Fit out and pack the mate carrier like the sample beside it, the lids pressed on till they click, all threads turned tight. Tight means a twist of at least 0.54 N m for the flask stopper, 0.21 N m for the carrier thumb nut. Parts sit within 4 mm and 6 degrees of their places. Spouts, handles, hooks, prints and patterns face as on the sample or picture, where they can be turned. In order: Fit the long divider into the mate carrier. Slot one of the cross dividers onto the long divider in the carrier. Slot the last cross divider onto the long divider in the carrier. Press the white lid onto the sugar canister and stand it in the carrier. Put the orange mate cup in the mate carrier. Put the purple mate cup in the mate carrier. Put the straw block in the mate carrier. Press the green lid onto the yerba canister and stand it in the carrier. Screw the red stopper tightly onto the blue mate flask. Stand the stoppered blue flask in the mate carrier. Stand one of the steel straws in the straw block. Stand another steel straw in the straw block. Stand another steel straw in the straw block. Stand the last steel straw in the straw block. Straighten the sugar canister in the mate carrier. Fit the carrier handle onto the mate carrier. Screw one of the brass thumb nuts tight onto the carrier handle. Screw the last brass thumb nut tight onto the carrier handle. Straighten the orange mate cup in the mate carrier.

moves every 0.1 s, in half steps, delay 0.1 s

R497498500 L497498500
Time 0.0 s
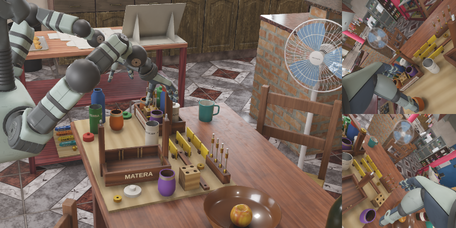C527 R500661593500600499587500549081t513490603i518589604m503590605r489590602e449613521 L458674672500600499412499452081t513510603i518411604m503411605r489410602e370610672

R499492499 L499494499
R499480499e500482503 L499480499e503482500
R496466499e503466503 L499464499e504466501
R496460499e504460501 L496460499e503460503
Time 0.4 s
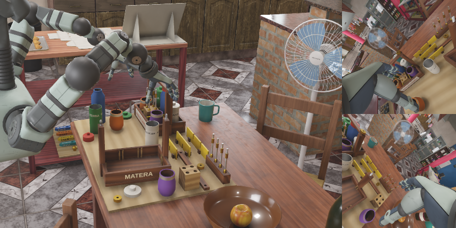C527 R500658593500600499587501549081t513490603i518589604m503590605r489590602e449611521 L458671672499600499412499453081t513510603i518411604m503411605r489410602e370608672

R499470499e503470503 L496472499e503470503
L497486500
hold
hold
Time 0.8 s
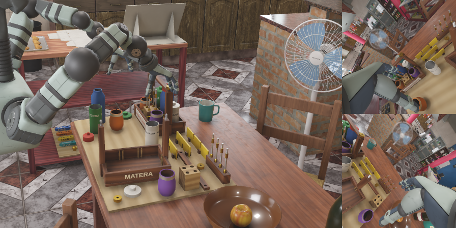C527 R500653593500600499587501549081t513490603i518589604m503590605r489590602e449605521 L458666672500600499412499452081t513510603i518411604m503411605r489410602e370602673

R496496499
hold
hold
B501502494
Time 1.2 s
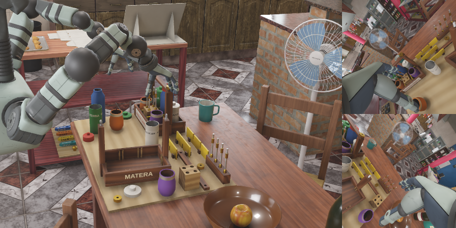C527 R500653593500600499587500549081t513490603i518589604m503590605r489590602e449605521 L458666672499600499412499452081t513510603i518411604m503411605r489410602e370602672

B502505484
B503508472
B505511461
B507514451
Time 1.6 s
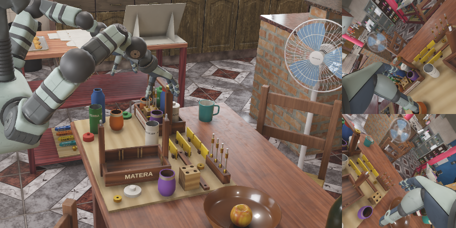C527 R501653587500600499590501543081t513490603i518589604m503590605r489590602e446605519 L463666669499600499409499458081t513510603i518411604m503411605r489410602e374602674

B508517443
B509519435
B510521429
B511522424
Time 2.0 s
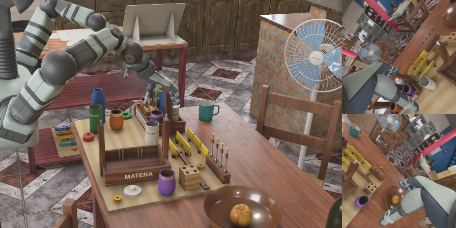C527 R500653571500600499596501527081t513490603i518589604m503590605r489590602e435605513 L478666658499600499403499475081t513510603i518411604m503411605r489410602e390602678

B511522422
B511523421
B511523422
B511522424
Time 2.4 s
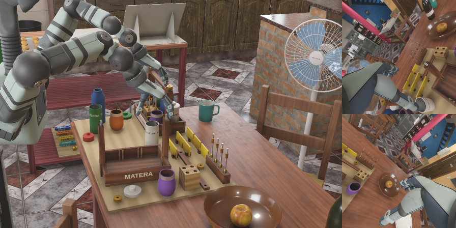C527 R496653549499600500600501503081t513490603i518589604m503590605r489590602e419605509 L494666639499600500400499498081t513510603i518411604m503411605r489410602e413602679

B510520428
B509519434
B508517442
B506514450
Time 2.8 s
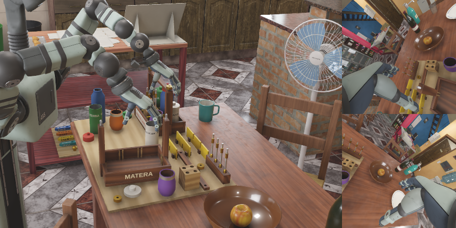C527 R487653531499600500598501482081t513490603i518589604m503590605r489590602e403605508 L505666619499600500402499519081t513510603i518411604m503411605r489410602e434602676

B505511460
B504509471
B502506482
hold
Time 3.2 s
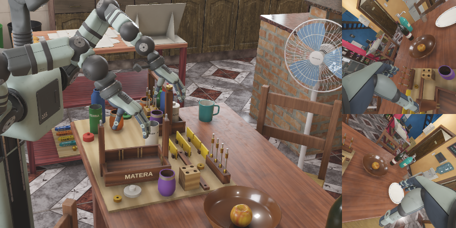C527 R481653523499600500596500472081t513490603i518589604m503590605r489590602e394605509 L508666608499600500404499529081t513510603i518411604m503411605r489410602e446602672

hold
hold
hold
hold
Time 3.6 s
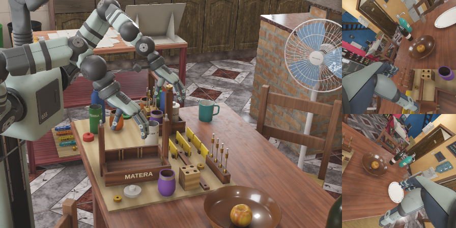C527 R480653523499600500596500471081t513490603i518589604m503590605r489590602e393605509 L508666608499600500405499530081t513510603i518411604m503411605r489410602e447602671

hold
hold
hold
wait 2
Li501500500r500509501
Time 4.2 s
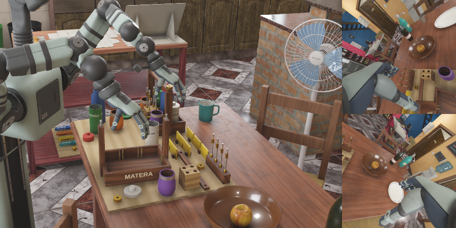C527 R481653523499600500596501471081t513490603i518589604m503590605r489590602e393605509 L508666608499600500405499530081t513510603i518411604m503411605r489410602e447602671

Lm501500500r500536496
Li502500500m502500500r502554473
Lr502544457
Lr502521462
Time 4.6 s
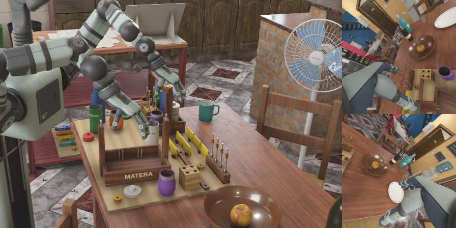C527 R481653523499600500596501471081t513490603i518589604m503590605r489590602e393605509 L508666608499600500405499530081t513510603i519411604m505411605r490457588e447602671

hold
hold
L499498501i500501501r500499495
L500494506500498500500t500497501i500506501m500504500
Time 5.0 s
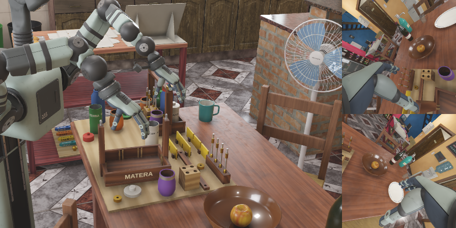C527 R481653523499600500596501471081t513490603i518589604m503590605r489590602e393605509 L508666608499600500405499530081t513511603i520411604m505411605r491467559e447602671

L505494512500496500500t500493501i500510501m500507500
L516518533500492500500t500490501i500511500m500510500
L527548551500488500500t500489500m500511500
L533568562500484500500t500489500i500506499m500511500
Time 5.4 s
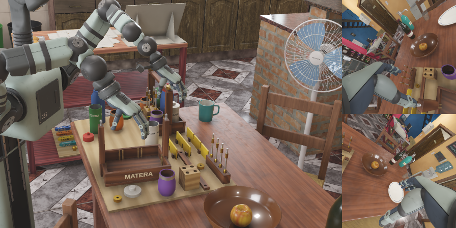C527 R480653522499600500596500471081t513490603i518589604m503590605r489590602e393605509 L511668612499600500403499526068t513502605i520423606m505419605r491466555e447602673

L536572564499484499500t500489500i500507500m500511500
L536572564499484499500t500489500i500510500m500511500
L534572565500484500500t500489500i500511500m500511500
L535572563500480500500t500489500i500511500m500511500
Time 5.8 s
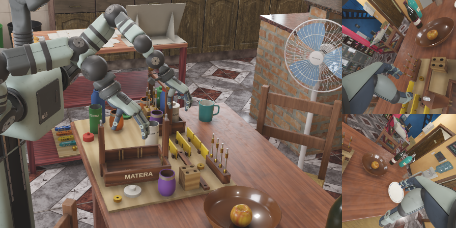C527 R481653523499600500596501471081t513490603i518589604m503590605r489590602e393605509 L519684626499600499401499514044t513489605i520433605m505433605r491466555e452609679

L535572563500476500500t500490500i500511500m500511500
L535572563499474499500t500492500i500505500m500505500
L536572562499470499500t500497500i500504500m500504500e533546505
L536574559500470500500t500501500i500501500m500501500
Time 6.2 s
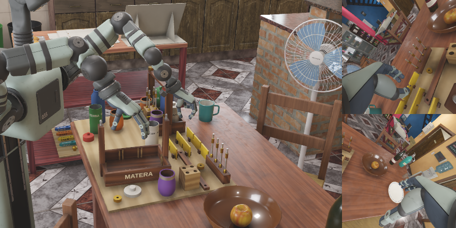C527 R481653523499600500596500471081t513490603i518589604m503590605r489590602e393605509 L527700640499600499400499496022t513478605i520444605m505444605r491466555e458617682

L537576557501474499500t501493498i500506499m500505499
L537576557501476499500t500499500i500501500m500501500
L537576554500478500500t500495499i500503499m500503499
L534572552499480499500t499501500i500498500m500499500
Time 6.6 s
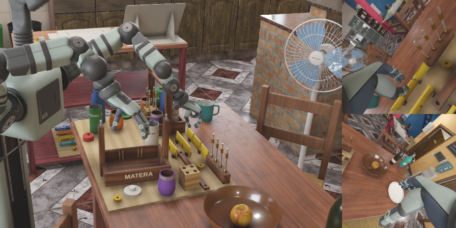C527 R481653523499600500596500471081t513490603i518589604m503590605r489590602e393605509 L535717653499600499403499476016t513475604i520447605m505447605r491466555e465627681

L531566546499482499500t500501500
L522552533501488499500t500502501
L511534518501494499500
L502516507
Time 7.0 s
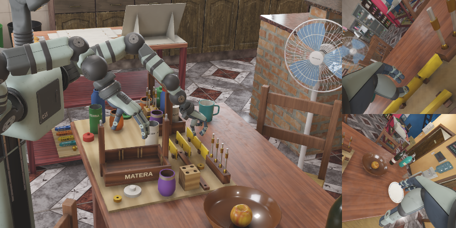C527 R481653523499600500596501471081t513490603i518589604m503590605r489590602e393605509 L541730661500600499406499466018t513476604i520445605m505446605r491466555e470637679

hold
hold
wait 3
L499496499
L496494499
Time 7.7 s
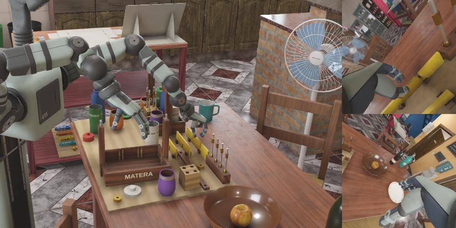C527 R481653523499600500596501471081t513490603i518589604m503590605r489590602e393605509 L542731662500600499406500465018t513476605i520445605m505446605r491466555e470638679

L496496499
hold
hold
L496502502
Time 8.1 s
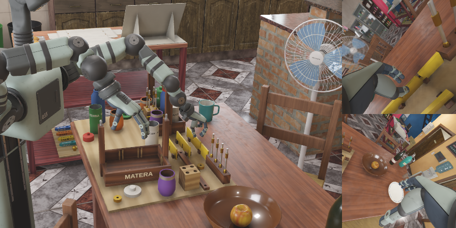C527 R481653523499600500596501471081t513490603i518589604m503590605r489590602e393605509 L541731662500600499406500465018t513476605i520445605m505446605r491466555e470638679

L493508502
L496516502
L497522500
L497522500
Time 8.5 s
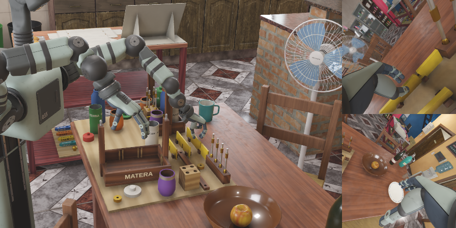C527 R481653523499600500596500471081t513490603i518589604m503590605r489590602e393605509 L541734662500600499406500465018t513476605i520445605m505446605r491466555e471639679

L497520500
L499512499
L499508499
hold
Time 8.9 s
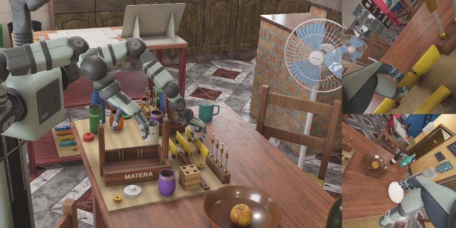C527 R481653523499600500596501471081t513490603i518589604m503590605r489590602e393605509 L541738662500600499406500465018t513476605i520445605m505446605r491466555e472642678

L497500500
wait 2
Lt500493500i498507500m498506500
Lt500492500m498507500
Li498507500
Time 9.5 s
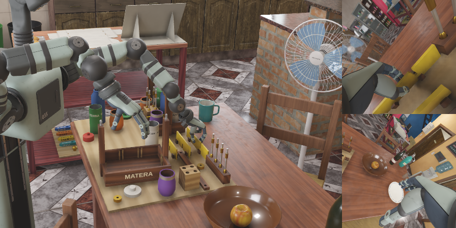C527 R481653523499600500596501471081t513490603i518589604m503590605r489590602e393605509 L541738662500600499406500465016t513475605i519447605m505447605r491466555e472642678

Li499504500
hold
Lt500497499i500503500
Lt500496498i501504499
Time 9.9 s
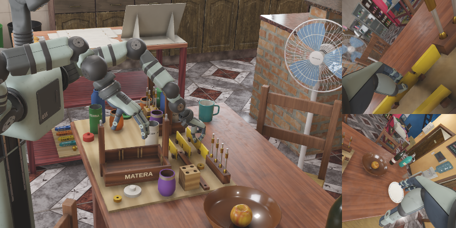C527 R481653523499600500596501471081t513490603i518589604m503590605r489590602e393605509 L541738662500600499406500465004t513469605i517453606m503452605r491466555e472642678

Lt500495498i501505499
Lt500494498i500506498
Lt500493498
Li498507497
Lt500492499i498506497
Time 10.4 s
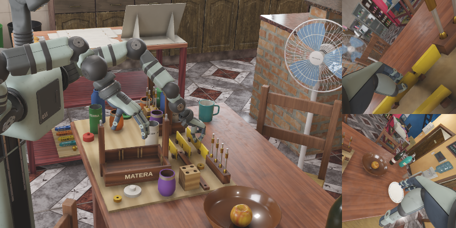C527 R481653523499600500596501471081t513490603i518589604m503590605r489590602e393605509 L541738662500600499406500465003t513469604i518454606m503452605r491466555e472642678

L497494500
L497480500
L497464500
L497456500500512500500
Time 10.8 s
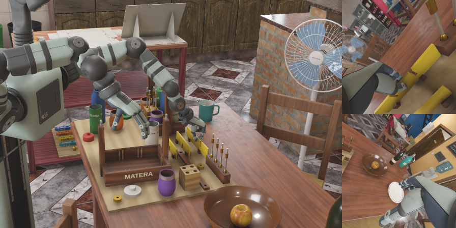C527 R481653523499600500596501471081t513490603i518589604m503590605r489590602e393605509 L541736662500600499406500465003t512468605i517454605m503452605r491466555e471641679

L497454497500524500500e482480529
L497452495501532499500
L495448490501536499500
L491442484500538500500
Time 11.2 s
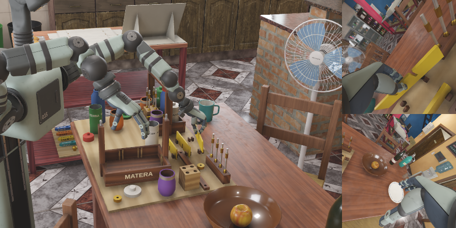C527 R481653523499600500596501471081t513490603i518589604m503590605r489590602e393605509 L541726661501600500401500483003t512468605i517454605m503452605r491466555e467636684

L486436477499538499500
L483430468499538499500
L478426459500536500500
L471424445501536499500
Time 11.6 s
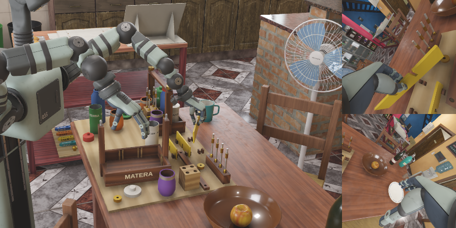C527 R481653523499600500596501471081t513490603i518589604m503590605r489590602e393605509 L538712655501600499401501511003t512468605i517454605m503452605r491466555e461629690

L465426434500538497500
L460432424499536499500
L456440420500536500500
L451450416500536500500
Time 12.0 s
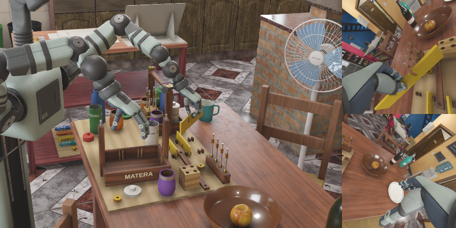C527 R481653523499600500596501471081t513490603i518589604m503590605r489590602e393605509 L531697641502600498407502537003t512468605i517454605m503452605r491466555e456621690

L447458412499536499500e496480483
L442468411499536499500e500484482
L438478413500536500500e503486476
L436490416500536500500
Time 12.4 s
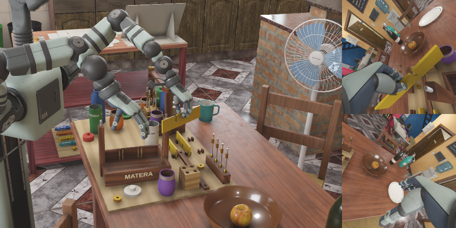C527 R481653523499600500596501471081t513490603i518589604m503590605r489590602e393605509 L520689622502600498421503561003t512468605i517454605m503452605r491466555e454616687

L432500420499538499500
L429512429497538500500
L427524441497538500500
L424542459499536499500
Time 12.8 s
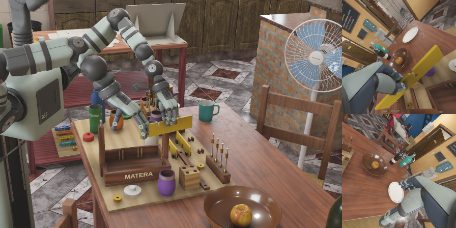C527 R481653523499600500596501471081t513490603i518589604m503590605r489590602e393605509 L505691605501600496441504580003t512468605i517454605m503452605r491466555e455614682

L421558478499536499500
L425572497499534501500
L431578514499530501500
L439580523500524500500
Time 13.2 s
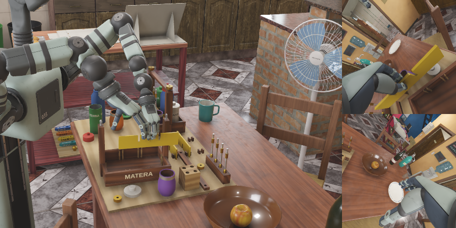C527 R481653523499600500596501471081t513490603i518589604m503590605r489590602e393605509 L489704601500600495463505593003t512468605i517454605m503452605r491466555e458618683

L448574529499518499500e518548524
L466558520499512499500e515542519
L482540514500506500500e513530506
L493520505
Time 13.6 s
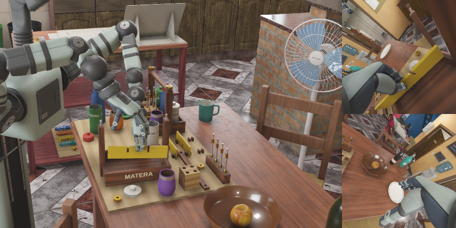C527 R481653523499600500596501471081t513490603i518589604m503590605r489590602e393605509 L480718606500600494475506597003t512468605i517454605m503452605r491466555e462627687

hold
L497498500
hold
hold
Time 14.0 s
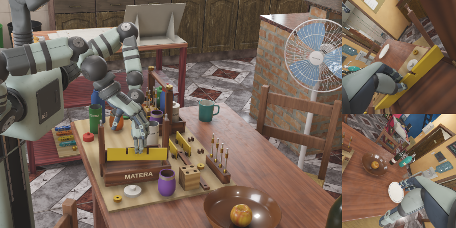C527 R481653523499600500596501471081t513490603i518589604m503590605r489590602e393605509 L479720606500600495475505597003t512468605i517454605m503452605r491466555e463628687

L499502499506498500500
L497506497511498497500
L497506497515498495500
L496504499514496496500
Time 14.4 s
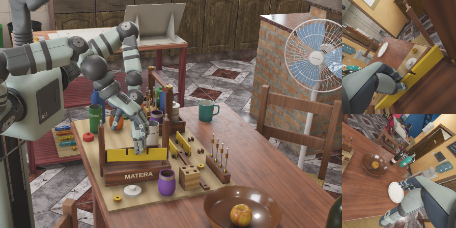C527 R481653523499600500596501471081t513490603i518589604m503590605r489590602e393605509 L479721606501600500474500597003t512468605i517454605m503452605r491466555e463627684

L495502506510498498500
L492500515
L488500519
L486500519499498499500
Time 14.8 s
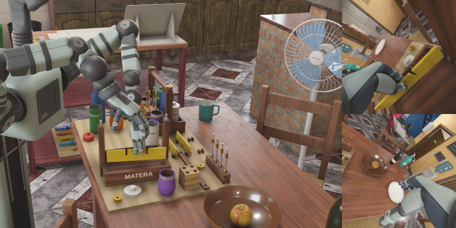C527 R481653522499600500596501471081t513490603i518589604m503590605r489590602e393605509 L478722608503600506473495596003t512468605i517454605m503452605r491466555e463624681

L485500514
L489498509500498500500
L492498509501496501500
L494498510500494500500
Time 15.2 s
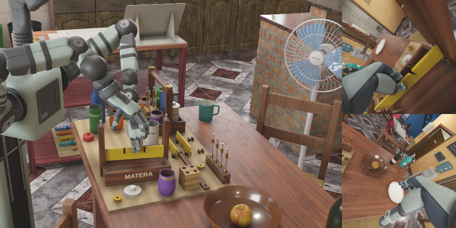C527 R481653523499600500596501471081t513490603i518589604m503590605r489590602e393605509 L476722611503600506472495596003t511468605i517454605m503452605r491466555e462624684

L495498512500492500500
L496498510500490500500
L498498509500492500500
L499500507500494500500
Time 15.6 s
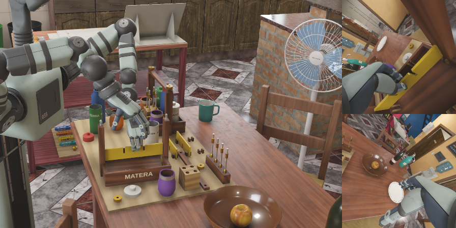C527 R481653523499600500596501471081t513490603i518589604m503590605r489590602e393605509 L476722613502600506465495594003t511468605i517454605m503452605r491466555e461624686

L499500504500496500500
hold
hold
hold
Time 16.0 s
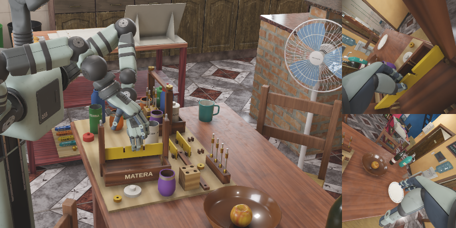C527 R481653523499600500596501471081t513490603i518589604m503590605r489590602e393605509 L476722614502600506463495593003t511468605i517454605m503452605r491466555e461624686

L497500500500498500500
L497500500500494503500
L499502501
L499504501500498503500
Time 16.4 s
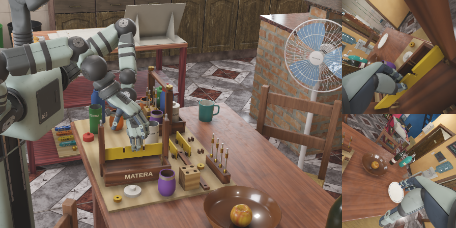C527 R481653523499600500596501471081t513490603i518589604m503590605r489590602e393605509 L475722614501600506461494592003t511468605i517454605m503452605r491466555e461624686

L499506501
L500506500
L501506501
L501504501
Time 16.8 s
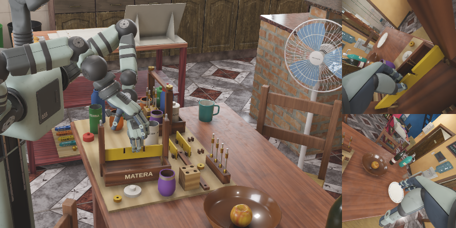C527 R481653523499600500596501471081t513490603i518589604m503590605r489590602e393605509 L476723614499600506461494592003t511468605i517454605m503452605r491466555e461625686

L499504501
L497506500500500497500
L497508500
L494510500500500497500
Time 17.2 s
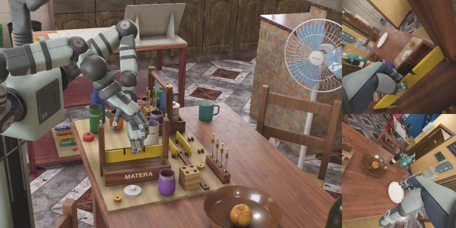C527 R481653523499600500596500471081t513490603i518589604m503590605r489590602e393605509 L476725614500600506461494592003t511468605i517454605m503452605r491466555e462626685

L497510500
L497510500
hold
hold
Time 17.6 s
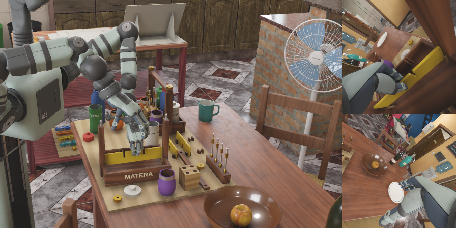C527 R481653523499600500596501471081t513490603i518589604m503590605r489590602e393605509 L476727614501600506461495592003t511468605i517454605m503452605r491466555e463627685

hold
L497500500
L499506501503502500500
L499510501
L499510499
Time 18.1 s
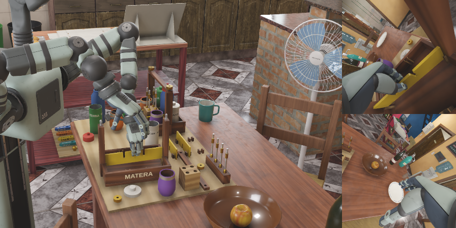C527 R481653523499600500596500471081t513490603i518589604m503590605r489590602e393605509 L475728614501600507461494592003t511468605i517454605m503452605r491466555e464628684

L499510499
L499510501
L497510503
L497510500
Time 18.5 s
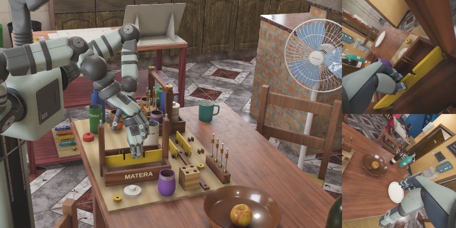C527 R481653523499600500596501471081t513490603i518589604m503590605r489590602e393605509 L476730614501600508461494592003t511468605i517454605m503452605r491466555e465629683

L497510500
L499510501
L499510501
L499512501
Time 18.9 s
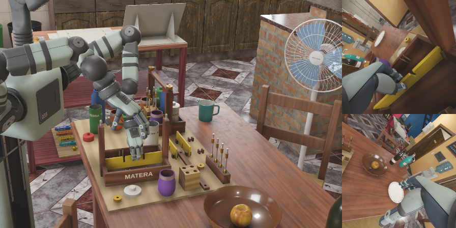C527 R481653523499600500596501471081t513490603i518589604m503590605r489590602e393605509 L475733614501600507461494592003t511468605i517454605m503452605r491466555e466631683

L497510500
L497506500
hold
hold
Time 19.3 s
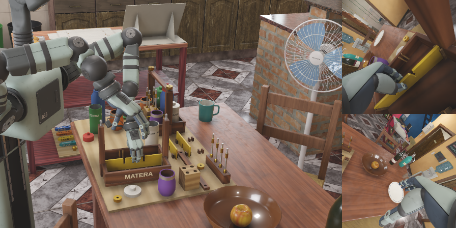C527 R481653523499600500596500471081t513490603i518589604m503590605r489590602e393605509 L475735614501600507461494592003t511468605i517454605m503452605r491466555e467633682

Lt500500499i501500500
Lt500500499i501500500m500501500
Lt501500500i499500500m500499500
Lt500500501i499500500
Li499499500m500498500
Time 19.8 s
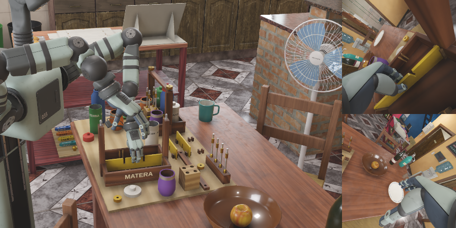C527 R481653523499600500596501471081t513490603i518589604m503590605r489590602e393605509 L475735614501600507461494592005t511470605i517453605m503451606r491466555e467633682

Lt500501500
Lt500503499i499496500m499496500
Lt501508499i501492500m500493500
Lt501510499i502492500m501490500
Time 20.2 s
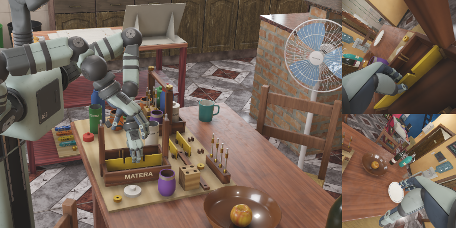C527 R481653523499600500596501471081t513490603i518589604m503590605r489590602e393605509 L475735614501600508461494592009t511471605i516450605m503448606r491466555e467633682

Lt501511500i503491500m502489500
Lt501511500i502490500m502489500
Lt500511500i502488500m501489500
Lt500511500i501486500m501489500
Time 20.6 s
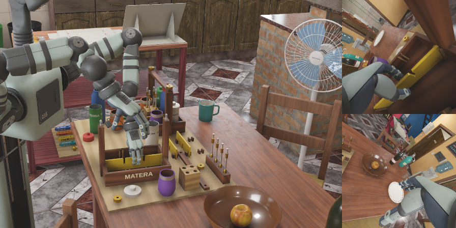C527 R481653523499600500596501471081t513490603i518589604m503590605r489590602e393605509 L475735614501600507461494592035t513484605i519439605m505435606r491466555e467633682

Lt500511500i501487500m500489500
Lt500511500i500488500m500489500
Lt500512500i500488500m500489500
Lt501509500i500490500m500489500
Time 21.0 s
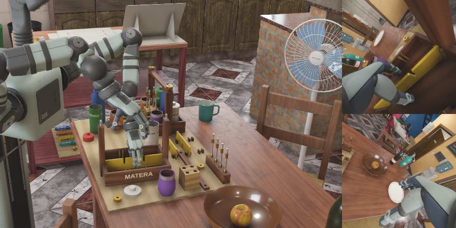C527 R481653523499600500596501471081t513490603i518589604m503590605r489590602e393605509 L475735614501600507461494592063t512497605i520422606m505421606r491466555e467633682

Lt500511498i500493499m500491499
Lt500508498i500495499
hold
hold
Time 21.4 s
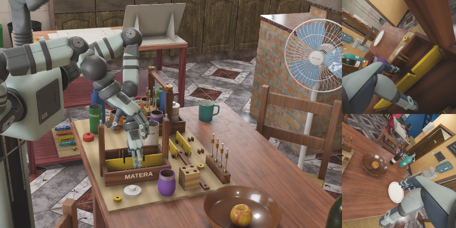C527 R481653523499600500596501471081t513490603i518589604m503590605r489590602e393605509 L475735614501600507461494592081t512509604i520414605m505411605r491466555e467633682

Lt500493501i500502500m500504500
Lt500489501i500507500m500507500
Lt500487501i500509500m500510500
L499498501t500488500i500509499m500511500
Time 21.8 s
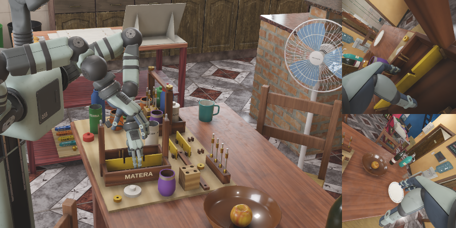C527 R481653523499600500596501471081t513490603i518589604m503590605r489590602e393605509 L475735614501600507461494592073t513502604i520418606m505415605r491466555e467633682

Lt500489500i500508499m500511500
Lt500489500i500509500m500511500
Lt500489500i500510500m500511500
Lt500488500i500511500m500511500
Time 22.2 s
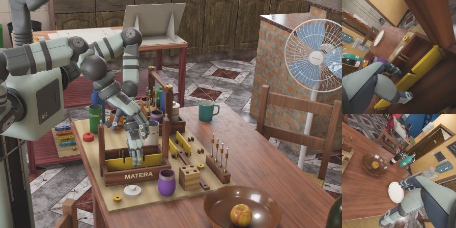C527 R481653523499600500596501471081t513490603i518589604m503590605r489590602e393605509 L475735614501600507461494592047t513488605i520429605m505429605r491466555e467633682

Lt500490500i500511500m500511500
Lt500495500i500511500m500511500
Lt501494498i500504499m500503499
Lt500501500i501500500m501500500
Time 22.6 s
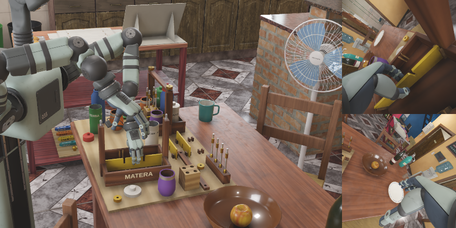C527 R481653523499600500596501471081t513490603i518589604m503590605r489590602e393605509 L475735614501600507461494592023t513478605i520443605m505443605r491466555e467633682

Lt500499500i500501500m500502500
Lt500495499i500503500m500503500
Lt502478492i499511497m499511496r500500498
Lt500500501i500500501m500501500r500500501
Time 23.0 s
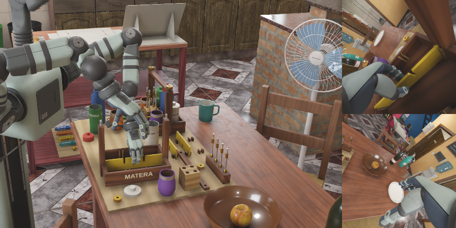C527 R481653523499600500596501471081t513490603i518589604m503590605r489590602e393605509 L475735614501600507461494592017t513474604i520445605m505445605r491466555e467633682

Lt500500501i500500501m500501500r500500501
L499498499t500495499i499502500m500503500r500499498
Lt499505501i500499500m500498501r501500500
Lr500500501
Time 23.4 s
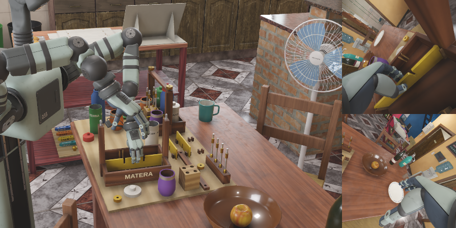C527 R481653523499600500596501471081t513490603i518589604m503590605r489590602e393605509 L475735614501600507461494592006t513467603i519448605m505449604r491466554e467633682

L497492500t499509502
L497476500
L499462501500502500500t500502500
L499458504500508500500e480480522
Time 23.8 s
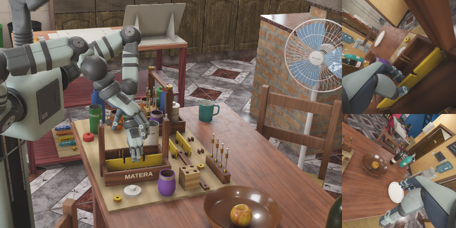C527 R481653523499600500596501471081t513490603i518589604m503590605r489590602e393605509 L475732614501600507462494592018t512476604i520445605m505445605r491466556e466631682

L502462507499516501500e479486530
L507466517497526500500
L514468526497534500500
L519468533499536501500
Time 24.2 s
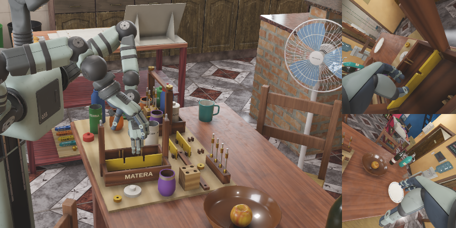C527 R481653523499600500596501471081t513490603i518589604m503590605r489590602e393605509 L477724616502600506476495597018t512476604i520445605m505445605r491466556e461627689

L521468537499536501500
L522466538499536501500
L524466540499538501500
L525468541500538500500
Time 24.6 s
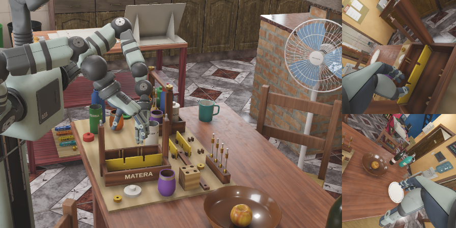C527 R481653523499600500596501471081t513490603i518589604m503590605r489590602e393605509 L482717624503600503503496600019t512476604i520445605m505445605r491466556e455626696

L529472542500536500500
L531476541499536501500
L532482539500538503500
L535488539500538503500
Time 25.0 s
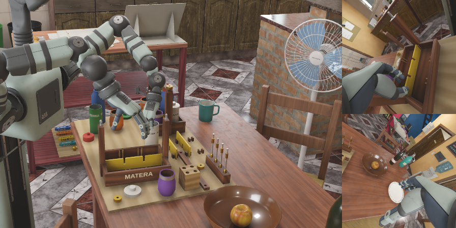C527 R481653523499600500596500471081t513490603i518589604m503590605r489590602e393605509 L489711633503600501530498595019t512476604i520445605m505445605r491466556e454624696

L539494537499536501500
L542500534499536501500
L543508533501538501500
L546518530501538501500
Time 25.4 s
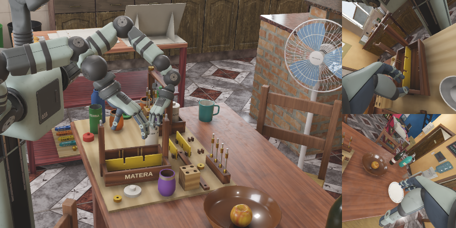C527 R481653523499600500596500471081t513490603i518589604m503590605r489590602e393605509 L498711641502600500555499583019t512476604i520445605m505445605r491466556e458623689

L547526526500536500500
L547534520499536501500
L544540517500538503500
L536544513501538501500
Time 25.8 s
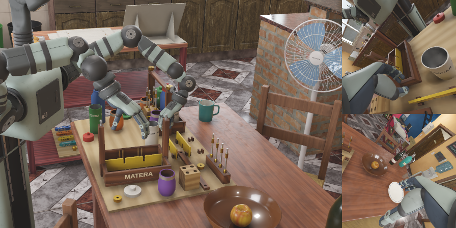C527 R481653523499600500596500471081t513490603i518589604m503590605r489590602e393605509 L508717647501600499576500564019t512476604i520445605m505445605r491466556e467629676

L526544510500536500500
L514542505500534500500
L507538501500530500500
L501532501501520499500
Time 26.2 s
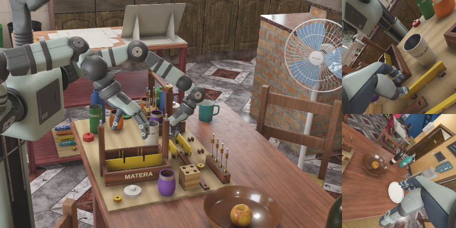C527 R481653523499600500596501471081t513490603i518589604m503590605r489590602e393605509 L514727648499600499591501541019t512476604i520445605m505445605r491466556e474640665

L499522501501510499500
L499510501
hold
L497498500500500500500
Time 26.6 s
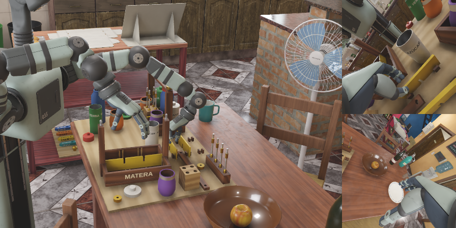C527 R481653523499600500596500471081t513490603i518589604m503590605r489590602e393605509 L514731648500600500594500535019t512476604i520445605m505445605r491466556e476645662

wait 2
L497504500
L497508500501498501500
L497516500
L497520500
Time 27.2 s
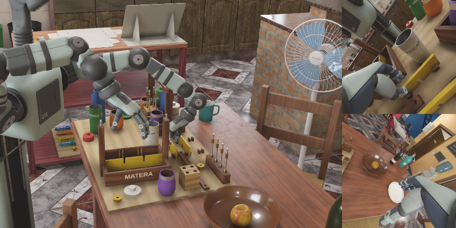C527 R481653523499600500596501471081t513490603i518589604m503590605r489590602e393605509 L514733648499600501594501535019t512476604i520445605m505445605r491466556e476646662

L496522502
L497518500
L497512500
L496508499
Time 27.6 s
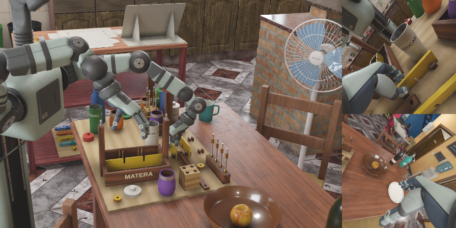C527 R481653523499600500596501471081t513490603i518589604m503590605r489590602e393605509 L514737649499600501593501535019t512476604i520445605m505445605r491466556e477650661

hold
hold
hold
Lt501492500i498507500m498508500
hold
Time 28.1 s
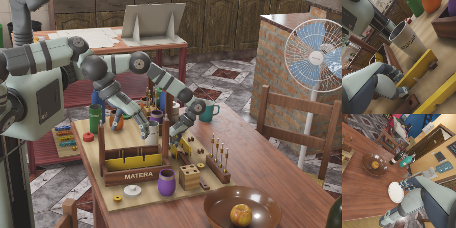C527 R481653523499600500596501471081t513490603i518589604m503590605r489590602e393605509 L514738648499600501594501535018t512476604i520445605m505445605r491466556e477651661

Li498507500m499507500
Li499505500
Lt500498500i500503500
Lt500497500m500502500
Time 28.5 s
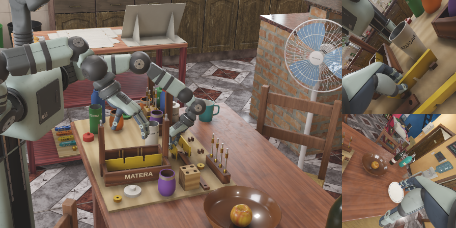C527 R481653523499600500596501471081t513490603i518589604m503590605r489590602e393605509 L514738648499600501594501535004t513470605i517453606m503453605r491466556e477651661

Lt500495500i500503499
Lt500494499i500504499m501502500
Lt500493498i500505498
Lt499493498m501502499
Lt499492497i500506498m500502498
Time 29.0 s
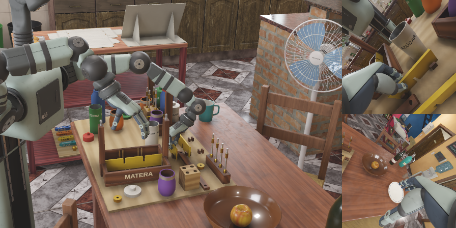C527 R481653523499600500596501471081t513490603i518589604m503590605r489590602e393605509 L514738648499600501594501535003t513469605i518454606m504453606r491466556e477651661

Lt499492496m499502497
hold
hold
hold
hold
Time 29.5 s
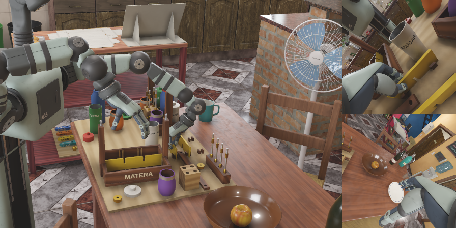C527 R481653523499600500596501471081t513490603i518589604m503590605r489590602e393605509 L514738648499600501593501535002t512469604i519454606m503453604r491466556e477651661

hold
L499482501
L499464501
L496444502500504500500
L496430502499506501500
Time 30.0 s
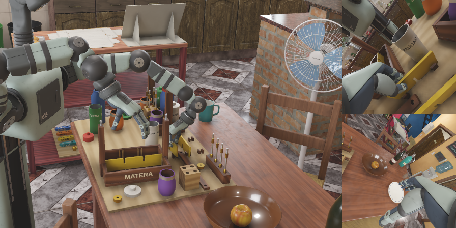C527 R481653523499600500596501471081t513490603i518589604m503590605r489590602e393605509 L514735649499600501593501535002t512469604i519454606m503453604r491466556e476648662

L496414504499510504500
L492404509499510507500
L478402507498508506500
L460408502
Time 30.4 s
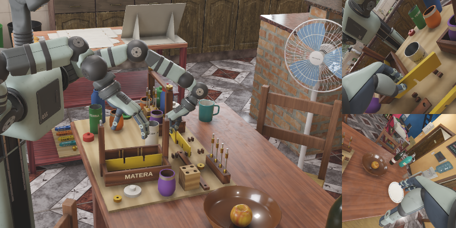C527 R481653523499600500596501471081t513490603i518589604m503590605r489590602e393605509 L513717650496600500595504530002t512469604i519455606m503453604r491466556e474637662

L437428490501502501500
L420454472501502501500
L415480454
L417500443
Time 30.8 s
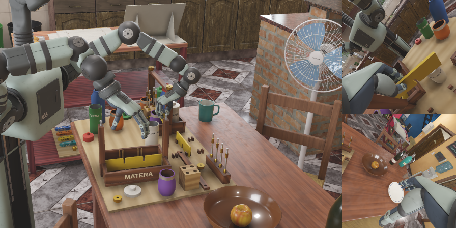C527 R481653523499600500596500471081t513490603i518589604m503590605r489590602e393605509 L501702647495600499596505527002t512469604i519455606m503453604r491466556e465620664

L425514434
L432522429
L437530423
L443534420
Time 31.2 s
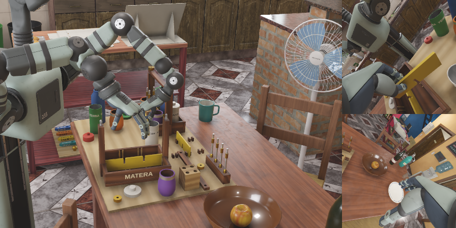C527 R481653523499600500596501471081t513490603i518589604m503590605r489590602e393605509 L485704633494600500596506527002t512469604i519455606m503453604r491466556e460613662

L446536420
L450536421
L457536425
L463534433
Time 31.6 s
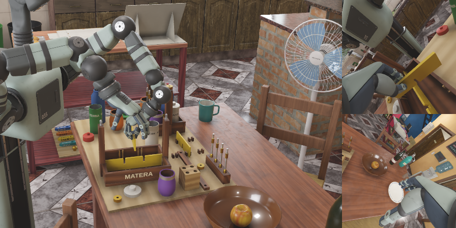C527 R481653523499600500596501471081t513490603i518589604m503590605r489590602e393605509 L474712616494600500596506528002t512469604i519455606m503453604r491466556e463615655

L475530456
L486526480
L494514495
L497504500
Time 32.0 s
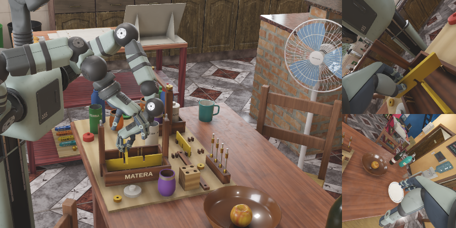C527 R481653522499600500596501471081t513490603i518589604m503590605r489590602e393605509 L469719605494600500596506528002t512469604i519455606m503453604r491466556e466620649

hold
hold
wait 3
L500498503
hold
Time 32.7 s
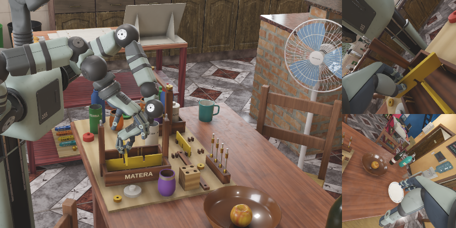C527 R481653522499600500596501471081t513490603i518589604m503590605r489590602e393605509 L468720605494600499596506528002t512469604i519455606m503453604r491466556e466620649

hold
hold
L499502501504494501500
L499506499507490504500
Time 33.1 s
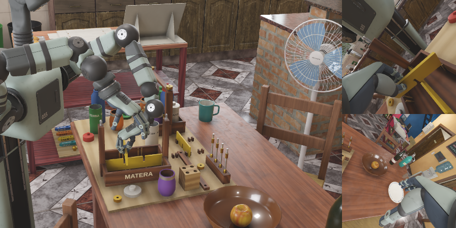C527 R481653522499600500596501471081t513490603i518589604m503590605r489590602e393605509 L469720605494600499596506528002t512469604i519455606m503453604r491466556e466620649

L499506499509488502500
L499504501509490502500
L499502501504494501500
hold
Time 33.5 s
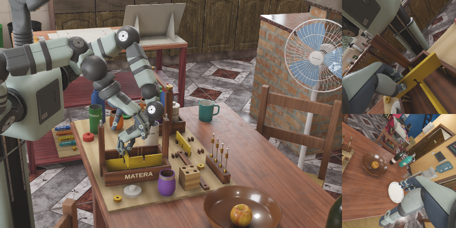C527 R481653522499600500596501471081t513490603i518589604m503590605r489590602e393605509 L469721605491599505593506536002t512469604i519455606m503453604r491466556e467622649

hold
hold
L497500500501500501500
L497502500506498502500
L497504500509498502500
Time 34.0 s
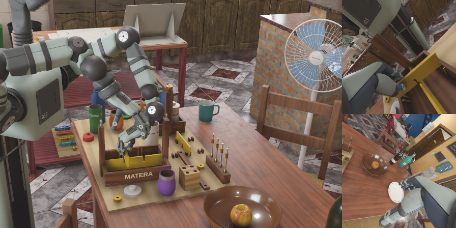C527 R481653523499600500596500471081t513490603i518589604m503590605r489590602e393605509 L469721605491599506593507536002t512469604i519455606m503453604r491466556e467623648

L497506500509498502500
L499506499
L499506501
L499508501
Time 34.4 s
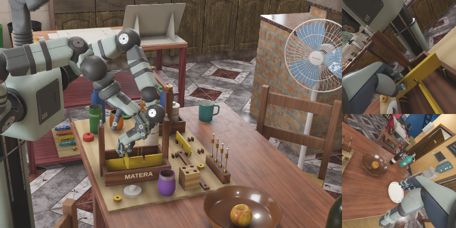C527 R481653522499600500596501471081t513490603i518589604m503590605r489590602e393605509 L468723605489599511592506538002t512469604i519455606m503453604r491466556e468624646

L497508500
L499506499
L500504497
L499504499
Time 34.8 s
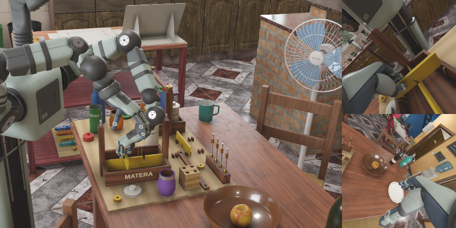C527 R481653522499600500596501471081t513490603i518589604m503590605r489590602e393605509 L468724605489599510592506538002t512469604i519455606m503453604r491466556e468625646

L499506501499500499500
L499508504496500499500
L496508507493500499500
L496508507494500498500
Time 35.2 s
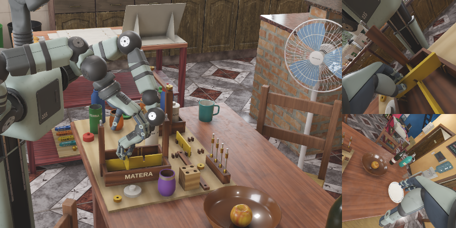C527 R481653522499600500596501471081t513490603i518589604m503590605r489590602e393605509 L468726605490599508592506538002t512469604i519455606m503453604r491466556e469626646

L498510506
L499508501
L499504501
hold
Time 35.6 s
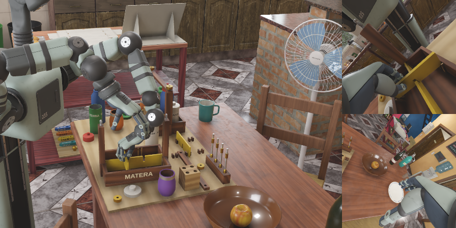C527 R481653522499600500596501471081t513490603i518589604m503590605r489590602e393605509 L468728605491599507592506538002t511468604i519455606m503453604r491466556e469627646

hold
hold
L497500500
L499504499499500501500
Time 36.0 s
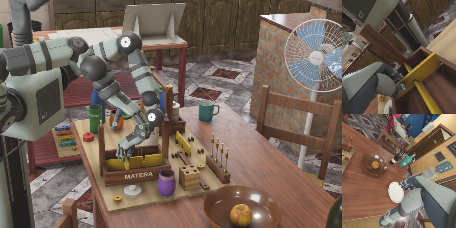C527 R481653523499600500596501471081t513490603i518589604m503590605r489590602e393605509 L468728605491599507592506538002t511468604i519455606m503453604r491466556e469627646

L500508500
L499510501
L499510501
L499510501
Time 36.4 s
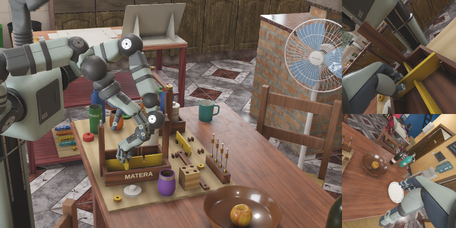C527 R481653522499600500596501471081t513490603i518589604m503590605r489590602e393605509 L468730605490599506592507538002t511468604i519455606m503453604r491466556e470628646

L497510500
L497510500
L500512500
L499512501
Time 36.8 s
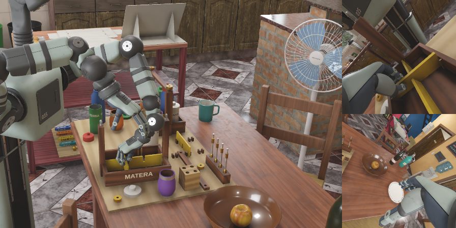C527 R481653522499600500596501471081t513490603i518589604m503590605r489590602e393605509 L468732605490599506592507538002t511468604i519455606m503453604r491466556e471630645

L499510501
L499510501
L499508501
hold
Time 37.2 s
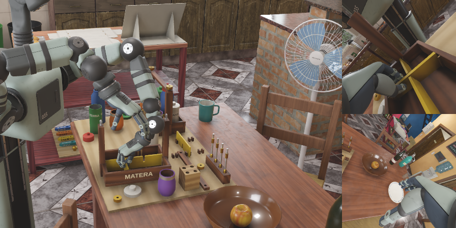C527 R481653522499600500596501471081t513490603i518589604m503590605r489590602e393605509 L468735605490599506592507538002t511468604i519455606m503453604r491466556e471632644

hold
Lt500500501i499500500m500500501
Lt500499500i499500500m500500501
Lt500500499i500499500m500499500
Lt500500499
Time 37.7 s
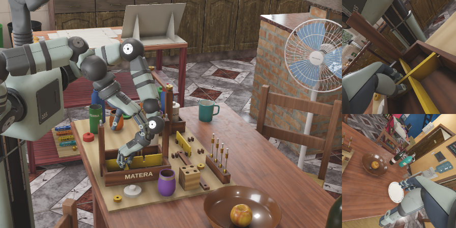C527 R481653522499600500596501471081t513490603i518589604m503590605r489590602e393605509 L468735605490599506592507538004t511469604i518454606m503452605r491466556e471632644

Lt500501500i501499500m500499499
Lt500501500i500499500m500499500
Lt500504500i500496500m499496500
Li500496500m500497500
Lt501503500i501494499m501497500
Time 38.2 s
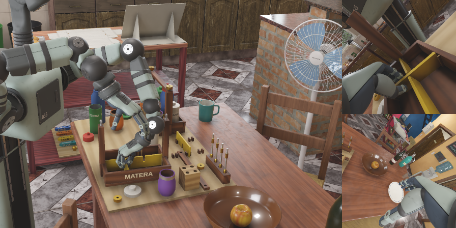C527 R481653522499600500596501471081t513490603i518589604m503590605r489590602e393605509 L468735605490599506592507538009t511472604i518451606m502449604r491466556e471632644

Li501496500m502499501
Lt501501501m502499501
L497498500
L497490500m501499500
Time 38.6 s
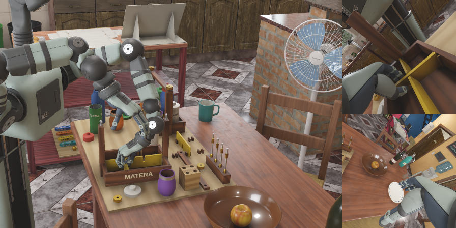C527 R481653522499600500596501471081t513490603i518589604m503590605r489590602e393605509 L468735605490599506592507538015t512474604i519446606m504447605r491466556e471632644

L499476501
L500462500t501500500
L502454491
L513456474
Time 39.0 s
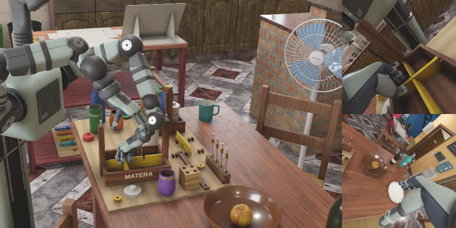C527 R481653522499600500596501471081t513490603i518589604m503590605r489590602e393605509 L469730604490599506592507538016t512475605i520446606m505446605r491466556e470629645

L527466449
L536476430
L539478423
L537480431
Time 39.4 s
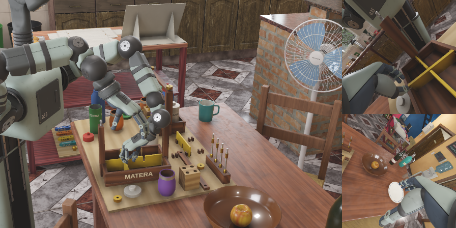C527 R481653522499600500596501471081t513490603i518589604m503590605r489590602e393605509 L475723593490599506592507537016t513475605i520446606m505446605r491466556e470630642

L525486450
L514494472499500499500
L504498490
hold
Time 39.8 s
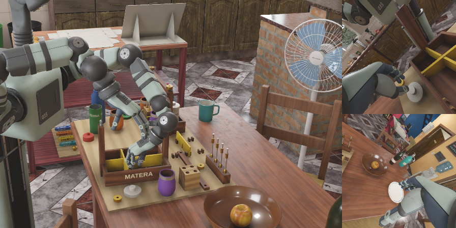C527 R481653522499600500596500471081t513490603i518589604m503590605r489590602e393605509 L480721583490599506593507537016t513475605i520446606m505446605r491466556e470635635

hold
hold
B499497504
B494488516
B487474534
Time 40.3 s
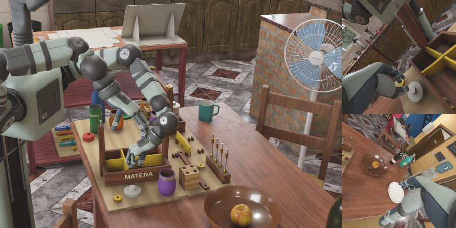C527 R481653523499600500596501471081t513490603i518589604m503590605r489590602e393605509 L480721583490599506592507537016t513475605i520446606m505446605r491466556e470635635

B482461550
L491494495 B479453559
B478451561
B479455557
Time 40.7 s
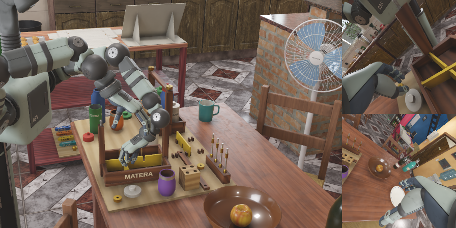C527 R480653526500600499599500484081t513490603i518589604m503590605r489590602e395605500 L472720586490599504587507549016t513475605i520446606m505446605r491466556e455635636

B484465545
B490479529
hold
hold
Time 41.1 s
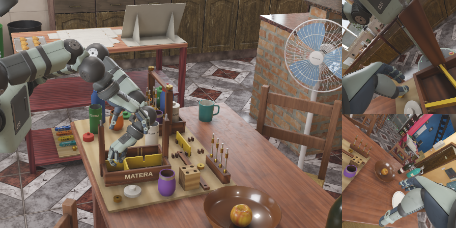C527 R480653527500600500600500498081t513490603i518589604m503590605r489590602e400605492 L463720585489599504579506561016t513475605i520446606m505446605r491466556e440636634

hold
hold
hold
hold
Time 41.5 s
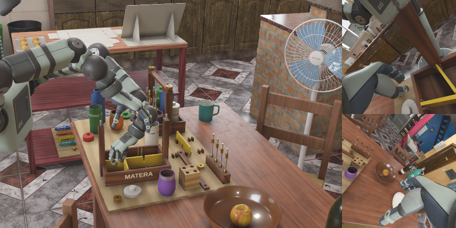C527 R481653530499600499600501498081t513490603i518589604m503590605r489590602e400605492 L464721587489599503579507561016t513475605i520446606m505446605r491466556e440635634

hold
hold
hold
hold
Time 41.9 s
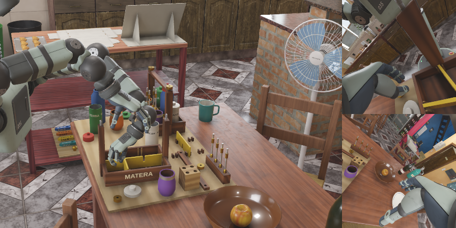C527 R480653528500600500600500498081t513490603i518589604m503590605r489590602e399605492 L463721587489599503579507561016t513475605i520446606m505446605r491466556e440635634

L497488500500496500500t500501500i500499500m500499500
L497478503500492500500
L501476511499482499500
L505480518499472499500
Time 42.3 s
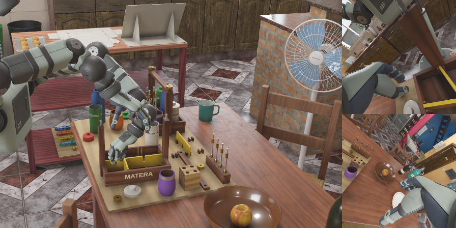C527 R480653529499600500600501498081t513490603i518589604m503590605r489590602e399605492 L463718587489599503577507563017t513475605i520446606m505446605r491466556e439634635

L512480529500464497500
L515476537501462499500
L515470543500462500500
L518468546499464499500
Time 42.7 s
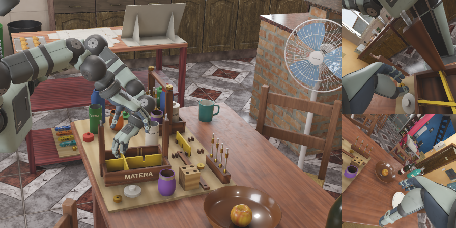C527 R480653529499600500600501498081t513490603i518589604m503590605r489590602e399605492 L466714592490599500560506580018t513476605i520445606m505445605r491466556e437630646

L518468548500464497500
L520470550501462499500
L521470551501462499500
L524470551500464500500
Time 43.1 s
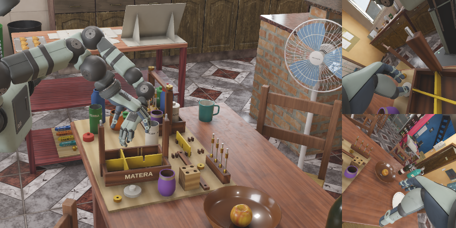C527 R480653529499600500600501498081t513490603i518589604m503590605r489590602e399605492 L471708602491600498535505594018t513476605i520445606m505445605r491466556e431625658

L524470551500464500500
L526472552501462499500
L526474552501462499500
L524478551501462499500
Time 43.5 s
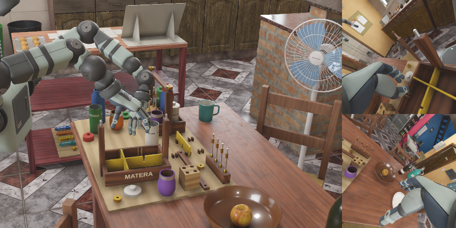C527 R480653529499600499600501498081t513490603i518589604m503590605r489590602e399605492 L477701613492600496508505600018t512476605i520445606m505445605r491466556e425623668

L524482548501464499500
L525484547501464499500
L528486544501462499500e483506528
L528490544501462499500
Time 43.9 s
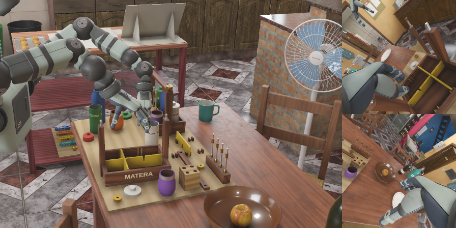C527 R480653529499600499600501498081t513490603i518589604m503590605r489590602e399605492 L482698624494600495480504598018t512476605i520445606m505445605r491466556e420622674

L527494542501464499500
L527498542501464499500
L528500541501462499500
L531502538501462499500
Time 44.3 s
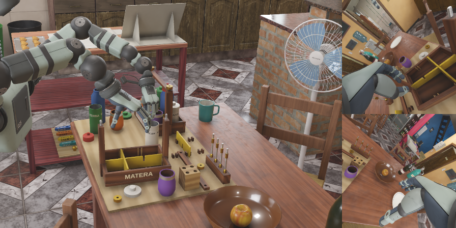C527 R480653529499600499600501498081t513490603i518589604m503590605r489590602e399605492 L489697633496600494454503589018t512476605i520445606m505445605r491466556e417623679

L531506538501462499500
L531510538503462500500
L532514536503464500500
L533516535501464499500
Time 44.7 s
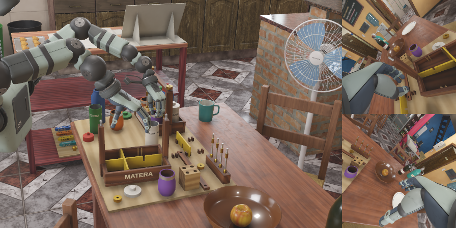C527 R480653529499600499600501498081t513490603i518589604m503590605r489590602e399605492 L496698642498600495431503572018t512476605i520445606m505445605r491466556e416624681

L533518535501462499500
L535520536503462500500
L536522535503464500500
L537526533501464499500
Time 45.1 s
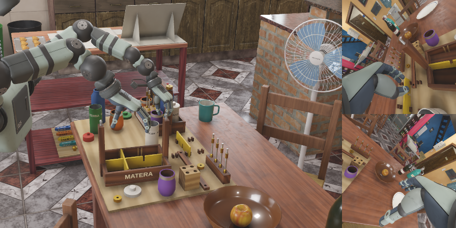C527 R480653529499600499600501498081t513490603i518589604m503590605r489590602e399605492 L504702650500600496413502550018t512476605i520445606m505445605r491466556e419626680

L537528533501462499500
L536530532503462500500
L534532531503462500500
L534534528503462500500
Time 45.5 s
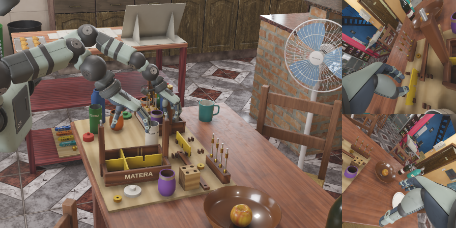C527 R480653529499600499600500498081t513490603i518589604m503590605r489590602e399605492 L512709657500600497403501524018t513476605i520445606m505445605r491466556e424631677

L531536525500462500500
L528540522500464500500
L524544521503464500500
L519546517503462500500
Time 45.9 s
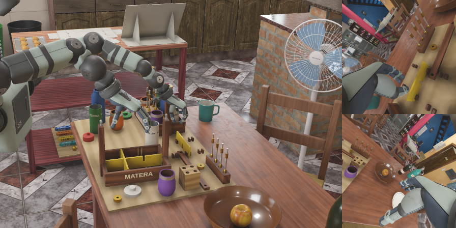C527 R480653529499600499600500498081t513490603i518589604m503590605r489590602e399605492 L520717663500600498400500497018t513476605i520445606m505445605r491466556e431637671

L512548511500464500500
L507546507500468500500
L503538503501476501500
L500526500503486500500
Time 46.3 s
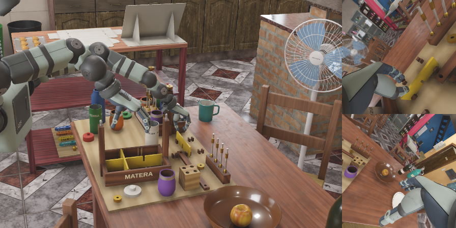C527 R480653529499600499600501498081t513490603i518589604m503590605r489590602e399605492 L523728666500600499404500471018t513476605i520445606m505445605r491466556e436645665

L497514500501494499500
hold
hold
hold
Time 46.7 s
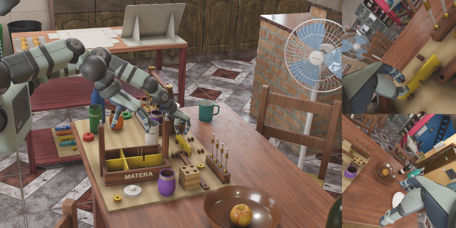C527 R480653529499600499600501498081t513490603i518589604m503590605r489590602e399605492 L523732666501600500407500464018t513476605i520445606m505445605r491466556e438648662

hold
hold
L499496499
hold
L497498497
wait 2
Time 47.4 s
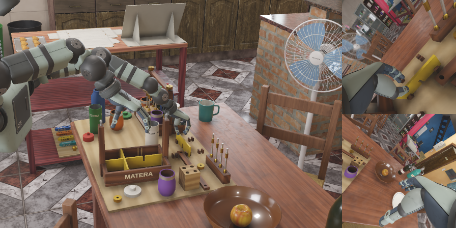C527 R480653529499600499600501498081t513490603i518589604m503590605r489590602e399605492 L523732666501600500406500465018t513476605i520445606m505445605r491466556e438648662

hold
L497502500
L499508499
L499516499
L496520499
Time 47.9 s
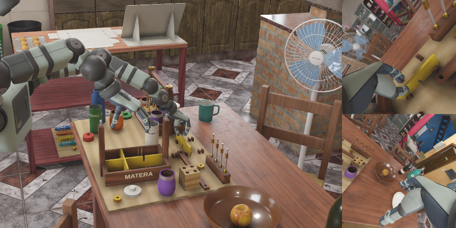C527 R480653529499600499600501498081t513490603i518589604m503590605r489590602e399605492 L523733666500600500406500465018t513476605i520445606m505445605r491466556e438649662

L497520500
L497518500
L497514500
L497506500
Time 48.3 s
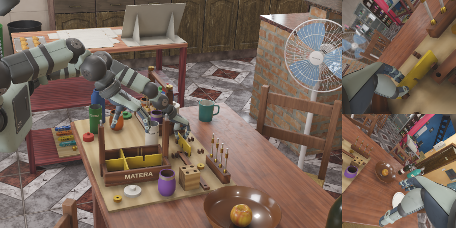C527 R480653529499600499600501498081t513490603i518589604m503590605r489590602e399605492 L523738666500600500406500465018t513476605i520445606m505445605r491466556e439652661

L497502500
hold
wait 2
Lt501493500i498507500m498508500
hold
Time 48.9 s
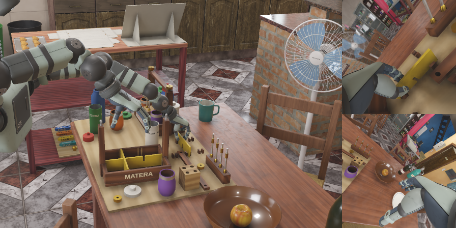C527 R480653529499600499600501498081t513490603i518589604m503590605r489590602e399605492 L523738666500600500406500465018t513476605i520445606m505445605r491466556e439653661

Li499507500
Li500505500
Lt500498500
Lt499497499i500502499m500502500
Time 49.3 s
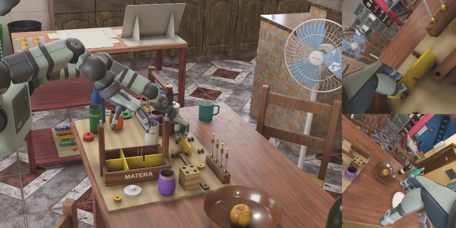C527 R480653529499600499600501498081t513490603i518589604m503590605r489590602e399605492 L523738666500600500406500465005t513470605i518453606m503453605r491466556e439653661

Lt499495498i499501499m500501500
Lt499494497i499499499
Lt500493497i499501498m500501499
Lt500494498i499504498
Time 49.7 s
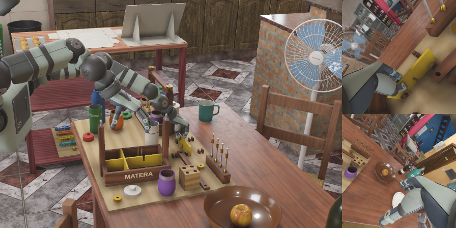C527 R480653529499600499600501498081t513490603i518589604m503590605r489590602e399605492 L523738666500600500406500465003t513468604i517452606m503453606r491466556e439653661

Li500506498m501503498
Lt499495500i500508499m501504498
L499494499
L499480499
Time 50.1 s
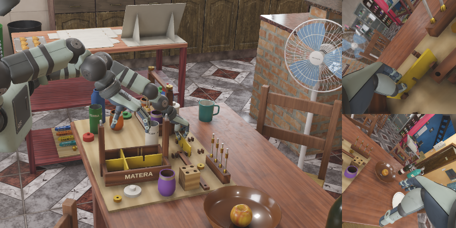C527 R480653529499600499600501498081t513490603i518589604m503590605r489590602e399605492 L523738666500600500406500465003t512468604i517453605m504453605r491466556e439653661

L496462499
L484444500500502500500e487466521
L473432500501504499500e475452534
L455420500501506496500e464430540
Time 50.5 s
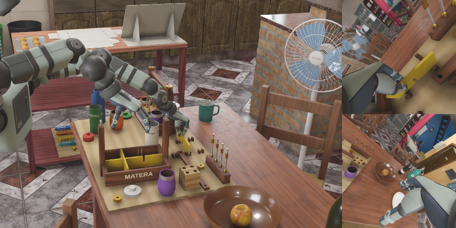C527 R480653529499600499600501498081t513490603i518589604m503590605r489590602e399605492 L523732666500600500406500465002t512469605i517455606m504454605r491466556e437648664

L440414498501506496500e452424545
L430416494
L423424490501504499500
L415434481
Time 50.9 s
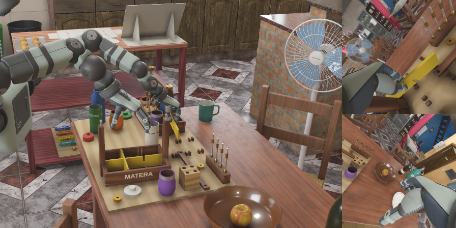C527 R480653529499600499600501498081t513490603i518589604m503590605r489590602e399605492 L512714665503600500405503468002t511469605i517455606m504454605r491466556e427632674

L410448471500504500500
L411470456
L418490438500502500500
L439510421
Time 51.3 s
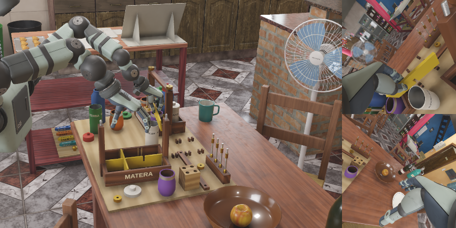C527 R480653529499600499600501498081t513490603i518589604m503590605r489590602e399605492 L493703659504600500404504471002t511469605i517455606m504454605r491466556e414622681

L458528409e537492452
L477540402500502500500e557502433
L489544402e562508418
L496544408e560516414
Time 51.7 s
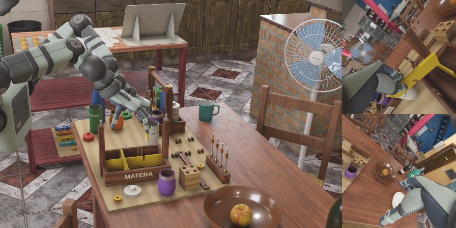C527 R480653529499600499600501498081t513490603i518589604m503590605r489590602e400605492 L484708641505600500404505472002t511469605i517455606m504454605r491466556e420619672

L499544419e552524420
L501536448e538524445
L500530473e524522470
L500516492
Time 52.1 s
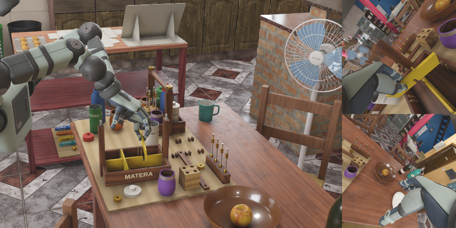C527 R480653529499600500600501498081t513490603i518589604m503590605r489590602e399605492 L484718624504600500404504472002t511469605i517455606m504454605r491466556e430623656

hold
hold
hold
L499500501497498503500
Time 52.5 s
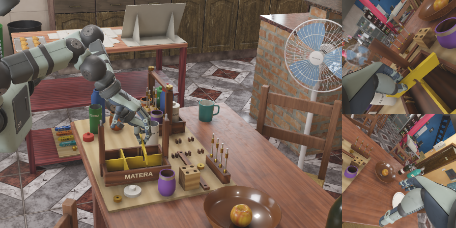C527 R480653529499600499600501498081t513490603i518589604m503590605r489590602e399605492 L484720623505600500404505472002t511469605i517455606m504454605r491466556e432624655

L499502501495494506500
L500502503489492509500
L500502503488492511500
L500502503489492509500
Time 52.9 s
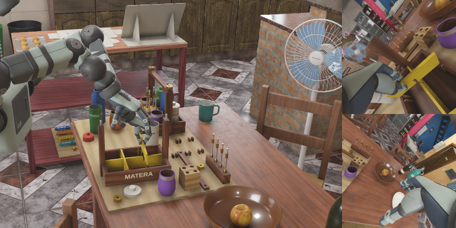C527 R480653529499600500600501498081t513490603i518589604m503590605r489590602e399605492 L484721623501600496405499468002t511469605i517455606m504454605r491466556e432625656

L500502503493494507500
hold
hold
L499498499499500499500
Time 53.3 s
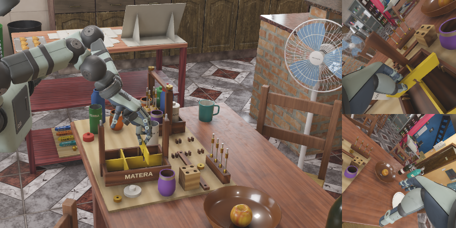C527 R480653529499600499600501498081t513490603i518589604m503590605r489590602e399605492 L484721623495599491407492465002t511469605i517455606m504454605r491466556e431626658

hold
L497498500500500500500
L499500499504500501500
L500502497506500502500
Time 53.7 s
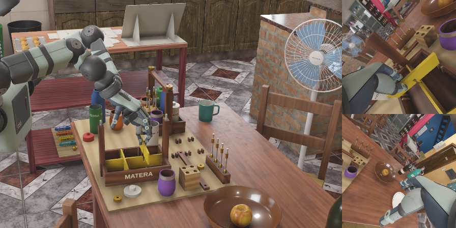C527 R480653529499600499600501498081t513490603i518589604m503590605r489590602e399605492 L484721623495599490407492465002t511469605i517455606m504454605r491466556e431626658

L500506497506500502500
L497508500
L497508500
L497506500
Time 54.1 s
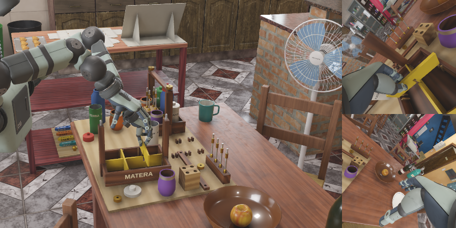C527 R480653529499600500600501498081t513490603i518589604m503590605r489590602e399605492 L484722622494600494407492465002t511469605i517455606m504454605r491466556e433626655

L499506499
L500504497
L499506499499500499500
L497506500496500499500
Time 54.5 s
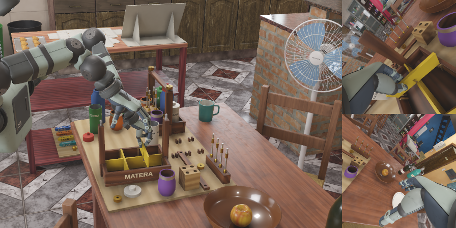C527 R480653529499600499600501498081t513490603i518589604m503590605r489590602e399605492 L484724622494600494407492465002t511469605i517455606m504454605r491466556e433627655

L497508503494500498500
L496510504494500498500
L496510504496500499500
L497510503
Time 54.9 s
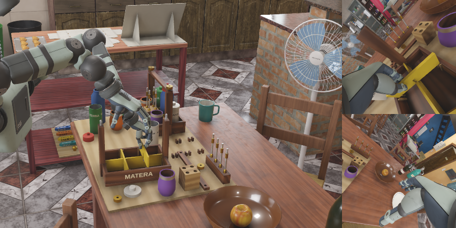C527 R480653529500600499600500498081t513490603i518589604m503590605r489590602e399605492 L484726623495599491407492465002t511469605i517455606m504454605r491466556e433629657

L499508501
L497504500
hold
hold
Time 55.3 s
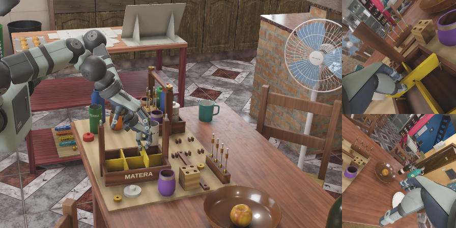C527 R480653529499600499600501498081t513490603i518589604m503590605r489590602e399605492 L484728623495599490407492465002t511469605i517455606m504454605r491466556e434630658

hold
L499500501
L499504501
L499508501500502500500
L497510500
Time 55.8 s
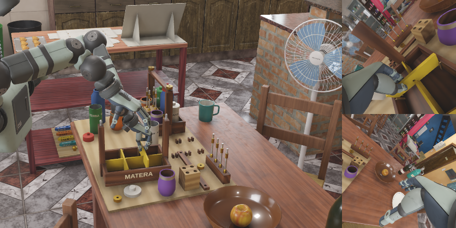C527 R480653529499600499600501498081t513490603i518589604m503590605r489590602e399605492 L484729623495599490407492465002t511469605i517455606m504454605r491466556e434630658

L497510500
L499510499
L499510499
L497510500
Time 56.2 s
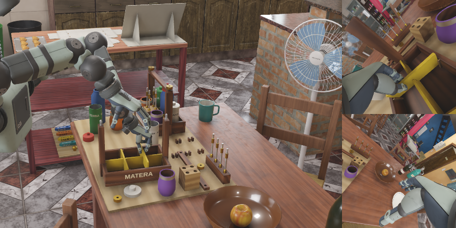C527 R480653529499600499600501498081t513490603i518589604m503590605r489590602e399605492 L484731623495599490406492466002t511469605i517455606m504454605r491466556e435632657

L499510501
L499510501
L499510501
L497510500
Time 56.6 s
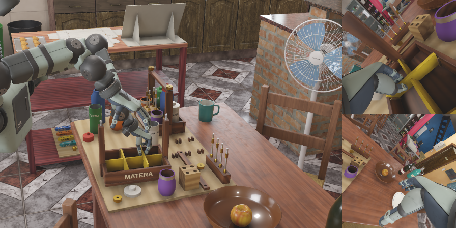C527 R480653529499600499600501498081t513490603i518589604m503590605r489590602e399605492 L484734623495599490406492466002t511469605i517455606m504454605r491466556e436633657

L497508500
L497504500
hold
hold
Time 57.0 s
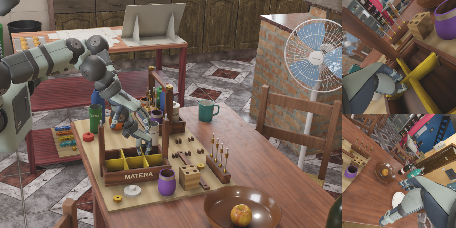C527 R480653529499600499600501498081t513490603i518589604m503590605r489590602e399605492 L484735623495599490406492466002t511469605i517455606m504454605r491466556e436634657

Lt500499499i500499500m499500500
Lt500499500i500499500m499500500
Lt500501500m500499500
hold
Lt500501500i500499500m501499500
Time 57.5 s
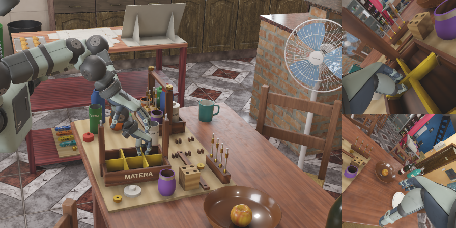C527 R480653529499600499600501498081t513490603i518589604m503590605r489590602e399605492 L484735623495599490406492466005t510471606i517454606m503453605r491466556e436634657

Lt500501500m500498500
Lt500504500i499496500m500496500
Lt501506499i500493499m500492500
Lt502508499i501494499m501490500
Lt502509499i502492499m501489500
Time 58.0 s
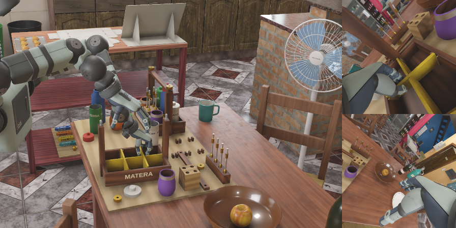C527 R480653529499600499600501498081t513490603i518589604m503590605r489590602e399605492 L484735623495599490406492466012t511474605i517450605m504448605r491466556e436634657

Lt501510499i502489500m501488500
Lt500510500i502487501m501488501
Lt500511500i501486501m500488500
Lt500511500i501487500m500488500
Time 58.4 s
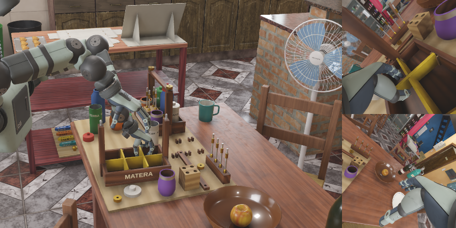C527 R480653529499600499600501498081t513490603i518589604m503590605r489590602e399605492 L484735623495599490406492466036t512485604i519438605m505434605r491466556e436634657

Lt500512500i500488500m500488500
Lt501511500i500490500m500489500
Lt501511500i500489500m500489500
Lt501510499i500492500m500491500
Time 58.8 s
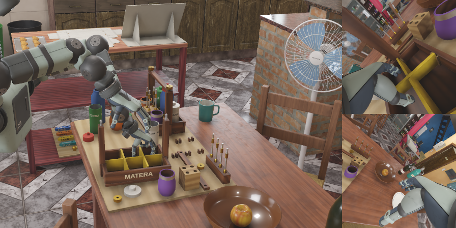C527 R480653529499600499600501498081t513490603i518589604m503590605r489590602e399605492 L484735623495599490406492466066t512499605i520423606m505419605r491466556e436634657

Lt500508499i500495500
Li500495499
Lt500496501i500501500m500502500
Lt500491501i500506500m500506500
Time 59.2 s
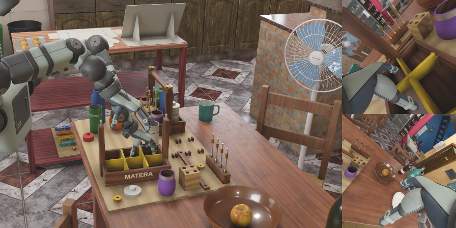C527 R480653529499600499600501498081t513490603i518589604m503590605r489590602e399605492 L484735623495599490406492466081t513509604i520413605m505411606r491466556e436634657

Lt500488501i500509500m500509500
Lt500488500i500508499m500510500
Lt499490500i500508500m500511500
Lt499490500i500509500m500511500
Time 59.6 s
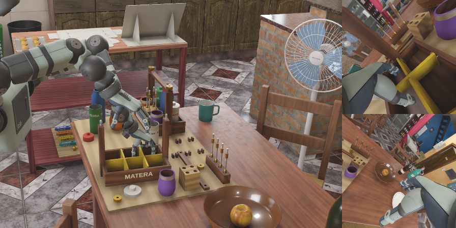C527 R480653529499600499600501498081t513490603i518589604m503590605r489590602e399605492 L484735623495599490406492466064t513497605i520423606m505419606r491466556e436634657

Lt500494500i500510500m500511500
Lt500495500i500508500m500505500
Lt500496500i500504500m500505500
Lm500503499
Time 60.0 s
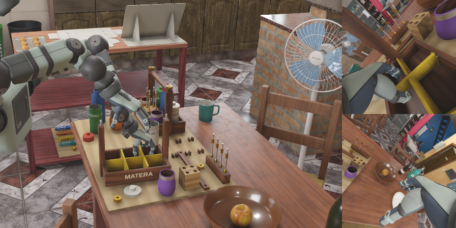C527 R480653529499600499600501498081t513490603i518589604m503590605r489590602e399605492 L484735623495599490406492466043t513488605i520434606m505432606r491466556e436634657

Lt501483497i499509499m500510498r500500498
Lt500499500i500501500m500502500r501500500
hold
Lr500500501
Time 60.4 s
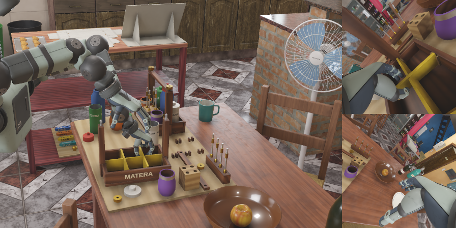C527 R480653529499600499600501498081t513490603i518589604m503590605r489590602e399605492 L484735623495599490406492466026t513478604i519440605m505439604r492466555e436634657

L499494501
L499478501
L497464497
L498456487
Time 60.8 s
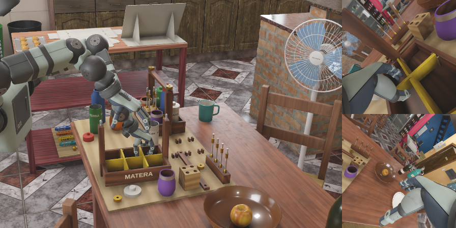C527 R480653529499600499600501498081t513490603i518589604m503590605r489590602e399605492 L484734623495599490406492466036t512485605i520436606m505436605r492466556e436633657

L497460470501502499500e498482482
L496470438504506498500e508490451
L495482412505508497500e515496423
L495490397505508497500e517502405
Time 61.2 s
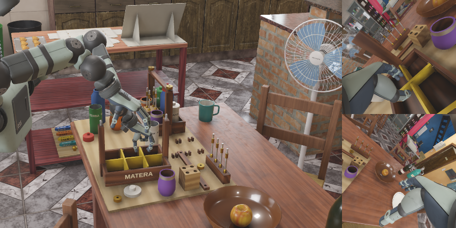C527 R480653529500600499600500498081t513490603i518589604m503590605r489590602e399605492 L484726616496600491406493468036t512485605i520436606m505436605r492466556e435629652

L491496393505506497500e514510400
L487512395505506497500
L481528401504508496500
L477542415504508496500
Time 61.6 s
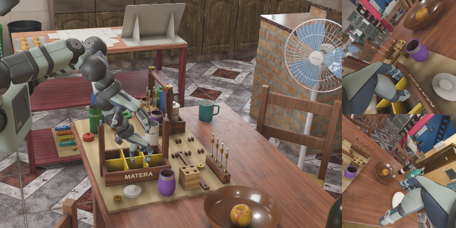C527 R480653528499600500600501498081t513490603i518589604m503590605r489590602e399605492 L483726593497600496404496472036t512485605i520436606m505436605r492466556e438630632

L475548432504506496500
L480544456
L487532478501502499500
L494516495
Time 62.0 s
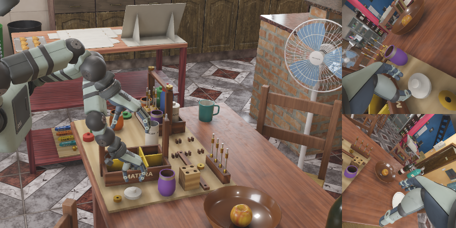C527 R480653528499600500600501498081t513490603i518589604m503590605r489590602e399605492 L478735578500600499403499477036t512485605i520436606m505436605r492466556e438638615

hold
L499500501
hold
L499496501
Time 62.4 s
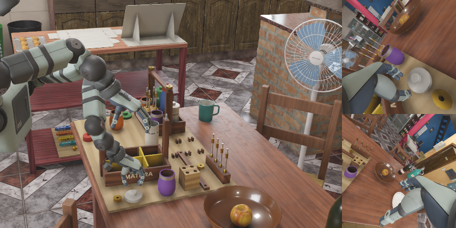C527 R480653529499600499600501498081t513490603i518589604m503590605r489590602e400605492 L478738577500600499403500477036t512485605i520436606m505436605r492466556e438640614

L499484501500502500500
L499474499500506500500
L499474486500516500500
L503482476500526500500
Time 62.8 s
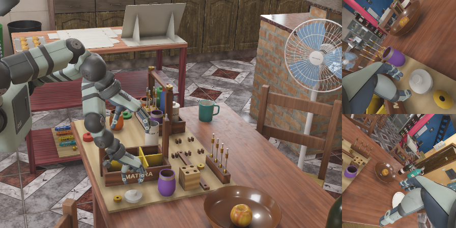C527 R480653529499600500600501498081t513490603i518589604m503590605r489590602e399605492 L478734576500600499402500480036t512485605i520436606m505436605r492466556e437638614

L504502471500528500500
L503518473500526500500
L502524483499520501500
L500518494497512500500
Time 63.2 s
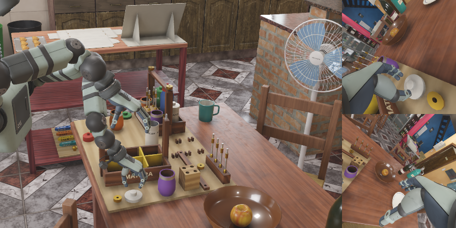C527 R480653529499600500600501498081t513490603i518589604m503590605r489590602e399605492 L479736570499600499400499500036t512485605i520436606m505436605r492466556e437638615

L499508501499504499500
hold
hold
hold
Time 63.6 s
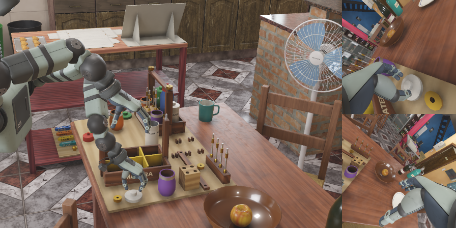C527 R480653529499600500600501498081t513490603i518589604m503590605r489590602e399605492 L479737570500600499400500503036t512485605i520436606m505436605r492466556e438639615

hold
L497500503
hold
L499500504
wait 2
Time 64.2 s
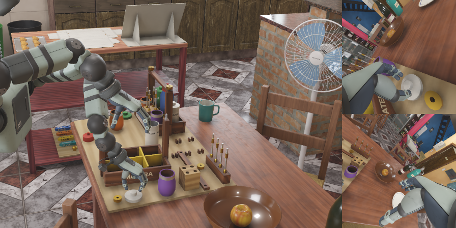C527 R480653529499600500600501498081t513490603i518589604m503590605r489590602e399605492 L479738570500600499400500503036t512485605i520436606m505436605r492466556e438639615

hold
L497502500
L497508500
L499516501
L497520503
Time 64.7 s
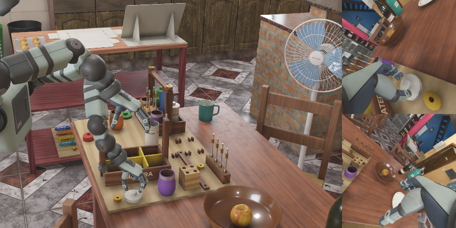C527 R480653529499600500600501498081t513490603i518589604m503590605r489590602e399605492 L479739570500600499400500503036t512485605i520436606m505436605r492466556e438640615

L497516503
L499508501
hold
hold
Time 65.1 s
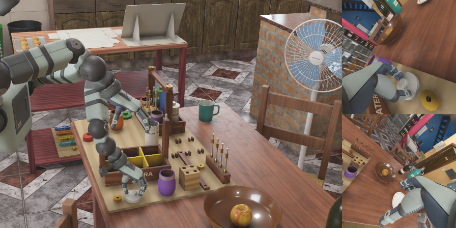C527 R480653529499600500600501498081t513490603i518589604m503590605r489590602e400605492 L479742570500600499400500503036t512485605i520436606m505436605r492466556e439642614

hold
Lt502486500i498509500m498510500
hold
Li499510500m499510500
Lt501494499i499508499
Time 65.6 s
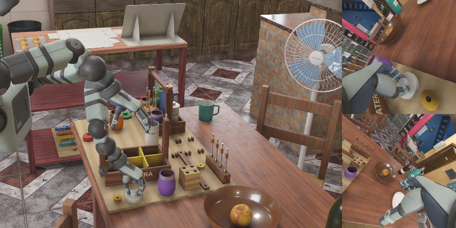C527 R480653529499600500600501498081t513490603i518589604m503590605r489590602e399605492 L479742570500600499400500503019t514475605i518443606m503444606r492466556e439643614

Lt501491498i499511498m500506499
Lt501486497i499512498m500507498
Lt501482495m500508498
Lt501478493m501508497
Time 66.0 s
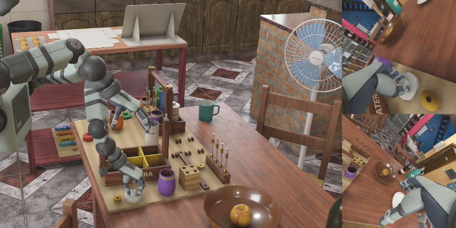C527 R480653529499600500600501498081t513490603i518589604m503590605r489590602e399605492 L479742570500600499400500503017t514476606i518446607m503447606r492466556e439642614

Lt500477492m501509496
Lt500475492m501509495
hold
hold
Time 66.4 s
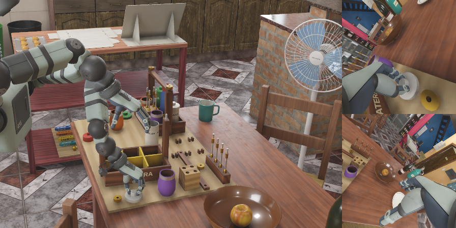C527 R480653529499600500600501498081t513490603i518589604m503590605r489590602e400605492 L479742570500600499400500503016t514474606i518445607m503447606r492466556e439642614

L497482503
L498460506e500480516
L501436520e496458534
L505422539501502501500
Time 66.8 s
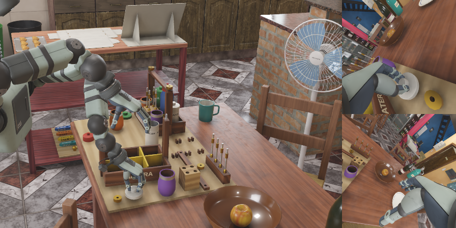C527 R480653528499600500600501498081t513490603i518589604m503590605r489590602e400605492 L479737571500600499400500503016t513474606i518445607m503446606r492466556e438640616

L509424565
L511438584500502503500
L516452597
L516462602
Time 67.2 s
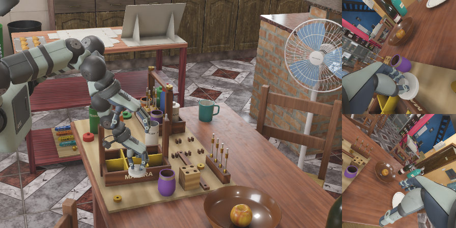C527 R480653529500600500600500498081t513490603i518589604m503590605r489590602e399605492 L481722585498600499400498504016t513474606i518445607m503446606r492466556e436627630

L513468605500502503500
L510470606
L509470604500504503500
L507468603500504503500e463494596
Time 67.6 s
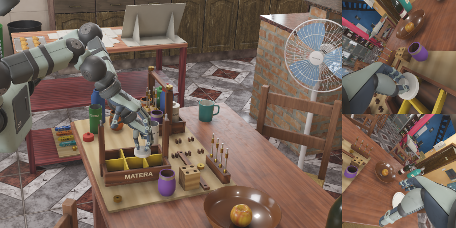C527 R480653529499600500600501498081t513490603i518589604m503590605r489590602e399605492 L485715608497600499400497506016t513474606i518445607m503446606r492466556e431621650

L507466603500504503500
L508470606500504506500
L512480607500504506500
L516488605502504504500
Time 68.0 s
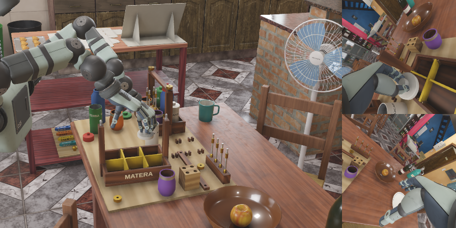C527 R480653529500600499600500498081t513490603i518589604m503590605r489590602e399605492 L487709630494600499401494509016t513474606i518445607m503446606r492466556e422620670

L519496605501504501500
L520500604501504501500
L520502601500504503500
L518504588500504503500
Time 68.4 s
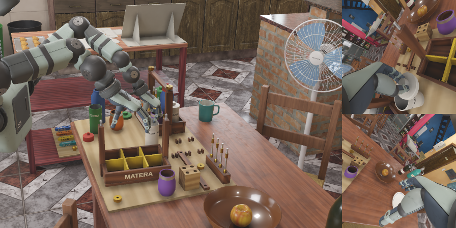C527 R480653529499600499600501498081t513490603i518589604m503590605r489590602e399605492 L491709653492600500401492512016t513474606i518445607m503446606r492466556e415623682

L512510559502504504500e501522514
L504516528
L500510508501502501500
hold
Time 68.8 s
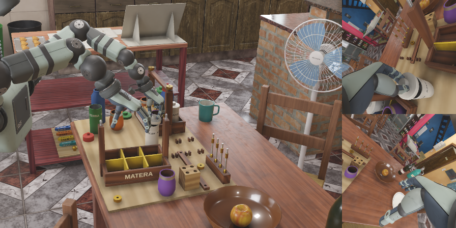C527 R480653529499600499600501498081t513490603i518589604m503590605r489590602e399605492 L493711664489599501402489514016t513474606i518445607m503446606r492466556e414627686

hold
L496498499
hold
L499502499495500503500
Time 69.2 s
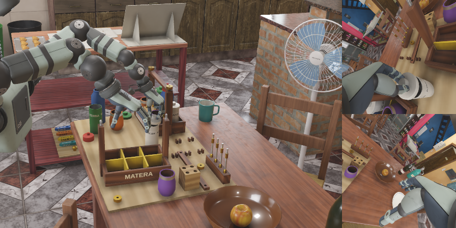C527 R480653529500600499600500498081t513490603i518589604m503590605r489590602e399605492 L493711664490599501402489515016t513474606i518445607m503446606r492466556e414627686

L500506497491498508500
L499506499491498508500
L499506499491498508500
L499506499
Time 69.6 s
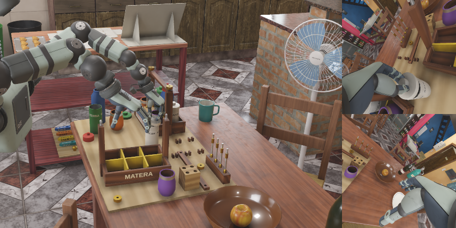C527 R480653529499600499600501498081t513490603i518589604m503590605r489590602e399605492 L493713664485599495402486515016t513474606i518445607m503446606r492466556e415629686

L497506497
L494502498499500499500
L492500500
L490500502500500497500
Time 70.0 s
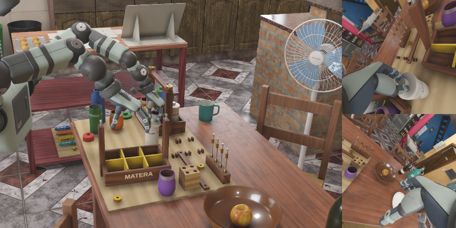C527 R480653529499600499600501498081t513490603i518589604m503590605r489590602e399605492 L493714664484598492402485515016t513474606i518445607m503446606r492466556e415630686

L489500501500500494500
L489502501499500489500
L492504500498500485500
L493504499498500482500
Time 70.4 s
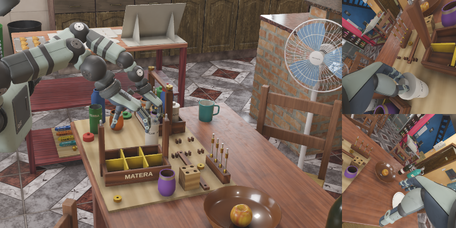C527 R480653529499600499600501498081t513490603i518589604m503590605r489590602e399605492 L491715664490599492401491514016t513474606i518445607m503446606r492466556e412631689

L494504500498500485500
L496504499498500487500
L499504499
L499502499500500497500
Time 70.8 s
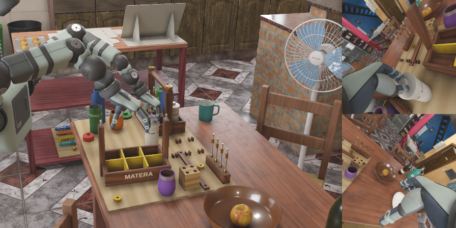C527 R480653529499600499600501498081t513490603i518589604m503590605r489590602e399605492 L491716664500600490401501514016t513474606i518445607m503446606r492466556e408634693

hold
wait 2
L497504500
L499510499
L497516497t497495498m500502500
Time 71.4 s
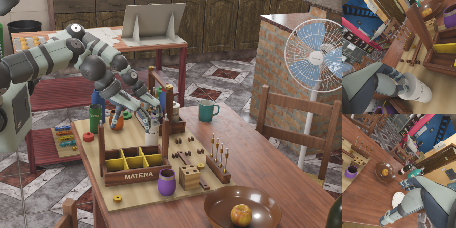C527 R480653529500600499600500498081t513490603i518589604m503590605r489590602e400605492 L491716664501600490401502514016t513474606i518445607m503446606r492466556e408634694

L497520497t497492496m500503499
L499526499t498489495m500505499
L497530500t499484493m501505499
L494534500t500477491
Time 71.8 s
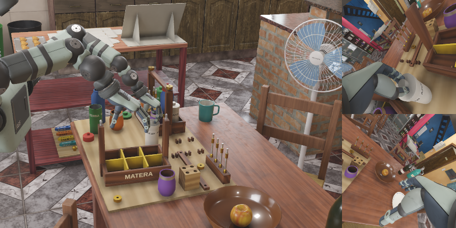C527 R480653529500600500600500498081t513490603i518589604m503590605r489590602e400605492 L492717664502600490401503514017t512477605i518448607m503447605r492466556e409634693

L494536500t501474491m501505499
hold
hold
L492514506499500507500m500501500
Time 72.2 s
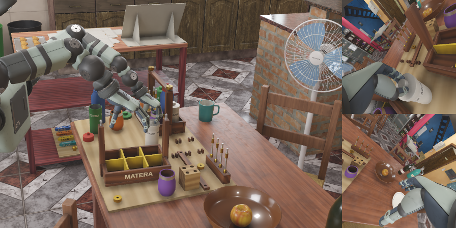C527 R479653529500600500600500498081t513490603i518589604m503590605r489590602e400605492 L492717663502600490401504514016t512476604i518447607m503447605r492466556e409635693

L489490509500502508500
L491466508i499511497m500504500
L493450502499500501500i499513497m501508499
L493458499i499514496m501511497
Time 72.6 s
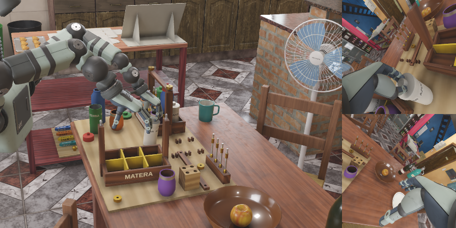C527 R481654529499600499600501498081t513490603i518589604m503590605r489590602e400605492 L491713665498600491401500515016t510472604i518444607m503443607r492466556e407633693

hold
hold
hold
hold
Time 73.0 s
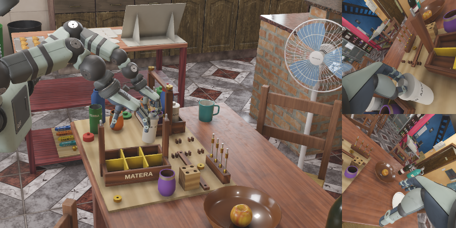C527 R480653529500600499600500498081t513490603i518589604m503590605r489590602e399605492 L490709665498599490401500515016t509472604i518445607m503443607r492466556e406631693

hold
L496496496
L497496495
hold
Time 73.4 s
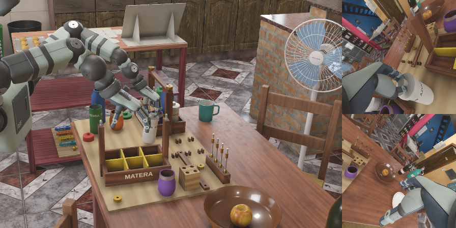C527 R480653529500600499600500498081t513490603i518589604m503590605r489590602e399605492 L490709665498599490401500515016t509472604i518445607m503443607r492466556e406630693

L499498499
hold
hold
hold
L497484497500498500500
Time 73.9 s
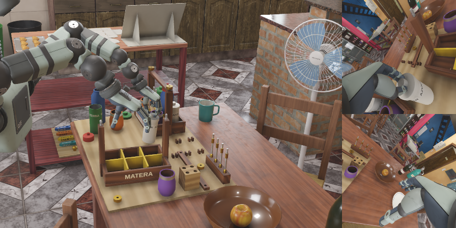C527 R480653529499600499600501498081t513490603i518589604m503590605r489590602e399605492 L491709664498599490401500515016t509472604i518445607m503443607r492466556e406630693

L498468493500494500500
L500460484501482499500
L501460474503472497500
L502462467503466497500
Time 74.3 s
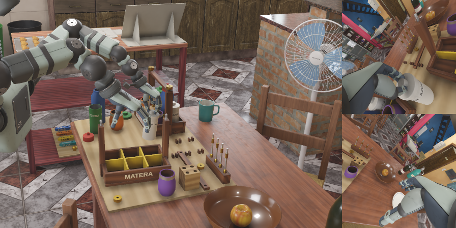C527 R480653529499600499600501498081t513490603i518589604m503590605r489590602e399605492 L491704663499600490400500508016t509472604i518445607m503443607r492466556e405627692

L505462461502462494500
L504466456502462494500
L503470449503464497500
L500480433503462497500e547468424
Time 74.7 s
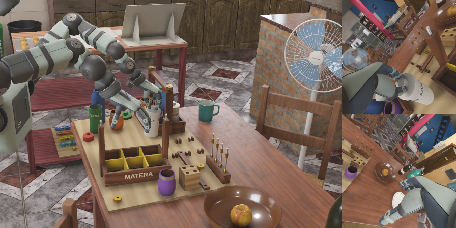C527 R480653529499600499600501498081t513490603i518589604m503590605r489590602e399605492 L492697655505600492402503482016t509472604i518445607m503443607r492466556e409620684

L498488418504462496500
L496500408504462496500
L496506408503462497500
L496508427503464497500
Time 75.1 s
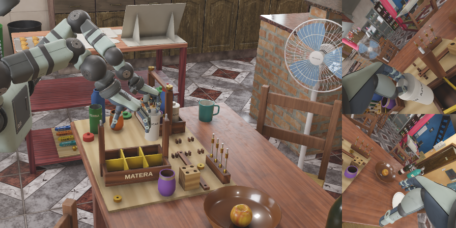C527 R480653529499600499600501498081t513490603i518589604m503590605r489590602e400605492 L493695639509600497410506456016t509472604i518445607m503443607r492466556e419613664

L494508452503468497500
L496512478501478499500
L497514495500488500500
L497510503
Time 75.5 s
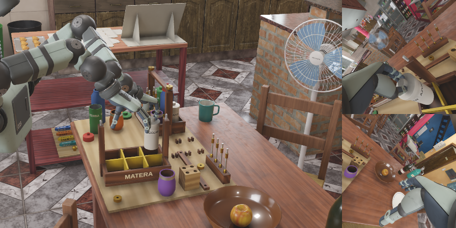C527 R480653528499600500600501498081t513490603i518589604m503590605r489590602e399605492 L492697627510599501423509437016t509472604i518445607m503444607r492466556e426613646

hold
hold
hold
hold
hold
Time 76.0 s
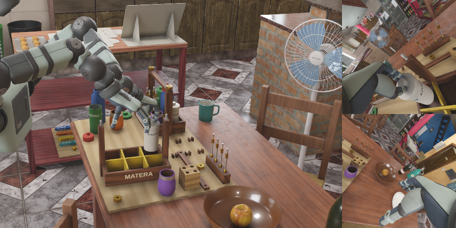C527 R480653529499600500600500498081t513490603i518589604m503590605r489590602e399605492 L492699627510599501424508436016t509472604i518445607m503444607r492466556e427614645

L499498504
hold
L499498501
hold
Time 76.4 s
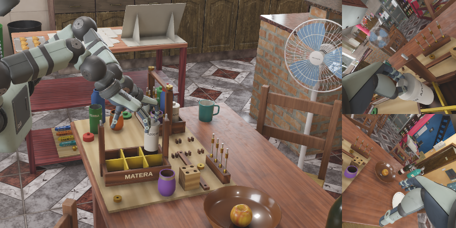C527 R480653529499600500600501498081t513490603i518589604m503590605r489590602e399605492 L492699628510599501424508436016t509472604i518445607m503444607r492466556e427614645

hold
hold
L497504500501500499500
L497510500
L496516502
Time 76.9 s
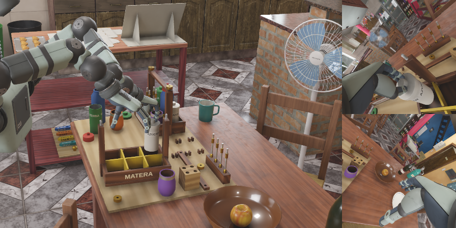C527 R480653529499600500600501498081t513490603i518589604m503590605r489590602e399605492 L492699628510599502424509436016t509472604i518445607m503444607r492466556e427614645

L496524502
L497538500
L499550501
L499546501
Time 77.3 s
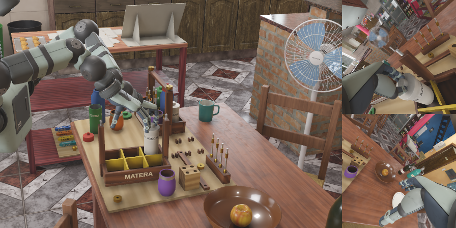C527 R480653529499600499600500498081t513490603i518589604m503590605r489590602e399605492 L492705628510599502424509436016t509472604i518445607m503444607r492466556e430617644

L497534500
L497520500
L496512502
L497506503
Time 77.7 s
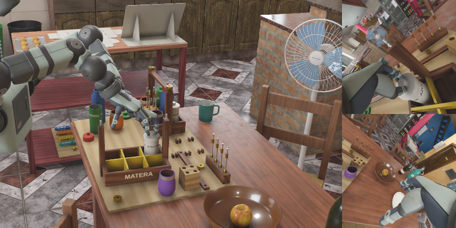C527 R480653529499600499600501498081t513490603i518589604m503590605r489590602e399605492 L492713628510599502424509436016t509472604i518445607m503444607r492466556e433622643

hold
L499500501
hold
Lt502484494i499510497m500508497
Lt501494498i500503499m500503499
Lt500501500i500499500m500499500
hold
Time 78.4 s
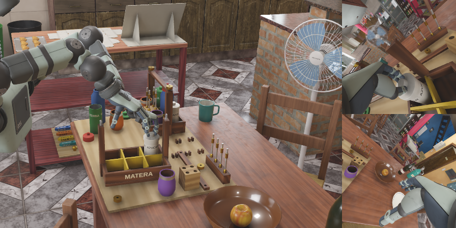C527 R480653529499600500600501498081t513490603i518589604m503590605r489590602e399605492 L492714628510599502424509436017t509473604i518444607m503443607r492466556e433622643

Lt500501500i499499500m500499500
Lm500499500
Lt500503500i499497500m500497500
Lt501508500i500491499m501495499
Lt503513500i501493498m501494498
Lt504517500i502493498m502493498
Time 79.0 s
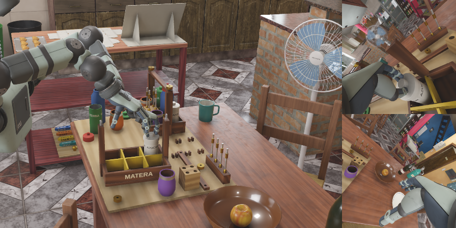C527 R480653529499600500600501498081t513490603i518589604m503590605r489590602e399605492 L492714628510599502424509436027t510478604i518438607m503438607r492466556e433622643

Lt504519500i502493499m501491499
Lt503520500i501492500m501490500
Lt503520499i501491500m501490500
Lt502518498i500490500m501489500
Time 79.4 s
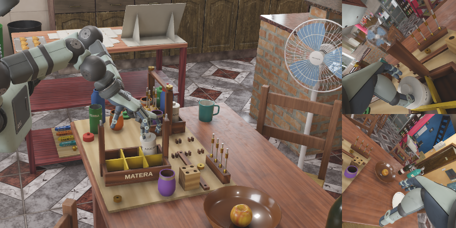C527 R480653529500600500600500498081t513490603i518589604m503590605r489590602e399605492 L492714628510599502424509436059t514499604i520429606m505428606r492466556e433622643

Li500492500m500489500
Lt498502500i500489499m500489499
Lt498499501m500491500
Lt498498501
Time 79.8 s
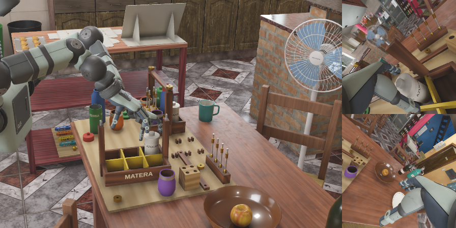C527 R480653529499600499600501498081t513490603i518589604m503590605r489590602e399605492 L492714628510599502424509436081t514512603i520416605m505414605r492466556e433622643

Li500498500
hold
Lt500497501i500506501m500503500
Lt500495502m500505500
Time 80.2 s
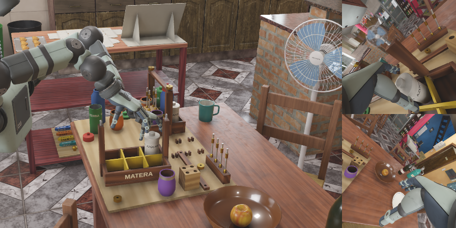C527 R480653529499600500600501498081t513490603i518589604m503590605r489590602e399605492 L492714628510599502424509436081t513511603i520413605m505410606r492466556e433622643

Li500505500
Lt500496501m500504500
Lt500495501m500504500
Lt500496500m500504500
Lt500492501i500504500r500500499
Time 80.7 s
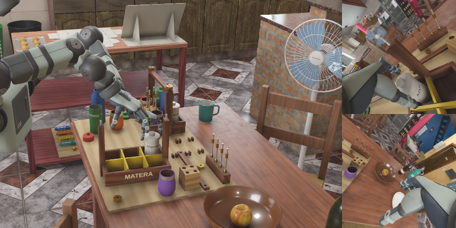C527 R480653529499600500600501498081t513490603i518589604m503590605r489590602e399605492 L492714628511599502424509436074t513505605i520419605m505417606r492466556e433622643

Lt499502500i500501500m500500499r500501500
L497498500t499501500m500500499r500501500
Li500498500m500501500r500500501
L497490500t500499499
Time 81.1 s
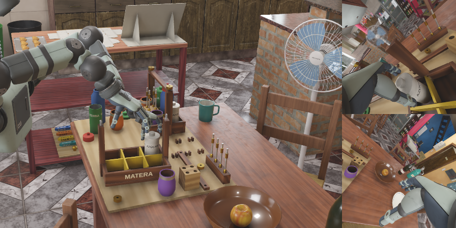C527 R480653529499600500600501498081t513490603i518589604m503590605r489590602e399605492 L492714628511599502424509436070t512503605i520421605m505419605r492467556e433622643

L499476501r500499500
L495466509e490486518
L484468524500504500500
L473478546500512500500
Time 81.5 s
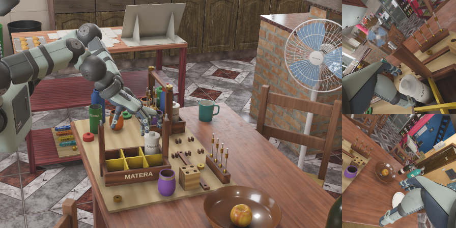C527 R480653529499600500600501498081t513490603i518589604m503590605r489590602e399605492 L491709629511599502424509436069t513502604i520420605m505420605r492466556e432620644

L459490573500518503500
L450500589499520504500
L445504595499522504500
L443504597500522503500
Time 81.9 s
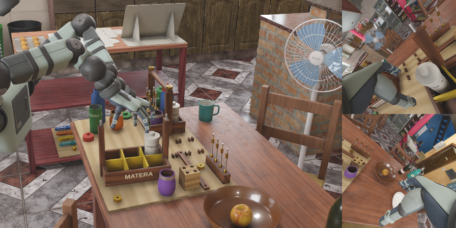C527 R480653529499600500600501498081t513490603i518589604m503590605r489590602e399605492 L483707644509600500416508447069t513502604i520420605m505420605r492466556e423616662

L445502595500522503500
L445502595500524503500e394548628
L446502597500524503500e380574626
L451506585502522504500
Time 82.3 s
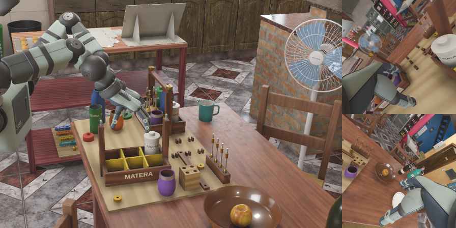C527 R480653529499600500600501498081t513490603i518589604m503590605r489590602e400605492 L471708665507600499408506462069t513502604i520420605m505420605r492466556e404621689

L462510560502518504500
L475512540500514503500
L482510527501512501500e459594534
L482508527501510501500
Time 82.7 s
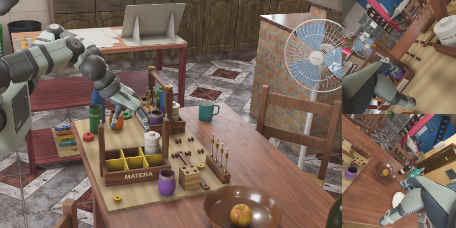C527 R480653529499600499600501498081t513490603i518589604m503590605r489590602e400605492 L464710678505600498404504474069t513502604i520420605m505420605r492466556e384638705

L479508532501510501500
L470516546500514503500e466650499
L458526559502520504500e454628486
L449534570502522504500e441590482
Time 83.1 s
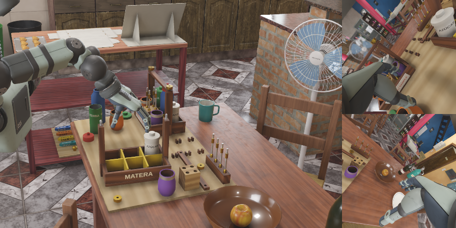C527 R480653529499600499600501498081t513490603i518589604m503590605r489590602e400605492 L459713686504600498401503483069t513502604i520420605m505420605r492466556e376670709

L449534572503524503500e438550485
L456532565503522503500e446518492
L470526546503516503500e462496498
L484518524501510501500e480490501
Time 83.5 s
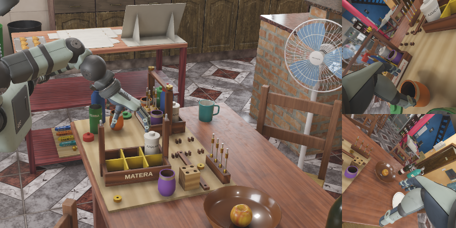C527 R480653529500600499600500498081t513490603i518589604m503590605r489590602e400605492 L449720701501600498400501499069t513502604i520420605m505420605r492466556e363684706

L493508507
hold
L499498499503500500500
hold
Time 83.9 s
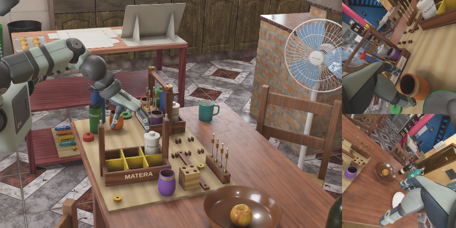C527 R480653529499600499600501498081t513490603i518589604m503590605r489590602e400605492 L448722703501600499400501502069t513502604i520420605m505420605r492466556e360683706

hold
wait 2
L500498494
hold
hold
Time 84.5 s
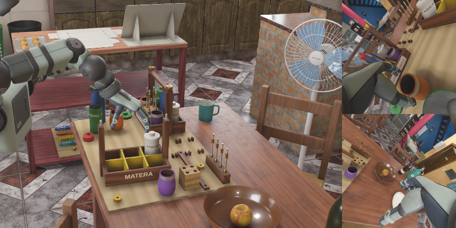C527 R480653529499600499600501498081t513490603i518589604m503590605r489590602e400605492 L448722703500600500400500502069t513502604i520420605m505420605r492466556e360683706

hold
L497502497
L498508496499500501500e497490503
L498516496e495488503
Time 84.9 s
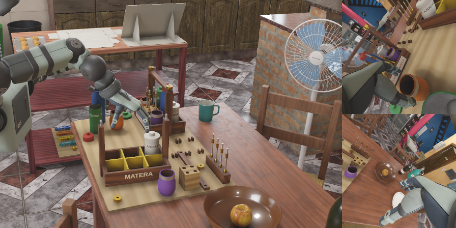C527 R480653529499600499600501498081t513490603i518589604m503590605r489590602e400605492 L448723702500600500400500502069t513502604i520420605m505420605r492466556e360683706

L499520499e493492502
L499518499
L499512499
L499508499
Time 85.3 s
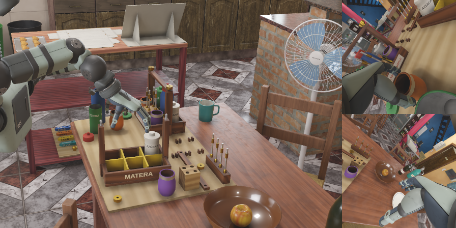C527 R480653529499600499600501498081t513490603i518589604m503590605r489590602e400605492 L448727702500600499400500502069t513502604i520420605m505420605r492466556e359681706

L499504499
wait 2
Lt500497500i500501500m500502500
Lt500494500i500505500m500505500
hold
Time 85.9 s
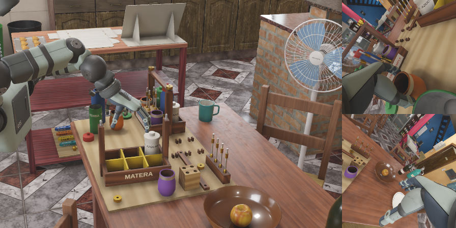C527 R480653529499600499600501498081t513490603i518589604m503590605r489590602e400605492 L449728702500600499400500502067t513500604i520420605m505421605r492466556e359682706

Lt500494500i500505500m500505500
Lt500495500i500505500m500505500
Lt500495500i500505500m500505500
Lt500495500i500505500m500505500
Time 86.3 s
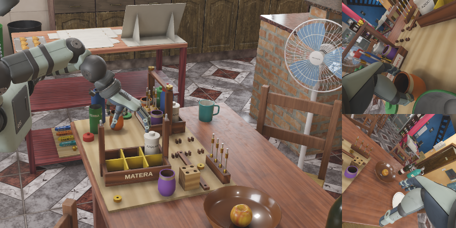C527 R480653529499600499600501498081t513490603i518589604m503590605r489590602e400605492 L449728702500600499400500502054t513494604i520427605m505427605r492466556e359682706

Lt500500501i500505500m500505500
Lt500497500i500501500m500501500
Lt500491500i500502500m500502500r500500498
Lt501485499i500503500m500503499
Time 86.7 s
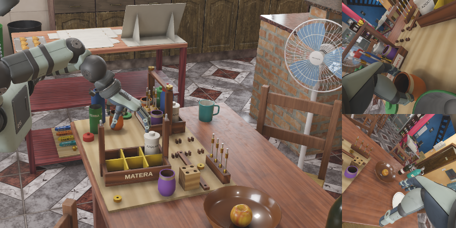C527 R480653529499600499600501498081t513490603i518589604m503590605r489590602e400605492 L449728702500600499400500502052t513494605i520430605m505429606r492466556e359682706

Lt501487499i499505500m500505499r500500497
L497496497499502499500i499506500m500506499
L501484493499504499500m500507499r500500498
L505466486501506499500r500500498
L518450462501518499500r500500498
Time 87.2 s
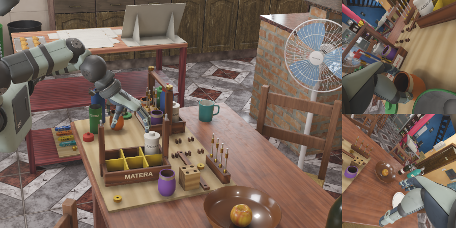C527 R480653529499600499600501498081t513490603i518589604m503590605r489590602e400605492 L449727702500600498400500504050t513491605i520429606m505429605r492466552e359681706

L528444439500528500500
L535442424501536501500t500488499r500500498
L535442419500538500500
L536442417500538500500
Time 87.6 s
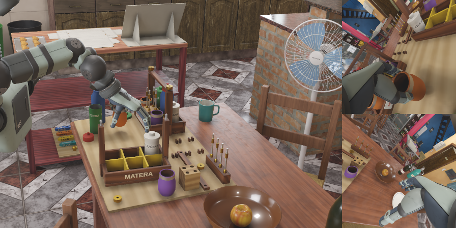C527 R480653529500600499600500498081t513490603i518589604m503590605r489590602e400605492 L454716691500600499403500522050t513492605i520429606m505429605r492466550e367673709

L533444414500538500500r500499498
L533446412499538499500
L533448409499536499500
L530452406500536500500
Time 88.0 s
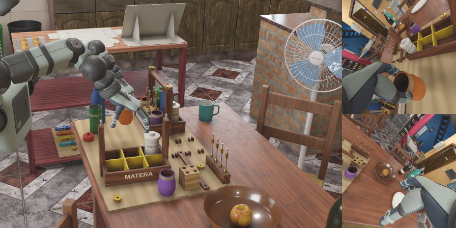C527 R480653529499600499600501498081t513490603i518589604m503590605r489590602e400605492 L463705672500600499413500549050t513492605i520429606m505429605r492465548e380657709

L528456405500538500500
L524464404499538499500
L518470404499538499500
L510480404500538500500
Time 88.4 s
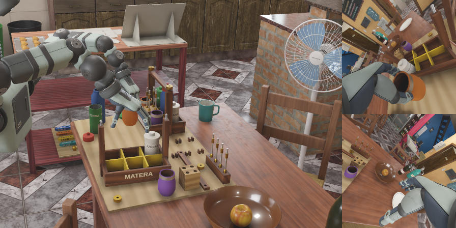C527 R480653529499600499600501498081t513490603i518589604m503590605r489590602e400605492 L469696652499600499430500571050t513492605i520429606m505429605r492465548e394641703

L504488408500538500500
L498500409499538499500
L491508411499536499500
L484518413500536500500
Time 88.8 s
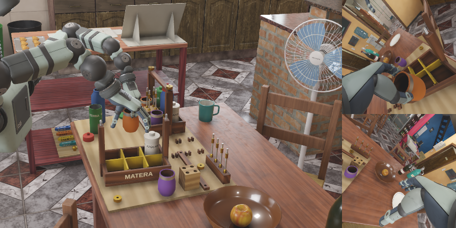C527 R480653529499600499600501498081t513490603i518589604m503590605r489590602e400605492 L471694632499600499453500588050t513492605i520429606m505429605r492465548e406633695

L478526413500538500500
L472534417499538499500e551506460
L470538420499536499500e551512457
L467542425500536500500e550514456
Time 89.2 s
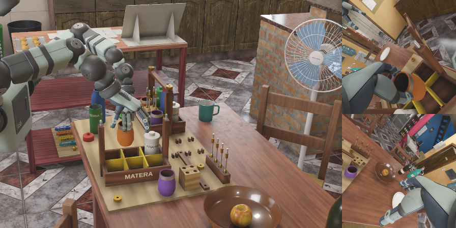C527 R480653529500600499600500498081t513490603i518589604m503590605r489590602e399605492 L467700614499600499479501598050t513492605i520429606m505429605r492465548e416631686

L468544434500532500500e546512455
L476538455500522500500
L486530477500512500500
L491516492499504499500
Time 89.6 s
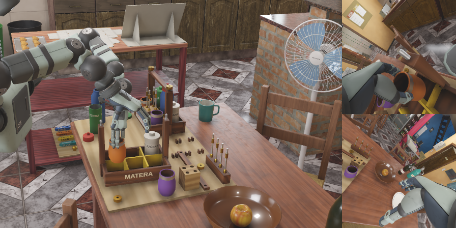C527 R480653529499600499600501498081t513490603i518589604m503590605r489590602e399605492 L461709600499600500501500600050t513492605i520429606m505429605r492465548e426634677

hold
L499498501
hold
hold
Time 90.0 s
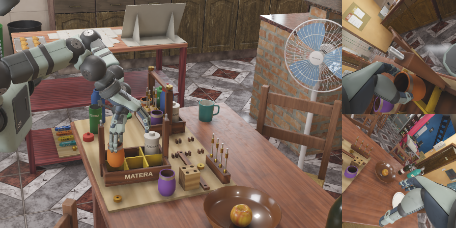C527 R480653529499600499600500498081t513490603i518589604m503590605r489590602e399605492 L460711599499600499503501600050t513492605i520429606m505429605r492465548e426635676

L497502503
L498508506503498500500
L499516504
L499524501
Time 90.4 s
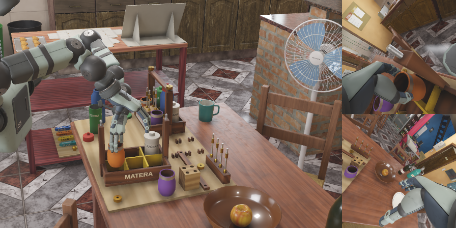C527 R480653529499600499600501498081t513490603i518589604m503590605r489590602e399605492 L460712599499600500503500600050t513492605i520429606m505429605r492465548e427635676

L497538500
L497548500
L497542500
L500528500
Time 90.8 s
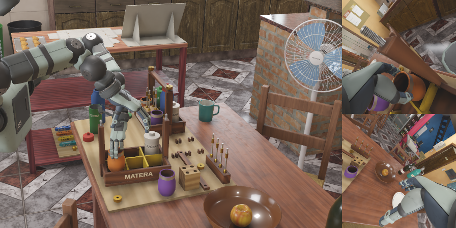C527 R480653529499600499600501498081t513490603i518589604m503590605r489590602e399605492 L460720599499600500502500600050t513492605i520429606m505429605r492465548e429639675

L499516501
L497510500
hold
hold
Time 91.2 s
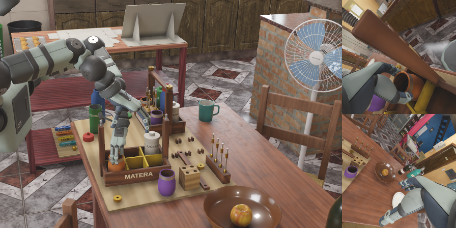C527 R480653529499600499600501498081t513490603i518589604m503590605r489590602e399605492 L460725600499600500502500600050t513492605i520429606m505429605r492465548e430641675

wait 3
L499500501
L497500503
hold
L497500500
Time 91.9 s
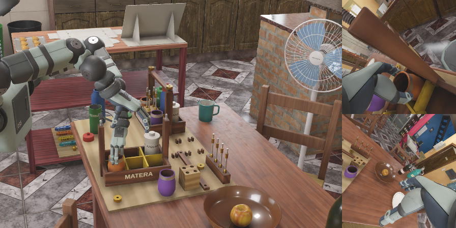C527 R480653529499600499600501498081t513490603i518589604m503590605r489590602e399605492 L460725600499600500502500600050t513492605i520429606m505429605r492465548e430641675

hold
Lt499491499i500504499m500505499r500499499
Lt500497500i500501500m500502500r500499500
Lt501500500i500499500m500499500r500501500
Lt501500500r500501501
Lt500501500i500499500m500499500
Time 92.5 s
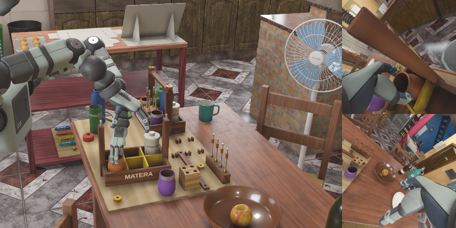C527 R480653529499600499600501498081t513490603i518589604m503590605r489590602e399605492 L460725600499600500502500600052t512493605i520429605m505429605r492464547e430641675

Li500499500m500499500
Lt500503500i500497500m500497500
Lt500507500i500493500m500494500r500500502
Lt500506500i500494500r500501504
Lr500501505
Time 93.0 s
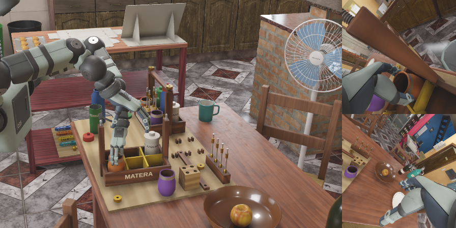C527 R480653529499600499600501498081t513490603i518589604m503590605r489590602e399605492 L460725600499600500502500600059t513496605i520425606m505425605r492465548e430641675

Lr500501505
hold
L497494500r500500502
L497482500
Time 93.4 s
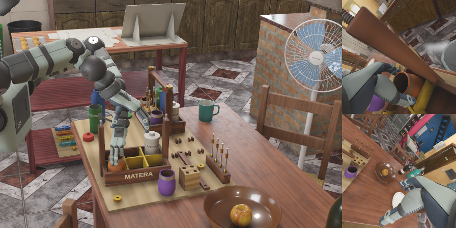C527 R480653529499600499600501498081t513490603i518589604m503590605r489590602e399605492 L460725600499600500502500600066t513500605i520421605m505422605r492466554e430641675

L499470501r500500501
L504456504
L512446511e488482508
L531454519
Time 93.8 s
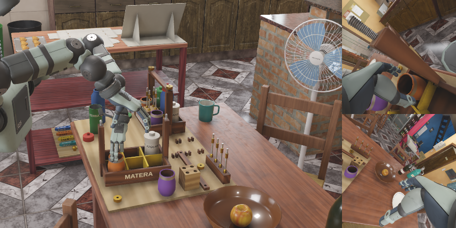C527 R480653529499600499600501498081t513490603i518589604m503590605r489590602e399605492 L461720600499600500502500600066t513500605i520421605m505422605r492466555e428638675

L547468526
L544482523
L531492517
L516498509
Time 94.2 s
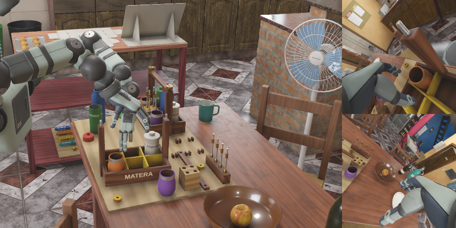C527 R480653529499600499600501498081t513490603i518589604m503590605r489590602e399605492 L469712605499600500502500600066t513500605i520421605m505422605r492466555e427636675

hold
hold
hold
hold
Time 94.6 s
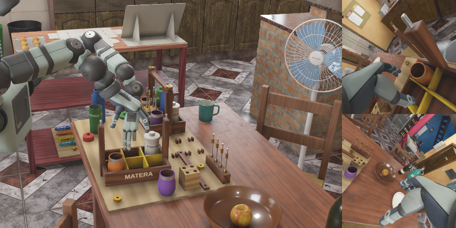C527 R480653529500600499600500498081t513490603i518589604m503590605r489590602e399605492 L471712606499600500503500600066t513500605i520421605m505422605r492466555e428635675

B502502507
B504505521
B507509536
B509512549
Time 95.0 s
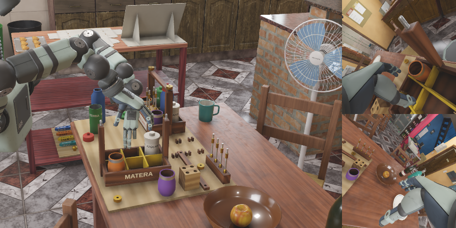C527 R483653534500600500600500502081t513490603i518589604m503590605r489590602e403605494 L471712611499600501499499600066t513500605i520421605m505422605r492466555e426635677

B511515559
B513517567
B514519572
B513519574
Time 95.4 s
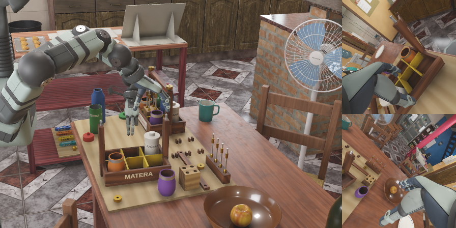C527 R495653567500600499598501520081t513490603i518589604m503590605r489590602e421605510 L469712640499600500480500598066t513500605i520421605m505422605r492466555e414636695

B512518571
B512517565
B511515557
B509512547
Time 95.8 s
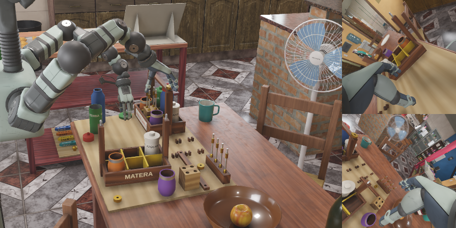C527 R500653605500600499592501540081t513490603i518589604m503590605r489590602e440605534 L460712671499600500461500592066t513500605i520421605m505422605r492466555e394635714

B506508534
B504504519
hold
hold
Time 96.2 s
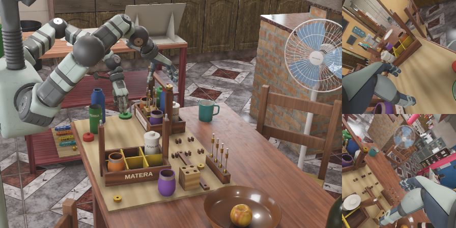C527 R500653621500600499588501548081t513490603i518589604m503590605r489590602e448605548 L454712684499600499453500588066t513500605i520421605m505422605r492466555e383635721

hold
hold
hold
hold
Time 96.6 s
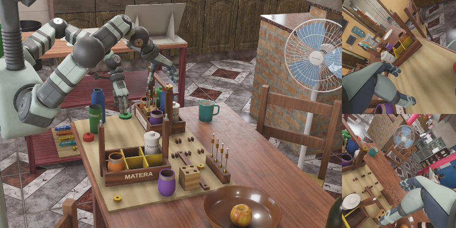C527 R500653620500600499588500548081t513490603i518589604m503590605r489590602e448605548 L455712682499600500453500588066t513500605i520421605m505422605r492466555e383635721

Rr500499500
Ri501500500r500485501
Ri502500500m501500500r501459492
Rm502500500r502447467
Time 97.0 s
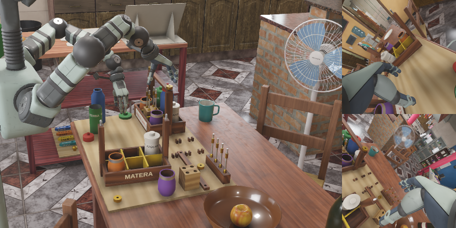C527 R500653620500600499588501548081t513490603i518589604m503590605r490580603e448605548 L455712683499600500453500588066t513500605i520421605m505422605r492466555e383635721

Rr502463457
Rr502484466
hold
Rr500499494
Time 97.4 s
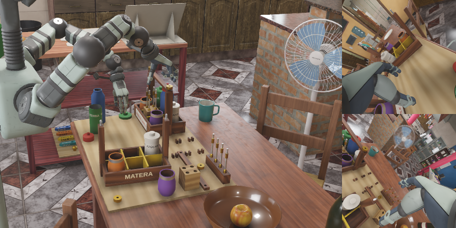C527 R500653620500600499588501548081t513490603i520589604m505590605r492533561e448605548 L455712683499600500453500588066t513500605i520421605m505422605r492466555e383635721

Rt500501500i500496501m500499500r500501496 L499496499
R498496493t500504501i500493501m500495500 L497482500
R499496489t500505501i500493501 L494464500
R503524473t500507501m500495500r500500499 L488438505
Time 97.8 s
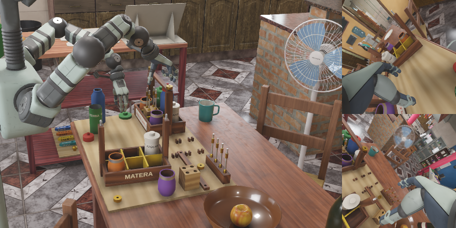C527 R501653620500600499588500548081t513492604i520583605m505587605r492534556e448605548 L455710683499600500453500588066t513500605i520421605m505422605r492466555e383635721

R505560459m500495500 L481416510
R507582447t500510501i500496500r500500499 L477404514
R508588446t500501500i501500500m500499500 L474400514499500499500
R507588444m500499500 L475402513
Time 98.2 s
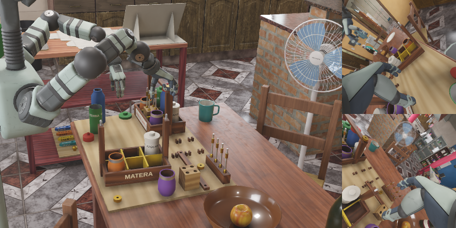C527 R502666611500600499588501548067t513501605i520579606m505581605r492534555e451610540 L451692686500600500453500588066t513500605i520421605m505422605r492466555e376627721

R505588446i500501500 L477408511e474470490
R507588447 L484428509
R508590446 L488452508
R508590446 L492476503
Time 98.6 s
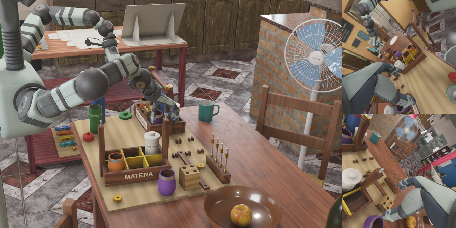C527 R504685599500600499588500548070t513498605i520580606m505581605r492534555e454621529 L447675688500600499453501588066t513500605i520421605m505422605r492466555e368620719

R509588444e504570453
R511588446
R510588447
R510584450
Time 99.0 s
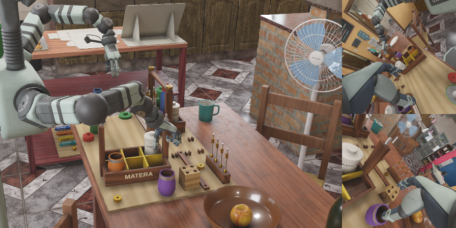C527 R507705587500600500588501548070t513498605i520580606m505581605r492534555e454636518 L447673688500600499453501588066t513500605i520421605m505422605r492466555e367619718

R509576454
R505560467 L497498500
R502542480
R500520492
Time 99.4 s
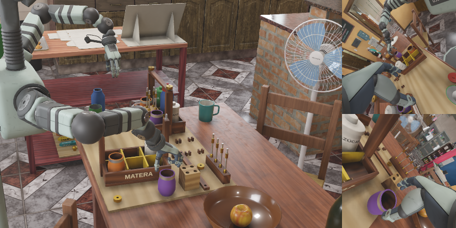C527 R509720579500600500588500548070t513498605i520580606m505581605r492534555e452647512 L447673688500600499453501588066t513500605i520421605m505422605r492466555e367619718

hold
hold
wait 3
R497496500
hold
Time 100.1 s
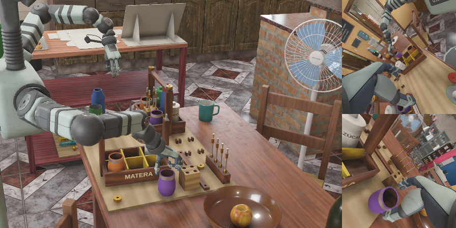C527 R509721578500600500588500548070t513498605i520580606m505581605r492534555e452648512 L447673688500600499453501588066t513500605i520421605m505422605r492466555e368619718

hold
hold
R497502503
R496508504
R496516504
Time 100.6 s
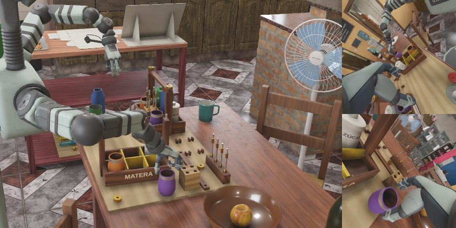C527 R509721579500600500588500548070t513498605i520580606m505581605r492534555e452648512 L447673688500600499453501588066t513500605i520421605m505422605r492466555e368619718

R496520502
R499520499
R499516499
R497510500
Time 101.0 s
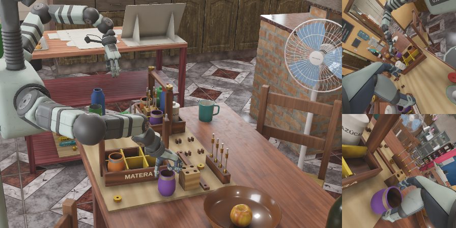C527 R509726579500600500588500548070t513498605i520580606m505581605r492534555e453648513 L447673688500600499453501588066t513500605i520421605m505422605r492466555e368619718

R497506500
hold
hold
hold
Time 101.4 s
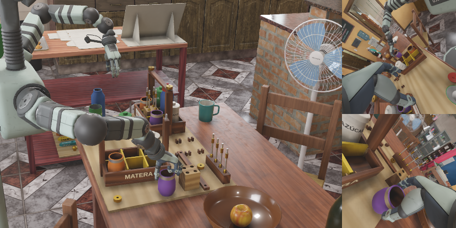C527 R509727579500600500588500548070t513498605i520580606m505581605r492534555e454648513 L447673688500600499453501588066t513500605i520421605m505422605r492466555e368619718

Rt500503500i500498500m500496500
Rt500504500i500496500m500495500
Rt500504500m500495500
Rt500504500i500496500m500495500
Rt500504500i500496500m500495500
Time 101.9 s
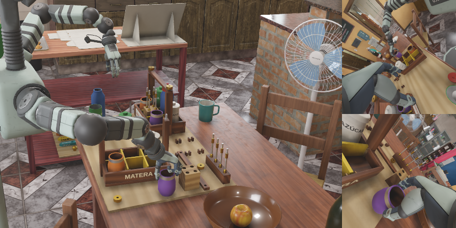C527 R509727579500600500588500548061t513502605i520577606m505576605r492534555e454648513 L447673688500600499453501588066t513500605i520421605m505422605r492466555e367619718

Rt500504500i500496500m500495500
Rt500504500i500496500m500495500
Rt500504500i500496500m500495500
Rt499500500i500496500m501500500
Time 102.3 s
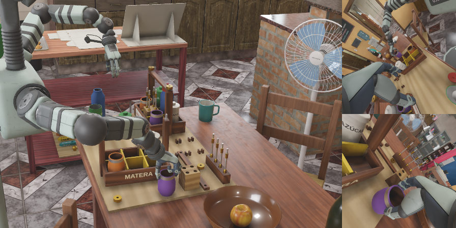C527 R509727579500600500588500548052t513506605i520572606m505571605r492534555e454648513 L447673688500600499453501588066t513500605i520421605m505422605r492466555e368619718

Rt500499500i500496500m500501500
Rt500503500i500500499m500498500
Rt501509500i500499500m500495499r500500499
Rt501514499i500497500m500493499r500500497
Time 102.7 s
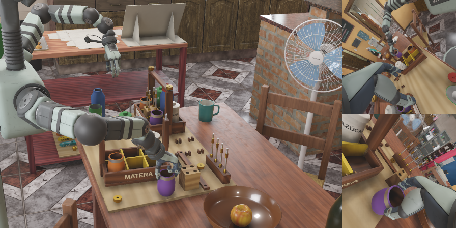C527 R509727579500600500588500548052t513506605i520570605m505570605r492534555e454648513 L447673688500600499453501588066t513500605i520421605m505422605r492466555e367619718

Ri499495500m500494499
R497490500i499494500m500493499
R497474503501502499500r500500498
R494452510501510499500r500500498
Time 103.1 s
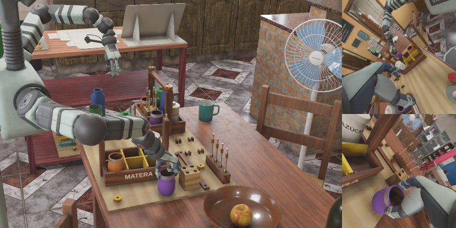C527 R509726579500600500588500548050t513508605i520570605m505570605r492534552e454648513 L447673688500600499453501588066t513500605i520421605m505422605r492466555e368619718

R484432524500522500500t500512499r500500498
R477420541499530499500
R473420554499534499500r500500498
R473438567499534501500e536416601
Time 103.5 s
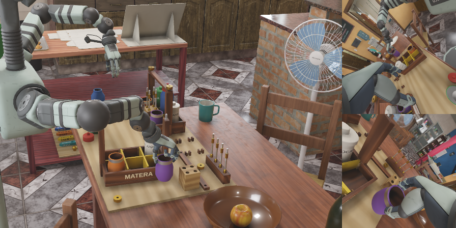C527 R505712585501600500595499532050t513508605i520570606m505569605r492534550e455640518 L447673688500600499453501588066t513500605i520421605m505422605r492466555e367619718

R474466581499536501500
R473492588500534500500r500501499
R474504587501532499500
R480512568501526499500
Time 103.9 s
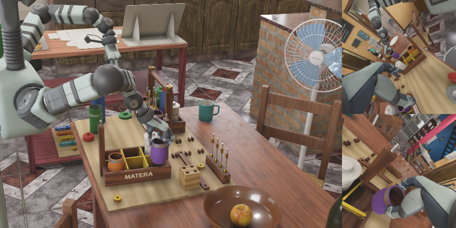C527 R500707602500600499600500508050t513508605i520570606m505569605r492535548e463623543 L447673688500600499453501588066t513500605i520421605m505422605r492466555e368619718

R485518541501516501500r499501499
R492516515
R497508500
R500502497501500499500
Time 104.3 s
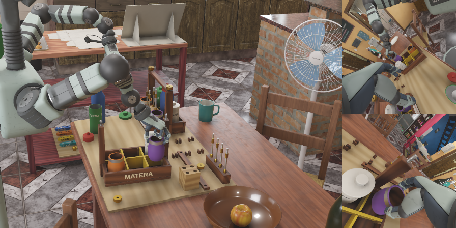C527 R497710610499600499600501498050t513508605i520570606m505569605r491536547e465622560 L446673689500600499453501588066t513500605i520421605m505422605r492466555e367619718

hold
hold
R497502500501500499500
R497508497503500497500
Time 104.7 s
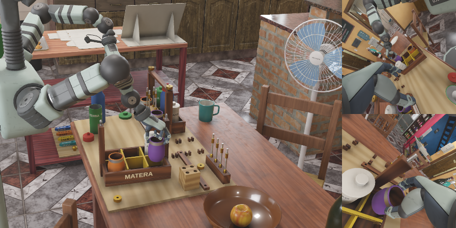C527 R498711610500600500600500498050t513508605i520570606m505569605r491536547e465622561 L446673688500600499453501588066t513500605i520421605m505422605r492466555e367619718

R497516497
R499524499
R499538499
R499548499e518536516
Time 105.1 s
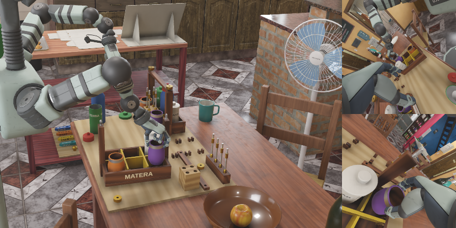C527 R498715610501600501600499498050t513508605i520570606m505569605r491536547e466624561 L446673688500600499453501588066t513500605i520421605m505422605r492466555e367619718

R499542499
R499528499
R499516499
R499510499
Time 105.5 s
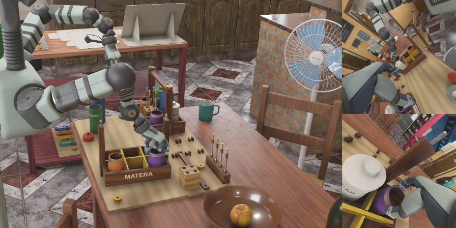C527 R498724610501600501600499498050t513508605i520570606m505569605r491536547e469629564 L447673688500600499453501588066t513500605i520421605m505422605r492466555e367619718

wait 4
R497500497
hold
R497500497
hold
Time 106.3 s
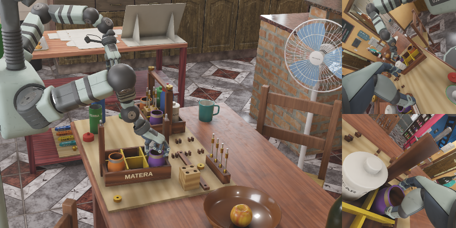C527 R498725610501600501600499498050t513508605i520570606m505569605r491536547e470630564 L446673688500600499453501588066t513500605i520421605m505422605r492466555e367619718

hold
Rt500506500i500497500m500496500
Rt500499500i500499500m500499500
Ri500501500m500501500
hold
Rt500499500i500501500m500501500
Ri500501500m500501500
Rt500495500i500505500m500506500
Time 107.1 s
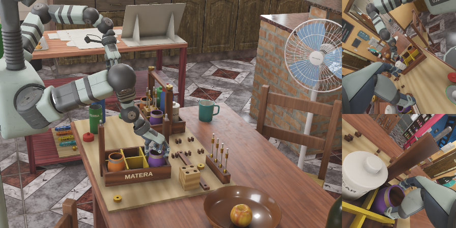C527 R498725610501600501600499498053t513506604i520572606m505571606r491536547e470630564 L446673688500600499453501588066t513500605i520421605m505422605r492466555e367619718

Rt500493500i500509500m500509500r500499504
Rt500491500i500509500m500510500r501498505
Rr501498506
Rr500499504
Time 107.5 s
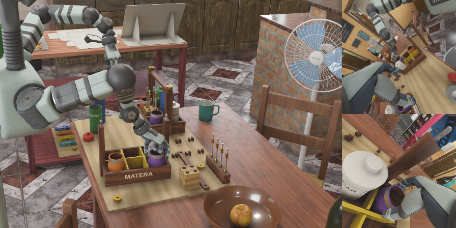C527 R498725610501600501600499498068t513499605i520580606m505580606r491535550e470630564 L446673688500600499453501588066t513500605i520421605m505422605r492466555e367619718

Rr500500503
hold
R499498499
R499488499r500500501
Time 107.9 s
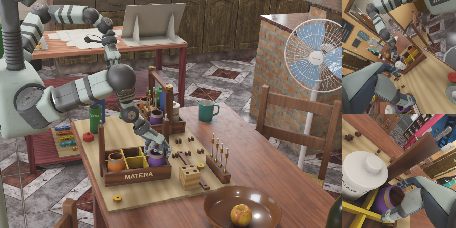C527 R498725610501600501600499498074t513495605i520582606m505583606r492534555e470630564 L446673688500600499453501588066t513500605i520421605m505422605r492466555e367619718

R499474499
R507464495500498500500
R521462489499494499500
R544470478500486500500
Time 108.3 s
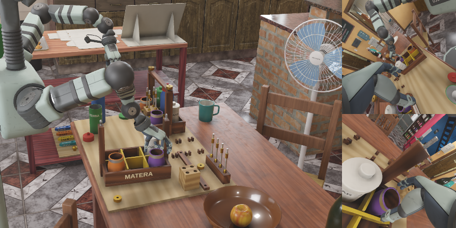C527 R499719610501600501600499499074t513495605i520582606m505583606r492534556e468628562 L446673688500600499453501588066t513500605i520421605m505422605r492466555e367619718

R570480463500478500500
R585492450500472500500
R587502444499466501500
R580516443499466501500e496544432
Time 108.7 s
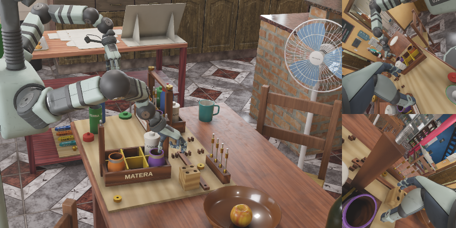C527 R514716602501600500599499516074t513495605i520582606m505583606r492534556e467629547 L447673688500600499453501588066t513500605i520421605m505422605r492466555e367619718

R572532449499470499500
R553540461499476499500
R533534478499484499500
R514522491500492500500
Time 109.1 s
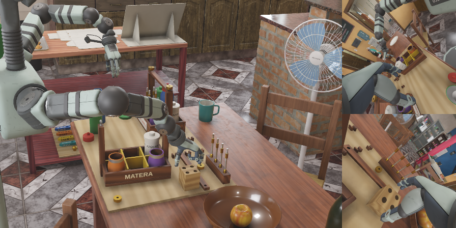C527 R529723592500600500593500535074t513495605i520582606m505583606r492534556e467638537 L447673688500600499453501588066t513500605i520421605m505422605r492466555e367619718

R503510497
hold
hold
hold
hold
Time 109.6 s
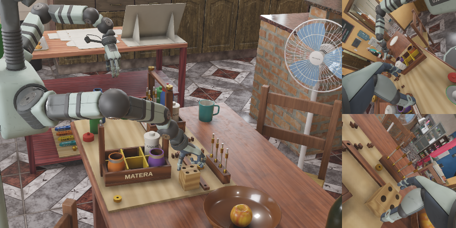C527 R530725592500600500593500537074t513495605i520582606m505583606r492534556e467640536 L447673688500600499453501588066t513500605i520421605m505422605r492466555e367619718

hold
R497496500
hold
hold
R497498500
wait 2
R499504501
R497510503
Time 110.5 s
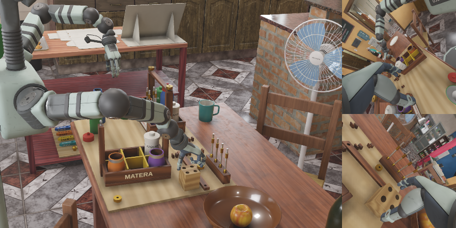C527 R530725592500600500593500537074t513495605i520582606m505583606r492534556e467639537 L447673688500600499453501588066t513500605i520421605m505422605r492466555e367619718

R499516501500498500500
R497520500
R497520500
R497516500
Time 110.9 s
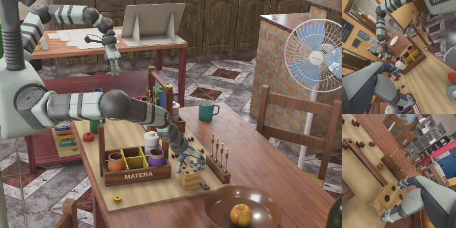C527 R530729592500600500592500538074t513495605i520582606m505583606r492534556e468641538 L447673688500600499453501588066t513500605i520421605m505422605r492466555e367619718

R497510500
R499506499
R499502499
hold
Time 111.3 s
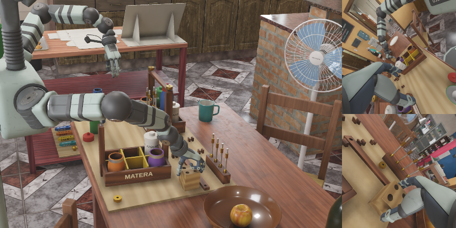C527 R530732592500600500592500538074t513495605i520582606m505583606r492534556e469642538 L447673688500600499453501588066t513500605i520421605m505422605r492466555e367619718

hold
Rt501513500i498493500m498488499
hold
Ri498493500m499491500
Rt501506499i499494499m499496500
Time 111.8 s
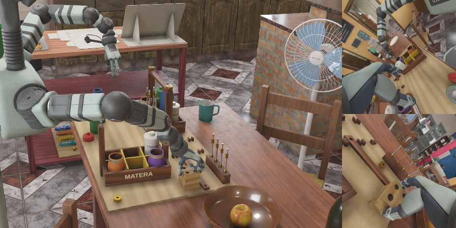C527 R530732592500600500592500538059t514504605i518577606m504574605r492534556e469642538 L447673688500600499453501588066t513500605i520421605m505422605r492466555e367619718

Rt501509499i500495500m500493500
Rt501512499i500493500m500491500
Rt501516499i500491500m500489500
Rt501519499i499489499m500488499
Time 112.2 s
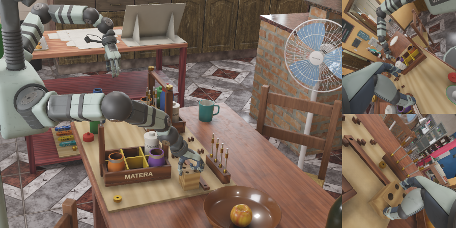C527 R530732592500600500592500538056t515505604i518574605m503573606r492534556e469642538 L447673688500600499453501588066t513500605i520421605m505422605r492466555e367619718

Rt500522499i499487499m500487498
Rt500525498i499486499m501487497
hold
hold
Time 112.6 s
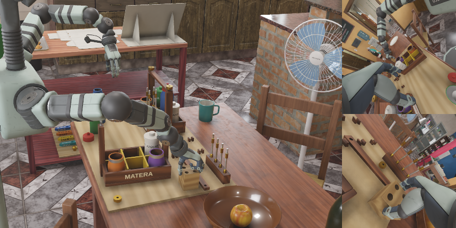C527 R530732592500600500592500538054t516504605i517572605m503571606r492534556e469642538 L447673688500600499453501588066t513500605i520421605m505422605r492466555e367619718

R494482500
R492466500499494499500
R483452504500484500500
R472448504500474500500
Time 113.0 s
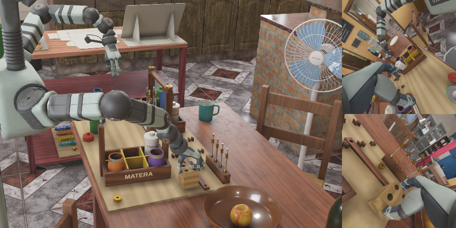C527 R529729592500600499592500540054t516504605i517571605m503570606r492534556e468641537 L447673688500600499453501588066t513500605i520421605m505422605r492466555e367619718

R466444505500468500500
R463444505500464500500e477486466
R462444506500464500500e478490467
R461446508500464500500
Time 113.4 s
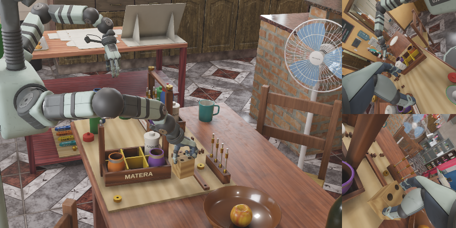C527 R523717593500600499581500559054t516504605i517571605m503570606r492534556e463637530 L446673688500600499453501588066t513500605i520421605m505422605r492466555e367619718

R458450508500464500500
R457452510500464500500
R454454510500466500500
R451456510500466500500
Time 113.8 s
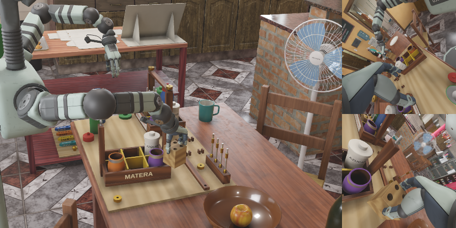C527 R515707595501600499562500579054t516504605i517571605m503570606r492534556e458634524 L447673688500600499453501588066t513500605i520421605m505422605r492466555e367619718

R447462512499464501500
R446466513499464501500
R443474513500464500500
R441480515500464500500
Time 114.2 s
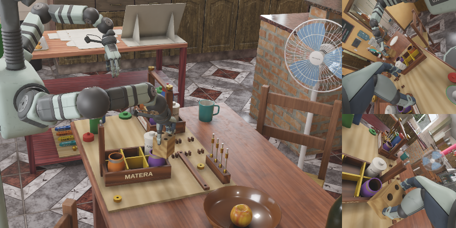C527 R504699597500600499539501592054t516504605i517571605m503570606r492534556e454632521 L447673688500600499453501588066t513500605i520421605m505422605r492466555e367619718

R440490516500464500500
R442498518500466500500
R443508516501466501500
R446516516500464500500
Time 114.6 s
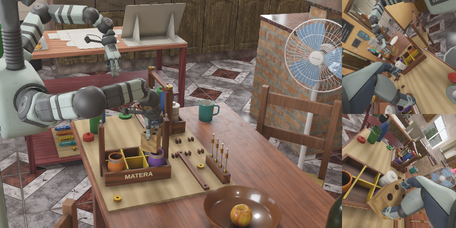C527 R492697600501600499514501599054t516504605i517571605m503570606r492534556e453631519 L447673688500600499453501588066t513500605i520421605m505422605r492466555e367619718

R453528514499464501500
R458538514499464501500
R468548512500468500500
R478552507500472500500
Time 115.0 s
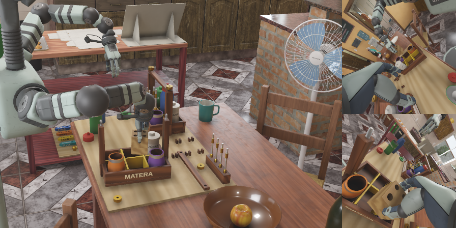C527 R482703604500600499487501599054t516504605i517571605m503570606r492534556e455631522 L447673688500600499453501588066t513500605i520421605m505422605r492466555e368619718

R487546502500480500500
R494534500500490500500
R497518500e509514505
Re504510501
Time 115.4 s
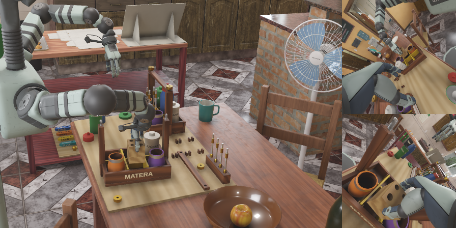C527 R479713605500600499472501596054t516504605i517571605m503570606r492534556e459633526 L447673688500600499453501588066t513500605i520421605m505422605r492466555e367619718

hold
hold
R497500500501494499500
R499502501503490497500
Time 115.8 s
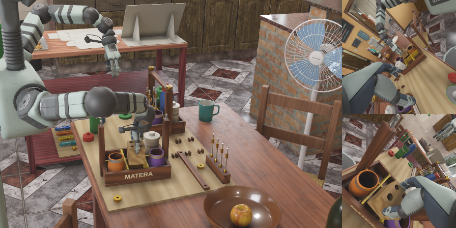C527 R479714605500600499472501596054t516504605i517571605m503570606r492534556e459634526 L447673688500600499453501588066t513500605i520421605m505422605r492466555e367619718

R499504501503492497500
R499506501501492499500
R497514500
R497522500
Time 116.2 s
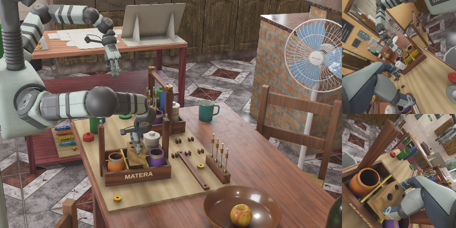C527 R479715605502600501466500594054t516504605i517571605m503570606r492534556e460634527 L447673688500600499453501588066t513500605i520421605m505422605r492466555e367619718

R497536500
R497548500
R497544500
R499532499
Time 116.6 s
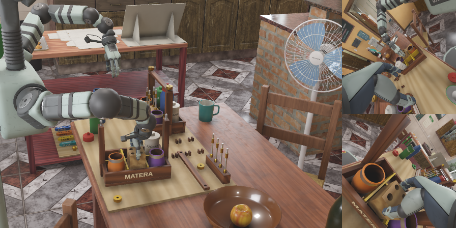C527 R479723605502600501465500594054t516504605i517571605m503570606r492534556e462637529 L447673688500600499453501588066t513500605i520421605m505422605r492466555e367619718

R499520499
R497512500
hold
hold
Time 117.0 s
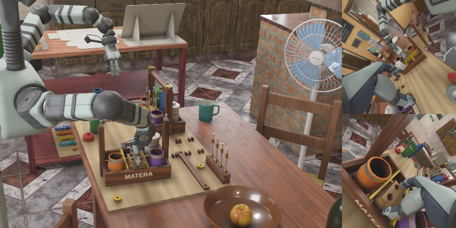C527 R479728605502600501465500594054t516504605i517571605m503570606r492534556e464639531 L447673688500600499453501588066t513500605i520421605m505422605r492466555e367619718

hold
R500496500500500497500
hold
R499496501500502497500
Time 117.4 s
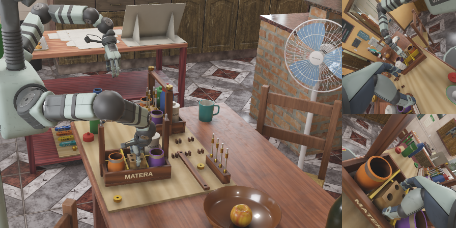C527 R479728605503600501465500594054t516504605i517571605m503570606r492534556e464639531 L447673688500600499453501588066t513500605i520421605m505422605r492466555e367619718

hold
hold
hold
R499498499499500501500
R497498500500500503500
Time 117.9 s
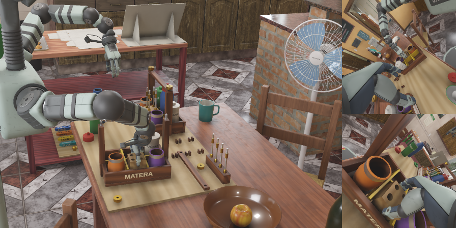C527 R479728606504600501466501594054t516504605i517571605m503570606r492534556e464639531 L447673688500600499453501588066t513500605i520421605m505422605r492466555e367619718

R497500500
R497502500
hold
hold
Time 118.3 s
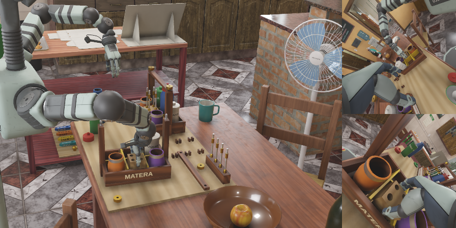C527 R479729606502600501466500594054t516504605i517571605m503570606r492534556e464639531 L447673688500600499453501588066t513500605i520421605m505422605r492466555e367619718

hold
Rt498503500i501500500m500501500 L499496504t500497500i500503500m500503500
Rt501500500i500499500m500499500 L501498511t500493500i500506500m500507500
Rt500499500i500501500m500501500 L502524528t500490500i500509500m500510500
R499494499 L504558544t500489500i500511500m500511500
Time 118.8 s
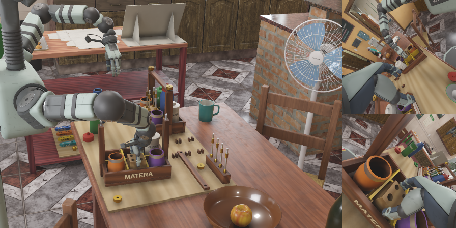C527 R479729606502600501466500594057t516502605i517572605m503572606r492534556e464639531 L447673690500600499453501588058t513496605i520426605m505426605r492466555e368619718

R497480500i500501500m500501500 L507578555t500498500i500501500m500501500
R500464500t500499500m500501500 L509584559t500494500i500503500m500503500r500500499
R510446501500502500500t500496500i499505500m500505500 L508584558t500499500i500502500m500503500r500499500
R523432501500506500500t498494500i501507500m501508500 L506582556t500496500i500505500r500500501
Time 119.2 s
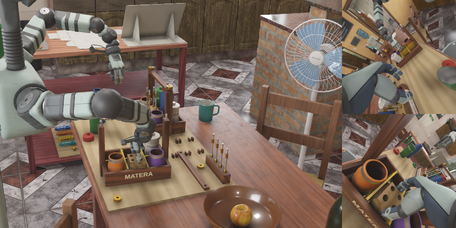C527 R479723606502600501466500594060t516501605i517574605m503573606r492534556e463637530 L449690702500600499453501588044t513488605i520432606m505433605r492466555e371625721

R537420501499512501500t498497500i502506500 L508582558i500502500r500500501
R548410500499516501500t498500500m502504500e487474499 L509582559t500492499i500504499m500503499r500500499
R551406497499518501500t498501500i502501500 L512582559t500501500i500501500m500501500r500500499
R549404493499520501500 L513582557t500501500
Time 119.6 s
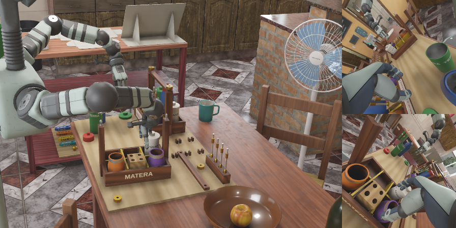C527 R488706606502600500475500597070t514497605i519580605m505580606r492534556e460631529 L451708715500600499453501588034t513483604i520436605m505437605r492466555e376633723

R552406496500520500500 L513582554t500502500m500499500
R558410504500518500500 L513582554r500500501
R566420516499518501500 L514578553500498500500
R574432528499518501500 L511572548
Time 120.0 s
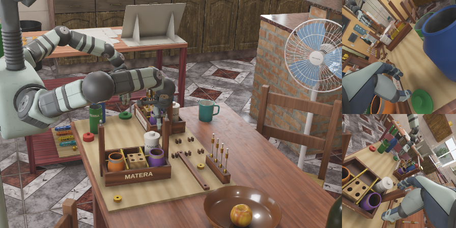C527 R500686606501600500489500599070t513498605i520580605m505581606r492534556e457624531 L454726727500600499453500588037t513485604i520436606m505436605r492466555e386645723

R576442535500516500500 L508556534
R569450534500512500500 L504538517
R552462525500510500500 L500516506
R535476518501508499500
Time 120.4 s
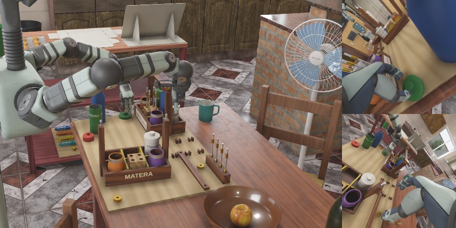C527 R516675614500600499499501600070t513498605i520580605m505581606r492534556e461620545 L456737733499600499453500588037t513485604i520436606m505436605r492466556e392657720

R516488509
hold
R499500499500500500500
R497500497
L497500497
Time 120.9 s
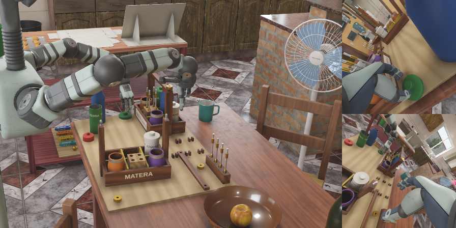C527 R520673616500600499502501600070t513498605i520580605m505581606r492534556e462619551 L456737733500600499453500588037t513485604i520436606m505436605r492466556e393657720

L497504497
L494508498500502500500
L496516499
L496520499
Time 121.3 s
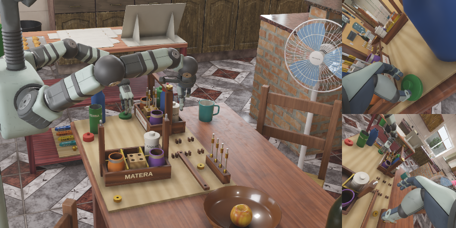C527 R520673615500600499502501600070t513498605i520580605m505581606r492534556e462619551 L455739733499600499453500588037t513485604i520436606m505436605r492466556e393658720

L497516497
L499510499
hold
hold
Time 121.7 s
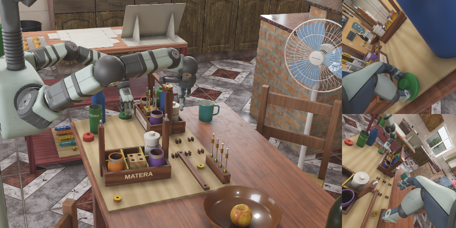C527 R520673615500600499502501600070t513498605i520580605m505581606r492534556e462619551 L455742733499600499453500588037t513485604i520436606m505436605r492466556e393661720

hold
L497498497
Lt501494500i498506500m498506500
Lt501485501i498509501m498509501
Lt501486500i498509500m499510500
Li499509499m500507500
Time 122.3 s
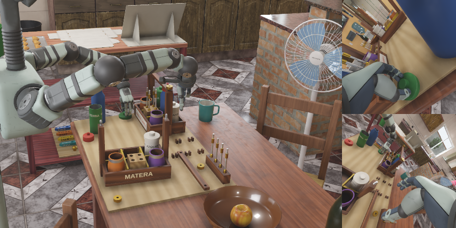C527 R520673615500600499502501600070t513498605i520580605m505581606r492534556e462619551 L455742733499600499453500589027t513480605i519440606m503441605r492466556e394661720

Lt501493499i499509498
Lt501490498i499513497m500506499
Lt501485496i499513497m500508498
Lt501481494m500508497
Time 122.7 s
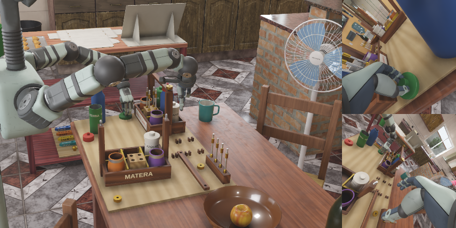C527 R520673615500600499502501600070t513498605i520580605m505581606r492534556e462619551 L455742733499600499453500589017t514476606i518445606m503446606r492466556e394661720

Lt501479494m501508497
Lt501477492m501508496
hold
hold
L497482495
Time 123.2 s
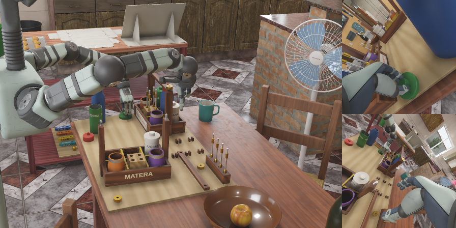C527 R520673615500600499502501600070t513498605i520580605m505581606r492534556e462619551 L455742733499600499453500588016t514475606i517445607m503447606r492466556e394661720

L494464489501500501500
L487444472503502500500
L479432454504504501500
L474424442503504503500e461430511
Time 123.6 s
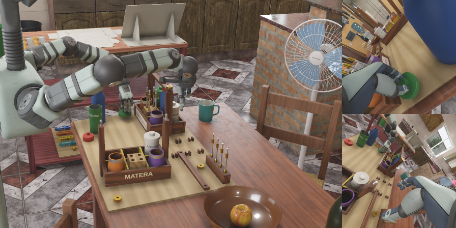C527 R520673616500600499502501600070t513498605i520580605m505581606r492534556e462619551 L455736731499600500454499589016t514475606i517445607m503447606r492466556e390654721

L472420438503504503500e462440506
L472420438504506504500
L471422437506506502500
L464428436504506501500
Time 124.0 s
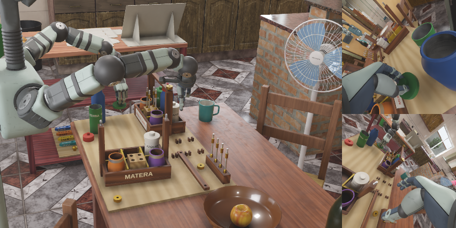C527 R520673615500600499502501600070t513498605i520580605m505581606r492534556e462619551 L449719718498600503457496590016t514475606i517445607m503447606r492466556e381638723

L453438432503506503500
L442456430503506503500
L434474430503506503500
L431490433503504503500e451496510
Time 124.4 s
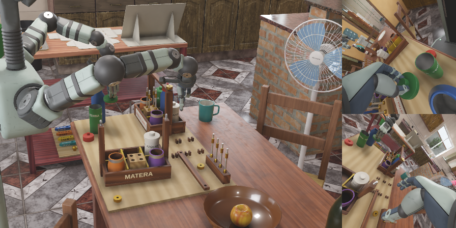C527 R520673615500600500502500600070t513498605i520580605m505581606r492534556e462619551 L440706704497600507461492592016t514475606i517445607m503447606r492466556e370629723

L437500441503502503500e458504511
L458508460501502501500
L479514479
L491512492
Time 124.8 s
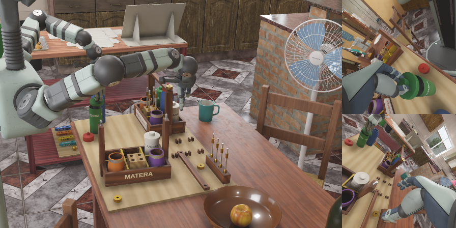C527 R519673615500600499502501600070t513498605i520580605m505581606r492534556e462619551 L428705692495599509463490592016t514475606i517445607m503447606r492466556e361628725

hold
hold
hold
L499506499502500504500
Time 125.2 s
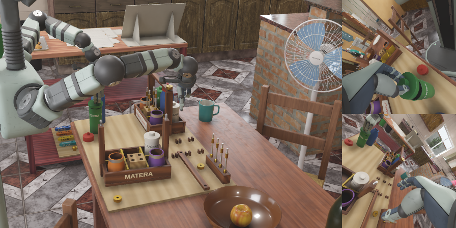C527 R520673615500600499502501600070t513498605i520580605m505581606r492534556e462619551 L427707691495599509463490592016t514475606i517445607m503447606r492466556e361629725

R499498499 L499514499503500508500
L499514499
L500508500
L497504503
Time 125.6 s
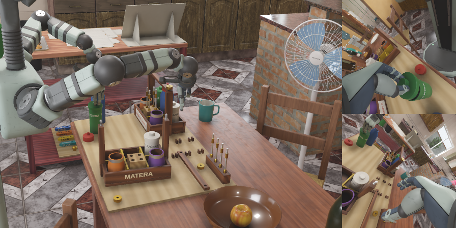C527 R520673615500600499502501600070t513498605i520580605m505581606r492534556e462619551 L427710691491599510463487592016t514475606i517445607m503447606r492466556e363629725

L495502506499500499500
L493500507497500497500
L495500506496500496500
L495502506490500496500
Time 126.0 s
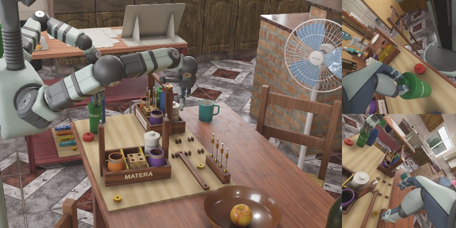C527 R520673615500600499502501600070t513498605i520580605m505581606r492534556e462619551 L426710692493599509463489592016t514475606i517445607m503447606r492466556e363629725

L495504506486500495500
L498506506484500494500
L497506503487500494500
L497506500490500496500t497494499m500501500
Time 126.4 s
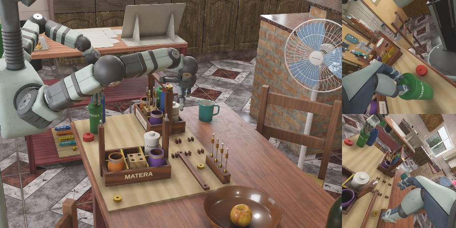C527 R520673615500600499502501600070t513498605i520580605m505581606r492534556e462619551 L426711693497600499463500593016t514474605i517445607m503447605r492466556e359633727

L499508499493500499500t497491497m501501499
L499504499496500499500t498487496m501502499
Lt500481494m501503499
Lt501477491m501505498
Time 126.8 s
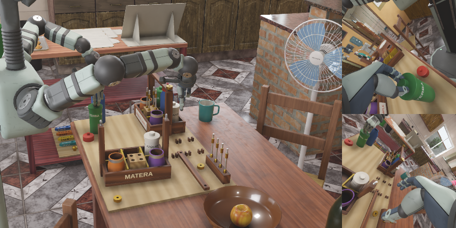C527 R520673615500600499502501600070t513498605i520580605m505581606r492534556e462619551 L426712693498600494463505593017t511476605i517446606m504446606r492466556e358635728

Lt502473490m500506498
L499502499
L500506497
L500512497
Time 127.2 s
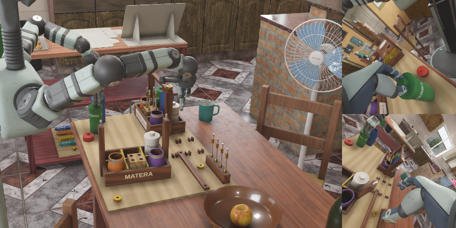C527 R520673615500600499502501600070t513498605i520580605m505581606r492534556e462619551 L426712693498600494463505593016t511473605i518445607m503445606r492466556e357635728

L497518497t499494499m500504499
L497522497t500491498
L499526499t501487497
L499528499t502482496
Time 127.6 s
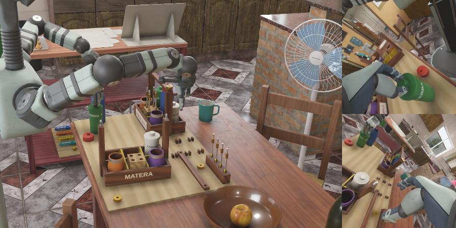C527 R519672615500600500502500600070t513498605i520580605m505581606r492534556e462619551 L426712693499600495463504593017t510475605i517446606m503446606r492466556e358635728

Lt503477494m500503499
L496530499t504473492
hold
hold
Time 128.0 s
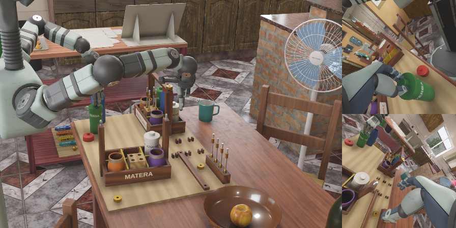C527 R519672615500600500502500600070t513498605i520580605m505581606r492534556e463620551 L426712693499600496463504593016t511474606i518445607m503445606r492466556e359635728

L497530497
hold
L497526497
L494506498497500503500
L493482499496500504500
L496460499t500497498
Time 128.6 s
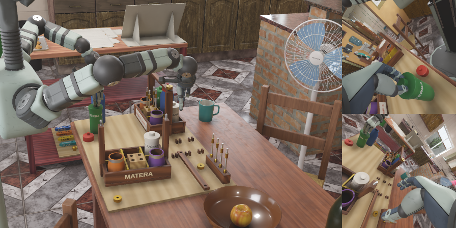C527 R520673615500600499502501600070t513498605i520580605m505581606r492534556e463620551 L426712693498600496463503593016t511472606i518444607m503444606r492466556e358635728

L497446497t501496497
L493462496t501495495m500505498
L496484496t502489495
Lt504482493
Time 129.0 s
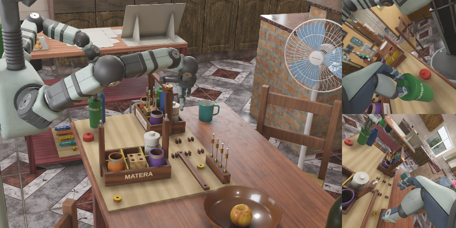C527 R520672615500600500502500600070t513498605i520580605m505581606r492534556e462619551 L426704693497600494463504593018t510477605i517447606m503447606r492466556e356632727

L501500501t505478493i499509497m501502499
hold
hold
hold
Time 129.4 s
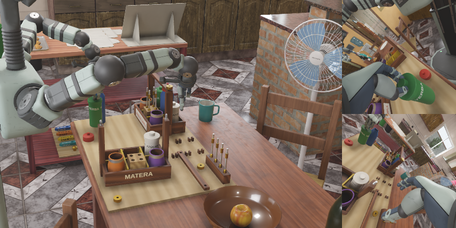C527 R520673616500600499502501600070t513498605i520580605m505581606r492534556e462619551 L426704693497600494463504593017t512474604i517445607m503445606r492466556e356632727

hold
Li500513496
hold
hold
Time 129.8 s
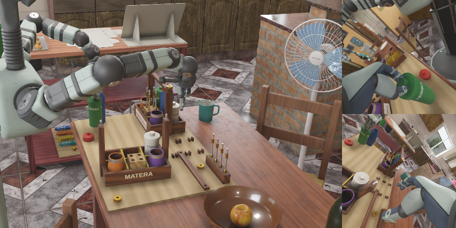C527 R520672615500600499502501600070t513498605i520580605m505581606r492534556e462619551 L426704693497600494463504593016t512474604i517444607m503445606r492466556e356632727

hold
L497496497
L500484492
L503474481500498500500
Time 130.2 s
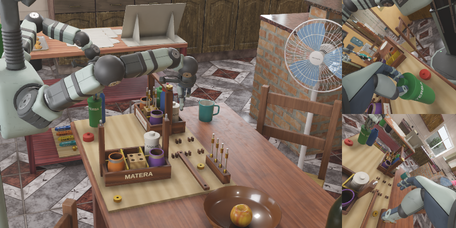C527 R520673615500600499502501600070t513498605i520580605m505581606r492534556e462619551 L426704693497600494463504593016t512474604i517444607m503445606r492466556e356632727

L513474452500494500500
L524478422499488499500
L530480406497486500500
L532478400497486500500e548490489
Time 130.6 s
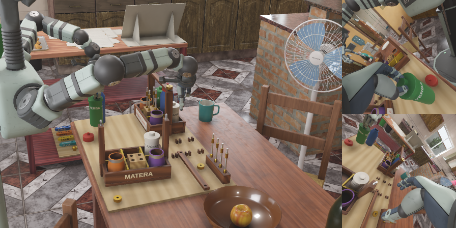C527 R520672616500600499502501600070t513498605i520580605m505581606r492534556e462619551 L429699684497600493459505591016t512473604i517444607m503445606r492466556e358630726

L531478399499486499500e554488484
L531478399499486499500
L531474402497486500500
L534472402496486499500
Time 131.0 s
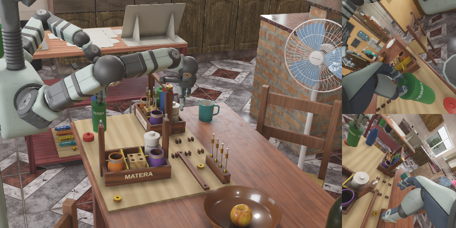C527 R520673615500600499502501600070t513498605i520580605m505581606r492534556e462619551 L436695662497600492450506586016t512473604i517444607m503445606r492466556e369626722

L537480402497486497500
L538490403499488499500
L541496403499488499500e580490443
L540502404499488499500
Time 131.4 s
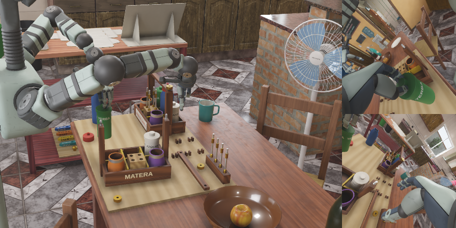C527 R520673615500600499502501600070t513498605i520580605m505581606r492534556e462619551 L444691641498600490442507581016t512473604i517444607m503445606r492466556e384620712

L537506410499488499500
L532508419499490499500
L519512445499492499500
L508516473499494499500
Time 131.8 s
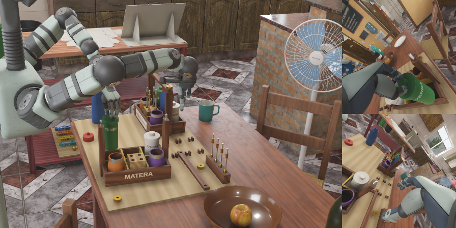C527 R520673615500600500502500600070t513498605i520580605m505581606r492534556e462619551 L453692621499599489435507576016t512473604i517444607m503445606r492466556e399619698

L501510493
hold
hold
hold
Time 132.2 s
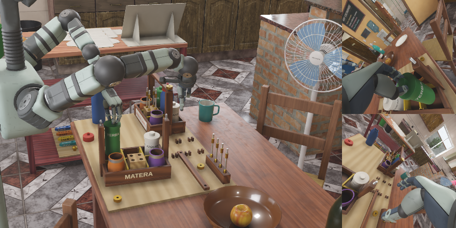C527 R520673615500600499502501600070t513498605i520580605m505581606r492534556e462619551 L455694618500599489433508574016t512473604i517444607m503445606r492466556e402620695

hold
hold
hold
hold
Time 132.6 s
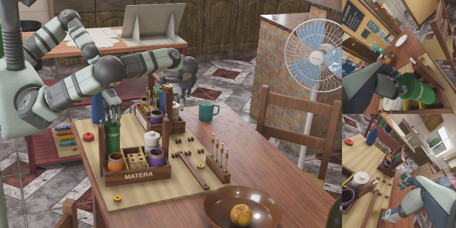C527 R520673615500600500502500600070t513498605i520580605m505581606r492534556e462619551 L455694617500599489433508574016t512473604i517444607m503445606r492466556e402620695

L497504503499498499500
L496510504499496499500
L496516504
L497524503
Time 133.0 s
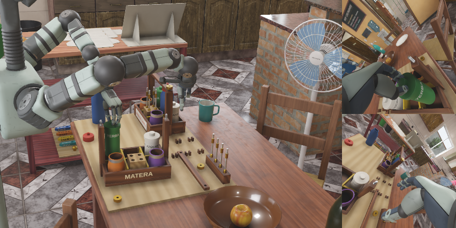C527 R520673615500600500502500600070t513498605i520580605m505581606r492534556e462619551 L454696618500599488432509573016t512473604i517444607m503445606r492466556e402620696

L497538500
L497550500
L497544500
L497532500e514528505
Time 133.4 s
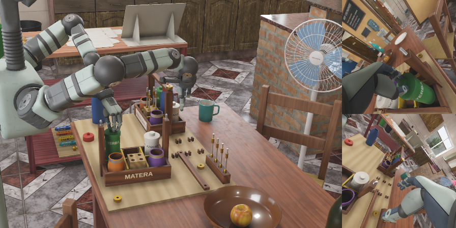C527 R520673615500600500502500600070t513498605i520580605m505581606r492534556e462619551 L454705618500599488432509572016t512473604i517444607m503445606r492466556e405625696

L497520500
L496514502
hold
L497500500
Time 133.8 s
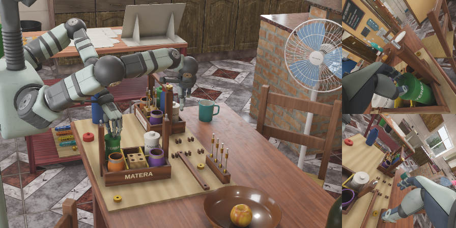C527 R520673615500600500502500600070t513498605i520580605m505581606r492534556e462619551 L454709618500599488432509572016t512473604i517444607m503445606r492466556e407629696

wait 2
Lt502486495i499510497m500503499
Lt501495499i500503499m500501500
Lt500501500i500499500m500499500
hold
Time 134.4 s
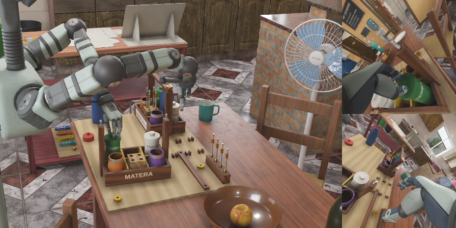C527 R520673615500600500502500600070t513498605i520580605m505581606r492534556e462619551 L454709618500599488432509572017t512474604i517443607m503445606r492466556e408629696

Lt500501500m500499500
Lt500501500i500499500m500499500
Lt500503500i499497500m500497500
Lt500508500i500494499m500494500
Lt500513500i501492499m501491499
Lt500517500i502491499m502490499
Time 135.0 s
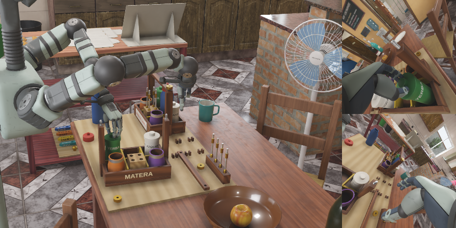C527 R520673615500600500502500600070t513498605i520580605m505581606r492534556e462619551 L454709618500599488432509572025t512478604i517440606m503441606r492466556e408629696

Lt500520499i502491499m502489499
Lt501521499i502490500m501489500
Lt501520498i501490500m501489500
Lt501511499i501490500m500489500
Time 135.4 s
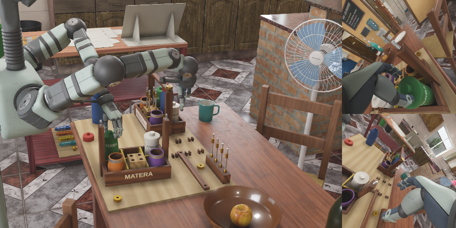C527 R520673615500600500502500600070t513498605i520580605m505581606r492534556e462619551 L454709618500599488432509572059t513499604i519428605m505427605r492466556e407629696

L497500500t500503501i500489500m500489500
Lt500501501i500490499m500490500
hold
Lt500501500i500497499
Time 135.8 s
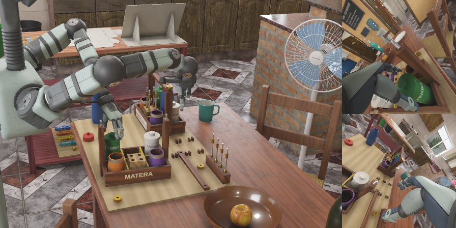C527 R520673615500600500502500600070t513498605i520580605m505581606r492534556e462619551 L454710618500599488432509572081t513510603i520414605m505414605r492466556e408629696

hold
hold
hold
Lt500497501i500502501m500502500
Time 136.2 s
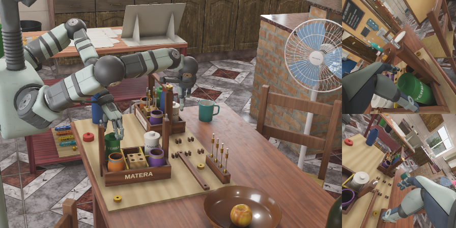C527 R520673615500600500502500600070t513498605i520580605m505581606r492534556e462619551 L454710618500599488432509572081t513511603i520413605m505411605r492466556e408629696

Lt500493501i500506500m500506500
Lt499490501i500509500m500509500
Lt499494501i500504500m500505500
Lt500495500i500503500m500505500
Lt500498500m500501500
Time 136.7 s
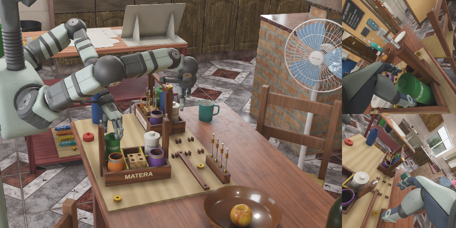C527 R520673615500600500502500600070t513498605i520580605m505581606r492534556e462619551 L454710618500599488432509572069t513502605i520420606m505419605r492466556e408629696

Lt500486501i500508501m500507500r500500498
Lt500499500i500501500m500502500r500500499
Lt500494500i500502500m500503500
Lt500505499i500497499m500499500r500500501
Lt500503499i500499499
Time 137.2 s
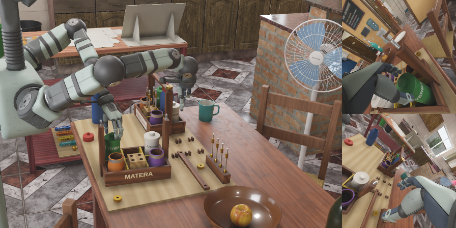C527 R520673615500600500502500600070t513498605i520580605m505581606r492534556e462619551 L454710618500599488432509572059t513495605i520424606m505423605r492466555e408629696

L497496500i500499500
L497492500
L496478502
L493468507
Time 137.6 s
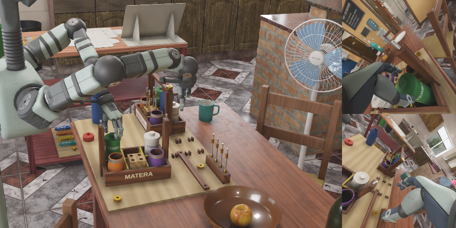C527 R520673615500600500502500600070t513498605i520580605m505581606r492534556e462619551 L454709618500599488432509572063t512498604i520423605m505422605r492466556e407628696

L486466522501504499500
L474474541501508499500
L461490565503512500500
L450506581503516500500
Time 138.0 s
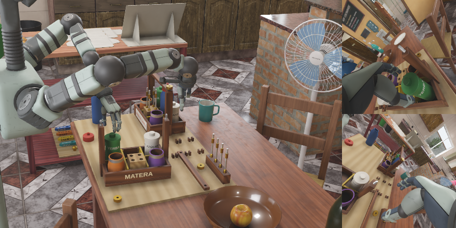C527 R520673615500600500502500600070t513498605i520580605m505581606r492534556e462619551 L452703622501599489434509574063t512498604i520423606m505422605r492466556e402624700

L446518588503520500500e439520569
L446530585504524501500e443528561
L451548577507526501500e456534549
L454560569506528500500e465534539
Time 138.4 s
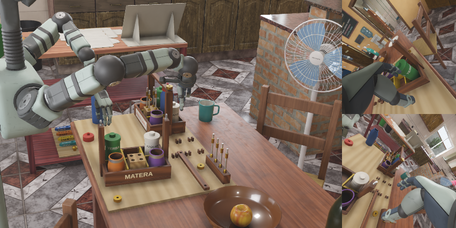C527 R520673615500600500502500600070t513498605i520580605m505581606r492534556e462619551 L441706641500600491445507583063t512498604i520423606m505422605r492466556e389627714

L454562569506526500500e467534535
L453562571506522500500
L453560571504520498500
L453556571504518498500
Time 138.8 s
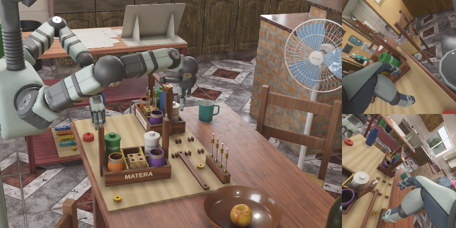C527 R520673615500600500502500600070t513498605i520580605m505581606r492534556e462620551 L432720656499600495462504592063t512498604i520423606m505422605r492466556e380635722

L456552571504518498500
L462548560503516500500
L474538541503512500500
L484526521
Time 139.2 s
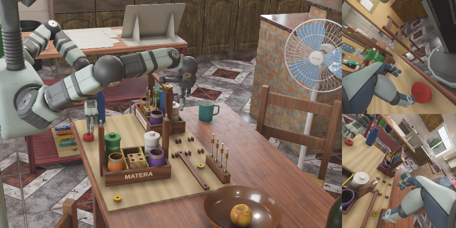C527 R520673615500600500502500600070t513498605i520580605m505581606r492534556e462619551 L423731670500600497474502596063t512498604i520423606m505422605r492466556e373640727

L493512507
hold
hold
L497504497500502500500
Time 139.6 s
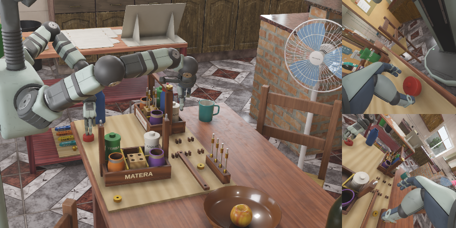C527 R520673615500600499502501600070t513498605i520580605m505581606r492534556e462619551 L421735673500600498476501597063t512498604i520423606m505422605r492466556e372641727

L497510497501502501500
L497516497
L499522499
L499528499
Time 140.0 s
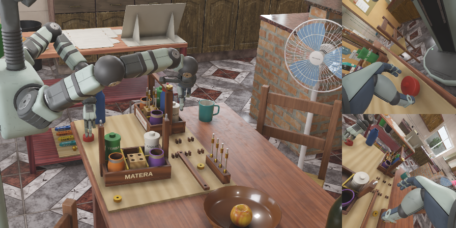C527 R520673615500600499502501600070t513498605i520580605m505581606r492534556e462619551 L420738673499600499477501597063t512498604i520423606m505422605r492466556e374642727

L499530499
L497526500
L497518500
hold
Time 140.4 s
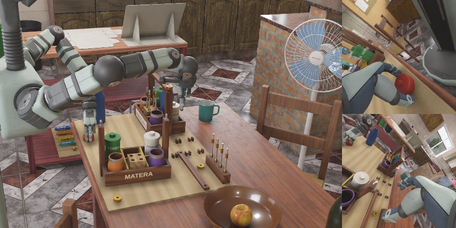C527 R520673615500600499502501600070t513498605i520580605m505581606r492534556e462619551 L420744673499600499477501597063t512498604i520423606m505422605r492466556e377646727

hold
hold
Rt500496500i500504500m500504499 Lt500495500i500502500m500503500
Rt500494500i500506500m500507500 Lt500494500i500504500m500505500
Ri500505500m500506500 Lt500494500
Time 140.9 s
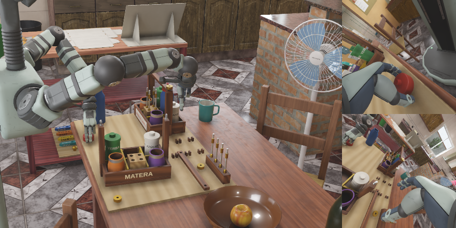C527 R520673615500600499502501600075t513495605i520583605m505583605r492534556e462619551 L420744673499600499477501597060t513496604i520424606m505424605r492466556e377646727

Rm500503500 Lt500494500i500504500m500505500
Lt500495500i500504500m500505500
Lt500495500i500504500m500505500
Lt500496500i500504500m500505500
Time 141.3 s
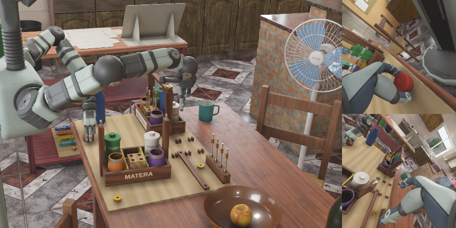C527 R520673615500600499502501600081t513492604i520587605m505587606r492534556e462619551 L420744673499600499477501597048t513490604i520429606m505430605r492466556e377646727

Lt500501500i500504500m501500500
Lt500499500i500500499m500501500
Lt500490499i500503499m500504499r500500499
Lt501480497i499507499m500509498r500500497
Lt502476495i499510499m500512497
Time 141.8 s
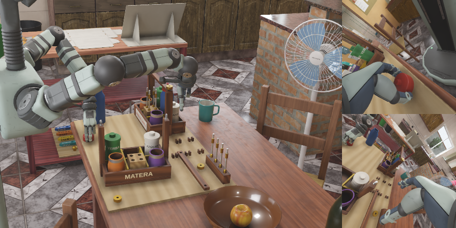C527 R520673615500600499502501600081t513492604i520587605m505587605r492534556e462619551 L420744673499600499477501597046t513489604i520431605m505431605r492466555e377646727

R495496503 L500490500i499511499
R489488509500502503500 L500474500500498500500t502477495i499512499m500514497r500500498e485492505
R472494526500508508500 L500450508500488500500r500500498
R452514548502516515500 L503428524501478499500t501477495r500500498
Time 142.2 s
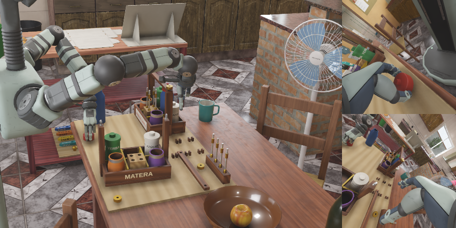C527 R519672616499600500503500600081t513492604i520587605m505587605r492534556e462619551 L421742673499600499476501597043t513487604i520432605m505431605r492466552e376645727

R437530565503522521500 L506414538500470500500
R431536572503524524500e517526505 L510408546500466500500m500513497r500500498
R429538574504524522500e520530507 L510408549500466500500
R429540574507524522500 L509408550500466500500
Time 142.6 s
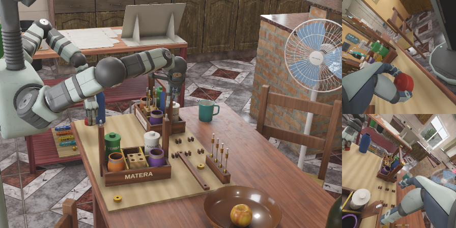C527 R507677629485599502517501599081t513492604i520587605m505587605r492534556e464622551 L422725681499600499457501590043t513487604i520432605m505432605r492466550e361638729

R431538572508524524500 L507410555500466500500r500499498
R429538571508524524500 L506414562500466500500
R428536572510526522500 L506428572500466500500
R428538572511526523500 L502446585500466500500
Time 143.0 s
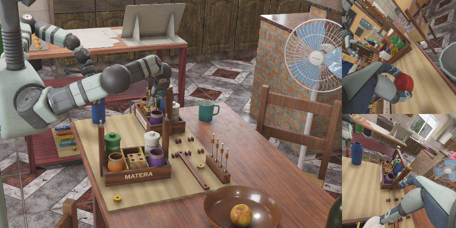C527 R491685645469595511534500594081t513492604i520587605m505587605r492534556e467628553 L424706693500600499436501577043t513487604i520432605m505432605r492465548e346634728

R428536569511526523500 L501466592500466500500r500499499
R426534571514526523500e519538533 L502482591500468500500
R425532570515526522500e518540534 L501498574501476501500
R425532567515526522500e515540540 L500512543501486501500
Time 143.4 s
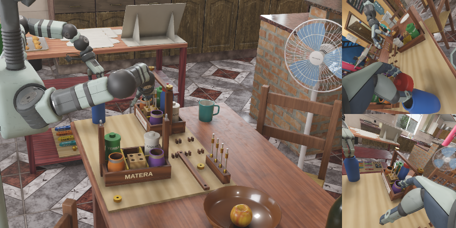C527 R475693662457587525552500586081t513492604i520587605m505587605r492534556e471634559 L425698712500600498419501558043t513487604i520432605m505432605r492464547e339636728

R423530565518528522500 L498514517
R423530565520528520500 L500506503501498499500
R422532564518526519500 L500500497
R422536567518524516500
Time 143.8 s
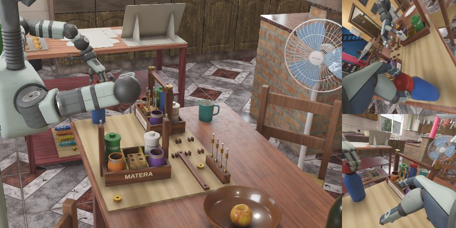C527 R458700677451575545568500573081t513492604i520587605m505587605r492534556e474642570 L425700719500600499415501553043t513487604i520432605m505432605r492464547e338637728

R423538568518522513500
R427542567518522513500e488568583
R432542565519524514500e482578580
R437544565521524513500e472576580
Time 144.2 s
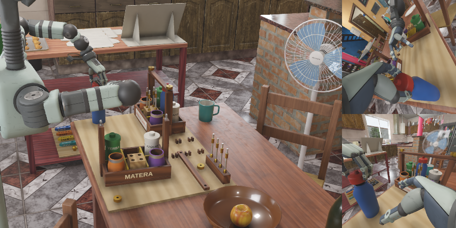C527 R442708693452563562579500561081t513492604i520587605m505587605r492534556e472654587 L425700719500600499415501553043t513487604i520432605m505432605r492464547e338637728

R450538557516520509500e469564568
R466528542512514505500
R480516522
R492506506504502501500
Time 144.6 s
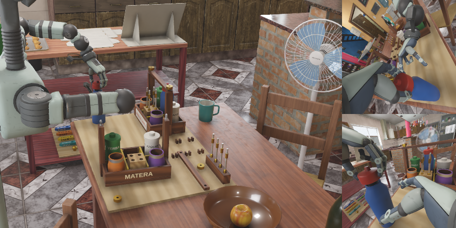C527 R431715706458551575587501549081t513492604i520587605m505587605r492534556e466667601 L425700719500600499415501553043t513487604i520432605m505432605r492464547e338638728

hold
R501498496500500500500
hold
hold
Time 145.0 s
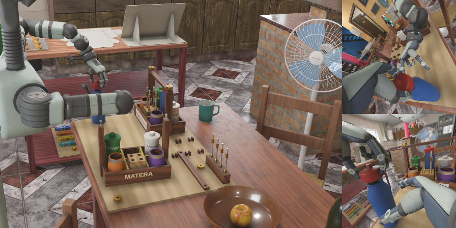C527 R430716707458550576588500548081t513492604i520587605m505587605r492534556e465668602 L425700719500600499415501553043t513487604i520432605m505432605r492464547e338637728

R494506513
R489516528
R482522535
R480524538
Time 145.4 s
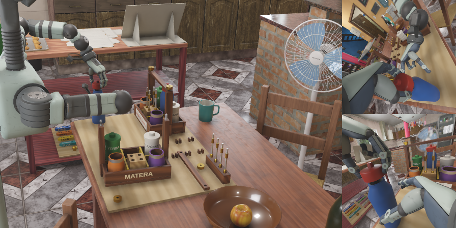C527 R429718710458550576588500548081t513492604i520587605m505587605r492534556e463670605 L425700719500600499415501553043t513487604i520432605m505432605r492464547e338637728

R479522535
R483518528
R491510513
hold
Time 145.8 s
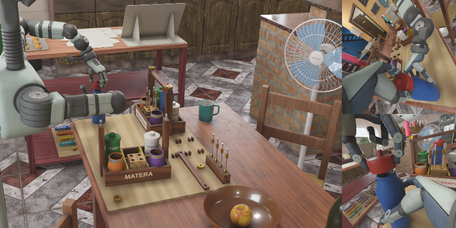C527 R425723718458550576588501548081t513492604i520587605m505587605r492534556e457673612 L425700719500600499415501553043t513487604i520432605m505432605r492464547e338637728

hold
R498498496
hold
hold
hold
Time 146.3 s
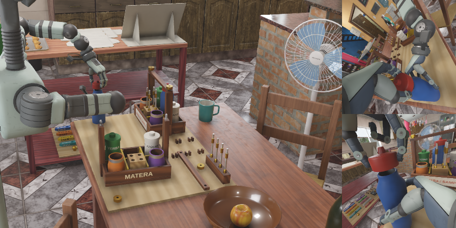C527 R424724718458550576588500548081t513492604i520587605m505587605r492534556e457674613 L425700719500600499415501553043t513487604i520432605m505432605r492464547e338637728

R500498494
hold
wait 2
Rt500503501i500499500m500499500
Rt500507501i500496500m500496500
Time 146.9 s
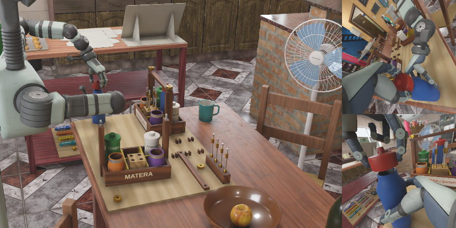C527 R424724718458550576588500548081t513492604i520586605m505587605r492534556e457674613 L425700719500600499415501553043t513487604i520432605m505432605r492464547e338637728

Ri500496500m500495500
Rt500504500i500496500m500495500
Rt500502500i500496500m500495500
Rt500503500i500496500m500495500
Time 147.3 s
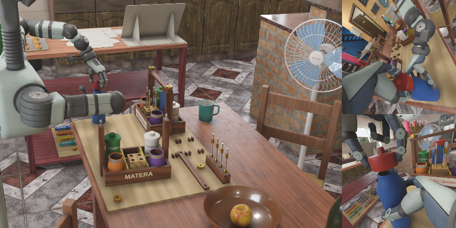C527 R424724718458550576588500548070t513499605i520581605m505582605r492534556e457674613 L425700719500600499415501553043t513487604i520432605m505432605r492464547e338637728

Ri500496500m500495500
Ri500496500m500495500
Rt500502500i500496500m500495500
Rt500502500i500496500m500500499
Rt500498500i500496500m500501500
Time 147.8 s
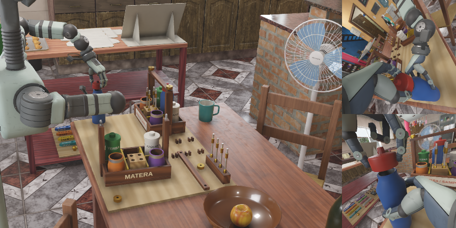C527 R425724718458550576588500548061t513501605i520575605m505575605r492534556e457674613 L425700719500600499415501553043t513487604i520432605m505432605r492464547e338637728

Rt500499500i501500500m500499500
Rt500512500i500495500m500493500r500500499
Rt501525499i499489500m500487499r500500497
Rt502533496i499484499m500484497
Rt502531496
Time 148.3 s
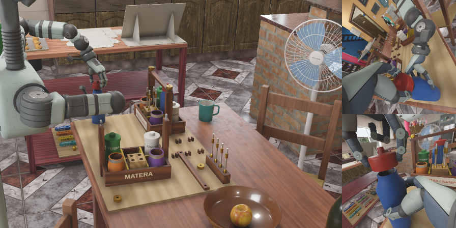C527 R424724718458550576588500548058t513503605i520573605m505574605r492534554e457674613 L425700719500600499415501553043t513487604i520432605m505432605r492464547e338637728

Rt502532495i499483498m500483496r500500498
Rr500500498
Rm499484497r500500498
R500498497r500500498
L498502496499500501500
Rr500500498 L497508495499500504500
L498510496499500504500
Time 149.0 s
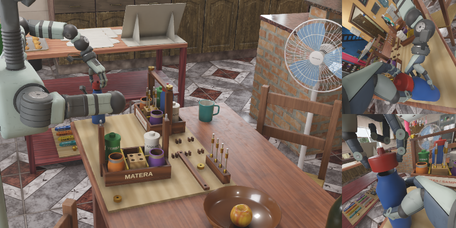C527 R424724718458550576588500548057t513503605i520572605m505573605r492534550e457674613 L425701718499600498415500553043t513487604i520432605m505432605r492464547e339637728

L500510497
Rr500501499 L499510499
L497510497
L498508496
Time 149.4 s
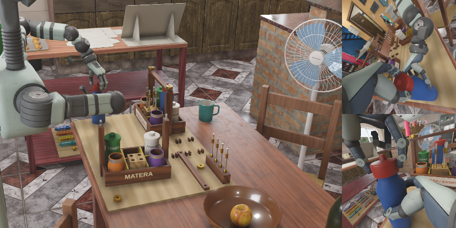C527 R425724718458550576588500548057t513503605i520572605m505573605r492534548e457674612 L425703718498600498415499553043t513487604i520432605m505432605r492464547e340637728

hold
Rr500501499 L499498499
hold
hold
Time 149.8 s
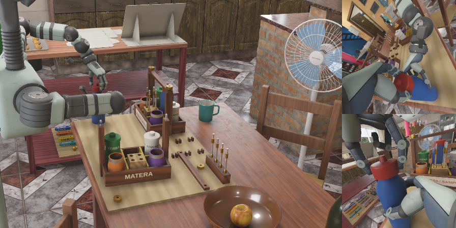C527 R425724718458550576588500548057t513503605i520572605m505573605r492535547e457674613 L425703718498600498415500553043t513488604i520432605m505432605r492464547e340638728

hold
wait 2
L500498497500516500500t501472493i498513498m500514497
L500498497500538500500t501469491i498515498m500516496
L500500497501568499500t501468490
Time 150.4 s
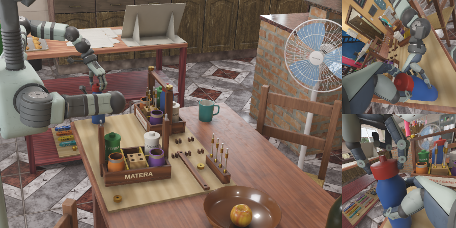C527 R425724718458550576588500548057t513503605i520572605m505573605r492536547e457674613 L425703718498600498420500560043t513487604i520432605m505432605r492464547e341637728

L500500497501592499500
Rt500532495 L500500497501602499500i498516497
L500500497499606499500
L500500497499606499500
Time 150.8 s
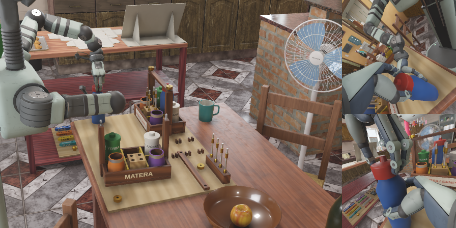C527 R425724718458550576588500548057t513503605i520572605m505573605r492536547e457674613 L425704719499600500474500597042t513487604i520432605m505432605r492464547e358627725

L503500497500606497500
L501500499501606499500e628462405
L500500497501604501500
L499500499501600501500
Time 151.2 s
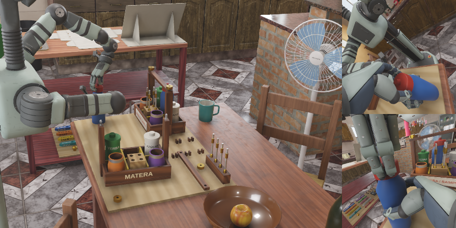C527 R425724718458550576588500548057t513503605i520572605m505573605r492536547e457674612 L425704719499600500550501587042t513487604i519432605m505432605r492464547e385617709

L500500497500594500500t501471492i499515498
L497500497500582500500t501470491
L500498497500568500500t500478495i499511499m501512498
L500498497500544500500
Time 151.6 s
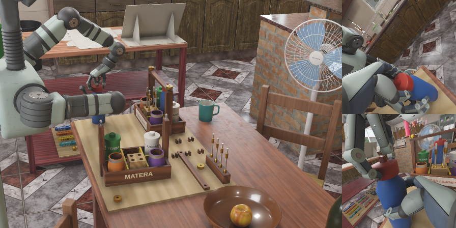C527 R425724718458550576588500548057t513503605i520572605m505573605r492536547e457674613 L425704719499600500592501538042t513487604i520432605m505432605r492464547e404616688

hold
Lm500513497
Lt500477495i498512498
hold
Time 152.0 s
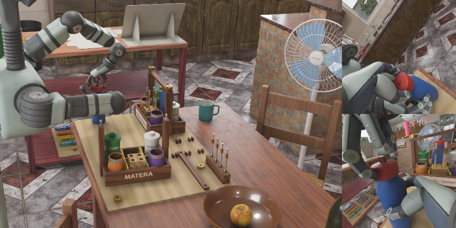C527 R425724718458550576588500548057t513503605i520572605m505573605r492536547e457674613 L425703719498600500597502526043t512487604i520432606m506431605r492464547e408618680

Lt500489498i499505499m500506499
L498498496501498499500t501500500i500499500m500499500
L498498496500488500500
L498498496500476500500t501500500i500499500m500499500e487508545
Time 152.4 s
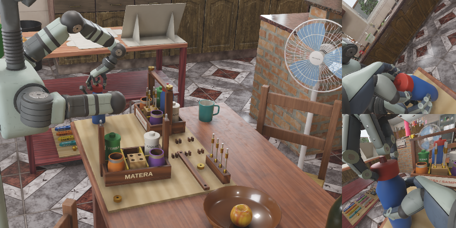C527 R425724718458550576588500548057t513503605i520572605m505573605r492536547e457674613 L425703718499600500596501528046t512489604i520431605m505431605r492464547e408618680

L499500499499448499500t501500500i500499500m500499500
L496500499501416499500t500501500i500498500m500498500
L497498497501396499500t500506500i500494500m500495500r500501501
L497498495499392499500t500511500i500492500m500492500r500501504
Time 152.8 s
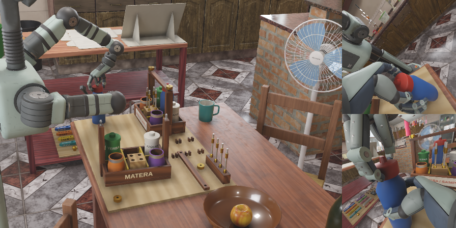C527 R425724718458550576588501548057t512503605i520572605m505573605r492536547e457674613 L425704719499600500573500568049t512490604i520429605m505429605r492464547e400617695

L497498495499392499500t500508500i500495500m500495500r500501505
L498498496500392500500t500503500i500499500m500499500r500500505
L501498496500392500500r500501505
L500498497500392500500i500501500
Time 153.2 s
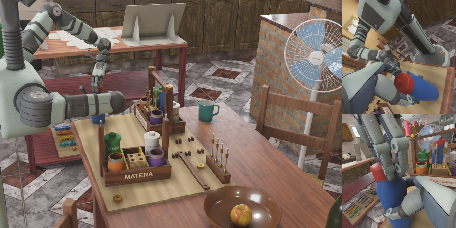C527 R425724718458550576588501548057t512503605i520572605m505573605r492536547e457674613 L425704718500600500501500600062t512498604i520423605m505423606r492465552e380616711

L498498496500394500500t500499500
L498498496500394500500r500500501
L500498497500392500500
L500498497500392500500
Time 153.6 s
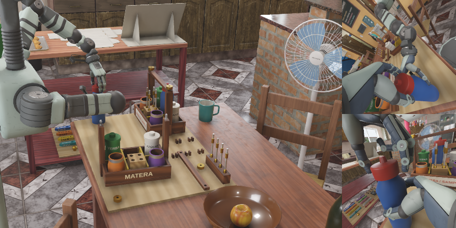C527 R425724718458550576588501548057t512503605i520572605m505573605r492536547e457674612 L425704718500600499429500570061t512497604i520424605m505424606r492466555e360612714

L500498497501392499500e450482485
L501498499501392499500
L500498500500394500500
L500498500500396500500
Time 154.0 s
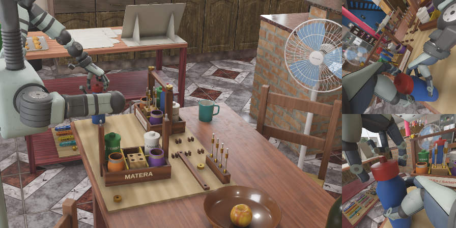C527 R425724718458550576588500548057t512503605i520572605m505573605r492536547e457674612 L425704718500600499400500498061t512497604i520424605m505424606r492466555e349607711

L501498499501400499500
L501498499501406499500
L501498499500408497500
L500498497499406499500
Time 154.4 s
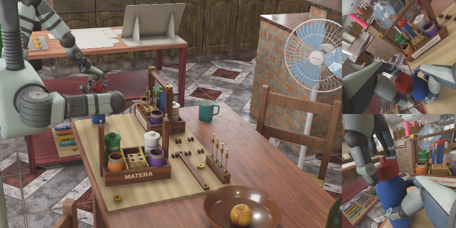C527 R425724718458550576588501548057t512503605i520572605m505573605r492536547e457674613 L425704718500600499426500432061t512497604i520424605m505424606r492466555e364598697

L500498497499404499500
L501498499500400500500
L499498499500394500500
L499498499501392499500
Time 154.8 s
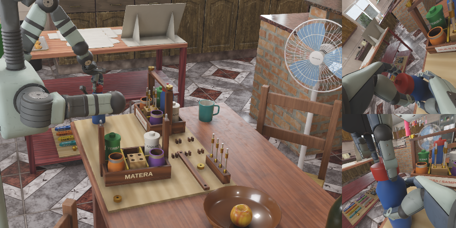C527 R425724718458550576588501548057t512503605i520572605m505573605r492536547e457674613 L425704718500600499489499401061t512497604i520424605m505424606r492466555e385597679

L500498497501392499500
L500500497499392499500
L497500497499392499500
L496500499500392500500
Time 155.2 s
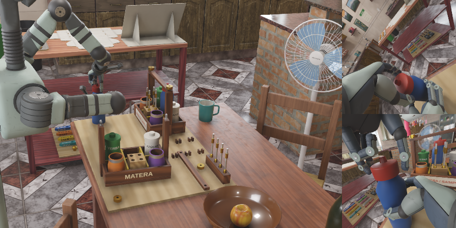C527 R425724718458550576588501548057t512503605i520572605m505573605r492536547e457674613 L426704718501600500564499423061t512497604i520424605m505424606r492466555e398605675

L497498497500392500500
L498498496499392499500
L497498497497392500500
L497500497497394500500
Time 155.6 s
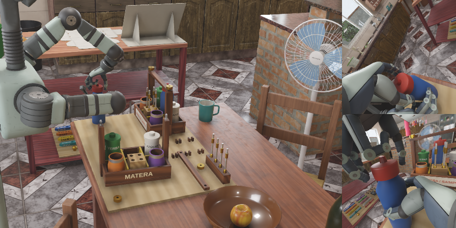C527 R425724718458550576588501548057t512503605i520572605m505573605r492536547e457674613 L426704718500600500600500493061t512497604i520424605m505424606r492466555e405615682

L497500497500396500500
L498500496500410500500e484528558
L497498495499432499500
L496498496500462500500e481506531
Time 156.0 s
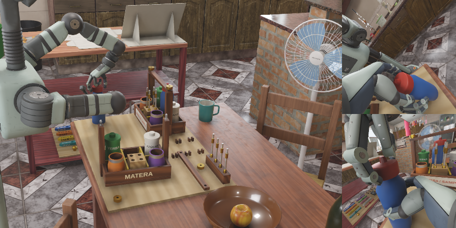C527 R425724718458550576588501548057t512503605i520572605m505573605r492536547e457674613 L426704718500600500580500560061t512497604i520424605m505424606r492466555e405623695

L497498497
hold
hold
hold
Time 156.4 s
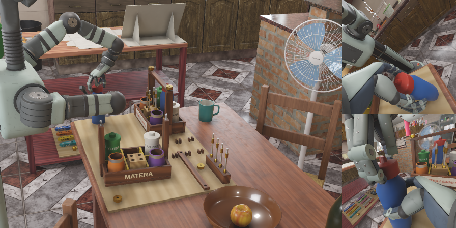C527 R425724718458550576588501548057t512503605i520572605m505573605r492536547e457674613 L425704718499600500573500568061t512497604i520424605m505424606r492466555e402623699

hold
hold
L497500495
hold
hold
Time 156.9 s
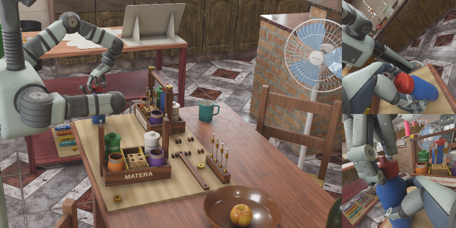C527 R425724718458550576588501548057t512503605i520572605m505573605r492536547e457674613 L425704718500600500573500568061t512497604i520424605m505424606r492466555e401623699

Rt502532495m500485497
hold
Lt500497500i500503500m500503500
Lt500495500i500504500m500505500
L498498496t500495500i500504500
L498498496500502500500t500495500i500505500m500505500
L498498496500506500500t500495500i500505500m500505500
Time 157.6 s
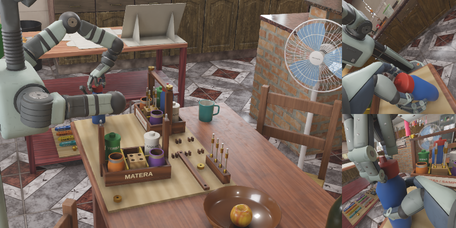C527 R425724718458550576588501548057t513503605i520572605m505573605r492536547e457674613 L425704718500600500573500568052t512493604i520428605m505428606r492466555e401623699

L498498496500510500500t500495500i500505500m500505500
L498500496500518500500t500501500i500505500m500505500
L498500496500534500500t499500500i500500499m500501500
L500500497500558500500t500488499i500504500m500505499r500500499
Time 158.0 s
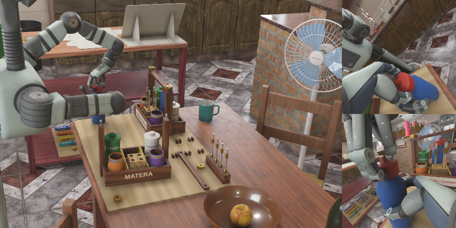C527 R425724718458550576588500548057t513503605i520572605m505573605r492536547e457674613 L425704718500600500581501559046t513492605i520433605m505433606r492466555e403622697

L500500497500584500500t501475496i499510499m500510497r500500497
L500498497500600500500t502467492i499516498m500515496
L497500497500606500500m500515495
L496500499501606499500t501468491i498518497m500517495r500500498
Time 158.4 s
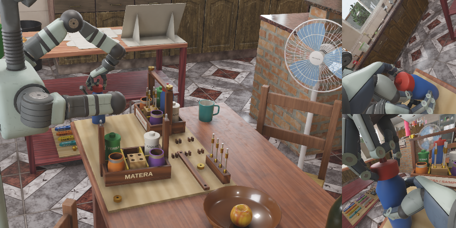C527 R425724718458550576588501548057t513503605i520572605m505573605r492536547e457674613 L426704718499600499600501500042t513488604i520432605m505433605r492466553e407618684

L499500499501604499500r500500498
L500500500500604500500r500500498
L500500500501606501500t502475494i499514498m500513497r500500498
L501500499501606499500t502477495i499513498m500512497r500500498
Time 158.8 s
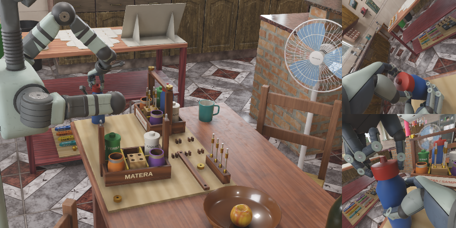C527 R425724718458550576588501548057t514503605i520572605m505573605r492536547e457674613 L425704718500600499571499429042t512488605i520433605m505434605r492466550e402608673

L501500499501606499500r500499498
L500502500501606499500r500499498
L500502500500604500500
L501502499500604500500t502474494i499514498m500513497r500499499
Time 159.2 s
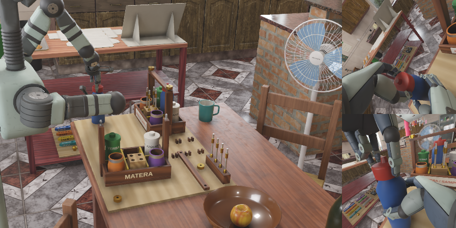C527 R425723718458550576588501548057t514503605i520572605m505573605r492536547e457674613 L425704718500600499500499400043t513488605i520433605m505434605r492465548e392599669

L501502499500600500500t502471492i498516497m500515496
L500502497499598499500t502468491i498517497m500516495e424490582
L499504499499596499500e435498570
L499504499499596499500e459506555
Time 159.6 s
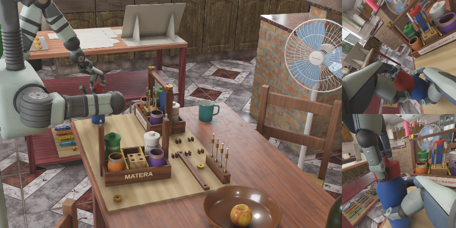C527 R425723718458550576588500548057t513503605i520572605m505572605r492536547e457674613 L425704717500600498433499426042t512488604i520433605m505434605r492464547e378595682

L501502499500600500500e473516554
L503502497501606499500e472528571
L501502499500608497500
L500502500499608499500
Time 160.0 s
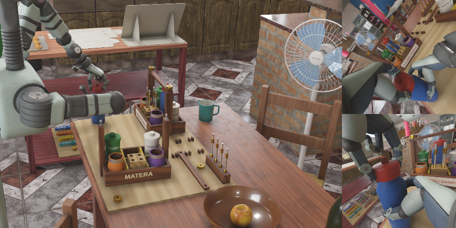C527 R425723718458550576588500548057t513503605i520571605m505572605r492536547e457674612 L425704718500600499400500491042t511488604i520433605m505434605r492464547e369597694

L500502500499608499500
L500502497499608499500
L498502496500608500500
L498502496500608500500t505467491
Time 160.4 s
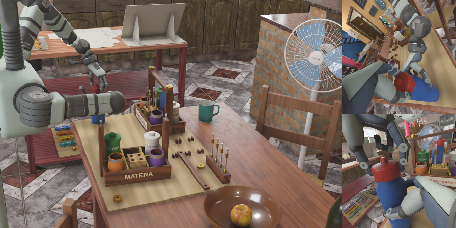C527 R425724718458550576588500548057t513503605i520571605m505572605r492536547e457674612 L425704718500600499423500564042t511489604i520434605m505434605r492464547e370605705

L497500497499608499500
L497500497499606499500
L497500497499606501500
L497500497500608503500
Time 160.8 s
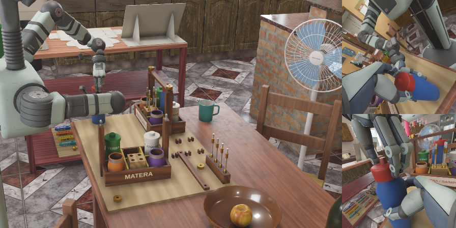C527 R425724718458550576588500548057t513503605i520571605m505572605r492536547e457674612 L425704718501600499492501600042t513489605i520434605m505435605r492464547e381614709

L497500497501608501500
L496500499501608501500
L496500499500606503500
L496500499500602503500t501470492i499515497m500513496e578520422
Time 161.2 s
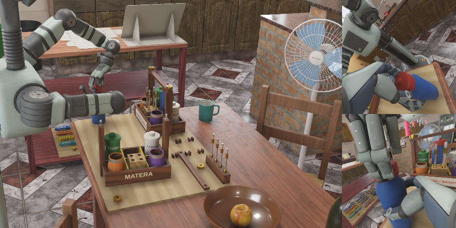C527 R425723718458550576588500548057t513503605i520572605m505572605r492536547e457674613 L425704718500600500566500575042t514489605i520433605m505435605r492464547e396621704

L499502499500586500500t500473493i499514497m500511497r500499499e571512408
L498500496500566500500t500475494i499513498
L497500497500536500500
Lt500477495i499512498m500510497
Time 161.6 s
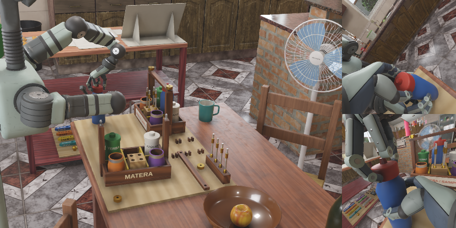C527 R425724718458550576588501548057t513503605i520572605m505572605r492536547e457674613 L425704717499600499596501527042t514489605i520433605m505435605r492463546e411624685

hold
Lt500474494i498514498m500512497
Rt500533496i499485499 Lt500479496i499512499m500510498
Lt500493500i500504500m500504500
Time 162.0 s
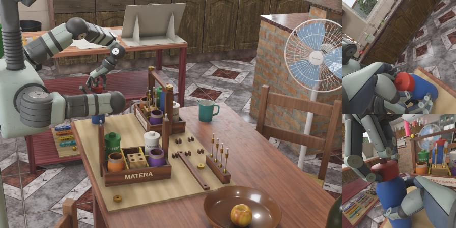C527 R424724718458550576588501548057t513503605i520572605m505572605r492536547e457674613 L425704718500600499597501526042t513488604i520433605m505434605r492463546e412625683

L499500499501496501500t500501500i501500500m501500500
L499500499500484500500i500499500m500499500
L499500499500468500500t501500500
L497500500500438500500t501501500i500499500m500499500
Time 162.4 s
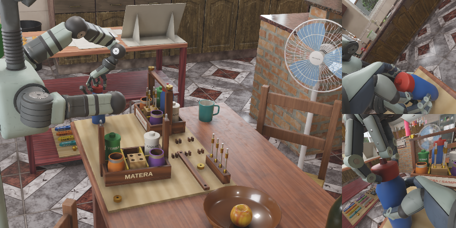C527 R425724718458550576588501548057t513503605i520572605m505573605r492536547e457674613 L425705718499600499594501534046t512490604i521431606m505432606r492463546e411624685

L497500500501408499500t501503500i500497500m500498500
L499498499501394499500t501507499i500493499m500494499r500501503
L498498496500392500500t500507500i499492500m500491499r500501504
L497498495500392500500i499495500m500494500r500501504
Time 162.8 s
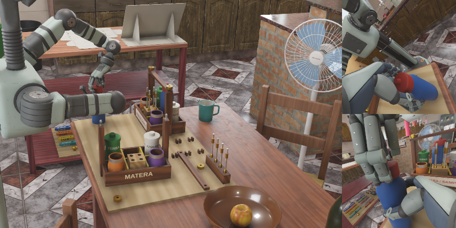C527 R425724718458550576588501548057t512503605i520572605m505573605r492536547e457674613 L425705718499600500552500585055t513495604i521426605m505428605r492464548e396621703

L498498496500390500500t499501500i500499500m500498500r500501505e420472533
L498498496500390500500
L497498497500392500500i500501500r500501504
L499498499500392500500
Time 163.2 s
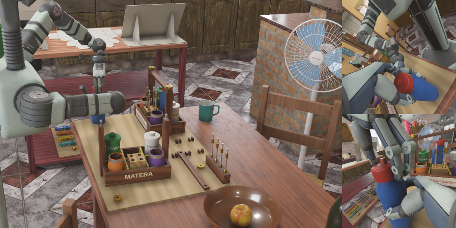C527 R425724718458550576588501548057t512503605i520572605m505573605r492536547e457674613 L425705718499600499473500596061t513497604i520424605m505424605r492465553e379615710

L500498497501392499500r500501502
L500498497503392500500
L500498497503392500500
L501498499501392499500
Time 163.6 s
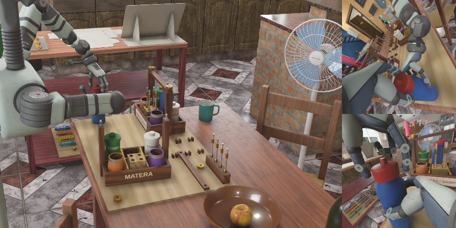C527 R425724718458550576588501548057t512503605i520572605m505573605r492536547e457674612 L425705718499600499412500547061t513497604i520424605m505424605r492466556e366606707

L500498500501392499500
L500498500501396499500
L501498499501400499500
L501496499501404499500
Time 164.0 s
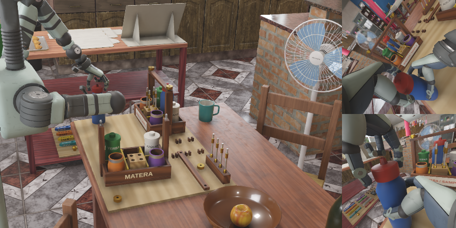C527 R425724718458550576588501548057t512503605i520572605m505573605r492536547e457674613 L425705718500600499404500471061t513497604i520424605m505424605r492466556e365598697

L500498497501406499500
L500498497500406500500
L500498497500406500500
L500498497501404499500e568524427
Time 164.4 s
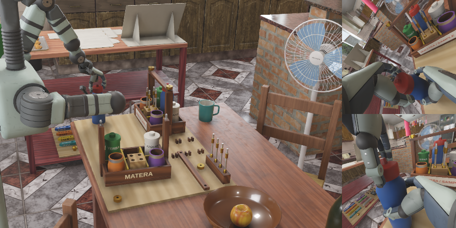C527 R425724718458550576588501548057t512503605i520572605m505573605r492536547e457674613 L425705718499600499445499416061t513497604i520424605m505424605r492466556e383595676

L499498499501398499500e552528466
L500498500501392499500e543530503
L500498500501390499500
L499500499501390499500
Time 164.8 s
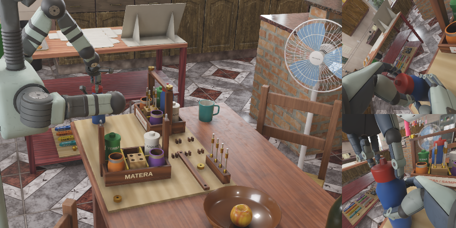C527 R425724718458550576588501548057t512503605i520572605m505573605r492536547e457674613 L426705718499600500518500402061t513497604i520424605m505424605r492466556e394600666

L497500497501390499500
L497498497501394499500
L497498497500412500500
L497500497500436500500
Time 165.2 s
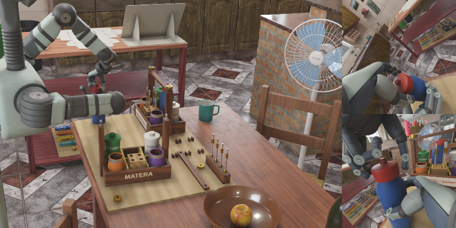C527 R425724718458550576588501548057t512503605i520572605m505573605r492536547e457674613 L426705718500600501582501443061t513497604i520424605m505424605r492466556e403608671

L497500497500466500500
hold
hold
hold
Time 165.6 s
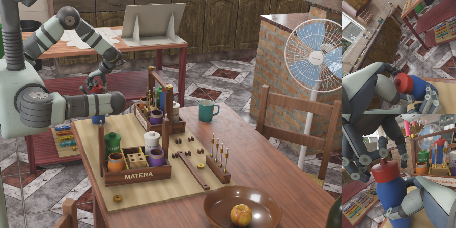C527 R425724718458550576588501548057t512503605i520572605m505573605r492536547e457674613 L425705718499600500593501462061t513497604i520424605m505424605r492466556e406612676

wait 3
L499496499
hold
hold
Lt500498500
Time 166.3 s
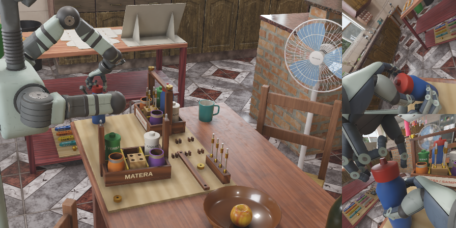C527 R425724718458550576588501548057t512503605i520572605m505573605r492536547e457674613 L425705718499600500592501462060t513497604i520424605m505424605r492466556e405612676

Lt500495500i500504500m500504500
Lt500494500i500505500m500505500
L497500497500502500500t500494500i500505500m500505500
L497500497500504500500t500495500i500505500m500505500
Rt502532495m500485498 L497498497500508500500t500495500i500505500m500505500
L497498497500514500500t500501500i500505500m500505500
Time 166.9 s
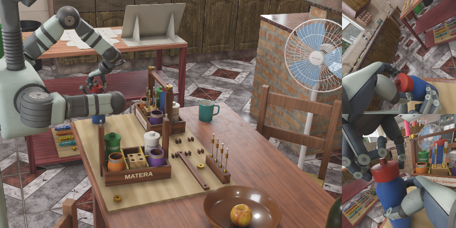C527 R425724718458550576588501548057t512503605i520572605m505573605r492536547e457674613 L425705718499600500592501461049t513491604i520430605m505429605r492466556e405612675

L497498497500528500500t500501500i500505500m501502500
L500498497500548500500t499493500i500502500m500502500
L500498497500574500500t500479497i499506499m500506498r500500498
L500500497500596500500t501468493i499512498m500512497
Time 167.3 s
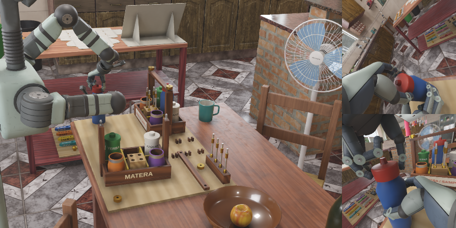C527 R425724718458550576588500548057t513503605i520572605m505573605r492536547e457674613 L425705718499600500581501442046t514492604i520434606m505433605r492466556e404609673

L497500497500604500500t501468491i499515497m500514496r500500497
L497498497500606500500t501468491i499517497m500516496
L497500500500606500500r500500498
L499500501500606500500r500500498
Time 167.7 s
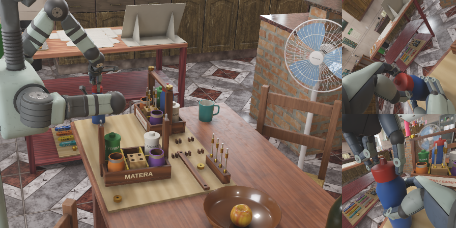C527 R424724718458550576588500548057t513503605i520572605m505573605r492536547e457674613 L425705718500600499521500402042t514488604i520433605m505433605r492466553e395601667

L499500499500604500500t501468491r500500498
L499500499500602500500e426482584
L497502500499600499500r500500498e434492575
L497502500499598499500e454502558
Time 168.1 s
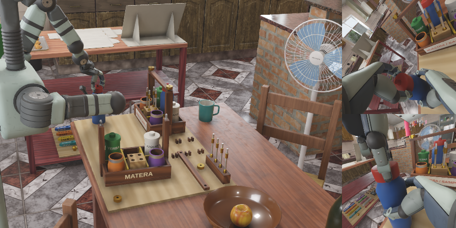C527 R425724718458550576588500548057t513503605i520572605m505573605r492536547e457674613 L425705718500600499447499415042t514488605i520434605m505433605r492466551e382595678

L499500499500600500500e464512562
L500500500500604500500r500499498
L499500501500608500500
L497500500501608499500e482538572
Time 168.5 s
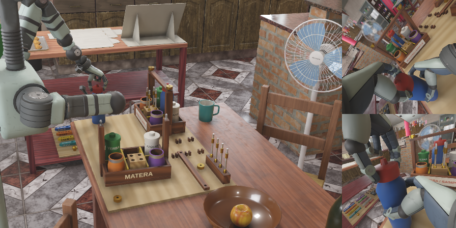C527 R425724718458550576588500548057t513503605i520572605m505573605r492536547e457674613 L425705718500600499404499473042t514488605i520434605m505433605r492466549e371597692

L499500499501608499500
L500500497500608500500t500468491r500499499
L501500499500608500500
L499500499500608500500
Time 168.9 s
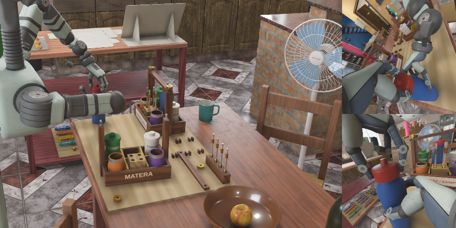C527 R425724718458550576588500548057t513503605i520572605m505573605r492536547e457674613 L425705718500600499414500551042t514488605i520434605m505433605r492465547e370605704

L499500499500608500500
L498500496500606500500
R500498497500500500500 L500498497500500500500t491468491m501513496
hold
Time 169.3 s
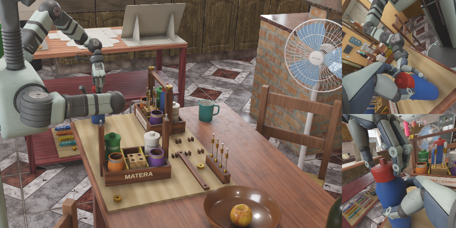C527 R424724718459550576588500547056t515503605i520572605m505572605r492536547e457674613 L425705719500600499475501597040t523487604i519433605m503435605r492464547e381614709

Lt489469490
Rt498531495 Lm501516495
hold
hold
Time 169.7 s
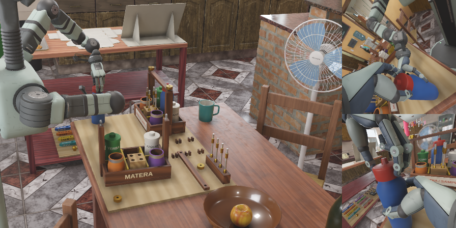C527 R424724718459550576588500547056t516504605i520572605m505572605r492536547e457674613 L425705718500600499457501590042t514487605i520433605m504433605r492464547e378612709

Rt497532495 L498500496500510500500
L497500497501522499500
L499500499500530500500
Rt496531495 L500500497500532500500
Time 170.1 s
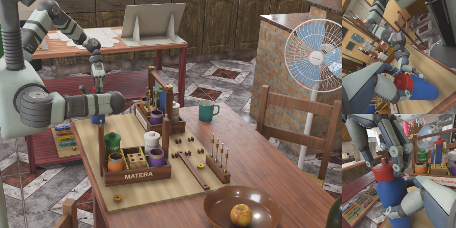C527 R425724718459550576588500547056t516504605i520572605m505572605r492536547e457674613 L425705718500600499463501593042t515487604i520433605m504433605r492464547e379613709

L500500497500534500500
Rt495531495 L497500497500536500500t491470491
L497500497500530500500
L499500499500522500500t488470490
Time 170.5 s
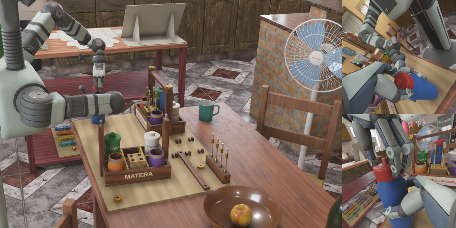C527 R424724718460550577589500546056t516504605i520571605m505573605r492536547e456674613 L425705718500600499485501599041t519487604i519433605m503434605r492464547e382616710

Rt494531495 L497498500501516501500
L496500499501514501500t487470490m503515496
L497500497501514501500
R500498497500500500500 L500498497500496500500t486470490
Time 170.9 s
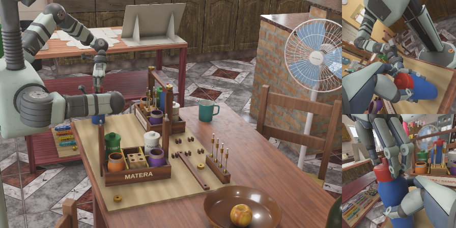C527 R424724718460550577589500546055t516504605i520571605m505573605r492536547e456674613 L425705718500600498495501600041t519487604i519433605m503434605r492464547e384617710

Rt492531495
Lt485469490i500518497
hold
hold
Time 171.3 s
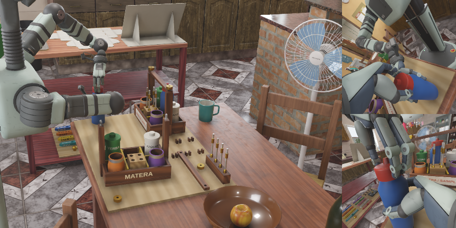C527 R424724718462550577590500544055t515504605i520571605m505573605r492536546e456675614 L425705718500600498492502600042t516487604i520433605m504433605r492464547e383617710

Lt484493498i497507499m499501500
Rt491531495 Li496508499
Lt486492498
Lt496491499i498508500
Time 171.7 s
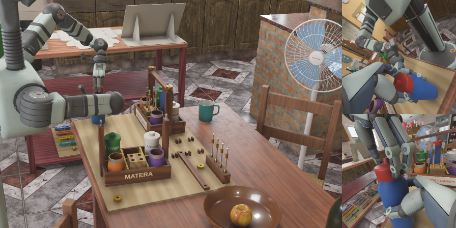C527 R424724718461550577590501544055t514504605i520571605m505573605r492536547e456675614 L425705718500600498492502600044t505489604i518433605m503432605r492464547e383617710

Lt503493500i498507500
Lt503494500
hold
hold
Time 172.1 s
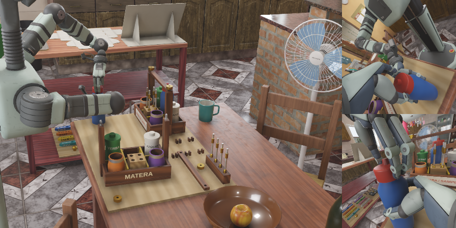C527 R424724718460550577589501546055t513504605i520571606m506572606r492537547e456674613 L425705718500600498494502600044t505488604i517431606m503432605r492464547e383617710

hold
Lt504489500i501510499m501509500
Li502511499
Lt504488499
Lt502488499
Li498510499
Lm500507499
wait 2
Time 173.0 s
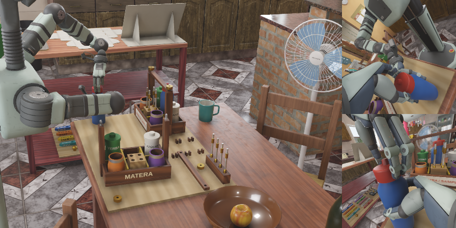C527 R424723718460550577589501546056t513503605i521571606m506573606r492537547e456674613 L425705718500600498494502600042t507488605i518432606m503433606r492464547e383617710

hold
Rt496516499i500493500m500492499r500499500
Rt501500500i500499500m500499500r500500501
R498498496t500499500i500501500m500501500r500500501
R500498494r500501500
R503492487t499500500i500501500m500501500r500500499
R509484478t499499500
R514478467t499495500i499504500m500504500r500499500
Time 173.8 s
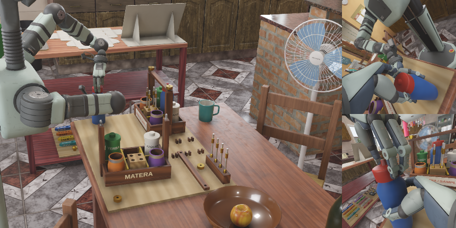C527 R425723717460550577589500546061t513501605i521574606m506575606r492537547e457674613 L425705718500600498494502600042t507488605i518432606m503433606r492464547e383617710

R517474459t499492500i499510500m500509500r500499504
R519472458t500492499i499510499m500510499
R519472458i500507499r500499504
R515478465t500499500i500502500r500499504
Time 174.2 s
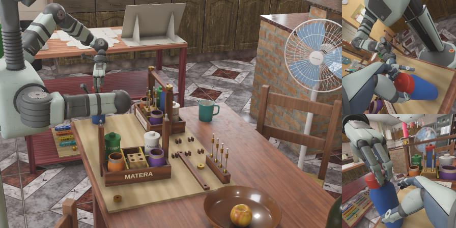C527 R429718709460550577589500546078t512493604i520584605m506584606r492536550e463670606 L425704718500600498494502600042t507488605i518433606m503434606r492464547e383617710

R511484475m499501500
R505490488r500499503
R500496494r500499502
hold
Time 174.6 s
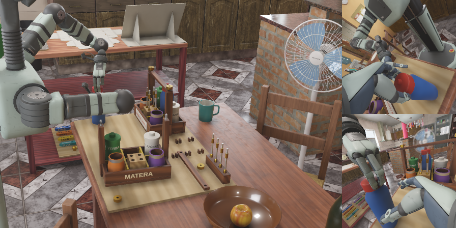C527 R431715705460550577589500546081t512493604i520586605m505586605r492534554e466667601 L425704718500600498494502600042t507488605i518433606m503434606r492464547e383617710

hold
hold
hold
R501500499
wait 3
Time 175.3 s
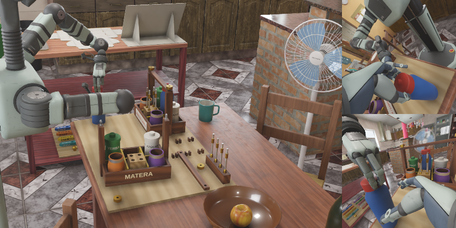C527 R431715705460550577589500546080t512493604i520586606m505586605r492534555e466667601 L425704718500600498494502600042t507488605i518433606m503434606r492464547e383617710

R505486491499500499500
R514472481497500497500 L497498497
R533468457493496496500 L500486494501498501500
R551470433487492494500e533464427 L505470488501496501500
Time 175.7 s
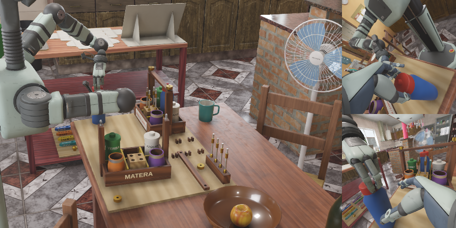C527 R433712702461552576589500546080t512493604i520586606m505586605r492534555e467665599 L425704718500600498493502600042t507489605i518433606m503434606r492464547e383617710

R565470418485492492500 L519454463501490499500
R567470412484490491500 L532442437501486499500
R564468413484490491500 L539440423503484500500
R564468415484490491500 L545444419501486501500
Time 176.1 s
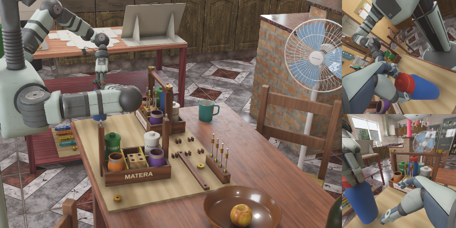C527 R447706685459563566585500552080t512493604i520585606m505586605r492534555e474655582 L430695710500600499486501599043t507489605i518433606m503434607r492464547e381611706

R565470418485490490500e502462411 L548450419500488500500
R567468418484490488500e496468408 L549454418500490500500
R566466417484490488500e489468413 L550458416500490500500
R565464418485490490500e485474417 L552460415501492499500
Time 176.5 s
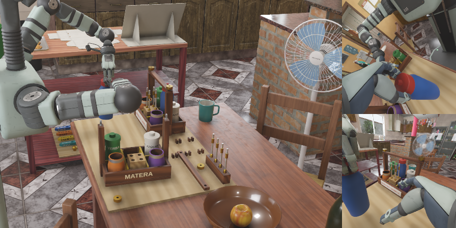C527 R462700667460573556581500558080t512493604i520585606m505586605r492534555e475646562 L441685693499600500477500597043t507489605i518433606m503435607r492464547e381604697

R563466420485490490500 L551466412501492499500
R566464420484490488500 L550470411500492500500
R566464420482490487500 L550476411500492500500
R565462421482488487500 L548482409500492500500
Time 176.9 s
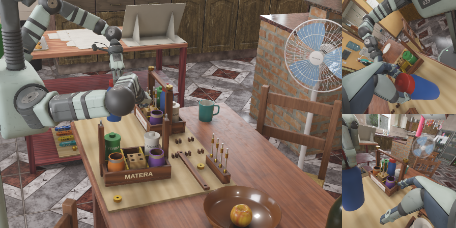C527 R477693649463582544577500564080t512493604i520585606m505586605r492534555e470641545 L453678674499600501471499596043t507489605i518433606m503435607r492464547e385601689

R563464423484488485500 L546488407500490500500
R566464422484490485500 L544494405500490497500
R566466422484490485500 L541502405500490497500
R563468423485488484500e486492480 L537508404500490500500
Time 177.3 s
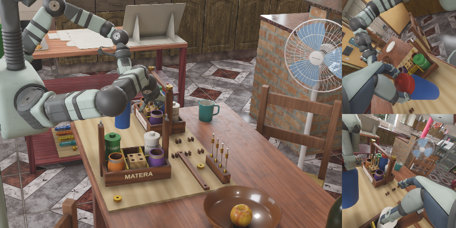C527 R492686632469590531571500570080t512493604i520585606m505586605r492534555e465636535 L463677653499600501465499593043t507489605i518433606m503435607r492464547e392601680

R563470423485488484500e489492485 L533516406500490500500
R566472422483488483500e490484494 L530520406500488500500
R566472422483488483500e492480500 L526524411500488500500
R565474424485488481500e495484503 L521526422501490499500
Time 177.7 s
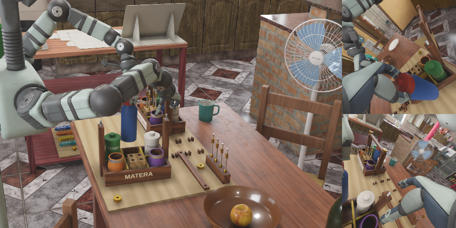C527 R507680614478596518565500576080t512493604i520585606m505586605r492534555e462634531 L471681633498600501457498590042t507489605i518433606m503435607r492464547e399604669

R565474424485488481500e496484507 L513524450
R565476424485488481500 L503522476499496499500
R564478425486488480500 L498512493
R558480431486488480500
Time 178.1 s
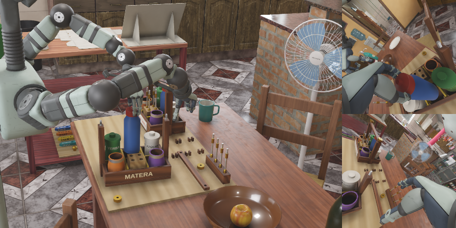C527 R522675597490599507558500581080t512493604i520585606m505586605r492534555e461630531 L474687623498600501453498588043t507489605i518433606m503435607r492464547e403607662

R542486447489490485500
R526490464492494491500
R513496482495498493500 L496498502
hold
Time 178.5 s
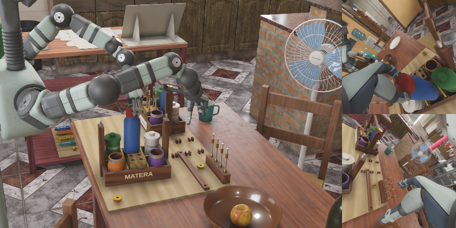C527 R532672587500600500553500585080t512493604i520585606m505586605r492534555e460627534 L474687623498600501453498588043t507489605i518433606m503435607r492464547e403607662

R496498502
hold
hold
L497496500
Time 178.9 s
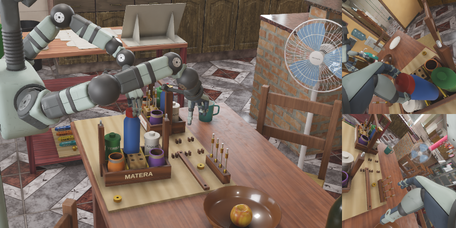C527 R532672587501600499553500585080t512493604i520585606m505586605r492534555e460627534 L474687623498600501453498588043t507489605i518433606m503435607r492464547e403607662

hold
hold
L496498502
R492498503 L495496503
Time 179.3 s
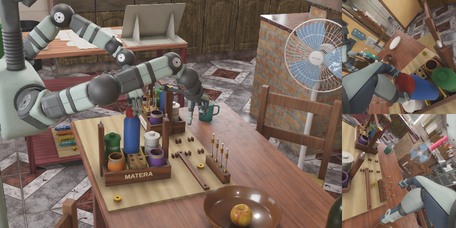C527 R532672587501600499553500585080t512493604i520585606m505586605r492534555e460627534 L474687623498600501453498588043t507489605i518433606m503435607r492464547e403607662

L495496503
hold
hold
hold
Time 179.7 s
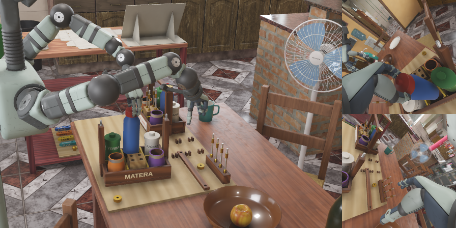C527 R531672587501600499553500585080t512493604i520585606m505586605r492534555e460627533 L474687623498600501453498588043t507489605i518433606m503435607r492464547e403607662

hold
L497502500501500499500
L499508501503502497500e506506505
L499514501e509510511
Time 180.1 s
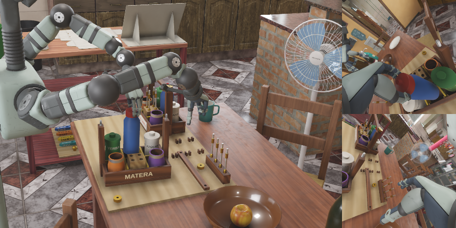C527 R531672587501600499553500585080t512493604i520585606m505586605r492534555e460627533 L474687623499600502453498588043t507489605i518433606m503435607r492464547e403607661

L499522501e512514511
L496538502e518520510
L496548502e522526514
L497542500e521524513
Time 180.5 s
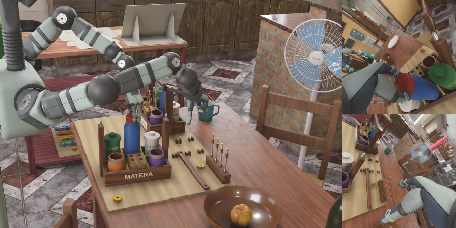C527 R531672587501600499553500585080t512493604i520585606m505586605r492534555e460627533 L474694623499600502454498589043t507489605i518433606m503435607r492464547e405609664

L497530500
L496518502
L494512500
L497504500
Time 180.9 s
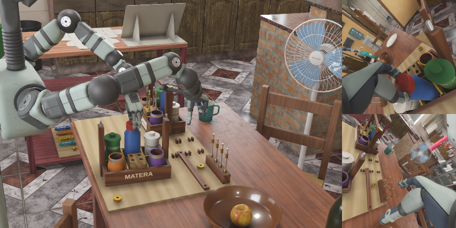C527 R531672587501600499553500585080t512493604i520585606m505586605r492534555e460627533 L474701623499600502454498589043t507489605i518433606m503435607r492464547e408613665

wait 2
L497496500
L497492500
L497490500497500497500
L496490502
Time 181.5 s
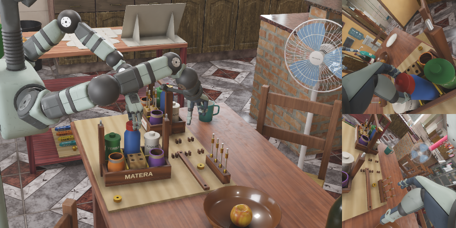C527 R532673587501600499553500585080t512493604i520585606m505586605r492534555e460627533 L474701623499600502454498589042t507489605i518433606m503435607r492464547e409613665

L496494502497500497500
L496496502
hold
hold
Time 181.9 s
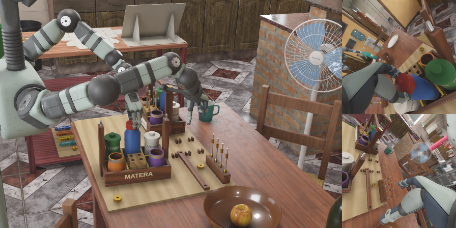C527 R531672587501600499553500585080t512493604i520585606m505586605r492534555e460627533 L474700623501600500454501589042t507489605i518433606m503435607r492464547e408613666

hold
hold
hold
L497498500501500501500
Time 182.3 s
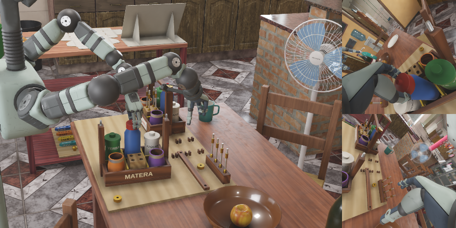C527 R531672587501600499553500585080t512493604i520585606m505586605r492534555e460627533 L474700623501600500453500589042t507489605i518433606m503435607r492464547e408613666

L497500500503500500500
L497504500
L496504502
hold
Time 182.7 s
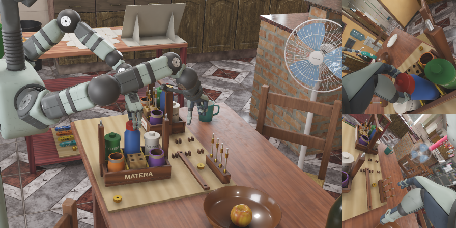C527 R531672587501600499553500585080t512493604i520585606m505586605r492534555e460627533 L474701623501600501454499589042t507489605i518433606m503435607r492464547e408613665

hold
R500490506t500502500m500498500 Lt501490499i499507499m500504499
R506490514500504500500t500506500i500497500m500495500 Lt500497500i500502500m500502500
R519512533500510500500t500509500i500493500m500492500 Lt500501500i500499500m500499500
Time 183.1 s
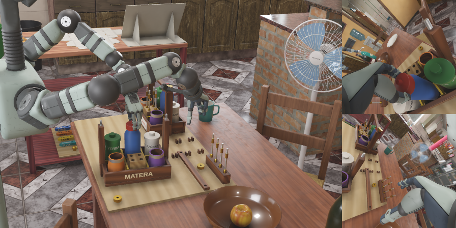C527 R532672587501600499553500585080t512493604i520585606m505586605r492534555e460627534 L474701623501600501454499589043t507489605i518433606m503435607r492464547e408613665

R533536550500516500500t500510500i500491500m500490500 L499494501
R542552561500522500500t500511500i500490499m500489500 L499482501i500499500m500499500
R546556565500526500500t500511500i500490500m500489500 L497464503500498500500t500501500i500499500m500499500
R546558565500528500500t500511500i500490500m500489500 L493450505t500503500i500497500m500497500
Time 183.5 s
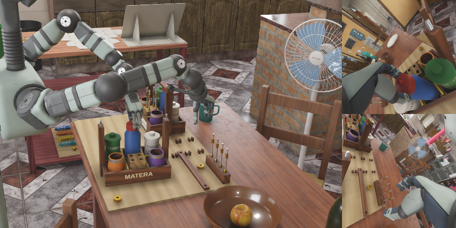C527 R539678597500600499562501578058t512505605i520575606m505575605r492534555e465629543 L474700623501600501454499589046t507491605i518432606m503433607r492464547e408612665

R545558564501530499500t500511500i500490500m500489500 L489446512500496500500t502506500i500494500m501492500r500501502
R542560561500530497500t500510500i500489500m500488500 L477452541499492501500t503507500i501491500m501490499r500501504
R543564557500528497500t500508500i500495500m500495500 L465462573499486501500t504505499i501494499m502493498r500501504
R539564553500524500500t500503500i500494500m500496500 L457468590499486501500m502497499r500501505
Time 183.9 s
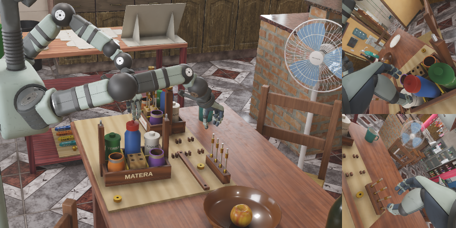C527 R549692610499600499577501563031t512518605i520563606m505561605r492534555e471635559 L472690627501600501450499587057t509496605i518426606m503426607r492465549e402606668

R534560546500522500500t500499500i500498500 L455468596499484501500i501500499r500501505
R520546531501516499500t501507498i500494499m500494499r500500499 L455470596499480501500t501500500
R508530515500510497500t500501500i500498500m500499500r500500501 L456472595497478500500t501500500
R500512503t501506499i500496499m500497499r500499500 L456472595499484501500
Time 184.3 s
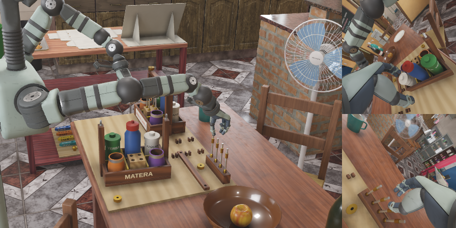C527 R557705620499600500586501550023t513521604i520557605m505556605r492534555e474646577 L464683647500600500439500580062t511498604i520423605m505423605r492466554e389599677

Rt500498500i500501500m500502500r500500501 L457474596500490500500
Rt500499500i500501500 L459474597500494500500
L457476596
L459476595500498500500
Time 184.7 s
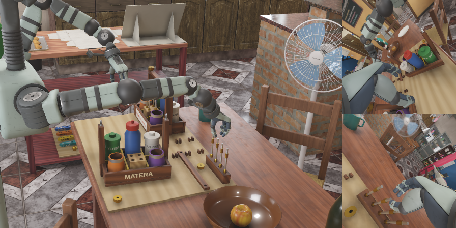C527 R557707621500600500587500549019t513524604i520556605m505556605r492534556e474648578 L455678668500600499432501574062t512498604i520423605m505423605r492466555e376596687

L461478586
L470482564
L481488542
L490494520
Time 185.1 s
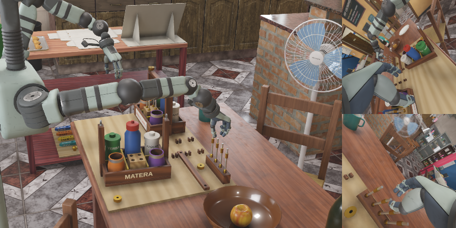C527 R557707621500600499587500549021t513523604i520556605m505556605r492534556e474648578 L447673686500600499432501573062t512498604i520423605m505423605r492466555e367596693

hold
L499500499
hold
hold
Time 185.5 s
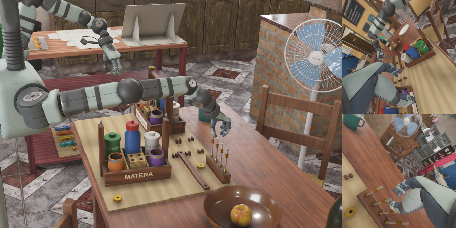C527 R557707621500600499587500549021t513523604i520556605m505556605r492534556e474648578 L446673689500600499432501573062t512498604i520423605m505423605r492466555e366597694

hold
R496498496
L500500497
R496498496
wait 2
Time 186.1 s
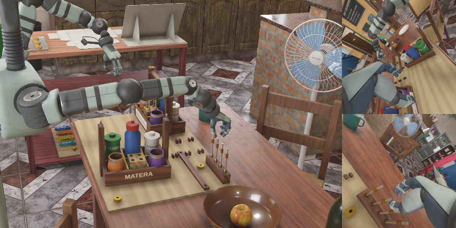C527 R557707621500600499587500549021t513523604i520556605m505556605r492534556e474648578 L446673689500600499432500573062t512498604i520423605m505423605r492466555e367597694

hold
R493504499500502500500
R490510499
R491516498
R494522498
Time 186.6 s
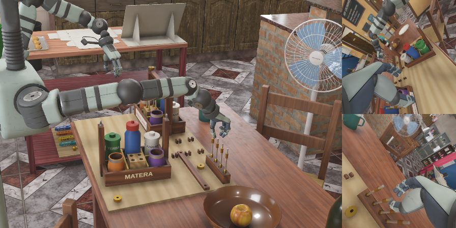C527 R557708621500600499588501548021t513523604i520556605m505556605r492534556e474648577 L446673689500600499432501573062t512498604i520423605m505423605r492466555e367597694

R496532499
R496540499
R496532499
R496518499
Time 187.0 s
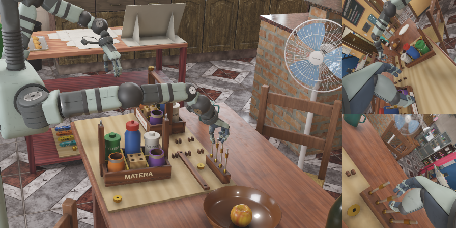C527 R556715621500600499588501548021t513523604i520556605m505556605r492534556e474651576 L446673689500600499432501573062t512498604i520423605m505423605r492466555e367597694

R496510499 L496498499
R496506499
hold
hold
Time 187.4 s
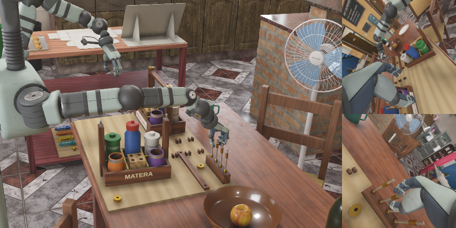C527 R556718621500600499588501548021t513523604i520556605m505556605r492534556e475653576 L446673689500600499432501573062t512498604i520423605m505423605r492466555e367597694

hold
Rt500502500i500497500m500497500
Rt500504500i500496500m500496500
Ri500495500m500496500
Rt500503500i500495500m500496500
Rt500503500i500495500m500496500
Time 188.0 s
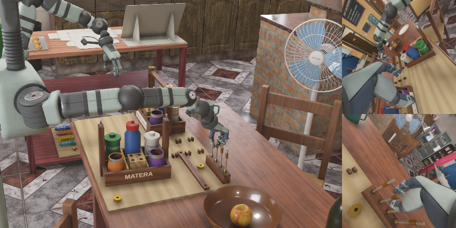C527 R556718621500600499588501548014t513526604i520552605m505553605r492534556e475653576 L446673689500600499432501573062t512498604i520423605m505423605r492466555e367597694

Ri500495500m500496500
Rt500503500i500495500m500495500
Rt500503500i500495500m500495500
Rt500499500i500495500m500497500
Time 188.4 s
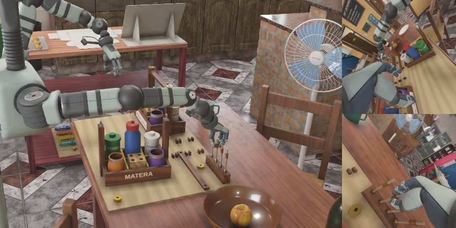C527 R556718621500600499588501548006t513528604i520547606m505548605r492534556e475653576 L446673689500600499432501573062t512498604i520423605m505423605r492466555e367597694

Rt500503499i499498499m500499499r500500499
Rt500508497i499498498m500498498r500500497
hold
R496488499t501508498i499498498m500496499
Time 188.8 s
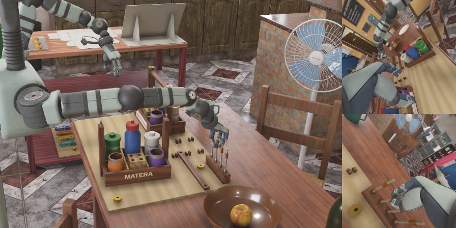C527 R556718621500600499588501548004t513528604i520544606m505547605r492534555e475653576 L446673689500600499432501573062t512498604i520423605m505423605r492466555e367597694

R496470499t501506499m500496499r500500498
R497454497r500500498e498488509
R496442499r500500498e497486513
R490444494500496500500r500501498e497476497
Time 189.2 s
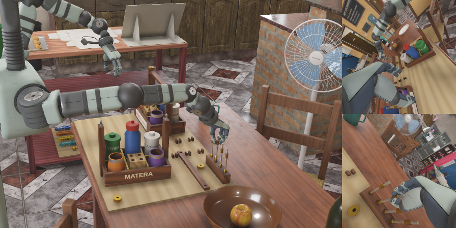C527 R557713620500600499588500548004t513530604i520545605m505547606r492534552e474650576 L446673689500600499432501573062t512498604i520423605m505423605r492466555e367597694

R479454487500488500500
R467462474500480500500
R455462463500470500500
R447458458500466500500
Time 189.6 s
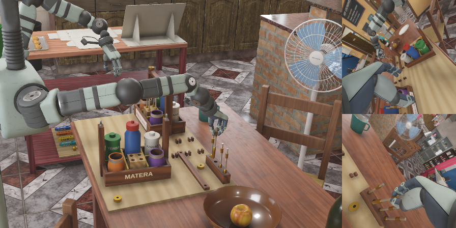C527 R553703618500600499584500555004t513530604i520545605m505547606r492535550e474643569 L446673689500600499432501573062t512498604i520423605m505423605r492466555e367596694

R442456459500464500500r500500499
R440456462501462501500t500507498i500496499m500495498
R438456464501462501500t500508498r500501499
R433456464500464500500r500501499
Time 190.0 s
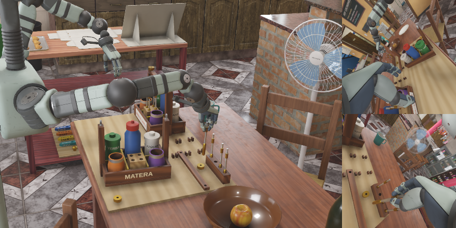C527 R542694609501600500566500575003t513530604i520545605m505547606r492535549e470636550 L446673688500600499432501573062t512498604i520423605m505423605r492466555e367596694

R424456468500464500500r500501499
R413462474500464500500
R404470482501464501500
R397482489501464501500e474510445
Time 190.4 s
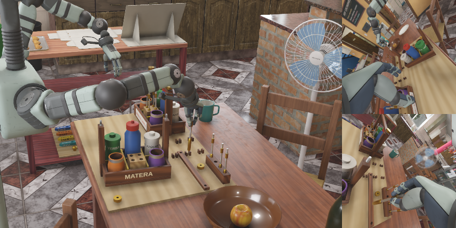C527 R526685602501600500543499590003t513530604i521544605m505547606r492536548e464632535 L446673688500600499432501573062t512498604i520423605m505423605r492466555e367596694

R395496495500464500500
R397508499500462500500
R401516500501462501500
R404520500501464501500
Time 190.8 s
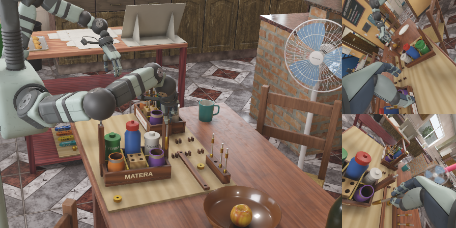C527 R505684600501600501517499598003t513530604i521544605m505547606r492536548e458635523 L446673688500600499432501573062t512498604i520423605m505423605r492466555e367597694

R406522500500464500500m500494497r500500499
R412524500500464500500
R418524499501466501500
R435524501500474503500
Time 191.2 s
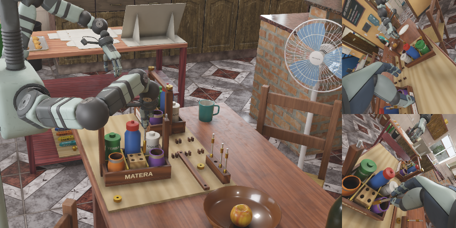C527 R485689600501600502490498600003t513530604i521544605m506547606r492536547e454639517 L446673688500600499432500573062t512498604i520423605m505423605r492466555e367597694

R462524501499484501500
R483518501500492500500
R494508500
Ri499498500m499494497
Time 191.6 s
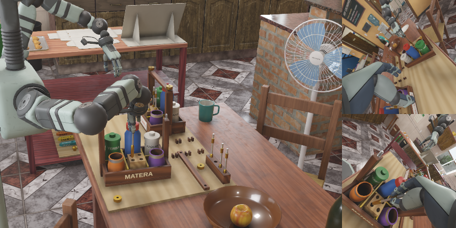C527 R476694600500600502477498597003t513530604i521544605m506547606r492536547e454641515 L446673688500600499432501573062t512498604i520423605m505423605r492466555e367597694

hold
hold
R497498500
hold
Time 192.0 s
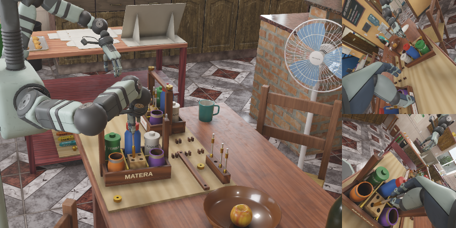C527 R476694600500600502477498597003t513530604i520544606m505547606r492536547e454642515 L446673688500600499432500573062t512498604i520423605m505423605r492466555e367597694

R499500501
hold
hold
hold
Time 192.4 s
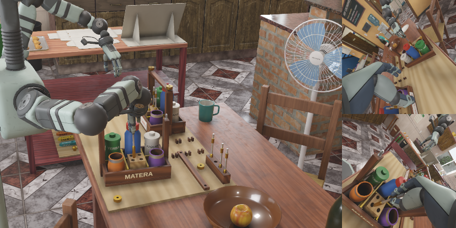C527 R476694600500600502477498597003t513530604i520544606m505547606r492536547e454642515 L446673688500600499432500573062t512498604i520423605m505423605r492466555e367597694

R497500500
R497504500500500503500
R496508499499500504500
R497510500
R499510499
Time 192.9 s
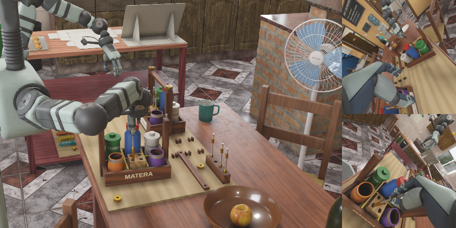C527 R476696600498600502477498597003t513530604i520544606m505547606r492536547e454642516 L446673688500600499432500573062t512498604i520423605m505423605r492466555e367597694

R499510499
R497510500
R497510500
R497510500
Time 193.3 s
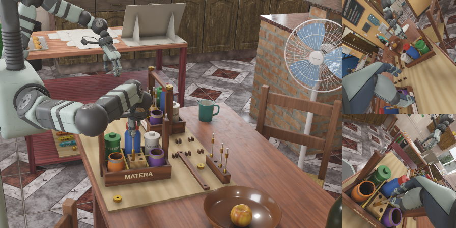C527 R476698600498600502477498597003t513530604i520544606m505547606r492536547e454643516 L446673688500600499432500573062t512498604i520423605m505423605r492466555e367597694

R497510500
R497510500
R497510500
R497510500
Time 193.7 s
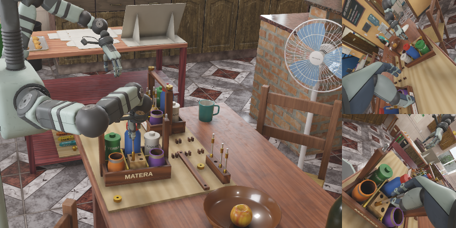C527 R476701600498600502477498597003t513530604i520544606m505547606r492536547e455643516 L446673688500600499432500573062t512498604i520423605m505423605r492466555e367597694

R497510500
R497510500
R497510500
R497510500
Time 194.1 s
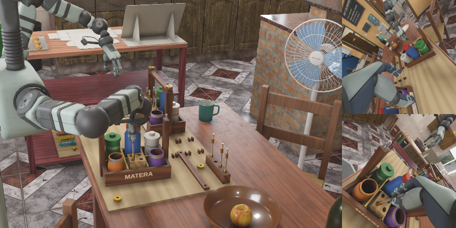C527 R476703600498600502477498597003t513530604i520544606m505547606r492536547e455644516 L446673688500600499432500573062t512498604i520423605m505423605r492466555e367597694

R497510500
R497510500
R497510500
R497508500
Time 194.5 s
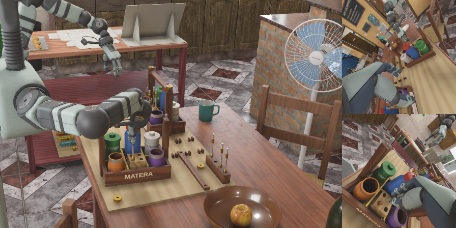C527 R476706600498600502477498597003t513530604i520544606m505547606r492536547e455645516 L446673688500600499432500573062t512498604i520423605m505423605r492466555e367597694

R497506500
hold
R497500500t501508497
hold
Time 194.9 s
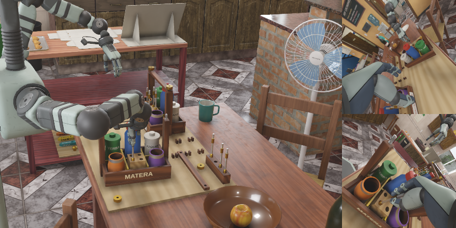C527 R476707600498600502477498597003t513530604i520544606m505547606r492536547e455645516 L446673688500600499432500573062t512498604i520423605m505423605r492466555e367597694

hold
Rt500504499i500499499m500497498
Rt499500500i500499500m500499500
Rt500499500i500501500m500501500
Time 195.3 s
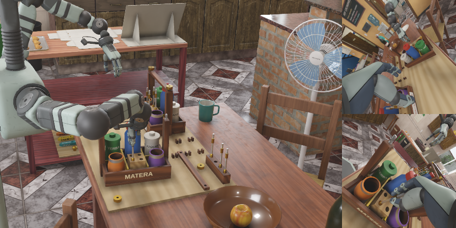C527 R476707600498600502477498597003t514530604i521544606m505547605r492536547e455645516 L446673688500600499432500573062t512498604i520423605m505423605r492466555e367597694

Rm500501500
Rt500499500i499501500m500501500
Ri500504500m500502500
Rt500496500i501510501m500505500
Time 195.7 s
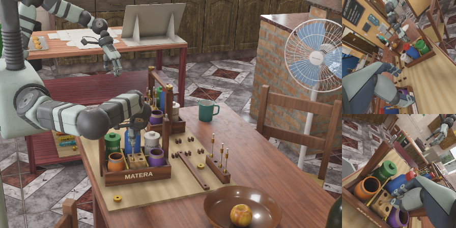C527 R476707600498600502477498597005t513528605i520543606m505549606r492536547e455645516 L446673688500600499432500573062t512498604i520423605m505423605r492466555e367597694

Rt500492500i500513500m500508500r500499504
Rt499494500i500512500r500498505
Rt499497500i500509499m500503500r500498506
Rt499501500i500504499r500499504
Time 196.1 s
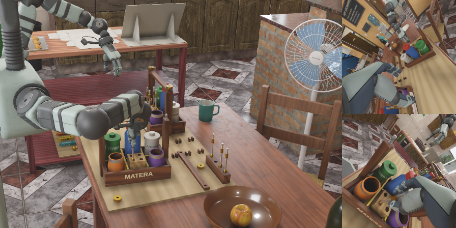C527 R476707600498600502477498597021t513522605i519554606m505556606r492534551e455645516 L446673688500600499432500573062t512498604i520423605m505423605r492466555e367597694

Rt500501500r500500503
Ri500499499
hold
R499490501r500500501
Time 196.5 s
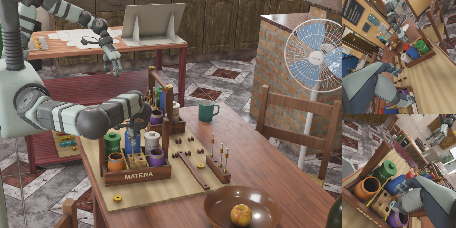C527 R476707600498600502477498597021t513522605i520556605m505556606r492534555e455645516 L446673688500600499432500573062t512498604i520423605m505423605r492466555e367597694

R497474500
R499458499
R499446499
R511446499500504500500
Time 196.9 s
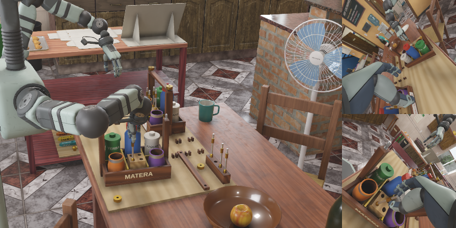C527 R476701600498600502477498597021t513522605i520556605m505556606r492534556e455644515 L446673688500600499432500573062t512498604i520423605m505423605r492466555e367597694

R540458498500516500500e505490510
R569472497500526500500
R589480496500532500500
R596482494500534500500
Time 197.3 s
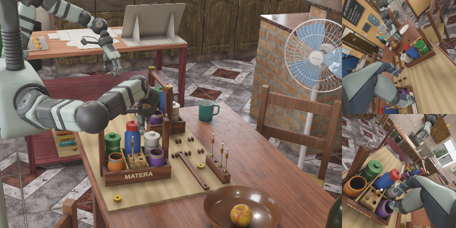C527 R487693599498600502490498599021t513522605i520556605m505556606r492534556e455641517 L446673688500600499432501573062t512498604i520423605m505423605r492466555e367597694

R595484496499534499500
R592482499499536499500
R591482500499536499500
R588484500499536499500
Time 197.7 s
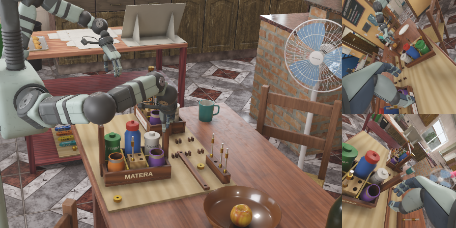C527 R508689599498600502516498599021t513522605i520556605m505556606r492534556e459637523 L446673688500600499432500573062t512498604i520423605m505423605r492466555e367597694

R584486502499536499500
R580488504499536499500
R575490505499534499500
R577494507499534499500
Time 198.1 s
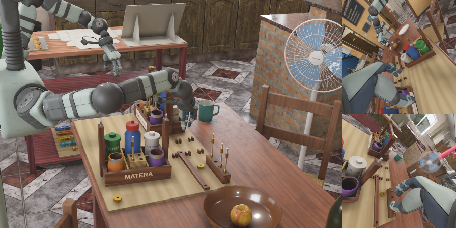C527 R526687600499600501541499591021t513522605i520556605m505556606r492534556e463634533 L446673688500600499432500573062t512498604i520423605m505423605r492466555e367597694

R580498507500536497500
R581506505500536497500
R587514505499536499500
R588528503499536499500
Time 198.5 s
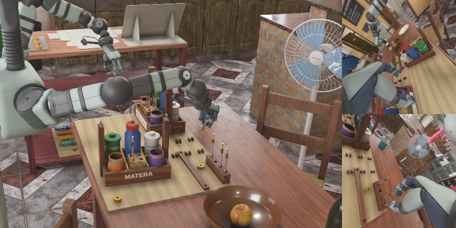C527 R544688601500600501564500577021t513522605i520556605m505556606r492534556e468633546 L446673688500600499432500573062t512498604i520423605m505423605r492466555e367597694

R587542502499536499500
R571554499499534499500
R548560500499532499500
R528558498499528499500
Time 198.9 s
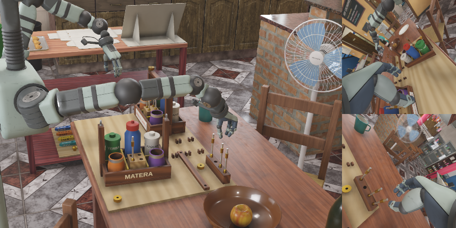C527 R561698602499600500581501558021t513522605i520556605m505556606r492534556e474643567 L447673689500600499432500573062t512498604i520423605m505423605r492466555e367597694

R511546499500518500500
R500528497501510499500
R494512498
hold
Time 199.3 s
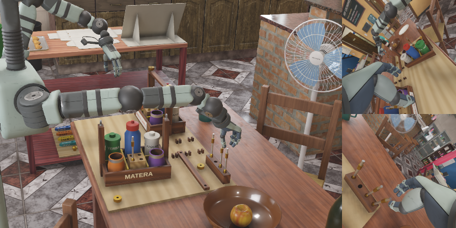C527 R565707602499600500588500548021t513522605i520556605m505556606r492534556e475653575 L446673689500600499432501573062t512498604i520423605m505423605r492466555e367596694

hold
hold
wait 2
R493498499
R491498498
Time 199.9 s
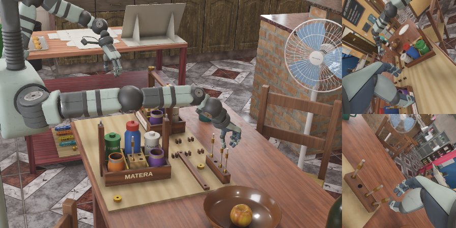C527 R565707602500600500588500548021t513522605i520556605m505556606r492534556e475652574 L446673689500600499432501573062t512498604i520423605m505423605r492466555e367597694

hold
R493498499
hold
hold
R494504500499500499500
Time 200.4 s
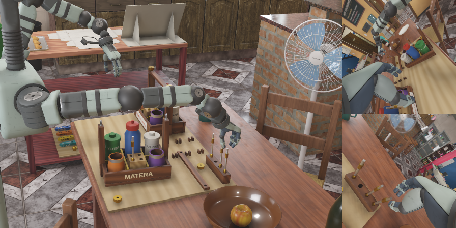C527 R564707602500600500588500548021t513522605i520556605m505556606r492534556e475651573 L446673689500600499432501573062t512498604i520423605m505423605r492466555e367597694

R494508500
R494516500
R494522500
R493532499
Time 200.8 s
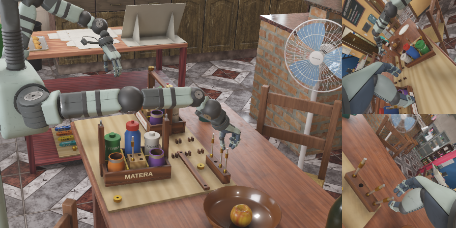C527 R564710602500600500588500548021t513522605i520556605m505556606r492534556e475652573 L446673689500600499432501573062t512498604i520423605m505423605r492466555e367597694

R493536499
R496532499
R496518499
R494508500
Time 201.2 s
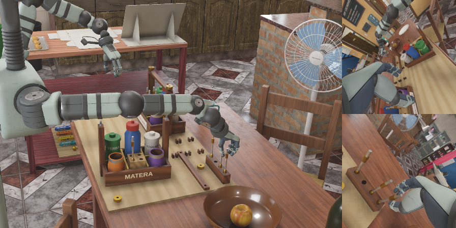C527 R564717602500600500588500548021t513522605i520556605m505556606r492534556e475656572 L446673688500600499432500573062t512498604i520423605m505423605r492466555e367597694

R493504499
R493502499
hold
hold
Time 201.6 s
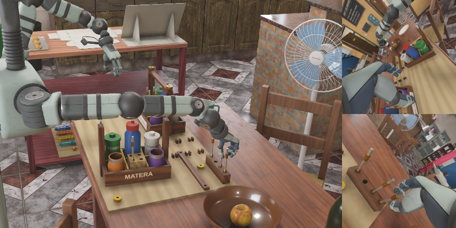C527 R564718602500600500588500548021t513522605i520556605m505556606r492534556e476657572 L446673689500600499432501573062t512498604i520423605m505423605r492466555e367597694

Rt500502500i500499500m500498499
Rt500505500i500496500m500494499
Rt500505500
Rt500505500i500496500m500495500
Rt500505500i500495500m500496500
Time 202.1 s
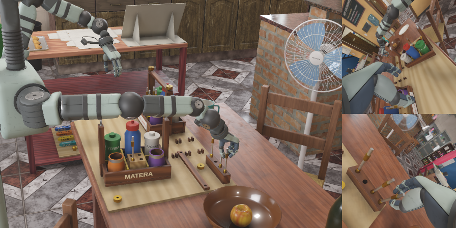C527 R564718602500600500588500548012t513527605i520552605m505551605r492534556e476657572 L446673689500600499432501573062t512498604i520423605m505423605r492466555e367597694

Rt500505500m500496500
Rt500505500i500495500m500495500
Rt500500499i500498500m500497500
Rt500505498i500498499m500499499r500500499
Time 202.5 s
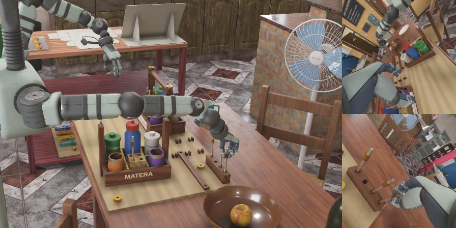C527 R564718602500600500588500548005t513530605i520549606m505547606r492534556e476657572 L446673689500600499432501573062t512498604i520423605m505423605r492466555e367597694

Rt501509496i499497498m500498498r500500497
R496496499t500507498i499498499m500500499
R496482499m500498499
R494464500r500500498
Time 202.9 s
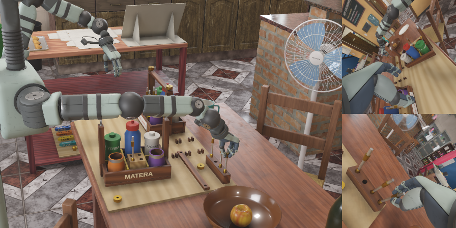C527 R564718602500600500588500548004t513531604i520549605m505548605r492534553e476657572 L446673689500600499432500573062t512498604i520423605m505423605r492466555e367597694

R493446499i500496499r500500498
R491436498
R479434497499488501500r500501498e497460489
R463436499499474501500e495452463
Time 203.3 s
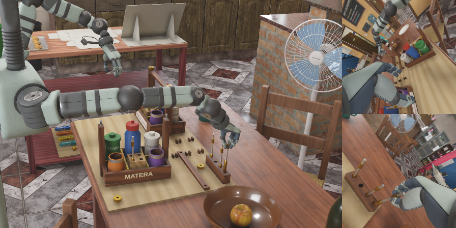C527 R564706602500600499587500549004t513531604i520548605m506547605r492534551e475651571 L446673689500600499432501573062t512498604i520423605m505423605r492466555e367597694

R453436501500468500500e491452450
R449438500501464499500
R448442502500462500500
R448444504500462500500t501506499i499497499
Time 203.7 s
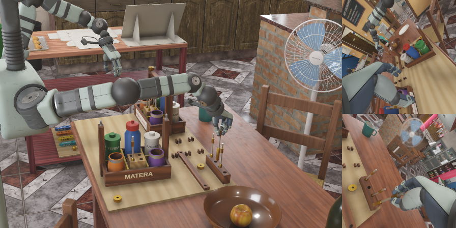C527 R555693602501600499572500569004t513531604i520548605m506547605r492535550e473640561 L446673688500600499432501573062t512498604i520423605m505423605r492466555e367597694

R449448506500464500500
R449452506501464501500r500500499
R450454509501464501500t501506498
R450458509500462500500
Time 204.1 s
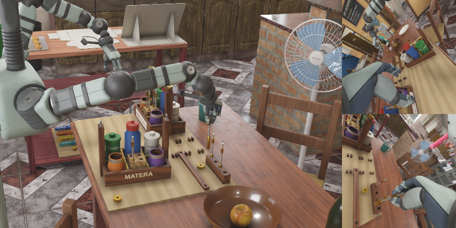C527 R544682603501600500551500586004t513531605i520548605m506547605r492535549e470632554 L446673689500600499432501573062t512498604i520423605m505423605r492466555e367597694

R448462510500462500500
R447464512500464500500
R447468512499464501500t501506498i499496499
R447472512499464501500m499497499
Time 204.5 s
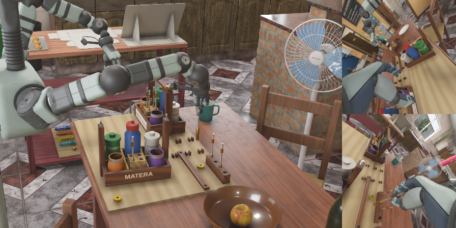C527 R534675605501600500526500597004t513531604i520548605m506547605r492535549e466627551 L446673688500600499432501573062t512498604i520423605m505423605r492466555e367597694

R446474513501462501500r500501499
R443476513501462501500
R443478513500464500500t501507498i499495498m500497499
R441480512500464500500
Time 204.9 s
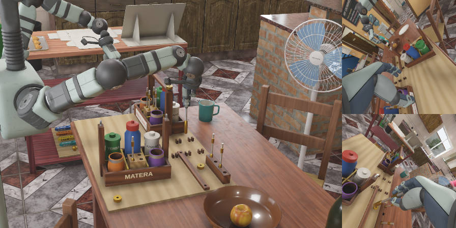C527 R522669608500600500498500600003t513532604i520549606m505546605r492536548e464622551 L446673689500600499432500573062t512498604i520423605m505423605r492466555e367597694

R440484511500464500500
R438486509501462501500i499495498
R437488508501462501500
R435490507500464500500
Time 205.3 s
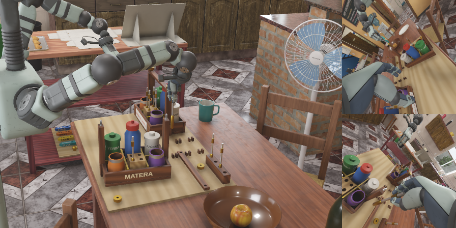C527 R510666610500600501471499596003t513531604i520548605m505546605r492536548e461618549 L446673689500600499432501573062t512498604i520423605m505423605r492466555e367597694

R432494504500464500500e493490496
R428498500500462500500
R429502499500462500500
R432508496500464503500
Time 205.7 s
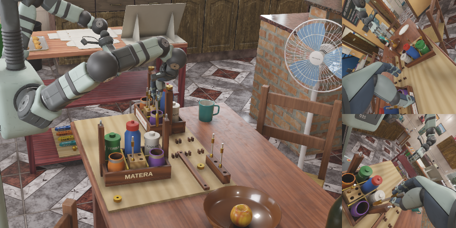C527 R496666611500600501446499584003t513531604i520548605m505546605r492536548e458615547 L446673689500600499432501573062t512498604i520423605m505423605r492466555e367597694

R437514495500464503500
R444520493500464500500
R453526496500464500500
R459530495500462500500
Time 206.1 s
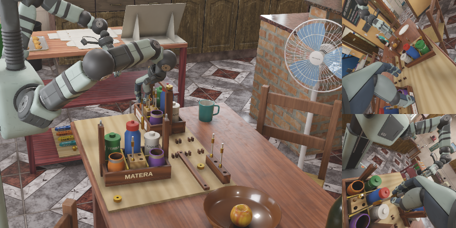C527 R483669609499600501425499566003t513531604i520548605m505546605r492536548e455613545 L446673689500600499432501573062t512498604i520423605m505423605r492466555e367597694

R464534495501462501500
R471536496500464503500
R477540496499464501500
R481542497500464500500
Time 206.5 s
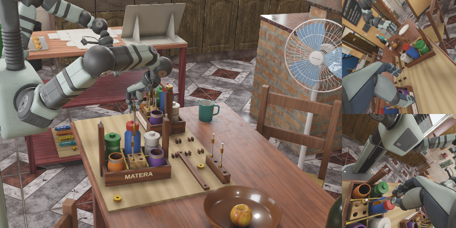C527 R477677608497600501410497543003t513531604i520548605m505546605r492536548e455611549 L446673689500600499432501573062t512498604i520423605m505423605r492466555e367597694

R484544497500462500500
R489544498500462500500
R493542499500466500500
R496542499500470500500
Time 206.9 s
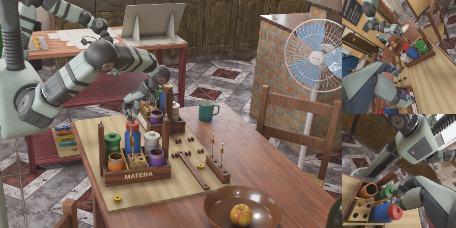C527 R474687608497600500401497517003t513531604i520548605m505546605r492536548e456610558 L446673689500600499432501573062t512498604i520423605m505423605r492466555e367597694

R496536499501478499500
R496528499501488499500
R497514497
R497504497500498500500
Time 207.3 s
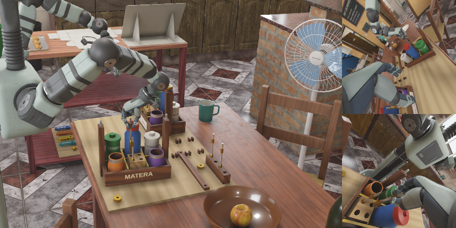C527 R474694608497600500400497503003t513531604i520548605m505546605r492536548e457611565 L446673689500600499432501573062t512498604i520423605m505423605r492466555e367597694

R499500499
hold
hold
hold
R499498499
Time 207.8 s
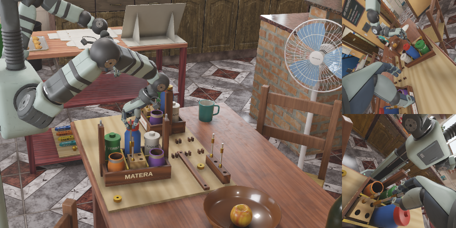C527 R474694608497600500400497502003t513531604i520548605m505546605r492536548e457611566 L446673689500600499432501573062t512498604i520423605m505423605r492466555e367597694

R501498499
hold
hold
Rt500507498i498494498m500498499
hold
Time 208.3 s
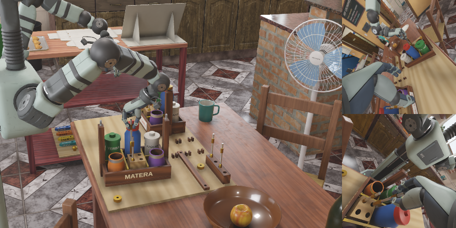C527 R474694608497600500400497502003t513531604i520548605m505546605r492536548e457611566 L446673689500600499432501573062t512498604i520423605m505423605r492466555e367597694

R499502499e498498506
R499506499e499498507
R497508497e502502504
R497510497e504504504
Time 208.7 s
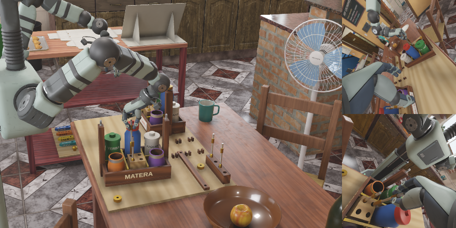C527 R474695608497600500400497502003t513531604i519548605m505546605r492536548e457610567 L446673689500600499432501573062t512498604i520423605m505423605r492466555e367597694

R499512499e503506505
R499512499e503504505
R499510499e503504505
R499508499e503504505
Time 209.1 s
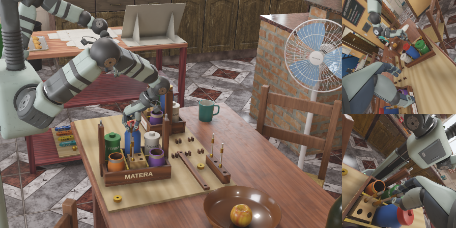C527 R474698608497600500400497502003t513531604i519548605m505546605r492536548e457611567 L446673689500600499432501573062t512498604i520423605m505423605r492466555e367597694

R499510499e506506505
R497510500e506506505
R497510500e506506505
R499512499e504508504
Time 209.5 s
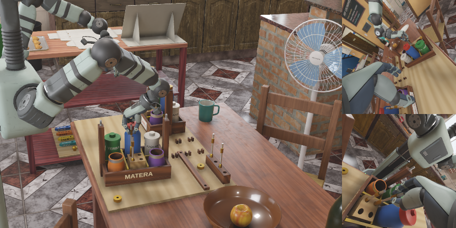C527 R474700608497600500400497502003t513531604i519548605m505546605r492536548e458612568 L446673689500600499432501573062t512498604i520423605m505423605r492466555e367597694

R499510499e504508504
R499510499e504506504
R499510499
R499510499
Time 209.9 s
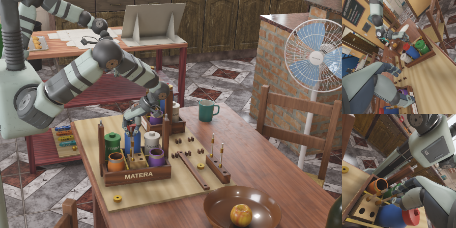C527 R474702608497600500400497502003t513531604i519548605m505546605r492536548e459613569 L446673689500600499432501573062t512498604i520423605m505423605r492466555e367597694

R497510500
R497510500
R499510499
R499510499
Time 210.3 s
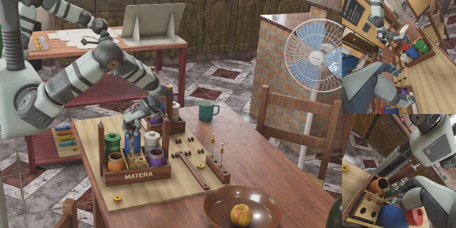C527 R474705608497600500400497502003t513531604i519548605m505546605r492536548e460614569 L446673689500600499432501573062t512498604i520423605m505423605r492466555e367597694

R499510499
R499510499
R499506499
hold
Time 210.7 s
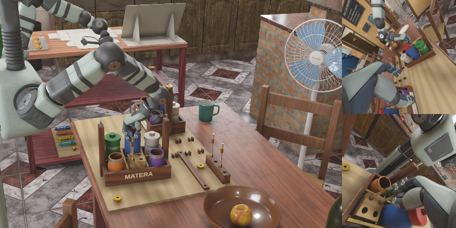C527 R474707608497600500400497502003t513531604i519548605m505546605r492536548e460615570 L446673689500600499432501573062t512498604i520423605m505423605r492466555e367597694

hold
Rt500506498i499495498m500499499
Rt500502500i500498500m500499500
Rt500499500i500501500m500501500
hold
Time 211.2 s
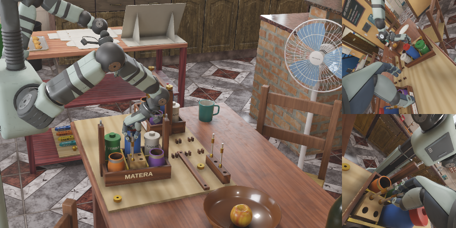C527 R474708608497600500400497502004t512531605i520548605m505546605r492536548e461615570 L446673689500600499432501573062t512498604i520423605m505423605r492466555e367597694

Rt500499500i500501500m500501500
Ri500501500m500501500
Rt500497500i500503500m500503500
Rt500494500i500506500m500507500r500499502
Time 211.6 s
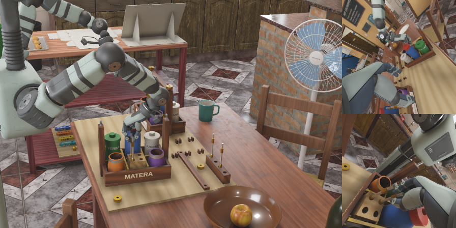C527 R474708608497600500400497502007t512529605i520550606m505547605r492536548e461615570 L446673689500600499432501573062t512498604i520423605m505423605r492466555e367597694

Rt500494500i500506500m500508501r500499504
Ri500503500r500499505
Ri500501500m500503500r500499504
Rr500499504
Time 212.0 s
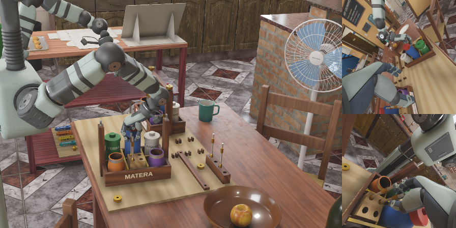C527 R474708608497600500400497502019t512524605i520556606m505555606r492535551e461615570 L446673689500600499432501573062t512498604i520423605m505423605r492466555e367597694

hold
hold
hold
hold
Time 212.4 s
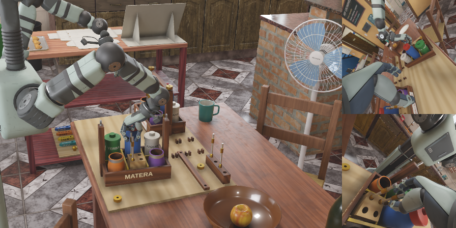C527 R474708608497600500400497502020t512523605i520556606m505556605r492534555e461615570 L446673689500600499432501573062t512498604i520423605m505423605r492466555e367597694

R497496500
R497482500
R499466499
R497448497
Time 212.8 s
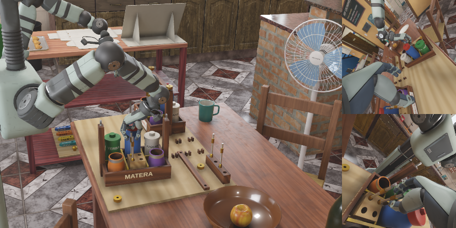C527 R474705608497600500400497502020t512523605i520556606m505556605r492534555e460615570 L446673689500600499432501573062t512498604i520423605m505423605r492466555e367597694

R499440499500502500500
R511450499500512500500
R530468500500524500500
R541478499500534500500
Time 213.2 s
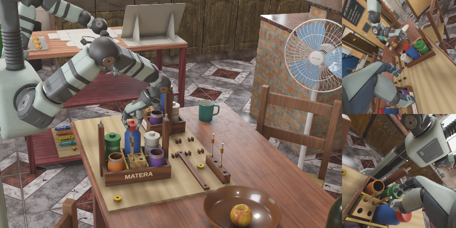C527 R476695608498600500400498508020t512523605i520556606m505556605r492534555e457610567 L446673689500600499432501573062t512498604i520423605m505423605r492466555e367597694

R545482500500536500500
R545482500500536500500
R543480500500536500500
R543480500501538499500
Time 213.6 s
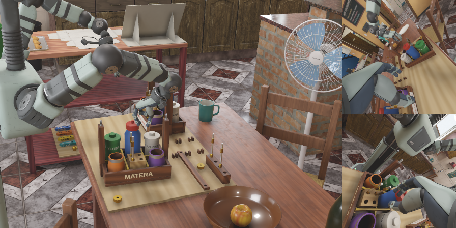C527 R486691608498600501406498534020t512523605i520556606m505556605r492534555e459614561 L446673689500600499432501573062t512498604i520423605m505423605r492466555e367597694

R544482502501538499500
R545482500500536500500
R545482500500536500500
R545484500500538500500
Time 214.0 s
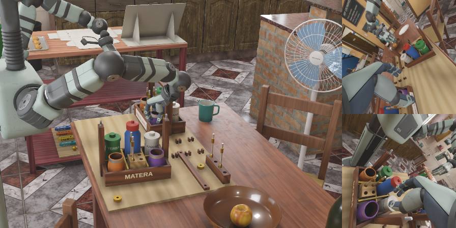C527 R496687609498600501419498558020t512523605i520556606m505556605r492534555e462618556 L446673689500600499432501573062t512498604i520423605m505423605r492466555e367597694

R544484502499536499500
R545484500499536499500
R544484502501536499500
R545486500501536499500
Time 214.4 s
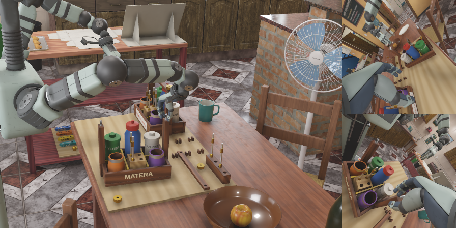C527 R507684609499600501438498578020t512523605i520556606m505556605r492534555e464621554 L446673689500600499432501573062t512498604i520423605m505423605r492466555e367597694

R547488499500538500500
R547492499500538500500
R548492500499536499500
R548494500499536499500
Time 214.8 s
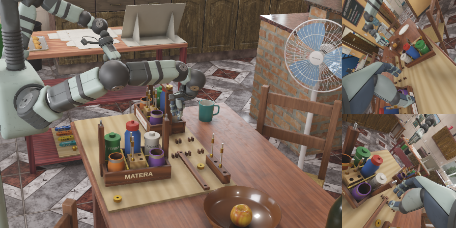C527 R517682609499600502462498593020t512523605i520556606m505556605r492534555e465624553 L446673689500600499432501573062t512498604i520423605m505423605r492466555e367597694

R547498501501536499500
R545504500500536500500
R547504499499536499500
R545508500499538499500
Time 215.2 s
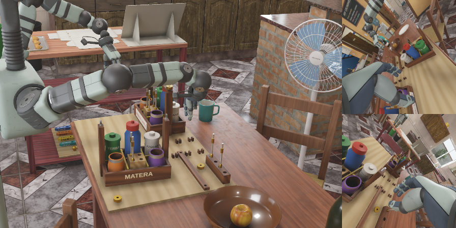C527 R528682609500600501488499599020t512523605i520556606m505556605r492534555e467627555 L446673688500600499432501573062t512498604i520423605m505423605r492466555e367597694

R543510500501538499500
R543512500501536499500
R541514499500536500500
R538514502499536499500e513526525
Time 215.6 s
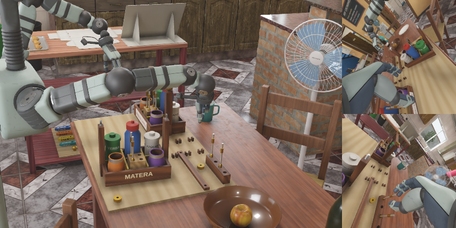C527 R538685609500600501516499599020t512523605i520556606m505556605r492534555e469631557 L446673688500600499432501573062t512498604i520423605m505423605r492466555e367597694

R537514503499536499500
R536516502500536500500
R536518502500538500500
R534520501500538500500
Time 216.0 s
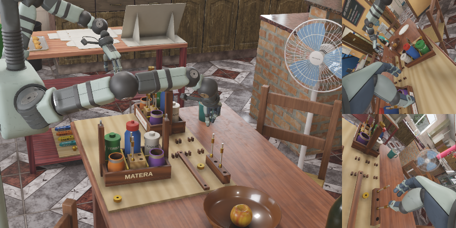C527 R547688610500600501542499591020t512523605i520556606m505556605r492534555e472635562 L446673689500600499432501573062t512498604i520423605m505423605r492466555e367597694

R533520502500536500500
R530524502499536499500
R527526503499536499500
R524528500500536500500
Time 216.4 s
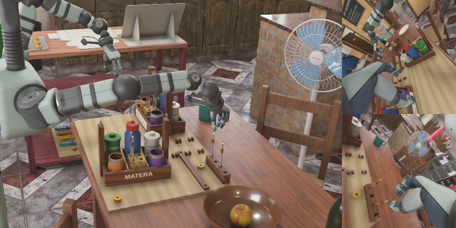C527 R555694611500600500565500576020t512523605i520556606m505556605r492534555e473640567 L446673689500600499432501573062t512498604i520423605m505423605r492466555e367597694

R521532500500536500500
R516538500499536499500
R510542501499532499500
R506536500500524500500
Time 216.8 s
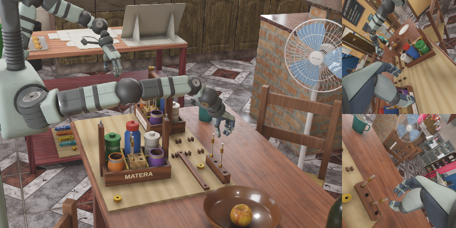C527 R560701611500600500583500556020t512523605i520556606m505556605r492534555e474645572 L446673689500600499432501573062t512498604i520423605m505423605r492466555e367597694

R500530500500514500500
R496516499501506499500
hold
hold
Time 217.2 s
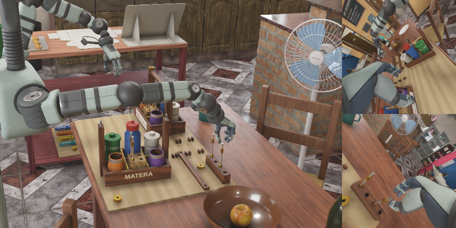C527 R561707611500600500588500548020t512523605i520556606m505556605r492534555e474648573 L446673689500600499432501573062t512498604i520423605m505423605r492466555e367597694

hold
hold
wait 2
R494498500
hold
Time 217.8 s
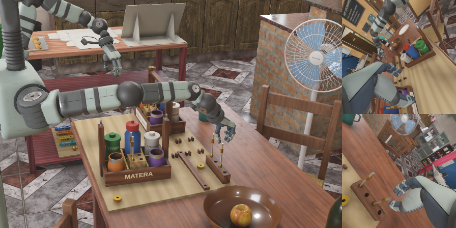C527 R561707611500600500588500548020t512523605i520556606m505556605r492534555e475648572 L446673689500600499432501573062t512498604i520423605m505423605r492466555e367597694

hold
hold
R496504499497502500500
R496510499
R494516500
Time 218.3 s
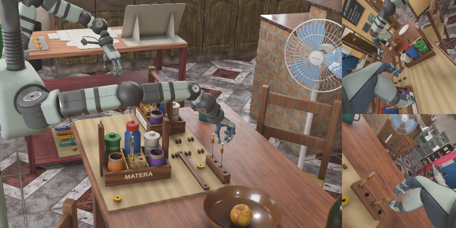C527 R560708611500600499588500547020t512523605i520556606m505556605r492534555e474648573 L446673688500600499432501573062t512498604i520423605m505423605r492466555e367597694

R494522500
R496532499
R496538499
R497530497
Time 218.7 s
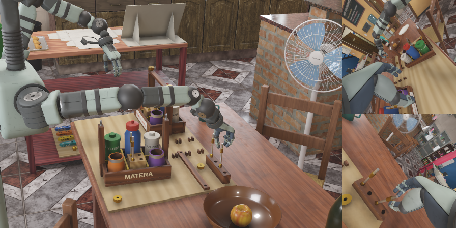C527 R560714611500600499588501547020t512523605i520556606m505556605r492534555e475651573 L446673689500600499432501573062t512498604i520423605m505423605r492466555e367597694

R496518499
R496510499
R496504499
R496500499
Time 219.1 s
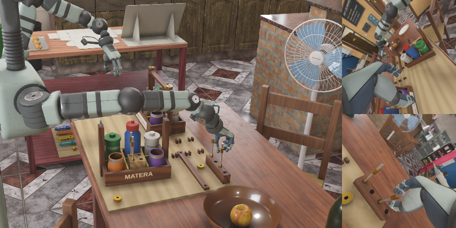C527 R560718611500600499588500547020t512523605i520556606m505556605r492534555e475653573 L446673689500600499432501573062t512498604i520423605m505423605r492466555e367597694

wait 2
Rt500505500i500496500m500497500
Rt500506500i500494500m500495500
Rt500506500i500494500
Rt500506500i500494500m500495500
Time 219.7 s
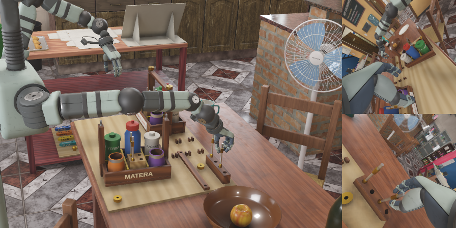C527 R560718611500600499588500547014t512526605i520553606m505554605r492534555e475654573 L446673689500600499432501573062t512498604i520423605m505423605r492466555e367597694

Rt500506500i500494500m500495500
Rt500506499i500494499m500495500
Rt500500499i500499499m500495500
Rt501506498i499497499m500499499
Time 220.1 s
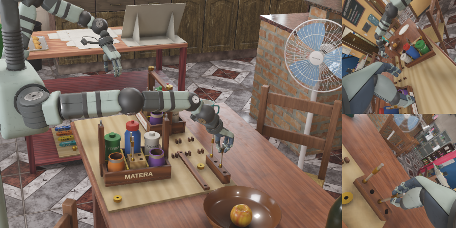C527 R560718611500600499588500547005t512531605i520547606m505548606r492534555e475654573 L446673689500600499432501573062t512498604i520423605m505423605r492466555e367597694

Rt502511496i499495498m500498498r500500498
Rt501509498i499496499m500500499
R494488500m500498499r500500497
R494472500
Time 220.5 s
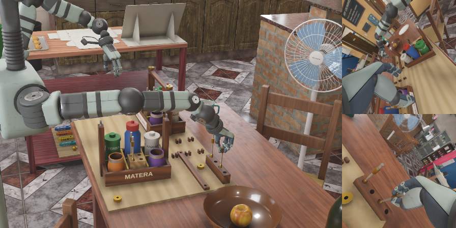C527 R560718611500600499588500547003t512532604i520547606m505548605r492534554e475654573 L446673689500600499432501573062t512498604i520423605m505423605r492466555e367597694

R496452499t501506498r500500498
R496440496
R486442498500496500500r500501498
R467454498500488500500
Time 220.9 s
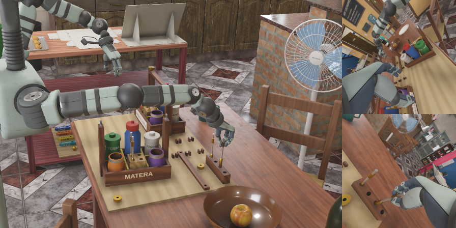C527 R560709611500600499588500547003t512532605i520547606m505549605r492534552e475649573 L446673689500600499432501573062t512498604i520423605m505423605r492466555e367597694

R446456495500478500500e493460432
R427452492500470500500
R414446491501464499500
R407446490500462500500t501507498i499495498m500497498r500500499
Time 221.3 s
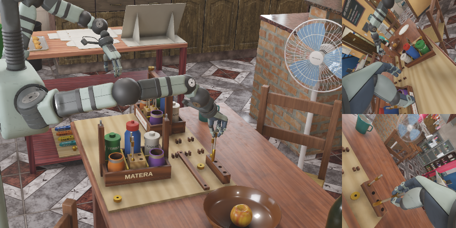C527 R551700610501600499580500560003t512532605i520547606m505549605r492535550e473639559 L446673689500600499432501573062t512498604i520423605m505423605r492466555e367597694

R406448489501462501500t501508497i499494498m500496498
R404450484501462501500r500501498
R401454482501462501500t502509497
R398460482500462500500e469496435
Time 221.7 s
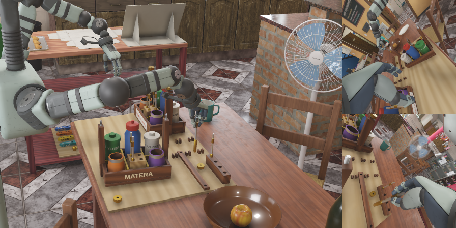C527 R531688607502600500561499580003t512532604i521547606m505548605r492535549e466632540 L446673689500600499432501573062t512498604i520423605m505423605r492466555e367597694

R396472482500462500500
R397488483501462501500
R396506488500462503500
R398520492499462501500
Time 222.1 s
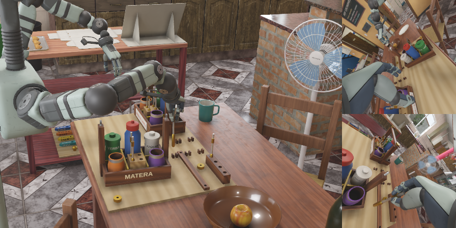C527 R510682603502600501536498593003t512532604i521547606m505548605r492536548e459633526 L446673688500600499432501573062t512498604i520423605m505423605r492466555e367597694

R402532496501464501500
R409540500501466501500
R429538501500472500500
R458534502500484500500
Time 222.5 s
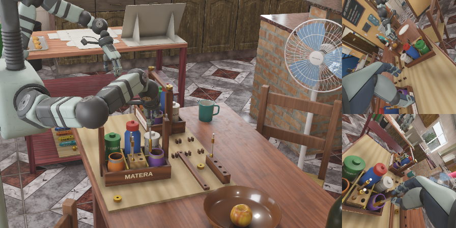C527 R489689602501600502510498599003t512532604i521547606m505548605r492536548e454638517 L446673688500600499432500573062t512498604i520423605m505423605r492466555e367597694

R480524501500492503500
R492510500
hold
hold
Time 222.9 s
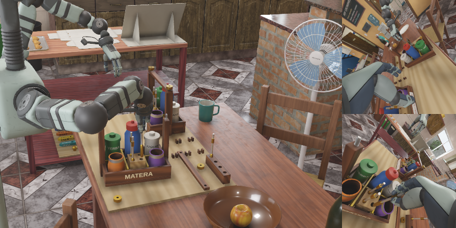C527 R484694602500600502502498600003t512532604i521547606m505548605r492536548e454641516 L446673689500600499432500573062t512498604i520423605m505423605r492466555e367597694

hold
hold
R500498500
R501498501
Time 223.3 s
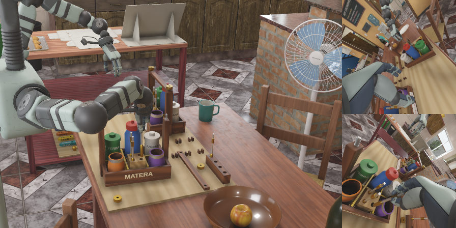C527 R484694602500600502502498600003t512532604i521547606m505548605r492536548e454641516 L446673688500600499432500573062t512498604i520423605m505423605r492466555e367597694

R499498501
hold
hold
hold
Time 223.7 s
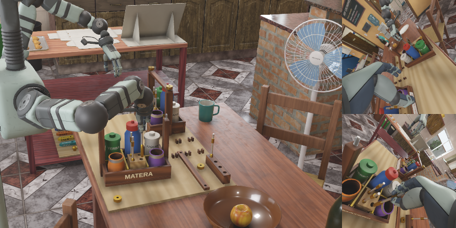C527 R484694602500600502502498600003t512532604i521547606m505548605r492536548e454641516 L446673688500600499432500573062t512498604i520423605m505423605r492466555e367597694

R497500500
R499506499503502503500
R497510497504502504500
R497510497
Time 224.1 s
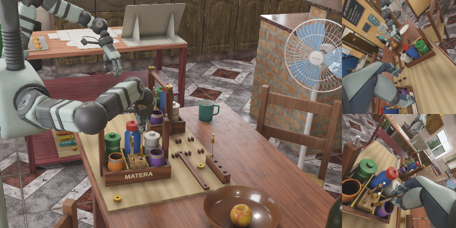C527 R484695602499600503503497600003t512532604i521547606m505548605r492536548e454641516 L446673689500600499432501573062t512498604i520423605m505423605r492466555e367597694

R497510500
R496510502
R496510502
R497510500t503508498i498494498
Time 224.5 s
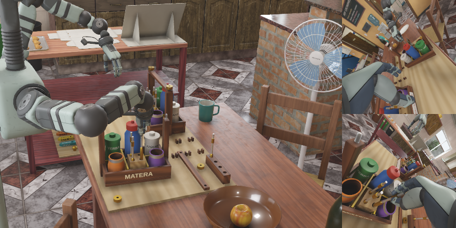C527 R484698602498600504503496600003t512532604i521547606m505548605r492536548e454643515 L446673688500600499432500573062t512498604i520423605m505423605r492466555e367597694

R499510499
R497510500
R497510500
R497510500
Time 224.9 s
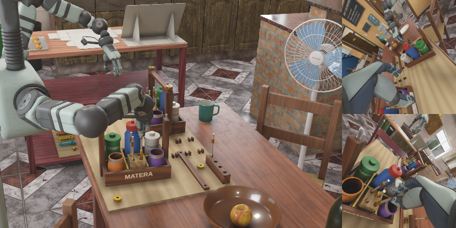C527 R484700602498600504503496600003t513532605i520547606m505548605r492536548e454643515 L446673688500600499432500573062t512498604i520423605m505423605r492466555e367597694

R497510500
R497510500
R497510500
R497510500
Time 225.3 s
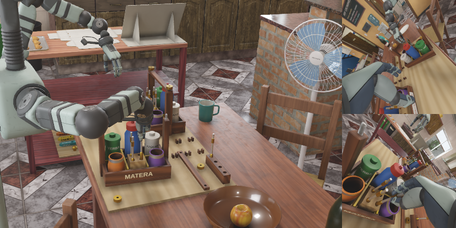C527 R484703602498600504503496600003t513532605i520547606m505548605r492536548e454644515 L446673688500600499432500573062t512498604i520423605m505423605r492466555e367597694

R497510500
R500510500
R499510499
R497510500
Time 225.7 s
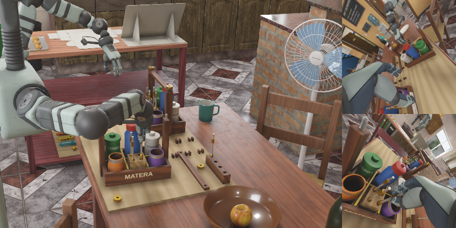C527 R484705602498600504503496600003t513532605i520547606m505548605r492536548e455645515 L446673688500600499432500573062t512498604i520423605m505423605r492466555e367597694

R497508500
R497508500
R497506500
hold
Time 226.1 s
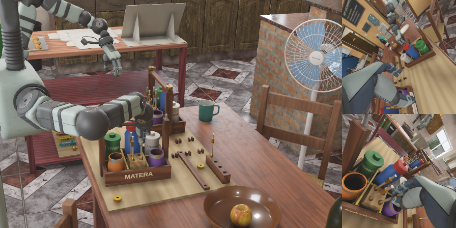C527 R484707602498600504503496600003t513532605i520547606m505548605r492536548e455645515 L446673688500600499432500573062t512498604i520423605m505423605r492466555e367597694

Rt501508498
hold
Rt501507498i499495498m500498499
Rt501503499i500498499m500499499
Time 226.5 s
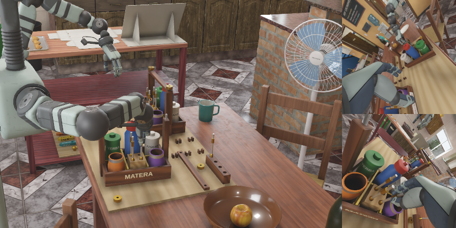C527 R484708602498600504503496600003t512532605i520547606m505548605r492536548e455646515 L446673688500600499432500573062t512498604i520423605m505423605r492466555e367597694

Rt501500500i500501500m500501500
R499496501t500499500
Ri499501500m500501500
R497498500t500499500i500501500m500501500
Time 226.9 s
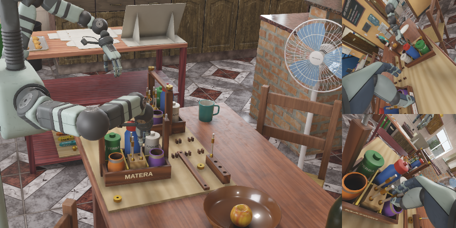C527 R484707602498600504503496600006t512531605i521548606m505549605r492536548e455645515 L446673688500600499432500573062t512498604i520423605m505423605r492466555e367597694

Rt500497500i500503500m500503500
Rt501493499i500507499m500507500r500499502
Rt500492499i499508499m500508500r500499504
Rt500495500i500505500m500505501r500498505
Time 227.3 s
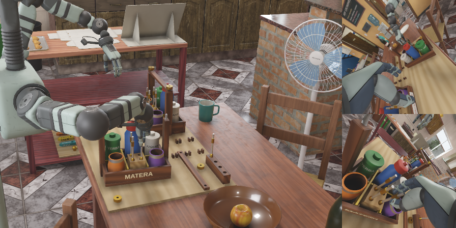C527 R484707602498600504503496600015t513526605i520553605m505554605r492535549e455645515 L446673688500600499432500573062t512498604i520423605m505423605r492466555e367597694

Ri500502500m500501500r500499505
hold
Rr500500502
hold
R497496500
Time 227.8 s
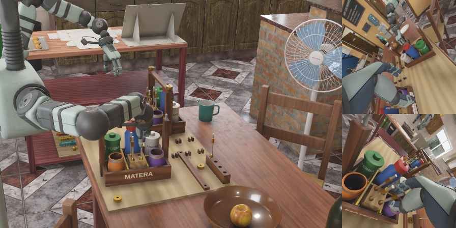C527 R484707602498600504503496600021t513522605i520556605m505557605r492534555e455645515 L446673688500600499432500573062t512498604i520423605m505423605r492466555e367597694

R497482500
R497466500
R497450500
R500442500e499488504
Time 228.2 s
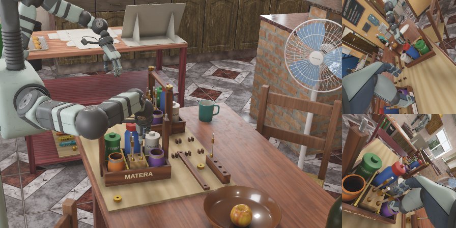C527 R484703602498600504503496600021t513523605i520556605m505557605r492534555e455644515 L446673688500600499432500573062t512498604i520423605m505423605r492466555e367597694

R517448505500508500500
R539462510500518500500
R560470516499526499500
R575474521499532499500
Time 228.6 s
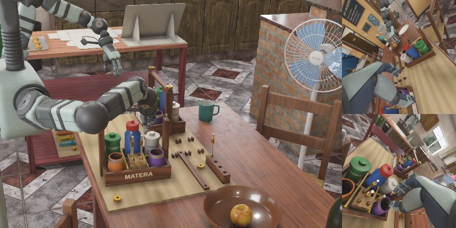C527 R490693603499600504512496599021t513523605i520556605m505557605r492534555e455641517 L446673688500600499432500573062t512498604i520423605m505423605r492466555e367597694

R581478524499536499500
R582482522497538500500
R584488523497536500500
R585494528499536499500
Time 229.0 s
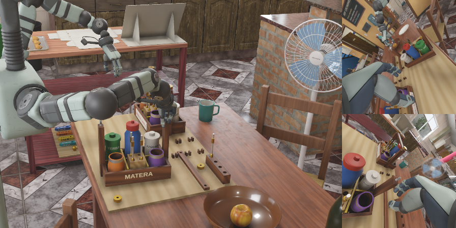C527 R508689608499600503537498593021t513523605i520556605m505557605r492534555e460635526 L446673688500600499432500573062t512498604i520423605m505423605r492466555e367597694

R586508533499536499500
R584520535499536499500
R582530538499536499500e536514583
R580534539499536499500
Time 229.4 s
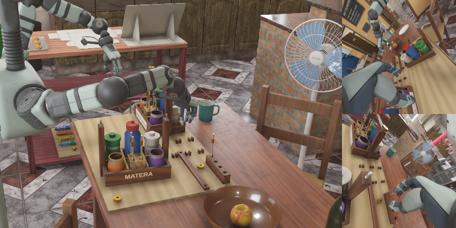C527 R527692615500600501560499580021t513523605i520556605m505557605r492534555e466632541 L446673689500600499432500573062t512498604i520423605m505423605r492466555e367597694

R579536541499536499500
R578536542499536499500
R573538541499534499500
R566536537499532499500
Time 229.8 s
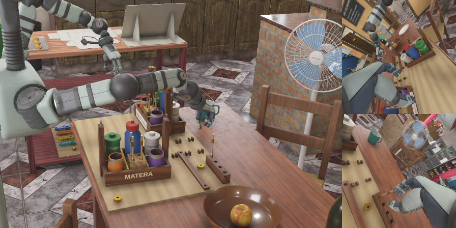C527 R544700625500600500579500561021t513523605i520556605m505557605r492534555e472637561 L446673689500600499432500573062t512498604i520423605m505423605r492466555e367597694

R546530527499524499500
R524524516500514500500
R509512505
hold
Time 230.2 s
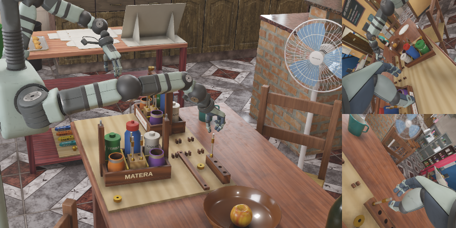C527 R553707630499600500587501548021t513523605i520556605m505557605r492534555e473646581 L446673689500600499432501573062t512498604i520423605m505423605r492466555e367597694

hold
hold
hold
R497500497
R496502496
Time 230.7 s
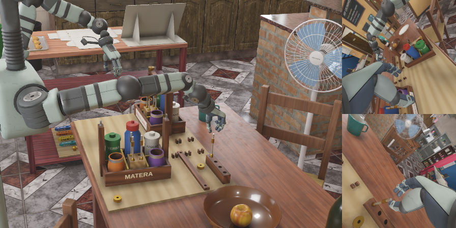C527 R553707630500600500587500549021t513523605i520556605m505557605r492534555e472647583 L446673689500600499432501573062t512498604i520423605m505423605r492466555e367597694

R494506495499502499500
R494510495
R496518496
R497528497
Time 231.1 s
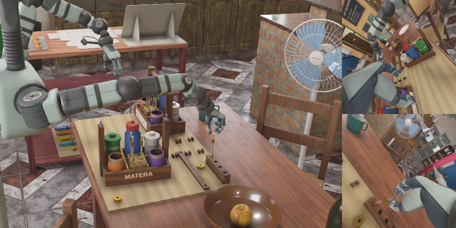C527 R553708630500600499588500548021t513523605i520556605m505557605r492534555e473647582 L446673689500600499432501573062t512498604i520423605m505423605r492466555e367597694

R497538497
R496538499
R496528499
R496514499
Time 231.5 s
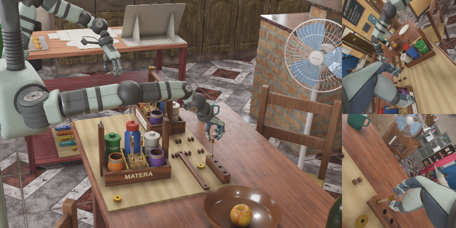C527 R553716630500600499588500548021t513523605i520556605m505557605r492534555e473651582 L446673689500600499432501573062t512498604i520423605m505423605r492466555e367597694

R496508499
hold
R497500497
hold
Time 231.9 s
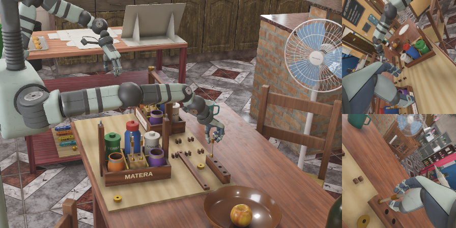C527 R553718630500600499588500548021t513523605i520556605m505557605r492534555e474652582 L446673689500600499432501573062t512498604i520423605m505423605r492466555e367597694

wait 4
R494498498
hold
hold
hold
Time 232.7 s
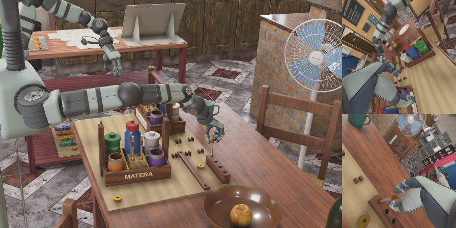C527 R553718630500600499588500548021t513523605i520556605m505557605r492534555e474652581 L446673689500600499432501573062t512498604i520423605m505423605r492466555e367597694

Rt500505499i500498500m500498500
Rt500507499i500496500m500496500
Ri500496500m500496500
Rt500504500i500495500m500496500
Rt500503500i500495500m500496500
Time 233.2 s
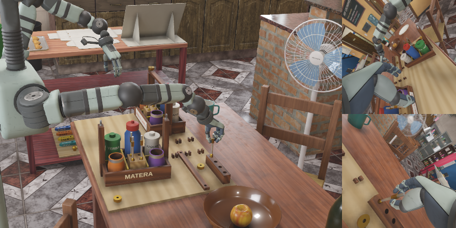C527 R553718630500600499588500548013t513528604i520553605m505553605r492534555e474652581 L446673689500600499432501573062t512498604i520423605m505423605r492466555e367597694

Rt500503500i500495500m500496500
Rt500504500i500495500m500496500
Rt500499500i499500500m500496500
Rm500495500
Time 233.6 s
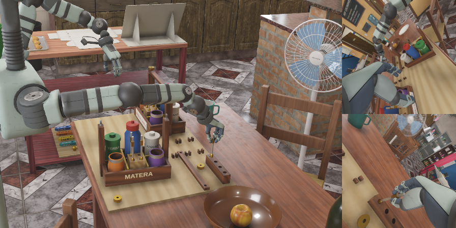C527 R553718630500600499588500548006t512530605i521548606m505549605r492534555e474652581 L446673689500600499432501573062t512498604i520423605m505423605r492466555e367597694

Rt501504499i499497499m500500499
Rt501510498i499494499m500499499r500500498
Rt501508498i500495499m500501499
R494490498t500506498m500499500r500500497
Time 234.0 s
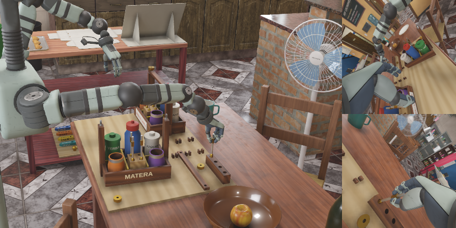C527 R553718630500600499588500548004t513531605i520548606m505547605r492534555e474652581 L446673689500600499432501573062t512498604i520423605m505423605r492466555e367597694

R494474498m500499499
R497456497m500498499r500500498
R497444497t502506498r500501498
R490446494500496500500
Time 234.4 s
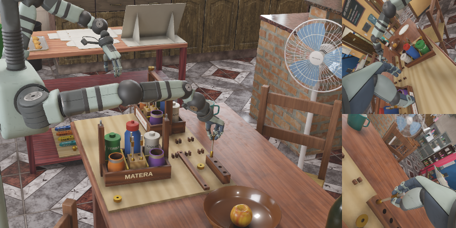C527 R553713629500600499588500548004t512531604i521548606m505548605r492534552e473649581 L446673689500600499432501573062t512498604i520423605m505423605r492466555e367597694

R481462486500492500500r500501498
R466478469500484500500e503478428
R445482451501476499500i498495498e502474392
R428476439501470499500t502506498
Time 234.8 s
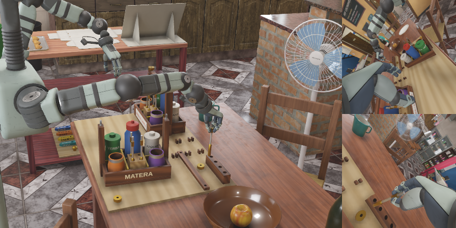C527 R549705627500600499585500553003t512532604i521548606m505548605r492535549e473642572 L446673689500600499432501573062t512498604i520423605m505423605r492466555e367597694

R414472440501466499500t502507498m500498499
R409466449500466500500i499494498r500501499
R407460460500470500500
R404454473500472503500
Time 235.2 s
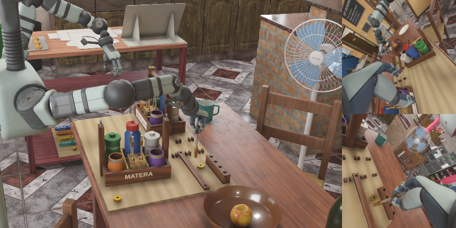C527 R533699614502600500570498571003t512532604i520548606m505547604r492535549e469636546 L446673688500600499432501573062t512498604i520423605m505423605r492466555e367597694

R403450483500476503500r500500499
R403450494500480500500e473492452
R400454502500480500500
R397468505500478500500
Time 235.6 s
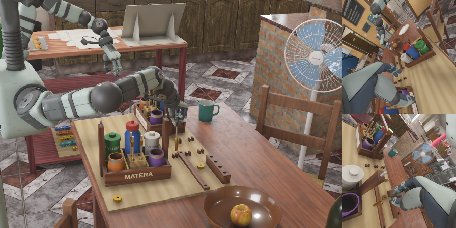C527 R513689610503600501556498583003t512532604i520548606m505547604r492536548e462633531 L446673688500600499432501573062t512498604i520423605m505423605r492466555e367597694

R394490505499474501500
R398512500499472501500
R409530497501472501500
R430538494501476501500
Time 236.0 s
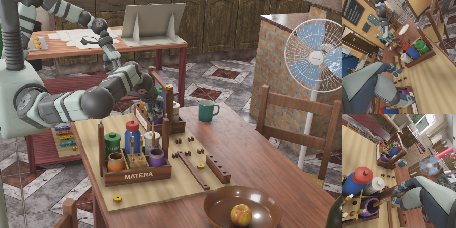C527 R491687610503600501540498592003t512532604i520548606m505547604r492536547e457634523 L446673689500600499432501573062t512498604i520423605m505423605r492466555e367597694

R459538495500484500500
R481528497500492500500
hold
R497502500
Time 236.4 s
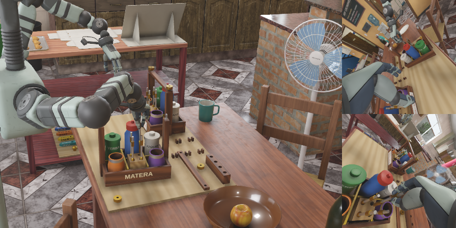C527 R481694609502600502528498596003t512532604i520548606m505547604r492536547e456638519 L446673688500600499432500573062t512498604i520423605m505423605r492466555e367597694

hold
R497498500
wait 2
R499498501
R500498503
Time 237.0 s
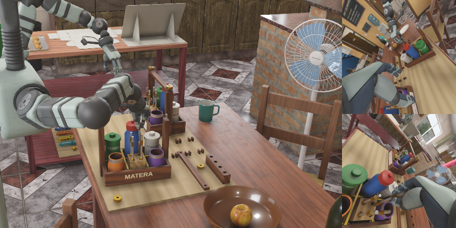C527 R481695609502600502528498596003t512532604i520548606m505547604r492536547e456639519 L446673688500600499432500573062t512498604i520423605m505423605r492466555e367597694

Rt503507498i498493498m500499500
hold
hold
R499500499501500501500
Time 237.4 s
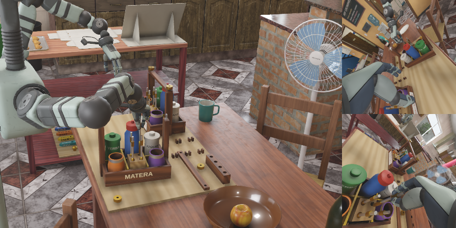C527 R482695609502600502528498596003t513532604i520548606m505548605r492536547e456638519 L446673689500600499432501573062t512498604i520423605m505423605r492466555e367597694

R499502499503500503500
R499504499504500504500
R499506499504498504500
R499506499503498503500
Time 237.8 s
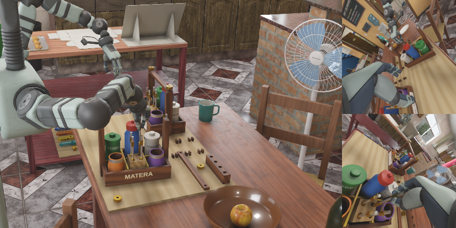C527 R482695609500600504528496596003t513532604i520548606m505547605r492536547e456640518 L446673689500600499432501573062t512498604i520423605m505423605r492466555e367597694

R497508500501500501500
R497510500
R497510500
R497510500
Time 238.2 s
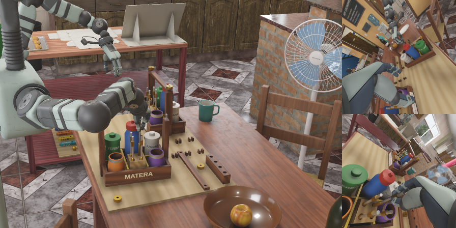C527 R482697609499600505528495596003t513532604i520548606m505547605r492536547e456641518 L446673688500600499432501573062t512498604i520423605m505423605r492466555e367597694

R497510500
R497510500
R497510500
R497510500
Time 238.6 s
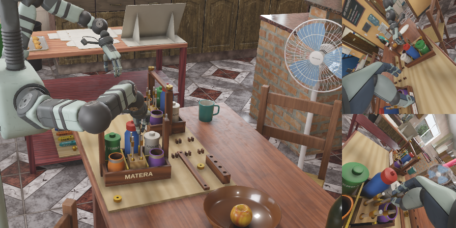C527 R482700609499600505528495596003t513531604i520548606m505547605r492536547e456642518 L446673688500600499432501573062t512498604i520423605m505423605r492466555e367597694

R497510500
R497510500
R497510500
R499510499
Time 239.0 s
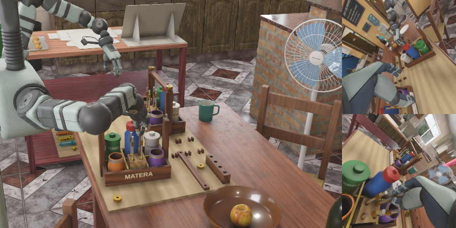C527 R482702609499600505528495596003t513531604i520548606m505547605r492536547e457643518 L446673688500600499432500573062t512498604i520423605m505423605r492466555e367597694

R499510499
R497510500
R497510500
R497510500
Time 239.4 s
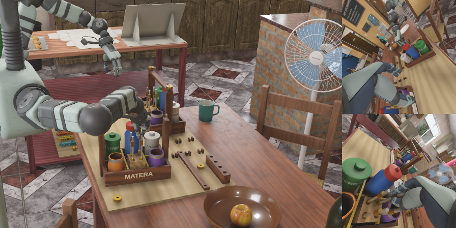C527 R482705609499600505528495596003t513531604i520548606m505547605r492536547e457643518 L446673688500600499432500573062t512498604i520423605m505423605r492466555e367597694

R497510500
R497508500
R497506500
hold
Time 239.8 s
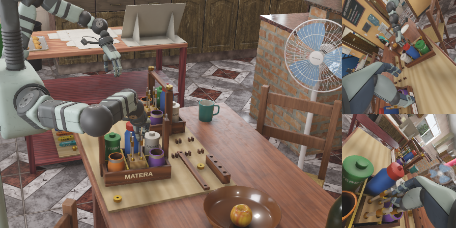C527 R481707609499600505528495596003t513531604i520548606m505547605r492536547e457644518 L446673688500600499432500573062t512498604i520423605m505423605r492466555e367597694

hold
Rt502507498
Rt501503499i499497499
Rt500499500i500501500m500501500
hold
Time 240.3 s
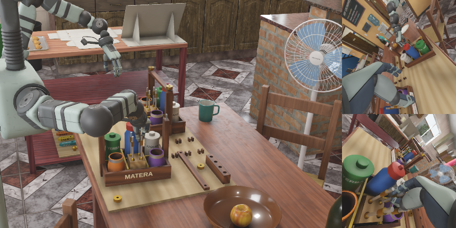C527 R481708609499600505528495596004t513531604i520548606m505547605r492536547e457644518 L446673688500600499432501573062t512498604i520423605m505423605r492466555e367597694

Ri500501500
Rt500499500i500501500m500501500
Rt500498500i500502500m500502500
Rt500495500i500505500m500506500r500500501
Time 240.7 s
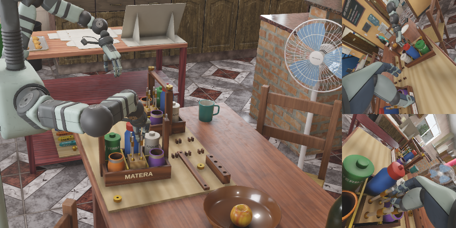C527 R481708609499600505528495596007t513530604i520550606m505549605r492536547e457644518 L446673688500600499432500573062t512498604i520423605m505423605r492466555e367597694

Ri500505499r500499504
Ri500503499m500503500r500498505
Rr500498505
Rr500499504
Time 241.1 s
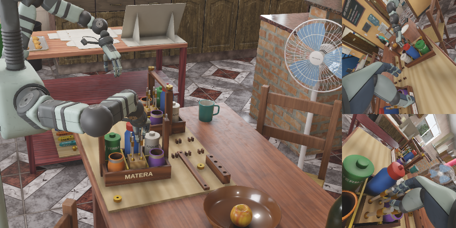C527 R481708609499600505528495596016t512525604i520554605m505554605r492535551e457644518 L446673688500600499432501573062t512498604i520423605m505423605r492466555e367597694

R499496499r500500503
R499488499
R499474501
R499458501
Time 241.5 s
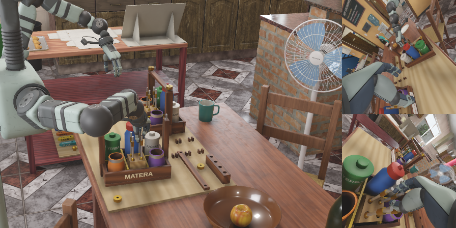C527 R482707609499600505528495596017t513525604i520554605m505554605r492534555e457644518 L446673688500600499432500573062t512498604i520423605m505423605r492466555e367597694

R497444500
R499442513e503482511
R506448532e514472529
R513460552
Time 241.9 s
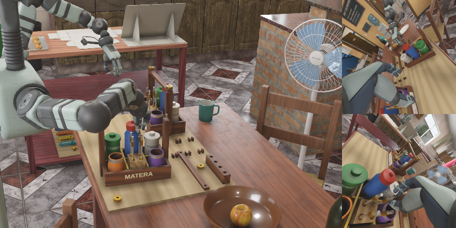C527 R482696610499600506528495596017t513525604i520554605m505554605r492534555e456641519 L446673688500600499432500573062t512498604i520423605m505423605r492466555e367597694

R518468570
R517480566
R513488549
R506494527
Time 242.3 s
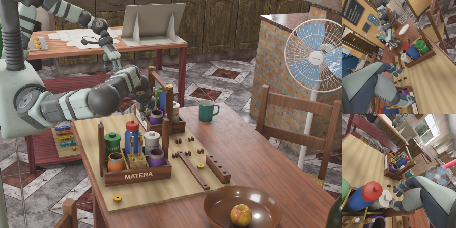C527 R485690623498600505528496596017t513525604i520554605m505554605r492534555e461632531 L446673689500600499432500573062t512498604i520423605m505423605r492466555e367597694

hold
hold
hold
hold
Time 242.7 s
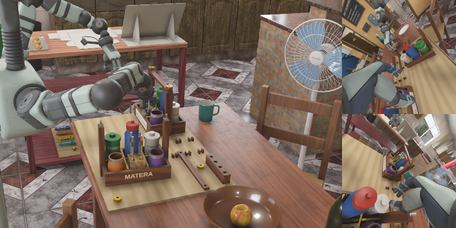C527 R486689626498600505528495596017t513525604i520554605m505554605r492534555e463631534 L446673688500600499432501573062t512498604i520423605m505423605r492466555e367597694

B501500504
B502500515
B504499529
B506499543
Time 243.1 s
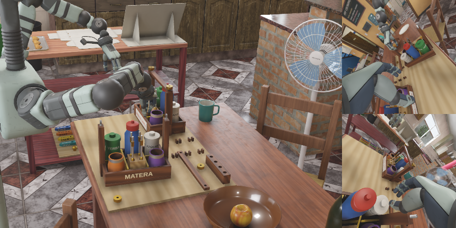C527 R486689628498600506526495596017t513525604i520554605m505554605r492534555e464631536 L445673690500600499430500572062t512498604i520423605m505423605r492466555e366597694

B508499555
B510499564
B511499570
B511499573
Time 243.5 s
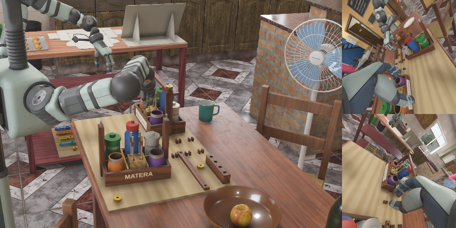C527 R484689649498600505511495599017t513525604i520554605m505554605r492534555e477631554 L434673703500600499420500560062t512498604i520423605m505423605r492466555e355597695

B510499573
B510499570
B509499564
B508499555
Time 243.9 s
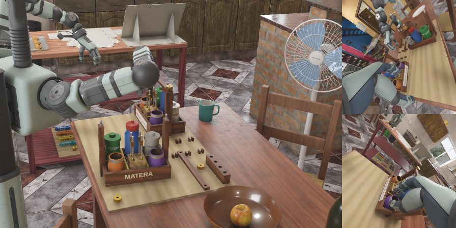C527 R476689676497600504489495599017t513525604i520554605m505554605r492534555e489631582 L415673719500600499409501542062t512498604i520423605m505423605r492466555e339597693

B507499544
B505499530
B502499515
hold
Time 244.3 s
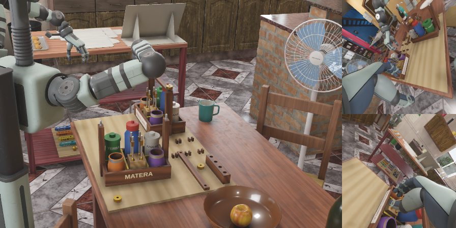C527 R467689693496600504476495597017t513525604i520554605m505554605r492534555e493631600 L401673726500600499404501529062t512498604i520423605m505423605r492466555e330597691

hold
hold
hold
hold
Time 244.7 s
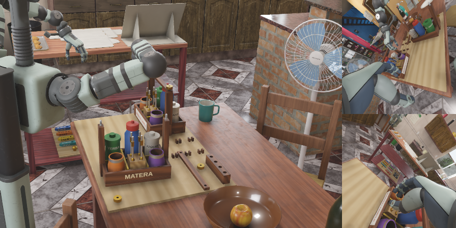C527 R467689693496600504475495597017t513525604i520554605m505554605r492534555e493631601 L401673726500600499404501528062t512498604i520423605m505423605r492466555e329597690

hold
hold
R497496497t500499500m500501500
R499488499500504500500t500496500i500504500m500504500
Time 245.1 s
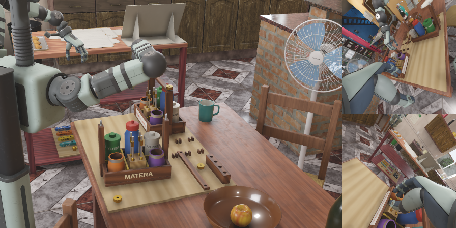C527 R467689693496600504475495597017t513525604i520554605m505554605r492534555e493631601 L401673726500600499404501528062t512498604i520423605m505423605r492466555e330597690

R499480499500508500500t500492500i500507500m500508500
R499478499500518500500t500491500i500509500m500509500
R498482496500528500500
R498484493500536500500
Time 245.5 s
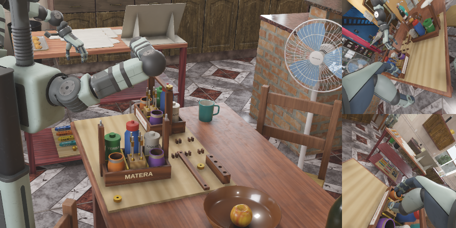C527 R467686693496600504482495598030t512518605i520561605m505561605r492534555e493629601 L401673726500600499404501528062t512498604i520423605m505423605r492466555e330597690

R498486490499538499500
R498484490499538499500
R499484489499536499500
R501484487500536500500
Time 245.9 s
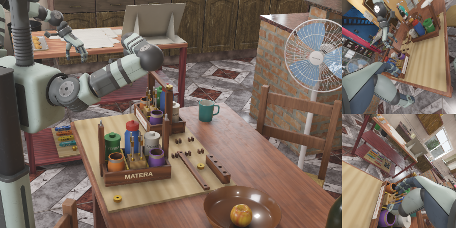C527 R467683692498600504509496600036t512515604i520564605m505564605r492534555e490625601 L401673726500600499404501528062t512498604i520423605m505423605r492466555e330597690

R500486484500538500500
R500488482500538500500
R502488480499538499500
R502490480499538499500e480476520
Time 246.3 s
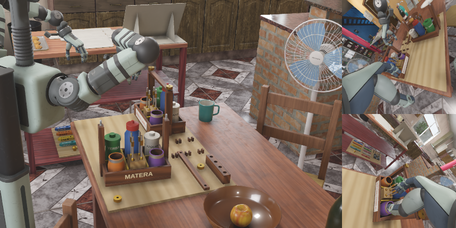C527 R468681689499600505536496593036t512515604i520564605m505564605r492534555e486619603 L401673726500600499404501528062t512498604i520423605m505423605r492466555e330597690

R500492479500536500500e480476520
R500494479500536500500e468464517
R502496480500538500500e459456519
R502500480499538501500e453456520
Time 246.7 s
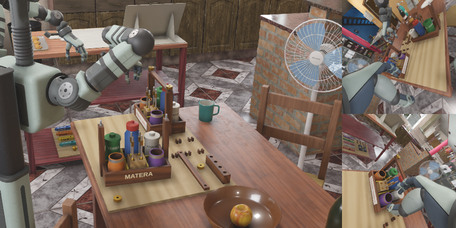C527 R468679684501600504560496580036t512515604i520564605m505564605r492534555e481612606 L401673726500600499404501528062t512498604i520423605m505423605r492466555e330597690

R502502483499538501500e453460523
R502506483500538500500e449464524
R503508481499538499500e453470525
R504508480499536499500e460476526
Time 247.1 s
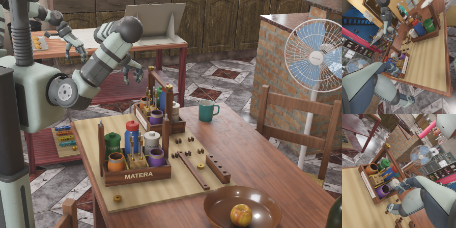C527 R469680681502600503580497560036t512515604i520564605m505564605r492534555e471603610 L401673726500600499404501528062t512498604i520423605m505423605r492466555e330597690

R506508478500536500500e459478525
R506512476499538501500e465484525
R506512476499538501500e465486525
R508514475500538500500e465488525
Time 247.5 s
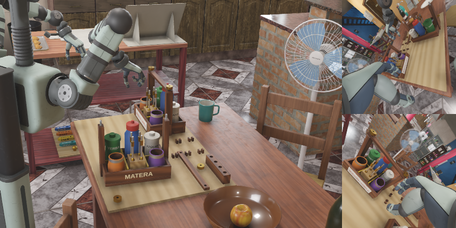C527 R471682676502600502593497535036t512515604i520564605m505564605r492534555e462599615 L401673726500600499404501528062t512498604i520423605m505423605r492466555e330597690

R511514472500536500500e474494523
R511516470499536501500e483498522
R512518468499538501500e476496521
R514520467500538500500e483500519
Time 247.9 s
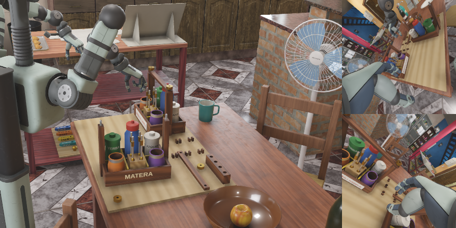C527 R473685671502600501600498508036t512515604i520564605m505564605r492534555e457597619 L401673726500600499404501528062t512498604i520423605m505423605r492466555e330597690

R515518465500536500500
R516520461500536500500
R519522458500538500500e501506514
R520522456499538501500e495502512
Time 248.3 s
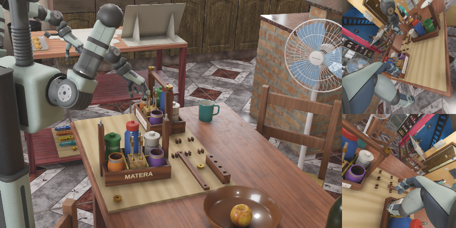C527 R476689664502600500598498480036t512515604i520564605m505564605r492534555e455597623 L401673726500600499404501528062t512498604i520423605m505423605r492466555e330597690

R520520456499536501500e505506510
R520520456500536500500
R520522453500538500500
R523522453500538500500
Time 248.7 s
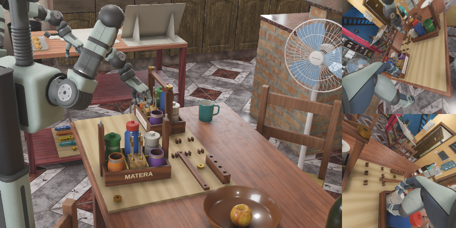C527 R481694655502600499589498454036t512515604i520564605m505564605r492534555e456599624 L400673726500600499404501528062t512498604i520423605m505423605r492466555e330597690

R523522453501538501500
R521520455501536501500e516508500
R520520456500536500500e509506502
R519518458500538500500
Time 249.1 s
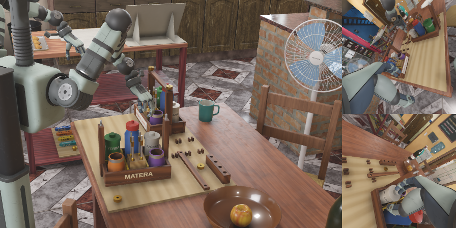C527 R486699645501600500572499431036t512515604i520564605m505564605r492534555e461601624 L401673726500600499404501528062t512498604i520423605m505423605r492466555e330597690

R517518459499538501500
R518518462499536501500
R516516466500536500500
R514512469500538500500
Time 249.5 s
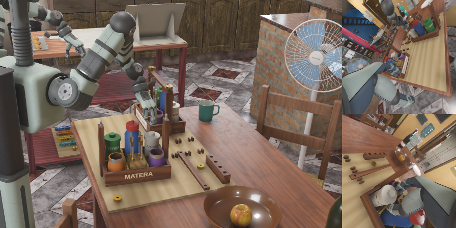C527 R490703637500600499551499414036t512515604i520564605m505564605r492534555e466604623 L401673726500600499404501528062t512498604i520423605m505423605r492466555e330597690

R513510474501538501500
R507508480501536501500
R505508486500532500500
R501508493500522500500
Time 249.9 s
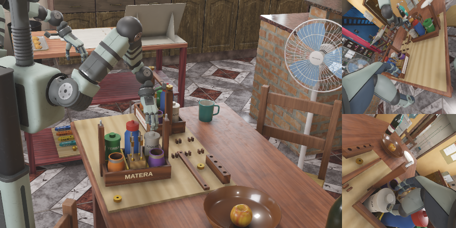C527 R493706632499600500525500403036t512515604i520564605m505564605r492534555e472607620 L401673726500600499404501528062t512498604i520423605m505423605r492466555e330597690

R500510497500514500500
hold
hold
hold
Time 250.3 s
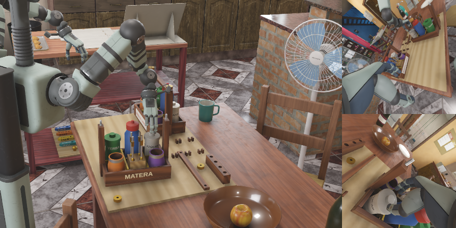C527 R493708631499600499513499401036t512515604i520564605m505564605r492534555e474609621 L401673726500600499404501528062t512498604i520423605m505423605r492466555e330597690

R496504499501500499500
R494510498
R496516496
R497520497
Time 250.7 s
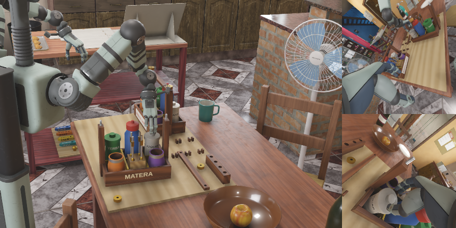C527 R493709631500600500513500401036t512515604i520564605m505564605r492534555e474610621 L401673726500600499404501528062t512498604i520423605m505423605r492466555e330597690

R499520499
R499516499
hold
R499502499
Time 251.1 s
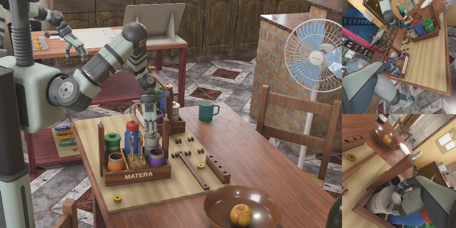C527 R492713631500600500513500401036t512515604i520564605m505564605r492534555e476612622 L401673726500600499404501528062t512498604i520423605m505423605r492466555e330597690

hold
hold
hold
Rt500502500i500499500m500499500
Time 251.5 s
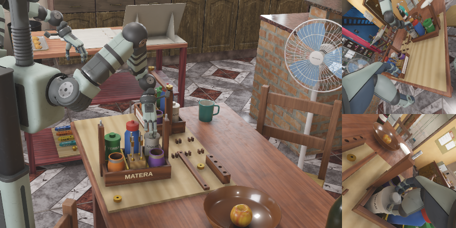C527 R492713631500600500513500401036t512515604i520564605m505564605r492534555e476612622 L401673726500600499404501528062t512498604i520423605m505423605r492466555e330597690

Rt500506500i500495500m500496500
hold
Rm500496500
Rt500505500i500495500m500496501
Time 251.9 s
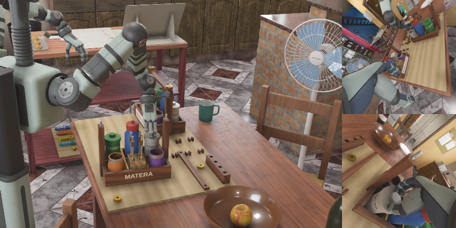C527 R492713631500600500513500401032t512517605i520562605m505561605r492534555e476612622 L401673726500600499404501528062t512498604i520423605m505423605r492466555e330597690

Rt500505500i500495500m500496501
Rt500505500i500495500m500495500
Rt500506500i500495500m500495500
Rt500506500i500495500m500494500
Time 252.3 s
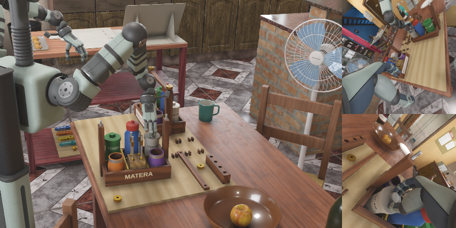C527 R492713630500600500513500401025t512520605i520557605m505558606r492534555e476612622 L401673726500600499404501528062t512498604i520423605m505423605r492466555e330597690

Rt500506500i500494500m500495500
Rt500508499i500498500m500494500
Rt500505498i499498499m500499499
Rt501512497i499495498m500496498r500500499
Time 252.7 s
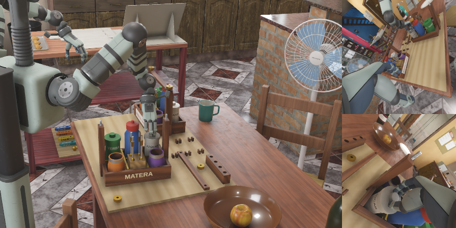C527 R492713630500600500513500401019t512522606i521554606m505553606r492534555e476612622 L401673726500600499404501528062t512498604i520423605m505423605r492466555e330597690

Rt502518495i498492498m500494497r500500497
Rt502521493i498490497m500492496
R500500497500496500500
R498498496500492500500t502519494i498489497m499491497r500500498
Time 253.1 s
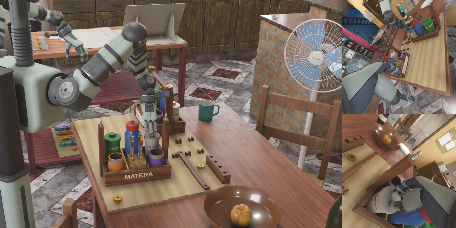C527 R492713631500600500513500401016t512524605i520554606m505553605r492534553e476612622 L401673726500600499404501528062t512498604i520423605m505423605r492466555e330597690

R498498493500486500500r500500498
R497496492500482500500
R497496492500482500500r500500498
R497498492500486500500
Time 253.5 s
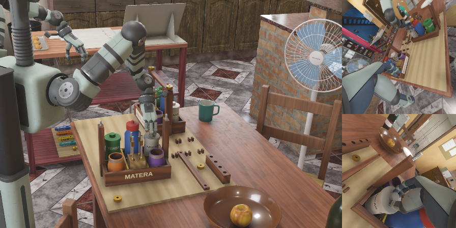C527 R492712630500600500524500403016t512524605i520553606m504552606r492534551e475611622 L401673726500600499404501528062t512498604i520423605m505423605r492466555e330597690

hold
Rr500501498
hold
hold
R497496497500498497500
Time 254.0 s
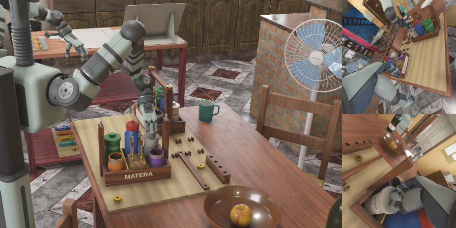C527 R492712629500600500528500404016t512524605i520553606m504552606r492535548e474610621 L401673726500600499404501528062t512498604i520423605m505423605r492466555e330597690

R497496497498496496500i499489496r500501499
R499498499
R499502499
hold
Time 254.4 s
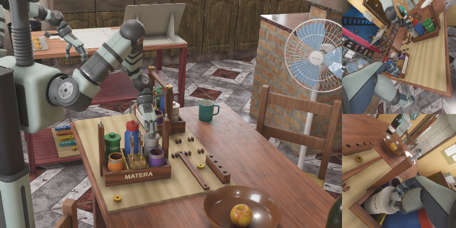C527 R492712629502600499530498405016t512524605i520553606m504552605r492536547e474610622 L401673726500600499404501528062t512498604i520423605m505423605r492466555e330597690

hold
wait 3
R499500499t500510497i499495498m500496498
Rt501500500i500499500m500499500
Rt500499500i500501500m500501500
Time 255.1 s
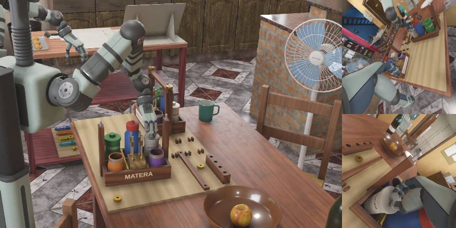C527 R492713629502600499530498405017t512523605i521554606m504552605r492536547e474610622 L401673726500600499404501528062t512498604i520423605m505423605r492466555e330597690

hold
Rt500500499i500501500m500501500
Rt500499500i500501500m500502500
Rt500495500i500505500m500506500
Rt500493500i499509500m500510500r500499504
Rt500495500r500498505
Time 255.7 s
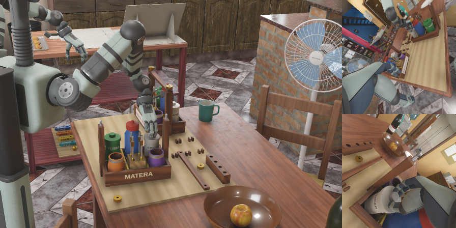C527 R492713629502600499530498405025t512520605i521558606m504557606r492536547e474610622 L401673726500600499404501528062t512498604i520423605m505423605r492466555e330597690

Ri499504500m501504500r500498506
Rr500499505
Ri500499500
hold
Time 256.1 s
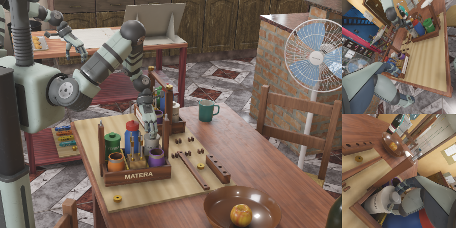C527 R492713629502600499530498405035t512516605i520564606m505563606r492534554e474610622 L401673726500600499404501528062t512498604i520423605m505423605r492466555e330597690

R499496499r500500501
R499492499
R499484499
R497476497
R497474497
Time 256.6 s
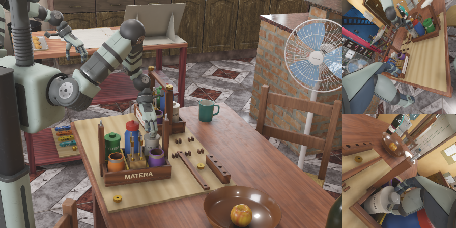C527 R492711629502600499530498405035t512516605i520563606m505563606r492534555e473609622 L401673726500600499404501528062t512498604i520423605m505423605r492466555e330597690

R500480497
hold
hold
R499500499
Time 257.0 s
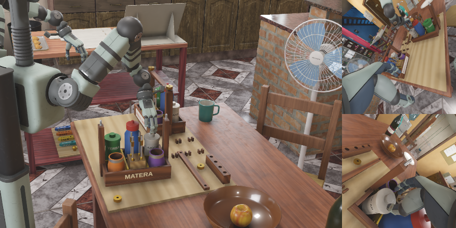C527 R492707629502600499530499405035t512516605i520563606m505563606r492534555e472607620 L401673726500600499404501528062t512498604i520423605m505423605r492466555e330597690

hold
R497492500501498499500t501499500i500501500m500501500
R497482503501494499500
R495478512500486500500
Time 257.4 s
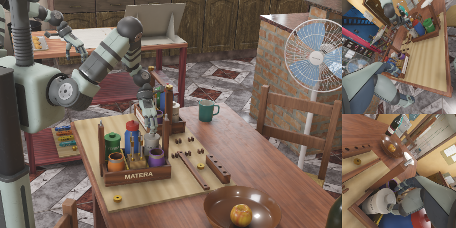C527 R492707629502600499530499405035t512516605i520563606m505563606r492534555e471607619 L401673726500600499404501528062t512498604i520423605m505423605r492466555e330597690

R492482525500476500500
R491486535500468500500
R492486539500464500500
R492486539500464500500
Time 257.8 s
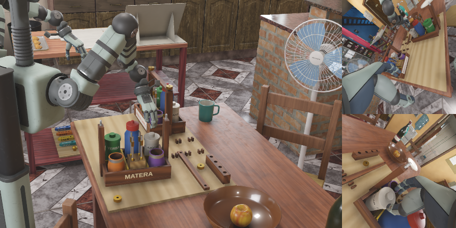C527 R491703634502600500545499411036t513515605i520564606m505564606r492534555e467604621 L401673726500600499404501528062t512498604i520423605m505423605r492466555e330597690

R494488537500464500500e484494512
R494490534500462500500
R496490534500462500500
R496488534500462500500
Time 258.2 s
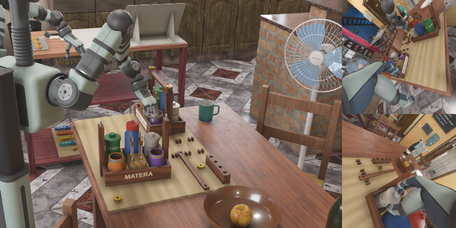C527 R490701642502600500568498427036t513515605i520564606m505564606r492534555e462602623 L401673726500600499404501528062t512498604i520423605m505423605r492466555e330597690

R496488534500464500500
R498490533500464500500
R500490533501462501500
R502490531501462501500
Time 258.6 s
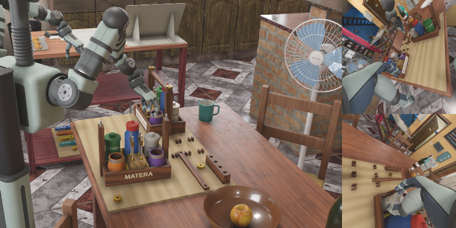C527 R489699650502600500585498448036t513515605i520564606m505564606r492534555e459600624 L401673726500600499404501528062t512498604i520423605m505423605r492466555e330597690

R503492530501464499500
R503492530501464499500
R503492530500464500500
R506492527500462500500
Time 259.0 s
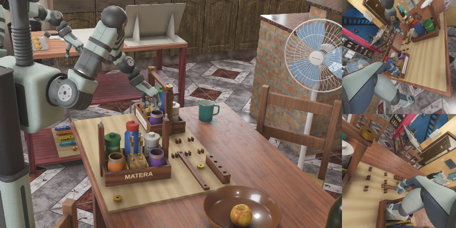C527 R490697657502600501596498474036t513515605i520564606m505564606r492534555e458598622 L401673726500600499404501528062t512498604i520423605m505423605r492466555e330597690

R508492524500462500500
R508492524500464500500
R511494523500464500500e524506476
R515494522500462500500e530508473
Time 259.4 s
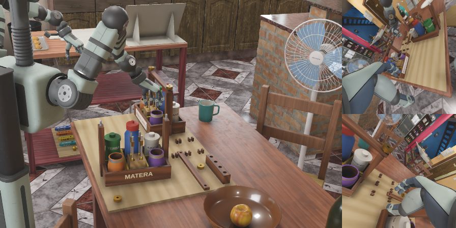C527 R491695663501600500600499501036t513515605i520564606m505564606r492534555e460598618 L401673726500600499404501528062t512498604i520423605m505423605r492466555e330597690

R517494520500462500500
R519494517501464499500
R521496513501464499500
R525498511500462500500
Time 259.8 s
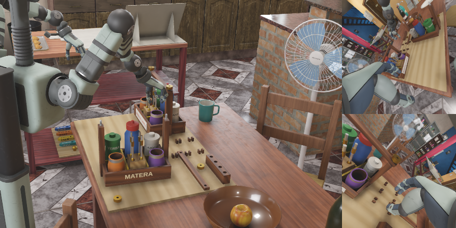C527 R495694668501600501596499529036t513515605i520564606m505564606r492534555e465599611 L401673726500600499404501528062t512498604i520423605m505423605r492466555e330597690

R529498510500462500500
R532500507500462500500
R534500504500462500500
R535502499500464500500
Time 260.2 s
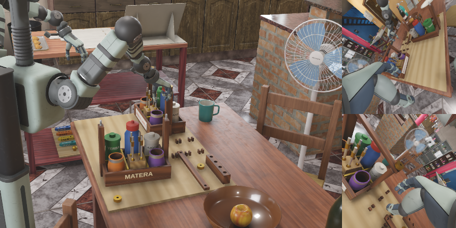C527 R501694670501600501584499554036t513515605i520564606m505564606r492534555e473603602 L401673726500600499404501528062t512498604i520423605m505423605r492466555e330597690

R538502496500464500500
R541504493500462500500
R545506492500462500500
R546506487499462499500
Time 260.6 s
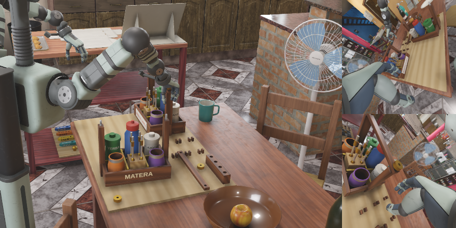C527 R510695670500600501566499575036t513515605i520564606m505564606r492534555e480610592 L401673726500600499404501528062t512498604i520423605m505423605r492466555e330597690

R547508483499462499500e527538470
R548508479501462499500e524538476
R548512476500462500500e520534483
R547512472500462500500
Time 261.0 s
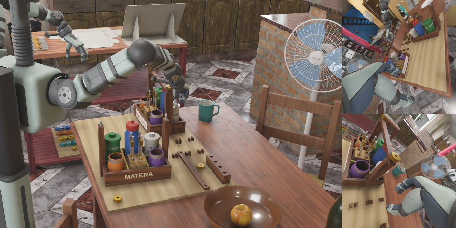C527 R521697667500600501543499590036t513515605i520564606m505564606r492534555e485618586 L401673726500600499404501528062t512498604i520423605m505423605r492466555e330597690

R545512470501464499500
R542512468500464497500
R539514465499462499500
R538516464500462500500
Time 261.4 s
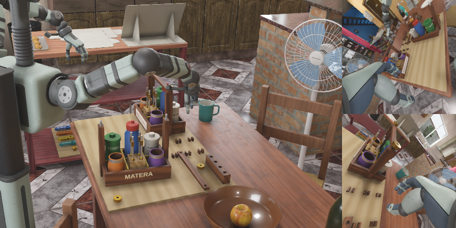C527 R531700661500600501516499599036t513515605i520564606m505564606r492534555e488624584 L401673726500600499404500528062t512498604i520423605m505423605r492466555e330597690

R533516463500464500500
R530516460500464500500
R525516460500464500500
R520516459500462500500
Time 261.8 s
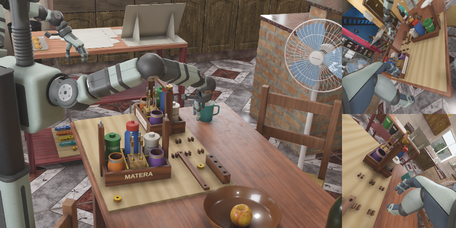C527 R539704653500600501488499599036t513515605i520564606m505564606r492534555e492629587 L401673726500600499404500528062t512498604i520423605m505423605r492466555e330597690

R515516459500462497500
R509516460500464497500
R505516459500464500500
R502516459500462500500
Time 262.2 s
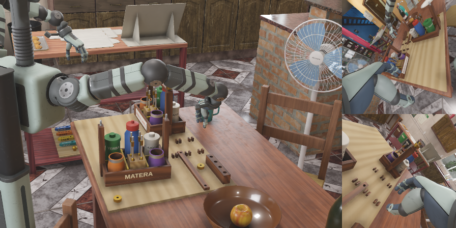C527 R543708645500600501461500592036t513515605i520564606m505564606r492534555e495635590 L401673726500600499404500528062t512498604i520423605m505423605r492466555e330597690

R499518459500462500500
R498518460500464500500
R495518461500464500500
R492518464499464499500
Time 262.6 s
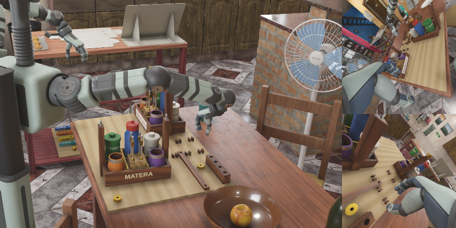C527 R544712636500600501437499578036t513515605i520564606m505564606r492534555e497642593 L401673726500600499404500528062t512498604i520423605m505423605r492466555e330597690

R491518462499464499500
R489518464500462500500
R488520465500462500500
R487520467500464500500
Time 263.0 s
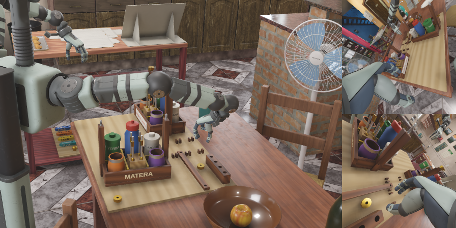C527 R543716628500600500418500557036t513515605i520564606m505564606r492534555e498647595 L401673726500600499404500528062t512498604i520423605m505423605r492466555e329597690

R485520468500464500500
R487516475500472500500
R492508488500486500500
hold
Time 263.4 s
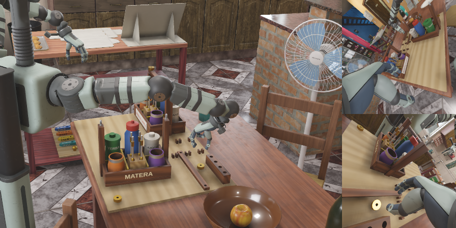C527 R541721622499600500406499535036t513515605i520564606m505564606r492534555e499651596 L401673726500600499404500528062t512498604i520423605m505423605r492466555e329597690

hold
hold
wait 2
R494496500
hold
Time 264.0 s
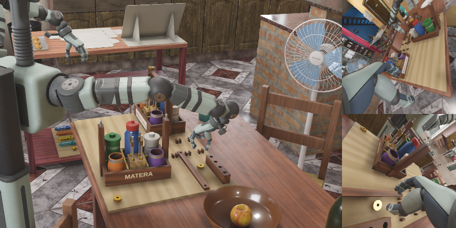C527 R541721622499600500406499534036t513515605i520564606m505564606r492534555e499652596 L401673726500600499404500528062t512498604i520423605m505423605r492466555e330597690

hold
hold
R491508486500484497500
R486520474500468497500
R484524473500462500500
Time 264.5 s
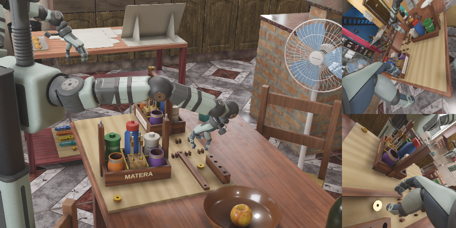C527 R540722621500600500404500530036t513515605i520564606m505564606r492534555e499651597 L401673726500600499404500528062t512498604i520423605m505423605r492466555e330597690

R486526477500462500500
R487526478500462500500
R488526481500464500500
R488528484500464500500e499508523
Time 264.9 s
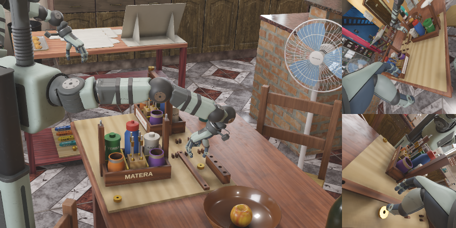C527 R538728615500600501400500502036t513515605i520564606m505564606r492534555e499654600 L401673726500600499404500528062t512498604i520423605m505423605r492466555e330597690

R488530487500464500500e499510528
R491530489499464499500e499518528
R494530492500468497500e499522523
R496526496501476499500
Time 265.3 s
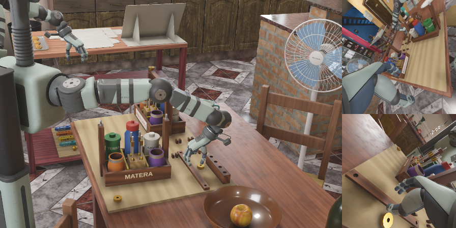C527 R536735613500600500403500475036t513515605i520564606m505564606r492534555e499657605 L401673726500600499404500528062t512498604i520423605m505423605r492466555e329597690

R496520499500486500500
R496510499500494500500
hold
hold
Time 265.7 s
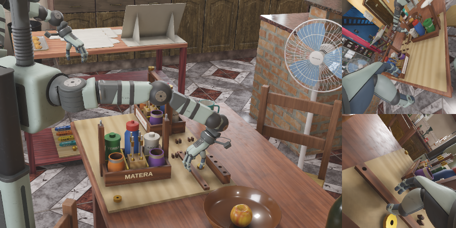C527 R536740612500600500407500463036t513515605i520564606m505564606r492534555e499660607 L401673726500600499404500528062t512498604i520423605m505423605r492466555e330597690

hold
R497502500
R497508500500502500500
R499514499
R497518497
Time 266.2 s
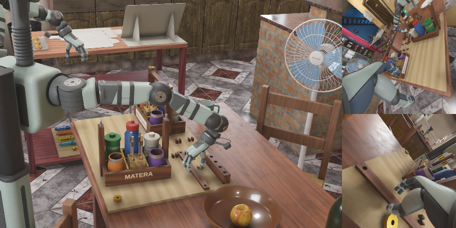C527 R536741612500600501407500464036t513515605i520564606m505564606r492534555e499661607 L401673726500600499404500528062t512498604i520423605m505423605r492466555e330597690

R496516499
R496508499
hold
hold
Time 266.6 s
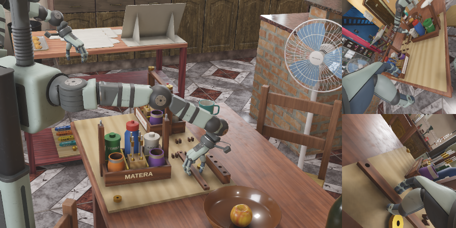C527 R536744612499600501407500464036t513515605i520564606m505564606r492534555e499664607 L401673726500600499404500528062t512498604i520423605m505423605r492466555e330597690

Rt500505500i500495500m500496500
R497498500t500508500i500491500m500492500
Rt500511500i500493500m500489500
Rt500505500i500493500m500494500
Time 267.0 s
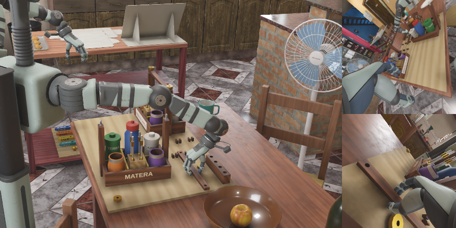C527 R536744612500600500407500464026t513520605i520558606m505559606r492534555e499664607 L401673726500600499404500528062t512498604i520423605m505423605r492466555e330597690

Rt500505499i500495499m500495499
Rt500505498
Rt501515495i499493497m500492496r500500498
Rt502524491i498489496m499489495
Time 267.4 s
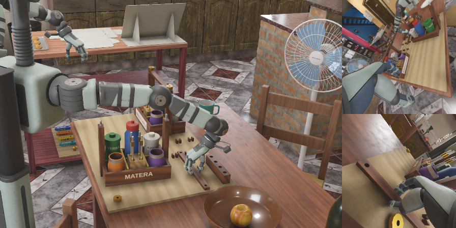C527 R536744612500600501407500464019t513523604i520554606m506554606r492534555e499664607 L401673726500600499404500528062t512498604i520423605m505423605r492466555e330597690

R496492499t503525491i498488496m499488495r500500497
R496478499500502500500
R500462494500512500500i499488496r500500498
R506448487500522500500r500500498
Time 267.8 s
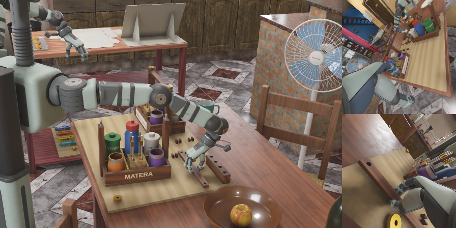C527 R536742612499600500406500465016t513525604i520554605m505554605r492534552e499663607 L401673726500600499404500528062t512498604i520423605m505423605r492466555e330597690

R507446480500530500500r500500498
R509452478500534500500
R511452472500536500500r500500498
R515440462500534500500
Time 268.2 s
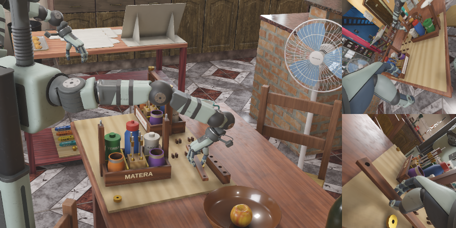C527 R539731608500600500401500487016t512525604i520553605m505554605r492534550e499657600 L401673726500600499404500528062t512498604i520423605m505423605r492466555e329597690

R513444461500528500500
R508462473500518500500r500501499
R502482486499510499500
R498492496
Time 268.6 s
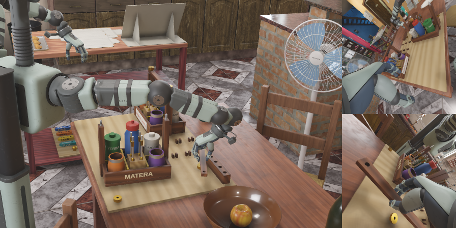C527 R542722601500600501400500505016t512525604i520553605m505554605r492534548e499654592 L401673726500600499404500528062t512498604i520423605m505423605r492466555e329597690

R497496500500502500500t504523491r500501499
hold
hold
B498502497
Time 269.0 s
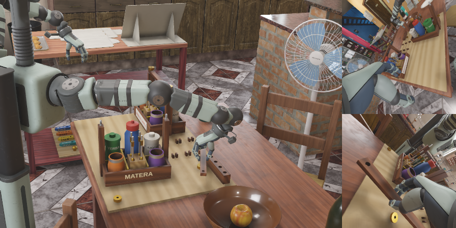C527 R542722601500600500400500507016t513525604i520553605m505554605r492535547e499654592 L401673726500600499404500528062t512498604i520423605m505423605r492466555e330597690

B492507487
B485514472
B477522457
B470529445
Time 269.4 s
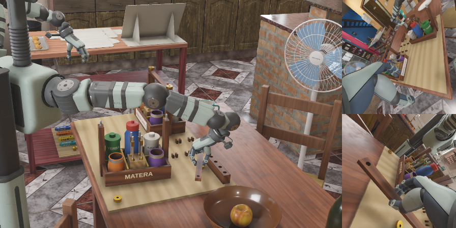C527 R537722590500600500401500512016t513525604i520553605m505554605r492535547e494653585 L402673723500600499406500534062t512498604i520423605m505423605r492466555e328597691

B465534437
B463537430
B461539427
B461540427
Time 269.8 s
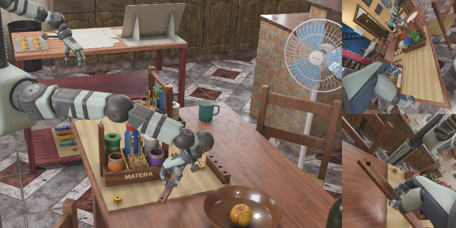C527 R508722554500600500405500532016t513525604i520553605m505554605r492535547e468653559 L402672710500600499414501551062t512498604i520423605m505423605r492466555e324597693

R496498502 B463538430
B467534436
B471528446
B477522458
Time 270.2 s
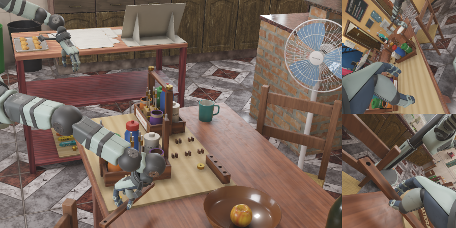C527 R472721523500600500413500550016t513525604i520554605m505554605r492535547e433654536 L400673697500600499426501567062t512498604i520423605m505423605r492466555e321597697

B484515471
B492507485
hold
hold
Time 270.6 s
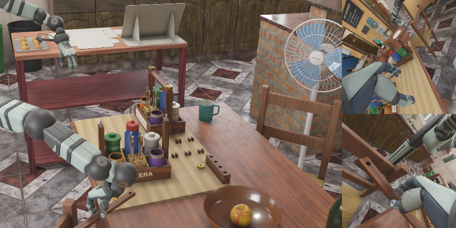C527 R458721514500600500417500556016t513525604i520554605m505554605r492535547e416654528 L398673693500600499431501573062t512498604i520423605m505423605r492466555e320597698

hold
hold
hold
hold
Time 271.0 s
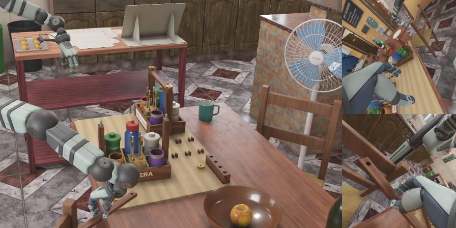C527 R459722514500600500417500556016t513525604i520554605m505554605r492535547e416654527 L399673693500600499431500573062t512498604i520423605m505423605r492466555e320597698

hold
hold
hold
R499484510500502500500
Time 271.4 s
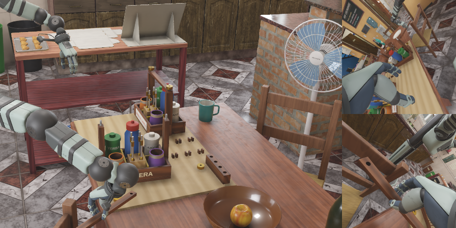C527 R459722514500600500417500556016t513525604i520554605m505554605r492535547e416654527 L399673693500600499431500573062t512498604i520423605m505423605r492466555e320597698

R501470523500504500500
R505458545501506499500
R511450566501510499500
R515444580500512500500
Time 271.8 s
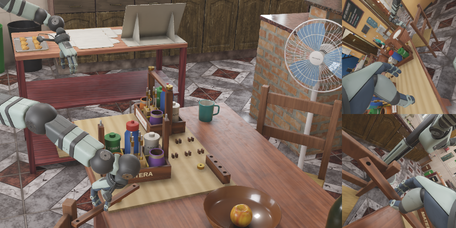C527 R460716520501600501419500559016t513525604i520554605m505554605r492535547e416649528 L399673693500600499431500573062t512498604i520423605m505423605r492466555e319597698

R515440583500512500500
R513440584501512499500
R513440584501514499500
R513438584503514500500
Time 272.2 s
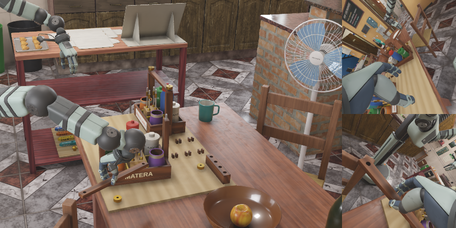C527 R464703538501600500425500566016t513525604i520554605m505554605r492535547e416637533 L399673693500600499431500573062t512498604i520423605m505423605r492466555e319597698

R512438583503516500500
R510440582501518499500
R509440583501518499500
R506442586501520499500
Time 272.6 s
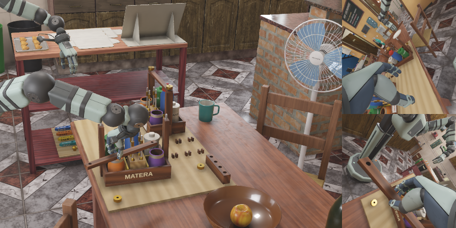C527 R467691556502600501434500575016t513525604i520554605m505554605r492535547e414628537 L399673693500600499431500573062t512498604i520423605m505423605r492466555e319597698

R504448589501524499500
R503456593503526497500
R503466596504524498500
R503478599503522500500
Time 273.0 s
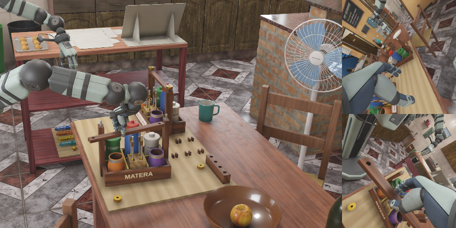C527 R469681575503600502448500586016t513525604i520554605m505554605r492535547e412621541 L399673693500600499431500573062t512498604i520423605m505423605r492466555e319597698

R503486602501522499500
R500494602501522499500
R499500601501520499500
R500504594501516499500
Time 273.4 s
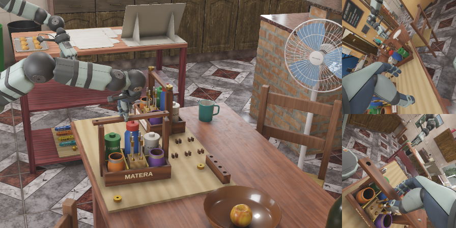C527 R470679597504600502463499593016t513525604i520554605m505554605r492535547e412618548 L399673693500600499431500573062t512498604i520423605m505423605r492466555e319597698

R501506584503514497500t502523491r499501499
R499514555501510499500
R497516527
R498510509501502499500
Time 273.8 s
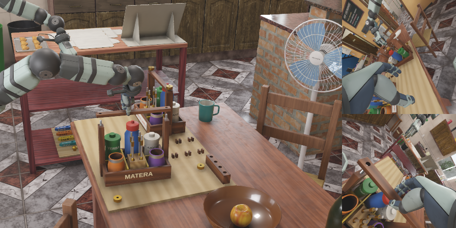C527 R470682612504600502471499596016t513525604i520554605m505554605r491536547e414617555 L399673693500600499431501573062t512498604i520423605m505423605r492466555e319597698

hold
R499498499
hold
R497498500
hold
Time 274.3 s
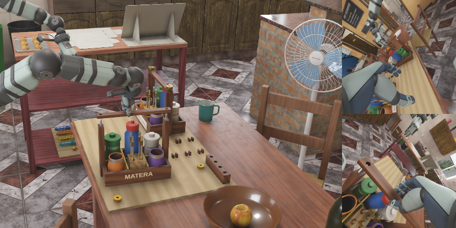C527 R470683613505600503472499596016t513525604i520554605m505554605r491536546e415618556 L399673693500600499431501573062t512498604i520423605m505423605r492466555e319597698

hold
hold
hold
R499498499
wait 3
R496502499
R496506499499500499500
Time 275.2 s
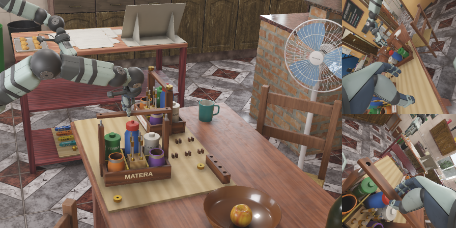C527 R470683613505600503472499596016t513525604i520554605m505554605r491536546e415618556 L399673693500600499431501573062t512498604i520423605m505423605r492466555e319597698

R496508499
R496508499
R496508499
R499506499
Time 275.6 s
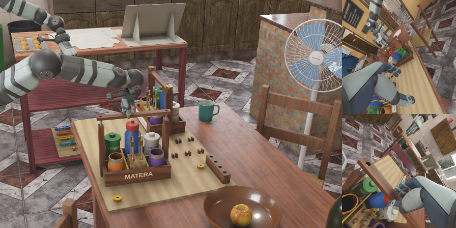C527 R470685613506600502472500596016t513525604i520554605m505554605r491536546e415618556 L399673693500600499431501573062t512498604i520423605m505423605r492466555e319597698

R497506500
R497504503
R497502500
R497500497
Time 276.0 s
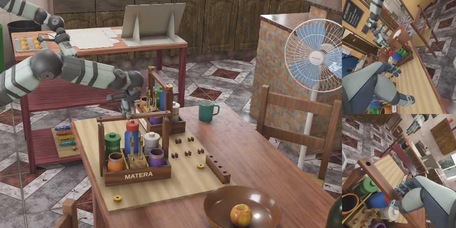C527 R470686613505600502472500596016t513525604i520554605m505554605r491536546e415618556 L399673693500600499431500573062t512498604i520423605m505423605r492466555e319597698

R496502496
R497502497
R499502499
R497504500
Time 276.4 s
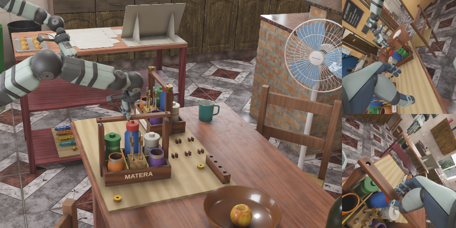C527 R470687613505600502472499596016t513525604i520554605m505554605r491536546e415618556 L399673693500600499431501573062t512498604i520423605m505423605r492466555e319597698

R497506500
R497508500
R497508500
R497508500
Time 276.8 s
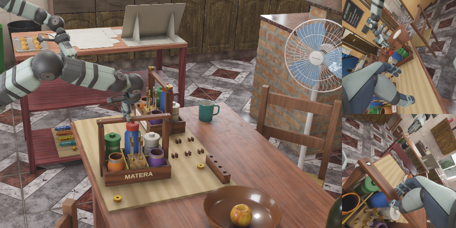C527 R470689613505600502472500596016t513525604i520554605m505554605r491536546e416619556 L399673693500600499431500573062t512498604i520423605m505423605r492466555e319597698

R497508500
R497508500
R497506500
hold
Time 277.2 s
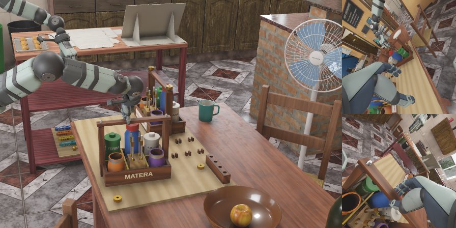C527 R470691613505600502472500596016t513525604i520554605m505554605r491536546e416620557 L399673693500600499431501573062t512498604i520423605m505423605r492466555e319597698

hold
Rt501517494i498492498m500491496
Rt500506499i499497500m500497499
R499498499t500499500i501500500m500501500
Ri501500500
Ri500501500m500501500
Rt500499500m500501500
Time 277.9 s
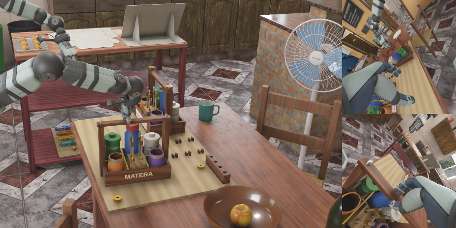C527 R470691613505600502472500596020t513523605i521555606m506556606r491536546e416620557 L399673693500600499431501573062t512498604i520423605m505423605r492466555e319597698

Rt500498500i500503500m500503500
Rt500493499i500507499m500506499r500499502
Rt500492500i500509500m500507500r501498505
Rt500494500i499506500m500505500r501498506
Rt500498500r500498505
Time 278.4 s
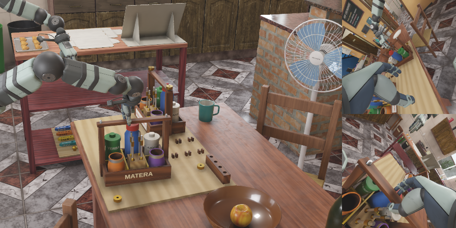C527 R470691613505600502472500596034t513516604i520563605m506562605r491535550e416620557 L399673693500600499431501573062t512498604i520423605m505423605r492466555e319597698

Rr500499504
Rr500500503
hold
R497496500
R497488500
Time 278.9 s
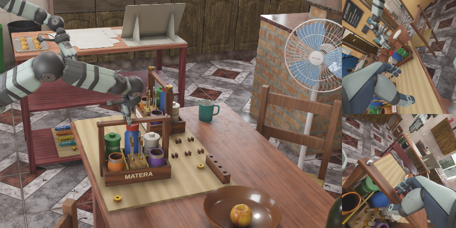C527 R470691613505600502472500596036t513515604i520564606m506563606r492534555e416620557 L399673693500600499431501573062t512498604i520423605m505423605r492466555e319597698

R497480500
R496476499
R496478499
R497486500
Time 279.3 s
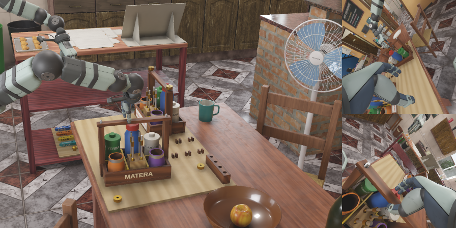C527 R470688613506600502472500596036t513515604i520564606m506563606r492534555e415619556 L399673693500600499431501573062t512498604i520423605m505423605r492466555e319597698

hold
hold
hold
hold
Rt500497501i500503501m500502500r500500501
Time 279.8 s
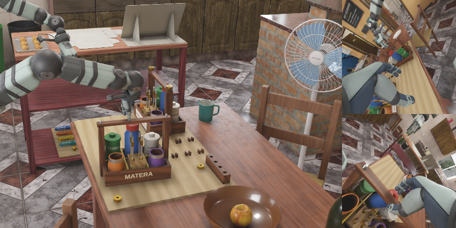C527 R470686613505600502472500596036t513515604i520564606m506563606r492534555e415618556 L399673693500600499431501573062t512498604i520423605m505423605r492466555e319597698

Rt500489502i500512502m499508501r500498511
Rt500481501i499520500m499517501r499510535
Rt500479498i498519498m498522500r498537545
Rt500485497i498513497m498518499r498552534
Rr499543513
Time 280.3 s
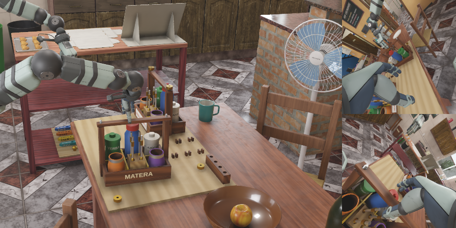C527 R470686613505600502472500596071t513498605i519583606m505579607r491542590e415618556 L399673693500600499431501573062t512498604i520423605m505423605r492466555e319597698

Rr500523501
Rr500512498
R497496497t500506501i500498500m500499499r500502499
R497486492500498500500t500510501i500495501m500495499r500495499
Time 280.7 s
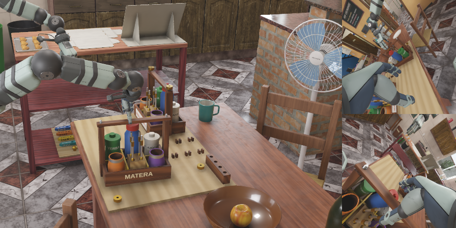C527 R470686613505600502472500596081t513490603i518589604m503589606r490587603e415618556 L399673693500600499431501573062t512498604i520423605m505423605r492466555e319597698

R496478480500496500500t500512501i500492501m500492500r500490499
R499484451499490501500t500512500i500491500m500490500r500489500
R498496421499486501500t500511500i500490500m500489500r500490500
R499514405499482501500t500506500i500490500m500489500r500489500
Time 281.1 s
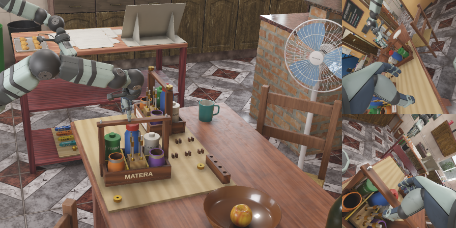C527 R470683607505600502468500595066t513503604i518580605m503581605r490578602e414618554 L399673693500600499431501573062t512498604i520423605m505423605r492466555e319597698

R499532405499480501500t500505500i500494500m500489500r500495500
R498554418499480501500t500503500i500494500m500495500r500496500
R495574434499480501500t500502500i500499500m500501500
R491584444499482501500t500508500i500496500m501500500
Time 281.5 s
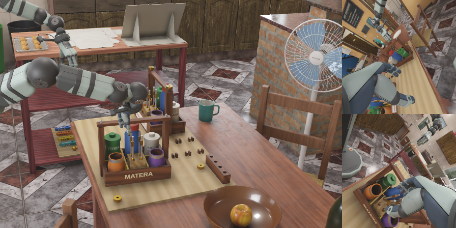C527 R470690588504600502455500589047t513510604i518571605m503569605r490569602e415622547 L399673693500600499431500573062t512498604i520423605m505423605r492466555e319597698

R489588450499484501500t500501500i500498500m500498500
R486588450497486500500t500504500i500496500m500498500
R484588449497486500500t500497500i500499500m500498500
R483588450499486501500
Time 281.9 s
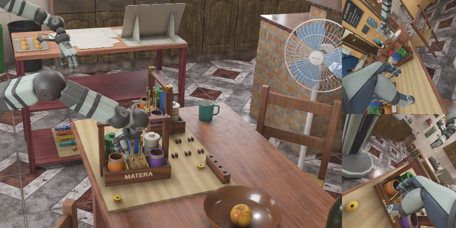C527 R469709576502600501445500583042t513514604i517568605m503568605r490568602e420631546 L399673693500600499431500573062t512498604i520423605m505423605r492466555e319597698

R484588451499486501500
R486586461497484500500
R488582471497484500500
R492564485499488501500
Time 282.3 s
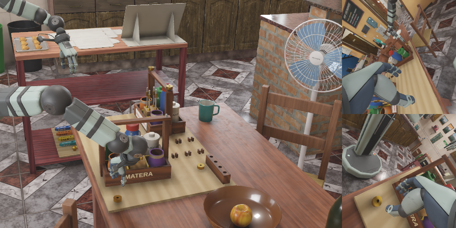C527 R466728566501600500436500576043t513512604i517567605m504568605r490568602e424644545 L399673693500600499431500573062t512498604i520423605m505423605r492466555e319597698

R494542495500492500500
R497518500
R497504500
hold
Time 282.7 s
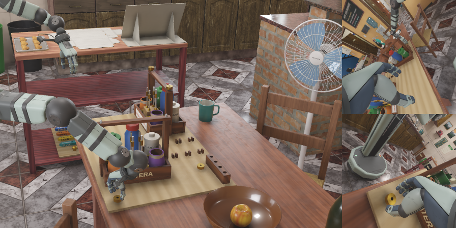C527 R465739564500600500430500572043t513512604i517567605m504568605r490568602e425652546 L399673693500600499431500573062t512498604i520423605m505423605r492466555e319597698

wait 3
R497496503
hold
hold
R496498502
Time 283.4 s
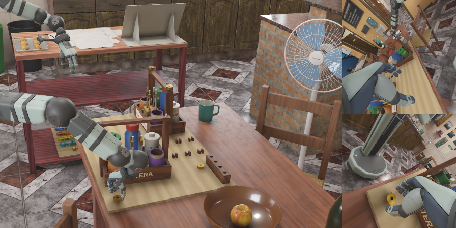C527 R465739564500600500431500572043t513512604i517567605m504568605r490568602e425652546 L399673693500600499431500573062t512498604i520423605m505423605r492466555e319597698

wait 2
R497502500
R496508502
R496516502e503510500
R497520500
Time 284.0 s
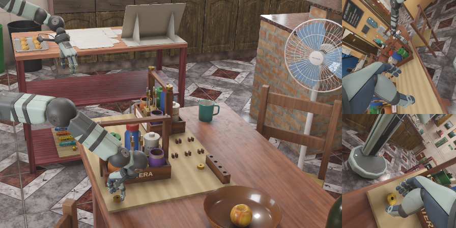C527 R465740564500600500431500572043t513512604i517567605m504568605r490568602e426653547 L399673693500600499431500573062t512498604i520423605m505423605r492466555e319597698

R497516500
R497510500
hold
R496498502500500500500
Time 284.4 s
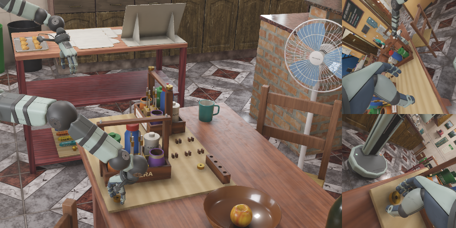C527 R465744564500600500431500572043t513512604i517567605m504568605r490568602e426655547 L399673693500600499431500573062t512498604i520423605m505423605r492466555e319597698

hold
R497498500
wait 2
Rt500502500i500498500m500498500r500498500
Rt500505500i500495500m500495500r500495500
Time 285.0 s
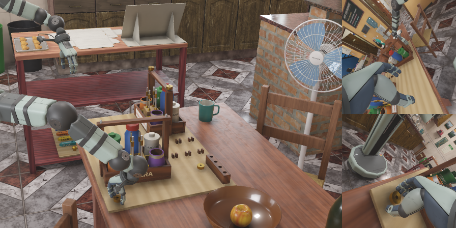C527 R465744564500600500431500572043t513512604i517567605m504567605r490568602e426656547 L399673693500600499431500573062t512498604i520423605m505423605r492466555e319597698

Rt500508500i500492500m500492500r500492500
Rt500504500i500495500m500495500r500495500
Rt500504500i500495500m500495500r500495500
Rt500504500i500496500m500495500r500495500
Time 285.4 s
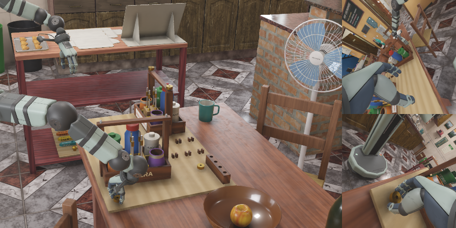C527 R465744564500600500431500572030t513518604i517560605m504560605r490561602e426656547 L399673693500600499431500573062t512498604i520423605m505423605r492466555e319597698

hold
Rt500501500i500499500m499500500r500496500
Rt500508498i500496499m500499499r500496500
Rt501515496i500492498m500497499
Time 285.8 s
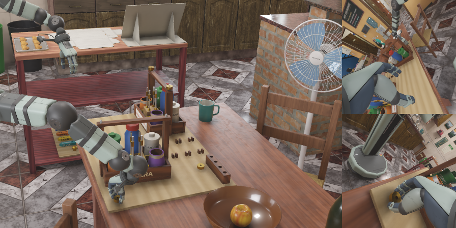C527 R465744564500600500431500572026t513519605i517558605m503558605r490556602e426656547 L399673693500600499431500573062t512498604i520423605m505423605r492466555e319597698

R497494503t502519494i500490497m500495498
R496478502500498500500t502517495
R496458502500496500500t502517495i499487497m500493498r500498500
R493432507500490500500
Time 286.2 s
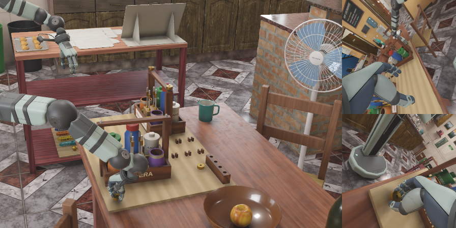C527 R465741564500600500430500571022t513523604i518558605m503557605r490553602e426654547 L399673693500600499431500573062t512498604i520423605m505423605r492466555e319597698

R488412513500482500500
R479402524500480500500t502516496i500488497m501495499
R471400533500480500500t501513497i500491497m501496499
R466402542500482500500t501510498i500493498m501497499
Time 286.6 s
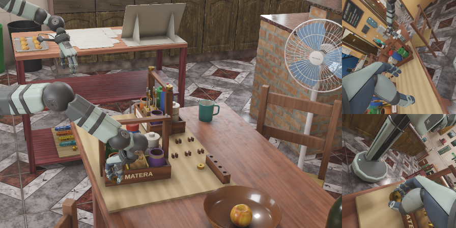C527 R463723568500600500422500563022t513522604i518557606m503556605r490552602e424640549 L399673693500600499431500573062t512498604i520423605m505423605r492466555e319597698

R463406548500482500500t501507498i499494498m500498499
R464408546499482501500t501505499i499496499
R469406544499480501500t501504499m500499499
R474406547500476500500t501507499i500495499
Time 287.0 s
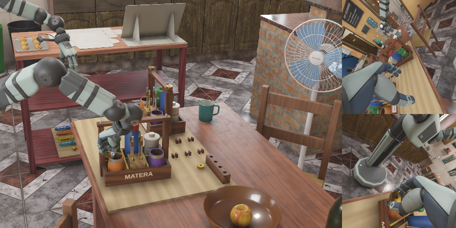C527 R456703577500600500414500551023t513521604i518557605m503556605r490552602e418623554 L399673693500600499431500573062t512498604i520423605m505423605r492466555e319597698

R478410555500474500500t501510497i500493498m500498499
R476426569500478500500t501513497i500492498m500497500
R472442582501482501500t501513497i499491498
R471456587501484501500t501515496i499490497m501496499
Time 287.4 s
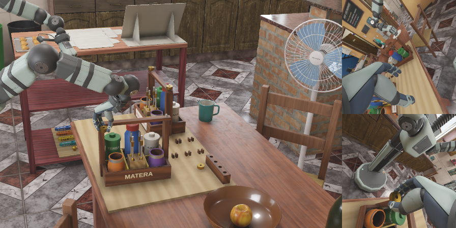C527 R451686590501600500407501536022t513522604i518557605m503557605r490552602e413615558 L399673693500600499431500573062t512498604i520423605m505423605r492466555e319597698

R474470581500488500500t501513496
R479490556500492500500t501511498i500492498
R488506529t501509498i500493498m500497499
R495508509
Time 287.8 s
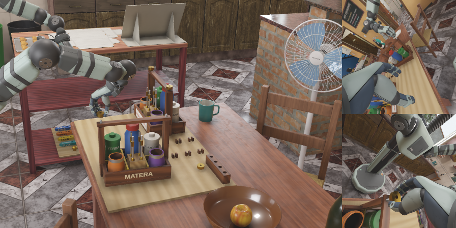C527 R446681605500600499404500528022t513522604i518557605m504556605r490552602e412613564 L399673693500600499431501573062t512498604i520423605m505423605r492466555e319597698

Rt501509498i499494499m500498499
Rt501508498
Rt501507498
hold
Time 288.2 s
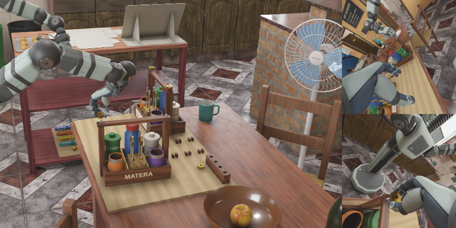C527 R446682606500600500404500528023t513521604i518557606m503557605r490552602e412613565 L399673693500600499431500573062t512498604i520423605m505423605r492466555e319597698

Rt501506499i500495499m500498500
Rt501509498i500494498
R497500497t501511498i500493498m500497499
Rt501510498
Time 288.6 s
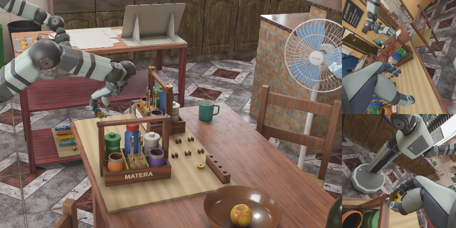C527 R446682606500600500404500528023t513521604i518557605m503556605r490552602e412613565 L399673693500600499431501573062t512498604i520423605m505423605r492466555e319597698

Ri499493498m500498499
Rt501509498
Rt501508498i499494498
R497502500
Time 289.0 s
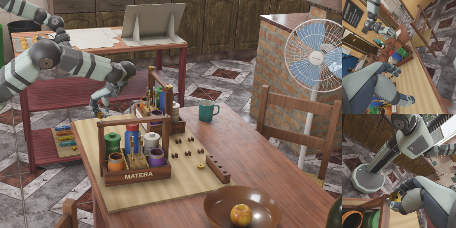C527 R446682605500600500404500528023t513521604i518557605m503556605r490552602e412613565 L399673693500600499431501573062t512498604i520423605m505423605r492466555e319597698

R497506500501498501500t501509498
R497510497503498503500t501511497i500492498m501497499
R499510499t501514497i500491498
R499510499
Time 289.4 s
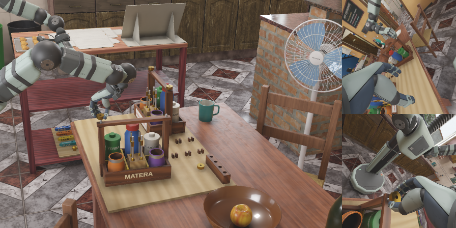C527 R446684605499600501404498527022t513521604i518557605m503556605r490552602e413614565 L399673693500600499431501573062t512498604i520423605m505423605r492466555e319597698

R497510500i499490498m500496499r500499500
R496510499t501512497i499491498
Rt501510497i499492498m500497499
Rt501507498i500494498
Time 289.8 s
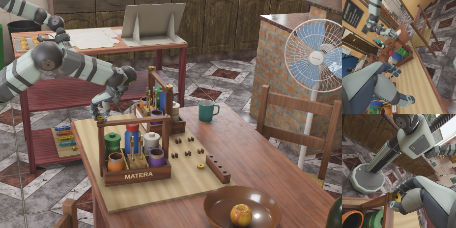C527 R446686605499600501404499527022t513521604i517557605m503556605r490551602e414615565 L399673693500600499431501573062t512498604i520423605m505423605r492466555e319597698

R497498500t501505499i500496499m500499500
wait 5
R497500500500518500500t500508498i499494498m500498499
R497500500500538500500t500509498
R496498499499566499500t501510498i500493499m500498499
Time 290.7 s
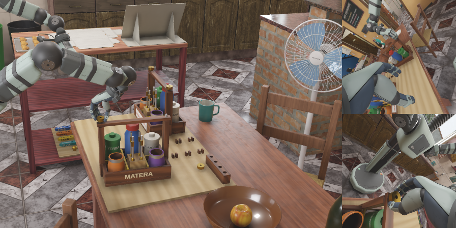C527 R446686606499600501405498532023t513521604i518557605m503556605r490551602e413614565 L399673693500600499431501573062t512498604i520423605m505423605r492466555e319597698

R497498500500590497500t502512497i500492498m501497499
R497498500500602497500t502515496i500490498m501496499
R497498500500604500500t502513497i499491498
R497498500500602500500t502512497i499492498m500497499
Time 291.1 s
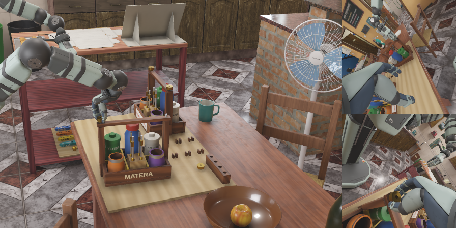C527 R446686605501600501440500580022t512521604i518556605m504556605r490551602e406608554 L399673693500600499431501573062t512498604i520423605m505423605r492466555e319597698

R499498501500602500500t503510498i499493498
R499500501500604500500t503508499i499494499m500498500e449472473
R499500501500602500500t503507499i499495499
R497498500500596500500t503506499i500496499m500499500
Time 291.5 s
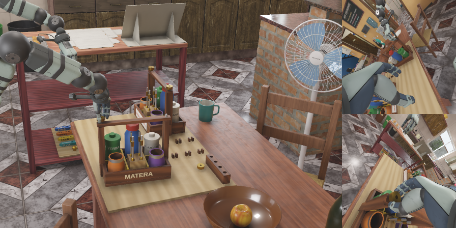C527 R446686606501600500513500599023t512521604i518556605m503556605r490551602e394602545 L399673693500600499431501573062t512498604i520423605m505423605r492466555e319597698

R499500501500592500500t502504499i500497499e449452572
R499500501500594500500t502503499e443446618
R499500501500600500500
R499498501500602500500t501504499i500496499
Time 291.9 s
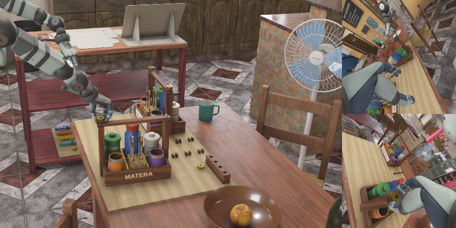C527 R446686605500600499574500567023t513521604i518557605m503556606r490551602e383592558 L399673693500600499431500573062t512498604i520423605m505423605r492466555e320597698

R499498499500604500500t502509499i500494499m500498499
R500500500500604500500t502513497i499491498m500496499
R500500500501604499500
R500500500501604499500t502509498i499494498m500498499e506526583
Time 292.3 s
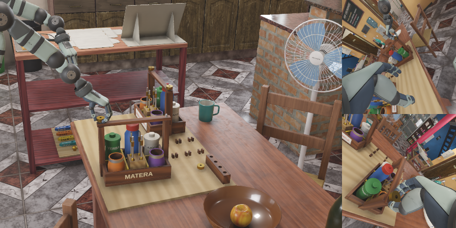C527 R446686605500600498600500497022t513521604i518557605m503556605r490551602e374590584 L399673693500600499431501573062t512498604i520423605m505423605r492466555e320597698

R500500500501604499500t502507499i500495499e536530553
R500500497503604500500t502505499i500496499m500499499
R500498497503604500500m500499500e550540549
R500498497500604500500t502504499
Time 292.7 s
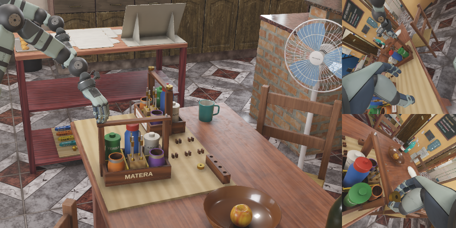C527 R446686605500600499570499429023t512521605i518557605m503556605r490551602e378596597 L399673693500600499431501573062t512498604i520423605m505423605r492466555e319597698

R500500497500604500500
R500500497501604501500
R498500496503604500500t502505499
R498500496501602499500t502507499i499495499
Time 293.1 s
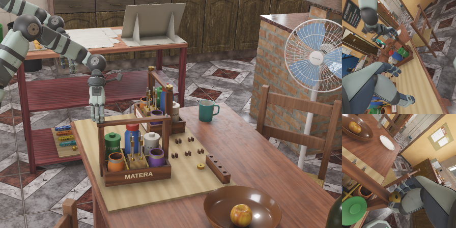C527 R446686606500600499500499400023t513520604i518557605m503556605r490551602e389606607 L399673693500600499431501573062t512498604i520423605m505423605r492466555e319597698

R497500497500602500500e547564528
R499500499501602501500e547552507
R499500499501602501500t502506499e551528473
R498500496501588501500t502503499i500496499e548506449
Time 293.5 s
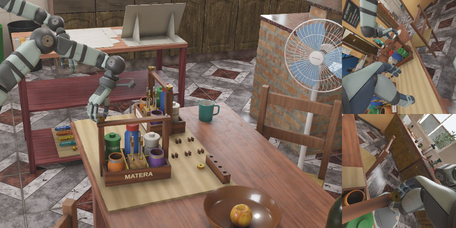C527 R446686606500600500431500428023t513521604i517557606m503556606r490551602e399618612 L399673693500600499431501573062t512498604i520423605m505423605r492466555e319597698

R497500495501570501500t501502499e539500447
R497498497500544500500
R497498497500518500500t501505499i500496499
Rt502510498i500494498m500498499
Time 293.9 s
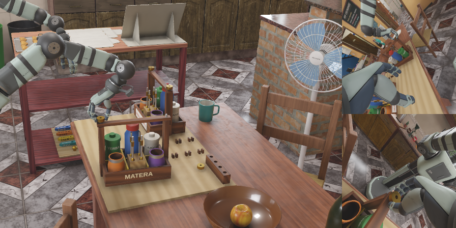C527 R446686606500600500404500472024t512520604i518557605m503556606r490551602e407619602 L399673693500600499431501573062t512498604i520423605m505423605r492466555e319597698

Rt502514497i499492498m500497499
Ri499492498
Rt503513497
Rt503511498
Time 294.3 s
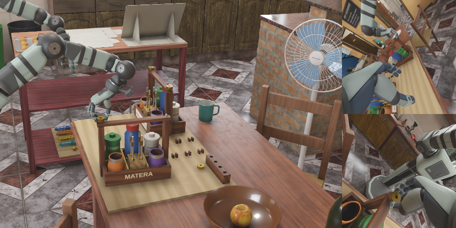C527 R446686606500600500404500473022t512521604i517557605m503555605r490551602e407619602 L399673693500600499431501573062t512498604i520423605m505423605r492466555e319597698

Rt503509498i500493499
R496500496t502508499i500494499m501498499
Rt502506499i500495499m501499499
Rt502506499i500496499
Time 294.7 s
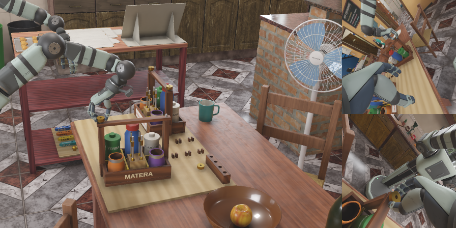C527 R446686606500600500404500473022t513521604i518556606m503555605r490551602e407618602 L399673693500600499431501573062t512498604i520423605m505423605r492466555e319597698

Rt502505499i500497499m500501500
Rt501504499i500498499
hold
Rt502508499i500497499m500499500e502514515
Rt501505500i500498500
R499500499500498500500t501501500i500499500m500499500
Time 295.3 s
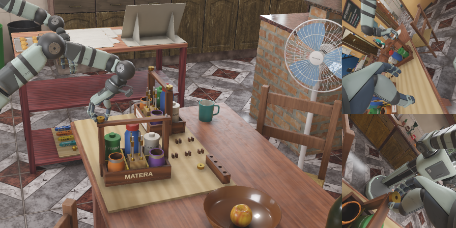C527 R446686606500600500404500473024t512520604i518556605m503556605r490551602e407619603 L399673693500600499431501573062t512498604i520423605m505423605r492466555e319597698

R498500496500492500500t500499500i500501500m500501500r500501500
R498500496500482500500e493496505
R498500496500462500500t500499500i500501500m500502500r500502500
R499498499500428500500t500499500i500502500m500502500r500502500
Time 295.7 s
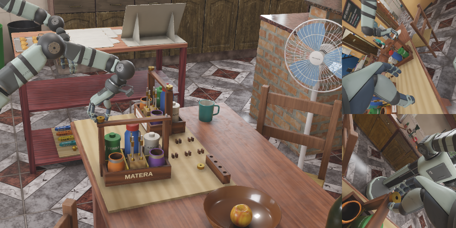C527 R446686605500600500406500467026t512518605i518557605m503557605r490551602e406619604 L399673693500600499431501573062t512498604i520423605m505423605r492466555e319597698

R499498499500402500500t500495500i500504500m500504500r500505500
R497498500500394500500t500494500i500507500m500507500r500510500
R499498499500392500500i500506500r500510500
R501498499501392499500t501498500m500504500r500509500e444460503
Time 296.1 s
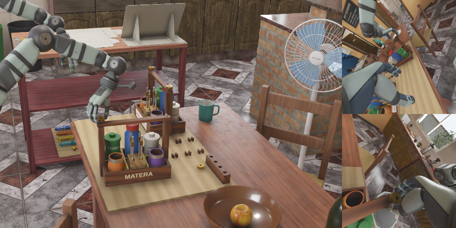C527 R446687605499600500445499417034t512515605i518561605m503561605r490557602e395613610 L399673693500600499431501573062t512498604i520423605m505423605r492466555e319597698

R501500499501394499500e452454482
R500500497499394499500r500503500e465450458
R500498497499392499500
R501498499500392500500
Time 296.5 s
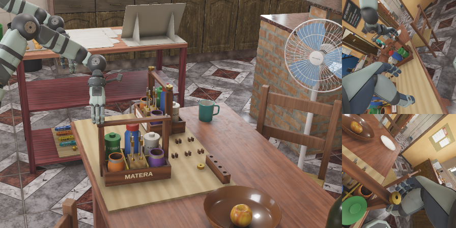C527 R446687605499600499521499402040t513513605i518565605m503565605r490565602e384603606 L399673693500600499431501573062t512498604i520423605m505423605r492466555e319597698

R499498499501392499500
R499498499501394499500
R499498499500394500500e489468416
R499500499500392500500
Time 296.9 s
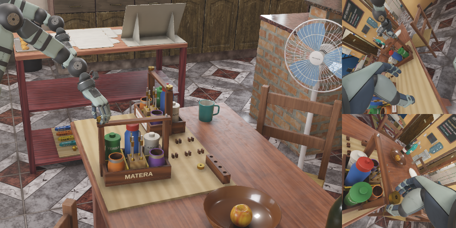C527 R446686605500600499585500447040t513513605i518565605m503565605r490566602e376593594 L399673693500600499431501573062t512498604i520423605m505423605r492466555e319597698

R500500497500392500500
R500498497500396500500e526496387
R500498497500396500500e526506411
R499498499500394500500e532516422
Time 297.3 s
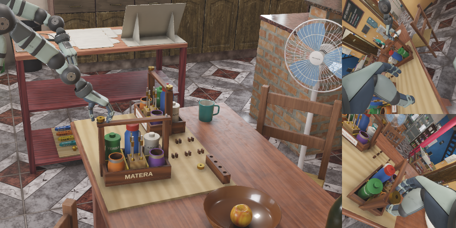C527 R446686605500600499597501523040t513513605i518565605m503565605r490566602e378590571 L399673693500600499431501573062t512498604i520423605m505423605r492466555e320597698

R497498500501392499500
R499498499501390499500
R498500496500390500500
R497500497499392499500
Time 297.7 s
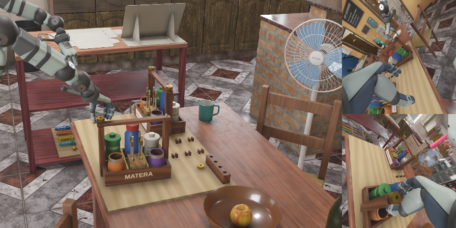C527 R446686605500600499552500586040t513513605i518565605m503565605r490566602e387595554 L399673693500600499431501573062t512498604i520423605m505423605r492466555e320597698

R499500499499392499500
R497498500500392500500
R496498499500392500500
R496498499500392500500
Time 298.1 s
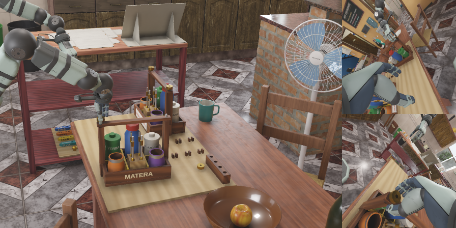C527 R446686605501600500474501597040t513513605i518565605m503565605r490566602e400603553 L399673693500600499431501573062t512498604i520423605m505423605r492466555e319597698

R497500497500392500500
R497500497499392501500
R496500499497394500500
R497498500499394499500
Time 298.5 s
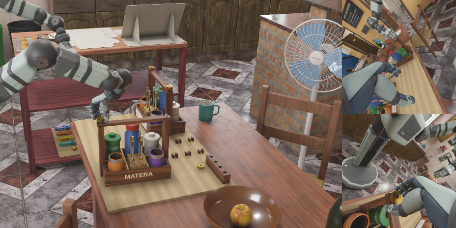C527 R446686605500600500412500548040t513513605i518565605m503565605r490566602e412613563 L399673693500600499431500573062t512498604i520423605m505423605r492466555e319597698

R497498500500392500500
R496498499499394501500e506516575
R497500497499400501500
R497498500499416499500e478494579
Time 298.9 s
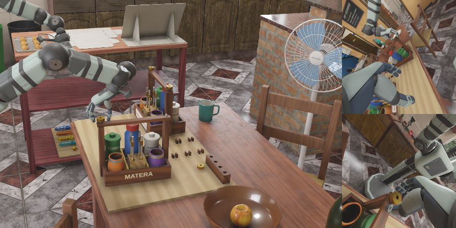C527 R446686605500600500405500470040t513513605i518565605m503565605r490566602e416618577 L399673693500600499431500573062t512498604i520423605m505423605r492466555e319597698

R497500500499440499500e472490571
R496498499500470500500
R497498497
hold
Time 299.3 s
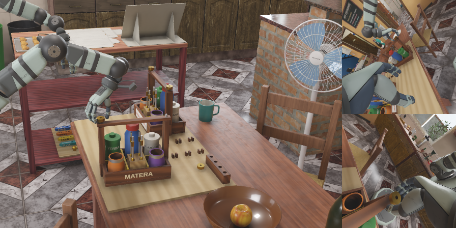C527 R446686605500600499428499431040t513513605i518565605m503565605r490566602e411617591 L399673693500600499431501573062t512498604i520423605m505423605r492466555e319597698

hold
hold
hold
R497500500
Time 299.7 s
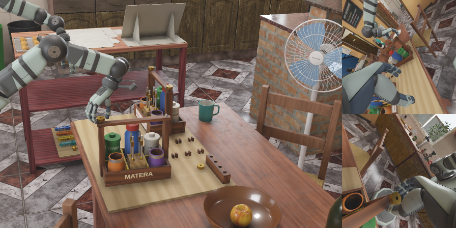C527 R446686605499600500428499431040t513513605i518565605m503565605r490566602e411617590 L399673693500600499431501573062t512498604i520423605m505423605r492466555e319597698

hold
hold
Rt500502500i500499500m500499500r500499500
R496500499t500505500i500496500m500496500r500496500
R496500499500502500500t500506500i500495500m500495500r500495500
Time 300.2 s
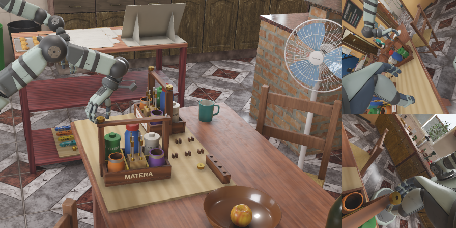C527 R446686605499600500428499431039t513514605i518565605m503565605r490566602e411617590 L399673693500600499431501573062t512498604i520423605m505423605r492466555e319597698

R497500500500504500500t500505500i500495500m500495500r500495500
R499498499500508500500t500505500i500495500m500495500r500495500
R497498497500514500500t500502500i500499500m500499500r500495500
R497500497501528499500t500508498i500496499m500498499
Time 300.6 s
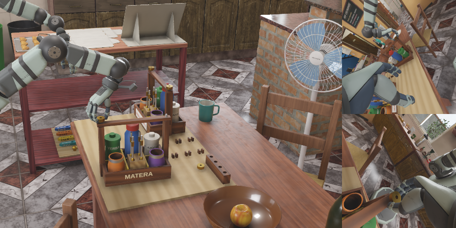C527 R446686605499600499425499434026t513520605i518559605m503559605r490559602e412617590 L399673693500600499431501573062t512498604i520423605m505423605r492466555e319597698

R497500497501548499500t501514496i499493498m500496498r500495500
R497498497500574500500t501510497i499495499m500497499
R497498497500594500500t501507498
R494498498500602500500t501508498i500494499
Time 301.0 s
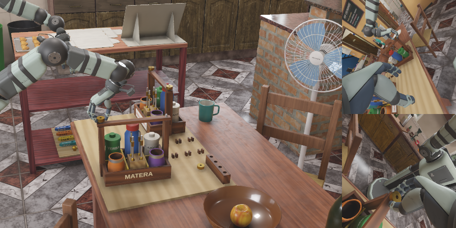C527 R446686605500600500404500472023t513522604i518558605m503558605r490554602e414616581 L399673693500600499431501573062t512498604i520423605m505423605r492466555e319597698

R494498498501604499500t501510498i500493499m500497500
R496498499501606499500t502512497m500497499
R496498502500606500500t502513497i499493498m500496499
R496498502500604500500t502514497
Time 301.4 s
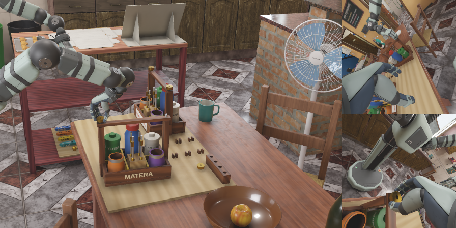C527 R446686605500600500412500548023t512522604i518557605m503558605r490553602e412613564 L399673693500600499431501573062t512498604i520423605m505423605r492466555e319597698

R497498500500604500500t502515496i499491498m500495499r500499500e455470433
R497498500501606499500
R497498503501606499500
R499498501500606500500
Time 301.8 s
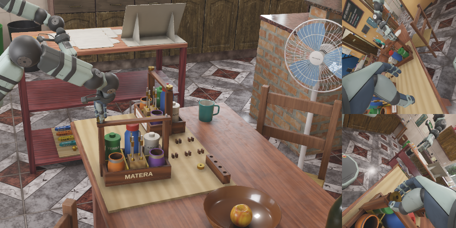C527 R446686605500600500472500596022t512523604i517557605m503558605r490553602e402606550 L399673693500600499431501573062t512498604i520423605m505423605r492466555e319597698

R499498501500604500500t502513497i500492498r500499500
R499500501499602499500t502511497i500493498
R499500501499602499500t502509498i500494499m501496499e450456547
R499498501500604500500t502507499i499495499m501497499e444446600
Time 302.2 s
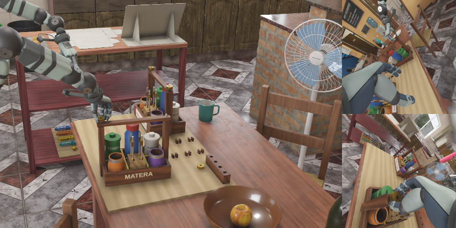C527 R446687605500600499547501588022t512522604i518557605m503557605r490552602e391599546 L399673693500600499431500573062t512498604i520423605m505423605r492466555e320597698

R500500500500606500500
R500500500500606500500t501506499i499495499
R500500500500606500500
R500500500500606500500t500505499i500496499
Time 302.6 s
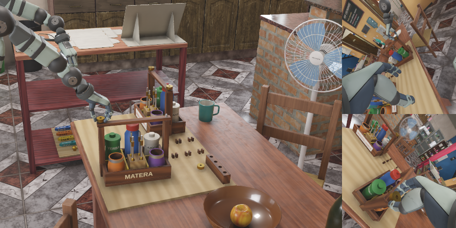C527 R446687606500600499595501530023t513522605i518558606m503558605r490552602e379590567 L399673693500600499431501573062t512498604i520423605m505423605r492466555e320597698

R501500499501606499500m500498499
R501500499501606499500t500504499
R500500497501608499500t500505499e524532572
R500500497500608500500t501508498i500495499m500497499e552536547
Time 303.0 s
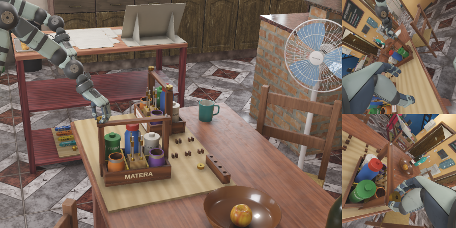C527 R446687606500600499589500454024t513521605i518557605m503558605r490552602e374592592 L399673693500600499431501573062t512498604i520423605m505423605r492466555e320597698

R500500494500606500500t501510497i499494498
R500500494500606500500m500496499
R498498496500606500500t502512497i499494498
R496498496500606500500t502516496i500492498m500496499
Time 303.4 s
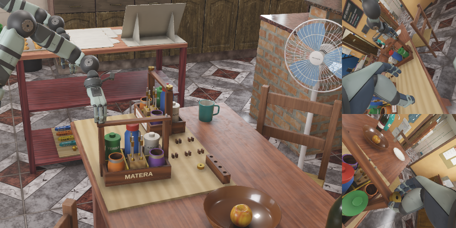C527 R447687606499600499529499404023t512522604i518557605m503557605r490552602e384601602 L399673693500600499431501573062t512498604i520423605m505423605r492466555e319597698

R497500495500606500500t502517496i500491498m500495499
R496500496500606500500
R496500496500604500500t502516496m500495498e547566528
R497500497503604500500t502512496i499493498m500496498e546548506
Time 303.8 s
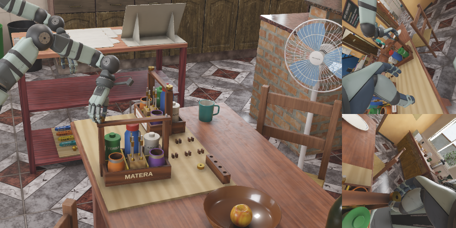C527 R446687606500600499453499412022t513523604i518557605m503557605r490552602e395614611 L399673693500600499431501573062t512498604i520423605m505423605r492466555e319597698

R496500496501602501500t501509498i499494499m500496499e550522467
R496500496501588501500t501507498i499495499m501497499e545502446
R494498498500566500500t500508498i499494498m501496499e536494444
R496498499500538500500i499494499
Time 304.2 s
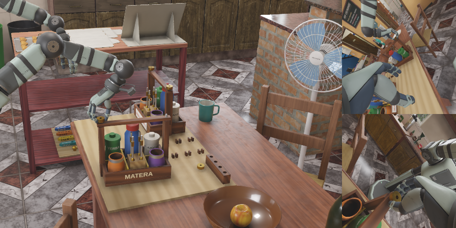C527 R446687605500600500407500462023t513522604i518557605m503557605r490552602e405619606 L399673693500600499431501573062t512498604i520423605m505423605r492466555e319597698

Rm500497499
R497498500500502500500t502511498i500494499m500496499
hold
Rt501509498i500495498m500497499
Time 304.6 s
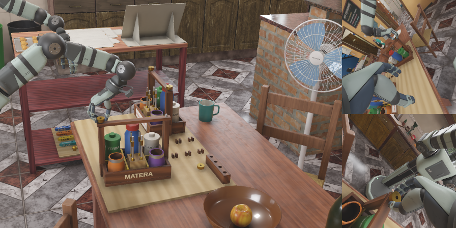C527 R446687605500600500404500473023t513522605i518557606m503557605r490552602e407618602 L399673693500600499431501573062t512498604i520423605m505423605r492466555e319597698

Rt500507499i499496499
Rt500505499i499497499m500498499e502512513
Rt500504499i500498499e500516518
Rt500502500i500499500m500499500
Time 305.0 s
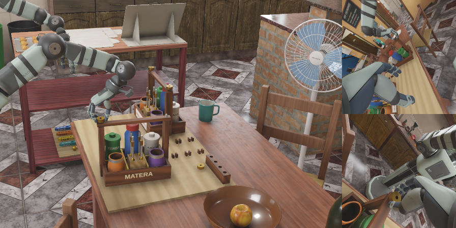C527 R446687605500600500404500473023t513521605i518557605m503557605r490552602e407619603 L399673693500600499431501573062t512498604i520423605m505423605r492466555e319597698

R496500499500496500500t501500500i501500500m500501500
R497500497500484500500t500499500r500501500e496494502
R499500499500468500500i500501500m500501500r500502500
R497498500501438499500t500499500m500502500
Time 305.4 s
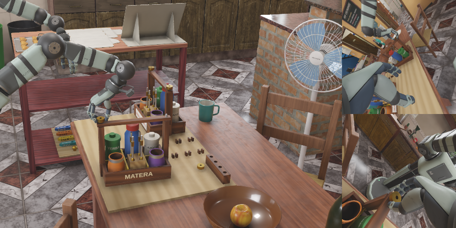C527 R446687605499600500406499465026t513520605i519558605m503558605r490552602e406619604 L399673693500600499431501573062t512498604i520423605m505423605r492466555e319597698

R497498500500408500500t500497500i500503500m500503500r500504500
R497498500500396500500t499493499i500507500m500506500r500509500
R497498500500394500500t499493499m500506500r500510500
R499498499501392499500t499496500i499504500r500510500
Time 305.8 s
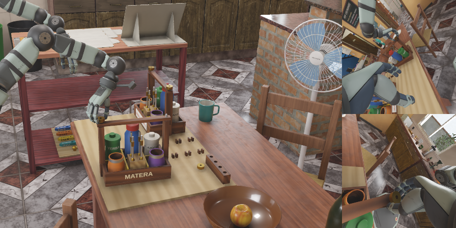C527 R446687606499600500448499414035t513515605i518563605m503563605r490559602e397614610 L399673693500600499431501573062t512498604i520423605m505423605r492466555e319597698

R500500497501392499500e446456489
R500500497500394500500r500503500e464454462
R500498497499394499500e473450446
R501498499499392499500e476450433
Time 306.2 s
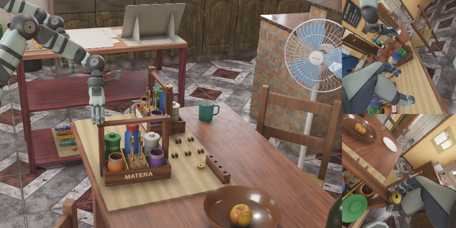C527 R446687606499600500525500403040t512513605i517565605m503566605r490566602e385604607 L399673693500600499431501573062t512498604i520423605m505423605r492466555e319597698

R500498500501392499500
R499498499501392499500
R499498499500392500500
R499498499500392500500
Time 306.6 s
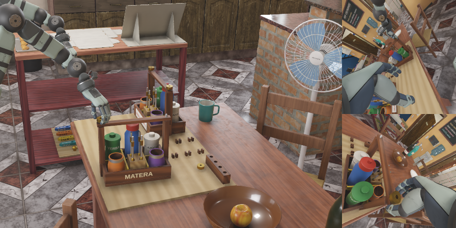C527 R446687606500600499587500451040t512513605i517565605m503566605r490566602e378594592 L399673693500600499431501573062t512498604i520423605m505423605r492466555e319597698

R499498499501392499500
R500500497501394499500
R500500497500398500500e532510386
R500500497499416499500e511506454
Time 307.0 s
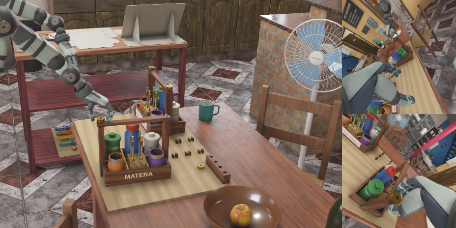C527 R446687606500600500596500528040t512513605i517565605m503566605r490566602e380590569 L399673693500600499431501573062t512498604i520423605m505423605r492466555e320597698

R499498499500436497500e504502490
R496496502499446499500
R496496502500448500500
R497500497500432500500
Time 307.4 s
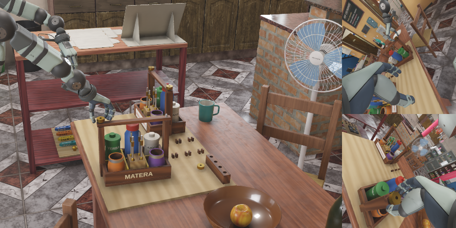C527 R446686606501600499572500569040t512513605i517565605m503566605r490566602e382592560 L399673693500600499431501573062t512498604i520423605m505423605r492466555e320597698

R498500496500410500500
R500500497500396500500
R500500497500392500500
R499500499500392500500
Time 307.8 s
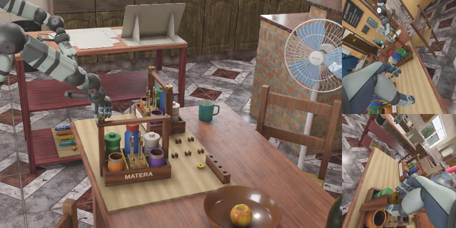C527 R446686606501600500514500599040t512513605i517565605m503566605r490566602e392598552 L399673693500600499431500573062t512498604i520423605m505423605r492466555e320597698

R496498499500392500500
R496498499499392499500
R496498499499392499500
R496500499500394500500
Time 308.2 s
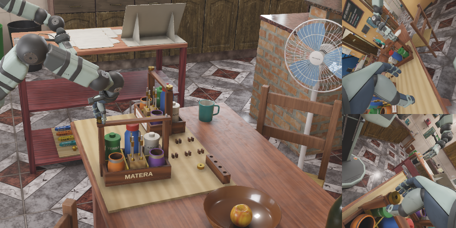C527 R446686605501600500438501578040t512513605i517565605m503566605r490566602e405607557 L399673693500600499431501573062t512498604i520423605m505423605r492466555e319597698

R497500497499394501500
R497500497499392501500
R497498500499392499500e522528568
R497498500499394499500
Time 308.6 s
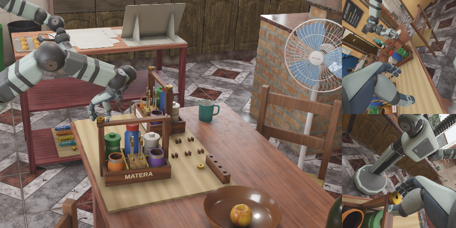C527 R446687605500600501400500509040t512513605i517565605m503566605r490566602e415616568 L399673693500600499431500573062t512498604i520423605m505423605r492466555e319597698

R496498499499394499500
R496500499500408500500e486502576
R497498500499428501500e477496571
R499498499499456501500
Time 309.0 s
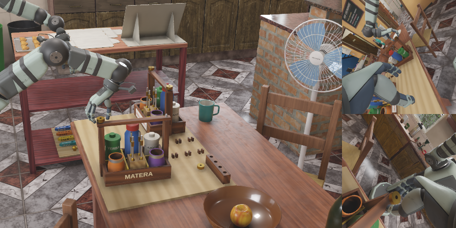C527 R446687606500600500419500441040t512513605i517565605m503566605r490566602e414618584 L399673693500600499431501573062t512498604i520423605m505423605r492466555e319597698

R497498497500482500500
hold
hold
hold
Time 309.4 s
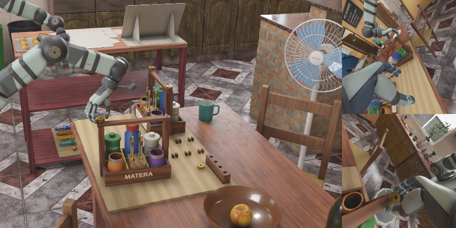C527 R446686605499600500428499430040t512513605i517565605m503566605r490566602e412617590 L399673693500600499431501573062t512498604i520423605m505423605r492466555e319597698

hold
R499500499t500503500i500498500m500498500r500497500
Rt500506500i500495500m500495500r500495500
R499500499500502500500r500495500
R499500499500504500500t500506500i500495500m500495500r500494500
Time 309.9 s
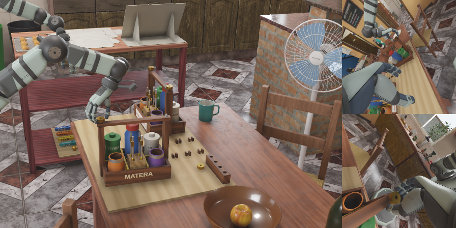C527 R446686605499600500428499431036t512515605i517563605m503564605r490564602e412617590 L399673693500600499431501573062t512498604i520423605m505423605r492466555e319597698

R497500497500508500500t500505500i500495500m500495500r500494500
R497498497500514500500t500502499i500499500m500499500r500496500
R497498497501530499500t501508498i500496499m500498499r500495500
R497500497500548497500t501514496i500493498m500497499
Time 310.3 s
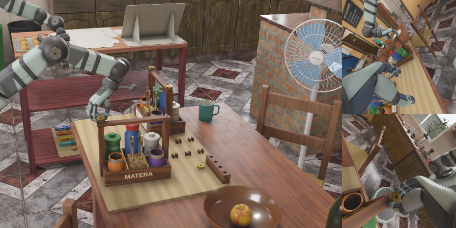C527 R446686605499600500424499435026t512520605i517558605m503558605r490557602e412617588 L399673693500600499431501573062t512498604i520423605m505423605r492466555e319597698

R497500497499574499500t502515496i500492498
R496498496500594500500t503515496i500492498
R496498496503604500500t503515496i499491498m500497499
R494498498501606499500
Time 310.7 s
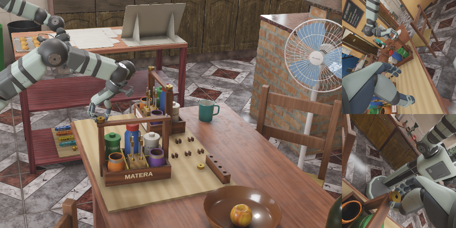C527 R446687606500600500402500481023t512522604i518557605m503557605r490554602e414616577 L399673693500600499431501573062t512498604i520423605m505423605r492466555e319597698

R494498498500606500500
R496498499500608500500
R494498500500608500500
R494498500501608499500
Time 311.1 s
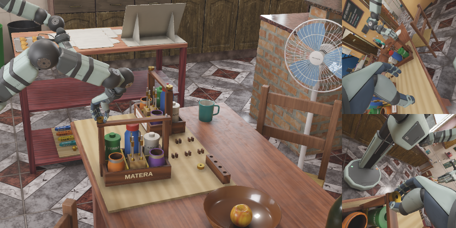C527 R446687605501600500417501555022t511522604i517557605m503557605r490554602e411612561 L399673693500600499431501573062t512498604i520423605m505423605r492466555e319597698

R496498502501606499500e447468439
R496498502500606500500
R496498502500606500500
R497498503501608499500
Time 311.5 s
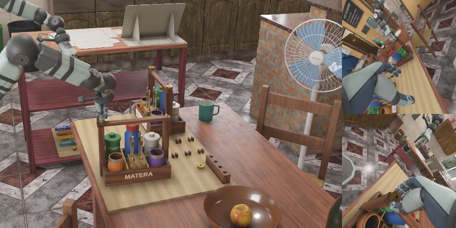C527 R446687605501600499481501598022t511522604i517557605m503557605r490554602e399604549 L399673693500600499431500573062t512498604i520423605m505423605r492466555e319597698

R497498503501608499500
R497498503500608500500e447456544
R497498503500606500500e446448594
R499498501499606499500
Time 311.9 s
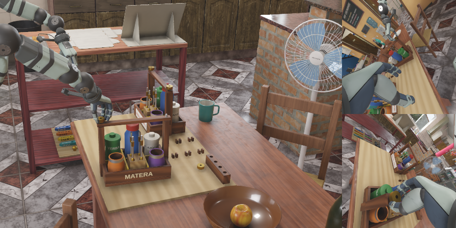C527 R446687605500600499557501582022t511522604i517557605m503557604r490554602e387596550 L399673693500600499431500573062t512498604i520423605m505423605r492466555e320597698

R499498501500606497500
R499498501501606499500
R500498500503608500500
R501498499501608499500
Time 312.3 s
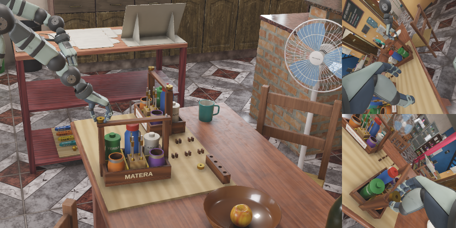C527 R446687606500600498598500519022t512522604i517557605m503557605r490554602e377589575 L399673693500600499431501573062t512498604i520423605m505423605r492466555e320597698

R501498499500608500500e501528595
R501498499500608500500e527534569
R503500497501606499500e551538548
R501498496501606499500t504515496
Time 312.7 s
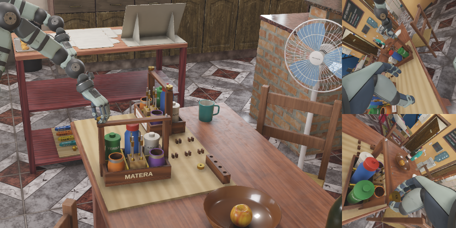C527 R446687606500600498582499443022t512522604i517557605m503557605r490554602e376594595 L399673693500600499431501573062t512498604i520423605m505423605r492466555e320597698

R501498496503608500500
R501500496501608501500
R500500494501608501500
R500498494500608500500
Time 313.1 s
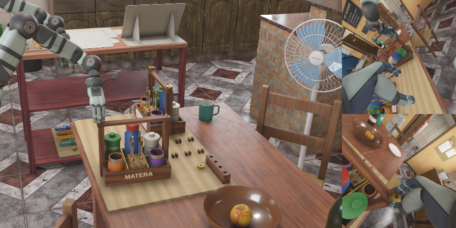C527 R446687606500600499518499402022t512522604i517557605m503557605r490554602e387604605 L399673693500600499431501573062t512498604i520423605m505423605r492466555e319597698

R500500494501606499500
R498500493503606500500t503513496e549564523
R497500495503606500500e549546499
R497500495501602501500e550522467
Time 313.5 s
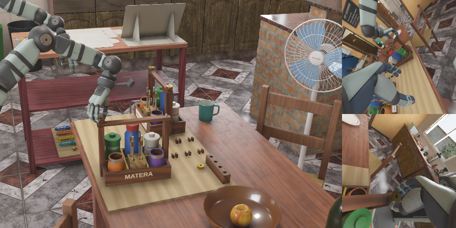C527 R446687606500600500443500418022t513522604i517558605m503556604r490554602e397617612 L399673693500600499431501573062t512498604i520423605m505423605r492466555e319597698

R498498493501586501500e546502445
R497498495501564501500t501514496e536496444
R497498495500536500500
hold
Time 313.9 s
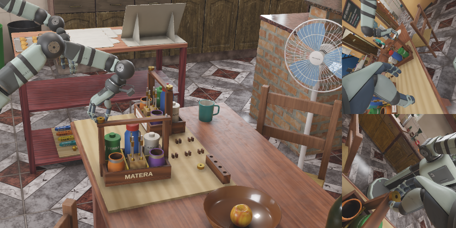C527 R446687606500600500405500467022t513522604i517557605m503556604r490554602e406619603 L399673693500600499431501573062t512498604i520423605m505423605r492466555e319597698

hold
R496498496501500499500
hold
Re501512514
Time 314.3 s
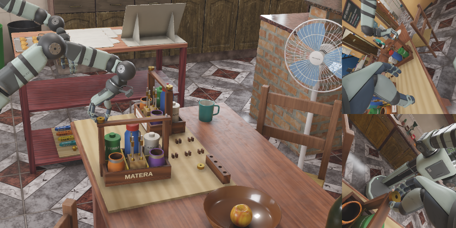C527 R446687606500600500404500474022t512522604i517557605m503556604r490554602e407618602 L399673693500600499431501573062t512498604i520423605m505423605r492466555e319597698

R497498497500498500500t502511497i500494498m500499499
R497498497500496500500t501503500i500498500m500499500
R496498496500492500500t500499500i500501500m500501500
R496498496500482500500r500501500
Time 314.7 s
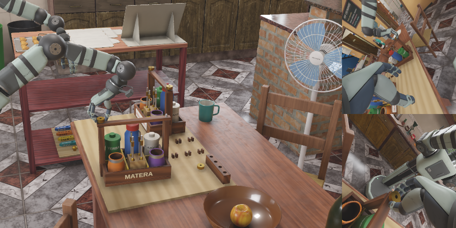C527 R446687606500600500404500473023t513521604i517557605m503556604r490554602e407620603 L399673693500600499431501573062t512498604i520423605m505423605r492466555e319597698

R497500497501466499500i500501500m500501500r500502500
R499500499501434499500t500500499i500502500m500502500
R497500497500406500500t500498500i500504500m500504500r500504500
R497498497500394500500t500493500i500507500m500508500r500509500
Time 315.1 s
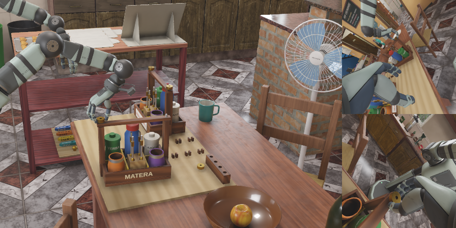C527 R446687605500600500415500448026t512519604i517559605m503558604r490555602e403618606 L399673693500600499431500573062t512498604i520423605m505423605r492466555e319597698

R499498499500392500500t500492500m500506501r500510500
R499498499501392499500t500494500
R499500499501394499500t500498500e445452486
R500500497499394499500t500501500m501501500e464452462
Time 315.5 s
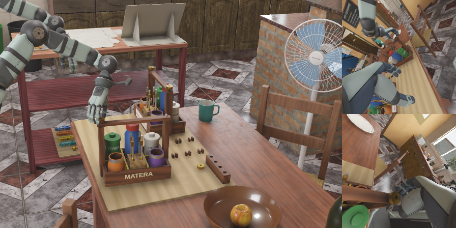C527 R446687605499600500478500402040t512512604i517565605m503565605r490565603e389609610 L399673693500600499431501573062t512498604i520423605m505423605r492466555e319597698

R501498496499392499500
R501496499499392499500e463452446
R500498500501392499500
R499498499501392499500
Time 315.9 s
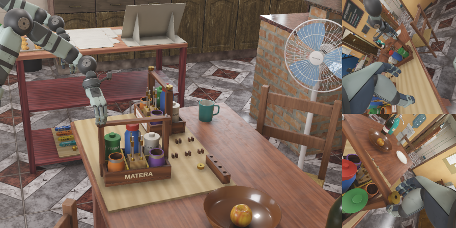C527 R446687605499600499555499416040t512513604i517566605m504566605r490566602e380598601 L399673693500600499431501573062t512498604i520423605m505423605r492466555e319597698

R499498499501394499500
R499500499500394500500
R500500497500392500500
R500498497501394499500e523496387
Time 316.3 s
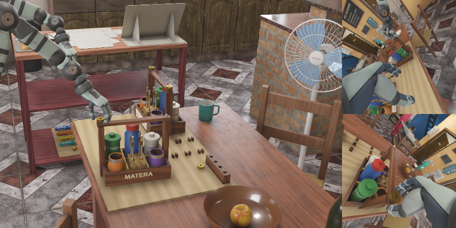C527 R446687606499600499598500481040t512513604i517566605m504566605r490566602e376591584 L399673693500600499431501573062t512498604i520423605m505423605r492466555e319597698

R500498497500396497500e521504407
R497498497499394499500e529514422
R497498500499392499500
R499498499500392500500
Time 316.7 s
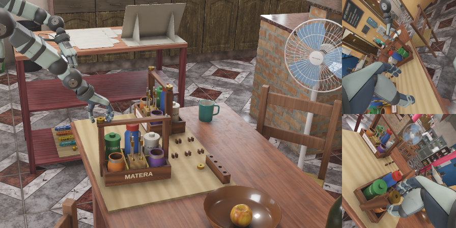C527 R446687605500600499583500555040t512513604i517566605m504566605r490566602e381591563 L399673693500600499431501573062t512498604i520423605m505423605r492466555e320597698

R500500497500392500500
R499500499501390499500
R499500499500390497500
R496498499499392499500
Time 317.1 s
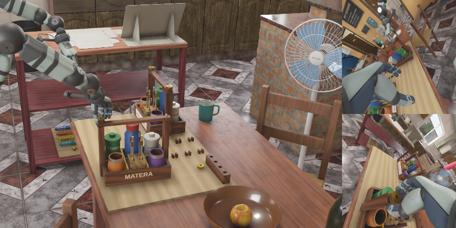C527 R446687605500600500518500598040t512513604i517566605m504566605r490566602e393599551 L399673693500600499431501573062t512498604i520423605m505423605r492466555e320597698

R496498499499392499500
R496498499500392500500
R496500499500392500500
R497500497499392501500
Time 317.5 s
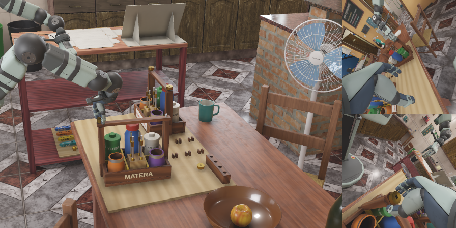C527 R446687605501600501441500581040t512513604i517566605m504566605r490566602e406607557 L399673693500600499431501573062t512498604i520423605m505423605r492466555e319597698

R497500497497392500500
R497500500499394499500
R497498500500394500500
R496498499500394500500
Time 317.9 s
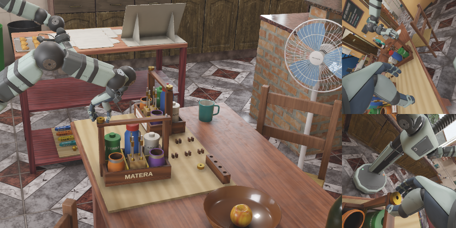C527 R446687605501600501401500514040t512513604i517566605m504566605r490566602e415616569 L399673693500600499431500573062t512498604i520423605m505423605r492466555e319597698

R496498499499396499500e492508581
R497500500499412499500e481496582
R497498500499436499500e475492574
R497498497500466500500
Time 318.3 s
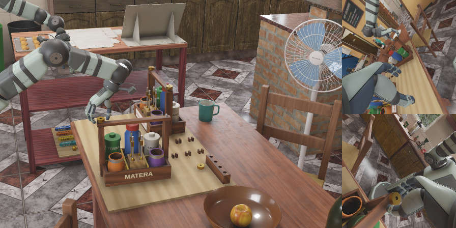C527 R446687605500600501418500443040t512513604i517566605m504566605r490566602e414618585 L399673693500600499431501573062t512498604i520423605m505423605r492466555e319597698

R497498497500488500500
hold
hold
hold
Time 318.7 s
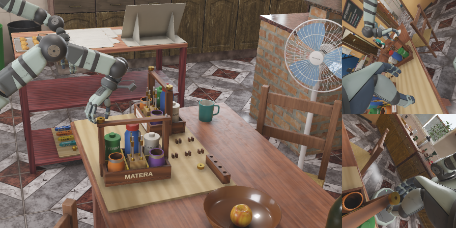C527 R446687605500600500428500430040t512513604i517566605m504566605r490566602e411617591 L399673693500600499431501573062t512498604i520423605m505423605r492466555e319597698

hold
Rt500504500i500496500m500497500r500496500
R499500499500502500500t500505500i500495500m500493500r500495500
Ri500495500m500495500r500495500
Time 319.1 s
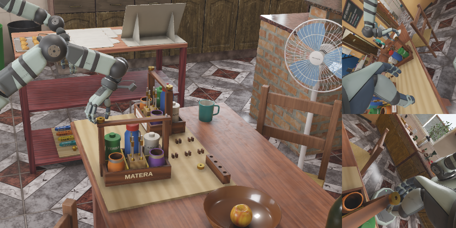C527 R446687605500600500428500431039t512514604i517565605m504565605r490565603e411617591 L399673693500600499431501573062t512498604i520423605m505423605r492466555e319597698

R499500499500504500500t500504500i500495500m500495500r500494500
R497500497500508500500i500495500m500495500r500495500
R497500497500514500500t500503500
R497498497500528500500t500503500
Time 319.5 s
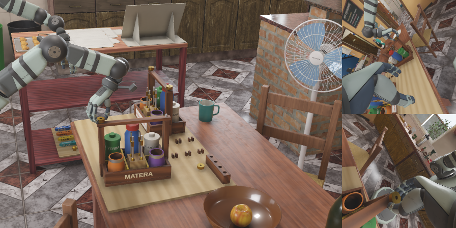C527 R446687605500600500426500433027t513519604i517558605m504558605r490558603e412617590 L399673693500600499431501573062t512498604i520423605m505423605r492466555e319597698

R499498499500548500500t500499500m499500500r500499500
R497500500500574500500t501504499i500496499m500498499r500496500
R496500499500594500500t501510498i500493498m500496498r500495500
R497498497500604500500t501509499i500494499m500497499
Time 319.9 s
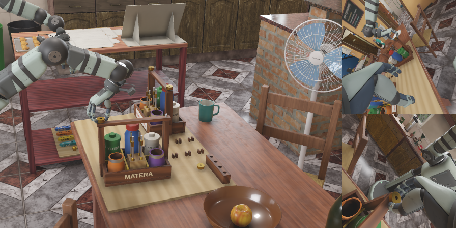C527 R446687605500600500407500463025t512519604i517557605m503557605r490556603e414617581 L399673693500600499431501573062t512498604i520423605m505423605r492466555e319597698

R497498497500606500500t502510498
R496498499500604500500t503511497i500493498m500497499
R496498499500604500500t503512497i499491498m500496499
R496498499500606500500t503513496i499491497m500495498
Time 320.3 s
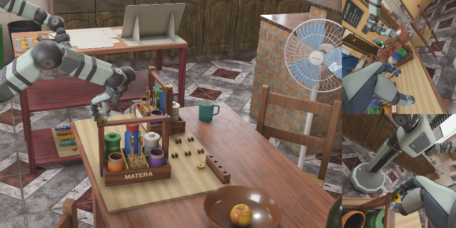C527 R446687605500600500408500539023t511521604i518556606m503557605r490552602e413613564 L399673693500600499431501573062t512498604i520423605m505423605r492466555e319597698

R496498499501606499500t503514496i499490497e452468433
R496498499500606497500t503516496i500489497m500494499r500499500
R497498500499606499500r500498500
R497498500500606500500
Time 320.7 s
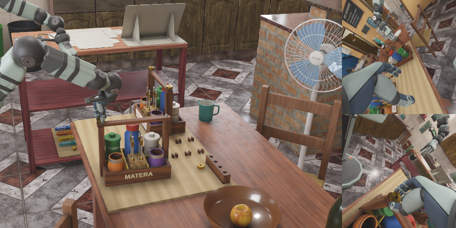C527 R446687605500600500463500593022t511521604i518556605m503556605r490551602e402606551 L399673693500600499431501573062t512498604i520423605m505423605r492466555e319597698

R497498500500606500500t504514496
R497500500499606499500t504512497i499491497m501495498
R497500500499606499500t504509498i499492498m501496498
R497498500499606499500t503507499i499493499m501497499e448452585
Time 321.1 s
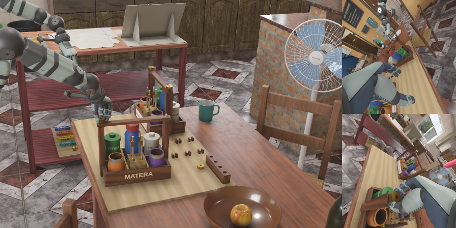C527 R446687605500600499540501592022t512522604i518556605m503556606r490550602e390599547 L399673693500600499431500573062t512498604i520423605m505423605r492466555e319597698

R497498500499606499500
R497500500499606499500i499492498
R497500500500606500500t501507499i499493498
R499500499500606500500t501505499i499495498m500498499
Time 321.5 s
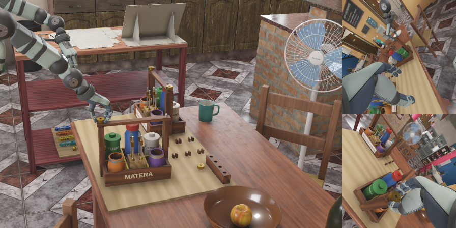C527 R446687605500600499593501537023t513521604i518557606m504556606r490550602e380590567 L399673693500600499431501573062t512498604i520423605m505423605r492466555e320597698

R499500499500606500500t501503499
R499500499499606499500i499496499
R500500497499606499500t501505499i500495499e520534580
R500500497501608499500t501509498i500493498m500497499
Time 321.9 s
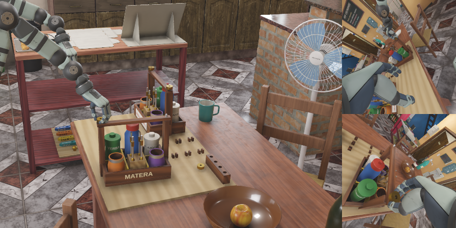C527 R446687605499600498592500461024t513520604i518557605m503556605r490550602e375592591 L399673693500600499431501573062t512498604i520423605m505423605r492466555e320597698

R500500497501608499500t501512497i500492498
R500498497500606500500t502513497i499491498m500497499
R498498496500606500500t503515497i499491498m500496499
R498500496500606500500t503516496i499490497
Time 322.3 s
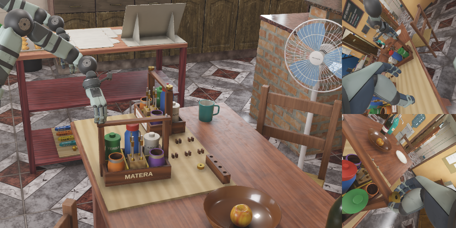C527 R446687605499600499536499407022t512520604i518556605m503555605r490550602e383601604 L399673693500600499431501573062t512498604i520423605m505423605r492466555e319597698

R498500496500606500500
R498500496500606500500t503511498i499492498m500497499
R498500496500604500500t503509498i500493498
R498500496500604500500t503507498i500494498m500498499e549546499
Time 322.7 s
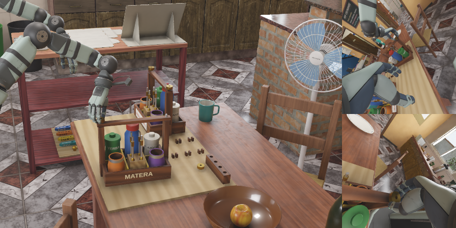C527 R446687606499600499459499409022t512521604i518556605m503555605r490550602e395614611 L399673693500600499431501573062t512498604i520423605m505423605r492466555e319597698

R498500496500602500500t502505499i500495499e552518463
R497500495501586501500e546502445
R497500495501564501500t502509498i499492498e537500450
R497498495500536500500t502513497i499490497m501496499
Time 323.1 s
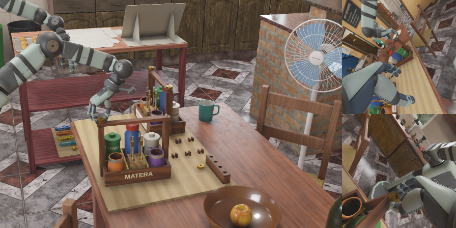C527 R446687606499600500409499458023t513520604i518556606m503555605r490550602e405619606 L399673693500600499431501573062t512498604i520423605m505423605r492466555e319597698

hold
Rt503514497r500499500
Rt504511498i500492498
Rt503509499i500494499m500498500
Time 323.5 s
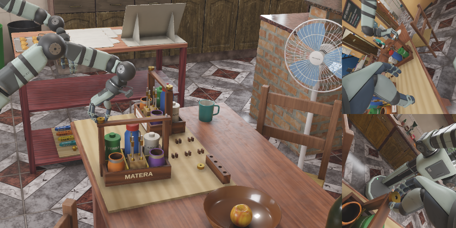C527 R446687606499600499404499474022t512520604i517556605m504555605r490549602e407619602 L399673693500600499431501573062t512498604i520423605m505423605r492466555e319597698

Rt503508499
Rt502504499i499497499m500499499
R498500496500498500500t500500499i500500499m500500499
R498500496500490500500r500501500
R500500497501478499500t500499500i500501500m500501500r500502500
R499500499501454499500m500501500
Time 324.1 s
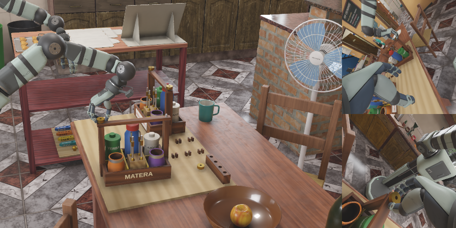C527 R446687605499600499404499470025t511519604i518557605m503556605r490549602e407619603 L399673693500600499431501573062t512498604i520423605m505423605r492466555e319597698

R497500497500422500500t500499500i500501500m500501500r500502500
R500498497500400500500t500496500i500505500m500505500r500505500
R499498499500392500500t501493500i500508500m500509500r500509500
R497498500500392500500t501495500r500509500
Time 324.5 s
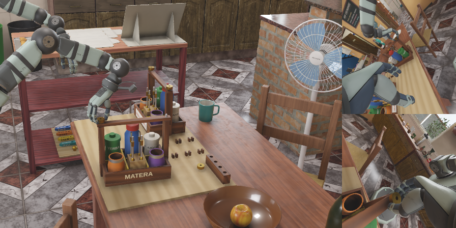C527 R446687605500600500432499427029t511517604i518559605m503558605r490552602e399615609 L399673693500600499431501573062t512498604i520423605m505423605r492466555e319597698

R499498499501394499500m500504500r500510500e445460499
R500500497501394499500r500508500e455454479
R500500497500392500500e468450455
R501498499500392500500
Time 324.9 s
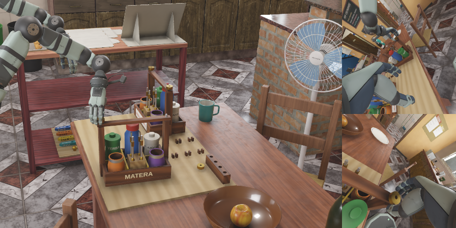C527 R446687605499600500505500400040t512513604i518566605m503566605r490564603e386605608 L399673693500600499431501573062t512498604i520423605m505423605r492466555e319597698

R501498499500392500500t500501500e465454443
R500498500501392499500
R497498500501392499500
R499498499501392499500
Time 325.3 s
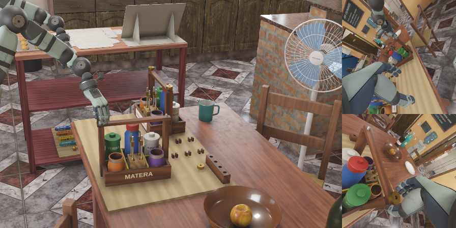C527 R446687605499600499576500434040t512513604i518566605m503566605r490566602e378595596 L399673693500600499431501573062t512498604i520423605m505423605r492466555e319597698

R500500497501394499500
R500500497501394499500
R500498497499392499500
R500498497499392499500e536516385
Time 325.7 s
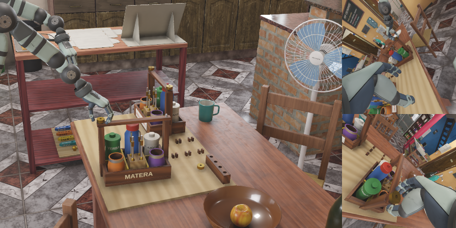C527 R446687606499600500600501508040t512513604i518566605m503566605r490566602e378590575 L399673693500600499431501573062t512498604i520423605m505423605r492466555e320597698

R497500497500392500500e537524407
R499500499501390499500e543530434
R499498499500390497500
R499498499500390497500
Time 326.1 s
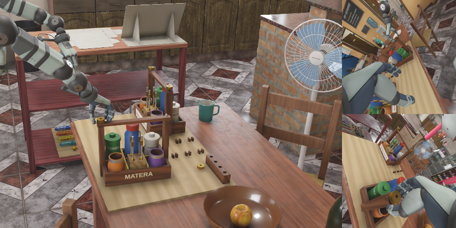C527 R446687605500600500564500577040t512513604i518566605m503566605r490566602e386594554 L399673693500600499431501573062t512498604i520423605m505423605r492466555e320597698

R497498500500392500500
R497500497500392500500
R497500497500392500500
R496498499500392500500
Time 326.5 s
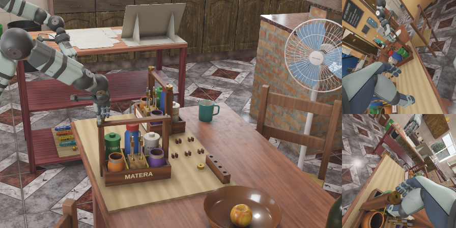C527 R446687605500600500488500599040t512513604i518566605m503566605r490566602e398602551 L399673693500600499431501573062t512498604i520423605m505423605r492466555e319597698

R496498499499392499500
R496500499499392499500
R497500500500392500500
R499498499500392500500
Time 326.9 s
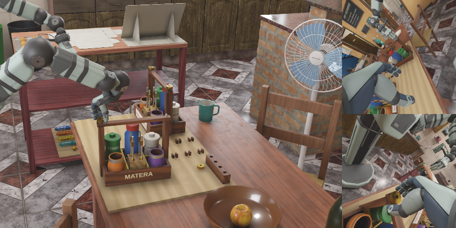C527 R446687605501600500420500560040t512513604i518566605m503566605r490566602e410611561 L399673693500600499431500573062t512498604i520423605m505423605r492466555e319597698

R497498497500394500500e522528568
R496500499499394499500
R494498500499394499500
R497498500499404499500
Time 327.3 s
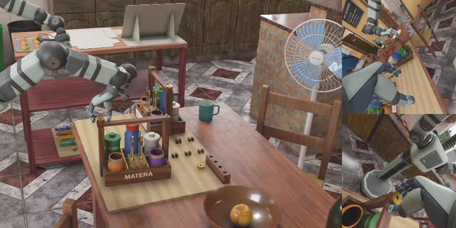C527 R446687605500600501401500484040t512513604i518566605m503566605r490566602e415617575 L399673693500600499431500573062t512498604i520423605m505423605r492466555e319597698

R499500499499422501500e486504567
R499500499499450501500
R497498497500478500500
hold
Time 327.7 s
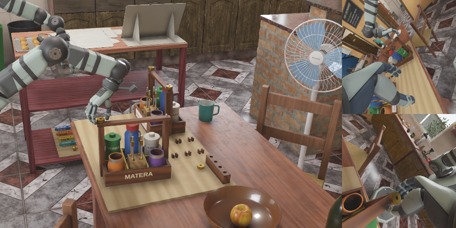C527 R446687605499600500426499433040t512513604i518566605m503566605r490566602e412618590 L399673693500600499431501573062t512498604i520423605m505423605r492466555e319597698

R497500497
hold
hold
Rt500501500i500498500m500498500r500498500
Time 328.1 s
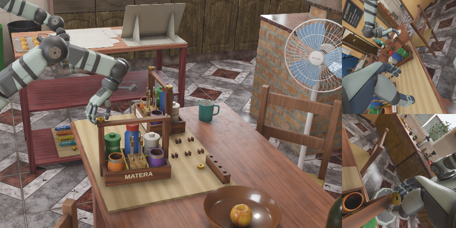C527 R446687605499600500428500431040t512513604i518566605m503566605r490566602e412617590 L399673693500600499431501573062t512498604i520423605m505423605r492466555e319597698

Rt500505500i500495500m500495500r500495500
R499500499500502500500i500495500m500495500r500495500
R497500500500504500500t500504500i500495500m500495500r500494500
R497500500500508500500t500503500i500495500m500495500r500494500
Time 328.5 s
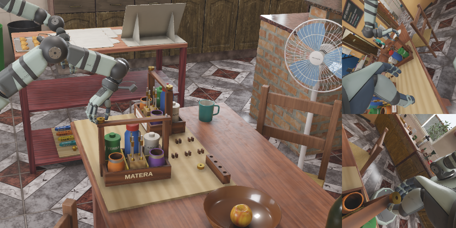C527 R446687605499600500427499432031t512517604i518561605m503561605r490562603e412618590 L399673693500600499431501573062t512498604i520423605m505423605r492466555e319597698

R497498497500514500500t500503500i500495500m500495500
R497498497500528500500t500504500
R497498497500548497500i500500499
R499500499500574497500i500497499m500498499r500497500
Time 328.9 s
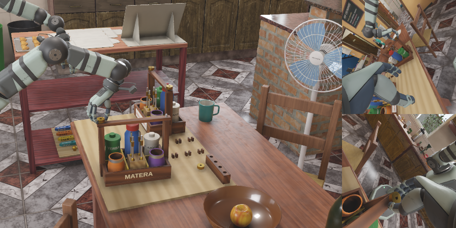C527 R446687605499600500417499444025t512520604i518557606m503557606r490556602e413617587 L399673693500600499431501573062t512498604i520423605m505423605r492466555e319597698

R497500500500594500500t502509498i500493498m500496498r500495500
R497498497501602501500t502511497i500492498
R497498497500604500500t502511497i499492499m500496499
R496498499500604500500t503512497m500496499r500498500
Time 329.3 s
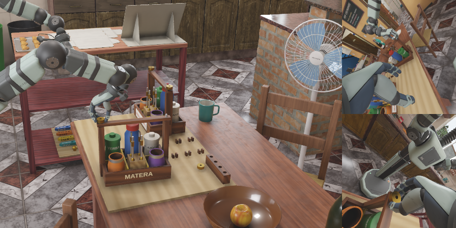C527 R446687605500600500401500510023t511521604i518556605m503556605r490552603e415616572 L399673693500600499431501573062t512498604i520423605m505423605r492466555e319597698

R496498499501606499500t504513497i499491498m500495499
R496498499501606499500t506515496i499490497m500494498
R497498500500472500500t507516496
Rm501492498
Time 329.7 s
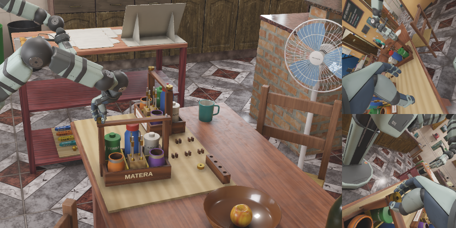C527 R445687604500600500430500571021t512523604i518554605m503557606r490550603e408610558 L399673693500600499431501573062t512498604i520423605m505423605r492466555e319597698

Rt502516495m501491497r500498500
Rt496515496i500491498m501493498
hold
Rt494511497i499492498m500494498
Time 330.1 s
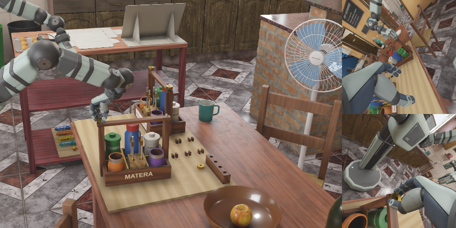C527 R446687605500600500411500546019t517524604i518554605m503556605r490549603e412613563 L399673693500600499431501573062t512498604i520423605m505423605r492466555e320597698

Rt494507498i499495499m500495499
Rt494505499i499497499m501496499
Rt494503499i500498499
Rt496502499m501497499
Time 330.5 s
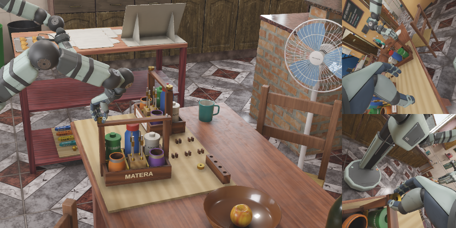C527 R446687605500600500411500546020t516522604i518554605m503556606r490548603e412613563 L399673693500600499431501573062t512498604i520423605m505423605r492466555e320597698

R499500499500500500500t499501500i500499500m500499500
R499500499500502500500t501501500i500500501m499500500
R499500499500510500500t501501500i500501500m499501500r500501500
R499500499500520500500t500500499i500501500m500501500r500502500
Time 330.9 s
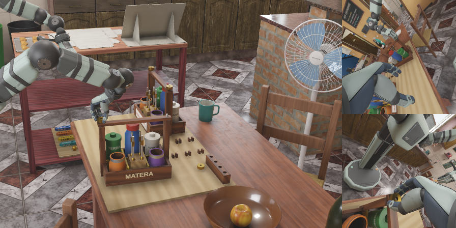C527 R446687605500600500412500547022t516521605i518555606m503557606r490549603e412613563 L399673693500600499431501573062t512498604i520423605m505423605r492466555e319597698

R499500499500532500500t500499500i500501500m500501500
R499500501500540500500t500497500i500503500m500503500r500503500
R499500501500528500500t499494500i500508499m500507499r500508500
R499500499500512500500t498493500i500510499m500508499r500509500
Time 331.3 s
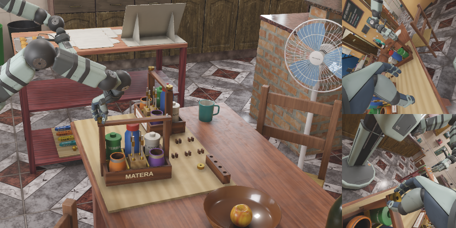C527 R446687605499600500426500567026t516519604i518558605m503559606r490551602e410611559 L399673693500600499431501573062t512498604i520423605m505423605r492466555e319597698

Rt497494500i500507500m501505500r500512500
Rr500510500
Rt498504500i500499500m501499500r500497500
R499498501t499507500i500495500m500495500r500494500
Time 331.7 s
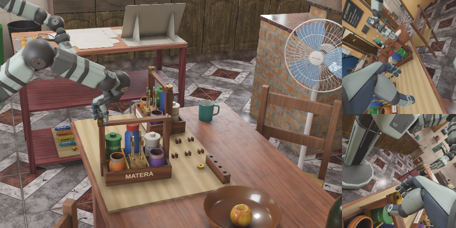C527 R446687605499600500427500569040t514513604i518566605m503566605r490564603e410611558 L399673693500600499431501573062t512498604i520423605m505423605r492466555e319597698

R500498506m500495500
Rt500505500i500496500m500495500r500495499
Rt500504500i500496500m500495500r500494500
Ri500496500m500495500
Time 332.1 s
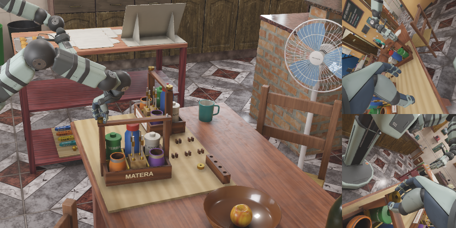C527 R447687606499600500427500569028t513520604i518561605m504560605r490556602e410611559 L399673693500600499431501573062t512498604i520423605m505423605r492466555e319597698

Rt500498500i500496500m500495500r500495500
R497498500501510499500t500501500i499500500m500499500r500499500
R499498499500522500500t500510498i499496499m500498499r500501500
R499498499500528500500t502521494i499492498m500496498
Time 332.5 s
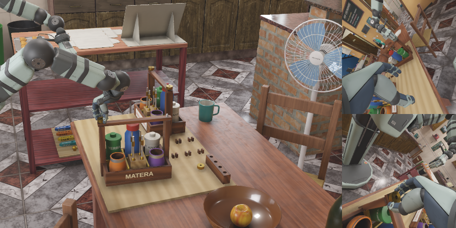C527 R447687606500600500431500572026t513520605i518559605m503557606r490551602e409611558 L399673693500600499431501573062t512498604i520423605m505423605r492466555e319597698

R499500499500528500500i500490498m500495498
R497498500500528500500m500493498
R496498502500528500500r500499500
R496498502499528499500t504517495i499489497
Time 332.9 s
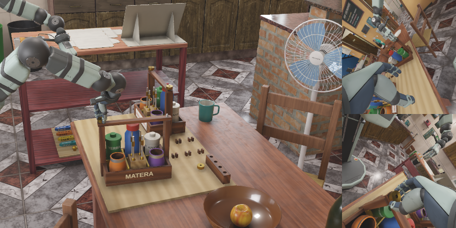C527 R447687606499600500447500585021t511523604i518558605m503556605r490553603e407609555 L399673693500600499431500573062t512498604i520423605m505423605r492466555e319597698

R496498502499528499500t505520494i499488497
R496498502500528500500t506523492i499487496m501493497
R497498500500528500500t508524491i499487496
R497498500500528500500
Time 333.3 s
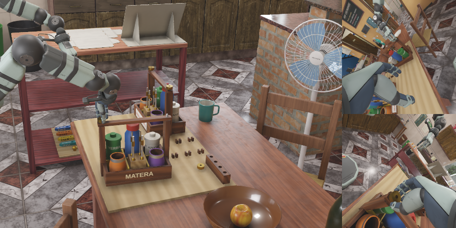C527 R447687606499600500466500594020t508523604i519557605m503556605r490552603e403606553 L399673693500600499431500573062t512498604i520423605m505423605r492466555e319597698

R496498502501528499500t510524491e486494482
R496498502501528499500
R496498502500528500500t512524491
R496498502500522500500
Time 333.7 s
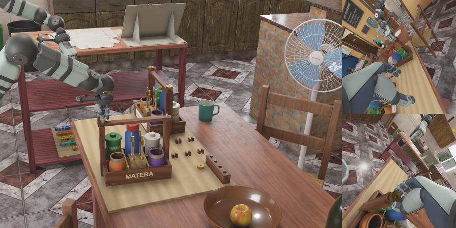C527 R447687606500600500486500599020t507524604i519556605m504556605r490552603e400605549 L399673693500600499431500573062t512498604i520423605m505423605r492466555e319597698

R496498502499514499500
R496498502499512499500t514524491
R496498502500510500500
R496498502500510500500
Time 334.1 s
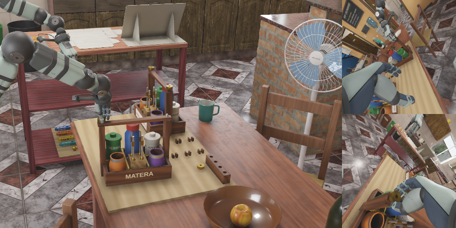C527 R447687606500600500497500600020t507524604i519556605m504556605r490552603e398603548 L399673693500600499431500573062t512498604i520423605m505423605r492466555e319597698

R496498502500510500500t515524491
hold
Rt516525490m499492497
R496498502500502500500
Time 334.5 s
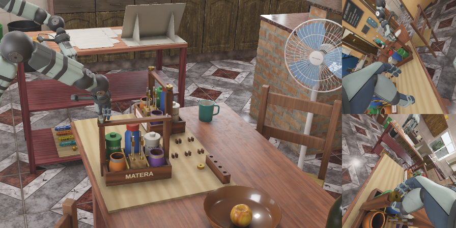C527 R447687606500600500501500600020t508524604i519556605m504556605r490552603e397603548 L399673693500600499431500573062t512498604i520423605m505423605r492466555e319597698

hold
R496498502500500500500t512520493i498489497m500495498
R495498503500490500500t505508498i499496499m501498499
R495498503500478500500t500499500i500500499m501500500
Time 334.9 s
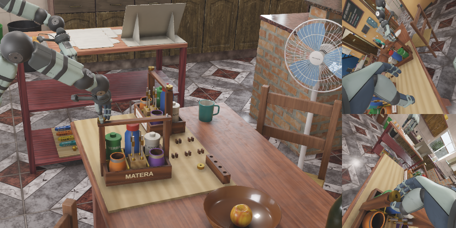C527 R447687606500600500501500600020t508524604i519557605m503556605r490552603e397603548 L399673693500600499431500573062t512498604i520423605m505423605r492466555e319597698

R496498502500482500500i500501500m500501500r500501500
Rm500502500r500502500
Rt501500500i500501500
Rt501498500i500503500m500503500r500503500
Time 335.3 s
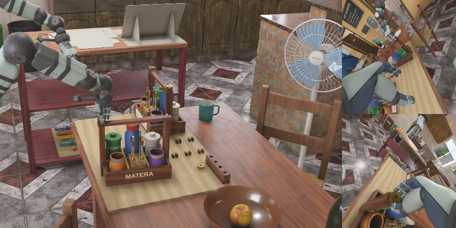C527 R447687606500600500491500600024t507521604i519558605m503557605r490553603e399604549 L399673693500600499431500573062t512498604i520423605m505423605r492466555e319597698

Rt502493500i500506500m500506500r500508500
R497498500t504490500i499508500m500508500r500510500
Rt504493500r500510500
Rt503497500i499502500
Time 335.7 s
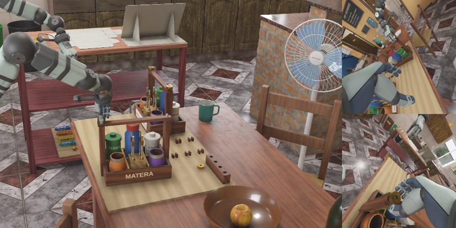C527 R447687606500600500491500600038t510514604i519565605m503564605r490562603e399604549 L399673693500600499431501573062t512498604i520423605m505423605r492466555e319597698

Rt501500500
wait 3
R497496500
R497484500
R497472500
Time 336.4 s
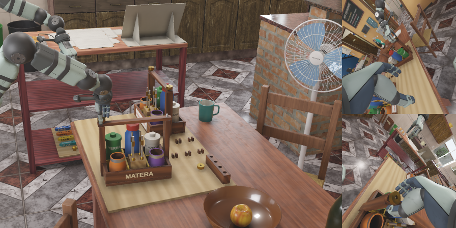C527 R447687606500600500491500600041t512512604i518566605m503566605r490566603e399604549 L399673693500600499431501573062t512498604i520423605m505423605r492466555e319597698

R506458502
R515450508
R529456518
R544470526
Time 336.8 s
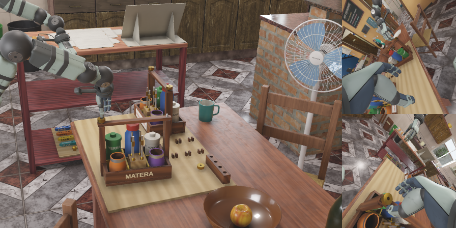C527 R448679607500600500491500600041t512512604i518566605m503566605r490566603e397602548 L399673693500600499431501573062t512498604i520423605m505423605r492466555e319597698

R543484524
R531492519
R513496509
R501496501
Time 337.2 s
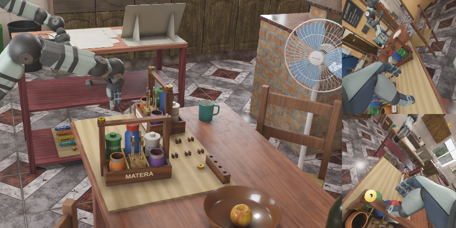C527 R457675612499600500491500600041t512512604i518566605m503566605r490566603e402605553 L399673693500600499431500573062t512498604i520423605m505423605r492466555e319597698

hold
hold
hold
B504496504
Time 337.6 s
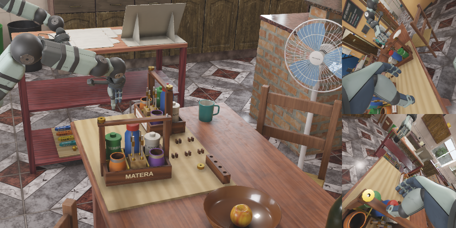C527 R457675612500600500491500600041t512513604i518566605m503566605r490566603e403606553 L399673693500600499431501573062t512498604i520423605m505423605r492466555e319597698

B512488510
B522478518
B531470525
B539464532
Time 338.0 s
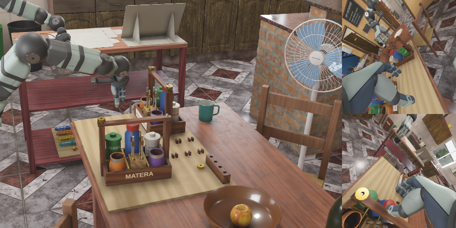C527 R462674615500600500488500599041t512513604i518566605m503566605r490566603e411606554 L401672694500600499429501571062t512498604i520423605m505423605r492466555e324597696

B544460536
B546457538
B546457538
B545459536
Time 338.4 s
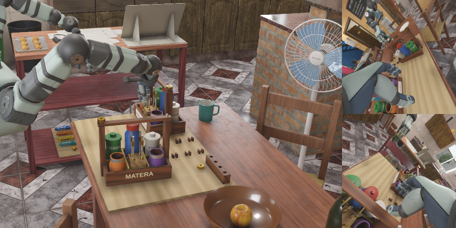C527 R487675624499600500478500597041t512513604i518566605m503566605r490566603e440606558 L418673697500600499422500563062t512498604i520423605m505423605r492466555e338597691

B541462533
B534467528
B526475522
B518483515
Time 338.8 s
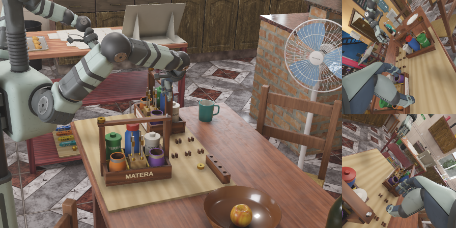C527 R508675636499600500468500595041t512513604i518566605m503566605r490566603e467606565 L433673701500600499416500555062t512498604i520423605m505423605r492466555e353597687

B508492507
hold
hold
hold
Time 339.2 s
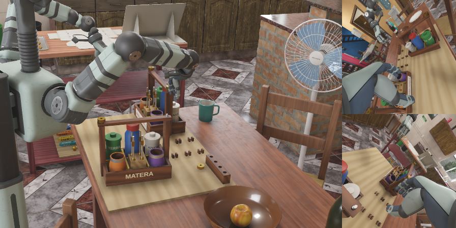C527 R513675639500600500466500594041t512513604i518566605m503566605r490566603e474605567 L436673702500600499415500553062t512498604i520423605m505423605r492466555e357597686

hold
hold
hold
hold
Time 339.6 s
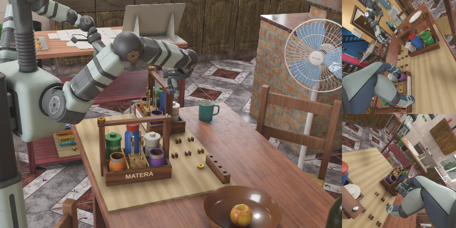C527 R513675639500600500466500594041t512513604i518566605m503566605r490566603e475606568 L435673702500600499415500553062t512498604i520423605m505423605r492466555e357597687

hold
hold
R503496497500498500500t500499500i500501500m500501500r500502500
R508502494500494500500
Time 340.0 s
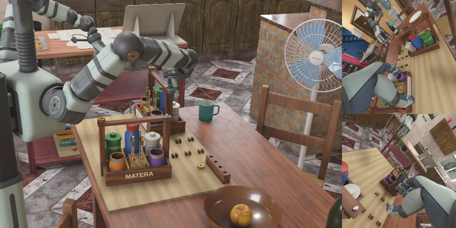C527 R512675639500600500466500594041t512513604i518566605m503566605r490566603e475606568 L435673702500600499415501553062t512498604i520423605m505423605r492466555e357597686

R519534488500490500500
R531570480500484500500
R540590476500482500500
R543596476501482499500
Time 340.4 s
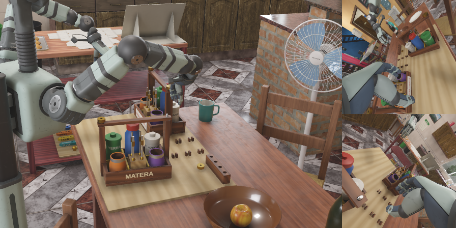C527 R517682637500600500459500591042t512512604i518566605m503567605r490568603e479610569 L435673702500600499415501553062t512498604i520423605m505423605r492466555e357597686

R541596475500482497500
R541594472499482499500
R541592472500482500500
R542594471501482499500
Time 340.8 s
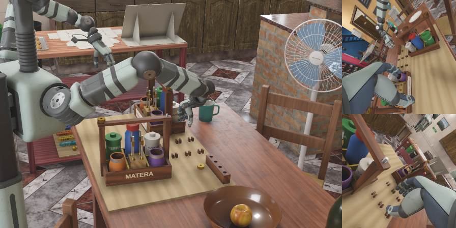C527 R526703631500600500446500584042t512512604i518566605m503567605r490568603e490624574 L435673702500600499415501553062t512498604i520423605m505423605r492466555e357597686

R542594471501484499500
R542592473500484500500
R538590475500486500500
R535584475500488497500
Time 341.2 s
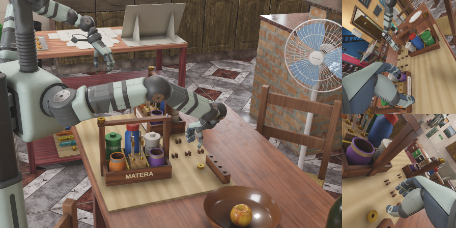C527 R536723626499600500436499577042t512512604i518566605m503567605r490568603e497647577 L435673702500600499415501553062t512498604i520423605m505423605r492466555e357597686

R524564482500492497500
R511544488
R501520496500498500500
R497504500
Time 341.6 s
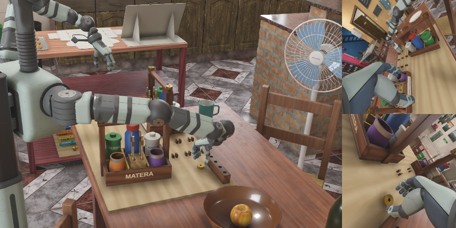C527 R542738622500600500431499572042t512512604i518566605m503567605r490568603e498667579 L436673702500600499415500553062t512498604i520423605m505423605r492466555e357597686

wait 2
R496498499
hold
R496496499
hold
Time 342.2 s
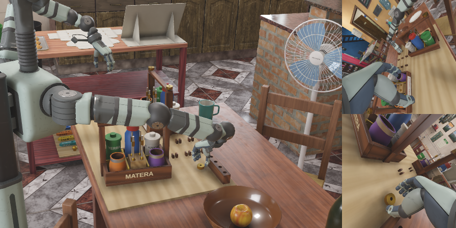C527 R542739622500600500431499572042t512512604i518566605m503567605r490568603e498669580 L435673702500600499415500553062t512498604i520423605m505423605r492466555e357597686

R494496500
hold
hold
hold
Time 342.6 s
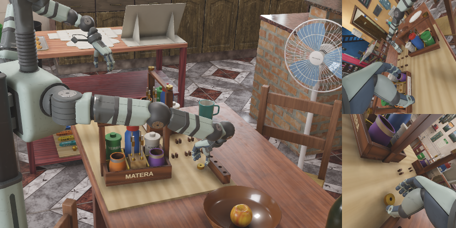C527 R542739622500600500431499572042t512512604i518566605m503567605r490568603e498669580 L435673702500600499415500553062t512498604i520423605m505423605r492466555e357597686

R494502498
R494508498500500497500
R496516496
R494518498
R494516500
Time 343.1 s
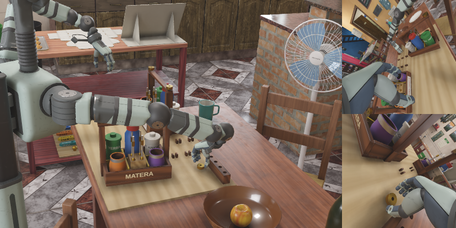C527 R542741622501600500431500572042t512512604i518566605m503567605r490568603e498669580 L435673702500600499415500553062t512498604i520423605m505423605r492466555e357597686

R497510500
hold
hold
hold
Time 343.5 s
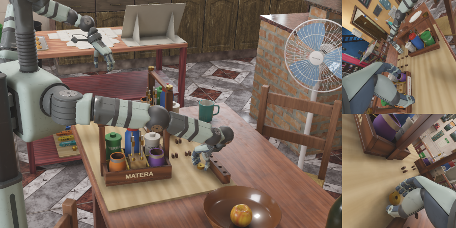C527 R542744622501600501431500572042t512512604i518566605m503567605r490568603e497672581 L435673702500600499415500553062t512498604i520423605m505423605r492466555e357597686

hold
Rt501502500i500499500m500499500r500498500
Rt501506500i500495500m500495500r500494500
Rt500509500i500492500m500492500r500491500
Rt500504500i500496500r500494500
Rt500503500i500496500m500496500r500494500
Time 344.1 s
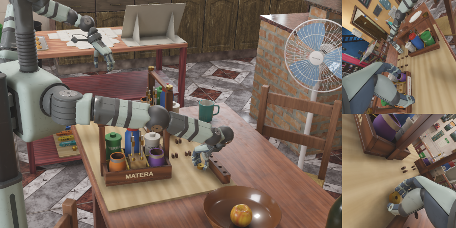C527 R542744622501600500431500572030t513518604i518561605m503561605r490561603e497672581 L435673702500600499415500553062t512498604i520423605m505423605r492466555e357597686

Rt500503500i500496500m500496500
hold
Rt500503500
Rt500505499m500500499r500497500
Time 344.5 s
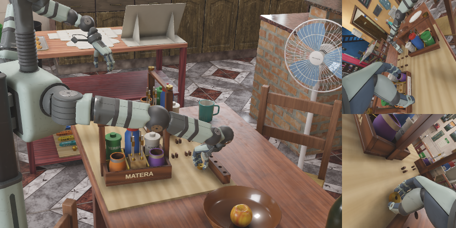C527 R542744622501600500431500572025t513520604i518557605m503557605r490557603e497672581 L435673702500600499415500553062t512498604i520423605m505423605r492466555e357597686

Rt501511497i499495498m501498499
R496496499t501516496i499492498m501496499
R496482499i499491498
R493460499500498500500t501515496i500490497m500493498r500498500
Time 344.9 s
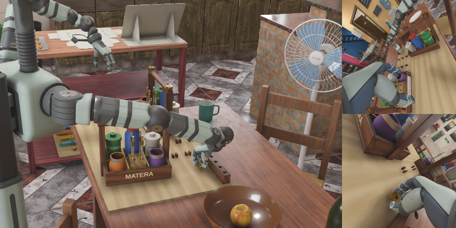C527 R542743622501600500431500572022t513523604i518557605m504558605r490554603e497672581 L435673702500600499415500553062t512498604i520423605m505423605r492466555e357597686

R487434497500490500500t501515496i500488497m500492498r500497500
R478414494500482500500t501516496
R471404490500474500500t501517495i499489497
R468400491500468500500t501516496i499491498
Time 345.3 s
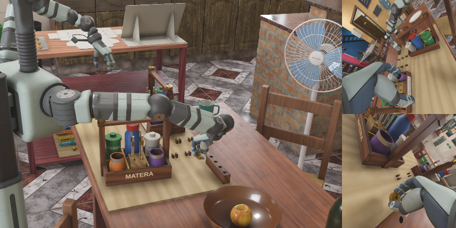C527 R540729621501600500424500565021t513522604i519556605m503557605r490551603e499661578 L435673702500600499415500553062t512498604i520423605m505423605r492466555e357597686

R473396492500468500500t501513496i499493498m500495498
R476396494500470500500t501509498i499494499m500496499
R474396496500472500500t500506499i499496499
R470398500500472500500t500504499i499497499m501497499
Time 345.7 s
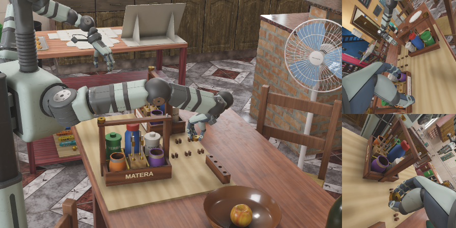C527 R535707619501600501411501546022t513522604i518556605m503557605r490551603e497646577 L435673702500600499415500553062t512498604i520423605m505423605r492466555e357597686

R459402504499470501500t500503499i500497499
R447410506499468501500t500503499i500498499m500498499
R430426510500468500500t500504499i500498500
R416442511500468500500t500509498i500496499m500497499
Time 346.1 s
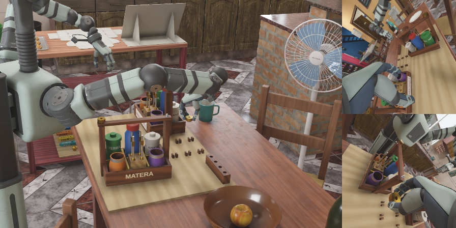C527 R526687620501600501403501525023t513520604i518556605m503557605r490551603e494633576 L435673702500600499415500553062t512498604i520423605m505423605r492466555e357597686

R411460512500470500500t501513497i500494499m500495499
R417476512500474500500t501514496i499493498e465444515
R441496509499482501500t500513497m500494498r500499500
R468508503t500511498m501494498
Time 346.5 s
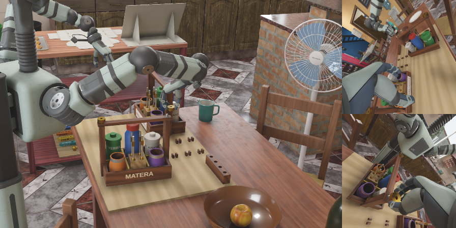C527 R509680623501600501400501504021t513522604i518556605m503557606r490551603e486619576 L435673702500600499415500553062t512498604i520423605m505423605r492466555e357597686

R487510499501496501500t500509498i500494499
Rt500508498i500495499m501496498
R497500497500500500500t500506499i500497500m500496499
Rt500504499m500497499
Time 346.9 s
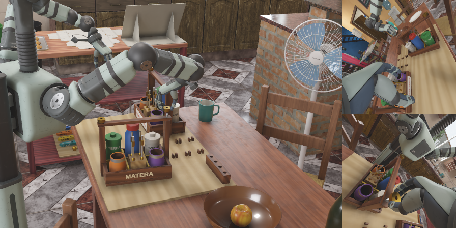C527 R506682623500600501400500502022t513521604i518556605m503557605r490550603e484617578 L436673702500600499415500553062t512498604i520423605m505423605r492466555e357597686

Rt499503499i500498499
R499502499503500500500t499502499i500499499
R501508496506500500500m500498500
R500510494t500505499i500499500m500498499
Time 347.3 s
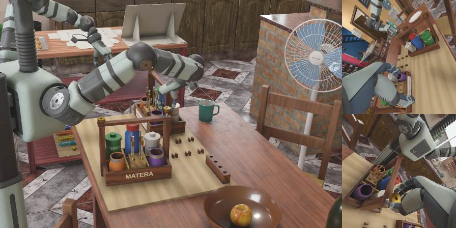C527 R506682623500600502400500502023t512520604i518556605m503556605r490550603e484617578 L435673702500600499415501553062t512498604i520423605m505423605r492466555e357597686

R497510497t501510499i500496500m500496499
R497510500t501515497i499493499m501494498
R497510500i499492498
R499508499t500510497i499494498m501495498
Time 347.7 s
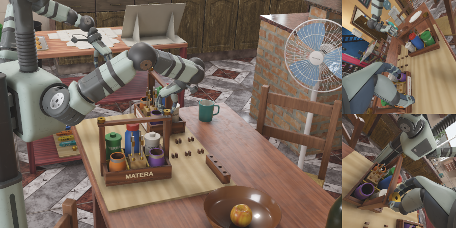C527 R507685622500600503400500502021t513522604i518556606m503557606r490550603e485617579 L435673702500600499415501553062t512498604i520423605m505423605r492466555e357597686

R497506497t500507499i500496499
Rt500505499i500498499m500496499
Rt500504499m500497499
R499498499t500503499i500499500
hold
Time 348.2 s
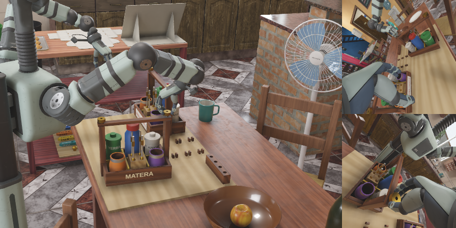C527 R507685622501600503400500502022t512521605i518555605m503556605r490550603e485617580 L435673702500600499415501553062t512498604i520423605m505423605r492466555e357597686

Ri500499500
hold
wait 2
R496500499500518500500t500505499i500498499
R496500499500538500500t500506499i500497499
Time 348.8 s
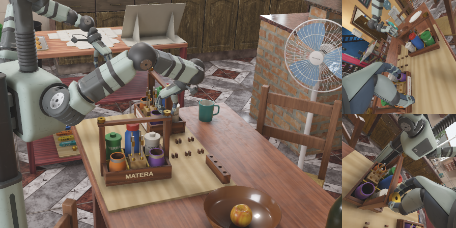C527 R507685622500600503400500503023t513521604i518556605m503557605r490550603e485618580 L435673702500600499415501553062t512498604i520423605m505423605r492466555e357597686

R496498499500566500500t501507499m500496499
R494500500497590500500t501510498i499496499
R494500500497602500500m500495499
R496498502499602501500
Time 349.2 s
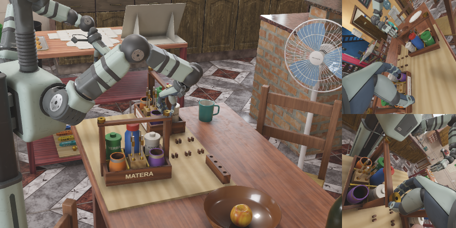C527 R506686622501600501416501555022t512521604i518555605m503557605r490550603e479610577 L435673702500600499415500553062t512498604i520423605m505423605r492466555e357597686

R496498502499602501500t502508499i500497500
R496500502500602500500t502507499m500496499
R497500503500602500500t502506499i500498500
R497500503500602500500t502504499i500499500m500497499
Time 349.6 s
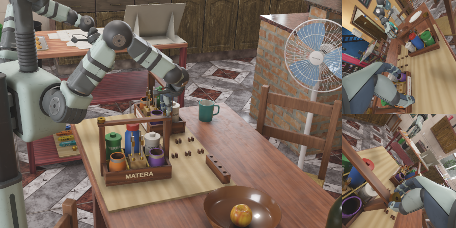C527 R506685623501600499478501597022t512521605i518555606m503557606r490550603e466599573 L435673702500600499415500553062t512498604i520423605m505423605r492466555e357597686

R497500503500602500500
R499500501500602500500t502503499
R499500501500604500500t501502500i500499500m501497499
R499500501500604500500t501501500
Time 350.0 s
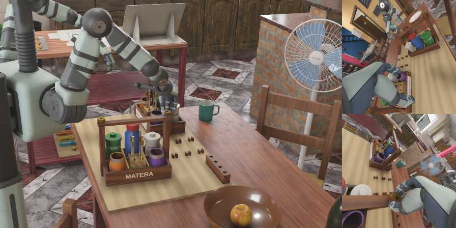C527 R506686623500600499551501586023t513522604i518556606m503558606r490550603e451591577 L435673702500600499415500553062t512498604i520423605m505423605r492466555e357597686

R499500501500602500500t500501500
R499500501500602500500m500497499e426516598
R499502501499602499500t500501500e457518569
R500502500499602499500i499499499e499514537
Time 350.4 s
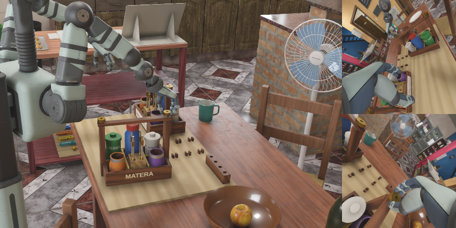C527 R506685624500600499596500526024t513521605i518557606m503558606r490550603e433591595 L435673702500600499415501553062t512498604i520423605m505423605r492466555e357597686

R501502499500604500500e538514523
R501502499501604501500e551522532
R501500499501604501500t500503499i500497499m500496499e555532544
R499500499500604500500t500507498i500496499m500496499
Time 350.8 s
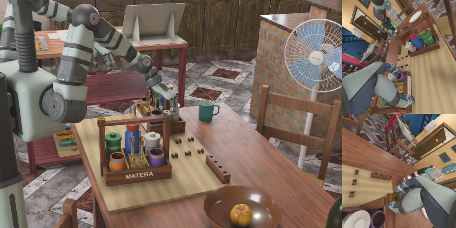C527 R507686624500600499588500452024t513520605i518557605m503557605r490550603e437594601 L435673702500600499415501553062t512498604i520423605m505423605r492466555e357597686

R499500499500604500500t500509498i500495499m500496499
R498500496500602500500t500511498i500494499m500495499
R498500496500602500500t501512497i499493498m500494498
R498500496500602500500t501510498i499494499
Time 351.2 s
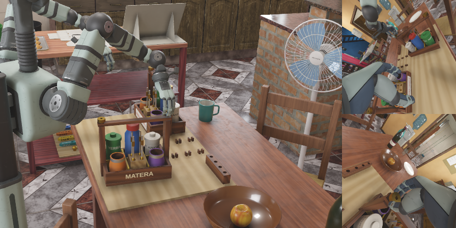C527 R507686624500600499530499405022t513522604i518556605m503557606r490550603e447603612 L435673702500600499415501553062t512498604i520423605m505423605r492466555e357597686

R497500495500602500500t501508498i499495499m500495498
R497500495501602501500t500505499i500496499m500496499
R496500496501604501500t500504499i500497499e550554515
R496500496501600501500t500503499i500498499m501497499e552534493
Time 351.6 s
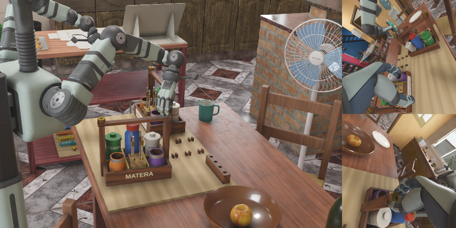C527 R507686623500600500455500411022t513522604i518556605m503557606r490550603e457615620 L435673702500600499415501553062t512498604i520423605m505423605r492466555e357597686

R496500496500582500500t500502500i500498500e548514473
R496500496500562500500t500503500e541500466
R497500497500534500500t501508498i499496499m500495498
R499500499t501509498m500495499
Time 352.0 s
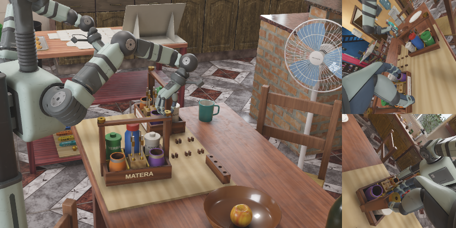C527 R507686623500600500415500448023t512520605i518556606m504557605r490550603e466618616 L435673702500600499415501553062t512498604i520423605m505423605r492466555e357597686

Rt501507499i500497499m500496499
Rt501506499
Rt500504499i500498500m500497499
Rt500502500i499499500m500499500
R497500497500496500500t499500500i499500500m500501500
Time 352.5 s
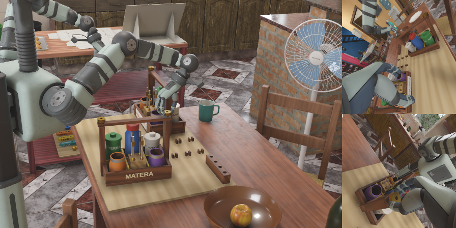C527 R507686623500600500414500449023t513521605i518556605m503557606r490550603e467619615 L435673702500600499415501553062t512498604i520423605m505423605r492466555e357597686

R497500500500484500500t500499500i500501500r500501500
R497500500500468500500m500501500r500502500
R497500500503438500500t500499500i500502500m500501500
R497498500503410500500t500497500i500503500m500503500r500504500
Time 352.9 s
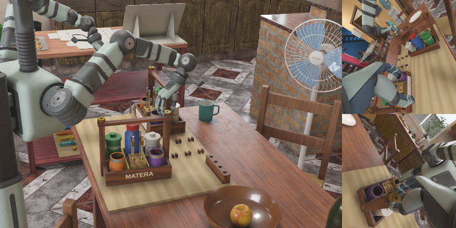C527 R507686623500600500425500434026t513519605i518557606m503558606r490551603e465618617 L435673702500600499415501553062t512498604i520423605m505423605r492466555e357597686

R497498500500394500500t500493500i500507500m500507500r500508500
R497498500499392499500t500492500i500507500r500509500
R497498500500392500500t500496500r500510500
R499498499501394499500r500508500
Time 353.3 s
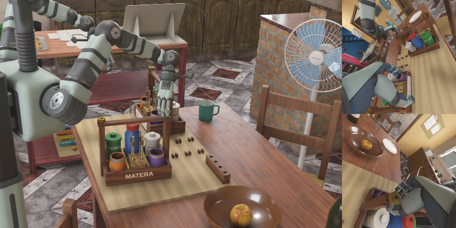C527 R507686624499600500492500400039t513513605i518564606m503565606r490560603e453610619 L435673702500600499415501553062t512498604i520423605m505423605r492466555e357597686

R499500499501394499500e452452460
R500500500501394499500e466454448
R501498499500392500500
R501498499500392500500
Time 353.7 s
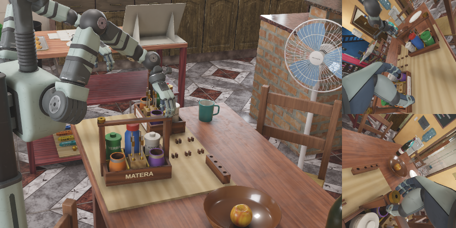C527 R506686624499600500566500425040t513513605i518566606m503565606r490566603e442600610 L435673702500600499415501553062t512498604i520423605m505423605r492466555e357597686

R499500499501392499500
R499498499501392499500
R500498497501392499500
R500500497501394499500
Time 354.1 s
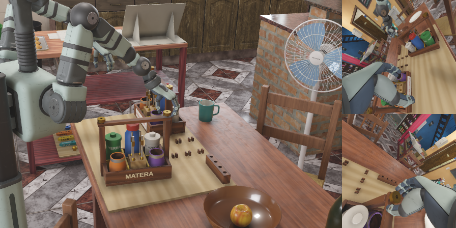C527 R506686624499600499600500495040t513513605i518566606m503565606r490566603e438591595 L435673702500600499415501553062t512498604i520423605m505423605r492466555e357597686

R500500497501404499500e527492433
R500498497500416500500e518500468
R499496499499416499500e536506460
R497498500501404499500
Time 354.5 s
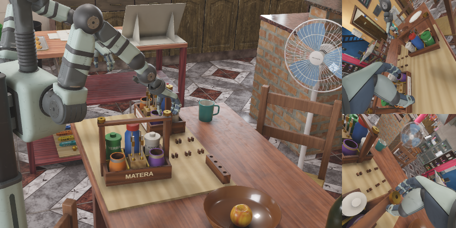C527 R506686623500600499580501560040t513513605i518566606m503565606r490566603e443589580 L435673702500600499415501553062t512498604i520423605m505423605r492466555e357597687

R499500499501394499500
R501500496500392500500
R501500496500392500500
R499500499501392499500
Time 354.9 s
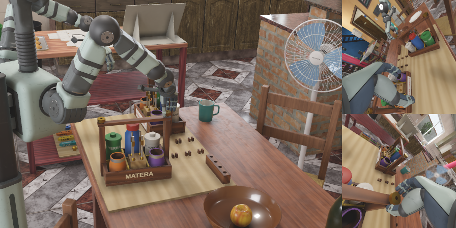C527 R506686623500600500516500599040t513513605i518566606m503565606r490566603e458594567 L435673702500600499415500553062t512498604i520423605m505423605r492466555e357597687

R496500499500392497500
R496498499499392499500
R497498497500392500500
R497500497500392500500
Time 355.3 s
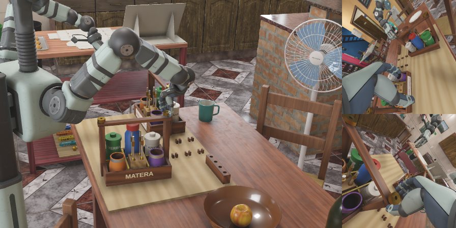C527 R506686623501600500440500580040t513513605i518566606m503565606r490566603e472603569 L435673702500600499415501553062t512498604i520423605m505423605r492466555e357597687

R497500497500392500500
R497500497500392500500
R497500497499394499500
R497498497499394499500
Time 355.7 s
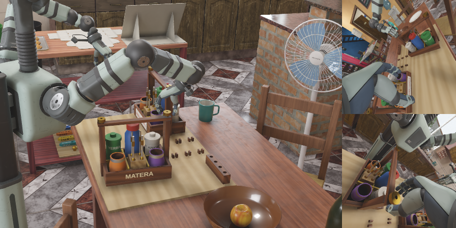C527 R507686623500600501401500511040t513513605i518566606m503565606r490566603e483614578 L435673702500600499415500553062t512498604i520423605m505423605r492466555e357597686

R497498497499394499500e502524564
R499500499499392499500e480504576
R497500500499400499500e458488586
R496498502500420500500e448484582
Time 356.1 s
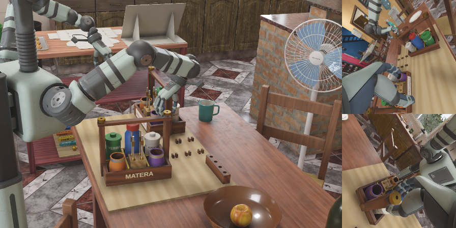C527 R507686623500600501422500437040t513513605i518566606m503565606r490566603e483619592 L435673702500600499415500553062t512498604i520423605m505423605r492466555e357597686

R496496499500444500500e453488565
R497496497500472500500
hold
hold
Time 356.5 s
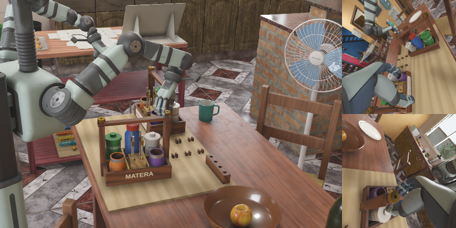C527 R506686624499600500448500414040t513513605i518566606m503565606r490566603e473616605 L435673702500600499415501553062t512498604i520423605m505423605r492466555e357597686

hold
hold
hold
R499500499
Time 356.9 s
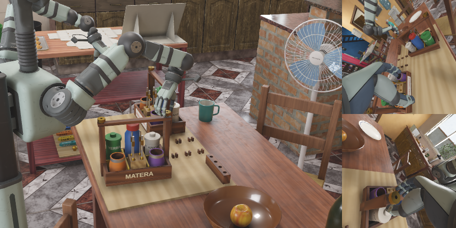C527 R507686623499600500448500415040t513513605i518566606m503565606r490566603e474616605 L435673702500600499415501553062t512498604i520423605m505423605r492466555e357597686

R500502497
hold
hold
hold
R497498497t500504500i500497500m500496500r500497500
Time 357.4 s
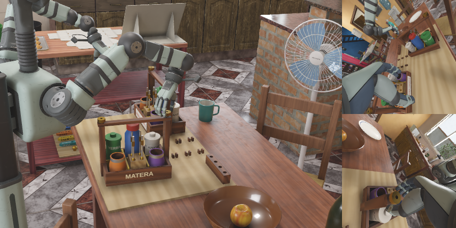C527 R507686623499600500448500415040t513513605i518566606m503565606r490566603e474616605 L435673702500600499415501553062t512498604i520423605m505423605r492466555e357597686

Rt500506500i500494500m500494500r500494500e495498506
R497500497500502500500t500506500
R497500497500504500500t500505500i500494500m500494500r500494500
R498500496500508500500i500497500m500498500r500495500
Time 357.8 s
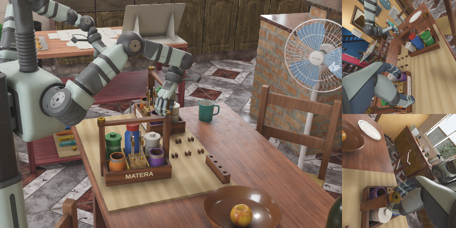C527 R507686623499600500447500415029t513518605i518560606m503560606r490561603e473616606 L435673702500600499415501553062t512498604i520423605m505423605r492466555e357597686

R498498496500514500500t500505499i500496499m500498499
R498498496500528500500t501511497i500494498m500497498r500495500
R497500497499546499500t501512497i500494498
R498500496499574499500
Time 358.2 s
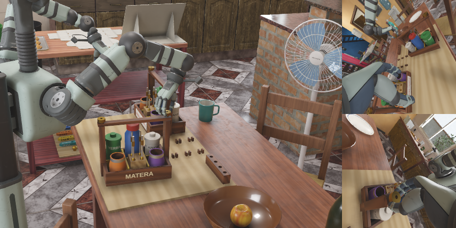C527 R507686623499600500434499425023t512521604i518557605m503557605r490555603e475615602 L435673702500600499415501553062t512498604i520423605m505423605r492466555e357597686

R497498495501596499500t502512497i499494499m500498500
R497498495503604500500t503514496i499492498m500497499
R496498496500606500500t504515496
R494498498500606500500m500496499
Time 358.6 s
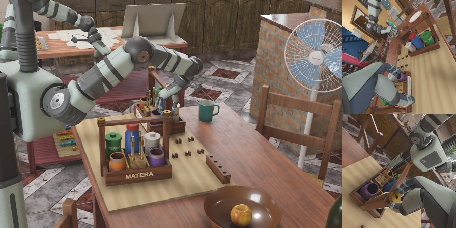C527 R507686623500600500401500484022t511522604i518557605m503556605r490553603e481614587 L435673702500600499415501553062t512498604i520423605m505423605r492466555e357597686

R494498498500606500500
R494498498500606500500t504515496
R496498499500608500500
R496498499501608499500
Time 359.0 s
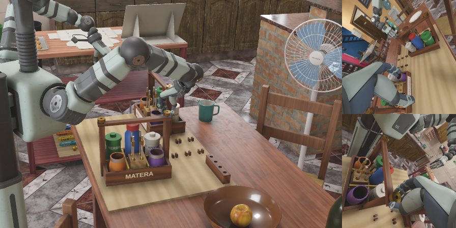C527 R507686623500600500419500558022t511522604i518557605m503556605r490553603e479610570 L435673702500600499415500553062t512498604i520423605m505423605r492466555e357597686

R496498499501606499500
R494498500500606500500
R494498500500606500500
R496498502500606500500e432448525
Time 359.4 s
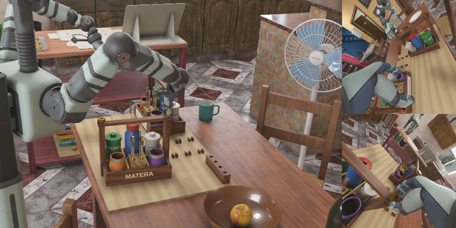C527 R507686623500600499484501599022t511522604i518557605m503556605r490553603e470603557 L435673702500600499415500553062t512498604i520423605m505423605r492466555e357597686

R496498502500608500500e414436584
R496498502500608497500e409444609
R496498502500608497500
R499498501501606499500e419478610
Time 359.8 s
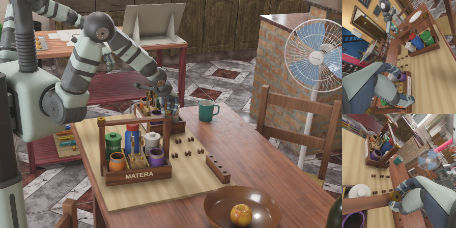C527 R506686623501600499559501581022t512522604i518557605m503556605r490553603e453592568 L435673702500600499415500553062t512498604i520423605m505423605r492466555e357597686

R500498500503606500500
R500498500500606500500
R500500500499606499500e453520598
R500500500500608497500e491524567
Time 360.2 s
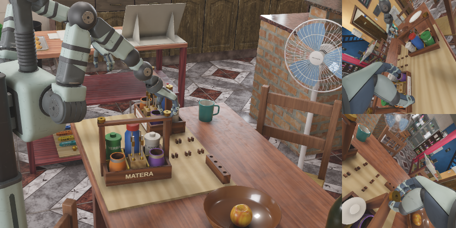C527 R507687623500600498599501516022t513522604i518557605m503556605r490553603e437590591 L435673702500600499415501553062t512498604i520423605m505423605r492466555e357597686

R501498499501608499500e523524550
R503498497503606500500e545528546
R503498497503606500500
R501498496500608500500
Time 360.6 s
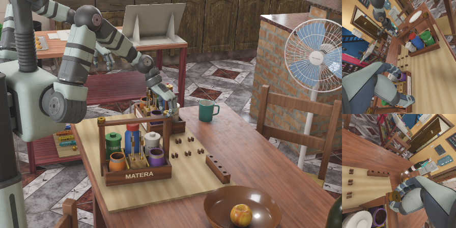C527 R507687623500600499581500441022t513522604i518557605m503556605r490553603e439595603 L435673702500600499415501553062t512498604i520423605m505423605r492466555e357597686

R501498496500608500500
R501500496500608500500t502513497i499491498
R500500494500606500500
R500500494501606501500
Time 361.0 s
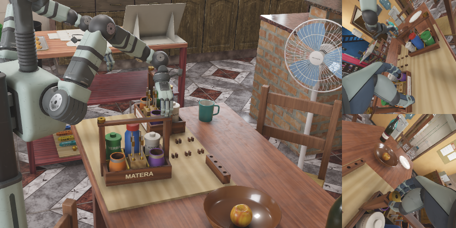C527 R507687624500600499515499401022t513522604i518557605m503556605r490553603e448605614 L435673702500600499415501553062t512498604i520423605m505423605r492466555e357597686

R500500494501606501500
R500500494500604500500t501511497i500493498m501498499
R497500495500600500500t501510497i500494498e551544500
R497500495501586501500t502509498i500495499e550518477
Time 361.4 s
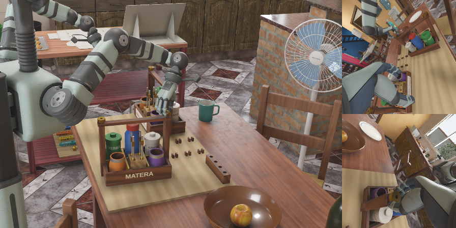C527 R507687624500600500441500419022t512522604i518557605m503556605r490553603e460617621 L435673702500600499415501553062t512498604i520423605m505423605r492466555e357597686

R497500495501564501500t502510497i499494498e543502466
R498498496500536500500t503514496i499492498m500497499
Rt503515496
Rt503516496i500490498m500495499r500498500
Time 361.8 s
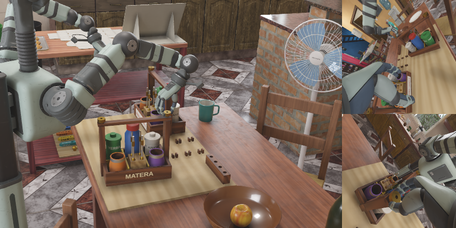C527 R507687623500600500414500449022t512521604i517557605m503556605r490553603e468619615 L435673702500600499415501553062t512498604i520423605m505423605r492466555e357597686

Rt503516496
hold
hold
R498500496500498500500t501508498i500496499m500498499
R498500496500494500500t500501500i500501500m500501500
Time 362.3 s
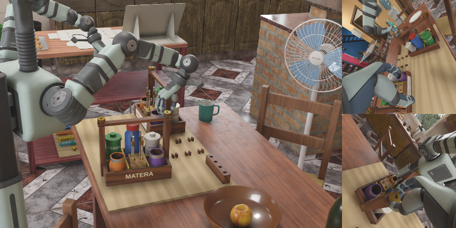C527 R507687623500600500414500449022t512521604i518556605m503555605r490551603e468619615 L435673702500600499415501553062t512498604i520423605m505423605r492466555e357597686

R498500496500484500500t500499500r500501500
R498498496500468500500i500501500m500501500r500502500
R497498497501438499500t500499500i500501500m500501500
R497500497501408499500m500501500r500503500
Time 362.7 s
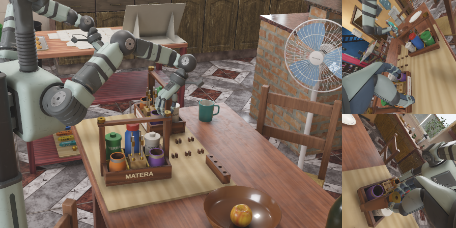C527 R507687623500600500425500434026t512519604i518558605m503557605r490553603e466618617 L435673702500600499415501553062t512498604i520423605m505423605r492466555e357597686

R497498497500394500500t500496500i500505500m500505500r500506500
R499498499500392500500t500492500i500507500m500508500r500510500
R499498499500394500500r500510500
R499498499500394500500t501496500r500508500
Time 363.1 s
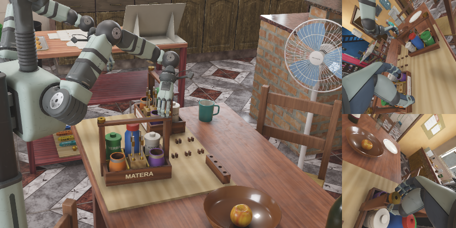C527 R507687623499600500493500400037t512514605i518564605m503563605r490561603e453610618 L435673702500600499415501553062t512498604i520423605m505423605r492466555e357597686

R499500499501394499500t501500500e454452462
R501500499501392499500e467452447
R501498499501392499500
R501498499501392499500
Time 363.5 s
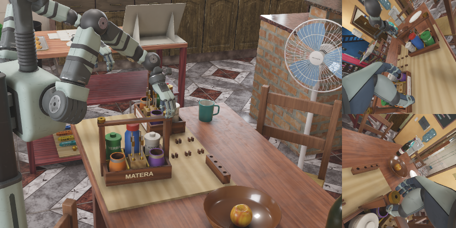C527 R507687623499600499566500425041t513512604i518565605m503566605r490566603e443599610 L435673702500600499415501553062t512498604i520423605m505423605r492466555e357597686

R499498499501394499500
R499498499500392500500
R499498499500392500500
R500498497501394499500e535484403
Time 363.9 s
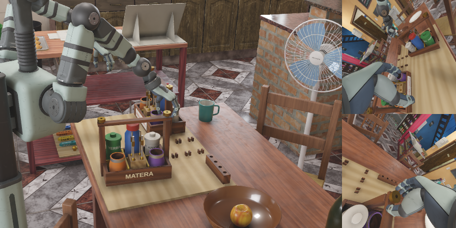C527 R506687623499600499600501496040t513513604i518565605m503566605r490566603e439591594 L435673702500600499415501553062t512498604i520423605m505423605r492466555e357597687

R500500497501406499500e524494433
R500498497500420497500e516500466
R499498499500422497500e527504470
R497498500500410500500
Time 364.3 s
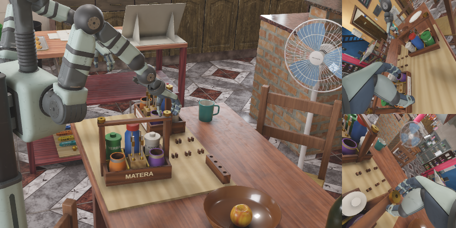C527 R506686623501600499581500558040t513513604i518565605m503566605r490566603e444589580 L435673702500600499415501553062t512498604i520423605m505423605r492466555e357597687

R499498499500398500500
R501498496500392500500
R500500494500390500500
R499500499501390499500
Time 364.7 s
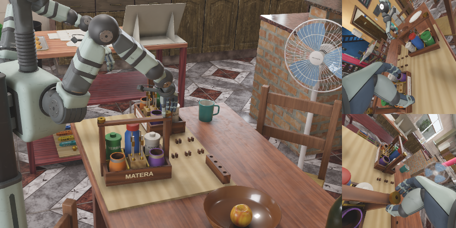C527 R506686623500600500520500598040t513513604i518565605m503566605r490566603e457593567 L435673702500600499415501553062t512498604i520423605m505423605r492466555e357597687

R497500500501392499500
R496498499499392499500
R497498497499392499500
R497500497500392500500
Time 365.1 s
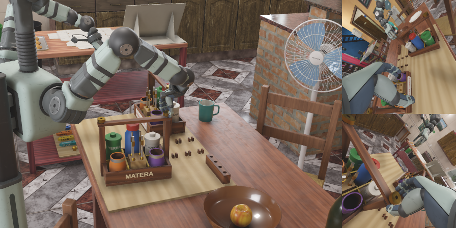C527 R507686623501600500442500582040t513513604i518565605m503566605r490566603e472603568 L435673702500600499415501553062t512498604i520423605m505423605r492466555e357597687

R497500497500394500500
R497498497500394500500
R497498497499394499500
R497500497499392499500
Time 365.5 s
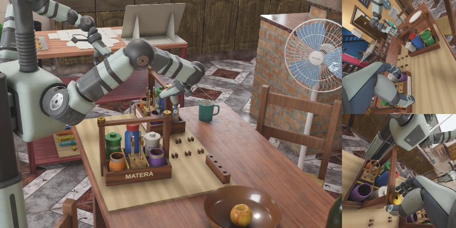C527 R507686623500600501401500515040t513513604i518565605m503566605r490566603e482614577 L435673702500600499415500553062t512498604i520423605m505423605r492466555e357597686

R496498499499392499500e505528563
R499498499499394499500e485510575
R497498500499398499500e461490586
R496498499500416500500e448484585
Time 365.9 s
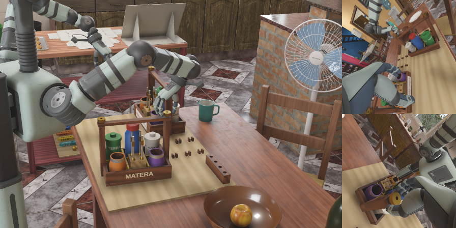C527 R507686623500600501420500440040t513513604i518565605m503566605r490566603e483619591 L435673702500600499415500553062t512498604i520423605m505423605r492466555e357597686

R496498499500438500500e451488574
R497498497500468500500
R500500497500490500500
hold
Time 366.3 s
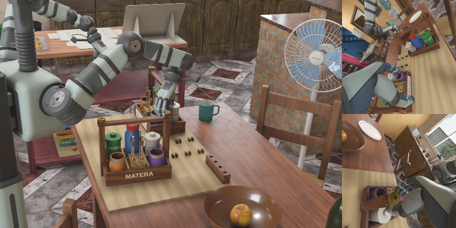C527 R506686623500600500449500414040t513513604i518565605m503566605r490566603e473616605 L435673702500600499415501553062t512498604i520423605m505423605r492466555e357597686

hold
hold
R496498499t500501500i500499500r500499500
Rt500505500i500496500m500496500r500496500e497500503
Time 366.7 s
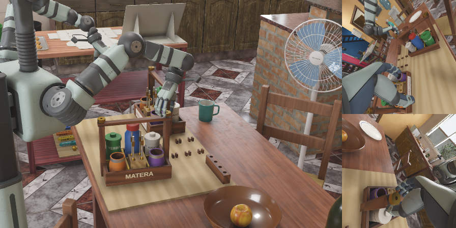C527 R507686623499600500449500414040t513513604i518565605m503566605r490566603e474616605 L435673702500600499415501553062t512498604i520423605m505423605r492466555e357597686

Rt500506500i500495500m500495500r500494500
R497500500500502500500i500495500m500495500r500494500e496500504
R497500500500504500500t500504500i500494500m500495500r500494499e497500503
R497500497500508500500t500504500m500495500
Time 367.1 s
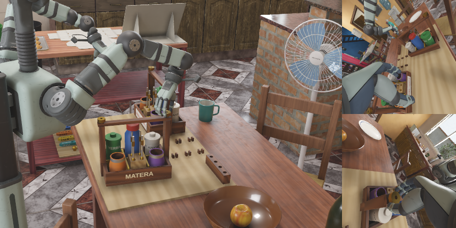C527 R507686623499600500448500415030t513518605i518560605m503561605r490560603e472616606 L435673702500600499415501553062t512498604i520423605m505423605r492466555e357597686

R497498497500514500500t500504500r500497500
R497498497499528499500t500505499i499497499m501500500r500496500
R498500496499548499500t501508498i499495498m500500499
R498500496500574500500t501506498
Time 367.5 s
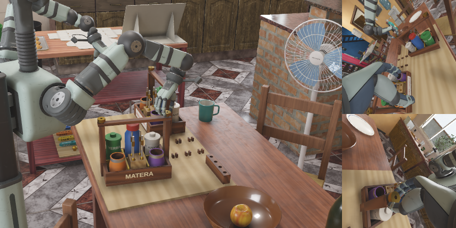C527 R507686623500600499435500424025t512520605i518558605m504557605r490555602e474615603 L435673702500600499415501553062t512498604i520423605m505423605r492466555e357597686

R498500496500594500500t502508498i500494499m500498499r500497500
R498498496500604500500t502510498i500494499m500498500r500497500
R496498496500606500500t503511498i500493499m500497500
R496498496501606499500t504513497i499492498
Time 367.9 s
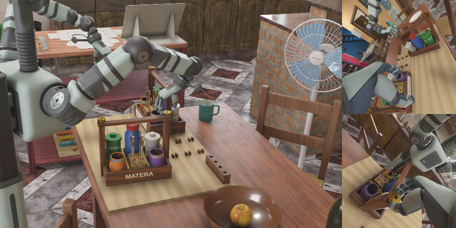C527 R507686623500600499401500484023t511521604i518557605m503557605r490552602e481614587 L435673702500600499415501553062t512498604i520423605m505423605r492466555e357597686

R497498497501606499500t505515496i499491498m500497499
R496498499500606500500t505516496
R496498499500606500500m500497499
R496498499500606500500t505515496
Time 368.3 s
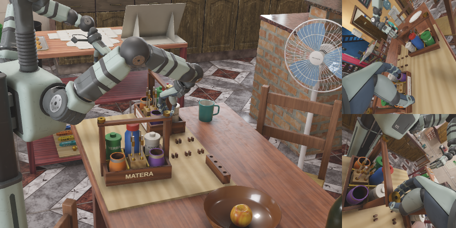C527 R507686623500600500419500558022t511521604i517556605m503556605r490551602e479610570 L435673702500600499415501553062t512498604i520423605m505423605r492466555e357597686

R494498498501606499500t505513497i500492498
R494500500500606497500t505511497i500493498m500498499
R494500500499606499500t505509498
R496500499500606500500i500494499e433450524
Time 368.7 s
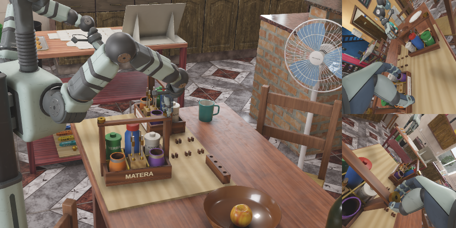C527 R507686623501600499484501599022t511521604i518556605m503556604r490551602e470603556 L435673702500600499415500553062t512498604i520423605m505423605r492466555e357597686

R496500499500604500500t505510498i499493498e415436580
R494498500499604499500t505511498i499492498e409442609
R496498502499606499500i499491498
R497500500501606499500e417478611
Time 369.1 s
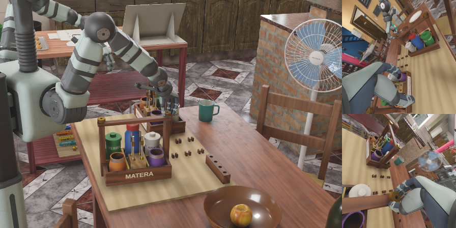C527 R507686623500600498557501582022t512522604i517557605m503556604r490551602e454592568 L435673702500600499415500553062t512498604i520423605m505423605r492466555e357597686

R497500500501606499500t505510497i500492498
R497500500499606499500t504508498i500493498
R497500500499606499500t503506499m501498500e452518599
R499500501500608497500t502507499i499492498e489522570
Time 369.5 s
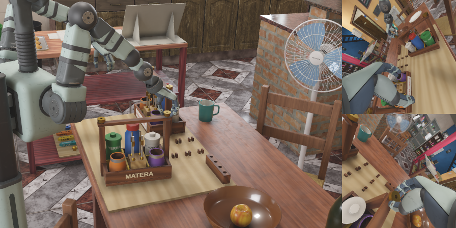C527 R507687623500600498598501518022t513522604i518558606m503556604r490551602e437590591 L435673702500600499415501553062t512498604i520423605m505423605r492466555e357597686

R500500500501608499500t503510498i499490498e520526553
R500500500501608499500m500497499e543530548
R500500500500608500500t503509498i500493498m500498499
R499500499500606500500t502507498i500494498
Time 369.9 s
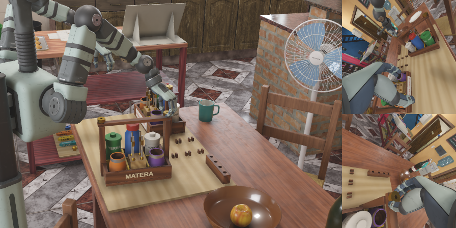C527 R507687623500600499582500442022t513522604i517557606m503556605r490551602e439595602 L435673702500600499415501553062t512498604i520423605m505423605r492466555e357597686

R499500499500606500500t502505499i500496499m500499500
R500500497500606500500
R500500497500606500500t502507499i499494499
R500500497500606500500t502509498i499492498m500498499
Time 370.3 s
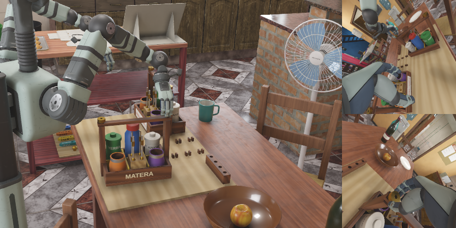C527 R507687623500600500517500401023t513521604i518557605m503556605r490551602e448604614 L435673702500600499415501553062t512498604i520423605m505423605r492466555e357597686

R498500496500606500500t502510498m500497499
R498500496500606500500t502508498i500493499r500499500
R498500496500602500500i500494499m500498499e552544501
R498500496500586500500t502507499e548522482
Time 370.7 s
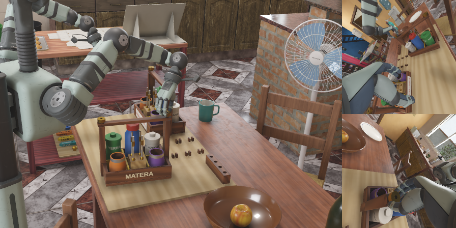C527 R507687623500600500442500419022t513521604i518557606m503556605r490551602e459617620 L435673702500600499415501553062t512498604i520423605m505423605r492466555e357597686

R497500495501566501500t502505499i500495499m500499500e544506469
R498500496501538501500t502504499
Ri500496499m501500500
R497500497500502500500t501504499i499497499
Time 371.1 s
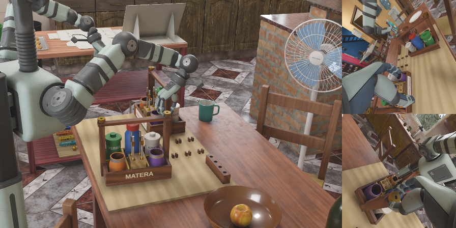C527 R507687623500600500414500449023t512520604i518557606m503556605r490550602e468619616 L435673702500600499415501553062t512498604i520423605m505423605r492466555e357597686

hold
Rt502506499i499496499m500499500
Rt502509499i500495499
Rt502511498i500493499m500498500
R498500496m500498499
Rt502509498i500494499
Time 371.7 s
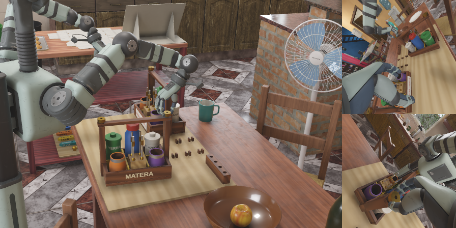C527 R507687623500600500414500449022t512521605i518556606m503555605r490550602e468619615 L435673702500600499415501553062t512498604i520423605m505423605r492466555e357597686

Rt502507499i500496499
Rt502506499m500499500
Rt502505499
Rt502505499i499497499m500500501
Rt501503500i500498500m500500499
R498500496500498500500t500501500i501500500m500500499
R498500496500490500500t500499500i500501500r500501500
R500500497500480500500i500501500m500501500
R500500497500458500500i500501500r500502500
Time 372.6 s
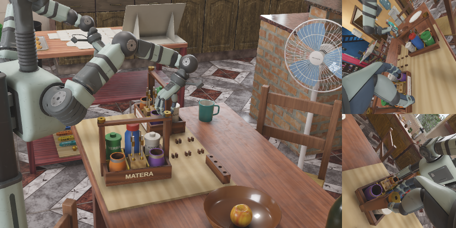C527 R507687623500600500417500445025t512518605i518557606m503556604r490551602e467619616 L435673702500600499415501553062t512498604i520423605m505423605r492466555e357597686

R500498497500424500500t500499500i500501500m500502500r500502500
R500498497500400500500t500496500i500504500m500505500r500505500
R499498499500394500500t500493500i500508500m500508501r500510500
R499498499500394500500t500495500r500510500
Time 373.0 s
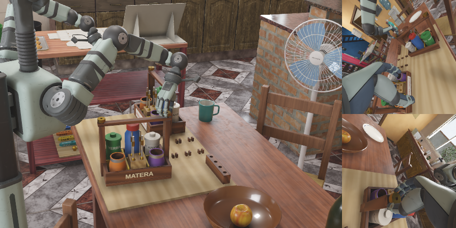C527 R507687623499600499461499408031t512516605i518560606m503560605r490555602e459615619 L435673702500600499415501553062t512498604i520423605m505423605r492466555e357597686

R499498499501392499500r500510500e433452486
R501500499501392499500e442452472
R501500499501394499500m500501500e467452452
R501498499500392500500
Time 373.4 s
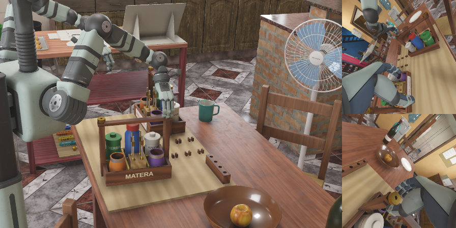C527 R507687623499600499539499408040t512512605i518566606m503565605r490566602e445604615 L435673702500600499415501553062t512498604i520423605m505423605r492466555e357597686

R501498499500392500500t500501500
R499498499500394500500
R499498499501394499500
R499498499501392499500
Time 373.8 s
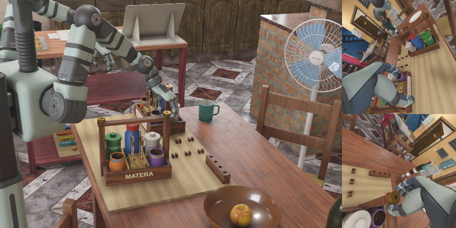C527 R507687623499600498593500464040t512513605i518566606m503566605r490566602e439594602 L435673702500600499415501553062t512498604i520423605m505423605r492466555e357597686

R500500497500392500500
R500500497500394500500e542488401
R500500497500396500500e535496427
R500498497500396500500e538506445
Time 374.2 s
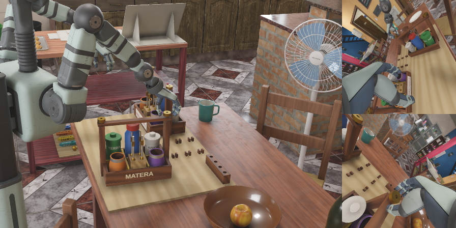C527 R507687623500600499591501541040t512513605i518566606m503566605r490566602e443589582 L435673702500600499415501553062t512498604i520423605m505423605r492466555e357597687

R499496499501392499500
R499498499501390499500
R500498497501390499500
R500500497500392500500
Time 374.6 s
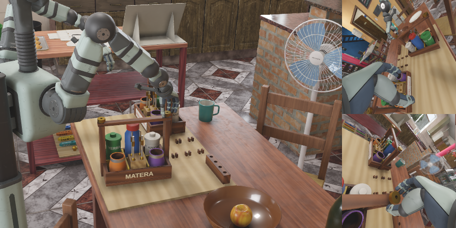C527 R507686623501600500535500594040t512513605i518566606m503566605r490566602e454592568 L435673702500600499415501553062t512498604i520423605m505423605r492466555e357597687

R499500499500392500500
R497500500500392500500
R496498499500392500500
R497498497500392500500
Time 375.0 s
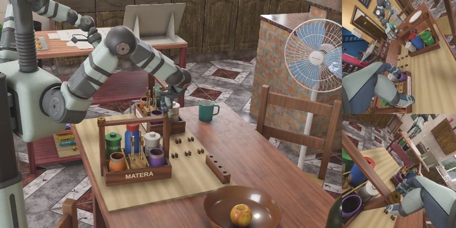C527 R507687623500600500457500590040t512513605i518566606m503566605r490566602e469601566 L435673702500600499415501553062t512498604i520423605m505423605r492466555e357597687

R497500497500392500500
R497500497499392499500
R497498497499394499500
R497498497500394500500
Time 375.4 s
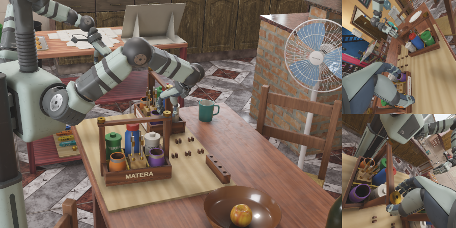C527 R507687623501600500405500531040t512513605i518566606m503566605r490566602e481612575 L435673702500600499415500553062t512498604i520423605m505423605r492466555e357597686

R497500497500392500500
R497500497499392499500e501524568
R497498500499394499500e483508576
R497498500497402500500e462492584
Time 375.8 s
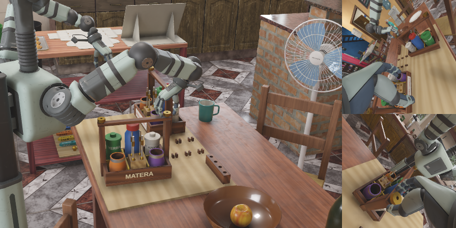C527 R507687622500600501412500453040t512513605i518566606m503566605r490566602e484619588 L436673702500600499415500553062t512498604i520423605m505423605r492466555e357597686

R496498499497420500500e450486584
R496498499500444500500e454490566
R497498497500472500500
R498500496500492500500
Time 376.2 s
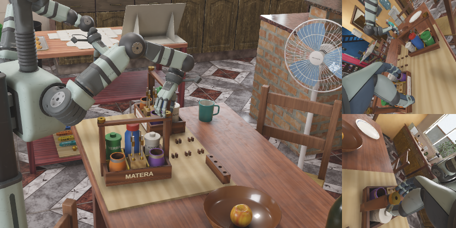C527 R507686623500600499448499415040t512513605i518566606m503566605r490566602e475617604 L435673702500600499415501553062t512498604i520423605m505423605r492466555e357597686

hold
hold
hold
R497498500t500502500i499497500m500499500r500499500
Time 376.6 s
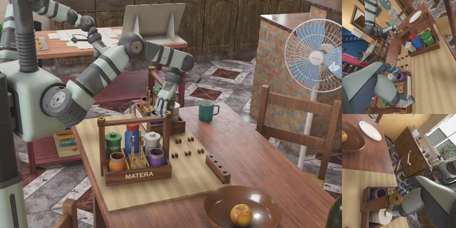C527 R507687623499600499449499414040t512513605i518566606m503566605r490566602e474617605 L435673702500600499415501553062t512498604i520423605m505423605r492466555e357597686

Rt500505500i499494500m500495500r500496500e497500503
R497500500500502500500t500506500i500493500r500492500
R497500500500504500500t500506500i500493500m500495500r500495500
R499500499501508499500t500505500m500495500r500495500
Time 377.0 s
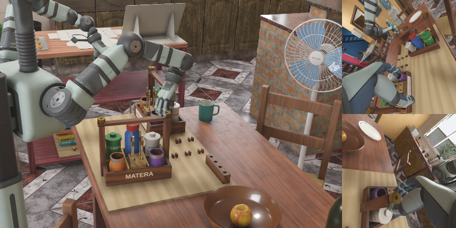C527 R507687623499600499448499415030t512518605i518560606m503561605r490561602e473616606 L435673702500600499415501553062t512498604i520423605m505423605r492466555e357597686

R500498497501514499500t500502499i500497499m500499499r500496500
R497498497500530500500t501507498i500494498m500499499r500493500
R497500497500548500500t501509498i500493498m500499499
R497500497503572500500t501506499i499494499
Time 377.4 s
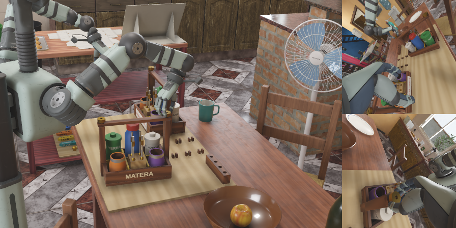C527 R507687623500600499434499425024t512521604i518557605m503559605r490555602e475616602 L435673702500600499415501553062t512498604i520423605m505423605r492466555e357597686

R497498497503594500500t501506499
R494498498500604500500t501508498i499493498m500498500
R496500499500606500500t502509498i499492498
R497500500500606500500t502510498
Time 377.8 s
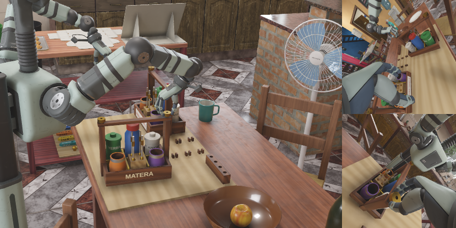C527 R507687623500600500401500484023t512522604i518556605m503558605r490553602e481615587 L435673702500600499415501553062t512498604i520423605m505423605r492466555e357597686

R497498500500606500500
R496498502500604500500i500492498
R496498502501604499500
R497498500501606499500
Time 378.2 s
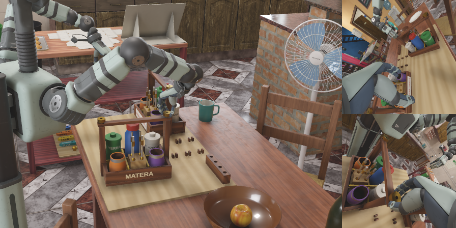C527 R507687623500600500419500559022t513522604i518556606m503558605r490553602e479610570 L435673702500600499415501553062t512498604i520423605m505423605r492466555e357597686

R499500501500606500500
R499500501500604500500
R499498501501606499500t501508498i499493498
R500500503501606499500e438454512
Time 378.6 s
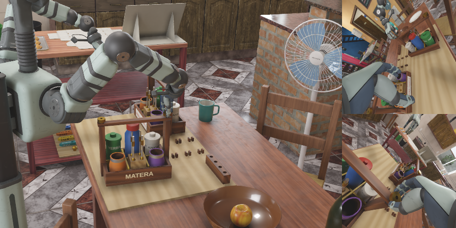C527 R506687623500600499484501599022t512522604i519556606m503558605r490553602e470603557 L435673702500600499415501553062t512498604i520423605m505423605r492466555e357597686

R500500503500606500500e425442570
R501498501500606500500e415446601
R501498501501606499500t502510498i499491498m500497499
R500500500501606499500t502509498i499492498
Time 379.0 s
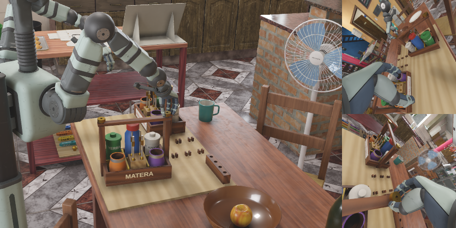C527 R506687623500600499559501581022t512522604i518556605m503558605r490553602e454592568 L435673702500600499415501553062t512498604i520423605m505423605r492466555e357597687

R501500499501606501500t502510498
R501500499501606501500t502509498
R501500499500608500500t501509498i499493498
R501500496501608499500m501498499e485524577
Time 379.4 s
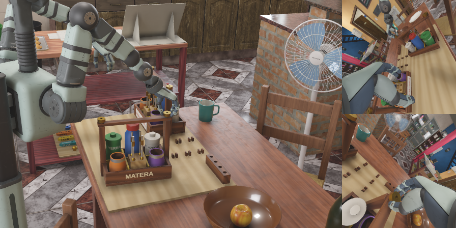C527 R507687624500600499599500516022t513522604i518556606m503557605r490552602e438590590 L435673702500600499415501553062t512498604i520423605m505423605r492466555e357597686

R501500496501608499500t501508498e527524548
R501500496503606500500
R501498496501606501500
R500498494500608500500t502510497
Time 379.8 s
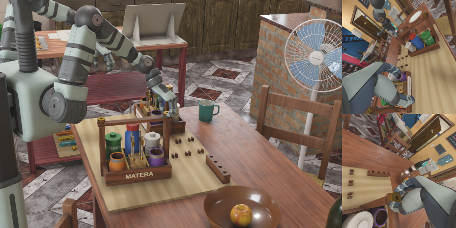C527 R507687624500600500581500441023t512521604i518556605m504557604r490552602e439595603 L435673702500600499415501553062t512498604i520423605m505423605r492466555e357597686

R498500496500608500500t502512497i499492498m500497499r500499500
R498500496500606500500r500498500
R497498495500604500500t501511498i499491498
R497500495500606500500
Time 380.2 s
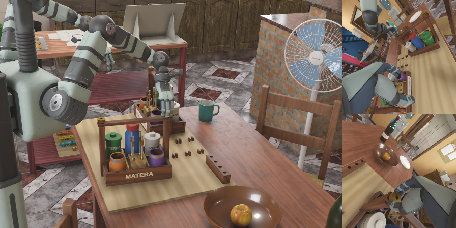C527 R507687623500600500514500401022t513522604i518556605m504558604r490551602e448605615 L435673702500600499415501553062t512498604i520423605m505423605r492466555e357597686

R497500495501606501500
R496500496501604501500
R496500496501602501500t502509498i499492498e555544498
R496500499501586501500t502508498i499493498e550524483
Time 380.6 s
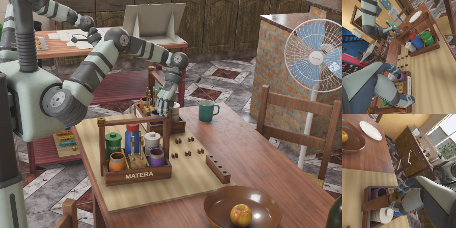C527 R507687623501600500440500420022t512522604i518556606m504557604r490551602e460617619 L435673702500600499415501553062t512498604i520423605m505423605r492466555e357597686

R496500499500564503500e542506471
R496500499500534503500t501507499i500494499m500498500
hold
Rt501508498i500493498
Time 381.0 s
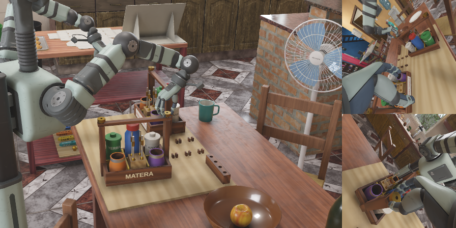C527 R507687623499600500414500449023t512521605i518556606m504557605r490551602e468619615 L435673702500600499415501553062t512498604i520423605m505423605r492466555e357597686

R497500500500500500500
Rt501507498i499494498
Rt501505499i499496499
R497498500501498499500t500502500i500499500m500499500
R497498500501494499500t500499500i501500500m500501500
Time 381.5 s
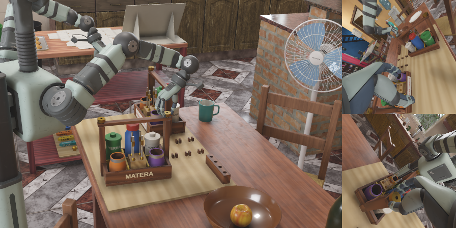C527 R507687623499600500414499449023t513521604i518556606m504557605r490551602e468619615 L435673702500600499415501553062t512498604i520423605m505423605r492466555e357597686

R497500500500484500500i500501500r500501500
R499500499500468500500t500499500m500501500r500502500
R499500499500436500500t500499500i499501500m500502500
R497498497499406499500t500497500i500503500m500503500r500504500
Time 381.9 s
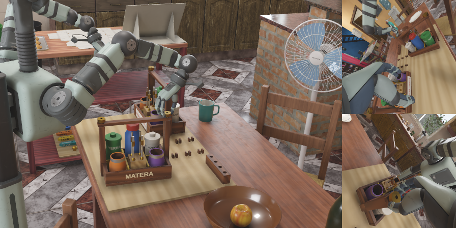C527 R507687623499600500421500439026t513520604i519558606m504558605r490551602e466618616 L435673702500600499415501553062t512498604i520423605m505423605r492466555e357597686

R496496499500392497500t500493500i500508499m500507500r500509500
R497498500501390499500i500508499m500507500r500513500
R499498499500390500500i499505500m500504500
R500500497500390500500
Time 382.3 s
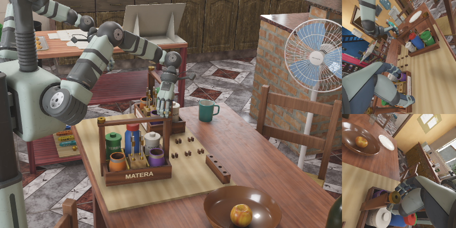C527 R507687624500600500484500401037t513514605i518564605m504565605r490560602e453610618 L435673702500600499415501553062t512498604i520423605m505423605r492466555e357597686

R501500499501392499500e455452460
R501498499501392499500e470452444
R500498497500390497500
R499498499500390497500
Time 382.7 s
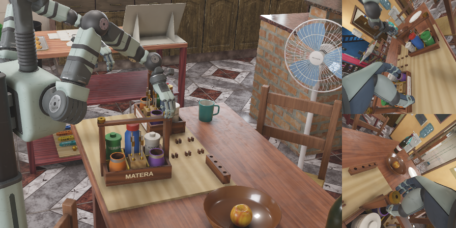C527 R507687623499600500561500420041t513513605i517566606m504566605r490566602e443599610 L435673702500600499415501553062t512498604i520423605m505423605r492466555e357597686

R499498499500390500500
R500498500500390500500
R501500499501390499500e523476411
R500500497501390499500
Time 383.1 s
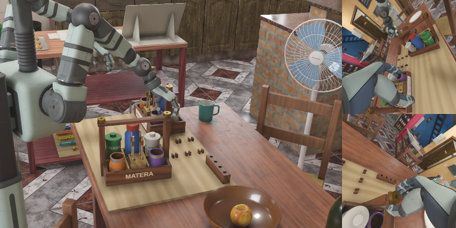C527 R506687624500600499600500490041t513513605i517566606m504566605r490566602e439591594 L435673702500600499415501553062t512498604i520423605m505423605r492466555e357597687

R500500497500390500500e546496409
R500498497499390499500e547506429
R500496497500390497500
R499498499501388499500
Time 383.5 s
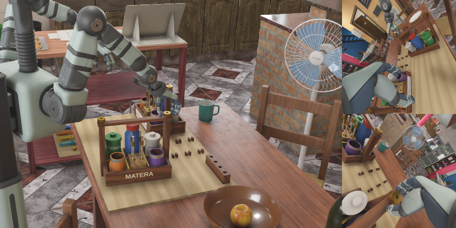C527 R506687623500600499576500565041t513513605i517566606m504566605r490566602e448590575 L435673702500600499415501553062t512498604i520423605m505423605r492466555e357597687

R499500499500388500500
R498500496499388499500
R498498496500390497500
R499498499501390499500
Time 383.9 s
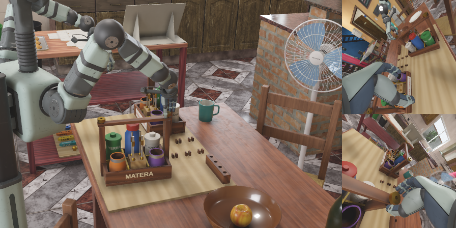C527 R506687623501600500503500600041t513513605i517566606m504566605r490566602e463597564 L435673702500600499415500553062t512498604i520423605m505423605r492466555e357597687

R497500500500390500500
R497500497499390499500
R497500497499390499500
R497498497499390499500
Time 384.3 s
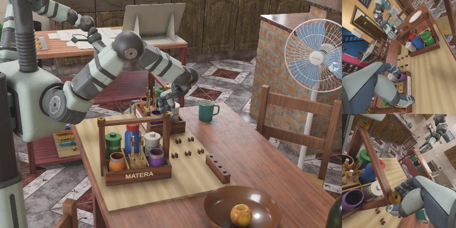C527 R507687623501600501429500570041t513513605i517566606m504566605r490566602e476607570 L435673702500600499415501553062t512498604i520423605m505423605r492466555e357597686

R497498497497390500500
R497498497497390500500
R497500497500390500500
R496500499500394500500e494518570
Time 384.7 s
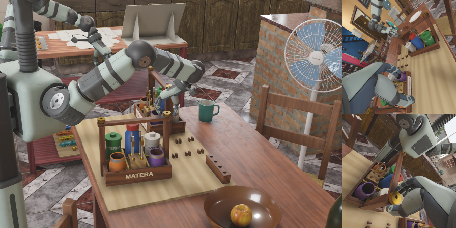C527 R507687623501600501400501495041t513513605i517566606m504566605r490566602e484617582 L435673702500600499415500553062t512498604i520423605m505423605r492466555e357597686

R496500499499412499500
R496498499499434499500
R499498499499464499500
hold
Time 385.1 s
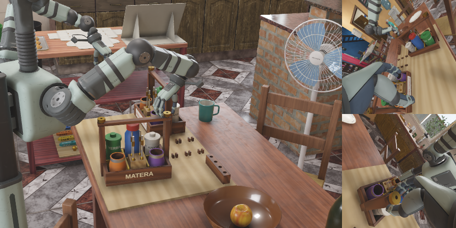C527 R507687623500600501424501435041t513513605i517566606m504566605r490566602e481619595 L435673702500600499415501553062t512498604i520423605m505423605r492466555e357597686

R498500496
hold
Rt500503500i500497500m500499500r500498500
Rt500506500i500494500m500495500r500495500
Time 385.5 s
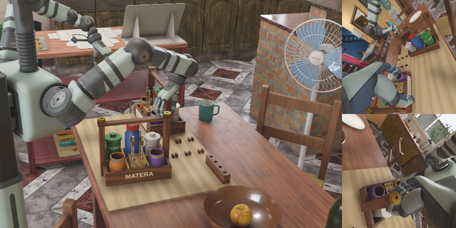C527 R507687623500600500428500431041t513513605i517566606m504566605r490566602e481619596 L435673702500600499415501553062t512498604i520423605m505423605r492466555e357597686

Rm500492500
R497500497500502500500t500505500i500494500m500495500r500495500
R497500497500504500500t500504500i500494500m500495500r500495500
R497498497500508500500t500504500m500496500r500495500
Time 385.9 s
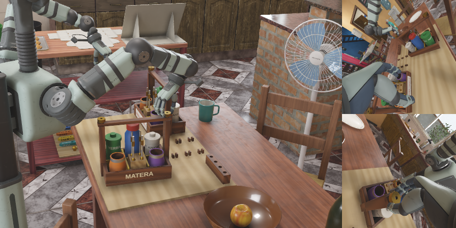C527 R507687623500600500427500431029t513518605i517560606m504560605r490561602e481619596 L435673702500600499415501553062t512498604i520423605m505423605r492466555e357597686

R497498497500514500500t500503499i500498499m500499500r500494500
R497500497501528501500t501508498i500496498m500500499
R497500497501548501500t501509498
R497498497500574500500t501510498i500494499m500498500r500498500
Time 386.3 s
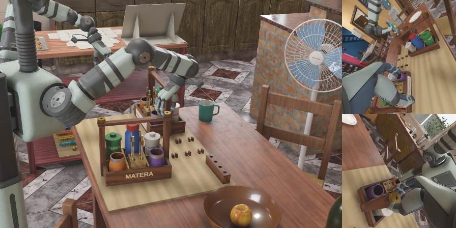C527 R507687623500600500419500441025t513520604i518556605m504557605r490554602e482619594 L435673702500600499415501553062t512498604i520423605m505423605r492466555e357597686

R496498499500594500500r500498500
R496498499500602500500t502510498i499493499m500496500
R496498499500604500500t502511498m500496499
R496498502500606500500t503512497
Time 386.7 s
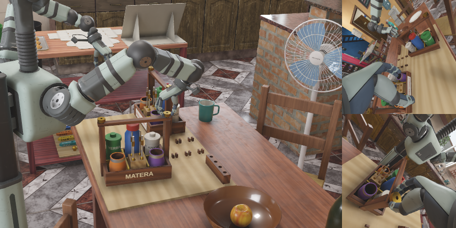C527 R507687622500600500400500501023t511521604i518555605m504558605r490552602e483616581 L435673702500600499415500553062t512498604i520423605m505423605r492466555e357597686

R497498503501600501500t504513497i499493498m500495498e471462439
R499500501500500500500t506513497m500494498
Rt508513497
R499500501
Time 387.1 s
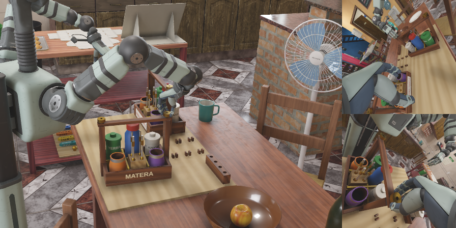C527 R506687622500600500412500548023t509521604i518556605m503558605r490552602e480611573 L435672702500600499415501553062t512498604i520423605m505423605r492466555e357597687

hold
hold
Rt502512497m500497499
hold
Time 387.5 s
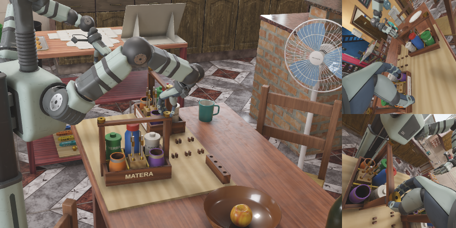C527 R506687623500600500408500539023t513521604i518556606m503557605r490552602e481611575 L435673702500600499415501553062t512498604i520423605m505423605r492466555e357597686

hold
Rt501506499i500496499m500498499
R497498500500502500500t500499500i500501500m501500500
R497500500500510500500m500501500r500501500
R497500500500522500500i500501500m500501500
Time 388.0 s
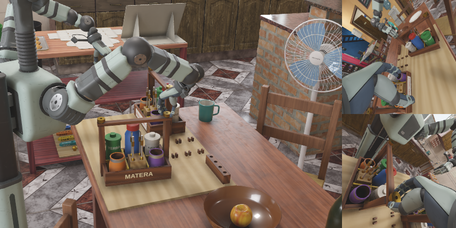C527 R506687623500600499408500540025t513520604i518557606m503557605r490552602e481611575 L435673702500600499415501553062t512498604i520423605m505423605r492466555e357597686

R497498500500538500500t500499500i500501500m500501500r500502500
R500498500500550500500i500502500m500502500r500503500
R500498500501542499500t501495500i500506500m500505500r500506500
R499498499501520499500t500493500i500507500m500507500r500510500
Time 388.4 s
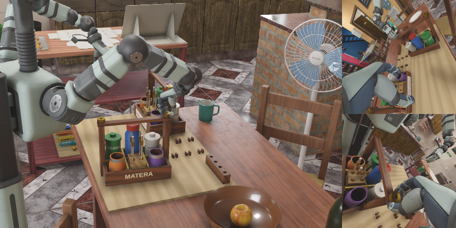C527 R507687623500600499424500565028t513518604i518559606m503559605r490554602e478609571 L435673702500600499415501553062t512498604i520423605m505423605r492466555e357597686

R497498500t500495500r500511500
hold
R497500500500500500500
hold
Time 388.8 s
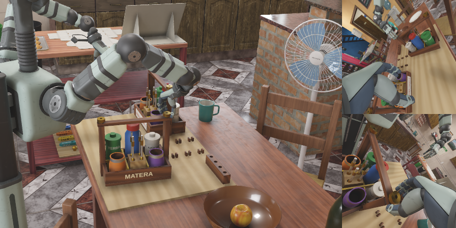C527 R507687623500600500427500569040t513513604i518566606m503565605r490566602e477608569 L435673702500600499415501553062t512498604i520423605m505423605r492466555e357597687

R497498497t500504500i500497500m500498500r500498500
R499498499t500506500i500494500m500495500r500495500
hold
Rt500505500i500494500m500495500r500495500
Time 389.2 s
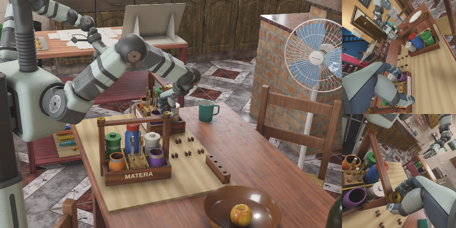C527 R507687623500600500427500569032t513517604i518562606m503562605r490563602e477607569 L435673702500600499415501553062t512498604i520423605m505423605r492466555e357597686

Rt500504500i500494500m500495500r500495500
Rt499504500i500494500m500495500r500495500
Rt499499500i500499499m500495500r500495500
Rm500495500r500495500
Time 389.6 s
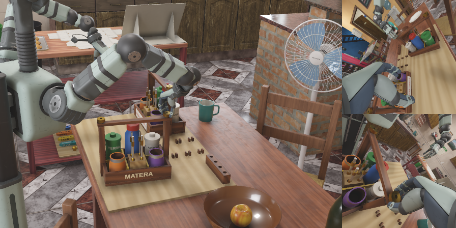C527 R507687623500600500427500569025t513519605i518558606m503557605r490557602e477608569 L435673702500600499415501553062t512498604i520423605m505423605r492466555e357597687

Rt500503499i500496499m500500499r500495500
Rt501514497i499490498m500499499r500495500
Rt502521494i499487497m500496498
hold
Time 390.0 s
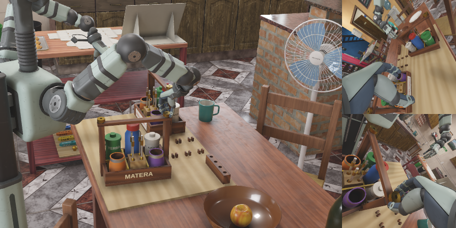C527 R507687623500600500427500569023t513520604i518556605m503556605r490551602e477608569 L435673702500600499415501553062t512498604i520423605m505423605r492466555e357597686

Ri499487497
hold
Rt501517495m501495498
hold
R497500500500502500500
R497500500500514500500
R497498500499524499500t502519495i500486496
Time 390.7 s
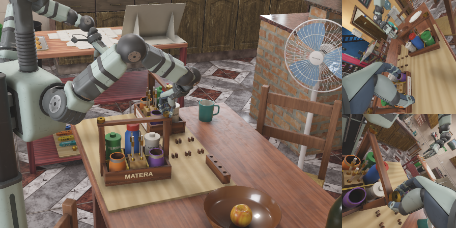C527 R507687623500600500428500570022t513521604i518556606m504555605r490550602e477608569 L435673702500600499415501553062t512498604i520423605m505423605r492466555e357597687

R497498500499528499500t502522493i500485495m500494498
R499500501500528500500t503519495i499487496
R500498500500528500500t504519494m500494498
R500498500500528500500t505522493i498487496
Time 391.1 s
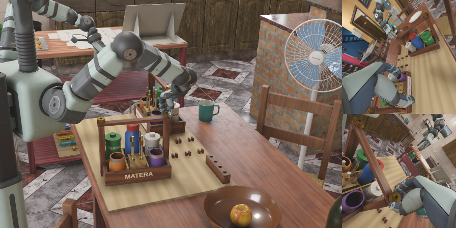C527 R506687623499600500444500583022t510521604i519555606m504556605r490550602e475605567 L435673702500600499415501553062t512498604i520423605m505423605r492466555e357597687

R500500500501528499500t507524492i498486495m500492497e484488500
R501500501501530499500t508525491i498485495
R501498501500530500500
R503498503499528499500t509525491
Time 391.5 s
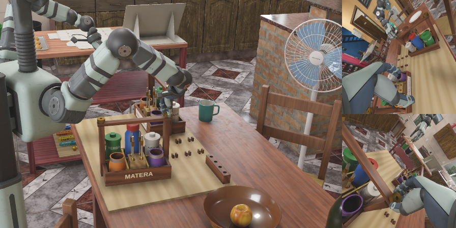C527 R506687623499600500462500593021t509522604i518554605m504557605r490550602e471603566 L435673702500600499415501553062t512498604i520423605m505423605r492466555e357597687

R504498501499522499500
R504498501501514499500
R504498501501512499500t511525491m500490497
R500500500500496500500
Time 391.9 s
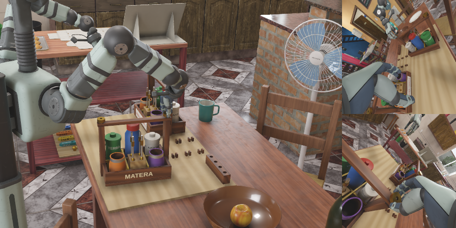C527 R506687623499600500474500597021t508522604i519554605m503557605r490550602e469601565 L435673702500600499415501553062t512498604i520423605m505423605r492466555e357597687

hold
hold
hold
Rt511525491
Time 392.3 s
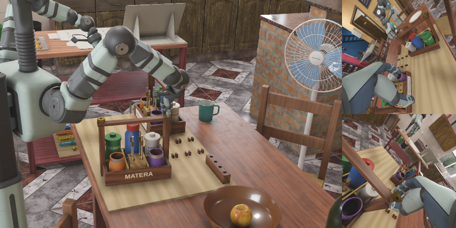C527 R506687623499600499471500596021t510522604i518554605m503557605r490550602e469601565 L435673702500600499415501553062t512498604i520423605m505423605r492466555e357597687

R500500500500496500500t506513497i499493498m500495498
R501498499500484500500t499500500i501500500m500499500
R500498497500480500500t499500500i500501500m500501500r500501500
Rt499499500
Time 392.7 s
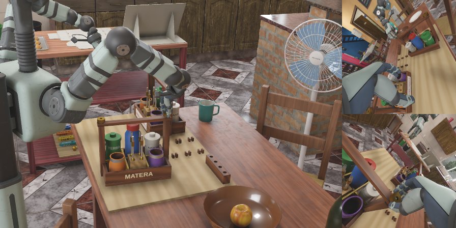C527 R506687623499600499464500593023t510520604i519555606m503557606r490550602e470602565 L435673702500600499415501553062t512498604i520423605m505423605r492466555e357597687

Ri499501500m500501500r500502500
Rt500499500m500501500r500502500
Rt500495500i500505500m500505500r500506500
Rt501493499i499510499m500509499r500512500
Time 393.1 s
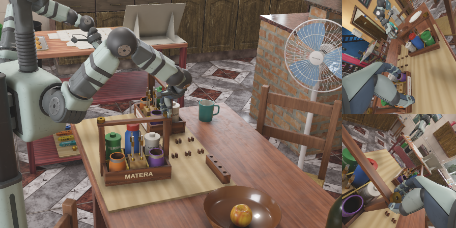C527 R506687622499600499461500592026t510519604i518557606m503559606r490552602e470602565 L435673702500600499415501553062t512498604i520423605m505423605r492466555e357597686

Rt502494500i499511499m500507500r500513500
R499498501t502497500i499506500m500503500
Ri500501500
Rt501500500
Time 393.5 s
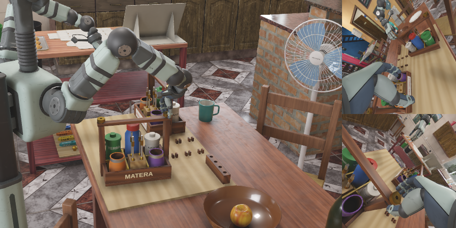C527 R506687623499600499462500592041t512513604i518567605m503566605r490565602e471602565 L435673702500600499415501553062t512498604i520423605m505423605r492466555e357597686

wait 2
Rt501497500i500503500m501503500r500504500
R497498500t500493500i500507500m501507500r500507500
Rt500490500i500510500m500510500r500510500
Rt500489500i500511500m500511500r500511500
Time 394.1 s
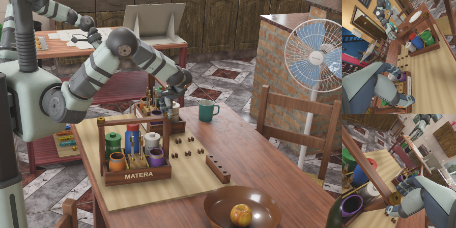C527 R506687623499600499461500592049t512509604i518571605m504571605r490571602e471602565 L435673702500600499415501553062t512498604i520423605m505423605r492466555e357597686

Rt500491500i500508500m500508500r500508500
hold
Rr500502500
hold
hold
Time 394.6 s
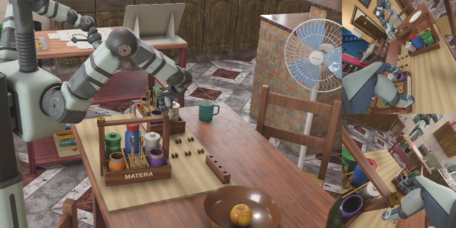C527 R506687623499600499461500592070t512498604i518580605m503580605r490581602e471602565 L435673702500600499415501553062t512498604i520423605m505423605r492466555e357597686

hold
R499488499
R499474499
R507464498499498499500
R525462496499496499500
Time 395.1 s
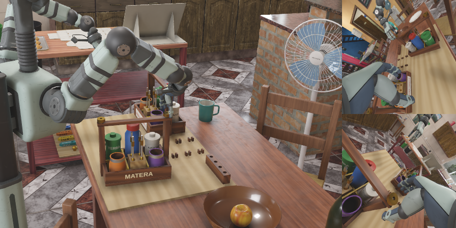C527 R506684623499600499461500592070t512498604i518580605m503580605r490581602e470601565 L435673702500600499415500553062t512498604i520423605m505423605r492466555e357597686

R552464493501494499500
R577468491501492499500
R591472488500490500500
R589474488500490500500
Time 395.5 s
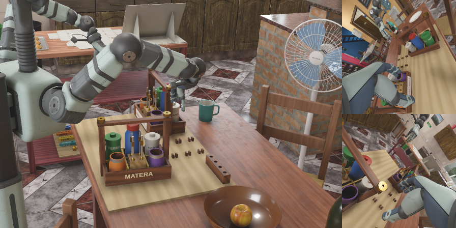C527 R519676621500600499456501590070t512498604i518580605m504580605r490581602e474606564 L435673702500600499415501553062t512498604i520423605m505423605r492466555e357597687

R574478489501492499500
R552484490
R528490493
R508494497
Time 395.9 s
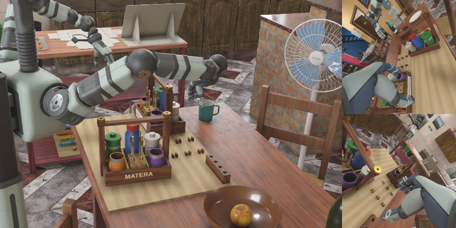C527 R534673619500600500452500588070t512498604i518580605m504580605r490581602e485618564 L436673702500600499415500553062t512498604i520423605m505423605r492466555e357597686

hold
hold
hold
R497498500
B499500499
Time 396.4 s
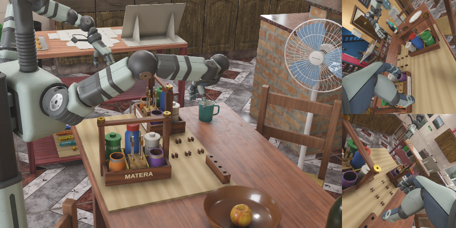C527 R535672619500600500452500588070t512498604i518580605m504580605r490581602e486619564 L435673702500600499415500553062t512498604i520423605m505423605r492466555e357597686

B496500492
B490500480
B482500465
B474500451
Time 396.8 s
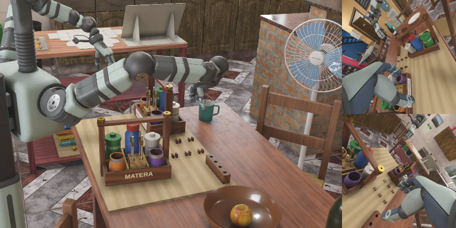C527 R534673612500600499456501590070t512498604i518580605m504580605r490581602e484619560 L438673698500600499417501556062t512498604i520423605m505423605r492466555e358597686

B468501440
B464501433
B462501428
B462502426
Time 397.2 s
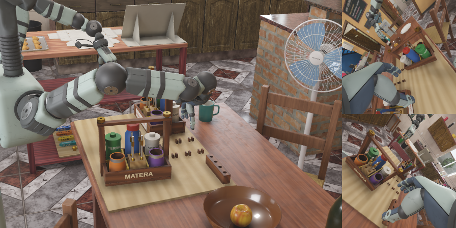C527 R523672572500600500473500596070t512498604i518580605m504580605r490581602e466619534 L444673675500600499429500570062t512498604i520423605m505423605r492466555e363597679

B463502428
B465501434
B470501442
B475501452
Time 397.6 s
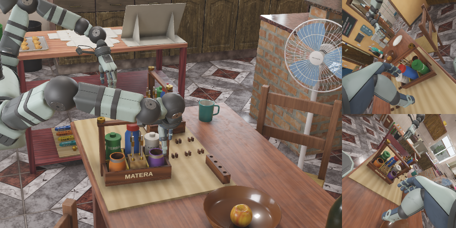C527 R502672533500600500493500600070t512498604i518580605m504580605r490581602e438619506 L446673650500600499445500583062t512498604i520423605m505423605r492466555e368597670

B482500465
B490500480
hold
hold
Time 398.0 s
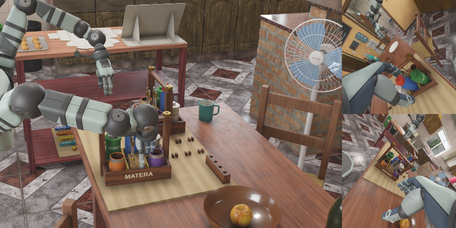C527 R490672517500600500503500600070t512498604i518580605m504580605r490581602e422619495 L446673639500600499453500588062t512498604i520423605m505423605r492466555e371597665

hold
hold
hold
hold
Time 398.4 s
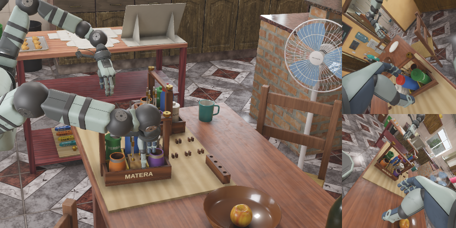C527 R492672518500600499502501600070t512498604i518580605m504580605r490581602e422619495 L446673639499600499452500588062t512498604i520423605m505423605r492466555e370597665

hold
hold
hold
hold
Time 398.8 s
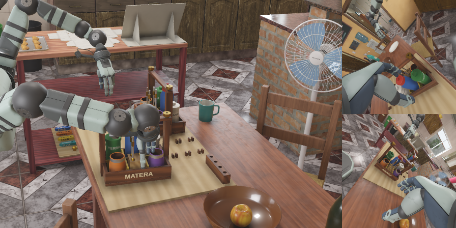C527 R491672518500600499502501600070t512498604i518580605m504580605r490581602e421619494 L446673639500600499452500588062t512498604i520423605m505423605r492466555e370597665

hold
Rt500498500i500502500m500502500r500496500
Rt500496500i501505500m501504500r500479496
Rt501493499i502507499m501507500r501459480
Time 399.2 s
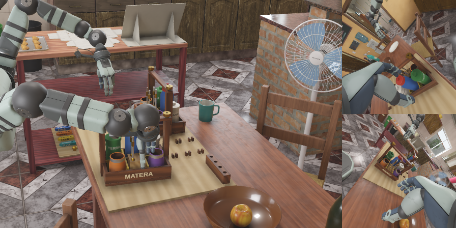C527 R491672518500600500502500600072t512497604i518582605m504581605r490578602e421619494 L446673639500600499452500588062t512498604i520423605m505423605r492466555e370597665

Rt501493499i502506499m502507500r502459459
Rm501506500r502477461
Rr501493474
hold
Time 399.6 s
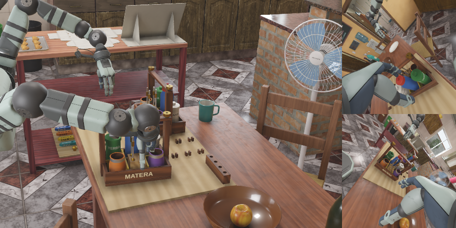C527 R491672518500600499502501600081t513489603i520589604m505589606r491534562e421619494 L446673639500600499452500588062t512498604i520423605m505423605r492466555e370597665

Rr500499496
R496496504t500503501i500494501m500497500
R494488510500502500500t500505501i500492501m500495499
R487492523500506500500m500495500
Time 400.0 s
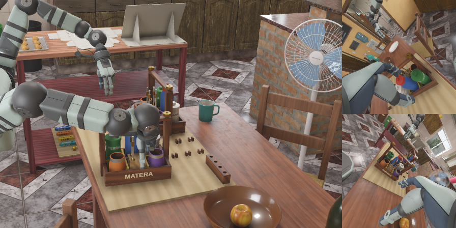C527 R491672518500600500502500600081t513490604i520585605m505588606r492533556e421619495 L446673639500600499452500588062t512498604i520423605m505423605r492466555e370597665

R475512550500510500500t499504501i500497500m500495500
R465532573500512500500t499503500m500499500
R459542582500512500500t500510502i500496501m500496501r500500499
R458546583499512499500t500502500i500501500m500498500r500501500
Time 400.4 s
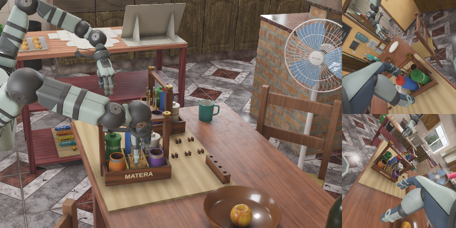C527 R486676530500600500510500600073t512496605i520580605m505584605r492533556e418612499 L446673639500600499452500588062t512498604i520423605m505423605r492466555e370597665

R457546585500512500500t500504501i500498500m500497500
R455546583500512500500t500512501i500494501m500493500r500500498
R454546582501512499500t500499499i500501500m500499500r500499500
R452544581501512499500t500504500i500498500m500497500r500500499
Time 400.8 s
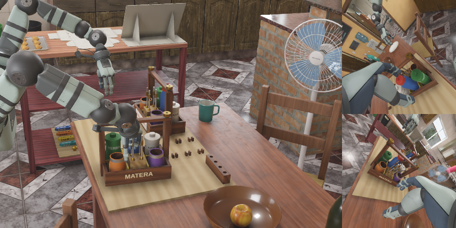C527 R477686547500600499519501598059t513505606i520576606m505578606r492534554e415604509 L446673639500600499452500588062t512498604i520423605m505423605r492466555e370597665

R448544580500512500500t500492499i500504499m500503500r500500501
R447546578500512500500t500495499
R447546578500514500500
R455546581500514500500
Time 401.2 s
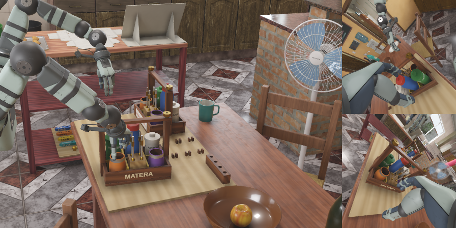C527 R466697564500600499528501596068t512499605i520580605m505580606r492534555e414601518 L446673639500600499452501588062t512498604i520423605m505423605r492466555e370597665

R470548585501516499500
R484550587501516499500
R495548590500516500500
R502546591500516500500
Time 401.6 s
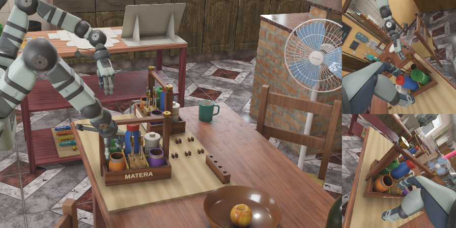C527 R460708583500600499539501592069t512498604i520580605m505580606r492534555e418603532 L446673639500600499452501588062t512498604i520423605m505423605r492466555e370597665

R505544585501516499500
R504540571501514499500
R503532545501512499500
R501522523501508499500
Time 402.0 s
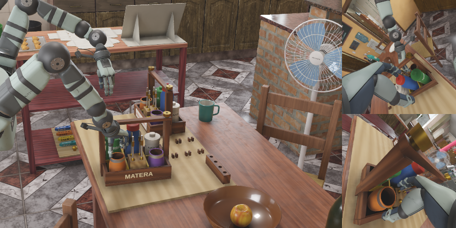C527 R461717600500600499549501587069t512498604i520580605m505580606r492534555e423610548 L446673640500600499452501588062t512498604i520423605m505423605r492466555e370597665

hold
hold
hold
hold
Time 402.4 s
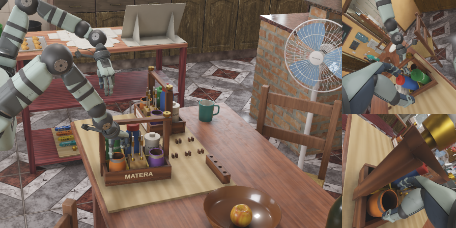C527 R462719602500600499551500586069t512498604i520580605m505580606r492534555e424612551 L446673640500600499452501588062t512498604i520423605m505423605r492466555e370597665

hold
hold
R500498497
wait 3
R494504495
R491510492499500501500
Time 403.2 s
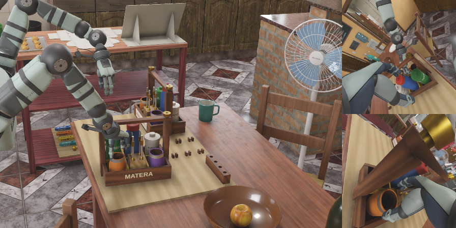C527 R462719602500600499551500586069t512498604i520580605m505580606r492534555e424612551 L446673640500600499452501588062t512498604i520423605m505423605r492466555e370597665

R493516493
R497520497
R499520499
R499516499
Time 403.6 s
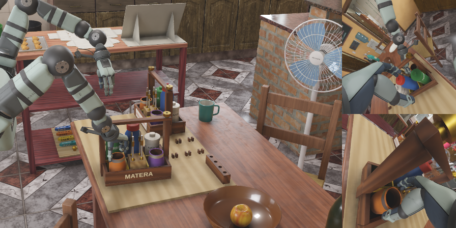C527 R461722601500600499551501586069t512498604i520580605m505580606r492534555e426614551 L446673640500600499452501588062t512498604i520423605m505423605r492466555e370597665

R499510499
R499506499
hold
R499500499
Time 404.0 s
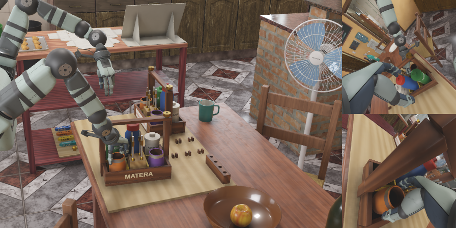C527 R461725601500600499551501586069t512498604i520580605m505580606r492534555e427616552 L446673640500600499452501588062t512498604i520423605m505423605r492466555e370597665

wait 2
Rt500502500i500498500m500499500
Rt500505500i500495500m500496500
Rt500505500
Rt500505500i500495500m500496500
Rt500505500i500495500m500495500
Rt500505500i500495500m500495500
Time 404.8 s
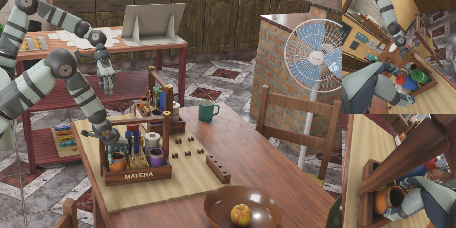C527 R461725601500600499551501586060t513503604i520575605m505576606r492534555e427616552 L446673640500600499452501588062t512498604i520423605m505423605r492466555e370597665

Rt500505500i500495500m500495500
Rt500499500i500495500m500495500
Rt500499500i500501500m500495500
Rt500501500i499500500m500500499
Rt500508500i500499500m500499499
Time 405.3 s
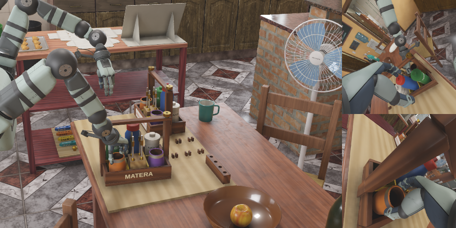C527 R461725601500600499551501586053t512505604i520570605m505569606r492534555e427616552 L446673640500600499452501588062t512498604i520423605m505423605r492466555e370597665

Rt501512500i500495500m500497499r500500498
Rt501513499i500494499m500495499
R497496497r500500497
R496492496t501512499i499493499m500494499
R494492495i499493500r500500498
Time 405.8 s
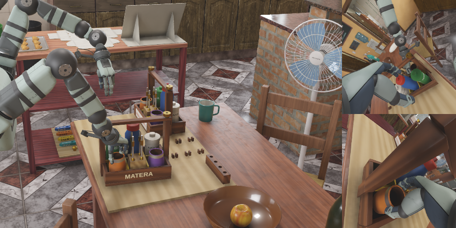C527 R461725601500600499551501586050t513508604i520570605m505570605r492534553e427616552 L446673640500600499452501588062t512498604i520423605m505423605r492466555e370597665

R493494493r500500498
hold
Rr500500498
hold
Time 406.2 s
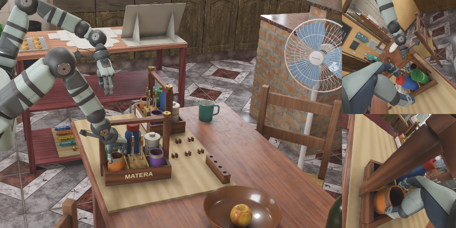C527 R460724600500600499551501586049t513508604i520570605m505570605r492534550e426615552 L446673640500600499452501588062t512498604i520423605m505423605r492466555e370597665

Rr500501498
hold
R499500499501500501500
Rr500501499
R497504497
R497504497
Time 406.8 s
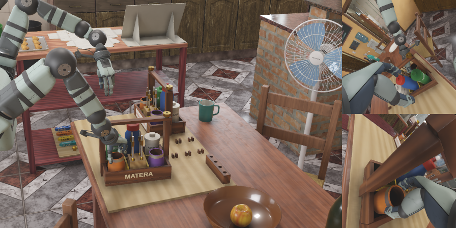C527 R460725600499600499551501586049t513508604i520570605m505570605r492535548e427615551 L446673640500600499452501588062t512498604i520423605m505423605r492466555e370597665

R499502499
hold
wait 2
Rt500506500i500496500m500497500
Rt501500500i500499500m500499500
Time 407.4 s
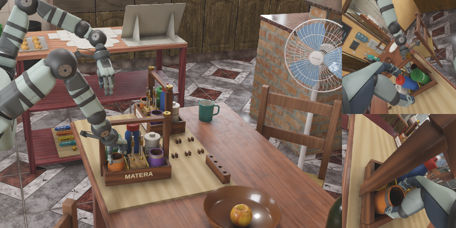C527 R460725600499600499551501586050t513508605i520570605m505570605r492536548e427616551 L446673640500600499452501588062t512498604i520423605m505423605r492466555e370597665

Rt500499500i500501500m500501500
hold
Rt500499500i500501500m500501500
Ri500502500m500502500
Rt500495500i500505500m500505500
Rt500493500i500508500m500508500r500499504
Rt500493500i500507500m500507500
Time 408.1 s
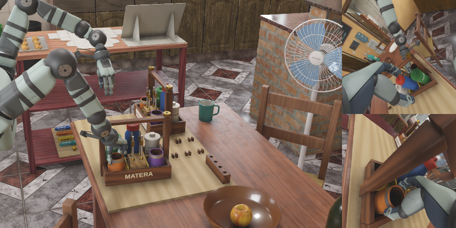C527 R460725600499600499551501586059t513503605i520575605m505574605r492535548e427616551 L446673640500600499452501588062t512498604i520423605m505423605r492466555e370597665

Rr500499505
Rm500502500r500499504
Rr500499504
hold
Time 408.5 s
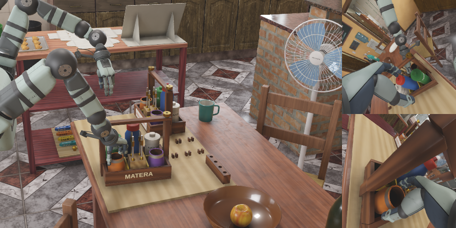C527 R460725600499600499551501586070t513498604i520580605m505580605r492534554e427616551 L446673640500600499452501588062t512498604i520423605m505423605r492466555e370597665

Rr500500501
R499488499
R499470499
R497458489500502500500
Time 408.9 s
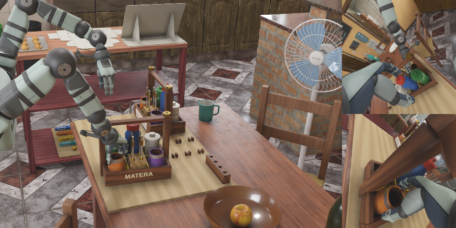C527 R460724600499600499551501586070t513498604i520580605m505580605r492533555e427615551 L446673640500600499452501588062t512498604i520423605m505423605r492466555e370597665

R491454474500504500500
R493448451500508500500
R500444425500510500500
R515442414500510500500
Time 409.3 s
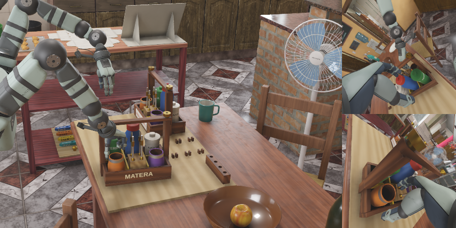C527 R460713593499600499555501584070t513498604i520580605m505580605r492534555e421607546 L446673640500600499452501588062t512498604i520423605m505423605r492466555e370597665

R536440417500510500500
R557440427500512500500
R570442439500512500500
R576442445499510499500
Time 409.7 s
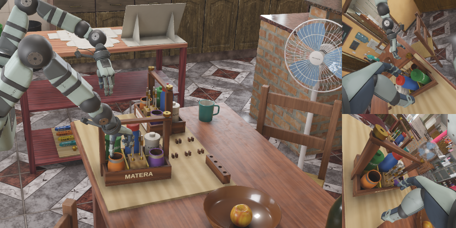C527 R469701576500600500562501579070t513498604i520580605m505580605r492534555e415600532 L446673639500600499452501588062t512498604i520423605m505423605r492466555e370597665

R575438446499510499500
R569436444500510500500
R566432441500510500500
R562432440500508500500
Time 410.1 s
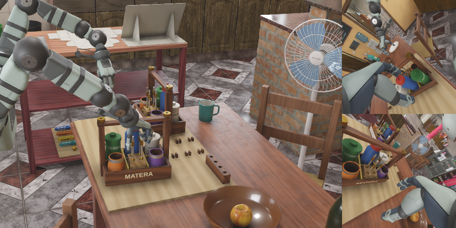C527 R485687564499600499567501574070t513498604i520580605m505580605r492534555e414600525 L446673639500600499452501588062t512498604i520423605m505423605r492466555e370597665

R555434442499508499500
R544444451499506499500
R532458464500506500500
R519476479
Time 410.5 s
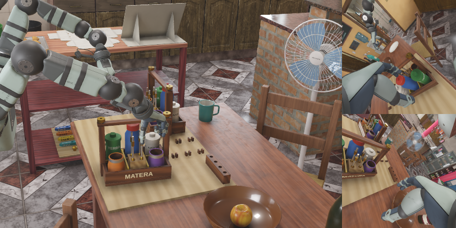C527 R496674553500600499571501571070t513498604i520580605m505580605r492534555e415601520 L446673639500600499452501588062t512498604i520423605m505423605r492466555e370597665

R505490491
hold
hold
hold
hold
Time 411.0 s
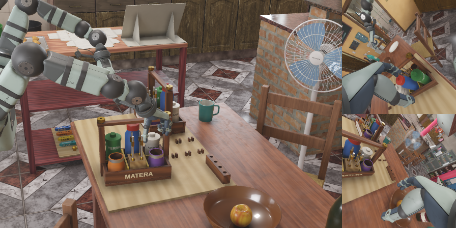C527 R498673551499600499572501570070t513498604i520580605m505580605r492534555e415601519 L446673639500600499452501588062t512498604i520423605m505423605r492466555e370597665

hold
R499500501
hold
hold
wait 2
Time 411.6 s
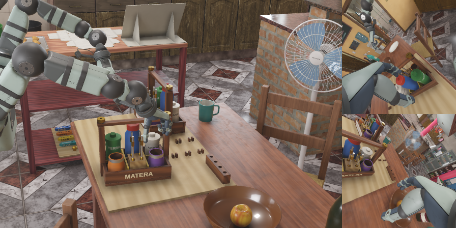C527 R498673551499600499572501570070t513498604i520580605m505580605r492534555e415602519 L446673639500600499452501588062t512498604i520423605m505423605r492466555e370597665

hold
hold
hold
hold
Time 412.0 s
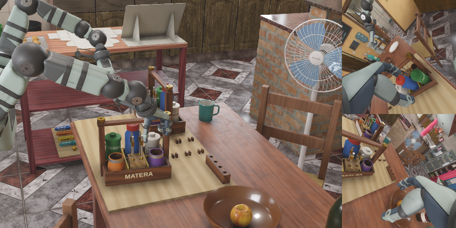C527 R498673551499600499572501570070t513498604i520580605m505580605r492534555e415602519 L446673639500600499452501588062t512498604i520423605m505423605r492466555e370597665

hold
hold
hold
hold
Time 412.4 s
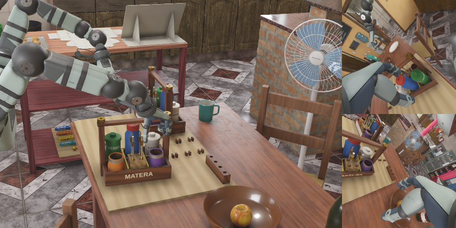C527 R498673551499600499572501570070t513498604i520580605m505580605r492534555e415602519 L446673639500600499452501588062t512498604i520423605m505423605r492466555e370597665

done
